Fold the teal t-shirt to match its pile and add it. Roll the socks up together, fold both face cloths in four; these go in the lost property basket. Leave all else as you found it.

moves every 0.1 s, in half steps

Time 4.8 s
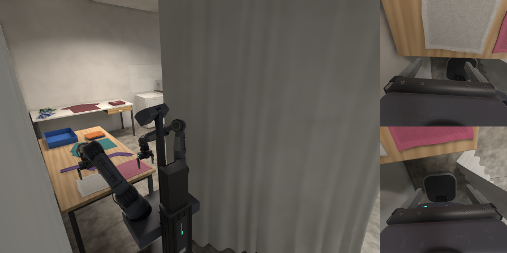C520 R407708582500600500577500564110e477615572 L313704540500600500577500564110e362620483

R502498499 L502498499
R501498502501500502500 L509496504504500502500
R500498504505500504500 L520494514509500507500
R502496508508500505500 L529492522514500512500
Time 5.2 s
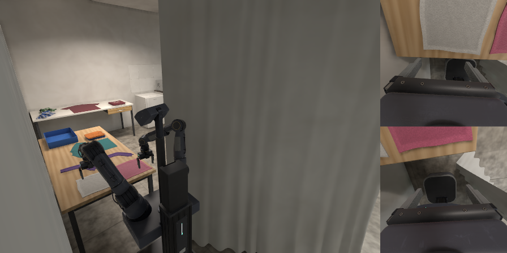C520 R407707583498600502577500564110e478615572 L316703542497600504577500564110e363619482

R502496511509500507500 L537490527516500516500
R503496512510500508500 L542488531518500515500
R501494513511500510500 L545486536519500517500
R499494514511500510500 L548484537523500519500
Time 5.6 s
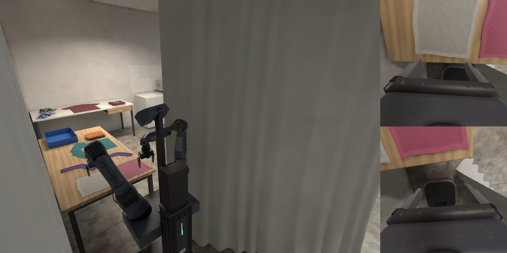C520 R407707586492599509577500564110e481614570 L325701549485597518577500564110e370616476

R500494516511500510500 L550484538524500521500
R503494517513500511500 L551484539524500521500
R501494518513500511500 L553484543526500520500
R500494516512500512500 L552482541526500520500
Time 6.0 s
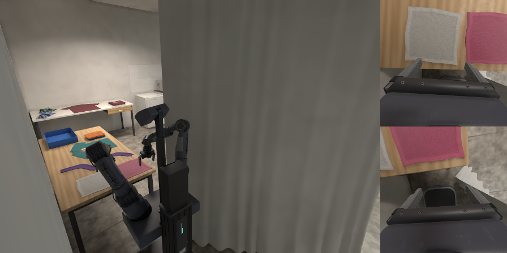C520 R407706590485597518577500564110e485614569 L336698558470589536577500564110e375615469

R500494516511500510500 L551482539524500521500
R502494515512500509500 L550482538523500519500
R499492514512500509500 L550484538523500519500
R500494512511500510500 L544484532520500518500
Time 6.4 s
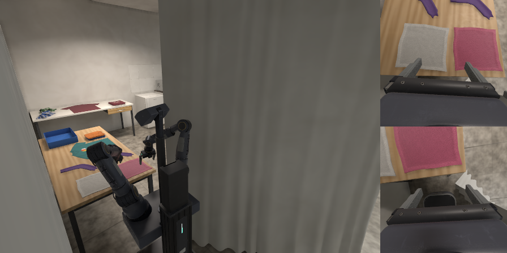C520 R406704593478594526577500564110e488614567 L346694566458576550577500564110e378614467

R500494512510500508500 L543486530519500517500
R502494511509500507500 L539486526518500515500
R501494509509500507500 L532486523516500511500
R501496506 L521490515511500507500
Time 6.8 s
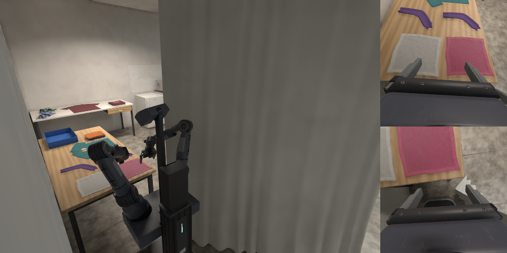C520 R406703595473591532577500564110e490614566 L354692572452565558577500564110e378614470

L510496506
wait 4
L501498497
R502498496 L500498496
hold
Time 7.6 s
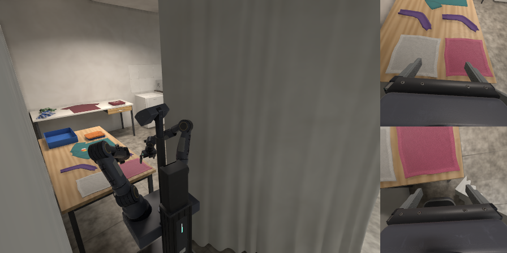C520 R406703596473591532577500564110e491614566 L354691572451564559577500564110e378614470

hold
hold
hold
B496499500
B488499500
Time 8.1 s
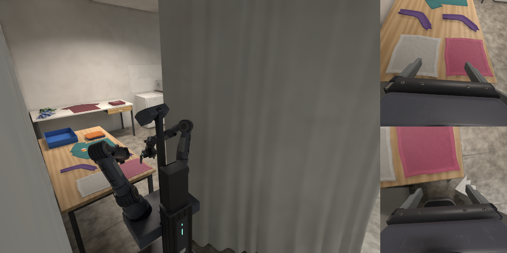C520 R407704595473591532577500564110e491614566 L355692572451564559577500564110e379614470

R505498497501500502500 B479498500
B472497500
B466495500
B459494500
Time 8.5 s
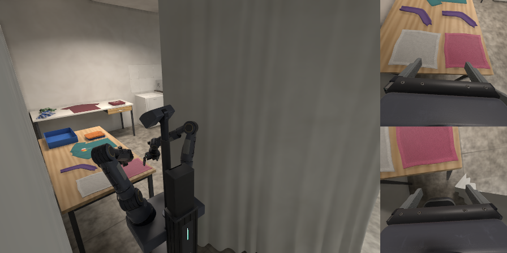C520 R417703586473591533577500564110e500614557 L365691562451564559577500564110e387614462

B452494500
B446494500
B442493499
L502498499 B438492499
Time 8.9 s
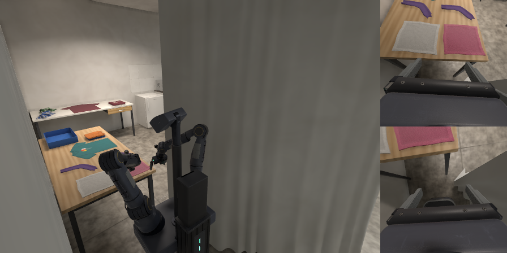C520 R434703569473591533577500564110e517614542 L382691546451564559577500564110e404614446

B433492500
B431492500
B431492500
B429491500
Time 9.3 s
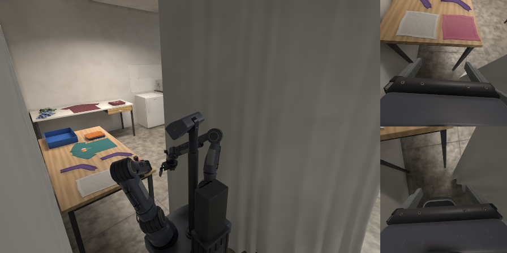C520 R457703548473591533577500564110e538614521 L405691525451564559577500564110e426614426

B430491500
B431491499
B433492499
B435492500
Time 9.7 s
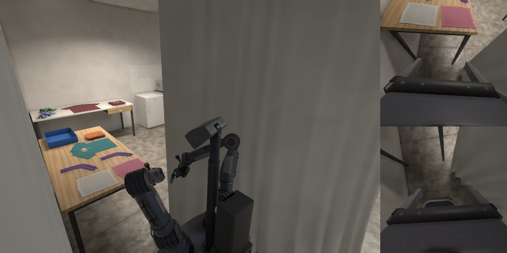C520 R479703528473591533577500564110e561614500 L427691504451564559577500564110e448614405

B440492500
B443493500
B448494500
B454494500
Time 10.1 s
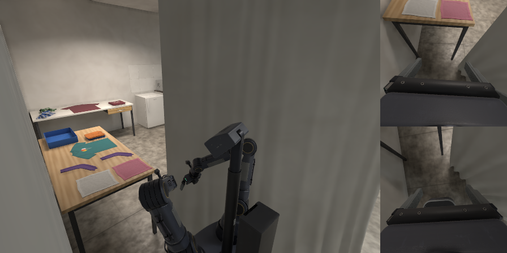C520 R496703511473590533577500564110e579614483 L444691488451564559577500564110e466614388

B461495499
B468496499
B475497500
B484498501
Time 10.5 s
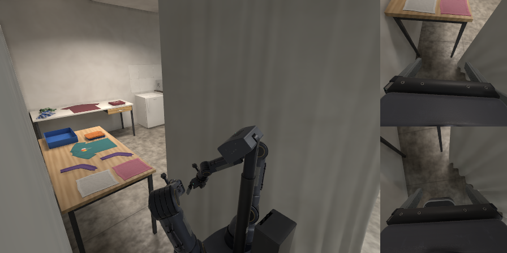C520 R506703502473590533577500564110e590614473 L454691479451564559577500564110e477614378

R498500501 B491499500
hold
hold
hold
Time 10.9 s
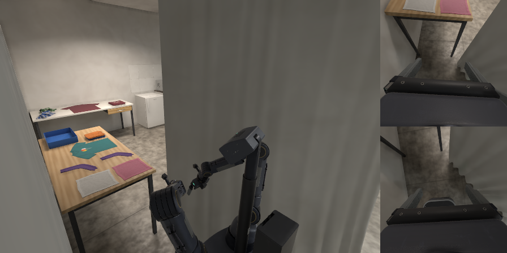C520 R507703502473591533577500564110e591614471 L455691478451564559577500564110e478614376

B499498498
B496494492
B493487482
B489480472
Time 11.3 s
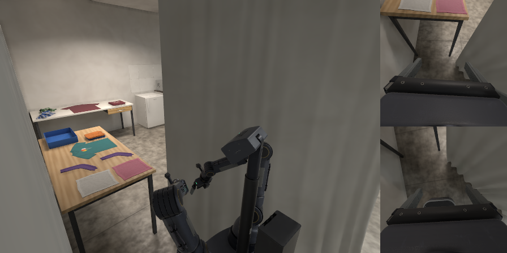C520 R514703504474591534579500561110e596614471 L461691482454564561580499561110e481614378

B486474464
B482468456
B479462447
B475457440
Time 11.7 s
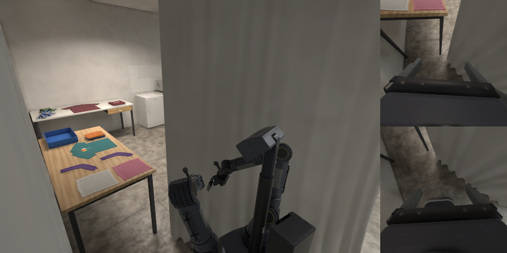C520 R546703510479591537587500549110e620614467 L490691497463564567587500549110e493614390

B473454435
B470450429
B469448425
B467445420
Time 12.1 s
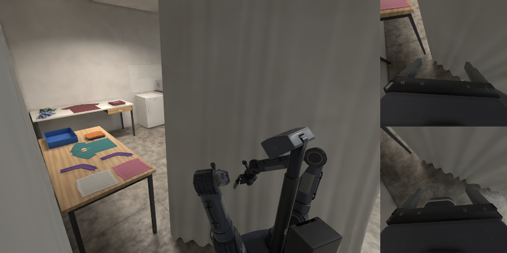C520 R594703512488591541596500529110e655614454 L536691511478564573596500529110e516614405

B465443418
B465442418
B465442418
B466444420
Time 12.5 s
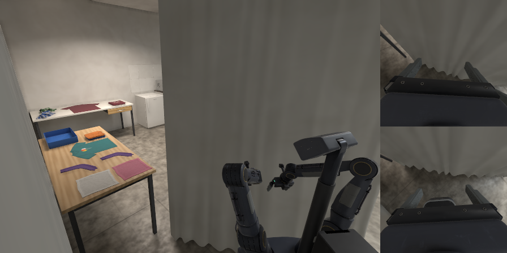C520 R649703501498591542600500505110e694614429 L593691513497564576600500504110e546614417

B467447423
B469448425
B472452431
B473454435
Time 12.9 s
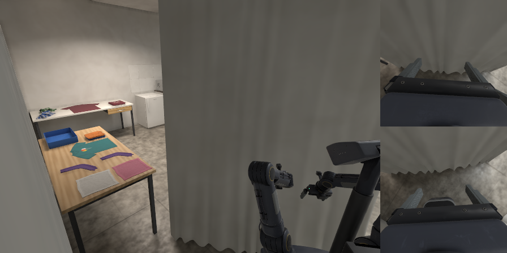C520 R693703480507591542598500483110e721614400 L641691505513564575598500482110e575614421

B476459442
B479464449
B483469456
B486475465
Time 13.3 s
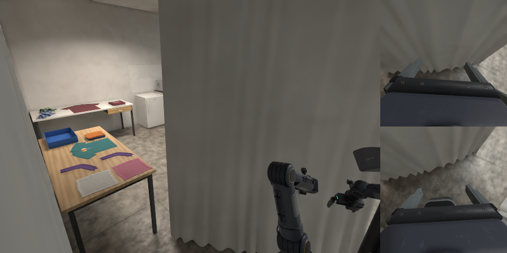C520 R719703461513591540595500468110e737614376 L672691493524564573595500468110e596614419

B490481474
B494488484
B497495492
hold
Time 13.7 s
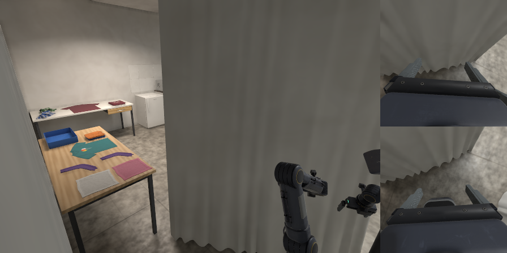C520 R726703455515591540593500464110e741614367 L680691488528564571593500464110e603614418

hold
hold
hold
hold
hold
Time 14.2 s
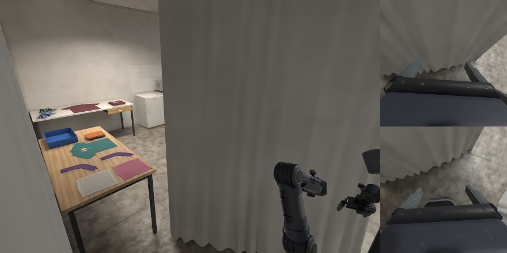C520 R726703455515591540593500464110e741614367 L680691489528564571593500464110e603614418

Le507496491
hold
Le509496488
hold
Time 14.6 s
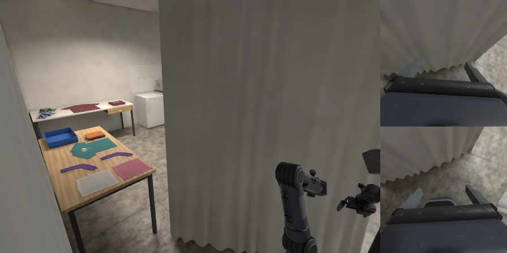C520 R726703455515591540593500464110e741614367 L680691489527564571593500464110e604613416

Le511496487
Le513494483
hold
Le512496486
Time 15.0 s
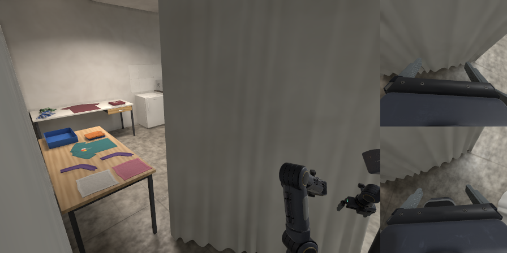C520 R726703455515591540593500464110e741614367 L680691489528564571593500464110e606612413

Le517494481
Le517494481
Le517496481
Le520496479
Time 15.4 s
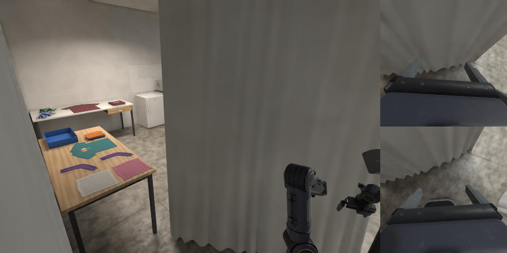C520 R726703455515591540593500464110e741614367 L680691489528564571593500464110e609611409

Le523496477
Le526494473
Le531496470
Le523498477
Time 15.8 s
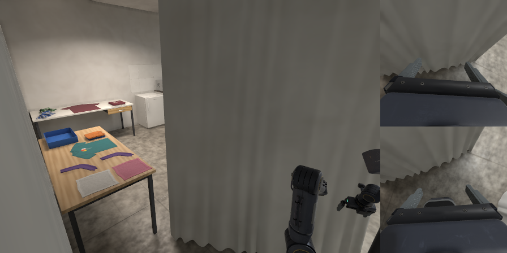C520 R726703455515591540593500464110e741614367 L680691489528564571593500464110e615610403

hold
hold
hold
hold
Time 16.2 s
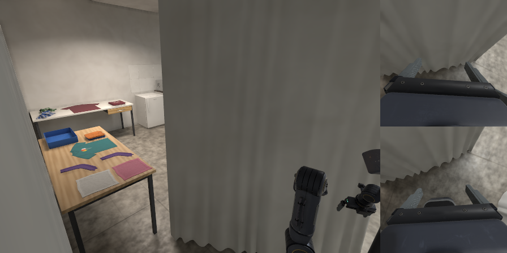C520 R726703455515591540593500464110e741614367 L680691489528564571593500464110e616610402

Re492498498
hold
Re485494498
Re479494496
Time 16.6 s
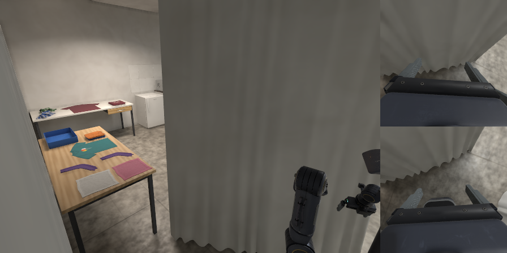C520 R726703455515591540593500464110e739613366 L680691489528564571593500464110e616610402

hold
Re482496497
Re477494497
Re477494497
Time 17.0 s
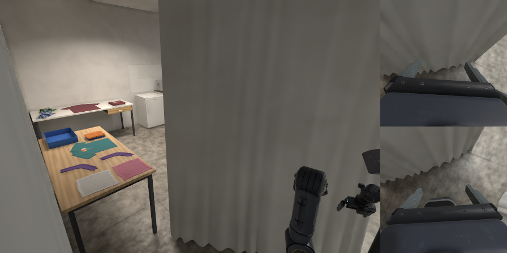C520 R726703455515591540593500464110e735612366 L680691489528564571593500464110e616610402

Re478494499
Re477496497
Re475496496
Re472496496
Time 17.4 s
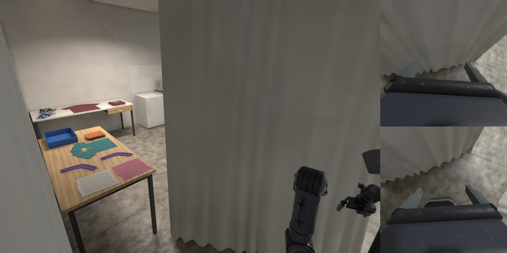C520 R726703455515591540593500464110e730611365 L680691489528564571593500464110e616610402

Re468494498
Re464496498
Re464496498
hold
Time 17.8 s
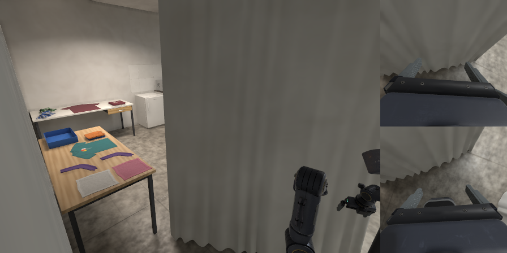C520 R726703455515591540593500464110e723610365 L680691489528564571593500464110e616610402

hold
hold
B501499499
B504495497
B508488492
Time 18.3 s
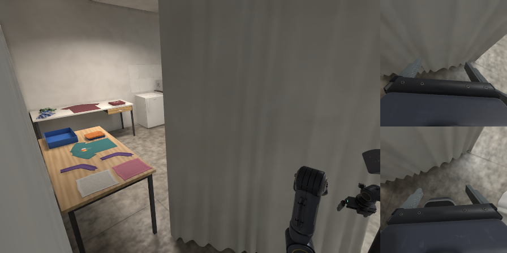C520 R727703455515590540593500464110e723610365 L681691489528564571593500464110e617610403

B513481487
B517474483
B521468479
B526461475
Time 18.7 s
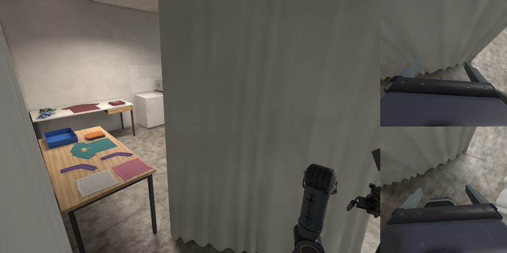C520 R743703454517590539591500459110e735610364 L699691490532564570591500459110e631610408

B530456471
B532452469
B534447466
B535444464
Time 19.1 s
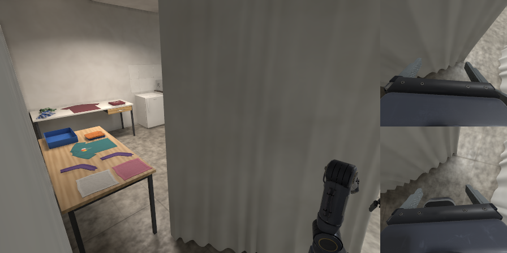C520 R775703452521591537587500451110e759610363 L734691492538564567587500451110e659610415

B537442462
B538441462
B539440461
B539440461
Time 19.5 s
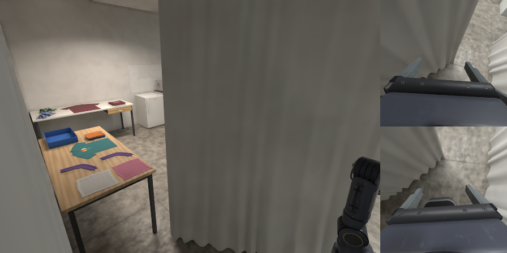C520 R814703443525591534581500441110e788610357 L778691488545564562581500441110e695610421

B537444463
B535446465
B533449467
B531453469
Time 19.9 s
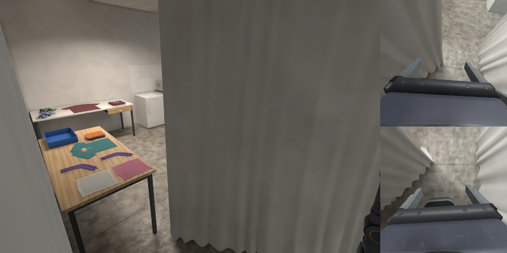C520 R850703432528591532574500433110e814610349 L819691480552564557574500433110e728610423

B528457472
B525462475
B522467479
B517475483
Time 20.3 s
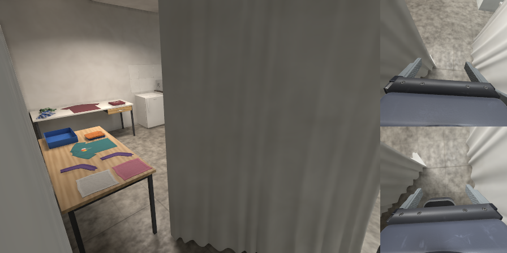C520 R874703421531591529569500427110e831610341 L847691472556564553569500427110e752610421

B512482488
B508489492
B504495497
B506497499
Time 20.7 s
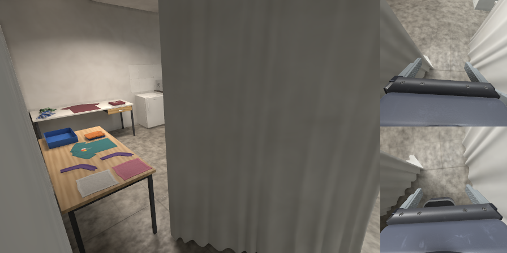C520 R882703417531591529567500426110e837610339 L856691468557564551567500426110e760610421

B515494500
B527490500
B538486500
B547482500
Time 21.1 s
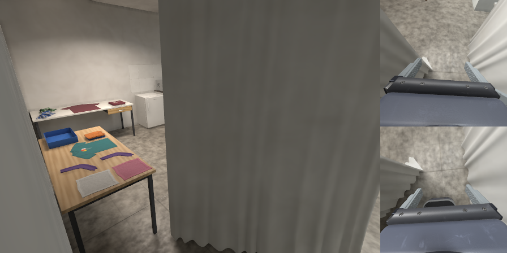C520 R891703421532590529567500426110e848610343 L866691473557564551567500425110e770610425

B552480500
B557479500
B560477500
B561477499
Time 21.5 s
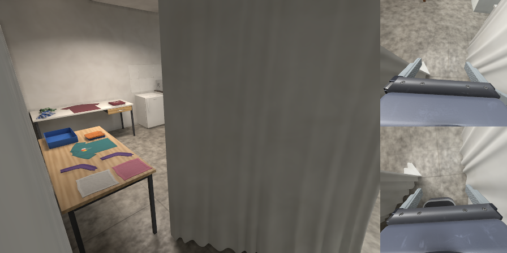C520 R916703431532591528567500426110e872610352 L890691482557564551567500425110e794610434

B560477499
B556479500
B549481500
B541484500
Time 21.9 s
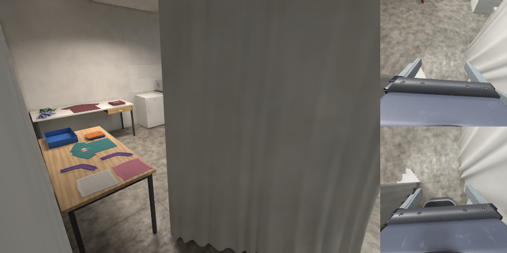C520 R941704440531591528567500425110e896610361 L915691491557564551567500425110e819610443

B533488500
B522492500
B510496500
hold
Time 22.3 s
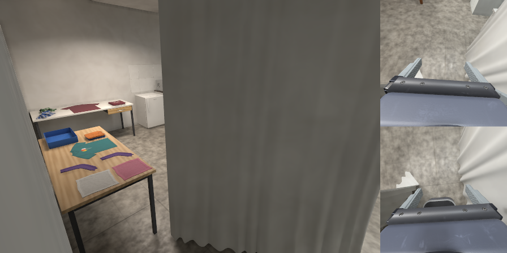C520 R951703444531591528567500426110e906610365 L925691495557564551567500425110e829610448

hold
hold
hold
hold
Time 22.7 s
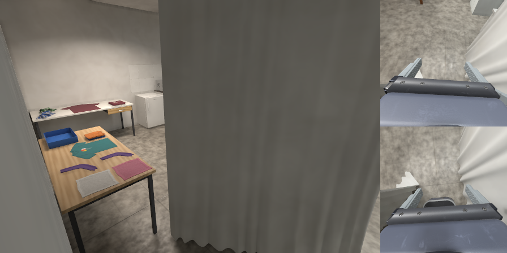C520 R950703444532591528567500426110e906610365 L925691495557564551567500425110e829610447

hold
hold
B503500500
B509500500
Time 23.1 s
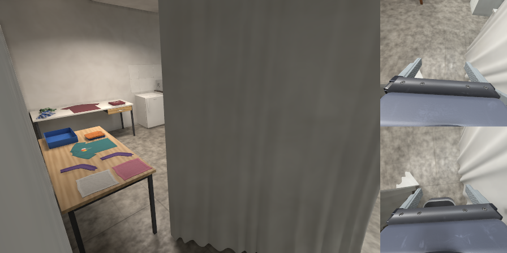C520 R951703444532590528567500426110e906610366 L925691495557564551567500425110e829610448

B518500500
B526500500
B534499500
B542499500
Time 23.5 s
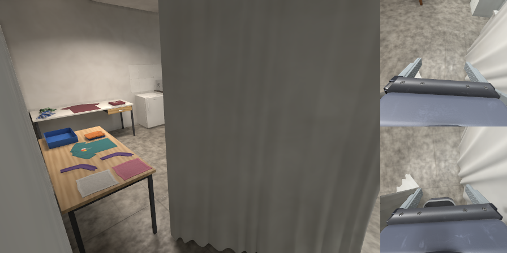C520 R960703452532590529567500426110e914610372 L934691503557564551567500425110e837610454

B549499500
B554499501
B559499501
B564499500
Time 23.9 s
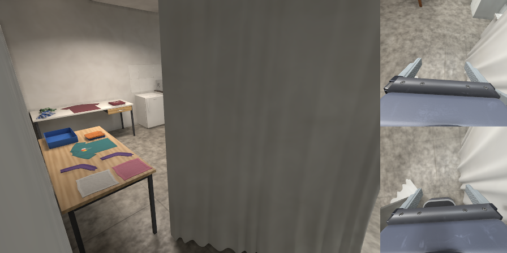C520 R978703468532590529567500426110e932610387 L953691519557564551567500425110e854610469

B567499500
B569499500
B571499500
B571499501
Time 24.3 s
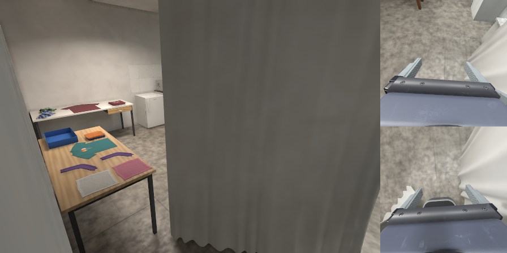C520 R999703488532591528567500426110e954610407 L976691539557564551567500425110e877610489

B571499501
B569499500
B566499500
B563499500
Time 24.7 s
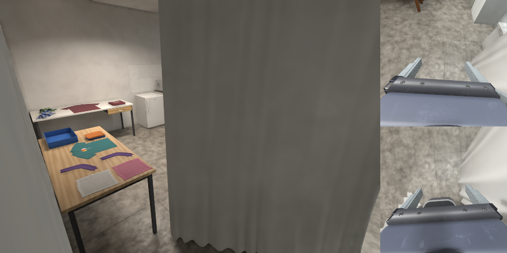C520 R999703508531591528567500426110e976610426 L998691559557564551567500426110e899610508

B558499500
B551500500
B544500501
B537499501
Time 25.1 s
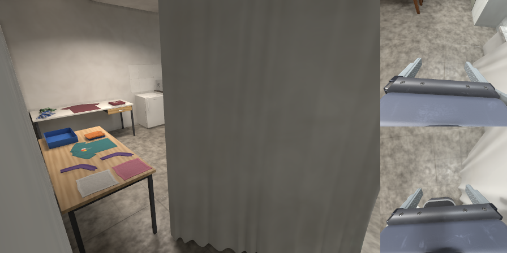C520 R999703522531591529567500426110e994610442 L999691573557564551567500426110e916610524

B530499500
B523500500
B514500500
B506500500
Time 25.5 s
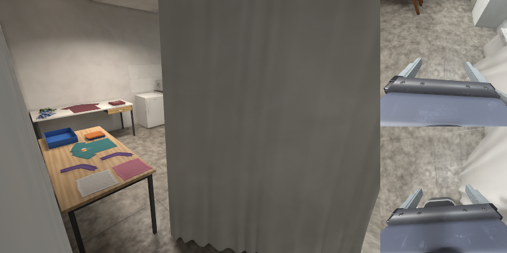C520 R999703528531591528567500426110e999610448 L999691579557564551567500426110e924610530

B506501500
B513502502
B525503503
B535504504
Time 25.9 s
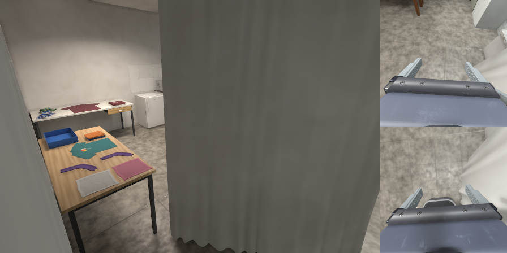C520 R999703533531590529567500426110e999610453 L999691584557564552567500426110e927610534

B544505504
B551505505
B557506506
B561507507
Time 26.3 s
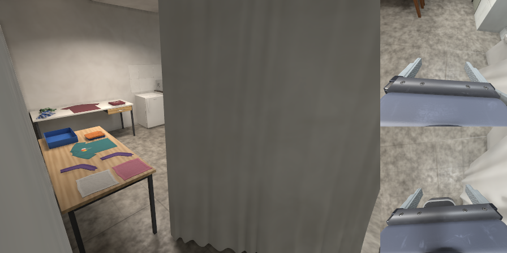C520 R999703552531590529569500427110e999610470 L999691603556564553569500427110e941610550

B566508507
B568508508
B568508508
B566508507
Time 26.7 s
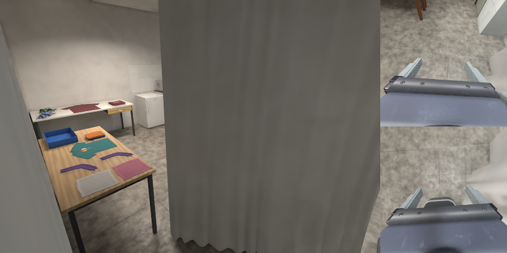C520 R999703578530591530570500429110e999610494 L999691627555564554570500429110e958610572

B563507506
B557506506
B550506506
B543505505
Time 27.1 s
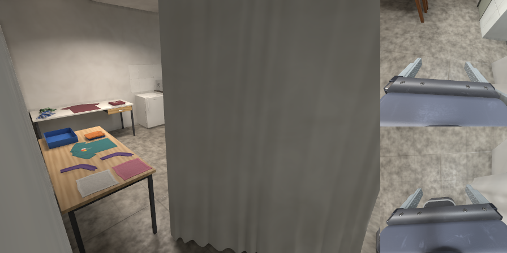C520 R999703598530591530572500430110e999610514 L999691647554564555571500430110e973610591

B535504504
B525503503
B515502501
B506501501
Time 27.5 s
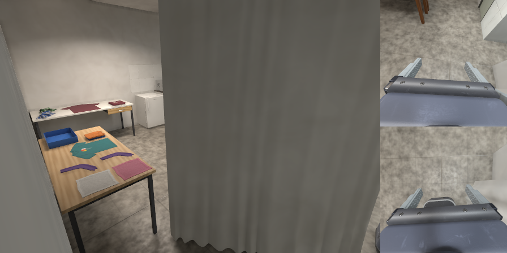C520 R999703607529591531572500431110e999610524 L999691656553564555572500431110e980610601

B505501507
B512503517
B521505529
B529507538
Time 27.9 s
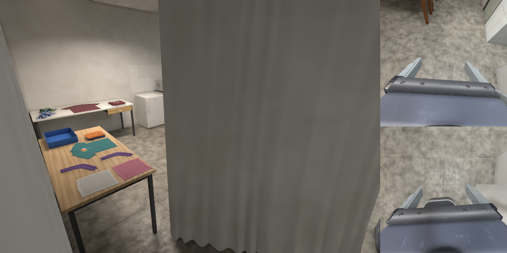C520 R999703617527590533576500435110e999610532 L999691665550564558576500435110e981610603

B535509547
B541512557
B546514564
B550515570
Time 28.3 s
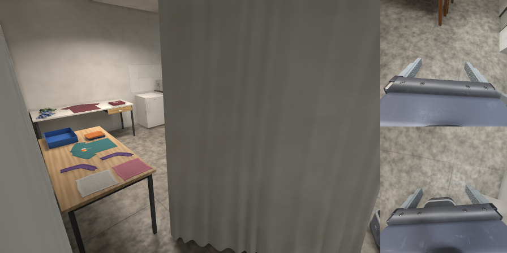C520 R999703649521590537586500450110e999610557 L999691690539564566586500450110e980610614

B554516576
B555516577
B558517580
B558518580
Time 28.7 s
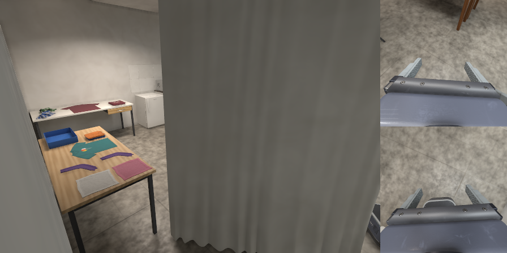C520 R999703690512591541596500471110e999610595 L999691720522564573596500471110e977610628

B556518578
B554516575
B550514570
B546513565
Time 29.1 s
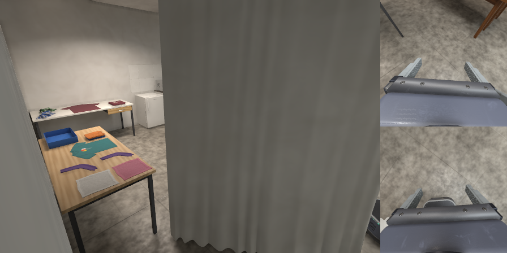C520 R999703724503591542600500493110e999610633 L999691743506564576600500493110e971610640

B540512556
B535510548
B528507538
B521505529
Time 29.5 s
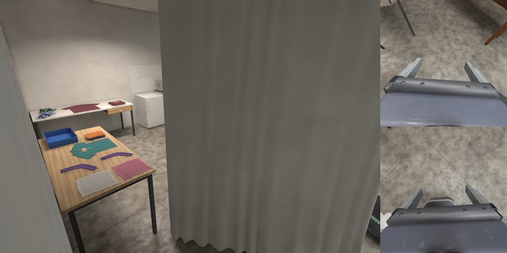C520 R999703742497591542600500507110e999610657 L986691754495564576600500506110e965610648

B513503518
B506502508
B504501505
B509502512
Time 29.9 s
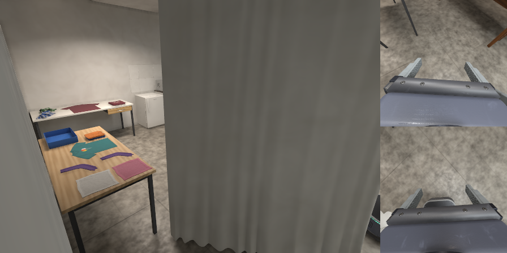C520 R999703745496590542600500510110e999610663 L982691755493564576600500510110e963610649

B517503521
B524505529
B530506537
B536508546
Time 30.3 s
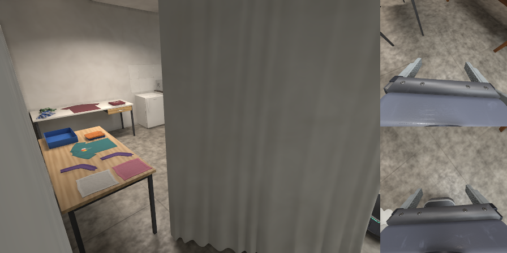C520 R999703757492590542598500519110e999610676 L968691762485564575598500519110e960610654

B542510554
B547512560
B551513566
B554514570
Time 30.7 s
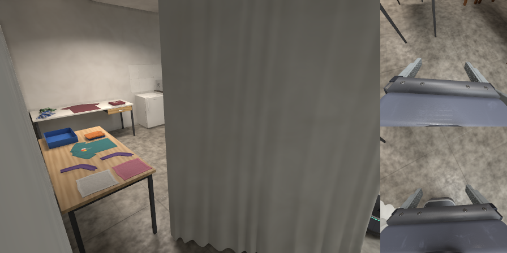C520 R995703776484591539593500537110e999610704 L938691770472564571593500537110e951610662

B558515575
B560515578
B562516580
B564517583
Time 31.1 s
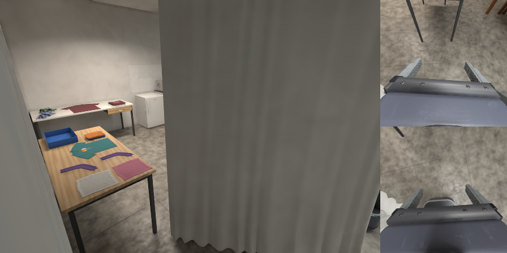C520 R953703792475591534581500558110e999610735 L899691772455564562581500558110e938610670

B563517581
B563517581
B562516580
B560516578
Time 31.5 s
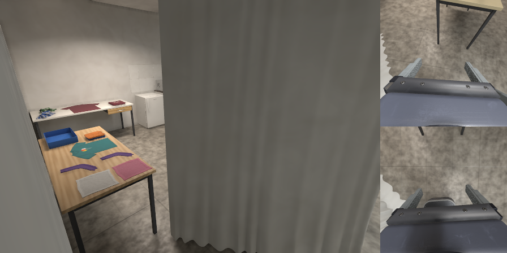C520 R907703797468591527565500576110e995610761 L860691764442564550565500576110e922610675

B557515574
B555514570
B551512565
B547511560
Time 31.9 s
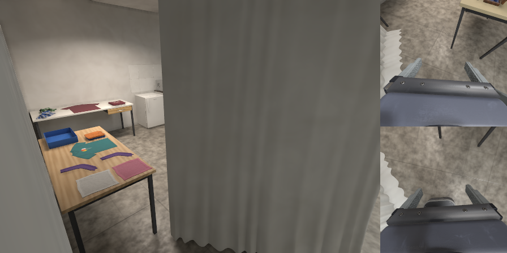C520 R868703792463591520548500588110e961610775 L829691751433564537548500588110e908610676

B541510553
B536508546
B529506537
B522505529
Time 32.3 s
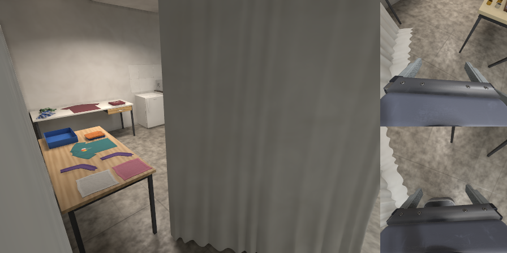C520 R845703785460591515536500593110e937610781 L811691739429564528536500593110e898610675

B516504521
B510502512
hold
hold
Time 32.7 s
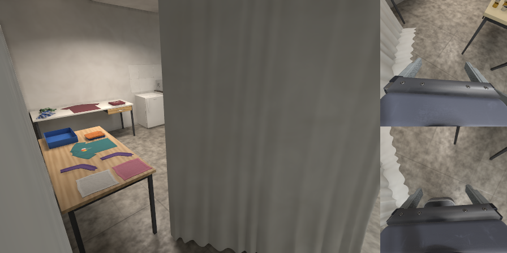C520 R840703783460591514533500594110e930610782 L807691736428564526533500594110e895610674

hold
hold
hold
B501500500
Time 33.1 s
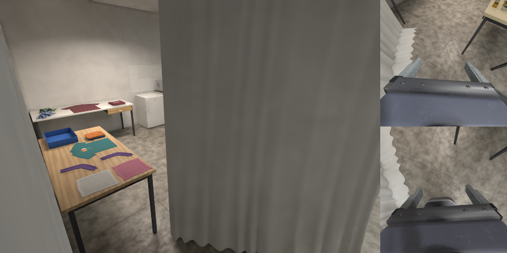C520 R840703783460591514533500594110e930610782 L807691736428564525533500594110e895610675

B506500502
B514501505
B523502508
B531502510
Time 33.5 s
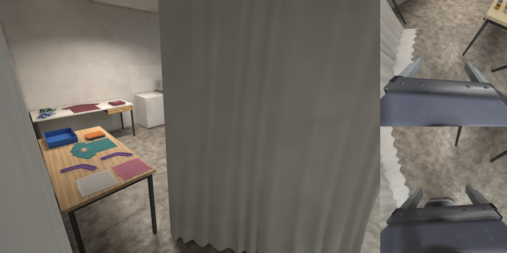C520 R832703783460590513531500595110e924610783 L800691735427564524531500595110e891610676

B538502512
B546503515
B552504518
B556504519
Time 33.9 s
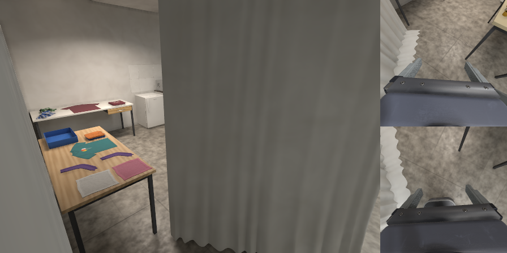C520 R809703784459591511527500596110e903610788 L780691735426564521527500596110e874610679

B561504520
B566505522
B567505523
B571505524
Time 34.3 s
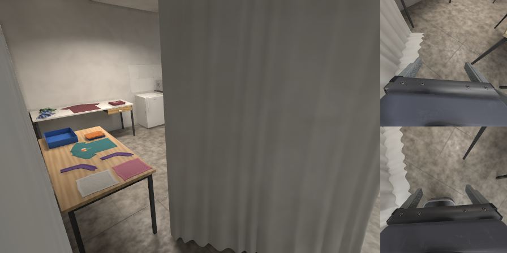C520 R778703783458591508520500598110e871610793 L752691732425564516520500598110e850610683

B570505523
B570505523
B568505523
B565505522
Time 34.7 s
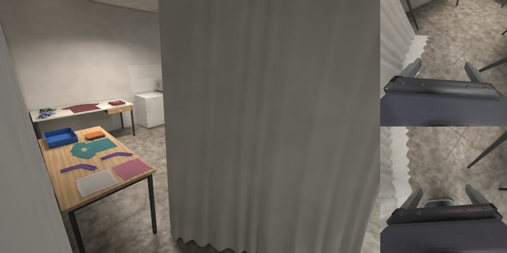C520 R744703780458591506513500599110e837610797 L721691727424564510513500599110e823610685

B562505521
B559504520
B555504518
B549503516
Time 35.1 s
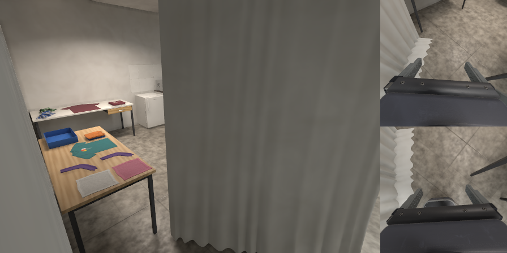C520 R717703775458591503508500600110e808610798 L697691721424564506508500600110e801610685

B542503514
B534502512
B526502509
B519501506
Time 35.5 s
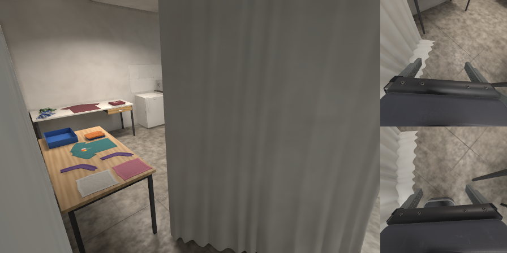C520 R702703772458591502504500600110e790610797 L684691717424564504504500600110e788610684

B510501503
B505500501
B505500500
B509499499
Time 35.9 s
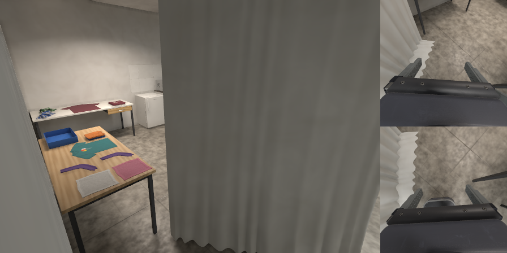C520 R699703771457590502504500600110e786610797 L682691717423564503504500600110e784610684

B515499499
B522499498
B527499497
B532499497
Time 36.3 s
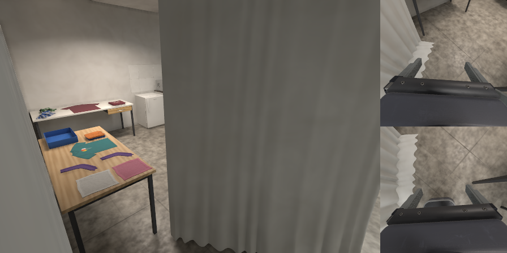C520 R689703773458591502505500600110e778610798 L672691719423564504505500600110e775610685

B536499497
B542498496
B546498495
B550498495
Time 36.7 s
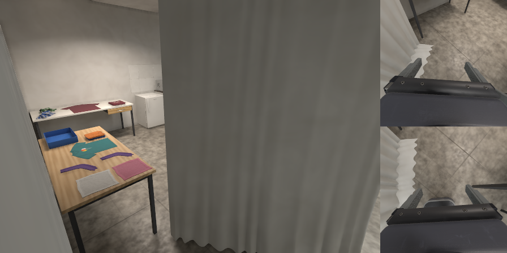C520 R671703776457590502506500600110e761610800 L653691722423564505506500600110e757610687

B555497495
B558497495
B562497494
B564497494
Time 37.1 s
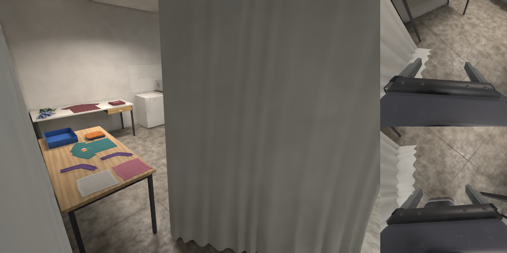C520 R646703781458591503508500600110e737610803 L627691727424564506508500600110e731610690

B566497494
B568497494
B572497493
B573497493
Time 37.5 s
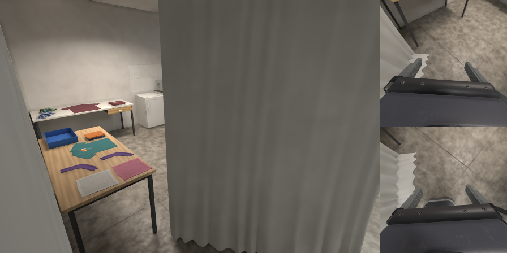C520 R617703786458591504510500600110e708610806 L596691733424564508510500600110e701610694

B573496493
B574496493
B575497493
B575497493
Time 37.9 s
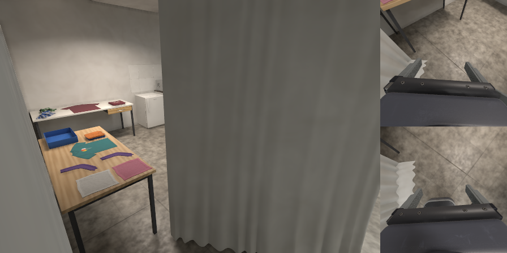C520 R586703793458591505512500599110e678610811 L564691740424564509512500599110e668610699

B574496493
B572496494
B572497494
B570497494
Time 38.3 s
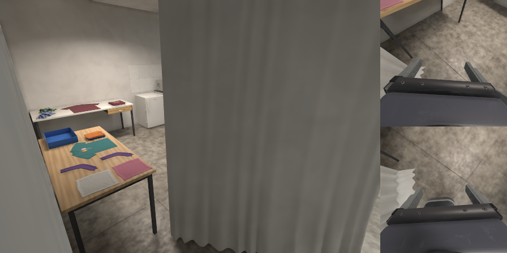C520 R556703800458591506514500599110e648610817 L533691748424564511514500599110e636610705

B568497493
B563497494
B562497494
B558497495
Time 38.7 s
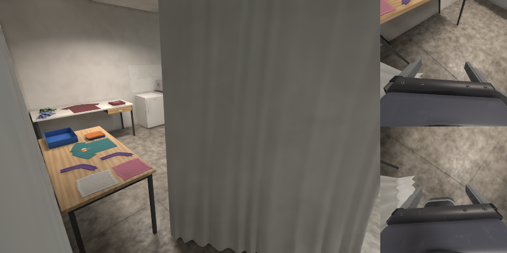C520 R529703807458591506515500599110e621610822 L506691755424564512516500599110e607610710

B554498495
B550498495
B546498495
B540498496
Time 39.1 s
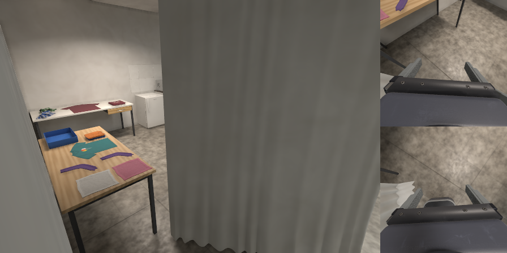C520 R509703813458591507517500599110e601610827 L485691761425564513517500599110e585610715

B537498497
B531499498
B526499498
B520499498
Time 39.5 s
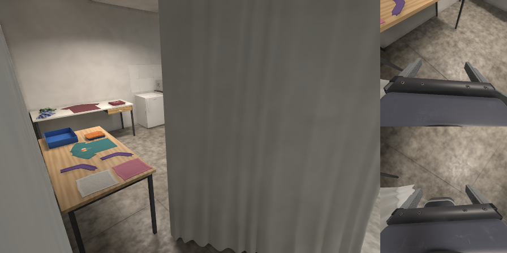C520 R497703816458591507517500598110e587610830 L472691765425564514518500598110e570610718

B515499498
B510500499
hold
B503499500
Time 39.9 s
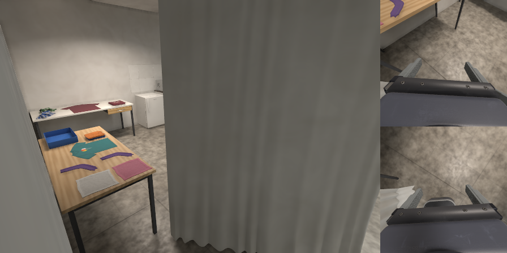C520 R493703817458591507518500598110e583610831 L469691766425564514518500598110e566610719

B508496501
B515493503
B522490504
B527488505
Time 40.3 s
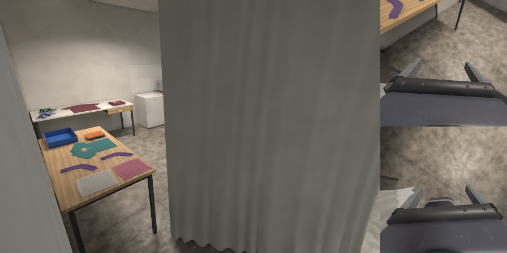C520 R487703821458590507517500599110e577610834 L463691769424564513517500599110e561610723

B533485506
B539483507
B544480507
B548478508
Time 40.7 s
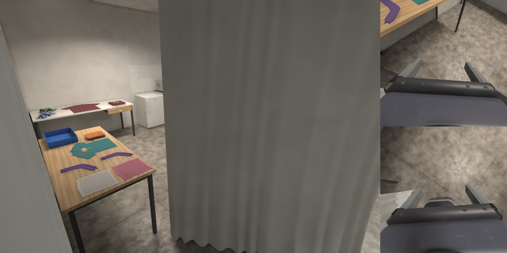C520 R470703830458591506515500599110e561610844 L447691777424564512515500599110e547610732

B552477509
B557475510
B559474510
B562473510
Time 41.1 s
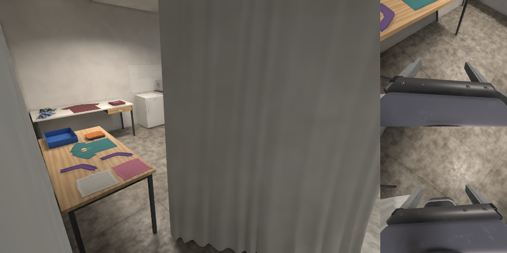C520 R445703841458591505512500599110e537610858 L424691788424564509512500599110e526610746

B563472510
B565471511
B566471512
B568470512
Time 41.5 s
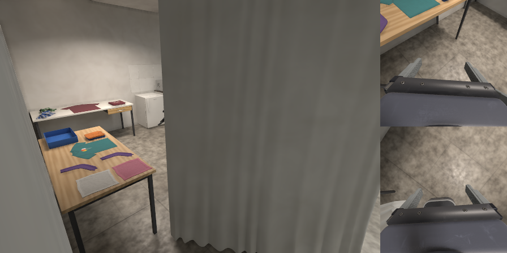C520 R417703854458591503508500600110e508610873 L397691800424564507509500600110e501610761

B565471511
B565472511
B562473511
B559474510
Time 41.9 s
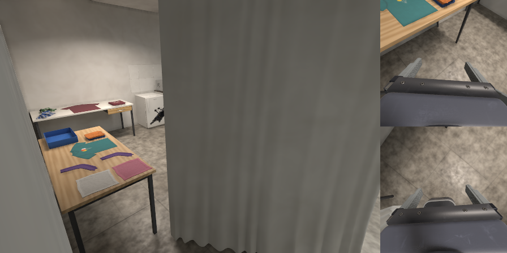C520 R389703864458591502505500600110e479610887 L371691810424564504505500600110e476610775

B556475509
B552477509
B549478509
B544480507
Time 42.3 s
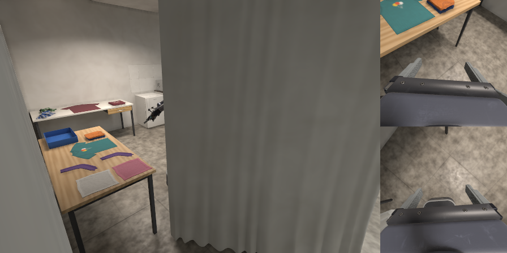C520 R366703873458591501502500600110e455610899 L350691818423564502503500600110e455610786

B539483506
B533486506
B527488505
B521490504
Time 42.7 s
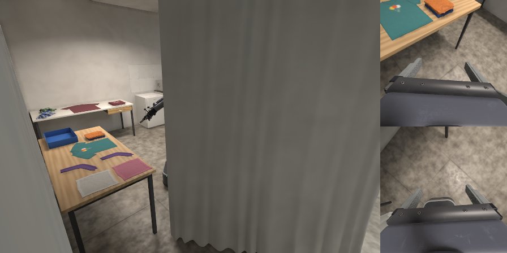C520 R352703878458591500501500600110e440610905 L337691823423564501501500600110e441610792

B515493503
B509496501
B504498501
B505496506
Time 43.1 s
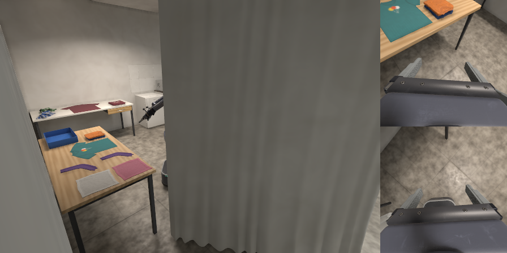C520 R349703879458591500500500600110e435610907 L334691824423564500500500600110e437610794

B510490514
B518484521
B525479528
B531474536
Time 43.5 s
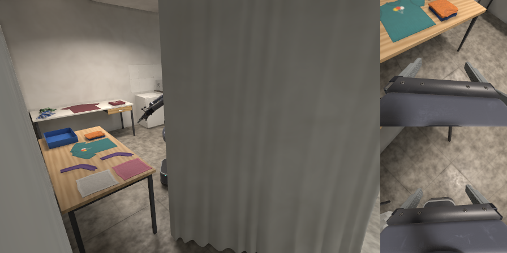C520 R339703878457590497493500600110e424610912 L327691822423564495493500600110e433610800

B536469543
B541466548
B546463554
B549461557
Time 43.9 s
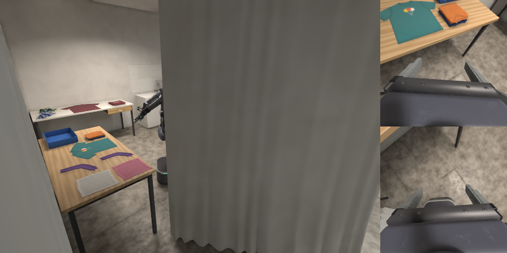C520 R317703876459591491478500598110e398610922 L314691819425564483478500598110e423610812

B551459560
B554456563
B554456562
B555456563
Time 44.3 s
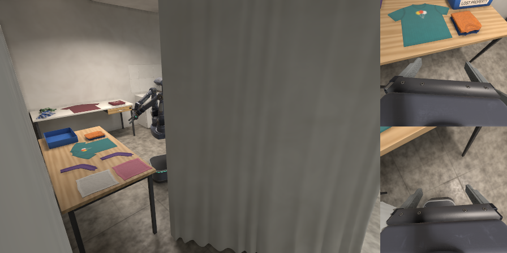C520 R290703868461591483460500592110e362610928 L298691812430564470460500592110e407610825

B554457563
B553458561
B550460558
B545463553
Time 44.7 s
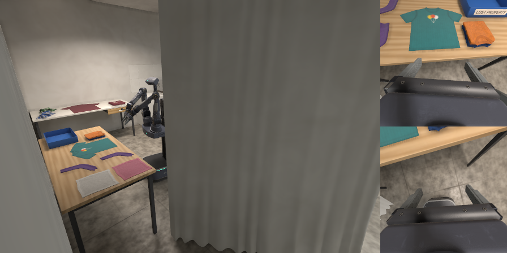C520 R267704856465591476444500583110e326610928 L285691802436564458444500583110e389610835

B540467547
B536470542
B530475535
B525479529
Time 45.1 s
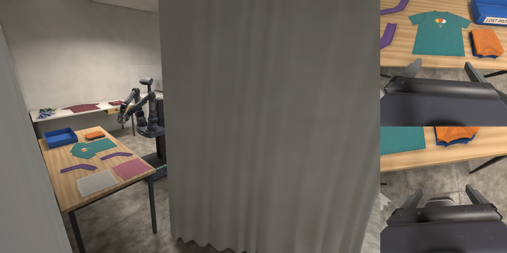C520 R253703846468591472435500576110e301610924 L277691794442564450435500576110e376610839

B518485522
B511490514
hold
hold
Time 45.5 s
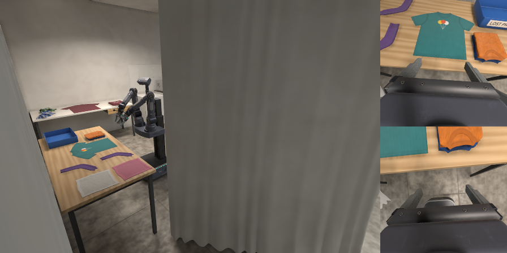C520 R249703843469591471432500574110e292610922 L275691792444564448432500574110e371610841

hold
hold
hold
hold
hold
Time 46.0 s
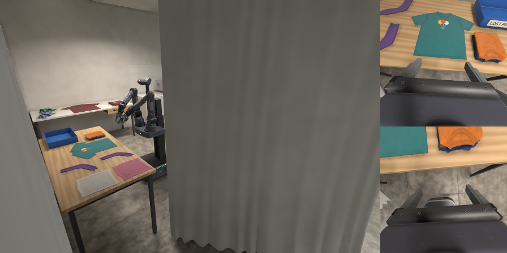C520 R249703843469591471432500574110e293610922 L275691792443564448432500574110e371610841

hold
R501492502e500494500 L501492502e500494500
R501480502e500482500 L501480502e500482500
R503466501e500466500 L501466502e498466501
R503456501e500458500 L501456502e502458499
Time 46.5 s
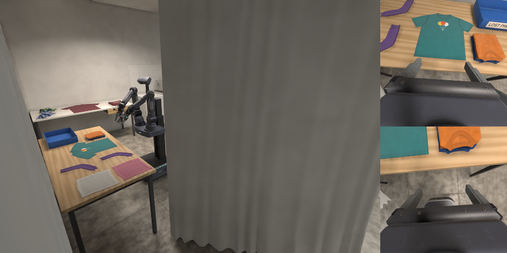C520 R249699842469591471432500574110e292606922 L275687792443564448432500574110e371606841

R501448502e497456507 L503446501e509458492
R501450502e497460507 L503448501e509460492
R501456502e499460503 L501456502e502460496
R501458502e500458500 L501458502e499458498
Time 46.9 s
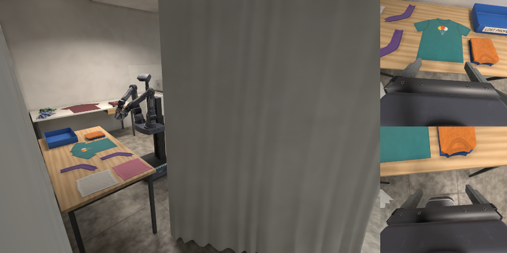C520 R249689843469591471432500574110e292597923 L275677792443564448432500574110e372597839

R501458502e502458499 L503458501e498458501
R501458502e502458499 L503458501e498458501
R503456501e500460500 L501458502e500460500
R503458501e500460500 L501458502e500460500
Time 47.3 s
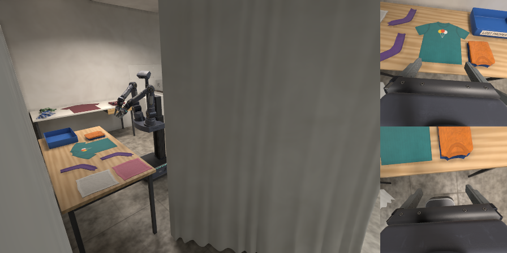C520 R249679843469591471432500574110e292588923 L275667792443564448432500574110e372588839

R501460502e501460497 L501460502e498460501
R501460502e500460500 L501458502e500460500
R501458502e500460500 L501458502e500460500
R501460502e500460500 L503460501e498460501
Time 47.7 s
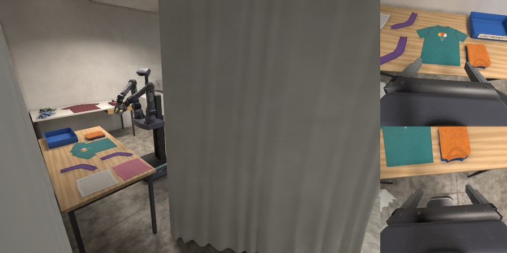C520 R249671843469591471432500574110e292579923 L275659792443564448432500574110e373579839

R501466502e501458495 L503466501e492458507
R503478501e504464488 L501478502e485464514
L501490502e490480511
R501498502
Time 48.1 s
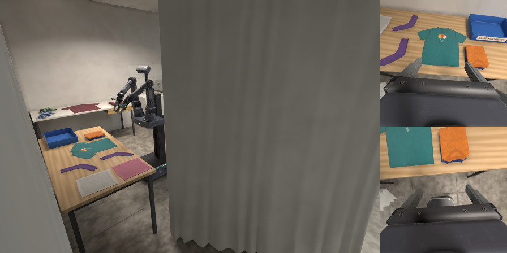C520 R249666842469591471432500574110e293572921 L275654792444564448432500574110e370572841

hold
L501496502
hold
hold
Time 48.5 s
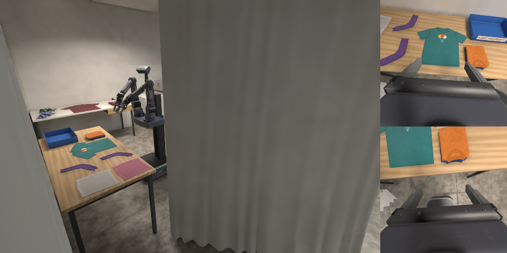C520 R249666842469591471432500574110e293572922 L275654792443564448432500574110e371572841

B502497505
B505492513
B508487523
B511482532
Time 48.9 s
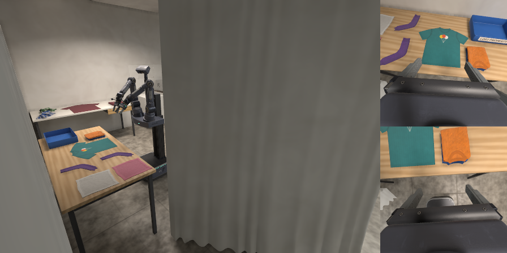C520 R248666840470590470430500571110e288572921 L276654790445564446430500571110e369572843

B514478540
B517474548
B520470554
B522467560
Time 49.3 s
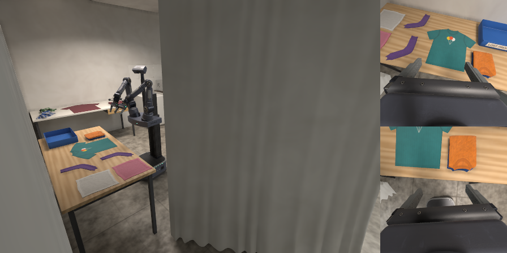C520 R243666830474591466420500561110e272572916 L278654785453564439421500561110e363572850

B524463566
B527460572
B529458576
B529458578
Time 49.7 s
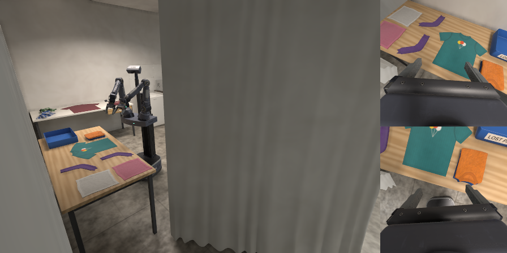C520 R238666814482591461409500542110e248572904 L282654777467564431410500543110e351572859

B530457581
B531456582
B532454584
B530456580
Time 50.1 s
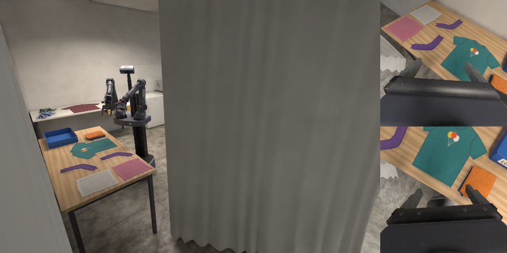C520 R237666795492591458402500519110e225572884 L289654769485564425402500519110e336572866

B529457578
B528460575
B527461573
B525464566
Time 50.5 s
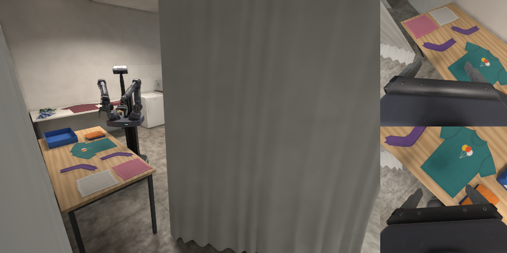C520 R241666777502591458400500496110e209572861 L297654764503564423400500496110e321572869

B523466561
B520469556
B517473548
B514478540
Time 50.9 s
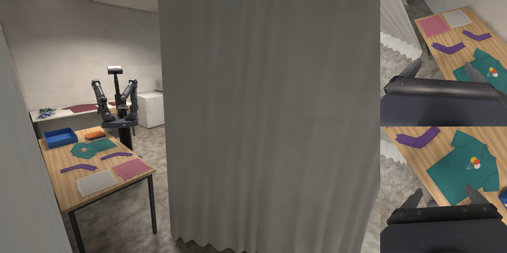C520 R246666764509591459402500479110e200572842 L303654761516564425402500479110e310572868

B512482532
B508487523
B505492514
B502497507
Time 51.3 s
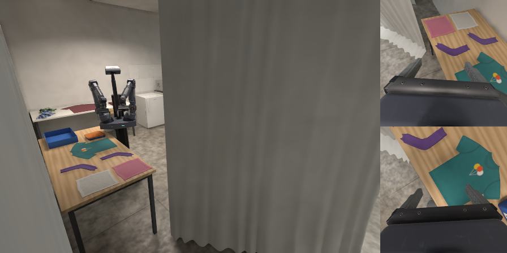C520 R249666759512591459404500472110e197572833 L306654760522564427404500472110e305572868

hold
hold
hold
hold
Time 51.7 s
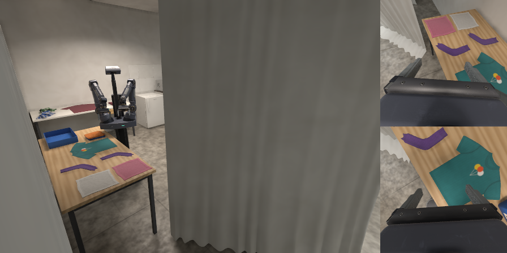C520 R250666759512591459404500471110e197572833 L307654760522564427404500471110e304572868

hold
hold
R487512487500506500460 L491516501504506500460
R475526470502514499460 L482532497510512497460
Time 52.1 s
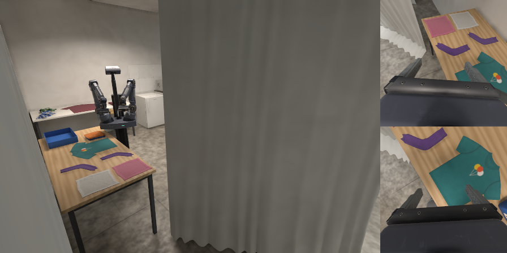C520 R249667758512591459404500473110e199572832 L306655760520565427404500473110e304572867

R469536460503518498460 L478542494514516496460
R469538456503518498460 L475544494516518495460
R465540453503520501460 L474548495516520495460
R462542453503522501468 L471552494517520497467
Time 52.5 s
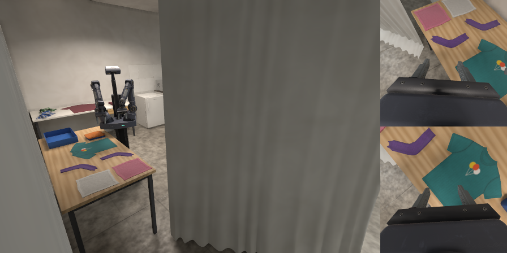C520 R242675748506592460401501487070e209573826 L301665759514572432401506486063e300572858

R460544449503522498500 L469556495519522496500
R458546446503524498500 L469558495519522496500
R456550442503526498500 L466560494520524495500
R456552442504526500500 L466562494520524495500
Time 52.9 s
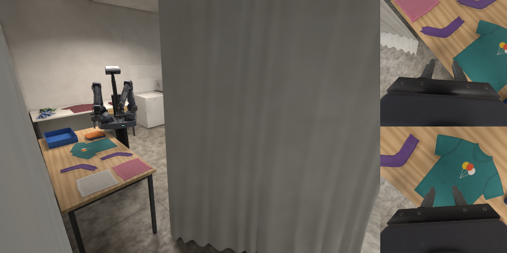C520 R233686736500593463400502505044e217577812 L294678757506581442401511504044e301575845

R455552441504526500500 L466562494520526495500
R452552440502526499500 L465564495522526494500
R454552439502526499500 L466564494522526494500
R454554439503528498500 L465566495522526494500
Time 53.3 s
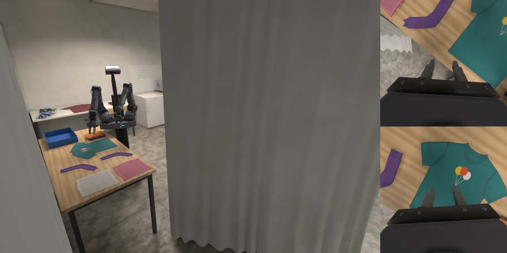C520 R223698722494594466403502525044e222585796 L287692755500589455404513525044e304580830

R455552441503526498500 L466562494520524495500
R452552440504526500500 L467562496520524495500
R456550442504526500500 L469560495520524495500
R457550444503526498500 L469560495520524495500
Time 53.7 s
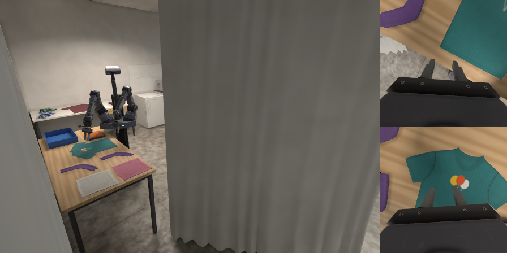C520 R213710709488595471410502544044e223597780 L280706754498595470411512544044e305589815

R457550444502526499500 L470560497520524495500
R458548446502524499500 L472556496519524496500
R462544448502522499500 L475554496519522496500
R464542452504522500500 L475550496517520497500
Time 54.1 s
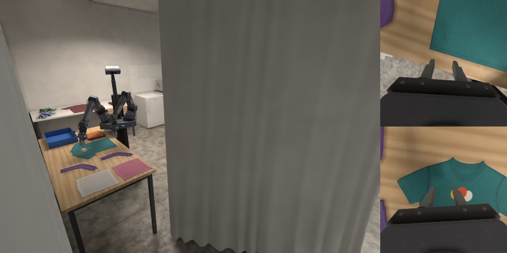C520 R204721697484596476420502560044e222611768 L273719752497599485421507560044e305601802

R466538455503520501500 L477546497516518495500
R468536458502518499500 L480544498514518496500
R470534462502518499500 L480540498514518496500
R476528468502516499500 L485534498512514497500
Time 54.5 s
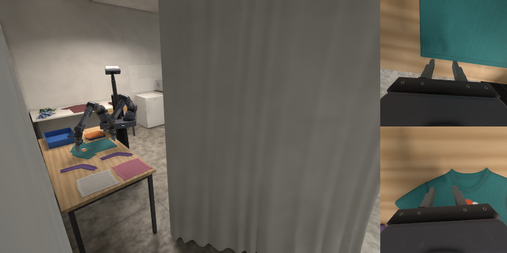C520 R196729687482597482429500571044e219625760 L268729751499600497430502571044e303612794

R486516480 L491520501506508499500
hold
hold
L501498502
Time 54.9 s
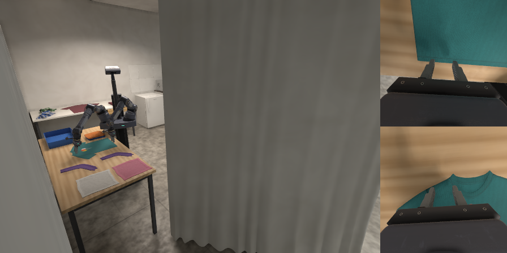C520 R194732684481597483432500574044e218630758 L267732751500600500433500574044e302615792

hold
hold
hold
R502496503
hold
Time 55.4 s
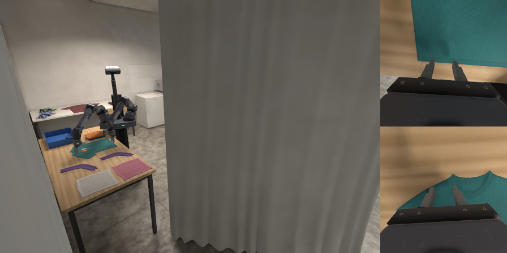C520 R195732684481597483432500573044e218630758 L267732751500600500432500574044e302615792

hold
R501498502
hold
R501504502503500498500 L501504502
R502514503508500493500 L501516502
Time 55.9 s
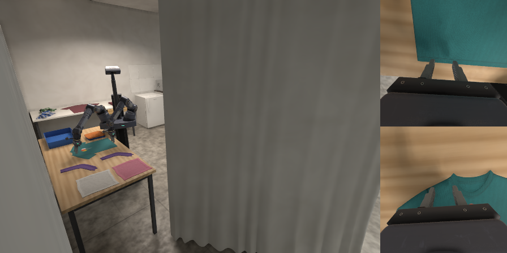C520 R195732684482597484432500573044e217630758 L267732751500600500432500574044e302616792

R502522503511500487500 L501524502
R501524502512500486500 L502524503
R501524502512500486500 L502522503
R504522502512500486500 L502524503
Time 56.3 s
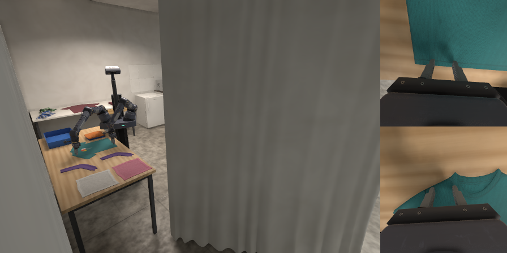C520 R195738684493600494432500573044e211637755 L267738751500600500432500574044e301619790

R502516503510500489500 L501518502
hold
L501500502
hold
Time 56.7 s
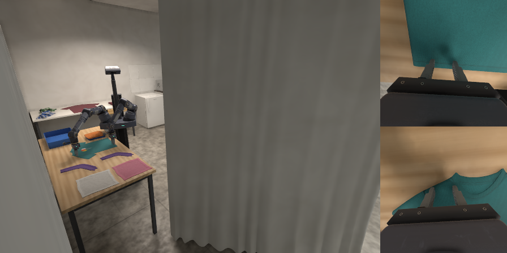C520 R195740684496600497432500573044e207642754 L267740751500600500432500574044e301621789

hold
R501502502 L501504502
R501506502 L501508502
R499506503
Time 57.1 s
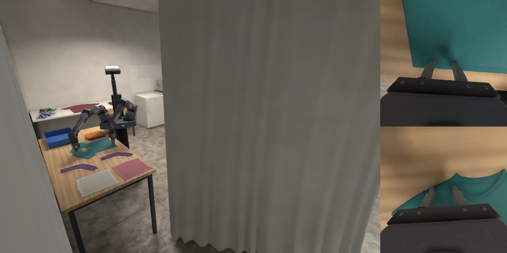C520 R195741684496600497432500573044e207642754 L267741751500600500432500574044e300622789

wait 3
R502502503 L502502503
R502504503 L502506503
hold
hold
R499504503500500500490 L501506502500500500490
R499504503500500500490 L501504502500500500490
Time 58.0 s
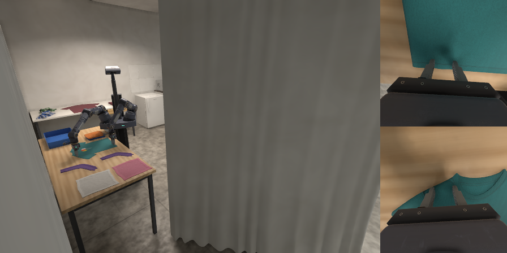C520 R195741684496600496432500573044e207643754 L267741751500600500432500574044e300622789

R500504504500500500490 L501504502500500500490
hold
R502504503500500500490 L502504503500500500490
R501504502500500500490 L502504503500500500490
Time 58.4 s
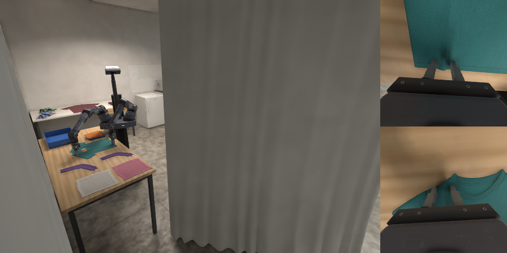C520 R195741684496600497432500573034e207643754 L267741751500600500432500574035e300622789

R502504503500500500490 L502506503500500500490
R502504503500500500490
R502504503500500500490 L502504503500500500490
R500504504500502500490 L502504503500500500490
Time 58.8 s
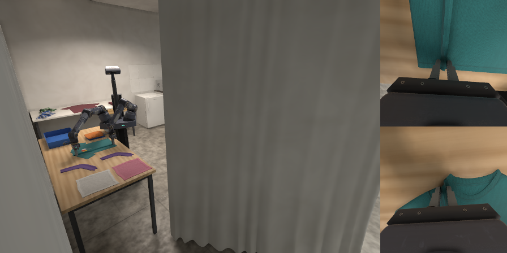C520 R195741684496600497432500573013e207643754 L267741751500600500432500574016e300622789

R500504504500502500492 L502506503502500499492
R499504503500500500494 L500504504502500499492
L500504504500500500500
hold
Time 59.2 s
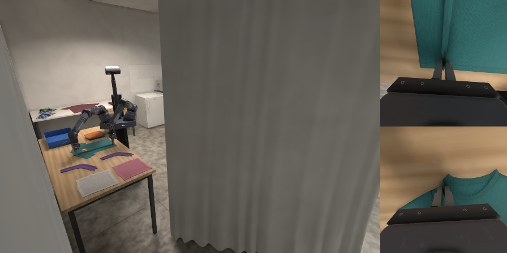C520 R195741684497600497432500574006e207643754 L267741751500600500432500574007e300622789

hold
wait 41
R499490503 L502490503
R499474503 L502474503
R500460500 L502462503500500500495
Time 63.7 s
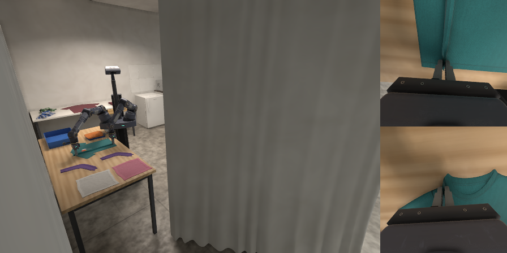C520 R195739684497600497432500574005e207641754 L268739751500600500432500574006e301620790

R500450500497500499500 L500454504499500498500
R501448502496500498500 L502450503495500496500
R503446501492500495500 L503446501494500494500
R504444500491500493500 L503446501493500492500
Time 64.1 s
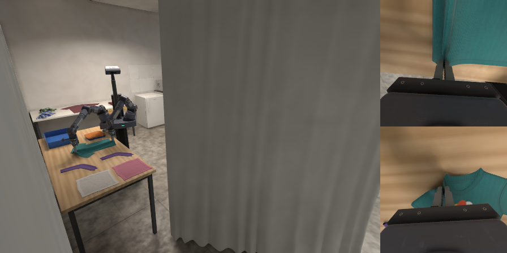C520 R195729684499600494432504574005e207632756 L268728751502600497432504574003e301612794

R503440498491500493500 L504444500493500492500
R502440499493500492500 L504442500491500493500
R504442500493500492500 L504442500491500493500
R504440500491500493500 L504440500492500491500
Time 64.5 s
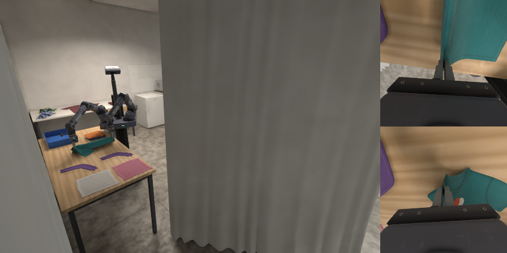C520 R196716683504599488433511573005e204622760 L268716750508599491433512573003e299603800

R504440500491500493500 L504442500492500491500
R504442500491500493500 L503444498493500492500e503474524
R503446498493500492500 L503446498493500492500
R503448498493500492500 L506450499491500493500
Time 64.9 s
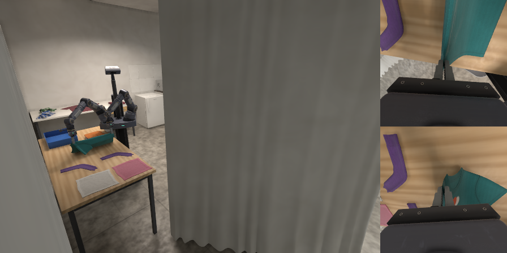C520 R196704683509598482434519572005e202614764 L269704749513598486434519572003e299597806

R502452499494500494500 L504454500492500495500
R504456500494500494500 L504458500494500494500
R504464500495500496500 L504464500495500496500
R504478502496500498500 L503478501498500497500
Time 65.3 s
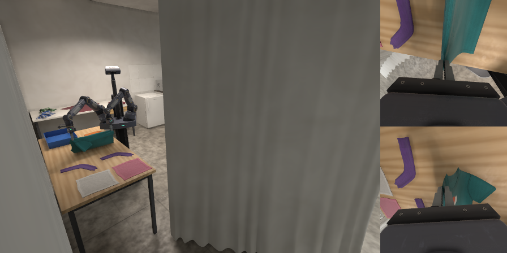C520 R197695682513597478435525571005e200609767 L270695749517597481435525571003e298592811

R502490503 L501492502499500498500
hold
hold
hold
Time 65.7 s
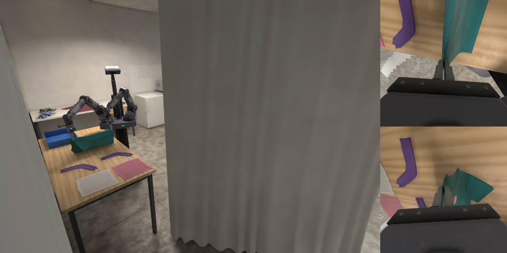C520 R197694682514596478435526571005e200608768 L269694749518597481435526571003e298592811

hold
L502498503
hold
hold
L502500503
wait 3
R501496502 L504496502
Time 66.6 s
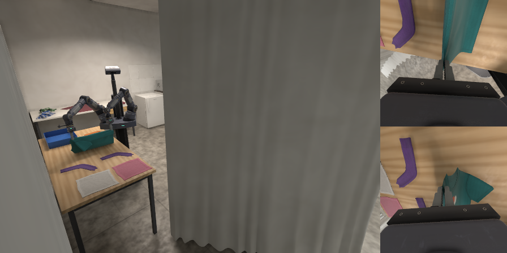C520 R197694682514596478435526571005e200608768 L270694749518597481435526571003e298592811

R505482497496500498500 L506482499496500498500
R510468494492500495500 L510468494492500495500
R514456492490500492500 L513458490490500492500
R514454489489500490500e498488508 L514454489489500490500
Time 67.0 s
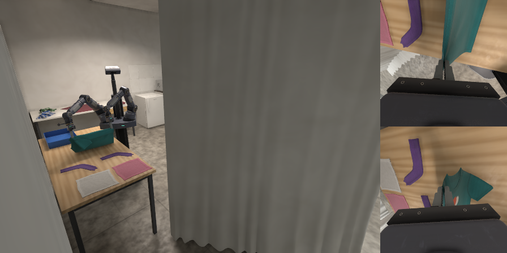C520 R199687680518594473436533570005e199606769 L272687747522595476436532570003e298590814

R514452485489500490500 L515452486488500488500
R519448482488500491500 L520450483488500488500
R522450482487500489500 L522452482488500488500
R523450479488500488500 L524450478488500488500
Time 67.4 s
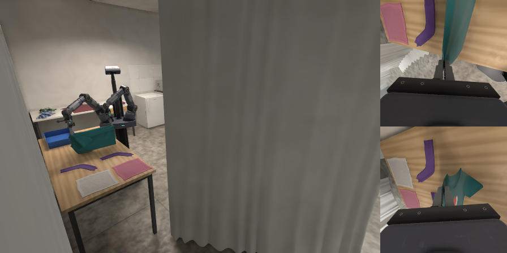C520 R203677676525590464439543566005e198603772 L276677743529590468439543566003e297587818

R523450477487500487500 L525450476486500488500
R527452475486500488500 L527452475486500488500
R529454474487500489500 L529454474487500487500
R530454473488500488500 L530456473488500488500
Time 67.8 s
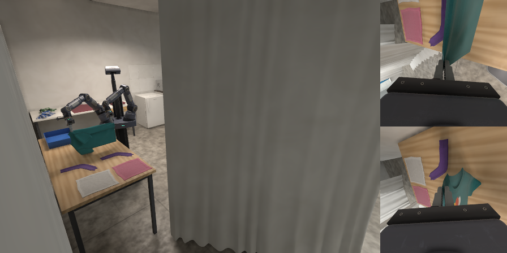C520 R208667669533584456443555562005e196603772 L281667736537584460444555562003e297585821

R530460473489500490500 L530462473489500490500
R531462470488500491500 L532462472489500490500
R533464469488500491500 L534466471489500490500
R533466469489500490500 L533466469489500490500
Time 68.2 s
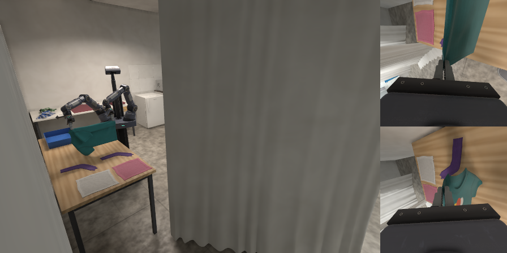C520 R215659662539577450447563557005e197605770 L288659729543578454448563557003e297585821

R534470471490500492500 L533472469489500490500
R529474471490500492500 L532474472490500492500
R529476474491500493500 L530478475491500493500
R524480478494500494500 L526480477492500495500
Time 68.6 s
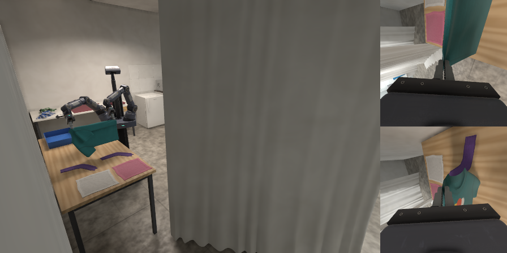C520 R221654655543572446451569553005e199610767 L294654723547572449452570553003e297585820

R517488490495500496500 L516490488495500496500
hold
hold
hold
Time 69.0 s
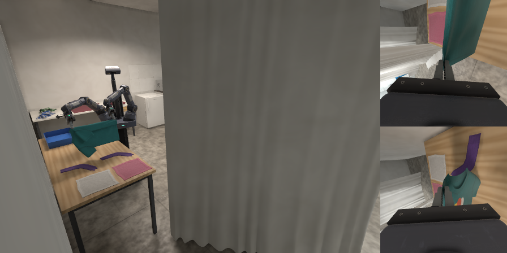C520 R222654654544571444452571552005e199611766 L295654721548570448453571552003e297586820

hold
hold
hold
hold
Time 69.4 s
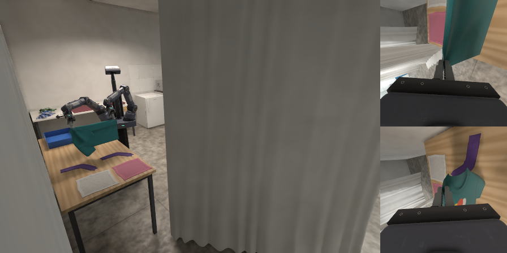C520 R222654654544571444452571552005e199611766 L295654721548571448453571552003e297586820

hold
hold
hold
hold
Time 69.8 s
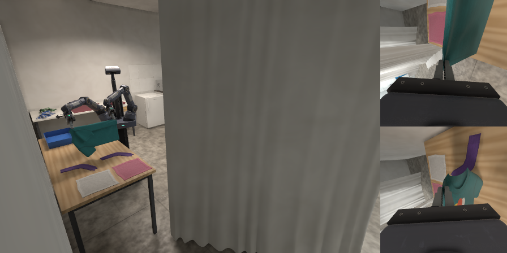C520 R222654654544571444452571552005e199611766 L295654721548571448453571552003e297586820

hold
hold
hold
hold
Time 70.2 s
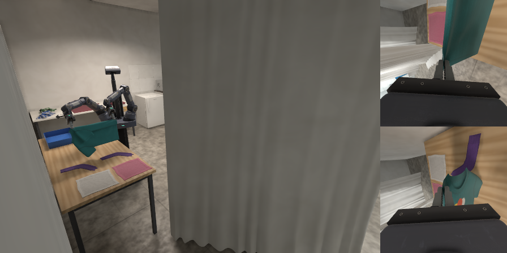C520 R222654654544571444452571552005e199611766 L295654721548571448453571552003e297586820

hold
hold
hold
hold
hold
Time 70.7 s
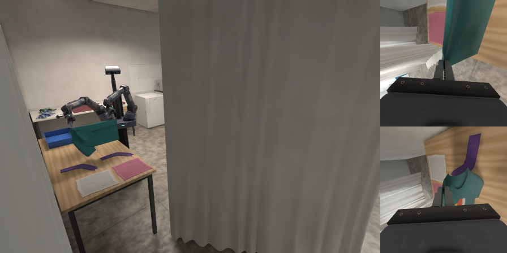C520 R222654654544571444452571552005e199611766 L295654721548571448453571552003e297586820

hold
hold
hold
L500498504
R494502510 L493502511501500502500
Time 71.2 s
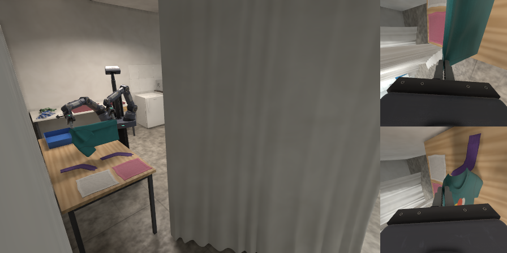C520 R222654654544571444452571552005e199611766 L295654721548571448453571552003e297586820

R485506518501500502500 L486506520
R480508526 L482510525
R480510526501500502500 L480512526501500502500
R480512526503502501500 L480514526
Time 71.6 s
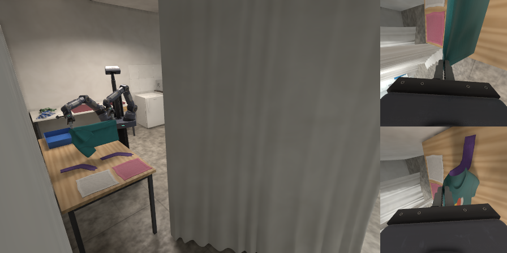C520 R218656658543571445451570552005e197606769 L291656726547572448452570553003e296585822

R479514527 L480516526503500501500
R477516528502500503500 L479516527503500501500
R478518529 L477518528502500503500
R478520529502500503500 L478520529
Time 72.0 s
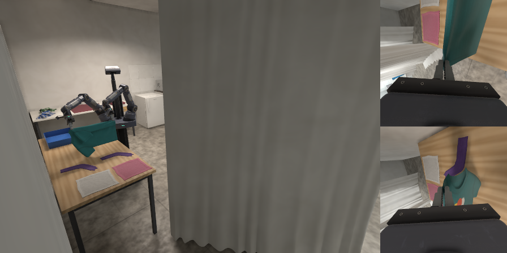C520 R214660664542573446451568554005e194602773 L286660731546573450451568554003e294584823

R476520530 L476522530501500502500
R476524530503500501500 L476524530504500502500
R475524529504500502500 L476526530
R475526529 L478528529
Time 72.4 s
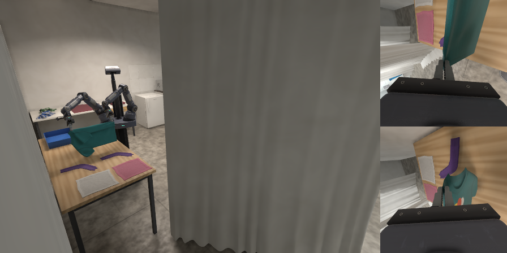C520 R208665669541575448450567555005e190600776 L281665736545575451450567555003e292584824

R474528530502500503500 L476530530502500503500
R476530530 L476530530
R478530529502500503500 L476532530504500502500
R476532530 L475534529504500502500
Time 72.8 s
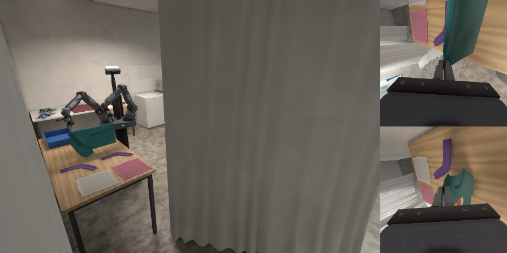C520 R203672676540576449448565556005e187598778 L276672743544576452449565556003e289584824

R475532529504500502500 L475534529
R475534529504500502500 L476534530502500503500
R475534529 L476534530
R478534529502500503500 L478536529504500502500
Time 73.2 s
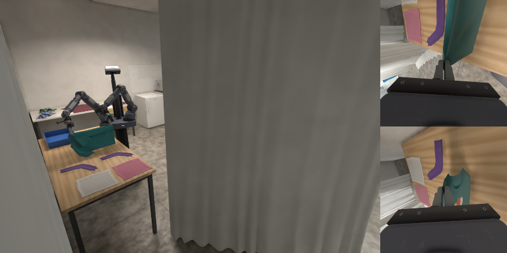C520 R197680681539578450447563557005e183598780 L270680748542578453448563557003e285585823

R476534530 L478536529504500502500
R478534529504500502500 L477534528502500503500
R477534528505500504500 L478534529505500504500
R479534527503500505500 L478534529505500504500
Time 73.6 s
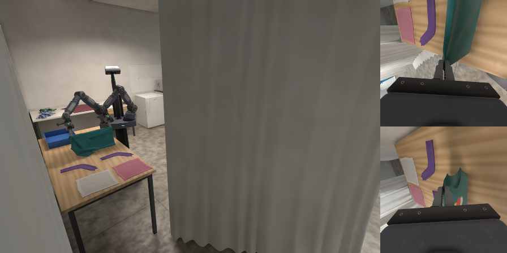C520 R192688687537580452446560559005e180598780 L265688754541580456446560559003e280587822

R479534527503500505500e498506497 L479534527505500504500
R479532527505500504500 L479534527
R480532526505500504500 L480534526503500505500
R480532526 L480534526503500505500
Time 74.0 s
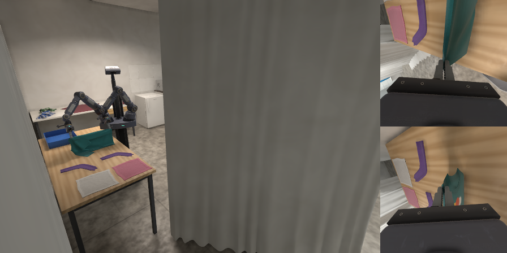C520 R187696692534582455444557561005e179599780 L260696759538582458445557561003e276589820

R482532525504500502500 L481532523505498504500
R483530522505500504500 L483530522504500502500
R481530523 L483532522502500503500
R483528522502500503500 L484530524502500503500
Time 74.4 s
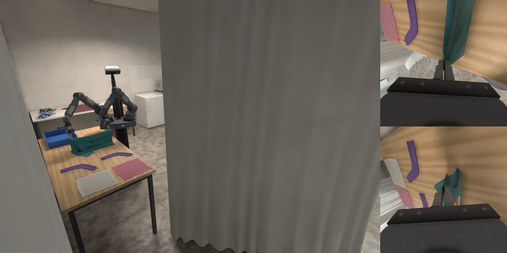C520 R183703697533584457443554562005e177601779 L256703764536584460443554562003e272592819

R483526519502500503500 L485528521504500502500
R485526518502500503500 L488526519505500504500
R487524517504500502500 L489524516
R489522516504500502500 L489524516502500503500
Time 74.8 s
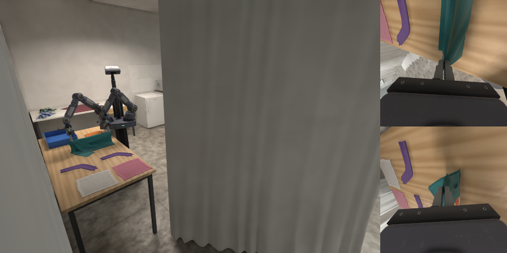C520 R180709700531586459442551563005e175603778 L253709767535586462442551563003e269595817

R490520515502500503500 L489522516
R494512510 L493512511501500502500
hold
hold
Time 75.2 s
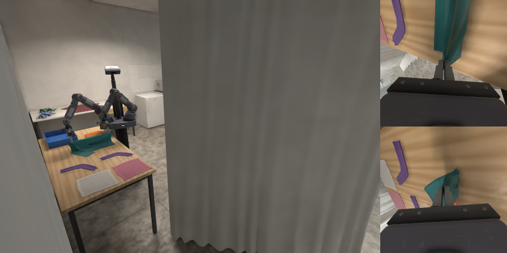C520 R178712702530587460441550564005e174604778 L251712769534587463441550564003e267596817

hold
hold
hold
L501498502
hold
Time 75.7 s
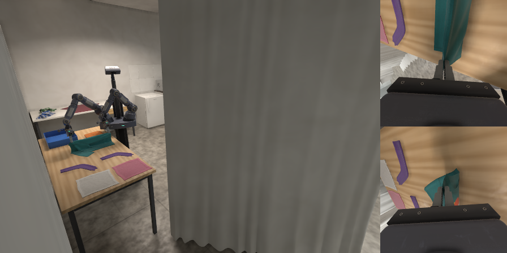C520 R178712702530587460441550564005e174604778 L251712769534587463441550564003e267596817

L501498502
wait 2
B499500500
B491496500
B478489500
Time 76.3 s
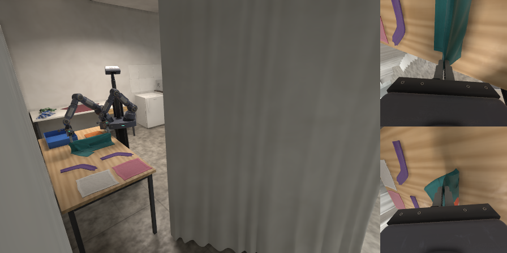C520 R178712703530587460441550564005e173604779 L250712770534587463441550564003e266596818

B466483500
B463482500
B470486500
B484493500
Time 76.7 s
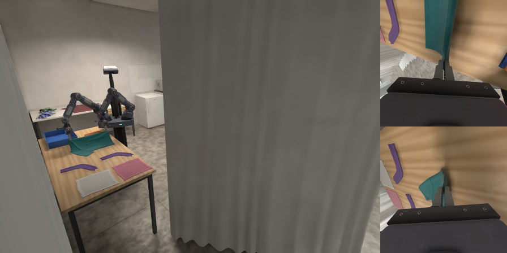C520 R166712716530586460441550564005e162604791 L238712783534586463442551564003e255596830

hold
hold
hold
hold
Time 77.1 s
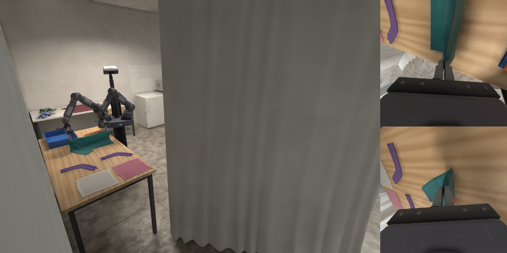C520 R167712715530587460441550564005e162604791 L239712782534587463441550564003e255596830

hold
hold
hold
hold
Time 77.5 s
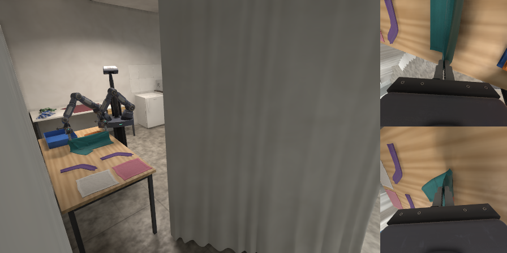C520 R166712716530587460441550564005e162604791 L239712783534587463441550564003e255596830

hold
hold
hold
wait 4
R495506508501500502500 L495506508501500502500
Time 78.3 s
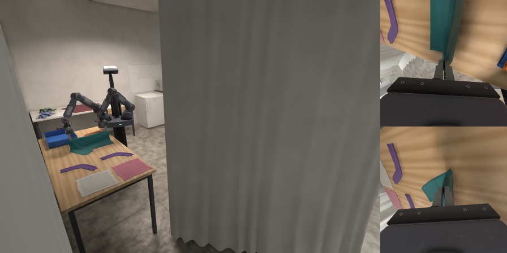C520 R166712716530587460441550564005e162604791 L239712783534587463441550564003e255596830

R489514513505500504500 L490514515505500504500
R485520518506500506500 L487522517506500506500
R487520517506500506500 L487524517506500506500
R486524520506500506500 L486526520507500508500
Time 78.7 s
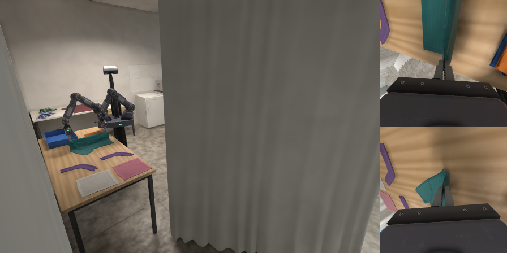C520 R163717719527589464439545566005e162605790 L236717786530589467440545566003e253598829

R486528520507500508500 L486530520509500507500
R485530518507500508500 L488532519509500507500
R486532515507500508500 L487532517508500509500
R489534516507502508500 L489534516508500509500
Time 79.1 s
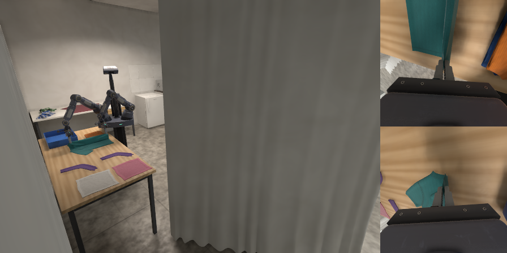C520 R160724722522592469437538568005e163608787 L232724789525593472437537568003e252602825

R490532515507500508500 L490534515506500506500
R491532512506500506500 L492534514506500506500
R490530511506500506500 L491532512506500506500
R493530511506500506500 L493532511506500506500
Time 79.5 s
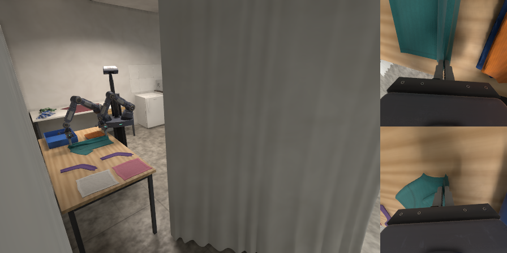C520 R158732725518595473436532570005e164612784 L230732792522595477436532570003e251606822

R494530510505500504500 L494530510505500504500
R496526509505500504500 L496526509505500504500
R497522507503500505500 L497522507505500504500
R500512504 L500514504502500503500
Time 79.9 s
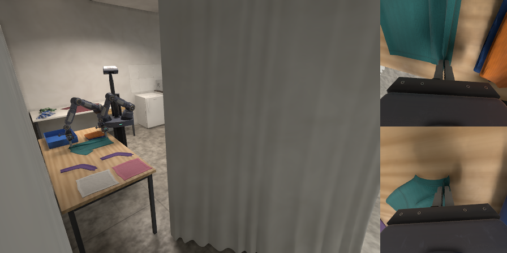C520 R157738726515596476435527571005e166616781 L229738793519596480435527571003e250610819

R499502503
hold
hold
hold
R497496507 L497496507
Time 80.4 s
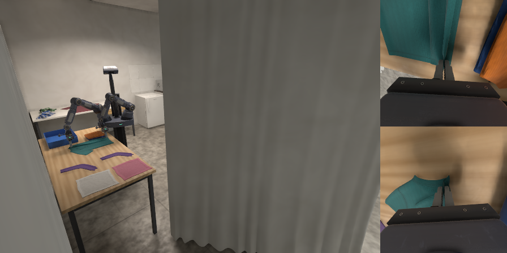C520 R156738726515596476435527571005e165616781 L229738793519596480435528571003e250611819

R493494511501500502500 L493496511501500502500
R489494513 L490496515504500502500
R489494513504500502500 L489496516504500502500
R489496516 L489496516502500503500
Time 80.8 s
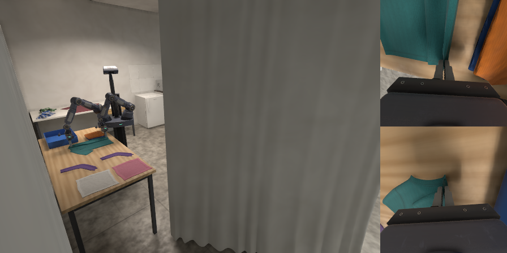C520 R154737729513597478434525571005e165615781 L227737796517597482435525571003e250610819

R489498516502500503500 L487498517502500503500
R485500518503500505500 L487500517504500502500
R489502516 L489504516504500502500
R490504515504500502500 L489506513502500503500
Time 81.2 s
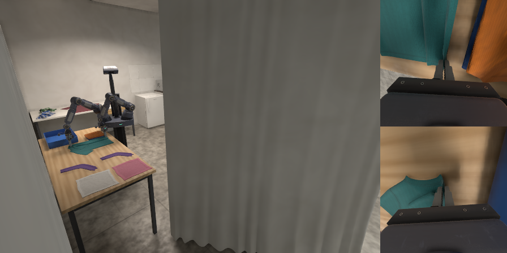C520 R151738732511597480434522572005e165614782 L224738799515597484434522572003e249610820

R491504512 L491504512502500503500
R497500507501500502500 L496502509
hold
R501498502
hold
R499498503500500500517 L501498502500500500519
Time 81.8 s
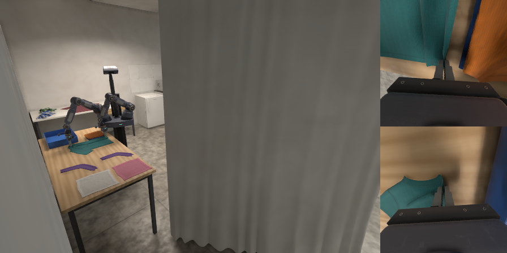C520 R150738733510598481434521572005e165615781 L223738800514598484434521572003e249611820

hold
hold
hold
hold
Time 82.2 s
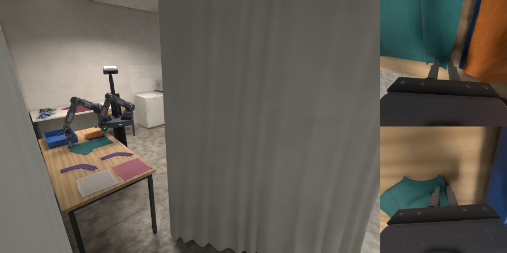C520 R150738733510598481434521572022e165615782 L223738800514598484434521572022e249611820

L501500502
hold
hold
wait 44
R497482507502500503500 L499484505504500502500
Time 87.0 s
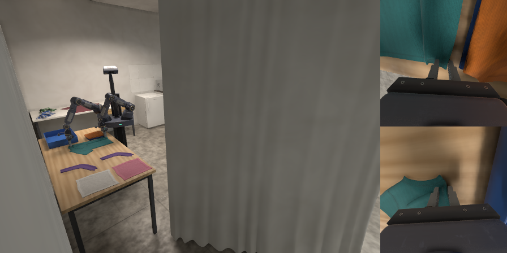C520 R150738733510598481434521572022e165615782 L223738800514598485434521572022e249611820

R493468511506500506500 L494468510506500506500
R494458510506500506500 L496458509507500508500
R498456508506500506500 L497458507506500506500
R502452503505500504500 L498454501505500504500
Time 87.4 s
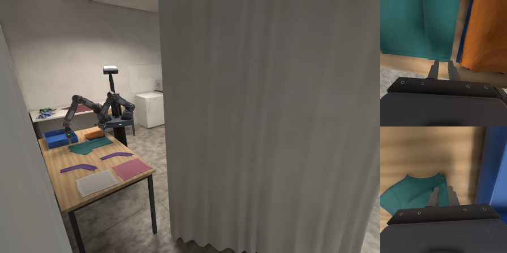C520 R149729735506599486433515573022e170610783 L222729801510599489433514573022e256606819

R509452499 L502452499504500502500
R514452496 L509452495502500503500
R523452491 L512454493502500503500
R530454487 L518456487
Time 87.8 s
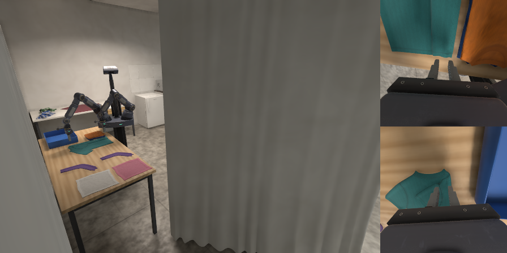C520 R152719733506599486433514573022e174604787 L224719799508599491433511573022e265601820

R535456481 L518458483503500501500
R537462480 L520462479504500502500e546492496
R540466476 L523466479e545492497
R540470476 L524472481e537494499
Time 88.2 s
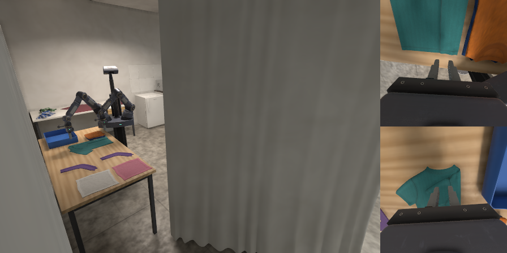C520 R160711727506599486433514573022e180600788 L228712794506600493433509573022e274598820

R539474479 L519476482501500502500e530494499
R523486488 L512486488e516498500
R508494498 L505494497e506500499
hold
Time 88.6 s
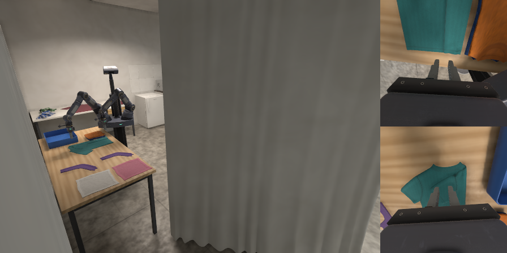C520 R164709725506599486433514573022e184600788 L230709792506600494433508573022e278597820

hold
hold
hold
R525500487501500502516 L517500485500500500516
R549500473500500504500 L531502470501500502500
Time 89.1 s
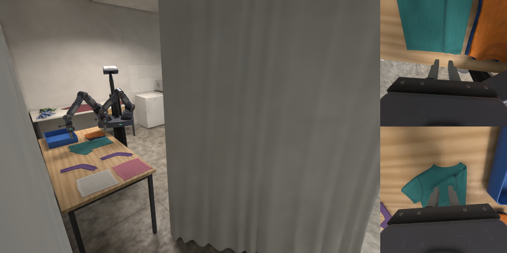C520 R166709724506599487433514573022e185600788 L231709791506600494433509574022e279597820

R566504466501500506500 L542508461
R571508462503500505500 L544512460502500503500
R572514461503500505500 L543516458
R575518458501500506500e563546472 L543522458502500503500
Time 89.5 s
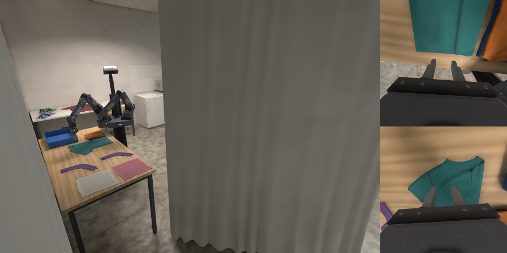C520 R181712715501599489432509573038e196606783 L240712782504600496433506574038e286601816

R571524460501500506500 L541528459504500502500
R572528461503500505500 L540532462504500502500
R568532462504500507500 L536534467502500503500
R565536464502500508500 L533538469502500503500
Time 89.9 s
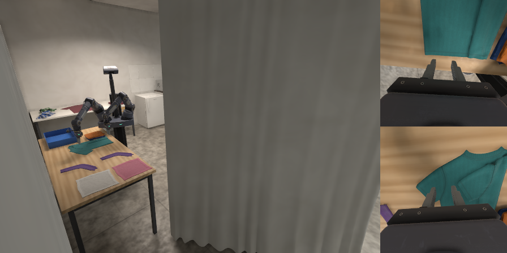C520 R196718706496600492432504573038e208618777 L248719773502600499432502574038e292607811

R558536468501500506500 L529538474
R557538471500500504500 L526540477501500502500
R549542473 L522542482501500502500
R541546478501500502500 L518542487
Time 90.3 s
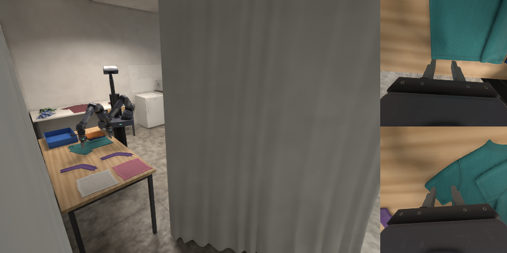C520 R208727699493599493432500573038e214632773 L254728767500600500433500574038e295615806

R534548482 L513542490
R527546486 L509540492
R515528494 L506524499
hold
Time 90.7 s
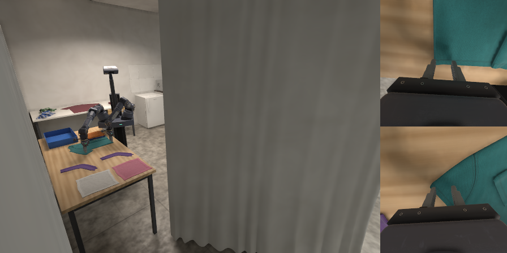C520 R213736695492599494432499573038e215644770 L256736765500600500432500574038e295621803

L499498503
hold
hold
hold
R501504502 L499506503
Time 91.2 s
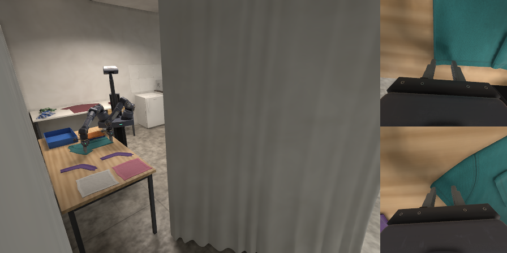C520 R213736695492599493432500573038e215644770 L256736765500600500432500574038e295621803

R501512502 L499514503
R499518503501500497500 L499518503
R499516503 L499516503
R499514503 L498516504
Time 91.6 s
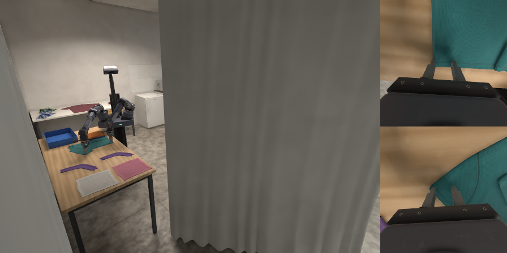C520 R213740695493600494432500573038e214647770 L256740765500600500432500574038e294623802

R499514503 L498514504
L499508503
hold
hold
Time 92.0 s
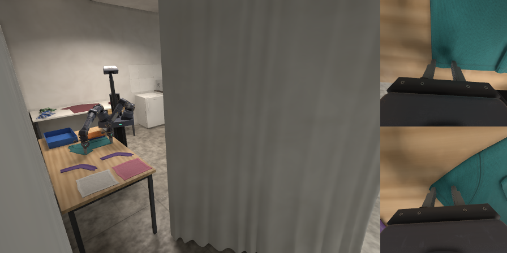C520 R213741695494600493432501573038e214648769 L255741765500600500432500574038e293624801

R499506503502500499490 L501506502500500500490
R499506503502500499490 L501506502500500500490
R499504503501500502490 L499506503500500500490
hold
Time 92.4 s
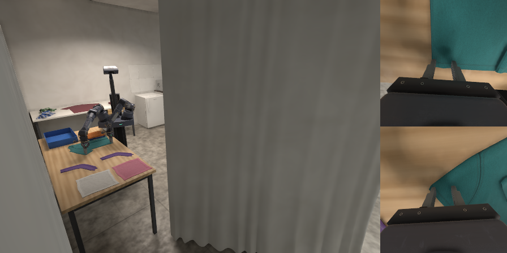C520 R213741695494600494432500573038e214649769 L255741765500600500433500574038e293624801

hold
R498506504500502500490 L501506502500500500490
R498506504500500500490 L501506502500500500490
R499504505500500500490 L501506502500498500490
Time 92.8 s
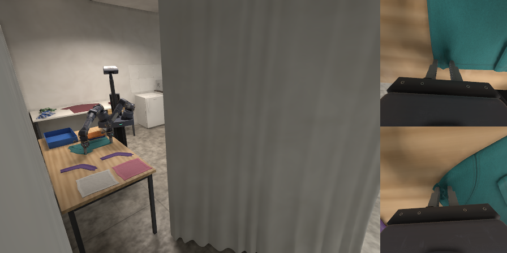C520 R214741695494600494432501573019e214649769 L255741765500600500433500574028e293624801

R499504505501500502490
R498506504501500502495 L502506503500500500490
L502506503500500500490
L502506503500500500495
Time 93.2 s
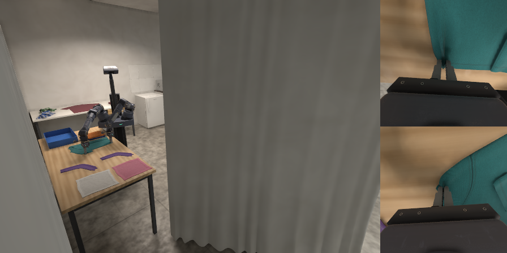C520 R214741695494600494432500573003e214649769 L255741765500600500432500573010e293624801

L502506503500500500495
hold
hold
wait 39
R499496505499500498500 L501502502498500497500
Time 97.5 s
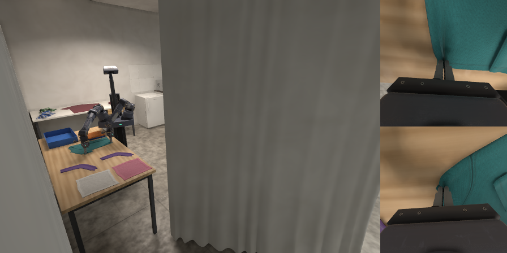C520 R214741695494600494432500573003e214649769 L255741765500600500432500573003e293624801

R497486507 L501500502495500496500
R496478505496500498500 L502496503494500494500
R496472505 L502494503494500494500
R495470508496500498500 L501492502492500495500
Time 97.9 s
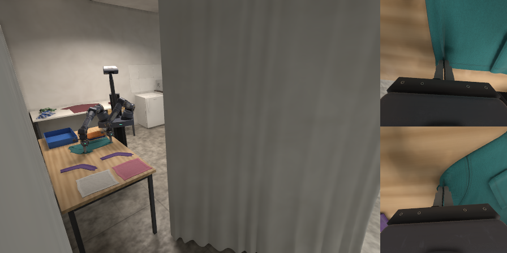C520 R213737696496600492432503573003e214643770 L255740765504600496432506573003e290622802

R495472508495500496500 L501492502492500495500
R496474509495500496500 L500490504493500492500e486490504
R494474510495500496500 L499490503493500492500e484490505
R493474511495500496500 L499492503493500492500
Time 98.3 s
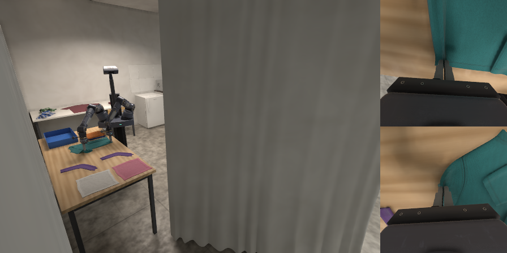C520 R211731697499599488432508573003e213634772 L255739765509599491433513573003e286619804

R491476512495500496500 L500494504494500494500
R489476513495500496500 L498494504492500495500
R487476517495500496500 L499492503491500493500
R483476519494500494500 L499492505491500493500
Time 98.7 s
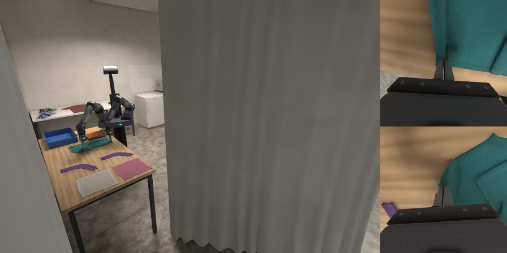C520 R209726700502599485433513573003e211626774 L255737766513598485433520572003e281616805

R483476522494500494500 L499492505493500492500
R481476523495500496500 L497494507493500492500
R479476524495500496500 L497494507490500492500
R478478525494500494500e483466515 L497494507490500492500
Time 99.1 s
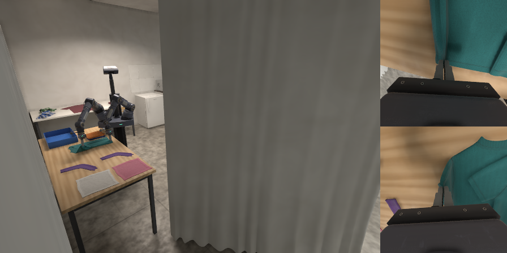C520 R204722704506598481433519572003e207617778 L254736767519596479435528570003e274613808

R477480528494500494500e483468515 L497494507493500492500
R479484527495500496500e476470514 L497496507493500492500
R479488527495500496500e468472512 L497496507491500493500
R476492526494500494500e468476510 L495496508491500493500
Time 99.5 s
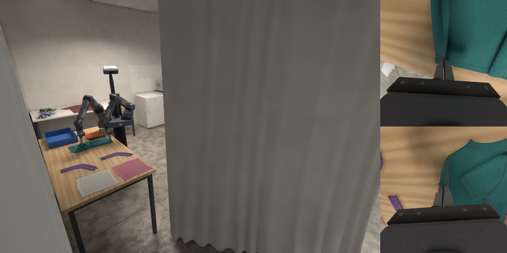C520 R199719710510597476434524571003e202610781 L253735768524594474436535569003e266612811

R478496525494500494500e468480510 L497498507493500492500
R479500527495500496500 L497498507493500492500
R479504527495500496500 L498498508494500494500
R476506526495502496500 L496498509494500494500
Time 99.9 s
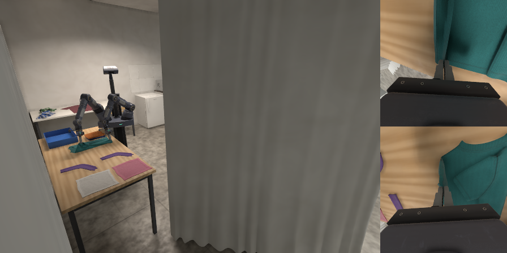C520 R194720715513595473435529570003e194605783 L252735769528591470438541567002e260612813

R476508526495500496500 L495500508494500494500
R479510527494500494500 L495500508492500495500
R479512527494500494500 L495498508493500497500
R480514526495500496500 L497498507495500496500
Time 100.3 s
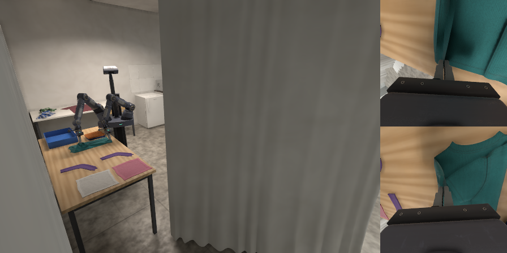C520 R189722720517593469436535569003e185604785 L251735770531589466440546565002e254612816

R481514523495500496500 L497500507494500494500
R483512519495500496500 L497500507494500494500
R482512520 L498500508495500496500
R485514521498500497500 L499500505496500498500
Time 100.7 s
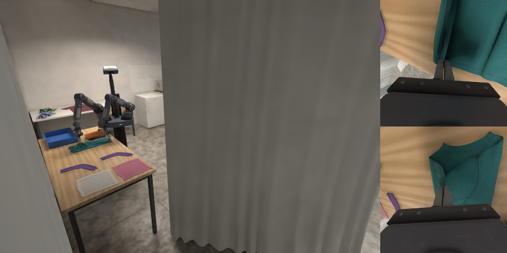C520 R185726724519592466437538568003e175604786 L250735771535586462442551563002e248613818

R486518520496500498500 L499500505496500498500
R487518517 L499502505498500497500
R487518517499500498500 L497502507497500495500
R489518516499500498500 L499502505496500498500
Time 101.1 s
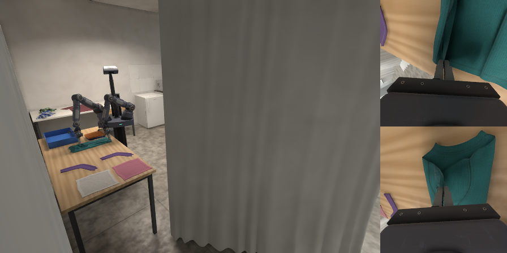C520 R182730728521591465438540568003e167607786 L249736772537584461443554562002e245614820

R490520515499500498500 L498502504496500498500
R491518512496500498500 L500502504496500498500
R491518512 L500502504496500498500
R490516511 L499502505
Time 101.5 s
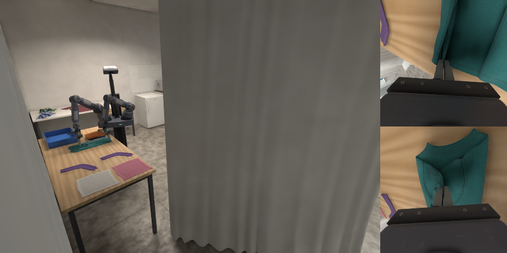C520 R180735730522591464438542567003e159611787 L249737772538583459444556561002e242615821

R493514509499500498500 L498502504499500498500
hold
hold
R502498503
hold
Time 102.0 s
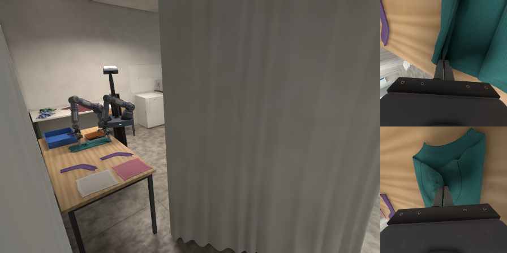C520 R179736731522590463439542567003e156613787 L249737772539582458444557560002e241616821

hold
R497498507 L497498507
R493498509 L493498511
R490498511 L492498514
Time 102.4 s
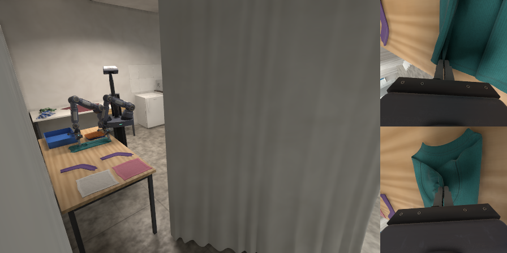C520 R178736732522590463439542567003e155613787 L247737774539582458444557561002e241616822

R493498511 L492500514
R493496511 L491500512
R493496509 L493498511
R494498506 L495498508
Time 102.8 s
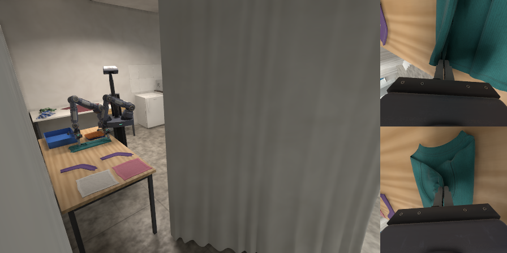C520 R176736734522590463439542567003e153613789 L246737776539582458444557561002e239615823

hold
hold
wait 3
R502496503498500501517 L502498503497500499517
hold
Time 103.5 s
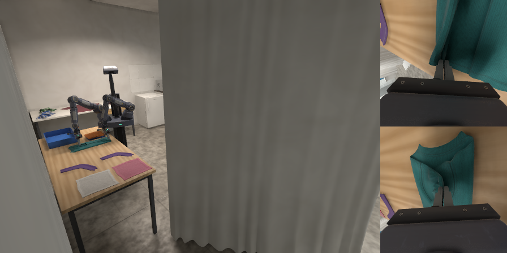C520 R176736734522590463439542567003e152613789 L246737776539582458444557560002e239615824

R501498502500500500500
L501500502
hold
hold
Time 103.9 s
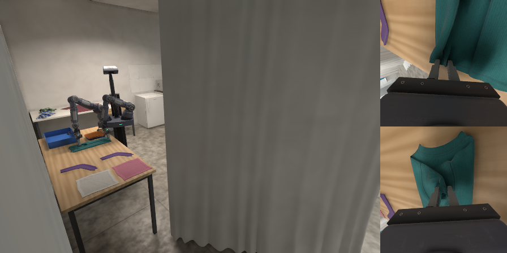C520 R176736734522590463439542567020e153613789 L246737776539582458444558560019e238616824

hold
hold
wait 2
R494492510501500502500 L495494508501500502500
R488484519502500503500 L490490515504500502500
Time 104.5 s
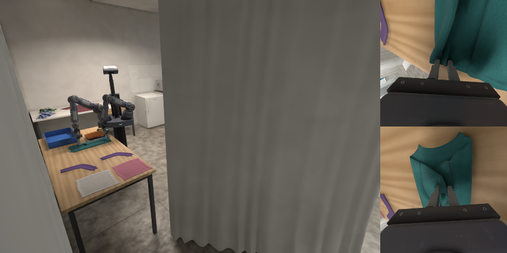C520 R175735735521591464438541567020e153612789 L245736777538582458444557560019e238615824

R486478520504500502500 L490486518505500504500
R485476518505500504500 L487482517505500504500
R488476514506500506500 L488480514506500506500
R492472510506500506500 L489476513507500508500
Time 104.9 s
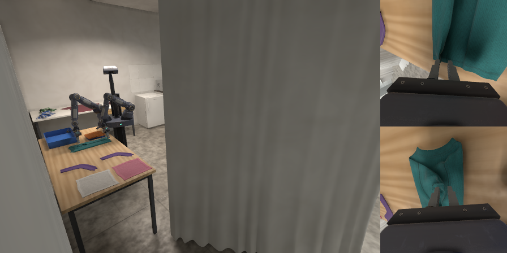C520 R172730738519593467437537568020e157606791 L242733780535585462442552563019e242611824

R496470505506500506500 L491474512508500509500
R495468503507500508500 L490472511511500510500
R494466501510500508500 L490470511512500512500
R493464500510500508500 L492468510512500512500
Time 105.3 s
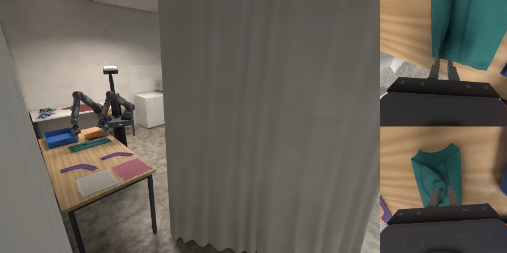C520 R171724738514595473435529570020e168600792 L240727782528591469438542567019e251605823

R492462498508500509500 L491466508511500510500
R491462496508500509500 L491464508511500510500
R492464498507500508500 L492462507511500510500
R492468498506500506500 L493464504511500510500
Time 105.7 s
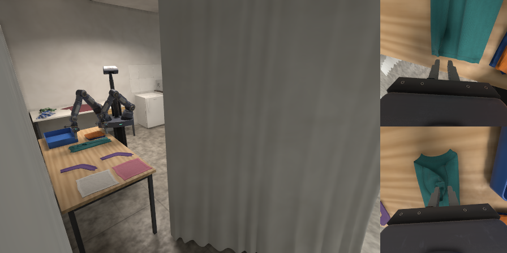C520 R169716737508597478434522572020e177595794 L238719783521595476436532570019e262600822

R492470498506500506500 L495466503510500508500
R495474499506500506500 L497472502509500507500
R497482499 L499482503505500504500
hold
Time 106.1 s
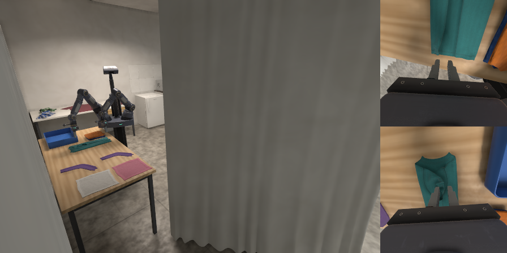C520 R167712736505598481433517572020e181594795 L237714783518597481435526571019e269598822

hold
hold
R509502499501492502514 L503502498500500500480
R517504497502484503500 L507506496
R521504497504480502500 L509508492501500502500
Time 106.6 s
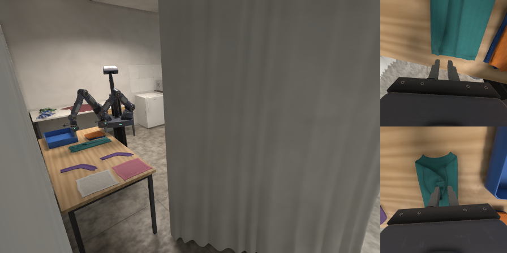C520 R169712736505598482429516569022e182594794 L237715782518597481435526571019e269598821

R523504496504478502500 L509506492
R522506494502476503500 L509508492501500502500
R522508494502474503500 L510508494501500502500
R525508495502474503500 L510510494501500502500
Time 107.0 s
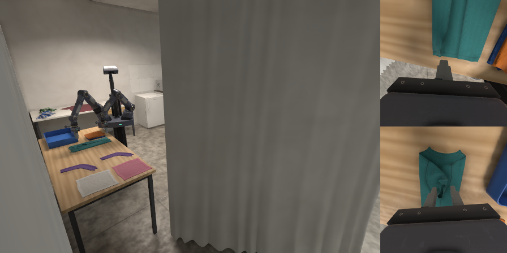C520 R173714734506599486418513555034e183596792 L239717780516597482434524571000e271600819

R525508495505472504500 L509510492501500502500
R525510495505470504500 L509512492501500502500
R524512493503470505500 L509512492501500502500
R522512494503470505500 L509512492501500502500
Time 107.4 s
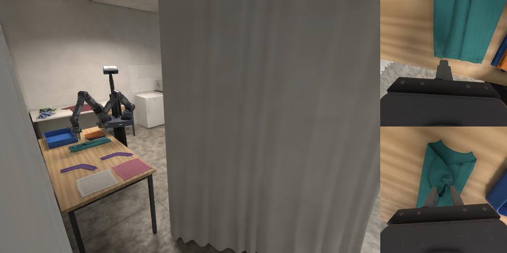C520 R178717732505599490407509537034e185599789 L241720778515597484434523572000e272602817

R525512495505468504500 L509512492502500503500
R522514494505468504500 L509514492
R520514495503466505500 L510516494501500502500
R520514495503466505500 L510516494503500501500
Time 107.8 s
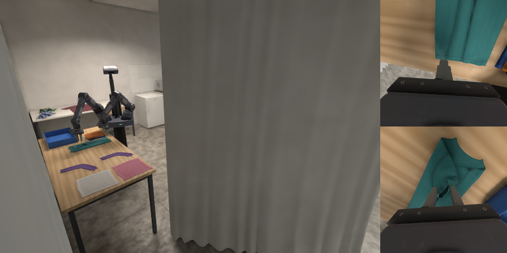C520 R183720730504600495401504513034e187603786 L243723776514598485434520572000e274604814

R520514495505468504500 L509514495
R518516494505468504500 L508514493502500503500
R516516495503468505500 L509514495
R513514495502468503500 L507514496501500502500
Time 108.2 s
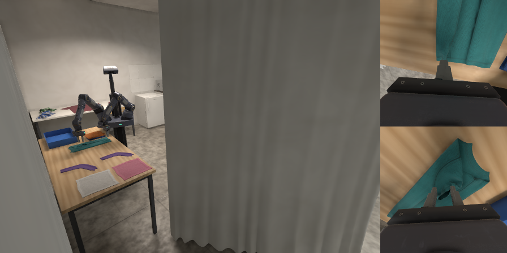C520 R187724729501600499401501489034e189607782 L244727774512598487433518572000e275607812

R514516496504468502500 L507516496501500502500
R511516496501468502500 L507516496
R511516496500470500500 L507514496
R511516496500470500500 L506514499
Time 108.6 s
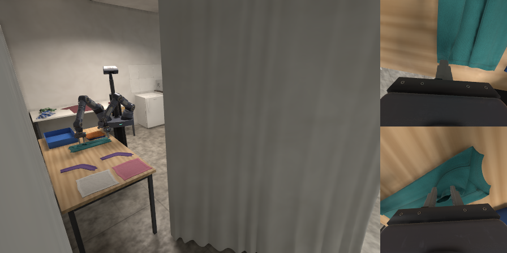C520 R189728727500600500406500465034e189610780 L245730773512599487433517573000e276610810

R510518497500470500500 L506516499
R510518497498472501500 L506516499
R507516496498474501500 L506514499
R508514498500476500500 L506512499
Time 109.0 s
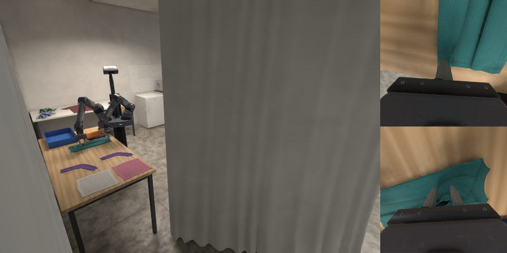C520 R191732726500600500416500446034e188614778 L246734772512599487433517573000e275612808

R506514499500478500500 L504512500
R506514499500480500500 L504512500
R504512500500482500500 L504510500
R503506501500488500500
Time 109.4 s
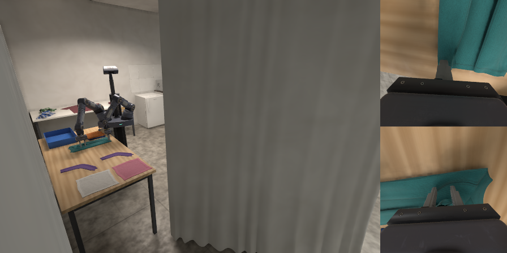C520 R192735725500600500425500434034e187617776 L247737771512599487433517573000e275614807

hold
hold
hold
R497504507 L499504505
R493510511 L495510508
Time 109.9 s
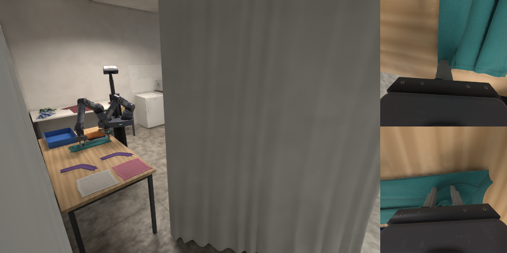C520 R192736725500600500427500432034e187617776 L247737772512599487433517573000e274614807

R489512513 L494510510
R489508513 L493506509
R489504516 L494504510
R487500517e498494504 L493502511
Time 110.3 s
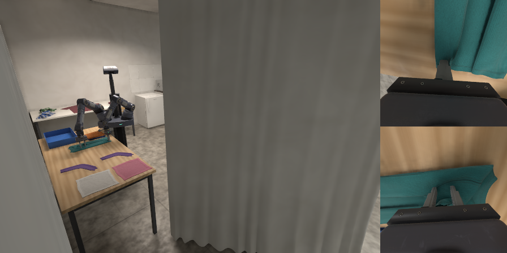C520 R189739728500600500427500432034e186617776 L246739773512599487433517573000e272615807

R485498518e498492504 L491502512
R485498521 L492502514
R481498523 L492500514
R480498526 L490500515
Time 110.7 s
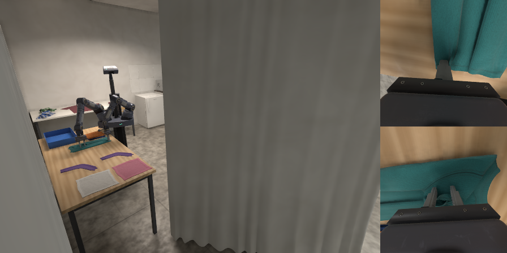C520 R186739732500600500427500432034e184615777 L244739775512598487433517573000e270615808

R479496524 L489498513e496502500
R479498524 L489500513e497504499
R479498527 L491500512
R480498526 L492498514
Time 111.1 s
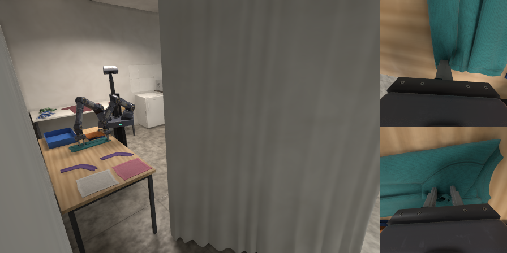C520 R181739737500600500427500432034e181613779 L241740778512599487433517572000e268615808

R477498528 L490498515
R475498529 L489498513
R478498529 L491500512
R479496527 L493500511
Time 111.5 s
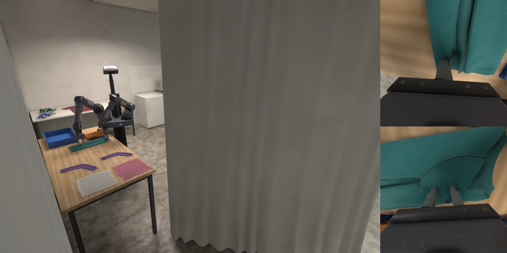C520 R176739743500600500427500432034e177611781 L239739780512598487433517572000e266614809

R479496524 L493500511
R485498521 L494498510
R489496513 L493496509501500502500
R492492510 L495494508502500503500
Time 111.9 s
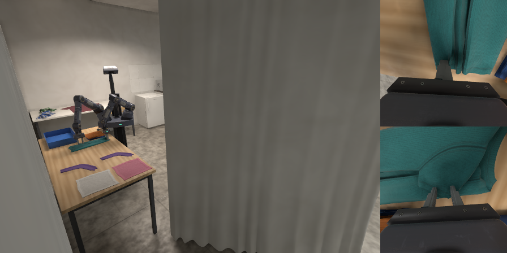C520 R172738747500600500427500432034e174609782 L237739782511599488433517573000e265614810

R494486506 L494490506504500502500
R496480505 L494484506504500502500
R495474503 L494478506503500505500
R495472503 L494474506503500505500
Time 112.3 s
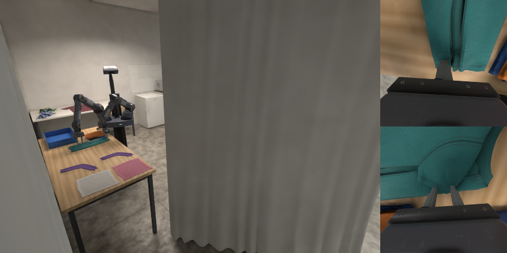C520 R171734747500600500427500432034e173607785 L236736783509599490433513573000e268612810

R497472502 L496474505504500502500
R498470501 L498476504504500502500
R498470501 L497474502502500503500
R498474501 L497476502502500503500
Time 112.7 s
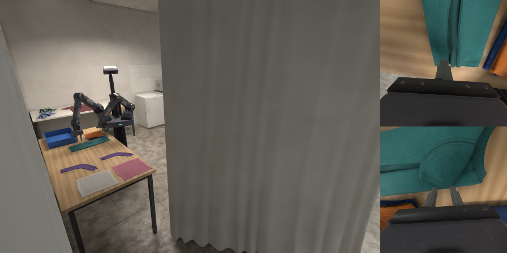C520 R170728747500600500426500432034e173602788 L235731783507600493433510573000e272609811

R498486501 L498486504
hold
R501498502
hold
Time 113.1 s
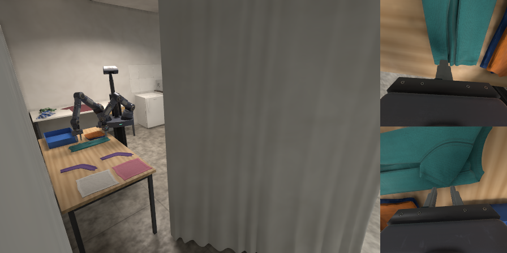C520 R169727747500600500427500432034e173602789 L234729783506600493433509573000e273609811

R503498501499502498528 L501500502500500500540
R501498497500508500500 L502500503500500500540
R500498493498516501500 L500498504501500502540
R501498490498522501500 L500498504501500502540
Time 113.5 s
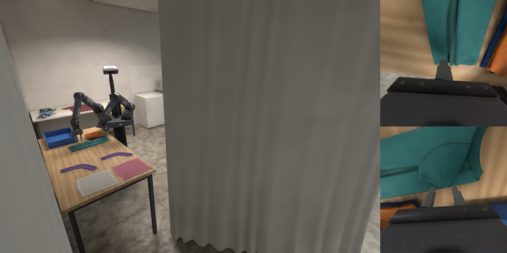C520 R170727746500600500421500438049e173602788 L234729784505600494433508573003e274609811

R500498488500524500500 L499500505501500502540
R500498488500526500500 L497500507501500502540
R502498487500526500500 L499500505503500501531
R502498487500528500500 L499500505
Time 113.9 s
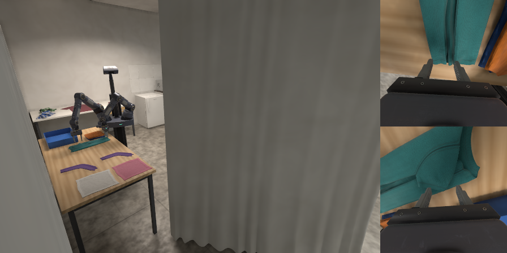C520 R169727742500600500411500455062e175603787 L234730784505600496433506574055e274609810

R501498486500530500500 L499500505501500502500
R501500486500532500500 L497500507
R501500486500532500500 L499500505501500502500
R500500484498532501500 L499502505502500503500
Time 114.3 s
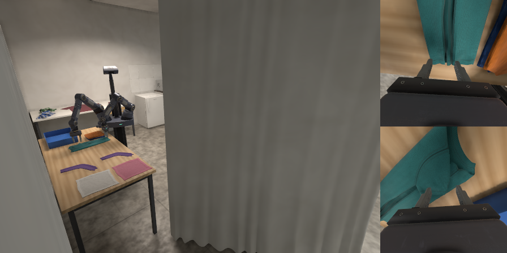C520 R169727739500600500403500477062e178605785 L233730785503600496433505574055e274610810

R500500484498534501500 L499502505
R500500484500534500500 L499502505501500502500
R500500484500534500500 L499502505503500501500
R501500483500534500500 L499504505
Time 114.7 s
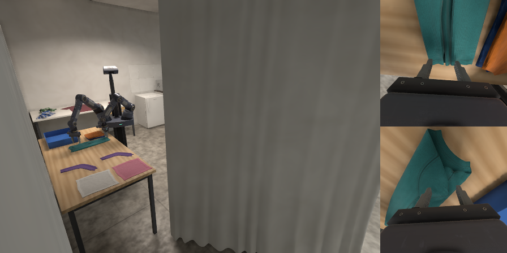C520 R169728735500600500400500503062e180607783 L233731786502600498432503574055e275610809

R502502485500534500500 L499504505501500502500
R501500483500534500500 L499504505502500503500
R500500484498534501500 L499504505
R501502486498534501500 L499504505501500502500
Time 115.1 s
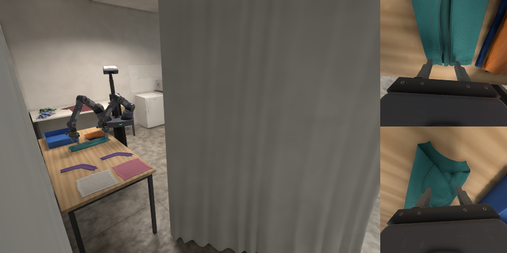C520 R169728731500600500404500529062e183610780 L232732787501600499432501574055e276612809

R499502487500532500500 L499504505501500502500
R501506486500532500500 L499506505
R501510486500530500500 L499508505
R501516486500528500500 L500510504
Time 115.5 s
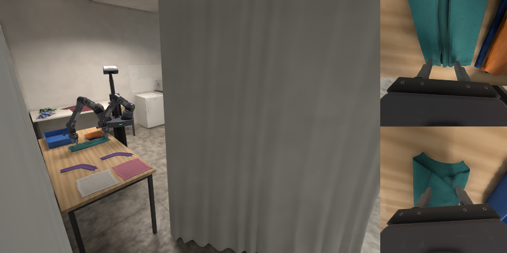C520 R169730727500600500414500550062e186613778 L232734787500600500432500574055e275613808

R500518488500528500500 L500512504
R501518490498526501500e517526485 L500512504
R501518490498524501500 L500512504
R501516490500522500500 L500512504
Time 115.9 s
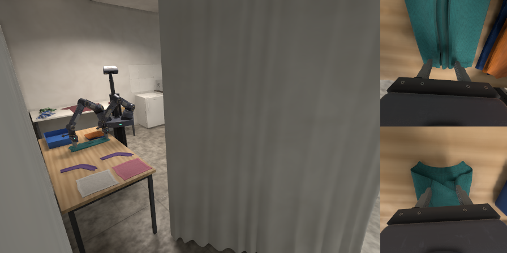C520 R169735724500600500425500566062e189618775 L231737788500600500432500574055e274614807

R500514493500520500500 L500510504
R500508496
L501500502
hold
hold
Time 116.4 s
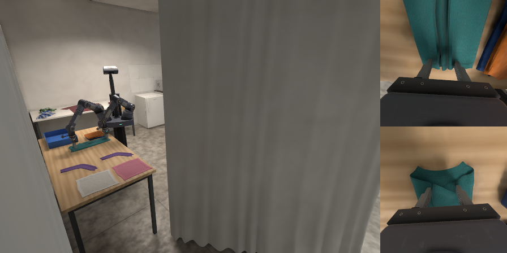C520 R168737723500600500429500571062e189621774 L231738788500600500432500574055e273615807

R501504502 L501502502
R501508502 L499506503
R501510502 L498510501
R501508502 L498508501
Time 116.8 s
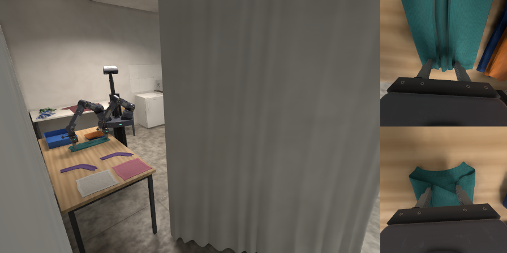C520 R168739723500600500429500571062e189622773 L231739788500600500432500574055e272616807

R501510502 L500508500
R499510503500502500500 L500508500
hold
R501500502
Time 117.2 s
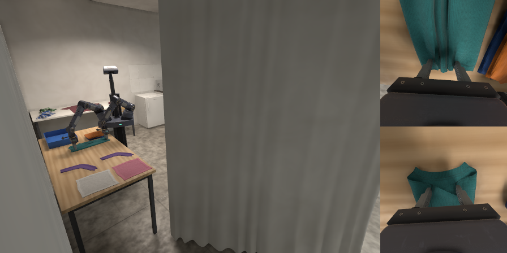C520 R168740723500600500430500571062e189624772 L231740788500600500432500574055e272617806

hold
hold
R503500501500500500519 L503502498500500500521
L509502495
R504500500 L510502494
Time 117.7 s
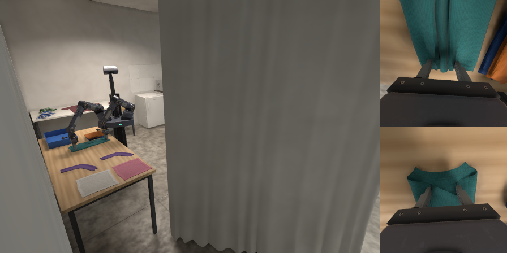C520 R169740723500600500430500571070e189624772 L231740787500600500432500574063e272618806

R506500499 L510502494
L507502496
hold
hold
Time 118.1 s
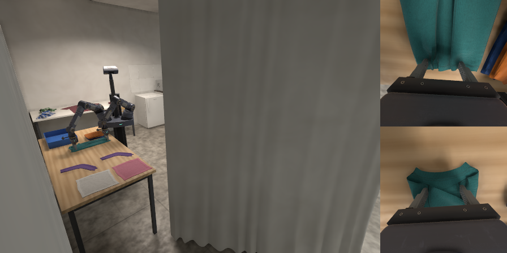C520 R169740722500600500430500571080e189624772 L232740786500600500432500574076e273618805

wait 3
R503498501500500500520 L506502499500500500521
R503498498 L510502494
R505500497 L512502493
R505500497 L510502494
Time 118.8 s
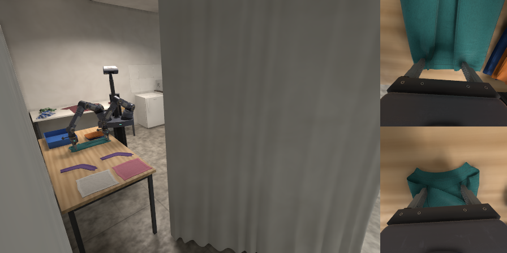C520 R170740722500600500430500571093e189625772 L234740784500600500432500574097e275618805

hold
L505502501
hold
hold
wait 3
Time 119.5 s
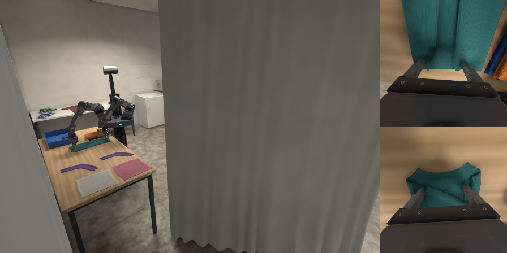C520 R170740721500600500430500571100e189625772 L234740784500600500433500574097e275618805

R502474503 L504478502
R503448505 L504456502
R503442505498498501500 L502450503
R504452507500496500500 L502456503
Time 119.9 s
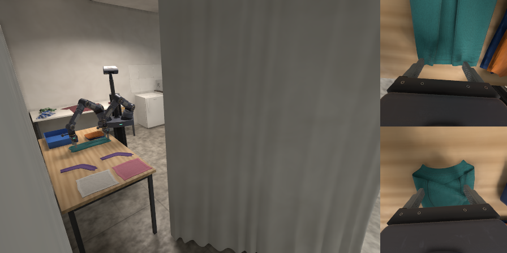C520 R170731722500600500429500571100e190619775 L235732784500600500432500574097e278613807

R506466506500490500500 L501470502500502500500
R507478508500480500500 L501480502
R507484508500476500500 L501484502500504500500
R508486509500474500500 L504484502500506500500
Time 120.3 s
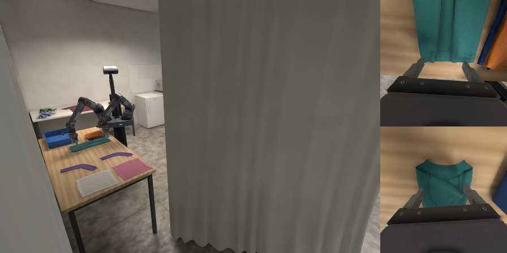C520 R171727723500600500420500560100e190614777 L234728784500600500434500575097e279610809

R511484510500472500500 L505486504
R509484511500472500500 L505486504500504500500
R510486513500472500500 L505484504500506500500
R513484513500470500500 L505484504500506500500
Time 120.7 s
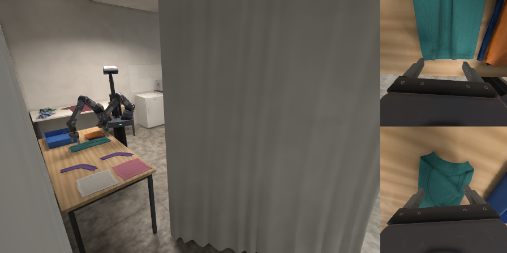C520 R173724725500600500409500541100e189611779 L235725784500600500437500578097e281609810

R514484515500470500500 L506486506500504500500
R514484515500468500500 L508486505500504500500
R517486518500468500500 L509486507498506501500
R518486519500468500500 L509486507498506501500
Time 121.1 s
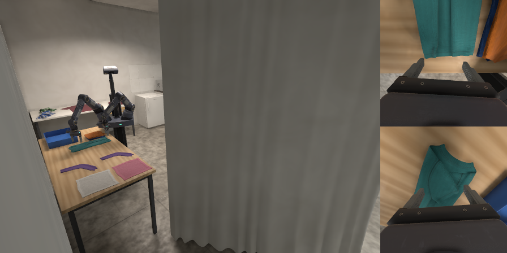C520 R177721728500600500402500518100e188607782 L237722785500600500440500580097e283606811

R519486521500468500500 L511486507500506500500
R519486521500468500500 L511486507500506500500
R521486523500466500500 L512486509500506500500e520496502
R523488526500466500500 L512488509500506500500
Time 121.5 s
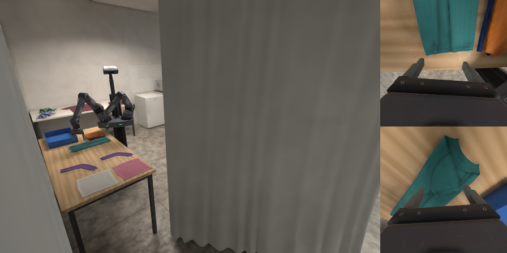C520 R181719732500600500400500493100e187603785 L239719786500600500444500583097e287605813

R525488527500464500500 L514488508500506500500
R526488529500464500500 L515488510500506500500
R527488530500466500500 L516488511500506500500
R528490532500466500500 L518490510500506500500
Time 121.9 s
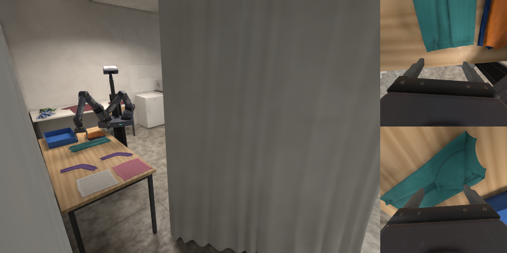C520 R186716738500600500406500467100e187599789 L242717788500600500448500585097e290603814

R529490534500464500500 L521490511500506500500
R530490535500464500500 L522490513500506500500
R533490536500466500500 L520490514500506500500
R534492538500466500500 L520492514500506500500
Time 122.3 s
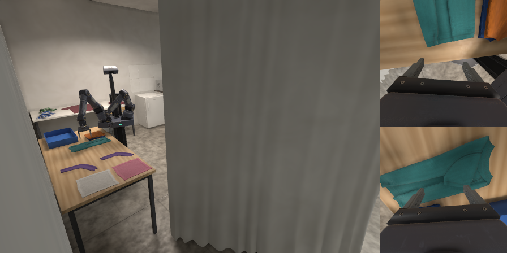C520 R193715745500600500418500443100e187595793 L246715790500600500452500588097e294600816

R534492538500464500500 L522492513500506500500
R535492540500466500500 L524492513500506500500
R539492542500466500500e513486518 L524494513500506500500
R539492542500466500500e515486517 L523494514500504500500
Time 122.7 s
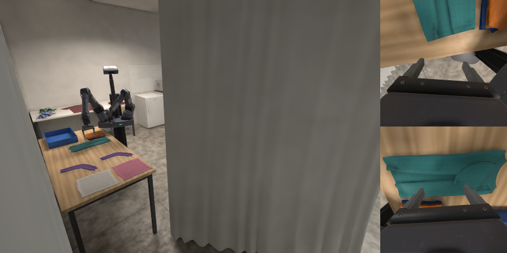C520 R201713754500600500435500424100e188591797 L251714792500600500456500590097e298599819

R540494544500466500500 L525494515500504500500
R539494542500466500500 L525494515500506500500
R539496542500466500500 L525494515500506500500
R540496544500468500500 L526496517500506500500
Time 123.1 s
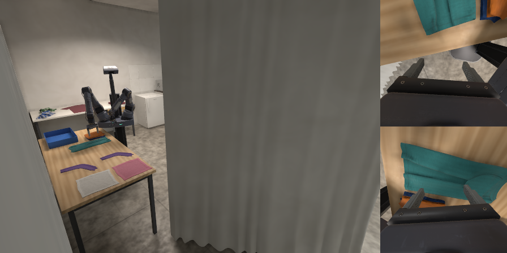C520 R210713762500600500457500410100e191588801 L257713795500600500459500591097e302597822

R542496547500468500500 L528496516500506500500
R539496546500470500500 L525496515500506500500
R541496545500470500500 L525496515
R541496545500470500500 L526498517500504500500
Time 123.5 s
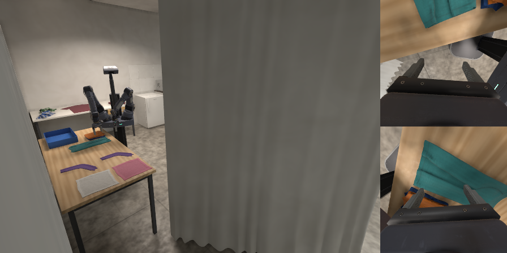C520 R219712772500600500479500402100e194586804 L263712798500600500463500593097e306595825

R541496545500470500500 L528498516500506500500
R538498545502472499500 L525496515500506500500
R538498545502474499500 L525498515500504500500
R540498544500474500500 L525498515500504500500
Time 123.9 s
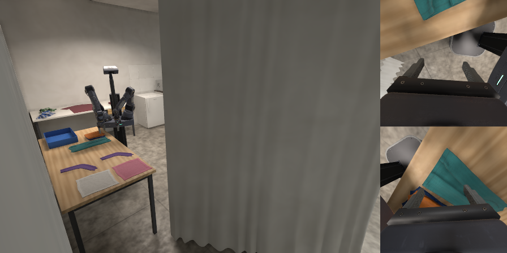C520 R227712781500600500500500400100e198585806 L268712801499600500467500594097e310593828

R540498544500474500500 L525498515500504500500
R537500543500476500500 L524498516499504498500
R535498540500476500500 L523498514499504498500
R532498539500478500500 L523500514500504500500
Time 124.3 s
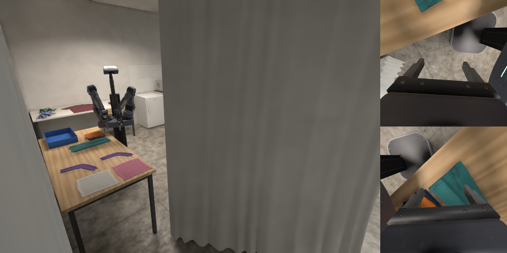C520 R236712790500600500518500402100e203584809 L273712804500600500470500595097e313592832

R531498537500480500500 L522500513500504500500
R529500534499482498500 L519498512
R518500522502488499500 L511498507500502500500
R505500509502496499500
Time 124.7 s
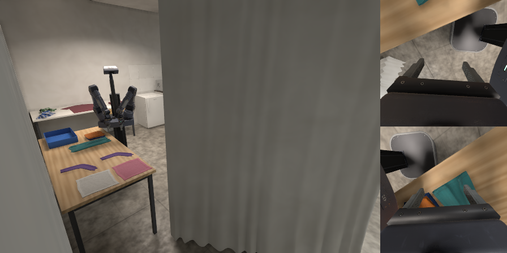C520 R241712795500600500529500404100e206584810 L277712806500600500471500596097e316591834

hold
R498498501
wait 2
R498500501
L498500501
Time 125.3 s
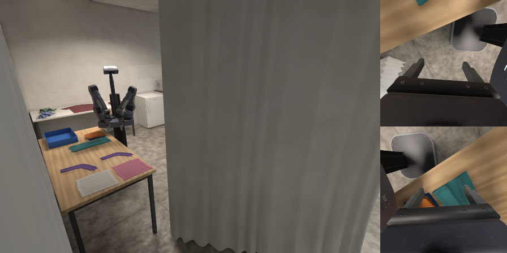C520 R241712795500600500529500404100e206584810 L277712806500600500471500596097e316591834

hold
hold
hold
B500501498
B501503492
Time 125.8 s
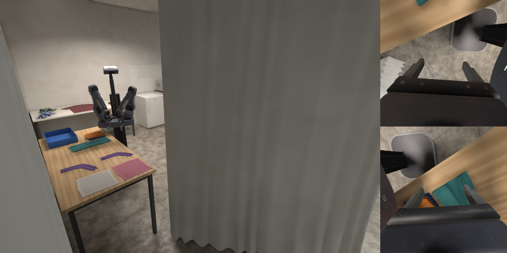C520 R240712795500600500529500404100e206584810 L277712805500600500472500596097e316591834

B503507483
B505511473
B506514464
B507518455
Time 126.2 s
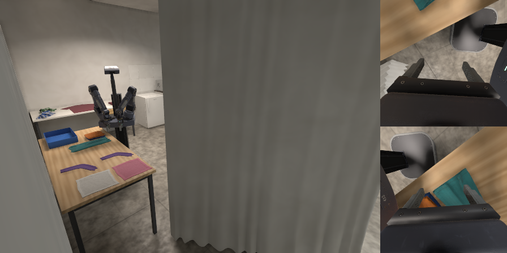C520 R239712794500600500521500402100e206584812 L276712802500600500479500598097e317591827

B509521448
B510523442
B512526434
B513528429
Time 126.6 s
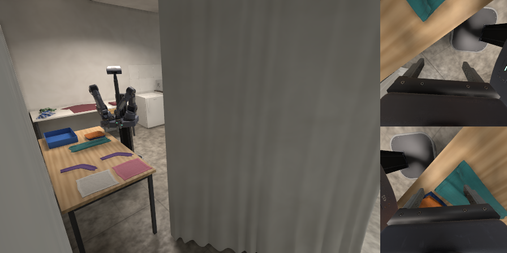C520 R235712793500600500504500400100e205584816 L272712794500600500496500600097e317592812

B513529426
B514530423
B515532419
B515532419
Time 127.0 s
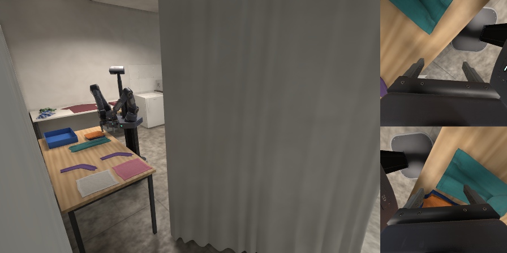C520 R229712793500600500480500402100e206584822 L266712785500600500520500598097e314591792

B514532420
B514531420
B515531419
B514529425
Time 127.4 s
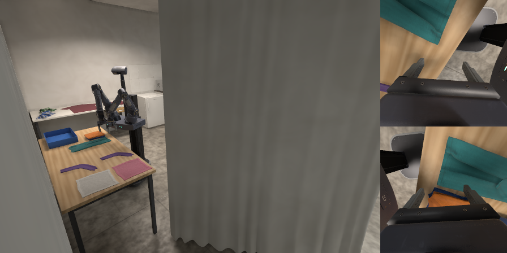C520 R223712794500600500457500410100e207584828 L257712777500600500543500590097e305591772

B513528429
B512527432
B510524439
B509522445
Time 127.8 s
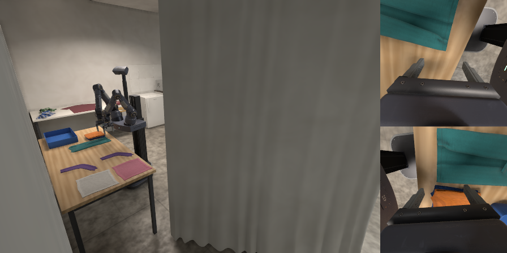C520 R219712796500600500440500420100e210584832 L248712773500600500560500580097e294591758

B508518454
B506515463
B505512470
B503509479
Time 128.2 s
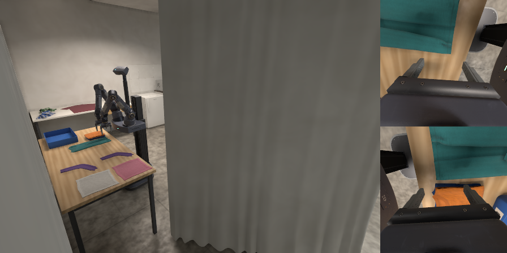C520 R216712797500600500431500428100e212584835 L243712771500600500569500572097e287591751

B502505488
hold
hold
hold
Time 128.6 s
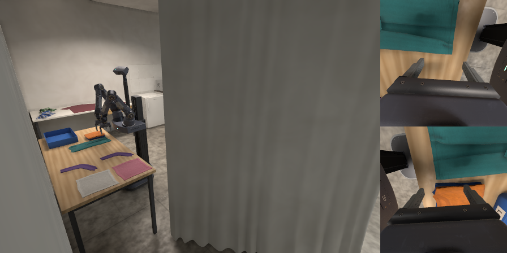C520 R216712798500600500429500429100e212584835 L242712771500600500571500571097e286591750

hold
R504516500500500500460 L502516503500500500460
R509532499500500500460 L502532508500500500460
R511544498500498500460 L502544511500500500460
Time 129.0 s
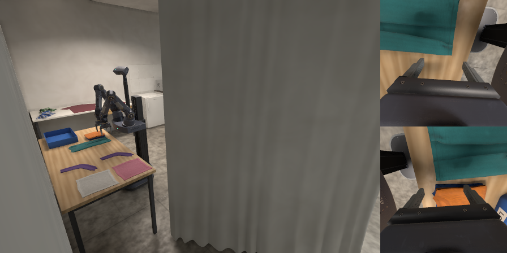C520 R216715797501600500429501429100e213586831 L242715771500600500571500571097e282593749

R512550497 L503548510500498500500
R510554497 L503554510
R508556498498500501460 L502556508498498501460
R504556500498500501463 L501556506498500501469
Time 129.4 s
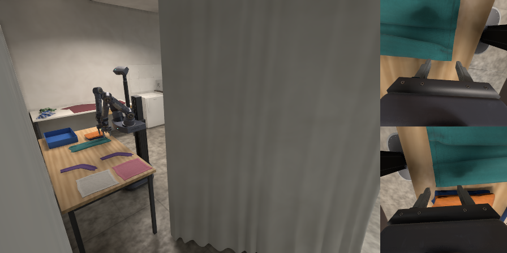C520 R218727796500600500430500429061e214593818 L243727773500600500570500572057e271599751

R503552501 L502550503500500500500
R501546502500498500500 L501546502
R501536502 L500538500
R501520502 L501520502
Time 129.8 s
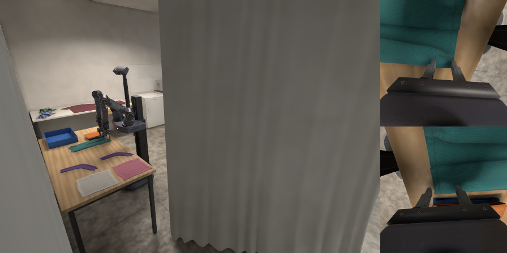C520 R218737796500600500431500428060e216601809 L243737773500600500570500572038e260605754

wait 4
R501500502
hold
hold
hold
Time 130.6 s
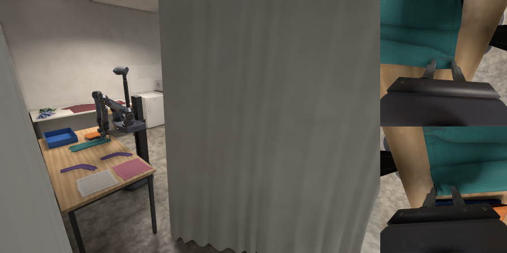C520 R218738796500600500431500428038e216602808 L243738773500600500570500572038e260605754

R501504502 L501506502
R501510502 L501512502
R501514502 L501514502
R501512502 L502512499
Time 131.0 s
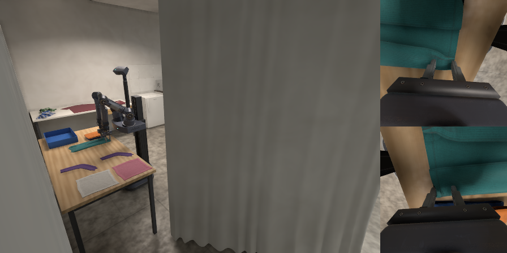C520 R219741796500600500431500428038e217604806 L243740773500600500570500572038e258607755

R501508502 L503508501
R501504502
hold
hold
R501504502500500500490 L502506499500500500490
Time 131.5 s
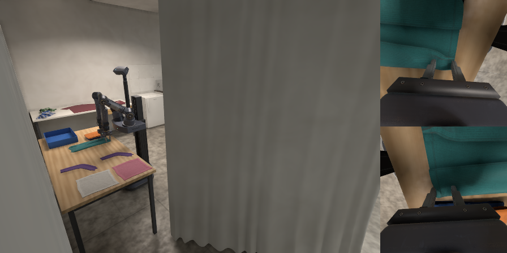C520 R218741796500600500431500428038e217604806 L243741773500600500570500572038e257607755

R501504502500500500490 L502506499500500500490
R501504502500500500490 L502504499499500498490
R501504502502500499490 L500504500497500499490
R502504503502500499490 L500506500498500501490
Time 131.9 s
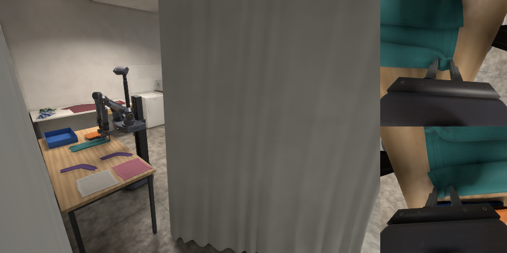C520 R218741796500600499431500428026e217604806 L243741773500600500570500572029e257607755

R502504503500500500490 L501506502500500500490
R503504505500500500490 L502504499499500498490
R503504505502500499491 L502506499499500498490
R500504504502500499495 L500506500500500500494
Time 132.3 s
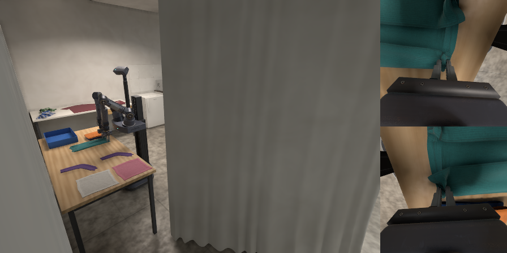C520 R219741796500600499430499428009e217604806 L243741773500600500570500572012e257607755

R500504504502500499495 L500504500500500500494
R502504503
hold
hold
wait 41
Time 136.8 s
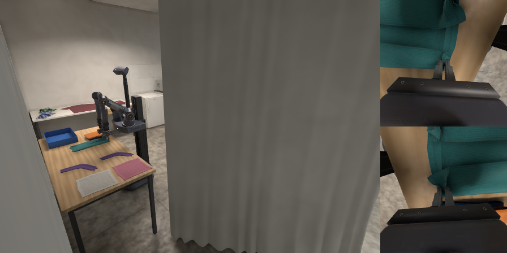C520 R218741796500600500430500428006e217604806 L243740773500600501570499571006e257607755

R499492503 L499494498
R498480501 L498482497
R496472498 L497472495498498501490
R494466494 L496466493
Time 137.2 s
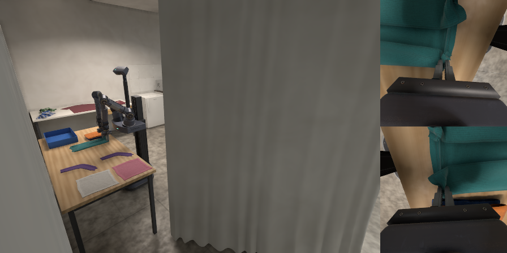C520 R218737796500600500431500428006e215601809 L242737772500600500569500572005e261605753

R491464493 L495464491
R490464492 L492464491
R489464490 L488464488501500497500
R486462488502500499500 L487464487
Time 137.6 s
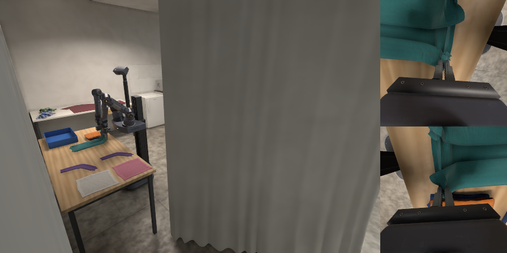C520 R216729794500600500431500428006e212596817 L240729770500600500569500572005e269601749

R484462484503500498500 L485464483503500498500
R482464481503500498500 L482462481
R481466479 L479464477502500499500
R478466478503500498500 L478466478502500496500
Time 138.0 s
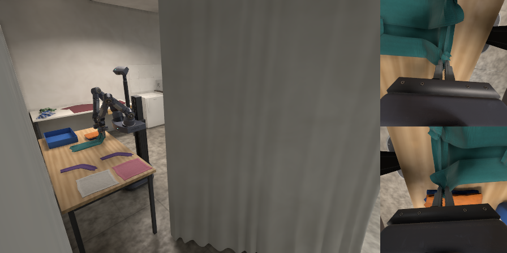C520 R212722789502600502430503428006e207593824 L236721766501600502569497572004e277600745

R476466475 L477468477
R476470475502500496500 L477470477501500497500
R478472478502500496500 L478470476502500496500
R479474480504500495500 L479474477504500495500
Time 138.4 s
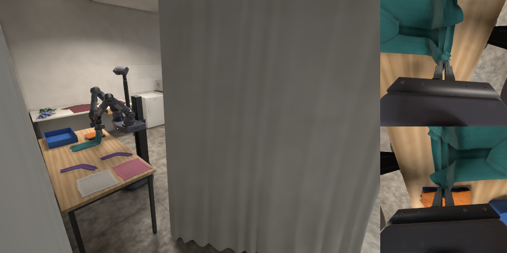C520 R206715784504600504431506428006e203593828 L230715760504600504569494572004e280600743

R479474477505500497500 L478476478505500497500
R479476477505500497500 L481478479504500495500
R481480479504500495500 L481480479504500495500
R480482482504500495500 L481482479504500495500
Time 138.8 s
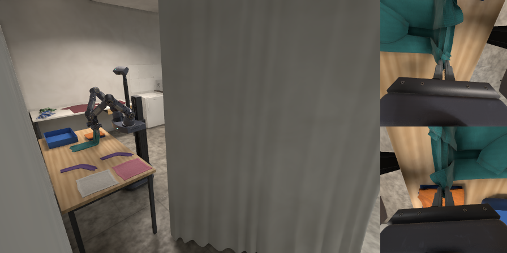C520 R202710779508599508431511428006e200594828 L226710755508599508569489571004e281602741

R481486483 L483484482
R486488485503500498500 L486486485503500498500
R492490491 L493492492
hold
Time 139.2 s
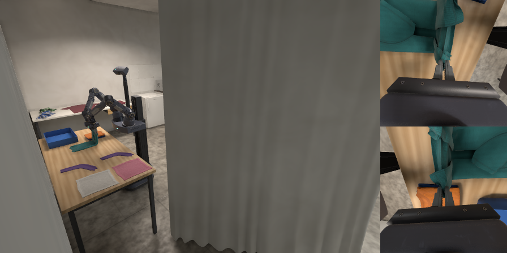C520 R198707775510599510431514429006e199596827 L222707752509599511569486571004e280603739

L501498502
R502500503
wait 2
R501500502
hold
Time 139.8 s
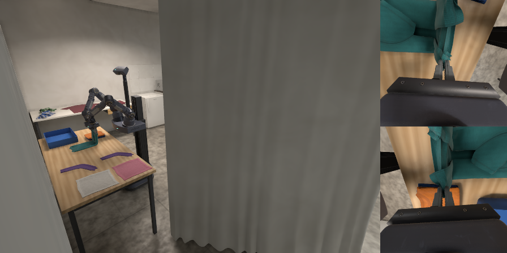C520 R198707776509599510431514429006e199596827 L222707752509599510569486571004e280603739

R499500503
hold
hold
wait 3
B504500500
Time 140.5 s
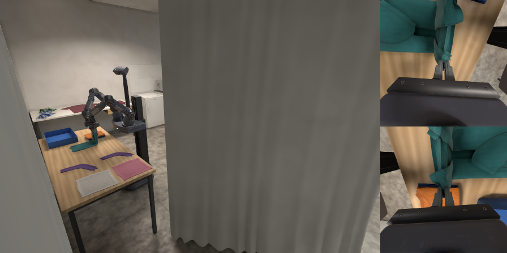C520 R198707776509599510431514429006e198596827 L222707752509599510569486571004e280603739

B516500500
B531500500
B543501500
B549501500
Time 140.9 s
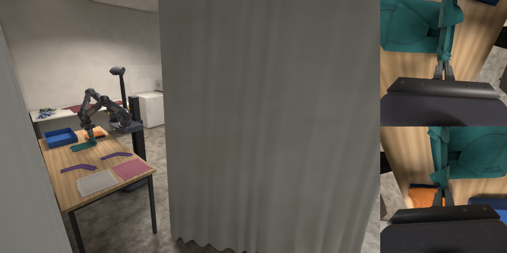C520 R188707765509599510431514429006e190596819 L212707742509599510569486571004e272603731

B547501499
B537500499
B522500500
hold
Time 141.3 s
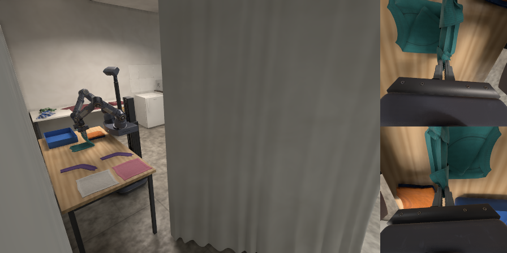C520 R178708755510599510431514429006e179596807 L202707732510599511569486571004e261603719

hold
hold
hold
hold
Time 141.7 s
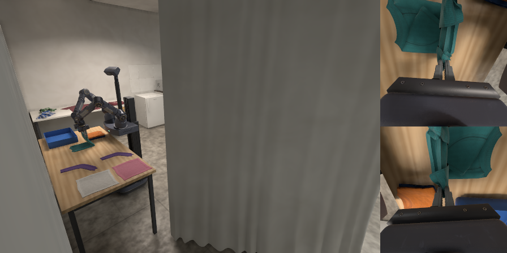C520 R178707756509599510431514429006e179596807 L203707732509599510569486571004e261603720

R500500500
hold
hold
hold
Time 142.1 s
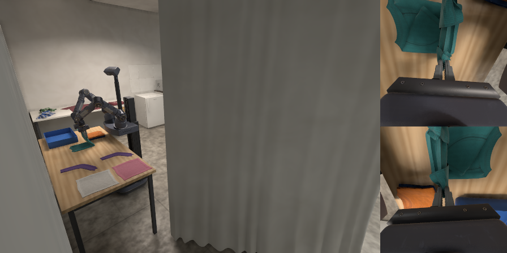C520 R179707756509599510431514429006e179596807 L203707732509599510569486571004e261603719

R495500496503500498500 L495502496502500496500
R489504490504500495500 L489504490504500495500
R486506485506500494500 L485506483506500494500
R486506485508500493500 L485506483508500493500
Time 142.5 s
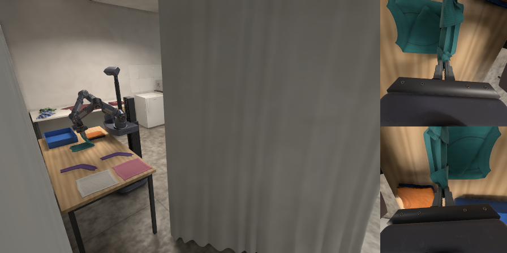C520 R176708753513598514432519429006e177599805 L200708729513598514568481570004e258606718

R485508483508500493500 L485508483508500493500
R483510482508500493500 L485510483508500493500
R483510482509500492500 L483512482507500491500
R483512482508500490500 L482512481507500491500
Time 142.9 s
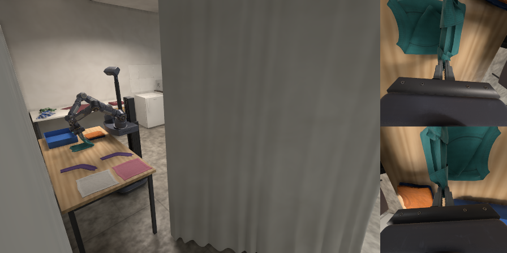C520 R172711749519596520433527431006e174606800 L196711725519596520567473569004e253613716

R483514482508500490500 L483514482509500492500
R483516482509500492500 L483516482509500492500
R485516483509500492500 L485516483508500490500
R484518484509500492500 L485516483508500490500
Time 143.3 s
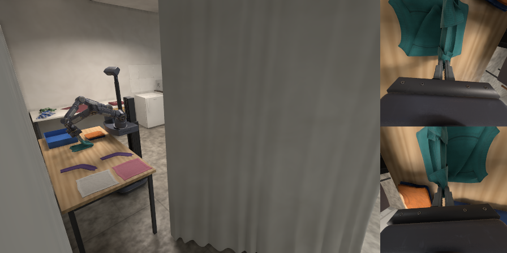C520 R168714745525593526435537433006e171616794 L192714721525593526565463567004e247622714

R484518484508500493500 L484520484508500493500
R484522484506500494500 L484524484506500494500
R485524486506500494500 L484524484506500494500
R486526488506500494500 L486524485506500494500
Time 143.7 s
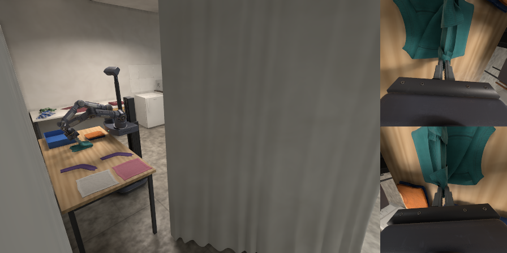C520 R164720741530590531437543435006e169626788 L188720718530590531563457565004e241631714

R487528487506500494500 L487526487506500494500
R487528487506500494500 L488528488506500494500
R488526488506500494500 L488528488506500494500
R489526490506500494500 L491526489504500495500
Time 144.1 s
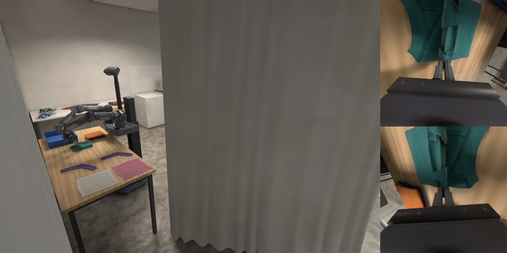C520 R161726738534587535439549437006e169639784 L186726714534587535561451563004e236642716

R492526491505500497500 L492524491504500495500
R492524491503500498500 L492524491504500495500
R491522493502500496500 L493522492502500496500
R492522495502500496500 L494522494502500496500
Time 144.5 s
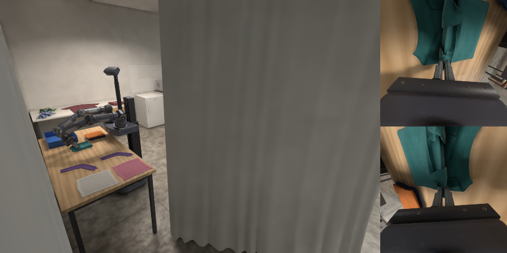C520 R159731736537585537441553439006e171652780 L183731712536585538559448561004e231653719

R495520496503500498500 L495520496502500496500
R498516497503500498500 L496518498
R501510502 L500510500502502499500
hold
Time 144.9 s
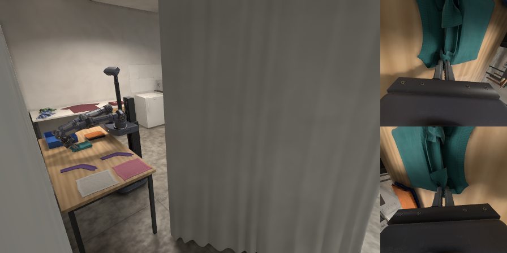C520 R158735735538584539442554440006e175666778 L182735711538584539559445560004e227661723

L504498502500500500500
hold
hold
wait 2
L507498503
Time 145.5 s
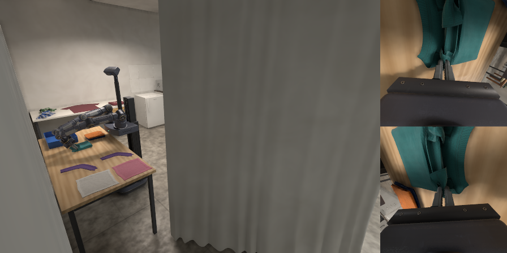C520 R158734735538584539442554440006e175666778 L182735711538584539559446560004e227662723

hold
hold
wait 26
R503498505500500500513 L504498502500500500514
hold
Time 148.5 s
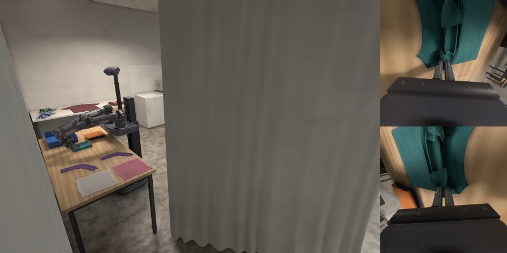C520 R158734735538584539442554440006e175666778 L183735711538584539559446560004e227661723

hold
hold
hold
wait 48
R495498496494500506500 L495498496494500506500
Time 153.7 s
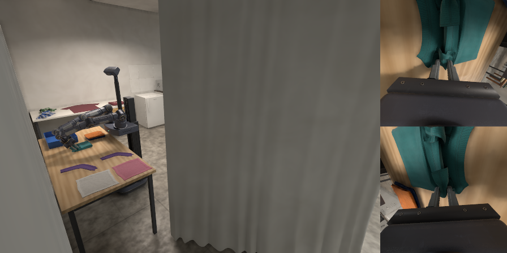C520 R158735735538584539442554440019e175666778 L183735711538584539558445560018e227661723

R488498488488500512500 L487498487487500513500
R484496484484500516500 L484494481483500515500
R482494481481500518500 L482494481482500517500
R478492478481500518500 L478492478481500518500
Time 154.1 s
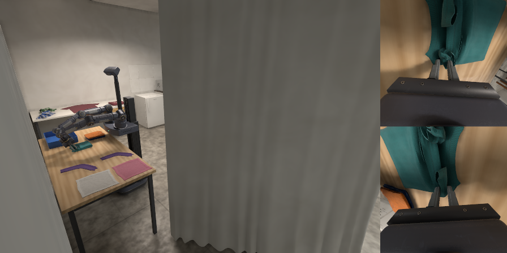C520 R155734731529591530436541435019e172654779 L179734707529591530564459565018e230653719

R477488477479500519500 L478490476479500519500
R479486480479500519500 L482484481479500519500
R485480486481500518500 L486478485481500518500
R494472494485500514500 L494472494486500515500
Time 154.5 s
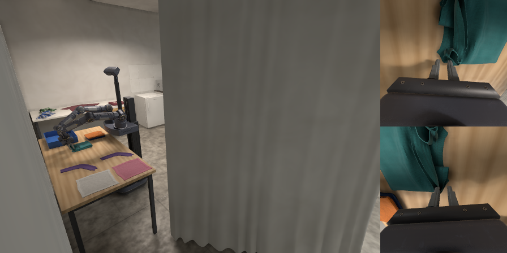C520 R150732726515598516432522430019e170641782 L175731703515598515568478570018e234642717

R503464501489500509500 L501466502490500511500
R506460506491500508500 L505460504491500508500
R505458509491500508500 L506458506492500507500
R506460510492500510500 L508460509492500507500
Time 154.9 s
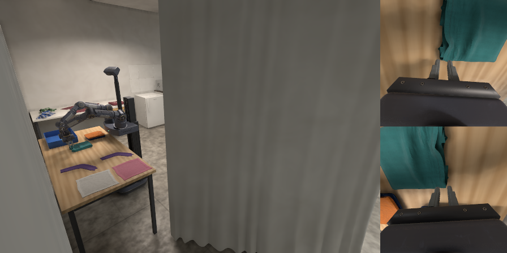C520 R150724727509599508431512429019e171628787 L175723703509599509569488571018e239631716

R509464511493500509500 L509466511493500509500e524462497
R512470512494500506500 L510470513493500509500e523468496
R513472513494500506500 L514472515494500506500
R517476518494500506500 L517474518493500504500
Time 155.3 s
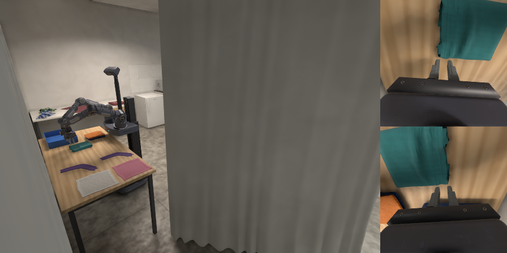C520 R153717729503600503430504428019e173617791 L177717706503600504570495572018e244622716

R519476521494500506500 L518476519494500506500
R521478523494500506500 L521478523494500506500
R522480522493500504500 L523482523494500506500
R523482523495500503500 L524482525496500505500
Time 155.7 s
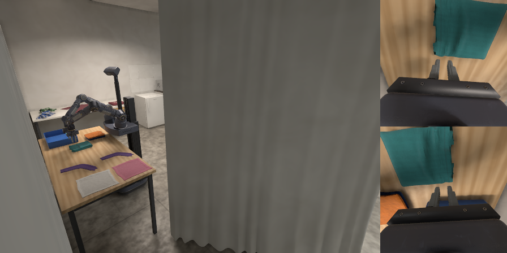C520 R157713733499600498430498428019e175608796 L181713710499600499570502572018e249614718

R523484526496500505500 L524484525496500505500
R522488524496500505500 L522488524495500503500
R523488523496500505500 L522490524495500503500
R521492523496500505500 L521490523496500505500
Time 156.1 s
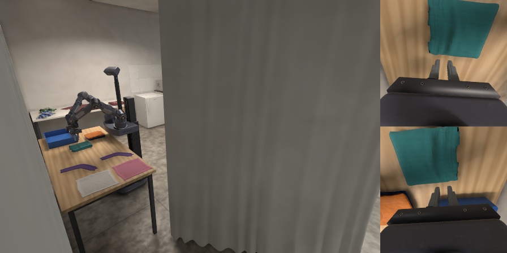C520 R162710738496600495430494428019e178602800 L186710715496600495570506572018e253607720

R519492521 L519492521
R513496513498500501500 L513496513498500501500
hold
hold
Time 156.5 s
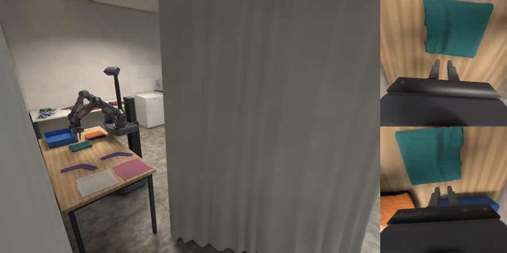C520 R164709741494600494431491429019e180599802 L189709717494600494570509571018e255604722

R501498502
hold
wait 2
R501496502 L500498500
hold
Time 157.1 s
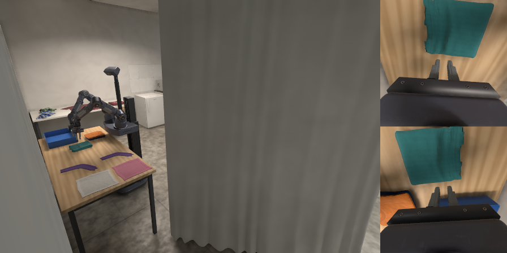C520 R164709741494600494431491429019e180599802 L188709717494600494570508571018e255604722

hold
hold
R516504516497500502526 L514504515498500504526
R530508531496500505500 L527508530496500505500
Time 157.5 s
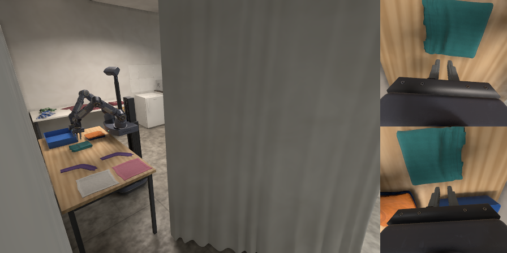C520 R166710743493599492431490429019e181598803 L190710719493599493569510571018e256603722

R537512539494502506500 L535512540494502506500
R538518540494502506500 L535516540494502506500
R540524539494500506500 L535524540494502506500
R540528539492500507500 L535528540492500507500
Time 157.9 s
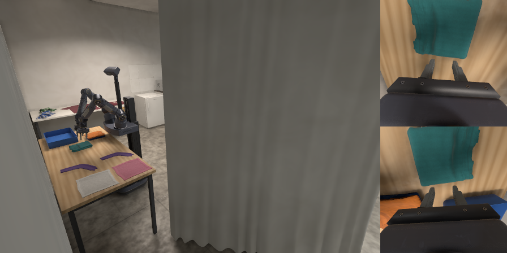C520 R174714751488599488431483430045e187593804 L198714727488599488570517570044e257598727

R537534539492502507500 L535534540492500507500
R532536534493502509500 L532536534492502507500
R529540529493502509500 L526540529492502507500
R526540524492502507500 L522540524491502508500e447500555
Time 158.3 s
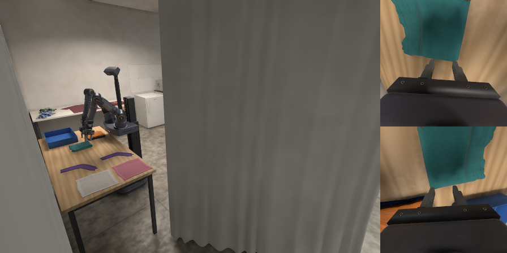C520 R181723758483597483431476432045e200593797 L204723734483597483569525568044e250596736

R519538521492500507500 L519538521492500507500e442504563
R515536517492500507500 L516536516492500507500e451514543
R512536512492500507500 L514536512492500507500e468528498
R510536508493500509500 L510538508493500509500e481540460
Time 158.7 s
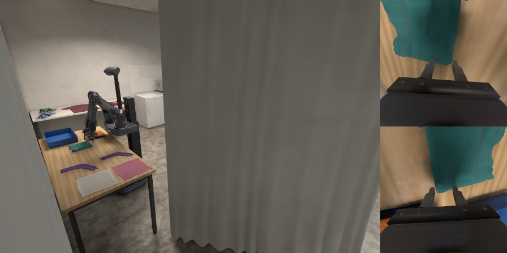C520 R184731760478595478432468434045e215599786 L207731737478595478568531566044e240599743

R506526506495500508500 L503526505495500508500e491534461
L500510504
hold
R499500503
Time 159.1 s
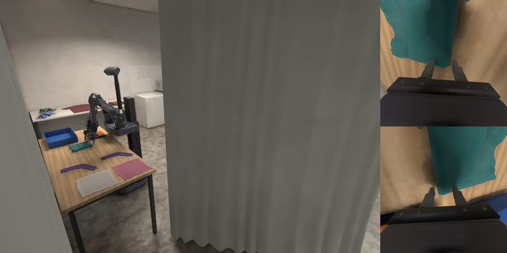C520 R185733761475594476433466434045e223604782 L207734737475594476567534565044e239603738

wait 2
R501498502
hold
R501500502 L500500500
R500504500 L500504500
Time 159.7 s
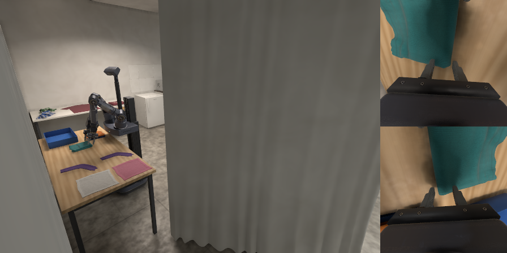C520 R184734761475594476433466434045e223604782 L207734737475594476567534565044e239603738

R497510499 L499510498
R496512498 L496512498
R496514498 L496514498
R498514497 L496514498
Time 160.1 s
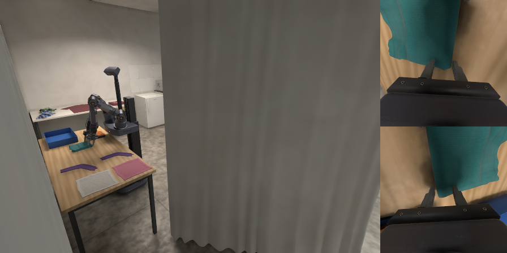C520 R184737760475594476433466434045e223607780 L207737736475594476568534565044e238606737

R496514498 L496514498
R496510498 L497512499
R497508499 L497508499
hold
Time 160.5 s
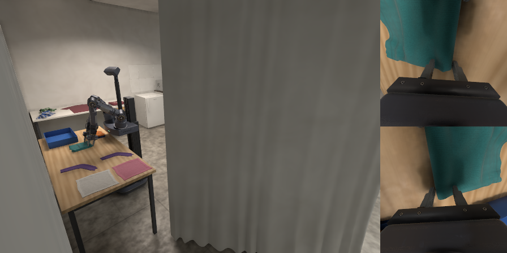C520 R183739759475594476433466434044e223610778 L206739736476594476568534565044e237609735

R501502502 L500502500
hold
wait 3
R501502502500500500460 L500502500498500501460
R501502502500500500460 L500502500498500501460
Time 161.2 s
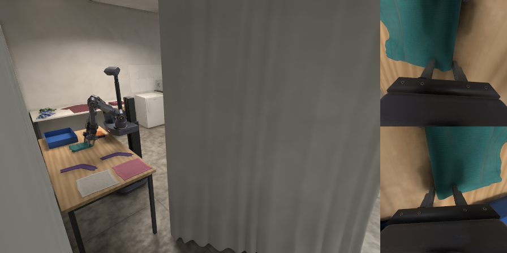C520 R183739759476594476433466434044e222610778 L206739736476594476568534565044e236609735

R501502502500500500460 L500502500500500500460
L500502500500500500462
R501500502498500501464
R501498502
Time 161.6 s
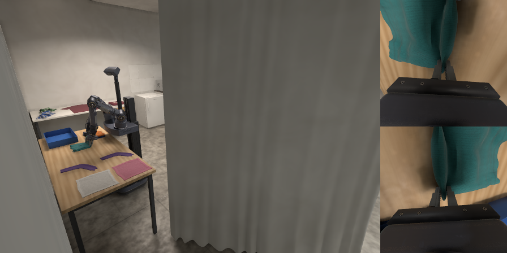C520 R183739759476594476433466434010e222610778 L206739736475594476567534565008e236609735

hold
hold
hold
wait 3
R499488503503500498500 L501488502502500499500
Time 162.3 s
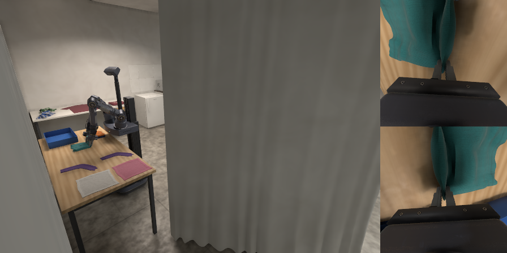C520 R183739759475594475433465434009e223610777 L206739736475594476567534565008e236609735

R498474501 L500476500502500496500
R496466500504500495500 L499468498504500495500
R496466500504500495500 L499464498504500495500
R496464498504500495500 L498464497502500496500
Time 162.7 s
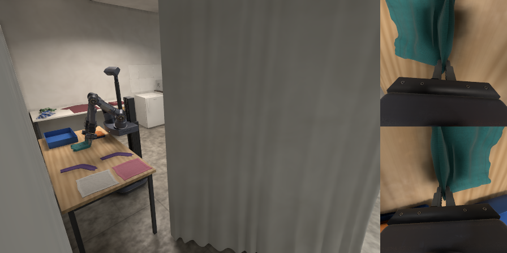C520 R182733759478595478432469433009e214602784 L205733735478595479568531566008e238602742

R499466498 L498464497502500496500
R497464499504500495500 L496462498502498496500
R497458499506500494500 L495458499504498495500
R495454496506500494500 L498456497508500493500
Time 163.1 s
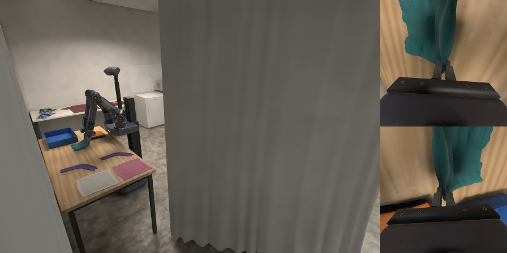C520 R181725758482597481431474432009e204594793 L204725734481596481569527568008e244595745

R497452495506500494500 L500454496508502493500
R498450497508500493500 L500450496508500493500
R496448498508500493500 L498448497508500493500
R496448498508500493500 L496448498507500491500
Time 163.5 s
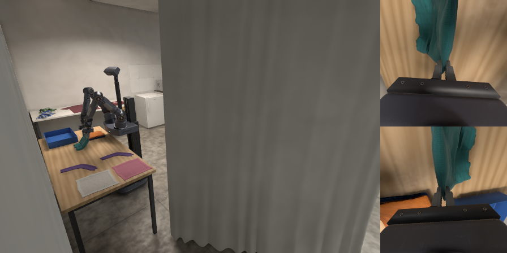C520 R180714757486598486430481431008e194589805 L203714733486598487570520569008e257593734

R496448498508500493500 L496448498507500491500
R497446499508500490500 L499446498508500493500
R501446502508500490500 L500446500509500492500
R505446504508500493500 L503446505508500490500
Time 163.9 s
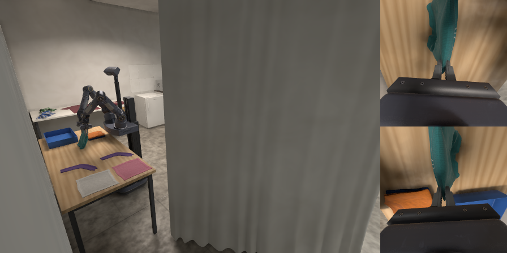C520 R180703756492599492429489430008e189586814 L203703733491599492571512570008e265591732

R509442507509500492500 L508444509508500490500
R512444512508500490500 L512444512509500492500
R514444515508502490500 L515444514509500492500
R517448518509500492500 L517448518508500490500
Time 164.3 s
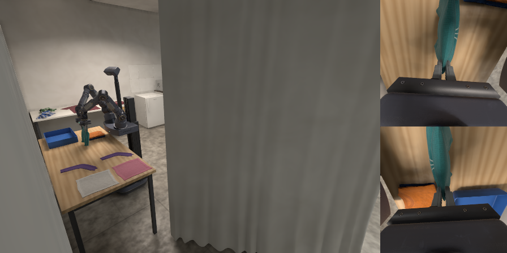C520 R182691758499600498429498430008e188584821 L205691735498600499571502570008e271588732

R518452519509500492500 L521452520508500490500
R521460520509500492500 L521458520508500490500
R522464522508500493500 L522464522508500493500
R523470523506500494500 L523470523504500495500
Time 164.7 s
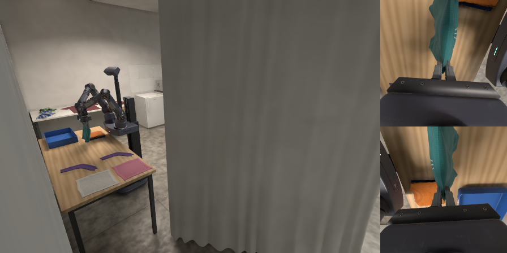C520 R186681762504600504429506430008e189581827 L209682739504600504571494570008e276585734

R526474529504500495500 L527474526504500495500
R529476529502500496500 L529476529504500495500
R530478531504500495500 L530480531504500495500
R530482531 L530482531502500496500
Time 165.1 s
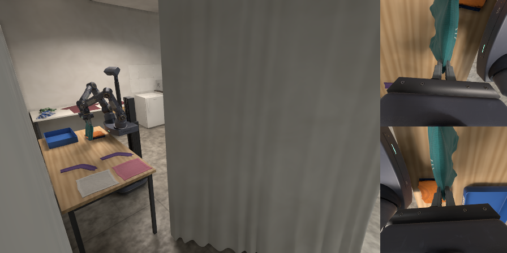C520 R192676768507600507429510430008e191579833 L215676745507600507571490570008e281583737

R530486531505500497500 L530486531502500496500
R530488531 L530488531502500496500
R529490529502500496500 L529490529505500497500
R521494523 L522492522
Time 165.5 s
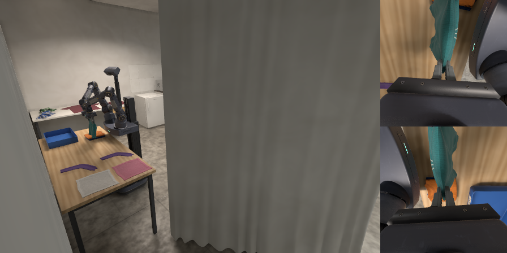C520 R198674774509599509429513430008e193578838 L221674751509599509571487569008e286581740

hold
R504498502502500499500 L504500502
hold
hold
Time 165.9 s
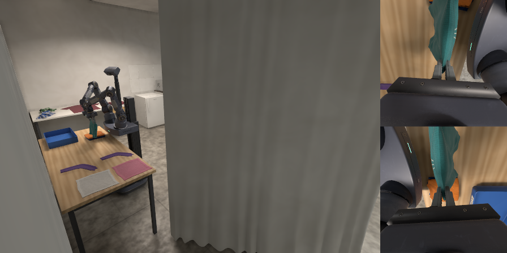C520 R199673775510599510429514431008e193578839 L222674752509599510571486569008e287581740

L502498503499500498500
hold
hold
hold
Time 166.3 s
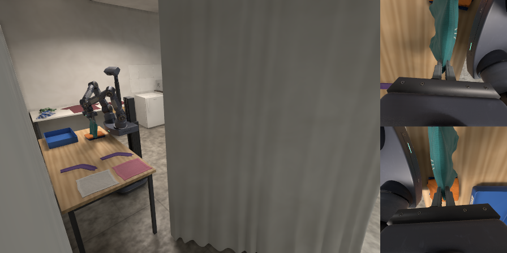C520 R199673775510599509429514431008e193577839 L222674752510599509571486569008e287581741

hold
hold
hold
hold
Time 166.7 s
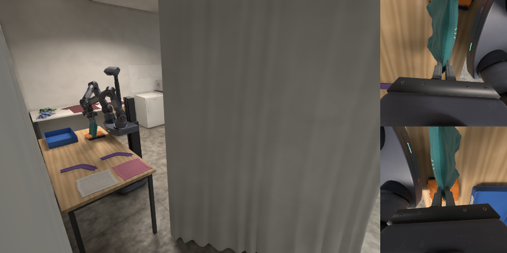C520 R199673775510599509429514431008e193577839 L222674752510599509571486569008e287581741

hold
hold
hold
hold
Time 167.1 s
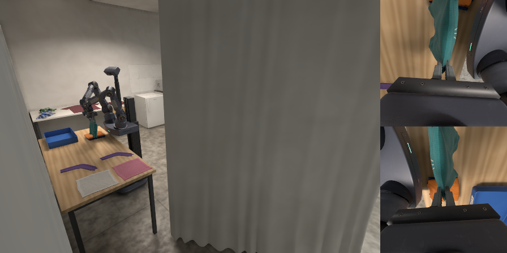C520 R199673775510599509429514431008e193577839 L222674752510599509571486569008e287581741

hold
hold
hold
hold
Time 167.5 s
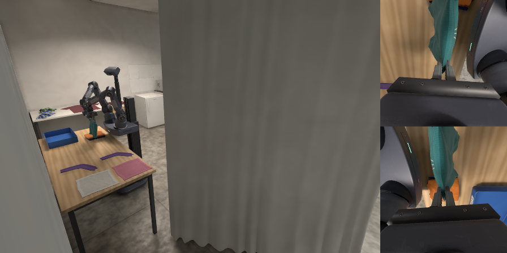C520 R199673775510599509429514431008e193577839 L222674752510599509571486569008e287581741

hold
hold
hold
hold
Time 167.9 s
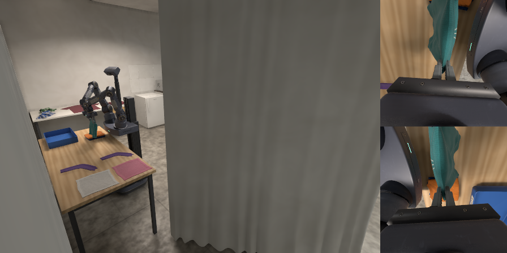C520 R199673775510599509429514431008e193577839 L222674752510599509571486569008e287581741

hold
hold
hold
hold
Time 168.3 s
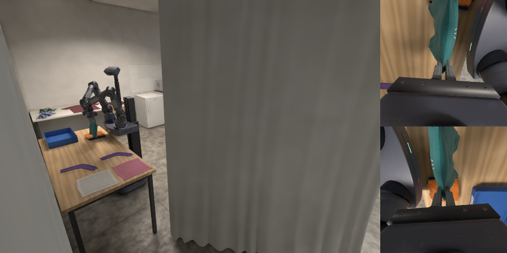C520 R199673775510599509429514431008e193577839 L222674752510599509571486569008e287581741

hold
hold
hold
hold
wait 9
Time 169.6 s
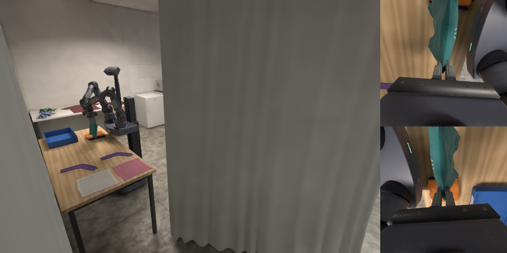C520 R199673775510599509429514431008e193577839 L222674752510599509571486569008e287581741

B499499500
B495493500
B488483500
B480473500
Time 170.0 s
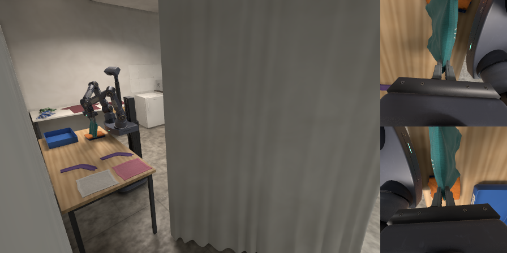C520 R199674780510599510429514431008e193577843 L222674757510599510571486569008e286581745

B473464501
B468457501
B465452500
B463450500
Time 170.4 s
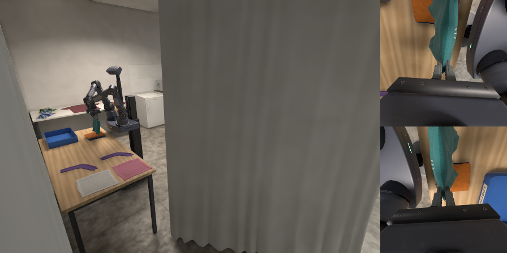C520 R195673805510599510429514431008e190577865 L218674781510599509571486569008e283580767

L500500500 B463449501
B464452501
B468457500
B473464500
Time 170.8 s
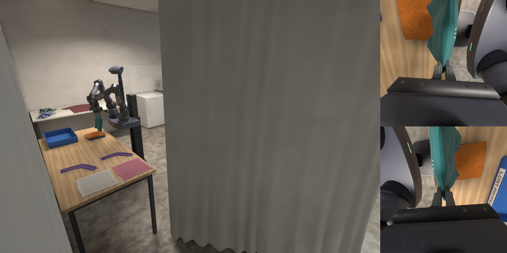C520 R191673830510599509430514430008e186577890 L214674806510599509571487570008e279581792

B480472500
B486481500
hold
hold
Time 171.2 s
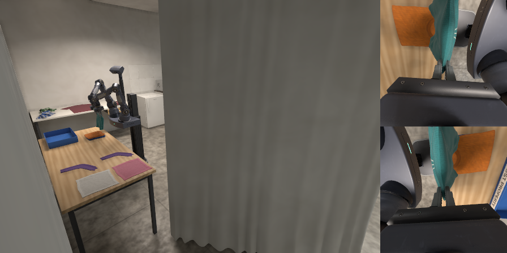C520 R190673838510599509429514430008e184578901 L213673815510599509571487570008e277581803

hold
hold
hold
hold
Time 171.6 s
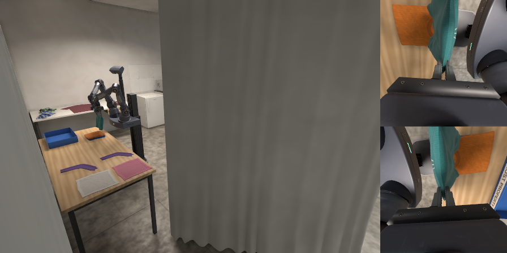C520 R190673837510599509430514430008e184577900 L213674814510599509571486570008e277581802

hold
hold
hold
hold
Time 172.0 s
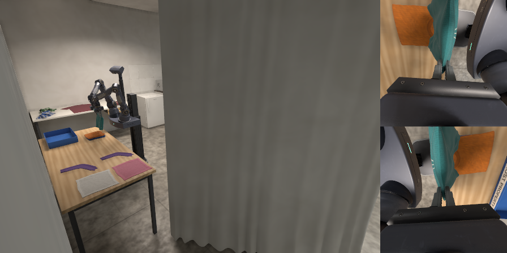C520 R190673837510599509430514430008e184577900 L213674814510599509571486570008e277581803

hold
hold
hold
R505502509502500496500 L507502508504500495500
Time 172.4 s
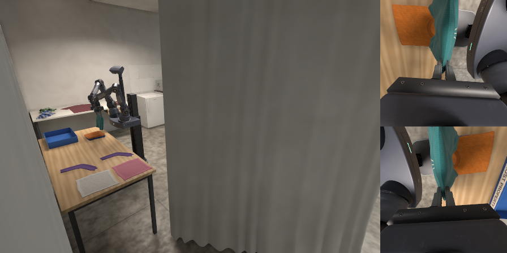C520 R190673837510599510430514430008e184577900 L213674814510599510570486569008e277581803

R511508514508500493500 L511508514508500493500
R513512518511500491500 L514510520511498491500
R515512521512498488500 L518512522512498488500
R516512523513498487500 L518512522512500488500
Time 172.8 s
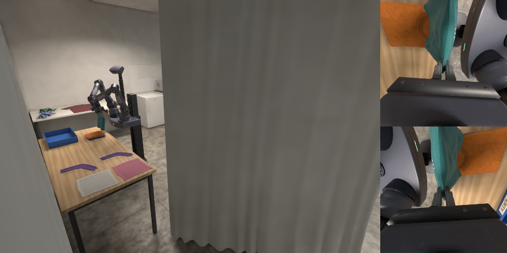C520 R193676841517597517432524431008e183578898 L216676818517597517568475569008e275582801

R517514525513498487500 L519514524513500487500
R519514524513500487500 L519514524513498487500
R519514524513500487500 L519514524512498486500
R518512522513498487500 L519512524513500487500
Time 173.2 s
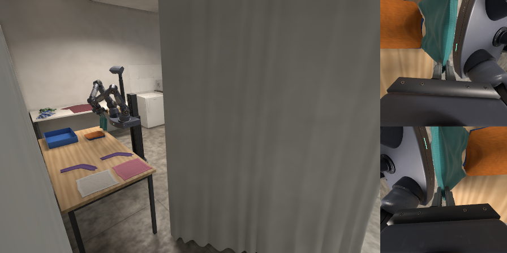C520 R197679846526593527435538434008e181580895 L220680823527593527565462566008e271583798

R514510520512498488500 L518510522512500488500
R513510518510500489500 L514508520510498489500
R510508517509500492500 L512508516508498490500
R507504512 L508504509506500494500
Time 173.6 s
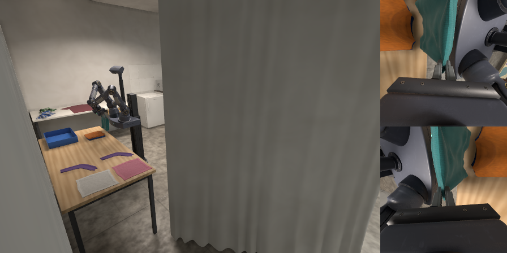C520 R199682849532589533438546437008e179581891 L223682826533588533561453564007e268585796

L505500504
hold
hold
hold
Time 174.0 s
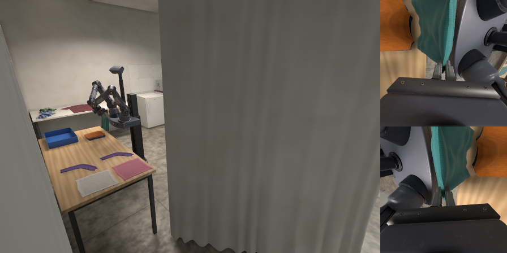C520 R199682849532589533438546437008e179581891 L223682826533588534561453563007e267586796

hold
R500500500
hold
hold
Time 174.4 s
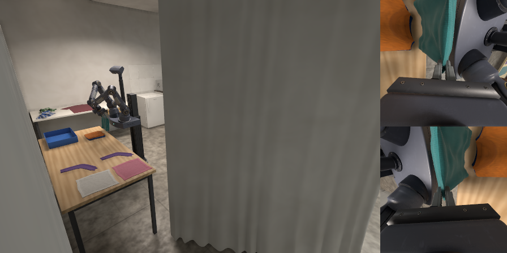C520 R199682849532589533438546437008e179581891 L223682826533588534561453563007e267586796

R501500502
hold
hold
hold
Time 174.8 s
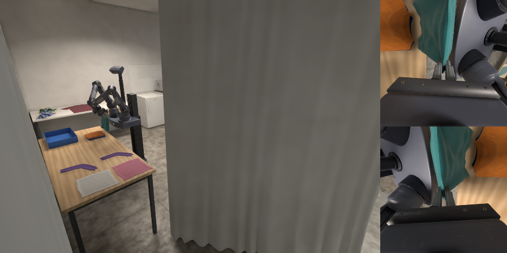C520 R199682849532589533438546437008e179581891 L223682826533588534561453563007e267586796

hold
hold
hold
hold
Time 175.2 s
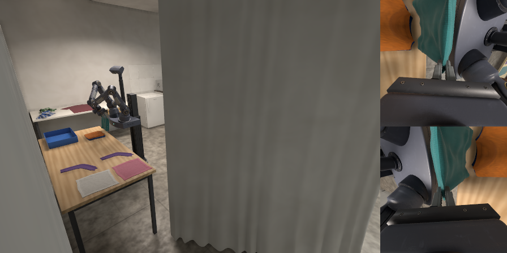C520 R199682849532589533438546437008e179581891 L223682826533588534561453563007e267586796

hold
hold
hold
hold
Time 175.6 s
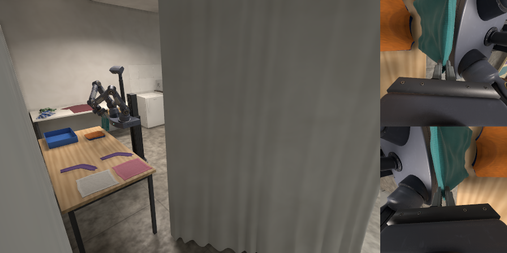C520 R199682849532589533438546437008e179581891 L223682826533588534561453563007e267586796

hold
hold
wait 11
R498506501502500499500 L499506498
R496512498 L496514498502500499500
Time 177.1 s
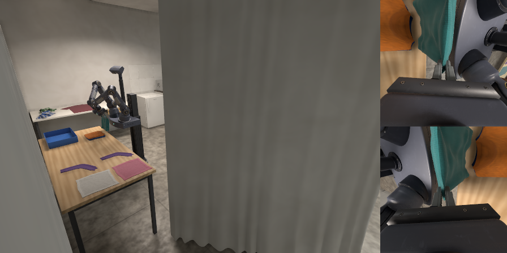C520 R199682849532588534438547437008e178582890 L223682826533588533562453563007e267586796

R494516494501500497500 L495518496
R494516494501500497500 L494516494502500499500
R494516494503500498500 L493516492502500499500
R493516492 L492516491502500499500
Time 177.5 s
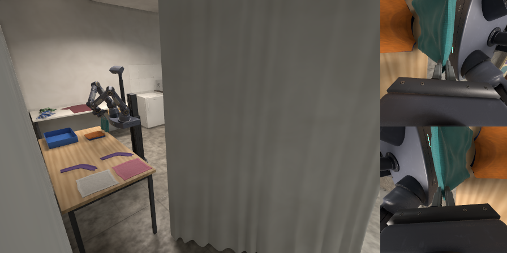C520 R197686847534587535439549437008e176584886 L221686824534587535561451563007e264588793

R490516492502500499500 L492514491502500496500
R489514490502500499500 L491512489
R487512489 L487512487
R485508486502500499500 L486510485502500499500
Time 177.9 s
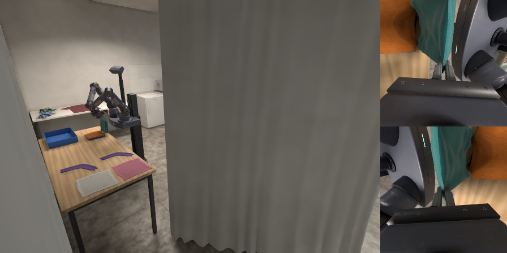C520 R195689845535587536439550438008e175586882 L219689822535586536560450562007e260591791

R484508484 L485508483
R483508482501500497500 L483508482
R483506482 L483506482502500499500
R482506481502500499500 L483506482
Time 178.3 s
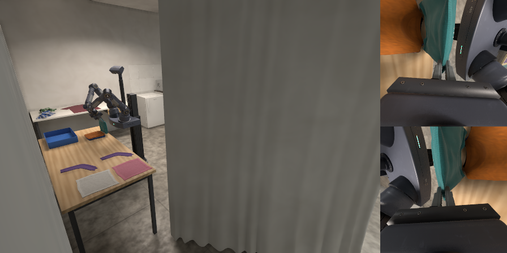C520 R191691841536586536440551438008e172589878 L215691818536586537560449561007e256594789

R482506481 L482504481502500499500
R482504481502500499500 L483504480501500497500
R483502482503500498500 L483504480501500497500
R482502481 L482502481503500498500
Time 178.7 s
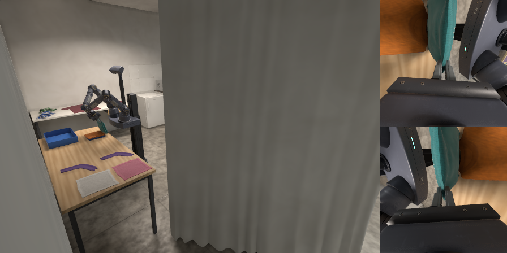C520 R186692836537585538441553439008e170592874 L210692813537585538559447561007e253597787

R481502479501500497500 L482502481
R482502481501500497500 L482502481501500497500
R482502481503500498500 L482502481501500497500
R482502481 L482504481503500498500
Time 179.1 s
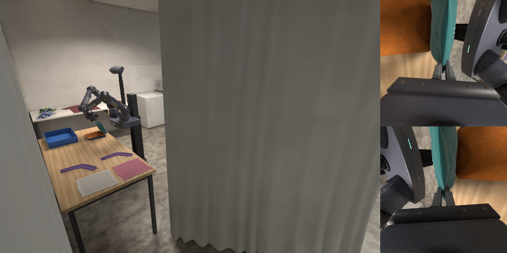C520 R182693832538584539441555440008e168596870 L206693809538584539558445560007e249601785

R483504482502500499500 L483504482
R484506484501500497500 L484504484501500497500
R485506486 L485504483501500497500
R484506484502500499500 L485508483
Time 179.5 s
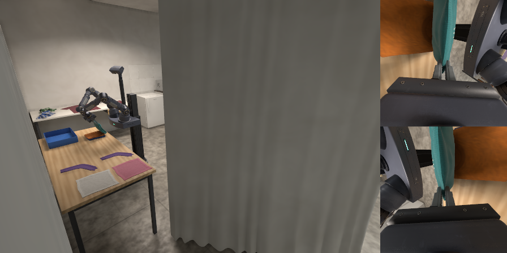C520 R178694828539583540442556441008e166600867 L202694804540582540557443559007e246605784

R486508485 L486508485502500499500
R486508485502500499500 L486510485
R486508488502500499500 L487508487
R486510488502500499500 L488510488502500499500
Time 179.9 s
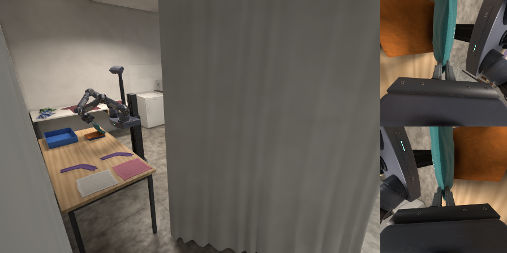C520 R174696824540582541443557441008e165604863 L199696801540582541557443559007e243608783

R488510488502500499500 L488510488
R489510490502500499500 L489510490
R490508492 L489508490502500499500
R491506493 L493506492
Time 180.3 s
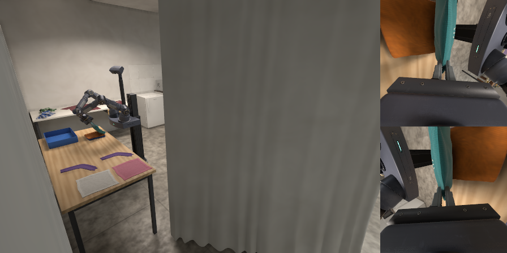C520 R172699821540581542443558442008e164607860 L196699798541581542557441558007e240612782

R495504496 L498504497
R500502500502500499500 L500500500
hold
hold
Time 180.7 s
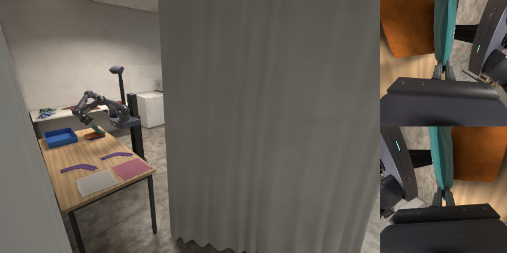C520 R171700820541581542443559442008e164609859 L195699798541581542556441558007e239613781

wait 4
R496502498 L498502497
R493506492 L493506492501500497500
R490508492501500497500 L491510489
R489510490 L489510490
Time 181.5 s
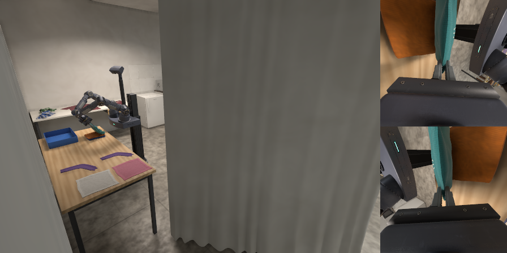C520 R170701819541581543444559442008e163611858 L194701796542580543556440558007e237615781

R489512490 L489512490
R488514488 L490514487502500499500
R488514488502500499500 L489514486
R488516488 L488514488
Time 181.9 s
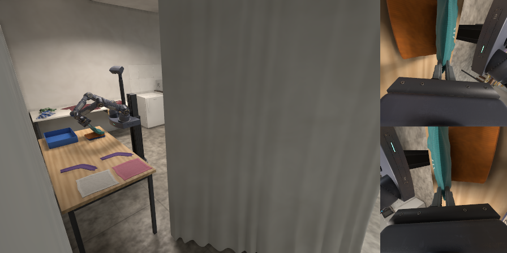C520 R167704816542580543444560443008e162616855 L191704793542580543555440557007e234620780

R488516488502500499500 L488516488502500499500
R488516488502500499500 L488518488
R488518488 L490518487
R488520488 L490518487
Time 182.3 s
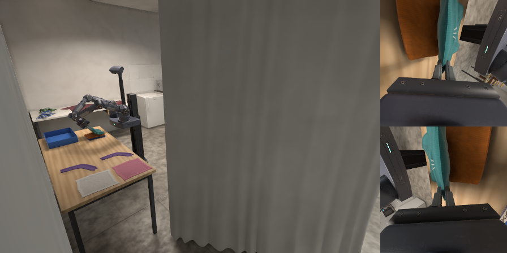C520 R164708813542579544445561443008e161622852 L188708790542579544555439557007e231625780

R489520490 L488520488501500497500
R489520490502500499500 L489522490
R489522490 L489522490500502500500
R489524490 L491522489
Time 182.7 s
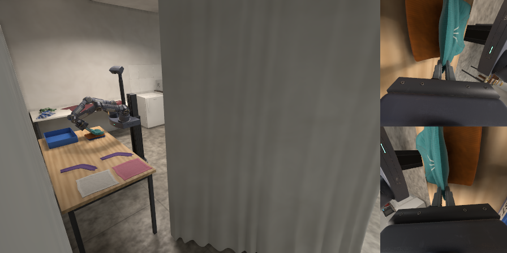C520 R161713810543579544445562444008e160628849 L185713787543579544555438556007e228631780

R490522492 L492522491
R491522493 L493524492
R493522492 L493522492
R493522492 L493522492
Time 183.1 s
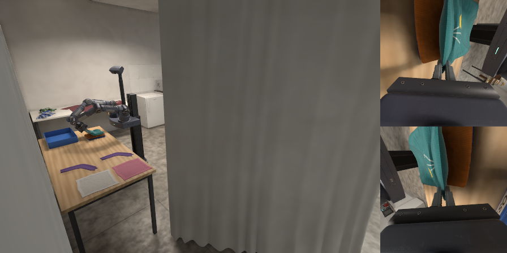C520 R159718808543579545445562444008e160635846 L183718785543579544555438556007e225637780

R494520494 L494522494
R495520496 L494520494
R495518496 L497518495
R495518496 L497518495
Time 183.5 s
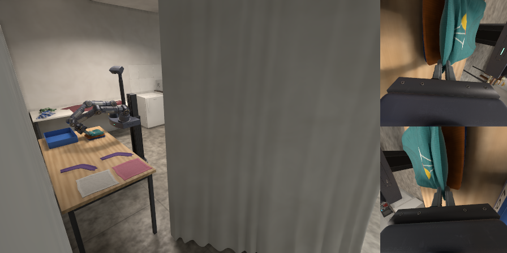C520 R158723806543579544445562444008e160640845 L181723783543579544555438556007e223642781

R496516498 L498516497
R497514499 L497512499
R500508500 L500508500
hold
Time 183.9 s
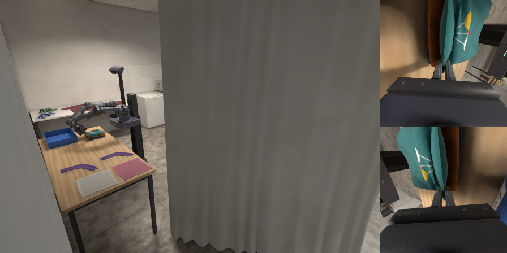C520 R157726806543579545445562444008e160644844 L181726783543579544555438556007e222645781

hold
R501498502
hold
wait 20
R502498503495500503500 L502496503497500502500
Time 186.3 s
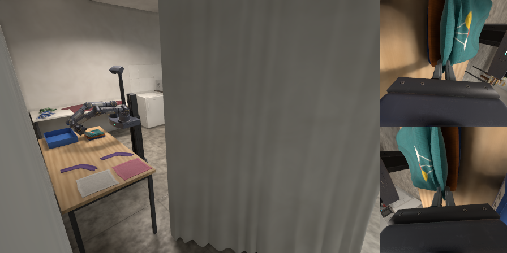C520 R157726805543579544445562444008e160644844 L181726782543579544555438556007e222645781

R502496503492500507500 L502496503494500506500
R501496502492500510500 L501496502492500510500
R501498502492500510500 L503498501490500511500
R500498500489500509500 L502498499490500511500
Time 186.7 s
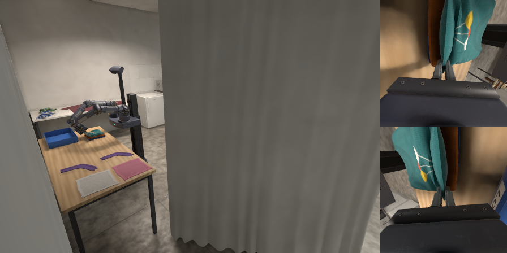C520 R157726806538584540441555440008e160637846 L181726783538584539559445560007e224639780

R500498500487500510500 L499498498490500511500
R496500498488500512500 L497500495487500510500
R495502496490500511500 L495502496489500509500
R494504494492500510500 L494502494490500511500
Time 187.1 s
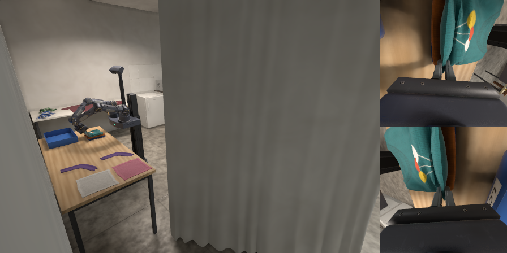C520 R156726805532589532438545436008e160631848 L180726782532589532562454564007e227634780

R494502494492500507500 L494504494491500508500
R496502498494500506500 L497502495
hold
hold
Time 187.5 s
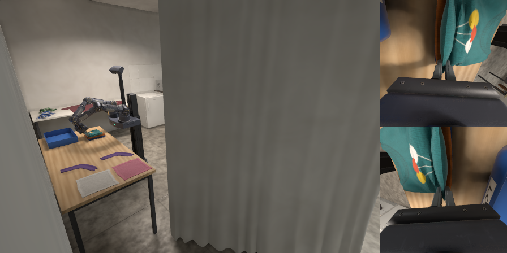C520 R155727804528591529436541435008e161629848 L179726781529591529564459565007e227632780

L501498502
hold
hold
R500500500500500500512 L501498502501500502513
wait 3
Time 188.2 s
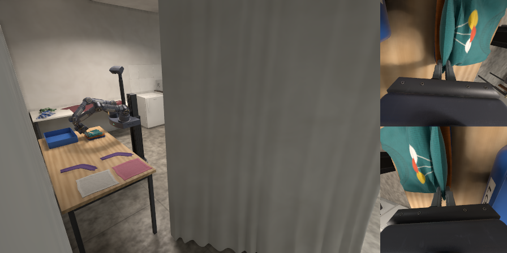C520 R155727804529591530436541435016e161630848 L179726781528591530564459565007e228632780

hold
hold
hold
hold
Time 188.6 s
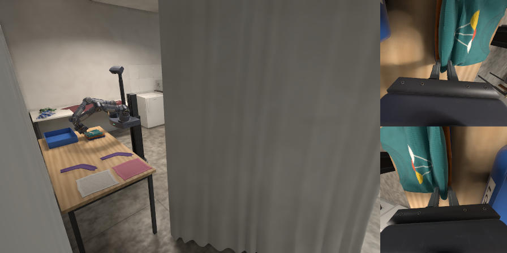C520 R155727804528591529436541435020e161629848 L179726781528591530564459565020e228632780

hold
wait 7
R494496494497500502500 L494498494495500503500
R486496488492500507500 L486496485492500507500
R480494482490500511500 L482494481491500508500
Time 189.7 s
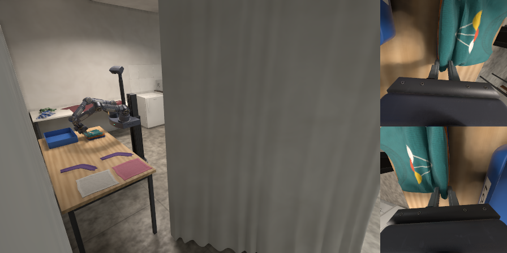C520 R153726802526593527435538434020e161629848 L177726779526593527565462566020e227631780

R481490479488500512500 L481492479488500512500
R479484477483500515500e511476503 L481486479484500516497
R484480481482500517500 L482478481481500518490
R491474489485500514500 L489472490485500514490
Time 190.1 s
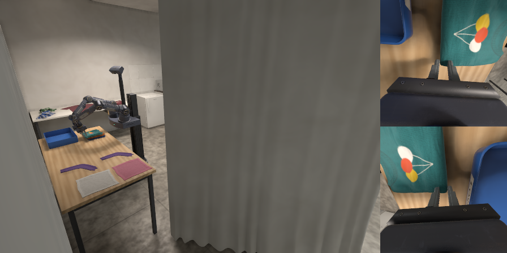C520 R149724798516597517432523430020e163623849 L173724775516597517568477569018e229626781

R496468498489500509500 L498468497489498509500
R501464502491500508500 L503464501492500507510
R505458504493500509500 L505458504492500507500
R507458508493500509500 L507458508492500507500
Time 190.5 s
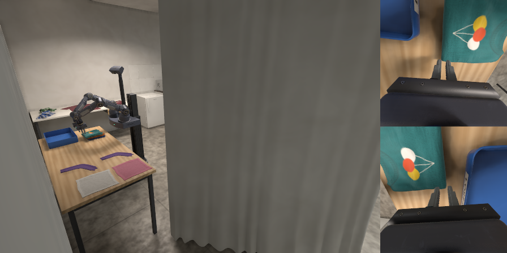C520 R149716797510599510431514429020e165615853 L173716774510599510569486571010e233618783

R507460508492500507500 L507460508492500507500
R508464509494500506500 L508464509494500506500
R508466509496500505500 L509468511496500505500
R512466512497500502500 L513468513498500504500
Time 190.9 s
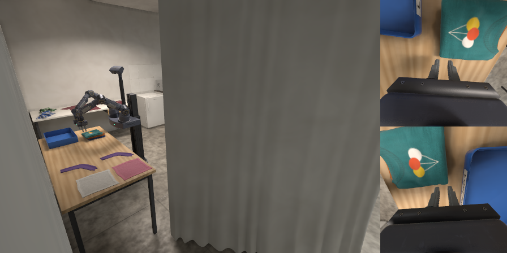C520 R150708799505600506430507429020e168606858 L174708776505600506569492572020e238610785

R515470517497500502500 L515468514497500502500
R518472519 L517470518497500502500
R518472519498500504500 L518472519497500502500
R519472521 L519474521
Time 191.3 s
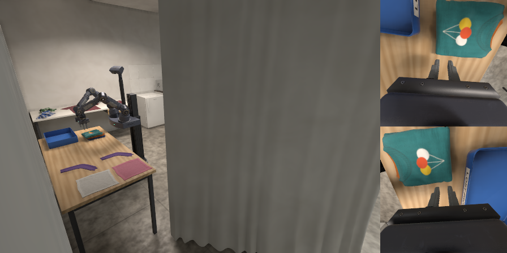C520 R153702802503600503430505429020e170600863 L178702779503600503570495572020e243603788

R521476523497500502500 L521476523499500503500
R522478524497500502500 L522478524498500504500
R523480523 L522480524
R522482522498500501500 L522482524498500501500
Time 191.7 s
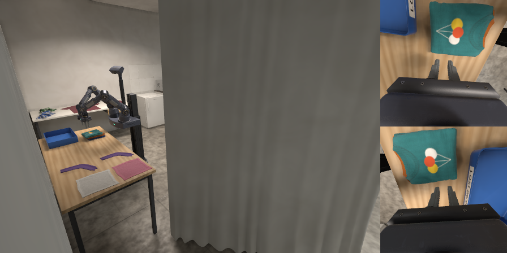C520 R158697807501600501430502428020e173594869 L182697784501600502570498572020e248597790

R521484523498500501500 L522484522498500501500
R521486523499500503500 L521486520497500502500
R518488519 L518488519
R512492512498500501500 L512492512
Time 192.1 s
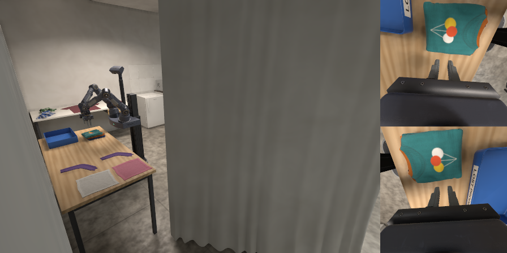C520 R162695811500600501430500429020e176590873 L186695788500600500570500572020e252593793

hold
L501500502
hold
R500500500 L500500500
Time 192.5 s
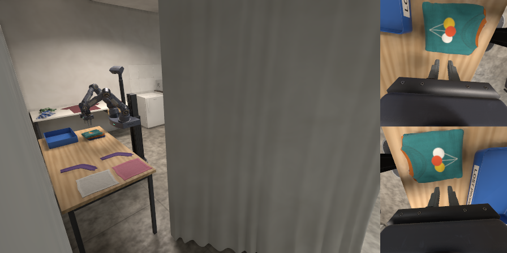C520 R162694812500600500430500428020e176589874 L186694788500600500570500572020e252593793

R493502492 L491502493
R486506485 L485506486
R482510478 L480510482
R481512476 L479512480
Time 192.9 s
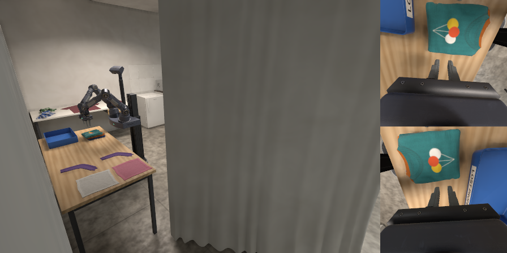C520 R160696808500600500430500428020e174592871 L183696786501600500570500572020e249595792

R479514477 L478512478
R479516477 L478516478
R478518476 L475518478
R478520476 L476520479
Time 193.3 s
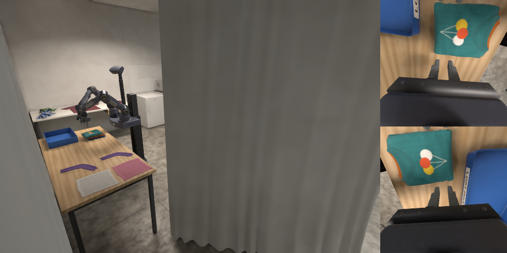C520 R155700803500600500430500428020e172597866 L178699781501600500570500572020e244600789

R481522476 L478522478
R481524476 L478524478
R479526477 L479526480
R481528479 L480528482
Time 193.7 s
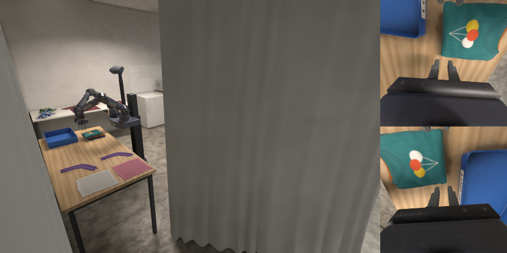C520 R150705797500600500430500428020e169603860 L173705776501600500570499572020e239606787

R482530481 L483530482
R483530482 L484530484
R484534484 L484534484
R486536485 L484536484
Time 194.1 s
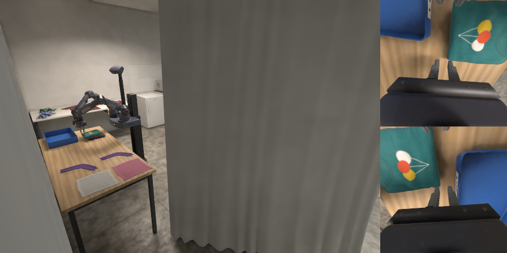C520 R146712793500600500430500428020e167610856 L169712772501600500570500572020e235613785

R486540485 L486540485
R488540488 L490540487
R493542492 L493542492
R498540497 L496542498
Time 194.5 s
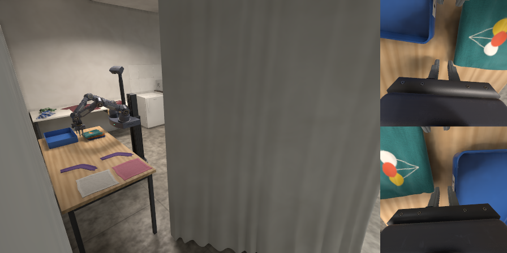C520 R143721790500600500430500428020e165618851 L166721769501600500570499572020e230620784

R501542502 L501542502
R504540507 L506540506
R511526514 L512526512
R518510519 L518510519
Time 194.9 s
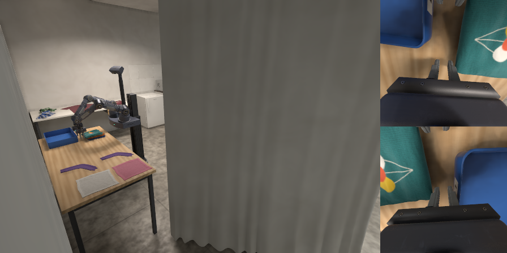C520 R144730791500600500430500428020e164621850 L167730770501600500570500572020e229624783

R522502522 L523500523
R523500523 L522498524
R521498523 L521498523
R518498519 L518500519
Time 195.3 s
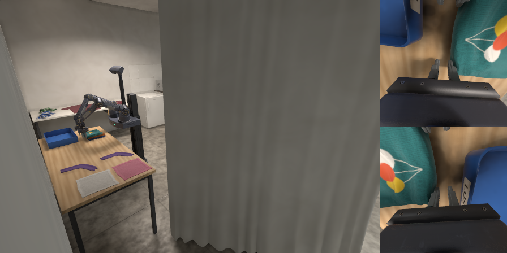C520 R149730796500600500430500428020e165618851 L171730774500600500570500572020e230620784

R513498513 L513500513
hold
hold
L501498502
R501498502
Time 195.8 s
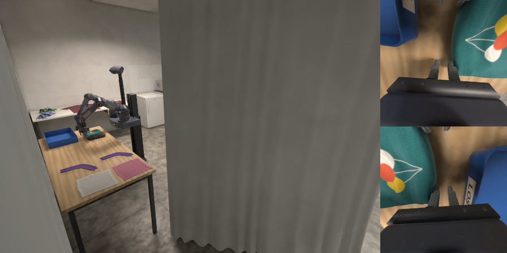C520 R150730797500600500430500428020e166616852 L173730776500600500570500572020e231619784

R498496501 L500496500
R486490492 L492492486
R476484484 L485484474
R481470488 L489470481
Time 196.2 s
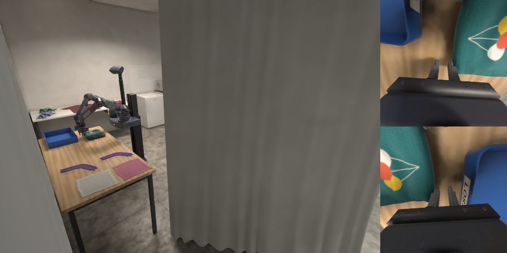C520 R147729796500600500430500429020e165617852 L171729773500600500570500572020e231620783

R494456494 L498454492
R503438501e512468512 L503438501
R504428502 L502430503
R502430503 L502430503
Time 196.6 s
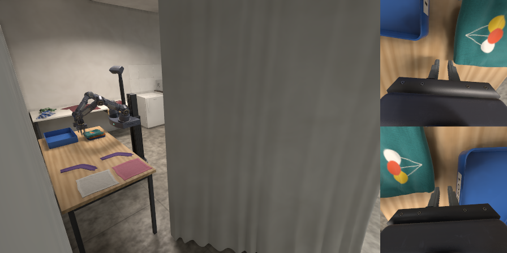C520 R147716795500600500430500428020e167611855 L170716772500600500570500572020e234614785

R503436505 L503434505
R512438512 L512440512
R519444521 L521446523e529468506
R528450532 L530450531
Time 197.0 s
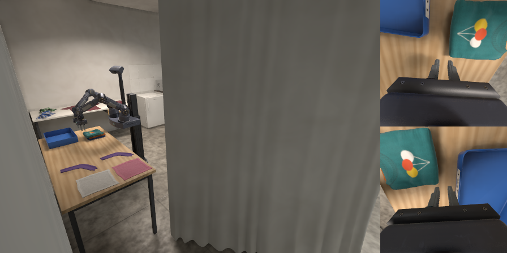C520 R149703797500600500430500428020e169603861 L172703774500600500570500572020e240606787

R537454539 L536454537
R542460543 L540458544
R543466544 L541466545
R540472544 L540472544
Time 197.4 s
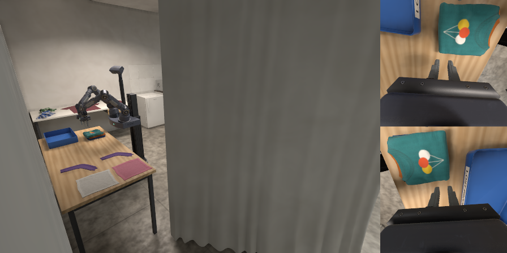C520 R157695806500600500430500428020e174593869 L181695783500600500570500572020e248597790

R534478538 L537478539
R521488523 L523486523
R510494508
hold
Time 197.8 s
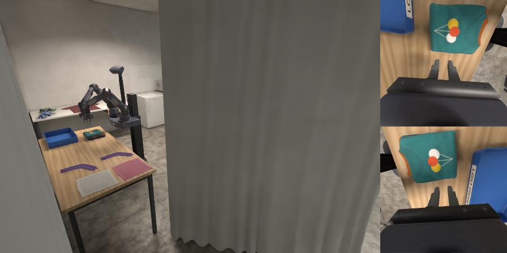C520 R162692811500600500430500428020e176589874 L186692788500600500570500572020e253593793

R501500502
hold
B501505500
B502514499
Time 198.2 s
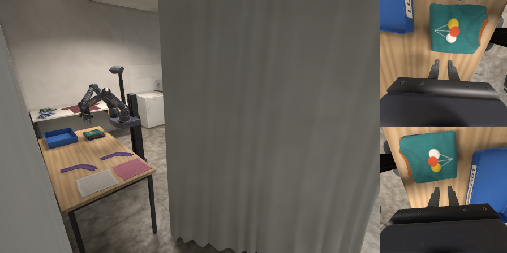C520 R162692810500600500430500428020e176589874 L186692787500600500570500572020e253593792

B503524499
B505533499
B507542498
B508549498
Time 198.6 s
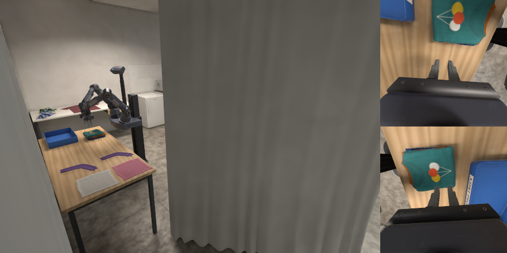C520 R170692800500600500430500429020e184589863 L194692776500600500570500572020e261593781

B508555498
B509560498
B510566497
B510567497
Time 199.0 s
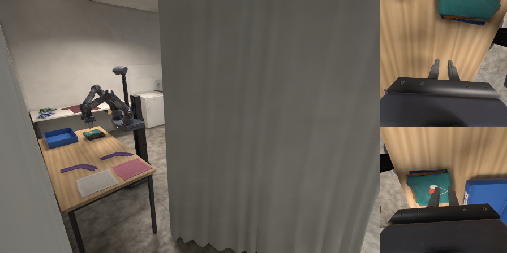C520 R185692779500600500429500429020e200589842 L208692756500600500570500571020e275593760

B510568497
B510568497
B510566497
B509563498
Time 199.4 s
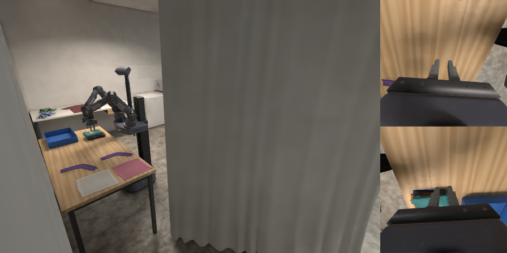C520 R202692756500600500429500430020e217589819 L225692732500600500571500570020e292593736

B508556498
R499498505 B508551498
B507544498
B505534499
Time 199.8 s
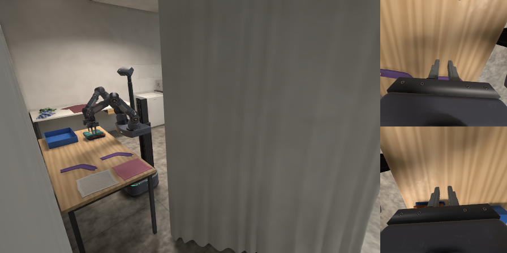C520 R214692738500600500428500430020e230589801 L238692714500600500571500570020e305593718

B504526499
B503516499
hold
B501505500
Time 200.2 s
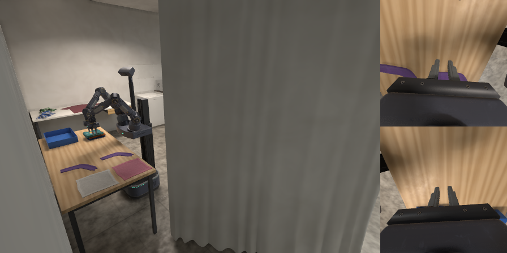C520 R219692731500600500428500431020e234589795 L242692708500600500572500570020e309593711

B504512500
B508522499
B512530499
B515539499
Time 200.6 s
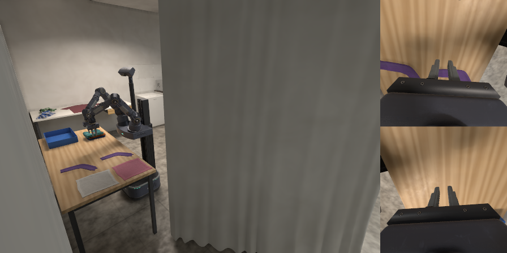C520 R222692724500600500428500431020e238589787 L245692700501600500572500570020e312593703

B517545499
B519553499
B521557499
B522561498
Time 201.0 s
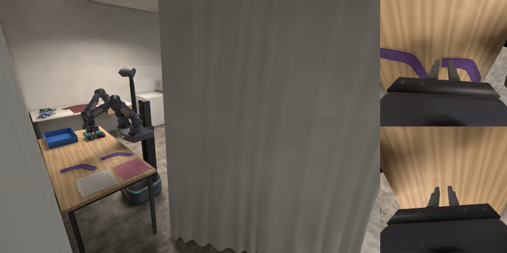C520 R231692703500600500428500431020e247589766 L254692679500600500572500569020e321593682

B524564498
B524566498
B524564499
B523562499
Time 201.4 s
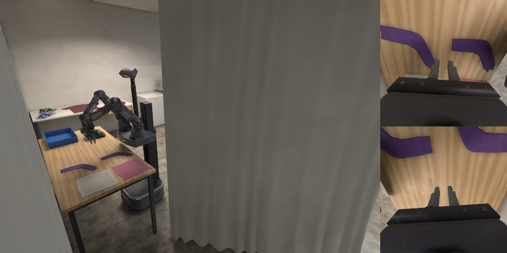C520 R242692675500600500427500431020e259589738 L265692651500600500572500569020e332593654

B522560498
B521557498
B520553499
B517546499
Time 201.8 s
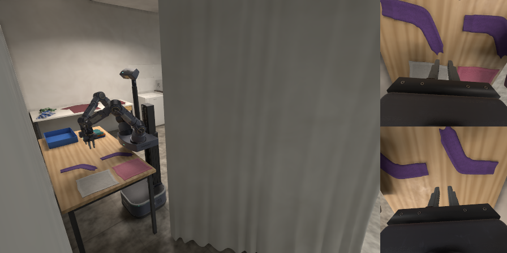C520 R252692651500600500427500432020e269589714 L275692627500600500573500569020e342593630

B515539499
B512531499
B508523500
B505514500
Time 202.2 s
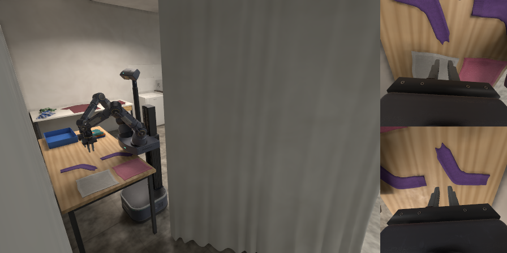C520 R257692637500600500427500432020e274589701 L280692613500600500573500569020e347593616

hold
hold
hold
hold
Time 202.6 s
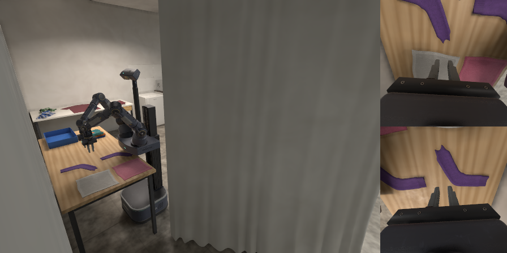C520 R258692637500600500427500432020e275589699 L280692613500600500573500569020e348593614

hold
R471504487500502500520
R438508474
R419514466500502500500
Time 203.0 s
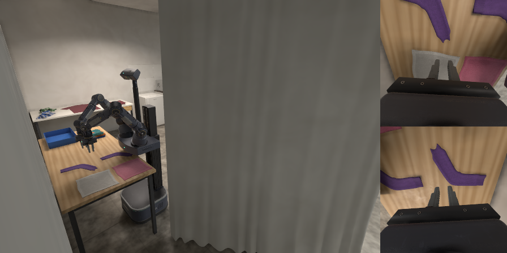C520 R251693634500600500426500432020e272592697 L281692612500600500573500569020e348593614

R418520465500504500500
R417528463
R417536463498504501500
R421544465498504501500
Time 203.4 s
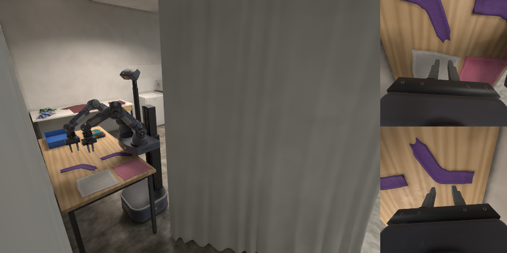C520 R233699625500600500425501434040e263605688 L281692612500600500573500569020e348593614

R427548467498504501500
R434554467498504501500
R438560470499506503500
R448560475
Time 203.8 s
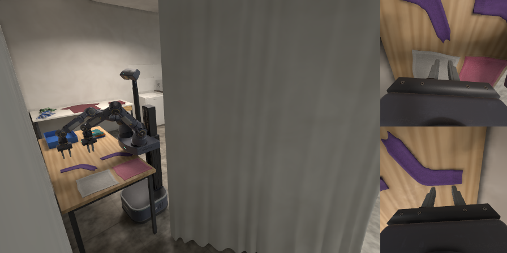C520 R217711618500600500422500437040e256623680 L281692612500600500573500569020e348593614

R458560481500504500500
R466560483500504500500
R475558485
R482558490
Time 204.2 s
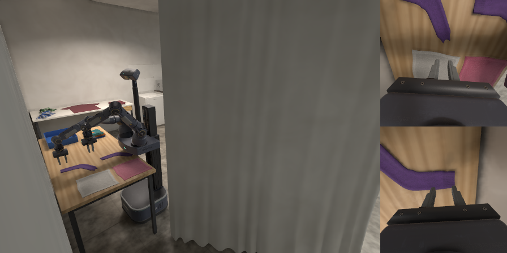C520 R209724614501600501421501439040e254642674 L281692612500600500573500569020e348593614

R489554493
R495534499
R500510500
hold
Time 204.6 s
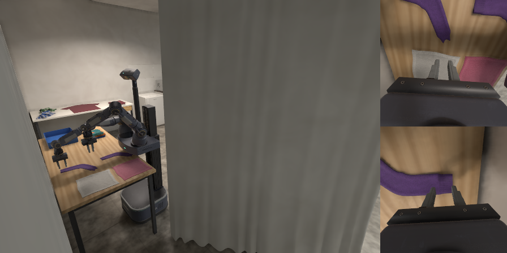C520 R207732613500600500421501439040e254651672 L281692612500600500573500569020e348593614

hold
hold
hold
R502496503
R505496504
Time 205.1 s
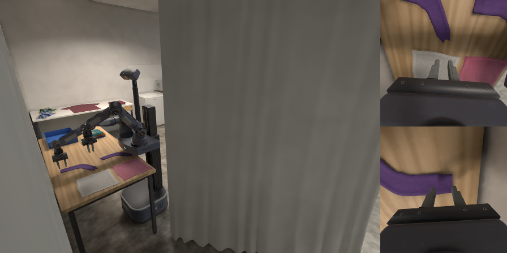C520 R207732613500600500421500439040e254651672 L281692612500600500573500569020e348593614

R504496502
hold
hold
R505510504
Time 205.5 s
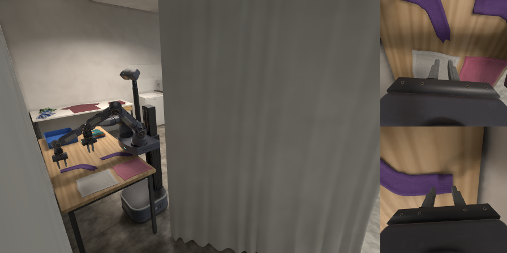C520 R208732613500600500421500439040e254651672 L281692612500600500573500569020e348593614

R505522504
R505528504
R504528502
R504528502
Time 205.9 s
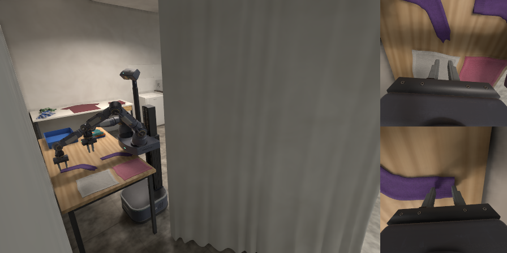C520 R208739613500600500421500439040e254654672 L281692612500600500573500569020e348593614

R504526502
R502514503
R502504503
hold
hold
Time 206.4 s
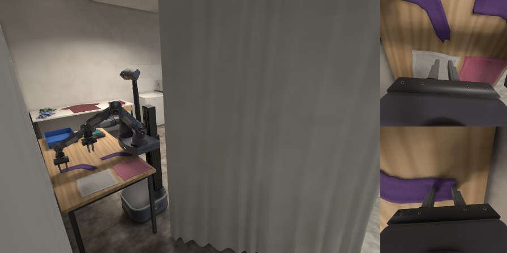C520 R208741613500600500421500439040e254657672 L281692612500600500573500569020e348593614

R505502504500500500494
hold
hold
R503502505500500500494
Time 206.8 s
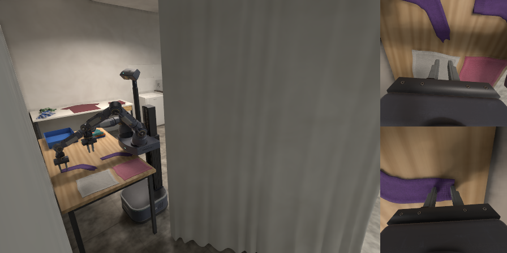C520 R208741613500600500421500439030e254657672 L281692612500600500573500569020e348593614

hold
R504502502500500500494
hold
R505502504502500499494
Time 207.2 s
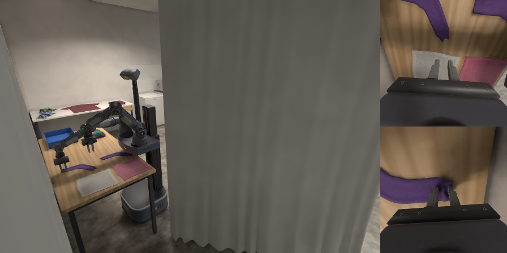C520 R208741613500600500421499439018e254656672 L281692612500600500573500569020e348593614

hold
R504502502500500500494
hold
R505502504500500500496
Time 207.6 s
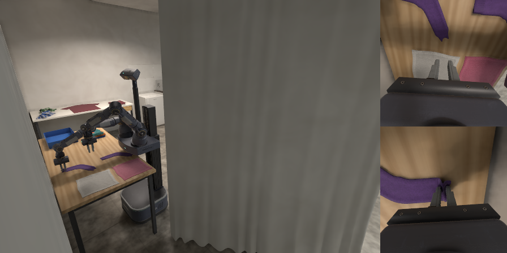C520 R208741613499600500421500439008e254657672 L281692612500600500573500569020e348593614

hold
R502502503500500500497
hold
R505502504
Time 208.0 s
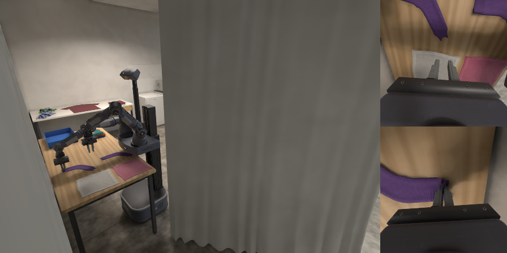C520 R208741613499600500421499439004e254656672 L281692612500600500573500569020e348593614

hold
R505502504502500499497
hold
hold
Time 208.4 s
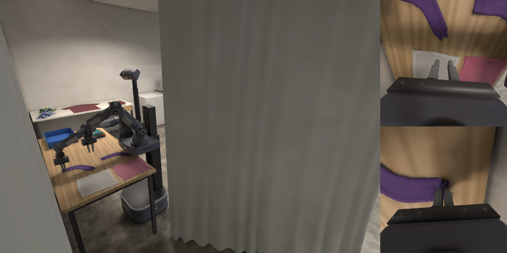C520 R208741613500600500421500439004e254657672 L281692612500600500573500569020e348593614

R509486507499500498504
R514468512
R517456513
R518452515
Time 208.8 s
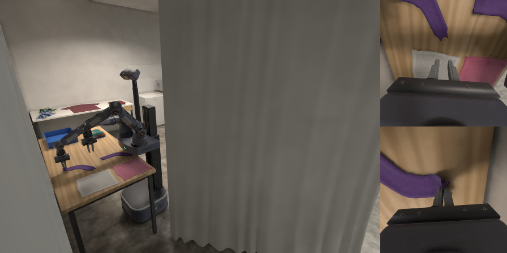C520 R211735615500600500421500439004e253647674 L281692612500600500573500569020e348593614

R521448515
R523446519
R524448521
R527446521
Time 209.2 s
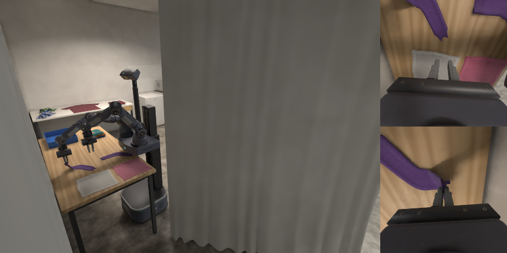C520 R215724619500600500421500439004e254632678 L281692612500600500573500569020e348593614

R529446522
R531444525
R535446528
R538444529
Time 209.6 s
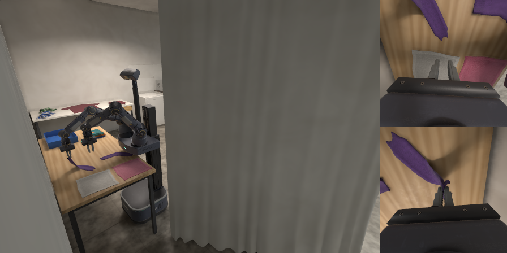C520 R222712624500600500421500439004e257617683 L281692612500600500573500569020e348593614

R539444530
R539444530
R540444532
R540444532
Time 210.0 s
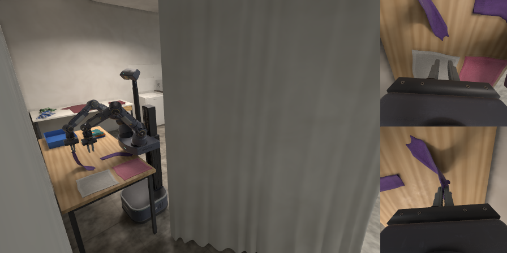C520 R231700630500600500421500439004e262604691 L281692612500600500573500569020e348593614

R543442533
R543442533
R541444534502502499500
R540444532503504498500
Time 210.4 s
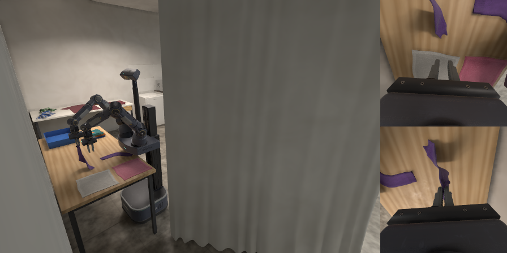C520 R240688637500600500420500440004e268593700 L281692612500600500573500569020e348593614

R539446530502504496500
R540448532502502496500
R538450533502504496500
R537450531502504496500
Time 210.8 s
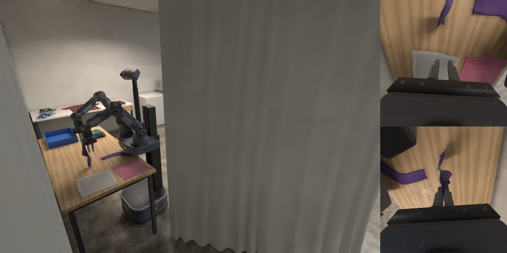C520 R248677644503600501418503442004e273586708 L281692612500600500573500569020e348593614

R538450529502504496500
R535452528503504498500
R534456529503502498500
R533458527502502496500
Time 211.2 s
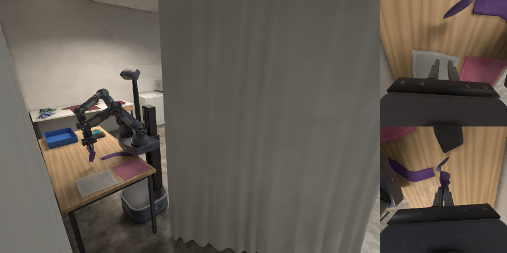C520 R255667650505600503417506444004e278582716 L281692612500600500573500569020e348593614

R531460525502504496500
R530462524
R528466520501502497500
R526470520
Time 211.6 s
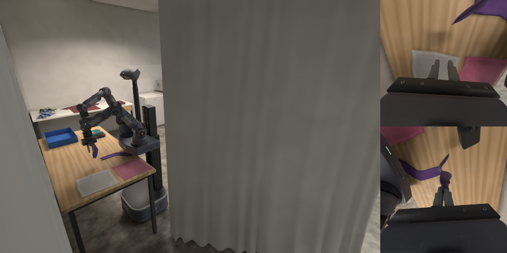C520 R261659654507600504416508446004e281579723 L281692612500600500573500569020e348593614

R515482514502502499500
R506494506
hold
hold
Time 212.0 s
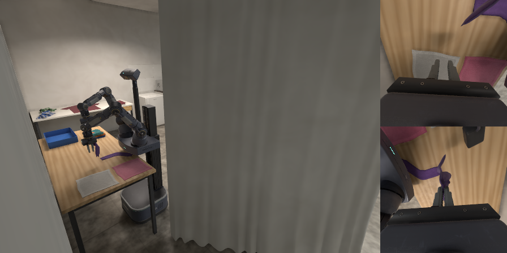C520 R262658655507600505416509447004e282578725 L281692612500600500573500569020e348593614

hold
hold
hold
hold
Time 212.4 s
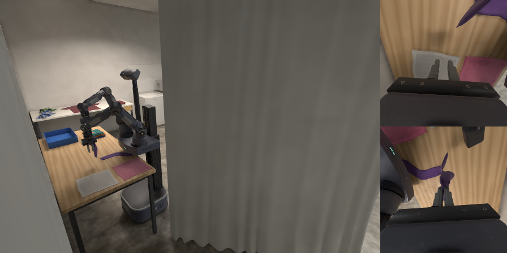C520 R262658655507600505416509447004e282578725 L281692612500600500573500569020e348593614

B499499500
B492497500
B479493500
L504496507 B465488501
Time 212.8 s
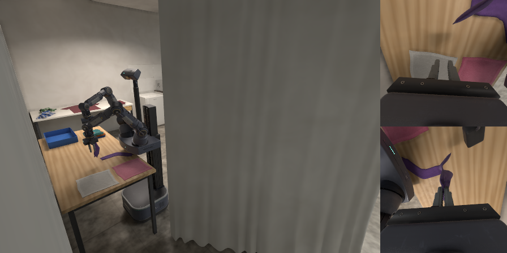C520 R265658660507600505416509447004e284578729 L283692617501600500573499569020e350593618

B455483501
B447481501
B445480501
B446481501
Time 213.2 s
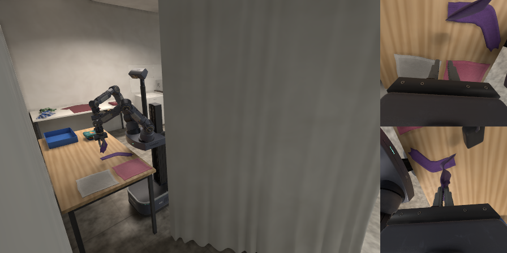C520 R277658682507600504416508446004e295578749 L295691640500600500573500569020e361592639

B451482500
B459485500
B471489500
B485495500
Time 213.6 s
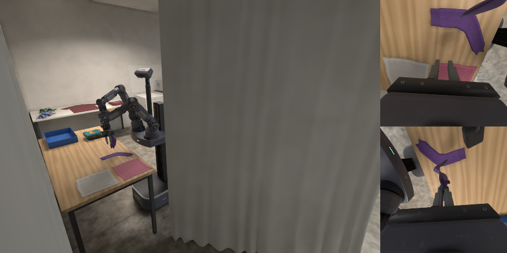C520 R284657698507600504416508446004e303578765 L303691655500600500573500569020e369593655

hold
hold
hold
hold
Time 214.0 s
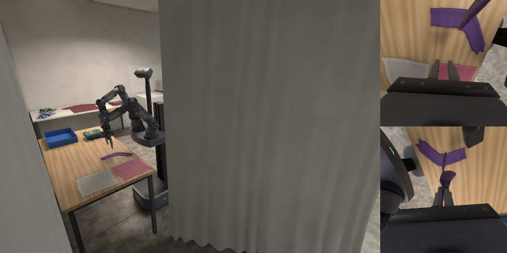C520 R284658697507600505416509446004e304578766 L303692654501600500572500569020e370593656

hold
hold
hold
hold
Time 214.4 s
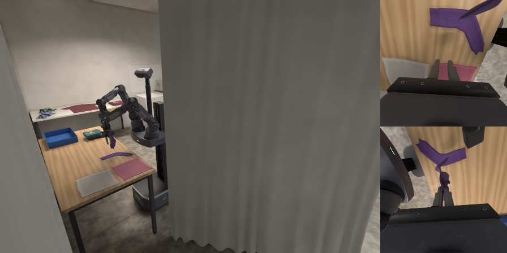C520 R284658697507600505416509446004e304578766 L303692654500600500573500569020e370593656

hold
hold
hold
hold
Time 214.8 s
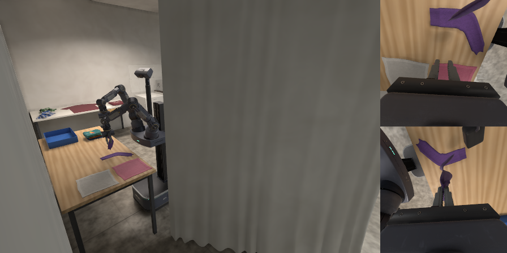C520 R284658697507600505416509446004e304578766 L303692654500600500573500569020e370593656

hold
hold
hold
hold
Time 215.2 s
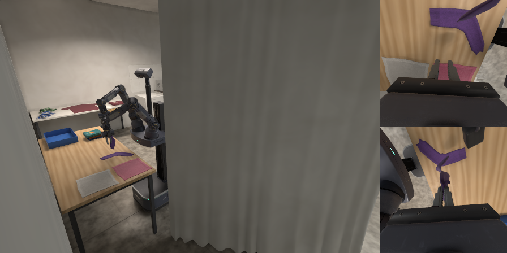C520 R284658697507600505416509446004e304578766 L303692654500600500573500569020e370593656

hold
hold
hold
hold
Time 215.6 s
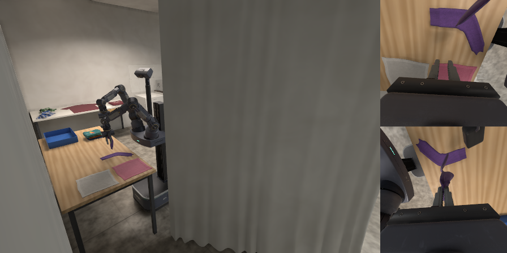C520 R284658697507600505416509446004e304578766 L303692654500600500573500569020e370593656

hold
hold
hold
hold
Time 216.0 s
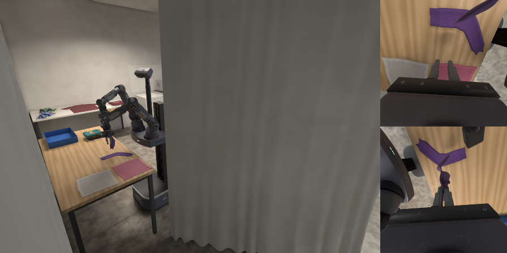C520 R284658697507600505416509446004e304578766 L303692654500600500573500569020e370593656

hold
hold
hold
hold
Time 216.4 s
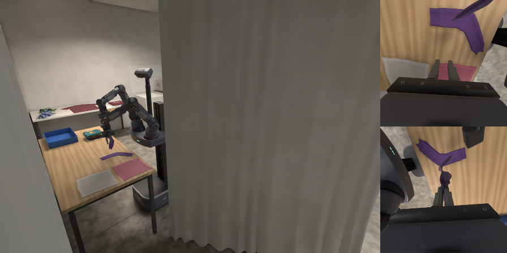C520 R284658697507600505416509446004e304578766 L303692654500600500573500569020e370593656

hold
hold
hold
hold
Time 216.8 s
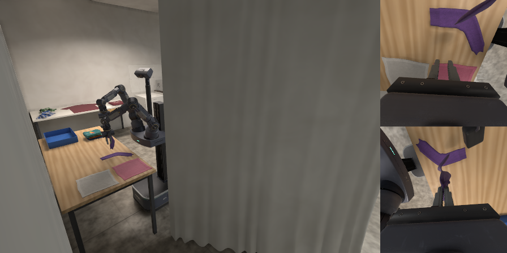C520 R284658697507600505416509446004e304578766 L303692654500600500573500569020e370593656

hold
hold
hold
hold
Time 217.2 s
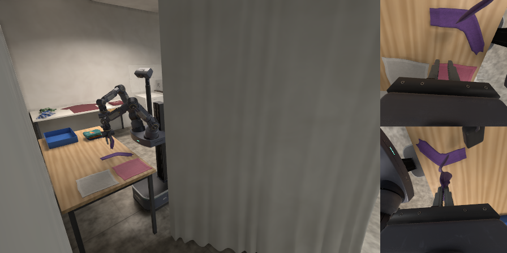C520 R284658697507600505416509446004e304578766 L303692654500600500573500569020e370593656

hold
hold
hold
hold
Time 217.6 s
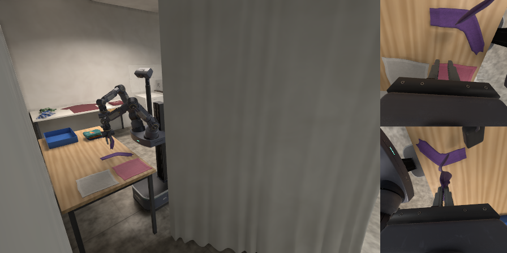C520 R284658697507600505416509446004e304578766 L303692654500600500573500569020e370593656

hold
hold
hold
hold
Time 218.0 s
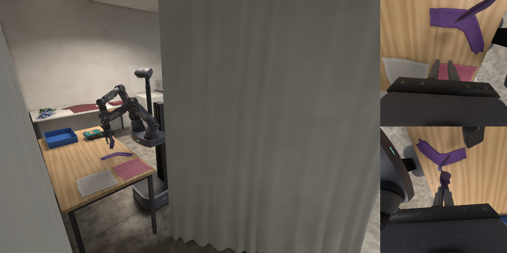C520 R284658697507600505416509446004e304578766 L303692654500600500573500569020e370593656

hold
hold
hold
hold
hold
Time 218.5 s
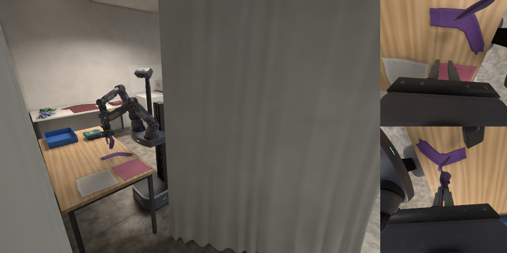C520 R284658697507600505416509446004e304578766 L303692654500600500573500569020e370593656

hold
hold
hold
hold
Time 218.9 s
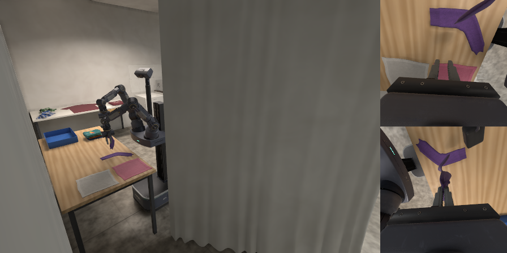C520 R284658697507600505416509446004e304578766 L303692654500600500573500569020e370593656

hold
hold
hold
R510498501500496500500 L511498491502500503500
R517498501500490500500 L519498482505500504500
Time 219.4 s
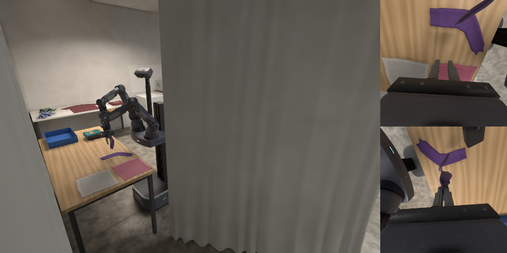C520 R285658697507600505417509445004e304578766 L303692654500600501573500569020e371592656

R521500499500488500500 L525498476506500506500
R521500499500486500500 L524498474507500508500
R525502499500484500500 L528500472507500508500
R528502500500484500500 L528498472507502508500
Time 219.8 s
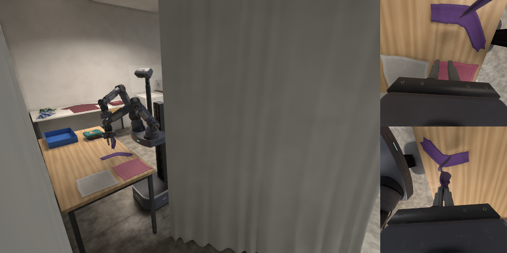C520 R289658697507600506423509437004e304578767 L309692648495600505573500569020e378592652

R530502499500484500500 L529498471509502507500
R530502499500482500500 L528500469509500507500
R532504499500480500500 L528500469508500509500
R534504498500480500500 L529498471508500509500
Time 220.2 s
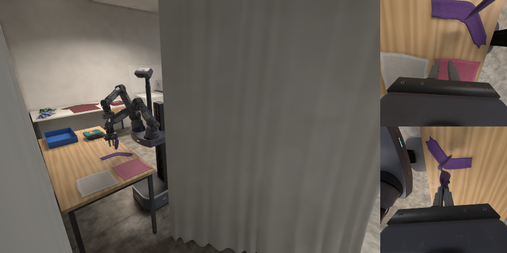C520 R296659696506600507432509427004e305578766 L314692641489599512573500568020e386592649

R537504499500482500500 L530498473510500508500
R537506499500482500500 L529498474510502508500
R537508499499480498500 L526500473508502509500
R538508498499478498500 L525500476507500508500
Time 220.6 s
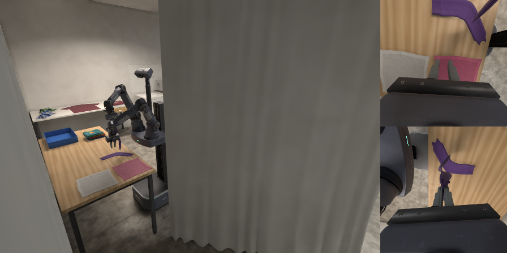C520 R303660695505600507443509418004e306578765 L320692634483597518574500568020e393593646

R541510499500478500500 L526500477507500508500
R539512500500480500500 L524500478506500506500
R540516497500480500500 L524502478506500506500
R540518497500480500500 L523502479506500506500
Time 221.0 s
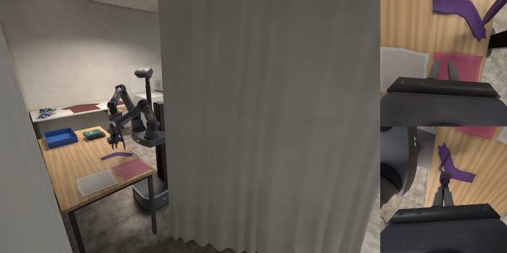C520 R312663694504600508456509410004e307578763 L325692629478595523574500568020e398595644

R541520499500480500500 L522502482506500506500
R541520499500480500500 L520502486506500506500
R538520498500482500500 L518504487505500504500
R538520498499484498500 L518504487505500504500
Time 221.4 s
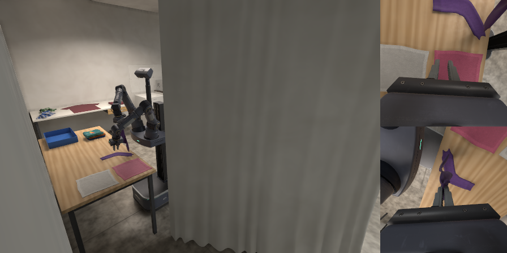C520 R320668693502600509470509405004e308578759 L330693625475593527574500568020e402597642

R537520499499484498500 L514502489505500504500
R535520500500484500500 L514502492505500504500
R530518499498486501500 L513502495504500502500
R528516500498488501500 L511502496504500502500
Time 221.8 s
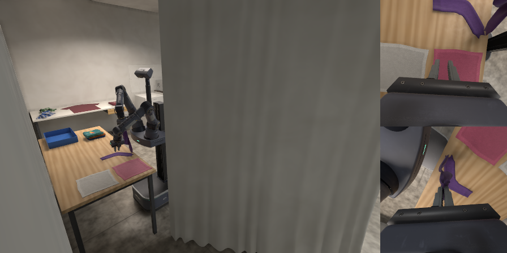C520 R328672692501600509481509402004e309578755 L333694623472591531574500568020e405598640

R515508502
R505502501499498498500
R499500503 L499498503
R499500503500500500500
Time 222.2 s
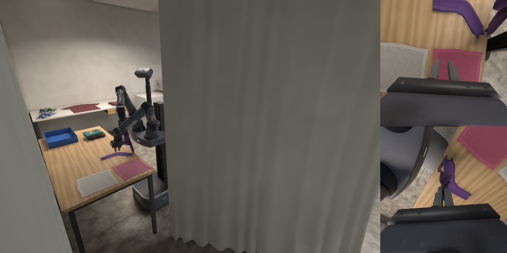C520 R330674692502600508484508402004e310579754 L333694622472591531574500568020e405599640

hold
hold
hold
hold
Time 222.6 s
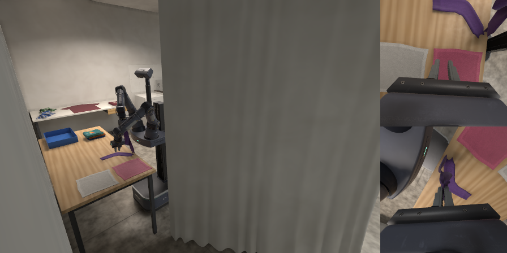C520 R330674692501600508484508402004e310579754 L333694622472591531574500568020e405599640

hold
hold
hold
hold
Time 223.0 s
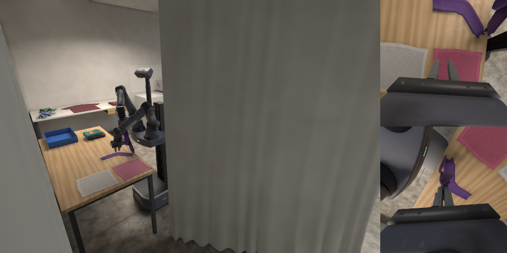C520 R330674692501600508484508402004e310579754 L333694622472591531574500568020e405599640

hold
hold
hold
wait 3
R498506504500502500500
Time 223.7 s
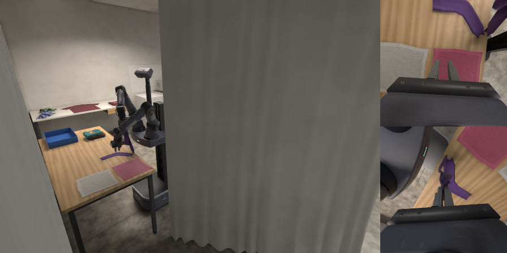C520 R330674692501600508483508402004e310579754 L333694622472591531574500568020e405599640

R497514502502502499500
R494518501502504499500
R493518500503504501500
R491516501503506501500
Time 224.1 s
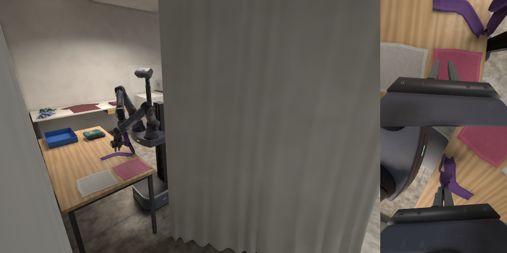C520 R328678692502599510481511402004e309580751 L333694622472591531574500568020e405599640

R488514500503506498500
R483512503503506498500
R479510503504506500500
R474508504504508500500
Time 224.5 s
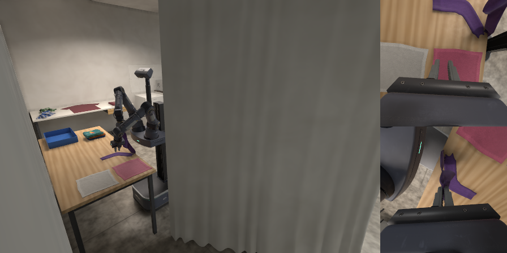C520 R324681691503599513476514404004e308581749 L333694622472591531574500568020e405599640

R470508501506508499500
R469508502506506499500
R469508502506506499500
R468508501504508500500
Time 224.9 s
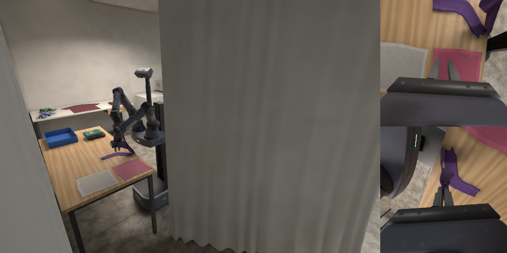C520 R318683691505598518471519406004e305583747 L333694622472591531574500568020e405599640

R469510500504508500500
R471512499505508497500
R473512498505510497500
R475512496506510499500
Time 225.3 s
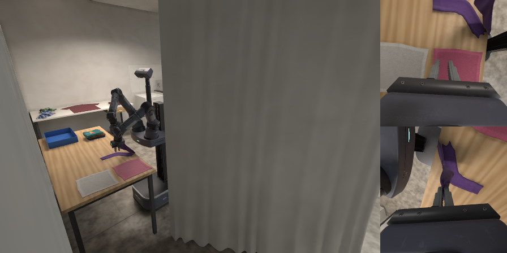C520 R311685690508597521465523409004e302585744 L333694622472591531574500568020e405599640

R476512498506508499500
R475514496505508497500
R476514495505508497500
R478514494505508497500
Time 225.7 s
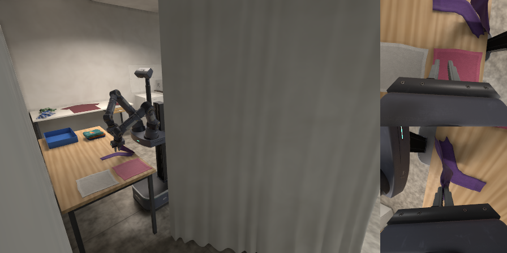C520 R306689689512596525460528413004e299588740 L333694622472591531574500568020e405599640

R481512495505508497500
R481512495503508498500
R481512495504508500500
R482512497504506500500
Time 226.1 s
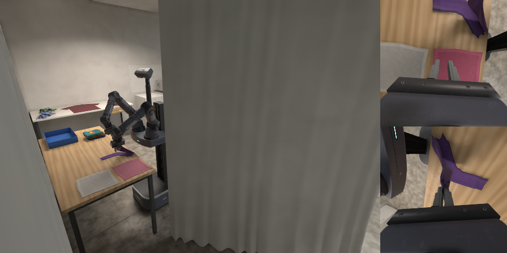C520 R302691687514595528455531416004e297591737 L333694622472591531574500568020e405599640

R484512496503506498500
R486510497503506498500
R489508497503506498500
R495506499
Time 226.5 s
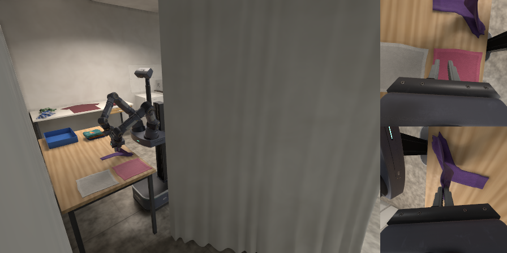C520 R299694686517594529452534419004e295594734 L333694622472591531574500568020e405598640

hold
hold
hold
R499498503
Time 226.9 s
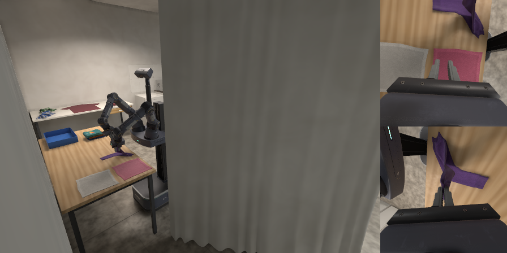C520 R299694686517594529452534419004e295595734 L333694622472591531574500568020e405598640

hold
hold
hold
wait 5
R497500507496498498500
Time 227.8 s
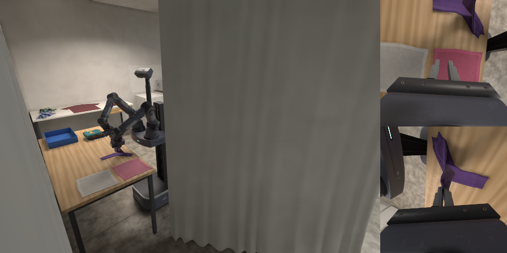C520 R299694686517594529452534419004e295595734 L333694622472591531574500568020e405598640

R493502509492496495500
R491504512489496493500
R491506512487496494500
R489506513486496492500
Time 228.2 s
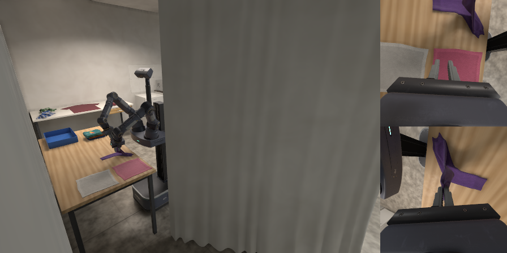C520 R297695688520595523456530415004e292594738 L333694622472591531574500568020e405599640

R489506513486494492500
R488508514485494490500
R489510516485494490500
R489510516485494490500
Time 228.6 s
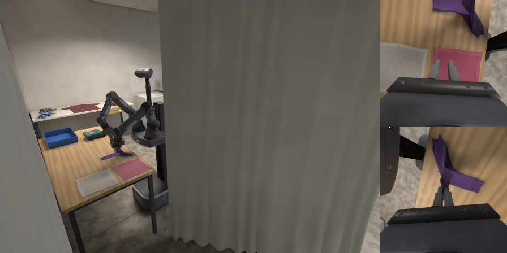C520 R294697690526596513462523410004e287593745 L333694622472591531574500568020e405599640

R489510516483494491500
R489510516484494489500
R488512519486494488500
R490512518487494487500
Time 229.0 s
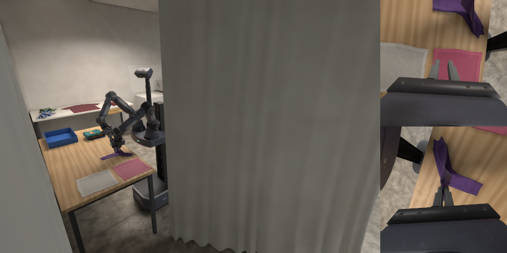C520 R292700694533594504468515407004e282594751 L333694622472591531574500568020e405599640

R491512517487494487500
R490512518487494487500e479512519
R491512517487494487500e479512519
R491510517488496488500
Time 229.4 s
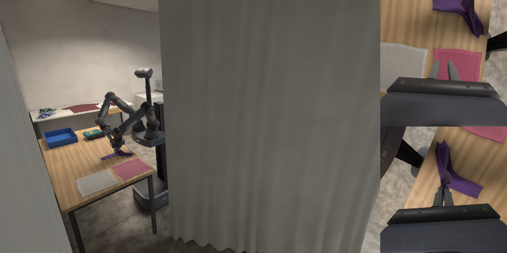C520 R290702697542591497473509404004e278597756 L333694622472591531574500568020e405599640

R494512517489496490500
R495510515490496492500
R496508512491496493500
R498504508495498496500
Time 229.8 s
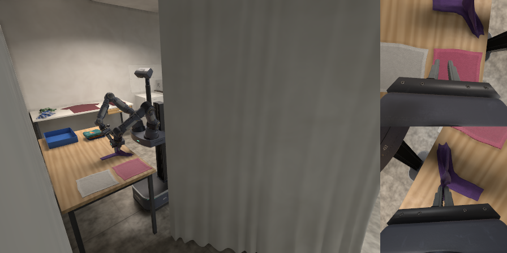C520 R288705700548587492476504403004e273600760 L333694622472591531574500568020e405598640

hold
hold
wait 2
R498500501
hold
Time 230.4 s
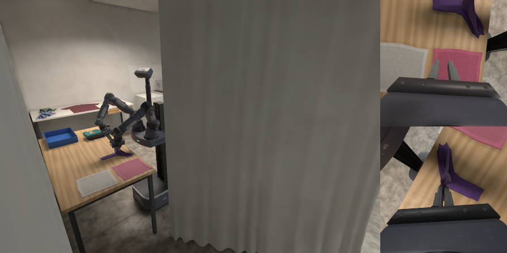C520 R288705700549587491476504403004e273600760 L333694622472591531574500568020e405598640

hold
R501500502
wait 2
R500498504502506499500
R502498508504512500500
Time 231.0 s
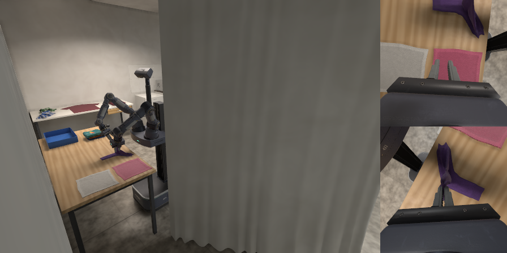C520 R288705700549587491473505404004e273600761 L333694622472591531574500568020e405598640

R501500509506516499500
R501500509508516498500
R501500509511518498500
R502500508511520498500
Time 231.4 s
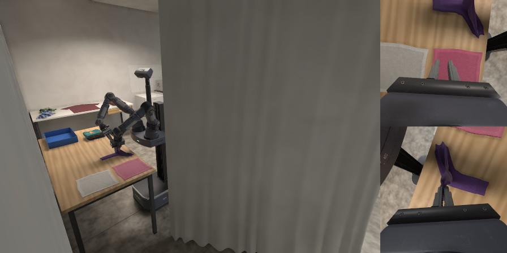C520 R288706702549587490461512409004e274599761 L333694622472591531574500568020e405598640

R502500508511522498500
R501500509511524498500
R500500507511524498500
R501502506511524498500
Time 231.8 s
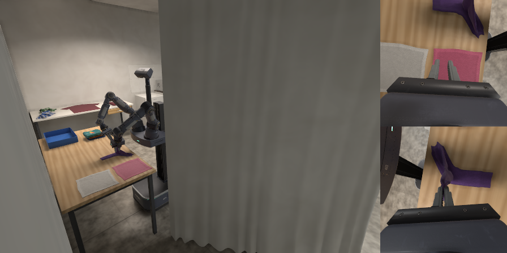C520 R288706703548587489446519418004e275598761 L333694622472591531574500568020e405598640

R500502504512524497500
R499502503512524497500
R499502503511524496500
R499504503510524497500
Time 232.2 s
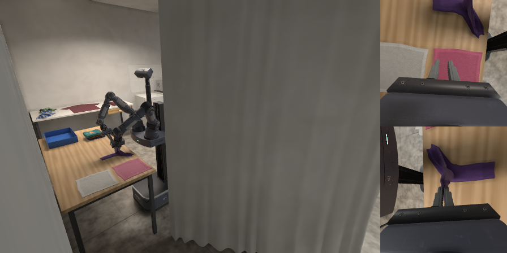C520 R288707703548587487433528431004e276597760 L333694622472591531574500568020e405598640

R499506503510522497500
R499506503510520497500
R499506503510520497500
R498506501510520497500
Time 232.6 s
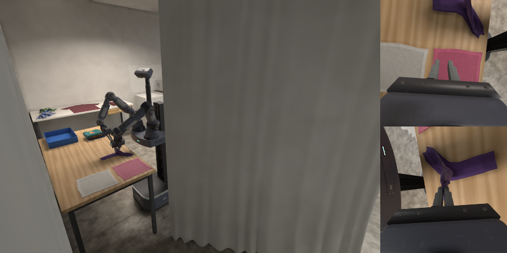C520 R287708704549586486424534445004e276597759 L333694622472591531574500568020e405598640

R500506500508518498500
R500506500506514499500
R501502502503508498500
R501500502
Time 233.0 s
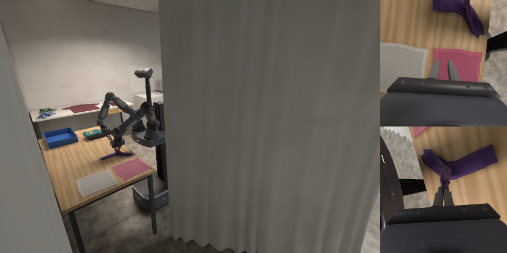C520 R287709703549586485420537453004e276598758 L333694622472591531574500568020e405598640

hold
hold
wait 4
R501498495503498501500
R503500486505498501500
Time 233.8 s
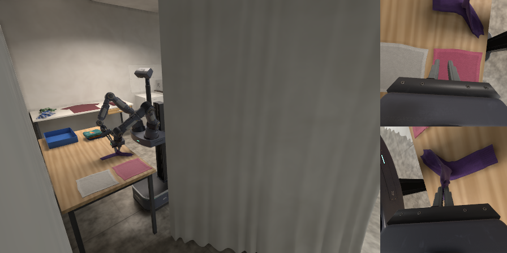C520 R287709702549586487420538453004e276598758 L333694622472591531574500568020e405598640

R503500482507498500500
R503502482509498499500
R502502480510496501500
R504502479510496501500
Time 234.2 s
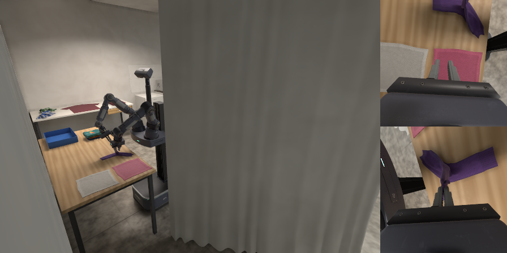C520 R288710698549587494421541454004e276600751 L333694622472591531574500568020e405598640

R503502477510496501500
R501504478510496501500
R500506477510496501500
R500506477510496501500
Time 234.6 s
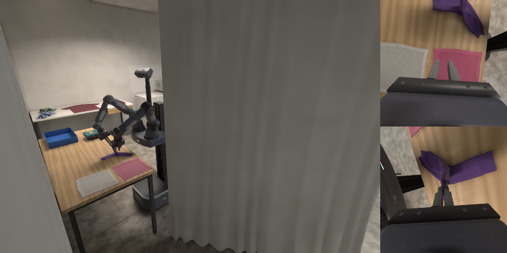C520 R288711692548587502423544454004e277603743 L333694622472591531574500568020e405598640

R500506477510494501500
R498508478510494501500
R498510478510494501500
R499510475507492500500
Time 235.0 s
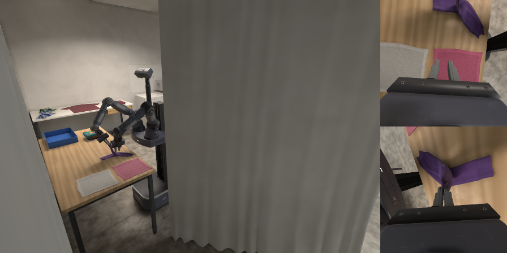C520 R287713687548587511425547454004e278607735 L333694622472591531574500568020e405598640

R498512473505492501500
R498516473505492501500
R497518476507492503500
R497518476507492503500
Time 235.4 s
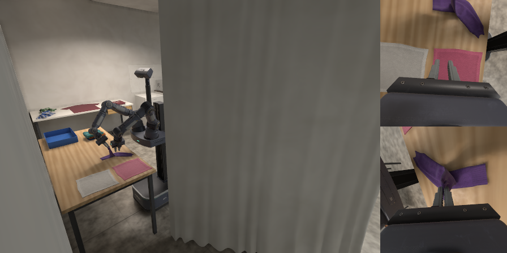C520 R286717681545587519427548452004e279614727 L333694622472591531574500568020e405598640

R494520478505490501500
R493522481505490501500
R493522484505492501500
R492522486505492504500
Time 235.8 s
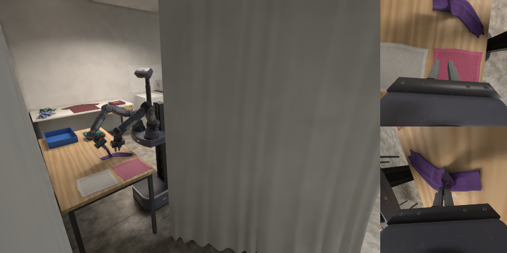C520 R285722676543587526430550449004e281621720 L333694622472591531574500568020e405598640

R488522488498490508500
R487522489493490511500
R485522490490490515500
R486524492490490515500
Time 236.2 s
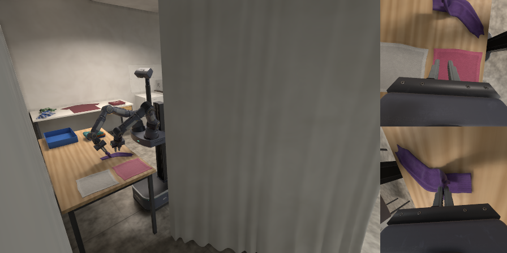C520 R282727673533591524430541442004e282624717 L333694622472591531574500568020e406598640

R487524494489492513500
R487522494491492512500
R489520493491492512500
R491522493491492512500
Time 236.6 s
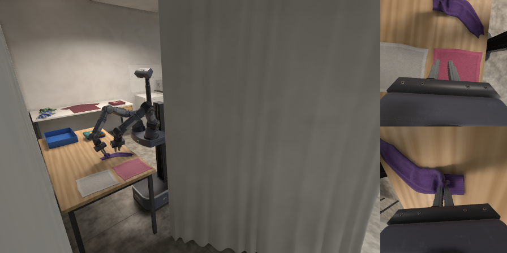C520 R279732671523595520430531435004e284624716 L333694622472591531574500568020e406598640

R491520496493494511500
R491518496493494509500
R495510499496496505500
hold
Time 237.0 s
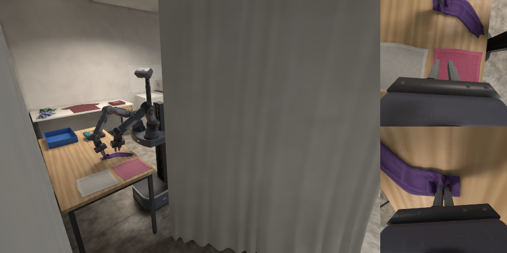C520 R278735670517597517431525432004e285624715 L333694622472591531574500568020e405598640

R501498502498500501500
hold
hold
R496506500494500506500
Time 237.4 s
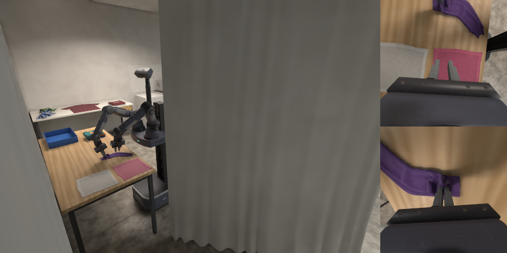C520 R278735670517597517431524432004e285624715 L333694622472591531574500568020e406598640

R492514498487500513500
R493516500484498516500
R496514500484498516500
R498512501483500515500
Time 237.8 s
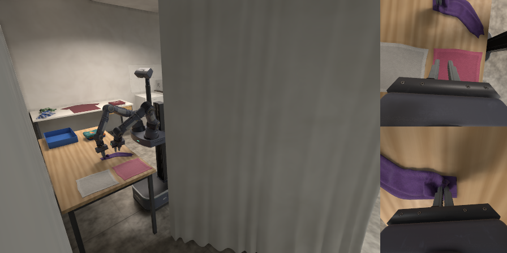C520 R276739670505600506430508429004e287621715 L333694622472591531574500568020e406598640

R502512503485500514500
R500508504492500510500
R500502504
hold
hold
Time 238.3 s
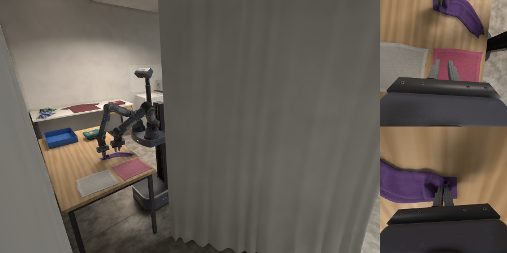C520 R276740670500600500429500429004e289618715 L333694622472591531574500568020e405598640

R499500503500500500534
hold
hold
hold
hold
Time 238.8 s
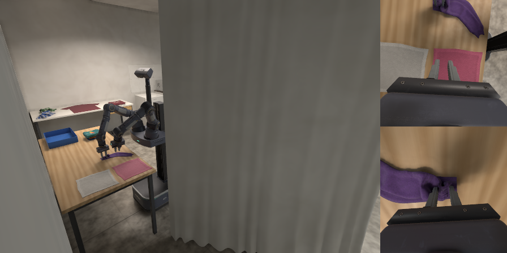C520 R276740670500600500429500429035e289618715 L333694622472591531574500568020e405598640

R502500503
hold
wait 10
R502502503
R502506503
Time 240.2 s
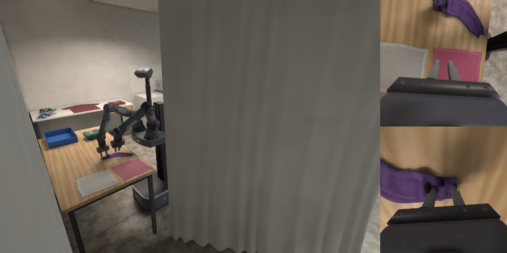C520 R276741670500600500429500429037e289618715 L333694622472591531574500568020e405598640

R502506503
R503506505
R502508503
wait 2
R503508505500500500490
R503506505500500500490
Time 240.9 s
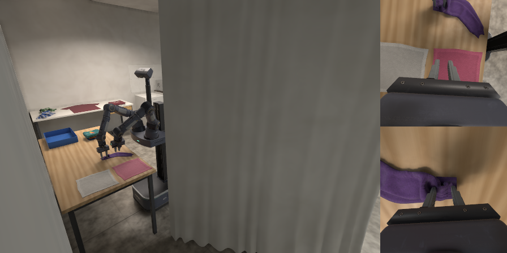C520 R277741670500600500429500429037e289619714 L333694622472591531574500568020e405599640

R502506503500500500490
R502508503500500500490
R499508503498500501490
R499506503498500501490
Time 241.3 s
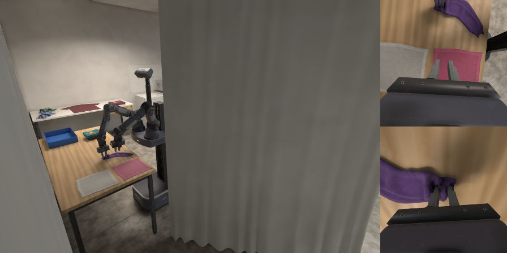C520 R277741670500600501429500429019e289619714 L333694622472591531574500568020e405599640

R499506503498500501491
R499508503500500500491
R499508503500500500495
hold
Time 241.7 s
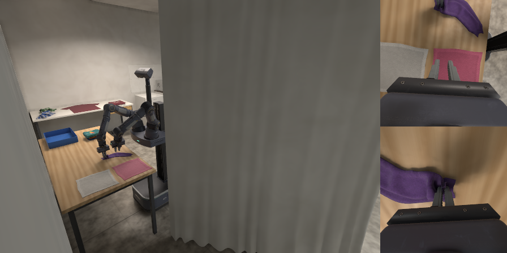C520 R277741670500600501429500429006e289619714 L333694622472591531574500568020e405599640

hold
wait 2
R499506503498500501490
hold
hold
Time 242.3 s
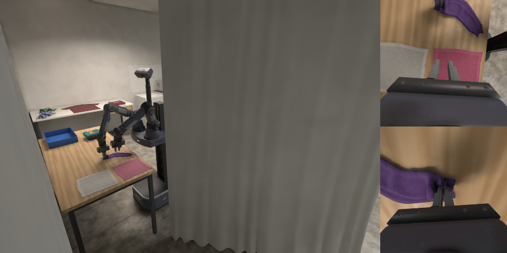C520 R277741670500600500429500429005e289618714 L333694622472591531574500568020e405599640

R499508503500500500500
hold
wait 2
R499494503502500496500e502500499
R500480504506500494500e500494504
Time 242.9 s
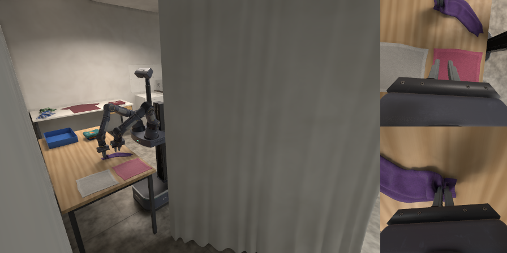C520 R277740670502600502429503429005e290618714 L333694622472591531574500568020e405599640

R503468505506500494500
R505460504508500493500
R508456505508498493500
R508456505506498494500
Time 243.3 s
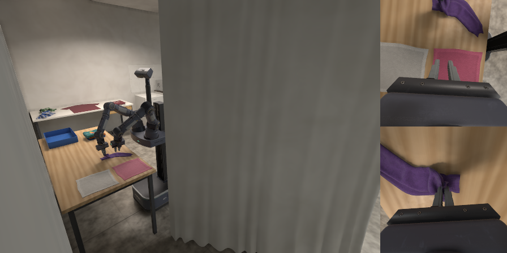C520 R278732671506600507430509429005e289615717 L333694622472591531574500568020e406598640

R509454507504496495500
R511454507502494496500
R515454510502492496500
R517452509503492498500
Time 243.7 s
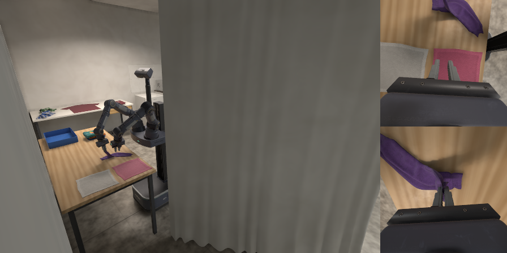C520 R281722672509599510434513426005e290609721 L333694622472591531574500568020e406598640

R520450509503492498500
R522450510503492498500
R522448510502492496500
R521446511502492496500
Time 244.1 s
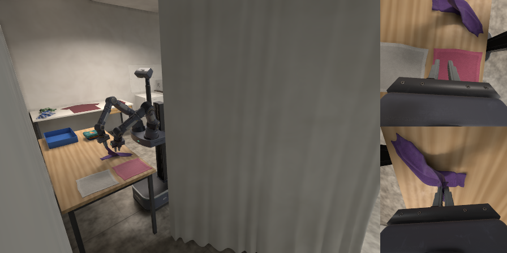C520 R285711674510599512439516423005e293603725 L333694622472591531574500568020e405599640

R521446511503490498500
R521446511500486500500
R522444510498484501500
R522444510498484501500
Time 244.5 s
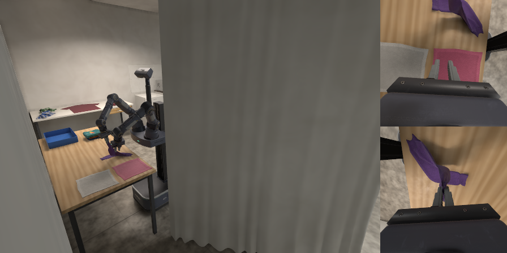C520 R290699675508599513447515417005e296596730 L333694622472591531574500568020e405599640

R522446510497484502500
R521446511497482502500
R520446509497482502500
R517446509497484499500
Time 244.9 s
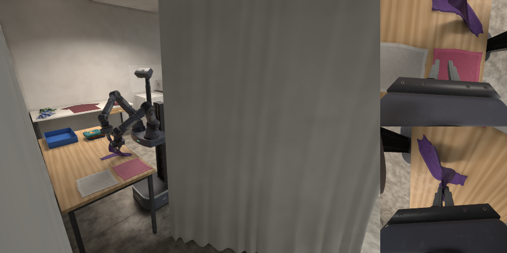C520 R294687677505599511458512410005e300590737 L333694622472591531574500568020e405599640

R513446506496484500500
R509448507497484502500
R505452504497482502500
R499454503494482501500
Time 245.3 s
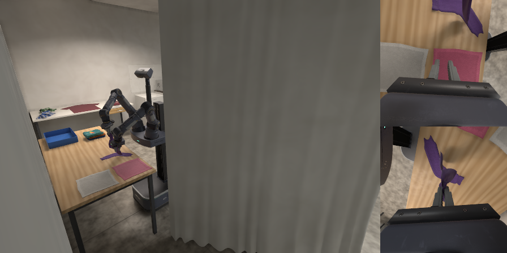C520 R296676677503600509469509405005e301586743 L333694622472591531574500568020e405599640

R497456502494482501500
R497456502494480501500
R496460505494482501500
R493462504494482501500
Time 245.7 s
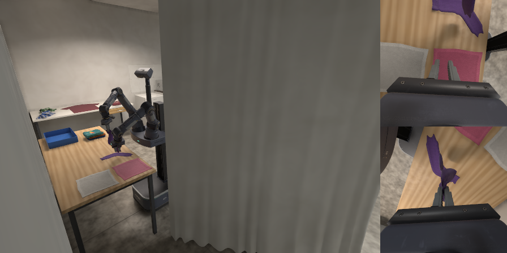C520 R295668678501600504482504402005e302583748 L333694622472591531574500568020e405599640

R493464504494482501500
R490466503496484500500
R489468502496486500500
R490474503496488500500
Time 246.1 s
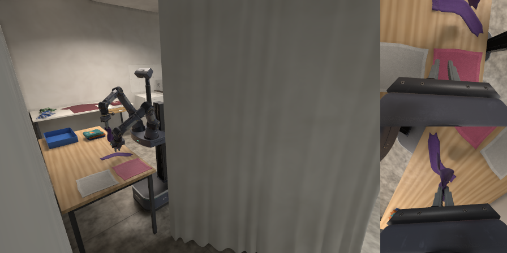C520 R293660678500600501494501400004e302582752 L333694622472591531574500568020e405599640

R495484503
hold
hold
hold
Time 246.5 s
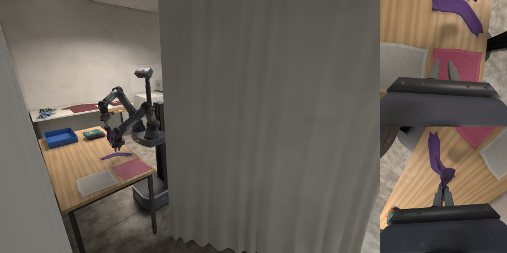C520 R292659678500600500496500400004e302582753 L333694622472591531574500568020e405599640

hold
hold
hold
hold
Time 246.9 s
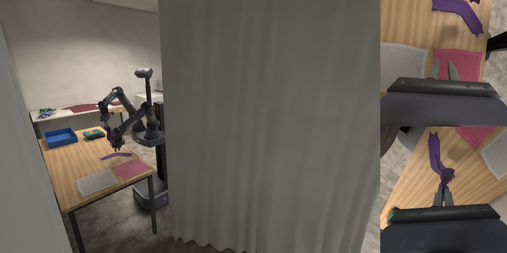C520 R292659678500600500495500400004e302582753 L333694622472591531574500568020e405599640

hold
hold
hold
hold
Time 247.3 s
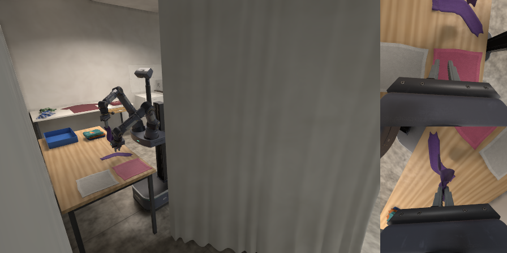C520 R292659678500600500495500400004e302582753 L333694622472591531574500568020e405599640

hold
hold
hold
hold
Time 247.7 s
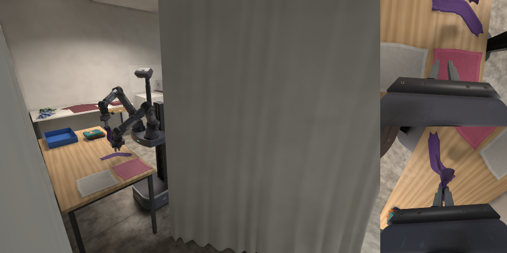C520 R292659678500600500495500400004e302582753 L333694622472591531574500568020e405599640

hold
hold
hold
hold
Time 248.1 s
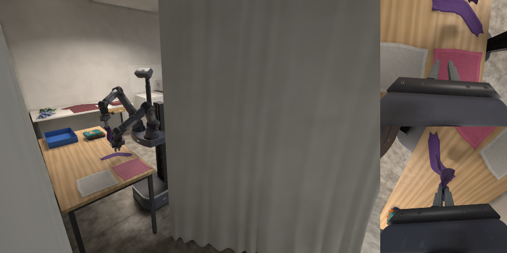C520 R292659678500600500495500400004e302582753 L333694622472591531574500568020e405599640

hold
hold
hold
hold
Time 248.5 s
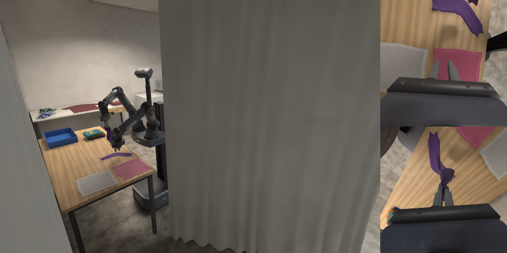C520 R292659678500600500495500400004e302582753 L333694622472591531574500568020e405599640

hold
hold
hold
hold
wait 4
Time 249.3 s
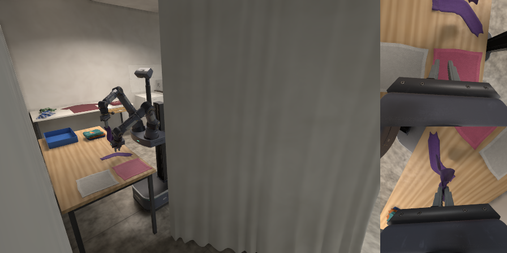C520 R292659678500600500495500400004e302582753 L333694622472591531574500568020e405599640

hold
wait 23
R511500507500502500500
R523502512500506500500
R532504514500510500500
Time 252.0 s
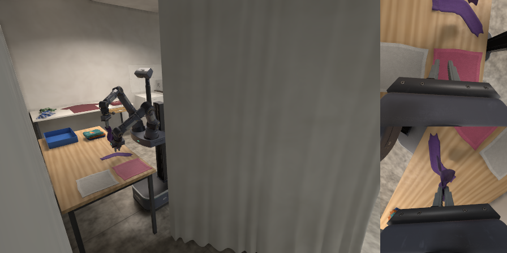C520 R294660679500600500493500400004e302581754 L333694622472591531574500568020e405599640

R535506516502512499500
R538506517503512498500e519492500
R538508517503512498500e519492500
R541510518503514501500e513494502
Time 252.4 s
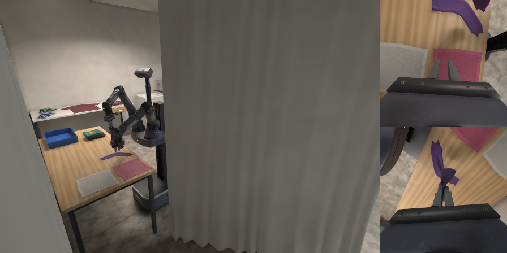C520 R302662681501600502484503401005e306580755 L333694622472591531574500568020e405599640

R541512518503514501500e511496503
R542514519502514499500
R542514519503514498500
R541514518503516498500
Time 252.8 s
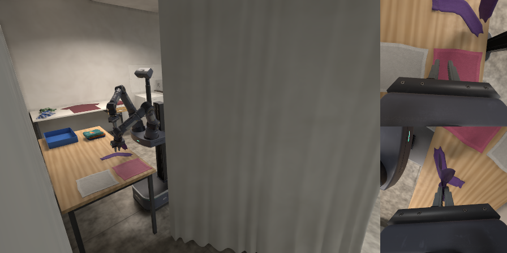C520 R311665685501600504474505404005e308579756 L333694622472591531574500568020e405599640

R542518519502516499500
R539520519502516499500
R538520517502516499500
R536520518502516499500
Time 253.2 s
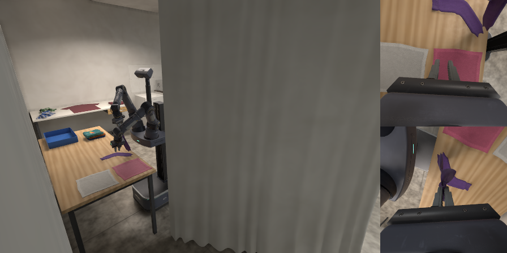C520 R320669688502600506462506408004e311578756 L333694622472591531574500568020e405599640

R534522517502516499500
R530522515502514499500
R527522514502512499500
R525520515502512499500
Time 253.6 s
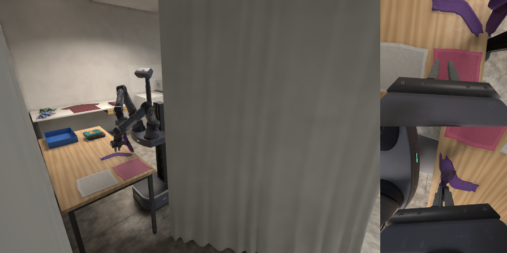C520 R327674691504600507452508412004e313578754 L333694622472591531574500568020e405599640

R522516513502510499500
R514508508500506500500
R505502504
hold
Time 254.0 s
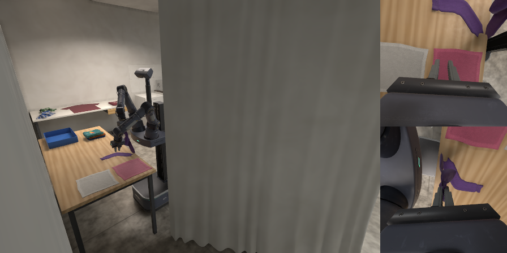C520 R330676692504600507448508415004e314578754 L333694622472591531574500568020e405599640

hold
hold
hold
hold
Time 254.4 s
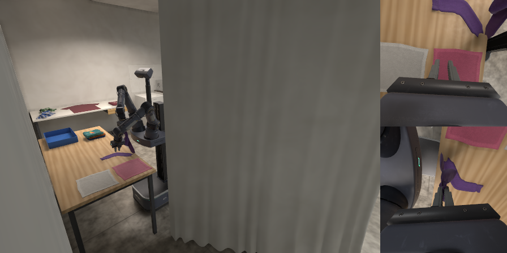C520 R330676692504600507448508415004e314578754 L333694622472591531574500568020e405599640

hold
hold
hold
hold
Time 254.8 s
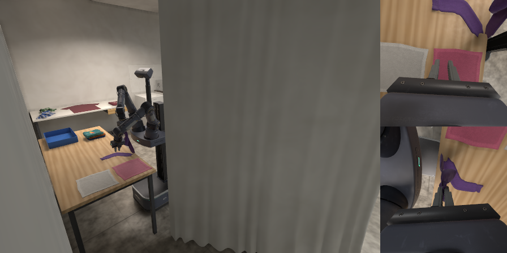C520 R330676692504600507448508415004e314578754 L333694622472591531574500568020e405599640

hold
hold
R496508505502500499500
R492518507
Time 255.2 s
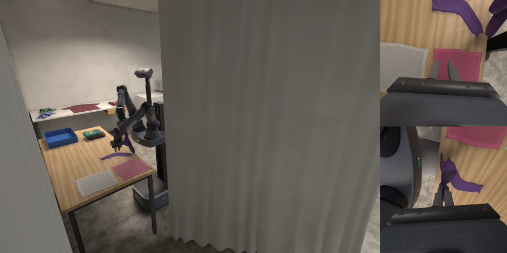C520 R329677692504600508449509415004e313578753 L333694622472591531574500568020e405599640

R491520508501502497500
R489518509501502497500
R485514509500500496500
R482512509500500493500
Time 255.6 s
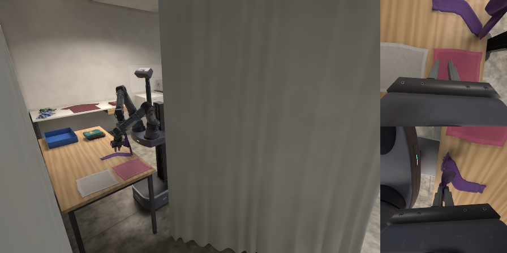C520 R327681693507599509448511415004e312579752 L333694622472591531574500568020e405599640

R477510509500502493500
R476510510500502493500
R474508511498502492500
R472508512498502492500
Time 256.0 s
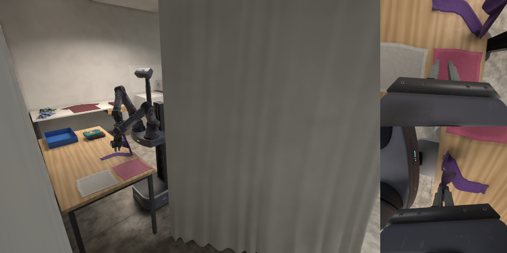C520 R322684695513599508448514416004e308579754 L333694622472591531574500568020e405599640

R470508513499500491500
R469510511499500491500
R470510513499502491500
R471512515499504491500
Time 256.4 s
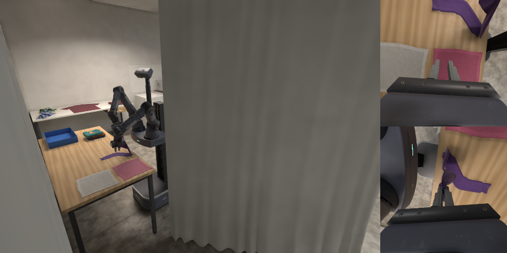C520 R315686697520598507449517416004e303581755 L333694622472591531574500568020e405599640

R471514515498504492500
R473516516497504490500
R475516517497506490500
R473516516497508490500
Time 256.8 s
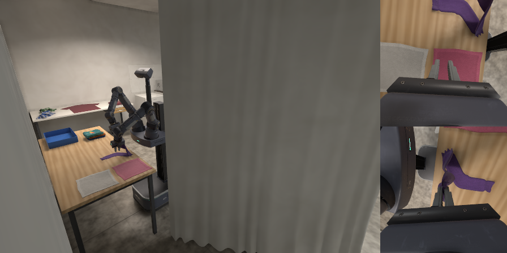C520 R309689700527596505447519417004e298582757 L333694622472591531574500568020e405599640

R473518516498506489500
R473520516498506489500
R475520517497506490500
R474520518497508490500
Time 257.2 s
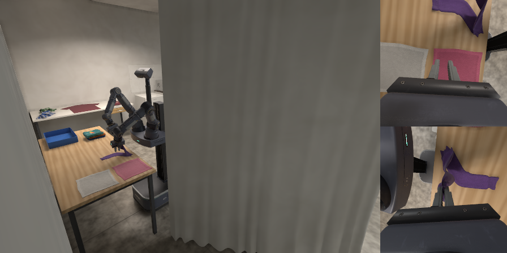C520 R303694703534594501445521420004e293585759 L333694622472591531574500568020e405599640

R474522518497510490500
R474524518498512489500
R473528521499514491500
R471530522499516491500
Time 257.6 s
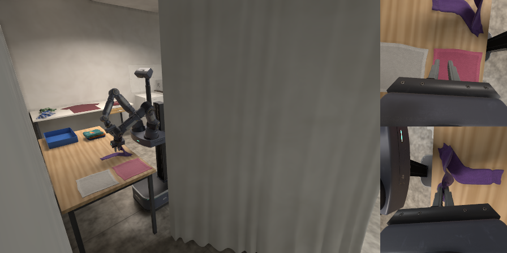C520 R297699707541591497440524424004e287588760 L333694622472591531574500568020e405599640

R473530521498516489500
R476528514497516490500
R481524507499516491500
R486518499503514493500
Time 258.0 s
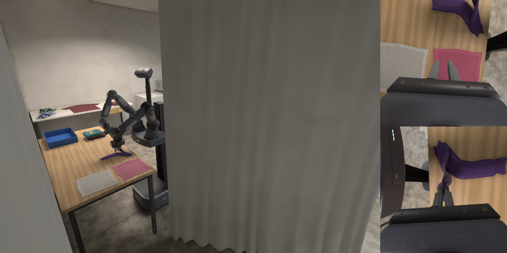C520 R292706710547588490433528431004e281592761 L333694622472591531574500568020e405599640

R487514489508510498500e492514470
R485512479512508500500
R484510470514506501500
R482510466514508501500
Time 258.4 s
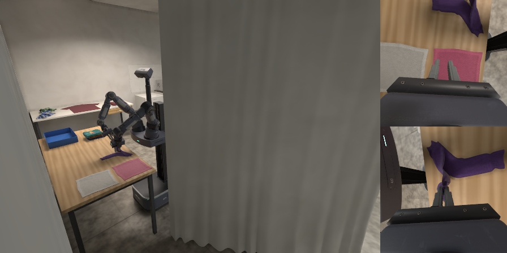C520 R288709705548588494429535438004e279596754 L333694622472591531574500568020e405598640

R482508462514508501500
R484508461514506501500
R485508460514506501500
R486508462514506501500
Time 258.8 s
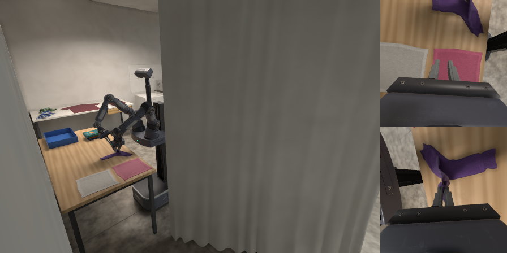C520 R284711697547588502426541446004e279601744 L333694622472591531574500568020e405598640

R487510463513504502500
R489514467511500503500
R492516467509496504500
R492518470507492503500
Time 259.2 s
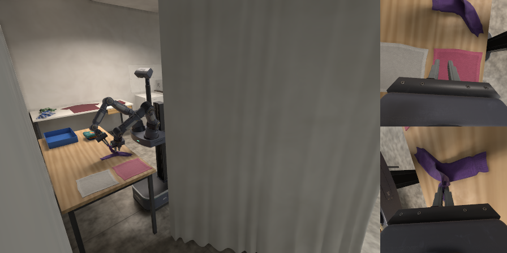C520 R282714689546588509425544450004e279607734 L333694622472591531574500568020e405598640

R493520469507492503500
R493522469507492503500
R494522471507492503500
R495522473507490503500
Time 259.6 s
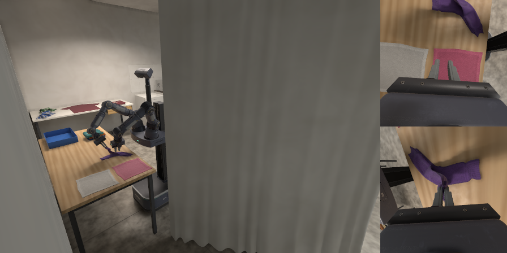C520 R280718682543588517428546448004e280615725 L333694622472591531574500568020e405598640

R496522477507492503500
R497522479504492502500
R497522483502492503500
R499522487501492506500
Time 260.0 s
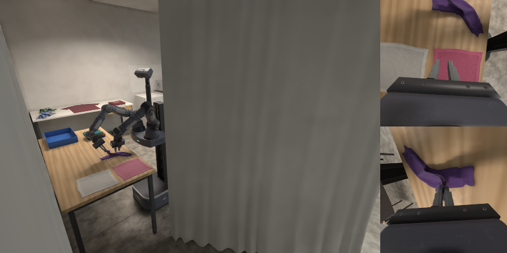C520 R279724676540589523430546445004e282622719 L333694622472591531574500568020e405598640

R497520488499492510500
R496520489494492513500
R496520489491494512500
R497520490491494512500
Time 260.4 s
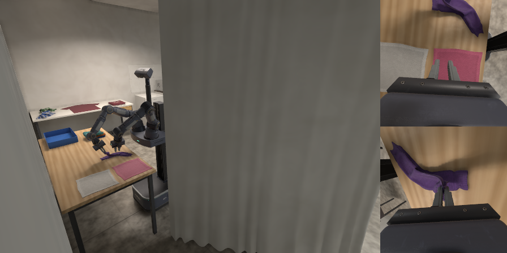C520 R278728673531592522430538440004e284624716 L333694622472591531574500568020e405598640

R498520492491494512500
R498520492491494512500
R497518495493494511500
R498518497493494511500
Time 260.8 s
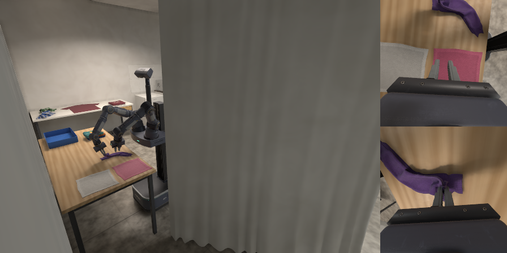C520 R278733671522596518430529435004e286623714 L333694622472591531574500568020e405598640

R498518497493494511500
R499516498494496510500
R500508500497498507500
hold
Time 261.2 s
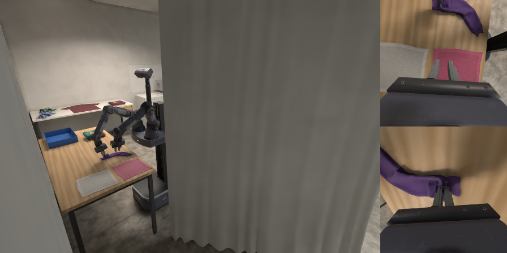C520 R277736670515598515430521431004e288623713 L333694622472591531574500568020e405598640

R499498503498500501500
hold
hold
R497506499494498506500
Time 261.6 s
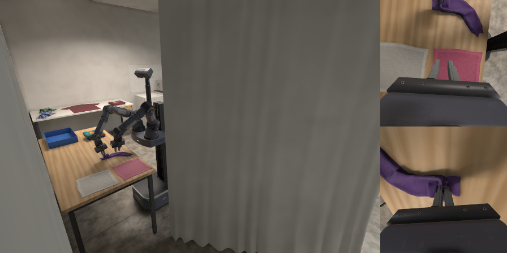C520 R277736670515598515430521431004e288622713 L333694622472591531574500568020e405598640

R496514498487498513500
R497516499483500515500
R499514503483500515500
R501508502
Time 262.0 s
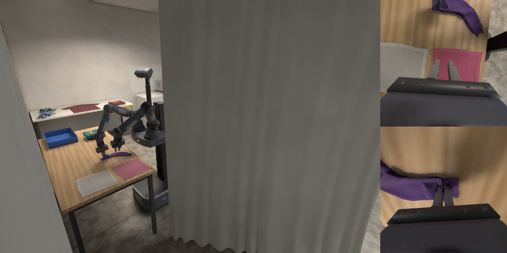C520 R277740670505600504429506429004e290619713 L333694622472591531574500568020e405598640

R501502502498500504500
hold
hold
R499498503498500501540
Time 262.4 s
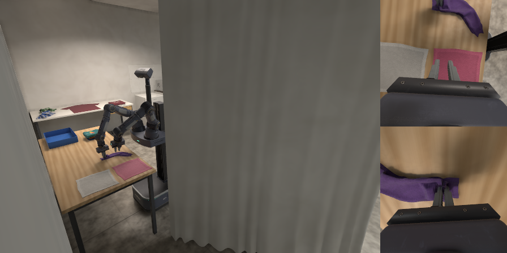C520 R277740670503600504429505429004e291619713 L333694622472591531574500568020e405598640

R499500503498500501540
R501500502500500500540
R501500502500500500540
R501498502500500500537
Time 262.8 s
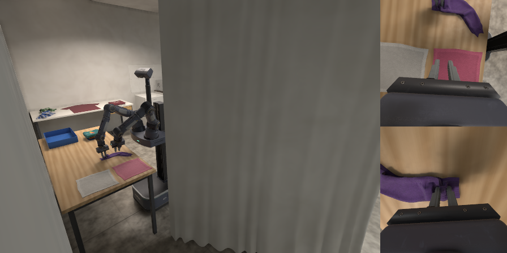C520 R277740670503600503429504429023e291619713 L333694622472591531574500568020e405598640

hold
hold
hold
hold
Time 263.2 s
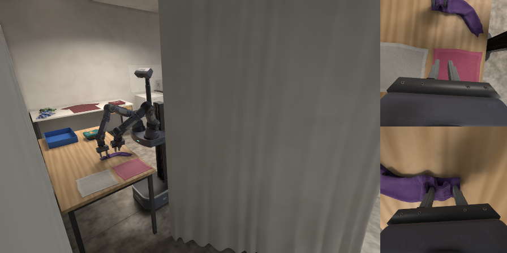C520 R277740670503600503429504429046e291619713 L333694622472591531574500568020e405598640

R500500504
hold
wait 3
R501502502
R501506502
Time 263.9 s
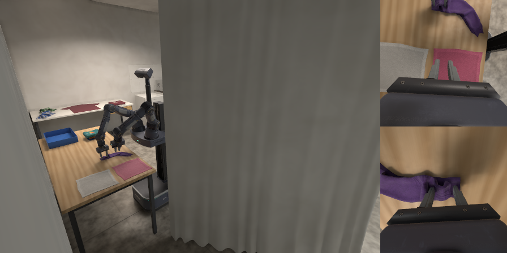C520 R277740670503600503429504429046e291619713 L333694622472591531574500568020e405598640

R501508502
R502508503
hold
hold
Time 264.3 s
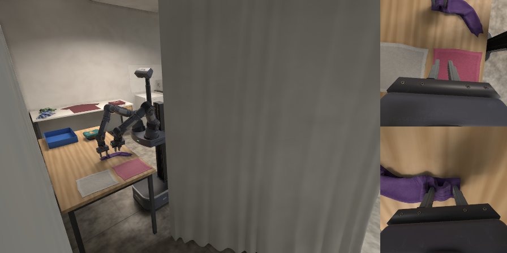C520 R277741670502600503429504429046e291619713 L333694622472591531574500568020e405598640

R502508503501500497485
R502508503502500496500
hold
hold
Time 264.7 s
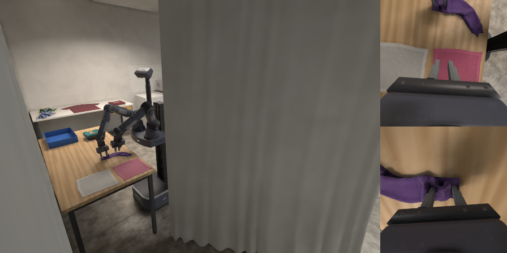C520 R277741670503600503429505429035e291620713 L333694622472591531574500568020e405599640

R501508506
hold
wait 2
R501508506503500498490
R501508506506500494490
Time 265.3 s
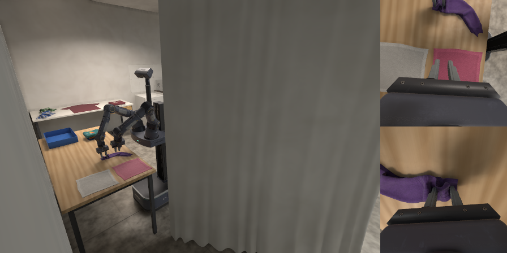C520 R277741670504600504429505429031e291620713 L333694622472591531574500568020e405598640

R501508506504500495490
hold
hold
R502508508502498499494
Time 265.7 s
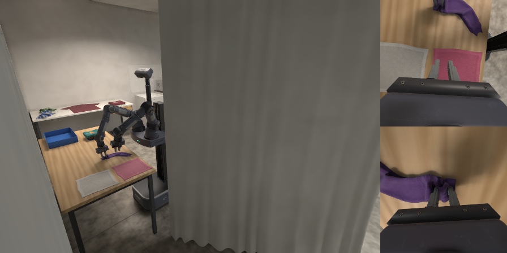C520 R277741669505600505429507430022e290621713 L333694622472591531574500568020e405598640

hold
R501508506502500499500
R501508506
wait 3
R501508506503500498492
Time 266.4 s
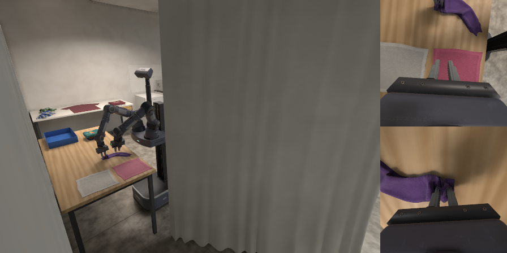C520 R277741670505600505430508429017e290621713 L333694622472591531574500568020e405598640

R501508506505500497492
R501508506504500495492
hold
hold
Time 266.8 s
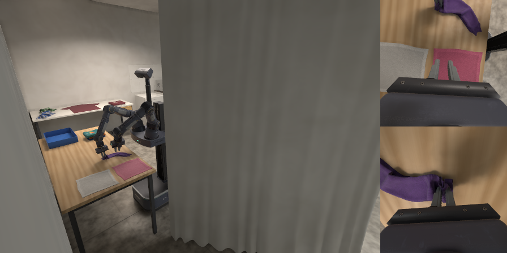C520 R276741669507599507430510430009e289622713 L333694622472591531574500568020e405598640

R504508507502500499495
hold
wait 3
R501498506502500499500e504502495
R501488506503500498500e506496499
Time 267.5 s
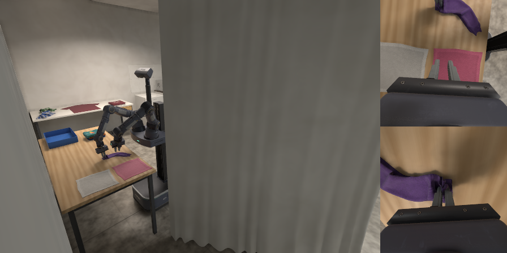C520 R277741670508599508430511430006e290622712 L333694622472591531574500568020e405598640

R503478505502500496500
R502470503502500496500
R500466504
R502466503502498499500
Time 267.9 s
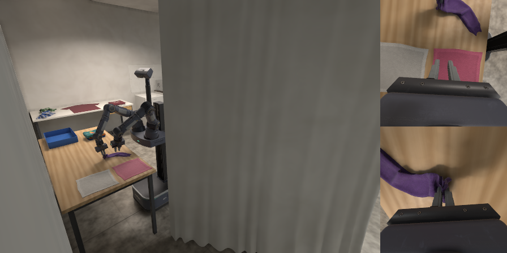C520 R277735670510599510430514430006e290618714 L333694622472591531574500568020e406598640

R505466504503498498500
R505464504503498498500
R508466505501498497500
R508468505501498497500
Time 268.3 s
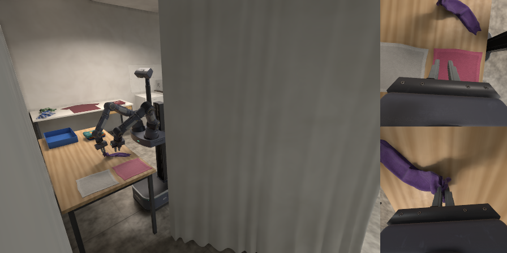C520 R278728671511599512431516429006e291614716 L333694622472591531574500568020e405598640

R508472505502498499500
R508476505502498499500
hold
R502496503
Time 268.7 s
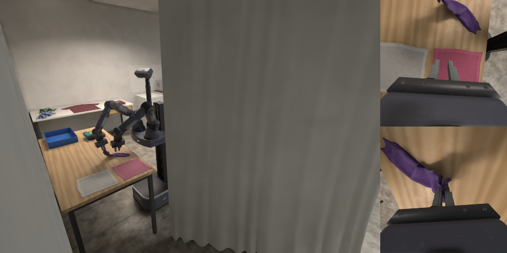C520 R280723671512598513432517428006e292611718 L333694622472591531574500568020e405598640

hold
hold
hold
R502486503500498500500
R508474505500496500500
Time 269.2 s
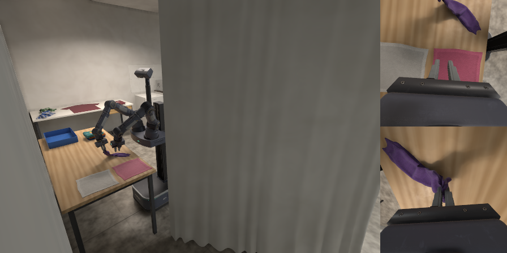C520 R280721671512598513433518428006e292611718 L333694622472591531574500568020e405598640

R510466506498494501500
R511464507500492500500
R511458507500492500500
R514458508500492500500
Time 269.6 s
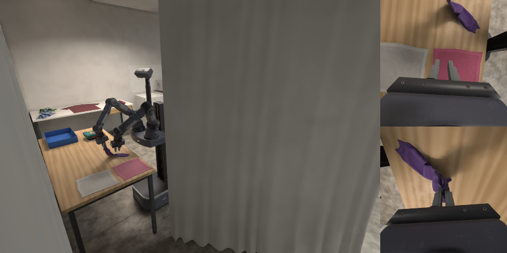C520 R282713672511599513437517424006e294605721 L333694622472591531574500568020e405598640

R514456508500492500500
R514452508500490500500
R514452508500490500500
R515450510500490500500
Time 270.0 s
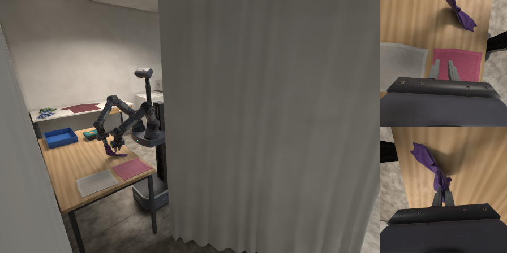C520 R285703673510599514442517420006e297599726 L333694622472591531574500568020e405598640

R515450510497486499500
R517448509496484500500
R520448509497482502500
R521448511497482502500e523470526
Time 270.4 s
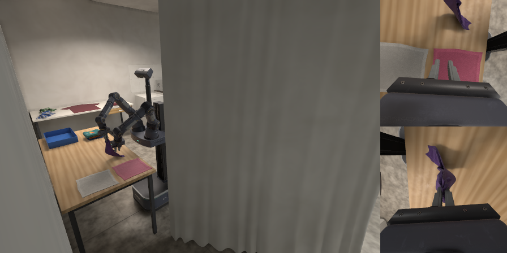C520 R289692675507599513453514413006e300593732 L333694622472591532574500568020e405598640

R520448509495482503500
R517448509495482503500
R514446508497482502500
R511446507496482500500
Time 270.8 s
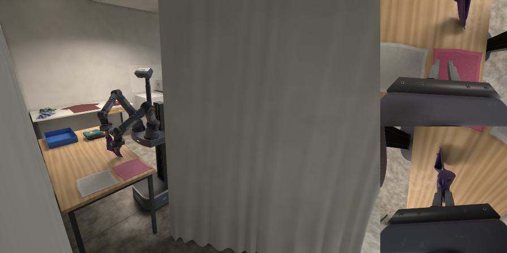C520 R293681676504599510464511407006e304587738 L333694622472591531574500568020e405598640

R508448505496482500500
R503448505494482501500
R499450503494482501500
R498452504494482501500
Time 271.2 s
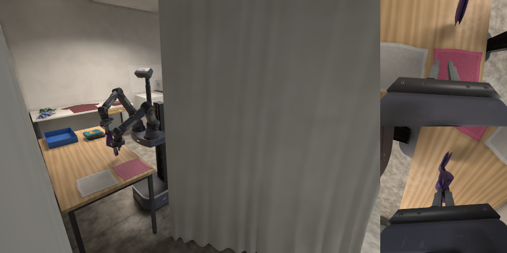C520 R293670676502600506477506403006e305584745 L333694622472591531574500568020e405598640

R498454504496482500500
R495454503494484501500
R493458504494484501500
R496460505496484500500
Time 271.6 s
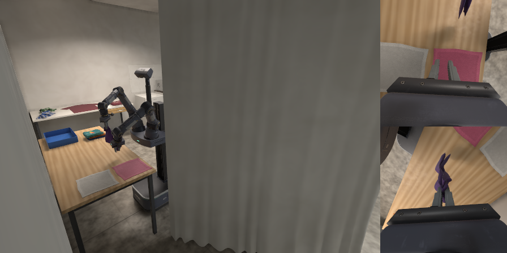C520 R292661677500600502489502401006e305581750 L333694622472591531574500568020e405598640

R496464505496486500500
R495468503496490500500
R496482505498494501500
R499494503
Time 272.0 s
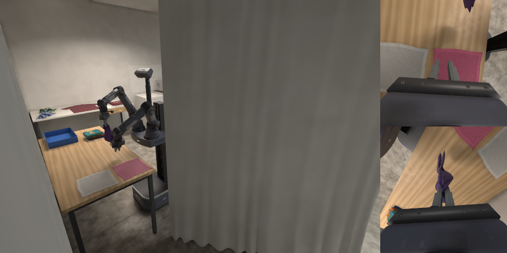C520 R291656677500600500496500400006e305581753 L333694622472591531574500568020e405598640

hold
hold
hold
hold
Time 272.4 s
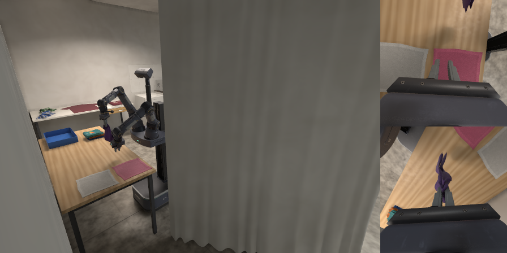C520 R291656677500600500496500400006e305581753 L333694622472591531574500568020e405598640

hold
hold
hold
hold
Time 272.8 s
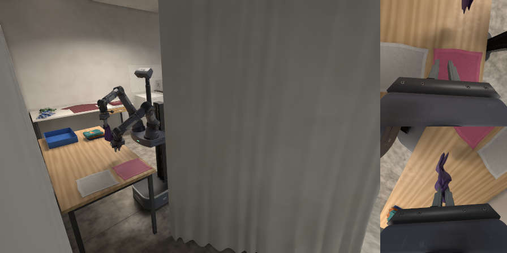C520 R291656677500600500496500400006e305581753 L333694622472591531574500568020e405598640

hold
hold
hold
hold
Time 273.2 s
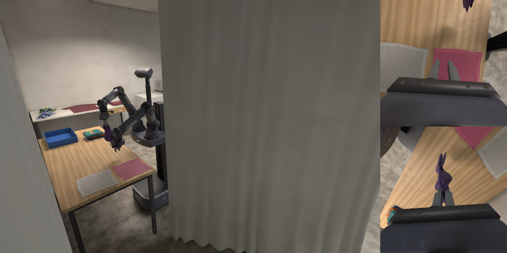C520 R291656677500600500496500400006e305581753 L333694622472591531574500568020e405598640

hold
hold
hold
hold
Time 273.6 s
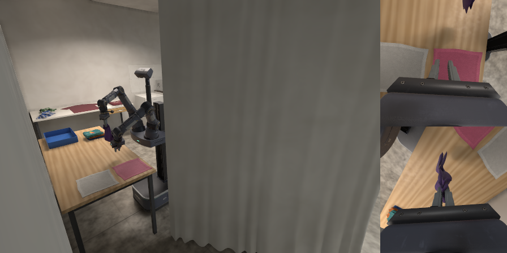C520 R291656677500600500496500400006e305581753 L333694622472591531574500568020e405598640

hold
hold
hold
hold
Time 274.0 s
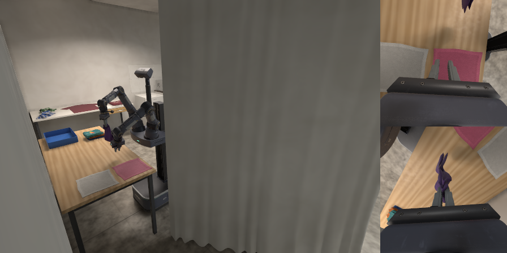C520 R291656677500600500496500400006e305581753 L333694622472591531574500568020e405598640

hold
hold
hold
hold
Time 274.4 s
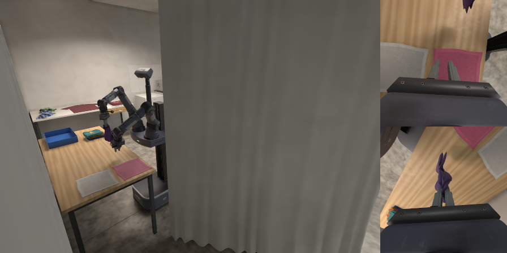C520 R291656677500600500496500400006e305581753 L333694622472591531574500568020e405598640

hold
hold
hold
hold
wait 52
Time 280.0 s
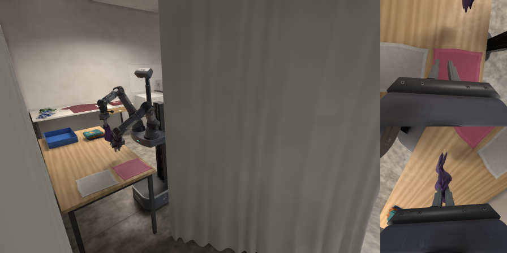C520 R291656677500600500496500400006e305581753 L333694622472591531574500568020e405598640

B500496500
B500484500
B500468499
B500455499
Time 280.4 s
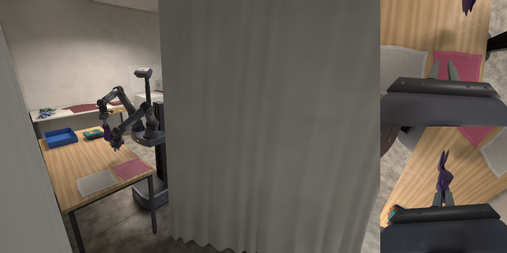C520 R288656681499600501496501400006e300581758 L329695626471590532574499568020e401598645

B500448499
B499449499
B499457499
B500469500
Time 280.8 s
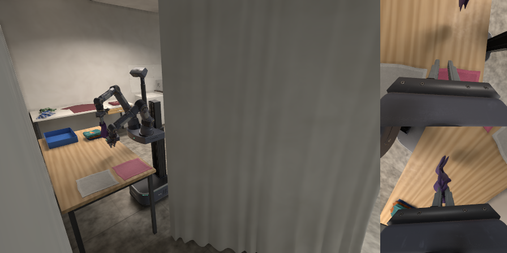C520 R272656698500600500495500400006e286581774 L314694644472591531574500567020e386598660

B500484500
hold
hold
hold
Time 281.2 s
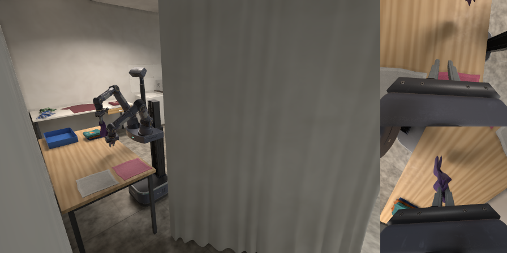C520 R270656701500600500495500400006e283581776 L312694646472591532574500567020e384599663

hold
hold
hold
hold
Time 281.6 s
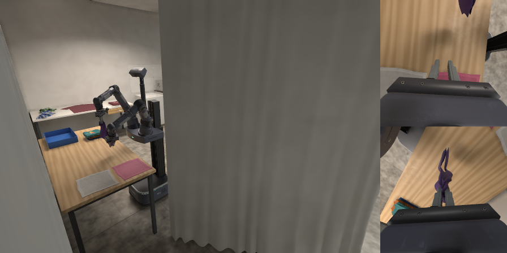C520 R270656701500600500495500400006e283581777 L311694646472591532574500567020e384598663

hold
hold
hold
hold
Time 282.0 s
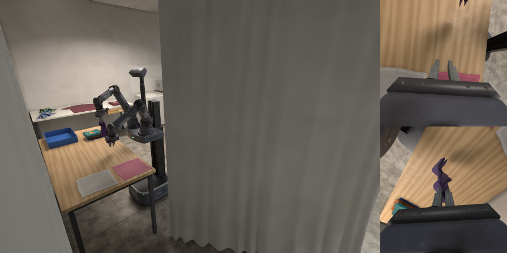C520 R270656701500600500495500400006e283581777 L311694646472591532574500567020e384598663

hold
hold
hold
hold
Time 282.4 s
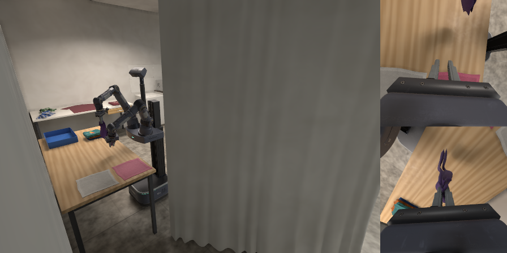C520 R270656701500600500495500400006e283581777 L311694646472591532574500567020e384598663

R498490501497498499500
R499480498496496500500
R498474497496494500500
R498474497495492499500
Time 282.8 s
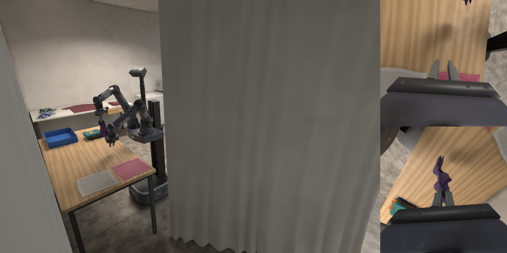C520 R269652700500600498498498400006e284580777 L311694646472591532574500567020e384598663

R497472495493492500500
R496470493493492500500
R498470492493492500500
R498470492493492500500
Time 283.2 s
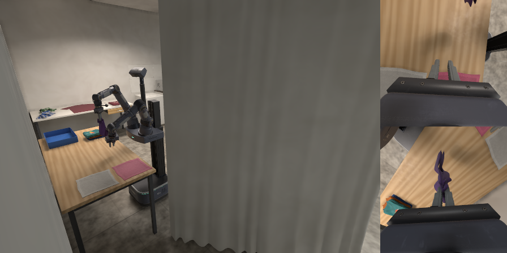C520 R269646698501600493504493400006e283580779 L311694646472591532574500567020e384598663

R497468490493492500500
R497466488493492500500
R497466488490492499500
R497466488490490499500
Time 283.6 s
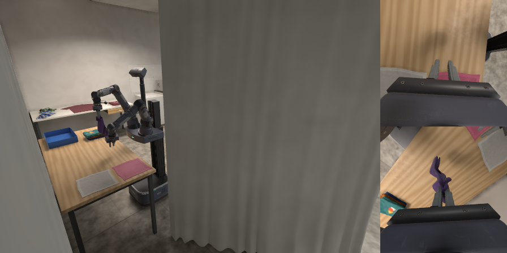C520 R268640695501599487510487401006e283580780 L311694646472591532574500567020e384598663

R497466488493490500500
R499468487493492500500
R498468485490490499500
R498468485489490497500
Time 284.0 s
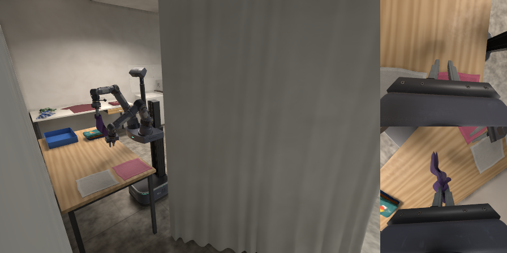C520 R267632691503598481516481403006e282580779 L311694646472591532574500567020e384598663

R498470485489490497500
R499470482489490497500
R499472482489492497500
R500474484490492499500
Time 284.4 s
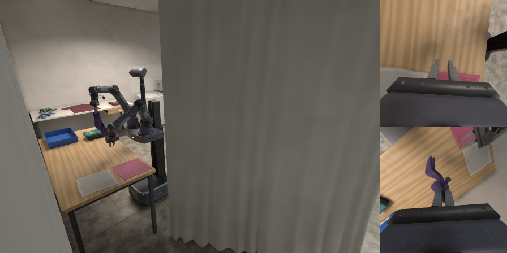C520 R267626687507596474522473406006e281581778 L311694646472591532574500567020e384598663

R500476484490492499500
R501476486492492498500
R499480487492494498500
R498484489495496499500
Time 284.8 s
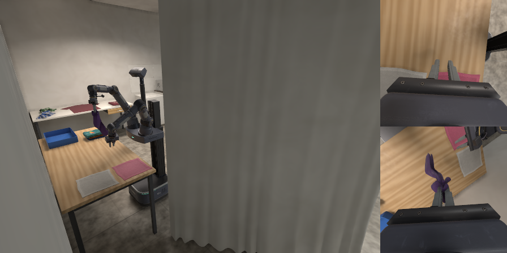C520 R266622683509594469527467410006e280582776 L311694646472591532574500567020e384598663

R499490494497496499500
hold
hold
hold
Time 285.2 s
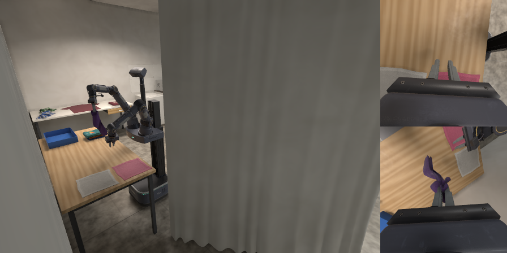C520 R266621682510594468528466410006e280583775 L311694646472591532574500567020e384598663

hold
hold
R500498504
hold
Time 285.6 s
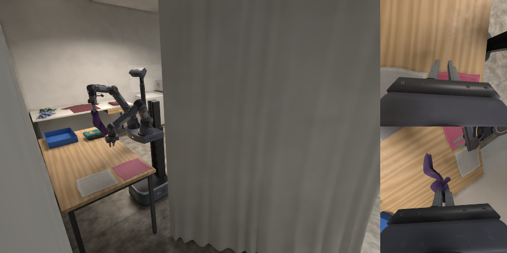C520 R266621682510594468528466410006e280583775 L311694646472591532574500567020e384598663

hold
R502498503
hold
hold
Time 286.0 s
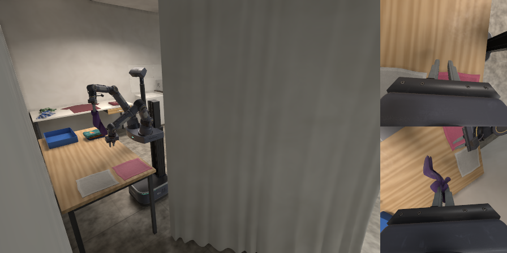C520 R266620682510594468528466410006e280582775 L311694646472591532574500567020e384598663

hold
hold
hold
hold
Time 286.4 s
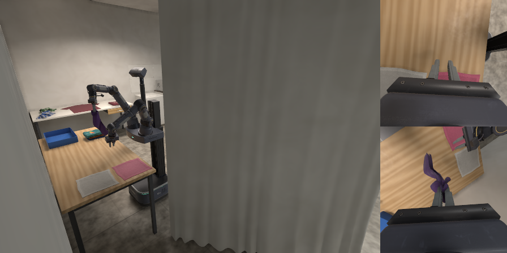C520 R266620682510594468528466410006e280582775 L311694646472591532574500567020e384598663

hold
hold
hold
hold
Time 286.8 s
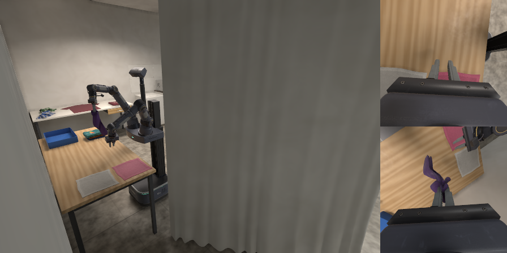C520 R266620682510594468528466410006e280582775 L311694646472591532574500567020e384598663

hold
hold
hold
hold
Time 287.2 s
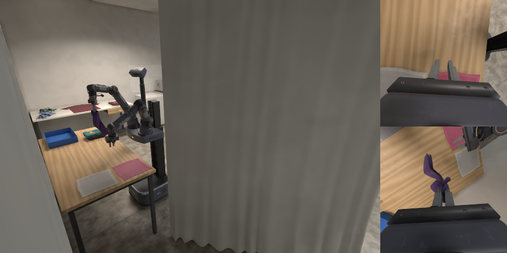C520 R266620682510594468528466410006e280582775 L311694646472591532574500567020e384598663

hold
hold
hold
hold
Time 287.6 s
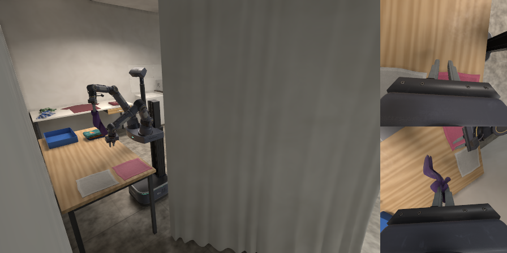C520 R266620682510594468528466410006e280582775 L311694646472591532574500567020e384598663

L496492512503496505536
L491486520507492508500
R500498504 L493490516
L495494508501498502500
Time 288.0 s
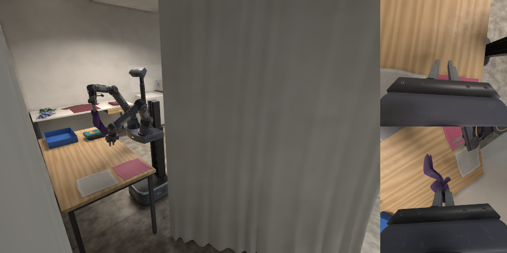C520 R266620682510594468528466410006e280582775 L310693648468589533571500570021e385598664

hold
L501498502
hold
hold
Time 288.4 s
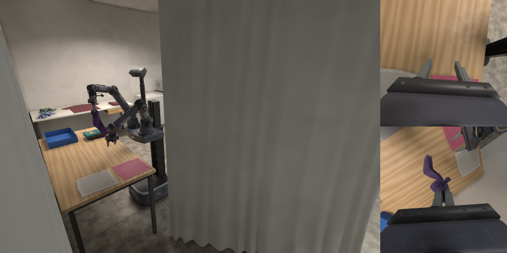C520 R266620682510594468528466410006e280582775 L310693648467589533571500570056e385598664

hold
hold
hold
L499500505
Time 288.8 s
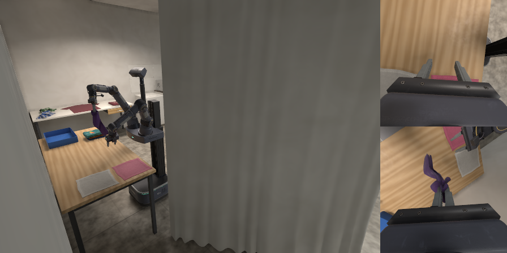C520 R266620682510594468528466410006e280582775 L310693648467589533571500570056e385598664

hold
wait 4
L501498502
L503502501498502501500
L504508500493506500500
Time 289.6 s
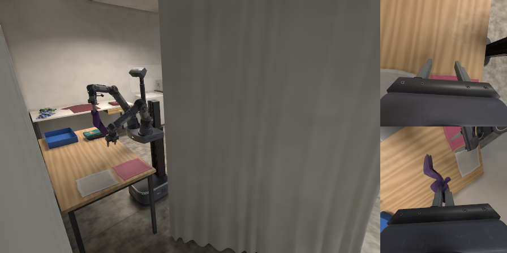C520 R266620682510594468528466410006e280582775 L310693648467589533572500570056e385598664

L507516496487512498500
L509522495480518498500e500508493
L509528492476524498500e501510490
L509530488471530499500e499510491
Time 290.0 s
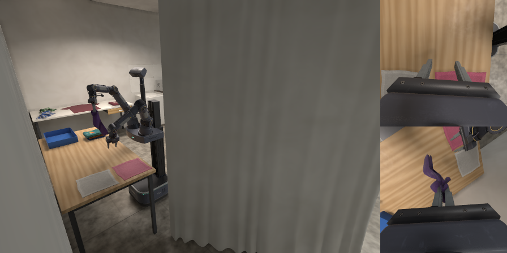C520 R266620682510594468528466410006e280582775 L312698647472593525580508559056e385599663

L505530485468536501500e498510492
L501528483463540501500e497510490
L494526485463546504500e498510489
L485522486459552506500e498512489
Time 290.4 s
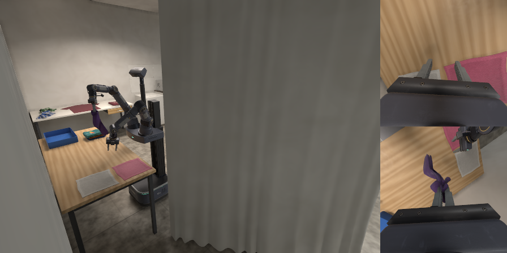C520 R266620682510594468528466410006e280582775 L312705643476597508593521529056e385601661

L476518491457558509500e498514489
L466510497456562512500e498512489
L455502506455568515500e498514489
L446496518459568517500e498514489
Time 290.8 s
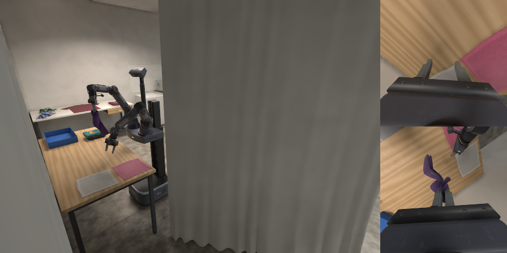C520 R266620682510594468528466410006e280583775 L304708642466594490592531475056e385604659

L442490532461570521500e500514488
L441482545462570523500e500514488
L443478560463572524500e500514488
L446476569468570524500e500516488
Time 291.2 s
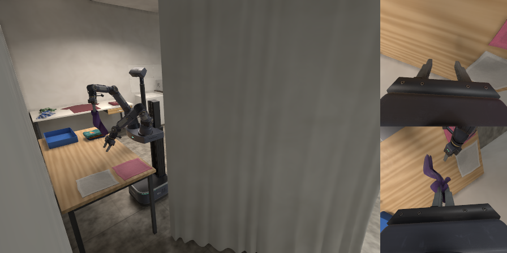C520 R266620682510594468528466410006e280582775 L291705651445583489559529425056e385607657

L452474580470568525500e500516488
L461474584472566524500
L471474587475562524500
L480476584478554522500
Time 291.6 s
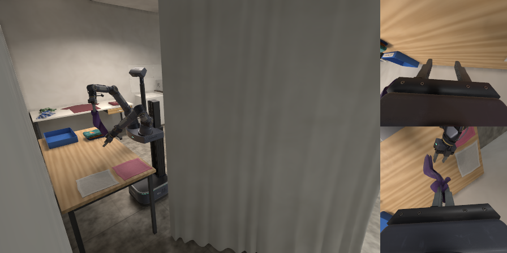C520 R266620682510594468528466410006e280582775 L283699669429570504511517402056e385610654

L487478580482550520500
L494480571484544516500
L498484559488536514500
L500488547490528511500
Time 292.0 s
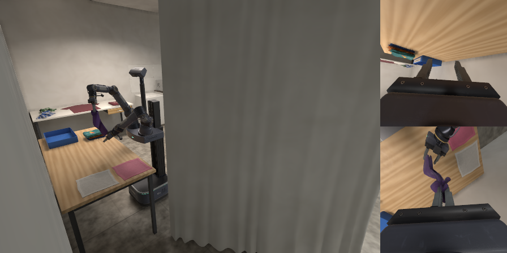C520 R266620682510594468528466410006e280582775 L281695684424562520477504403056e385612653

L502492534495518508500
L502496520498510504500
L502498508
hold
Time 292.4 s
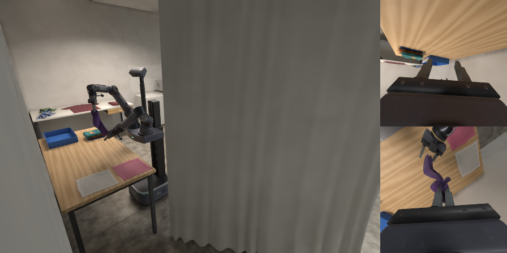C520 R266620682510594468528466410006e280582775 L281694688424560526468500405056e385612653

hold
hold
R502504503
R504508502
R504512502
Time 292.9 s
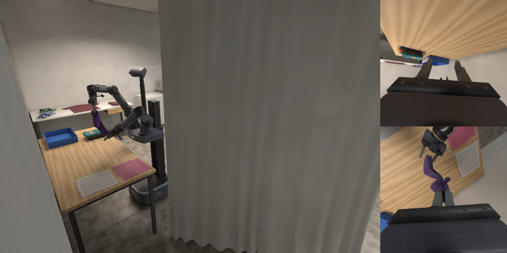C520 R267621682510594468528466410006e280582776 L281694688424560526468500405056e385612653

R505514501
R505516501
R505516501
R505516501
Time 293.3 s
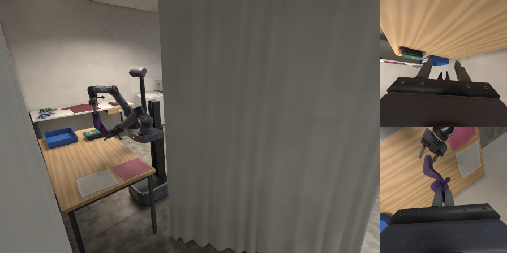C520 R267625682510594468528466410006e280582776 L281694688424560526468500405056e385612653

R505518501
R505518501
R507518503
R507516503
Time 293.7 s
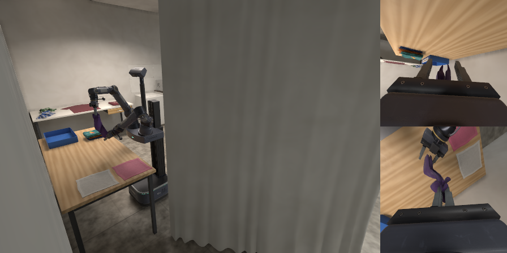C520 R268629682510594468528466410006e280582777 L281694688424560526468500405056e385612653

R505516501
R505516501
R505514501
R504512502
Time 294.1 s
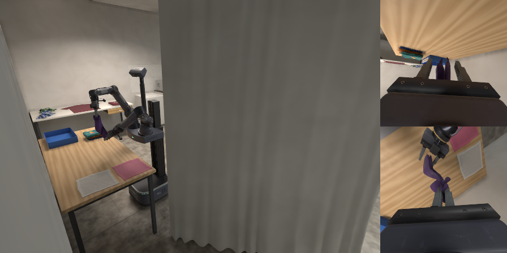C520 R270633681510594468528466410006e280582777 L281694688424560526468500405056e385612653

R504510502
hold
R501500502
hold
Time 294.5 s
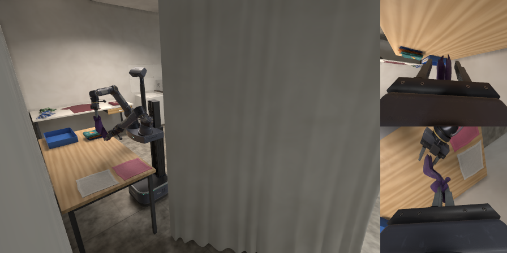C520 R270634681510594468528466410006e279582777 L281694688424560526468500405056e385612653

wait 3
L501500502500500500460
L501500502500500500460
L500498504498500501460
L500498504498500501460
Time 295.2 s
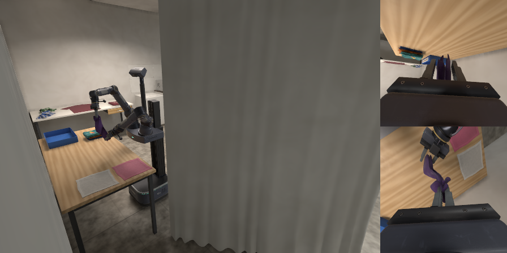C520 R270635681510594468528466410006e279582777 L281694688424560525468500405032e385612653

L501498502500500500460
L501498502
hold
hold
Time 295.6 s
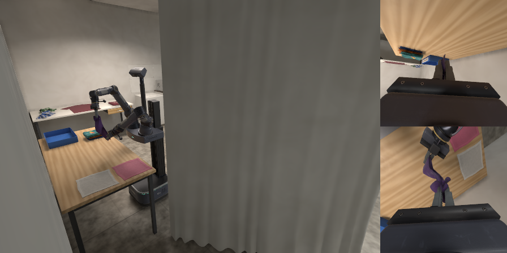C520 R270635681510594468528466410006e279582777 L281694688424560525468500405004e385612653

hold
hold
hold
hold
hold
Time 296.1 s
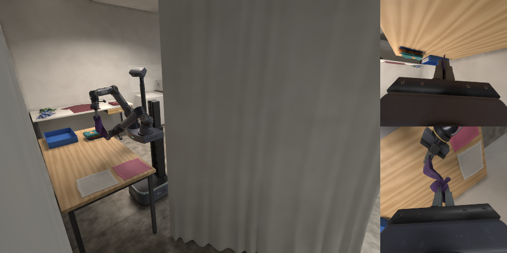C520 R270635681510594468528466410006e279582777 L281694688424560526468500405004e385612653

hold
hold
hold
R505504513498502501500
R511508522498504501500
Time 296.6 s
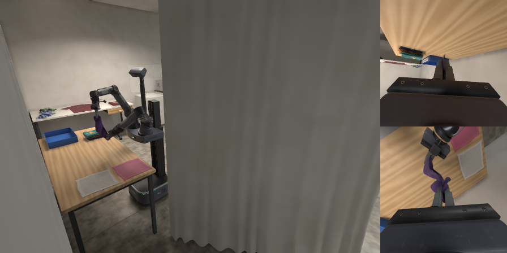C520 R271635683510594467528466410006e280581778 L281694688424560526468500405004e385612653

R512508528500504500500
R513510530500506500500
R513512530499506498500
R515514529500506500500
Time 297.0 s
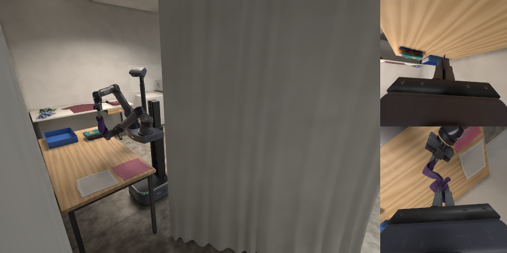C520 R273638688509594467524465409006e281579785 L281694688424560526468500405004e385612653

R516516530500506500500
R516516530500506500500
R514518531500506500500
R514520531500508500500
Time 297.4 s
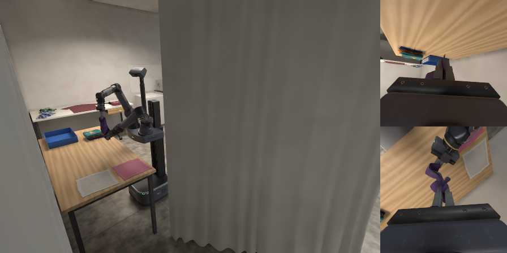C520 R276642694507594466519466408006e283578790 L281694688424560526468500405004e385612653

R514522531500508500500
R515524533502508499500
R515526533502510499500
R517528532502510499500
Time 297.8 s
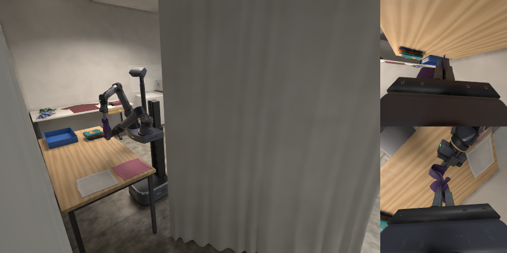C520 R280648701505594467512466407006e285577796 L281694688424560526468500405004e385612653

R517530532501510502500
R515532533501510502500
R515534533502510499500
R513534530502512499500
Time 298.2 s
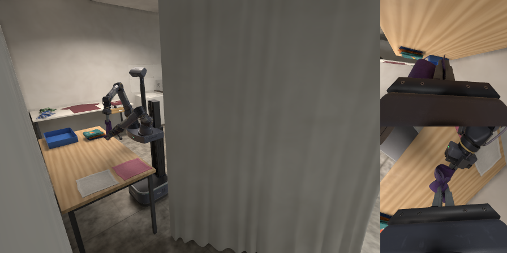C520 R283655707502595468505468406006e287576800 L281694688424560526468500405004e385612653

R512536528503512501500
R511538526503510501500
R509538523500510500500
R510538520500510500500
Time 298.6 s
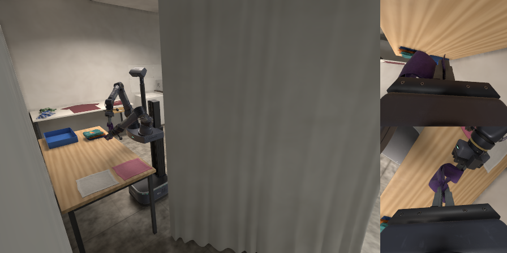C520 R285664712499595469497469405006e288576802 L281694688424560526468500405004e385612653

R509538518503510501500
R506538515503508501500
R505540513502508499500
R504540514502508499500
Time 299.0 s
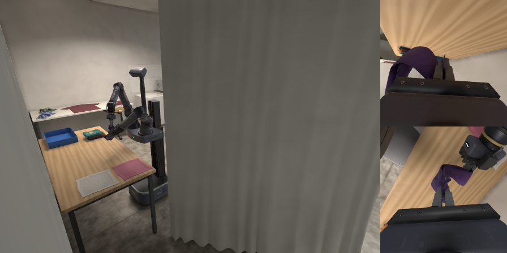C520 R286673715498596471491470405006e288576800 L281694688424560525468500405004e385612653

R504540514502508499500
R505538513502508499500
R504538511503508501500
R504538511501506502500e505500474
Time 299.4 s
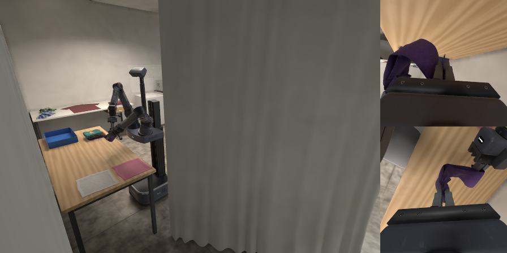C520 R287681717496596472486472405006e287576795 L281694688424560525468500405004e385612653

R503538510500506500500e507502473
R503538510502506499500
R501536509502506499500
R501534506500506500500
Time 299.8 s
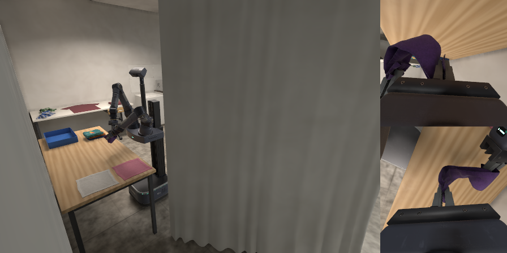C520 R287690718495596473482473405006e288577789 L281694688424560526468500405004e385612653

R501532506501506502500
R500530504503506501500
R500530504
R502526503500504500500
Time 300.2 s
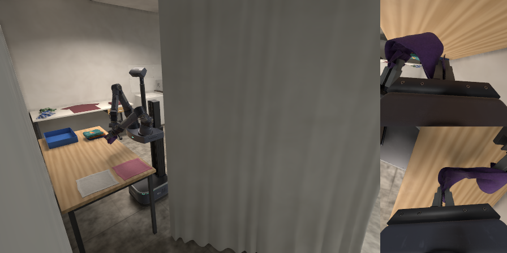C520 R287697719494597475479474406006e288578782 L281694688424560525468500405004e385612653

R502516503
hold
hold
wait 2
R500498500
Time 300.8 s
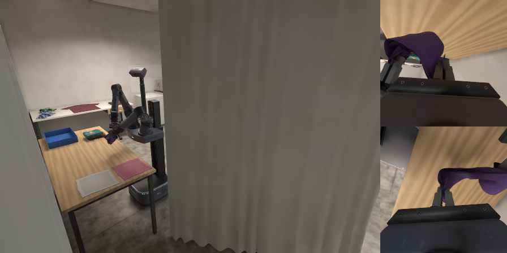C520 R287698719494597475478474406006e289578780 L281694688424560526468500405004e385612653

hold
hold
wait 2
L499500505511494498500
L497500507521486497500
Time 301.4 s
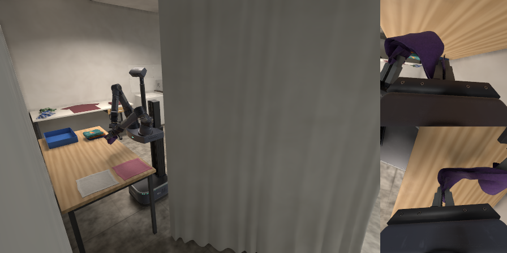C520 R287698719494597475478474406006e289578780 L281694688424560526470503405004e385612653

L495500508526482496500
L494498506528484497500
L494498506528484497500
L492498507527484495500
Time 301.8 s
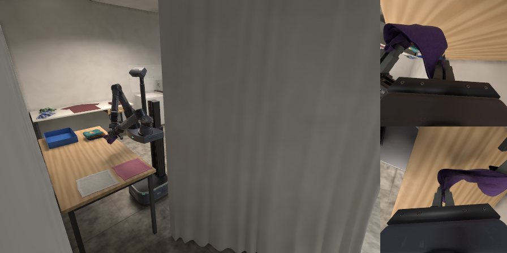C520 R287698719494597475478474406006e289578780 L280694689423556528482524404004e386618650

L492500507527484495500
L493498504527484495500
L492498502529482494500
L493498504527484495500
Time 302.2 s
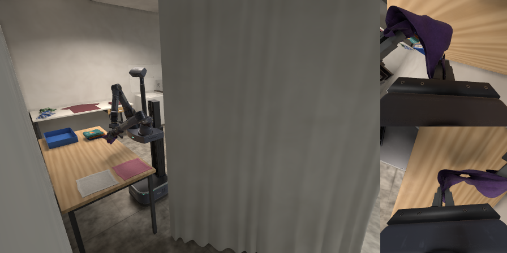C520 R287698719494597475478474406006e289578780 L278694690421554530495544410004e386622648

L493498504528484497500
L493496504528484497500
L495496503527484495500
L495496503529486494500
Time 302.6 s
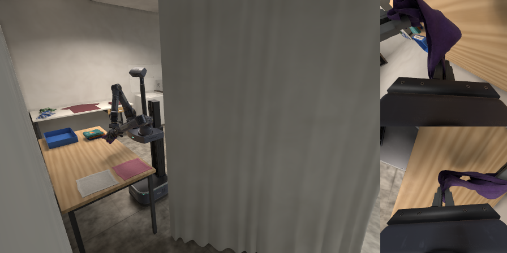C520 R287698719494597475478474406006e289578780 L276694690419550532507562422004e388629645

L492496502529486494500
L492496502527484495500
L494496501528484497500e512538486
L495496499530486496500
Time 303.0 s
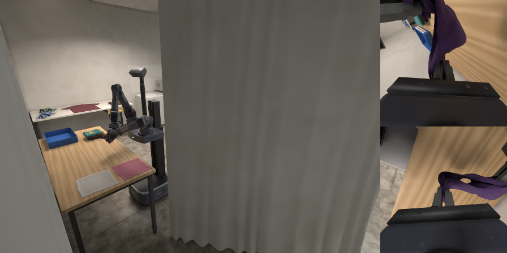C520 R287698719494597475478474406006e289578780 L275693690417545533518577438004e389633644

L492494502529486494500
L492494502529486494500
L496496500530486496500
L496494500530486496500e496504498
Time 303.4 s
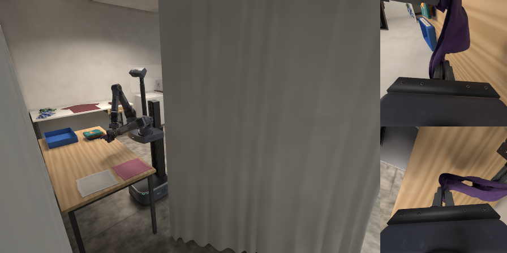C520 R287698719494597475478474406006e289578780 L273693689416541534526587459004e388635643

L495494499530486496500e489488502
L493494500527486495500e484480505
R499500503 L493496500529488494500e486484504
L495494499529488494500e486486504
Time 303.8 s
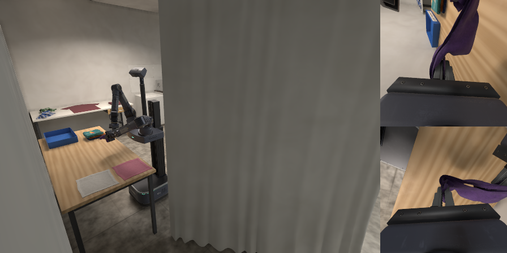C520 R287698719494597475478474406006e289578780 L272692689414537535533593482004e386631644

L493494497530486496500
L495494496530486496500e501510497
L495494496530488496500
L496494498530488496500
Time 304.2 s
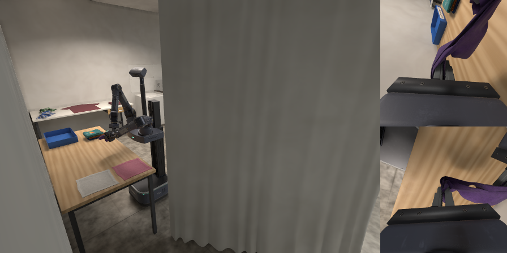C520 R287698719494597475478474406006e289578780 L270691687412532534537593507004e386632644

L493494497532488495500
L495494496532488495500
L494492494530488496500
L495492496528490497500
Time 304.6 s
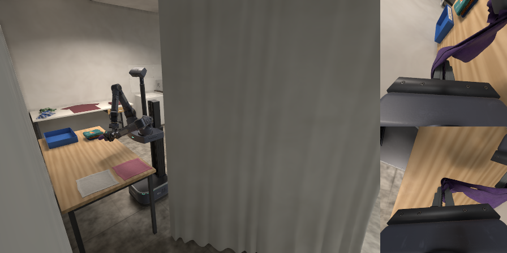C520 R287698718494596474478474406006e289578780 L269690686410528533538587532004e387636643

L496496498518494499500
L500498500
hold
hold
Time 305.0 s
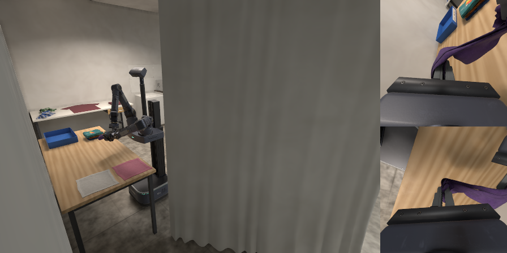C520 R287698718494596474478474406006e289578780 L269689685409526533538584539004e387638642

hold
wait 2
R499496498501502497500 L499498503519494493500
R498494492499502494500 L499498503538488486500
R498494492496502493500 L501498502546488484500e502508499
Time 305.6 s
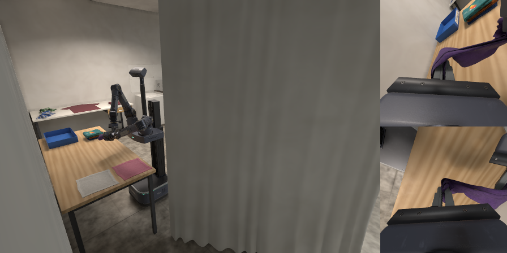C520 R287697717496596474476474407006e287578780 L269689686409526532541573555004e388639642

R497496495497504495500 L501498502546488484500
R500496496497504495500 L499498503546486484500
R500496496496502493500 L500498504546486484500e500498500
R500496496494502494500 L502498503546488484500e490486503
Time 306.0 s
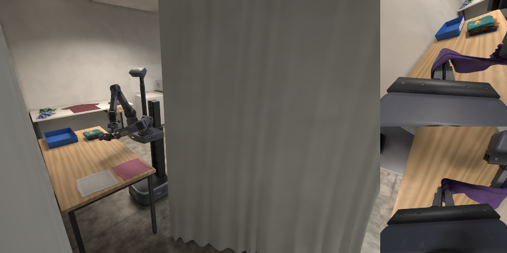C520 R286696715499596471473472408006e285579782 L269689685409526533541544580004e388639642

R501496497495504496500 L499498503545488485500
R501496497494504494500 L499498503546486484500
R501496497492504495500 L501500502546486484500
R500496496491504496500 L501498502545488485500
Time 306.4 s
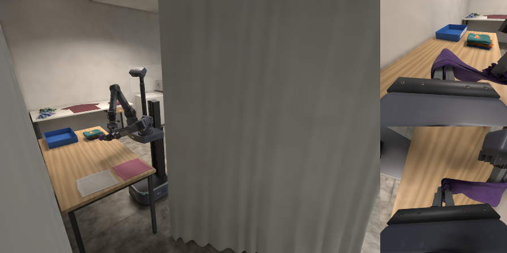C520 R286695714502594466469468410006e283579783 L269689685409526533536510593004e388639642

R500496496492504495500 L501498502545488485500
R500496496492504495500 L499498503546486484500e494490501
R499496494491504496500 L499498503546486484500e490482503
R498496497491504496500 L500498504545488485500
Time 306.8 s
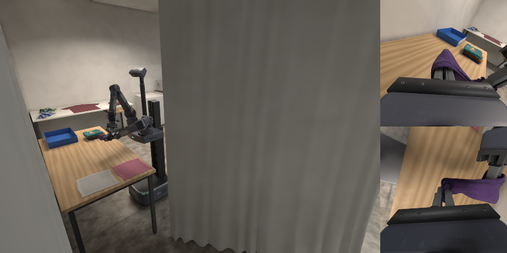C520 R286695713503592460465464414006e282579784 L269689685409525532526474593004e387638642

R499494494489504497500 L502500503545488485500
R500494493489504497500 L501498502546488484500
R499496494489504497500 L499498503546488484500
R499496494486504497500 L499498503546486484500e494490501
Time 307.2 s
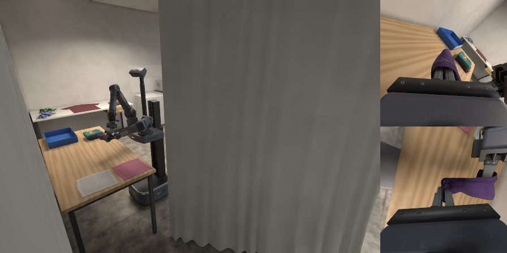C520 R285694711504588452462457418006e281580786 L269689685409525533513442580004e388640642

R498496492486504497500 L501498502545486482500e490484503
R498494492487506498500 L501498502545488485500
R499496494487504498500 L501500502546488484500
R500496493491502501500 L502500503546486484500
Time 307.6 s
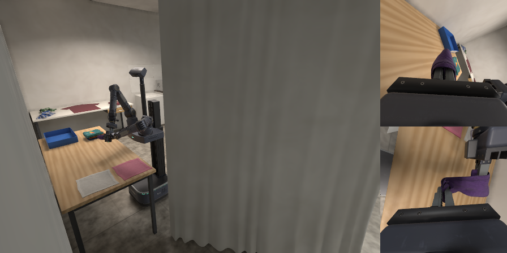C520 R285693709504583444459451423006e280580786 L269689685409526533497418557004e388640642

R499496494494502501500 L500498504546486484500e496498500
R500494493494502501500 L499498503545488485500e494488501
R499496494494502501500 L499498503545488485500
R498496492494502501500 L499498503546486484500
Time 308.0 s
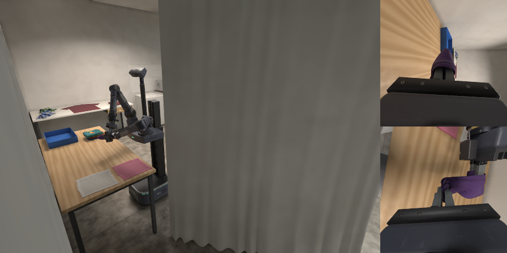C520 R284693707502581441458447426006e281580785 L269689686409525532482405525004e388639642

R498496492495502503500 L501498502542488484500
R500496496497502502500 L501498502525494492500
L501498502510498497500
R500500504498500501500
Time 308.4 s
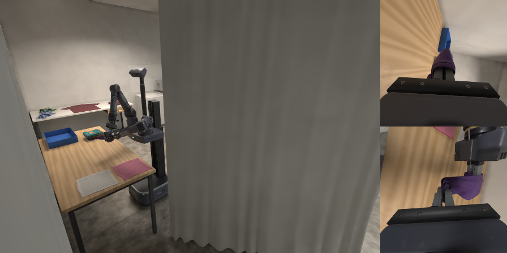C520 R284692705500579439458445428006e283579783 L269689685409526533476403509004e389641642

R500500504
hold
hold
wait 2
R499498498498500501500 L502500503518494494500e494496501
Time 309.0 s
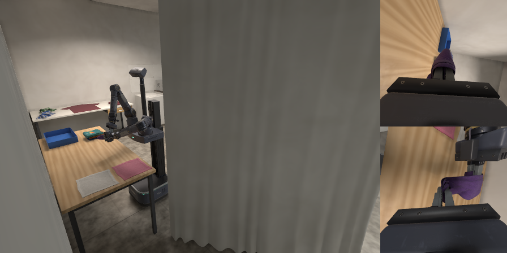C520 R284692706500579439459444428006e283579783 L269689685409526533475403507004e389641642

R495496496496500500500 L502500503535490488500e492484502
R494496494494502501500 L501498502540488485500
R494496494494502501500 L499498503540488485500
R496496493495502503500 L499498503540488485500
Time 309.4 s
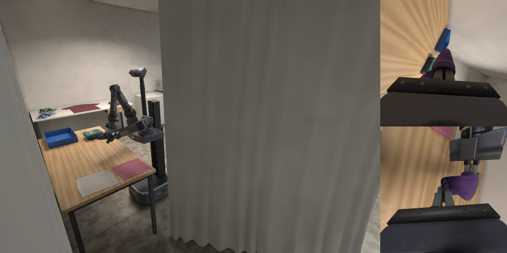C520 R282692704499577436458441431006e283579782 L269689686409526532466409476004e388639642

R494496494495502503500 L501498502538488486500e502502499
R495496496494502501500 L501498502540488485500e494490501
R495496496 L500500504541488487500e496496500
R494498494496502500500 L499500503541488487500
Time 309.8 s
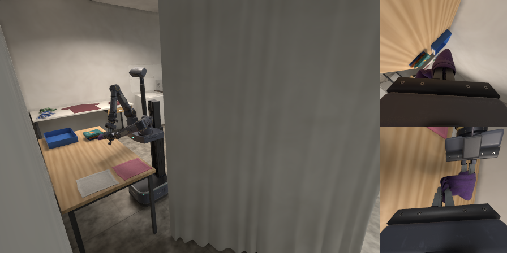C520 R281691702497574433458439433006e284579781 L269689686409526532460425447004e388639642

R494498494495502503500 L501498502541490487500e510518497
R495496496495500503500 L501498502538490486500
R498496497494500501500 L502498503540488485500e508520498
R495496496494502501500 L500498504540488485500
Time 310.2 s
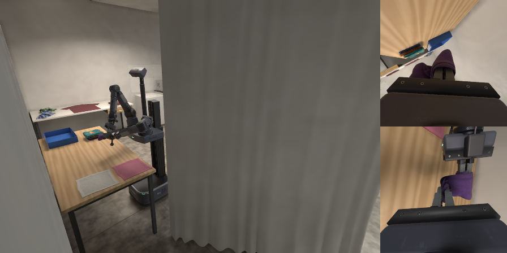C520 R280691701496572430459435436006e284580779 L269689686409526532459449425004e390643642

R495498496495502503500 L499498503540488485500e513552495
R496498498495502503500 L501498502541488487500
R496498498494502501500 L501498502541488487500
R495498496 L500498504538490486500
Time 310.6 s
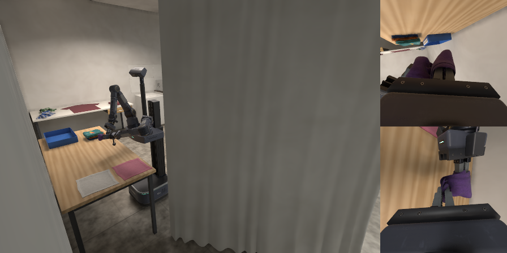C520 R279690699494569428459432439006e284580777 L269689685409526532462478410004e393651641

R495498496496500500500 L499498503540488485500
R496498493494502501500 L501500502540488485500
R496496493495502503500 L499498503538488486500
R496496493495502503500 L501498502541488487500
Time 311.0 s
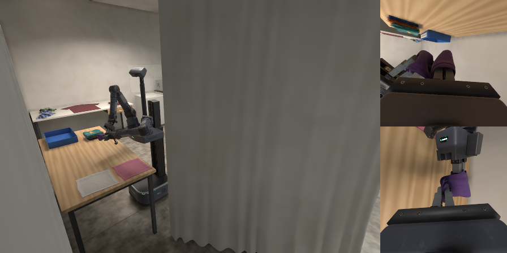C520 R278690697492566425459430442006e284580775 L269689685409526532469510405004e393651641

R494498494 L501498502537490487500
R496500498497500502500 L501498502524494493500
R498498501498500501500 L499498503
hold
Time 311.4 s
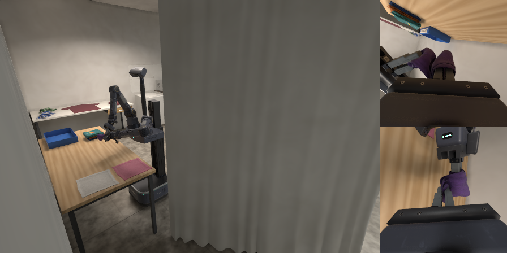C520 R277690697491565424459428443006e284581774 L269689685409526533474525407004e393653641

hold
hold
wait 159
R499500498 L501498502515496494500
R497500495 L501498502531492489500
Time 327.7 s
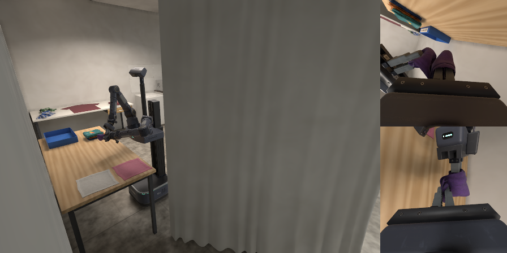C520 R277690696491565424459428443006e284581774 L269689685409526533476532408004e393653641

R498498492 L499498503537490487500
R498498492 L499498503537490487500
R496500493 L502498503535490488500
R497500495 L501498502532490488500
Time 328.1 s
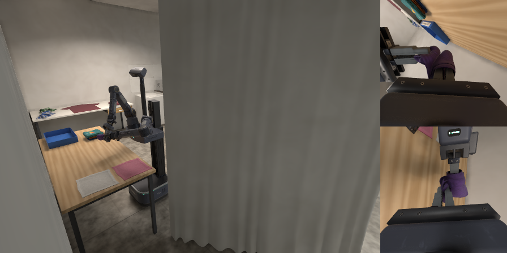C520 R276690694491565424459428444006e284581773 L269689685409526533487557419004e393654641

R499500498 L499498503521494492500
hold
hold
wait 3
R501502502500500500520
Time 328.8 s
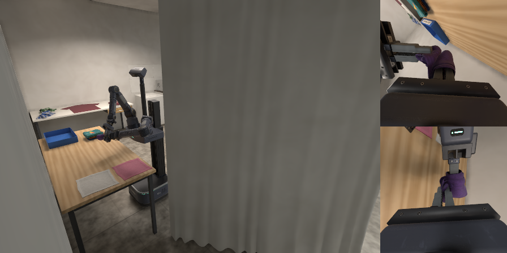C520 R276689693491565424459428444006e284581773 L269689685409526533490562422004e393653641

hold
R499500503
hold
hold
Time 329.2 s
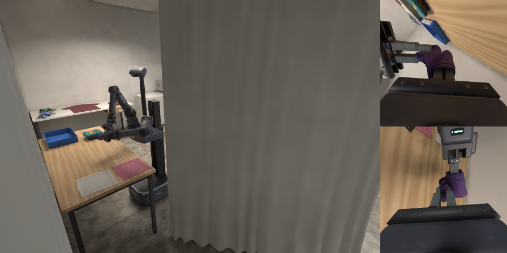C520 R275690694491565424459428444019e284581773 L269689685409526533490562422004e393653641

L502498503
hold
hold
hold
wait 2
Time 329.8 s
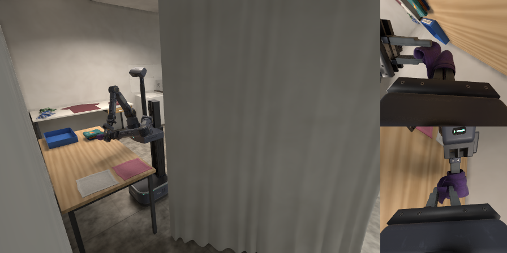C520 R276690694491565424459428443026e284582773 L269689685409526532490562422004e393653641

R502496511500500500535
R502492520
R501490525
R499488526
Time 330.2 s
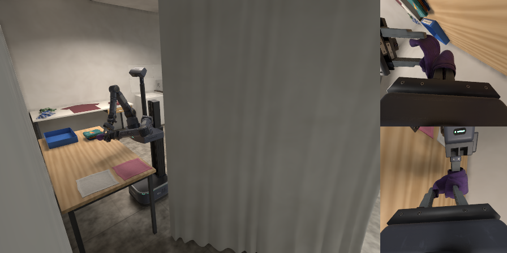C520 R276688698491565424459428443054e284580776 L269689686409526533490562422004e393653641

R494484525502500499500
R490482522503498498500
R487480522506498499500
R488478519508498498500
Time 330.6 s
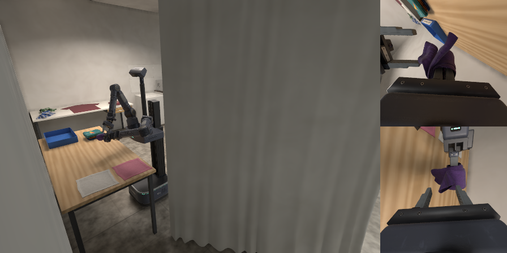C520 R274685702493567427459431441061e282579785 L269689685409526533490562422004e393653641

R489476516507498496500
R489476516507498496500
R489478513506498499500
R492480510504498500500
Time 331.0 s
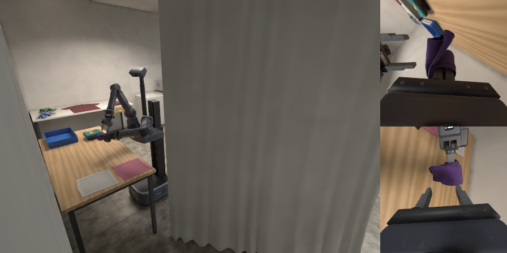C520 R271680705495571430459435437061e279579796 L269689686409526533490562422004e393653641

R494486506
hold
hold
hold
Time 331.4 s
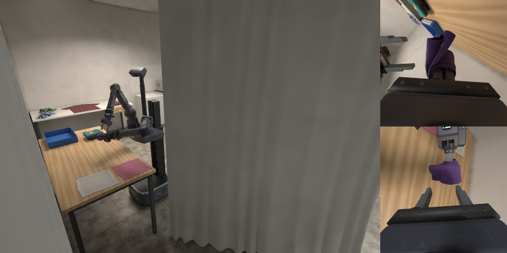C520 R270679705495572430459435436061e277580800 L269689685409526533490562422004e393653641

hold
R502500503
hold
hold
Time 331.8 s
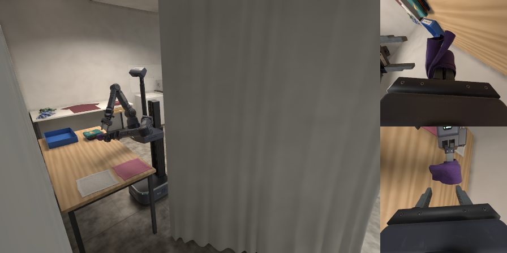C520 R271679705495572430459435436061e277580800 L269689685409526533490562422004e393653641

hold
hold
hold
hold
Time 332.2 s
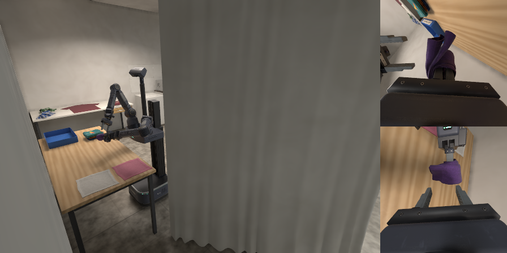C520 R271679705495572430459435436061e277580800 L269689685409526533490562422004e393653641

hold
hold
hold
hold
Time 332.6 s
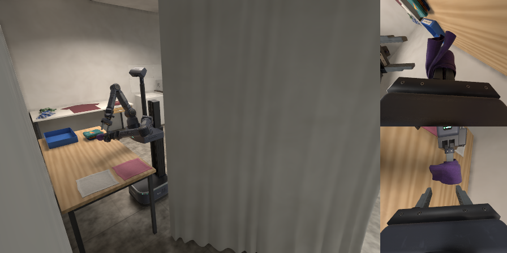C520 R271679705495572430459435436061e277580800 L269689685409526533490562422004e393653641

hold
hold
hold
hold
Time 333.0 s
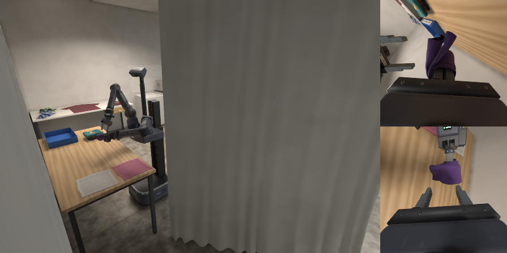C520 R271679705495572430459435436061e277580800 L269689685409526533490562422004e393653641

hold
hold
hold
hold
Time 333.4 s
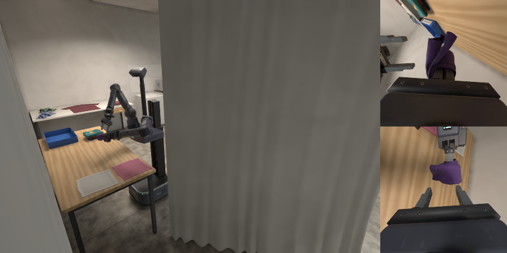C520 R271679705495572430459435436061e277580800 L269689685409526533490562422004e393653641

hold
hold
hold
hold
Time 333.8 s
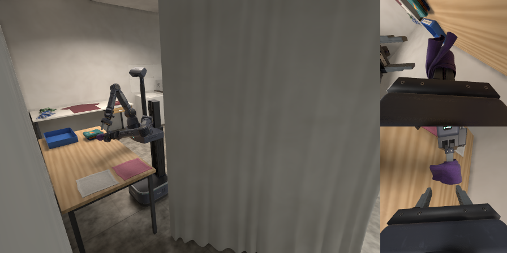C520 R271679705495572430459435436061e277580800 L269689685409526533490562422004e393653641

hold
hold
hold
hold
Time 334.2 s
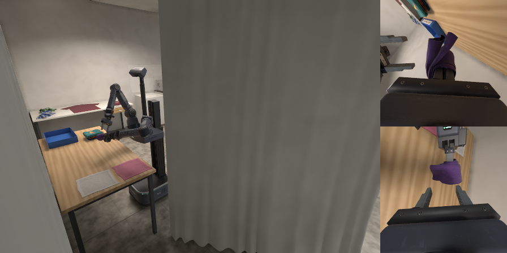C520 R271679705495572430459435436061e277580800 L269689685409526533490562422004e393653641

hold
hold
hold
hold
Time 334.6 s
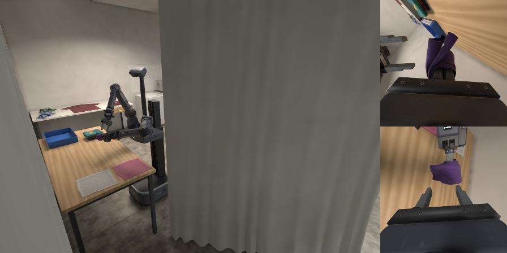C520 R271679705495572430459435436061e277580800 L269689685409526533490562422004e393653641

hold
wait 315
R500494496506498499540 L501498502503498498500
R495486491510498497500 L501498502508498498500
R488484488511498496500 L499500503510498497500
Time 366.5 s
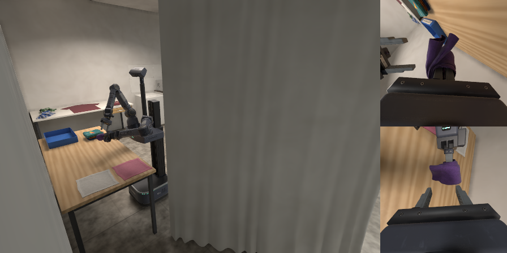C520 R270678704497574433458438433061e274581801 L269689685409526533491564424004e393653641

R490484487514496496500e456524508 L501500502510496497500
R491486485516496495500e457526498 L501498502510496497500
R490488483515496494500e465522488 L501498502511498496500
R494490482515494494500 L501498502511498496500
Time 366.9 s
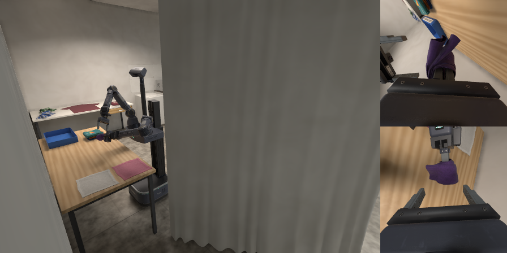C520 R267675700502581442458447426101e266586802 L269689685409526533494570429004e393653641

R496492481518494494500 L501498502511496496500
R496498481518494494500 L502498503514496496500
R495502480518494494500 L502498503514496496500
R494508478518496494500 L501498502514496496500
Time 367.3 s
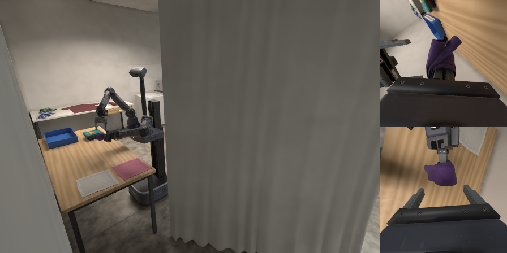C520 R266674696508588453460460418101e260590795 L269689686409526533499577436004e393653641

R496516477518496494500 L501500502513496495500
R499522479518496494500 L501500502515496494500
R503524482518496494500 L501498502513496495500
R505524485511496496500 L501498502510498497500
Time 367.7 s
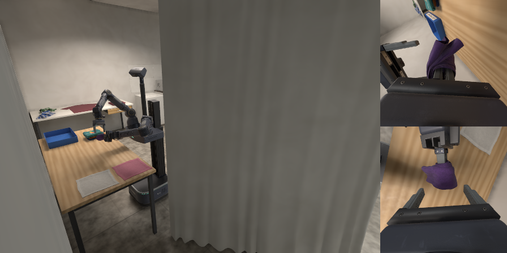C520 R266679691514593466461474412101e255596784 L269689685409526533504583444004e393653641

R504524488
R506524490
R507524491
R505524492
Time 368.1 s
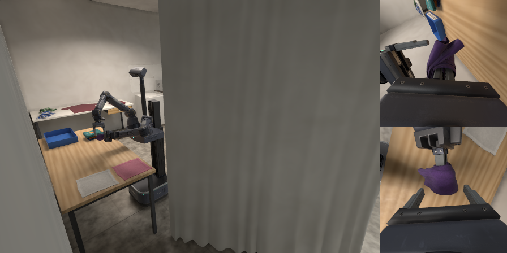C520 R267684688515593468461475411101e254599779 L269689685409526533504584445004e393653641

R506526494
R506524494
R504522495
R503522498
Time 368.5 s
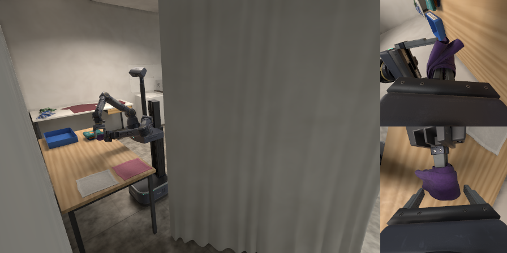C520 R267690686515593468461475411101e253601776 L269689685409526533504584445004e393653641

R503520498
R503512501
hold
hold
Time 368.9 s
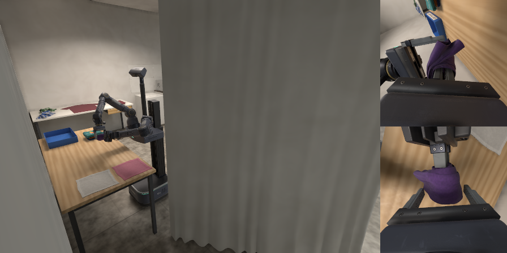C520 R268693686515593467461475411101e252602775 L269689685409526533504584445004e393653641

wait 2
R501498502500500500460 L501498502500500500510
R501498502500500500460 L501498502500500500505
R501498502500500500460
hold
R501500502498500501460
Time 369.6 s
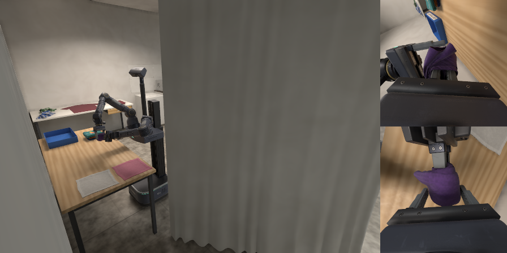C520 R268693686515593467461475411072e252602775 L269689685409526533504584445008e393653641

hold
R500498504500500500500
hold
R501498502
hold
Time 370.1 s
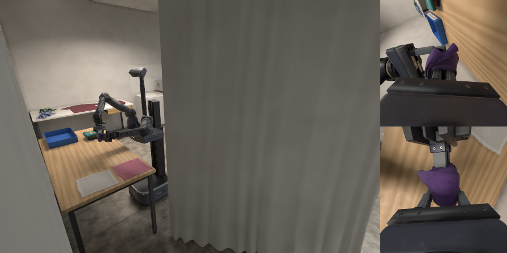C520 R268693686515593467461475411054e253602775 L269689685409526533504584445008e393653641

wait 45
R501500502500500500496
hold
hold
hold
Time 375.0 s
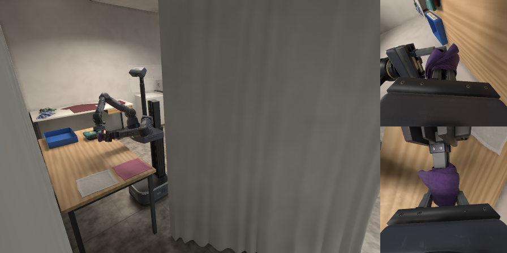C520 R268693686515593467461475411050e253602774 L269689685409526533504584445008e393653641

R499498503500500500496
hold
R501498502500500500496
hold
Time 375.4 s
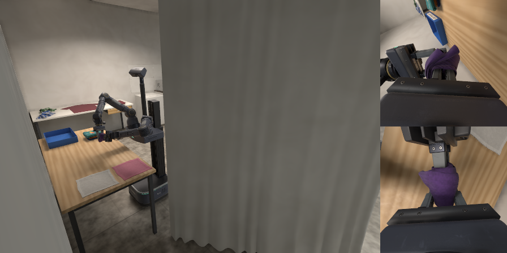C520 R268693686515593468461475411042e252602774 L269689685409526533504584445008e393653641

R502498503500500500496
hold
R502498503500500500496 L499498503
hold
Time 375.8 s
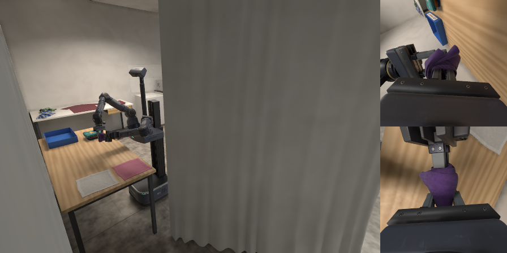C520 R268693686515593467461475411036e253602775 L269689686409526533504584446008e393653641

R502500503500500500496
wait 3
R502498503500500500496
hold
hold
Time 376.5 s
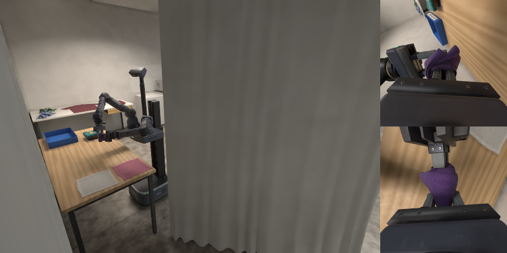C520 R268693686514593467461474412035e253602775 L269689686409526533505584446008e393653641

R502500503 L503498501498498501500
L506498499
L508496498
L508496498
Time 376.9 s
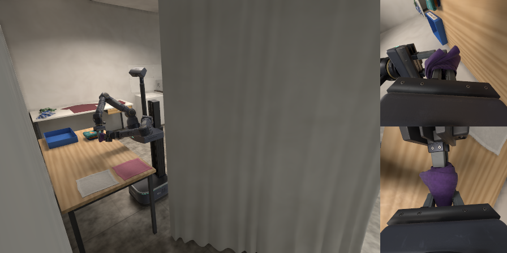C520 R268693685515593466461474412035e253602775 L270689685409526533505584446008e394653641

R498500504502500499506 L510496497
L512496497
R499500505501500502506 L511496498
R500498504500500500506 L507496500
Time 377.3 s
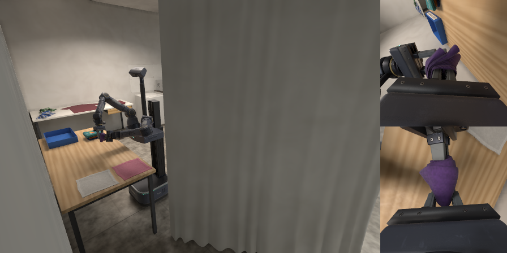C520 R268693686515593467461475411030e253602775 L272689685409526532505584445008e397653642

R501498502500500500500
R499500503500500500506 L501498502
R501498502 L501498502
R501498502500500500496
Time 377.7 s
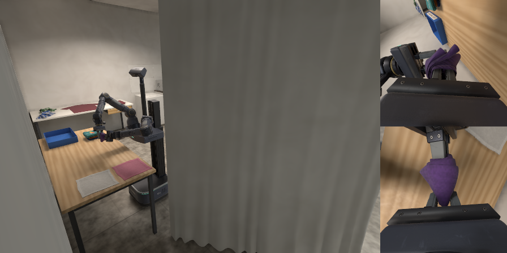C520 R268693686515593467461475411021e253602775 L272688684409526532505584445008e397653642

R501498502
R501498502500500500496
hold
R501498502498500501496
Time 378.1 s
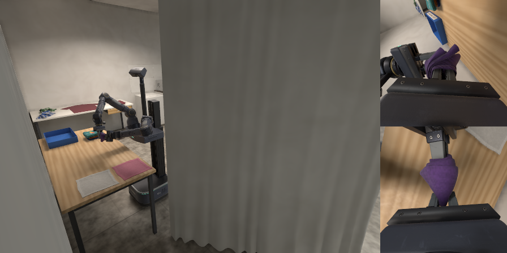C520 R268693686515593467461475411014e253602774 L272688684409526532505584445008e397653642

hold
R502500503500498500496
hold
R499498503500500500497
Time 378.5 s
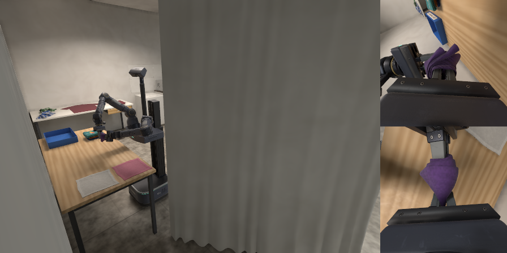C520 R268693686515593467461475411007e253602774 L272688684409526532505584445008e397653642

hold
R502498503500500500497
hold
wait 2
L501498502
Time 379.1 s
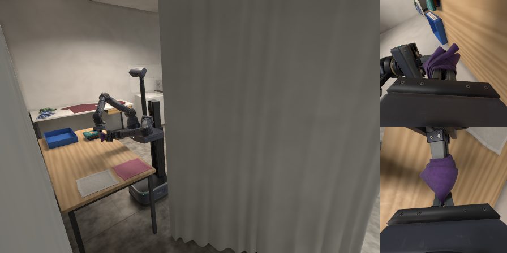C520 R268693686515593467461475411004e253602775 L272688684409526533504584445008e397653642

R501500502500500500506 L503498501
L504496500
L504496500
L504498500
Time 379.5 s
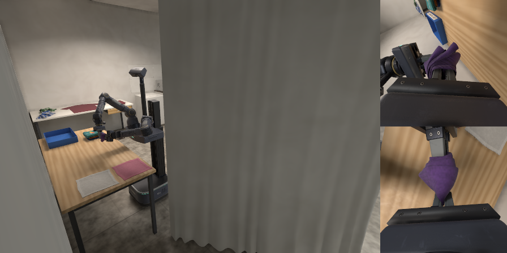C520 R268693686515593468461475411004e253602774 L273688684409526532505584445008e398653642

L504498500
L505496501
L505496501
L505498501
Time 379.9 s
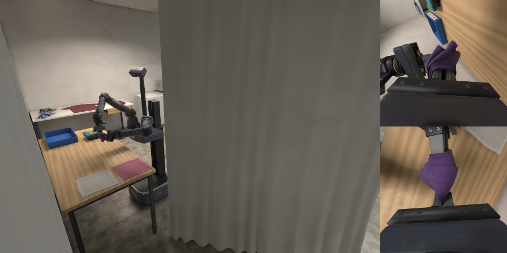C520 R268693686515593468461475411004e253602774 L274688684409526532505584445008e399652642

L504498500
hold
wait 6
L501498502500500500506
hold
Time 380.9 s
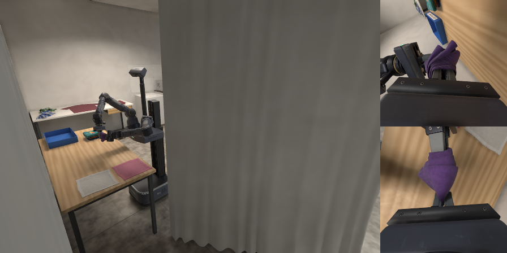C520 R268693686515593468461475411004e253602774 L274688684409526533505584445008e400653642

hold
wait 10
L501500502500500500496
hold
L501498502500500500496
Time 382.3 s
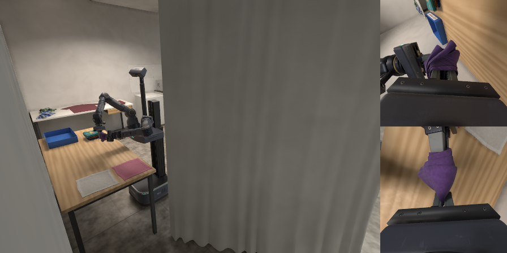C520 R268693686515593468461475411004e253602774 L274688684409526533504584445013e400653642

L501498502500500500504
L501498502500500500508
hold
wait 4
L504498502
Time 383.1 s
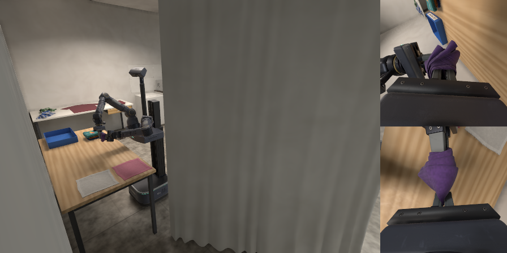C520 R268693686515593468461475411004e253602774 L274688684409526533504584446009e400653642

hold
L504498500
L504496500
L506496499
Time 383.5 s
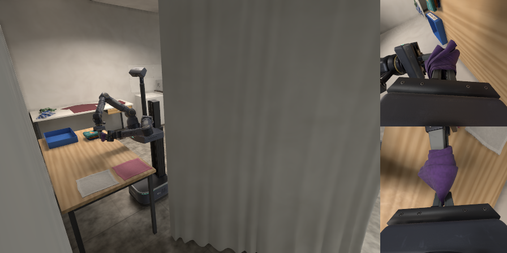C520 R268693686515593468461475411004e253602774 L275687683409526533504584445009e401653643

L507498500
L505498501
L504496502
hold
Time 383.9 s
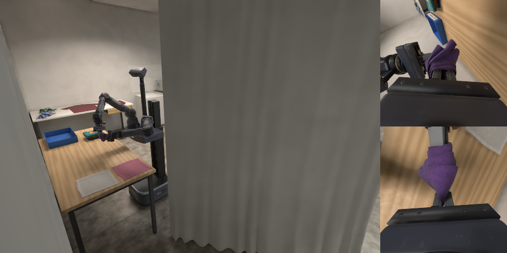C520 R268693686515593468461475411004e253602774 L276687683409526533504584445009e402653643

hold
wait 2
L498500504
L493502504
L491502505
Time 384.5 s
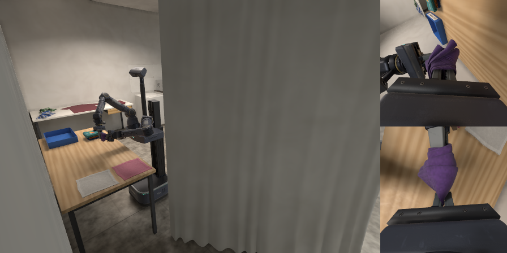C520 R268693686515593468461475411004e253602774 L275687683409526533504584446009e401653643

L490502506
L488502507
L488502507
L490502506
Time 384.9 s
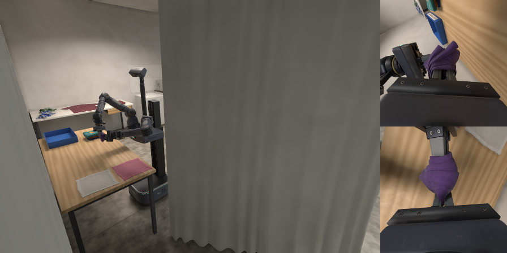C520 R268693686515593468461475411004e253602774 L273688684409526533504584446009e398653642

L491500505
hold
hold
hold
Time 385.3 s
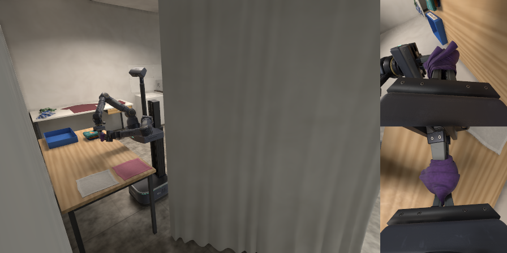C520 R268693686515593468461475411004e253602774 L272688684409526533505584446009e397653642

hold
hold
R501498502500500500526
hold
hold
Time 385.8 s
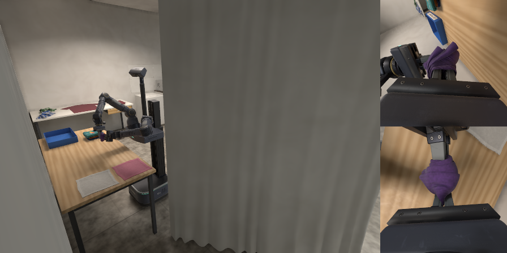C520 R268693686515593468461475411009e253602774 L272688685409526533504584446009e397653642

L499500503
hold
hold
hold
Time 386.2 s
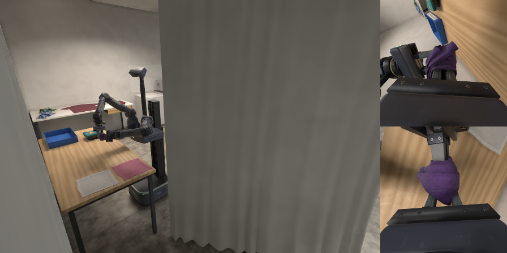C520 R268693686515593468461475411030e253602774 L271688685409526533504584446009e397653642

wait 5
R499498503498500501503
R491498505498500501503
R482498509497500499503
R477496509497502499503
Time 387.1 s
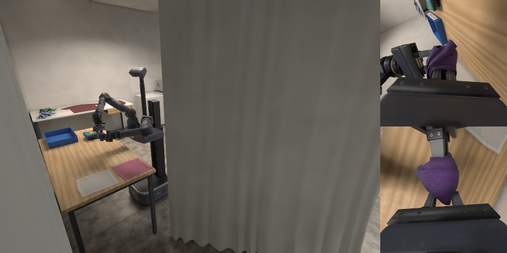C520 R266693686515593467461474411033e252602776 L272688685409526533504584446009e397653642

R478494511498502501497
R484490512498500501500
R489486513496500500500
R492478514495500499500
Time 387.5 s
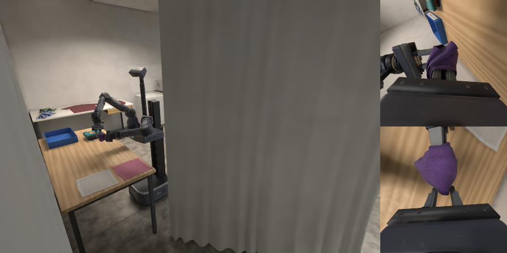C520 R262691688514592465461472412030e251602779 L271689685409526533504584446009e397653642

R491472517495500499500
R494466517495500499500
R497462518493500497500
R501464513493500497500
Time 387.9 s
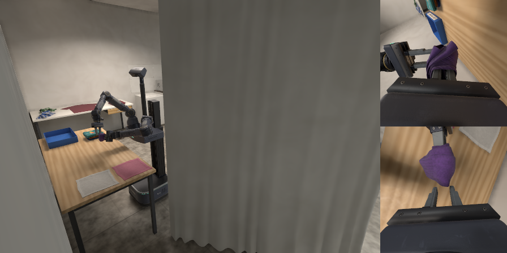C520 R261684691515591461460469414030e252599787 L271688685409526533504584446009e397653642

R504468511495500499503
R511474507492500498500
R519480505489500497500
R526482501489500497500
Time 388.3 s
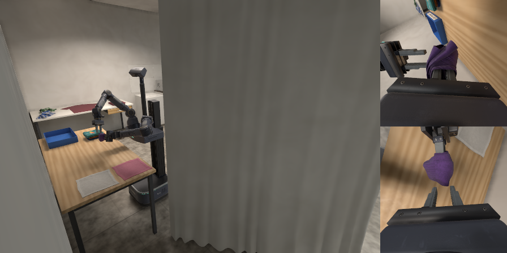C520 R263679693517588455460464416033e253597792 L271688685409526533504584446009e397653642

R534484498488498496500
R541486494488498496500
R543488493489500497500
R542492492489500497500
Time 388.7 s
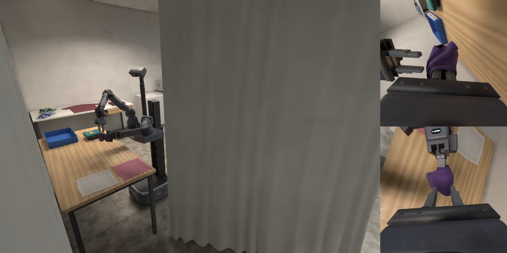C520 R271676691519583448459459419033e255595794 L271688685409526533504584446009e397653642

R537494492491498496500
R534496491493500497500
R535498488495500499500
R534500487495500499500
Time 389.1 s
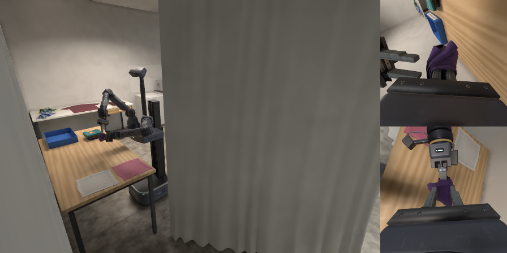C520 R278675689521580443459455421033e257594792 L271688685409526533505584445009e397653642

R531502489495500499500
R526502489496500500500
R523502488496500500500
R518506487
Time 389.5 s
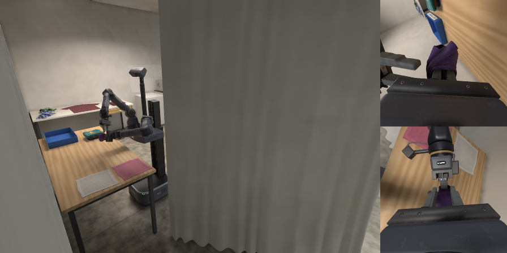C520 R284676686521578441459452423033e258593788 L271688685409526533504584445009e397653642

R510512489
R506516490
R504516491
R501508495
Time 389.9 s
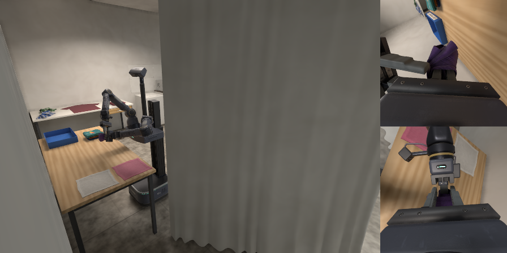C520 R286679683521578441458452423033e258594784 L271689685409526533505584446009e397653642

R500502500
hold
hold
R501498502
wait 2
R499496503
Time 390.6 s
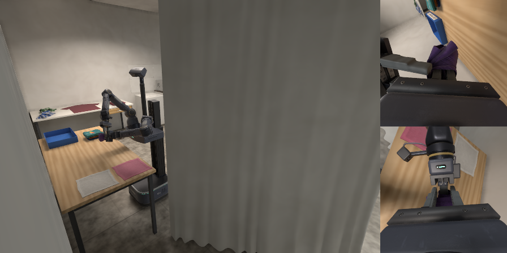C520 R286680682521578441458452423033e258594783 L271688685409526533504584446009e397653642

hold
R501498502
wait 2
R502504499
R504510495
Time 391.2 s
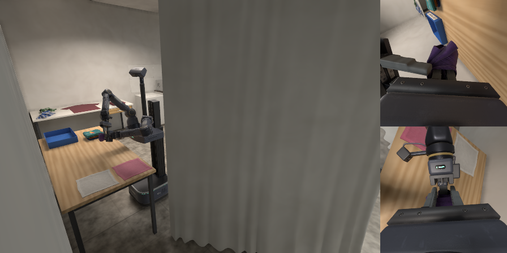C520 R286680682521578440458452423033e258594783 L271688685409526533504584445009e397653642

R506512490
R506512490
R506514490
R506514490
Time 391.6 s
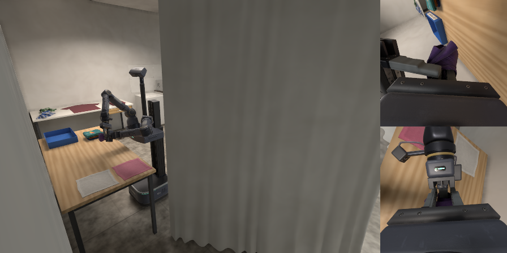C520 R287683679521578441458452423033e258595779 L271688685409526533505584446009e397653642

R507512491
R503512493
R503506498
hold
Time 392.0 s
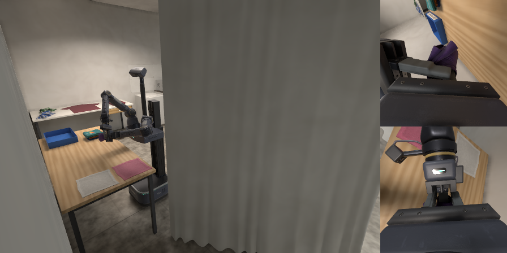C520 R288686677521578441458452423033e258596775 L271689685409526533505584446009e397653642

hold
hold
hold
R501500502500500500497
hold
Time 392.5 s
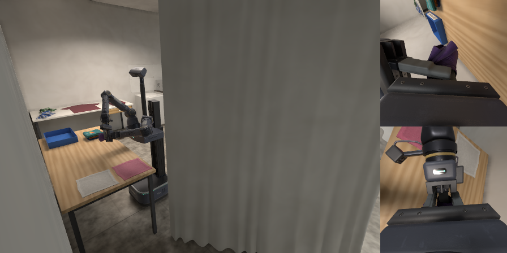C520 R288686677521578441458452423032e259596775 L271688685409526533504584446009e397653642

R499498503
R499498503498500501497
hold
hold
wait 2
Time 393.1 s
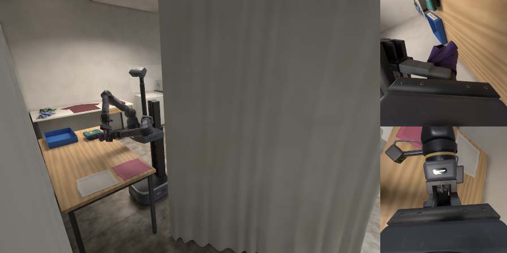C520 R288686677521577440459451423027e259596775 L271688685409526533504584446009e397653642

L504498502
L505496501
L507496500
R501498502500500500497 L507496500
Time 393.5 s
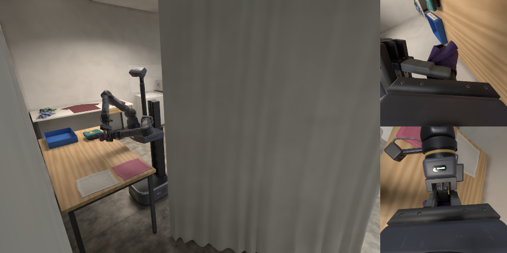C520 R288686677521577440459451423027e259596775 L273688684409526533505584446009e398653642

L509496499
L509496499
L507496500
L505498501
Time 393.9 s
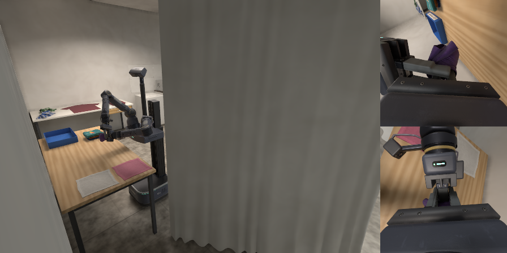C520 R288685677521577440459452423024e259596775 L274688684409526533505584446008e399653642

L505498501
hold
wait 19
R500502500
R499504498501500502500
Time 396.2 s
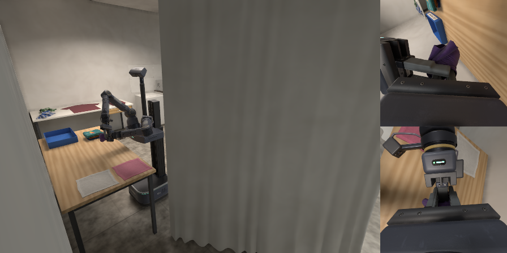C520 R288686677521577440459452423024e259596775 L274688684409526533505584446008e400653642

R501506497502502503500
R502506496502502503500 L504496502
R501506497502502503500 L505496501
R500504500502502503500
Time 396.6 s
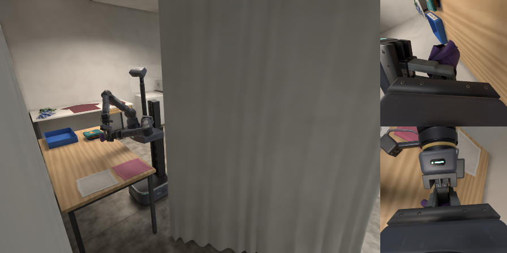C520 R288687676518579441459452423024e261595772 L275688683409526533505584446008e401653643

R500504500500502504500 L504496502
R500504500500504504500 L505496501
R498502501503504505500 L509496499
R498502501503502505500 L510494501
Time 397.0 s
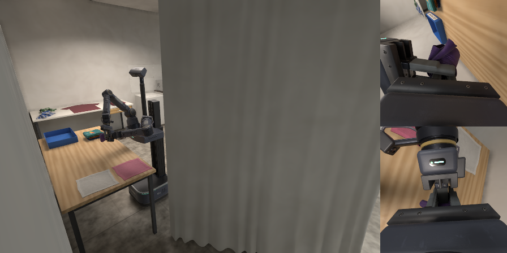C520 R288688676515580442458452423024e265592771 L276687683409526533504584446009e402653643

R498502501502502503500 L510494501e507490503
R498502504502502503500 L508494502
R498502504502502503500 L510496501
R498502504502502503500 L510496501
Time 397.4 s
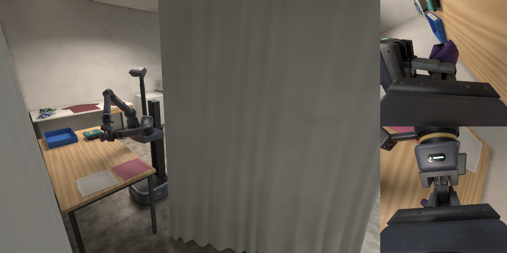C520 R288688676512581443459452423024e268591769 L277687683409526533505584445008e403652643

hold
hold
hold
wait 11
R503494505499500498510
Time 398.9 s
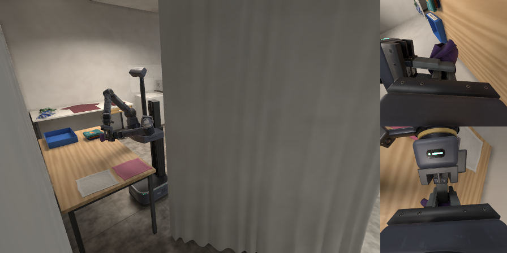C520 R288688676511582444459452423024e269590769 L278687682409526533505584445009e404652643

R505486509499498498500
R506482510497498499500
R504478511499498498500
R502478515499498498500
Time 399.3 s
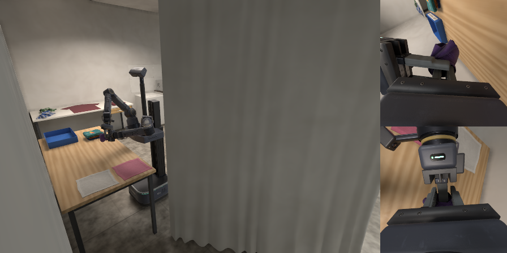C520 R289685677512581443459452423034e268590772 L278687682409526533504584446009e404652644

R500478516
R499478517499500498500 L499498503
R496478516
R494482517
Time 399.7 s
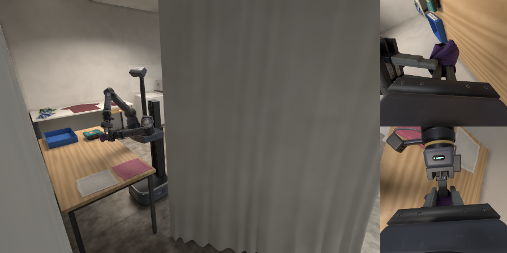C520 R288680680513581442459452423034e267588778 L278687682409526533504584446009e404652643

R495486515
hold
R500496504
hold
hold
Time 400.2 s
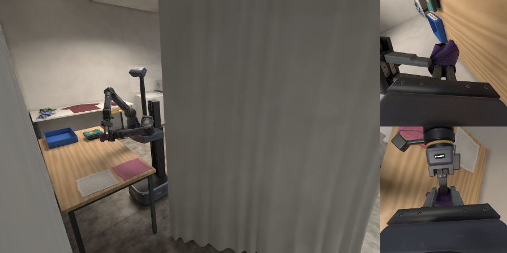C520 R287678682513581442459452423034e267588780 L278687682409526533504584446009e404652643

hold
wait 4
R497490507500500500540
R493482511502500499540
R490480515502500499540
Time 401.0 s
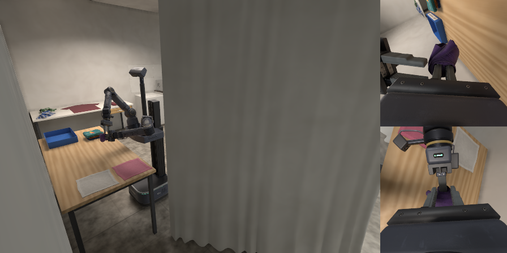C520 R286676683513581443458453422035e266588782 L278687682409526533504584446009e404652643

R490482515503498501540
R490484518504500500540
R489488516504500500540
R484494516505500501533
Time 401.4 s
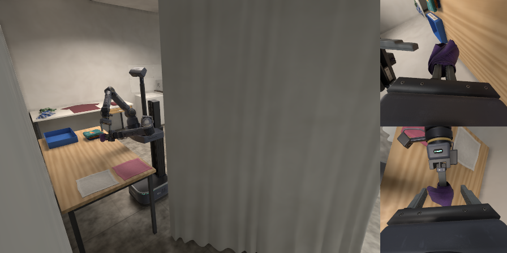C520 R284673686514583446459455421093e265587786 L278687682409526533504584446009e404652643

R478500518508500502500
R471504515508500502500
R467506511508500502500
R468508505509502504500
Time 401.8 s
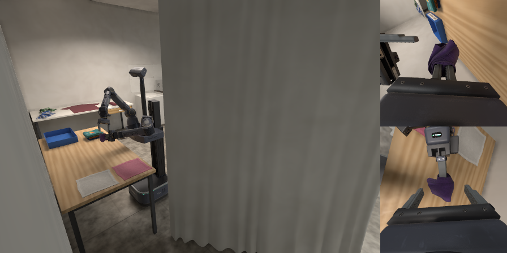C520 R277674689512586451459459418104e264588788 L278687682409526533505584446009e404652643

R470512501509502504500
R482516497508500502500
R487520494505500501500
R493526492
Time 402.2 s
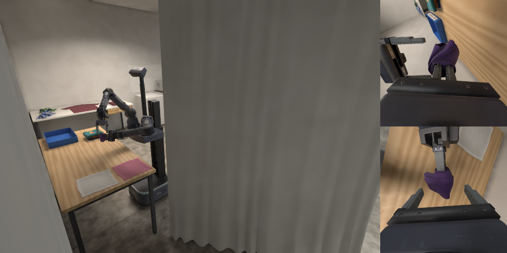C520 R273679687511589456460463416104e262590784 L278687682409526533505584446009e404652643

R496528493501500502500
R499528494
R499526491
R501524490500500500500
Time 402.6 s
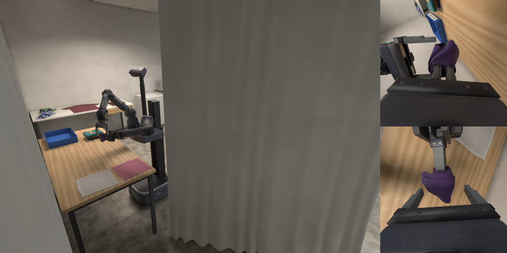C520 R273685685510589456460464416104e260593779 L278687682409526533505584445009e404652643

R502522492
R503520493
R505518492
R505516492
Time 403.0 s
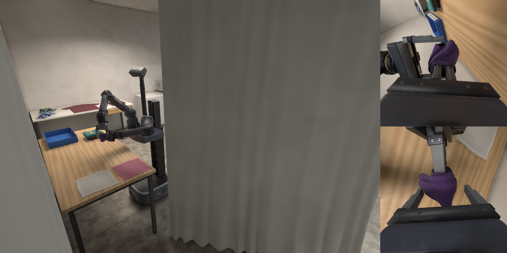C520 R273689683510590457460464416104e260595775 L278687682409526533505584445009e404652643

R505514492
R502508496
R501502502
hold
hold
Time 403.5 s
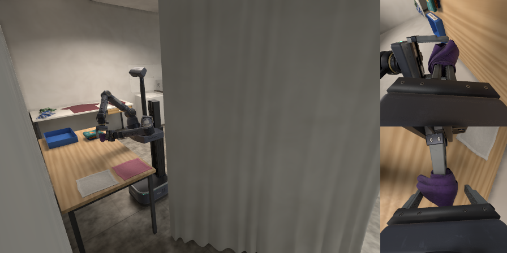C520 R274691682510590457460464416104e260596773 L278687682409526533504584446009e404652643

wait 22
R501498502500500500460
R501498502500500500460
R501498502500500500460
hold
hold
R500500504500500500460
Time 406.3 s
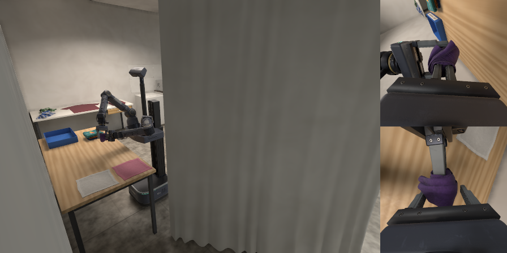C520 R274691682510590457460464416076e260596773 L278687682409526533504584446009e404652643

R500500504500500500460
R499498503500500500466
hold
R501498502
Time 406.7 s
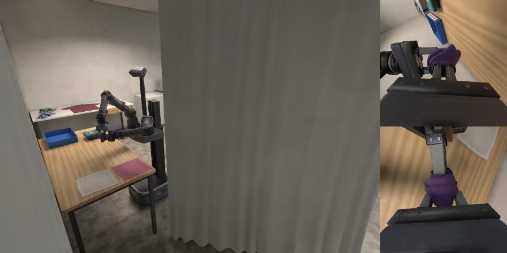C520 R274691682510590457460464416039e260596773 L278687682409526533504584446009e404652643

hold
R501498502500500500497
hold
hold
hold
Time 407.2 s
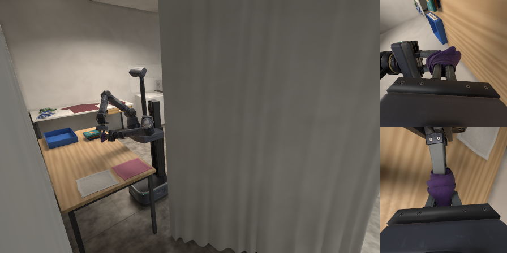C520 R274691682510590457460464416029e260596773 L278687682409526533504584446009e404652644

hold
R502498503498500501494
hold
R501498502500500500494
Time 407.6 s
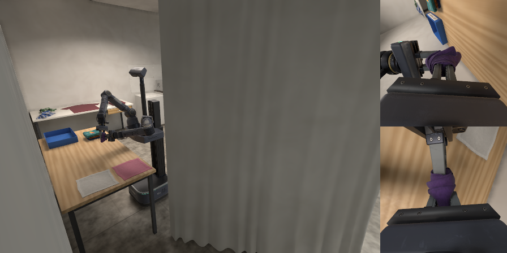C520 R274691682510590457460464416022e260596773 L278687682409526533504584446009e404652644

hold
R501500502500500500494
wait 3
R502498503500500500494
hold
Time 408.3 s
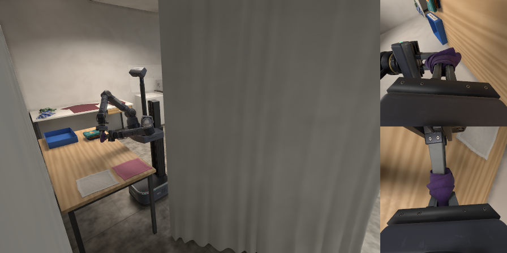C520 R273691682510590457460464416018e260596773 L278687682409526533504584446009e404652644

hold
hold
R504500502499500498494
hold
hold
R502498503
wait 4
L501498502
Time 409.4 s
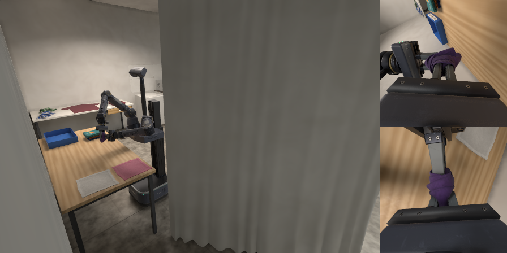C520 R274691682510589457459464416018e260596773 L278687682409526533504584446009e404652644

L504496500
L506496499
R502500503500500500504 L509496499
L511496498
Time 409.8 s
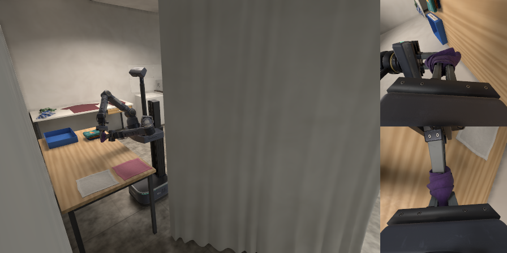C520 R274691682510589456459464416017e260596773 L279686682409526533504584445009e406651644

L512496497e508490505
L511496498
R499498503500500500504 L509496499
L509496499
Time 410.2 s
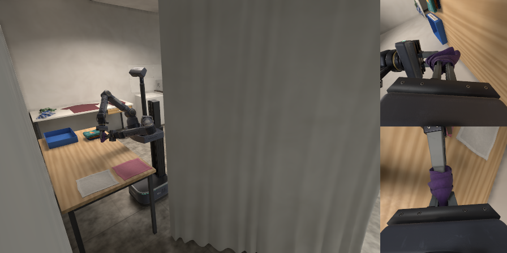C520 R274691682510590457459464416015e260596773 L281686681409526533504584445009e408650645

L509496499
hold
hold
hold
hold
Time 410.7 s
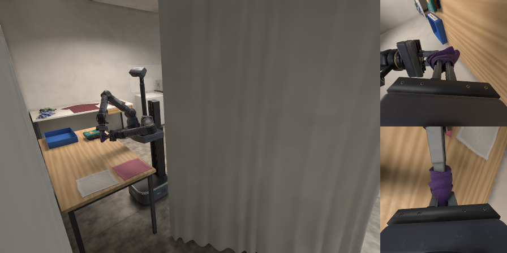C520 R274691682510590457459464416015e260596773 L282685681409526533504584446009e409649645

hold
L507498500
L512496497
L517494497
L519492496
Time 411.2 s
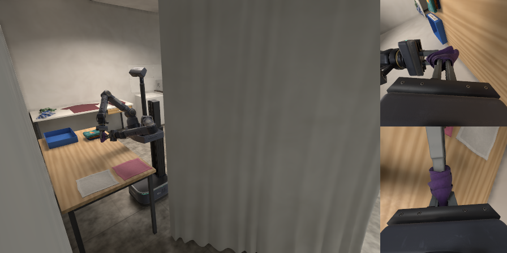C520 R274691682510590457459464416015e260596773 L284685680409526533505584445009e412649646

L520492495
L521492497
L521492497
L522494494
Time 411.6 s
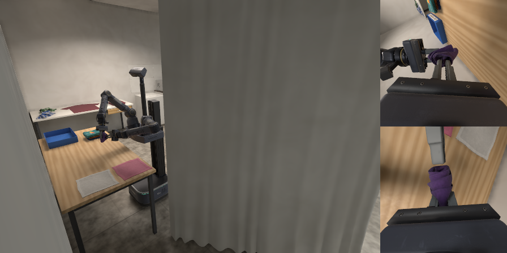C520 R274691682510590457459464416015e260596773 L289683678409526533505584446009e417647649

L520494495
L519494496
L517494497
L515494498
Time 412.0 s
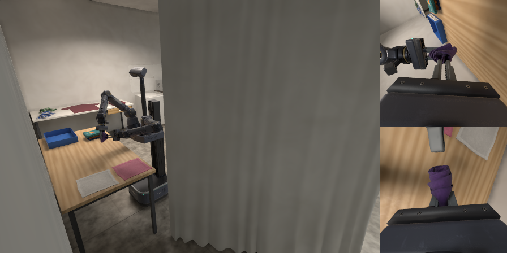C520 R274691682510590457459464416015e260596773 L293683677409526533505584446009e421646651

hold
hold
L499498503
L501498502
hold
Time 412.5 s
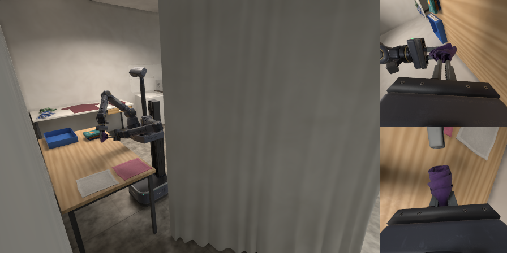C520 R274691682510590457459464416015e260596773 L294682677409526533504584446009e423646652

B500496500
B501490500
B503482500
B504474500
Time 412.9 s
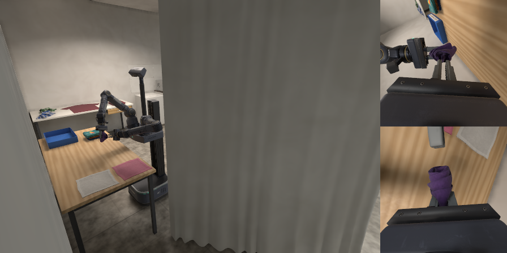C520 R271691684510590457459464416015e256596776 L291682679409526533504584446009e419646654

B504466500
B504460500
B506454500
B507450501
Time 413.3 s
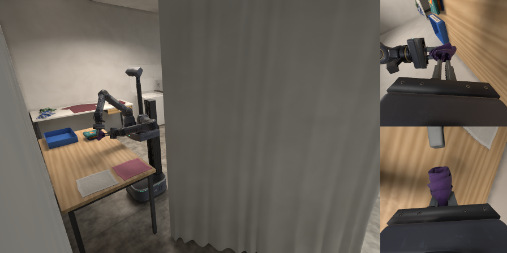C520 R258691696510590457459464416015e244596787 L278682690409526533504584445009e407646665

B507444501
B507439500
B508436500
B509432500
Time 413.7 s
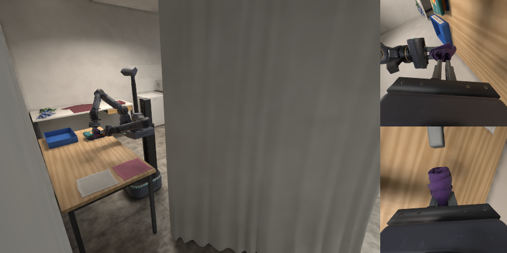C520 R238691712510590457460464416015e223596804 L259682707409526533504584446009e387646683

B509432500
B509430501
B509428501
B508428500
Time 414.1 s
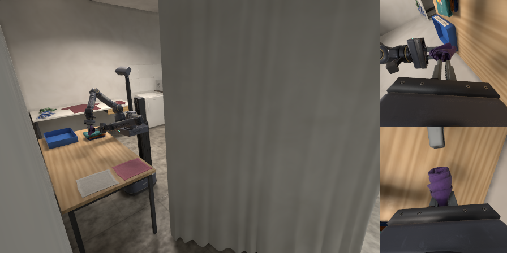C520 R215691732510590457460464416015e200596823 L235682726409526532505584446009e364646702

B508430500
B509432501
B509434501
B507439500
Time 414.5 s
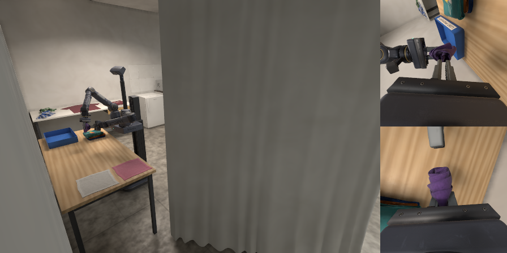C520 R192691751511590457460464416015e177596842 L212682746409526532505584445009e341646722

B507443500
B507447500
B506453500
B505460500
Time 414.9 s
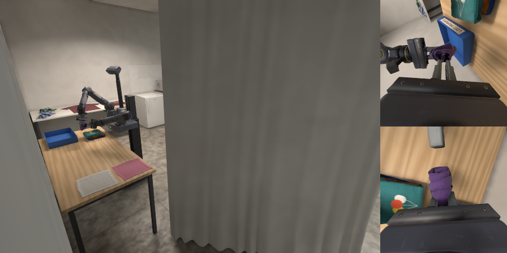C520 R174691767511589457460464416015e160596857 L194682761409526532505584445009e323646737

B504465500
B503473500
B502480500
B502487501
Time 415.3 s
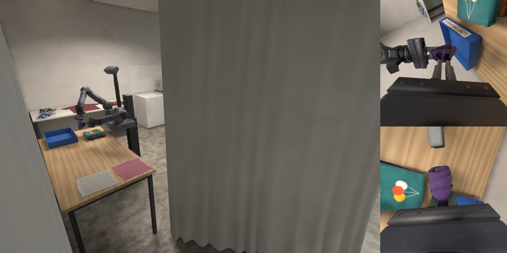C520 R165691775511589457460464416015e150596865 L185682769409526532505584445009e314646745

hold
hold
hold
hold
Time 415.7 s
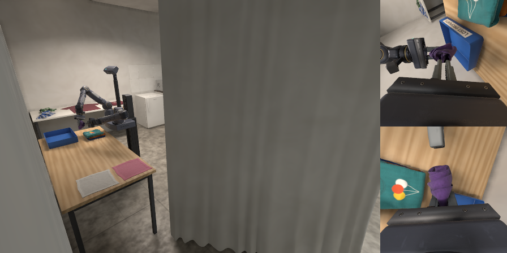C520 R164691775511590457460464416015e149596866 L184682769409526532505584446009e313646746

hold
R491498505498494501500
R484498505496488505500
R477500504496484505500
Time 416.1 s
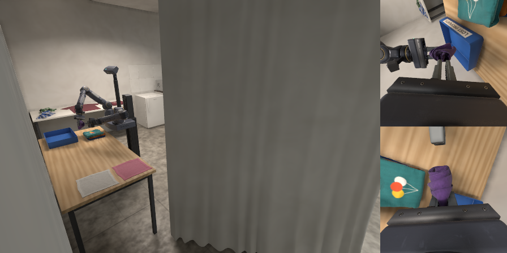C520 R162691775511589456464462415015e148597867 L184682770409526532505584446009e313646746

R475500505496482505500
R474500506494482506500
R471500506494480506500
R466500506494478506500
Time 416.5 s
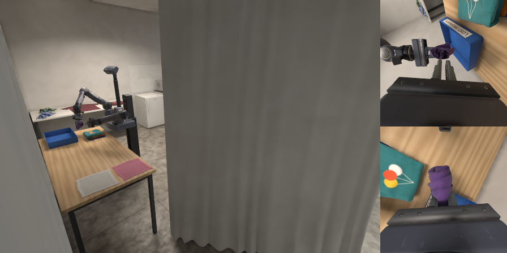C520 R156691776514588455478458412015e142601871 L184682770409526532505584446009e313646746

R465500507492478507500
R463502508492478507500
R463502508492476507500
R463504508492476507500
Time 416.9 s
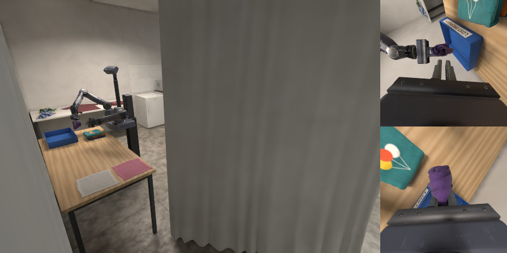C520 R148692777517587453495453412015e136607875 L184682770409526532505584446009e313646746

R460504507493476509500
R458504508492476507500
R457504509491476505500
R457508509490476503500
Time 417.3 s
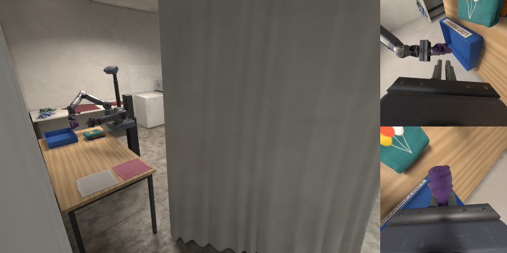C520 R139693779522585452513449415015e130615880 L184682770409526532505584446009e313646746

R458510508488474503500
R457514507487476501504
R456516508488476500500
R457518509488476500500
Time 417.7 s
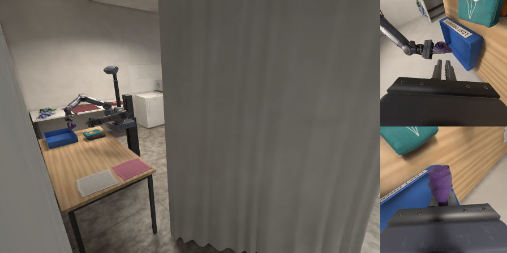C520 R130696780530581450528442423015e123627884 L184682770409526532505584446009e313646746

R457520509489478502500
R458522508489480502500
R461520509489480502500
R463520508491482501500
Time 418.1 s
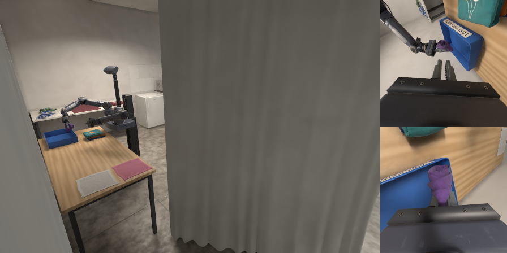C520 R121701782537577449540437434014e120638886 L184682770409526532505584446009e313646746

R465518507491482501500
R469518507491484501500
R472516507493486500500
R484508505496492500500
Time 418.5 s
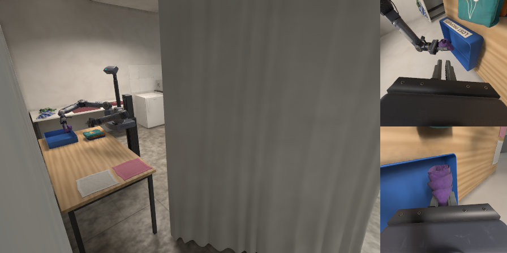C520 R113705783544574449547433443014e119647884 L184682770409526532505584446009e313646746

hold
R501498502
hold
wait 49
R503506501
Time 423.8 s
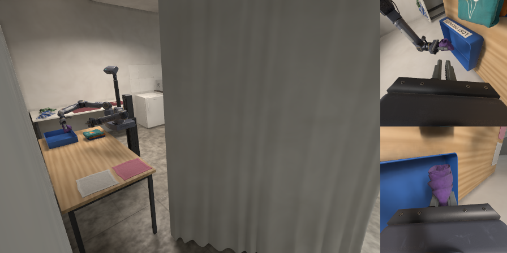C520 R113706783544574449548433444014e118647884 L184682770409526532505584446009e313646746

R502514499497502499500
R503518498
R503520498496502498500
R503522498496502498500
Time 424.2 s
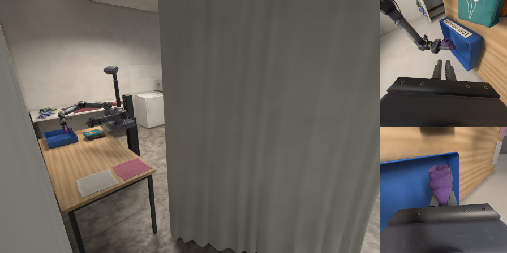C520 R113709782544573447547431444014e118650884 L184682770409526532505584446009e313646746

R503526498496502498500
R503526498496502498500
R502528496496504498500
R503528498496504498500
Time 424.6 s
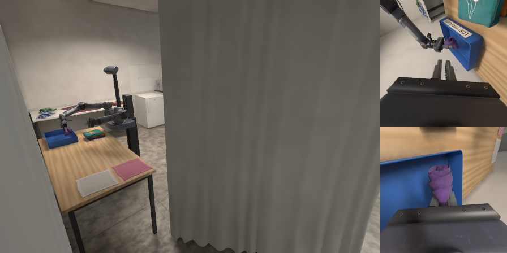C520 R113715781544571445544429445014e118655884 L184682770409526532505584446009e313646746

R503530501496504498500
R502530499495504496500
R502528499495502496500
R502528499496502498500e502534499
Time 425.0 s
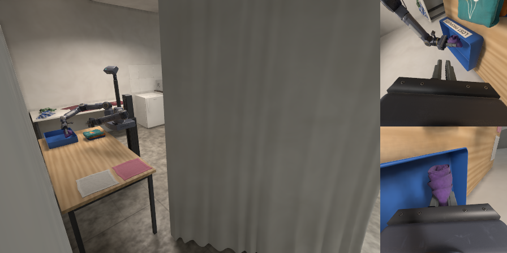C520 R114722781545568442540426446014e118661884 L184682770409526532505584446009e313646746

R501530502e503538501
R499530503e504542500
R499528503e505538501
R501526502e506538499
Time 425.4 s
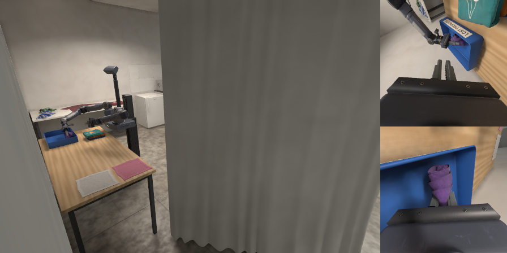C520 R113729781544567441540426446014e119669885 L184682770409526532505584445009e313646746

R500526504e506534499
R497522507e506530499
R493518509498500501500e507532503
R493514511e506530506
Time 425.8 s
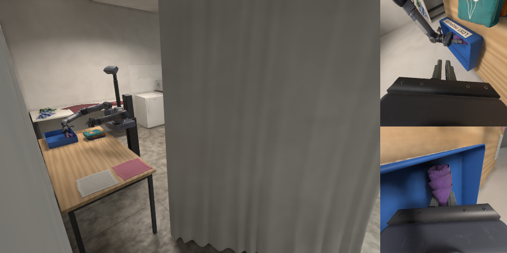C520 R113734782544567441540426446014e120676885 L184682770409526532505584446009e313646746

R491512512e508530505
hold
hold
hold
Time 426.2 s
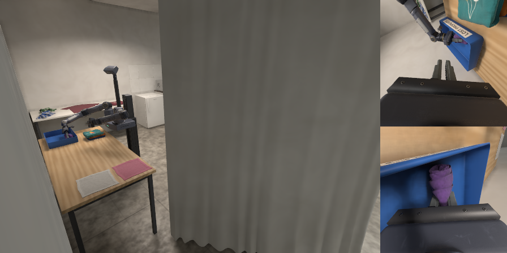C520 R111736783544567440540426446014e121679886 L184682770409526532505584446009e313646746

R501498502
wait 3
R505492497500500500532
R509486492
R508484490
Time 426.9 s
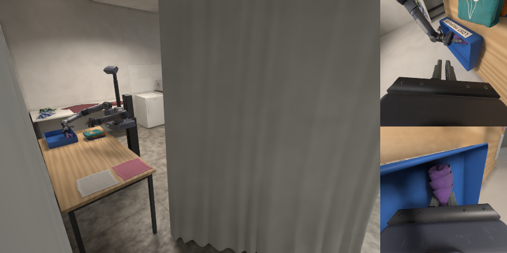C520 R112735782544567441540426446018e121678886 L184682770409526532505584446009e313646746

R508486493
hold
hold
hold
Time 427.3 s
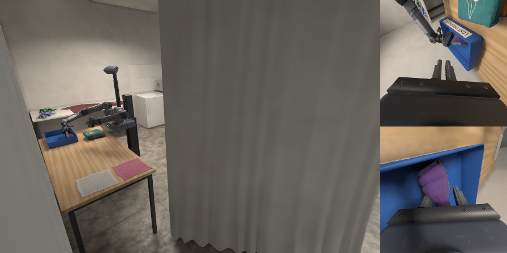C520 R113733781544567441540426446046e121677885 L184682770409526532505584446009e313646746

hold
hold
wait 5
R504490495500500500538
R507482491
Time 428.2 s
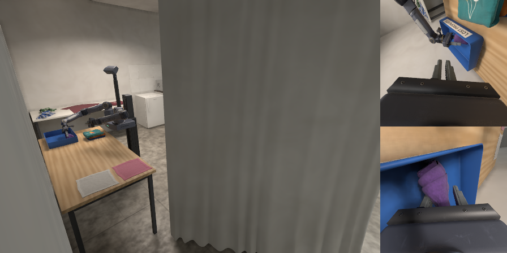C520 R113732781544567441540426446046e121677885 L184682770409526532505584446009e313646746

R505480492
R501484495
R495490499
R486498504501500502500
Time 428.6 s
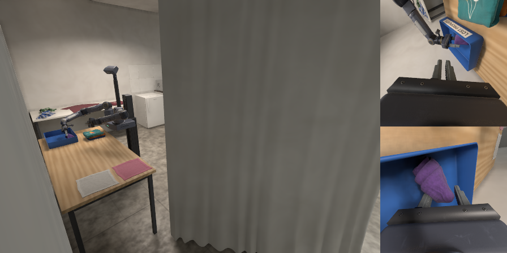C520 R113730779544567441540426446060e120675884 L184682770409526532505584446009e313646746

R482502506504500502500
R482502506505500504500
R482500506505500504500
R482498506
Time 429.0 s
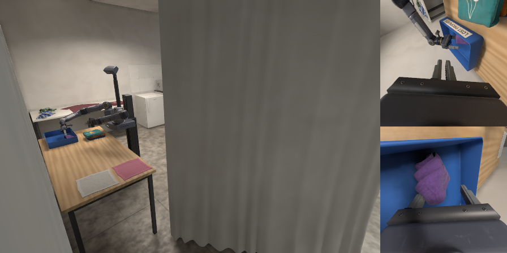C520 R108730780543570443542429444084e120674882 L184682770409526532505584446009e313646746

R489498504
hold
hold
hold
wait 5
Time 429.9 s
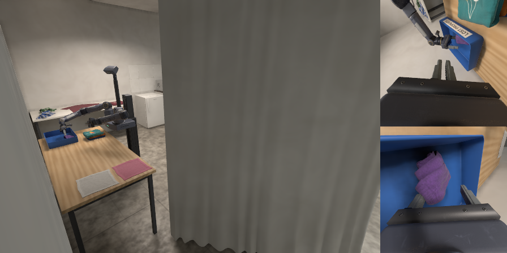C520 R107730781543570443542429444084e120674881 L184682770409526532505584446009e313646746

R508492498505500504524
R514488496512500509500
R521494499517496513500
R521508504522492517500
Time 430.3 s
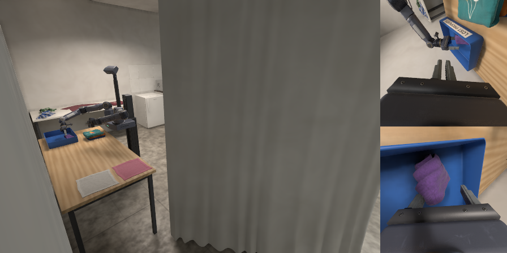C520 R111729780538579451548438438084e119669880 L184682770409526532505584446009e313646746

R519514505527490521500
R519516505528488523500e506466459
R520518507527488526500e507474456
R519518508527486526500e511468456
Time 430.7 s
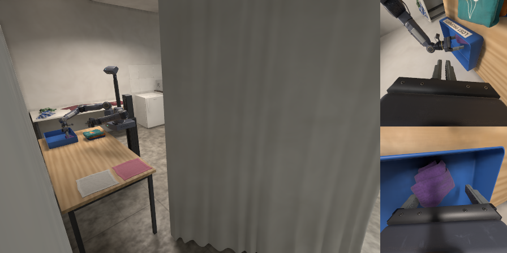C520 R114734781526592472563462432108e120661872 L184682770409526532505584446009e313646746

R517518506526486524500e514470450
R515514505522490522500e514478457
R509510504513494513500e508490474
hold
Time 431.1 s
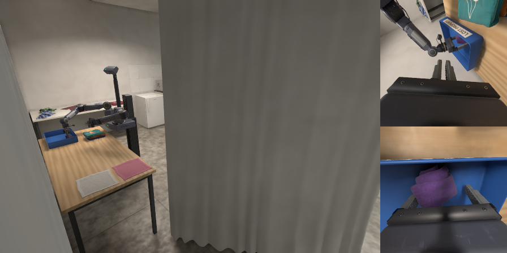C520 R117736781515598486571479433108e122656864 L184682770409526532505584446009e313646746

hold
R501498502500500500500
hold
hold
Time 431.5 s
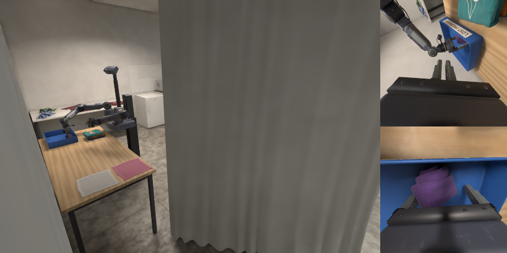C520 R117736781515598486571479433108e123656864 L184682770409526532505584446009e313646746

R499500505
R496500509501500502500
R494498510
R493496509501500502500
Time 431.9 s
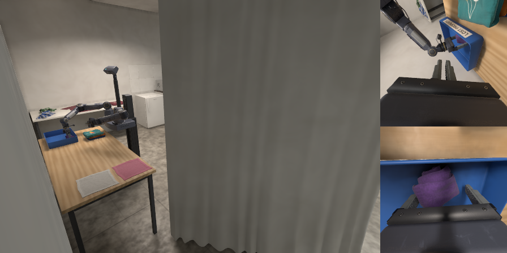C520 R116736783515598486571480433108e122655864 L184682770409526532505584446009e313646746

R492494510502500503500
R492488510502500503500
R492478507504500502500
R493470504504500502500
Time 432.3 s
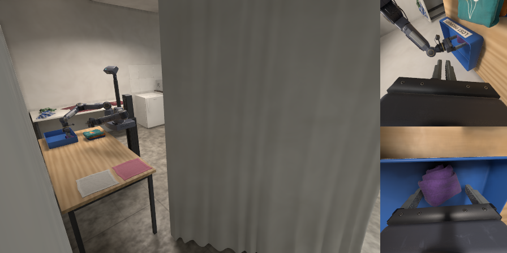C520 R114733784512599489571483432108e122653865 L184682770409526532505584446009e313646746

R497464502503502505500
R497458502503504505500
R496454500504504502500
R497458499504504502500
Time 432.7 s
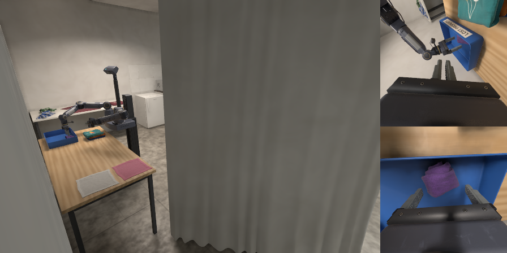C520 R113724784509599491570487430108e123647864 L184682770409526532505584446009e313646746

R499474498
hold
hold
hold
hold
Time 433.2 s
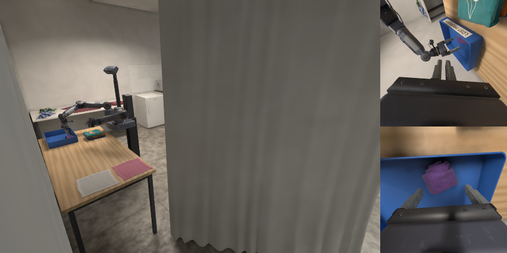C520 R113722784509599492570488429108e123645863 L184682770409526532505584446009e313646746

R504498500500510500460
R510496497501518502460
R512496493501522502460e503500489
R512498493503526501500e504502491
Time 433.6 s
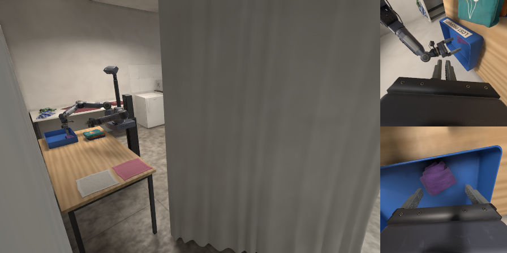C520 R114722782507599492559489420105e124644862 L184682770409526532505584446009e313646746

R512498493503528501500
R513496490501530502460
R514498489501532502460
R515498491503532501460
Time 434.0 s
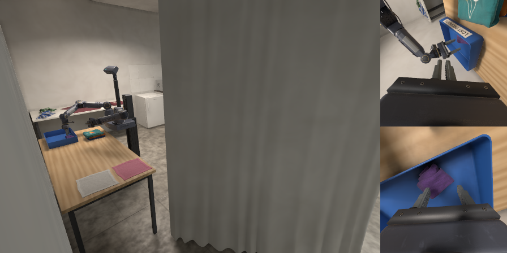C520 R117722780504600492539491409068e125643860 L184682770409526532505584446009e313646746

R517498490503534501460
R515498491504534502463
R516500488504536502500
R516500488503536501500
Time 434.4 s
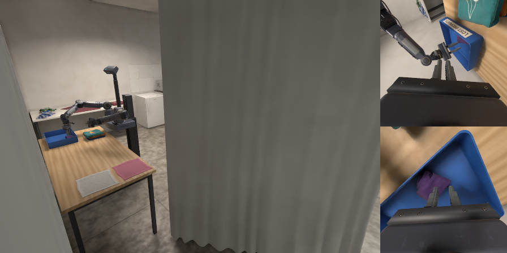C520 R121722777501600494514494401026e127641856 L184682770409526532505584446009e313646746

R516502488503536498500e509508480
R517504490504538500500
R519506489504536500500
R518506487503536501500
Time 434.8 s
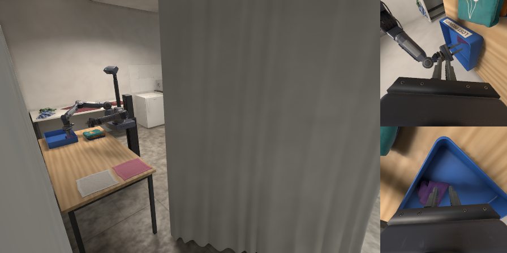C520 R124723774500600497487497401026e130641851 L184682770409526532505584446009e313646746

R516508488503536501500
R517510490504536500500
R514512492504534500500
R514516492502534499500
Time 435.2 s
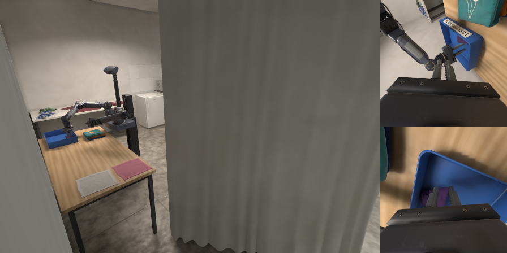C520 R128726771500600500461500408026e133642846 L184682770409526532505584446009e313646746

R512526493500532500500
R511538496500530500500
R508542498500526500500e503532486
R503540498500520500500
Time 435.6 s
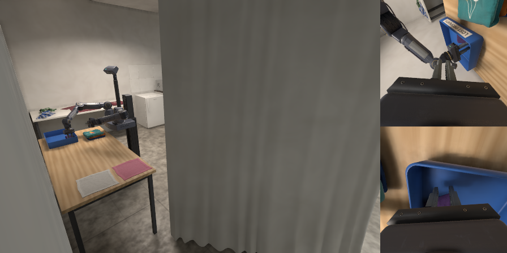C520 R130734769500600500442500418026e134646843 L184682770409526532505584446009e313646746

R499540503500512500500
R499534505
R497518507
hold
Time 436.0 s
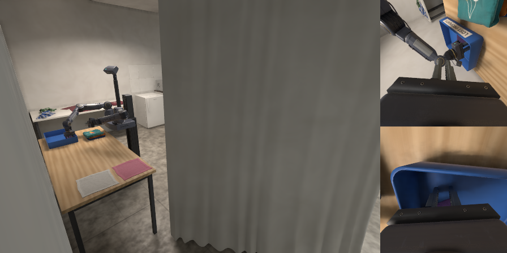C520 R129740770500600500439500421026e134650842 L184682770409526532505584446009e313646746

hold
hold
R494498510
R491498520
R487498524
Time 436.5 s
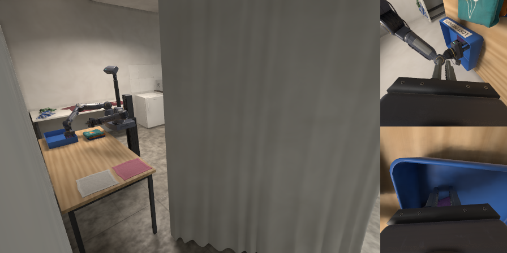C520 R128740772500600500439500420026e133650843 L184682770409526532505584446009e313646746

R485498525
R481498527
R480498528
R479498527
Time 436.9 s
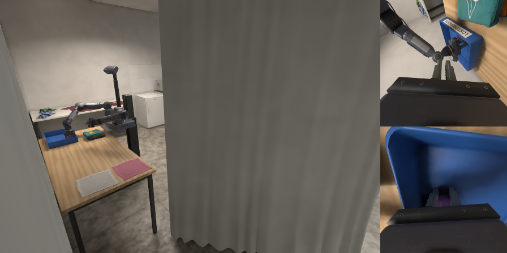C520 R124740778500600500440500420026e130648848 L184682770409526532505584446009e313646746

R477498528
R474498530
R475498531
R475498531e486502527
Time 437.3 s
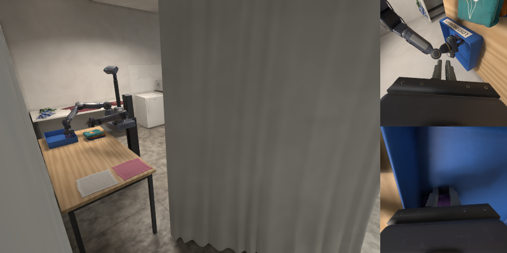C520 R118740784500600500440500420026e128647853 L184682770409526532505584446009e313646746

R472498531e487504524
R470500532e488502523
R473500533e489498525
R473498533e489500528
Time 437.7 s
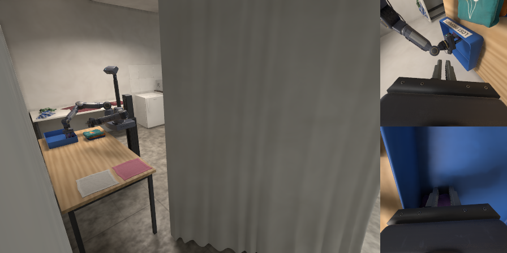C520 R112740790500600500439500420026e125647859 L184682770409526532505584446009e313646746

R470498532
R472498531
R475498531
R475498531
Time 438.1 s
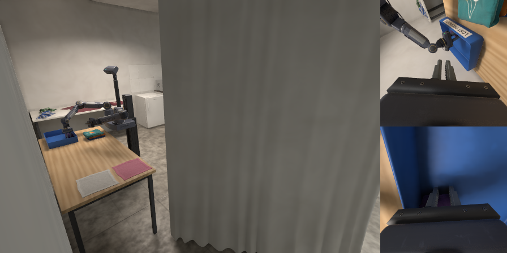C520 R106740797500600500439500420026e123646864 L184682770409526532505584446009e313646746

R474500530
R474500530
R475498529
R477498528
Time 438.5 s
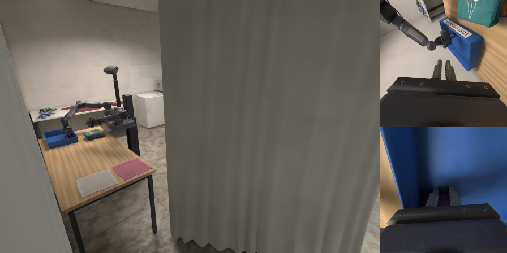C520 R100740802500600500439500420026e122646869 L184682770409526532505584446009e313646746

R479500527
R481498523
R481498523
R483498522
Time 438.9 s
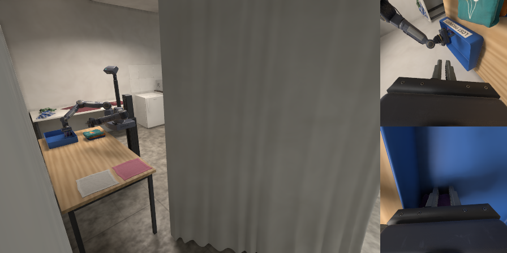C520 R096740808500600500439500420026e121645873 L184682770409526532505584446009e313646746

R485498518
hold
R499500505
Re499508505
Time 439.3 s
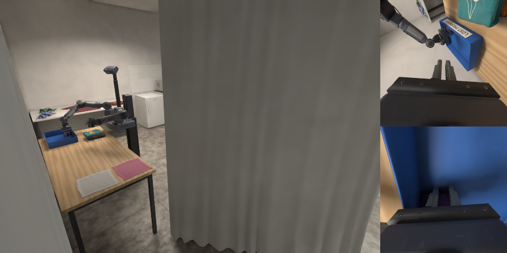C520 R094740809500600500440500420026e120645874 L184682770409526532505584446009e313646746

hold
hold
hold
R498498504
R493498509
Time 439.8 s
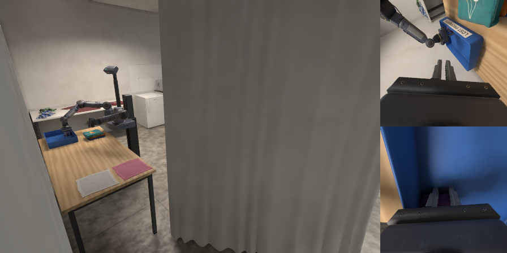C520 R094740809500600500440500420026e120646875 L184682770409526532505584446009e313646746

R488498512
R489498513
R489498516
R489498516
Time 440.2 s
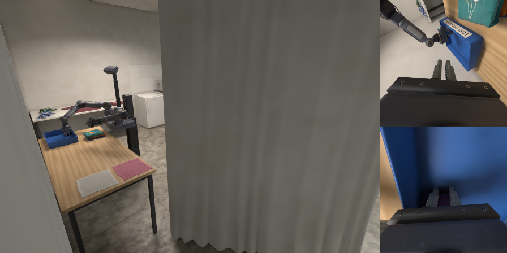C520 R092740812500600500440500420026e120646877 L184682770409526532505584446009e313646746

R488498514
R488500514
R489500516
R489498516
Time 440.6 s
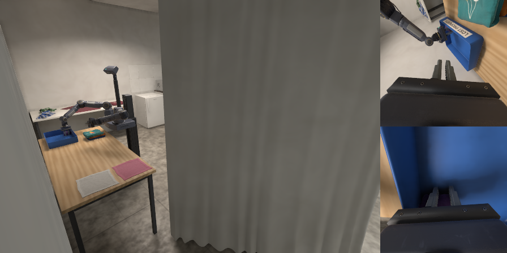C520 R089740815500600500440500420026e119646879 L184682770409526532505584446009e313646746

R488498514
R488498514
R491498512
R493498511
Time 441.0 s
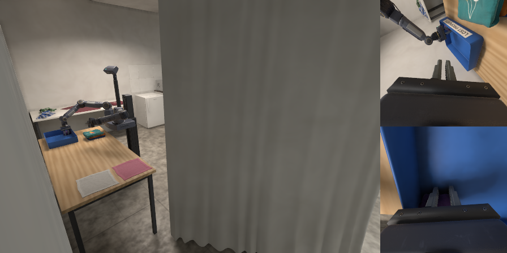C520 R086740818500600500439500420026e119646880 L184682770409526532505584446009e313646746

hold
hold
hold
hold
R509496492
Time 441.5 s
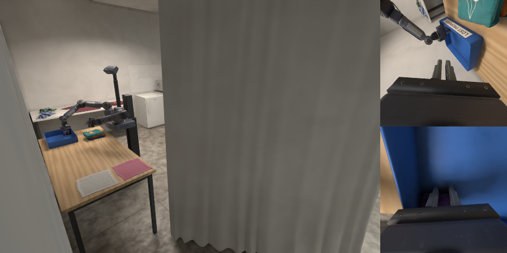C520 R086740819500600500439500420026e119646881 L184682770409526532505584446009e313646746

R518492483
R519480482
R515468486
R509456492
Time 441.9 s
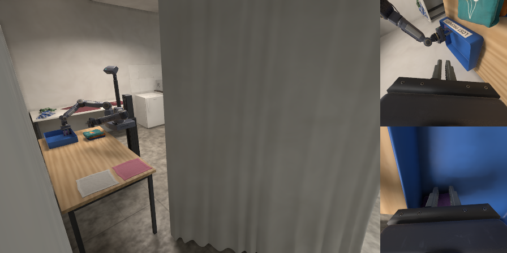C520 R089736815500600500439500420026e120643879 L184682770409526532505584446009e313646746

R509448495500502500500e504476507
R505446497
R507448500500504500500
R504448500
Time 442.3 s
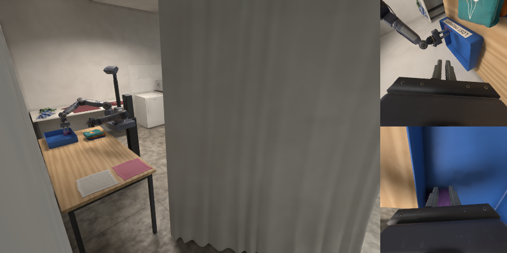C520 R090725814500600500438500421026e121637880 L184682770409526532505584446009e313646746

R503448501500504500500
R503454501
R504456502499504498500
R504462502
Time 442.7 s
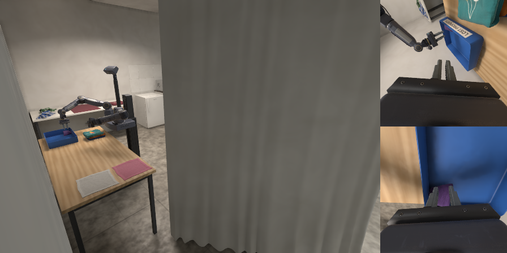C520 R091715814500600500436500423026e122631881 L184682770409526532505584446009e313646746

R504468502500502500500
R501480502
hold
hold
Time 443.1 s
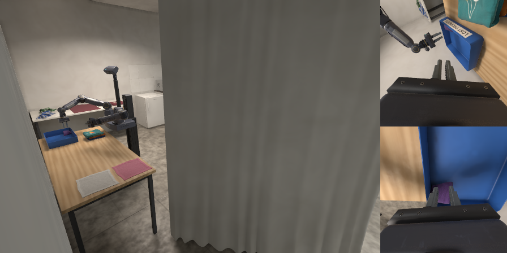C520 R091711814500600500435500424026e123629882 L184682770409526532505584446009e313646746

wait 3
R501498502
L501500502498500501500
L498500501492502502500
L494500501488504503500
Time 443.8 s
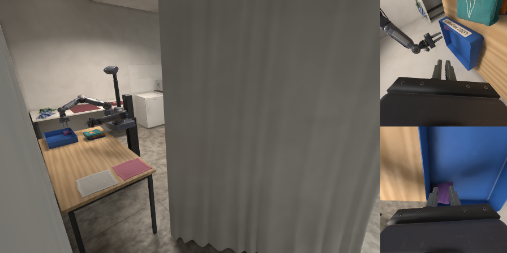C520 R091711814500600500435500424026e123629882 L184682770409526532503582442009e313646746

L491502501483506503500
L489504502478508506500
L487504501473510509500e479500489
L484504500468510510500
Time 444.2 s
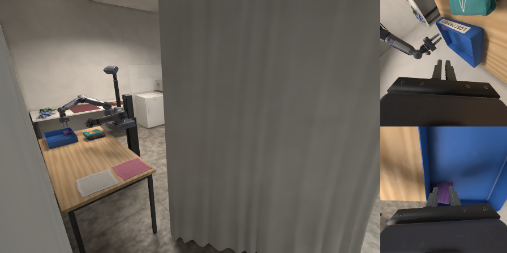C520 R091710814500600500435500424026e123629882 L181683769410527533495570429009e310646744

L483506499464512510500
L479508501459514510500
L478508502454516513500e468498486
L474508504451518515500e466494485
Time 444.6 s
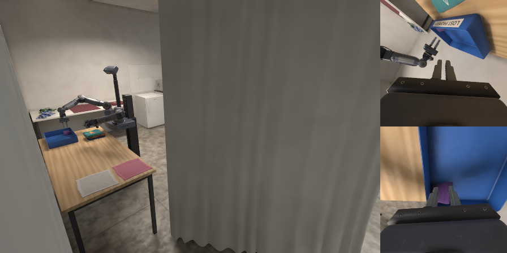C520 R091711814500600500435500424026e123629882 L176685769411530534481543412009e304646741

L472510503446520516500e459494485
L470510501442522516500e459496485
L467510503439524518500e454496485
L465510504437524519500e452496486
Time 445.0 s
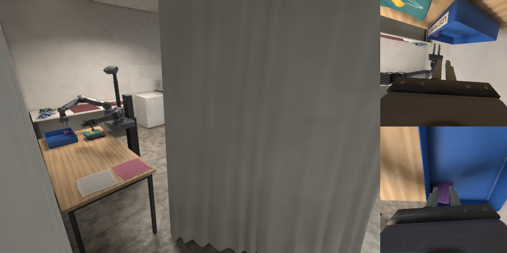C520 R091711814500600500435500424026e123629882 L169688770413533535462499407009e295645738

L464512505433528521500e452496486
L462510506432530522500e451496488
L460510507427532525500e447494490
L458512508424532524500e444492492
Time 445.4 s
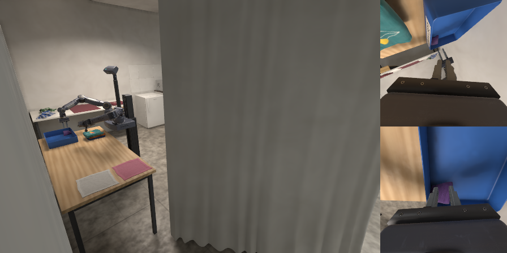C520 R091711814500600500435500424026e123629882 L160691771415537537448447433009e285644736

L457510509426532523500e445490493
L457512509424536524500e441490495
L459516510421540524500e441488498
L464522505422542521500e438484502
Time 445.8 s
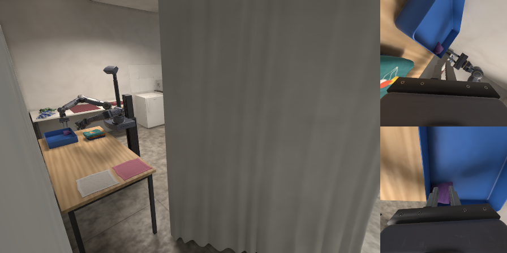C520 R091711814500600500435500424026e123628882 L150694773418543537450414489009e272642735

L467528496421546517500e440478505
L475534485421552512500e442472509
L485538474422556507500e440470513
L493538460424560501500e442464516
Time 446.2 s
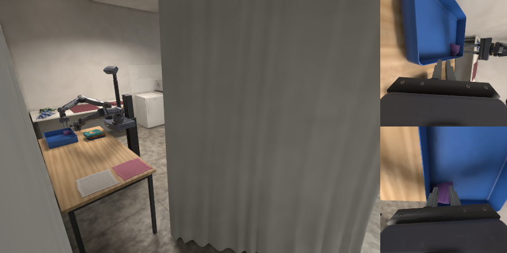C520 R091710814500600500435500424026e123629882 L145702769429559539467423555009e260637737

L501530451429562498500e444462519
L504520444432564496500e446462523
L506510440435564497500e448460526
L509498441441562495500e451464527
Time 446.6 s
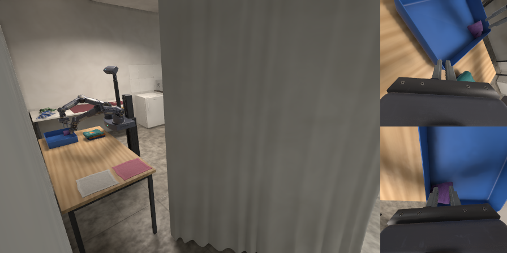C520 R091711814500600500435500424026e123629882 L146706756448578534503462592009e249629742

L511486440445560493500e455466527
R503498501 L512476442451560492500e456468528
L513468443455558492500e459470529
L515466447462554490500e462474530
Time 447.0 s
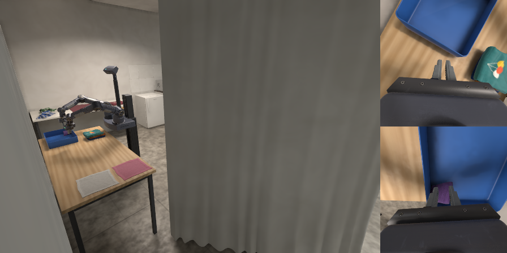C520 R091711814500600500435500424026e123628882 L148701743466591523544494590009e240621748

L520468451465550488500e465474530
L524474455468548486500e468478528
L530482461475542485500e471482526
L534490463478536483500e473486525
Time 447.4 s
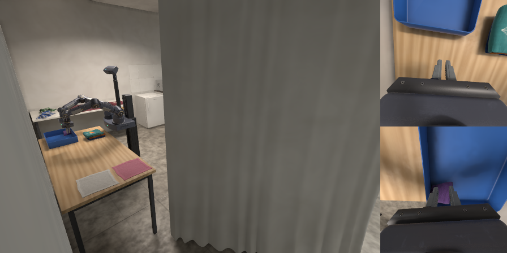C520 R091711814500600500435500424026e123628882 L153696733482598511571505570009e234615754

L534498468484530484500e476490522
L534502471486526485500e478492518
L531500474490522487500e481494516
L528498481491516489500e485496514
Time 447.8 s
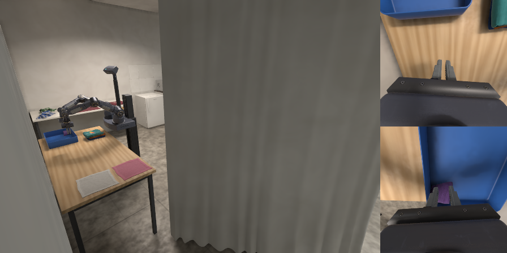C520 R091711814500600500435500424026e123628882 L160696727494600504584503555009e230613758

L524496481492514491500e487496513
L520496486493512492500e487498510
L514496489496508493500e488502507
L512496493498506497500e491502505
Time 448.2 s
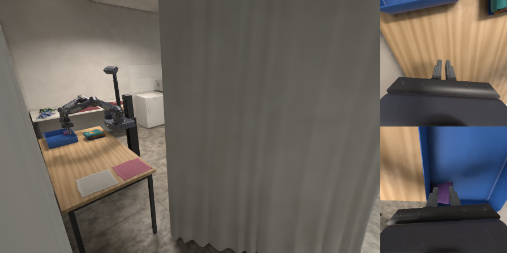C520 R091711814500600500435500424026e123628882 L163696724500600501588500548009e228611761

L507496496499504498500e495502503
hold
hold
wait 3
L504498500
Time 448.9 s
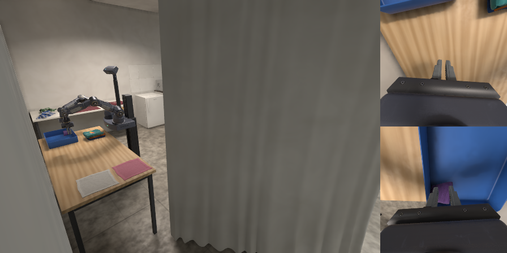C520 R091711814500600500435500424026e123628882 L163695723500600500588500547009e228611761

hold
hold
hold
B500501500
B500505501
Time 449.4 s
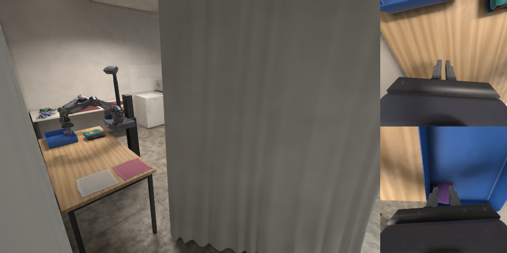C520 R091711814500600500435500424026e123628882 L164695723500600500588500547009e228611761

B500511502
B499517503
B499522503
B498528504
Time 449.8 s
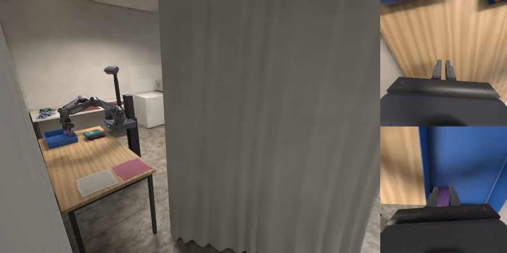C520 R096711808500600500436500423026e128628876 L170695718500600500588500548009e234611756

B498533505
B498539507
B498543508
B498548508
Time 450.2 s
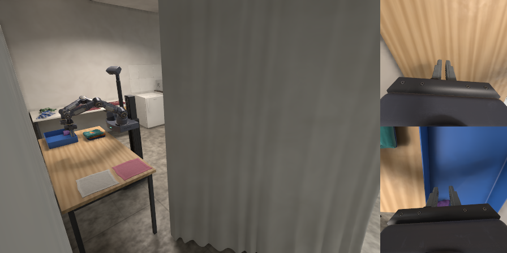C520 R109711793500600500437500422026e139628862 L184695705500600500587500549009e248611744

B497552508
B497557509
B497560510
B497564511
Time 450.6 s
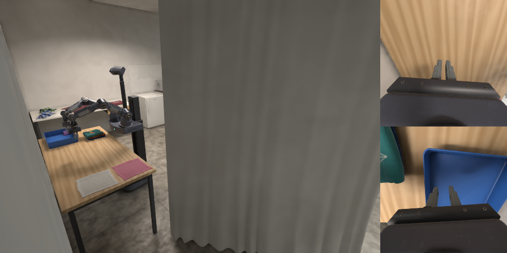C520 R128711773500600500440500420026e157628843 L206695687500600500586500552009e269611728

B496566511
B496569511
B496571511
L504500500 B496572512
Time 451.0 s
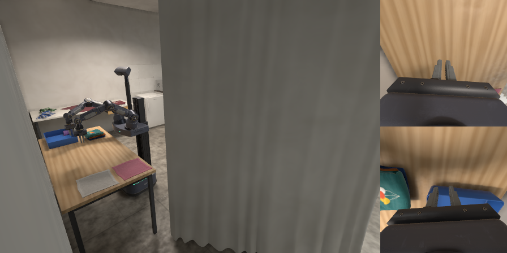C520 R153710749500600500442500418026e179628820 L234695665500600500584500555009e294611708

B496574512
B496573512
B496575513
B496572512
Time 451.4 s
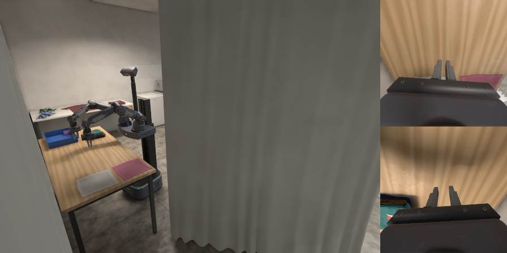C520 R181710723500600500445500416026e204628795 L265696642500600500582500558009e324611688

B496573512
B496571511
B496569511
B496568511
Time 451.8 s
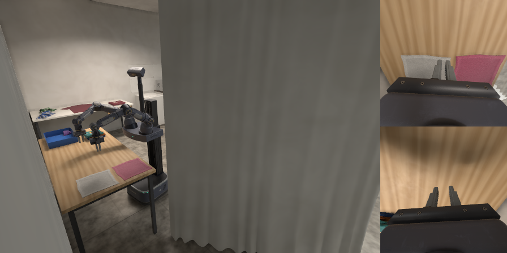C520 R209711699500600500448500414026e229628772 L295696622500600500580500560009e353611669

B496565511
B496561510
B497557510
B498553509
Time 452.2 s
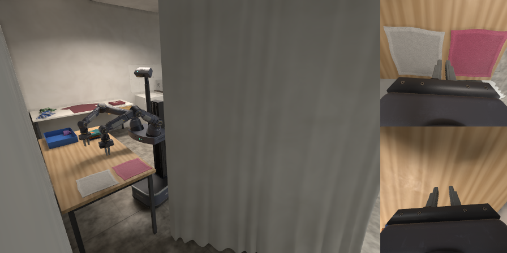C520 R234710680500600500451500413026e252628753 L322696605500600500578500563009e378611654

B498550508
B497546507
B497541507
B498534506
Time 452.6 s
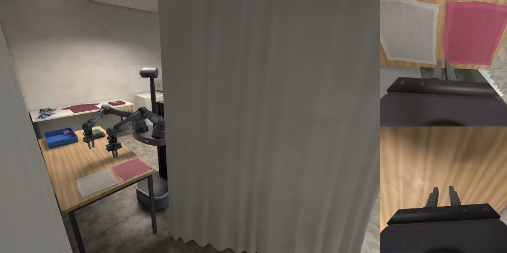C520 R252710665500600500453500412026e269628739 L343696592500600500576500565009e398611643

B499529505
B499524504
B499518503
B499513502
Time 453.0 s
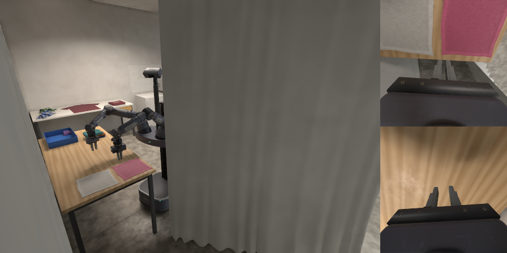C520 R262711658500600500454500411026e278628732 L354696586500600500575500566009e408611637

B500507501
hold
hold
hold
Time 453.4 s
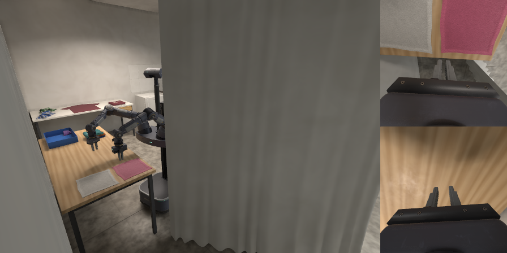C520 R264711657500600500454500411026e280628730 L355696585500600500575500566009e410611636

hold
hold
hold
hold
R521504492500504500514 L502508503500500500531
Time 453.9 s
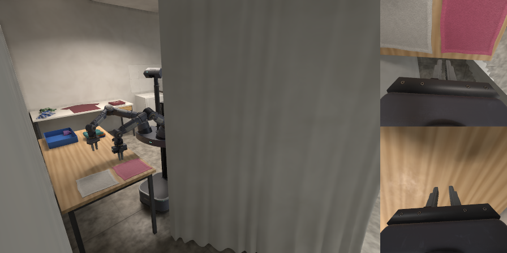C520 R264711657500600500454500411026e280628730 L355696585500600500575500566009e410611636

R543508482500506500500 L503518505
R555512474500508500500 L506526506
R560512471500510500500 L506528506500498500500
R566514470500510500500 L506530506
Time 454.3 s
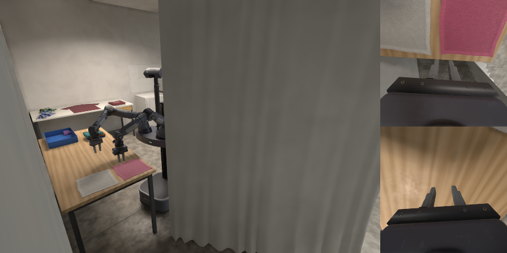C520 R274713651500600500449500414040e282628725 L356701586500600500575500566030e409612636

R568516469500510500500 L506532506
R573518466500510500500e518512459 L506534506
R575516465500512500500e519514458 L504534507
R576516464500512500500e523514453 L505536509500498500500
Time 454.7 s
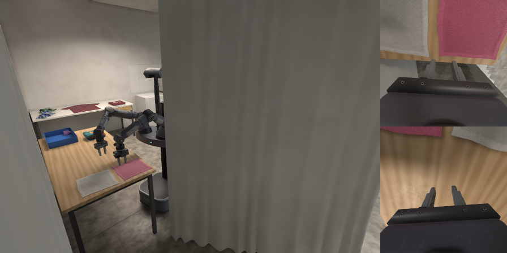C520 R289717644500600500442500418040e286630717 L357708587500600500575500566040e409615634

R576518464500512500500e527516451 L505536509
R576518464498512501500 L507536508
R575518465498512501500 L506536506
R573516466500512500500 L504534507498498501500
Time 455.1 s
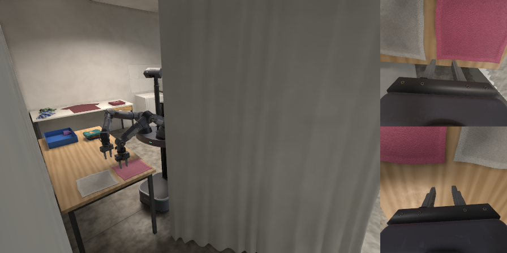C520 R306721635500600500435500424040e292632707 L358717588500600501574499567040e408617633

R569516468500510500500 L504532507
R564514471500510500500 L504530507
R560514471500510500500 L504528507
R553512475500508500500 L504524507
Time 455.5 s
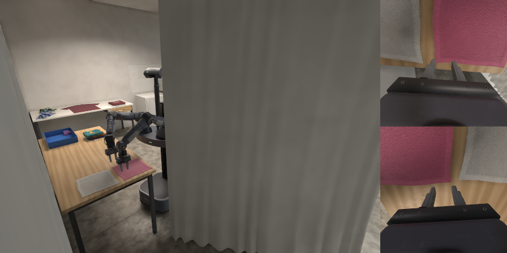C520 R320725628500600500429500430040e300634697 L358724589500600500574500568040e407620632

R546510480500506500500e524522474 L503520505
R528504488e514516485 L500512504
hold
hold
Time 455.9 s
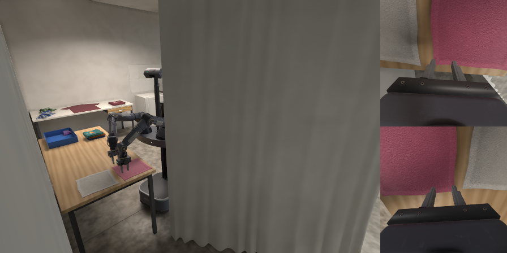C520 R326727625500600501427500432040e304637693 L359727590500600500574500568040e407622631

hold
hold
hold
R501508502 L501506502500498500500
R501518502 L501516502
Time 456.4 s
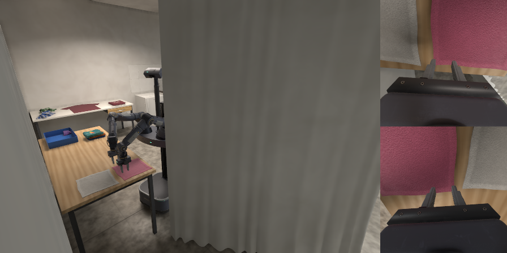C520 R326727625500600500427500432040e304637693 L359727590500600500573500568040e407622631

R499526503 L501524502500500500500
R498528501 L500528500
R498528501 L500530500
R501530502 L501530502
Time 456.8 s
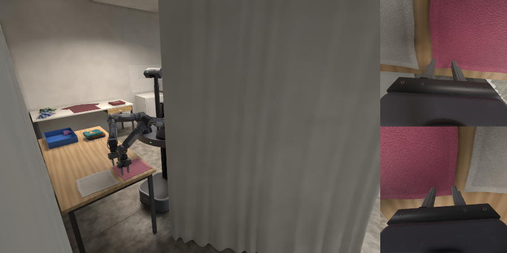C520 R326733625500600501427500432040e304641692 L358734590500600500573500568040e405626630

R501530502 L501528502
R501528502 L501528502
R499524503 L501526502
R499520503 L499520503
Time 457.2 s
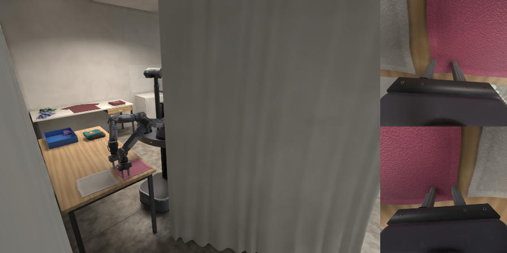C520 R326740625500600501427500432040e305644691 L359740590500600500573500568040e404630629

L499510503
R501504502
hold
hold
R501504502500502500490 L499504503500500500490
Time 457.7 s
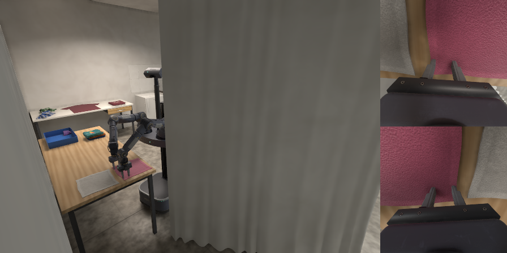C520 R326741625500600500427500431040e305645691 L359741590500600500573500568040e404631629

R502504503500502500490 L499504503500500500490
R502504503499500498490 L499504503500500500490
R501504502499500498490 L500504504500500500490
R499504503500500500490 L502504503500500500490
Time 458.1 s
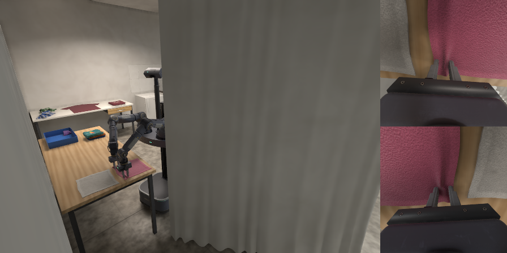C520 R326741625500600500427500432024e305645691 L358741589500600500573500568024e404631629

R502504503500500500490 L502504503500500500490
R502504503500500500490 L502504503500500500490
R502504503500500500493 L502504503500500500493
R502504503502500499494 L502504503500500500494
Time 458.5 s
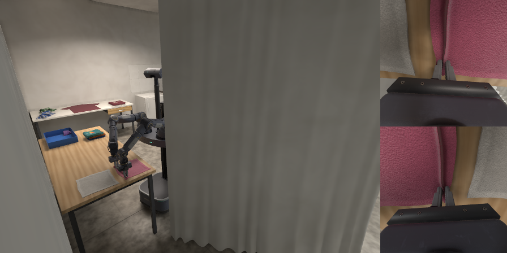C520 R326741625500600499427499432007e305645691 L359741590500600500573500568008e404631629

hold
hold
hold
hold
R500504504500500500490 L501504502500500500490
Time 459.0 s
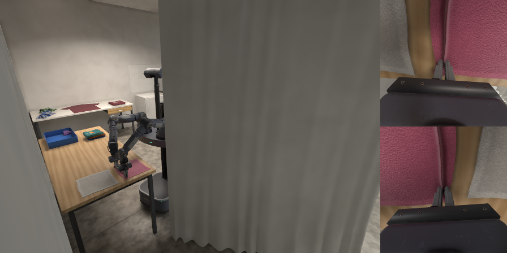C520 R326741624500600500427500432006e305645691 L359741590500600500573500568005e404631629

hold
hold
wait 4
R503494505 L501494502
R504482507 L503482505
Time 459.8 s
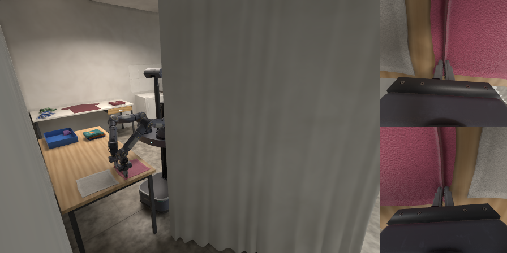C520 R326740625500600500427500432005e305645691 L359740590500600500573500568004e404631629

R505472509498500504500 L506472506499500503500
R508466509496500505500e497476507 L508466509496500505500
R512466512494500506500e494474510 L511466510494500506500
R510468513493500509500 L512466512492500507500
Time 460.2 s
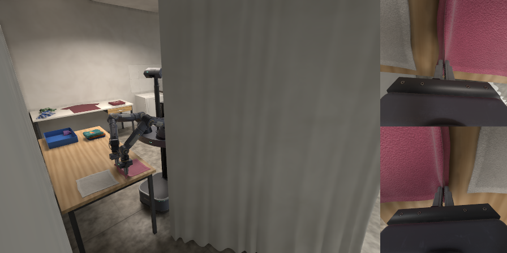C520 R327734626497600497427496432005e304639693 L360734591497600497573504568004e407623630

R514468515492500510500 L514466515492500510500
R517466518490500511500 L517466518490500511500
R518466519487500513500 L521468520488500512500
R519468521488500514500 L521468523487500513500
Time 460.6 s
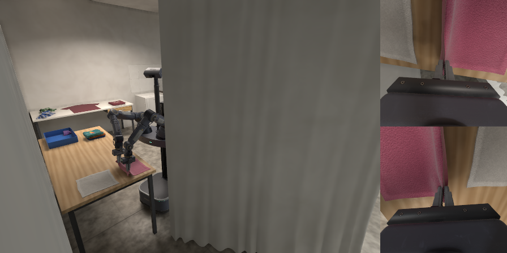C520 R331727629489599490427485433005e306629695 L364727594489599490572515567004e413613634

R523472523488500514500 L522470522487500513500
R524474525488500514500 L526474524488500514500
R526480529488500514500 L528480528488500514500
R529486529488500514500 L529486529487500513500
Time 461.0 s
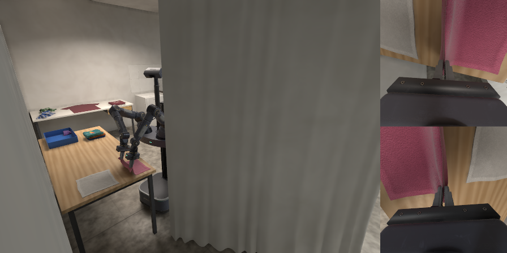C520 R336722634479596481430471435005e311619696 L369722599479596481570528565004e419603639

R530492531488500514500 L529492529487500513500
R529496529487500513500 L529496529487500513500
R530502531488500512500e529490490 L530502531488500512500
R529508529490500511500 L530508531490500511500
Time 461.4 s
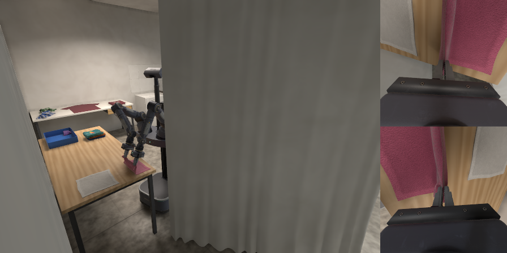C520 R343721641470591472433459438005e318613695 L375721605470591472567541562004e418597645

R528516528492500510500 L528516528492500510500
R525520527492500510500 L525522527492500510500
R524524525494500506500 L524524525494500506500
R523524523496500505500 L523524523495500503500
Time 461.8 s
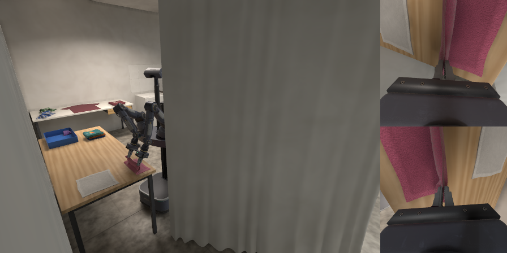C520 R349726646465588467436452440005e325615691 L381726611464588467564548560004e412598646

R521526523 L519524521
R519526521498500501500 L519526521498500501500
R517524518 L517524518
R515524517 L516524516
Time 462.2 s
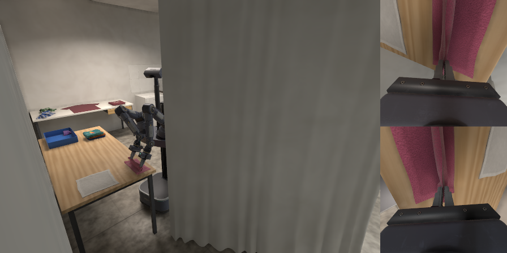C520 R353731650464587466436450441005e329619687 L385731615464587466564550559004e407603644

R512522516 L514522515
R510520513 L512520512498500501500
R507512508 L507510508
hold
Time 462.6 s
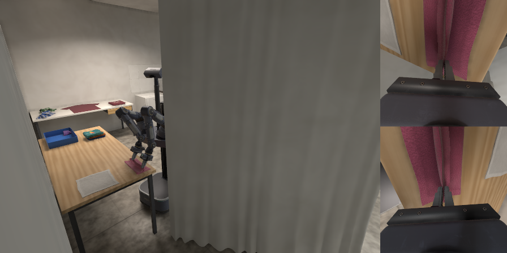C520 R355736652464587466437450441005e331622685 L388736617463587466563550559004e404607642

hold
R499498503
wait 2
L498500501
hold
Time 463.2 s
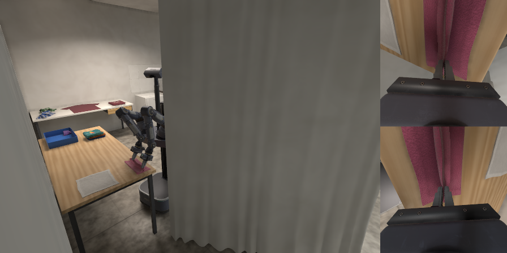C520 R355736652464587466437450441005e331622685 L388736617463587466564550559004e404607642

hold
L499498503
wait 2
L503498505
R502500503 L504500507
R503500505 L504500507
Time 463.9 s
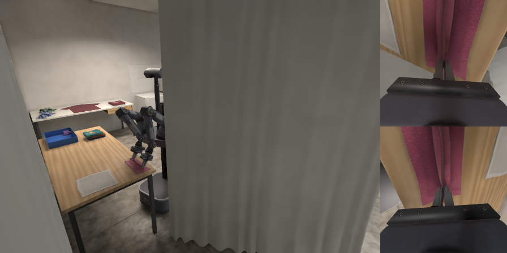C520 R355736652464587466436450441005e332622684 L388736617463587466563550559004e404607642

R503500505 L504500507
L503498505
L502498503
hold
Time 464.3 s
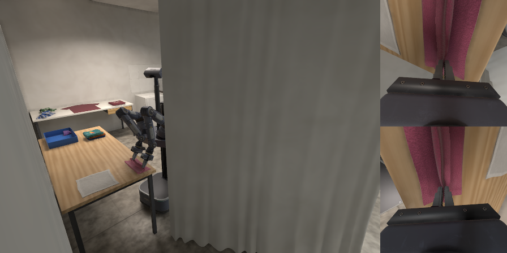C520 R356736653464587466437450441005e332622684 L389736618463587466563550559004e404607642

hold
R499500503498500501515 L499498503500500500515
hold
R499498503500500500500
hold
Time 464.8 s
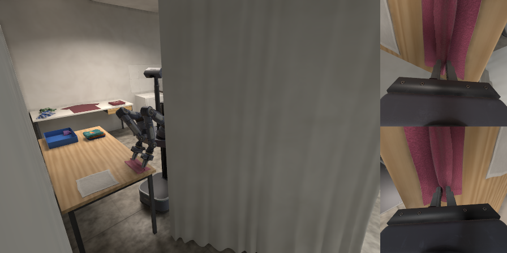C520 R356736653463587466437450441019e332622684 L389736618463587466564550559018e404607642

hold
hold
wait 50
R501492502502500499500 L501492502503500498500
R501484502504500495500 L501484502504500495500
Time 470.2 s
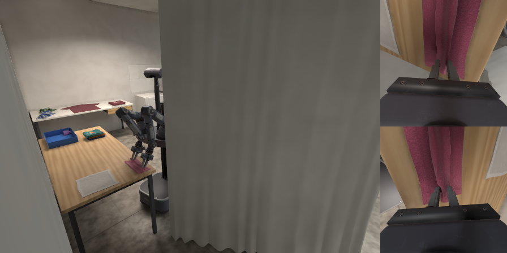C520 R356735652464587467436451440020e332622685 L389735618464588467564548560019e405606642

R500480504507500491500 L501482502507500491500
R499482503510500489500 L499484503510500489500
R497484499512500486500 L495486499513500487500
R494486494514500485500 L492488495514500485500
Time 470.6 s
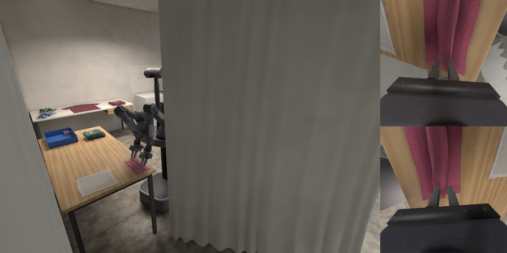C520 R355731652472592474432462437020e326618688 L388732618472593475568538563019e410601645

R496492498510500489500 L495490496
L499494498502500496500
hold
hold
hold
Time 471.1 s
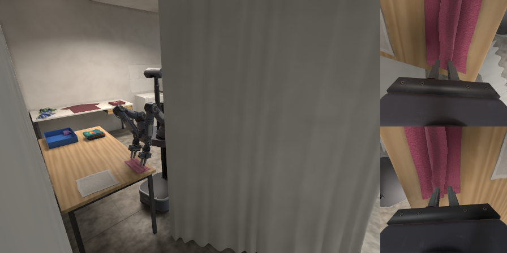C520 R355731652475594477431466436020e323618690 L388731617475594477569534564019e413599645

hold
R499500503
hold
R499500503
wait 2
R495500499508500493487 L493500497508500493487
R490500494514500485500 L488500491514500485500
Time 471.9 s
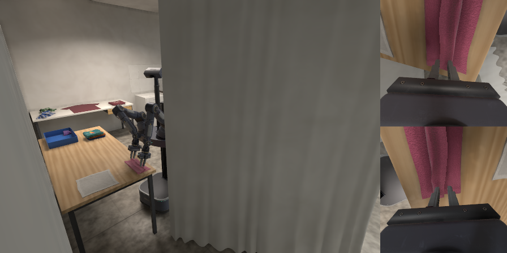C520 R354731652478596481430471435020e321618690 L387731616479596480570529565019e414600644

R486500488517500481500 L485500486518500480500
R485502486518500480500 L482502485518500480500
R486504488518500480500 L482502485518500483500
R484504489517500481500 L483504487518500483500
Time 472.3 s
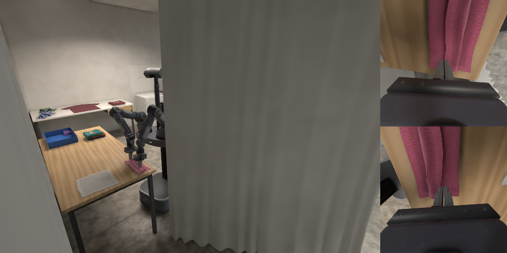C520 R351732648493600494427491432003e312623693 L383732613493600494573510568002e420604638

R483508487514500485500 L483508487516500484500
R486512488513500487500 L483512487512500486500
R489516490512500488500 L487514489512500488500
R492518495510500489500 L492516495510500489500
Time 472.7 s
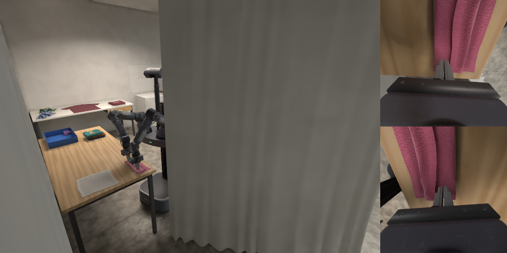C520 R348735646503600503427505432003e306631694 L380735610503600504573495568002e417612633

R496520500e487532498 L497518499
R498520501 L498518501
R500518500 L501518502
R500518500 L500516500
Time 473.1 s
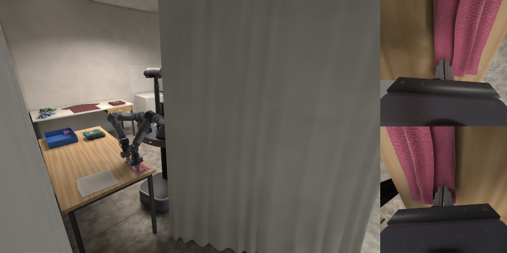C520 R347739645505600505427507432003e304636693 L379739610505600505573493568002e414616632

R501510502 L500510500
hold
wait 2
R502504503500500500540 L502502503500500500540
R506504506500500500540 L506502506500500500540
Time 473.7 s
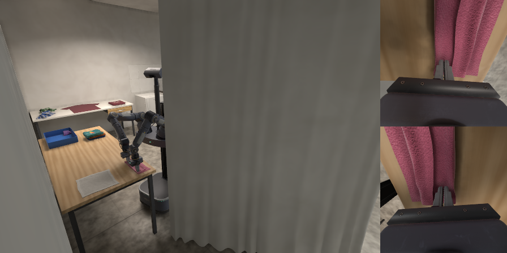C520 R347740645505600504427506432003e305637693 L379740610505600505573493568002e414616631

R512502512502500499540 L512502512500500500540
R516502519502500499540 L517502518500500500540
R516502519500500500530 L518502519500500500530
R513502518 L515502517
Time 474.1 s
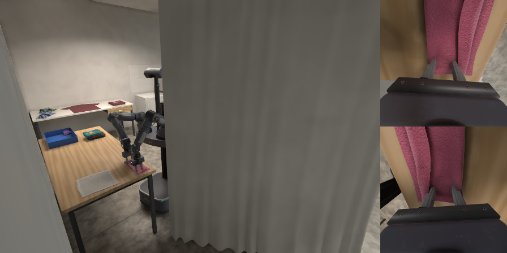C520 R351740648505600505427507432048e305636693 L382740612504600504573494568042e415615632

R507504512 L510502513
R505504509500500500500
L503502505502500499497
hold
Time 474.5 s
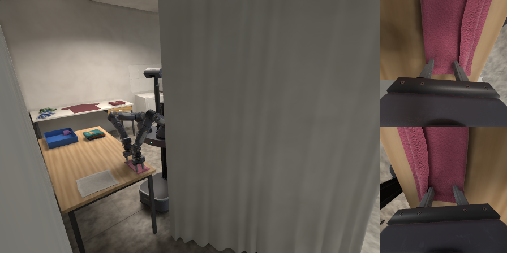C520 R351740649504600504427506432049e306634693 L383740613504600504573494568048e416614632

L503502505501500497496
L503502505501500497509
hold
hold
hold
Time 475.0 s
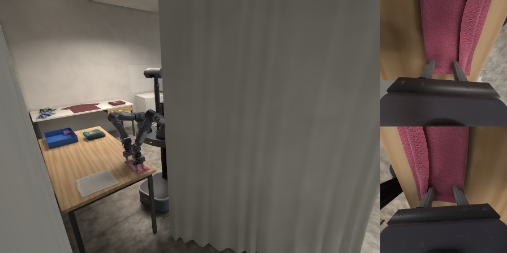C520 R352740649504600504427506432049e306634693 L383740613505600504573494568045e415614632

hold
hold
hold
L501502502500500500500
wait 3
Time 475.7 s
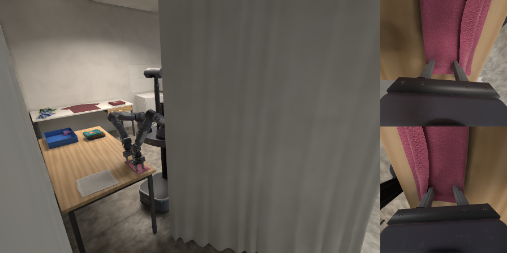C520 R352740649504600504427506432049e306634693 L383740613504600504573494568047e416614632

R504504507502500499540 L505502504500500500540
R506502510500500500540 L507502508500500500540
R511502514500500500540 L512502512500500500540
R512502516500500500534 L515502517498500501537
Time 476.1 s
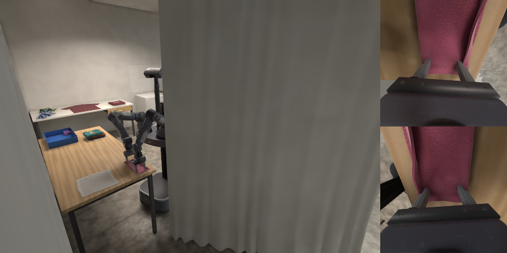C520 R353740651504600504427505432079e307634692 L385740615504600504573495568074e416613633

R515504517498500501500 L515502514
R514504515499500503500 L514502515
R510502513 L512502512500500500500
hold
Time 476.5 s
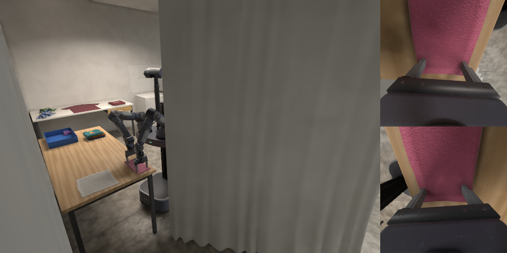C520 R355740652502600502427503432091e308632692 L387740617502600502573497568089e417611634

hold
hold
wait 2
R500484504499500498500 L502484503500500500500
R498466501496498500500 L503466505499498503500
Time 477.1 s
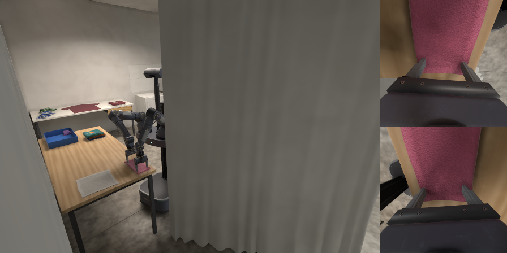C520 R355737652503600502427503432091e308631692 L387737617502600502573497568089e418610634

R496462498495492499500e487482517 L501462506501492506500
R495472496496488498500e483494515 L501470506501486506500e516480511
R493484497497490499500 L501484506
L500494504500496500500
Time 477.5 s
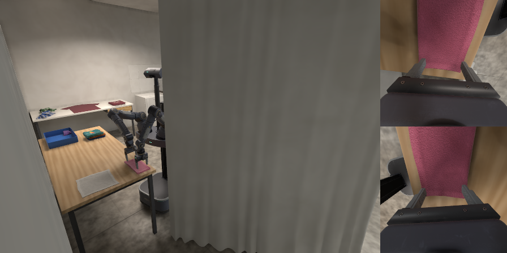C520 R354733651503600499432501427091e306628695 L388732618498600503568499573089e421605637

L501498502
hold
hold
hold
R495492491499488498460 L503490510501488502460
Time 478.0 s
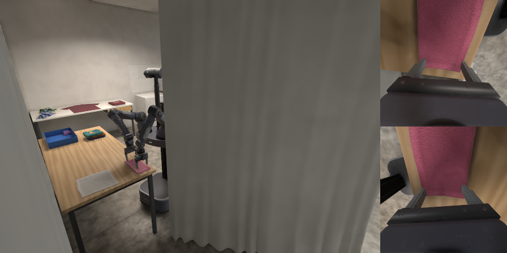C520 R354732651503600499433501426091e306628695 L388732618498600503567499574089e421605637

R488484479495476496460 L508484521503476505460
R486482473494470494460 L509482527502470508460
R487484470495466496500 L510484529501466506466
R491488473496464498463 L506488529502466503500
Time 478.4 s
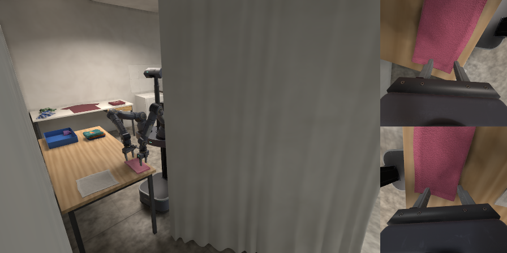C520 R351729645507600497452501412061e303629697 L390729623493600504548500588049e424601640

R494490474496466498500 L503490528502464503500
R496494474499466498500 L501492530501464502500
R501494474499462498500 L500494531501462502500
R504494472499462498500e502530487 L498494532500464500500
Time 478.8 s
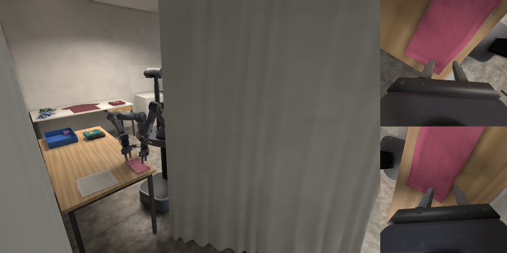C520 R351728639509600498477500403051e303633696 L390728629491600502522500597046e422597644

R505494474499462498500 L496494533498464501500
R506496475499462498500 L492494530498462501500
R511496475497462499500 L491496528501462502500
R511496479498464501500 L489498525501464502500
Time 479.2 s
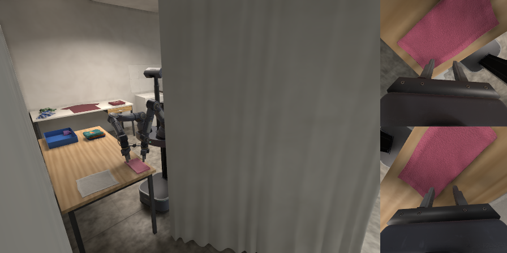C520 R352727633510599500505500400046e304638693 L388727635490599499494500600046e416594649

R513498483500464500500 L489500521500464500500
R514500485500462500500 L485500518500462500500
R515504486500464500500 L485502518500464500500
R516504488500466500500 L487504517500466500500
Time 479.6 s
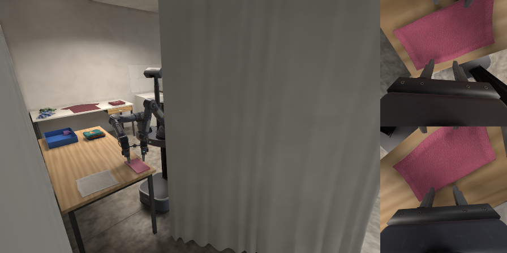C520 R356728629510599504533500405046e308641689 L385727639490599497467500594046e409593653

R514506489500466500500 L488506514500468500500
R513508490498468501500e517522485 L485508514500468500500
R514508492498470501500 L487508513500470500500
R515508494499472498500 L485508509500472500500
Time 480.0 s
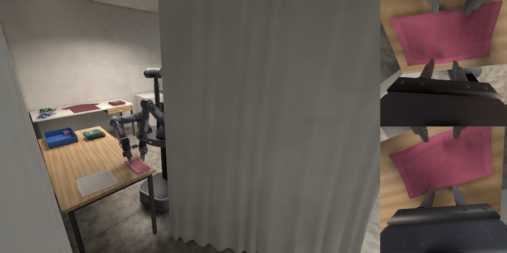C520 R358729627509599506554500416046e312645686 L382729641491599494446500584046e402594657

R516508495500472500500 L486508508500474500500
R514508496500476500500 L486508508500476500500
R512508497500480500500 L488508507500478500500
R506504499500488500500
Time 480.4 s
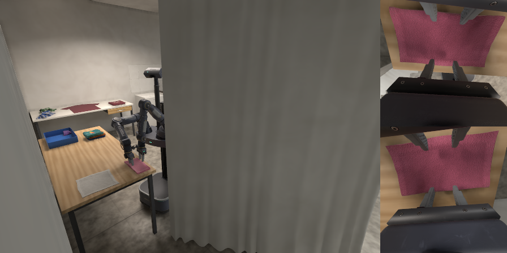C520 R361731626508599508568500426046e316648684 L379731642493599493432500574046e396596660

R503500501 L499500503500496500500
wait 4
R501498502
hold
hold
R500502500501500497500 L497504499
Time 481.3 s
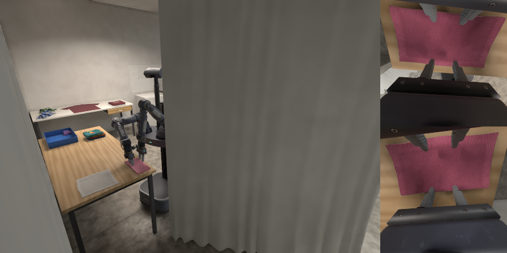C520 R361731626508599508568500427046e316648683 L380731642493599493432500573046e396596660

R498508501502500496500 L493510497501500497500
R498514501504500495500 L492516495504500495500
R498518501504500495500 L493516497504500495500
R499518503504500495500 L497518499504500495500
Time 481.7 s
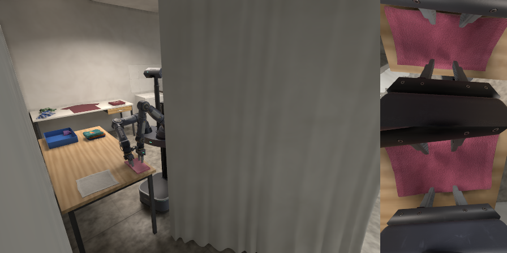C520 R361734625511599510568500427046e316651683 L378734641495600495432500573046e393599659

R500518504504500495500 L498518501
R499518503 L498520501502500499500
R501518502502500499500 L501518502
R501516502 L501516502
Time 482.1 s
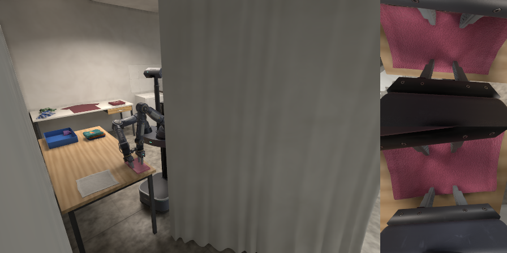C520 R361738625514598512568500427046e317654683 L378739641497600497432500573046e390603656

R501512502 L500514500
R498510504
hold
R498504501
hold
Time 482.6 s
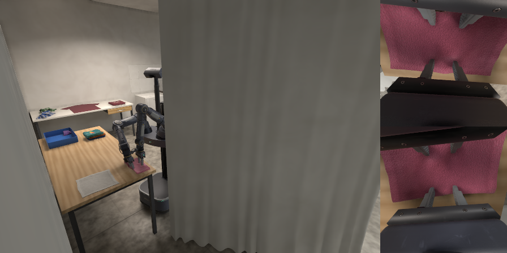C520 R361740625514598513568500427045e317655682 L378740641497600497432500573046e390605655

R499504503500500500490 L501504502500500500490
R499504503500500500490 L501504502500500500490
R499504503498500501490 L500506500500500500490
R499504503498500501490 L501506502500500500490
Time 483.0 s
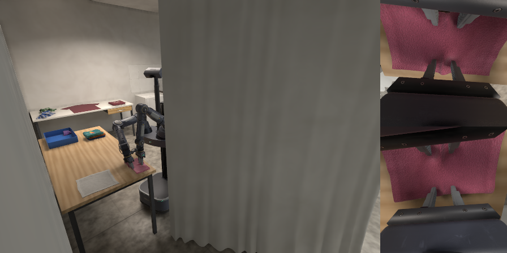C520 R361740626514598512568500427036e317655682 L378740641497600497432500573036e390605655

R501504502500500500490 L501504502500500500490
R501504502500500500490 L501504502500500500490
R501504502500500500490 L501504502500500500490
R501504502500500500490 L501506502500502500490
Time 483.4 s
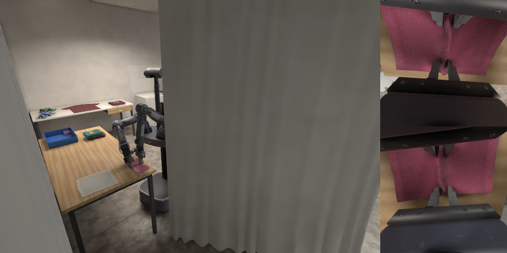C520 R361740626513598512568500427020e317655682 L378740641497600497432500573019e390605655

R501504502500500500490 L502506503500502500490
R501504502500500500491 L502504503500500500491
R501504502500500500494 L502506503500500500493
R501502502500500500495 L502504503500500500494
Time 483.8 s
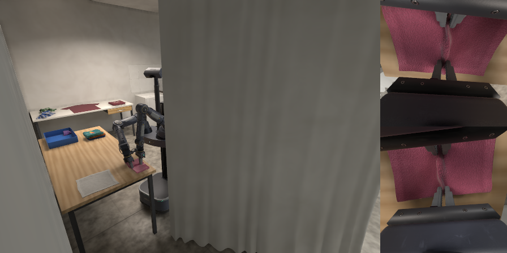C520 R361740625513598513568500427007e317655682 L378740641496600497432500573010e390605655

R499496503 L502498503500500500495
R499486503e493500504 L502488503502500499495
R499476503 L502478503502500499495
R499470503 L502472503
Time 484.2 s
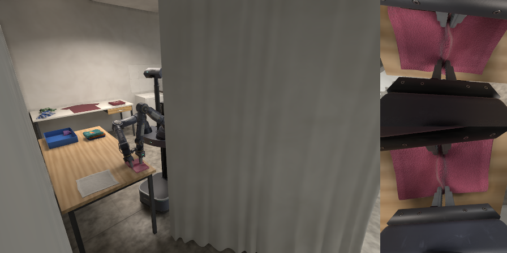C520 R361738626513598513568500426007e316655683 L378738641497600497432500573008e391603656

R503466501 L502468503
R503468501 L501468502
R501468502 L501470502
R499470503 L499470503
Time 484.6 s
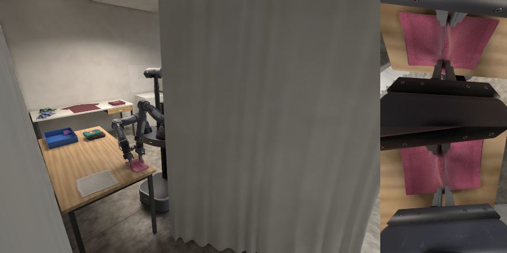C520 R361731625513598513568500427007e316650683 L378731641497600497432500573008e394597660

R499474503 L499472503
R501478502 L501478502
R501488502 L501488502
R501494502
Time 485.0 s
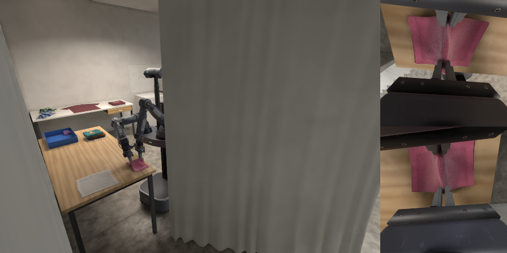C520 R361726625513598513568500427007e316648684 L378727641497600497432500573008e397594663

hold
hold
hold
R499480503 L501480502
R499462503 L501460502
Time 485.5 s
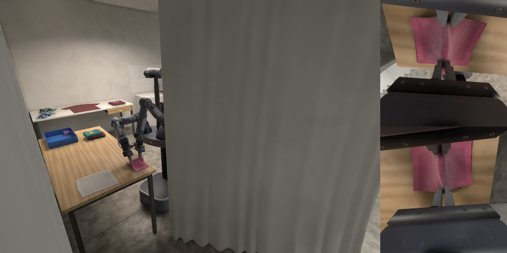C520 R361724625513598513568500427007e315647684 L378724641497600497432500573008e397593664

R501452502 L499450503
R502450503 L499448503
R501448502 L501448502
R501446502e499480505 L501446502e523472535
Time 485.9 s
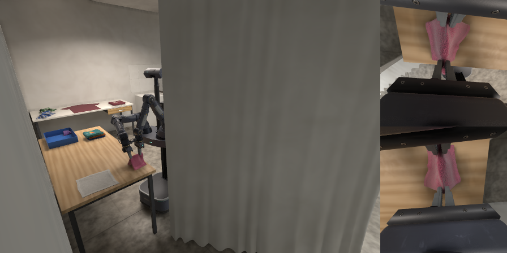C520 R361713625513598513568500427007e315641685 L378713641497600497432500573008e404586670

R496444500497506499500e492480510 L497444499497506499500e522474536
R488442500496512498500 L492442495496514498500
R478438499495518496500 L485438490495518496500
R466440497495520496500 L475440485494520494500
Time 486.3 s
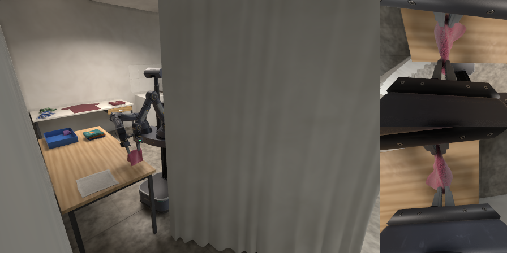C520 R358700625516598508560497420007e312635688 L375700639498600495440503580008e410580677

R457446498495520496500 L470448481494522494500
R451454496495522496500 L463454478493522497500
R449466496492524495500 L459464478492524498500
R447474497489524497500 L457474479489524497500
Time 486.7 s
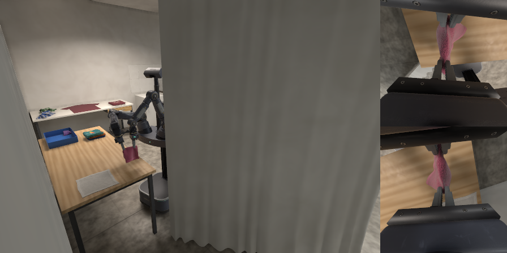C520 R347691624520598500546491412006e306629695 L367691634500599490454509588008e410580680

R439476499489526497500 L450478479489526497500
R436478498489526497500e461492540 L446480479489526497500
R431482497489526497500e461496540 L440482478489526497500
R427484499489526497500e464496540 L433482477487528498500
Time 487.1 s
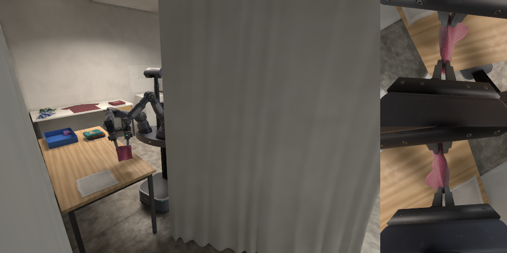C520 R332687623521597488527482405006e297627704 L354687629499598482473517595008e404582680

R425484498489526497500 L428484477487528498500
R426486500489526497500 L431486478489526497500
R425486498489528497500 L427488476489526497500
R424490497489528497500 L426490474487528498500
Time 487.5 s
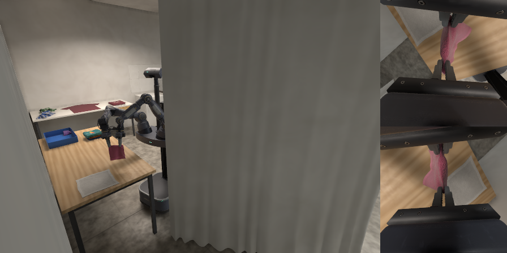C520 R315684623520595476507474404006e290625713 L338685624497597474492526596008e396587679

R427492495488526500500 L427492476487528498500
R431492494488524500490 L432492475488526500500
R433492493487524501500 L435494476488524503500
R433494493488524503500e483508522 L434494474488522503500
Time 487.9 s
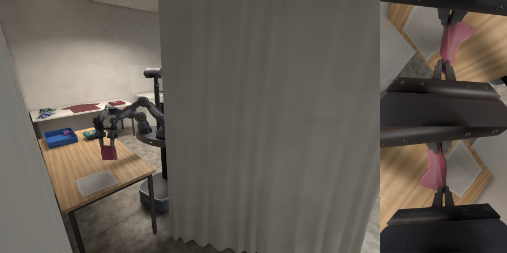C520 R299683621514592464490465407005e286624720 L323683619491594467510534593008e388593677

R438496493489522504500 L435494476488522503500
R439496492489522504500 L436496475487522505500
R441496491489522504500 L439496476487522505500
R441494491489520504500 L437494477489522504500
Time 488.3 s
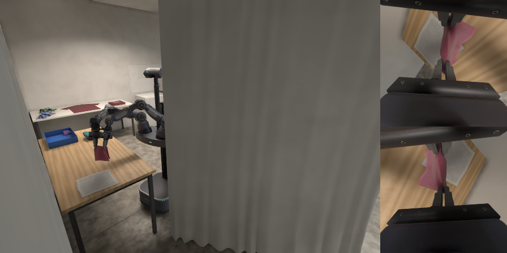C520 R286683619505589455477458413005e284625724 L308683613483590461524543587008e382599675

R442494493488520503500 L439494476489520504500
R447496492488520503500 L442496477489518504500
R451494492490518503500 L446496479490518503500
R452494494490518503500 L448496480490518503500
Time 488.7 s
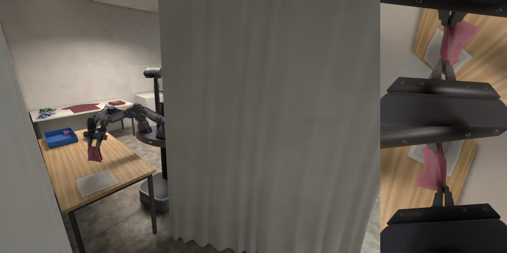C520 R274682618496586448466450420005e283625726 L295682608476587457534549580008e376608671

R456496493490516503500 L451496480490516503500
R456498493490516503500 L452496482490516503500
R461498493492514502500 L455496483490516503500
R466496494494512501500 L463498485492514502500
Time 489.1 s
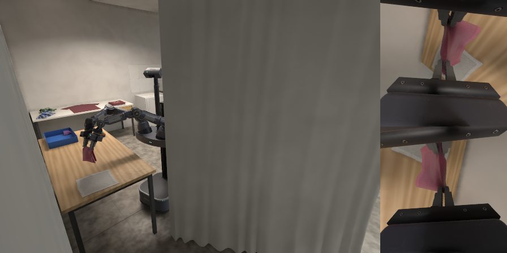C520 R264682616489582444459445427005e283625727 L284682604469584455542555573008e371617668

R482496497497508502500 L480498491
hold
hold
hold
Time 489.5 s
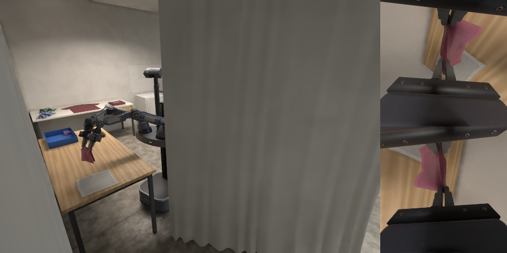C520 R262682616487581444457444429005e283625726 L282682604468583455543555571008e370620667

hold
L503498501
R504498500
R506498499
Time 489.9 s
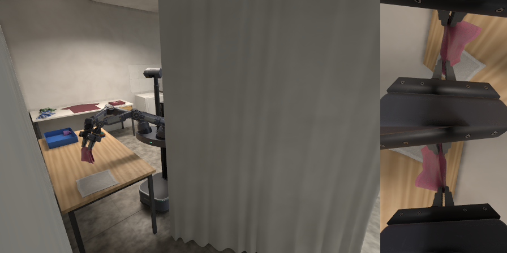C520 R262682616487582444457444429005e283625726 L282682604468583455543555571008e370620667

L504498502498502501500
hold
hold
L503498501500500500500
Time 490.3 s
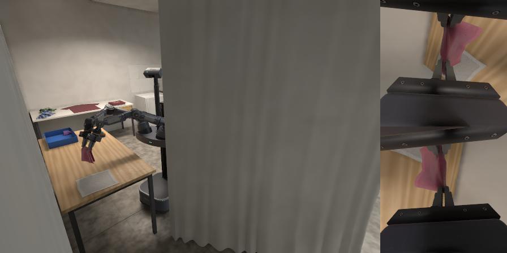C520 R263682616487582444457444429005e283625726 L282682604467583454543556571008e370620667

hold
hold
hold
hold
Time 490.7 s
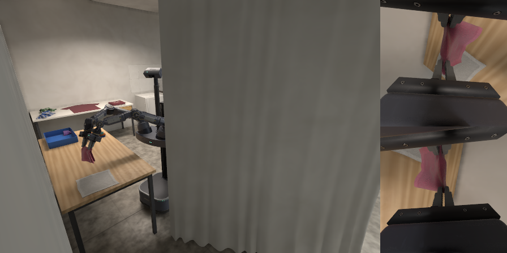C520 R263682616487582444457444429005e283625726 L282682604467583455543556571008e370620667

hold
hold
hold
hold
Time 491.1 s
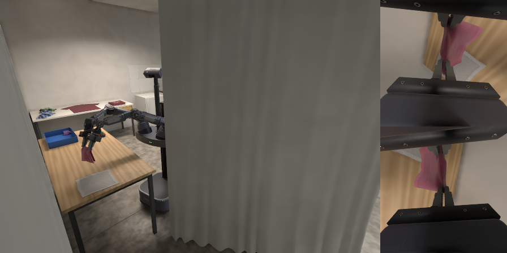C520 R263682616487582444457444429005e283625726 L282682604467583455543556571008e370620667

hold
hold
hold
hold
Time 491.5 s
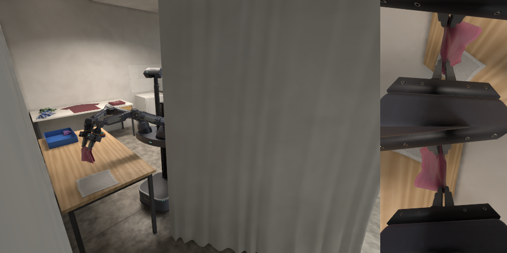C520 R263682616487582444457444429005e283625726 L282682604467583455543556571008e370620667

hold
hold
B500499500
B500495499
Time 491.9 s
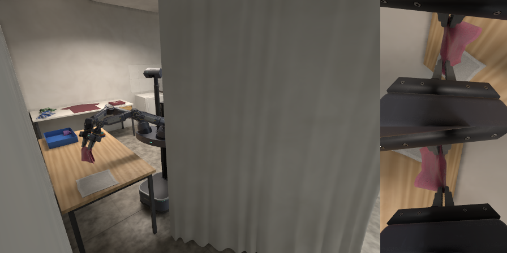C520 R263682616487582444457444429005e283625726 L282682604467583455543556571008e370620667

B501489498
B502484497
R499498503 B502478496
B502473495
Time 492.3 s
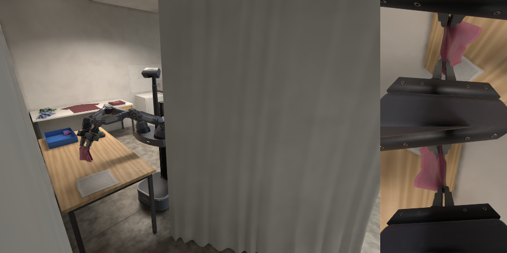C520 R254682621486582444457444429005e277625730 L274682609467583455544556571008e363620670

L502498503 B502468494
B503463493
B503458493
B503453492
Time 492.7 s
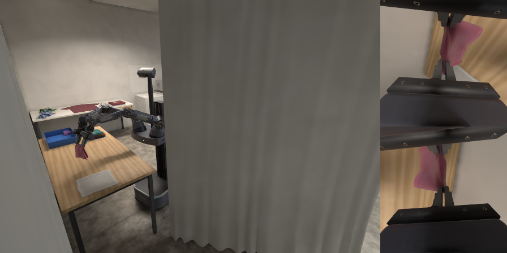C520 R237682632485582444455444430005e263625741 L256682620466583456545556570008e349620679

B504449491
B504446490
B504443489
B504439488
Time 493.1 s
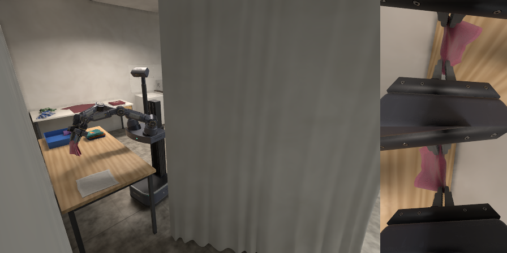C520 R213682650483582445453444432005e243625757 L232682637464583457547556568008e327620693

B505435488
B505433488
B505431488
B504430487
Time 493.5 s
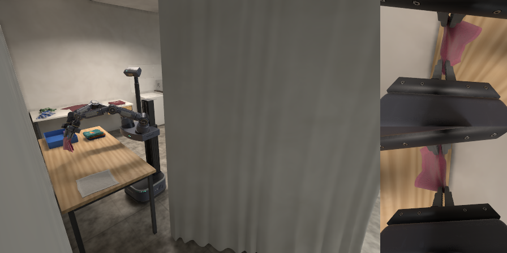C520 R184682672482582445450444434005e218625777 L202682658463583458550556566008e300620710

B505427486
B505425486
B505426487
B505425487
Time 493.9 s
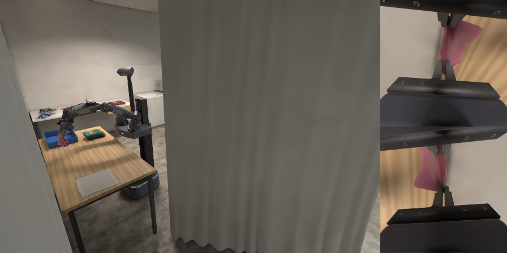C520 R154682698479582446448444436005e193625801 L172682683461583460552556564008e271620731

B505425486
B505425486
B505428486
B505431487
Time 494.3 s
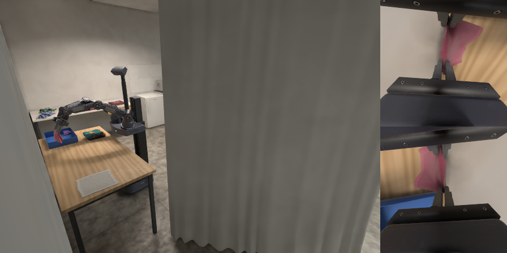C520 R124682725477581447445444438005e167625827 L141682710460583461555556562008e243620753

B505432488
B505433488
B504437488
B504439489
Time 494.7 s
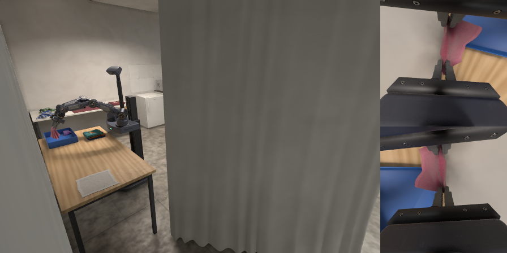C520 R099682749475581448443444440005e146625850 L116682733458583463557556560008e218620773

B504443490
B504446490
B504450491
B503455492
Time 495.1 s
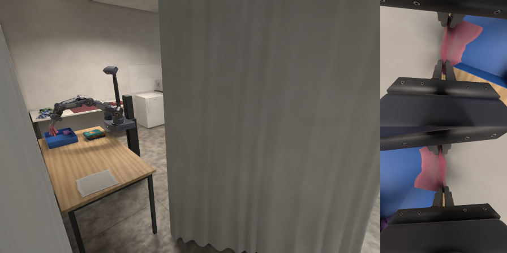C520 R080682769474581448441444442005e129625869 L096682753457583464559556558008e199620791

B503460492
B503464493
B502469494
B502474496
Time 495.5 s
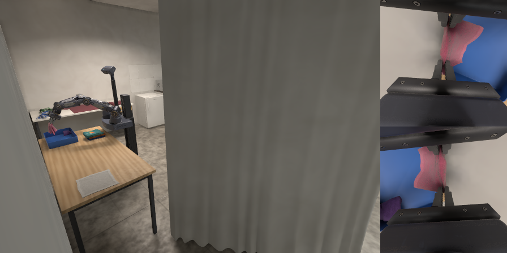C520 R068682783473582449440444443005e117625883 L083682766457583465560556557008e186620803

B502480497
B501486497
B500491498
hold
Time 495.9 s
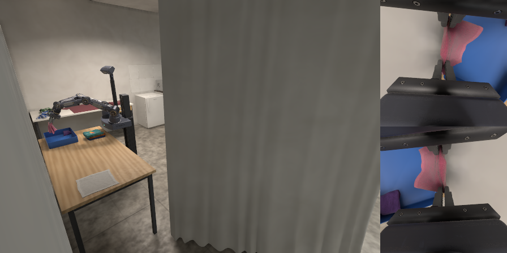C520 R064682788472581449440444443005e113625889 L079682771456583465560556557008e181620808

hold
hold
hold
hold
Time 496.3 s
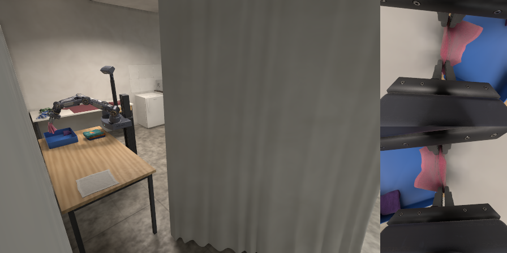C520 R064682788472582449440444443005e113625889 L079682771456583465560556557008e181620808

hold
hold
hold
hold
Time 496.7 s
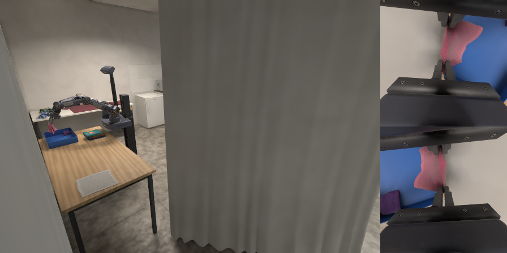C520 R064682788472582449440444443005e113625889 L079682771456583465560556557008e181620808

hold
hold
hold
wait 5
R500508496496502505500 L501508495496500505500
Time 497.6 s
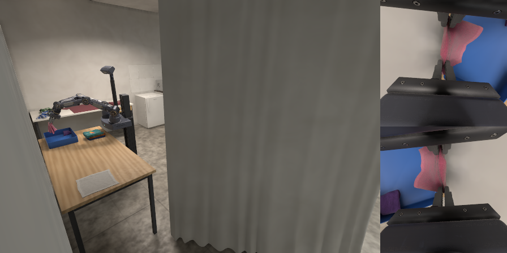C520 R063682788472581449440443443005e113625889 L079682771456582465560556557008e181620808

R499518491490502511500 L503518489490502511500
R500524488487502513500 L502524487487502513500
R499526487486502515500 L501526486486502515500
R497532488484500516500 L498532485484500516500
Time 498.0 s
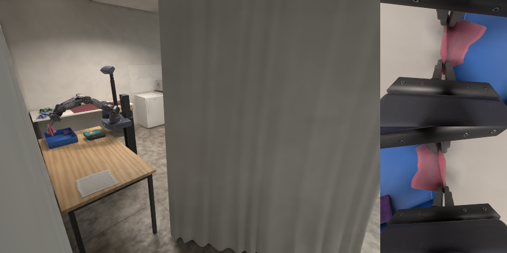C520 R062688785463573442445433450005e112626890 L078688768448574458554567550007e181618811

R497534488484500516500 L497536488484500516500
R496538493486502515500 L497538490484502516500
R496536493488502514500e500506484 L498536492488502514500
R497536495489500513500e496516486 L499538494488500512500
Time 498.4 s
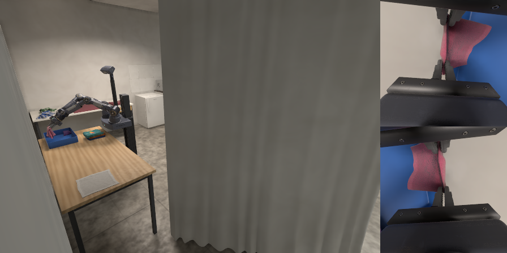C520 R061696783456562436453423457005e113626888 L077696766440564452547577543007e178622819

R497538495490500511500e491530493 L497536495490500511500
R500536496492500510500 L497534495490500511500
R498526497492500510500 L500526496492500510500
R499512498 L502516499
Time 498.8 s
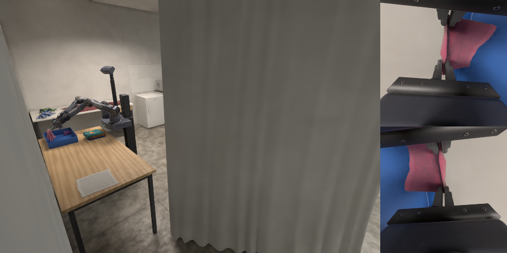C520 R060704782452556432458418462005e110635889 L076704765436556448542583538007e175631827

hold
L503498498498498501500
hold
L503498501
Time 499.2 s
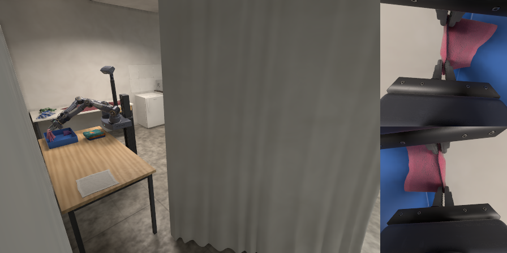C520 R060704782452555432459417462005e109636890 L076704765436556447541583538007e175633828

hold
hold
L506496499
hold
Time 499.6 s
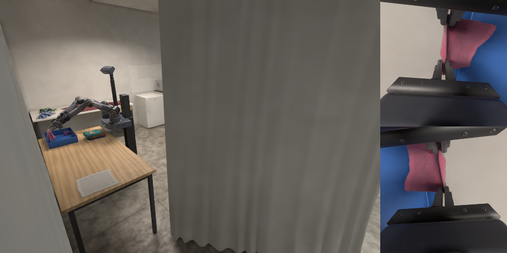C520 R060704782452555432459417462005e109636890 L076704765436556447541583538007e175632828

hold
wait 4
R501504497 L502504496
R497510495 L499510494
R497514495 L499514494
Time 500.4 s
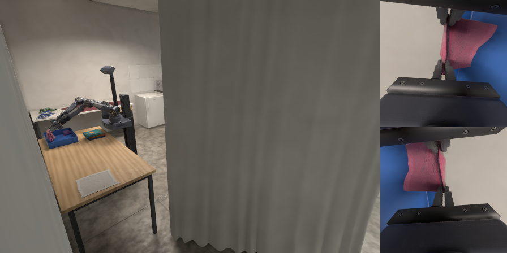C520 R059705782452555432459417462005e109637889 L076705764436556447541583538007e174634827

R499514498 L500514496
R503516501498500501500 L502516499
R504516502 L505516501
R508514505 L509514504
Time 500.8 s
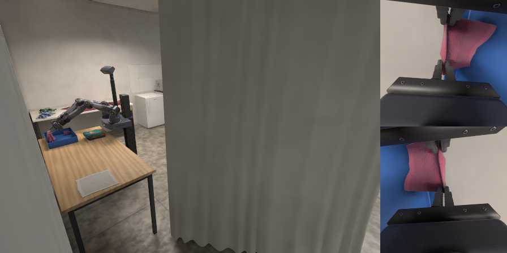C520 R060709782452555431459417462005e108642889 L076709764436556447541583538007e174637828

R512510509 L512510509500500500500
R515506514502500499500 L517506513
R519502517 L521502515502500499500
R519500517502500499500 L521500515
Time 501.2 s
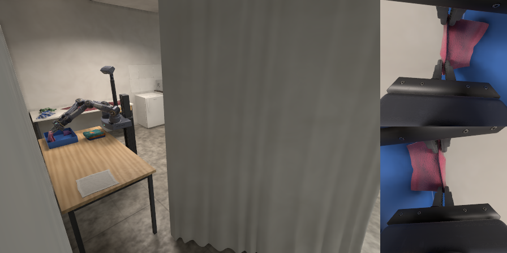C520 R063711785453556432458418461005e107643892 L079711767436557448542582539007e174636831

R519500517502500499500 L521498515501500497500
R518498515503500498500 L518498515502500496500
R517498513503500498500 L516498511
R516498511 L515500510502500499500
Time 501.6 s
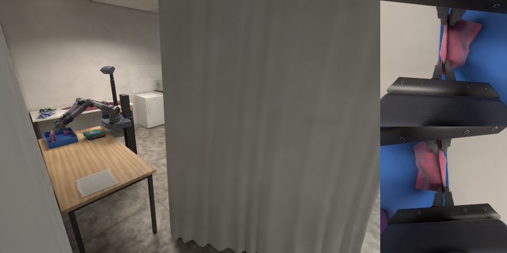C520 R066711787454558433457419460005e108641895 L082711770437559449543581540007e175633834

R513500511501500497500 L513500511502500499500
hold
L505498501
hold
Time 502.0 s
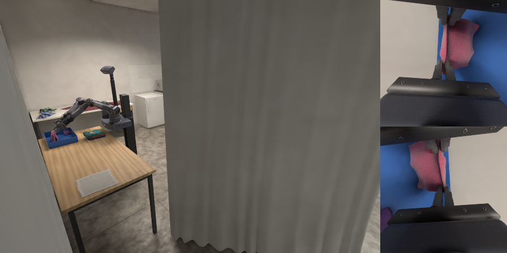C520 R067711788455559433456420460005e108641896 L083711771438560449544580540007e176632835

R503498501
hold
hold
hold
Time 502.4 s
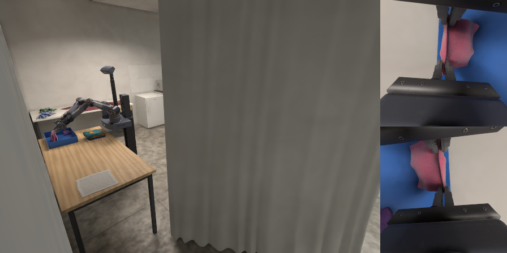C520 R067711789455559433456420460005e108641896 L083711771438560449544580540007e176632835

hold
hold
hold
hold
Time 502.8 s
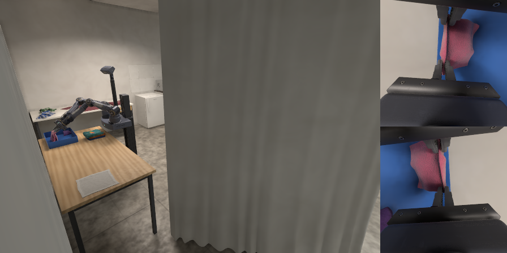C520 R067711789455559433456420460005e108641896 L083711771438560449544580540007e176632835

hold
hold
hold
R508496505502500499500 L509496504501500497500
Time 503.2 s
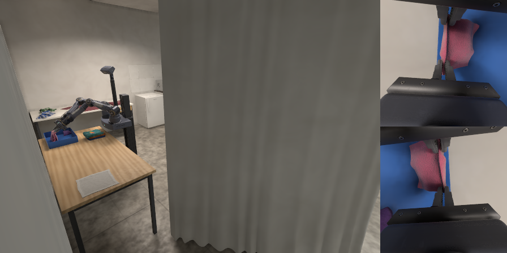C520 R067711789455559433456420459005e108641896 L083711771438560449544580541007e176632835

R512496509 L514496508502500496500
R517498513503500498500 L516496511
R516498516503502498500 L518500515502500496500
R519498517503500498500 L519500517502500496500
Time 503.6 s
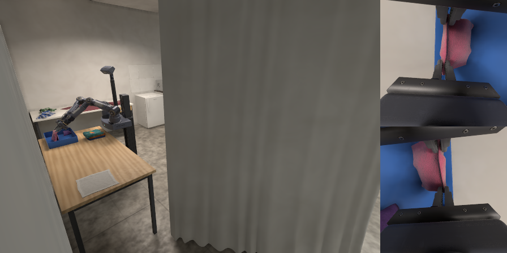C520 R070711791456561435454422458005e108638898 L086711774440563451546578542007e177629836

R519500517504500495500 L519498517503500498500
R519500517504500495500 L521500515504500495500
R518500515505500497500 L520500514504500495500
R517502513505500497500 L518502510504500495500
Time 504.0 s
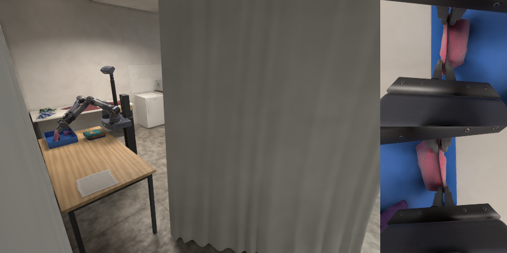C520 R074712795458565437452425455005e109635899 L090711777441565452548576544007e178625837

R513500511 L513502511
R510500506501500497500 L510500506
hold
R503498501
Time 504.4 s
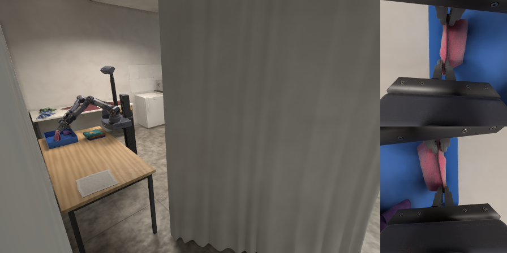C520 R075712796459566437451426455005e109633900 L091712779442566453549575545007e179624837

hold
hold
hold
R509502507503500498500 L508502505503500498500
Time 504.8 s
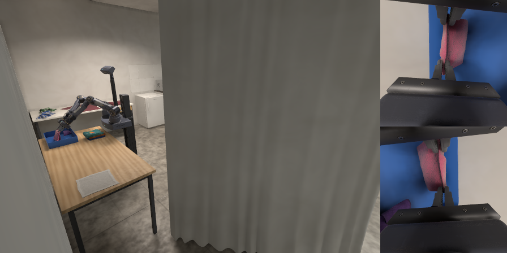C520 R075712796459566437451426455005e109633900 L091712779442566453549575545007e179624837

R513504511505500497500 L513504511504500495500
R517506513504500495500 L519506512506500494500
R518508515506500494500 L520510514508500493500
R520512514509500492500 L520514514508498490500
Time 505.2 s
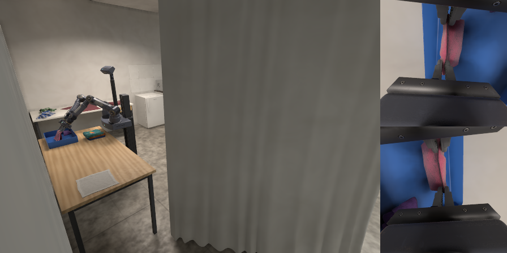C520 R078714799461570440448430452005e110631900 L094714782445571456553570548007e180621835

R521514515512500488500 L520514514510498489500
R521516515513500487500 L521516515512500488500
R519516517513500487500 L521518515512500486500
R519520517512500486500 L518520515512500486500
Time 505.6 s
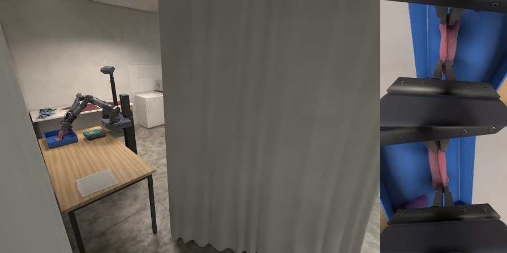C520 R082718802468578446442439446005e112625895 L098718785453579462558561554007e180618828

R518520515512500486500 L517518513513500487500
R517520513513500487500 L517520513513500487500
R516520511512500488500 L516518511511500487500
R513518511510502489500 L513516511512500488500
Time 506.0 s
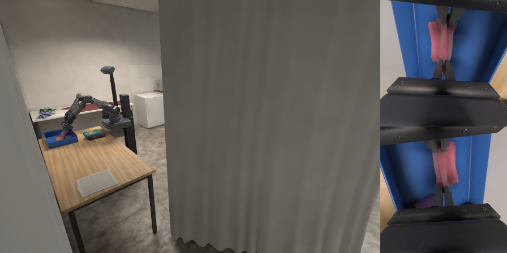C520 R085723805476585453436450441005e112626894 L101722787461587469564550559007e181618819

R512514509508500490500 L511514507509500492500
R510508506506500494500 L508508502506500494500
hold
R503496501502500499500 L503498501
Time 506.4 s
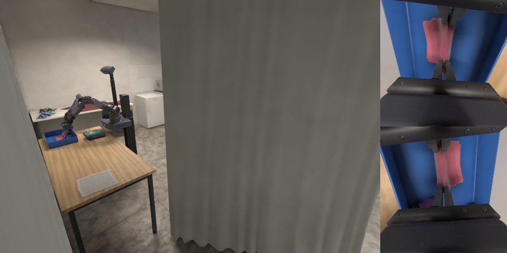C520 R086724806479587456434454440004e111628894 L102724788464589472566545560007e180619815

hold
R502498499
R503500501 L504498500
R508498505503500498500 L508498505503500498500
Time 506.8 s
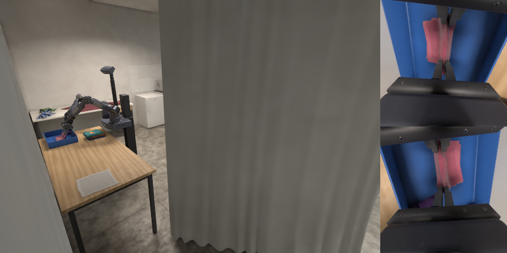C520 R086724806480588457434455440004e111628894 L102724788464589473566545560007e181619815

R512498509506500494500 L512498509506500494500
R514498512508500493500 L515500510508500490500
R516500511508500490500 L517500513508500490500
R517500513510500489500 L517502513510500489500
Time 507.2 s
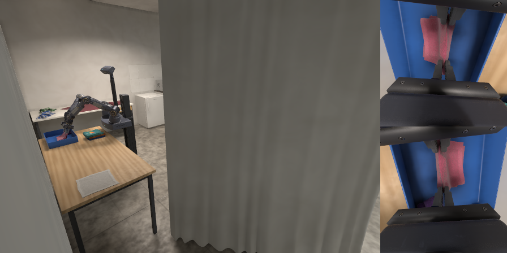C520 R088724808485591461432462437004e111628895 L105724791470593478568538563007e181618812

R518504515510500489500 L518502515510500489500
R518508515512500488500 L517506513510500489500
R517510513512500488500 L517510513510500489500
R516512511510500489500 L517514513512500488500
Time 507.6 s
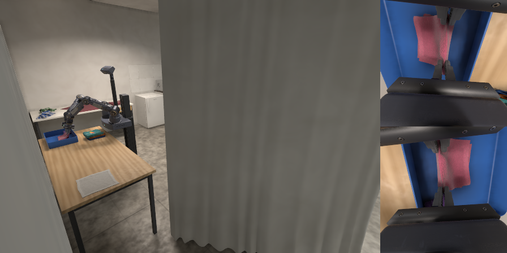C520 R092726811493595469429473435004e110630895 L108726794477596485571527565007e182619808

R516514511510500489500 L515514510510500489500
R512516509509500492500 L512516509509500492500
R510518508508500493500 L511518510509500492500
R510518506508500493500 L510518506508500493500
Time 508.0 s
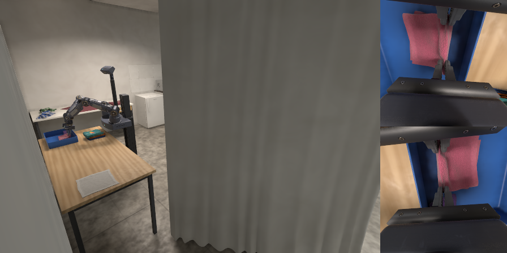C520 R094731813499597474428482433004e110633894 L110730796484598491572518567007e181622804

R508516505508500493500 L508516505506500494500
R507514503506500494500 L507516503506500494500
R505514504504500495500 L505514501506500494500
R504514502504500495500 L505514501504500495500
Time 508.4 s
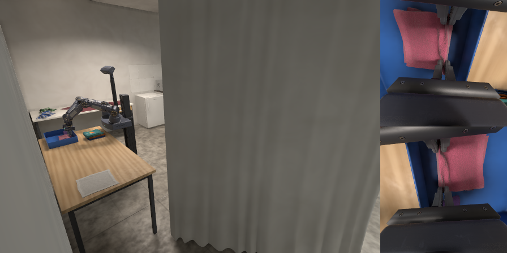C520 R094734814503598478427487433004e109636892 L111734796488599495573512567007e180626802

R504512502505500497500 L504512502502500496500
R504506502503500498500
L504500500502500499500
hold
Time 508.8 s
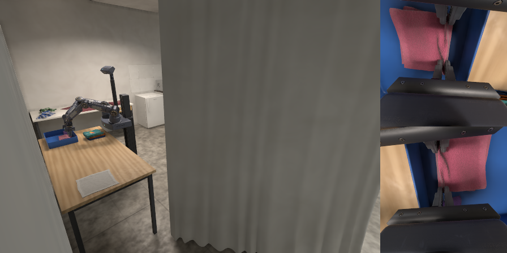C520 R095735814505598480427490433004e109638891 L111735797489599496573510567007e179628802

hold
R503502501
hold
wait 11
R502492499498500504500 L502492499497500502500
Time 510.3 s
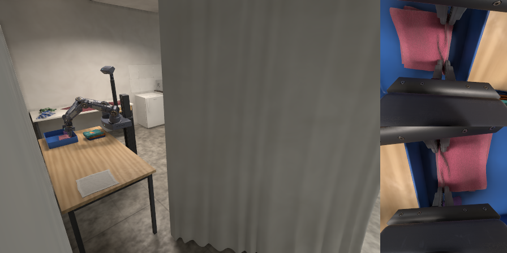C520 R095735814505598480427489433004e109638891 L111735797489599496573511567007e179628802

R501484497494500506500 L499484498496500505500
R499480498494500506500 L498478497495500508500
R498478497493500509500 L498478497493500509500
R496476493492500510500 L497478495491500508500
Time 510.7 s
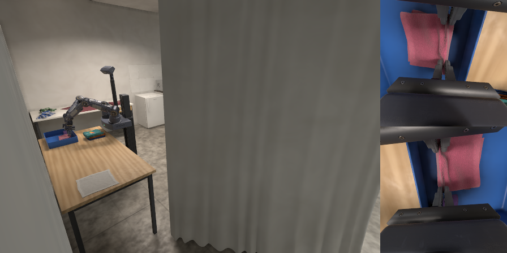C520 R094731813499597475428482433004e109634893 L110731796484598491572518567007e180624803

R496478493490500511500 L496476493490500511500
R493478492488500512500 L496478493488500512500
R494476490488500514500 L494476490487500513500
R490476487486500515500e505482509 L491478489488500514500
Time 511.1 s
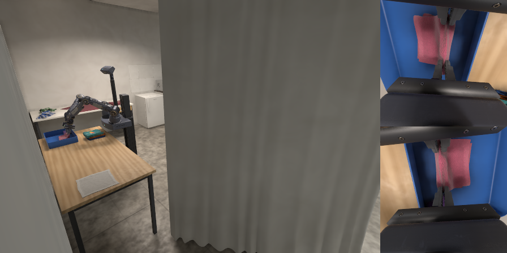C520 R092726811490594467430470435004e111629895 L108726794475595483570530565007e182619808

R487476487486500515500e504486507 L487478487486500515500
R485478486486500515500 L486478485484500516500
R486480485484500516500 L486478485484500516500
R484480481485500518500 L484480481484500516500
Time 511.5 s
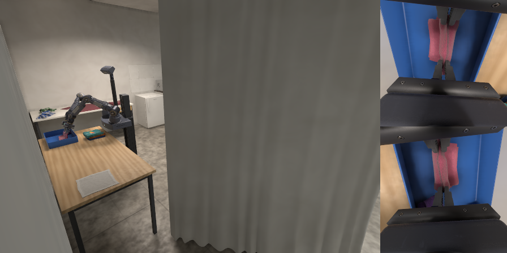C520 R088722808480588457434455440004e112625896 L104722791464589473566545560006e182616816

R483480482485500518500 L483482480484500516500
R482482481484500516500 L483484480484500516500
R479482480484500516500 L481482479483500519500
R479486477484500516500 L478486478483500519500
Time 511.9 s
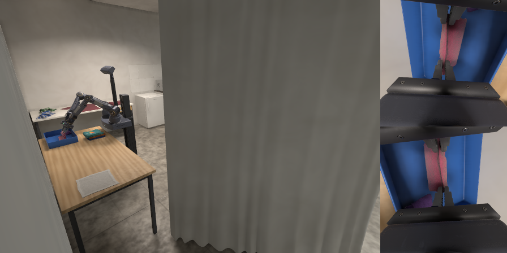C520 R083719804470579447441441445004e114621893 L100719786453580463559560554006e181616825

R479490477484500516500 L478490478484500516500
R478492478486502515500 L478492478487500513500
R476492479488502514500 L479494477488500512500
R478494478489500513500 L479496477490500511500
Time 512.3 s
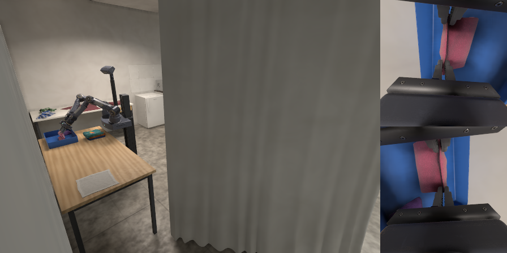C520 R078718799461570440447430452004e111629896 L094718782446572456553570548006e179622834

R479496477490500511500 L481496479490500511500
R479496477490500511500 L481496479490500511500
R481496479490500511500 L481496479490500511500
R482498481493500509500 L482498478492500510500
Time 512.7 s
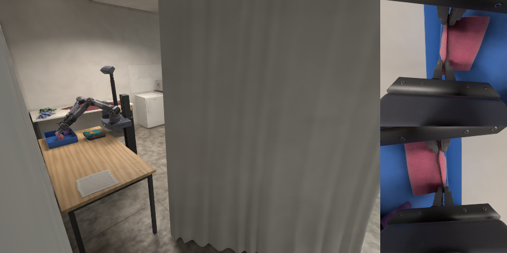C520 R073717794457563436452423457004e108638898 L089717777441564452548577543006e177630838

R480498482495500508500 L482498481493500509500
R483496480494500506500 L484498481496500505500
R484498481496500505500 L484498481496500505500
R485498483498500504500 L485498483496500505500
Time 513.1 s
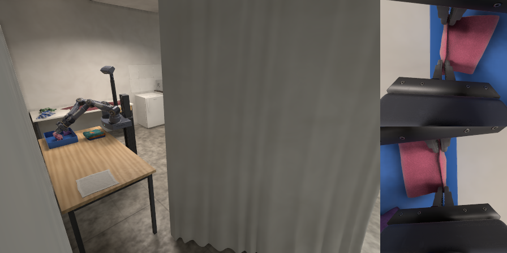C520 R069717790454560434455421459004e107643896 L085717773438561450545580541006e175635838

R486498485498500504500 L486498485
R486498485496500505500 L486496485498500504500
R489498486 L488498484496500505500
R488496488497500502500 L490498487
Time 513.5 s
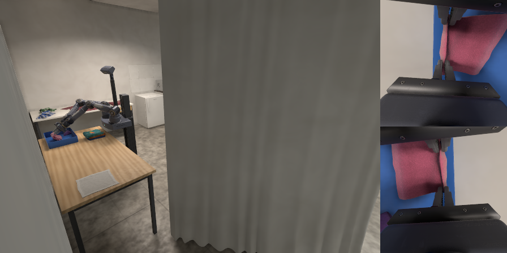C520 R066718787453557433457419460004e107645894 L082718770437558448543581539006e174639836

R491496489497500502500 L491498489497500502500
R495498491
L501498497
hold
hold
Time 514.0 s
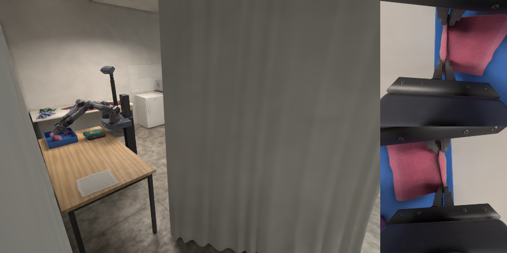C520 R064718786453556432458418461004e107647893 L080717769437557448542582538006e173641835

hold
R500490500 L501490497
R498482497499500503500 L500482496
R497476495 L497476495499500503500
R496476493 L496476493
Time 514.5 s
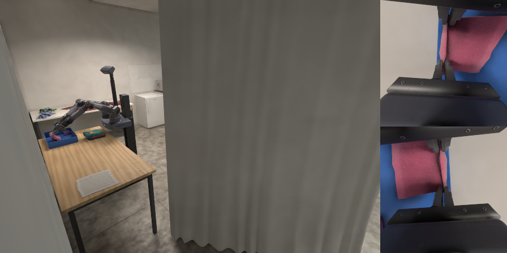C520 R064715785452556432458418462004e107644893 L080715768436557448542582538006e174639834

R495476491498500501500 L495476491499500503500
R492476491 L494478490
R489478490499500503500 L491480489498500501500
R490478487 L490482487497500502500
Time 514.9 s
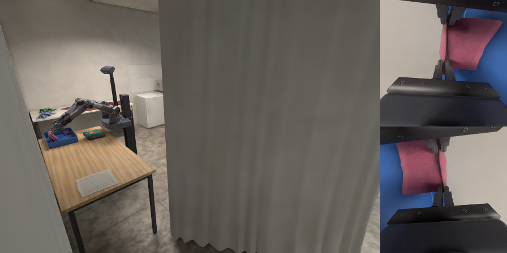C520 R061710783452555432459417462004e108641890 L078710766436556448541583538006e174637831

R490480487499500503500 L490484487
R490482487 L490486487
R489486490498500501500 L490488487499500503500
R492488491498500501500 L491492489
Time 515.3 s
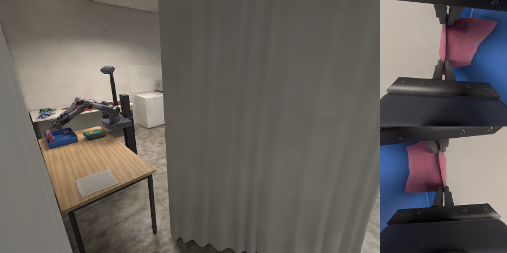C520 R058707781452554431460417463004e109638887 L075708763435555447540584537006e173637827

R496492493 L497494495
hold
hold
hold
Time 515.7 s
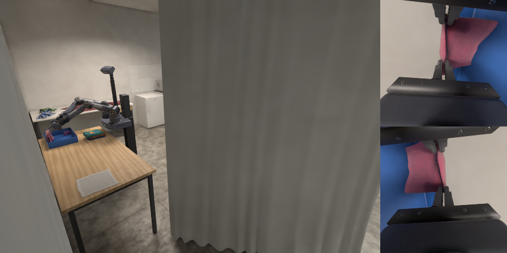C520 R058706780452554431460416463004e110637885 L074707763435554447540584537006e173637826

L502498499
hold
R503496501
hold
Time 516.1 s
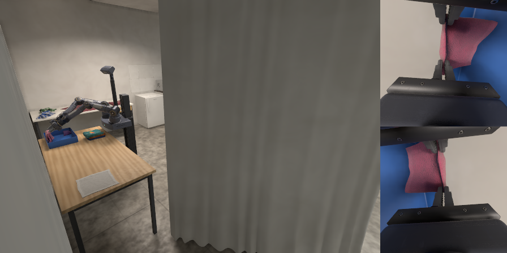C520 R058706780452554431460416463004e110637886 L074707762435554447540584537006e173637826

hold
hold
hold
hold
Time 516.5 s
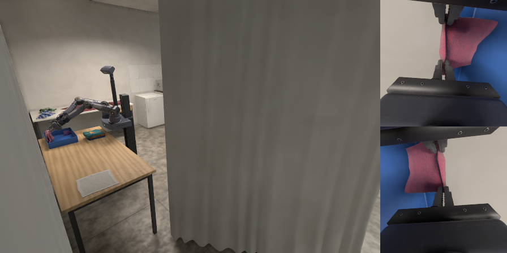C520 R058706780452554431460416463004e110637886 L074707763435554447540584537006e173637826

hold
hold
hold
hold
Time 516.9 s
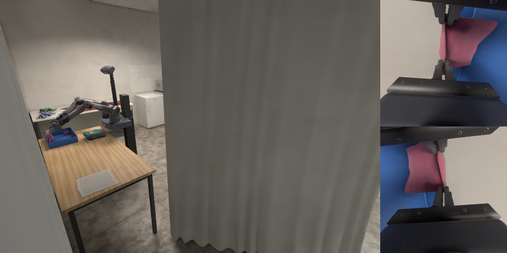C520 R058706780452554431460416463004e110637886 L074707763435554447540584537006e173637826

hold
hold
hold
hold
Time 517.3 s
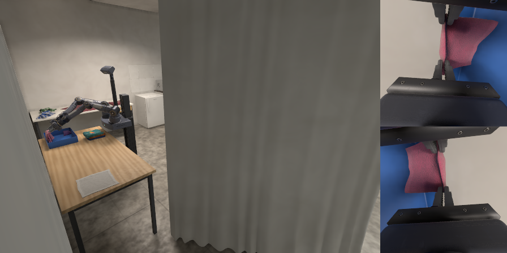C520 R058706780452554431460416463004e110637886 L074707763435554447540584537006e173637826

hold
hold
R502504499 L502504499
R502510499 L502510499
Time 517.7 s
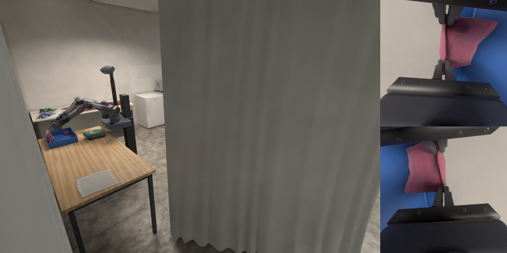C520 R058707780452554431460416463004e109637885 L074708763435554447540584537006e173638826

R502514499 L502514499
R502512499 L503512501
R507512503 L507510503500500500500
R510510508500500500500 L510508506502500499500
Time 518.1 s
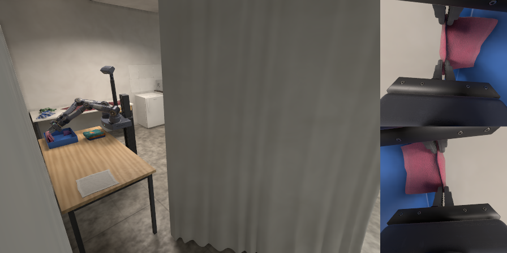C520 R058710780452554431460416463004e109641886 L074711763435555447540584537006e173640826

R513504511502500499500 L515506510
R516502511 L517502513501500497500
R518500515502500499500 L518500515
R519498517 L518498515
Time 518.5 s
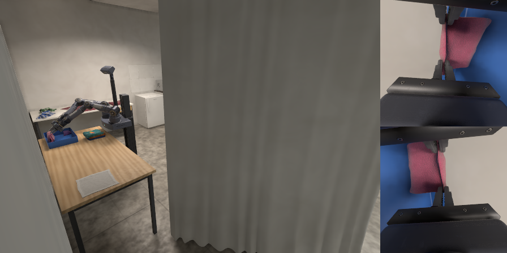C520 R060711782452555432459417462004e108641889 L076712765436556448542583538006e173638829

R520496514 L520498514502498499500
R518498515502500499500 L520498514
R519500517 L519500517502500499500
R521500515502500496500 L519502517
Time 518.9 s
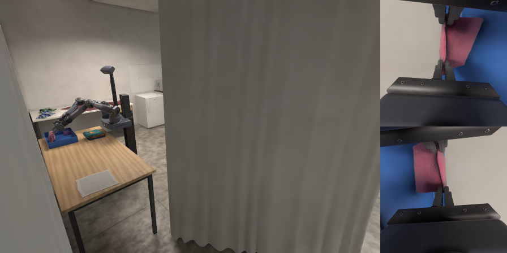C520 R064711786453556432458418461004e108640893 L080712768437557448542582539006e174636833

R519498517502500496500 L519500517502500496500
R518498515503500498500 L520502514504500495500
R518500515503500498500 L518502515505500497500
R517498513502500496500 L518504515502500496500
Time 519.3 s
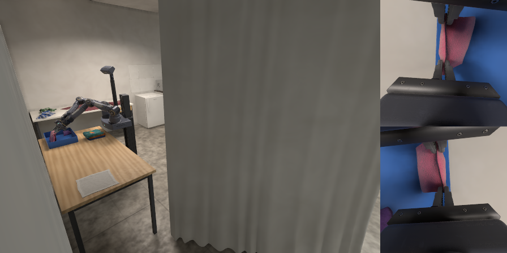C520 R067711789454559434456420459004e108637895 L084713772438560450544580541006e175633835

R517500513504500495500 L517502513502500496500
R517502513504500495500 L517502513504500495500
R516502511505500497500 L516502511505500497500
R513502511505500497500 L515504510504500495500
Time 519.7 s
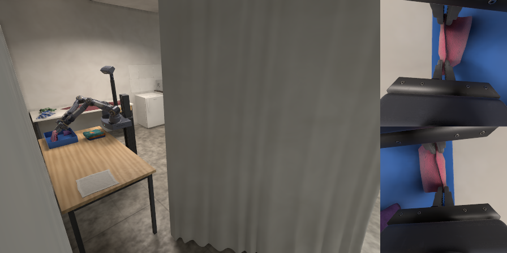C520 R070712792456562435453423457004e109634895 L087714775440563451547577543006e176630836

R513502511502500496500 L512504509
R512504509502500496500 L511504507503500498500
R509502507 L509502507
hold
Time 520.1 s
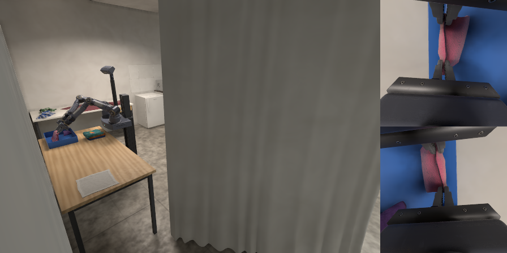C520 R072713793458565436452425456004e110632895 L088715776441565452548576544006e177628835

hold
hold
R507502503503500498500 L508502502502500496500
R511506507506500494500 L513506506506500494500
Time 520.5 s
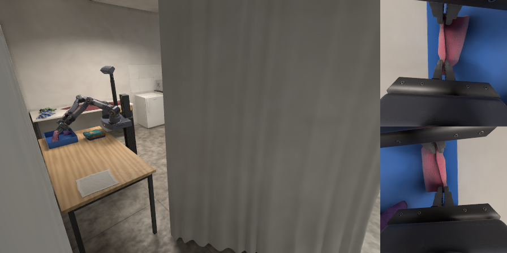C520 R073713794459566437451426455004e110631895 L089715777442567453549574545006e177627835

R515510510508500493500 L514510508508500493500
R515512510509500492500 L513510511507500491500
R516514511510500489500 L513512511508500490500
R514514512510500489500 L515512510510500489500
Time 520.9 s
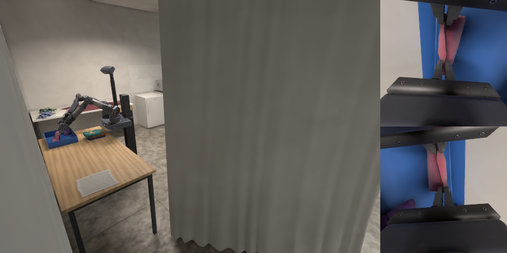C520 R076717796463573442446432450004e112626890 L092718779447573457554568549006e178625829

R514516512510500489500 L516514511512500488500
R514518512512500488500 L514516512512500488500
R514518512512500488500 L514518512513500487500
R516520511512500488500e494514501 L515520510512500486500
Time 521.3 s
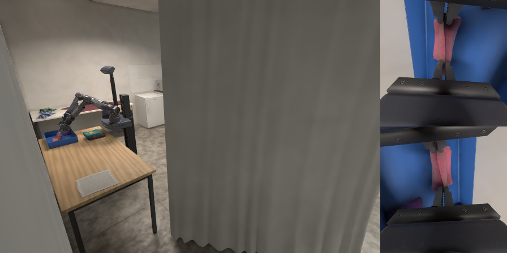C520 R078721799470580448441441445004e115621885 L094722781454581464560558555006e178623820

R516522511513500487500e488524507 L512520509511500487500
R515522510512500486500e485532509 L512520509512500488500
R515524510511500487500e485534509 L512520509512500488500
R512522509510500489500e487532505 L512520509512500488500
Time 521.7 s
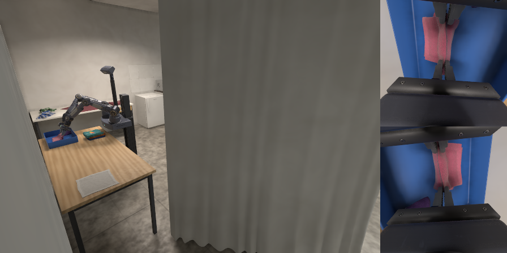C520 R080726801478586455436452440004e113627887 L096727783462588471565548559006e178625812

R511522507512500488500e489530502 L511522507510500489500
R510522508512500488500e490532499 L511522507510500489500
R511522507512500488500e491532496 L511520507512500488500
R510518506510500489500 L510518506512500488500
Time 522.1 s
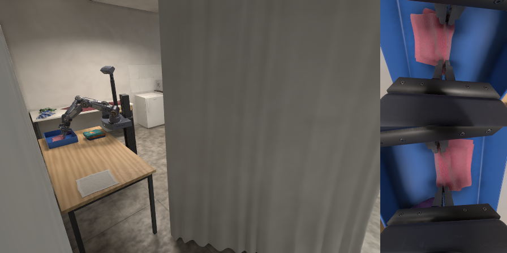C520 R082731802486591462432463437004e111633887 L098732785470593478568537563005e178629807

R510516506510500489500 L510518506510500489500
R510514508512500488500 L510516508510500489500
R510512508512500488500 L510512508512500488500
R509508507511500491500 L510508506511500491500
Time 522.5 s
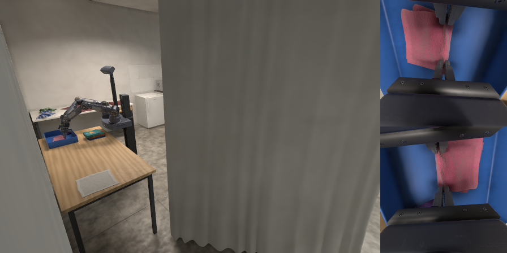C520 R083734804493595469429474434004e110637886 L099735786478596485571526565005e177633803

R508506505506500494500 L508504502
L504500502502500499500
hold
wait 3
L504500500
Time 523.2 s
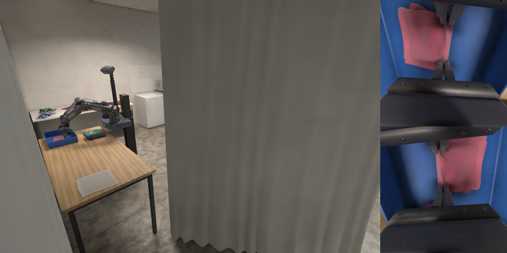C520 R084735804495595470429476434004e109638885 L100736787479597487571524566005e177634801

L502502499
L502500499
hold
hold
hold
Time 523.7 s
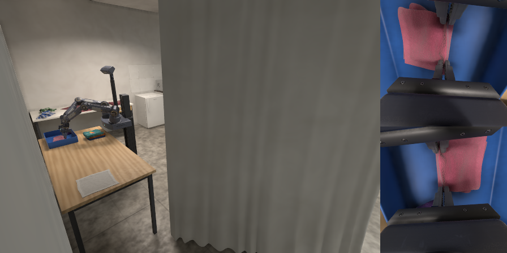C520 R084735804495595470429476434004e109638885 L100736787479597487571524566005e177635801

R507500503502500499500 L507500503501500497500
R510502506503500498500 L510502506502500496500
R512502509505500497500 L512504509504500495500
R512502509504500495500 L512502509505500497490
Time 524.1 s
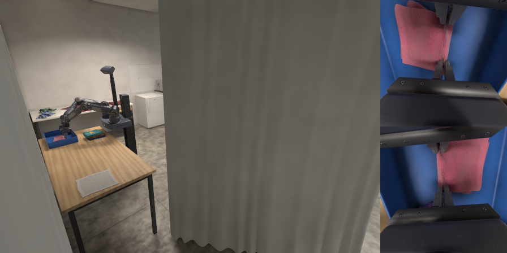C520 R085735805496596472428478434004e109638885 L101737788481598489572521566005e177635801

R513502511504500495500 L513502511503500498500
R513502511504500495500 L513500511502500496500
R513500511505500497500 L512500509502500496500
R512500509 L511500507503500498500
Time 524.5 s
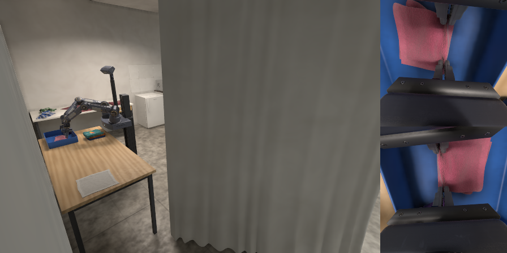C520 R087735807499597474428482433004e109637886 L103737790483598491572519566004e177634801

R508500505503500498500 L509500504503500498500
hold
R503502501
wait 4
R503500501500500500515 L503500501500500500514
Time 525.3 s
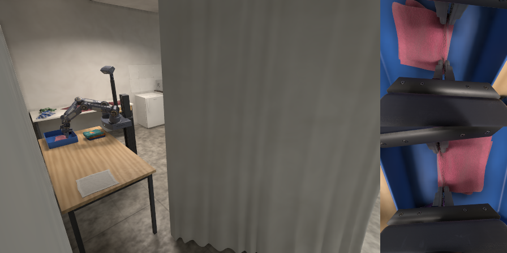C520 R088735808500597475428483433004e110637886 L104737790484598492572517567004e178634800

hold
hold
hold
hold
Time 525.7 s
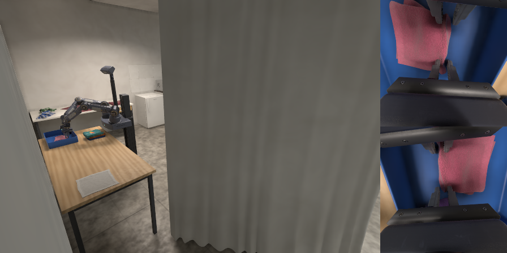C520 R088736808500597475428483433019e109637886 L104737790484598492572517567018e178634801

hold
R503498501 L503498501
R505498501503500498500 L505496501503500498500
R507496503504500495500 L507496503504500495500
R505496501504500495500 L505496501504500495500
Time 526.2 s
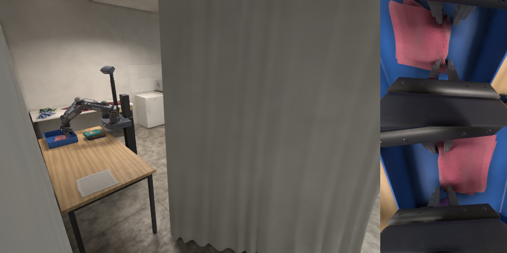C520 R088735808502597477427485433019e109638885 L104737790486599493573515567018e178634800

R505496504506500494500 L505496504506500494500
R507494503506500494500 L505496504506500494500
R505494501504500495500 L507496503506500494500
R505496501504500495500 L507496503504500495500
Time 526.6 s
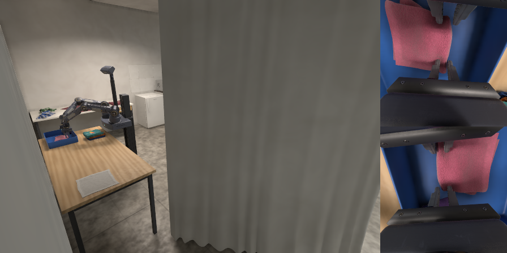C520 R089735809506598480427491433019e109638884 L105736791490599497573509567018e177636799

R505492501504500495500 L505492501504500495500
R503486501505500497500 L503482501504500495500
R502480499505500497500 L502476499504500495500
R501480497506500494500 L501474497507500496500
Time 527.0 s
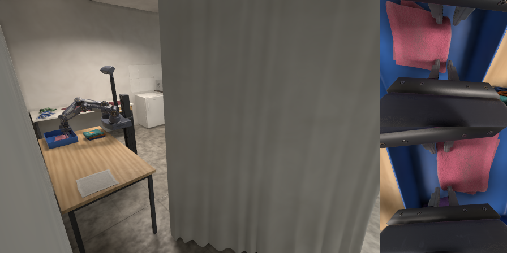C520 R089732809509598484427495432019e110638883 L105733791494600500574504568018e178637798

R494480494506500494500 L496478493505500497500
R487484487 L489480486502500496500
R484488481502500499500 L484486484
R484494481 L483494482502500499500
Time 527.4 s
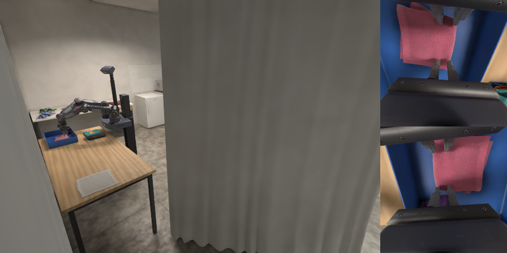C520 R086729806512598487427500432019e110640879 L102729789497600503574500568018e177641798

R485498483 L484498481
R486500485500500500500 L488502484
R491500489 L491502489
hold
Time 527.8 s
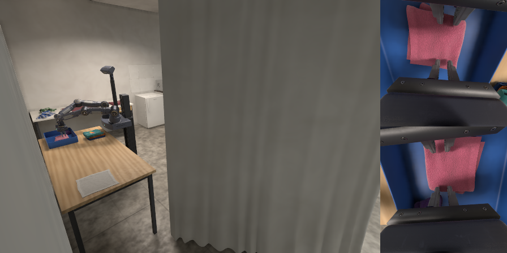C520 R083730803512598487426500432019e111643875 L099730786497600504574500568018e175651799

R502498499
hold
hold
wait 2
L505496501
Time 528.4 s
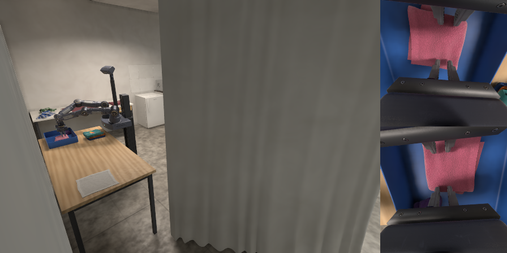C520 R083730803512598487426500432019e111643875 L098730785497600503574500568018e175651799

hold
L505496501
hold
hold
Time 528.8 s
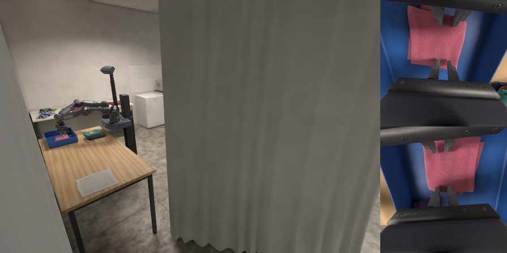C520 R083730803512598487426500432019e111643875 L099730786497600503574500568018e175650799

R503500493 L503500498501500502500
R504502488499500498500 L504504495505500504500
R508504486 L503506493506500506500
R508506486497500499500 L500508493507500508500
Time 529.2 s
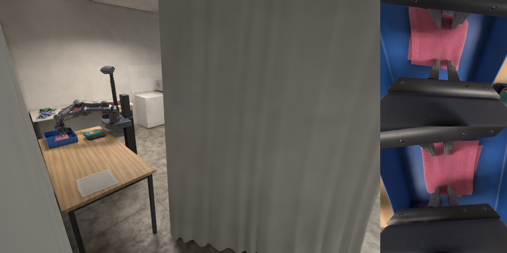C520 R083731800513598486427500432019e111644873 L098731785494600506574500568018e176650797

R508508486497500499500 L500510493507500508500
R506510487 L501512495507500508500
R506514487499500498500 L501514495507500508500
R506516490498500497500 L501516495509500507500
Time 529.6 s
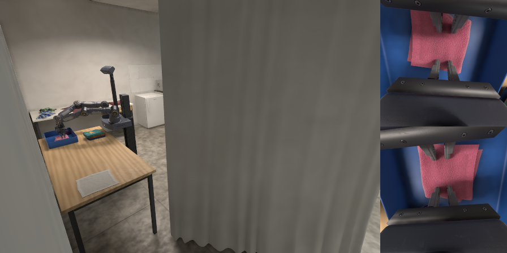C520 R084734798515598485427500432019e112647871 L098734783489599512574500568018e177650793

R505514492 L501516497508500505500
R504514495497500499500 L502514499506500506500
R503508498
L504500500
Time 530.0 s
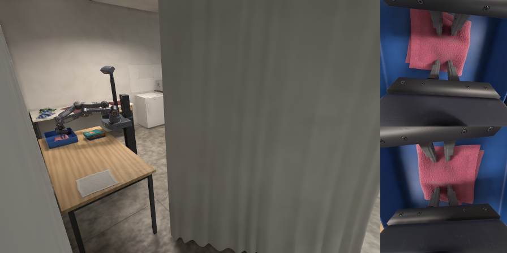C520 R084736797515597483427500432019e112650870 L097736783486598515574500568018e178652791

hold
hold
R504500502 L505500501
R508500505 L508500505
R509500507 L511500507
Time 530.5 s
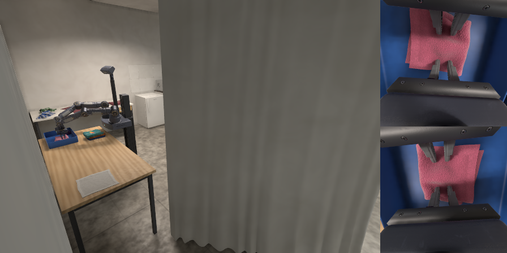C520 R085736797515597483426500432019e112649871 L098736783486598515574500568018e178651790

R510500508 L512498509
R511500510 L511498507
R511500510 L510500508
R509500507 L509498507
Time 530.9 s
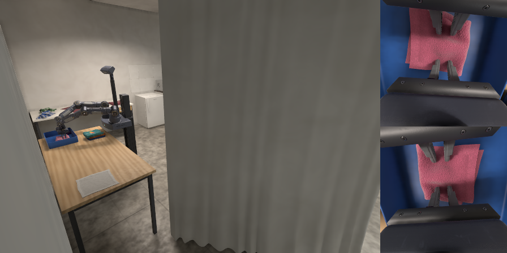C520 R086736798515597483427500432019e111648873 L100736785486598515574500568018e179647790

R509500507e498504504 L508498505
Re498508504 L507500503
hold
hold
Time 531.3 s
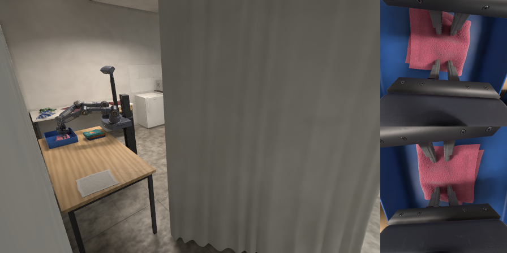C520 R087736799515597483426500432019e111648874 L100736785486598515574500568018e179646789

hold
R503480501503500501527 L506480499504500502522
R501462502504502502500 L507464496506500506500
R500460500502508503500 L510456489508500509500
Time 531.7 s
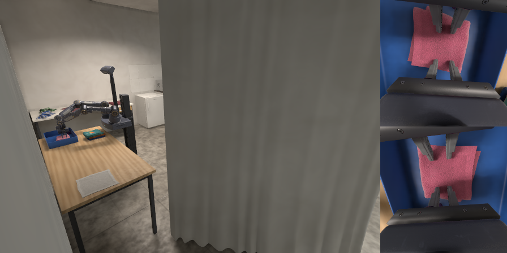C520 R087731799514598484426500433019e111645874 L101732785483597518574500568035e181643787

R499468498501514502500 L512460486512500512500
R498476492501522502500 L518464475514500512500
R497480490501528502500 L524466467515500514500
R496484489501532502500 L530468461515500514500
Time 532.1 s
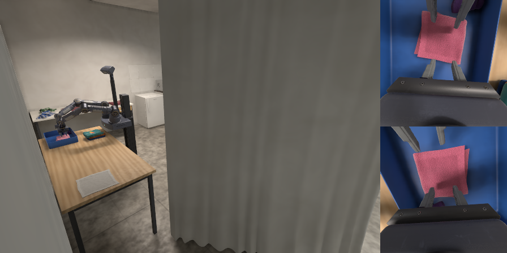C520 R086727798510598483415500447046e112640874 L105724778474592528574500568040e188635778

R495486487502532499500 L531470458516500516500
R492490486502534499500 L528476460516500516500
R493494488501536502500 L523480465514500512500
R495496487501536502500 L521484473513500511500
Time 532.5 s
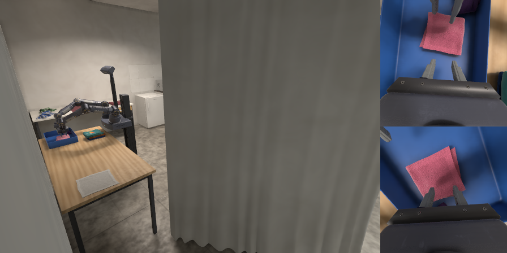C520 R084725795505598482404500472046e113638871 L110720770465586538574500568040e198634766

R495498487503536501500 L521484473511500510500
R495500487503536501500 L520488474510500508500
R495498487501538502500 L518490475510500508500
R495498487500538500500 L517490478509500511500
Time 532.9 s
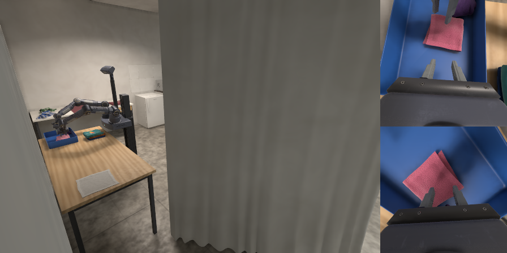C520 R082725791500598483400500500046e115637867 L114717764459580544573500568040e204635760

R496498486502538499500e508510479 L517488481509500511500
R496498489503536501500 L513490483510500508500
R496498489503536501500 L511492484510500508500
R495498487503536501500 L511494487510500508500
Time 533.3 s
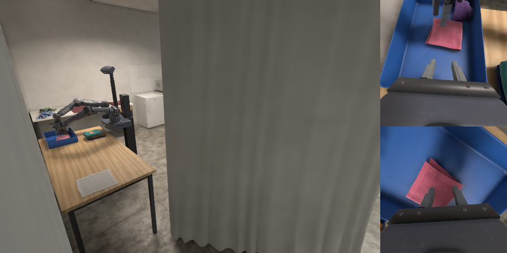C520 R081725788496599485404500527046e117638863 L116716760454573550573500568040e210638755

R496500489502536499500 L510498489507500508500
R496502489500536500500 L509498492505500504500
R496504489500534500500 L509498495504500502500
R496504489500530500500 L507496496504500502500
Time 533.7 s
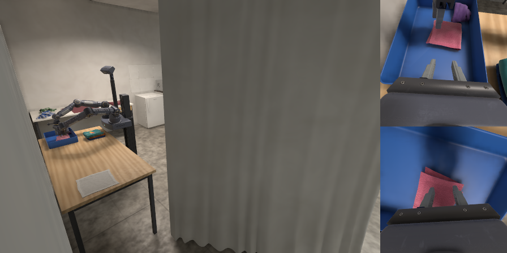C520 R079726785493599487414500551046e120639857 L118715758452570553573500568040e213640753

R495506491500530500500 L508498493502500503500
R498508492500528500500 L506498494502500503500
R498508492502526499500 L505498497504500502500
R496506493502524499500 L504496500504500502500
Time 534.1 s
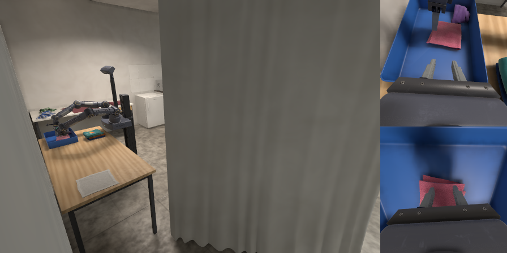C520 R078728783491599490427500568046e122642853 L119715757450568554573500568040e214642752

R499506494500520500500
R501502497500512500500 L503498501501500502500
hold
hold
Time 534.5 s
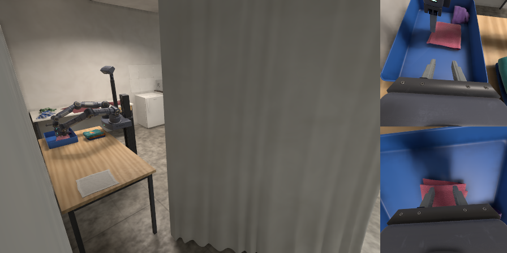C520 R078729782490599491432500573046e123644851 L119715757450567555573500568040e215642751

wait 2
L501498502
R500498504 L499498503
L498498504
R500498504
hold
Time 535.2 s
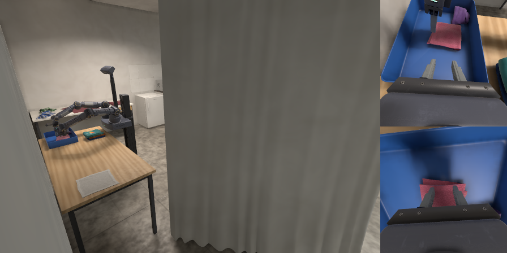C520 R078729783490599491432500573046e123644851 L118715757450567555573500568040e214642751

hold
R501504502500504500500
R500510500500506500500
R502514499502508499500
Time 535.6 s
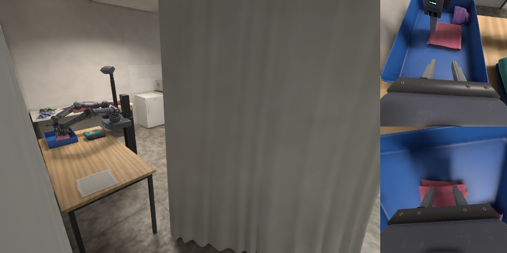C520 R077730782490599491434500575046e123645850 L118715757450567555573500568040e214642751

R502516499502508499500
R502518499502508499500
R501518502502506499500
R503518501502504499500
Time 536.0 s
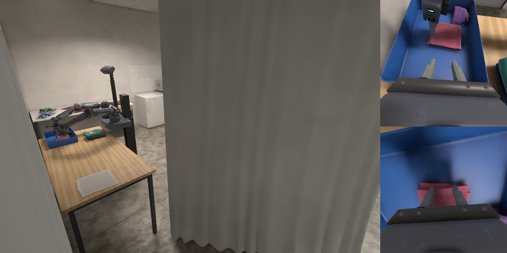C520 R077734782491599494438499579046e125650848 L118715757450567555573500568040e214642751

R503520501499504498500
R503518501499504498500
R501514502
R504508502
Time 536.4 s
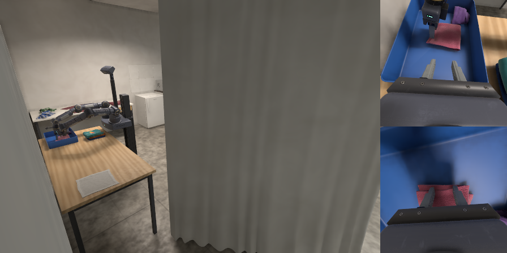C520 R077738782492599493440500580046e126655846 L118715757450567555573500568040e214642751

hold
R502504503
hold
hold
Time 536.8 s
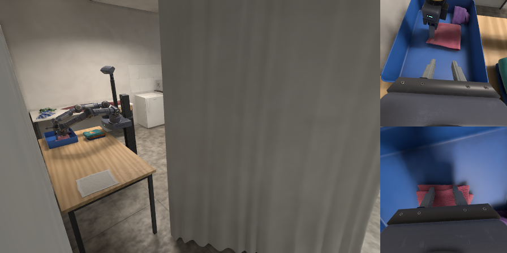C520 R077738782492599493440500580046e126655846 L118715757450567555573500568040e214642751

R504504502502500499490
R504504502502500499490
R502504503501500502490
hold
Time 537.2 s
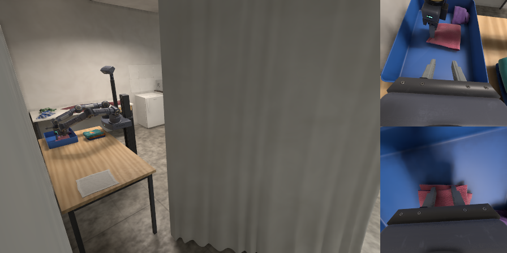C520 R077738781492599494440500580036e126656846 L118715757450567555573500568040e214642751

R502504503500500500490
R502504503500500500490
R502504503500500500490
R503504505500500500490
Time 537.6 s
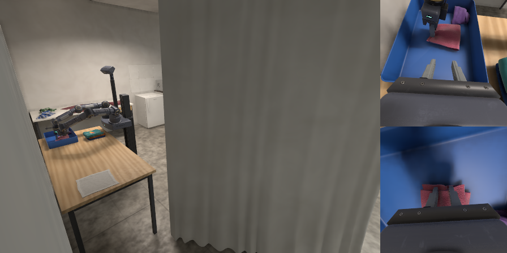C520 R077738781492600494440500580021e126656846 L118715757450567555573500568040e214642751

R503504505500500500490
R503504505501500502491
R503504505501500502491
R502504503500500500493
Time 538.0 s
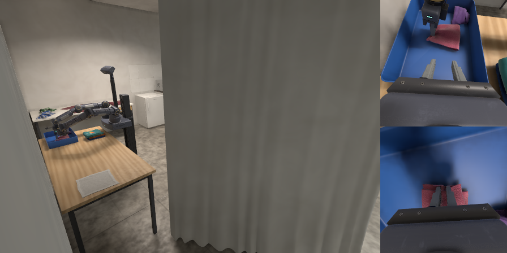C520 R077738781491599494441500581012e126655846 L118715757450567555573500568040e214642751

R503504505500500500493
R503504505500498500494
R503506505500498500494
R503506505500500500494
hold
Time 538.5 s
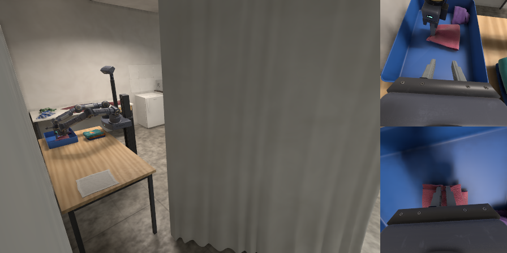C520 R077738781492599493441500580011e126655846 L118715757450567555573500568040e214642751

hold
R502496503499500503500
R502486503499500505500
R503478505495498508500
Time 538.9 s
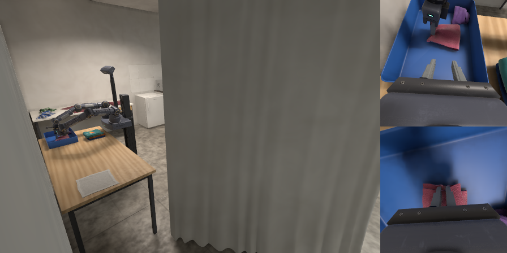C520 R077736781489599493441499580011e125652847 L118715757450567555574500568040e214643751

R503474505493498509500
R504472507493500509500
R506474506492500510500e489462521
R506474506492500510500
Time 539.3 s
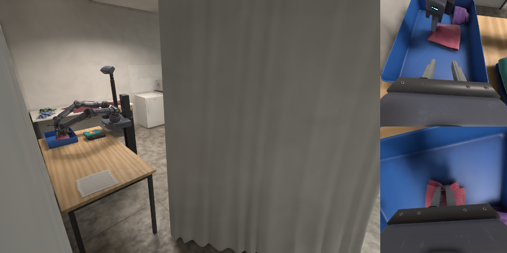C520 R078731782482598487440500580011e123641852 L118715757450567555573500568040e214642751

R507476508493500509500
R507480508493500509500
R507484508494500506500
hold
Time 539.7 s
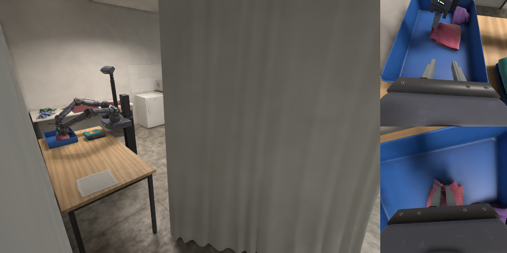C520 R079727783477596483440500580011e123633855 L118715757450567555574500568040e214642751

R504496502498500501500
hold
hold
hold
R503490505495500508500
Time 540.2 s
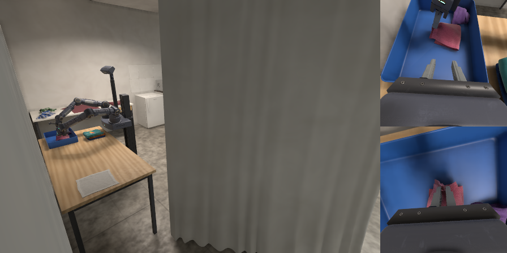C520 R079727783477596483440500580011e123633856 L118715757450567555573500568040e214642751

R507480508491500512500
R511470510487500517500
R513470511486500520500
R515472514486500520500
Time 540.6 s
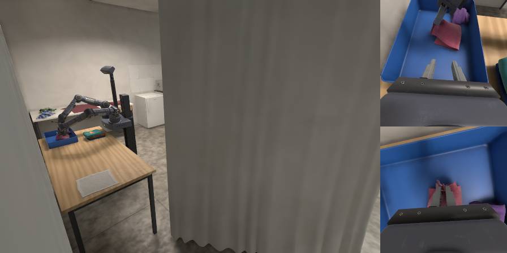C520 R081722785466591475441500580011e127622857 L118715757450567555574500568040e214642751

R517472518485500521500
R517474518485500521500
R518478515486500520500e583458448
R525494518491500512500e605478426
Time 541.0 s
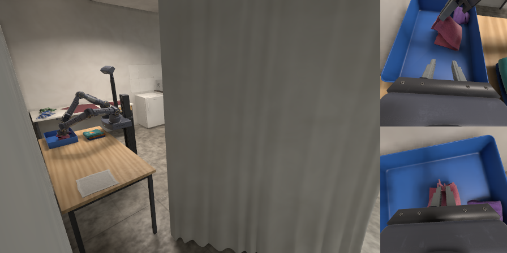C520 R084717788452581465440499580011e141609851 L118715757450567555574500568040e214642751

R527514526
R511494519493502509500e646532394
R503472510491502512500e634542413
R502470503489500513500e595538448
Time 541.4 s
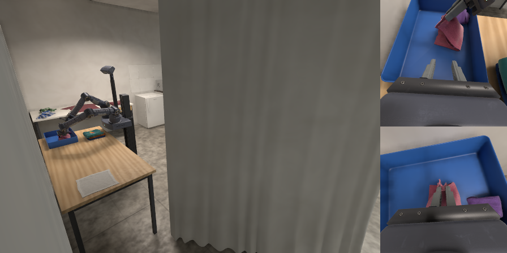C520 R088716791448576462440500580011e170613831 L118715757450567555574500568040e214642751

R507484512491500512500e570546461
R513490518489500513500e579556460
R522492522489500516500
R524494525489500516500
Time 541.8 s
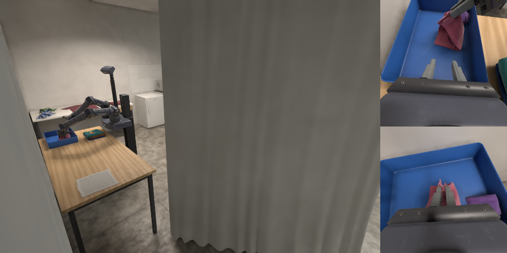C520 R091713794441568456440500580010e187624822 L118715757450567555574500568040e214642751

R521496523489500513500
R511498514493500509500
hold
hold
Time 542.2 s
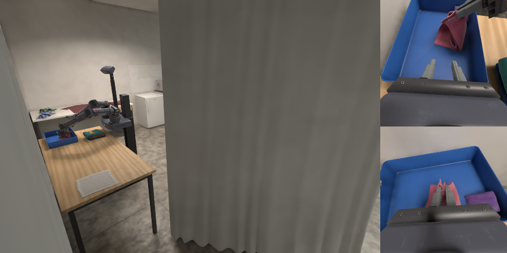C520 R094713797437562453440500580010e196632820 L118715757450567555574500568040e214643751

hold
hold
hold
R492500495504500495500
R485502486507500489500
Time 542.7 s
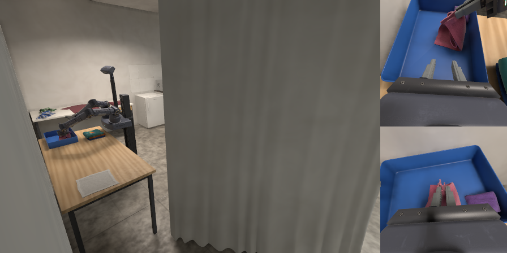C520 R093713796438564455441500580010e194630820 L119715757450567555573500568040e214643751

R478502483511500484500
R478502483511500484500
R481504483511500484500e406440542
R487516489513500483500e380442560
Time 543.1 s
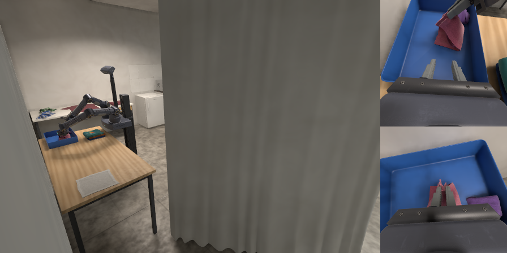C520 R088715791447575461441500581010e176617827 L118715757450567555573500568040e214643751

R482512485510500489500e352444584
R476504484506498494500e351464594
R485504490507498491500e372490586
R496508493509498488500e402510566
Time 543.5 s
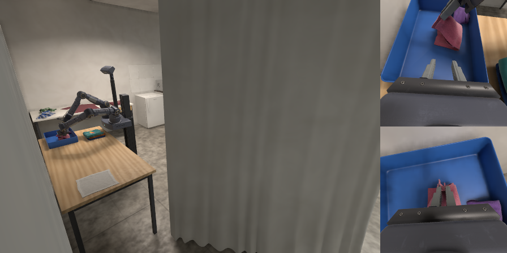C520 R084717789452581466441499581010e148609845 L118715757450567555573500568040e214642751

R497512490510500485500
R490518487510500482500
R486524485514498480500
R487526487515498479500
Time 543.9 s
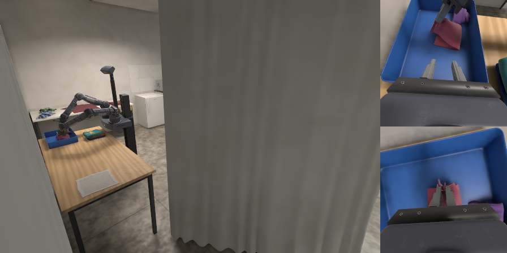C520 R081721786464589474440499580010e131617855 L118715757450567555573500568040e214642751

R491528489515500479500
R492528491514500480500
R492528491514500480500
R493528492513500483500
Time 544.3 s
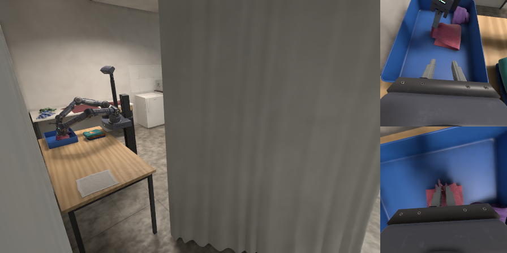C520 R079728783478596484441500581010e124631854 L118715757450567555573500568040e214642751

R496530493511498484500
R497528495511498487500
R496524498508500490500
R500512500504500495500
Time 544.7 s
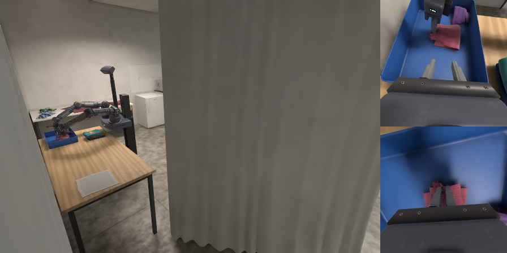C520 R078734782487599491440500580010e124644849 L118715757450567555573500568040e214642751

R501502502
R501498502500500500500
hold
hold
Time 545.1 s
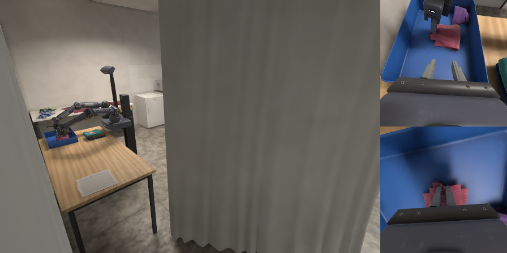C520 R078734782487599491440500580010e124646849 L118715757450567555573500568040e214642751

R500492507499500498500
R497486511495502496500
R494484513492504495500
R492488514492504495500
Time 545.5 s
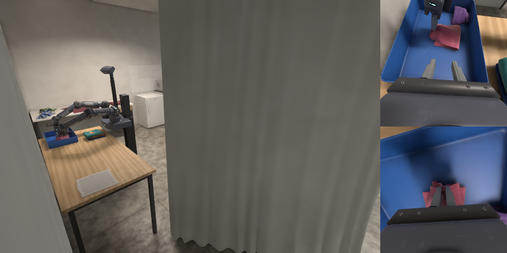C520 R076731784490599488442504581010e123644851 L118715757450567555574500568040e214642751

R490494515495506496500
R492500514495508496500
R492504514496508498500
R491506517497508499500
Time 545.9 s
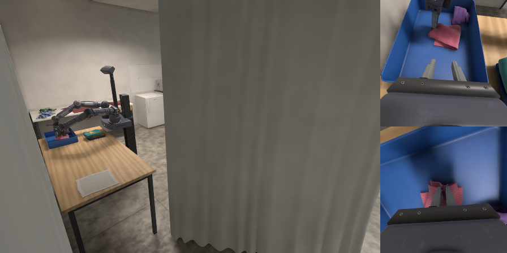C520 R074732786491599485446508584010e121643855 L118715757450567555573500568040e214642751

R492508514497506499500
R494510510500506500500
R500508507500504500500
hold
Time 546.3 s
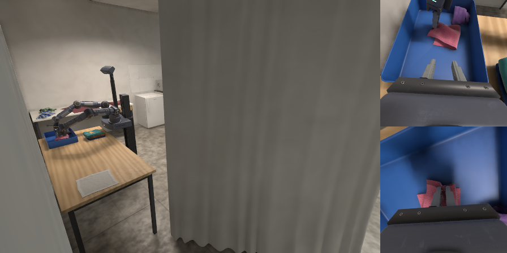C520 R073734788491598485449508586010e120644856 L118715757450567555573500568040e214642751

hold
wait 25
R503504501503498501500
R506508499505498501500
R508506498507496500500
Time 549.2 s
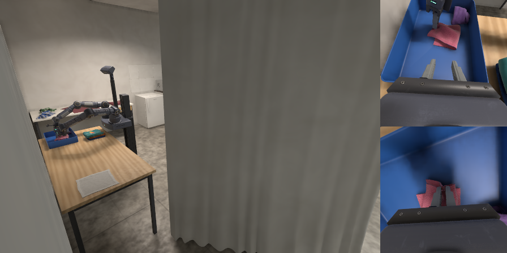C520 R073735788491599487449507586010e120645855 L118715757450567555573500568040e214642751

R509504495507494500500
R510502494505494501500
R512502493507494503500
R514502492507492500500
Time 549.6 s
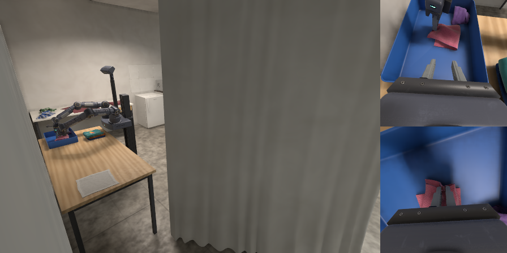C520 R075735786490599491445502584010e122647851 L118715757450567555573500568040e214642751

R514504489504492500500
R512506488504494500500
R511506491503494498500
R510504494
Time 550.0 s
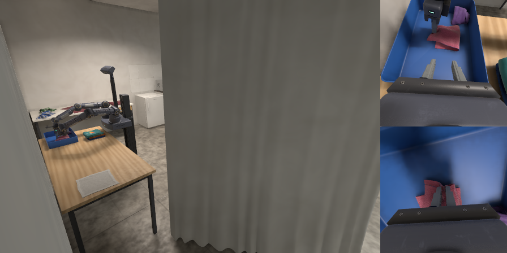C520 R077736784492599494441500581010e125650848 L118715757450567555573500568040e214642751

R506504499
hold
hold
hold
R504496502501498502500
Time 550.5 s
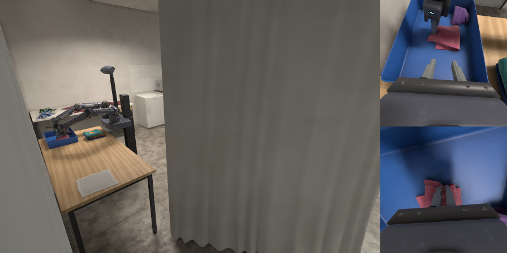C520 R077736783492600494441500580010e125651847 L118715757450567555573500568040e214642751

R504490502503498505500
R505488501504498507500
R507488500504496507500
R510490497503494505500
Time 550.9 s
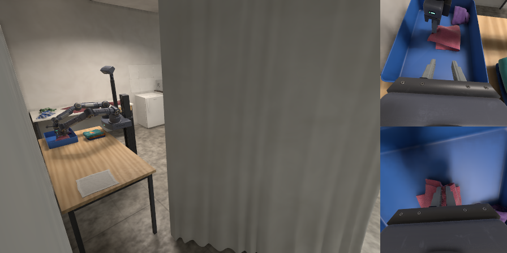C520 R078734783488599497439495579010e126648846 L118715757450567555573500568040e214642751

R512494493502494503500
R514500492501494502500
R512504493499496498500
R509506495500496496500
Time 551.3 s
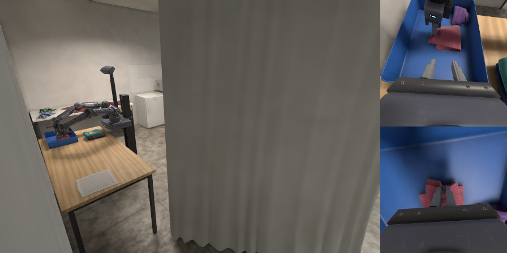C520 R080734781487599497436494577010e127648845 L118715757450567555573500568040e214642751

R506508499499496494500
R504506500498498497500
hold
hold
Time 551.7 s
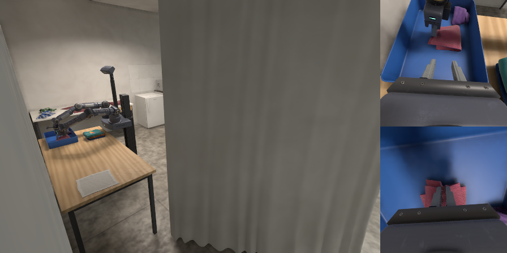C520 R081735780490599496435496576010e127650845 L118715757450567555573500568040e214642751

R502500503496500498540
R502502503495500496500
R502502503495500496500
R504504502
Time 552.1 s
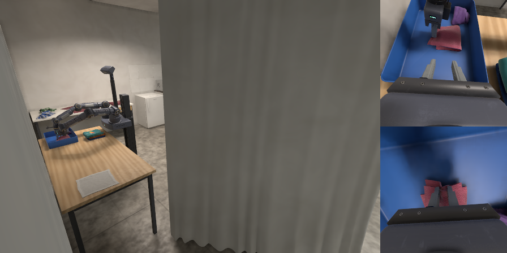C520 R081735780492599493435500576026e126650846 L118715757450567555573500568040e214642751

R502504503
R501504502
R501502502
R502502503
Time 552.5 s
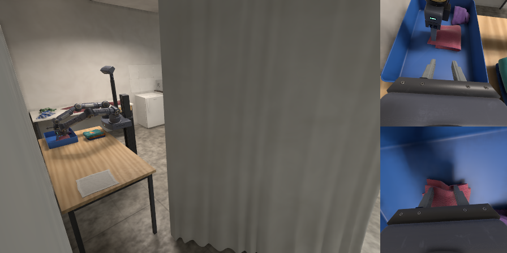C520 R081736780492599493435500576050e126651846 L118715757450567555573500568040e214642751

hold
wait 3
R502492503500500500497
R504484502502500499500
R505480504
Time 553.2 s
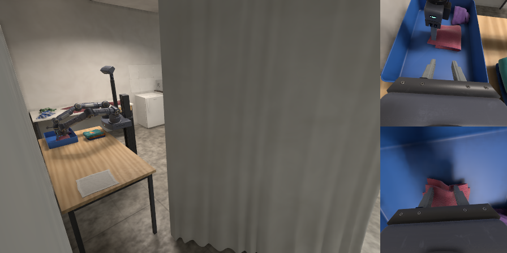C520 R081735780493600494435500576050e126650846 L118715757450567555573500568040e214642751

R506482506502500499500
R508482509501498497500
R513486513502498496500
R516488519504498495500
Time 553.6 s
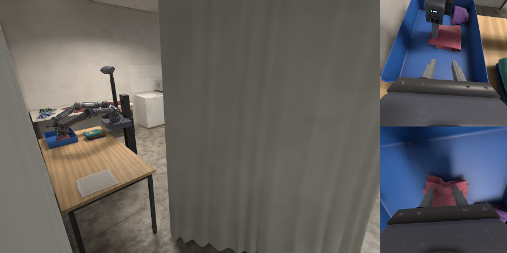C520 R082732782494600495434500575047e126646847 L118715757450567555574500568040e214642751

R519494521
R518502519502498496500
R515510517
R510516513502500499500
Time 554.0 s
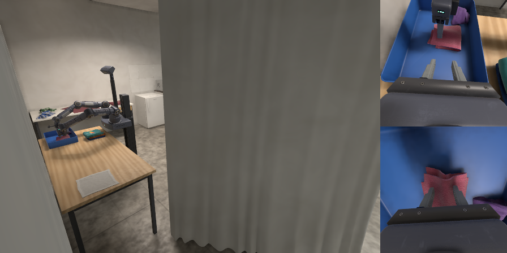C520 R086733785497600497433500575047e125643849 L118715757450567555574500568040e214642751

R505516509502500499500
R505518504
R501514502
R501508502
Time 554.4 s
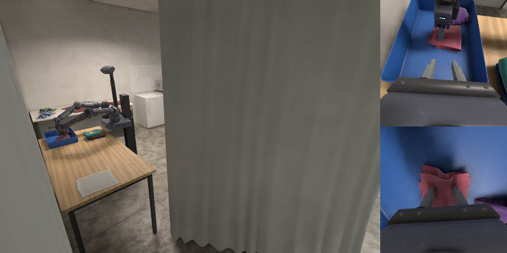C520 R086736786497600498433500575047e125645849 L118715757450567555573500568040e214642751

hold
hold
R501502502501500502527
R503502501502500503500
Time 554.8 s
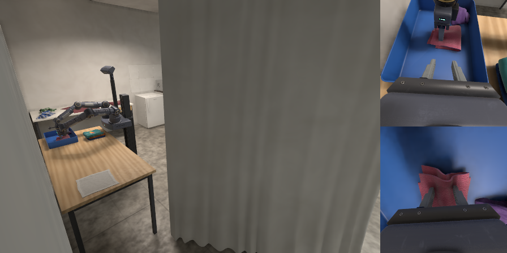C520 R086737786497600499433499575047e125645849 L118715757450567555573500568040e214642751

R504502500
R506502499
R508502498
R506500499
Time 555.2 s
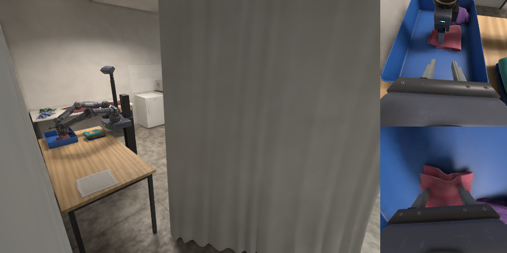C520 R087737785496600499433498575074e125645848 L118715757450567555573500568040e214642751

R504500500
hold
hold
R503484501500500500516 L501498502497500499460
R501470502498500501500e495488508 L499498503496500498500
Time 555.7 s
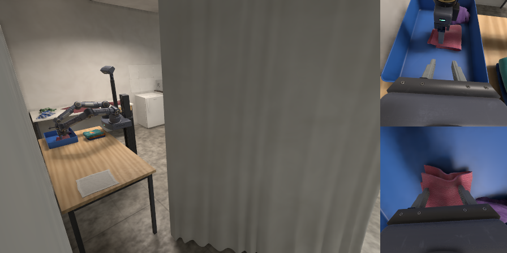C520 R087735785496600499433498575074e126644848 L118715757450568554574500568040e214642751

R498468504 L497498502495500496500
R493474509498500501500 L492498502492500495500
R484480516499500503500 L482500509488498496500
R473486525 L471502515486498497500
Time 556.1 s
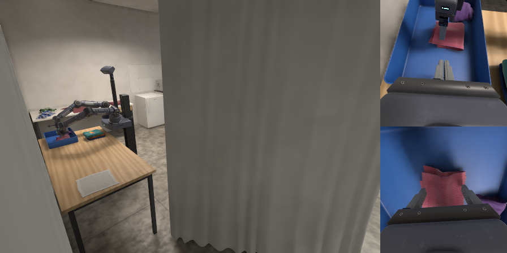C520 R084730787494600498434497575090e124640850 L115715758452573549573502568000e211640754

R464490533499500503500 L462504523485498495500
R462494534 L456506524484498496500
R466496532499500503500 L454506525484496496500
R472498528 L458508523485496495500
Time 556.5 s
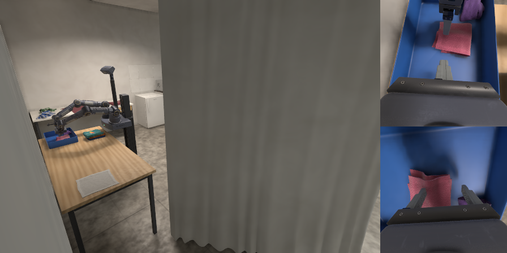C520 R077729794493600498434497575090e121639855 L106717763454579540572507569000e203639760

R478498525501500502500 L459510522484494496500
R478500522501500502500 L459514522485494498500
R482502520499500503500 L462518523486494497500
R484504516499500503500 L462520523486494497500
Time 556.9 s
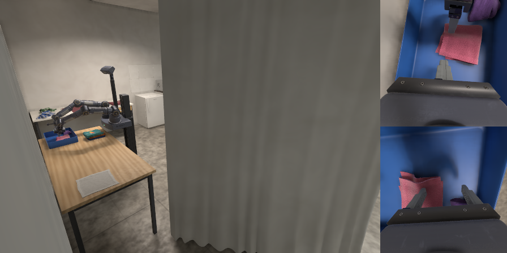C520 R072730798491600498434496575090e120639858 L097721767455584529569513571000e194639768

R488504514 L464520522485494498500
R490504511501500502500 L466520520485494498500
R493506509 L466522525489496497500
R497508507 L464522526490496499500
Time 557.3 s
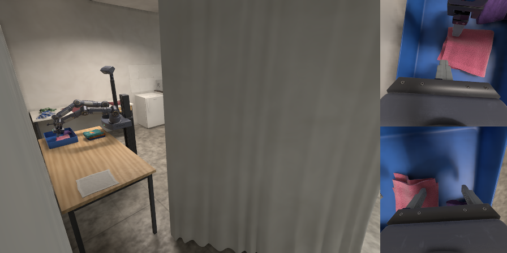C520 R069731800491600499434495575090e119640858 L088726772456588519567518572000e186643778

R498512504 L468524521490494499500
R499512503 L475524517490494499500
R501512502 L486526511493496500500
R503510501 L496526505496498500500
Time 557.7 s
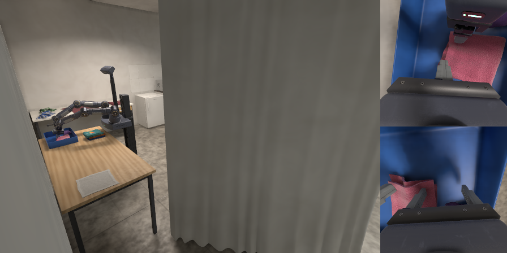C520 R069734801491600498434495575090e119643858 L083732775456589512565522573000e181650785

R503510501 L501528502
R503510501 L503528501
L504516500
R504502502
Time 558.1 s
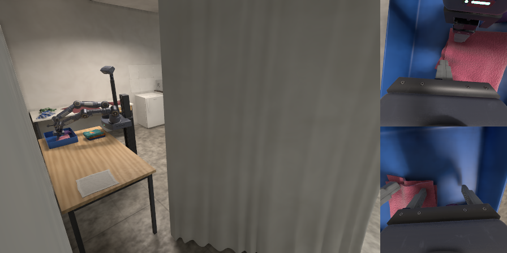C520 R069736801491600498434495575090e119644858 L083737775456589512565523573000e180654786

hold
hold
R503500501
hold
hold
L504498500
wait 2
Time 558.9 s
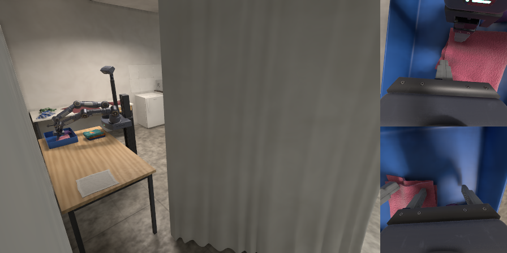C520 R069736801491600498434495575090e118644858 L083736775456589512565523573000e180654786

hold
L504500502
R503502501 L504502502
L504502500
L507502496
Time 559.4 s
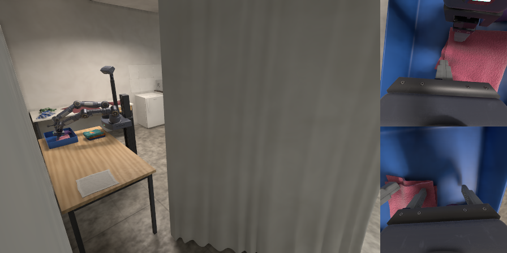C520 R069736801491600498434495575090e118644858 L084737775456589512565523573000e180654786

L510500494
L512500493
R503500501501500502500 L513500490
L514498489
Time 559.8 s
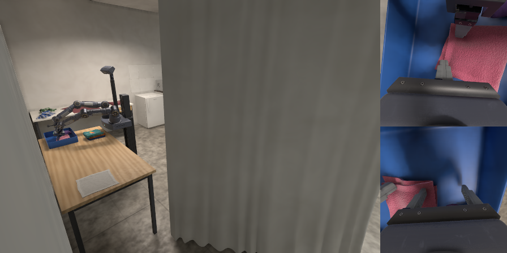C520 R069736801491600498434495575090e118644858 L085737773456589512565523573000e181653784

L514498489
L511498491
L507500496
R502500503
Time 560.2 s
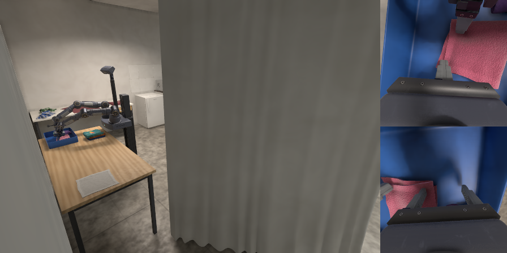C520 R069736801491600498434495575090e119644858 L087737772456589512565523573000e182652782

hold
hold
R501482502498498501470 L504482500500498500534
R502464503497494502500 L505466497
R500458504495488503500 L505462497500494500500
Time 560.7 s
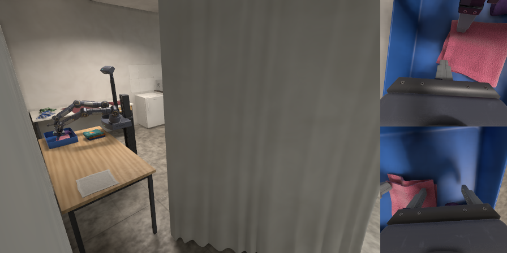C520 R069733801490599496432496573083e118641860 L087734771455589511564523573000e183648782

R500460504494484501500 L507470500502486499500
R499464510492480502500 L508476502503478498500
R499468514490476503500 L509480504505472497500
R498470520490472503500 L511484503505470497500
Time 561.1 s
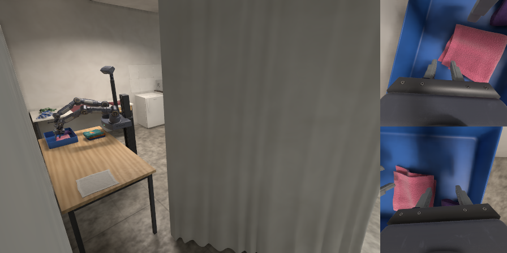C520 R068726803489599489422498563060e117633866 L088729771455589507552520583034e183641783

R497470523490470503500e486480550 L511486503505468497500
R498472520489470504500e486484550 L510490501505466497500
R500472519489470504500e488488549 L505494501505464497500
R500472516488468503500 L503496501506464499500
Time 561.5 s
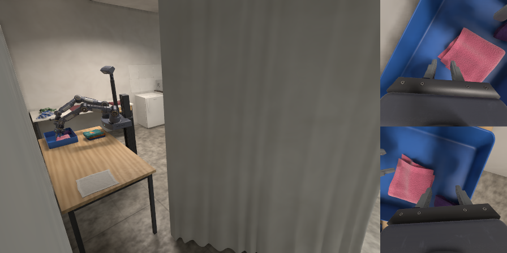C520 R067720807490597479410500544060e114628878 L090727771457590499530515594034e182636788

R502472515488466503500 L501496502506464499500
R502472515488466503500 L498496501506464499500
R504474514488466503500 L497496502508464498500
R503474512488466503500 L496498505508462498500
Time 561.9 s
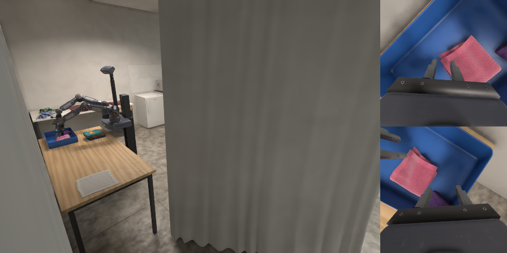C520 R067714810494595468402501519060e112627888 L089727772459591492504510599034e180635794

R504474511488466503500 L498498504506462499500
R503476510487466501500 L498498504506464499500
R502478508488466500500 L498498501507466500500
R504480507490466499500 L498502501505470501500
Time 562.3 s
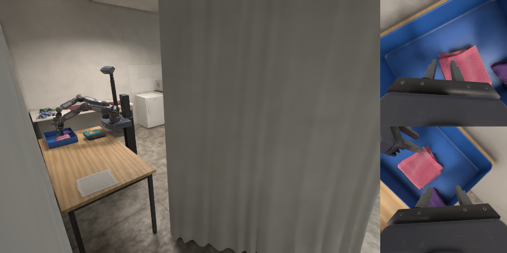C520 R067709813503591459400500494060e110630896 L088727772463592486476505597034e177637800

R506480506490468499500 L498504501503472501500
R506482506489468497500 L499506503503474501500
R503482505491470496500 L499506503503476501500
R505484504492472498500 L500508500503476501500
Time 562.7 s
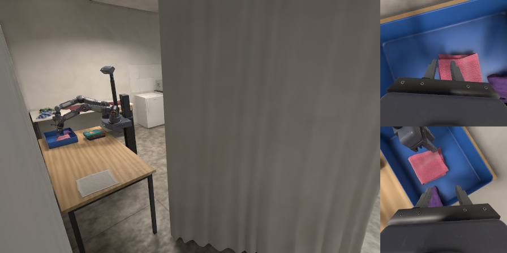C520 R068705814515588454405501470060e109635899 L087728773466592482457502590034e175641804

R505486504493474500500 L500510500503478501500
R505488504495478499500 L501508502503480501500
R504488502493480497500 L501506502503484501500
L503504501503490501500
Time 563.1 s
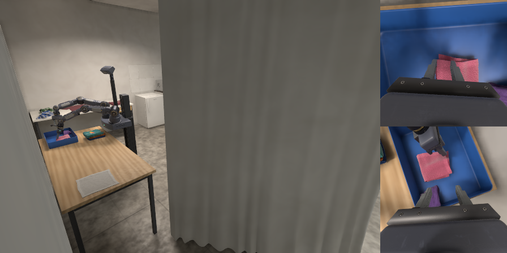C520 R068703815524585453411500454060e108638897 L086730773469593479444501583034e174645806

R504496500500496500500
hold
hold
hold
hold
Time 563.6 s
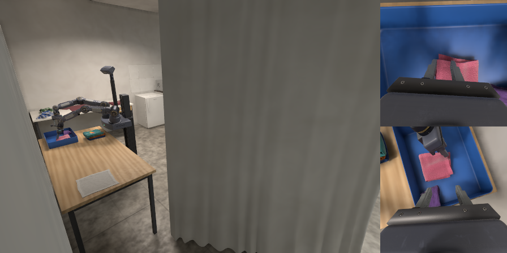C520 R068703815525585454412500452060e108639897 L086731773469593479443500582034e174645806

R502498499
R503498498
hold
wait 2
L501502502
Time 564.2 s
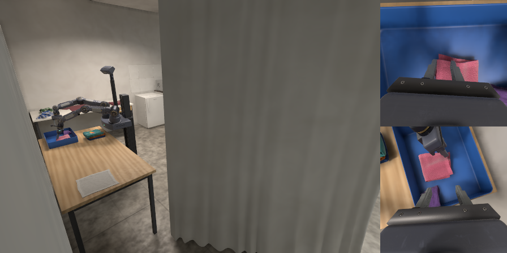C520 R068703814525585454412500452060e108639897 L086731773469593479443500582034e174645806

L499508503500498500500
L498512501500496500500
L501514502500496500500
L501514502500496500500
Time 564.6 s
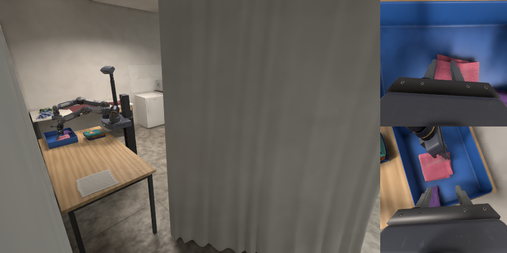C520 R068703814525585454412500452060e108639897 L085734773470593478441500581034e173649806

L501514502500496500500
L501514502498496501500
L501514502498496501500
L503512501500496500500
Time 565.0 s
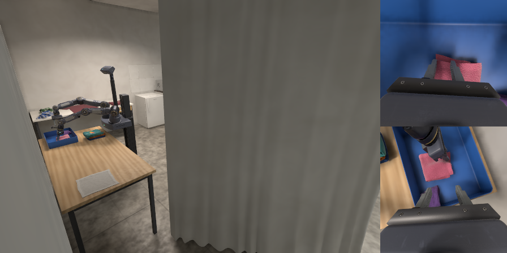C520 R068703814525585454412500452060e108639897 L084737774471593477438500579034e173654807

L504510500
L504508500
hold
hold
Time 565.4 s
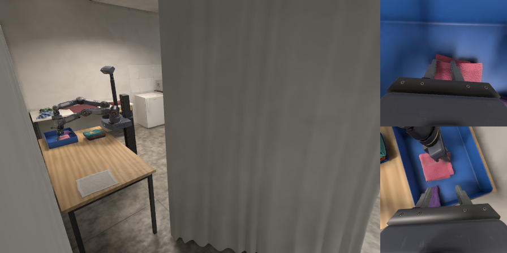C520 R068703814525585454412500452060e108639897 L084738773471593477438500578034e173656806

hold
L505504501500500500492
hold
hold
hold
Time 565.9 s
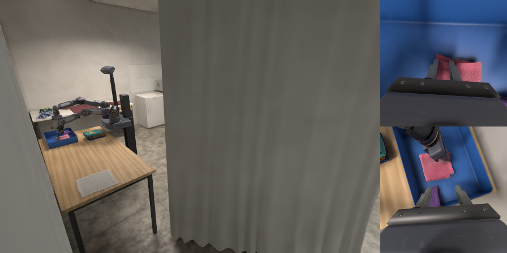C520 R068703814525585454412500452060e108639897 L084738774470593477438500578026e173656806

L504502500500500500492
hold
L507502500500500500492
hold
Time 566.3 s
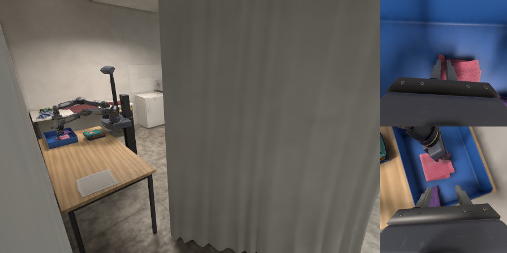C520 R068703814525585454412500452060e108639897 L084738774470593477438500578012e173656806

L505502501500500500495
hold
L506502499499500498497
hold
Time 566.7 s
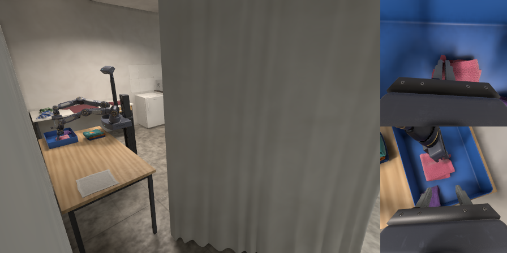C520 R068703814525585454412500452060e108639897 L084738774471593476438500578006e173656807

hold
hold
L505502501502500499497
hold
hold
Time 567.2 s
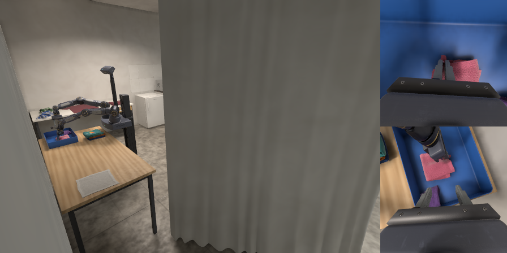C520 R068703814525585454412500452060e108639897 L084738774471593477438500578005e173657806

hold
R503498501497500499500 L507486500498500504500
R503496501 L510470501496500505500
R503492501497500499500 L511458503494500506500
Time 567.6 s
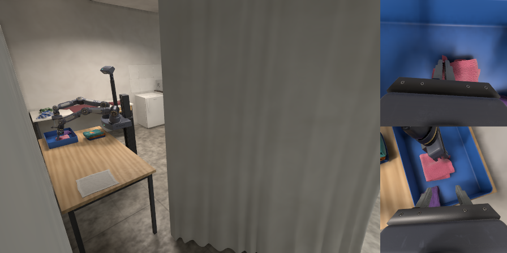C520 R068703815526584453412500452060e108639897 L085735774469592475438500578005e173650808

R504490500496500498500 L512456504494500506500
R504492502495500496500 L513452506495500508500
R504492502493502497500 L515450510495500508500
R504490502493502497500 L520450514493500509500
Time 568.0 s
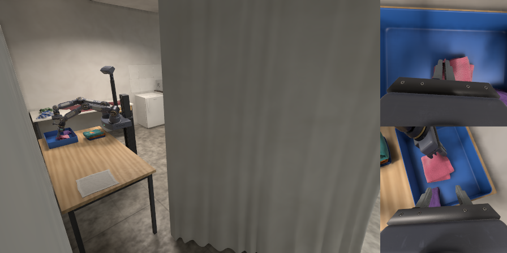C520 R068701815527582450412500453060e108639899 L087726775464589472438500578005e175636812

R504488502493502497500 L524450516492500510500
R504488502491500496500 L525448515492500510500
R504488502491500496500 L528446516492500510500
R503488505491502496500 L527444514493500509500
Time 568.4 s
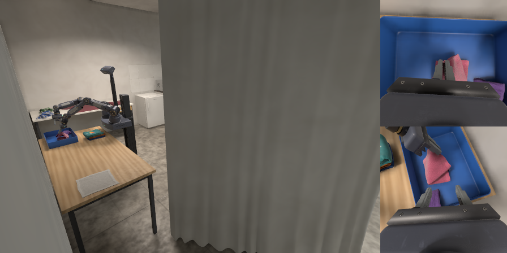C520 R068699815529578445412500453060e108640901 L092715778458584467438500578005e179622820

R505486504490502494500 L525442515493500509500
R505486504490502494500 L524438513492502507500
R505486504490502494500 L524438513492502507500
R507484503490502494500 L522436510495502508500
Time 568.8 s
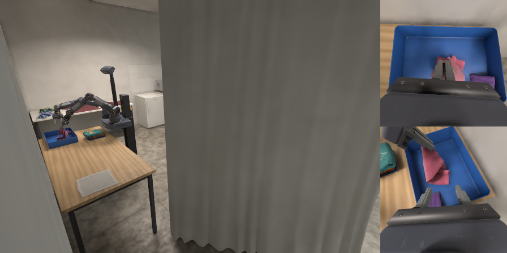C520 R069697816531572438411500455060e107641905 L096702781453580463439500579005e185610827

R507484503490502494500 L520436509495502508500
R505482504488502496500 L515438505494504506500
R508482505488502496500 L510438501
R508484505490502494500 L509436499498502504500
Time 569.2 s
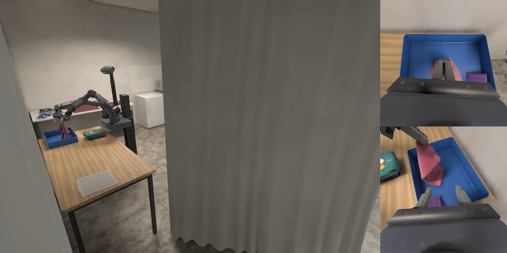C520 R069693817533566432410500456060e108642909 L099689783449577462441500580005e192602829

R507482503490502494500 L507434500498502504500
R508482505490502494500 L506436499498502501500
R508484505491502496500 L504438500498504501500
R507484503491502496500 L504440500e521478499
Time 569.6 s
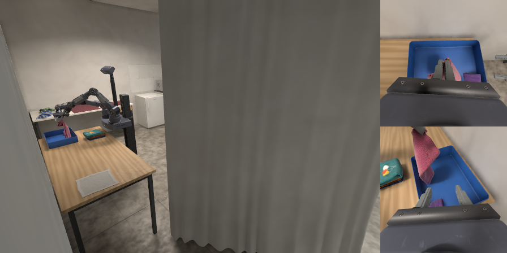C520 R070690818534559427410500457060e108643913 L100675783446575462442500582005e198595828

R507484503491504496500e499516517 L504442500499502503500
R508486502491504496500e499518517 L503444498499502503500
R507488500491504496500e501510513 L505450497498504501500
R507488500491502496500 L505452497
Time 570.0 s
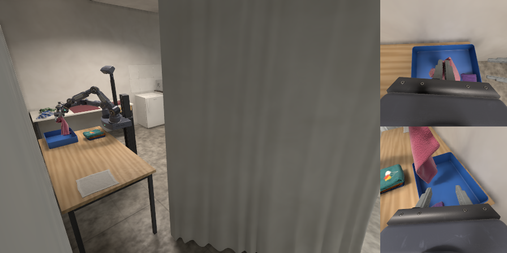C520 R071687818534553422408500460060e108645917 L100664782445574462444500583005e202591828

R507488500492502495500 L503456498500504500500
R505490501493502497500 L503458501
R504490500493502497500 L504464500
R504494500495502499500 L504476500
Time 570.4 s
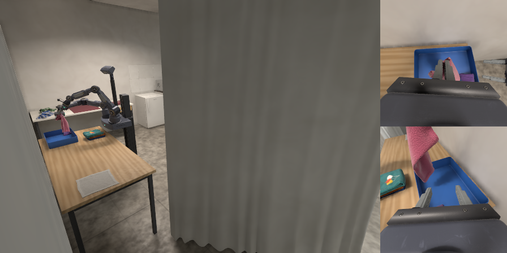C520 R071685819534548419408500461060e109647919 L101655782444574463446500584005e206588826

hold
L502498499500502500500
hold
hold
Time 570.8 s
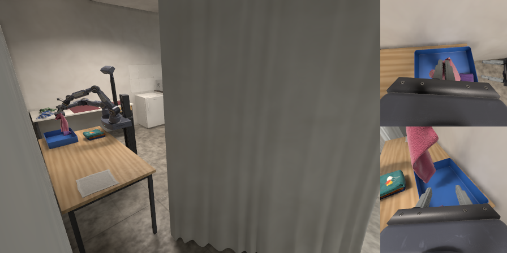C520 R072685819534547418408500462060e109647920 L100654782444575464446500584005e206588825

hold
hold
hold
hold
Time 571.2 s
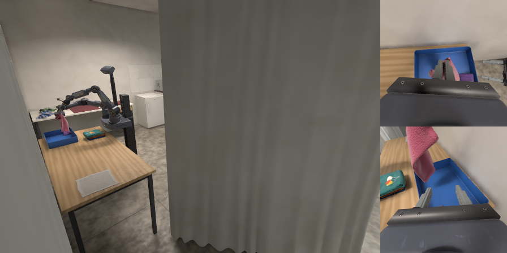C520 R072685819534547418408500462060e109647920 L100654782444574464446500584005e206588825

hold
hold
L504498500
hold
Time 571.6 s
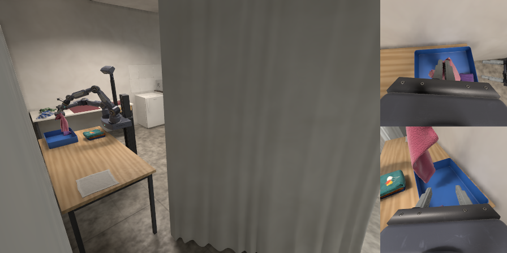C520 R072685819534547418408500462060e109647920 L100654782444575464446500584005e206588825

hold
hold
hold
hold
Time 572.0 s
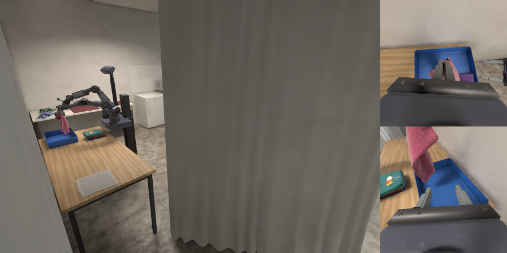C520 R072685819534547418408500462060e109647920 L100654782444574464446500584005e206588825

hold
hold
hold
hold
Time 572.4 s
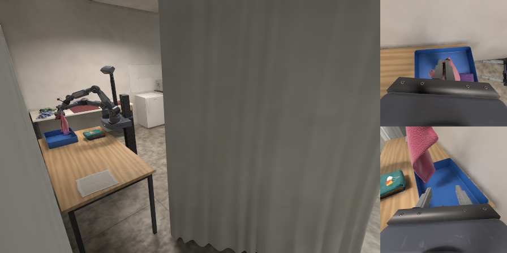C520 R072685819534547418408500462060e109647920 L100654782444574464446500584005e206588825

hold
hold
hold
hold
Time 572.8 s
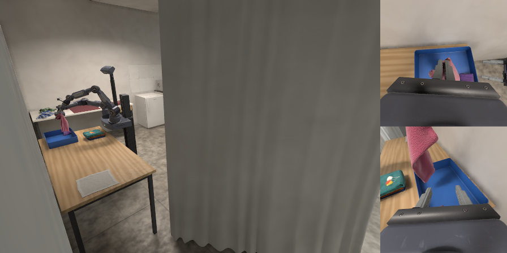C520 R072685819534547418408500462060e109647920 L100654782444574464446500584005e206588825

hold
hold
hold
hold
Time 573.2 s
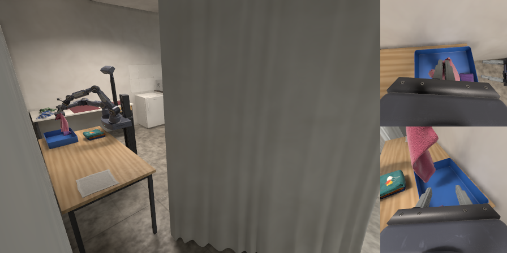C520 R072685819534547418408500462060e109647920 L100654782444574464446500584005e206588825

hold
hold
hold
hold
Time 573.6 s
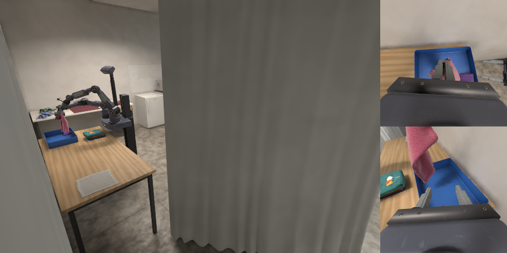C520 R072685819534547418408500462060e109647920 L100654782444574464446500584005e206588825

hold
hold
hold
hold
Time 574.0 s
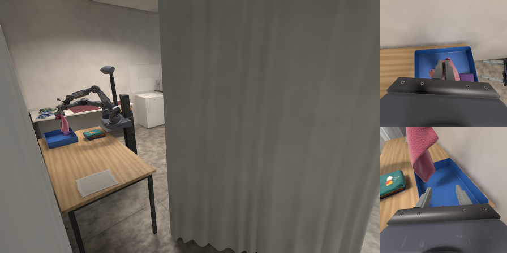C520 R072685819534547418408500462060e109647920 L100654782444574464446500584005e206588825

hold
hold
hold
hold
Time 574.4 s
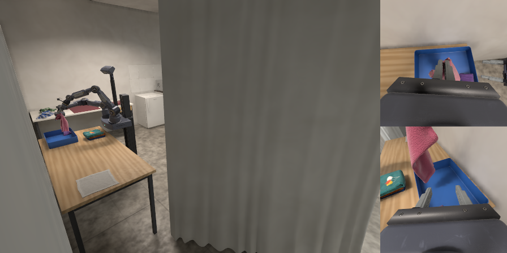C520 R072685819534547418408500462060e109647920 L100654782444574464446500584005e206588825

hold
hold
hold
hold
R504494500500498500500 L505500501501508502500
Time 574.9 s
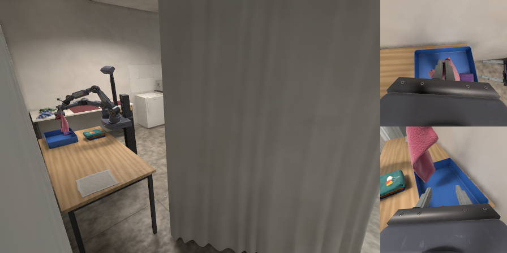C520 R072685819534547418408500462060e109647920 L100654782444574464446500584005e206588825

R507490500500496500500 L508498502501516502500
R511488498500496500500 L508496502499520503500
R511488498500496500500 L508496502498522501500
R509488499499494498500 L508498505500524500500
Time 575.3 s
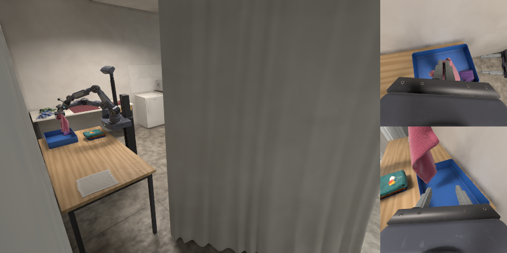C520 R073684818536547419409500459060e109646919 L101654783439574472458500591005e210585819

R508488498497494499500 L509500504501526502500
R510488497498494501500 L509500504501528502500
R512488497500494500500 L509498504501528502500
R512486497499494498500 L510498506501530502500
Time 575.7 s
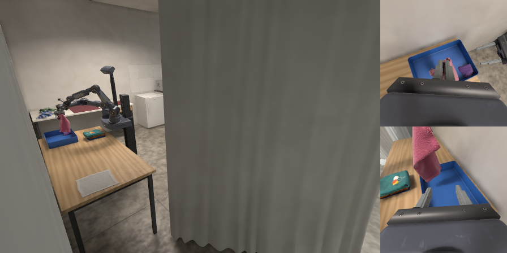C520 R074681818540546421411500455060e108646917 L103654783434573484477500597005e214584808

R512486497497494499500 L510498506499532503500
R512486497497492499500 L509496504499532503500
R512488497500492500500 L509498504501532502500
R514488496500492500500 L509498504501532502500
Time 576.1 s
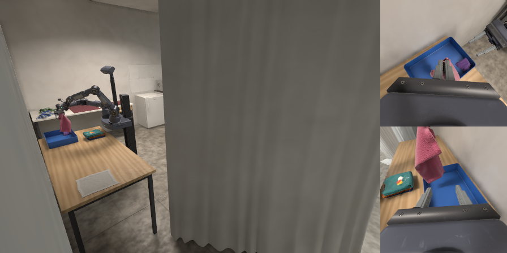C520 R076679817545545422413500450060e108646916 L104654784431572500500500600004e218586795

R513488495497494499500 L509498504501532502500
R513486495497494499500 L509498504500532500500
R513488495499494498500 L508500505500534500500
R513488495500492500500 L508498505501534502500
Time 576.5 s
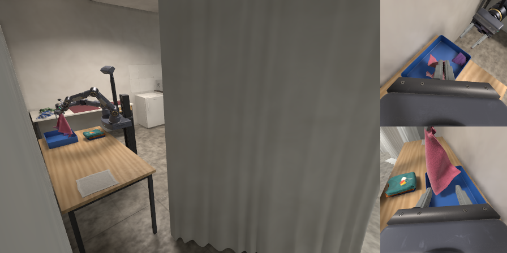C520 R078677816549543424416500446060e108646914 L105654785433572517524500597004e220590785

R514490496500492500500 L509498504501532502500
R516488495497492499500 L511498503501532502500
R515488494497494499500 L509500504501532502500
R512490493500494500500 L509500504501530502500
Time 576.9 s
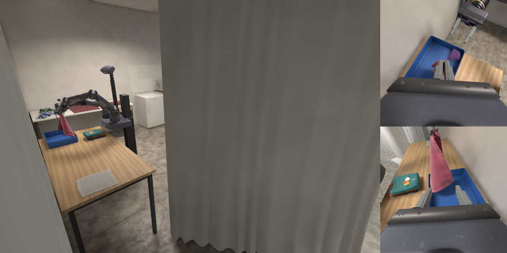C520 R081675815553542426419500441060e107645912 L107654786438571533546500589004e220596777

R513490495500494500500 L509500504500528500500
R513492495499494498500 L509500504500528500500
R513492495499494498500 L507500503501526502500
R513492495 L507500503501524502500
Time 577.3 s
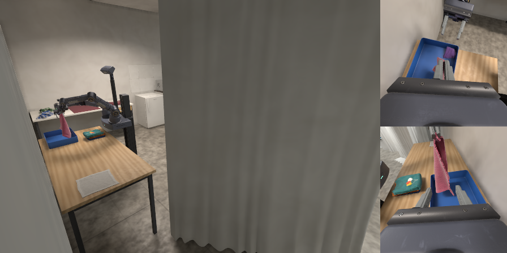C520 R083673814557541429422500438060e107645909 L108654787446571545564500577004e217601773

R513492495498496501500 L508500502500522500500
R511492496498494501500 L508498502500522500500
R510494497 L505498501500518500500
R507496496499498498500 L505500501500512500500
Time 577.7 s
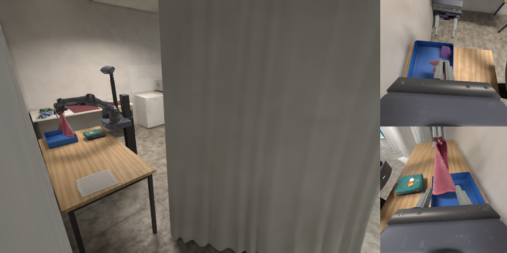C520 R085672812559541430424500435060e107645908 L108654787453571553575500567004e213606771

L504498502
R504498500500500500500
hold
hold
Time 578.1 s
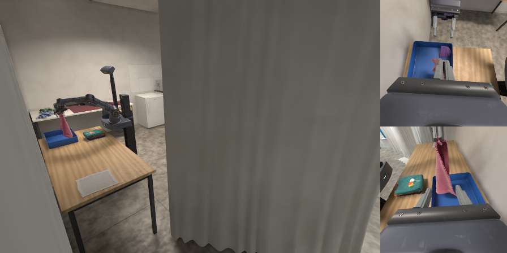C520 R085672812559541430424500435060e107645908 L108654787454571554576500565004e212606771

R503498501
hold
hold
hold
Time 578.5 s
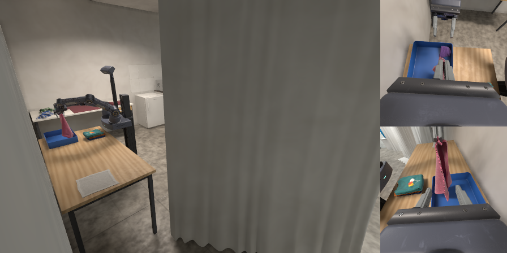C520 R085672812559541430424500435060e107645908 L108654787454571554576500565004e212606771

hold
hold
hold
hold
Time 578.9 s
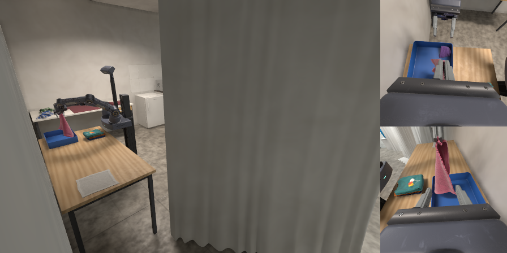C520 R085672812559541430424500435060e107645908 L108654787454571554576500565004e212606771

hold
hold
hold
hold
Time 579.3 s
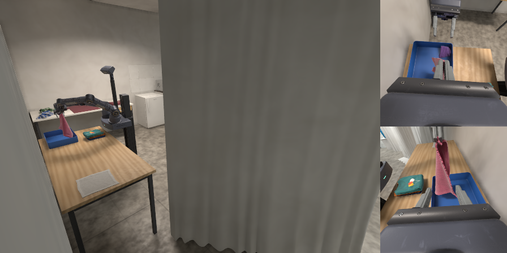C520 R085672812559541430424500435060e107645908 L108654787454571554576500565004e212606771

hold
hold
hold
hold
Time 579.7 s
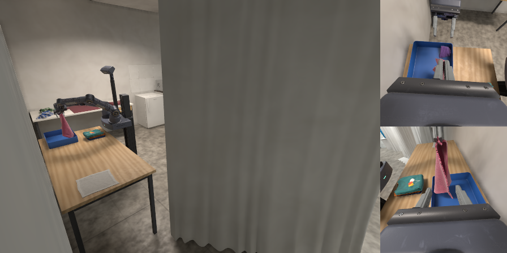C520 R085672812559541430424500435060e107645908 L108654787454571554576500565004e212606771

hold
hold
hold
hold
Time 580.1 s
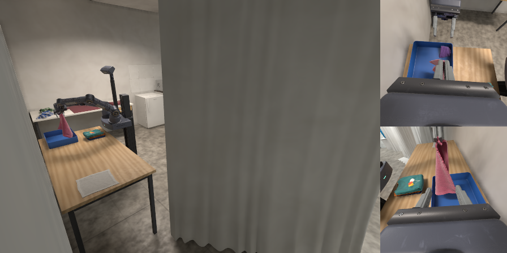C520 R085672812559541430424500435060e107645908 L108654787454571554576500565004e212606771

hold
hold
hold
hold
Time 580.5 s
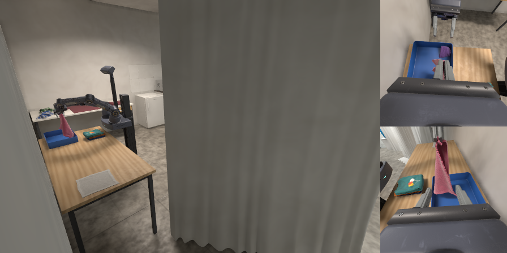C520 R085672812559541430424500435060e107645908 L108654787454571554576500565004e212606771

hold
hold
hold
hold
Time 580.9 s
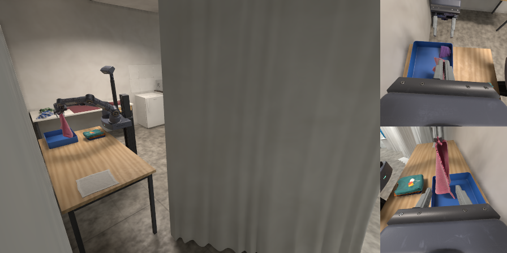C520 R085672812559541430424500435060e107645908 L108654787454571554576500565004e212606771

hold
hold
hold
hold
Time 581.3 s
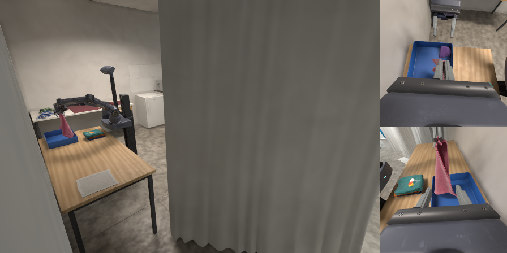C520 R085672812559541430424500435060e107645908 L108654787454571554576500565004e212606771

hold
hold
hold
hold
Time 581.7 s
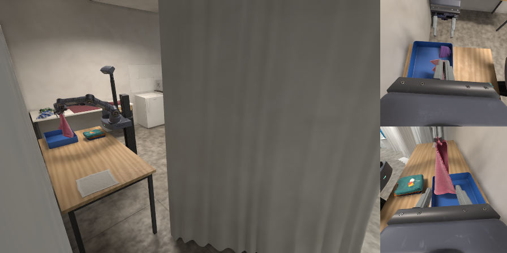C520 R085672812559541430424500435060e107645908 L108654787454571554576500565004e212606771

hold
hold
hold
hold
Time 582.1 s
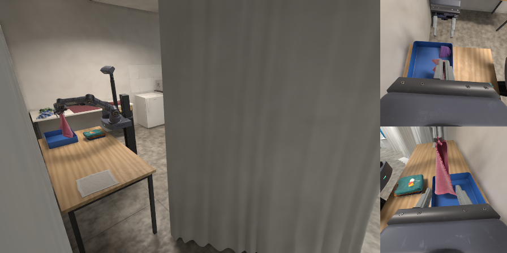C520 R085672812559541430424500435060e107645908 L108654787454571554576500565004e212606771

hold
hold
hold
hold
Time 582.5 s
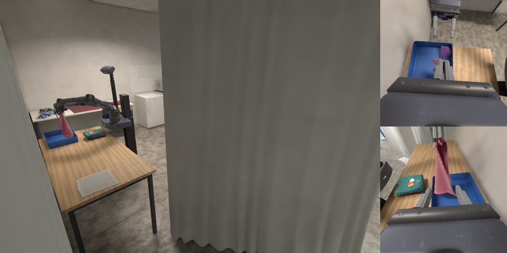C520 R085672812559541430424500435060e107645908 L108654787454571554576500565004e212606771

hold
hold
hold
hold
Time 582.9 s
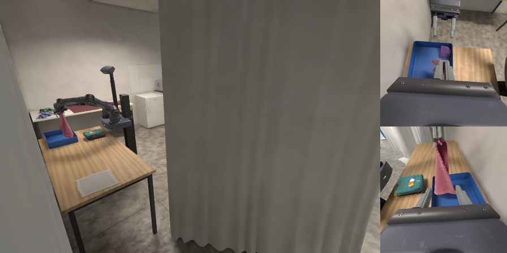C520 R085672812559541430424500435060e107645908 L108654787454571554576500565004e212606771

hold
hold
hold
hold
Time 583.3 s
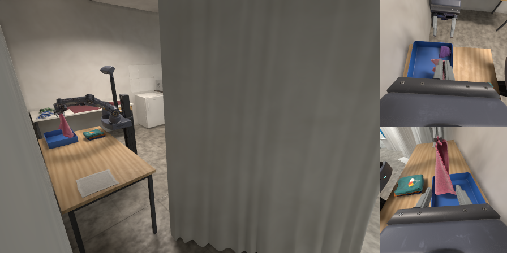C520 R085672812559541430424500435060e107645908 L108654787454571554576500565004e212606771

hold
hold
hold
hold
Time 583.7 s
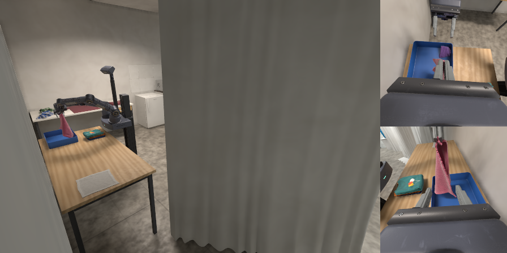C520 R085672812559541430424500435060e107645908 L108654787454571554576500565004e212606771

hold
hold
hold
hold
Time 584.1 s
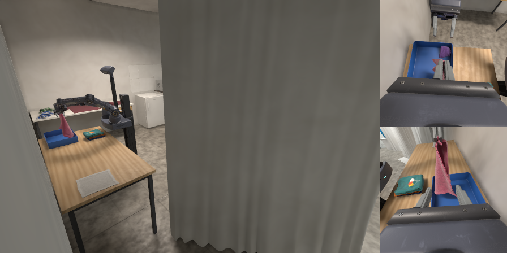C520 R085672812559541430424500435060e107645908 L108654787454571554576500565004e212606771

hold
hold
hold
hold
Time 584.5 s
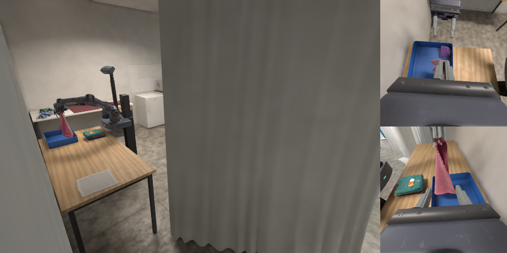C520 R085672812559541430424500435060e107645908 L108654787454571554576500565004e212606771

hold
hold
R503498501500498500510 L507484500501502502500
R503496501500496500500 L510470501502502503500
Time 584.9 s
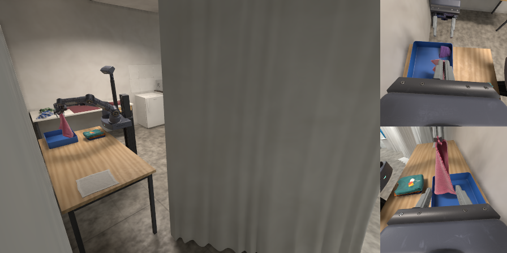C520 R085672812560541431424500435060e107645907 L109653787454571554576500565004e213606771

R505496501500496500500 L511462503502504503500
R505496501500496500500 L515460505504504502500
R504498502500496500500 L517458506504504502500
R504498500500494500500 L519458505504504502500
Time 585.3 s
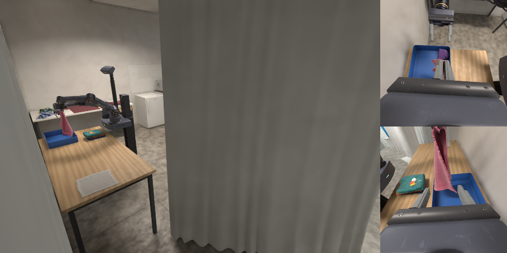C520 R085672813562540433426500432070e107646905 L111645788454568557578500563004e215604771

R505498501500494500500 L522458506504506502500
R505498501501494502500 L525462506504506502500
R507498503500492500500 L528466509504506502500
R508498502499490498500 L531468509504508502500
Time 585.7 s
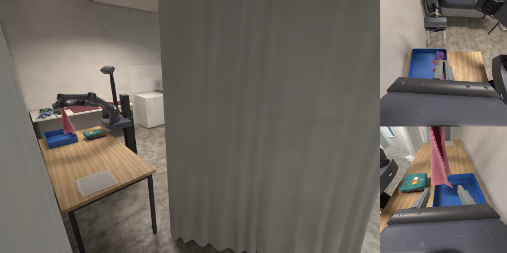C520 R085672813565541436430500429070e107646902 L116637789455566560580500560004e219601771

R515500502497488499500 L538470512504512502500
R523500503497486499500 L543470514504512502500
R529502506498484497500 L550474514504512502500
R534502506498484497500 L554476517502512503500
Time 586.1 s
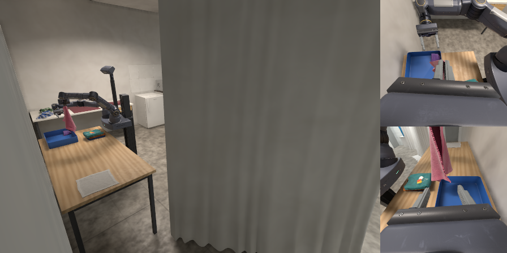C520 R089672814572538442438500422070e106648899 L124631792459564565585500553004e225598771

R538502505499484498500 L554480517504512502500
R540500504499484498500 L556484516503514501500
R538500505498484497500 L555490514503514501500
R538498505498484497500 L552492513501514502500
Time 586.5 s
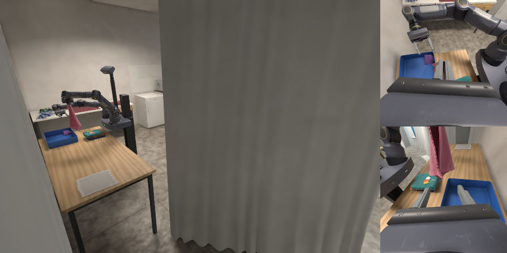C520 R097673814579536451447500415070e106649898 L135628795465562570589500545004e233595770

R540496504498484497500 L551494511500514500500
R540496504498484497500 L550496510500514500500
R541498503498484497500 L548498511500516500500
R541496503499484498500 L547498509500514500500
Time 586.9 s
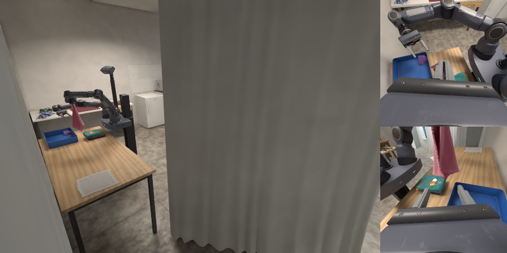C520 R105672815586533460458500409070e106649898 L146627797472562574593500536004e239593770

R540496504499486498500e498508492 L544498507500512500500
R539494503499488498500 L542498508500512500500
R534496503499488498500 L537498508500512500500
R532494502499490498500 L534498506500510500500
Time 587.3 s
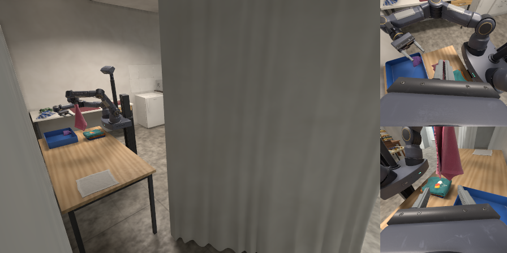C520 R113672815590532469467500406070e106650897 L154627799478562576596500527004e244591771

R520496502499494498500 L523500503
R508498502
hold
hold
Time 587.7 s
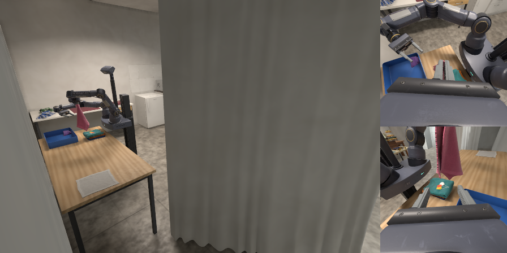C520 R115671816591531471470500405070e106650897 L157627799480562576597500525004e245591771

hold
hold
hold
hold
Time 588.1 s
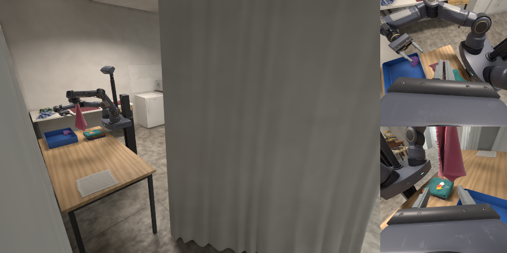C520 R115671816591531471470500405070e106650897 L157627799480562576597500525004e245591771

hold
L503498501
hold
hold
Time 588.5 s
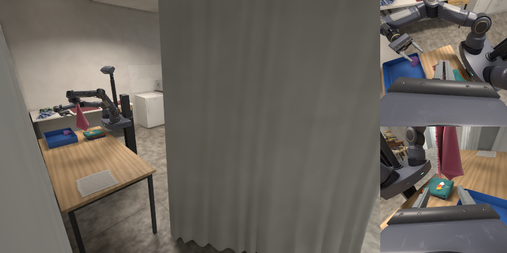C520 R115671816591531471470500405070e106650897 L157627799480562576597500526004e245591771

hold
hold
hold
hold
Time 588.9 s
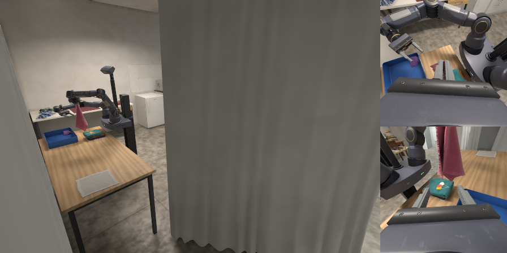C520 R115671816591531471470500405070e106650897 L157627799480562576597500526004e245591771

hold
hold
hold
hold
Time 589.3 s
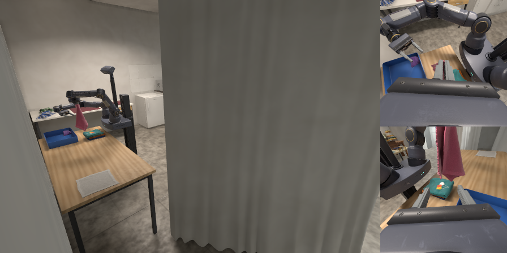C520 R115671816591531471470500405070e106650897 L157627799480562576597500526004e245591771

hold
hold
hold
hold
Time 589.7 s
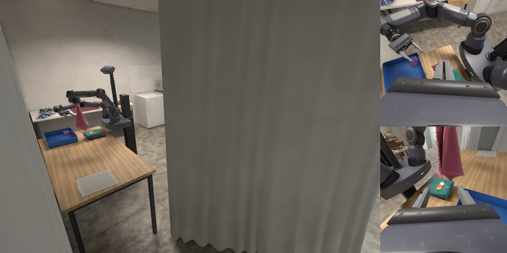C520 R115671816591531471470500405070e106650897 L157627799480562576597500526004e245591771

hold
hold
hold
hold
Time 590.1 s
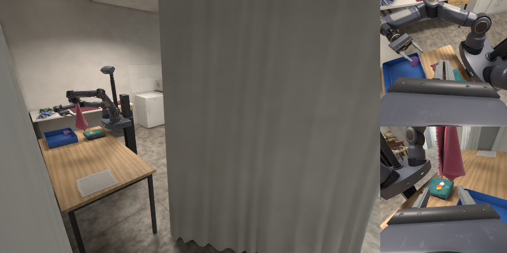C520 R115671816591531471470500405070e106650897 L157627799480562576597500526004e245591771

hold
hold
hold
hold
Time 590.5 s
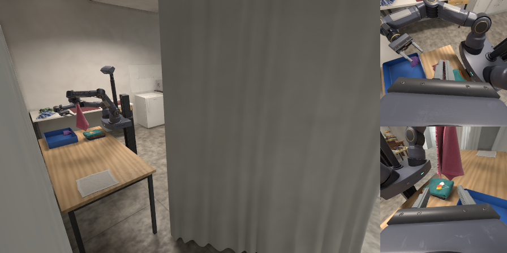C520 R115671816591531471470500405070e106650897 L157627799480562576597500526004e245591771

hold
hold
hold
hold
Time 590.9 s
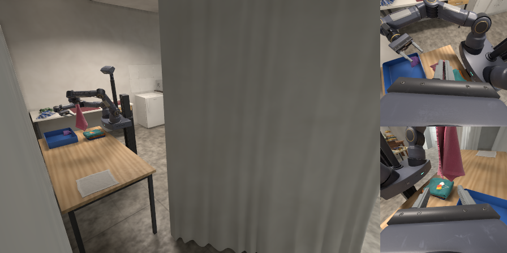C520 R115671816591531471470500405070e106650897 L157627799480562576597500526004e245591771

hold
hold
hold
hold
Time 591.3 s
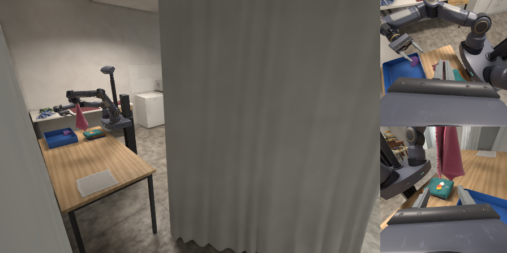C520 R115671816591531471470500405070e106650897 L157627799480562576597500526004e245591771

hold
hold
hold
hold
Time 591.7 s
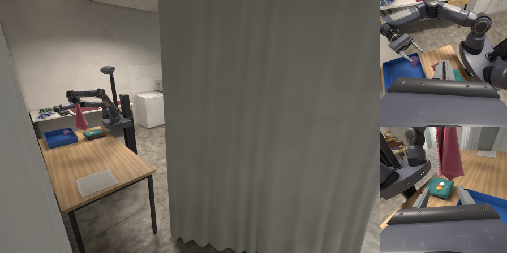C520 R115671816591531471470500405070e106650897 L157627799480562576597500526004e245591771

hold
hold
hold
hold
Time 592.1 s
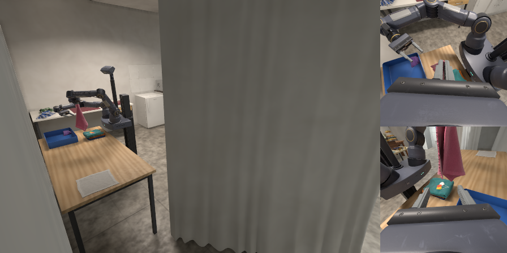C520 R115671816591531471470500405070e106650897 L157627799480562576597500526004e245591771

hold
hold
hold
hold
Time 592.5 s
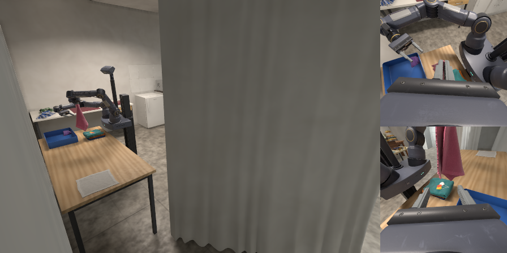C520 R115671816591531471470500405070e106650897 L157627799480562576597500526004e245591771

hold
hold
hold
hold
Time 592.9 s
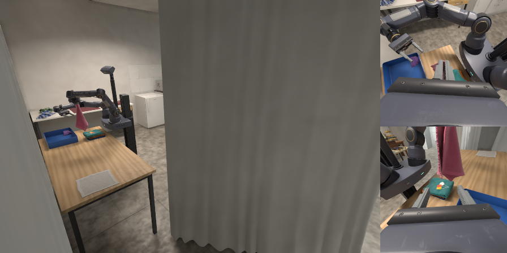C520 R115671816591531471470500405070e106650897 L157627799480562576597500526004e245591771

hold
hold
hold
hold
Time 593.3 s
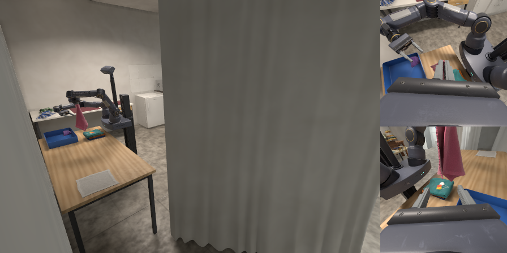C520 R115671816591531471470500405070e106650897 L157627799480562576597500526004e245591771

hold
hold
hold
hold
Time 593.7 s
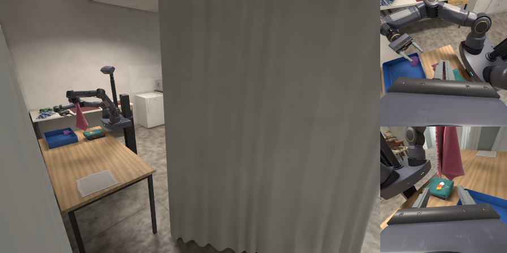C520 R115671816591531471470500405070e106650897 L157627799480562576597500526004e245591771

hold
R515500498500500500474
R529502494
R540504493
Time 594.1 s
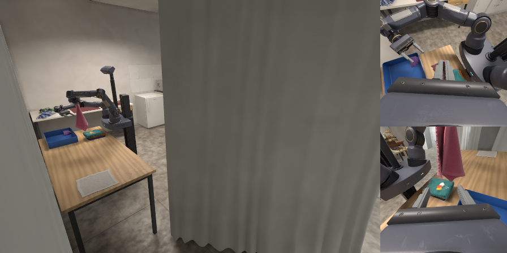C520 R118672815591531471470500405063e106650899 L157627799480562576597500526004e245591771

R546506491
R549508489
R549510489
R549510489
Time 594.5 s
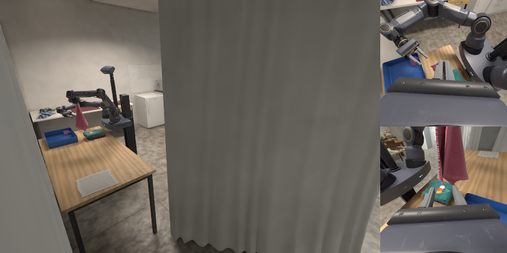C520 R128674812591531471470500405044e106649901 L157627799480562576597500526004e245591771

R551510488
R547510488
R545512489
R538510489
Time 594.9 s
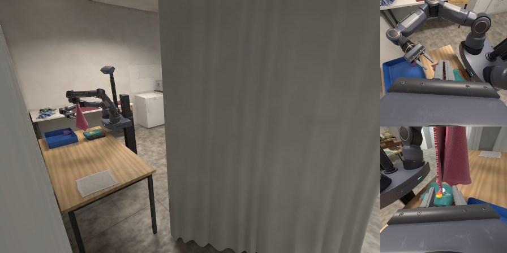C520 R138676810591531471470500405044e106650902 L157627799480562576597500526004e245591771

R532510490
R519504496
R509500499
hold
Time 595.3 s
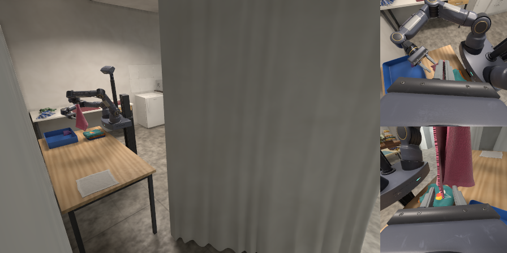C520 R142678808591531471470500405044e106650901 L157627799480562576597500526004e245591771

hold
R505502501500500500492
R507504500
R509504499
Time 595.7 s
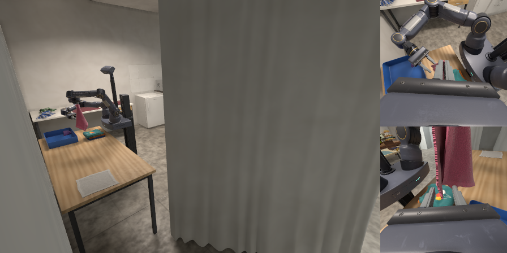C520 R143679808591531471470500405037e106651901 L157627799480562576597500526004e245591771

hold
R504500500500500500492
hold
R503500501500500500492
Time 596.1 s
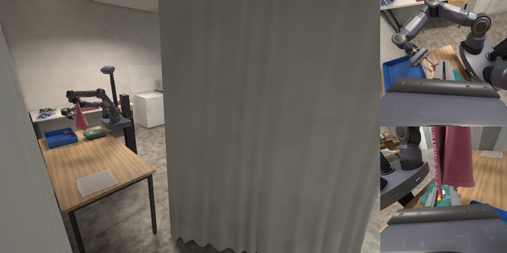C520 R143679808591531471470500405022e106651901 L157627799480562576597500526004e245591771

hold
R503498501500500500492
hold
R501498502500500500495
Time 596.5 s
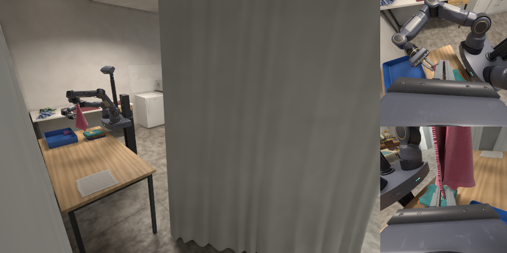C520 R143679808591531471470500405006e106651901 L157627799480562576597500526004e245591771

hold
R501498502500500500497
hold
hold
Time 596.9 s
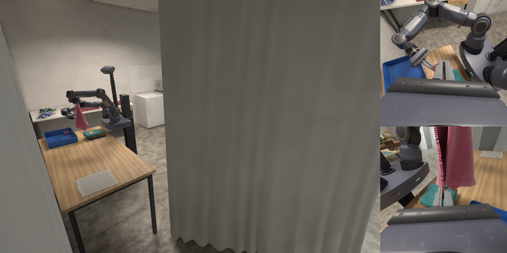C520 R143679808591531471470500405003e106651901 L157627799480562576597500526004e245591771

hold
hold
hold
hold
hold
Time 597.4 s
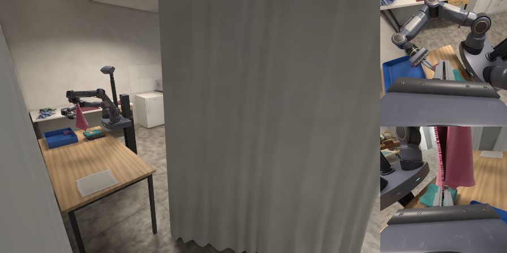C520 R143679808591531471470500405003e106651901 L157627799480562576597500526004e245591771

hold
hold
hold
R501494509503504505500e500496512 L505498497
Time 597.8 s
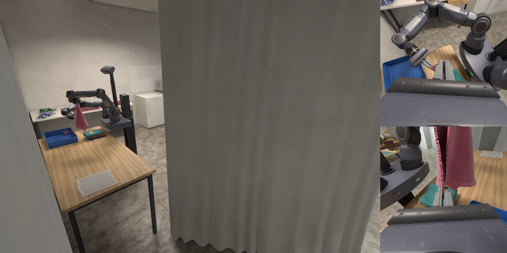C520 R143679808591531471470500405003e106651901 L157627799480562576597500526004e245591771

R499490517505508509500e502480527 L508498493498498501500
R499486522507512512500e504466535 L509498492
R497484523507512512500e506464534 L509500492498498501500
R497480523507514512500e509456534 L510500489497498499500
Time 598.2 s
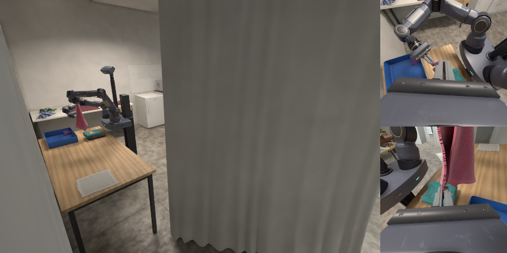C520 R143676812586539466463502407003e107645908 L158627797478562575596501527004e247590772

R497482523510514513500 L512500488496496500500
R496480525511516514500 L512500488
R496478525511516514500 L512500488497496502500
R496476525511516514500 L512500488
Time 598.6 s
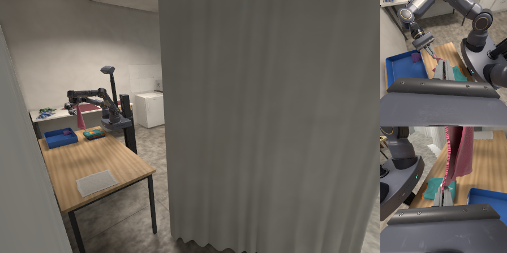C520 R141672817577550460452505413003e111633916 L160628794476564573595502530004e250589773

R498474524509516515500 L513502487498496501500
R500472523509518515500 L512504486496496500500
R500470523512518516500 L512504486496496500500
R502470522512518516500 L512506486497496502500
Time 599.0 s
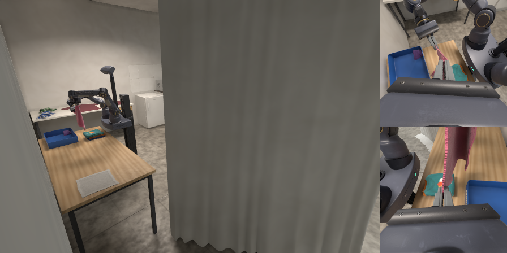C520 R141666822565562456440505420003e118619924 L162628791474566571595503532004e252588773

R501470521512518516500 L514508485497496502500
R504468519512518516500 L514510485497496502500
R505470516512518516500 L512510486496496500500
R506472515512518516500 L512514486496496500500
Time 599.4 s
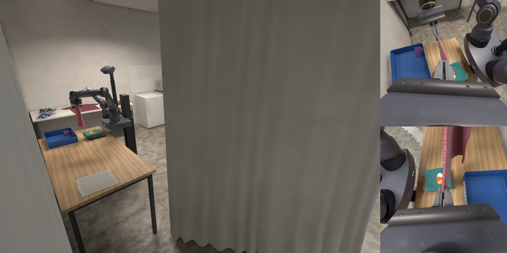C520 R141660825550573454429504429003e129605928 L164631787471567568594505535004e255588774

R507472512512518516500 L512516486497494502500
R509474511512518516500 L512516486497494502500
R508474509510518517500 L512518486496496500500
R507476508510516517500 L512520486497496499500
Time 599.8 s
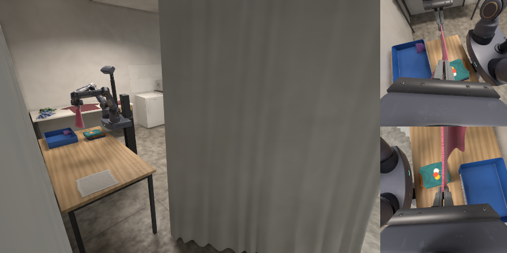C520 R143655828535582455420500440003e143592928 L166635784468568566592506538004e258587775

R509478507511516514500 L511522487498496501500
R512482504510516513500 L511524487497496502500
R511484503510514513500 L511524487496496500500
R510486501510512513500 L512524488496496500500
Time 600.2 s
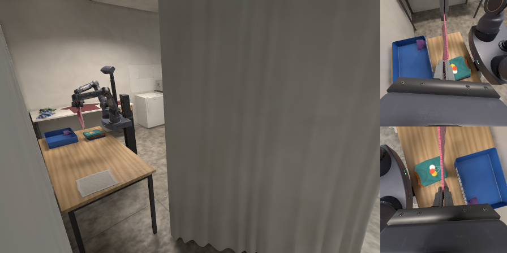C520 R145651828521589458414496449003e155584926 L168640781466569564591507541004e259587775

R508488502508512514500 L510524489
R510490501507512512500 L510522489496498500500
R509490499506512510500 L510520489496498500500
L506512494
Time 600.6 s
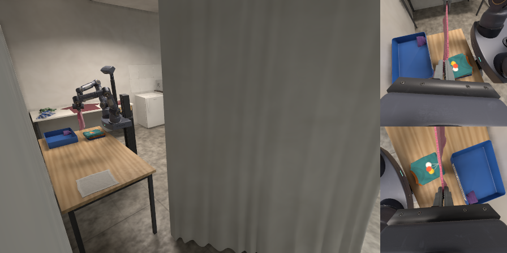C520 R146648827509592462410491457003e162580924 L170645779464570562590509542004e260587775

hold
L502500499
hold
hold
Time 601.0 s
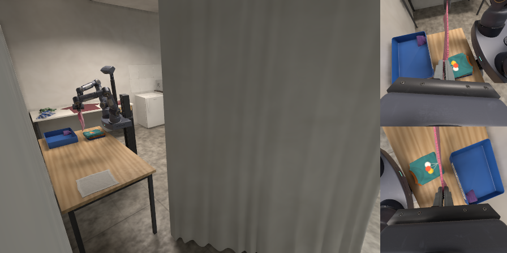C520 R146648827509592462410491457003e162580924 L170646779464570562590509542004e260587775

hold
hold
hold
hold
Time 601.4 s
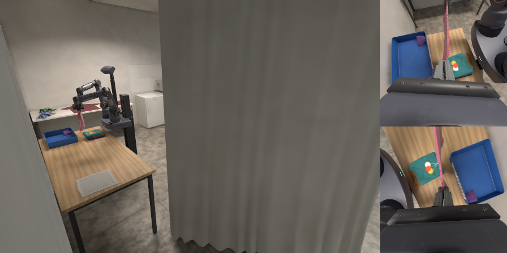C520 R147648827509592462410491457003e162580924 L170646779464570562590509542004e260587775

hold
hold
hold
hold
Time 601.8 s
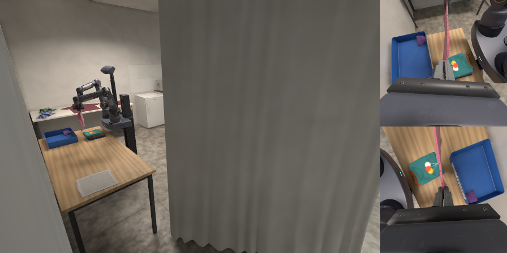C520 R147648827509592462410491457003e162580924 L170646779464570562590509542004e260587775

hold
hold
hold
hold
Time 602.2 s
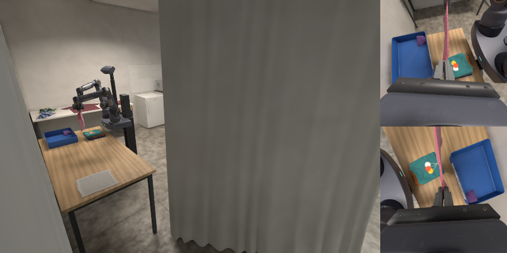C520 R147648827509592462410491457003e162580924 L170646779464570562590509542004e260587775

hold
hold
hold
hold
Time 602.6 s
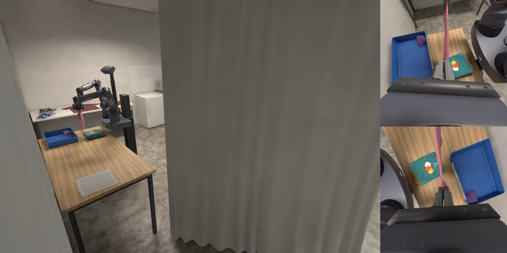C520 R147648827509592462410491457003e162580924 L170646779464570562590509542004e260587775

hold
hold
hold
hold
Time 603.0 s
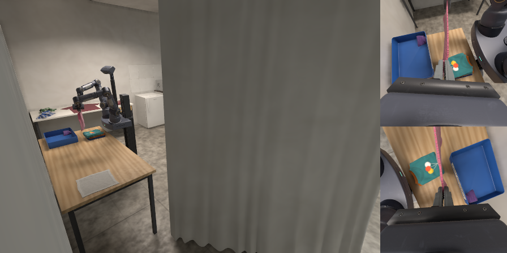C520 R147648827509592462410491457003e162580924 L170646779464570562590509542004e260587775

hold
hold
hold
B500501500
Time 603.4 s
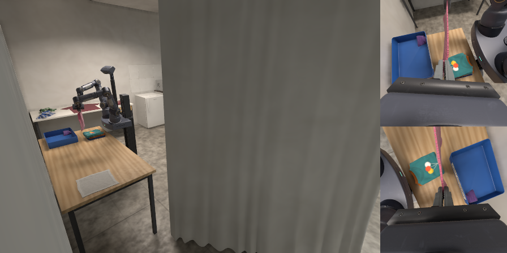C520 R147648827509592462410491457003e162580924 L170646779464570562590509542004e260587775

B500507500
B500517501
B500528501
L509498492500498500500 B499539502
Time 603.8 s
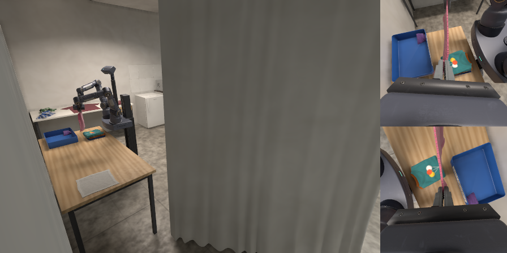C520 R152648821509592462410491457003e166580919 L175646773464570561590509542004e265587770

L508498493 B499548502
B499555503
B499560503
B499565503
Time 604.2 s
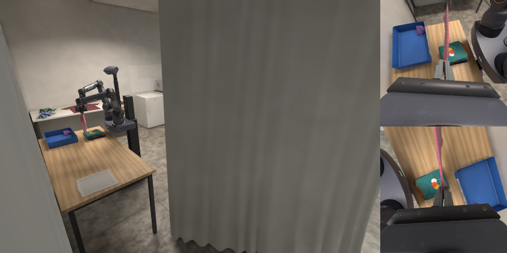C520 R169648802509592462410491456003e181580901 L193646754463570561589508544004e281587753

B500566503
B499566504
B499565503
B499561503
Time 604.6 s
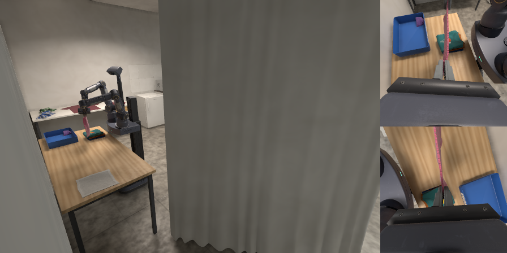C520 R189648779509592463411491456003e200580879 L213646732463570561589509545004e301587732

B500554503
B500546502
B499536502
B499526501
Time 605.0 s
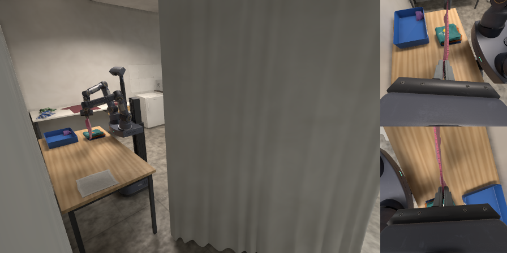C520 R201648764510592463411491455003e213580863 L226646717462570561589508545004e315587717

B500515501
B502507500
B508510501
B517522502
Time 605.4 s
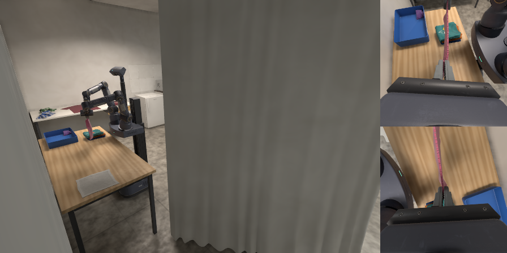C520 R203648761510592462411491455003e216580858 L227646713462570560589509545004e318587712

B526534503
B530541503
B529540503
B523532503
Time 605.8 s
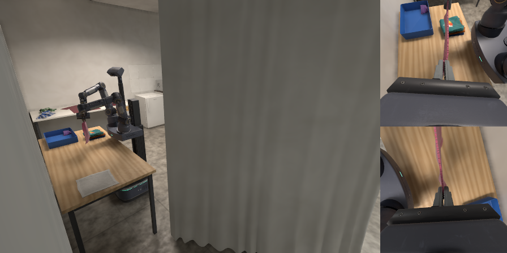C520 R206648737510592463412491454003e217580837 L231646690462570561588508546004e321587692

B514519502
hold
hold
hold
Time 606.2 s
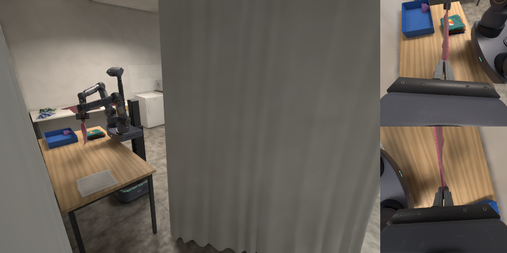C520 R206648735510592463412491454003e219580831 L232646688461570560588509547004e322587687

hold
hold
hold
hold
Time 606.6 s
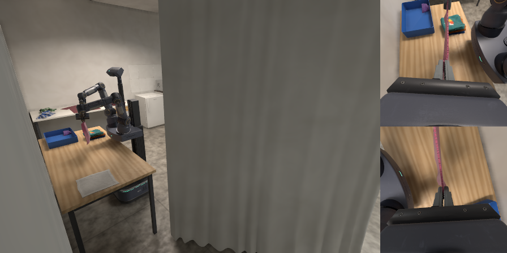C520 R206648734510592463412491454003e218580831 L232646687461570560588508547004e322587687

hold
R502498503 L501498502500500500500
hold
hold
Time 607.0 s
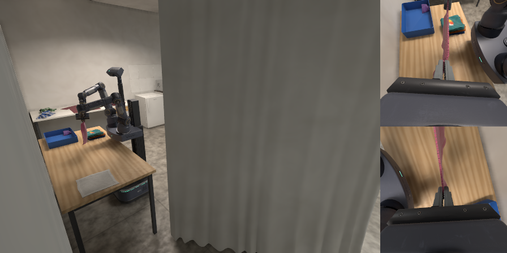C520 R206648734510592463412491454003e218580831 L231646687461570561588508547004e322587687

R499500503
L503498501
hold
hold
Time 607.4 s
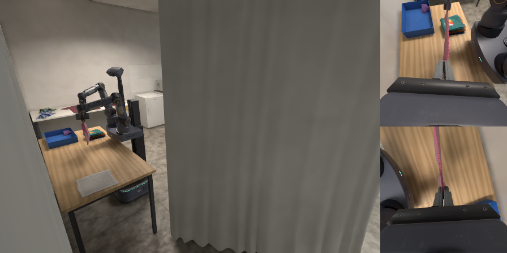C520 R206648734510592463412491454003e218580831 L231646687461570560588508547004e322587687

hold
hold
hold
hold
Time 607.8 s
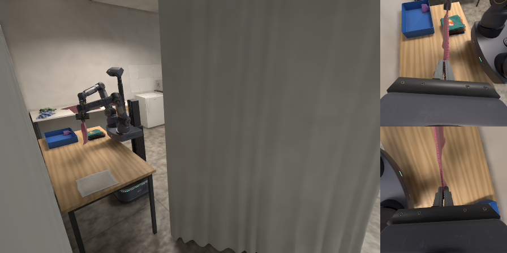C520 R206648734510592463412491454003e218580831 L231646687461570560588508547004e322587687

hold
hold
hold
hold
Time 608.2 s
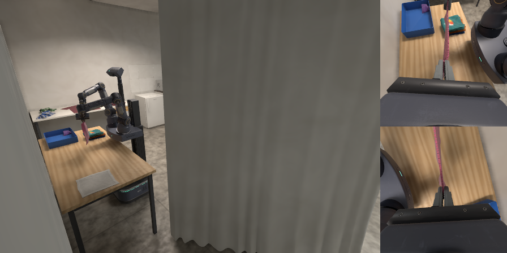C520 R206648734510592463412491454003e218580831 L231646687461570560588508547004e322587687

hold
hold
hold
hold
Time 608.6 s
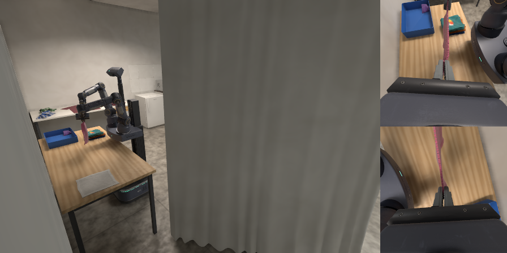C520 R206648734510592463412491454003e218580831 L231646687461570560588508547004e322587687

hold
hold
hold
hold
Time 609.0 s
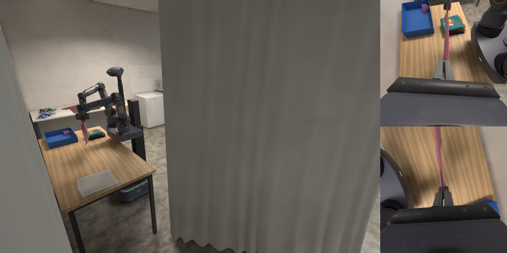C520 R206648734510592463412491454003e218580831 L231646687461570560588508547004e322587687

hold
hold
hold
hold
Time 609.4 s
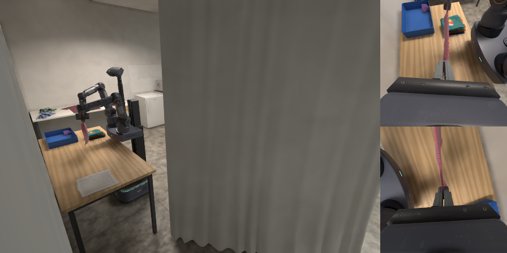C520 R206648734510592463412491454003e218580831 L231646687461570560588508547004e322587687

hold
hold
hold
hold
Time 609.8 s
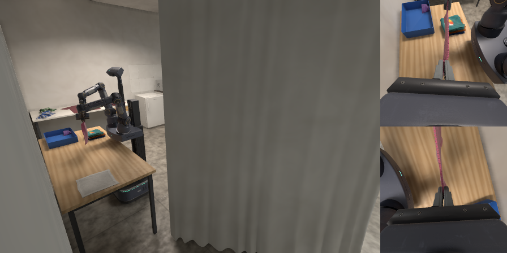C520 R206648734510592463412491454003e218580831 L231646687461570560588508547004e322587687

hold
hold
hold
hold
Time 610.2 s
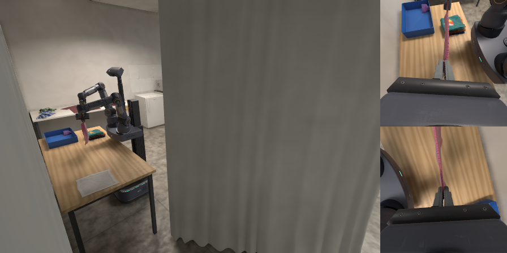C520 R206648734510592463412491454003e218580831 L231646687461570560588508547004e322587687

hold
hold
hold
hold
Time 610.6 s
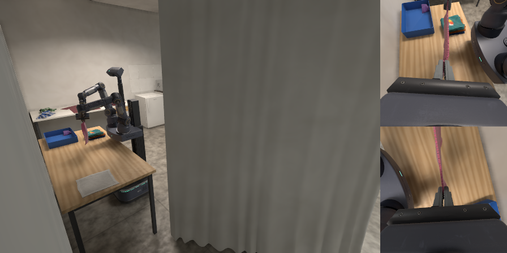C520 R206648734510592463412491454003e218580831 L231646687461570560588508547004e322587687

hold
hold
hold
hold
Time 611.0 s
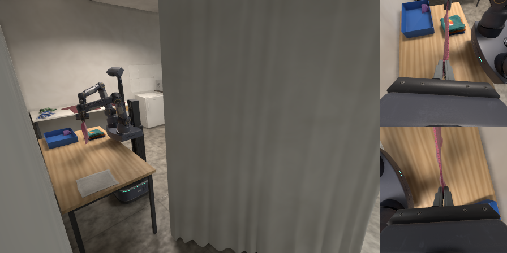C520 R206648734510592463412491454003e218580831 L231646687461570560588508547004e322587687

hold
hold
hold
hold
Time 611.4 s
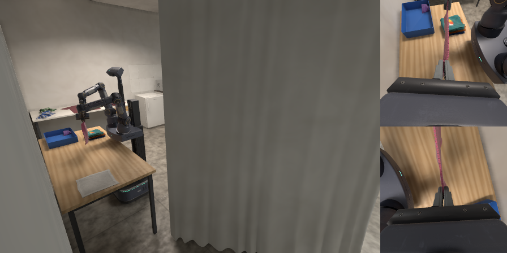C520 R206648734510592463412491454003e218580831 L231646687461570560588508547004e322587687

hold
hold
hold
hold
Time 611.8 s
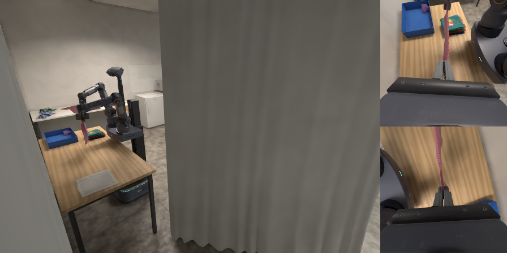C520 R206648734510592463412491454003e218580831 L231646687461570560588508547004e322587687

hold
hold
hold
hold
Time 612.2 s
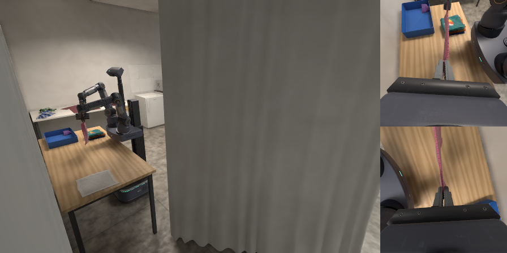C520 R206648734510592463412491454003e218580831 L231646687461570560588508547004e322587687

hold
R499510503 L503510501
R500522504 L502524499
R500528504 L502532499
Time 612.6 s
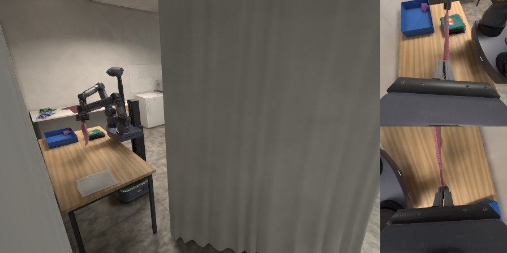C520 R206651734510592463412491454003e217581831 L231650687461570561588508547004e322588686

R500530504502500499500 L502536499499500498500
R502532503 L502536499
R500536504 L502540499
R500536504 L502542499
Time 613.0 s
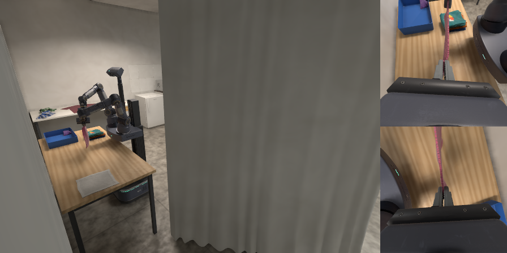C520 R207659734511592463412492454003e212582830 L231658687462570561588508546004e321590683

R500538504501500497500 L502544499499500498500
R500542504 L502546499
R499544503 L501548497498500497500
R499546503501500497500 L501550497
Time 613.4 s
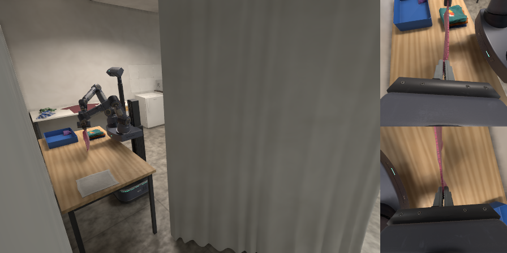C520 R207668734512592464412493454003e206585829 L231668687463570561589507546004e319593679

R498548504502500496500 L501554497500500496500
R494548501502500496500 L498552497501500495500
R490542499502500496500 L493546492501500495500
R479536492504500495500 L480538486501500495500
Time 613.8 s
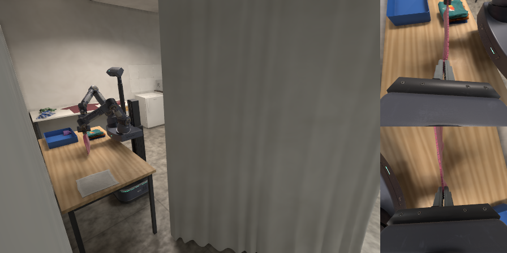C520 R205677734515592465411497454003e198589826 L229679686466570562589503546004e315598674

R465532484504500495500 L466530478500500493500
R455528480504500495500 L457526474
R454524481 L457522474
R455522480500500500500e461536481 L460522475
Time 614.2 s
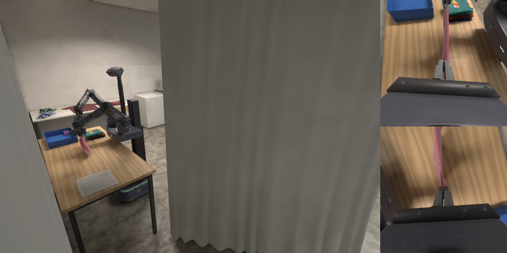C520 R195683729517593467411500454003e189596821 L220684681468571563589500545004e306605668

R455522480 L459522473
R456526482 L460524475
R459530482 L461526477
R462534483 L462530476
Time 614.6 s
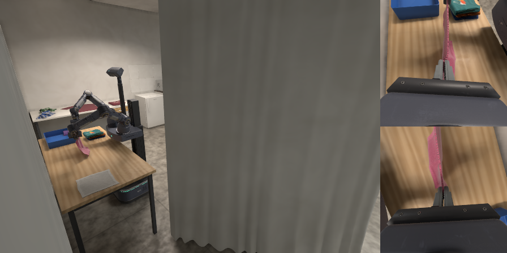C520 R186689724517593466411500454003e182603817 L211690677468571563589500545004e297613665

R462534483 L463532478
R465534484 L467534480
R465536484 L469534479
R466534485 L470532481
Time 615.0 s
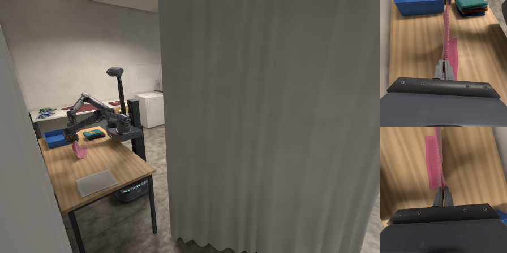C520 R179696720517593466411500454003e177609812 L203697673468571563589500545004e289621663

R467534487499500503500 L470532481498498501500
R470534488 L471530482497498502500
R472534489499500503500 L474530483497500502500
R472532489499500503500 L475530482497500502500
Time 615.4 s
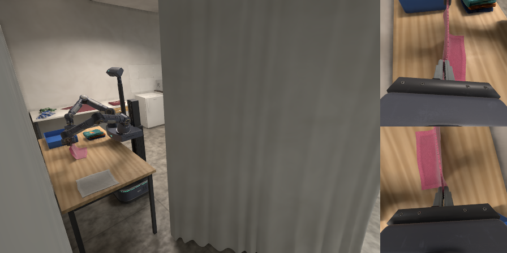C520 R172703717516593466411498454003e173615808 L197704669466571562589502546004e283629662

R475530489498500504500 L476530484497498502500
R476530491 L479528485497498502500
R476530491500500504500 L480526486497500502500
R479528492 L480524486497500502500
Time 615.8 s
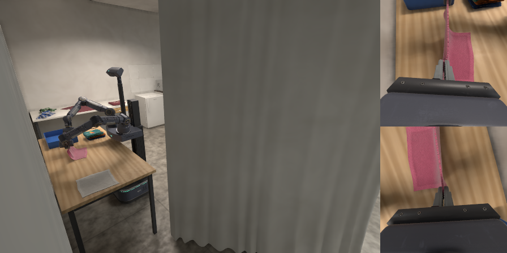C520 R167709714514593465411496454003e171620805 L192710667465571562589504546004e278636662

R483524494499500503500 L484520489
R490514499 L493512492
R497506502 L500504496498500501500
hold
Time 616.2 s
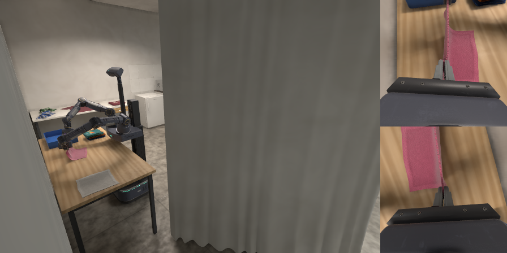C520 R165711713513592464411495454003e170623804 L190713666464571561589505546004e275640663

hold
R506508506497500507500 L510504501493498504500
R512514509494500513500e503490505 L516508504487498510500
R520516514493500516500e508482505 L522512506484498512500
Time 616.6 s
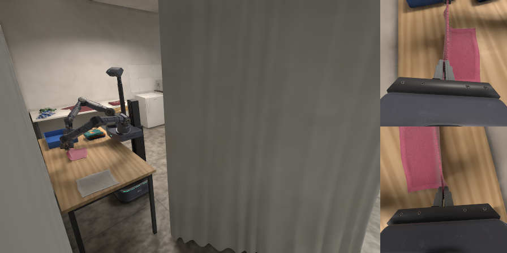C520 R167713713508592461412488455003e170621804 L191714666460572557588512546004e279638661

R524518516492500519500e512474497 L524514509481498511500
R527520519492500519500e521464488 L528516511478498511500
R533520520492500519500 L533516513478498511500
R532520518493498516500 L533516513480496510500
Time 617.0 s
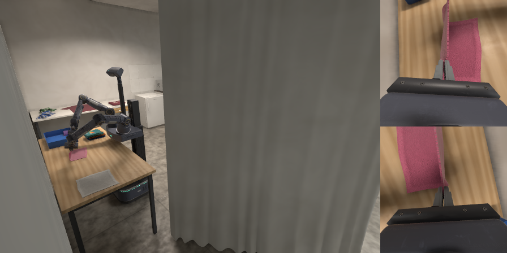C520 R173717717496589456414474456003e175613802 L197718669454575546586525545004e287631660

R526518517492500514500e535456453 L529514510482496509500
R525518518496500512500e535462449 L524514509484498507500
R526518520498498508500e518484468 L521514508485498506500
R524518516498498508500e494510494 L521512508487496505500
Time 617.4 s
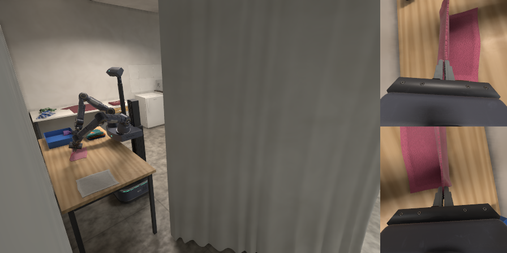C520 R178721719489587452417466456003e181606794 L202722672448577537583535543004e292627659

R521520515496500509500e474532515 L519510508489496504500
R518518515494500510500 L520512509489496504500
R524520516494500510500 L525518511485496506500
R530524519493500511500 L530522512484496507500
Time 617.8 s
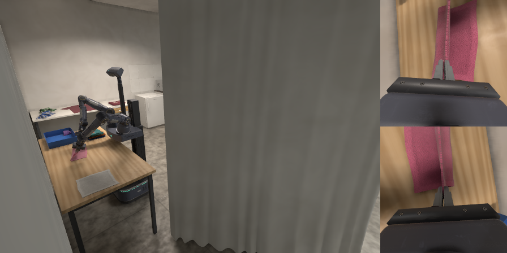C520 R182725722483584449420459457003e175614799 L206725674444578529580542542004e296626659

R530526519493500511500 L532524514482496506500
R526526517494500510500 L529524513484494505500
R525524515496500509500 L524522509487494505500
R522520513496502509500 L520518507490496503500
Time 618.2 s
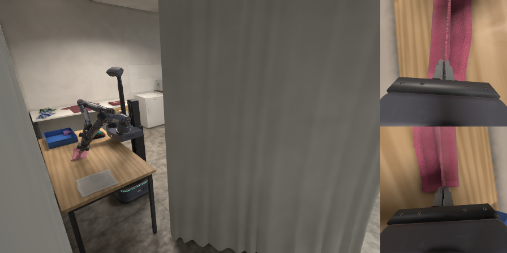C520 R188730725478581446423451459003e168627803 L212730677440578520577549540004e298626658

R512512509 L514510503494498501500
hold
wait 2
R502502503 L503500498
R505508504502500499500 L510506501499498498500
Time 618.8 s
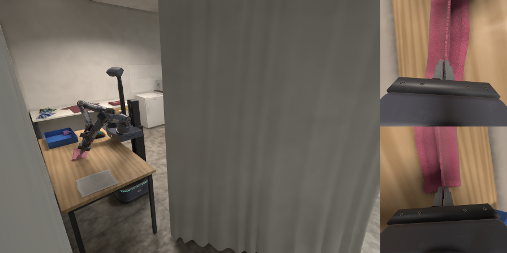C520 R189731725476580445423450460003e167631803 L213731678440578519577550540004e299626658

R509514507 L516512504498498497500
R510516508501500497500 L519514508497498495500
R511518510502500496500 L519514508497498495500
R510518508 L520516507
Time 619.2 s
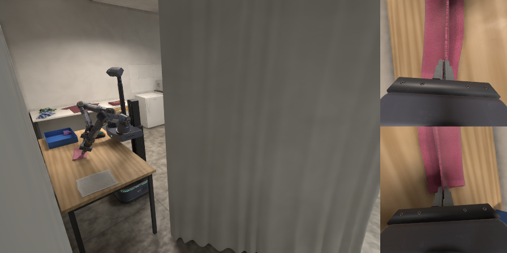C520 R190734726478581446422452460003e166634802 L216734679442580517578548540004e297626658

R510516508502500499500 L519514508498498497500
L512508504
hold
L503500498
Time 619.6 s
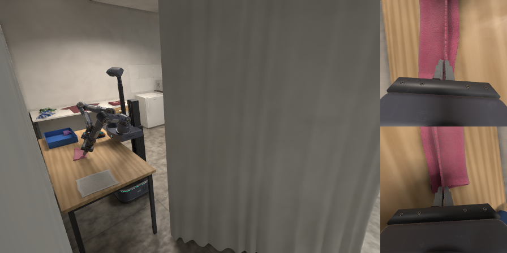C520 R192736727479582446422453460003e165636802 L218736680443580517578547541004e297626658

hold
R500502504501500502519 L502498496499498498518
L501498497
R500500504 L498498497
L498498497498500501500
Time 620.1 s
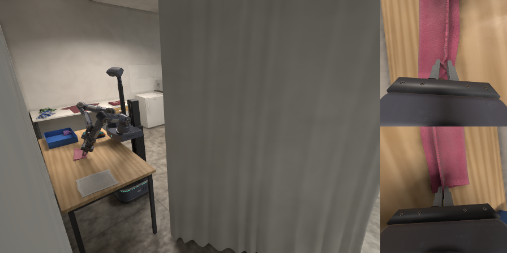C520 R191736727478582446422453459007e165636802 L218736680443581516578547541022e296626659

R503498501 L500496500
R507496503501500497500 L504494502502500499500
R511490510502500496500 L508490502502500496500
R511482519503500493500 L515482498500500493500
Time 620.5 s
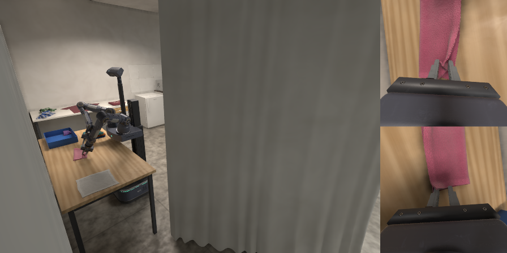C520 R192735728479582447421454459022e166635802 L219735680444581517579546541022e297624659

R513474522503500493500 L523474496499498491500
R511468522504500491500 L520468498499496487500
R507466516507500489500 L513466499498496485500
R502468511508500486500 L505466497497498483500
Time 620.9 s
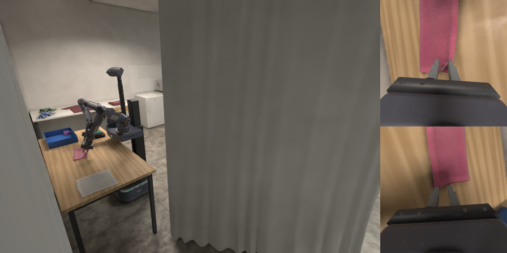C520 R194729732485585450418461458022e169624805 L222729679451586515582539543022e294613666

R500470504508498486500 L502468496498496480500
R496474500507498489500 L495472496499496482500
R495478496506500490500 L492478495498496485500
R497484495 L496486498
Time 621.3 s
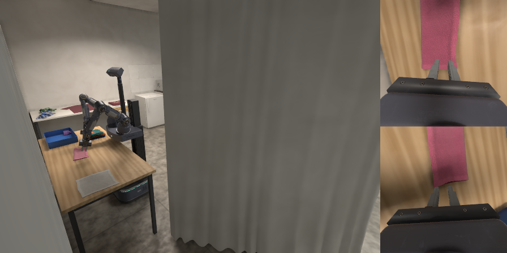C520 R193724732494589455415471456022e177610803 L222723678463592512585529544022e286604676

R500492500501500497500
R501500502
hold
hold
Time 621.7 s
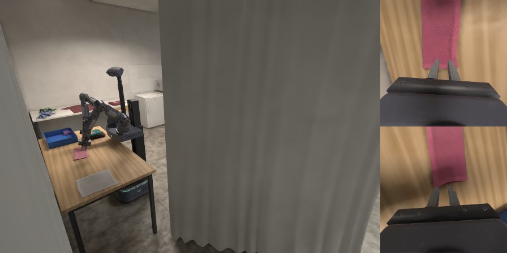C520 R193723732495589455415472455022e178608802 L221723678463592512585528545022e286603677

hold
L501500502
hold
L500500500
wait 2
L501498502
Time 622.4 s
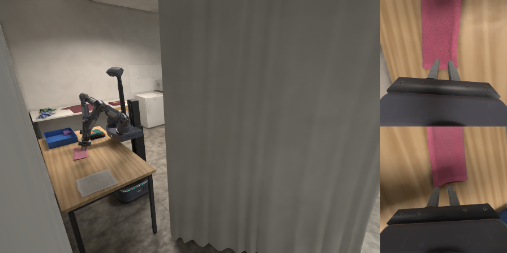C520 R193723732495589455415472455022e178609802 L221723678463592512585528545022e286603676

R500500500502498499540 L500498504501496497540
R491496493503494498540 L500496507500488496540
R488492491504492495540 L500494507500484496540
R490492492504492495540 L501494506502486496540
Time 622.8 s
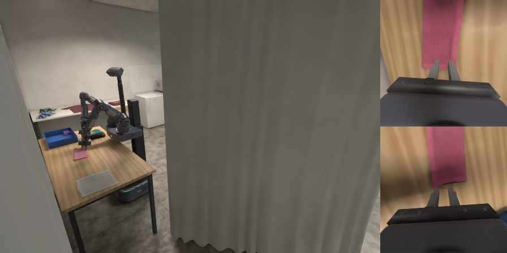C520 R191722731498590457416475452024e183603797 L221723679465593510582526551022e283601680

R494496490502494496540 L500496504501488497540
R496500489501494497500 L500496504500488496528
R489494490502494499500e583470404 L500496507500488496500
R481488488503492498500e583478409 L501494509501482495500
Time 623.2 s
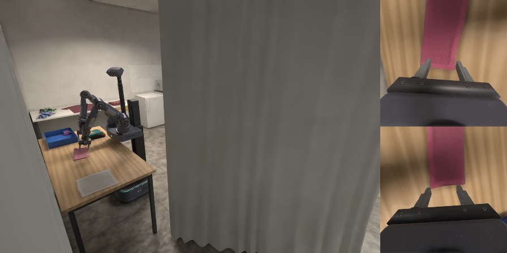C520 R189722728503591458418478447064e197595779 L221722680467594507578523558063e280599684

R477484481504488495500e561494431 L502496511502474492500
R476492484508486493500e535510449 L499496514502470492500
R476496484508484493500 L499496517502468492500
R479498480507480496500 L500498516503468493500e462490550
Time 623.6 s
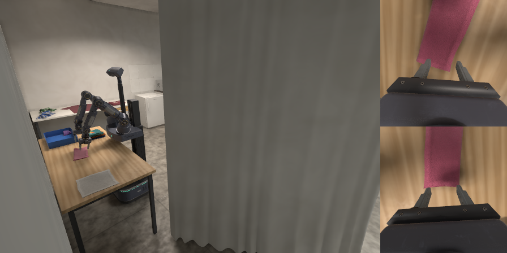C520 R184720724511592462423484438064e207596766 L220721682472596502565518574063e274596693

R481498476507478496500 L501500518503468493500e465494547
R484498473507478496500 L500500519503466493500e470496543
R485498471507476496500 L500500519506464494500e473498544
R488498472507476496500 L500500519506464494500e473498544
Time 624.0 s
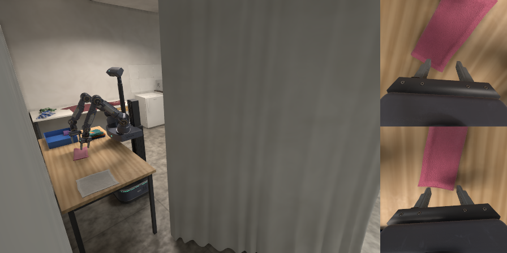C520 R180719718520593470434490425064e208601759 L220721686476597499544512589063e267595703

R490496471505476497500 L500500519503464493500
R493498469505476497500 L500500519503464493500
R495500473505476497500 L498500515504466495500
R495500473504472500500 L495500515505468497500
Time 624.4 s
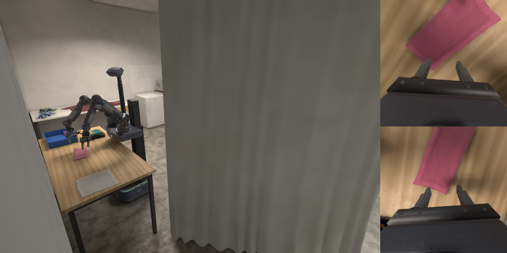C520 R178719711527594479449496414064e208607753 L220722689481598496520508598063e262595713

R496500474504468502500 L495502515505468497500
R500502472505468504500 L495504515505468497500
R501502474502470503500 L494502510505470497500
R504502475502470503500e510530473 L494502510504472500500
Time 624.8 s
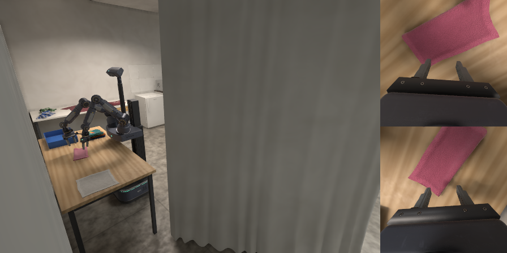C520 R177720705529595489471498404064e208613748 L218723692485599496496504600063e258596719

R505504476502470503500e517532469 L493504511504474500500
R506504475502472503500e516532472 L496506512503474498500
R506506478502476503500e513530476 L496504509503476498500
R506504483502478503500e513530476 L496504509502478499500
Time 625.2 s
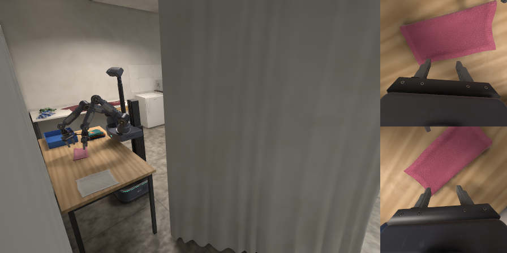C520 R178721700529596497491499400064e212619742 L217724694486599496476501597063e255598724

R507504484501480502500e514526480 L498504508502482499500
R505502492501488502500e506516490
hold
L501498502500500500500
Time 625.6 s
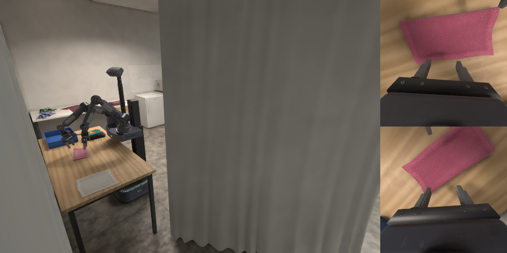C520 R179722698528596501501500400064e214622739 L216724695487599495469500595063e254599726

hold
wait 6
R502500499497500499500
R502502496493498497500
R507506491488496496500
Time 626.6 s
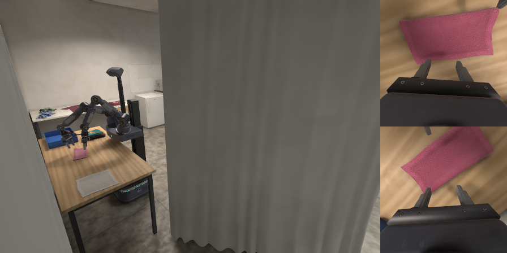C520 R179722697529596499502498400064e213622740 L216724695487599495468500595063e254599726

R508510486485496495500
R510512478480496493500
R511512472472494491500
R511510468467494492500e459500525
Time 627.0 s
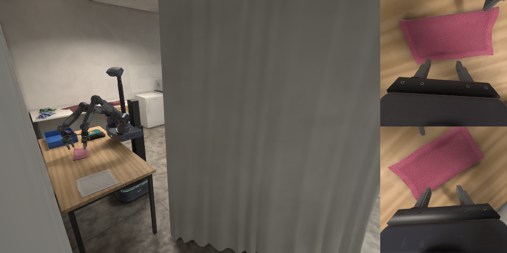C520 R181725693534593485505482402064e208623742 L216724695487599495468500595063e254599726

R511506463464496494500e455498529
R508502458459496497500e453502530
R505496453455498499500e451504534
R498486450454502502500e447504541
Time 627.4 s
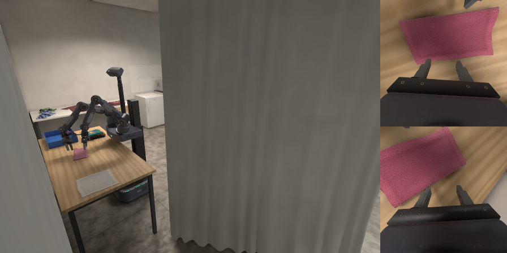C520 R182726684537584460507454411064e199622749 L216724695487599495468500595063e254599726

R490476452454506504500e448502545
R482468455454508509500e448502550
R475460459455510515500e447502555
R467452464460514519500e448502561
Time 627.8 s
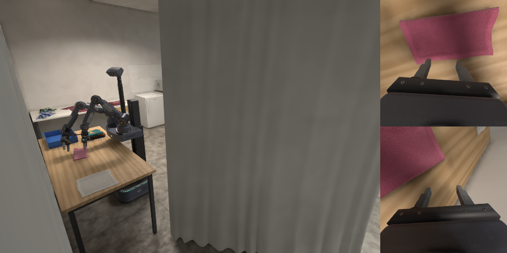C520 R178720673529568432507428431064e188622760 L216724695487599495468500595063e254599726

R459444473467516522500e450504565
R453440484473518525500
R450434495479518527500
R453434507485516525500
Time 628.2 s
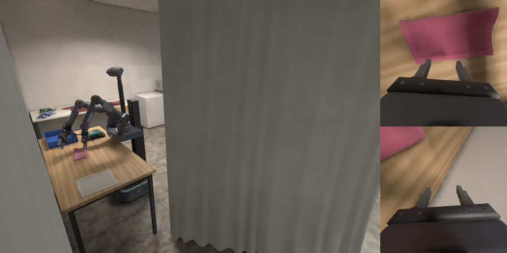C520 R168707669508555417513417446064e178622774 L216724695487599495468500595063e254599726

R454432516490516527500
R458430527498512527500
R472448524508512521500e480506556
R493478509520516509500e483522526
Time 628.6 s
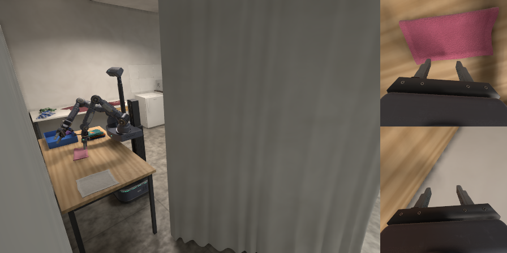C520 R159694674489554416523419445064e172622790 L216724695487599495469500595063e254599726

R512508504530516496500e488526500 L502500499
R533518508535510488500e495522487
R547516516535504484500e495522487
R561514524535498481500e495524487
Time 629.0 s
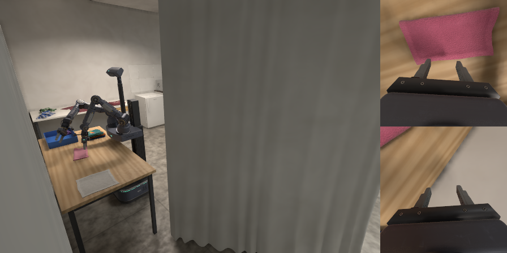C520 R164696676488573433512434426064e171626789 L216724695487599495468500595063e254599726

R552524532540496481500e497524479
R528546539546496484500e503520466
R514556543549498485500e508518455
R517548544546498484500e511516456
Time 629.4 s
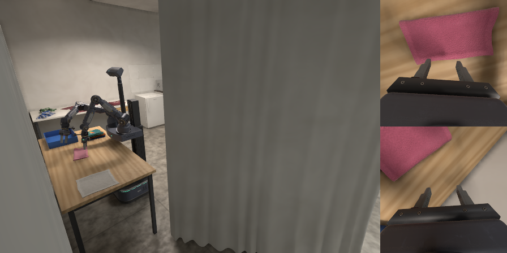C520 R171705684500591460507460409064e171630783 L216724695487599495468500595063e254599726

R523536542542496484500e512514458
R526526540537492485500e512512462
R528516535530492484500e511512463
R528510528526494485500e510510471
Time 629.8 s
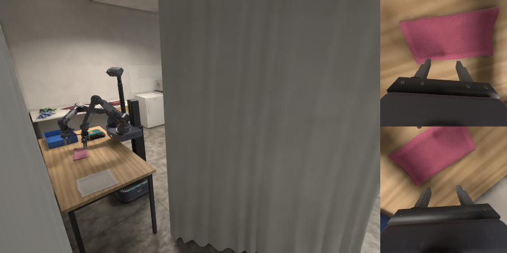C520 R176711692513598486508485401064e173632775 L216724695487599495468500595063e254599726

R525504527522494487500e510508473
R522502522519492489500
R518500515514494492500
R512498509508496493500
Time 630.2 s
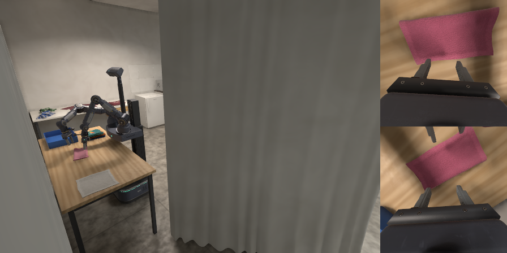C520 R181712696522597501512498401064e175634771 L216724695487599495468500595063e254599726

R508498505
R505498504502500499500
hold
hold
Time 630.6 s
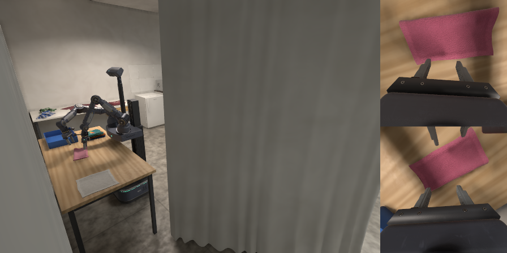C520 R182712697524597503513500401064e175634771 L216724695487599495468500595063e254599726

hold
R508506490500492500500 L499500503500494500500
R517514481499484503500 L494502506500490500500
R521520476499478503500 L492504507500488500500
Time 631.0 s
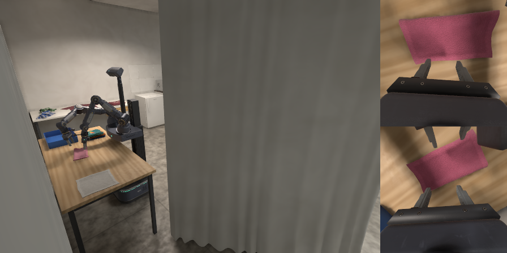C520 R184714694523597505521500402064e176636768 L215725696488599495464500593063e253600727

R521522473499476503500 L492506507502486499500
R522528475499474503500 L492510507502484499500
R522532478499472503500 L491512505500484500500
R520534479498474504500 L491512505500486500500
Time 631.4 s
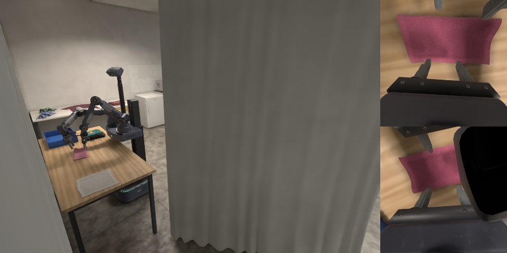C520 R188721689520598509540500408064e180641760 L213727697489599494453500588063e250603731

R521536481499478503500 L491514505500488500500
R521538485498482501500 L492516502500490500500
R520538490498484501500 L494518501500490500500
R519536496500486500500 L497516502500492500500
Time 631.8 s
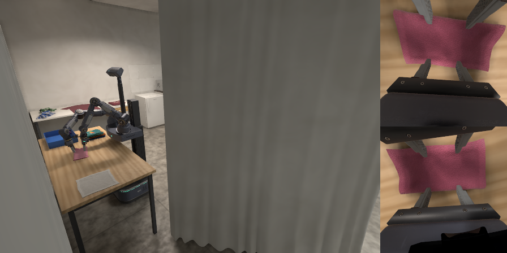C520 R192729686518598511552500415064e184646754 L211731697490599494446500584063e247607732

R516528500500490500500 L498514501500496500500
R510516501 L498508501500498500500
R504504500
hold
hold
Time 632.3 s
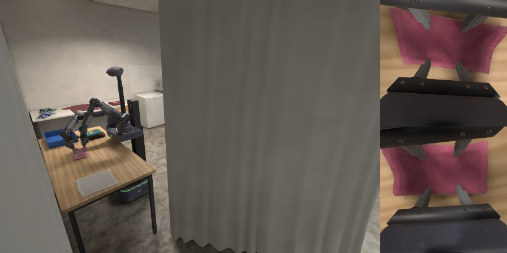C520 R193733685518598511555500416064e185649753 L211733698490599493445500584063e246608733

R503508501 L503510501
R501518502 L503520501
R501524502 L503524501
R501522502 L502522499
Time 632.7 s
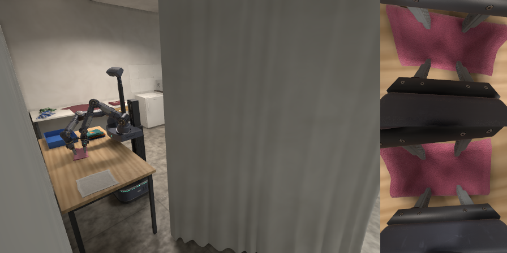C520 R193736686518598512555500416064e185651752 L211736698490599493445500584063e244611731

R503522501 L500522500
R503520501 L501522502
R501512502 L503514501
hold
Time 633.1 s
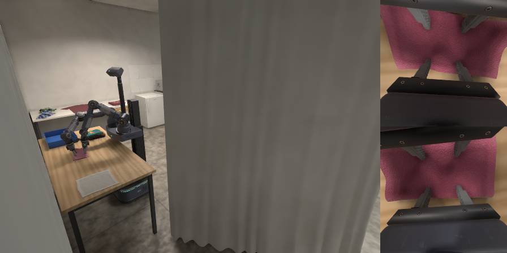C520 R193740685518598511555500416064e185653752 L211740697490599493445500584063e243613729

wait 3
R501504502500500500490 L503506501500500500490
R501504502500500500490 L503506501500500500490
R502504503500500500490 L503504501500500500490
hold
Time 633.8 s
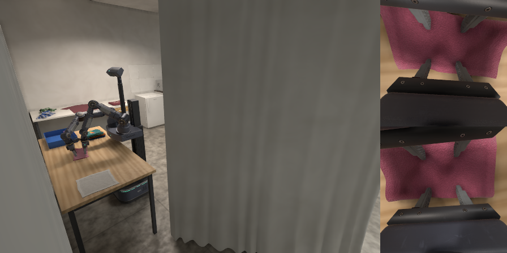C520 R193740685517598511555500417055e185653751 L211740697490599494445500584055e243613729

R501504502500500500490 L503506501500500500490
R501504502500500500490 L503506501500500500490
R501504502500500500490 L503504501500500500490
R501504502500500500490 L503506501500500500490
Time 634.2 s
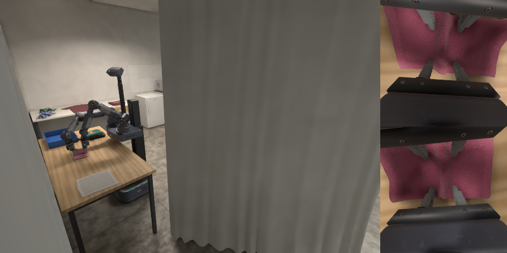C520 R193740685517598511555500417044e185653751 L210740697490599494445500584045e243613729

R502504503500500500490 L504506502500500500490
R502504503500500500490 L504504502500500500490
R503504501500500500490 L504506502500500500490
R503504501500500500490 L503506501500500500490
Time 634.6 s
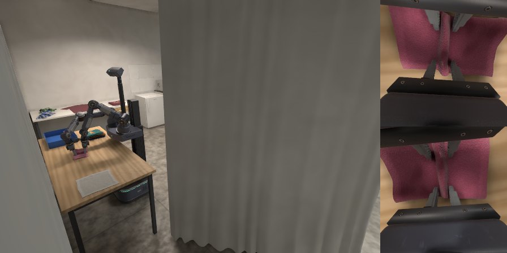C520 R193740685517598511555500417025e185653752 L210740697489599493445500584029e243613729

R502504503500500500490 L503506501499500498490
R502504503500500500490 L503506501499500498490
R502504503500500500491 L504506502500500500490
R503504501502500499492 L504506500500500500491
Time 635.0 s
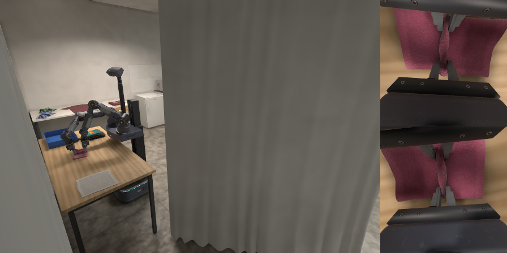C520 R193740686517598511555500417011e185653752 L210740698489599493445500584013e243613729

R503504501502500499494 L504506500502500499491
R503504501500500500494 L504506500502500499493
R503504501500500500494 L504506500500500500494
L505508501499500498495
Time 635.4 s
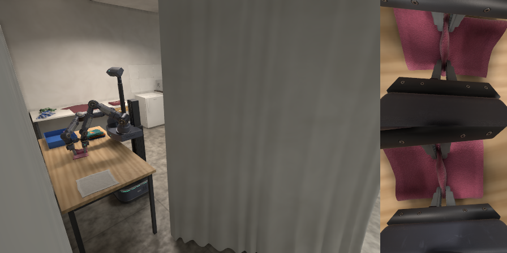C520 R193740685518598512555500417010e185653751 L210740698489599494445499584011e243613729

R503504501500502500495 L505506501499500498495
R503504501500502500495 L505506501499500498495
R501504502500500500495
hold
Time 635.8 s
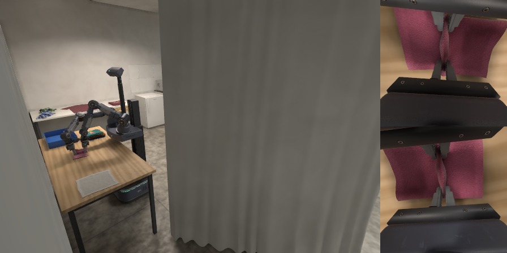C520 R193740685518598512555500417009e186653751 L210740698490599493445500584010e243613729

hold
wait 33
R503490501 L504492500e501498509
R503474501 L504476500e506488515
R503462501 L505464501e512478516
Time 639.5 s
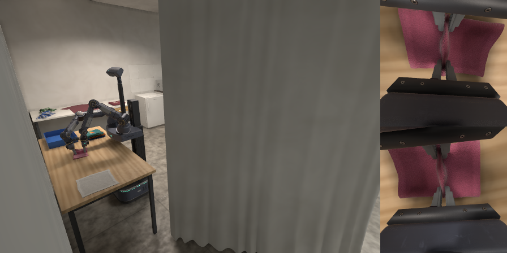C520 R193736685518598512555500416009e185652752 L210737697490599494445500584010e244612731

R503458501 L504458502e516474516
R501452502 L503452501e517474518
R501452502 L503452501e519472517
R501450502498502501500 L503450501500502500500e520472514
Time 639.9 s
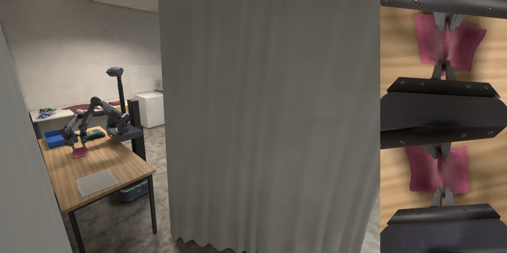C520 R193727686518598512555500416009e185646753 L211727697490599493446500584010e248606734

R501446502500504500500 L503446501500504500500e523470514
R501442502500506500500 L504442500500504500500e526468512
R501440502500506500500 L504440500500506500500e528470511
R501438502500508500500 L503440498500508500500e528472511
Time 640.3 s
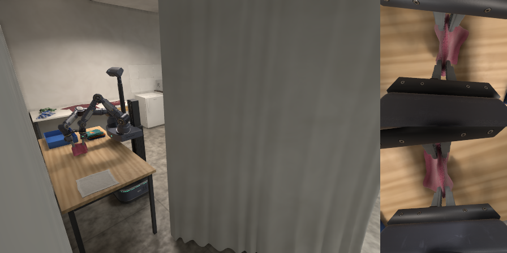C520 R193714686518598511551500414009e184639756 L211714697490599494449500586010e254598737

R499440503500508500500 L503440498500508500500
R498444504500510500500 L502444499500510500500
R496452505500514500500 L500452500499512498500
R487456505498520501500 L491458496497520499500
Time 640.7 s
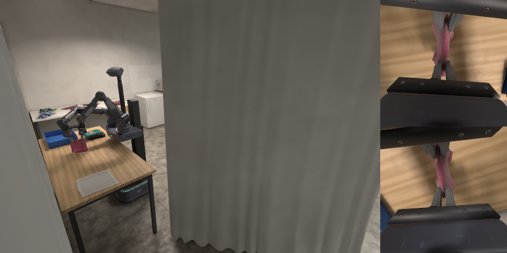C520 R192703686519598509544500410009e184632758 L211703696489599494456500590010e260592739

R474458506497526499500 L480458493497528499500
R461462509496530498500e483490526 L470462492497530499500
R452466513497532499500e482492529 L459464490496530498500
R445468514496532500500 L453468488495530499500
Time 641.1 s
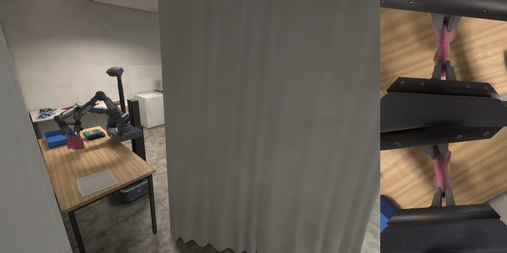C520 R183695689521598502523497403008e181628764 L203695694490599494477503597009e261591737

R445470514496530500500 L452472486496532500500
R448474515497530499500 L453476488496532500500
R454480513497532499500 L456478489496530500500
R459482513496532500500 L459482490496530500500
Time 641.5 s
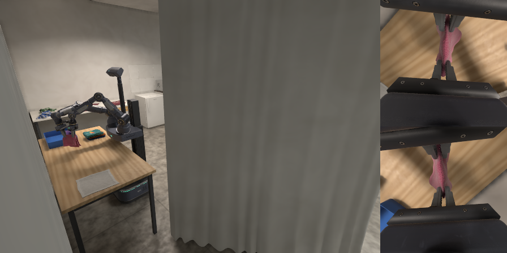C520 R172690691521598494500494400008e179626770 L192690692488599494500506600009e259594733

R465482512494530501500 L463484489497530502500
R467484511494530501500 L464486491497530502500
R467486511496530500500 L463486489495530503500
R468488512497530502500 L463488492494530501500e481520488
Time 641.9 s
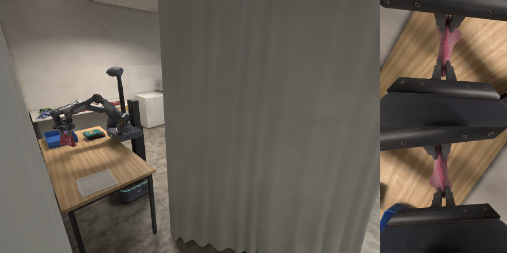C520 R164687694518597486478490403008e177623776 L184687689486599493522510597009e256597729

R469488511497530502500 L464488491494530501500e479522489
R470490513494528501500 L464488494497528502500
R469492511494526501500 L464490494497528502500
R466492513495526503500 L462492495495526503500
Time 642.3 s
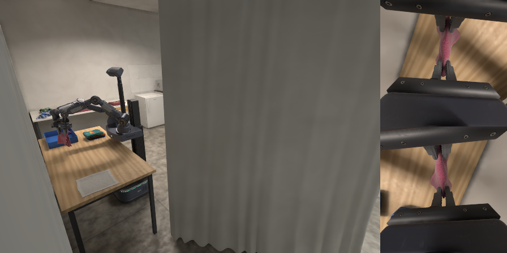C520 R157685696513597480459487410008e176620781 L175685688484598493542513590009e252601726

R465490512493526504500 L462494495493524504500
R466492513491524505500 L459492497491524505500
R466492513490522506500 L459492497490522506500
R465492512491522508500e494498525 L457494498491522508500
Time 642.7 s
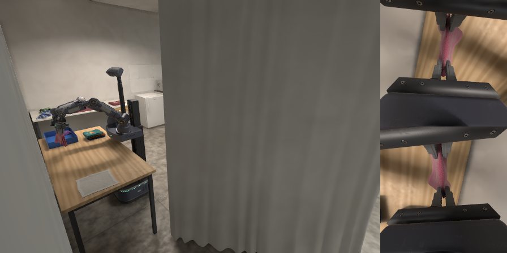C520 R149684699505596472445479419008e175618787 L166684687479597490555520581009e248606724

R467494511492520507500e493500520 L458494500491520508500
R468494510491518505500 L461494500491518508500
R469494511491518505500 L462494502491518508500
R469496511492518507500 L464496503492516507500
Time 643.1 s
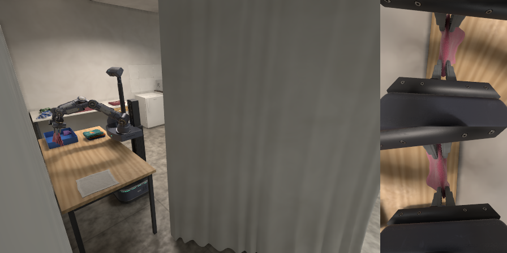C520 R141683702497594466435472429008e174617792 L156683688472595488565528571009e245610723

R476496510492514507500 L469496502494514506500
R487496505495508503500 L481496500495510503500
R497498502498504501500
hold
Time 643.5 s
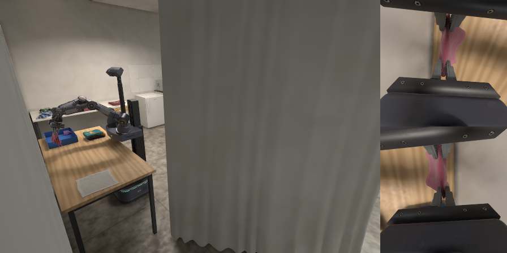C520 R138683703493593464432469433008e174616795 L153683688470595487568531567009e243614723

R504498500
hold
hold
hold
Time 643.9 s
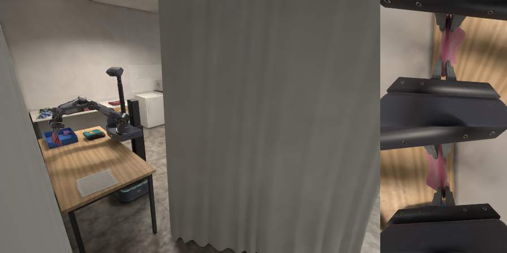C520 R138683703493593464432469433008e174615794 L153683688470595487568531567009e243614723

R503496498 L504498500
hold
R504498500
hold
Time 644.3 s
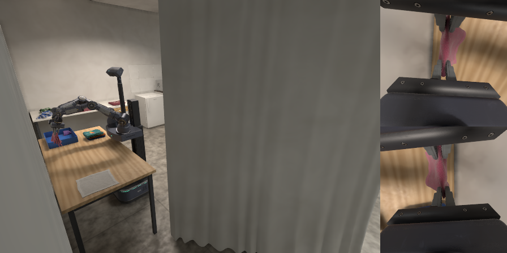C520 R138683702493593464432469433008e174615794 L153683688470595487568531567009e243614723

hold
hold
hold
hold
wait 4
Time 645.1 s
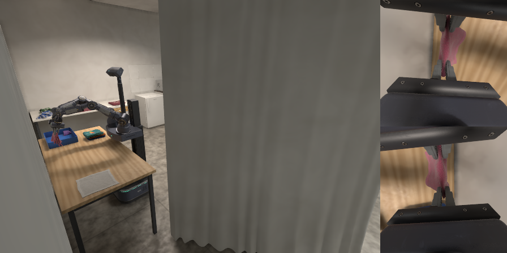C520 R138683702493593464432469433008e174615794 L153683688470595487568531567009e243614723

hold
hold
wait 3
B496495500
B489484500
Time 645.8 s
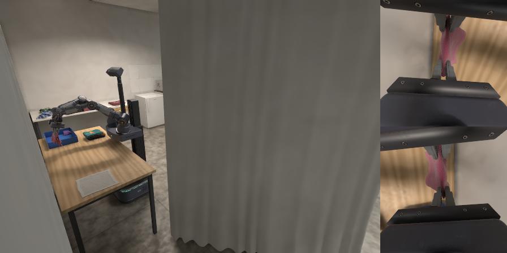C520 R138683703493593464432469433008e174615795 L153683688470595487568531567009e243614724

B479472500
L502494511 B473463499
B471460499
B473464499
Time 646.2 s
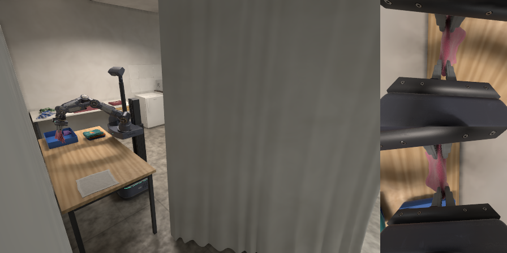C520 R136682722493593464432469433008e172615813 L151682707470594487568531567009e241613742

B480474499
B490486500
B498493500
B501489499
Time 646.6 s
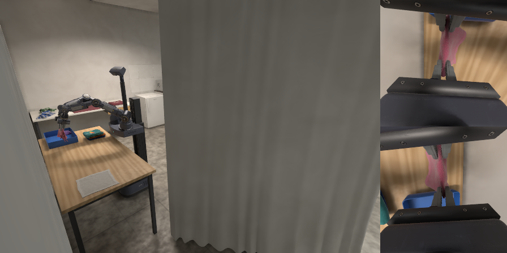C520 R135683731493593464432469433008e171616822 L149683716470594487568531567009e240614750

B501477498
B500464498
B499455497
B499448497
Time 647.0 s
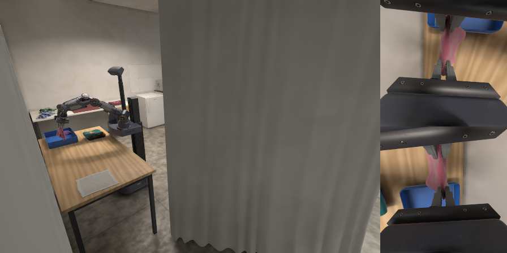C520 R125683742493593464432469434008e162615834 L139683727470594487568531566009e230614761

B500442496
B500436496
B500433496
B500434496
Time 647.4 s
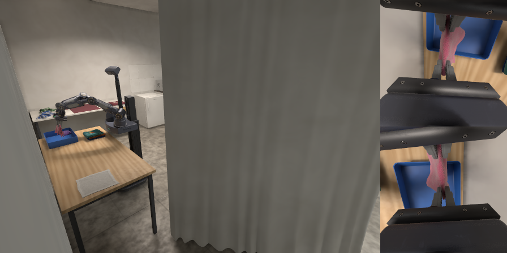C520 R106683764492593464431469435008e144615855 L120683749470595487569531565009e211614782

B500434496
B500439496
B500443496
B500451497
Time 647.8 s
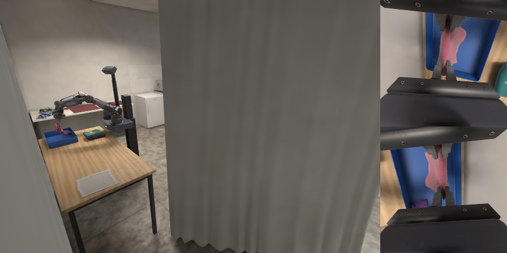C520 R087683786492593464430469436008e126615877 L101683771470595488570531564009e193614803

B500459498
B500468498
B500480498
B500491499
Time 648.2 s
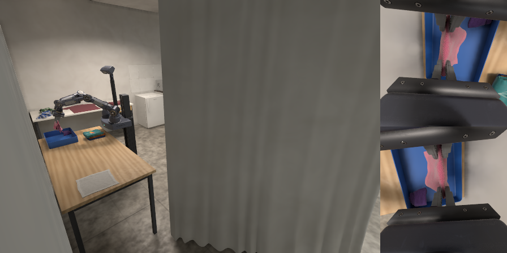C520 R077683798492593464430469436008e117615888 L091683783470595488570531564009e184613814

hold
hold
hold
hold
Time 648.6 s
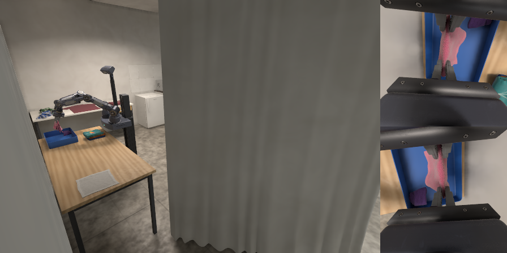C520 R077683798492593464430469436008e117615888 L091683782470595488570531564009e183613814

hold
hold
hold
hold
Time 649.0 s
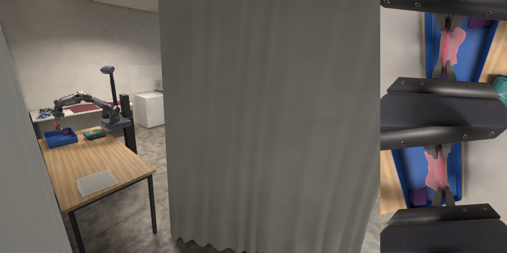C520 R077683798492593464430469436008e117615888 L091683783470595488570531564009e183614814

hold
R501498497 L501498497
R487500487494500506500 L489500486494500506500
R475504473490500511500 L476504472490500511500
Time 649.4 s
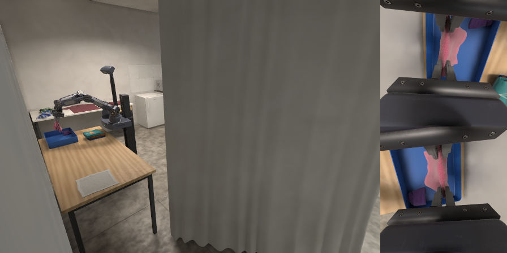C520 R076683797490592463430467436008e117616888 L090683782468594486570533564009e183614814

R465510465488502514500 L466510462488502514500
R462514460485502518500 L462514460485502518500
R463518461483500519500 L465518460482500520500
R466520467482500520500 L467522464482500520500
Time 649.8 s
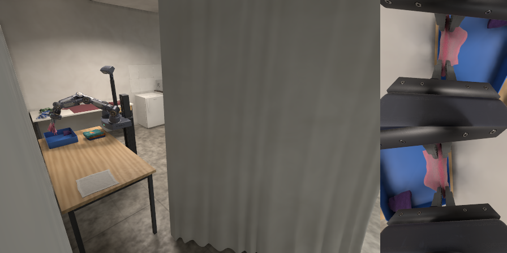C520 R067686789480586454435453440008e115620884 L082686773457588477565547559009e180620812

R471526471482500520500 L470526469482500520500
R475530473482500520500 L476530472483500519500
R481534479482500517500 L483534480483500519500
R485536486486500515500 L486538485485500518500
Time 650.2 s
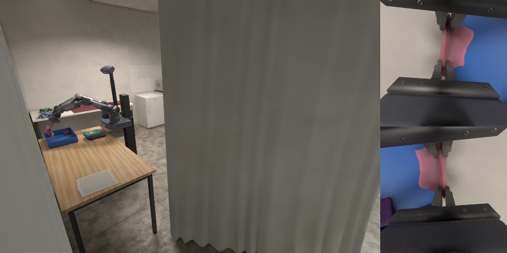C520 R061693783469576443442438447008e114625883 L075693767446578467558562553009e178624814

R489538490488500514500 L491538489486500515500
R495534491488500512500 L495534491490500511500
R500520496 L500520496492500507500
R502504499498500504500
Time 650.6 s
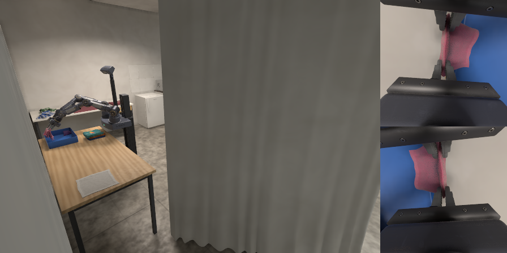C520 R059701781464570438447430452008e113627882 L073701766440570462552571547009e176629817

hold
R503498501
hold
hold
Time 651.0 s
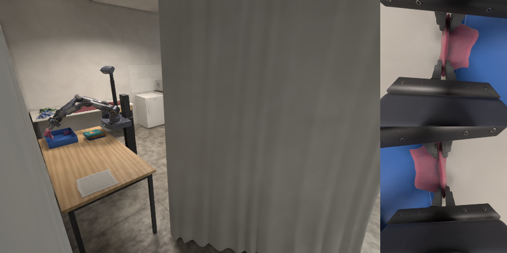C520 R059701781463569438448429452008e113627882 L073700766440570462552571547009e176629817

hold
hold
hold
hold
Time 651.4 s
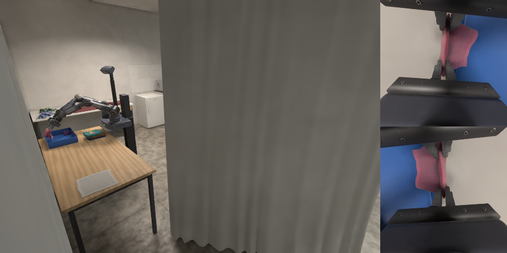C520 R059701781463569438448429452008e113627882 L073700766440570462552571547009e176629817

hold
hold
hold
hold
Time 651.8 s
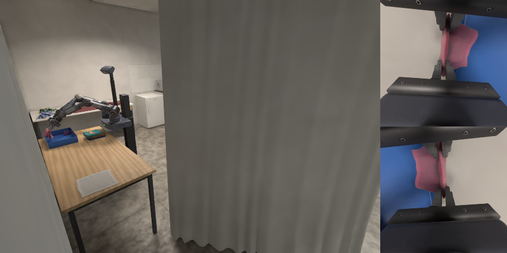C520 R059701781463569438448429452008e113627882 L073700766440570462552571547009e176629817

hold
R501510497 L500512496
R497522495 L496524493
R496530493 L497532495
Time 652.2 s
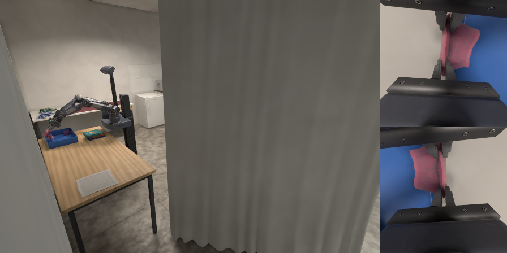C520 R059703781463569438448429452008e112629881 L073703765440570462552571547009e175631816

R501530497 L501530497
R511528507 L511528507
R519524517 L521524515
R525516522 L527516521
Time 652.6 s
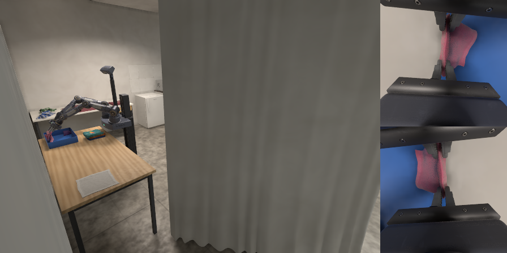C520 R060710782463569438448429452008e112630880 L074710766440570462552571547009e174633818

R530510524 L530510524
R531508525 L531506525500498500500
R533506527 L533506527
R533504527 L531504525
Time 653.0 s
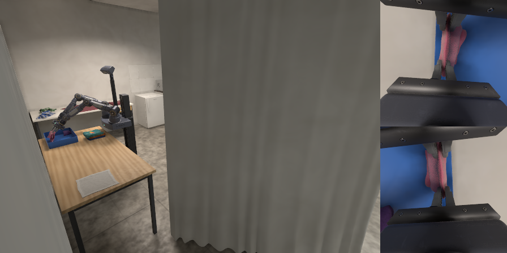C520 R066712787463569438448429452008e117621877 L080712772440570461552571548009e175629824

R531502525 L530500524
R528500523e537464461 L528500523
R524498521e533472469 L524500521
R515498514e519484482 L516498511
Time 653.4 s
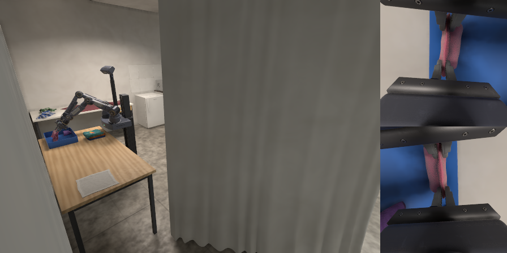C520 R072713792463569438448429452008e125612869 L086713777440570461552571548009e177625829

Re505498492
L503498501
hold
hold
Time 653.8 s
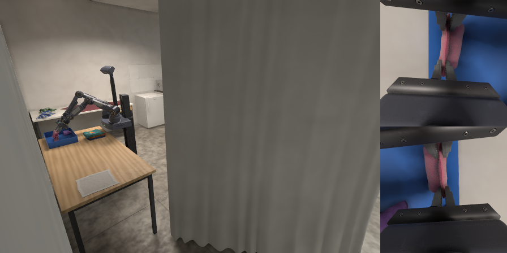C520 R072713793463569438448429452008e126612869 L086713778440570461552571548009e177624830

hold
hold
hold
hold
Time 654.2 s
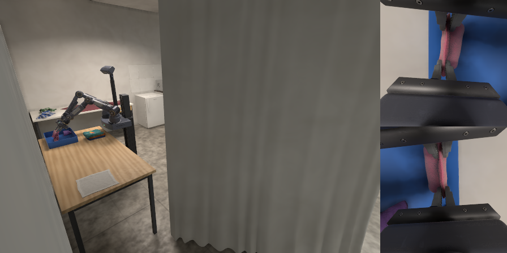C520 R072713793463569438448429452008e126612869 L086713778440570461552571548009e177624830

hold
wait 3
R509504507500500500500 L510504506500500500500
R514510512502500499500 L516512511502500499500
R519516517505500497500 L519516517505500497500
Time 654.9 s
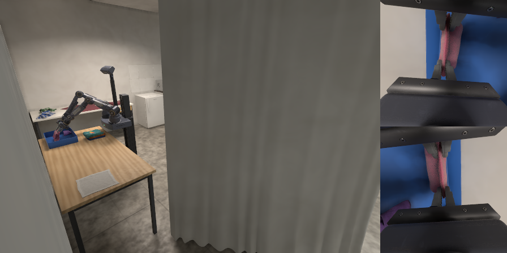C520 R074714795464570439447430451008e126611868 L088715779441571462553570549009e178624831

R522518517506500494500 L521518515506500494500
R525524518508500490500 L522522517508500490500
R522526517512500488500 L522524517512500488500
R519524517513500487500 L521524515513500487500
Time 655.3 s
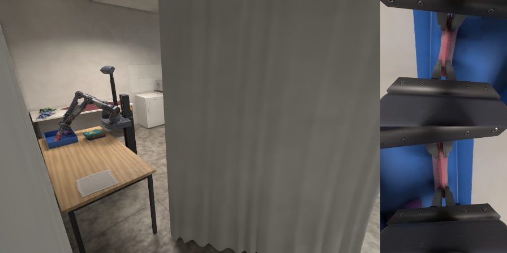C520 R078720798470577444442438447008e122614874 L092720783446578467558562553009e178623828

R516522516512500488500 L518524515513500487500
R514520512512500488500 L514522512512500486500
R515520510512500488500 L514522508511500487500e496510477
R514518508510500489500 L513518506510500489500e495512480
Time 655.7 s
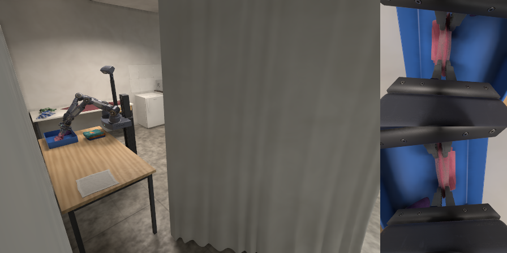C520 R081725801476584451437448442008e114623885 L095725785454585474563552558009e177624823

R510516506508500490500 L509514507509500492500e496510481
R507508503 L507506503506500494500e497508483
R504500502502500496500 Le498506492
L503498501502500499500
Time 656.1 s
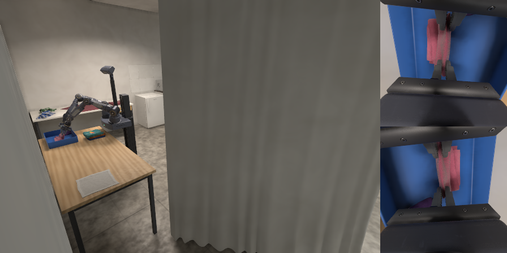C520 R081727802480586453435453440008e112626887 L096727786457587477565547559009e177625821

hold
hold
R509500504502500499500 L509500504502500499500
R515502510503500498500 L515502510503500498500
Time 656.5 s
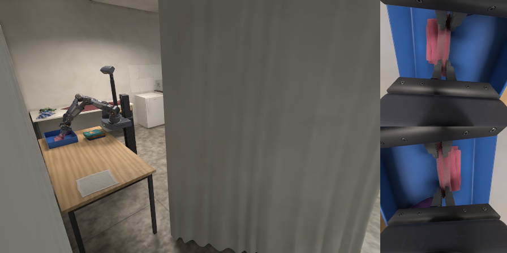C520 R082727802481587454435453440008e112626887 L096727787458588478565546560009e177624821

R518502515503500498500 L518502515502500496500
R518502515504500495500 L518504515504500495500
R517506513508500493500 L517506513508500493500
R516508511510500489500 L516508511510500489500
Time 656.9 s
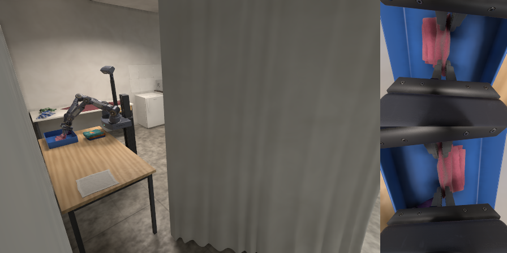C520 R085728805484589457433458438008e112626888 L099728790461590481567541562009e178623820

R513510511512500488500 L515510510512500488500
R513512511512500488500 L513512511512500488500
R511512507512500488500 L511512507512500488500
R509510507510500489500 L510510506510500489500
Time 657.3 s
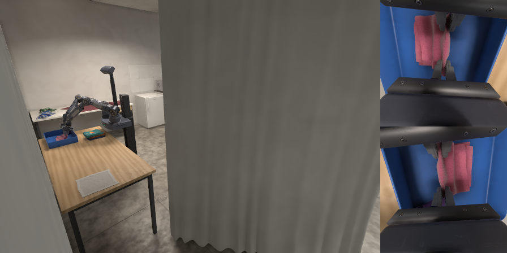C520 R087731807492593465430470435008e111629888 L101731791469594489570530565009e177624816

R508508505508500490500 L509510504508500490500
R508508505508500490500 L507508503507500491500
L505504501506500494500
hold
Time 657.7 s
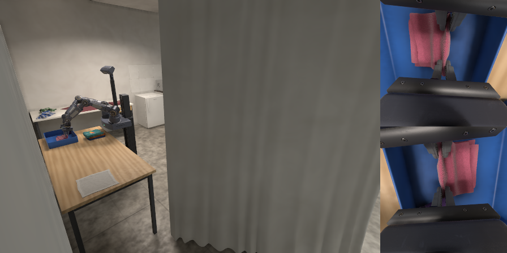C520 R088733807497595469429476434008e110632888 L102733792474596493571524566009e177627814

hold
R503498501
hold
R504502502503500498500 L503502501502500496500
R505504501506500494500 L505504501506500494500
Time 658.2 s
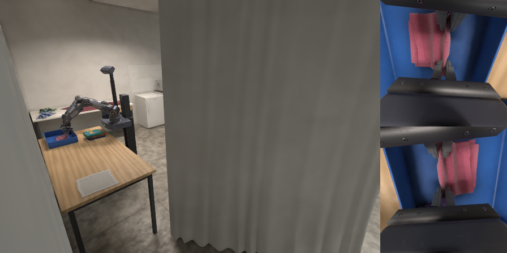C520 R088733808497595469429477434008e110633887 L102733792475597494572523566009e177628813

R505504501508500493500 L507506503506500494500
R507504503508500493500 L507506503506500494500
L505502501504500495500
hold
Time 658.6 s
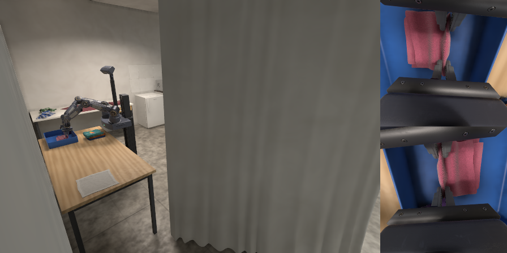C520 R089734808501596473428483433008e110635886 L103734793479598497573518567009e176630811

L503498501
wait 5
R503498501500500500514 L503498501500500500513
hold
hold
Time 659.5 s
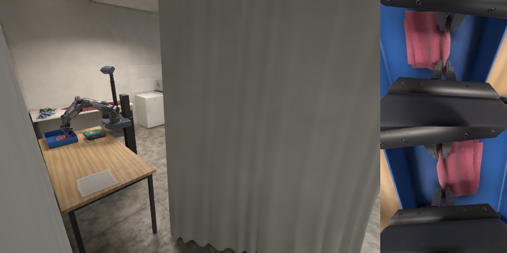C520 R089734808501596473428482433008e110635886 L103734793479598497573518567016e176630811

hold
hold
hold
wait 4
R507500503502500496500 L507498503503500498500
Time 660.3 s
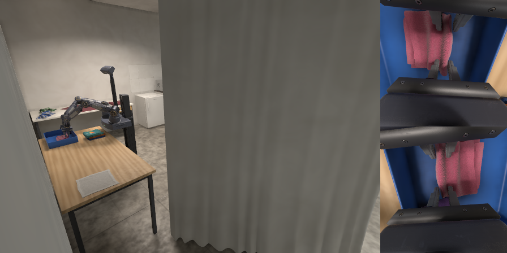C520 R089734808502596473428483433022e110635886 L103734793479598497573517567022e176630811

R511498507508500493500 L511498507508500493500
R514498512510500489500 L516496511510500489500
R517496513510500489500 L520496514512500488500
R520492518512500488500e497510499 L520492518512500488500
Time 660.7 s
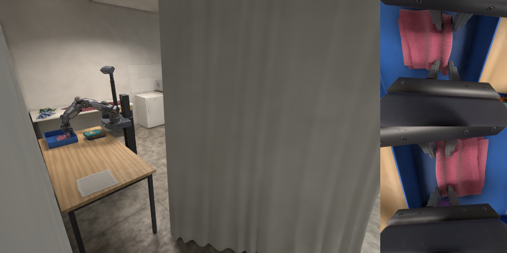C520 R091734811508597479427492432022e110636886 L106734795486599504573508567022e176630809

R522486517512500488500 L520488518512500488500
R516480516 L518480515
R512474509503500498500 L512474509
R507472503 L508472505e503484510
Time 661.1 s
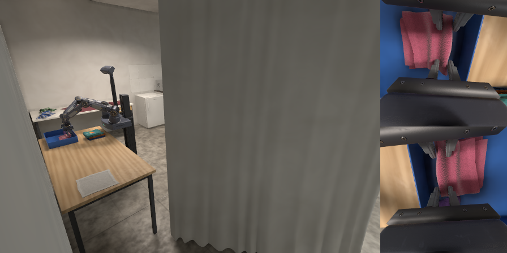C520 R094730814514598485427500432022e110634887 L109730798491599509574501568022e177628809

R503472498 L502472499
R498474497 L499476494
R496476493 L495476491
R495480491 L495478491
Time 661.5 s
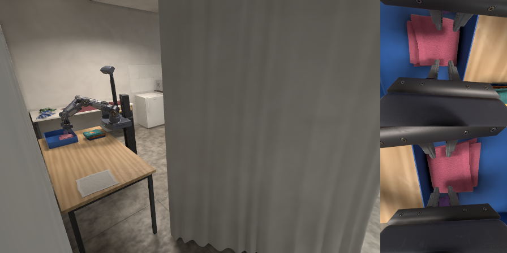C520 R094725813514598485427500432022e110631887 L108725797491599509574501568022e178625809

R492482491 L495482491
R496488493 L497490495
hold
hold
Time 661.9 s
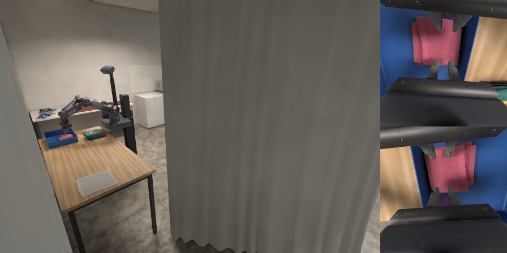C520 R093723811514598485427500432022e111631886 L107723796491599509574501568022e178626809

hold
R499474494499500503508 L502474492499500498508
R496450489500500504500 L501450483497500499500
R495436484501500506500 L503436477496500500500
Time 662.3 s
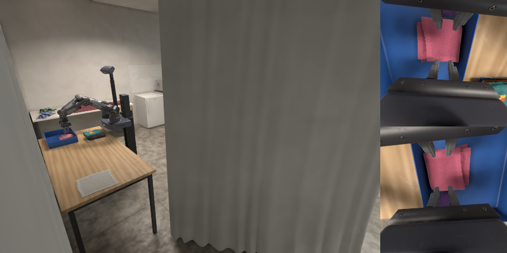C520 R091716810512598485427499432022e112628886 L106716794492599507574501568022e179623809

R499440482501500506500 L508442474494500501500
R500452481501502506500 L508452470494502501500
R508468481501504506500 L513466467496502500500
R511476479502506508500 L517478462496504500500
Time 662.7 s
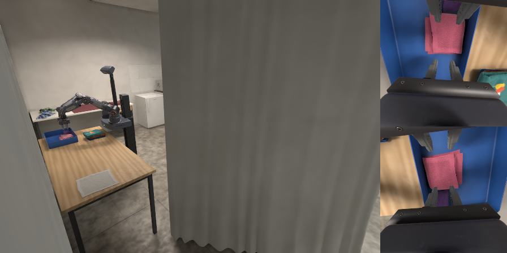C520 R092707806507599486425496434030e115622883 L108707787491600504574504567030e182618807

R516482476501506506500 L519482458496506500500
R520484474503506505500 L523486453496506500500
R523486472503506505500 L528486449497506502500
R527486467501508506500 L532486444497506502500
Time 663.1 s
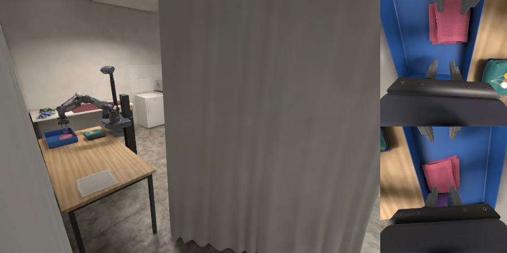C520 R096704800502599488422494437030e117619878 L113704776490600501577507563030e185614803

R530486464501508506500 L536486439496506500500e516488476
R532488460501508506500 L540488434496506500500e515488475
R535490458501506506500e514502461 L542490430496506500500
R540492453501506506500 L546490428496508500500
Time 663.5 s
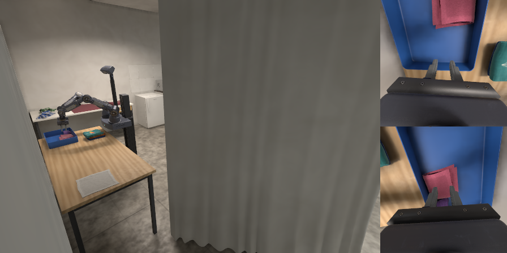C520 R102702791497599489419491441030e121618871 L121702762490599498580509559030e189611797

R543492451503508505500 L551492425496508500500
R545492450503508505500 L554492423497506502500
R543494451501506506500 L553494424497506502500
R544496448501506506500 L556496422496506500500
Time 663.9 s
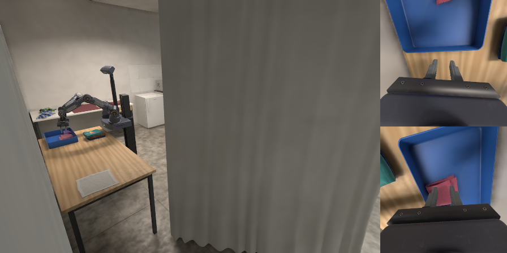C520 R111701779492599491417489446030e126618860 L132701745489599496583511554030e196608788

R544496448500506504500 L555496425496506500500
R543496451500506504500 L553496429497504502500
R542496454500506504500 L552496432497504502500e523502468
R540496458502504503500 L551498437496504500500
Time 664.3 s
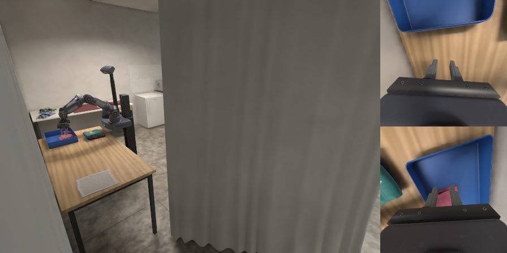C520 R120700768489599493415487449030e133620849 L143701729488599494585514551030e202607780

R532498464502504503500 L544498446496504500500
R520500479 L527498467
hold
R501498502
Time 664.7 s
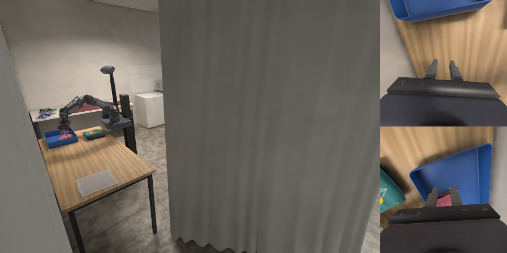C520 R124700764488599494414486450030e138621844 L148701722487599493586514549030e205607776

hold
hold
hold
R499500505
L499498505
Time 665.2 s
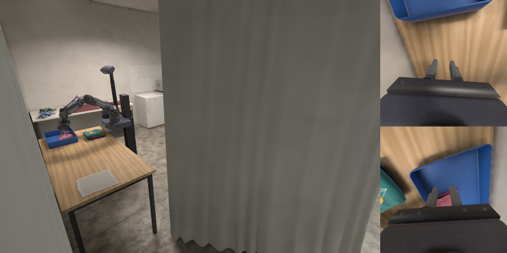C520 R124700764488599493414486450030e137621844 L148701722488599493586514549030e205607776

hold
hold
hold
B500502500
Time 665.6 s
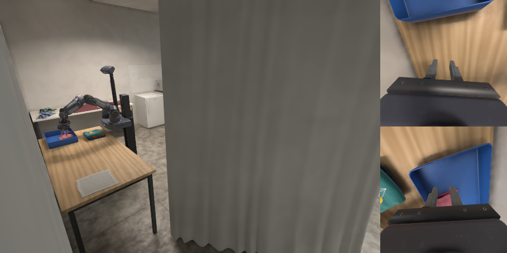C520 R123701764488599493414486450030e137621844 L147701723488599493586514549030e205607777

B500509501
B500519502
B500530503
L505500497 B500539504
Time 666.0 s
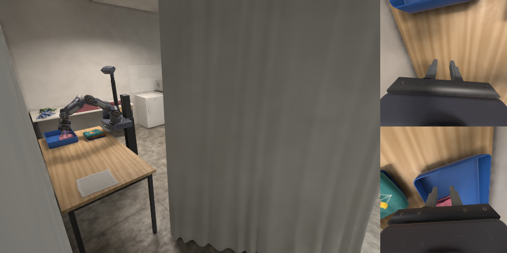C520 R130700757488599493415486450030e142621838 L154700715488599493585514550030e211607771

B500547505
B499554506
B499559507
B500564508
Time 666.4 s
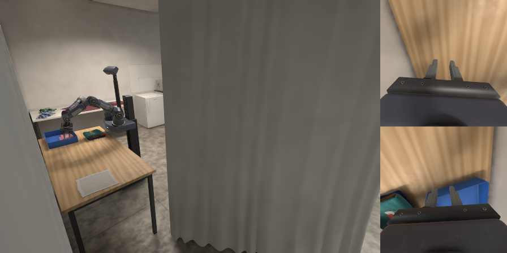C520 R149700736488599493416486448030e158621819 L173700695488599492584514552030e227607753

B500567508
B499568508
B499567507
B500567507
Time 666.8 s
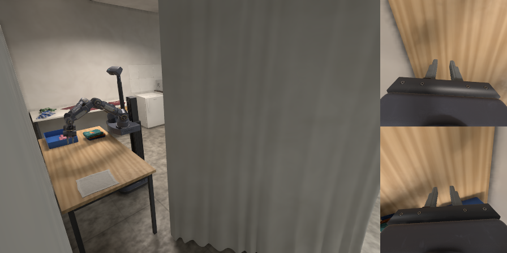C520 R171700712488599493417486446030e179621795 L197701672488599492583514554030e250607731

B500562507
B499558507
B499552506
B500544505
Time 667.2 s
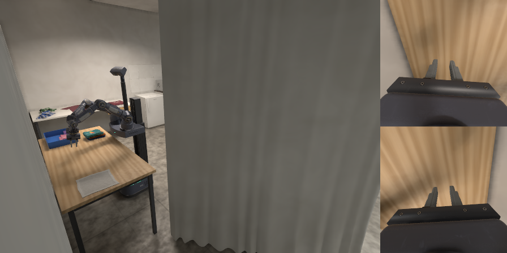C520 R191700692488599493418486445030e197621775 L217701653488599492582514555030e269607712

B500535504
B500526503
B500516502
hold
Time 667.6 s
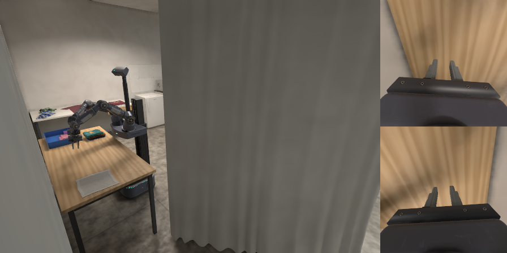C520 R198701685488599493418486444030e205621766 L225701645488599492582514556030e278607703

B501505501
B503512501
B506522502
B508531503
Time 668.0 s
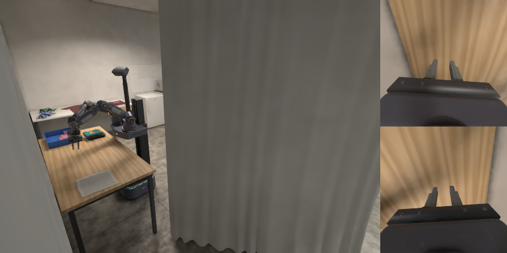C520 R201700679489599492419486444030e208622761 L229700639488599492581514556030e281607699

B510539504
B511545504
B513551505
B514557506
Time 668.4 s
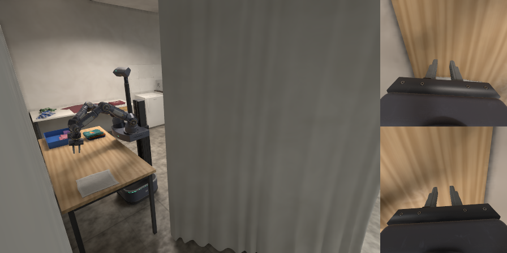C520 R214700659489599492419486442030e219621743 L242700620488599492581514557030e293607682

B515562506
B516565507
B517567507
R501498502 B517567507
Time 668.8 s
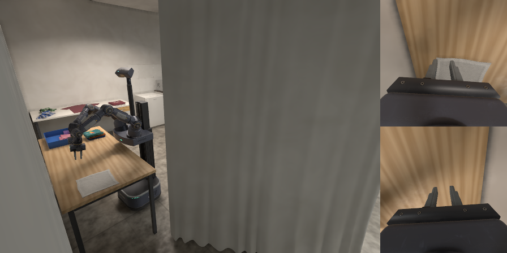C520 R232701632489599492421486441030e235621716 L261701593488599492579514559030e310607657

B517567507
B516566507
B516564506
B515560506
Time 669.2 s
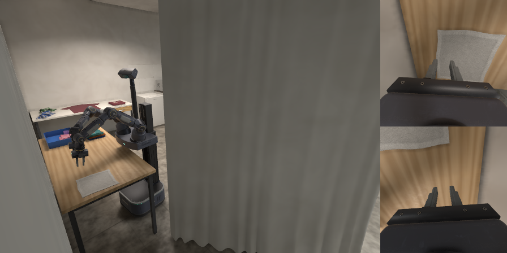C520 R251700606489599492422486439030e252621690 L280701568489599491578514561030e328607632

B514557506
B513551505
B512545504
B510537504
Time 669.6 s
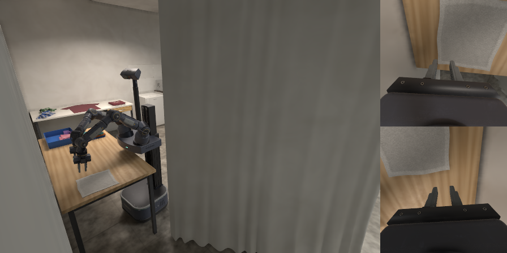C520 R265701586489599492423486438030e265621669 L295701549489599491577514562030e342607612

B507530503
B505522502
B503513501
hold
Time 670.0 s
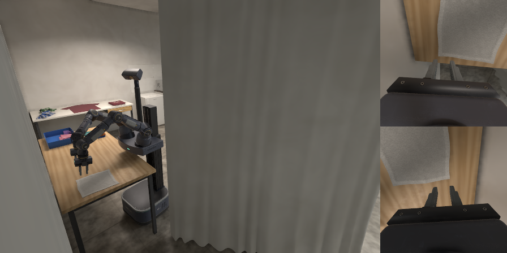C520 R271700579489599492423486438030e271621660 L301701542489599491577514562030e349607604

hold
hold
hold
hold
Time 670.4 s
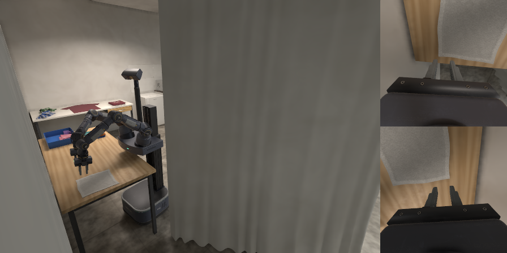C520 R270700579489599492423486438030e272621660 L300701542489599491577514562030e349607604

hold
hold
R498516497501500497500 L500516496502500499500
R496536489502500496500 L497536488502500496500
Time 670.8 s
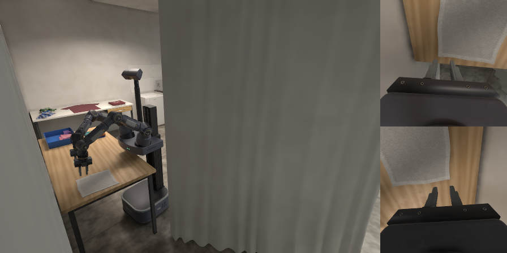C520 R270703579490599492423488438030e272623660 L300703541490599492577513562030e349608603

R493550481504500495500 L494550482503500493500
R493554481504500495500 L493554484505500492500
R494560485505500492500 L495558487506500494500
R494562490505500492500 L494560490506500494500
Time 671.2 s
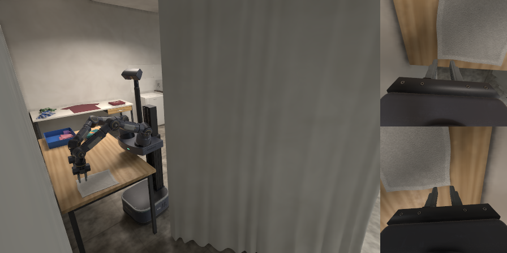C520 R268716574495600496422494437030e273635654 L299716537495600496578507563030e344621598

R493562492504500495500 L493562492506500494500
R492558495504500495500 L492560495503500493500
R493552497504500495500 L493552497503500493500
R496544500504500495500 L496542498
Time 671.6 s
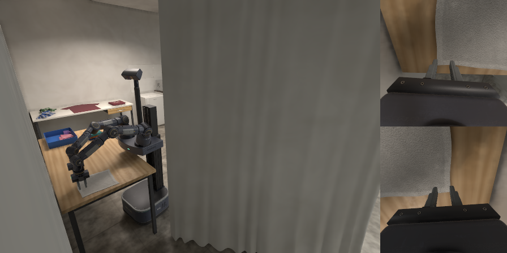C520 R266728573499600500422499437030e277648649 L297728536500600500578500563030e340636594

R498524501 L498524501502500499500
hold
hold
hold
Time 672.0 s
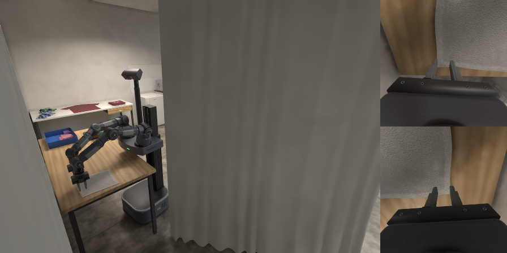C520 R266730572500600500422500437030e278652648 L297730535500600500578500563030e340640593

R500514504 L501512502
R502528503 L501526502
R502534503 L501534502
R499530503 L499532503
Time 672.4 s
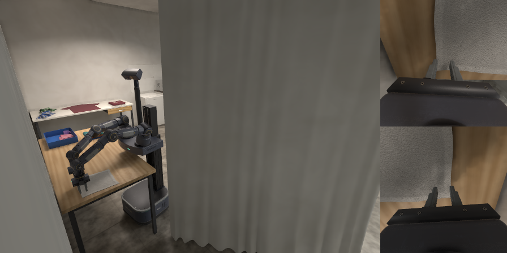C520 R266736572500600500422500437030e279656647 L297736535500600500578500563030e340643593

R500532504 L502530503
R500530504 L502528503
R502518503 L501518502
hold
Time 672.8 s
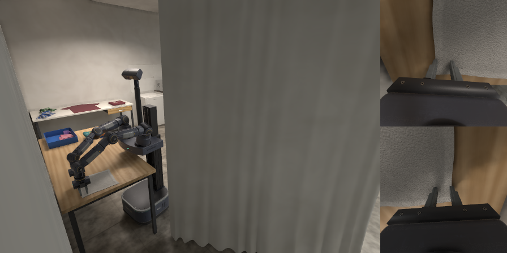C520 R266741572500600500422500437030e281661647 L297741535500600500578500563030e339648592

hold
hold
R502504503500500500490 L500502504500500500490
R502504503500500500490 L500502504500500500490
R502504503499500498490 L500504504500500500490
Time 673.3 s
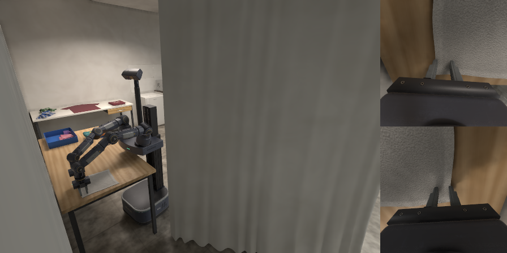C520 R266741572500600500422500437021e281661647 L297741535500600500578500563024e339648592

R500504504499498498490
R500504504500498500490 L502502503500500500490
R500504504500500500490 L502502503500500500490
R500504504500500500490 L502504503500500500494
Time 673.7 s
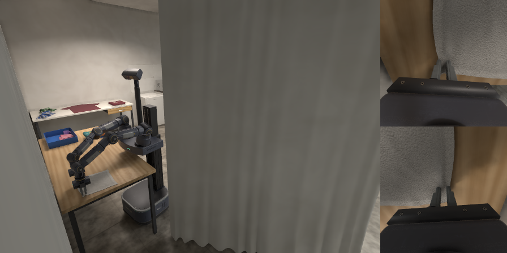C520 R266741572500600500423500437013e281661647 L297741535500600500578500563006e339648592

R500504504500500500493 L500504504500500500494
R500504504500500500494
hold
hold
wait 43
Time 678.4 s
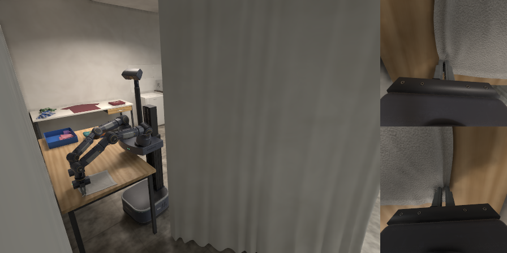C520 R266741572501600500423500436007e281661647 L297741535500600500578500563004e339648592

R503496505 L502494503
R504488507 L503486505
R504480507499500503500 L503478505
R504472507498500504500 L504472507497500502500
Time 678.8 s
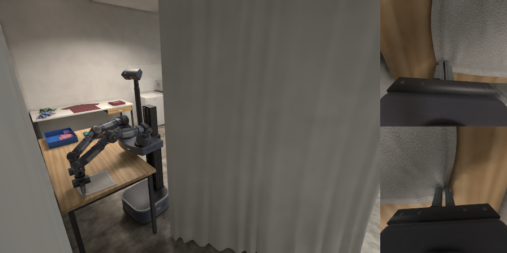C520 R267738573499600500423499437007e279657647 L297738536500600500578500563002e340645593

R508470509496500505500 L507472508496500505500
R509474511496502505500 L510474508496500505495
R509478511498500504500 L509476511
R508482509497500502500 L509480511497500502500
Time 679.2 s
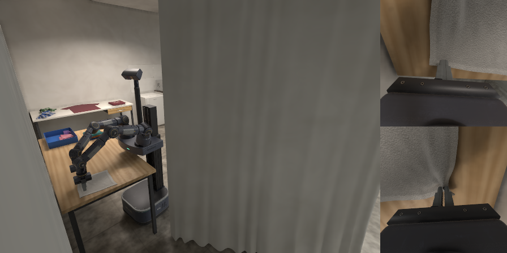C520 R269733574496600497423495437004e275648650 L299733537497600497578504563000e341635594

R504488507 Le498486508
R501494506500500500500 L502496503
hold
R501500502
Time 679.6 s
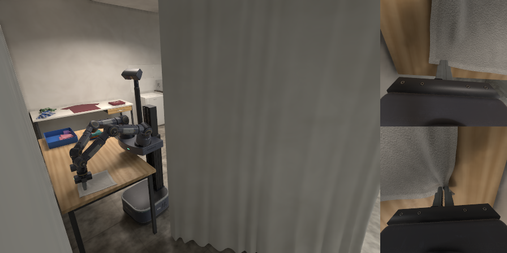C520 R269732575496600497423495437004e275646650 L299732537496600496578505563000e341633595

hold
hold
hold
R499500503500500500538 L498500504500500500540
R498502501502500499500 L493502504502500499540
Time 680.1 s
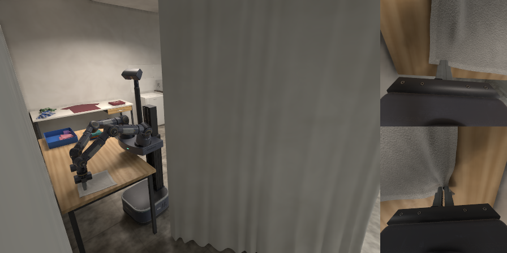C520 R269732575496600497423495437004e275646650 L299732538496600497578505563000e341633595

R496504500502500496500 L490502503502500496540
R497504499502500496500 L490504503502500496540
R496504500502500496500 L490504503502502499533
R498502501 L491504505503502498500
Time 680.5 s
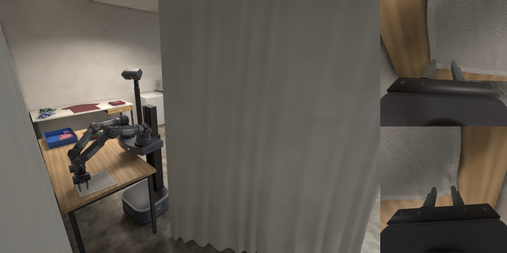C520 R268733574499600499422499437042e276650649 L297734538498600499578502562042e339637595

R497502499501500497500 L490502503
R498502501 L491502505501500497500
R499502503502500499500
L499498503
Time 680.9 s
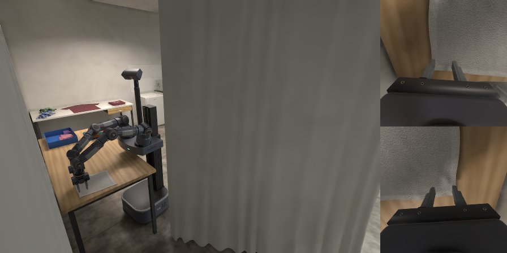C520 R267734573500600500423500437042e277653648 L295734538500600500578500562042e338641595

L501498502
hold
hold
R498506501 L501508502
R497516499 L500516500
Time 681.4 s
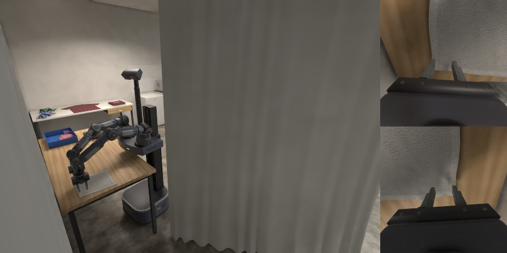C520 R267735573500600500423500437042e278654648 L295735538500600499578500562042e338641595

R497522499500502500500 L499522498
R497520499 L500520496
R497520499 L501520497
R498520501 L500518500
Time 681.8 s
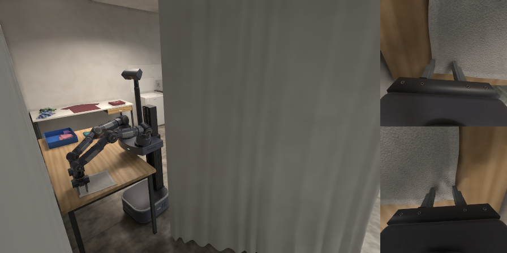C520 R266740572500600500422500437042e281660647 L295740537500600500578500562042e338647594

R499512503
L501502502
L501504502
hold
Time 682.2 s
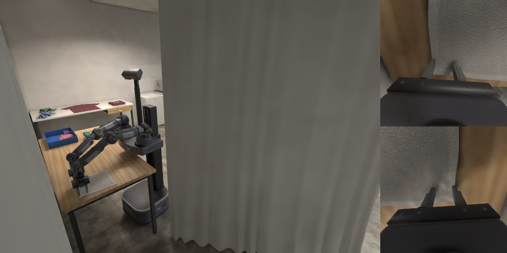C520 R266741572500600500422500437042e282662646 L294741537500600499578500562042e338649593

R500504504500500500490 L501504502500500500490
R500504504500500500490 L501504502500500500490
R500504504500500500490 L502502503500500500490
hold
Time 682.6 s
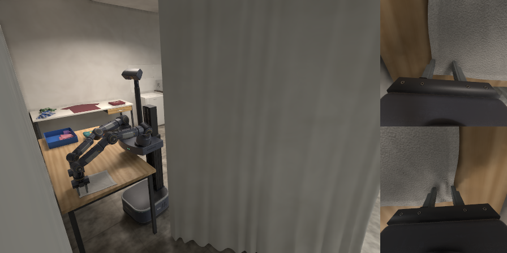C520 R266741572500600500422500437033e283663646 L294741537500600500578500562042e338649593

R502504503500500500490
R500504504500500500490 L501504502500500500490
R501504506500500500490 L502504503500500500490
R503504505500500500490 L502502503500500500490
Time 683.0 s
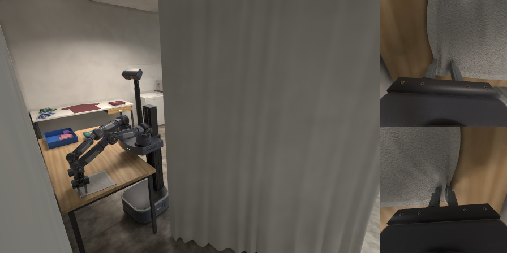C520 R266741572500600500422500438014e283663646 L294741537500600500578500562028e338649593

R500504504500500500493 L502504503500500500490
R501502506500500500493 L502504503500500500490
L502502503500500500490
R501504506 L502504503500500500493
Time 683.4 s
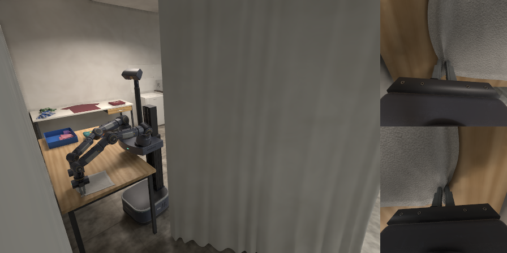C520 R266741572500600500422500438007e282662646 L294741536500600499578500562010e338649593

L502504503500500500495
hold
L505504504
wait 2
L505504504502500499490
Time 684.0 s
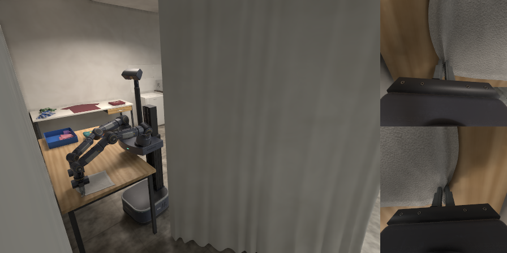C520 R266741572500600500422500438007e282662646 L294741536500600499578501562004e338649593

hold
hold
hold
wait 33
R501494506 L505494504
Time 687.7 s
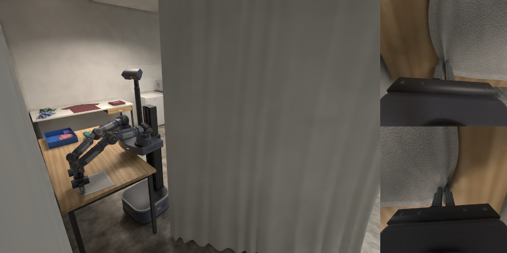C520 R266741572500600500422500438007e282662646 L294741536500600500578500562004e338649593

R504484507 L506484506500498500500
R504478507499500503500 L506476506498498501500
R502472508498500504500 L506472506497500502500
R505470509496500505500 L508470509496500505500
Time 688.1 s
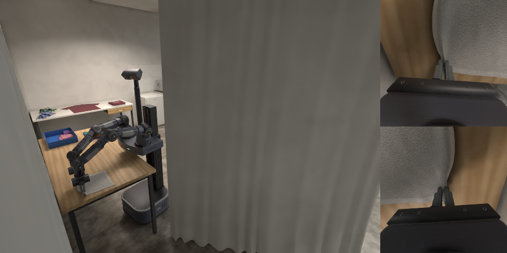C520 R266736572499600499422498438006e279656647 L295736537499600499578502563004e338643594

R509470511494500506500 L510470513495500508500
R513470513492500507500 L512470512493500509500
R514470515493500509500 L513470511493500509500
R514472515492500510500 L515470514492500510500
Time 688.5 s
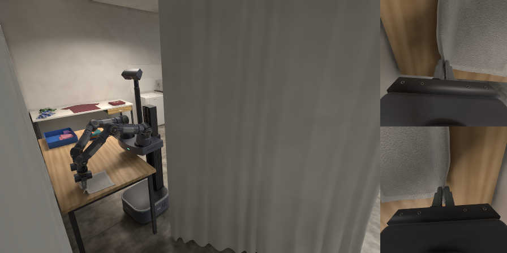C520 R269730575493600494422490438006e275643651 L298730539492600494578510562004e341630595

R516472516490500511500 L518472515490500511500
R518472519491500512500 L519472517490500511500
R521472520491500512500 L520472518491500512500
R521474520491500512500 L523474519491500512500
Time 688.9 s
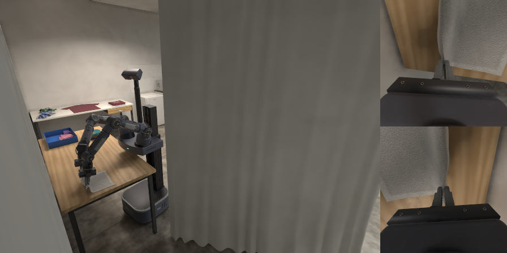C520 R273724578484598487424479439006e275630654 L302724542484598487576521561004e347617598

R522476522490500511500 L523478519489500513500
R523482523490500511500e512460512 L526482520488500512500
R523490523491500512500e517466509 L527488521488500512500
R526494524491500512500 L528492523491500512500
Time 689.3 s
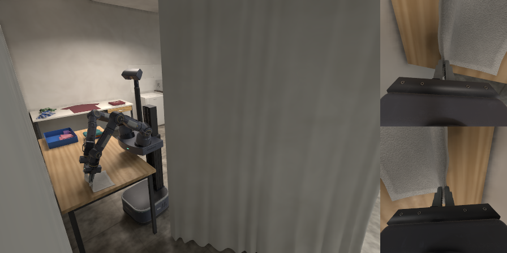C520 R278721583475595480426468441006e278621657 L308721547475595479574533559004e354608600

R527494526491500512500 L528494523491500512500
R527496526490500511500 L529496522490500511500
R526500524492500510500 L527498521492500510500
R525506522493500509500 L525506522493500509500
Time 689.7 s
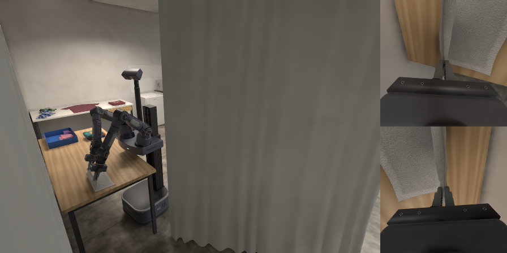C520 R284721588468591474429459443006e286613657 L314721551468591474571542557004e362603599

R524512521495500508500 L524512521495500508500
R521516520496500505500 L521516520494500506500
R519518521496500505500 L521518520494500506500
R519518521 L520518518
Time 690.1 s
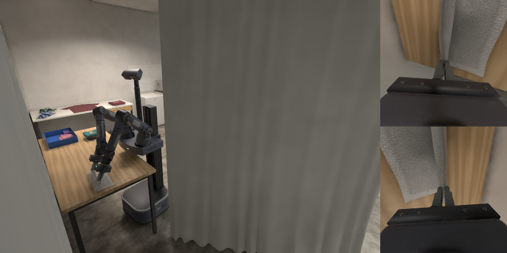C520 R289725591464589471431454445006e293612655 L319725555464588471569547555004e368604596

R518516519499500503500 L519516517
R517516518498500501500 L516516516
R514516515 L516516516
R513516513 L515516514
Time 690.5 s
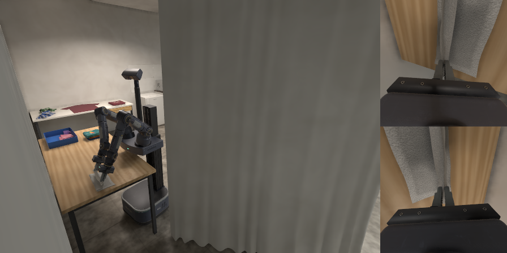C520 R292729594464588470431453445006e297612654 L322729558464588471569547555004e370605594

R510516513 L512514512
R506510510 L507508508
hold
hold
hold
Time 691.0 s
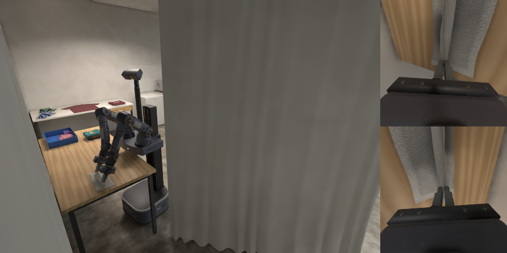C520 R294731596464588471431453445006e299613653 L324731559464588471569547555004e371607593

L500498500498500501500
R502500503 L502502503
R506508506 L507508508
R509514511 L511512510
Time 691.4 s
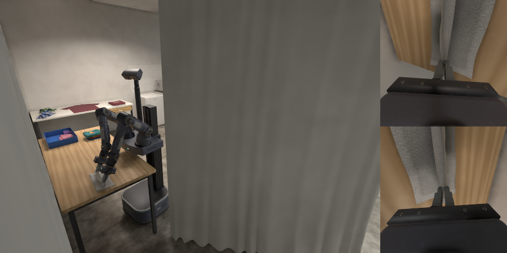C520 R294732596464588471431453445006e300614652 L324732559463588470569547555004e371607592

R509516511 L512514512
R509516511 L512516512
R509514511 L512514512
R507510508 L508510509
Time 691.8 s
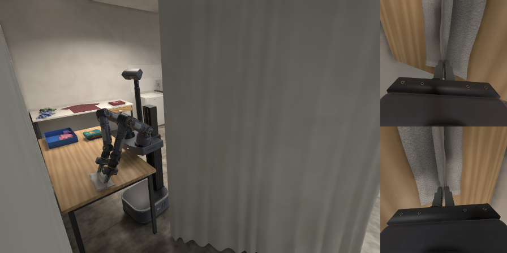C520 R296735598464588471431453445006e302615651 L327736561463588470569547555004e372610590

R503504505
hold
L501498502
hold
R502498503 L502498503
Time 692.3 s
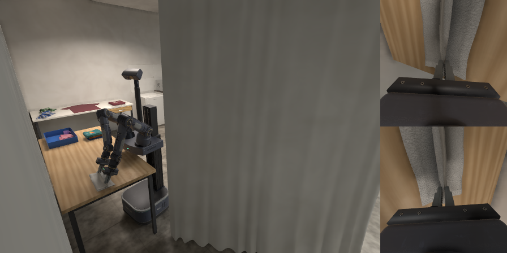C520 R297736598464588471431453445006e303616651 L327736561463588470569547555004e373610590

R504500507 L507498508e510502497
R508500509 L509498511e513502495
R508500509 L511500510e510502497
R505500509 L507500508
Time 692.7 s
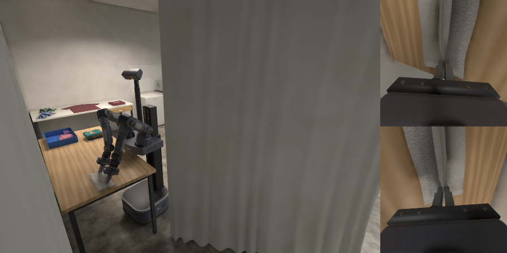C520 R298736599464588471431453445006e304615651 L329736563463588470569547555004e375610589

hold
hold
hold
R499498503500500500508 L501498502500500500510
hold
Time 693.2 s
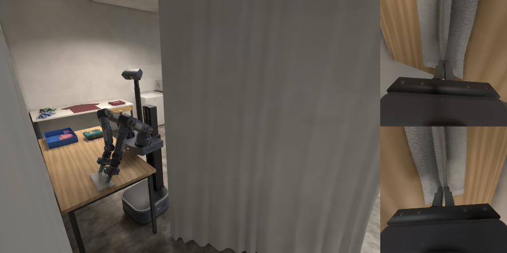C520 R298736599464588471431453445006e304615651 L329736563463588471569547555004e375610589

hold
hold
hold
R501498502
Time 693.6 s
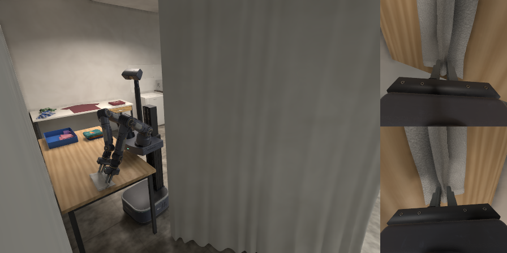C520 R298736599464588471431453445014e304615651 L329736563463588470569547555014e375610589

hold
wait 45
R503500505502500496500 L503500505502500496500
R506502506505500492500 L504502507505500492500
R505504509507500491500 L505502509507500491500
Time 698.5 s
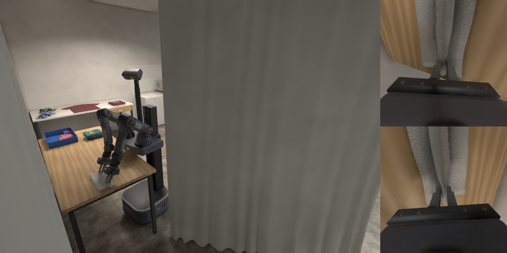C520 R299736600466590472430456444014e302615651 L330737564466590472570544556014e373610590

R508504509508500490500 L507504508508500490500
R509504511510500489500 L510504508510500489500
R511504510509500488500 L508502509509500488500
R508502509509500488500 L510500508509500488500
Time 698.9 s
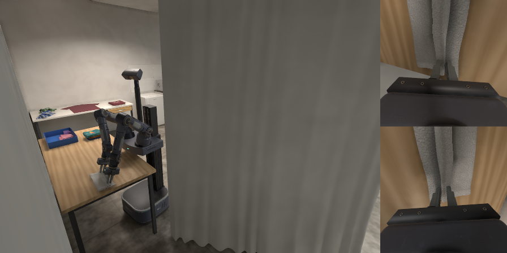C520 R301738601473594479427466441014e296617652 L332738565473594478573535559014e368608593

R508500509509500488500 L508500509509500488500
R511502510511500487500 L511502510511500487500
R512502512511500487500 L509502511511500487500
R512502512511500487500 L512502512512500486500
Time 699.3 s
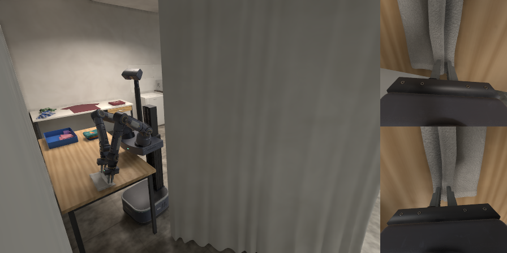C520 R303738603482597486424478439014e288619653 L334738567482597486576523561014e362608596

R513500513511500487500 L512500512512500486500
R514500515512500486500 L514500512510500485500
R517500518512500486500 L516500516510500485500
R520502518511500487500 L518500519511500487500
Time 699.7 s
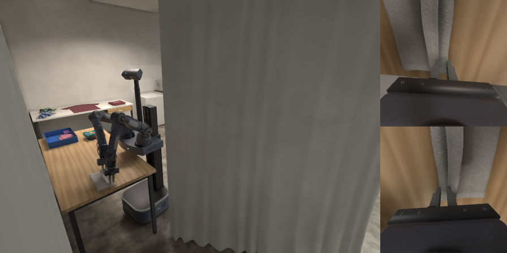C520 R306739606493600495422491438014e282623654 L337739569493600494578509562014e357608598

R523500519510500485500 L520498518511500487500e477504509
R520498518507500489500 L518496515508500490500e480502510
R516494516505500492500 L516494516505500492500e491498508
R516490516504500495500 L516492516504500495500e499496505
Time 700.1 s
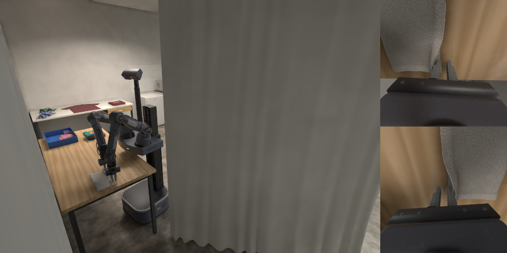C520 R311738609501600501422501437014e278624655 L341738572501600500578499563014e354607600

R512486512503500498500 L512488512502500496500e501492506
R508486509 L507486508e503490505
R506486506 L503484505500500500500e506490506
R503486505498500501500 L503484505499500503500e508488505
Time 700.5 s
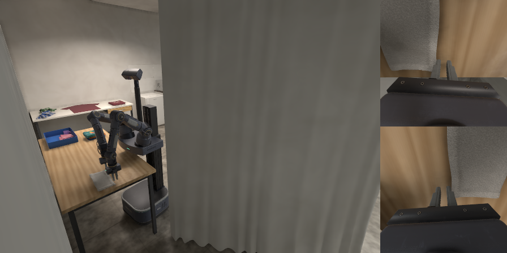C520 R313736611502600502422503437014e278623656 L342736574502600501578497562014e355605602

R502484503497500502500 L502484503e509486507
R501482502 L501482502498500501500
R502482503498500501500 L501482502498500501500
R500482504 L502482503498500501500
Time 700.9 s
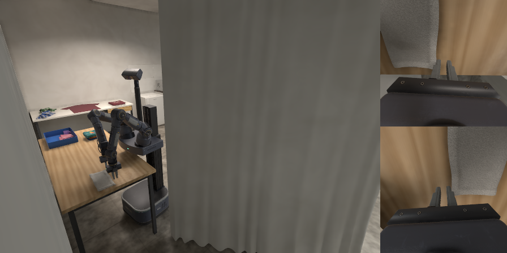C520 R313732611501600500422501437014e279620657 L343732574501600501578499562014e357602603

R499484503499500503500 L499482503498500501500
R498490501
L501496502
hold
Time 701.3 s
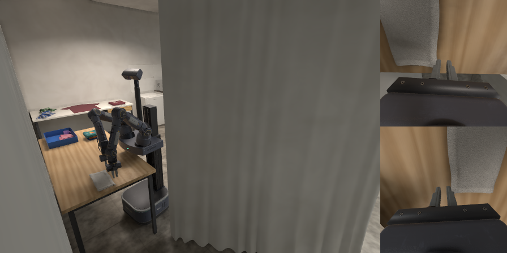C520 R313730611500600500422500437014e279618657 L343730574500600500578500562014e357601604

hold
R494480494499494498540 L498480504501494502540
R484462484499486498540 L495462503501486502540
R478454478497482499540 L492454502501482502540
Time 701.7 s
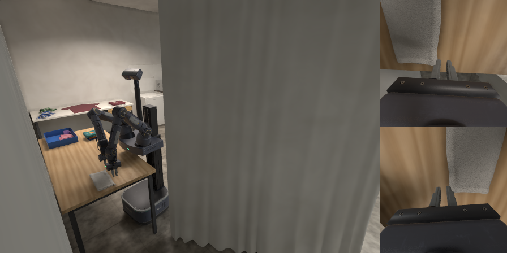C520 R311726609501600500425500434014e278617659 L342727574499600500575500566014e359598606

R477458477497482499540 L490458506501482502540
R479468473499480498540 L490466506501480502540
R478476471499476498532 L488474507501476502529
R480480466499472498500 L486480508502472503500
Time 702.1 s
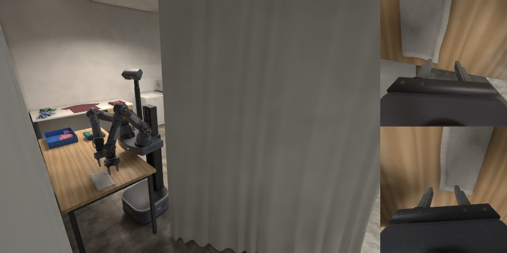C520 R306719603502600499436500423061e274617661 L340719575498600501564500577063e360594611

R480480463498472497500 L485482509502470503500
R484484461498470497500 L483484510502470503500
R484486458497468499500 L482486513503470505500e489494516
R488492461497468499500 L482490513503470505500e488496514
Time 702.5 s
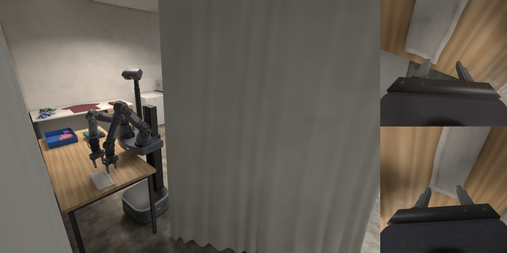C520 R302716594504600499456501410064e272622659 L336716577494600502545500590064e359592614

R492494463498468497500 L482494513502468503500
R492498467498468497500 L481498511500466504500
R493500469499466498500 L481500511500466504500
R496504470499466498500 L482502513500466504500
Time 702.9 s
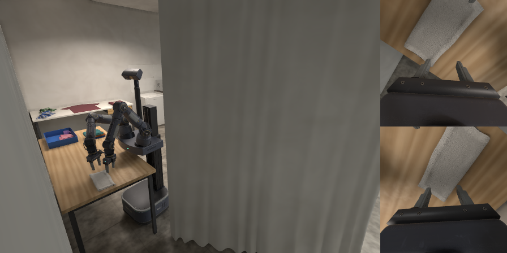C520 R300716586506600499479501402064e273629656 L332716579491600502521500598064e357591617

R499506470500466496500 L483506510499466505500
R498508473500466496500 L483508510500466507500
R499508475498466497500 L484508512501466506500
R503508477499466498500 L484508512500468504500
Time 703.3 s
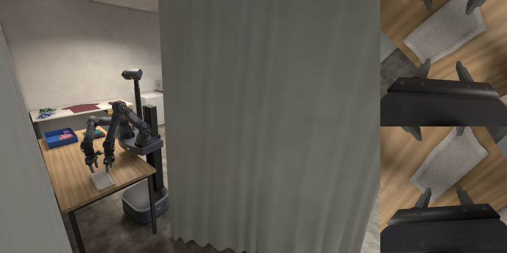C520 R300717580510600501505501400064e276636652 L329717581486599499495500600064e354592618

R505510481499466498500 L483510510500468504500
R507512484499468498500 L485512509500468504500
R506514487499468498500 L486514508499468503500
R507518489501470497500 L486516508497470502500
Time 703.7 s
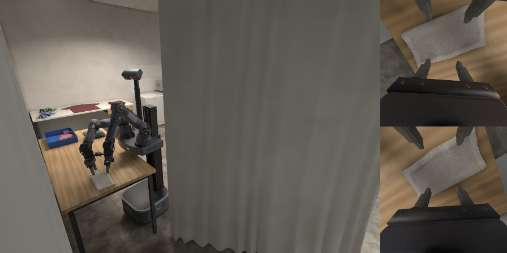C520 R301720575510599504529500404064e280642648 L325720582485599495471500596064e350593619

R507522489501470497500 L486520508498470504500
R507524491500472500500 L486524508499470503500
R507524491500474500500 L490526506499474503500
R506524494499474498500 L488526507498476501500
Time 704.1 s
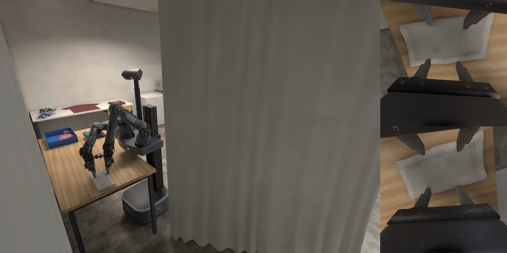C520 R302726573510599507549501413064e286649645 L322726584484598491451500587064e346597619

R506524494499476498500 L490524506498476501500
R506524494500478500500 L490522506499478503500
R507522496500482500500 L493520504499482503500
R504512500500490500500 L497512502
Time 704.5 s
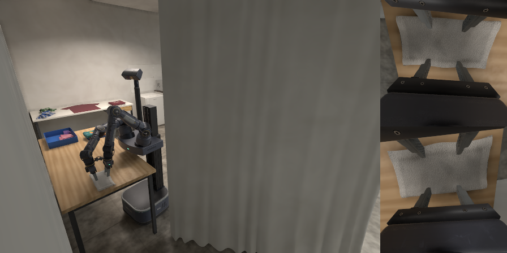C520 R303731571510599509563500422064e292655643 L320731584485598488437500578064e342601619

R501502502 L499504503500496500500
hold
hold
R499510503 L499508503
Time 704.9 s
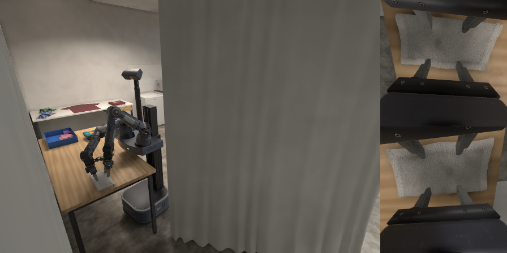C520 R304732571510599509564500423064e293656642 L320732584485598488436500577064e341601619

R499522503 L499520503
R500526504 L501526502
R500526504 L501526502
R499526503 L501526502
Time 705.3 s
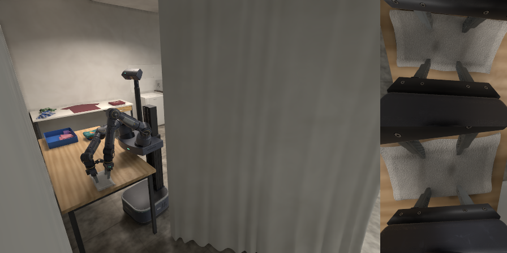C520 R304737571510599509564500423064e294660642 L320737584485598488436500577064e341605614

R499524503 L499524503
R502514503 L499514503
hold
hold
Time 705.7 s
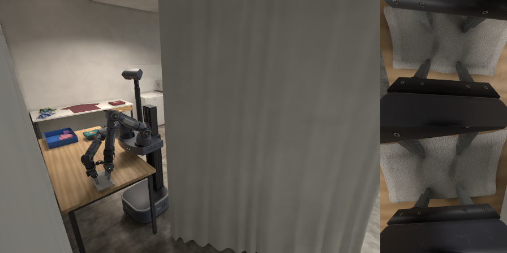C520 R303740571510599508564500423064e295662642 L320740584485598487436500577064e341607612

hold
R500504504500500500490 L499502503500500500490
R500504504500500500490 L499502503500500500490
R500504504499500498490 L499504503500500500490
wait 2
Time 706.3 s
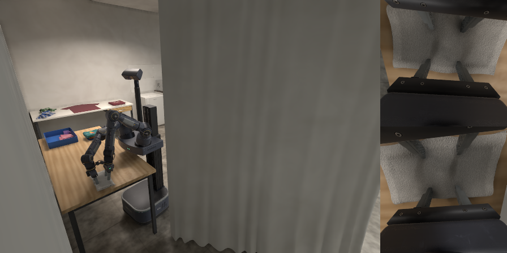C520 R303740571510599508564500423055e294662642 L320740584485598487436500577064e341607612

R502504503500500500490
R502504503500500500490
R502504503500500500490
L501502502500500500490
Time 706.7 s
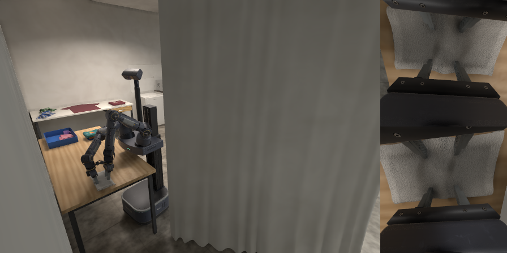C520 R303740571510599508564500423046e295662642 L320740584485598487436500577055e341607612

R502504503502500499490 L501502502500500500490
R501504502502500499490 L501504502500500500490
R502504503500500500490 L501504502500500500490
R500504504500498500490 L502502503500500500490
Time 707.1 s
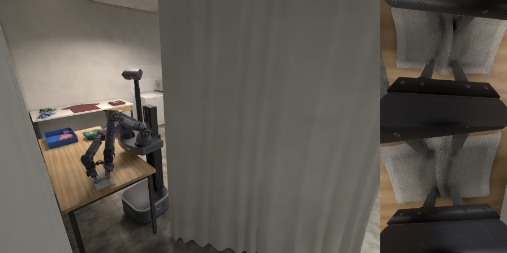C520 R303740571510599509564500423029e296663642 L320740584485598487436500577041e341607612

R500504504500498500490 L500502504500500500490
R502504503500500500490 L500504504500500500490
R502504503500500500490 L501504502500500500490
R500504504500500500490 L501502502500500500490
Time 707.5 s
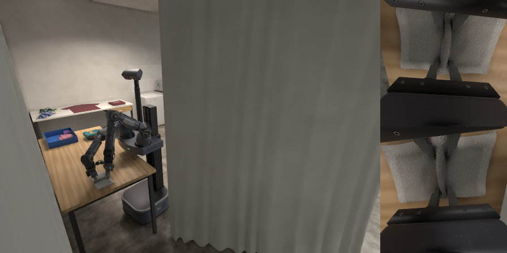C520 R303740571510599509564500423014e296663642 L320740584485598487436500577023e341607612

R500504504500500500491 L501502502500500500490
R500504504500500500493 L500504504502500499490
R500504504500500500493 L502504503502500499491
R500504504500500500493 L502504503500500500492
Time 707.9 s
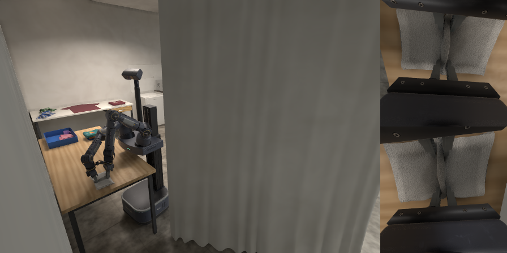C520 R304740571510599508564500423013e296662642 L320740584485598487436500577012e341607612

L501504502500500500493
R500504504500500500494 L501504502500500500494
R500504504500500500494 L502504503500500500494
R500504504500500500494 L502504503499500498494
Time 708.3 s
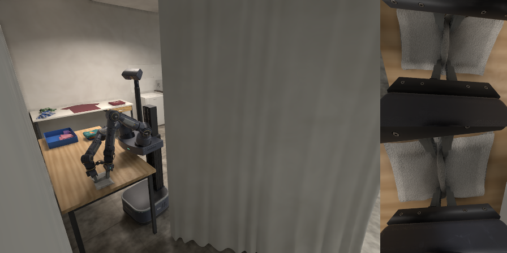C520 R304740571510599508564500423012e295662642 L320740584484598487436500577011e341607611

hold
hold
hold
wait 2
R500490504 L504488502
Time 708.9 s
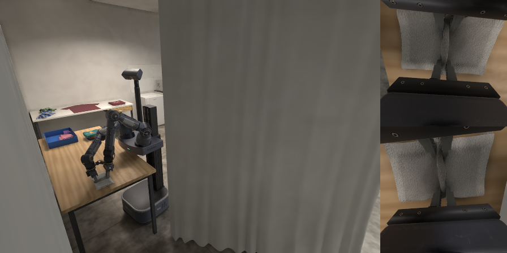C520 R304740571510599508564500423011e295662642 L320739584485598487436500577011e341607612

R500472504 L503472501
R499460505 L501462502e492476537
R499454505 L500456504500500500500e492472542
R500450504 L500452504
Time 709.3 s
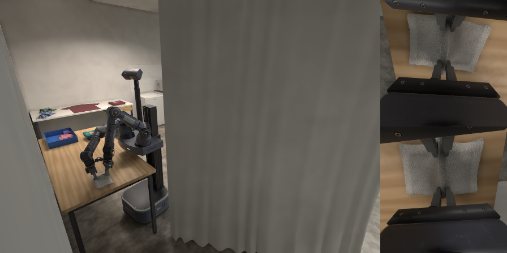C520 R303731571510599508564500423011e292656642 L320731584485598487436500577010e341602618

R501448502e494478501 L501450502
R499446503500502500500e492478502 L501448502500502500500
R498442504500504500500e492474502 L499442503500504500500
R496438505500506500500 L498440504500504500500
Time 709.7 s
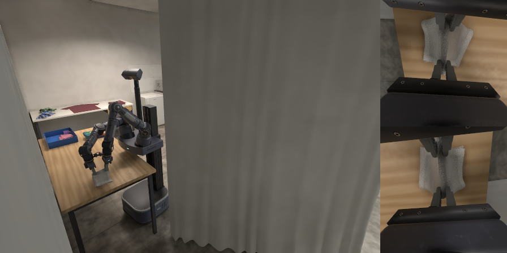C520 R303720571510599508562500422011e290650643 L320720584484598488438500578010e342595627

R495438508500506500500 L498438504499506498500
R492436507500506500500 L497436502499506498500
R491440508500506500500 L495440503500506500500
R488446507500510500500 L492448502499510498500
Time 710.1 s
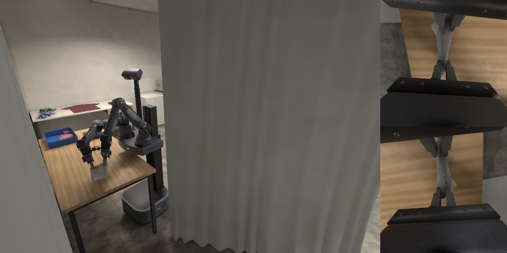C520 R302706572511599508559500419011e288642645 L319706585484598488441500581010e346588636

R485452509499514498500 L489452502499514498500
R476458514498520497500 L482458501498522497500
R465460516498526497500 L475460501498528497500
R456466519498530497500 L466464502498528497500e494500513
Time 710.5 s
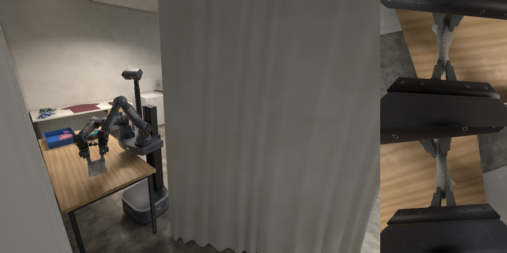C520 R295698575514599505545498410011e282635649 L314698585484598490456502590009e349585641

R448466522498530497500 L458466500498530497500
R444468524498530497500 L452470501497530495500
R440472524498530497500 L450474502498530497500
R441476526498530497500 L448478503496530498500
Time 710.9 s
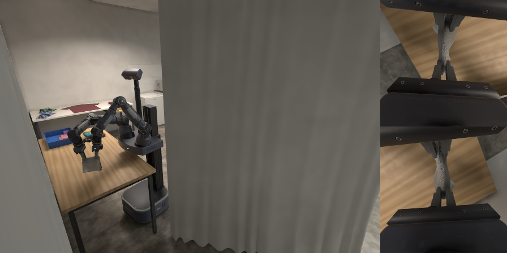C520 R283692579517599500523496403010e271629657 L304692584485599492477504597009e347586642

R441480526496530498500e452486540 L449480500496530498500
R442482523493528497500 L446482504495528499500
R440484524493528497500 L444484503492528498500
R438484525493528500500 L439484504492530498500
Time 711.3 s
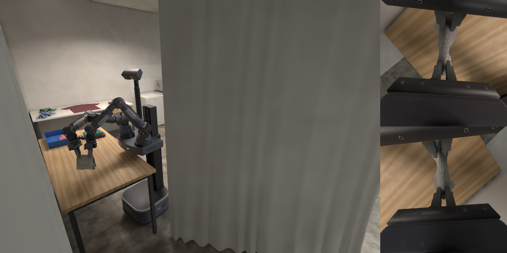C520 R270688584518598492502491400010e261625667 L291688585485598491498509600009e343589642

R438488525493528500500 L439486504493528500500
R438488525495528499500 L437488503493528500500
R441490526495528499500 L438490505493526500500
R440490524493528500500 L438490505493526500500e467528499
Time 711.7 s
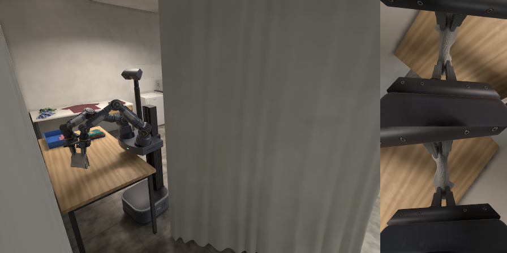C520 R256686590516597483481486403009e254621676 L277686585484598489518514597009e338593642

R441490526493526500500 L437490507493526500500
R443490525495524499500 L440492508493526500500
R444492524493524500500 L441492507493524500500
R448494522492524502500e481496535 L443494506492522502500
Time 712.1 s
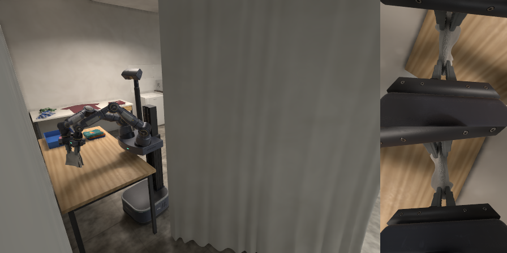C520 R244684595513596476464482408009e250619685 L263684587482598487536518591009e332599642

R448492522493522504500e484496533 L444494508493520504500
R451492520493518504500e487496529 L446492507493520504500
R451494520493518504500 L449494507493520504500
R456494519493518504500 L451494508491518505500
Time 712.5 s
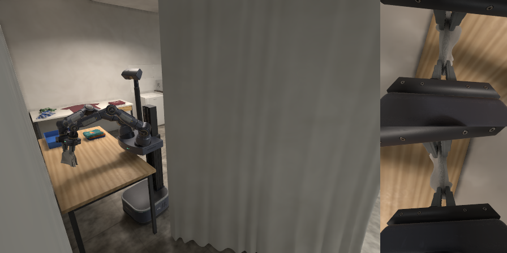C520 R233683599507595469452476415009e247617692 L251684589478596486548524584009e327604641

R458494520493518504500 L453494507493516504500
R460494519493516504500 L453494507493516504500
R463496515495514503500 L457496507494514506500
R464496514496514505500 L461498509496514505500
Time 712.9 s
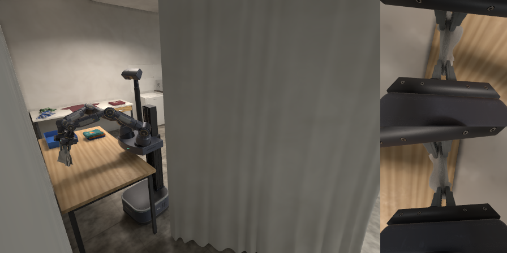C520 R224683603501594465444471422009e246616698 L241683590473595484556529577009e323609640

R470496513496514505500 L466496506495512503500
R485498509497508502500 L481498504497508502500
hold
hold
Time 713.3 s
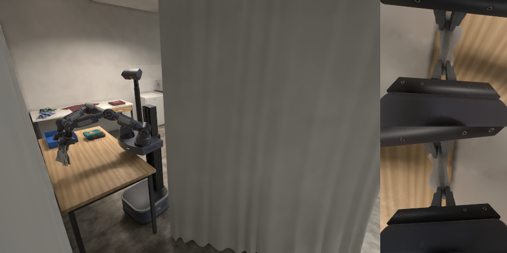C520 R220683604498593463441469426009e245615700 L237683591471594484560531574009e321613639

hold
hold
hold
L504498500
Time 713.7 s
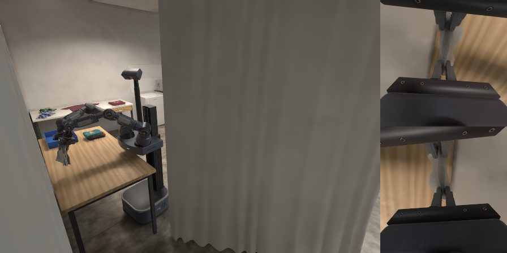C520 R220683604498593463441469426009e245615700 L237683591471594484559531574009e321613639

R504496500 L506498499
hold
R504498500
hold
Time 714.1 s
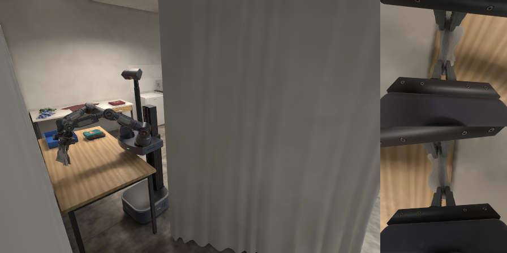C520 R221683604498593463441469426009e245615700 L237683591471594484559531574009e322612639

hold
hold
hold
hold
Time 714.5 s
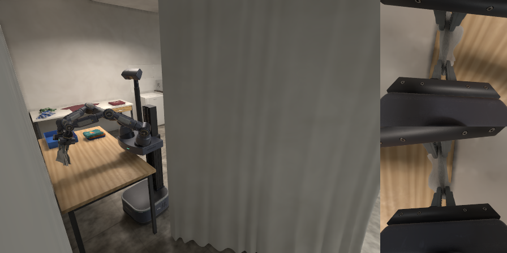C520 R221683604498593463441469426009e245615700 L237683591471594484559531574009e322612639

hold
hold
hold
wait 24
B499497499
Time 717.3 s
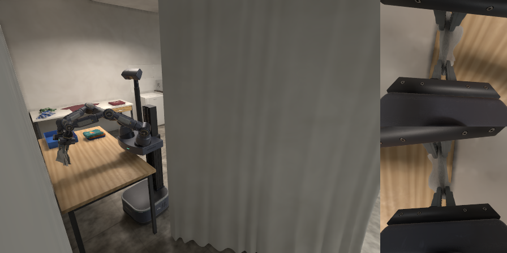C520 R221683604498593463441469426009e245615700 L237683591471594484559531574009e322612639

B497489498
B495480497
B493471496
B491463494
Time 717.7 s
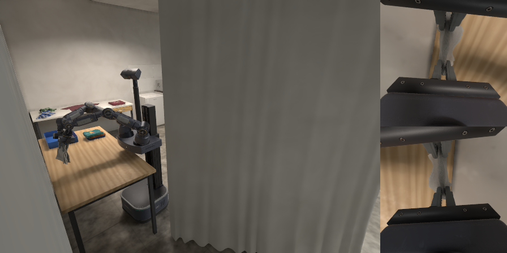C520 R214683614497593464440469426009e241615707 L231683600471594484560531574009e317612646

B489455492
L501498502 B487448491
B486443491
B485439490
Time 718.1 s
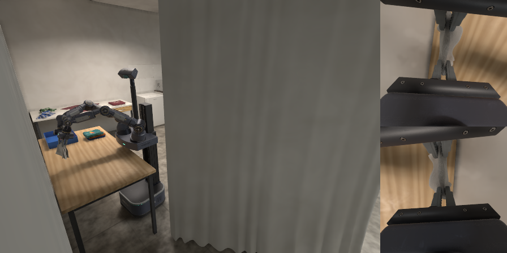C520 R198683637496593463438469428009e228615729 L214683623471594485562531572009e302612665

L503498501 B484436489
R503498501500502500500 B483433489
B483432489
B483432489
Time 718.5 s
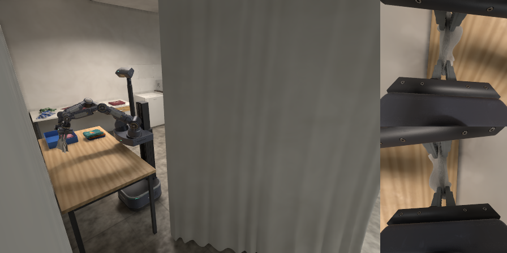C520 R179683667495593464435469430009e212615757 L195683653470594486565531570009e284612691

B483434489
B484437489
B485441490
B487447491
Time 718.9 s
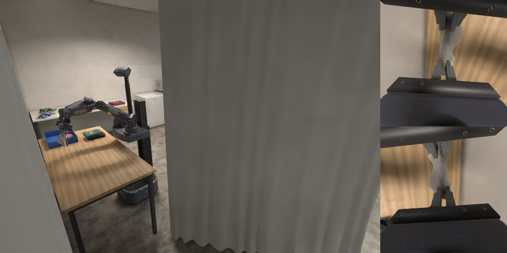C520 R162683696494593464433469432009e198615785 L177683681470594487567531568009e268612717

B489455492
B491462494
B492468495
B494476496
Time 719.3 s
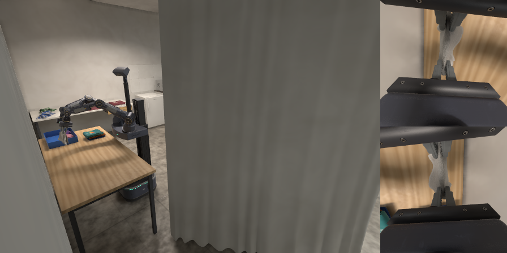C520 R153683712493593464432469434009e189615803 L168683697470594487568531567009e258612733

B497486497
B499493499
B500492500
B500482499
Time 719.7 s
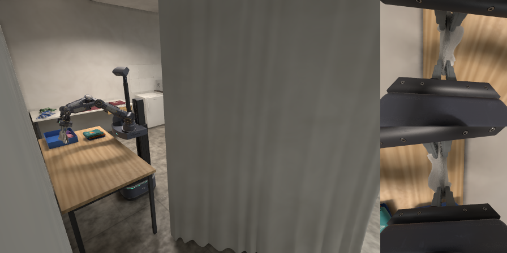C520 R151682715493593464432469434009e187615807 L165683700469594488568531567009e255612738

B500469498
B500458497
B500449496
B500442496
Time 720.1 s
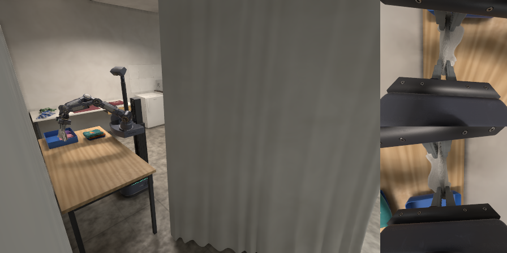C520 R136683732493593464431469435009e175615821 L151683717469594488569531566009e243612751

B500438496
B500436495
B500435495
R499498503 B500441496
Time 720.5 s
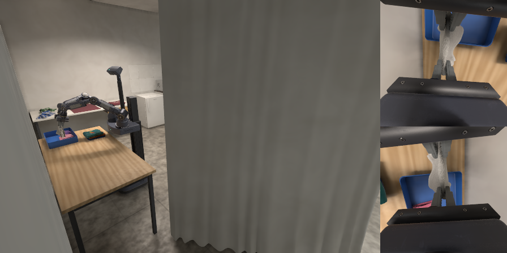C520 R116683755492593464430469435009e157615843 L131683740469594488570531565009e224612772

B500445496
B500455496
B501463497
B501475498
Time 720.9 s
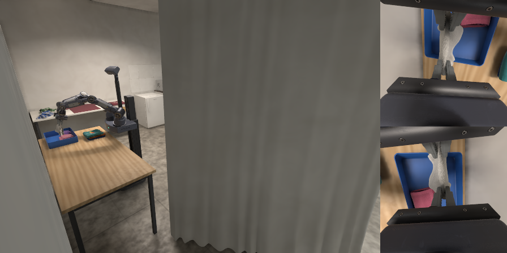C520 R103682771492593464429469436009e144615860 L118683755469594488570531564009e210612788

B500486499
hold
hold
hold
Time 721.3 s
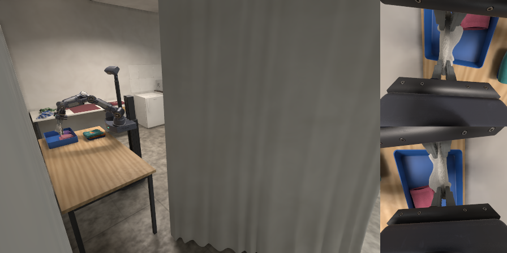C520 R103682772492593464430469436009e142615863 L117682756469594489570531564009e208612791

hold
hold
hold
hold
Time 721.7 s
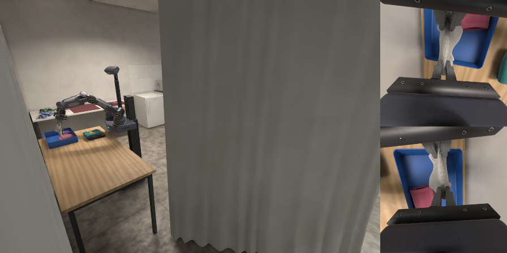C520 R102683772492593464429469436009e142615863 L116683757469594488570531564009e207612791

L504498500
hold
hold
hold
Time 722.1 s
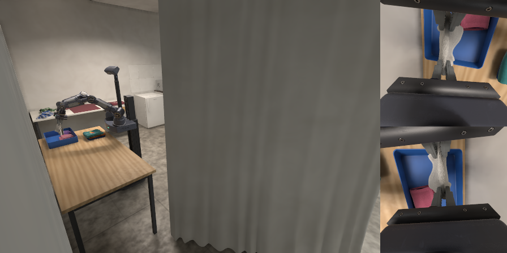C520 R102683772492593464429469436009e142615863 L117683757469594488570531564009e207612791

hold
hold
hold
hold
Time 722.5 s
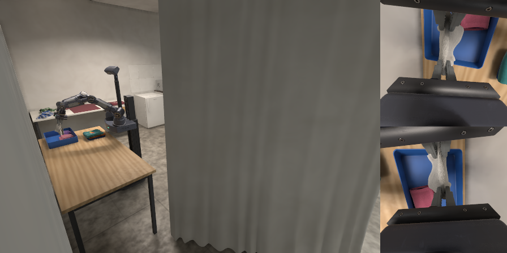C520 R102683772492593464429469436009e142615863 L117683757469594488570531564009e207612791

hold
hold
hold
hold
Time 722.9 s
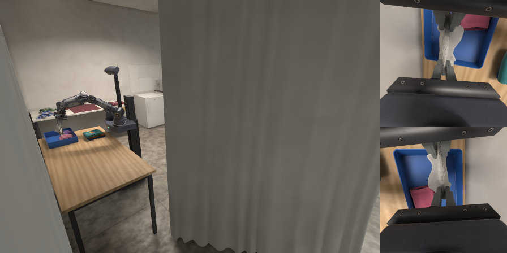C520 R102683772492593464429469436009e142615863 L117683757469594488570531564009e207612791

hold
hold
hold
hold
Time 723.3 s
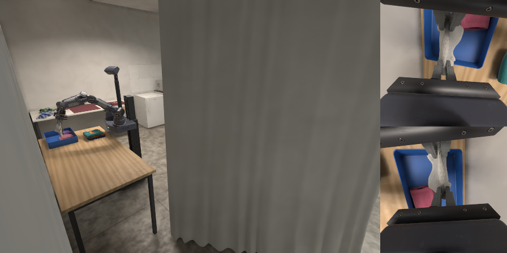C520 R102683772492593464429469436009e142615863 L117683757469594488570531564009e207612791

hold
R491502485496500505500 L491502482496500505500
R480506466492500510500 L480506466492500510500
R473512455489500513500 L473512455487500513500
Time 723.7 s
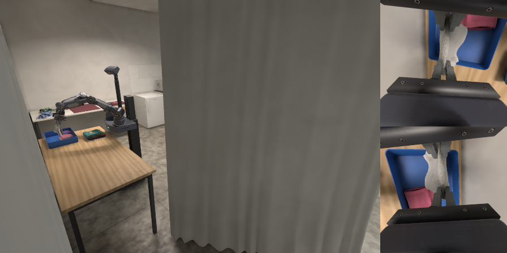C520 R099684768488591461431464437009e141616861 L113684752465593485569536563009e206614789

R470514453486502515500 L470514453486500515500
R470520457484500516500 L470520457485500518500
R472524461482500517500 L472524461483500519500
R476530468484500516500 L476530468484500516500
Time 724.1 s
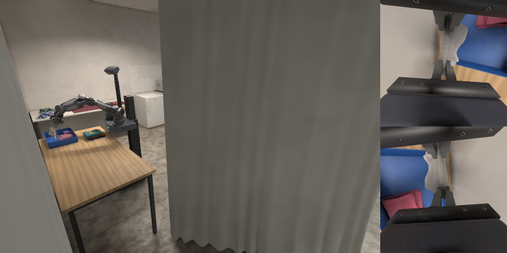C520 R092689758478584451436449442009e140621856 L106689743455585475564551558009e204619788

R480534475486500515500 L479532473486500515500
R482538481488500514500 L482538478488500514500
R486542485489500513500 L486542485488500512500
R491542489490500511500 L491542489490500511500
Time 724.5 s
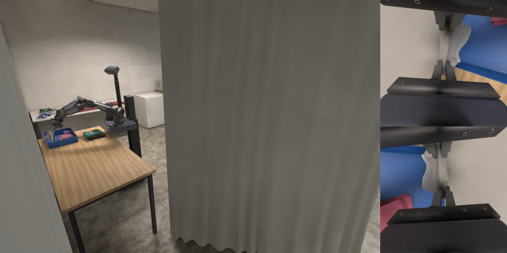C520 R088698754470577444442439446009e138626854 L102698739447579468559561553009e201625788

R496538493492500510500 L495536491492500510500
R498520497 L500520496
hold
hold
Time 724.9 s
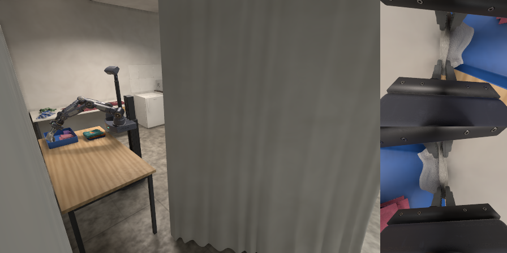C520 R087702754468575442444436448009e137628853 L101702738445576466557564552009e200628789

hold
L503498501
hold
hold
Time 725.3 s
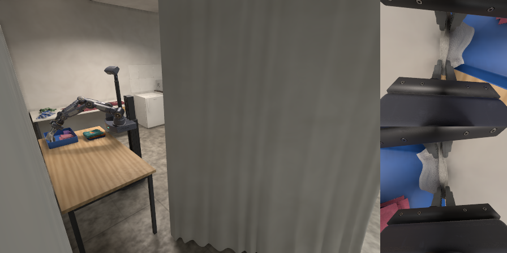C520 R087702754468575442444436448009e137628854 L101702738445576466557564552009e200628789

hold
hold
hold
hold
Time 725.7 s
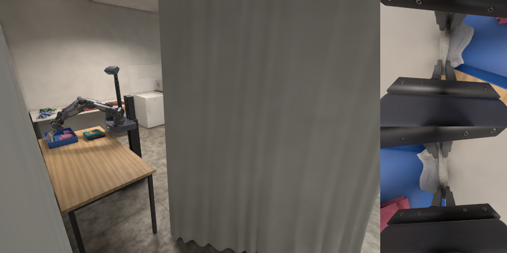C520 R087702754468575442444436448009e137628854 L101702738445576466557564552009e200628789

hold
hold
hold
hold
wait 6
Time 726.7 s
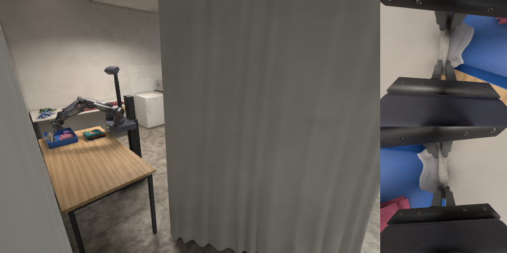C520 R087702754468575442444436448009e137628854 L101702738445576466557564552009e200628789

R497510495498500501500 L497510495499500503500
R492522491 L494522490498500504500
R493530492498500504500 L495530491
R501530497 L501530497497500502500
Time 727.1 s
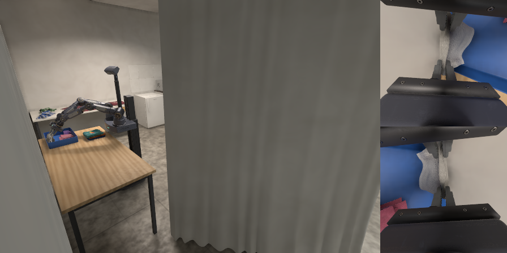C520 R085708752467574441445435449009e137632852 L100707737444575466556565551009e199632788

R512528509 L512528509
R523526519 L524526521
R530518526 L530518526
R533510527e503478510 L531512525
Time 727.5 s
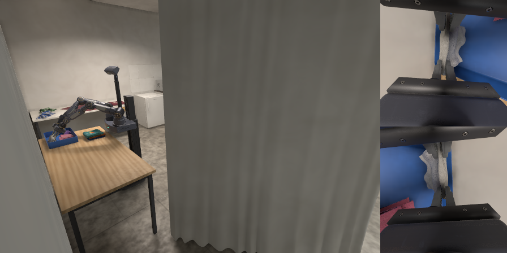C520 R090713757467574441445434449009e137630852 L104713741444575465556566551009e199631791

R531506525e507476508 L531506525
R531506525e512470500 L533504527
R531502525e516466495 L531502525
R528500523e518466491 L528498523
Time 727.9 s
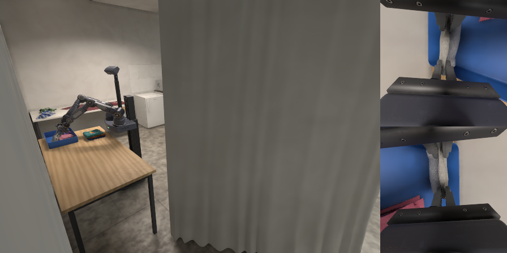C520 R096714762467574441445434449009e140622853 L110714747444575465556566551009e201625796

R518500515e512482493 L519502512
R508498505e502498499 L507498503
Re498504501
hold
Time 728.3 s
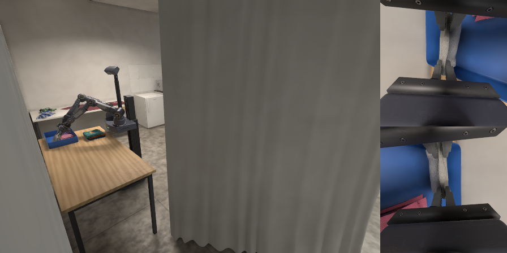C520 R097714763467574441445434449009e142620852 L112714748444575465556566551009e201624798

hold
hold
hold
hold
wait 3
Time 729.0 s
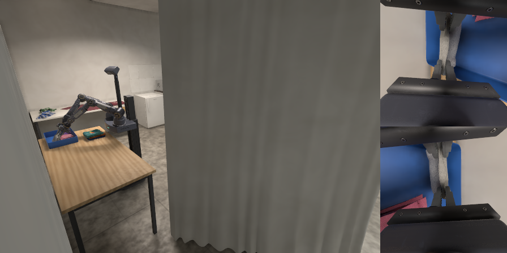C520 R097714763467574441445434449009e142620852 L112714748444575465556566551009e201624798

R508504505 L508504505
R512510509502500499500 L512512509502500499500
R517514513 L517516513
R518518515502500496500 L518518515503500498500
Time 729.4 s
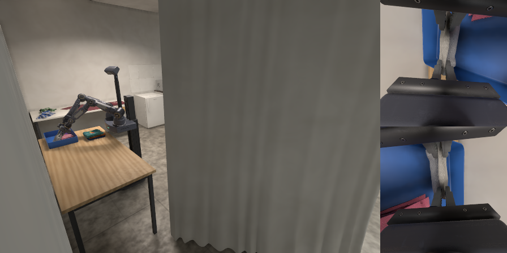C520 R099717765468575442444435448009e143618850 L113717750444576466556565551009e201624799

R521520515506500494500 L521520515506500494500
R520522518508502490500 L520520518507500491500
R522522517508500490500 L522522517508500490500
R522522517510500489500 L522522517510500489500
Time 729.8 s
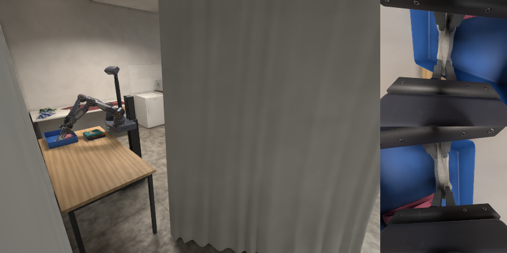C520 R103721768472579446440442445009e140621854 L117722753449580469560559554009e201623798

R520520514510500489500 L520520514512500488500e497506488
R517518513510500489500 L516518511512500488500
R514516512509500492500 L513514511510500489500
R512512509509500492500 L512510509508500493500
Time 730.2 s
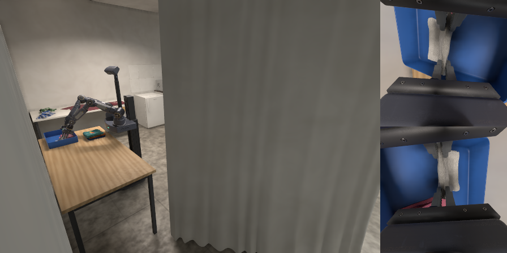C520 R106726771478585452436450441009e138625857 L120726756456586476564549559009e201624796

R508504505 L510506506505500497500
hold
hold
hold
R509500507502500499500 L508498505501500497500
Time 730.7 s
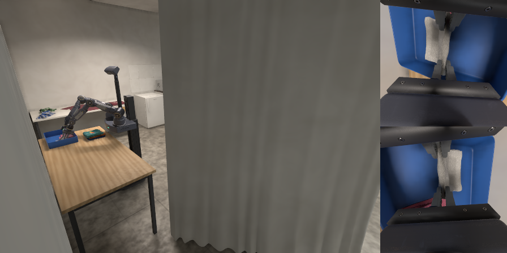C520 R107727772480586454435453440009e137627857 L121727757457587478565547560009e201624795

R514500512502500496500 L513500511502500496500
R518502515502500496500 L517502513502500496500
R518502515505500497500 L518504515504500495500
R517506513508500493500 L517506513508500493500
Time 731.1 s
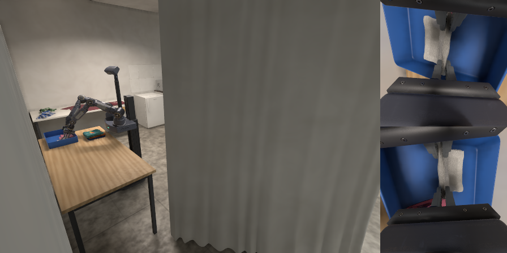C520 R110728775482588456434456439009e137625859 L124728759459589479566544560009e202623796

R516508511508500490500 L517508513511500491500
R513512511510500489500 L513510511512500488500
R512510509512500488500 L512510509512500488500
R511510507512500488500 L511512507512500488500
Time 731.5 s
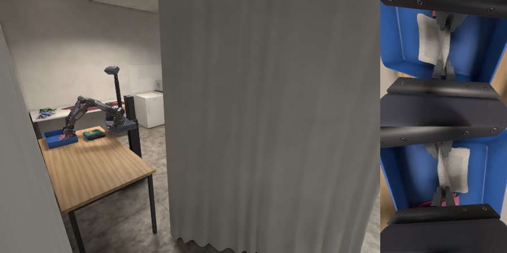C520 R112730777489592462431466436008e136628860 L126730762466593486569534564009e202624792

R510510506510500489500 L510510506510500489500
R508510505510500489500 L509510504508500490500
R508508505508500490500 L508508505507500491500
L505504501504500495500
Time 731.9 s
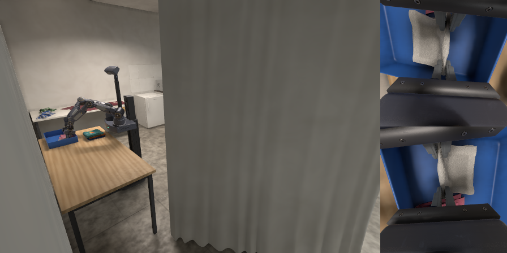C520 R114732778497595468429475434008e135632859 L128732763473596492571525565009e201626790

R503500501
hold
hold
R504502502503500498500 L503502501503500498500
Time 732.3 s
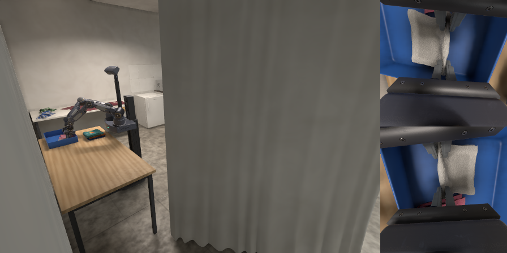C520 R114733778497595469429476434008e135633859 L128733763474596493571524566009e201627789

R504504502506500494500 L504504502506500494500
R505506501508500493500 L505506501507500491500
R505504501506500494500 L505506501508500493500
R505502501
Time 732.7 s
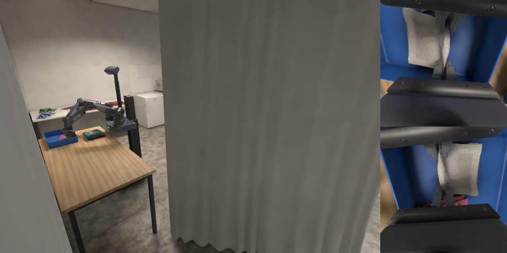C520 R114734778501596472428482433008e135635857 L128734763478598497572518567009e200629787

R504500502502500499500 L504498500502500499500
hold
L503498501
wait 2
R502500499
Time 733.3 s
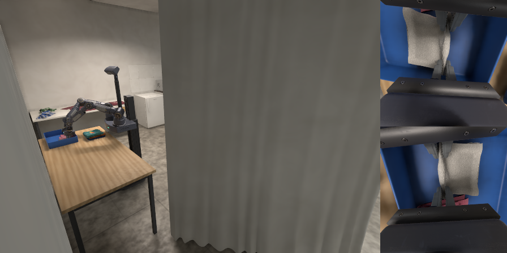C520 R114734779502596473428482433008e134635857 L128734763479598497572518567009e200629787

R500500500
hold
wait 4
R503500501500500500514 L504498500500500500513
hold
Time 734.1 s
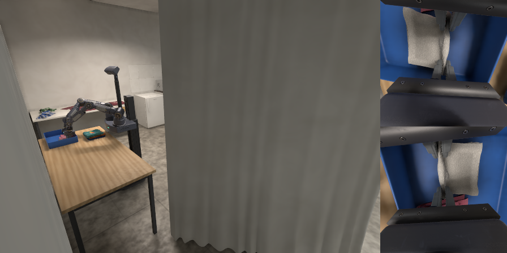C520 R114734779502596473428482433008e134635857 L128734763479598497572518567009e200629787

hold
R503498501
hold
hold
hold
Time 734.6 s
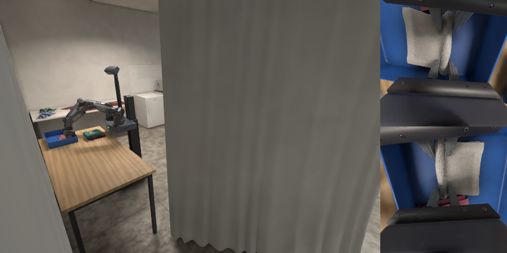C520 R114734779502596473428483433022e134635857 L129734763479598497572518567022e200629787

hold
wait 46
R507498503503500498500 L507498503502500496500
R511498507508500493500 L510498508508500493500
R512498509508500490500 L513500511509500492500
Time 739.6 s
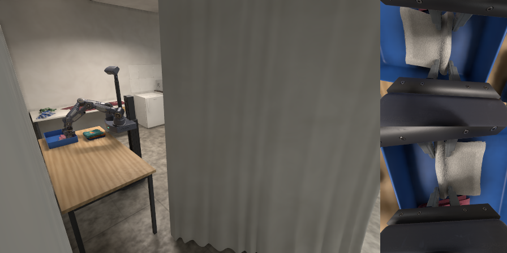C520 R115734779504597475427486433022e134636857 L129734764481598500573514567022e200630786

R516498511508500490500 L516498511508500490500
R519494517510500489500 L518494515510500489500
R520488518512500488500 L521488515510500489500
R518482515509500492500 L520482514509500492500
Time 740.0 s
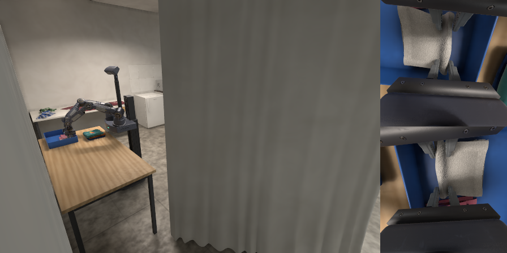C520 R118733783512598482427497432022e134636856 L133733767489599506574504568022e200630784

R513476511505500497500 L514476512506500494500
R510470506 L510472508
R505468501 L505468504
R501468502 L500468500
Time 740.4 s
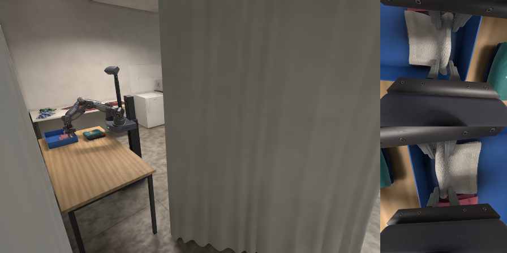C520 R120728784514598485426499432022e135632858 L134728769491599509574500568022e202626785

R498468501 L497468499
R493470500 L495470499
R493470500 L493470500
R490472499 L490472499
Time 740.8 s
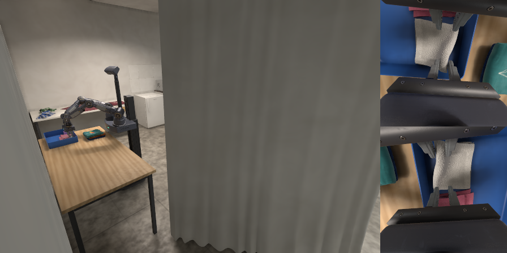C520 R118722784514598485427500432022e136629859 L133721769492599509574500568022e203624785

R487472498500500500500 L487474498
R486474499 L487476498
R486478497 L487478498
R486480497 L485480498
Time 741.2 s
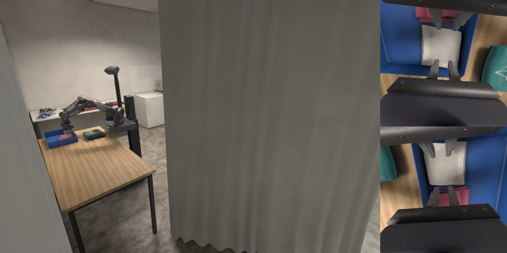C520 R115716784514598485426500432022e136628859 L129716768492599509574500568022e202624785

R486482497 L486484497
L493490497
R499496498
hold
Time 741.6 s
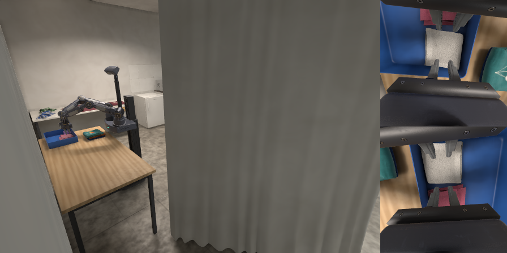C520 R112714783514598485426500432022e137628858 L127714768492599509574500568022e202626784

hold
R488494503498500501540 L497490502498500501540
R472488503495500503540 L489484502498500501540
R460484503491500505540 L485480502496500500540
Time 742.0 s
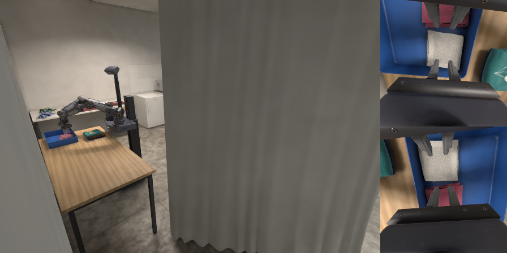C520 R108713784513598482427497432026e136628859 L125712768491599508574501568022e201627785

R454482502491500505540 L486478499496500500540
R451482504491500505540 L482474501496500500540
R450482502490500506540e491522508 L481474500496500500540
R450480502490500506540 L482474501496500500540
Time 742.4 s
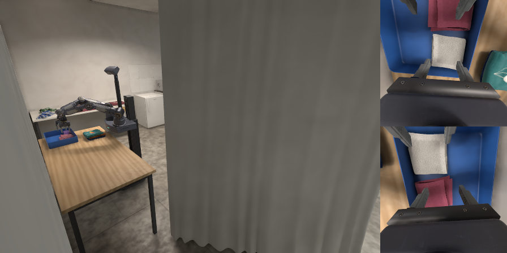C520 R097709784509596475427489433084e135631861 L120707768491600504574503568072e200630786

R448480503490500506534 L482474501494500501540
R450480502490500506500 L482476501494500501530
R453482503491500505500 L482476501496500500500
R459484501491500505500 L484480500496500500500
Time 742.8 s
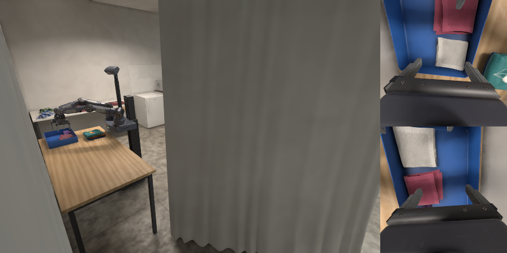C520 R086706785505595469428482433110e134634861 L115702769491600500574506567110e198637786

R468486501493500504500 L489482502
R482490501
R497494499498500501500
hold
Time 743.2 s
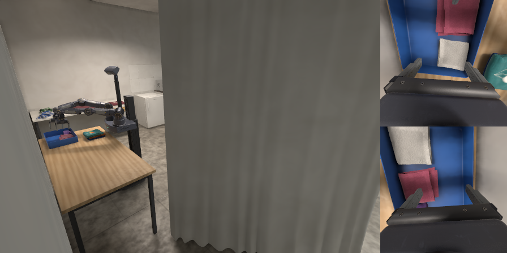C520 R082704785504594466428479434110e134636861 L114701769491600499574507567110e197647784

hold
hold
R503498501
R507494508 L510494501e502468508
R510488517503500501500 L524488505499500498500
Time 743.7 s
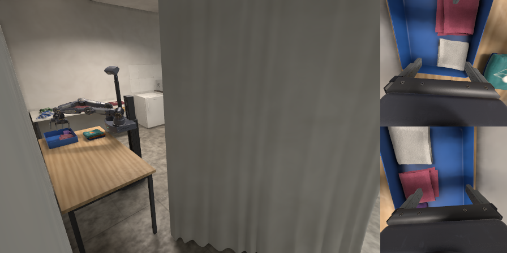C520 R082704786504594466428479434110e134635862 L115700769491600499574507567110e197644785

R514482527505500501500 L536482506
R517478536508500502500 L547480509
R518472545510500501500 L557476510501500497500
R522466552512502500500 L567472514
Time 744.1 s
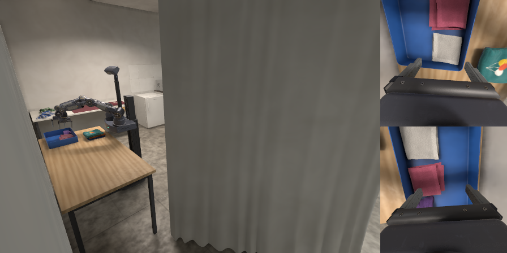C520 R085699794503596472428483433110e135628867 L124696771492600499574506567110e202622791

R525464557513502502500 L572470515501500497500
R527462561513500502500 L576468515500500496500
R526462564514500501500 L578468514501500495500
R526462566514502501500 L579468516501500495500
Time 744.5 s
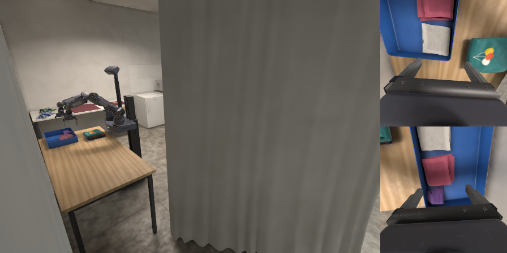C520 R090691808502598482427489432110e139618875 L140689774495600500574504567110e213604795

R527460565514502501500 L579466516500498496500e549442520
R528460563514500501500 L576466515500498496500e547448521
R527462561513500502500e523466531 L574468514500500496500e550452514
R525464557513502502500 L571470514e550458510
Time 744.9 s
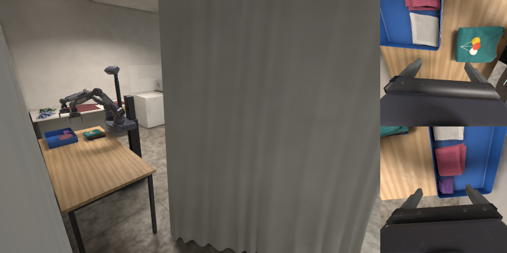C520 R096683821501600491427495432110e145608883 L156682777497600499574503568110e224592799

R523466554513502502500 L565472512501500497500e547464509
R521468550512500500500 L561472513502500496500
R518472545510500501500 L555476509
R513480530507500500500 L539484507501500497500
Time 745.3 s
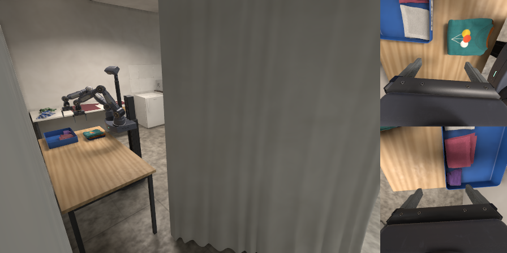C520 R100677831500600499426499432110e151601888 L168677779499600500574501568110e235584800

R507490512
R504498502 L504498500499500498500
L502500499
hold
hold
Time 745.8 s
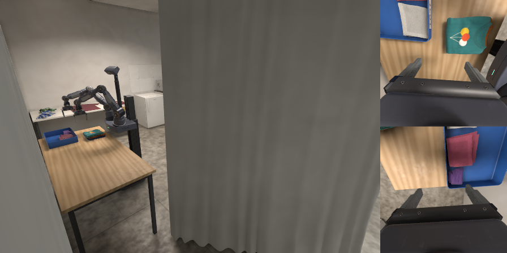C520 R100677832500600500427500432110e152600888 L169677780500600500574500568110e236583800

hold
R504496500
hold
hold
hold
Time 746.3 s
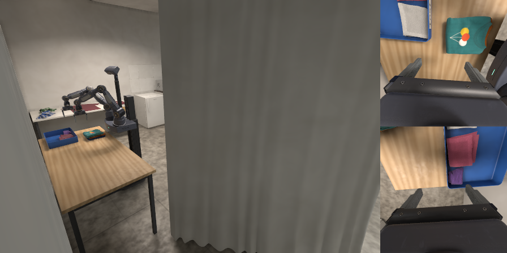C520 R100677832500600500427500432110e152600888 L169677780500600500574500568110e236583800

hold
hold
hold
hold
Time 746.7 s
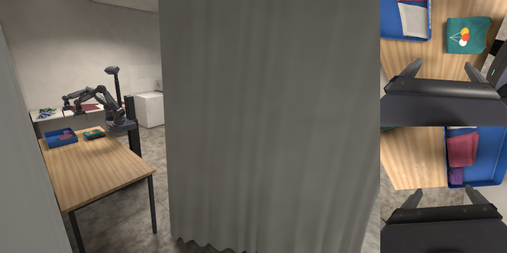C520 R100677832500600500427500432110e152600888 L169677780500600500574500568110e236583800

hold
hold
hold
hold
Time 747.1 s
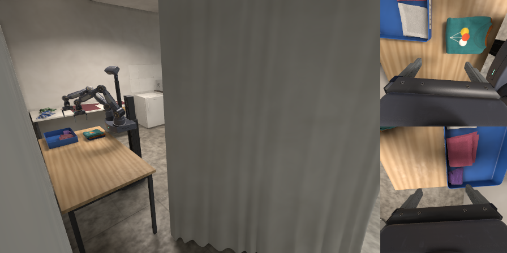C520 R100677832500600500427500432110e152600888 L169677780500600500574500568110e236583800

done
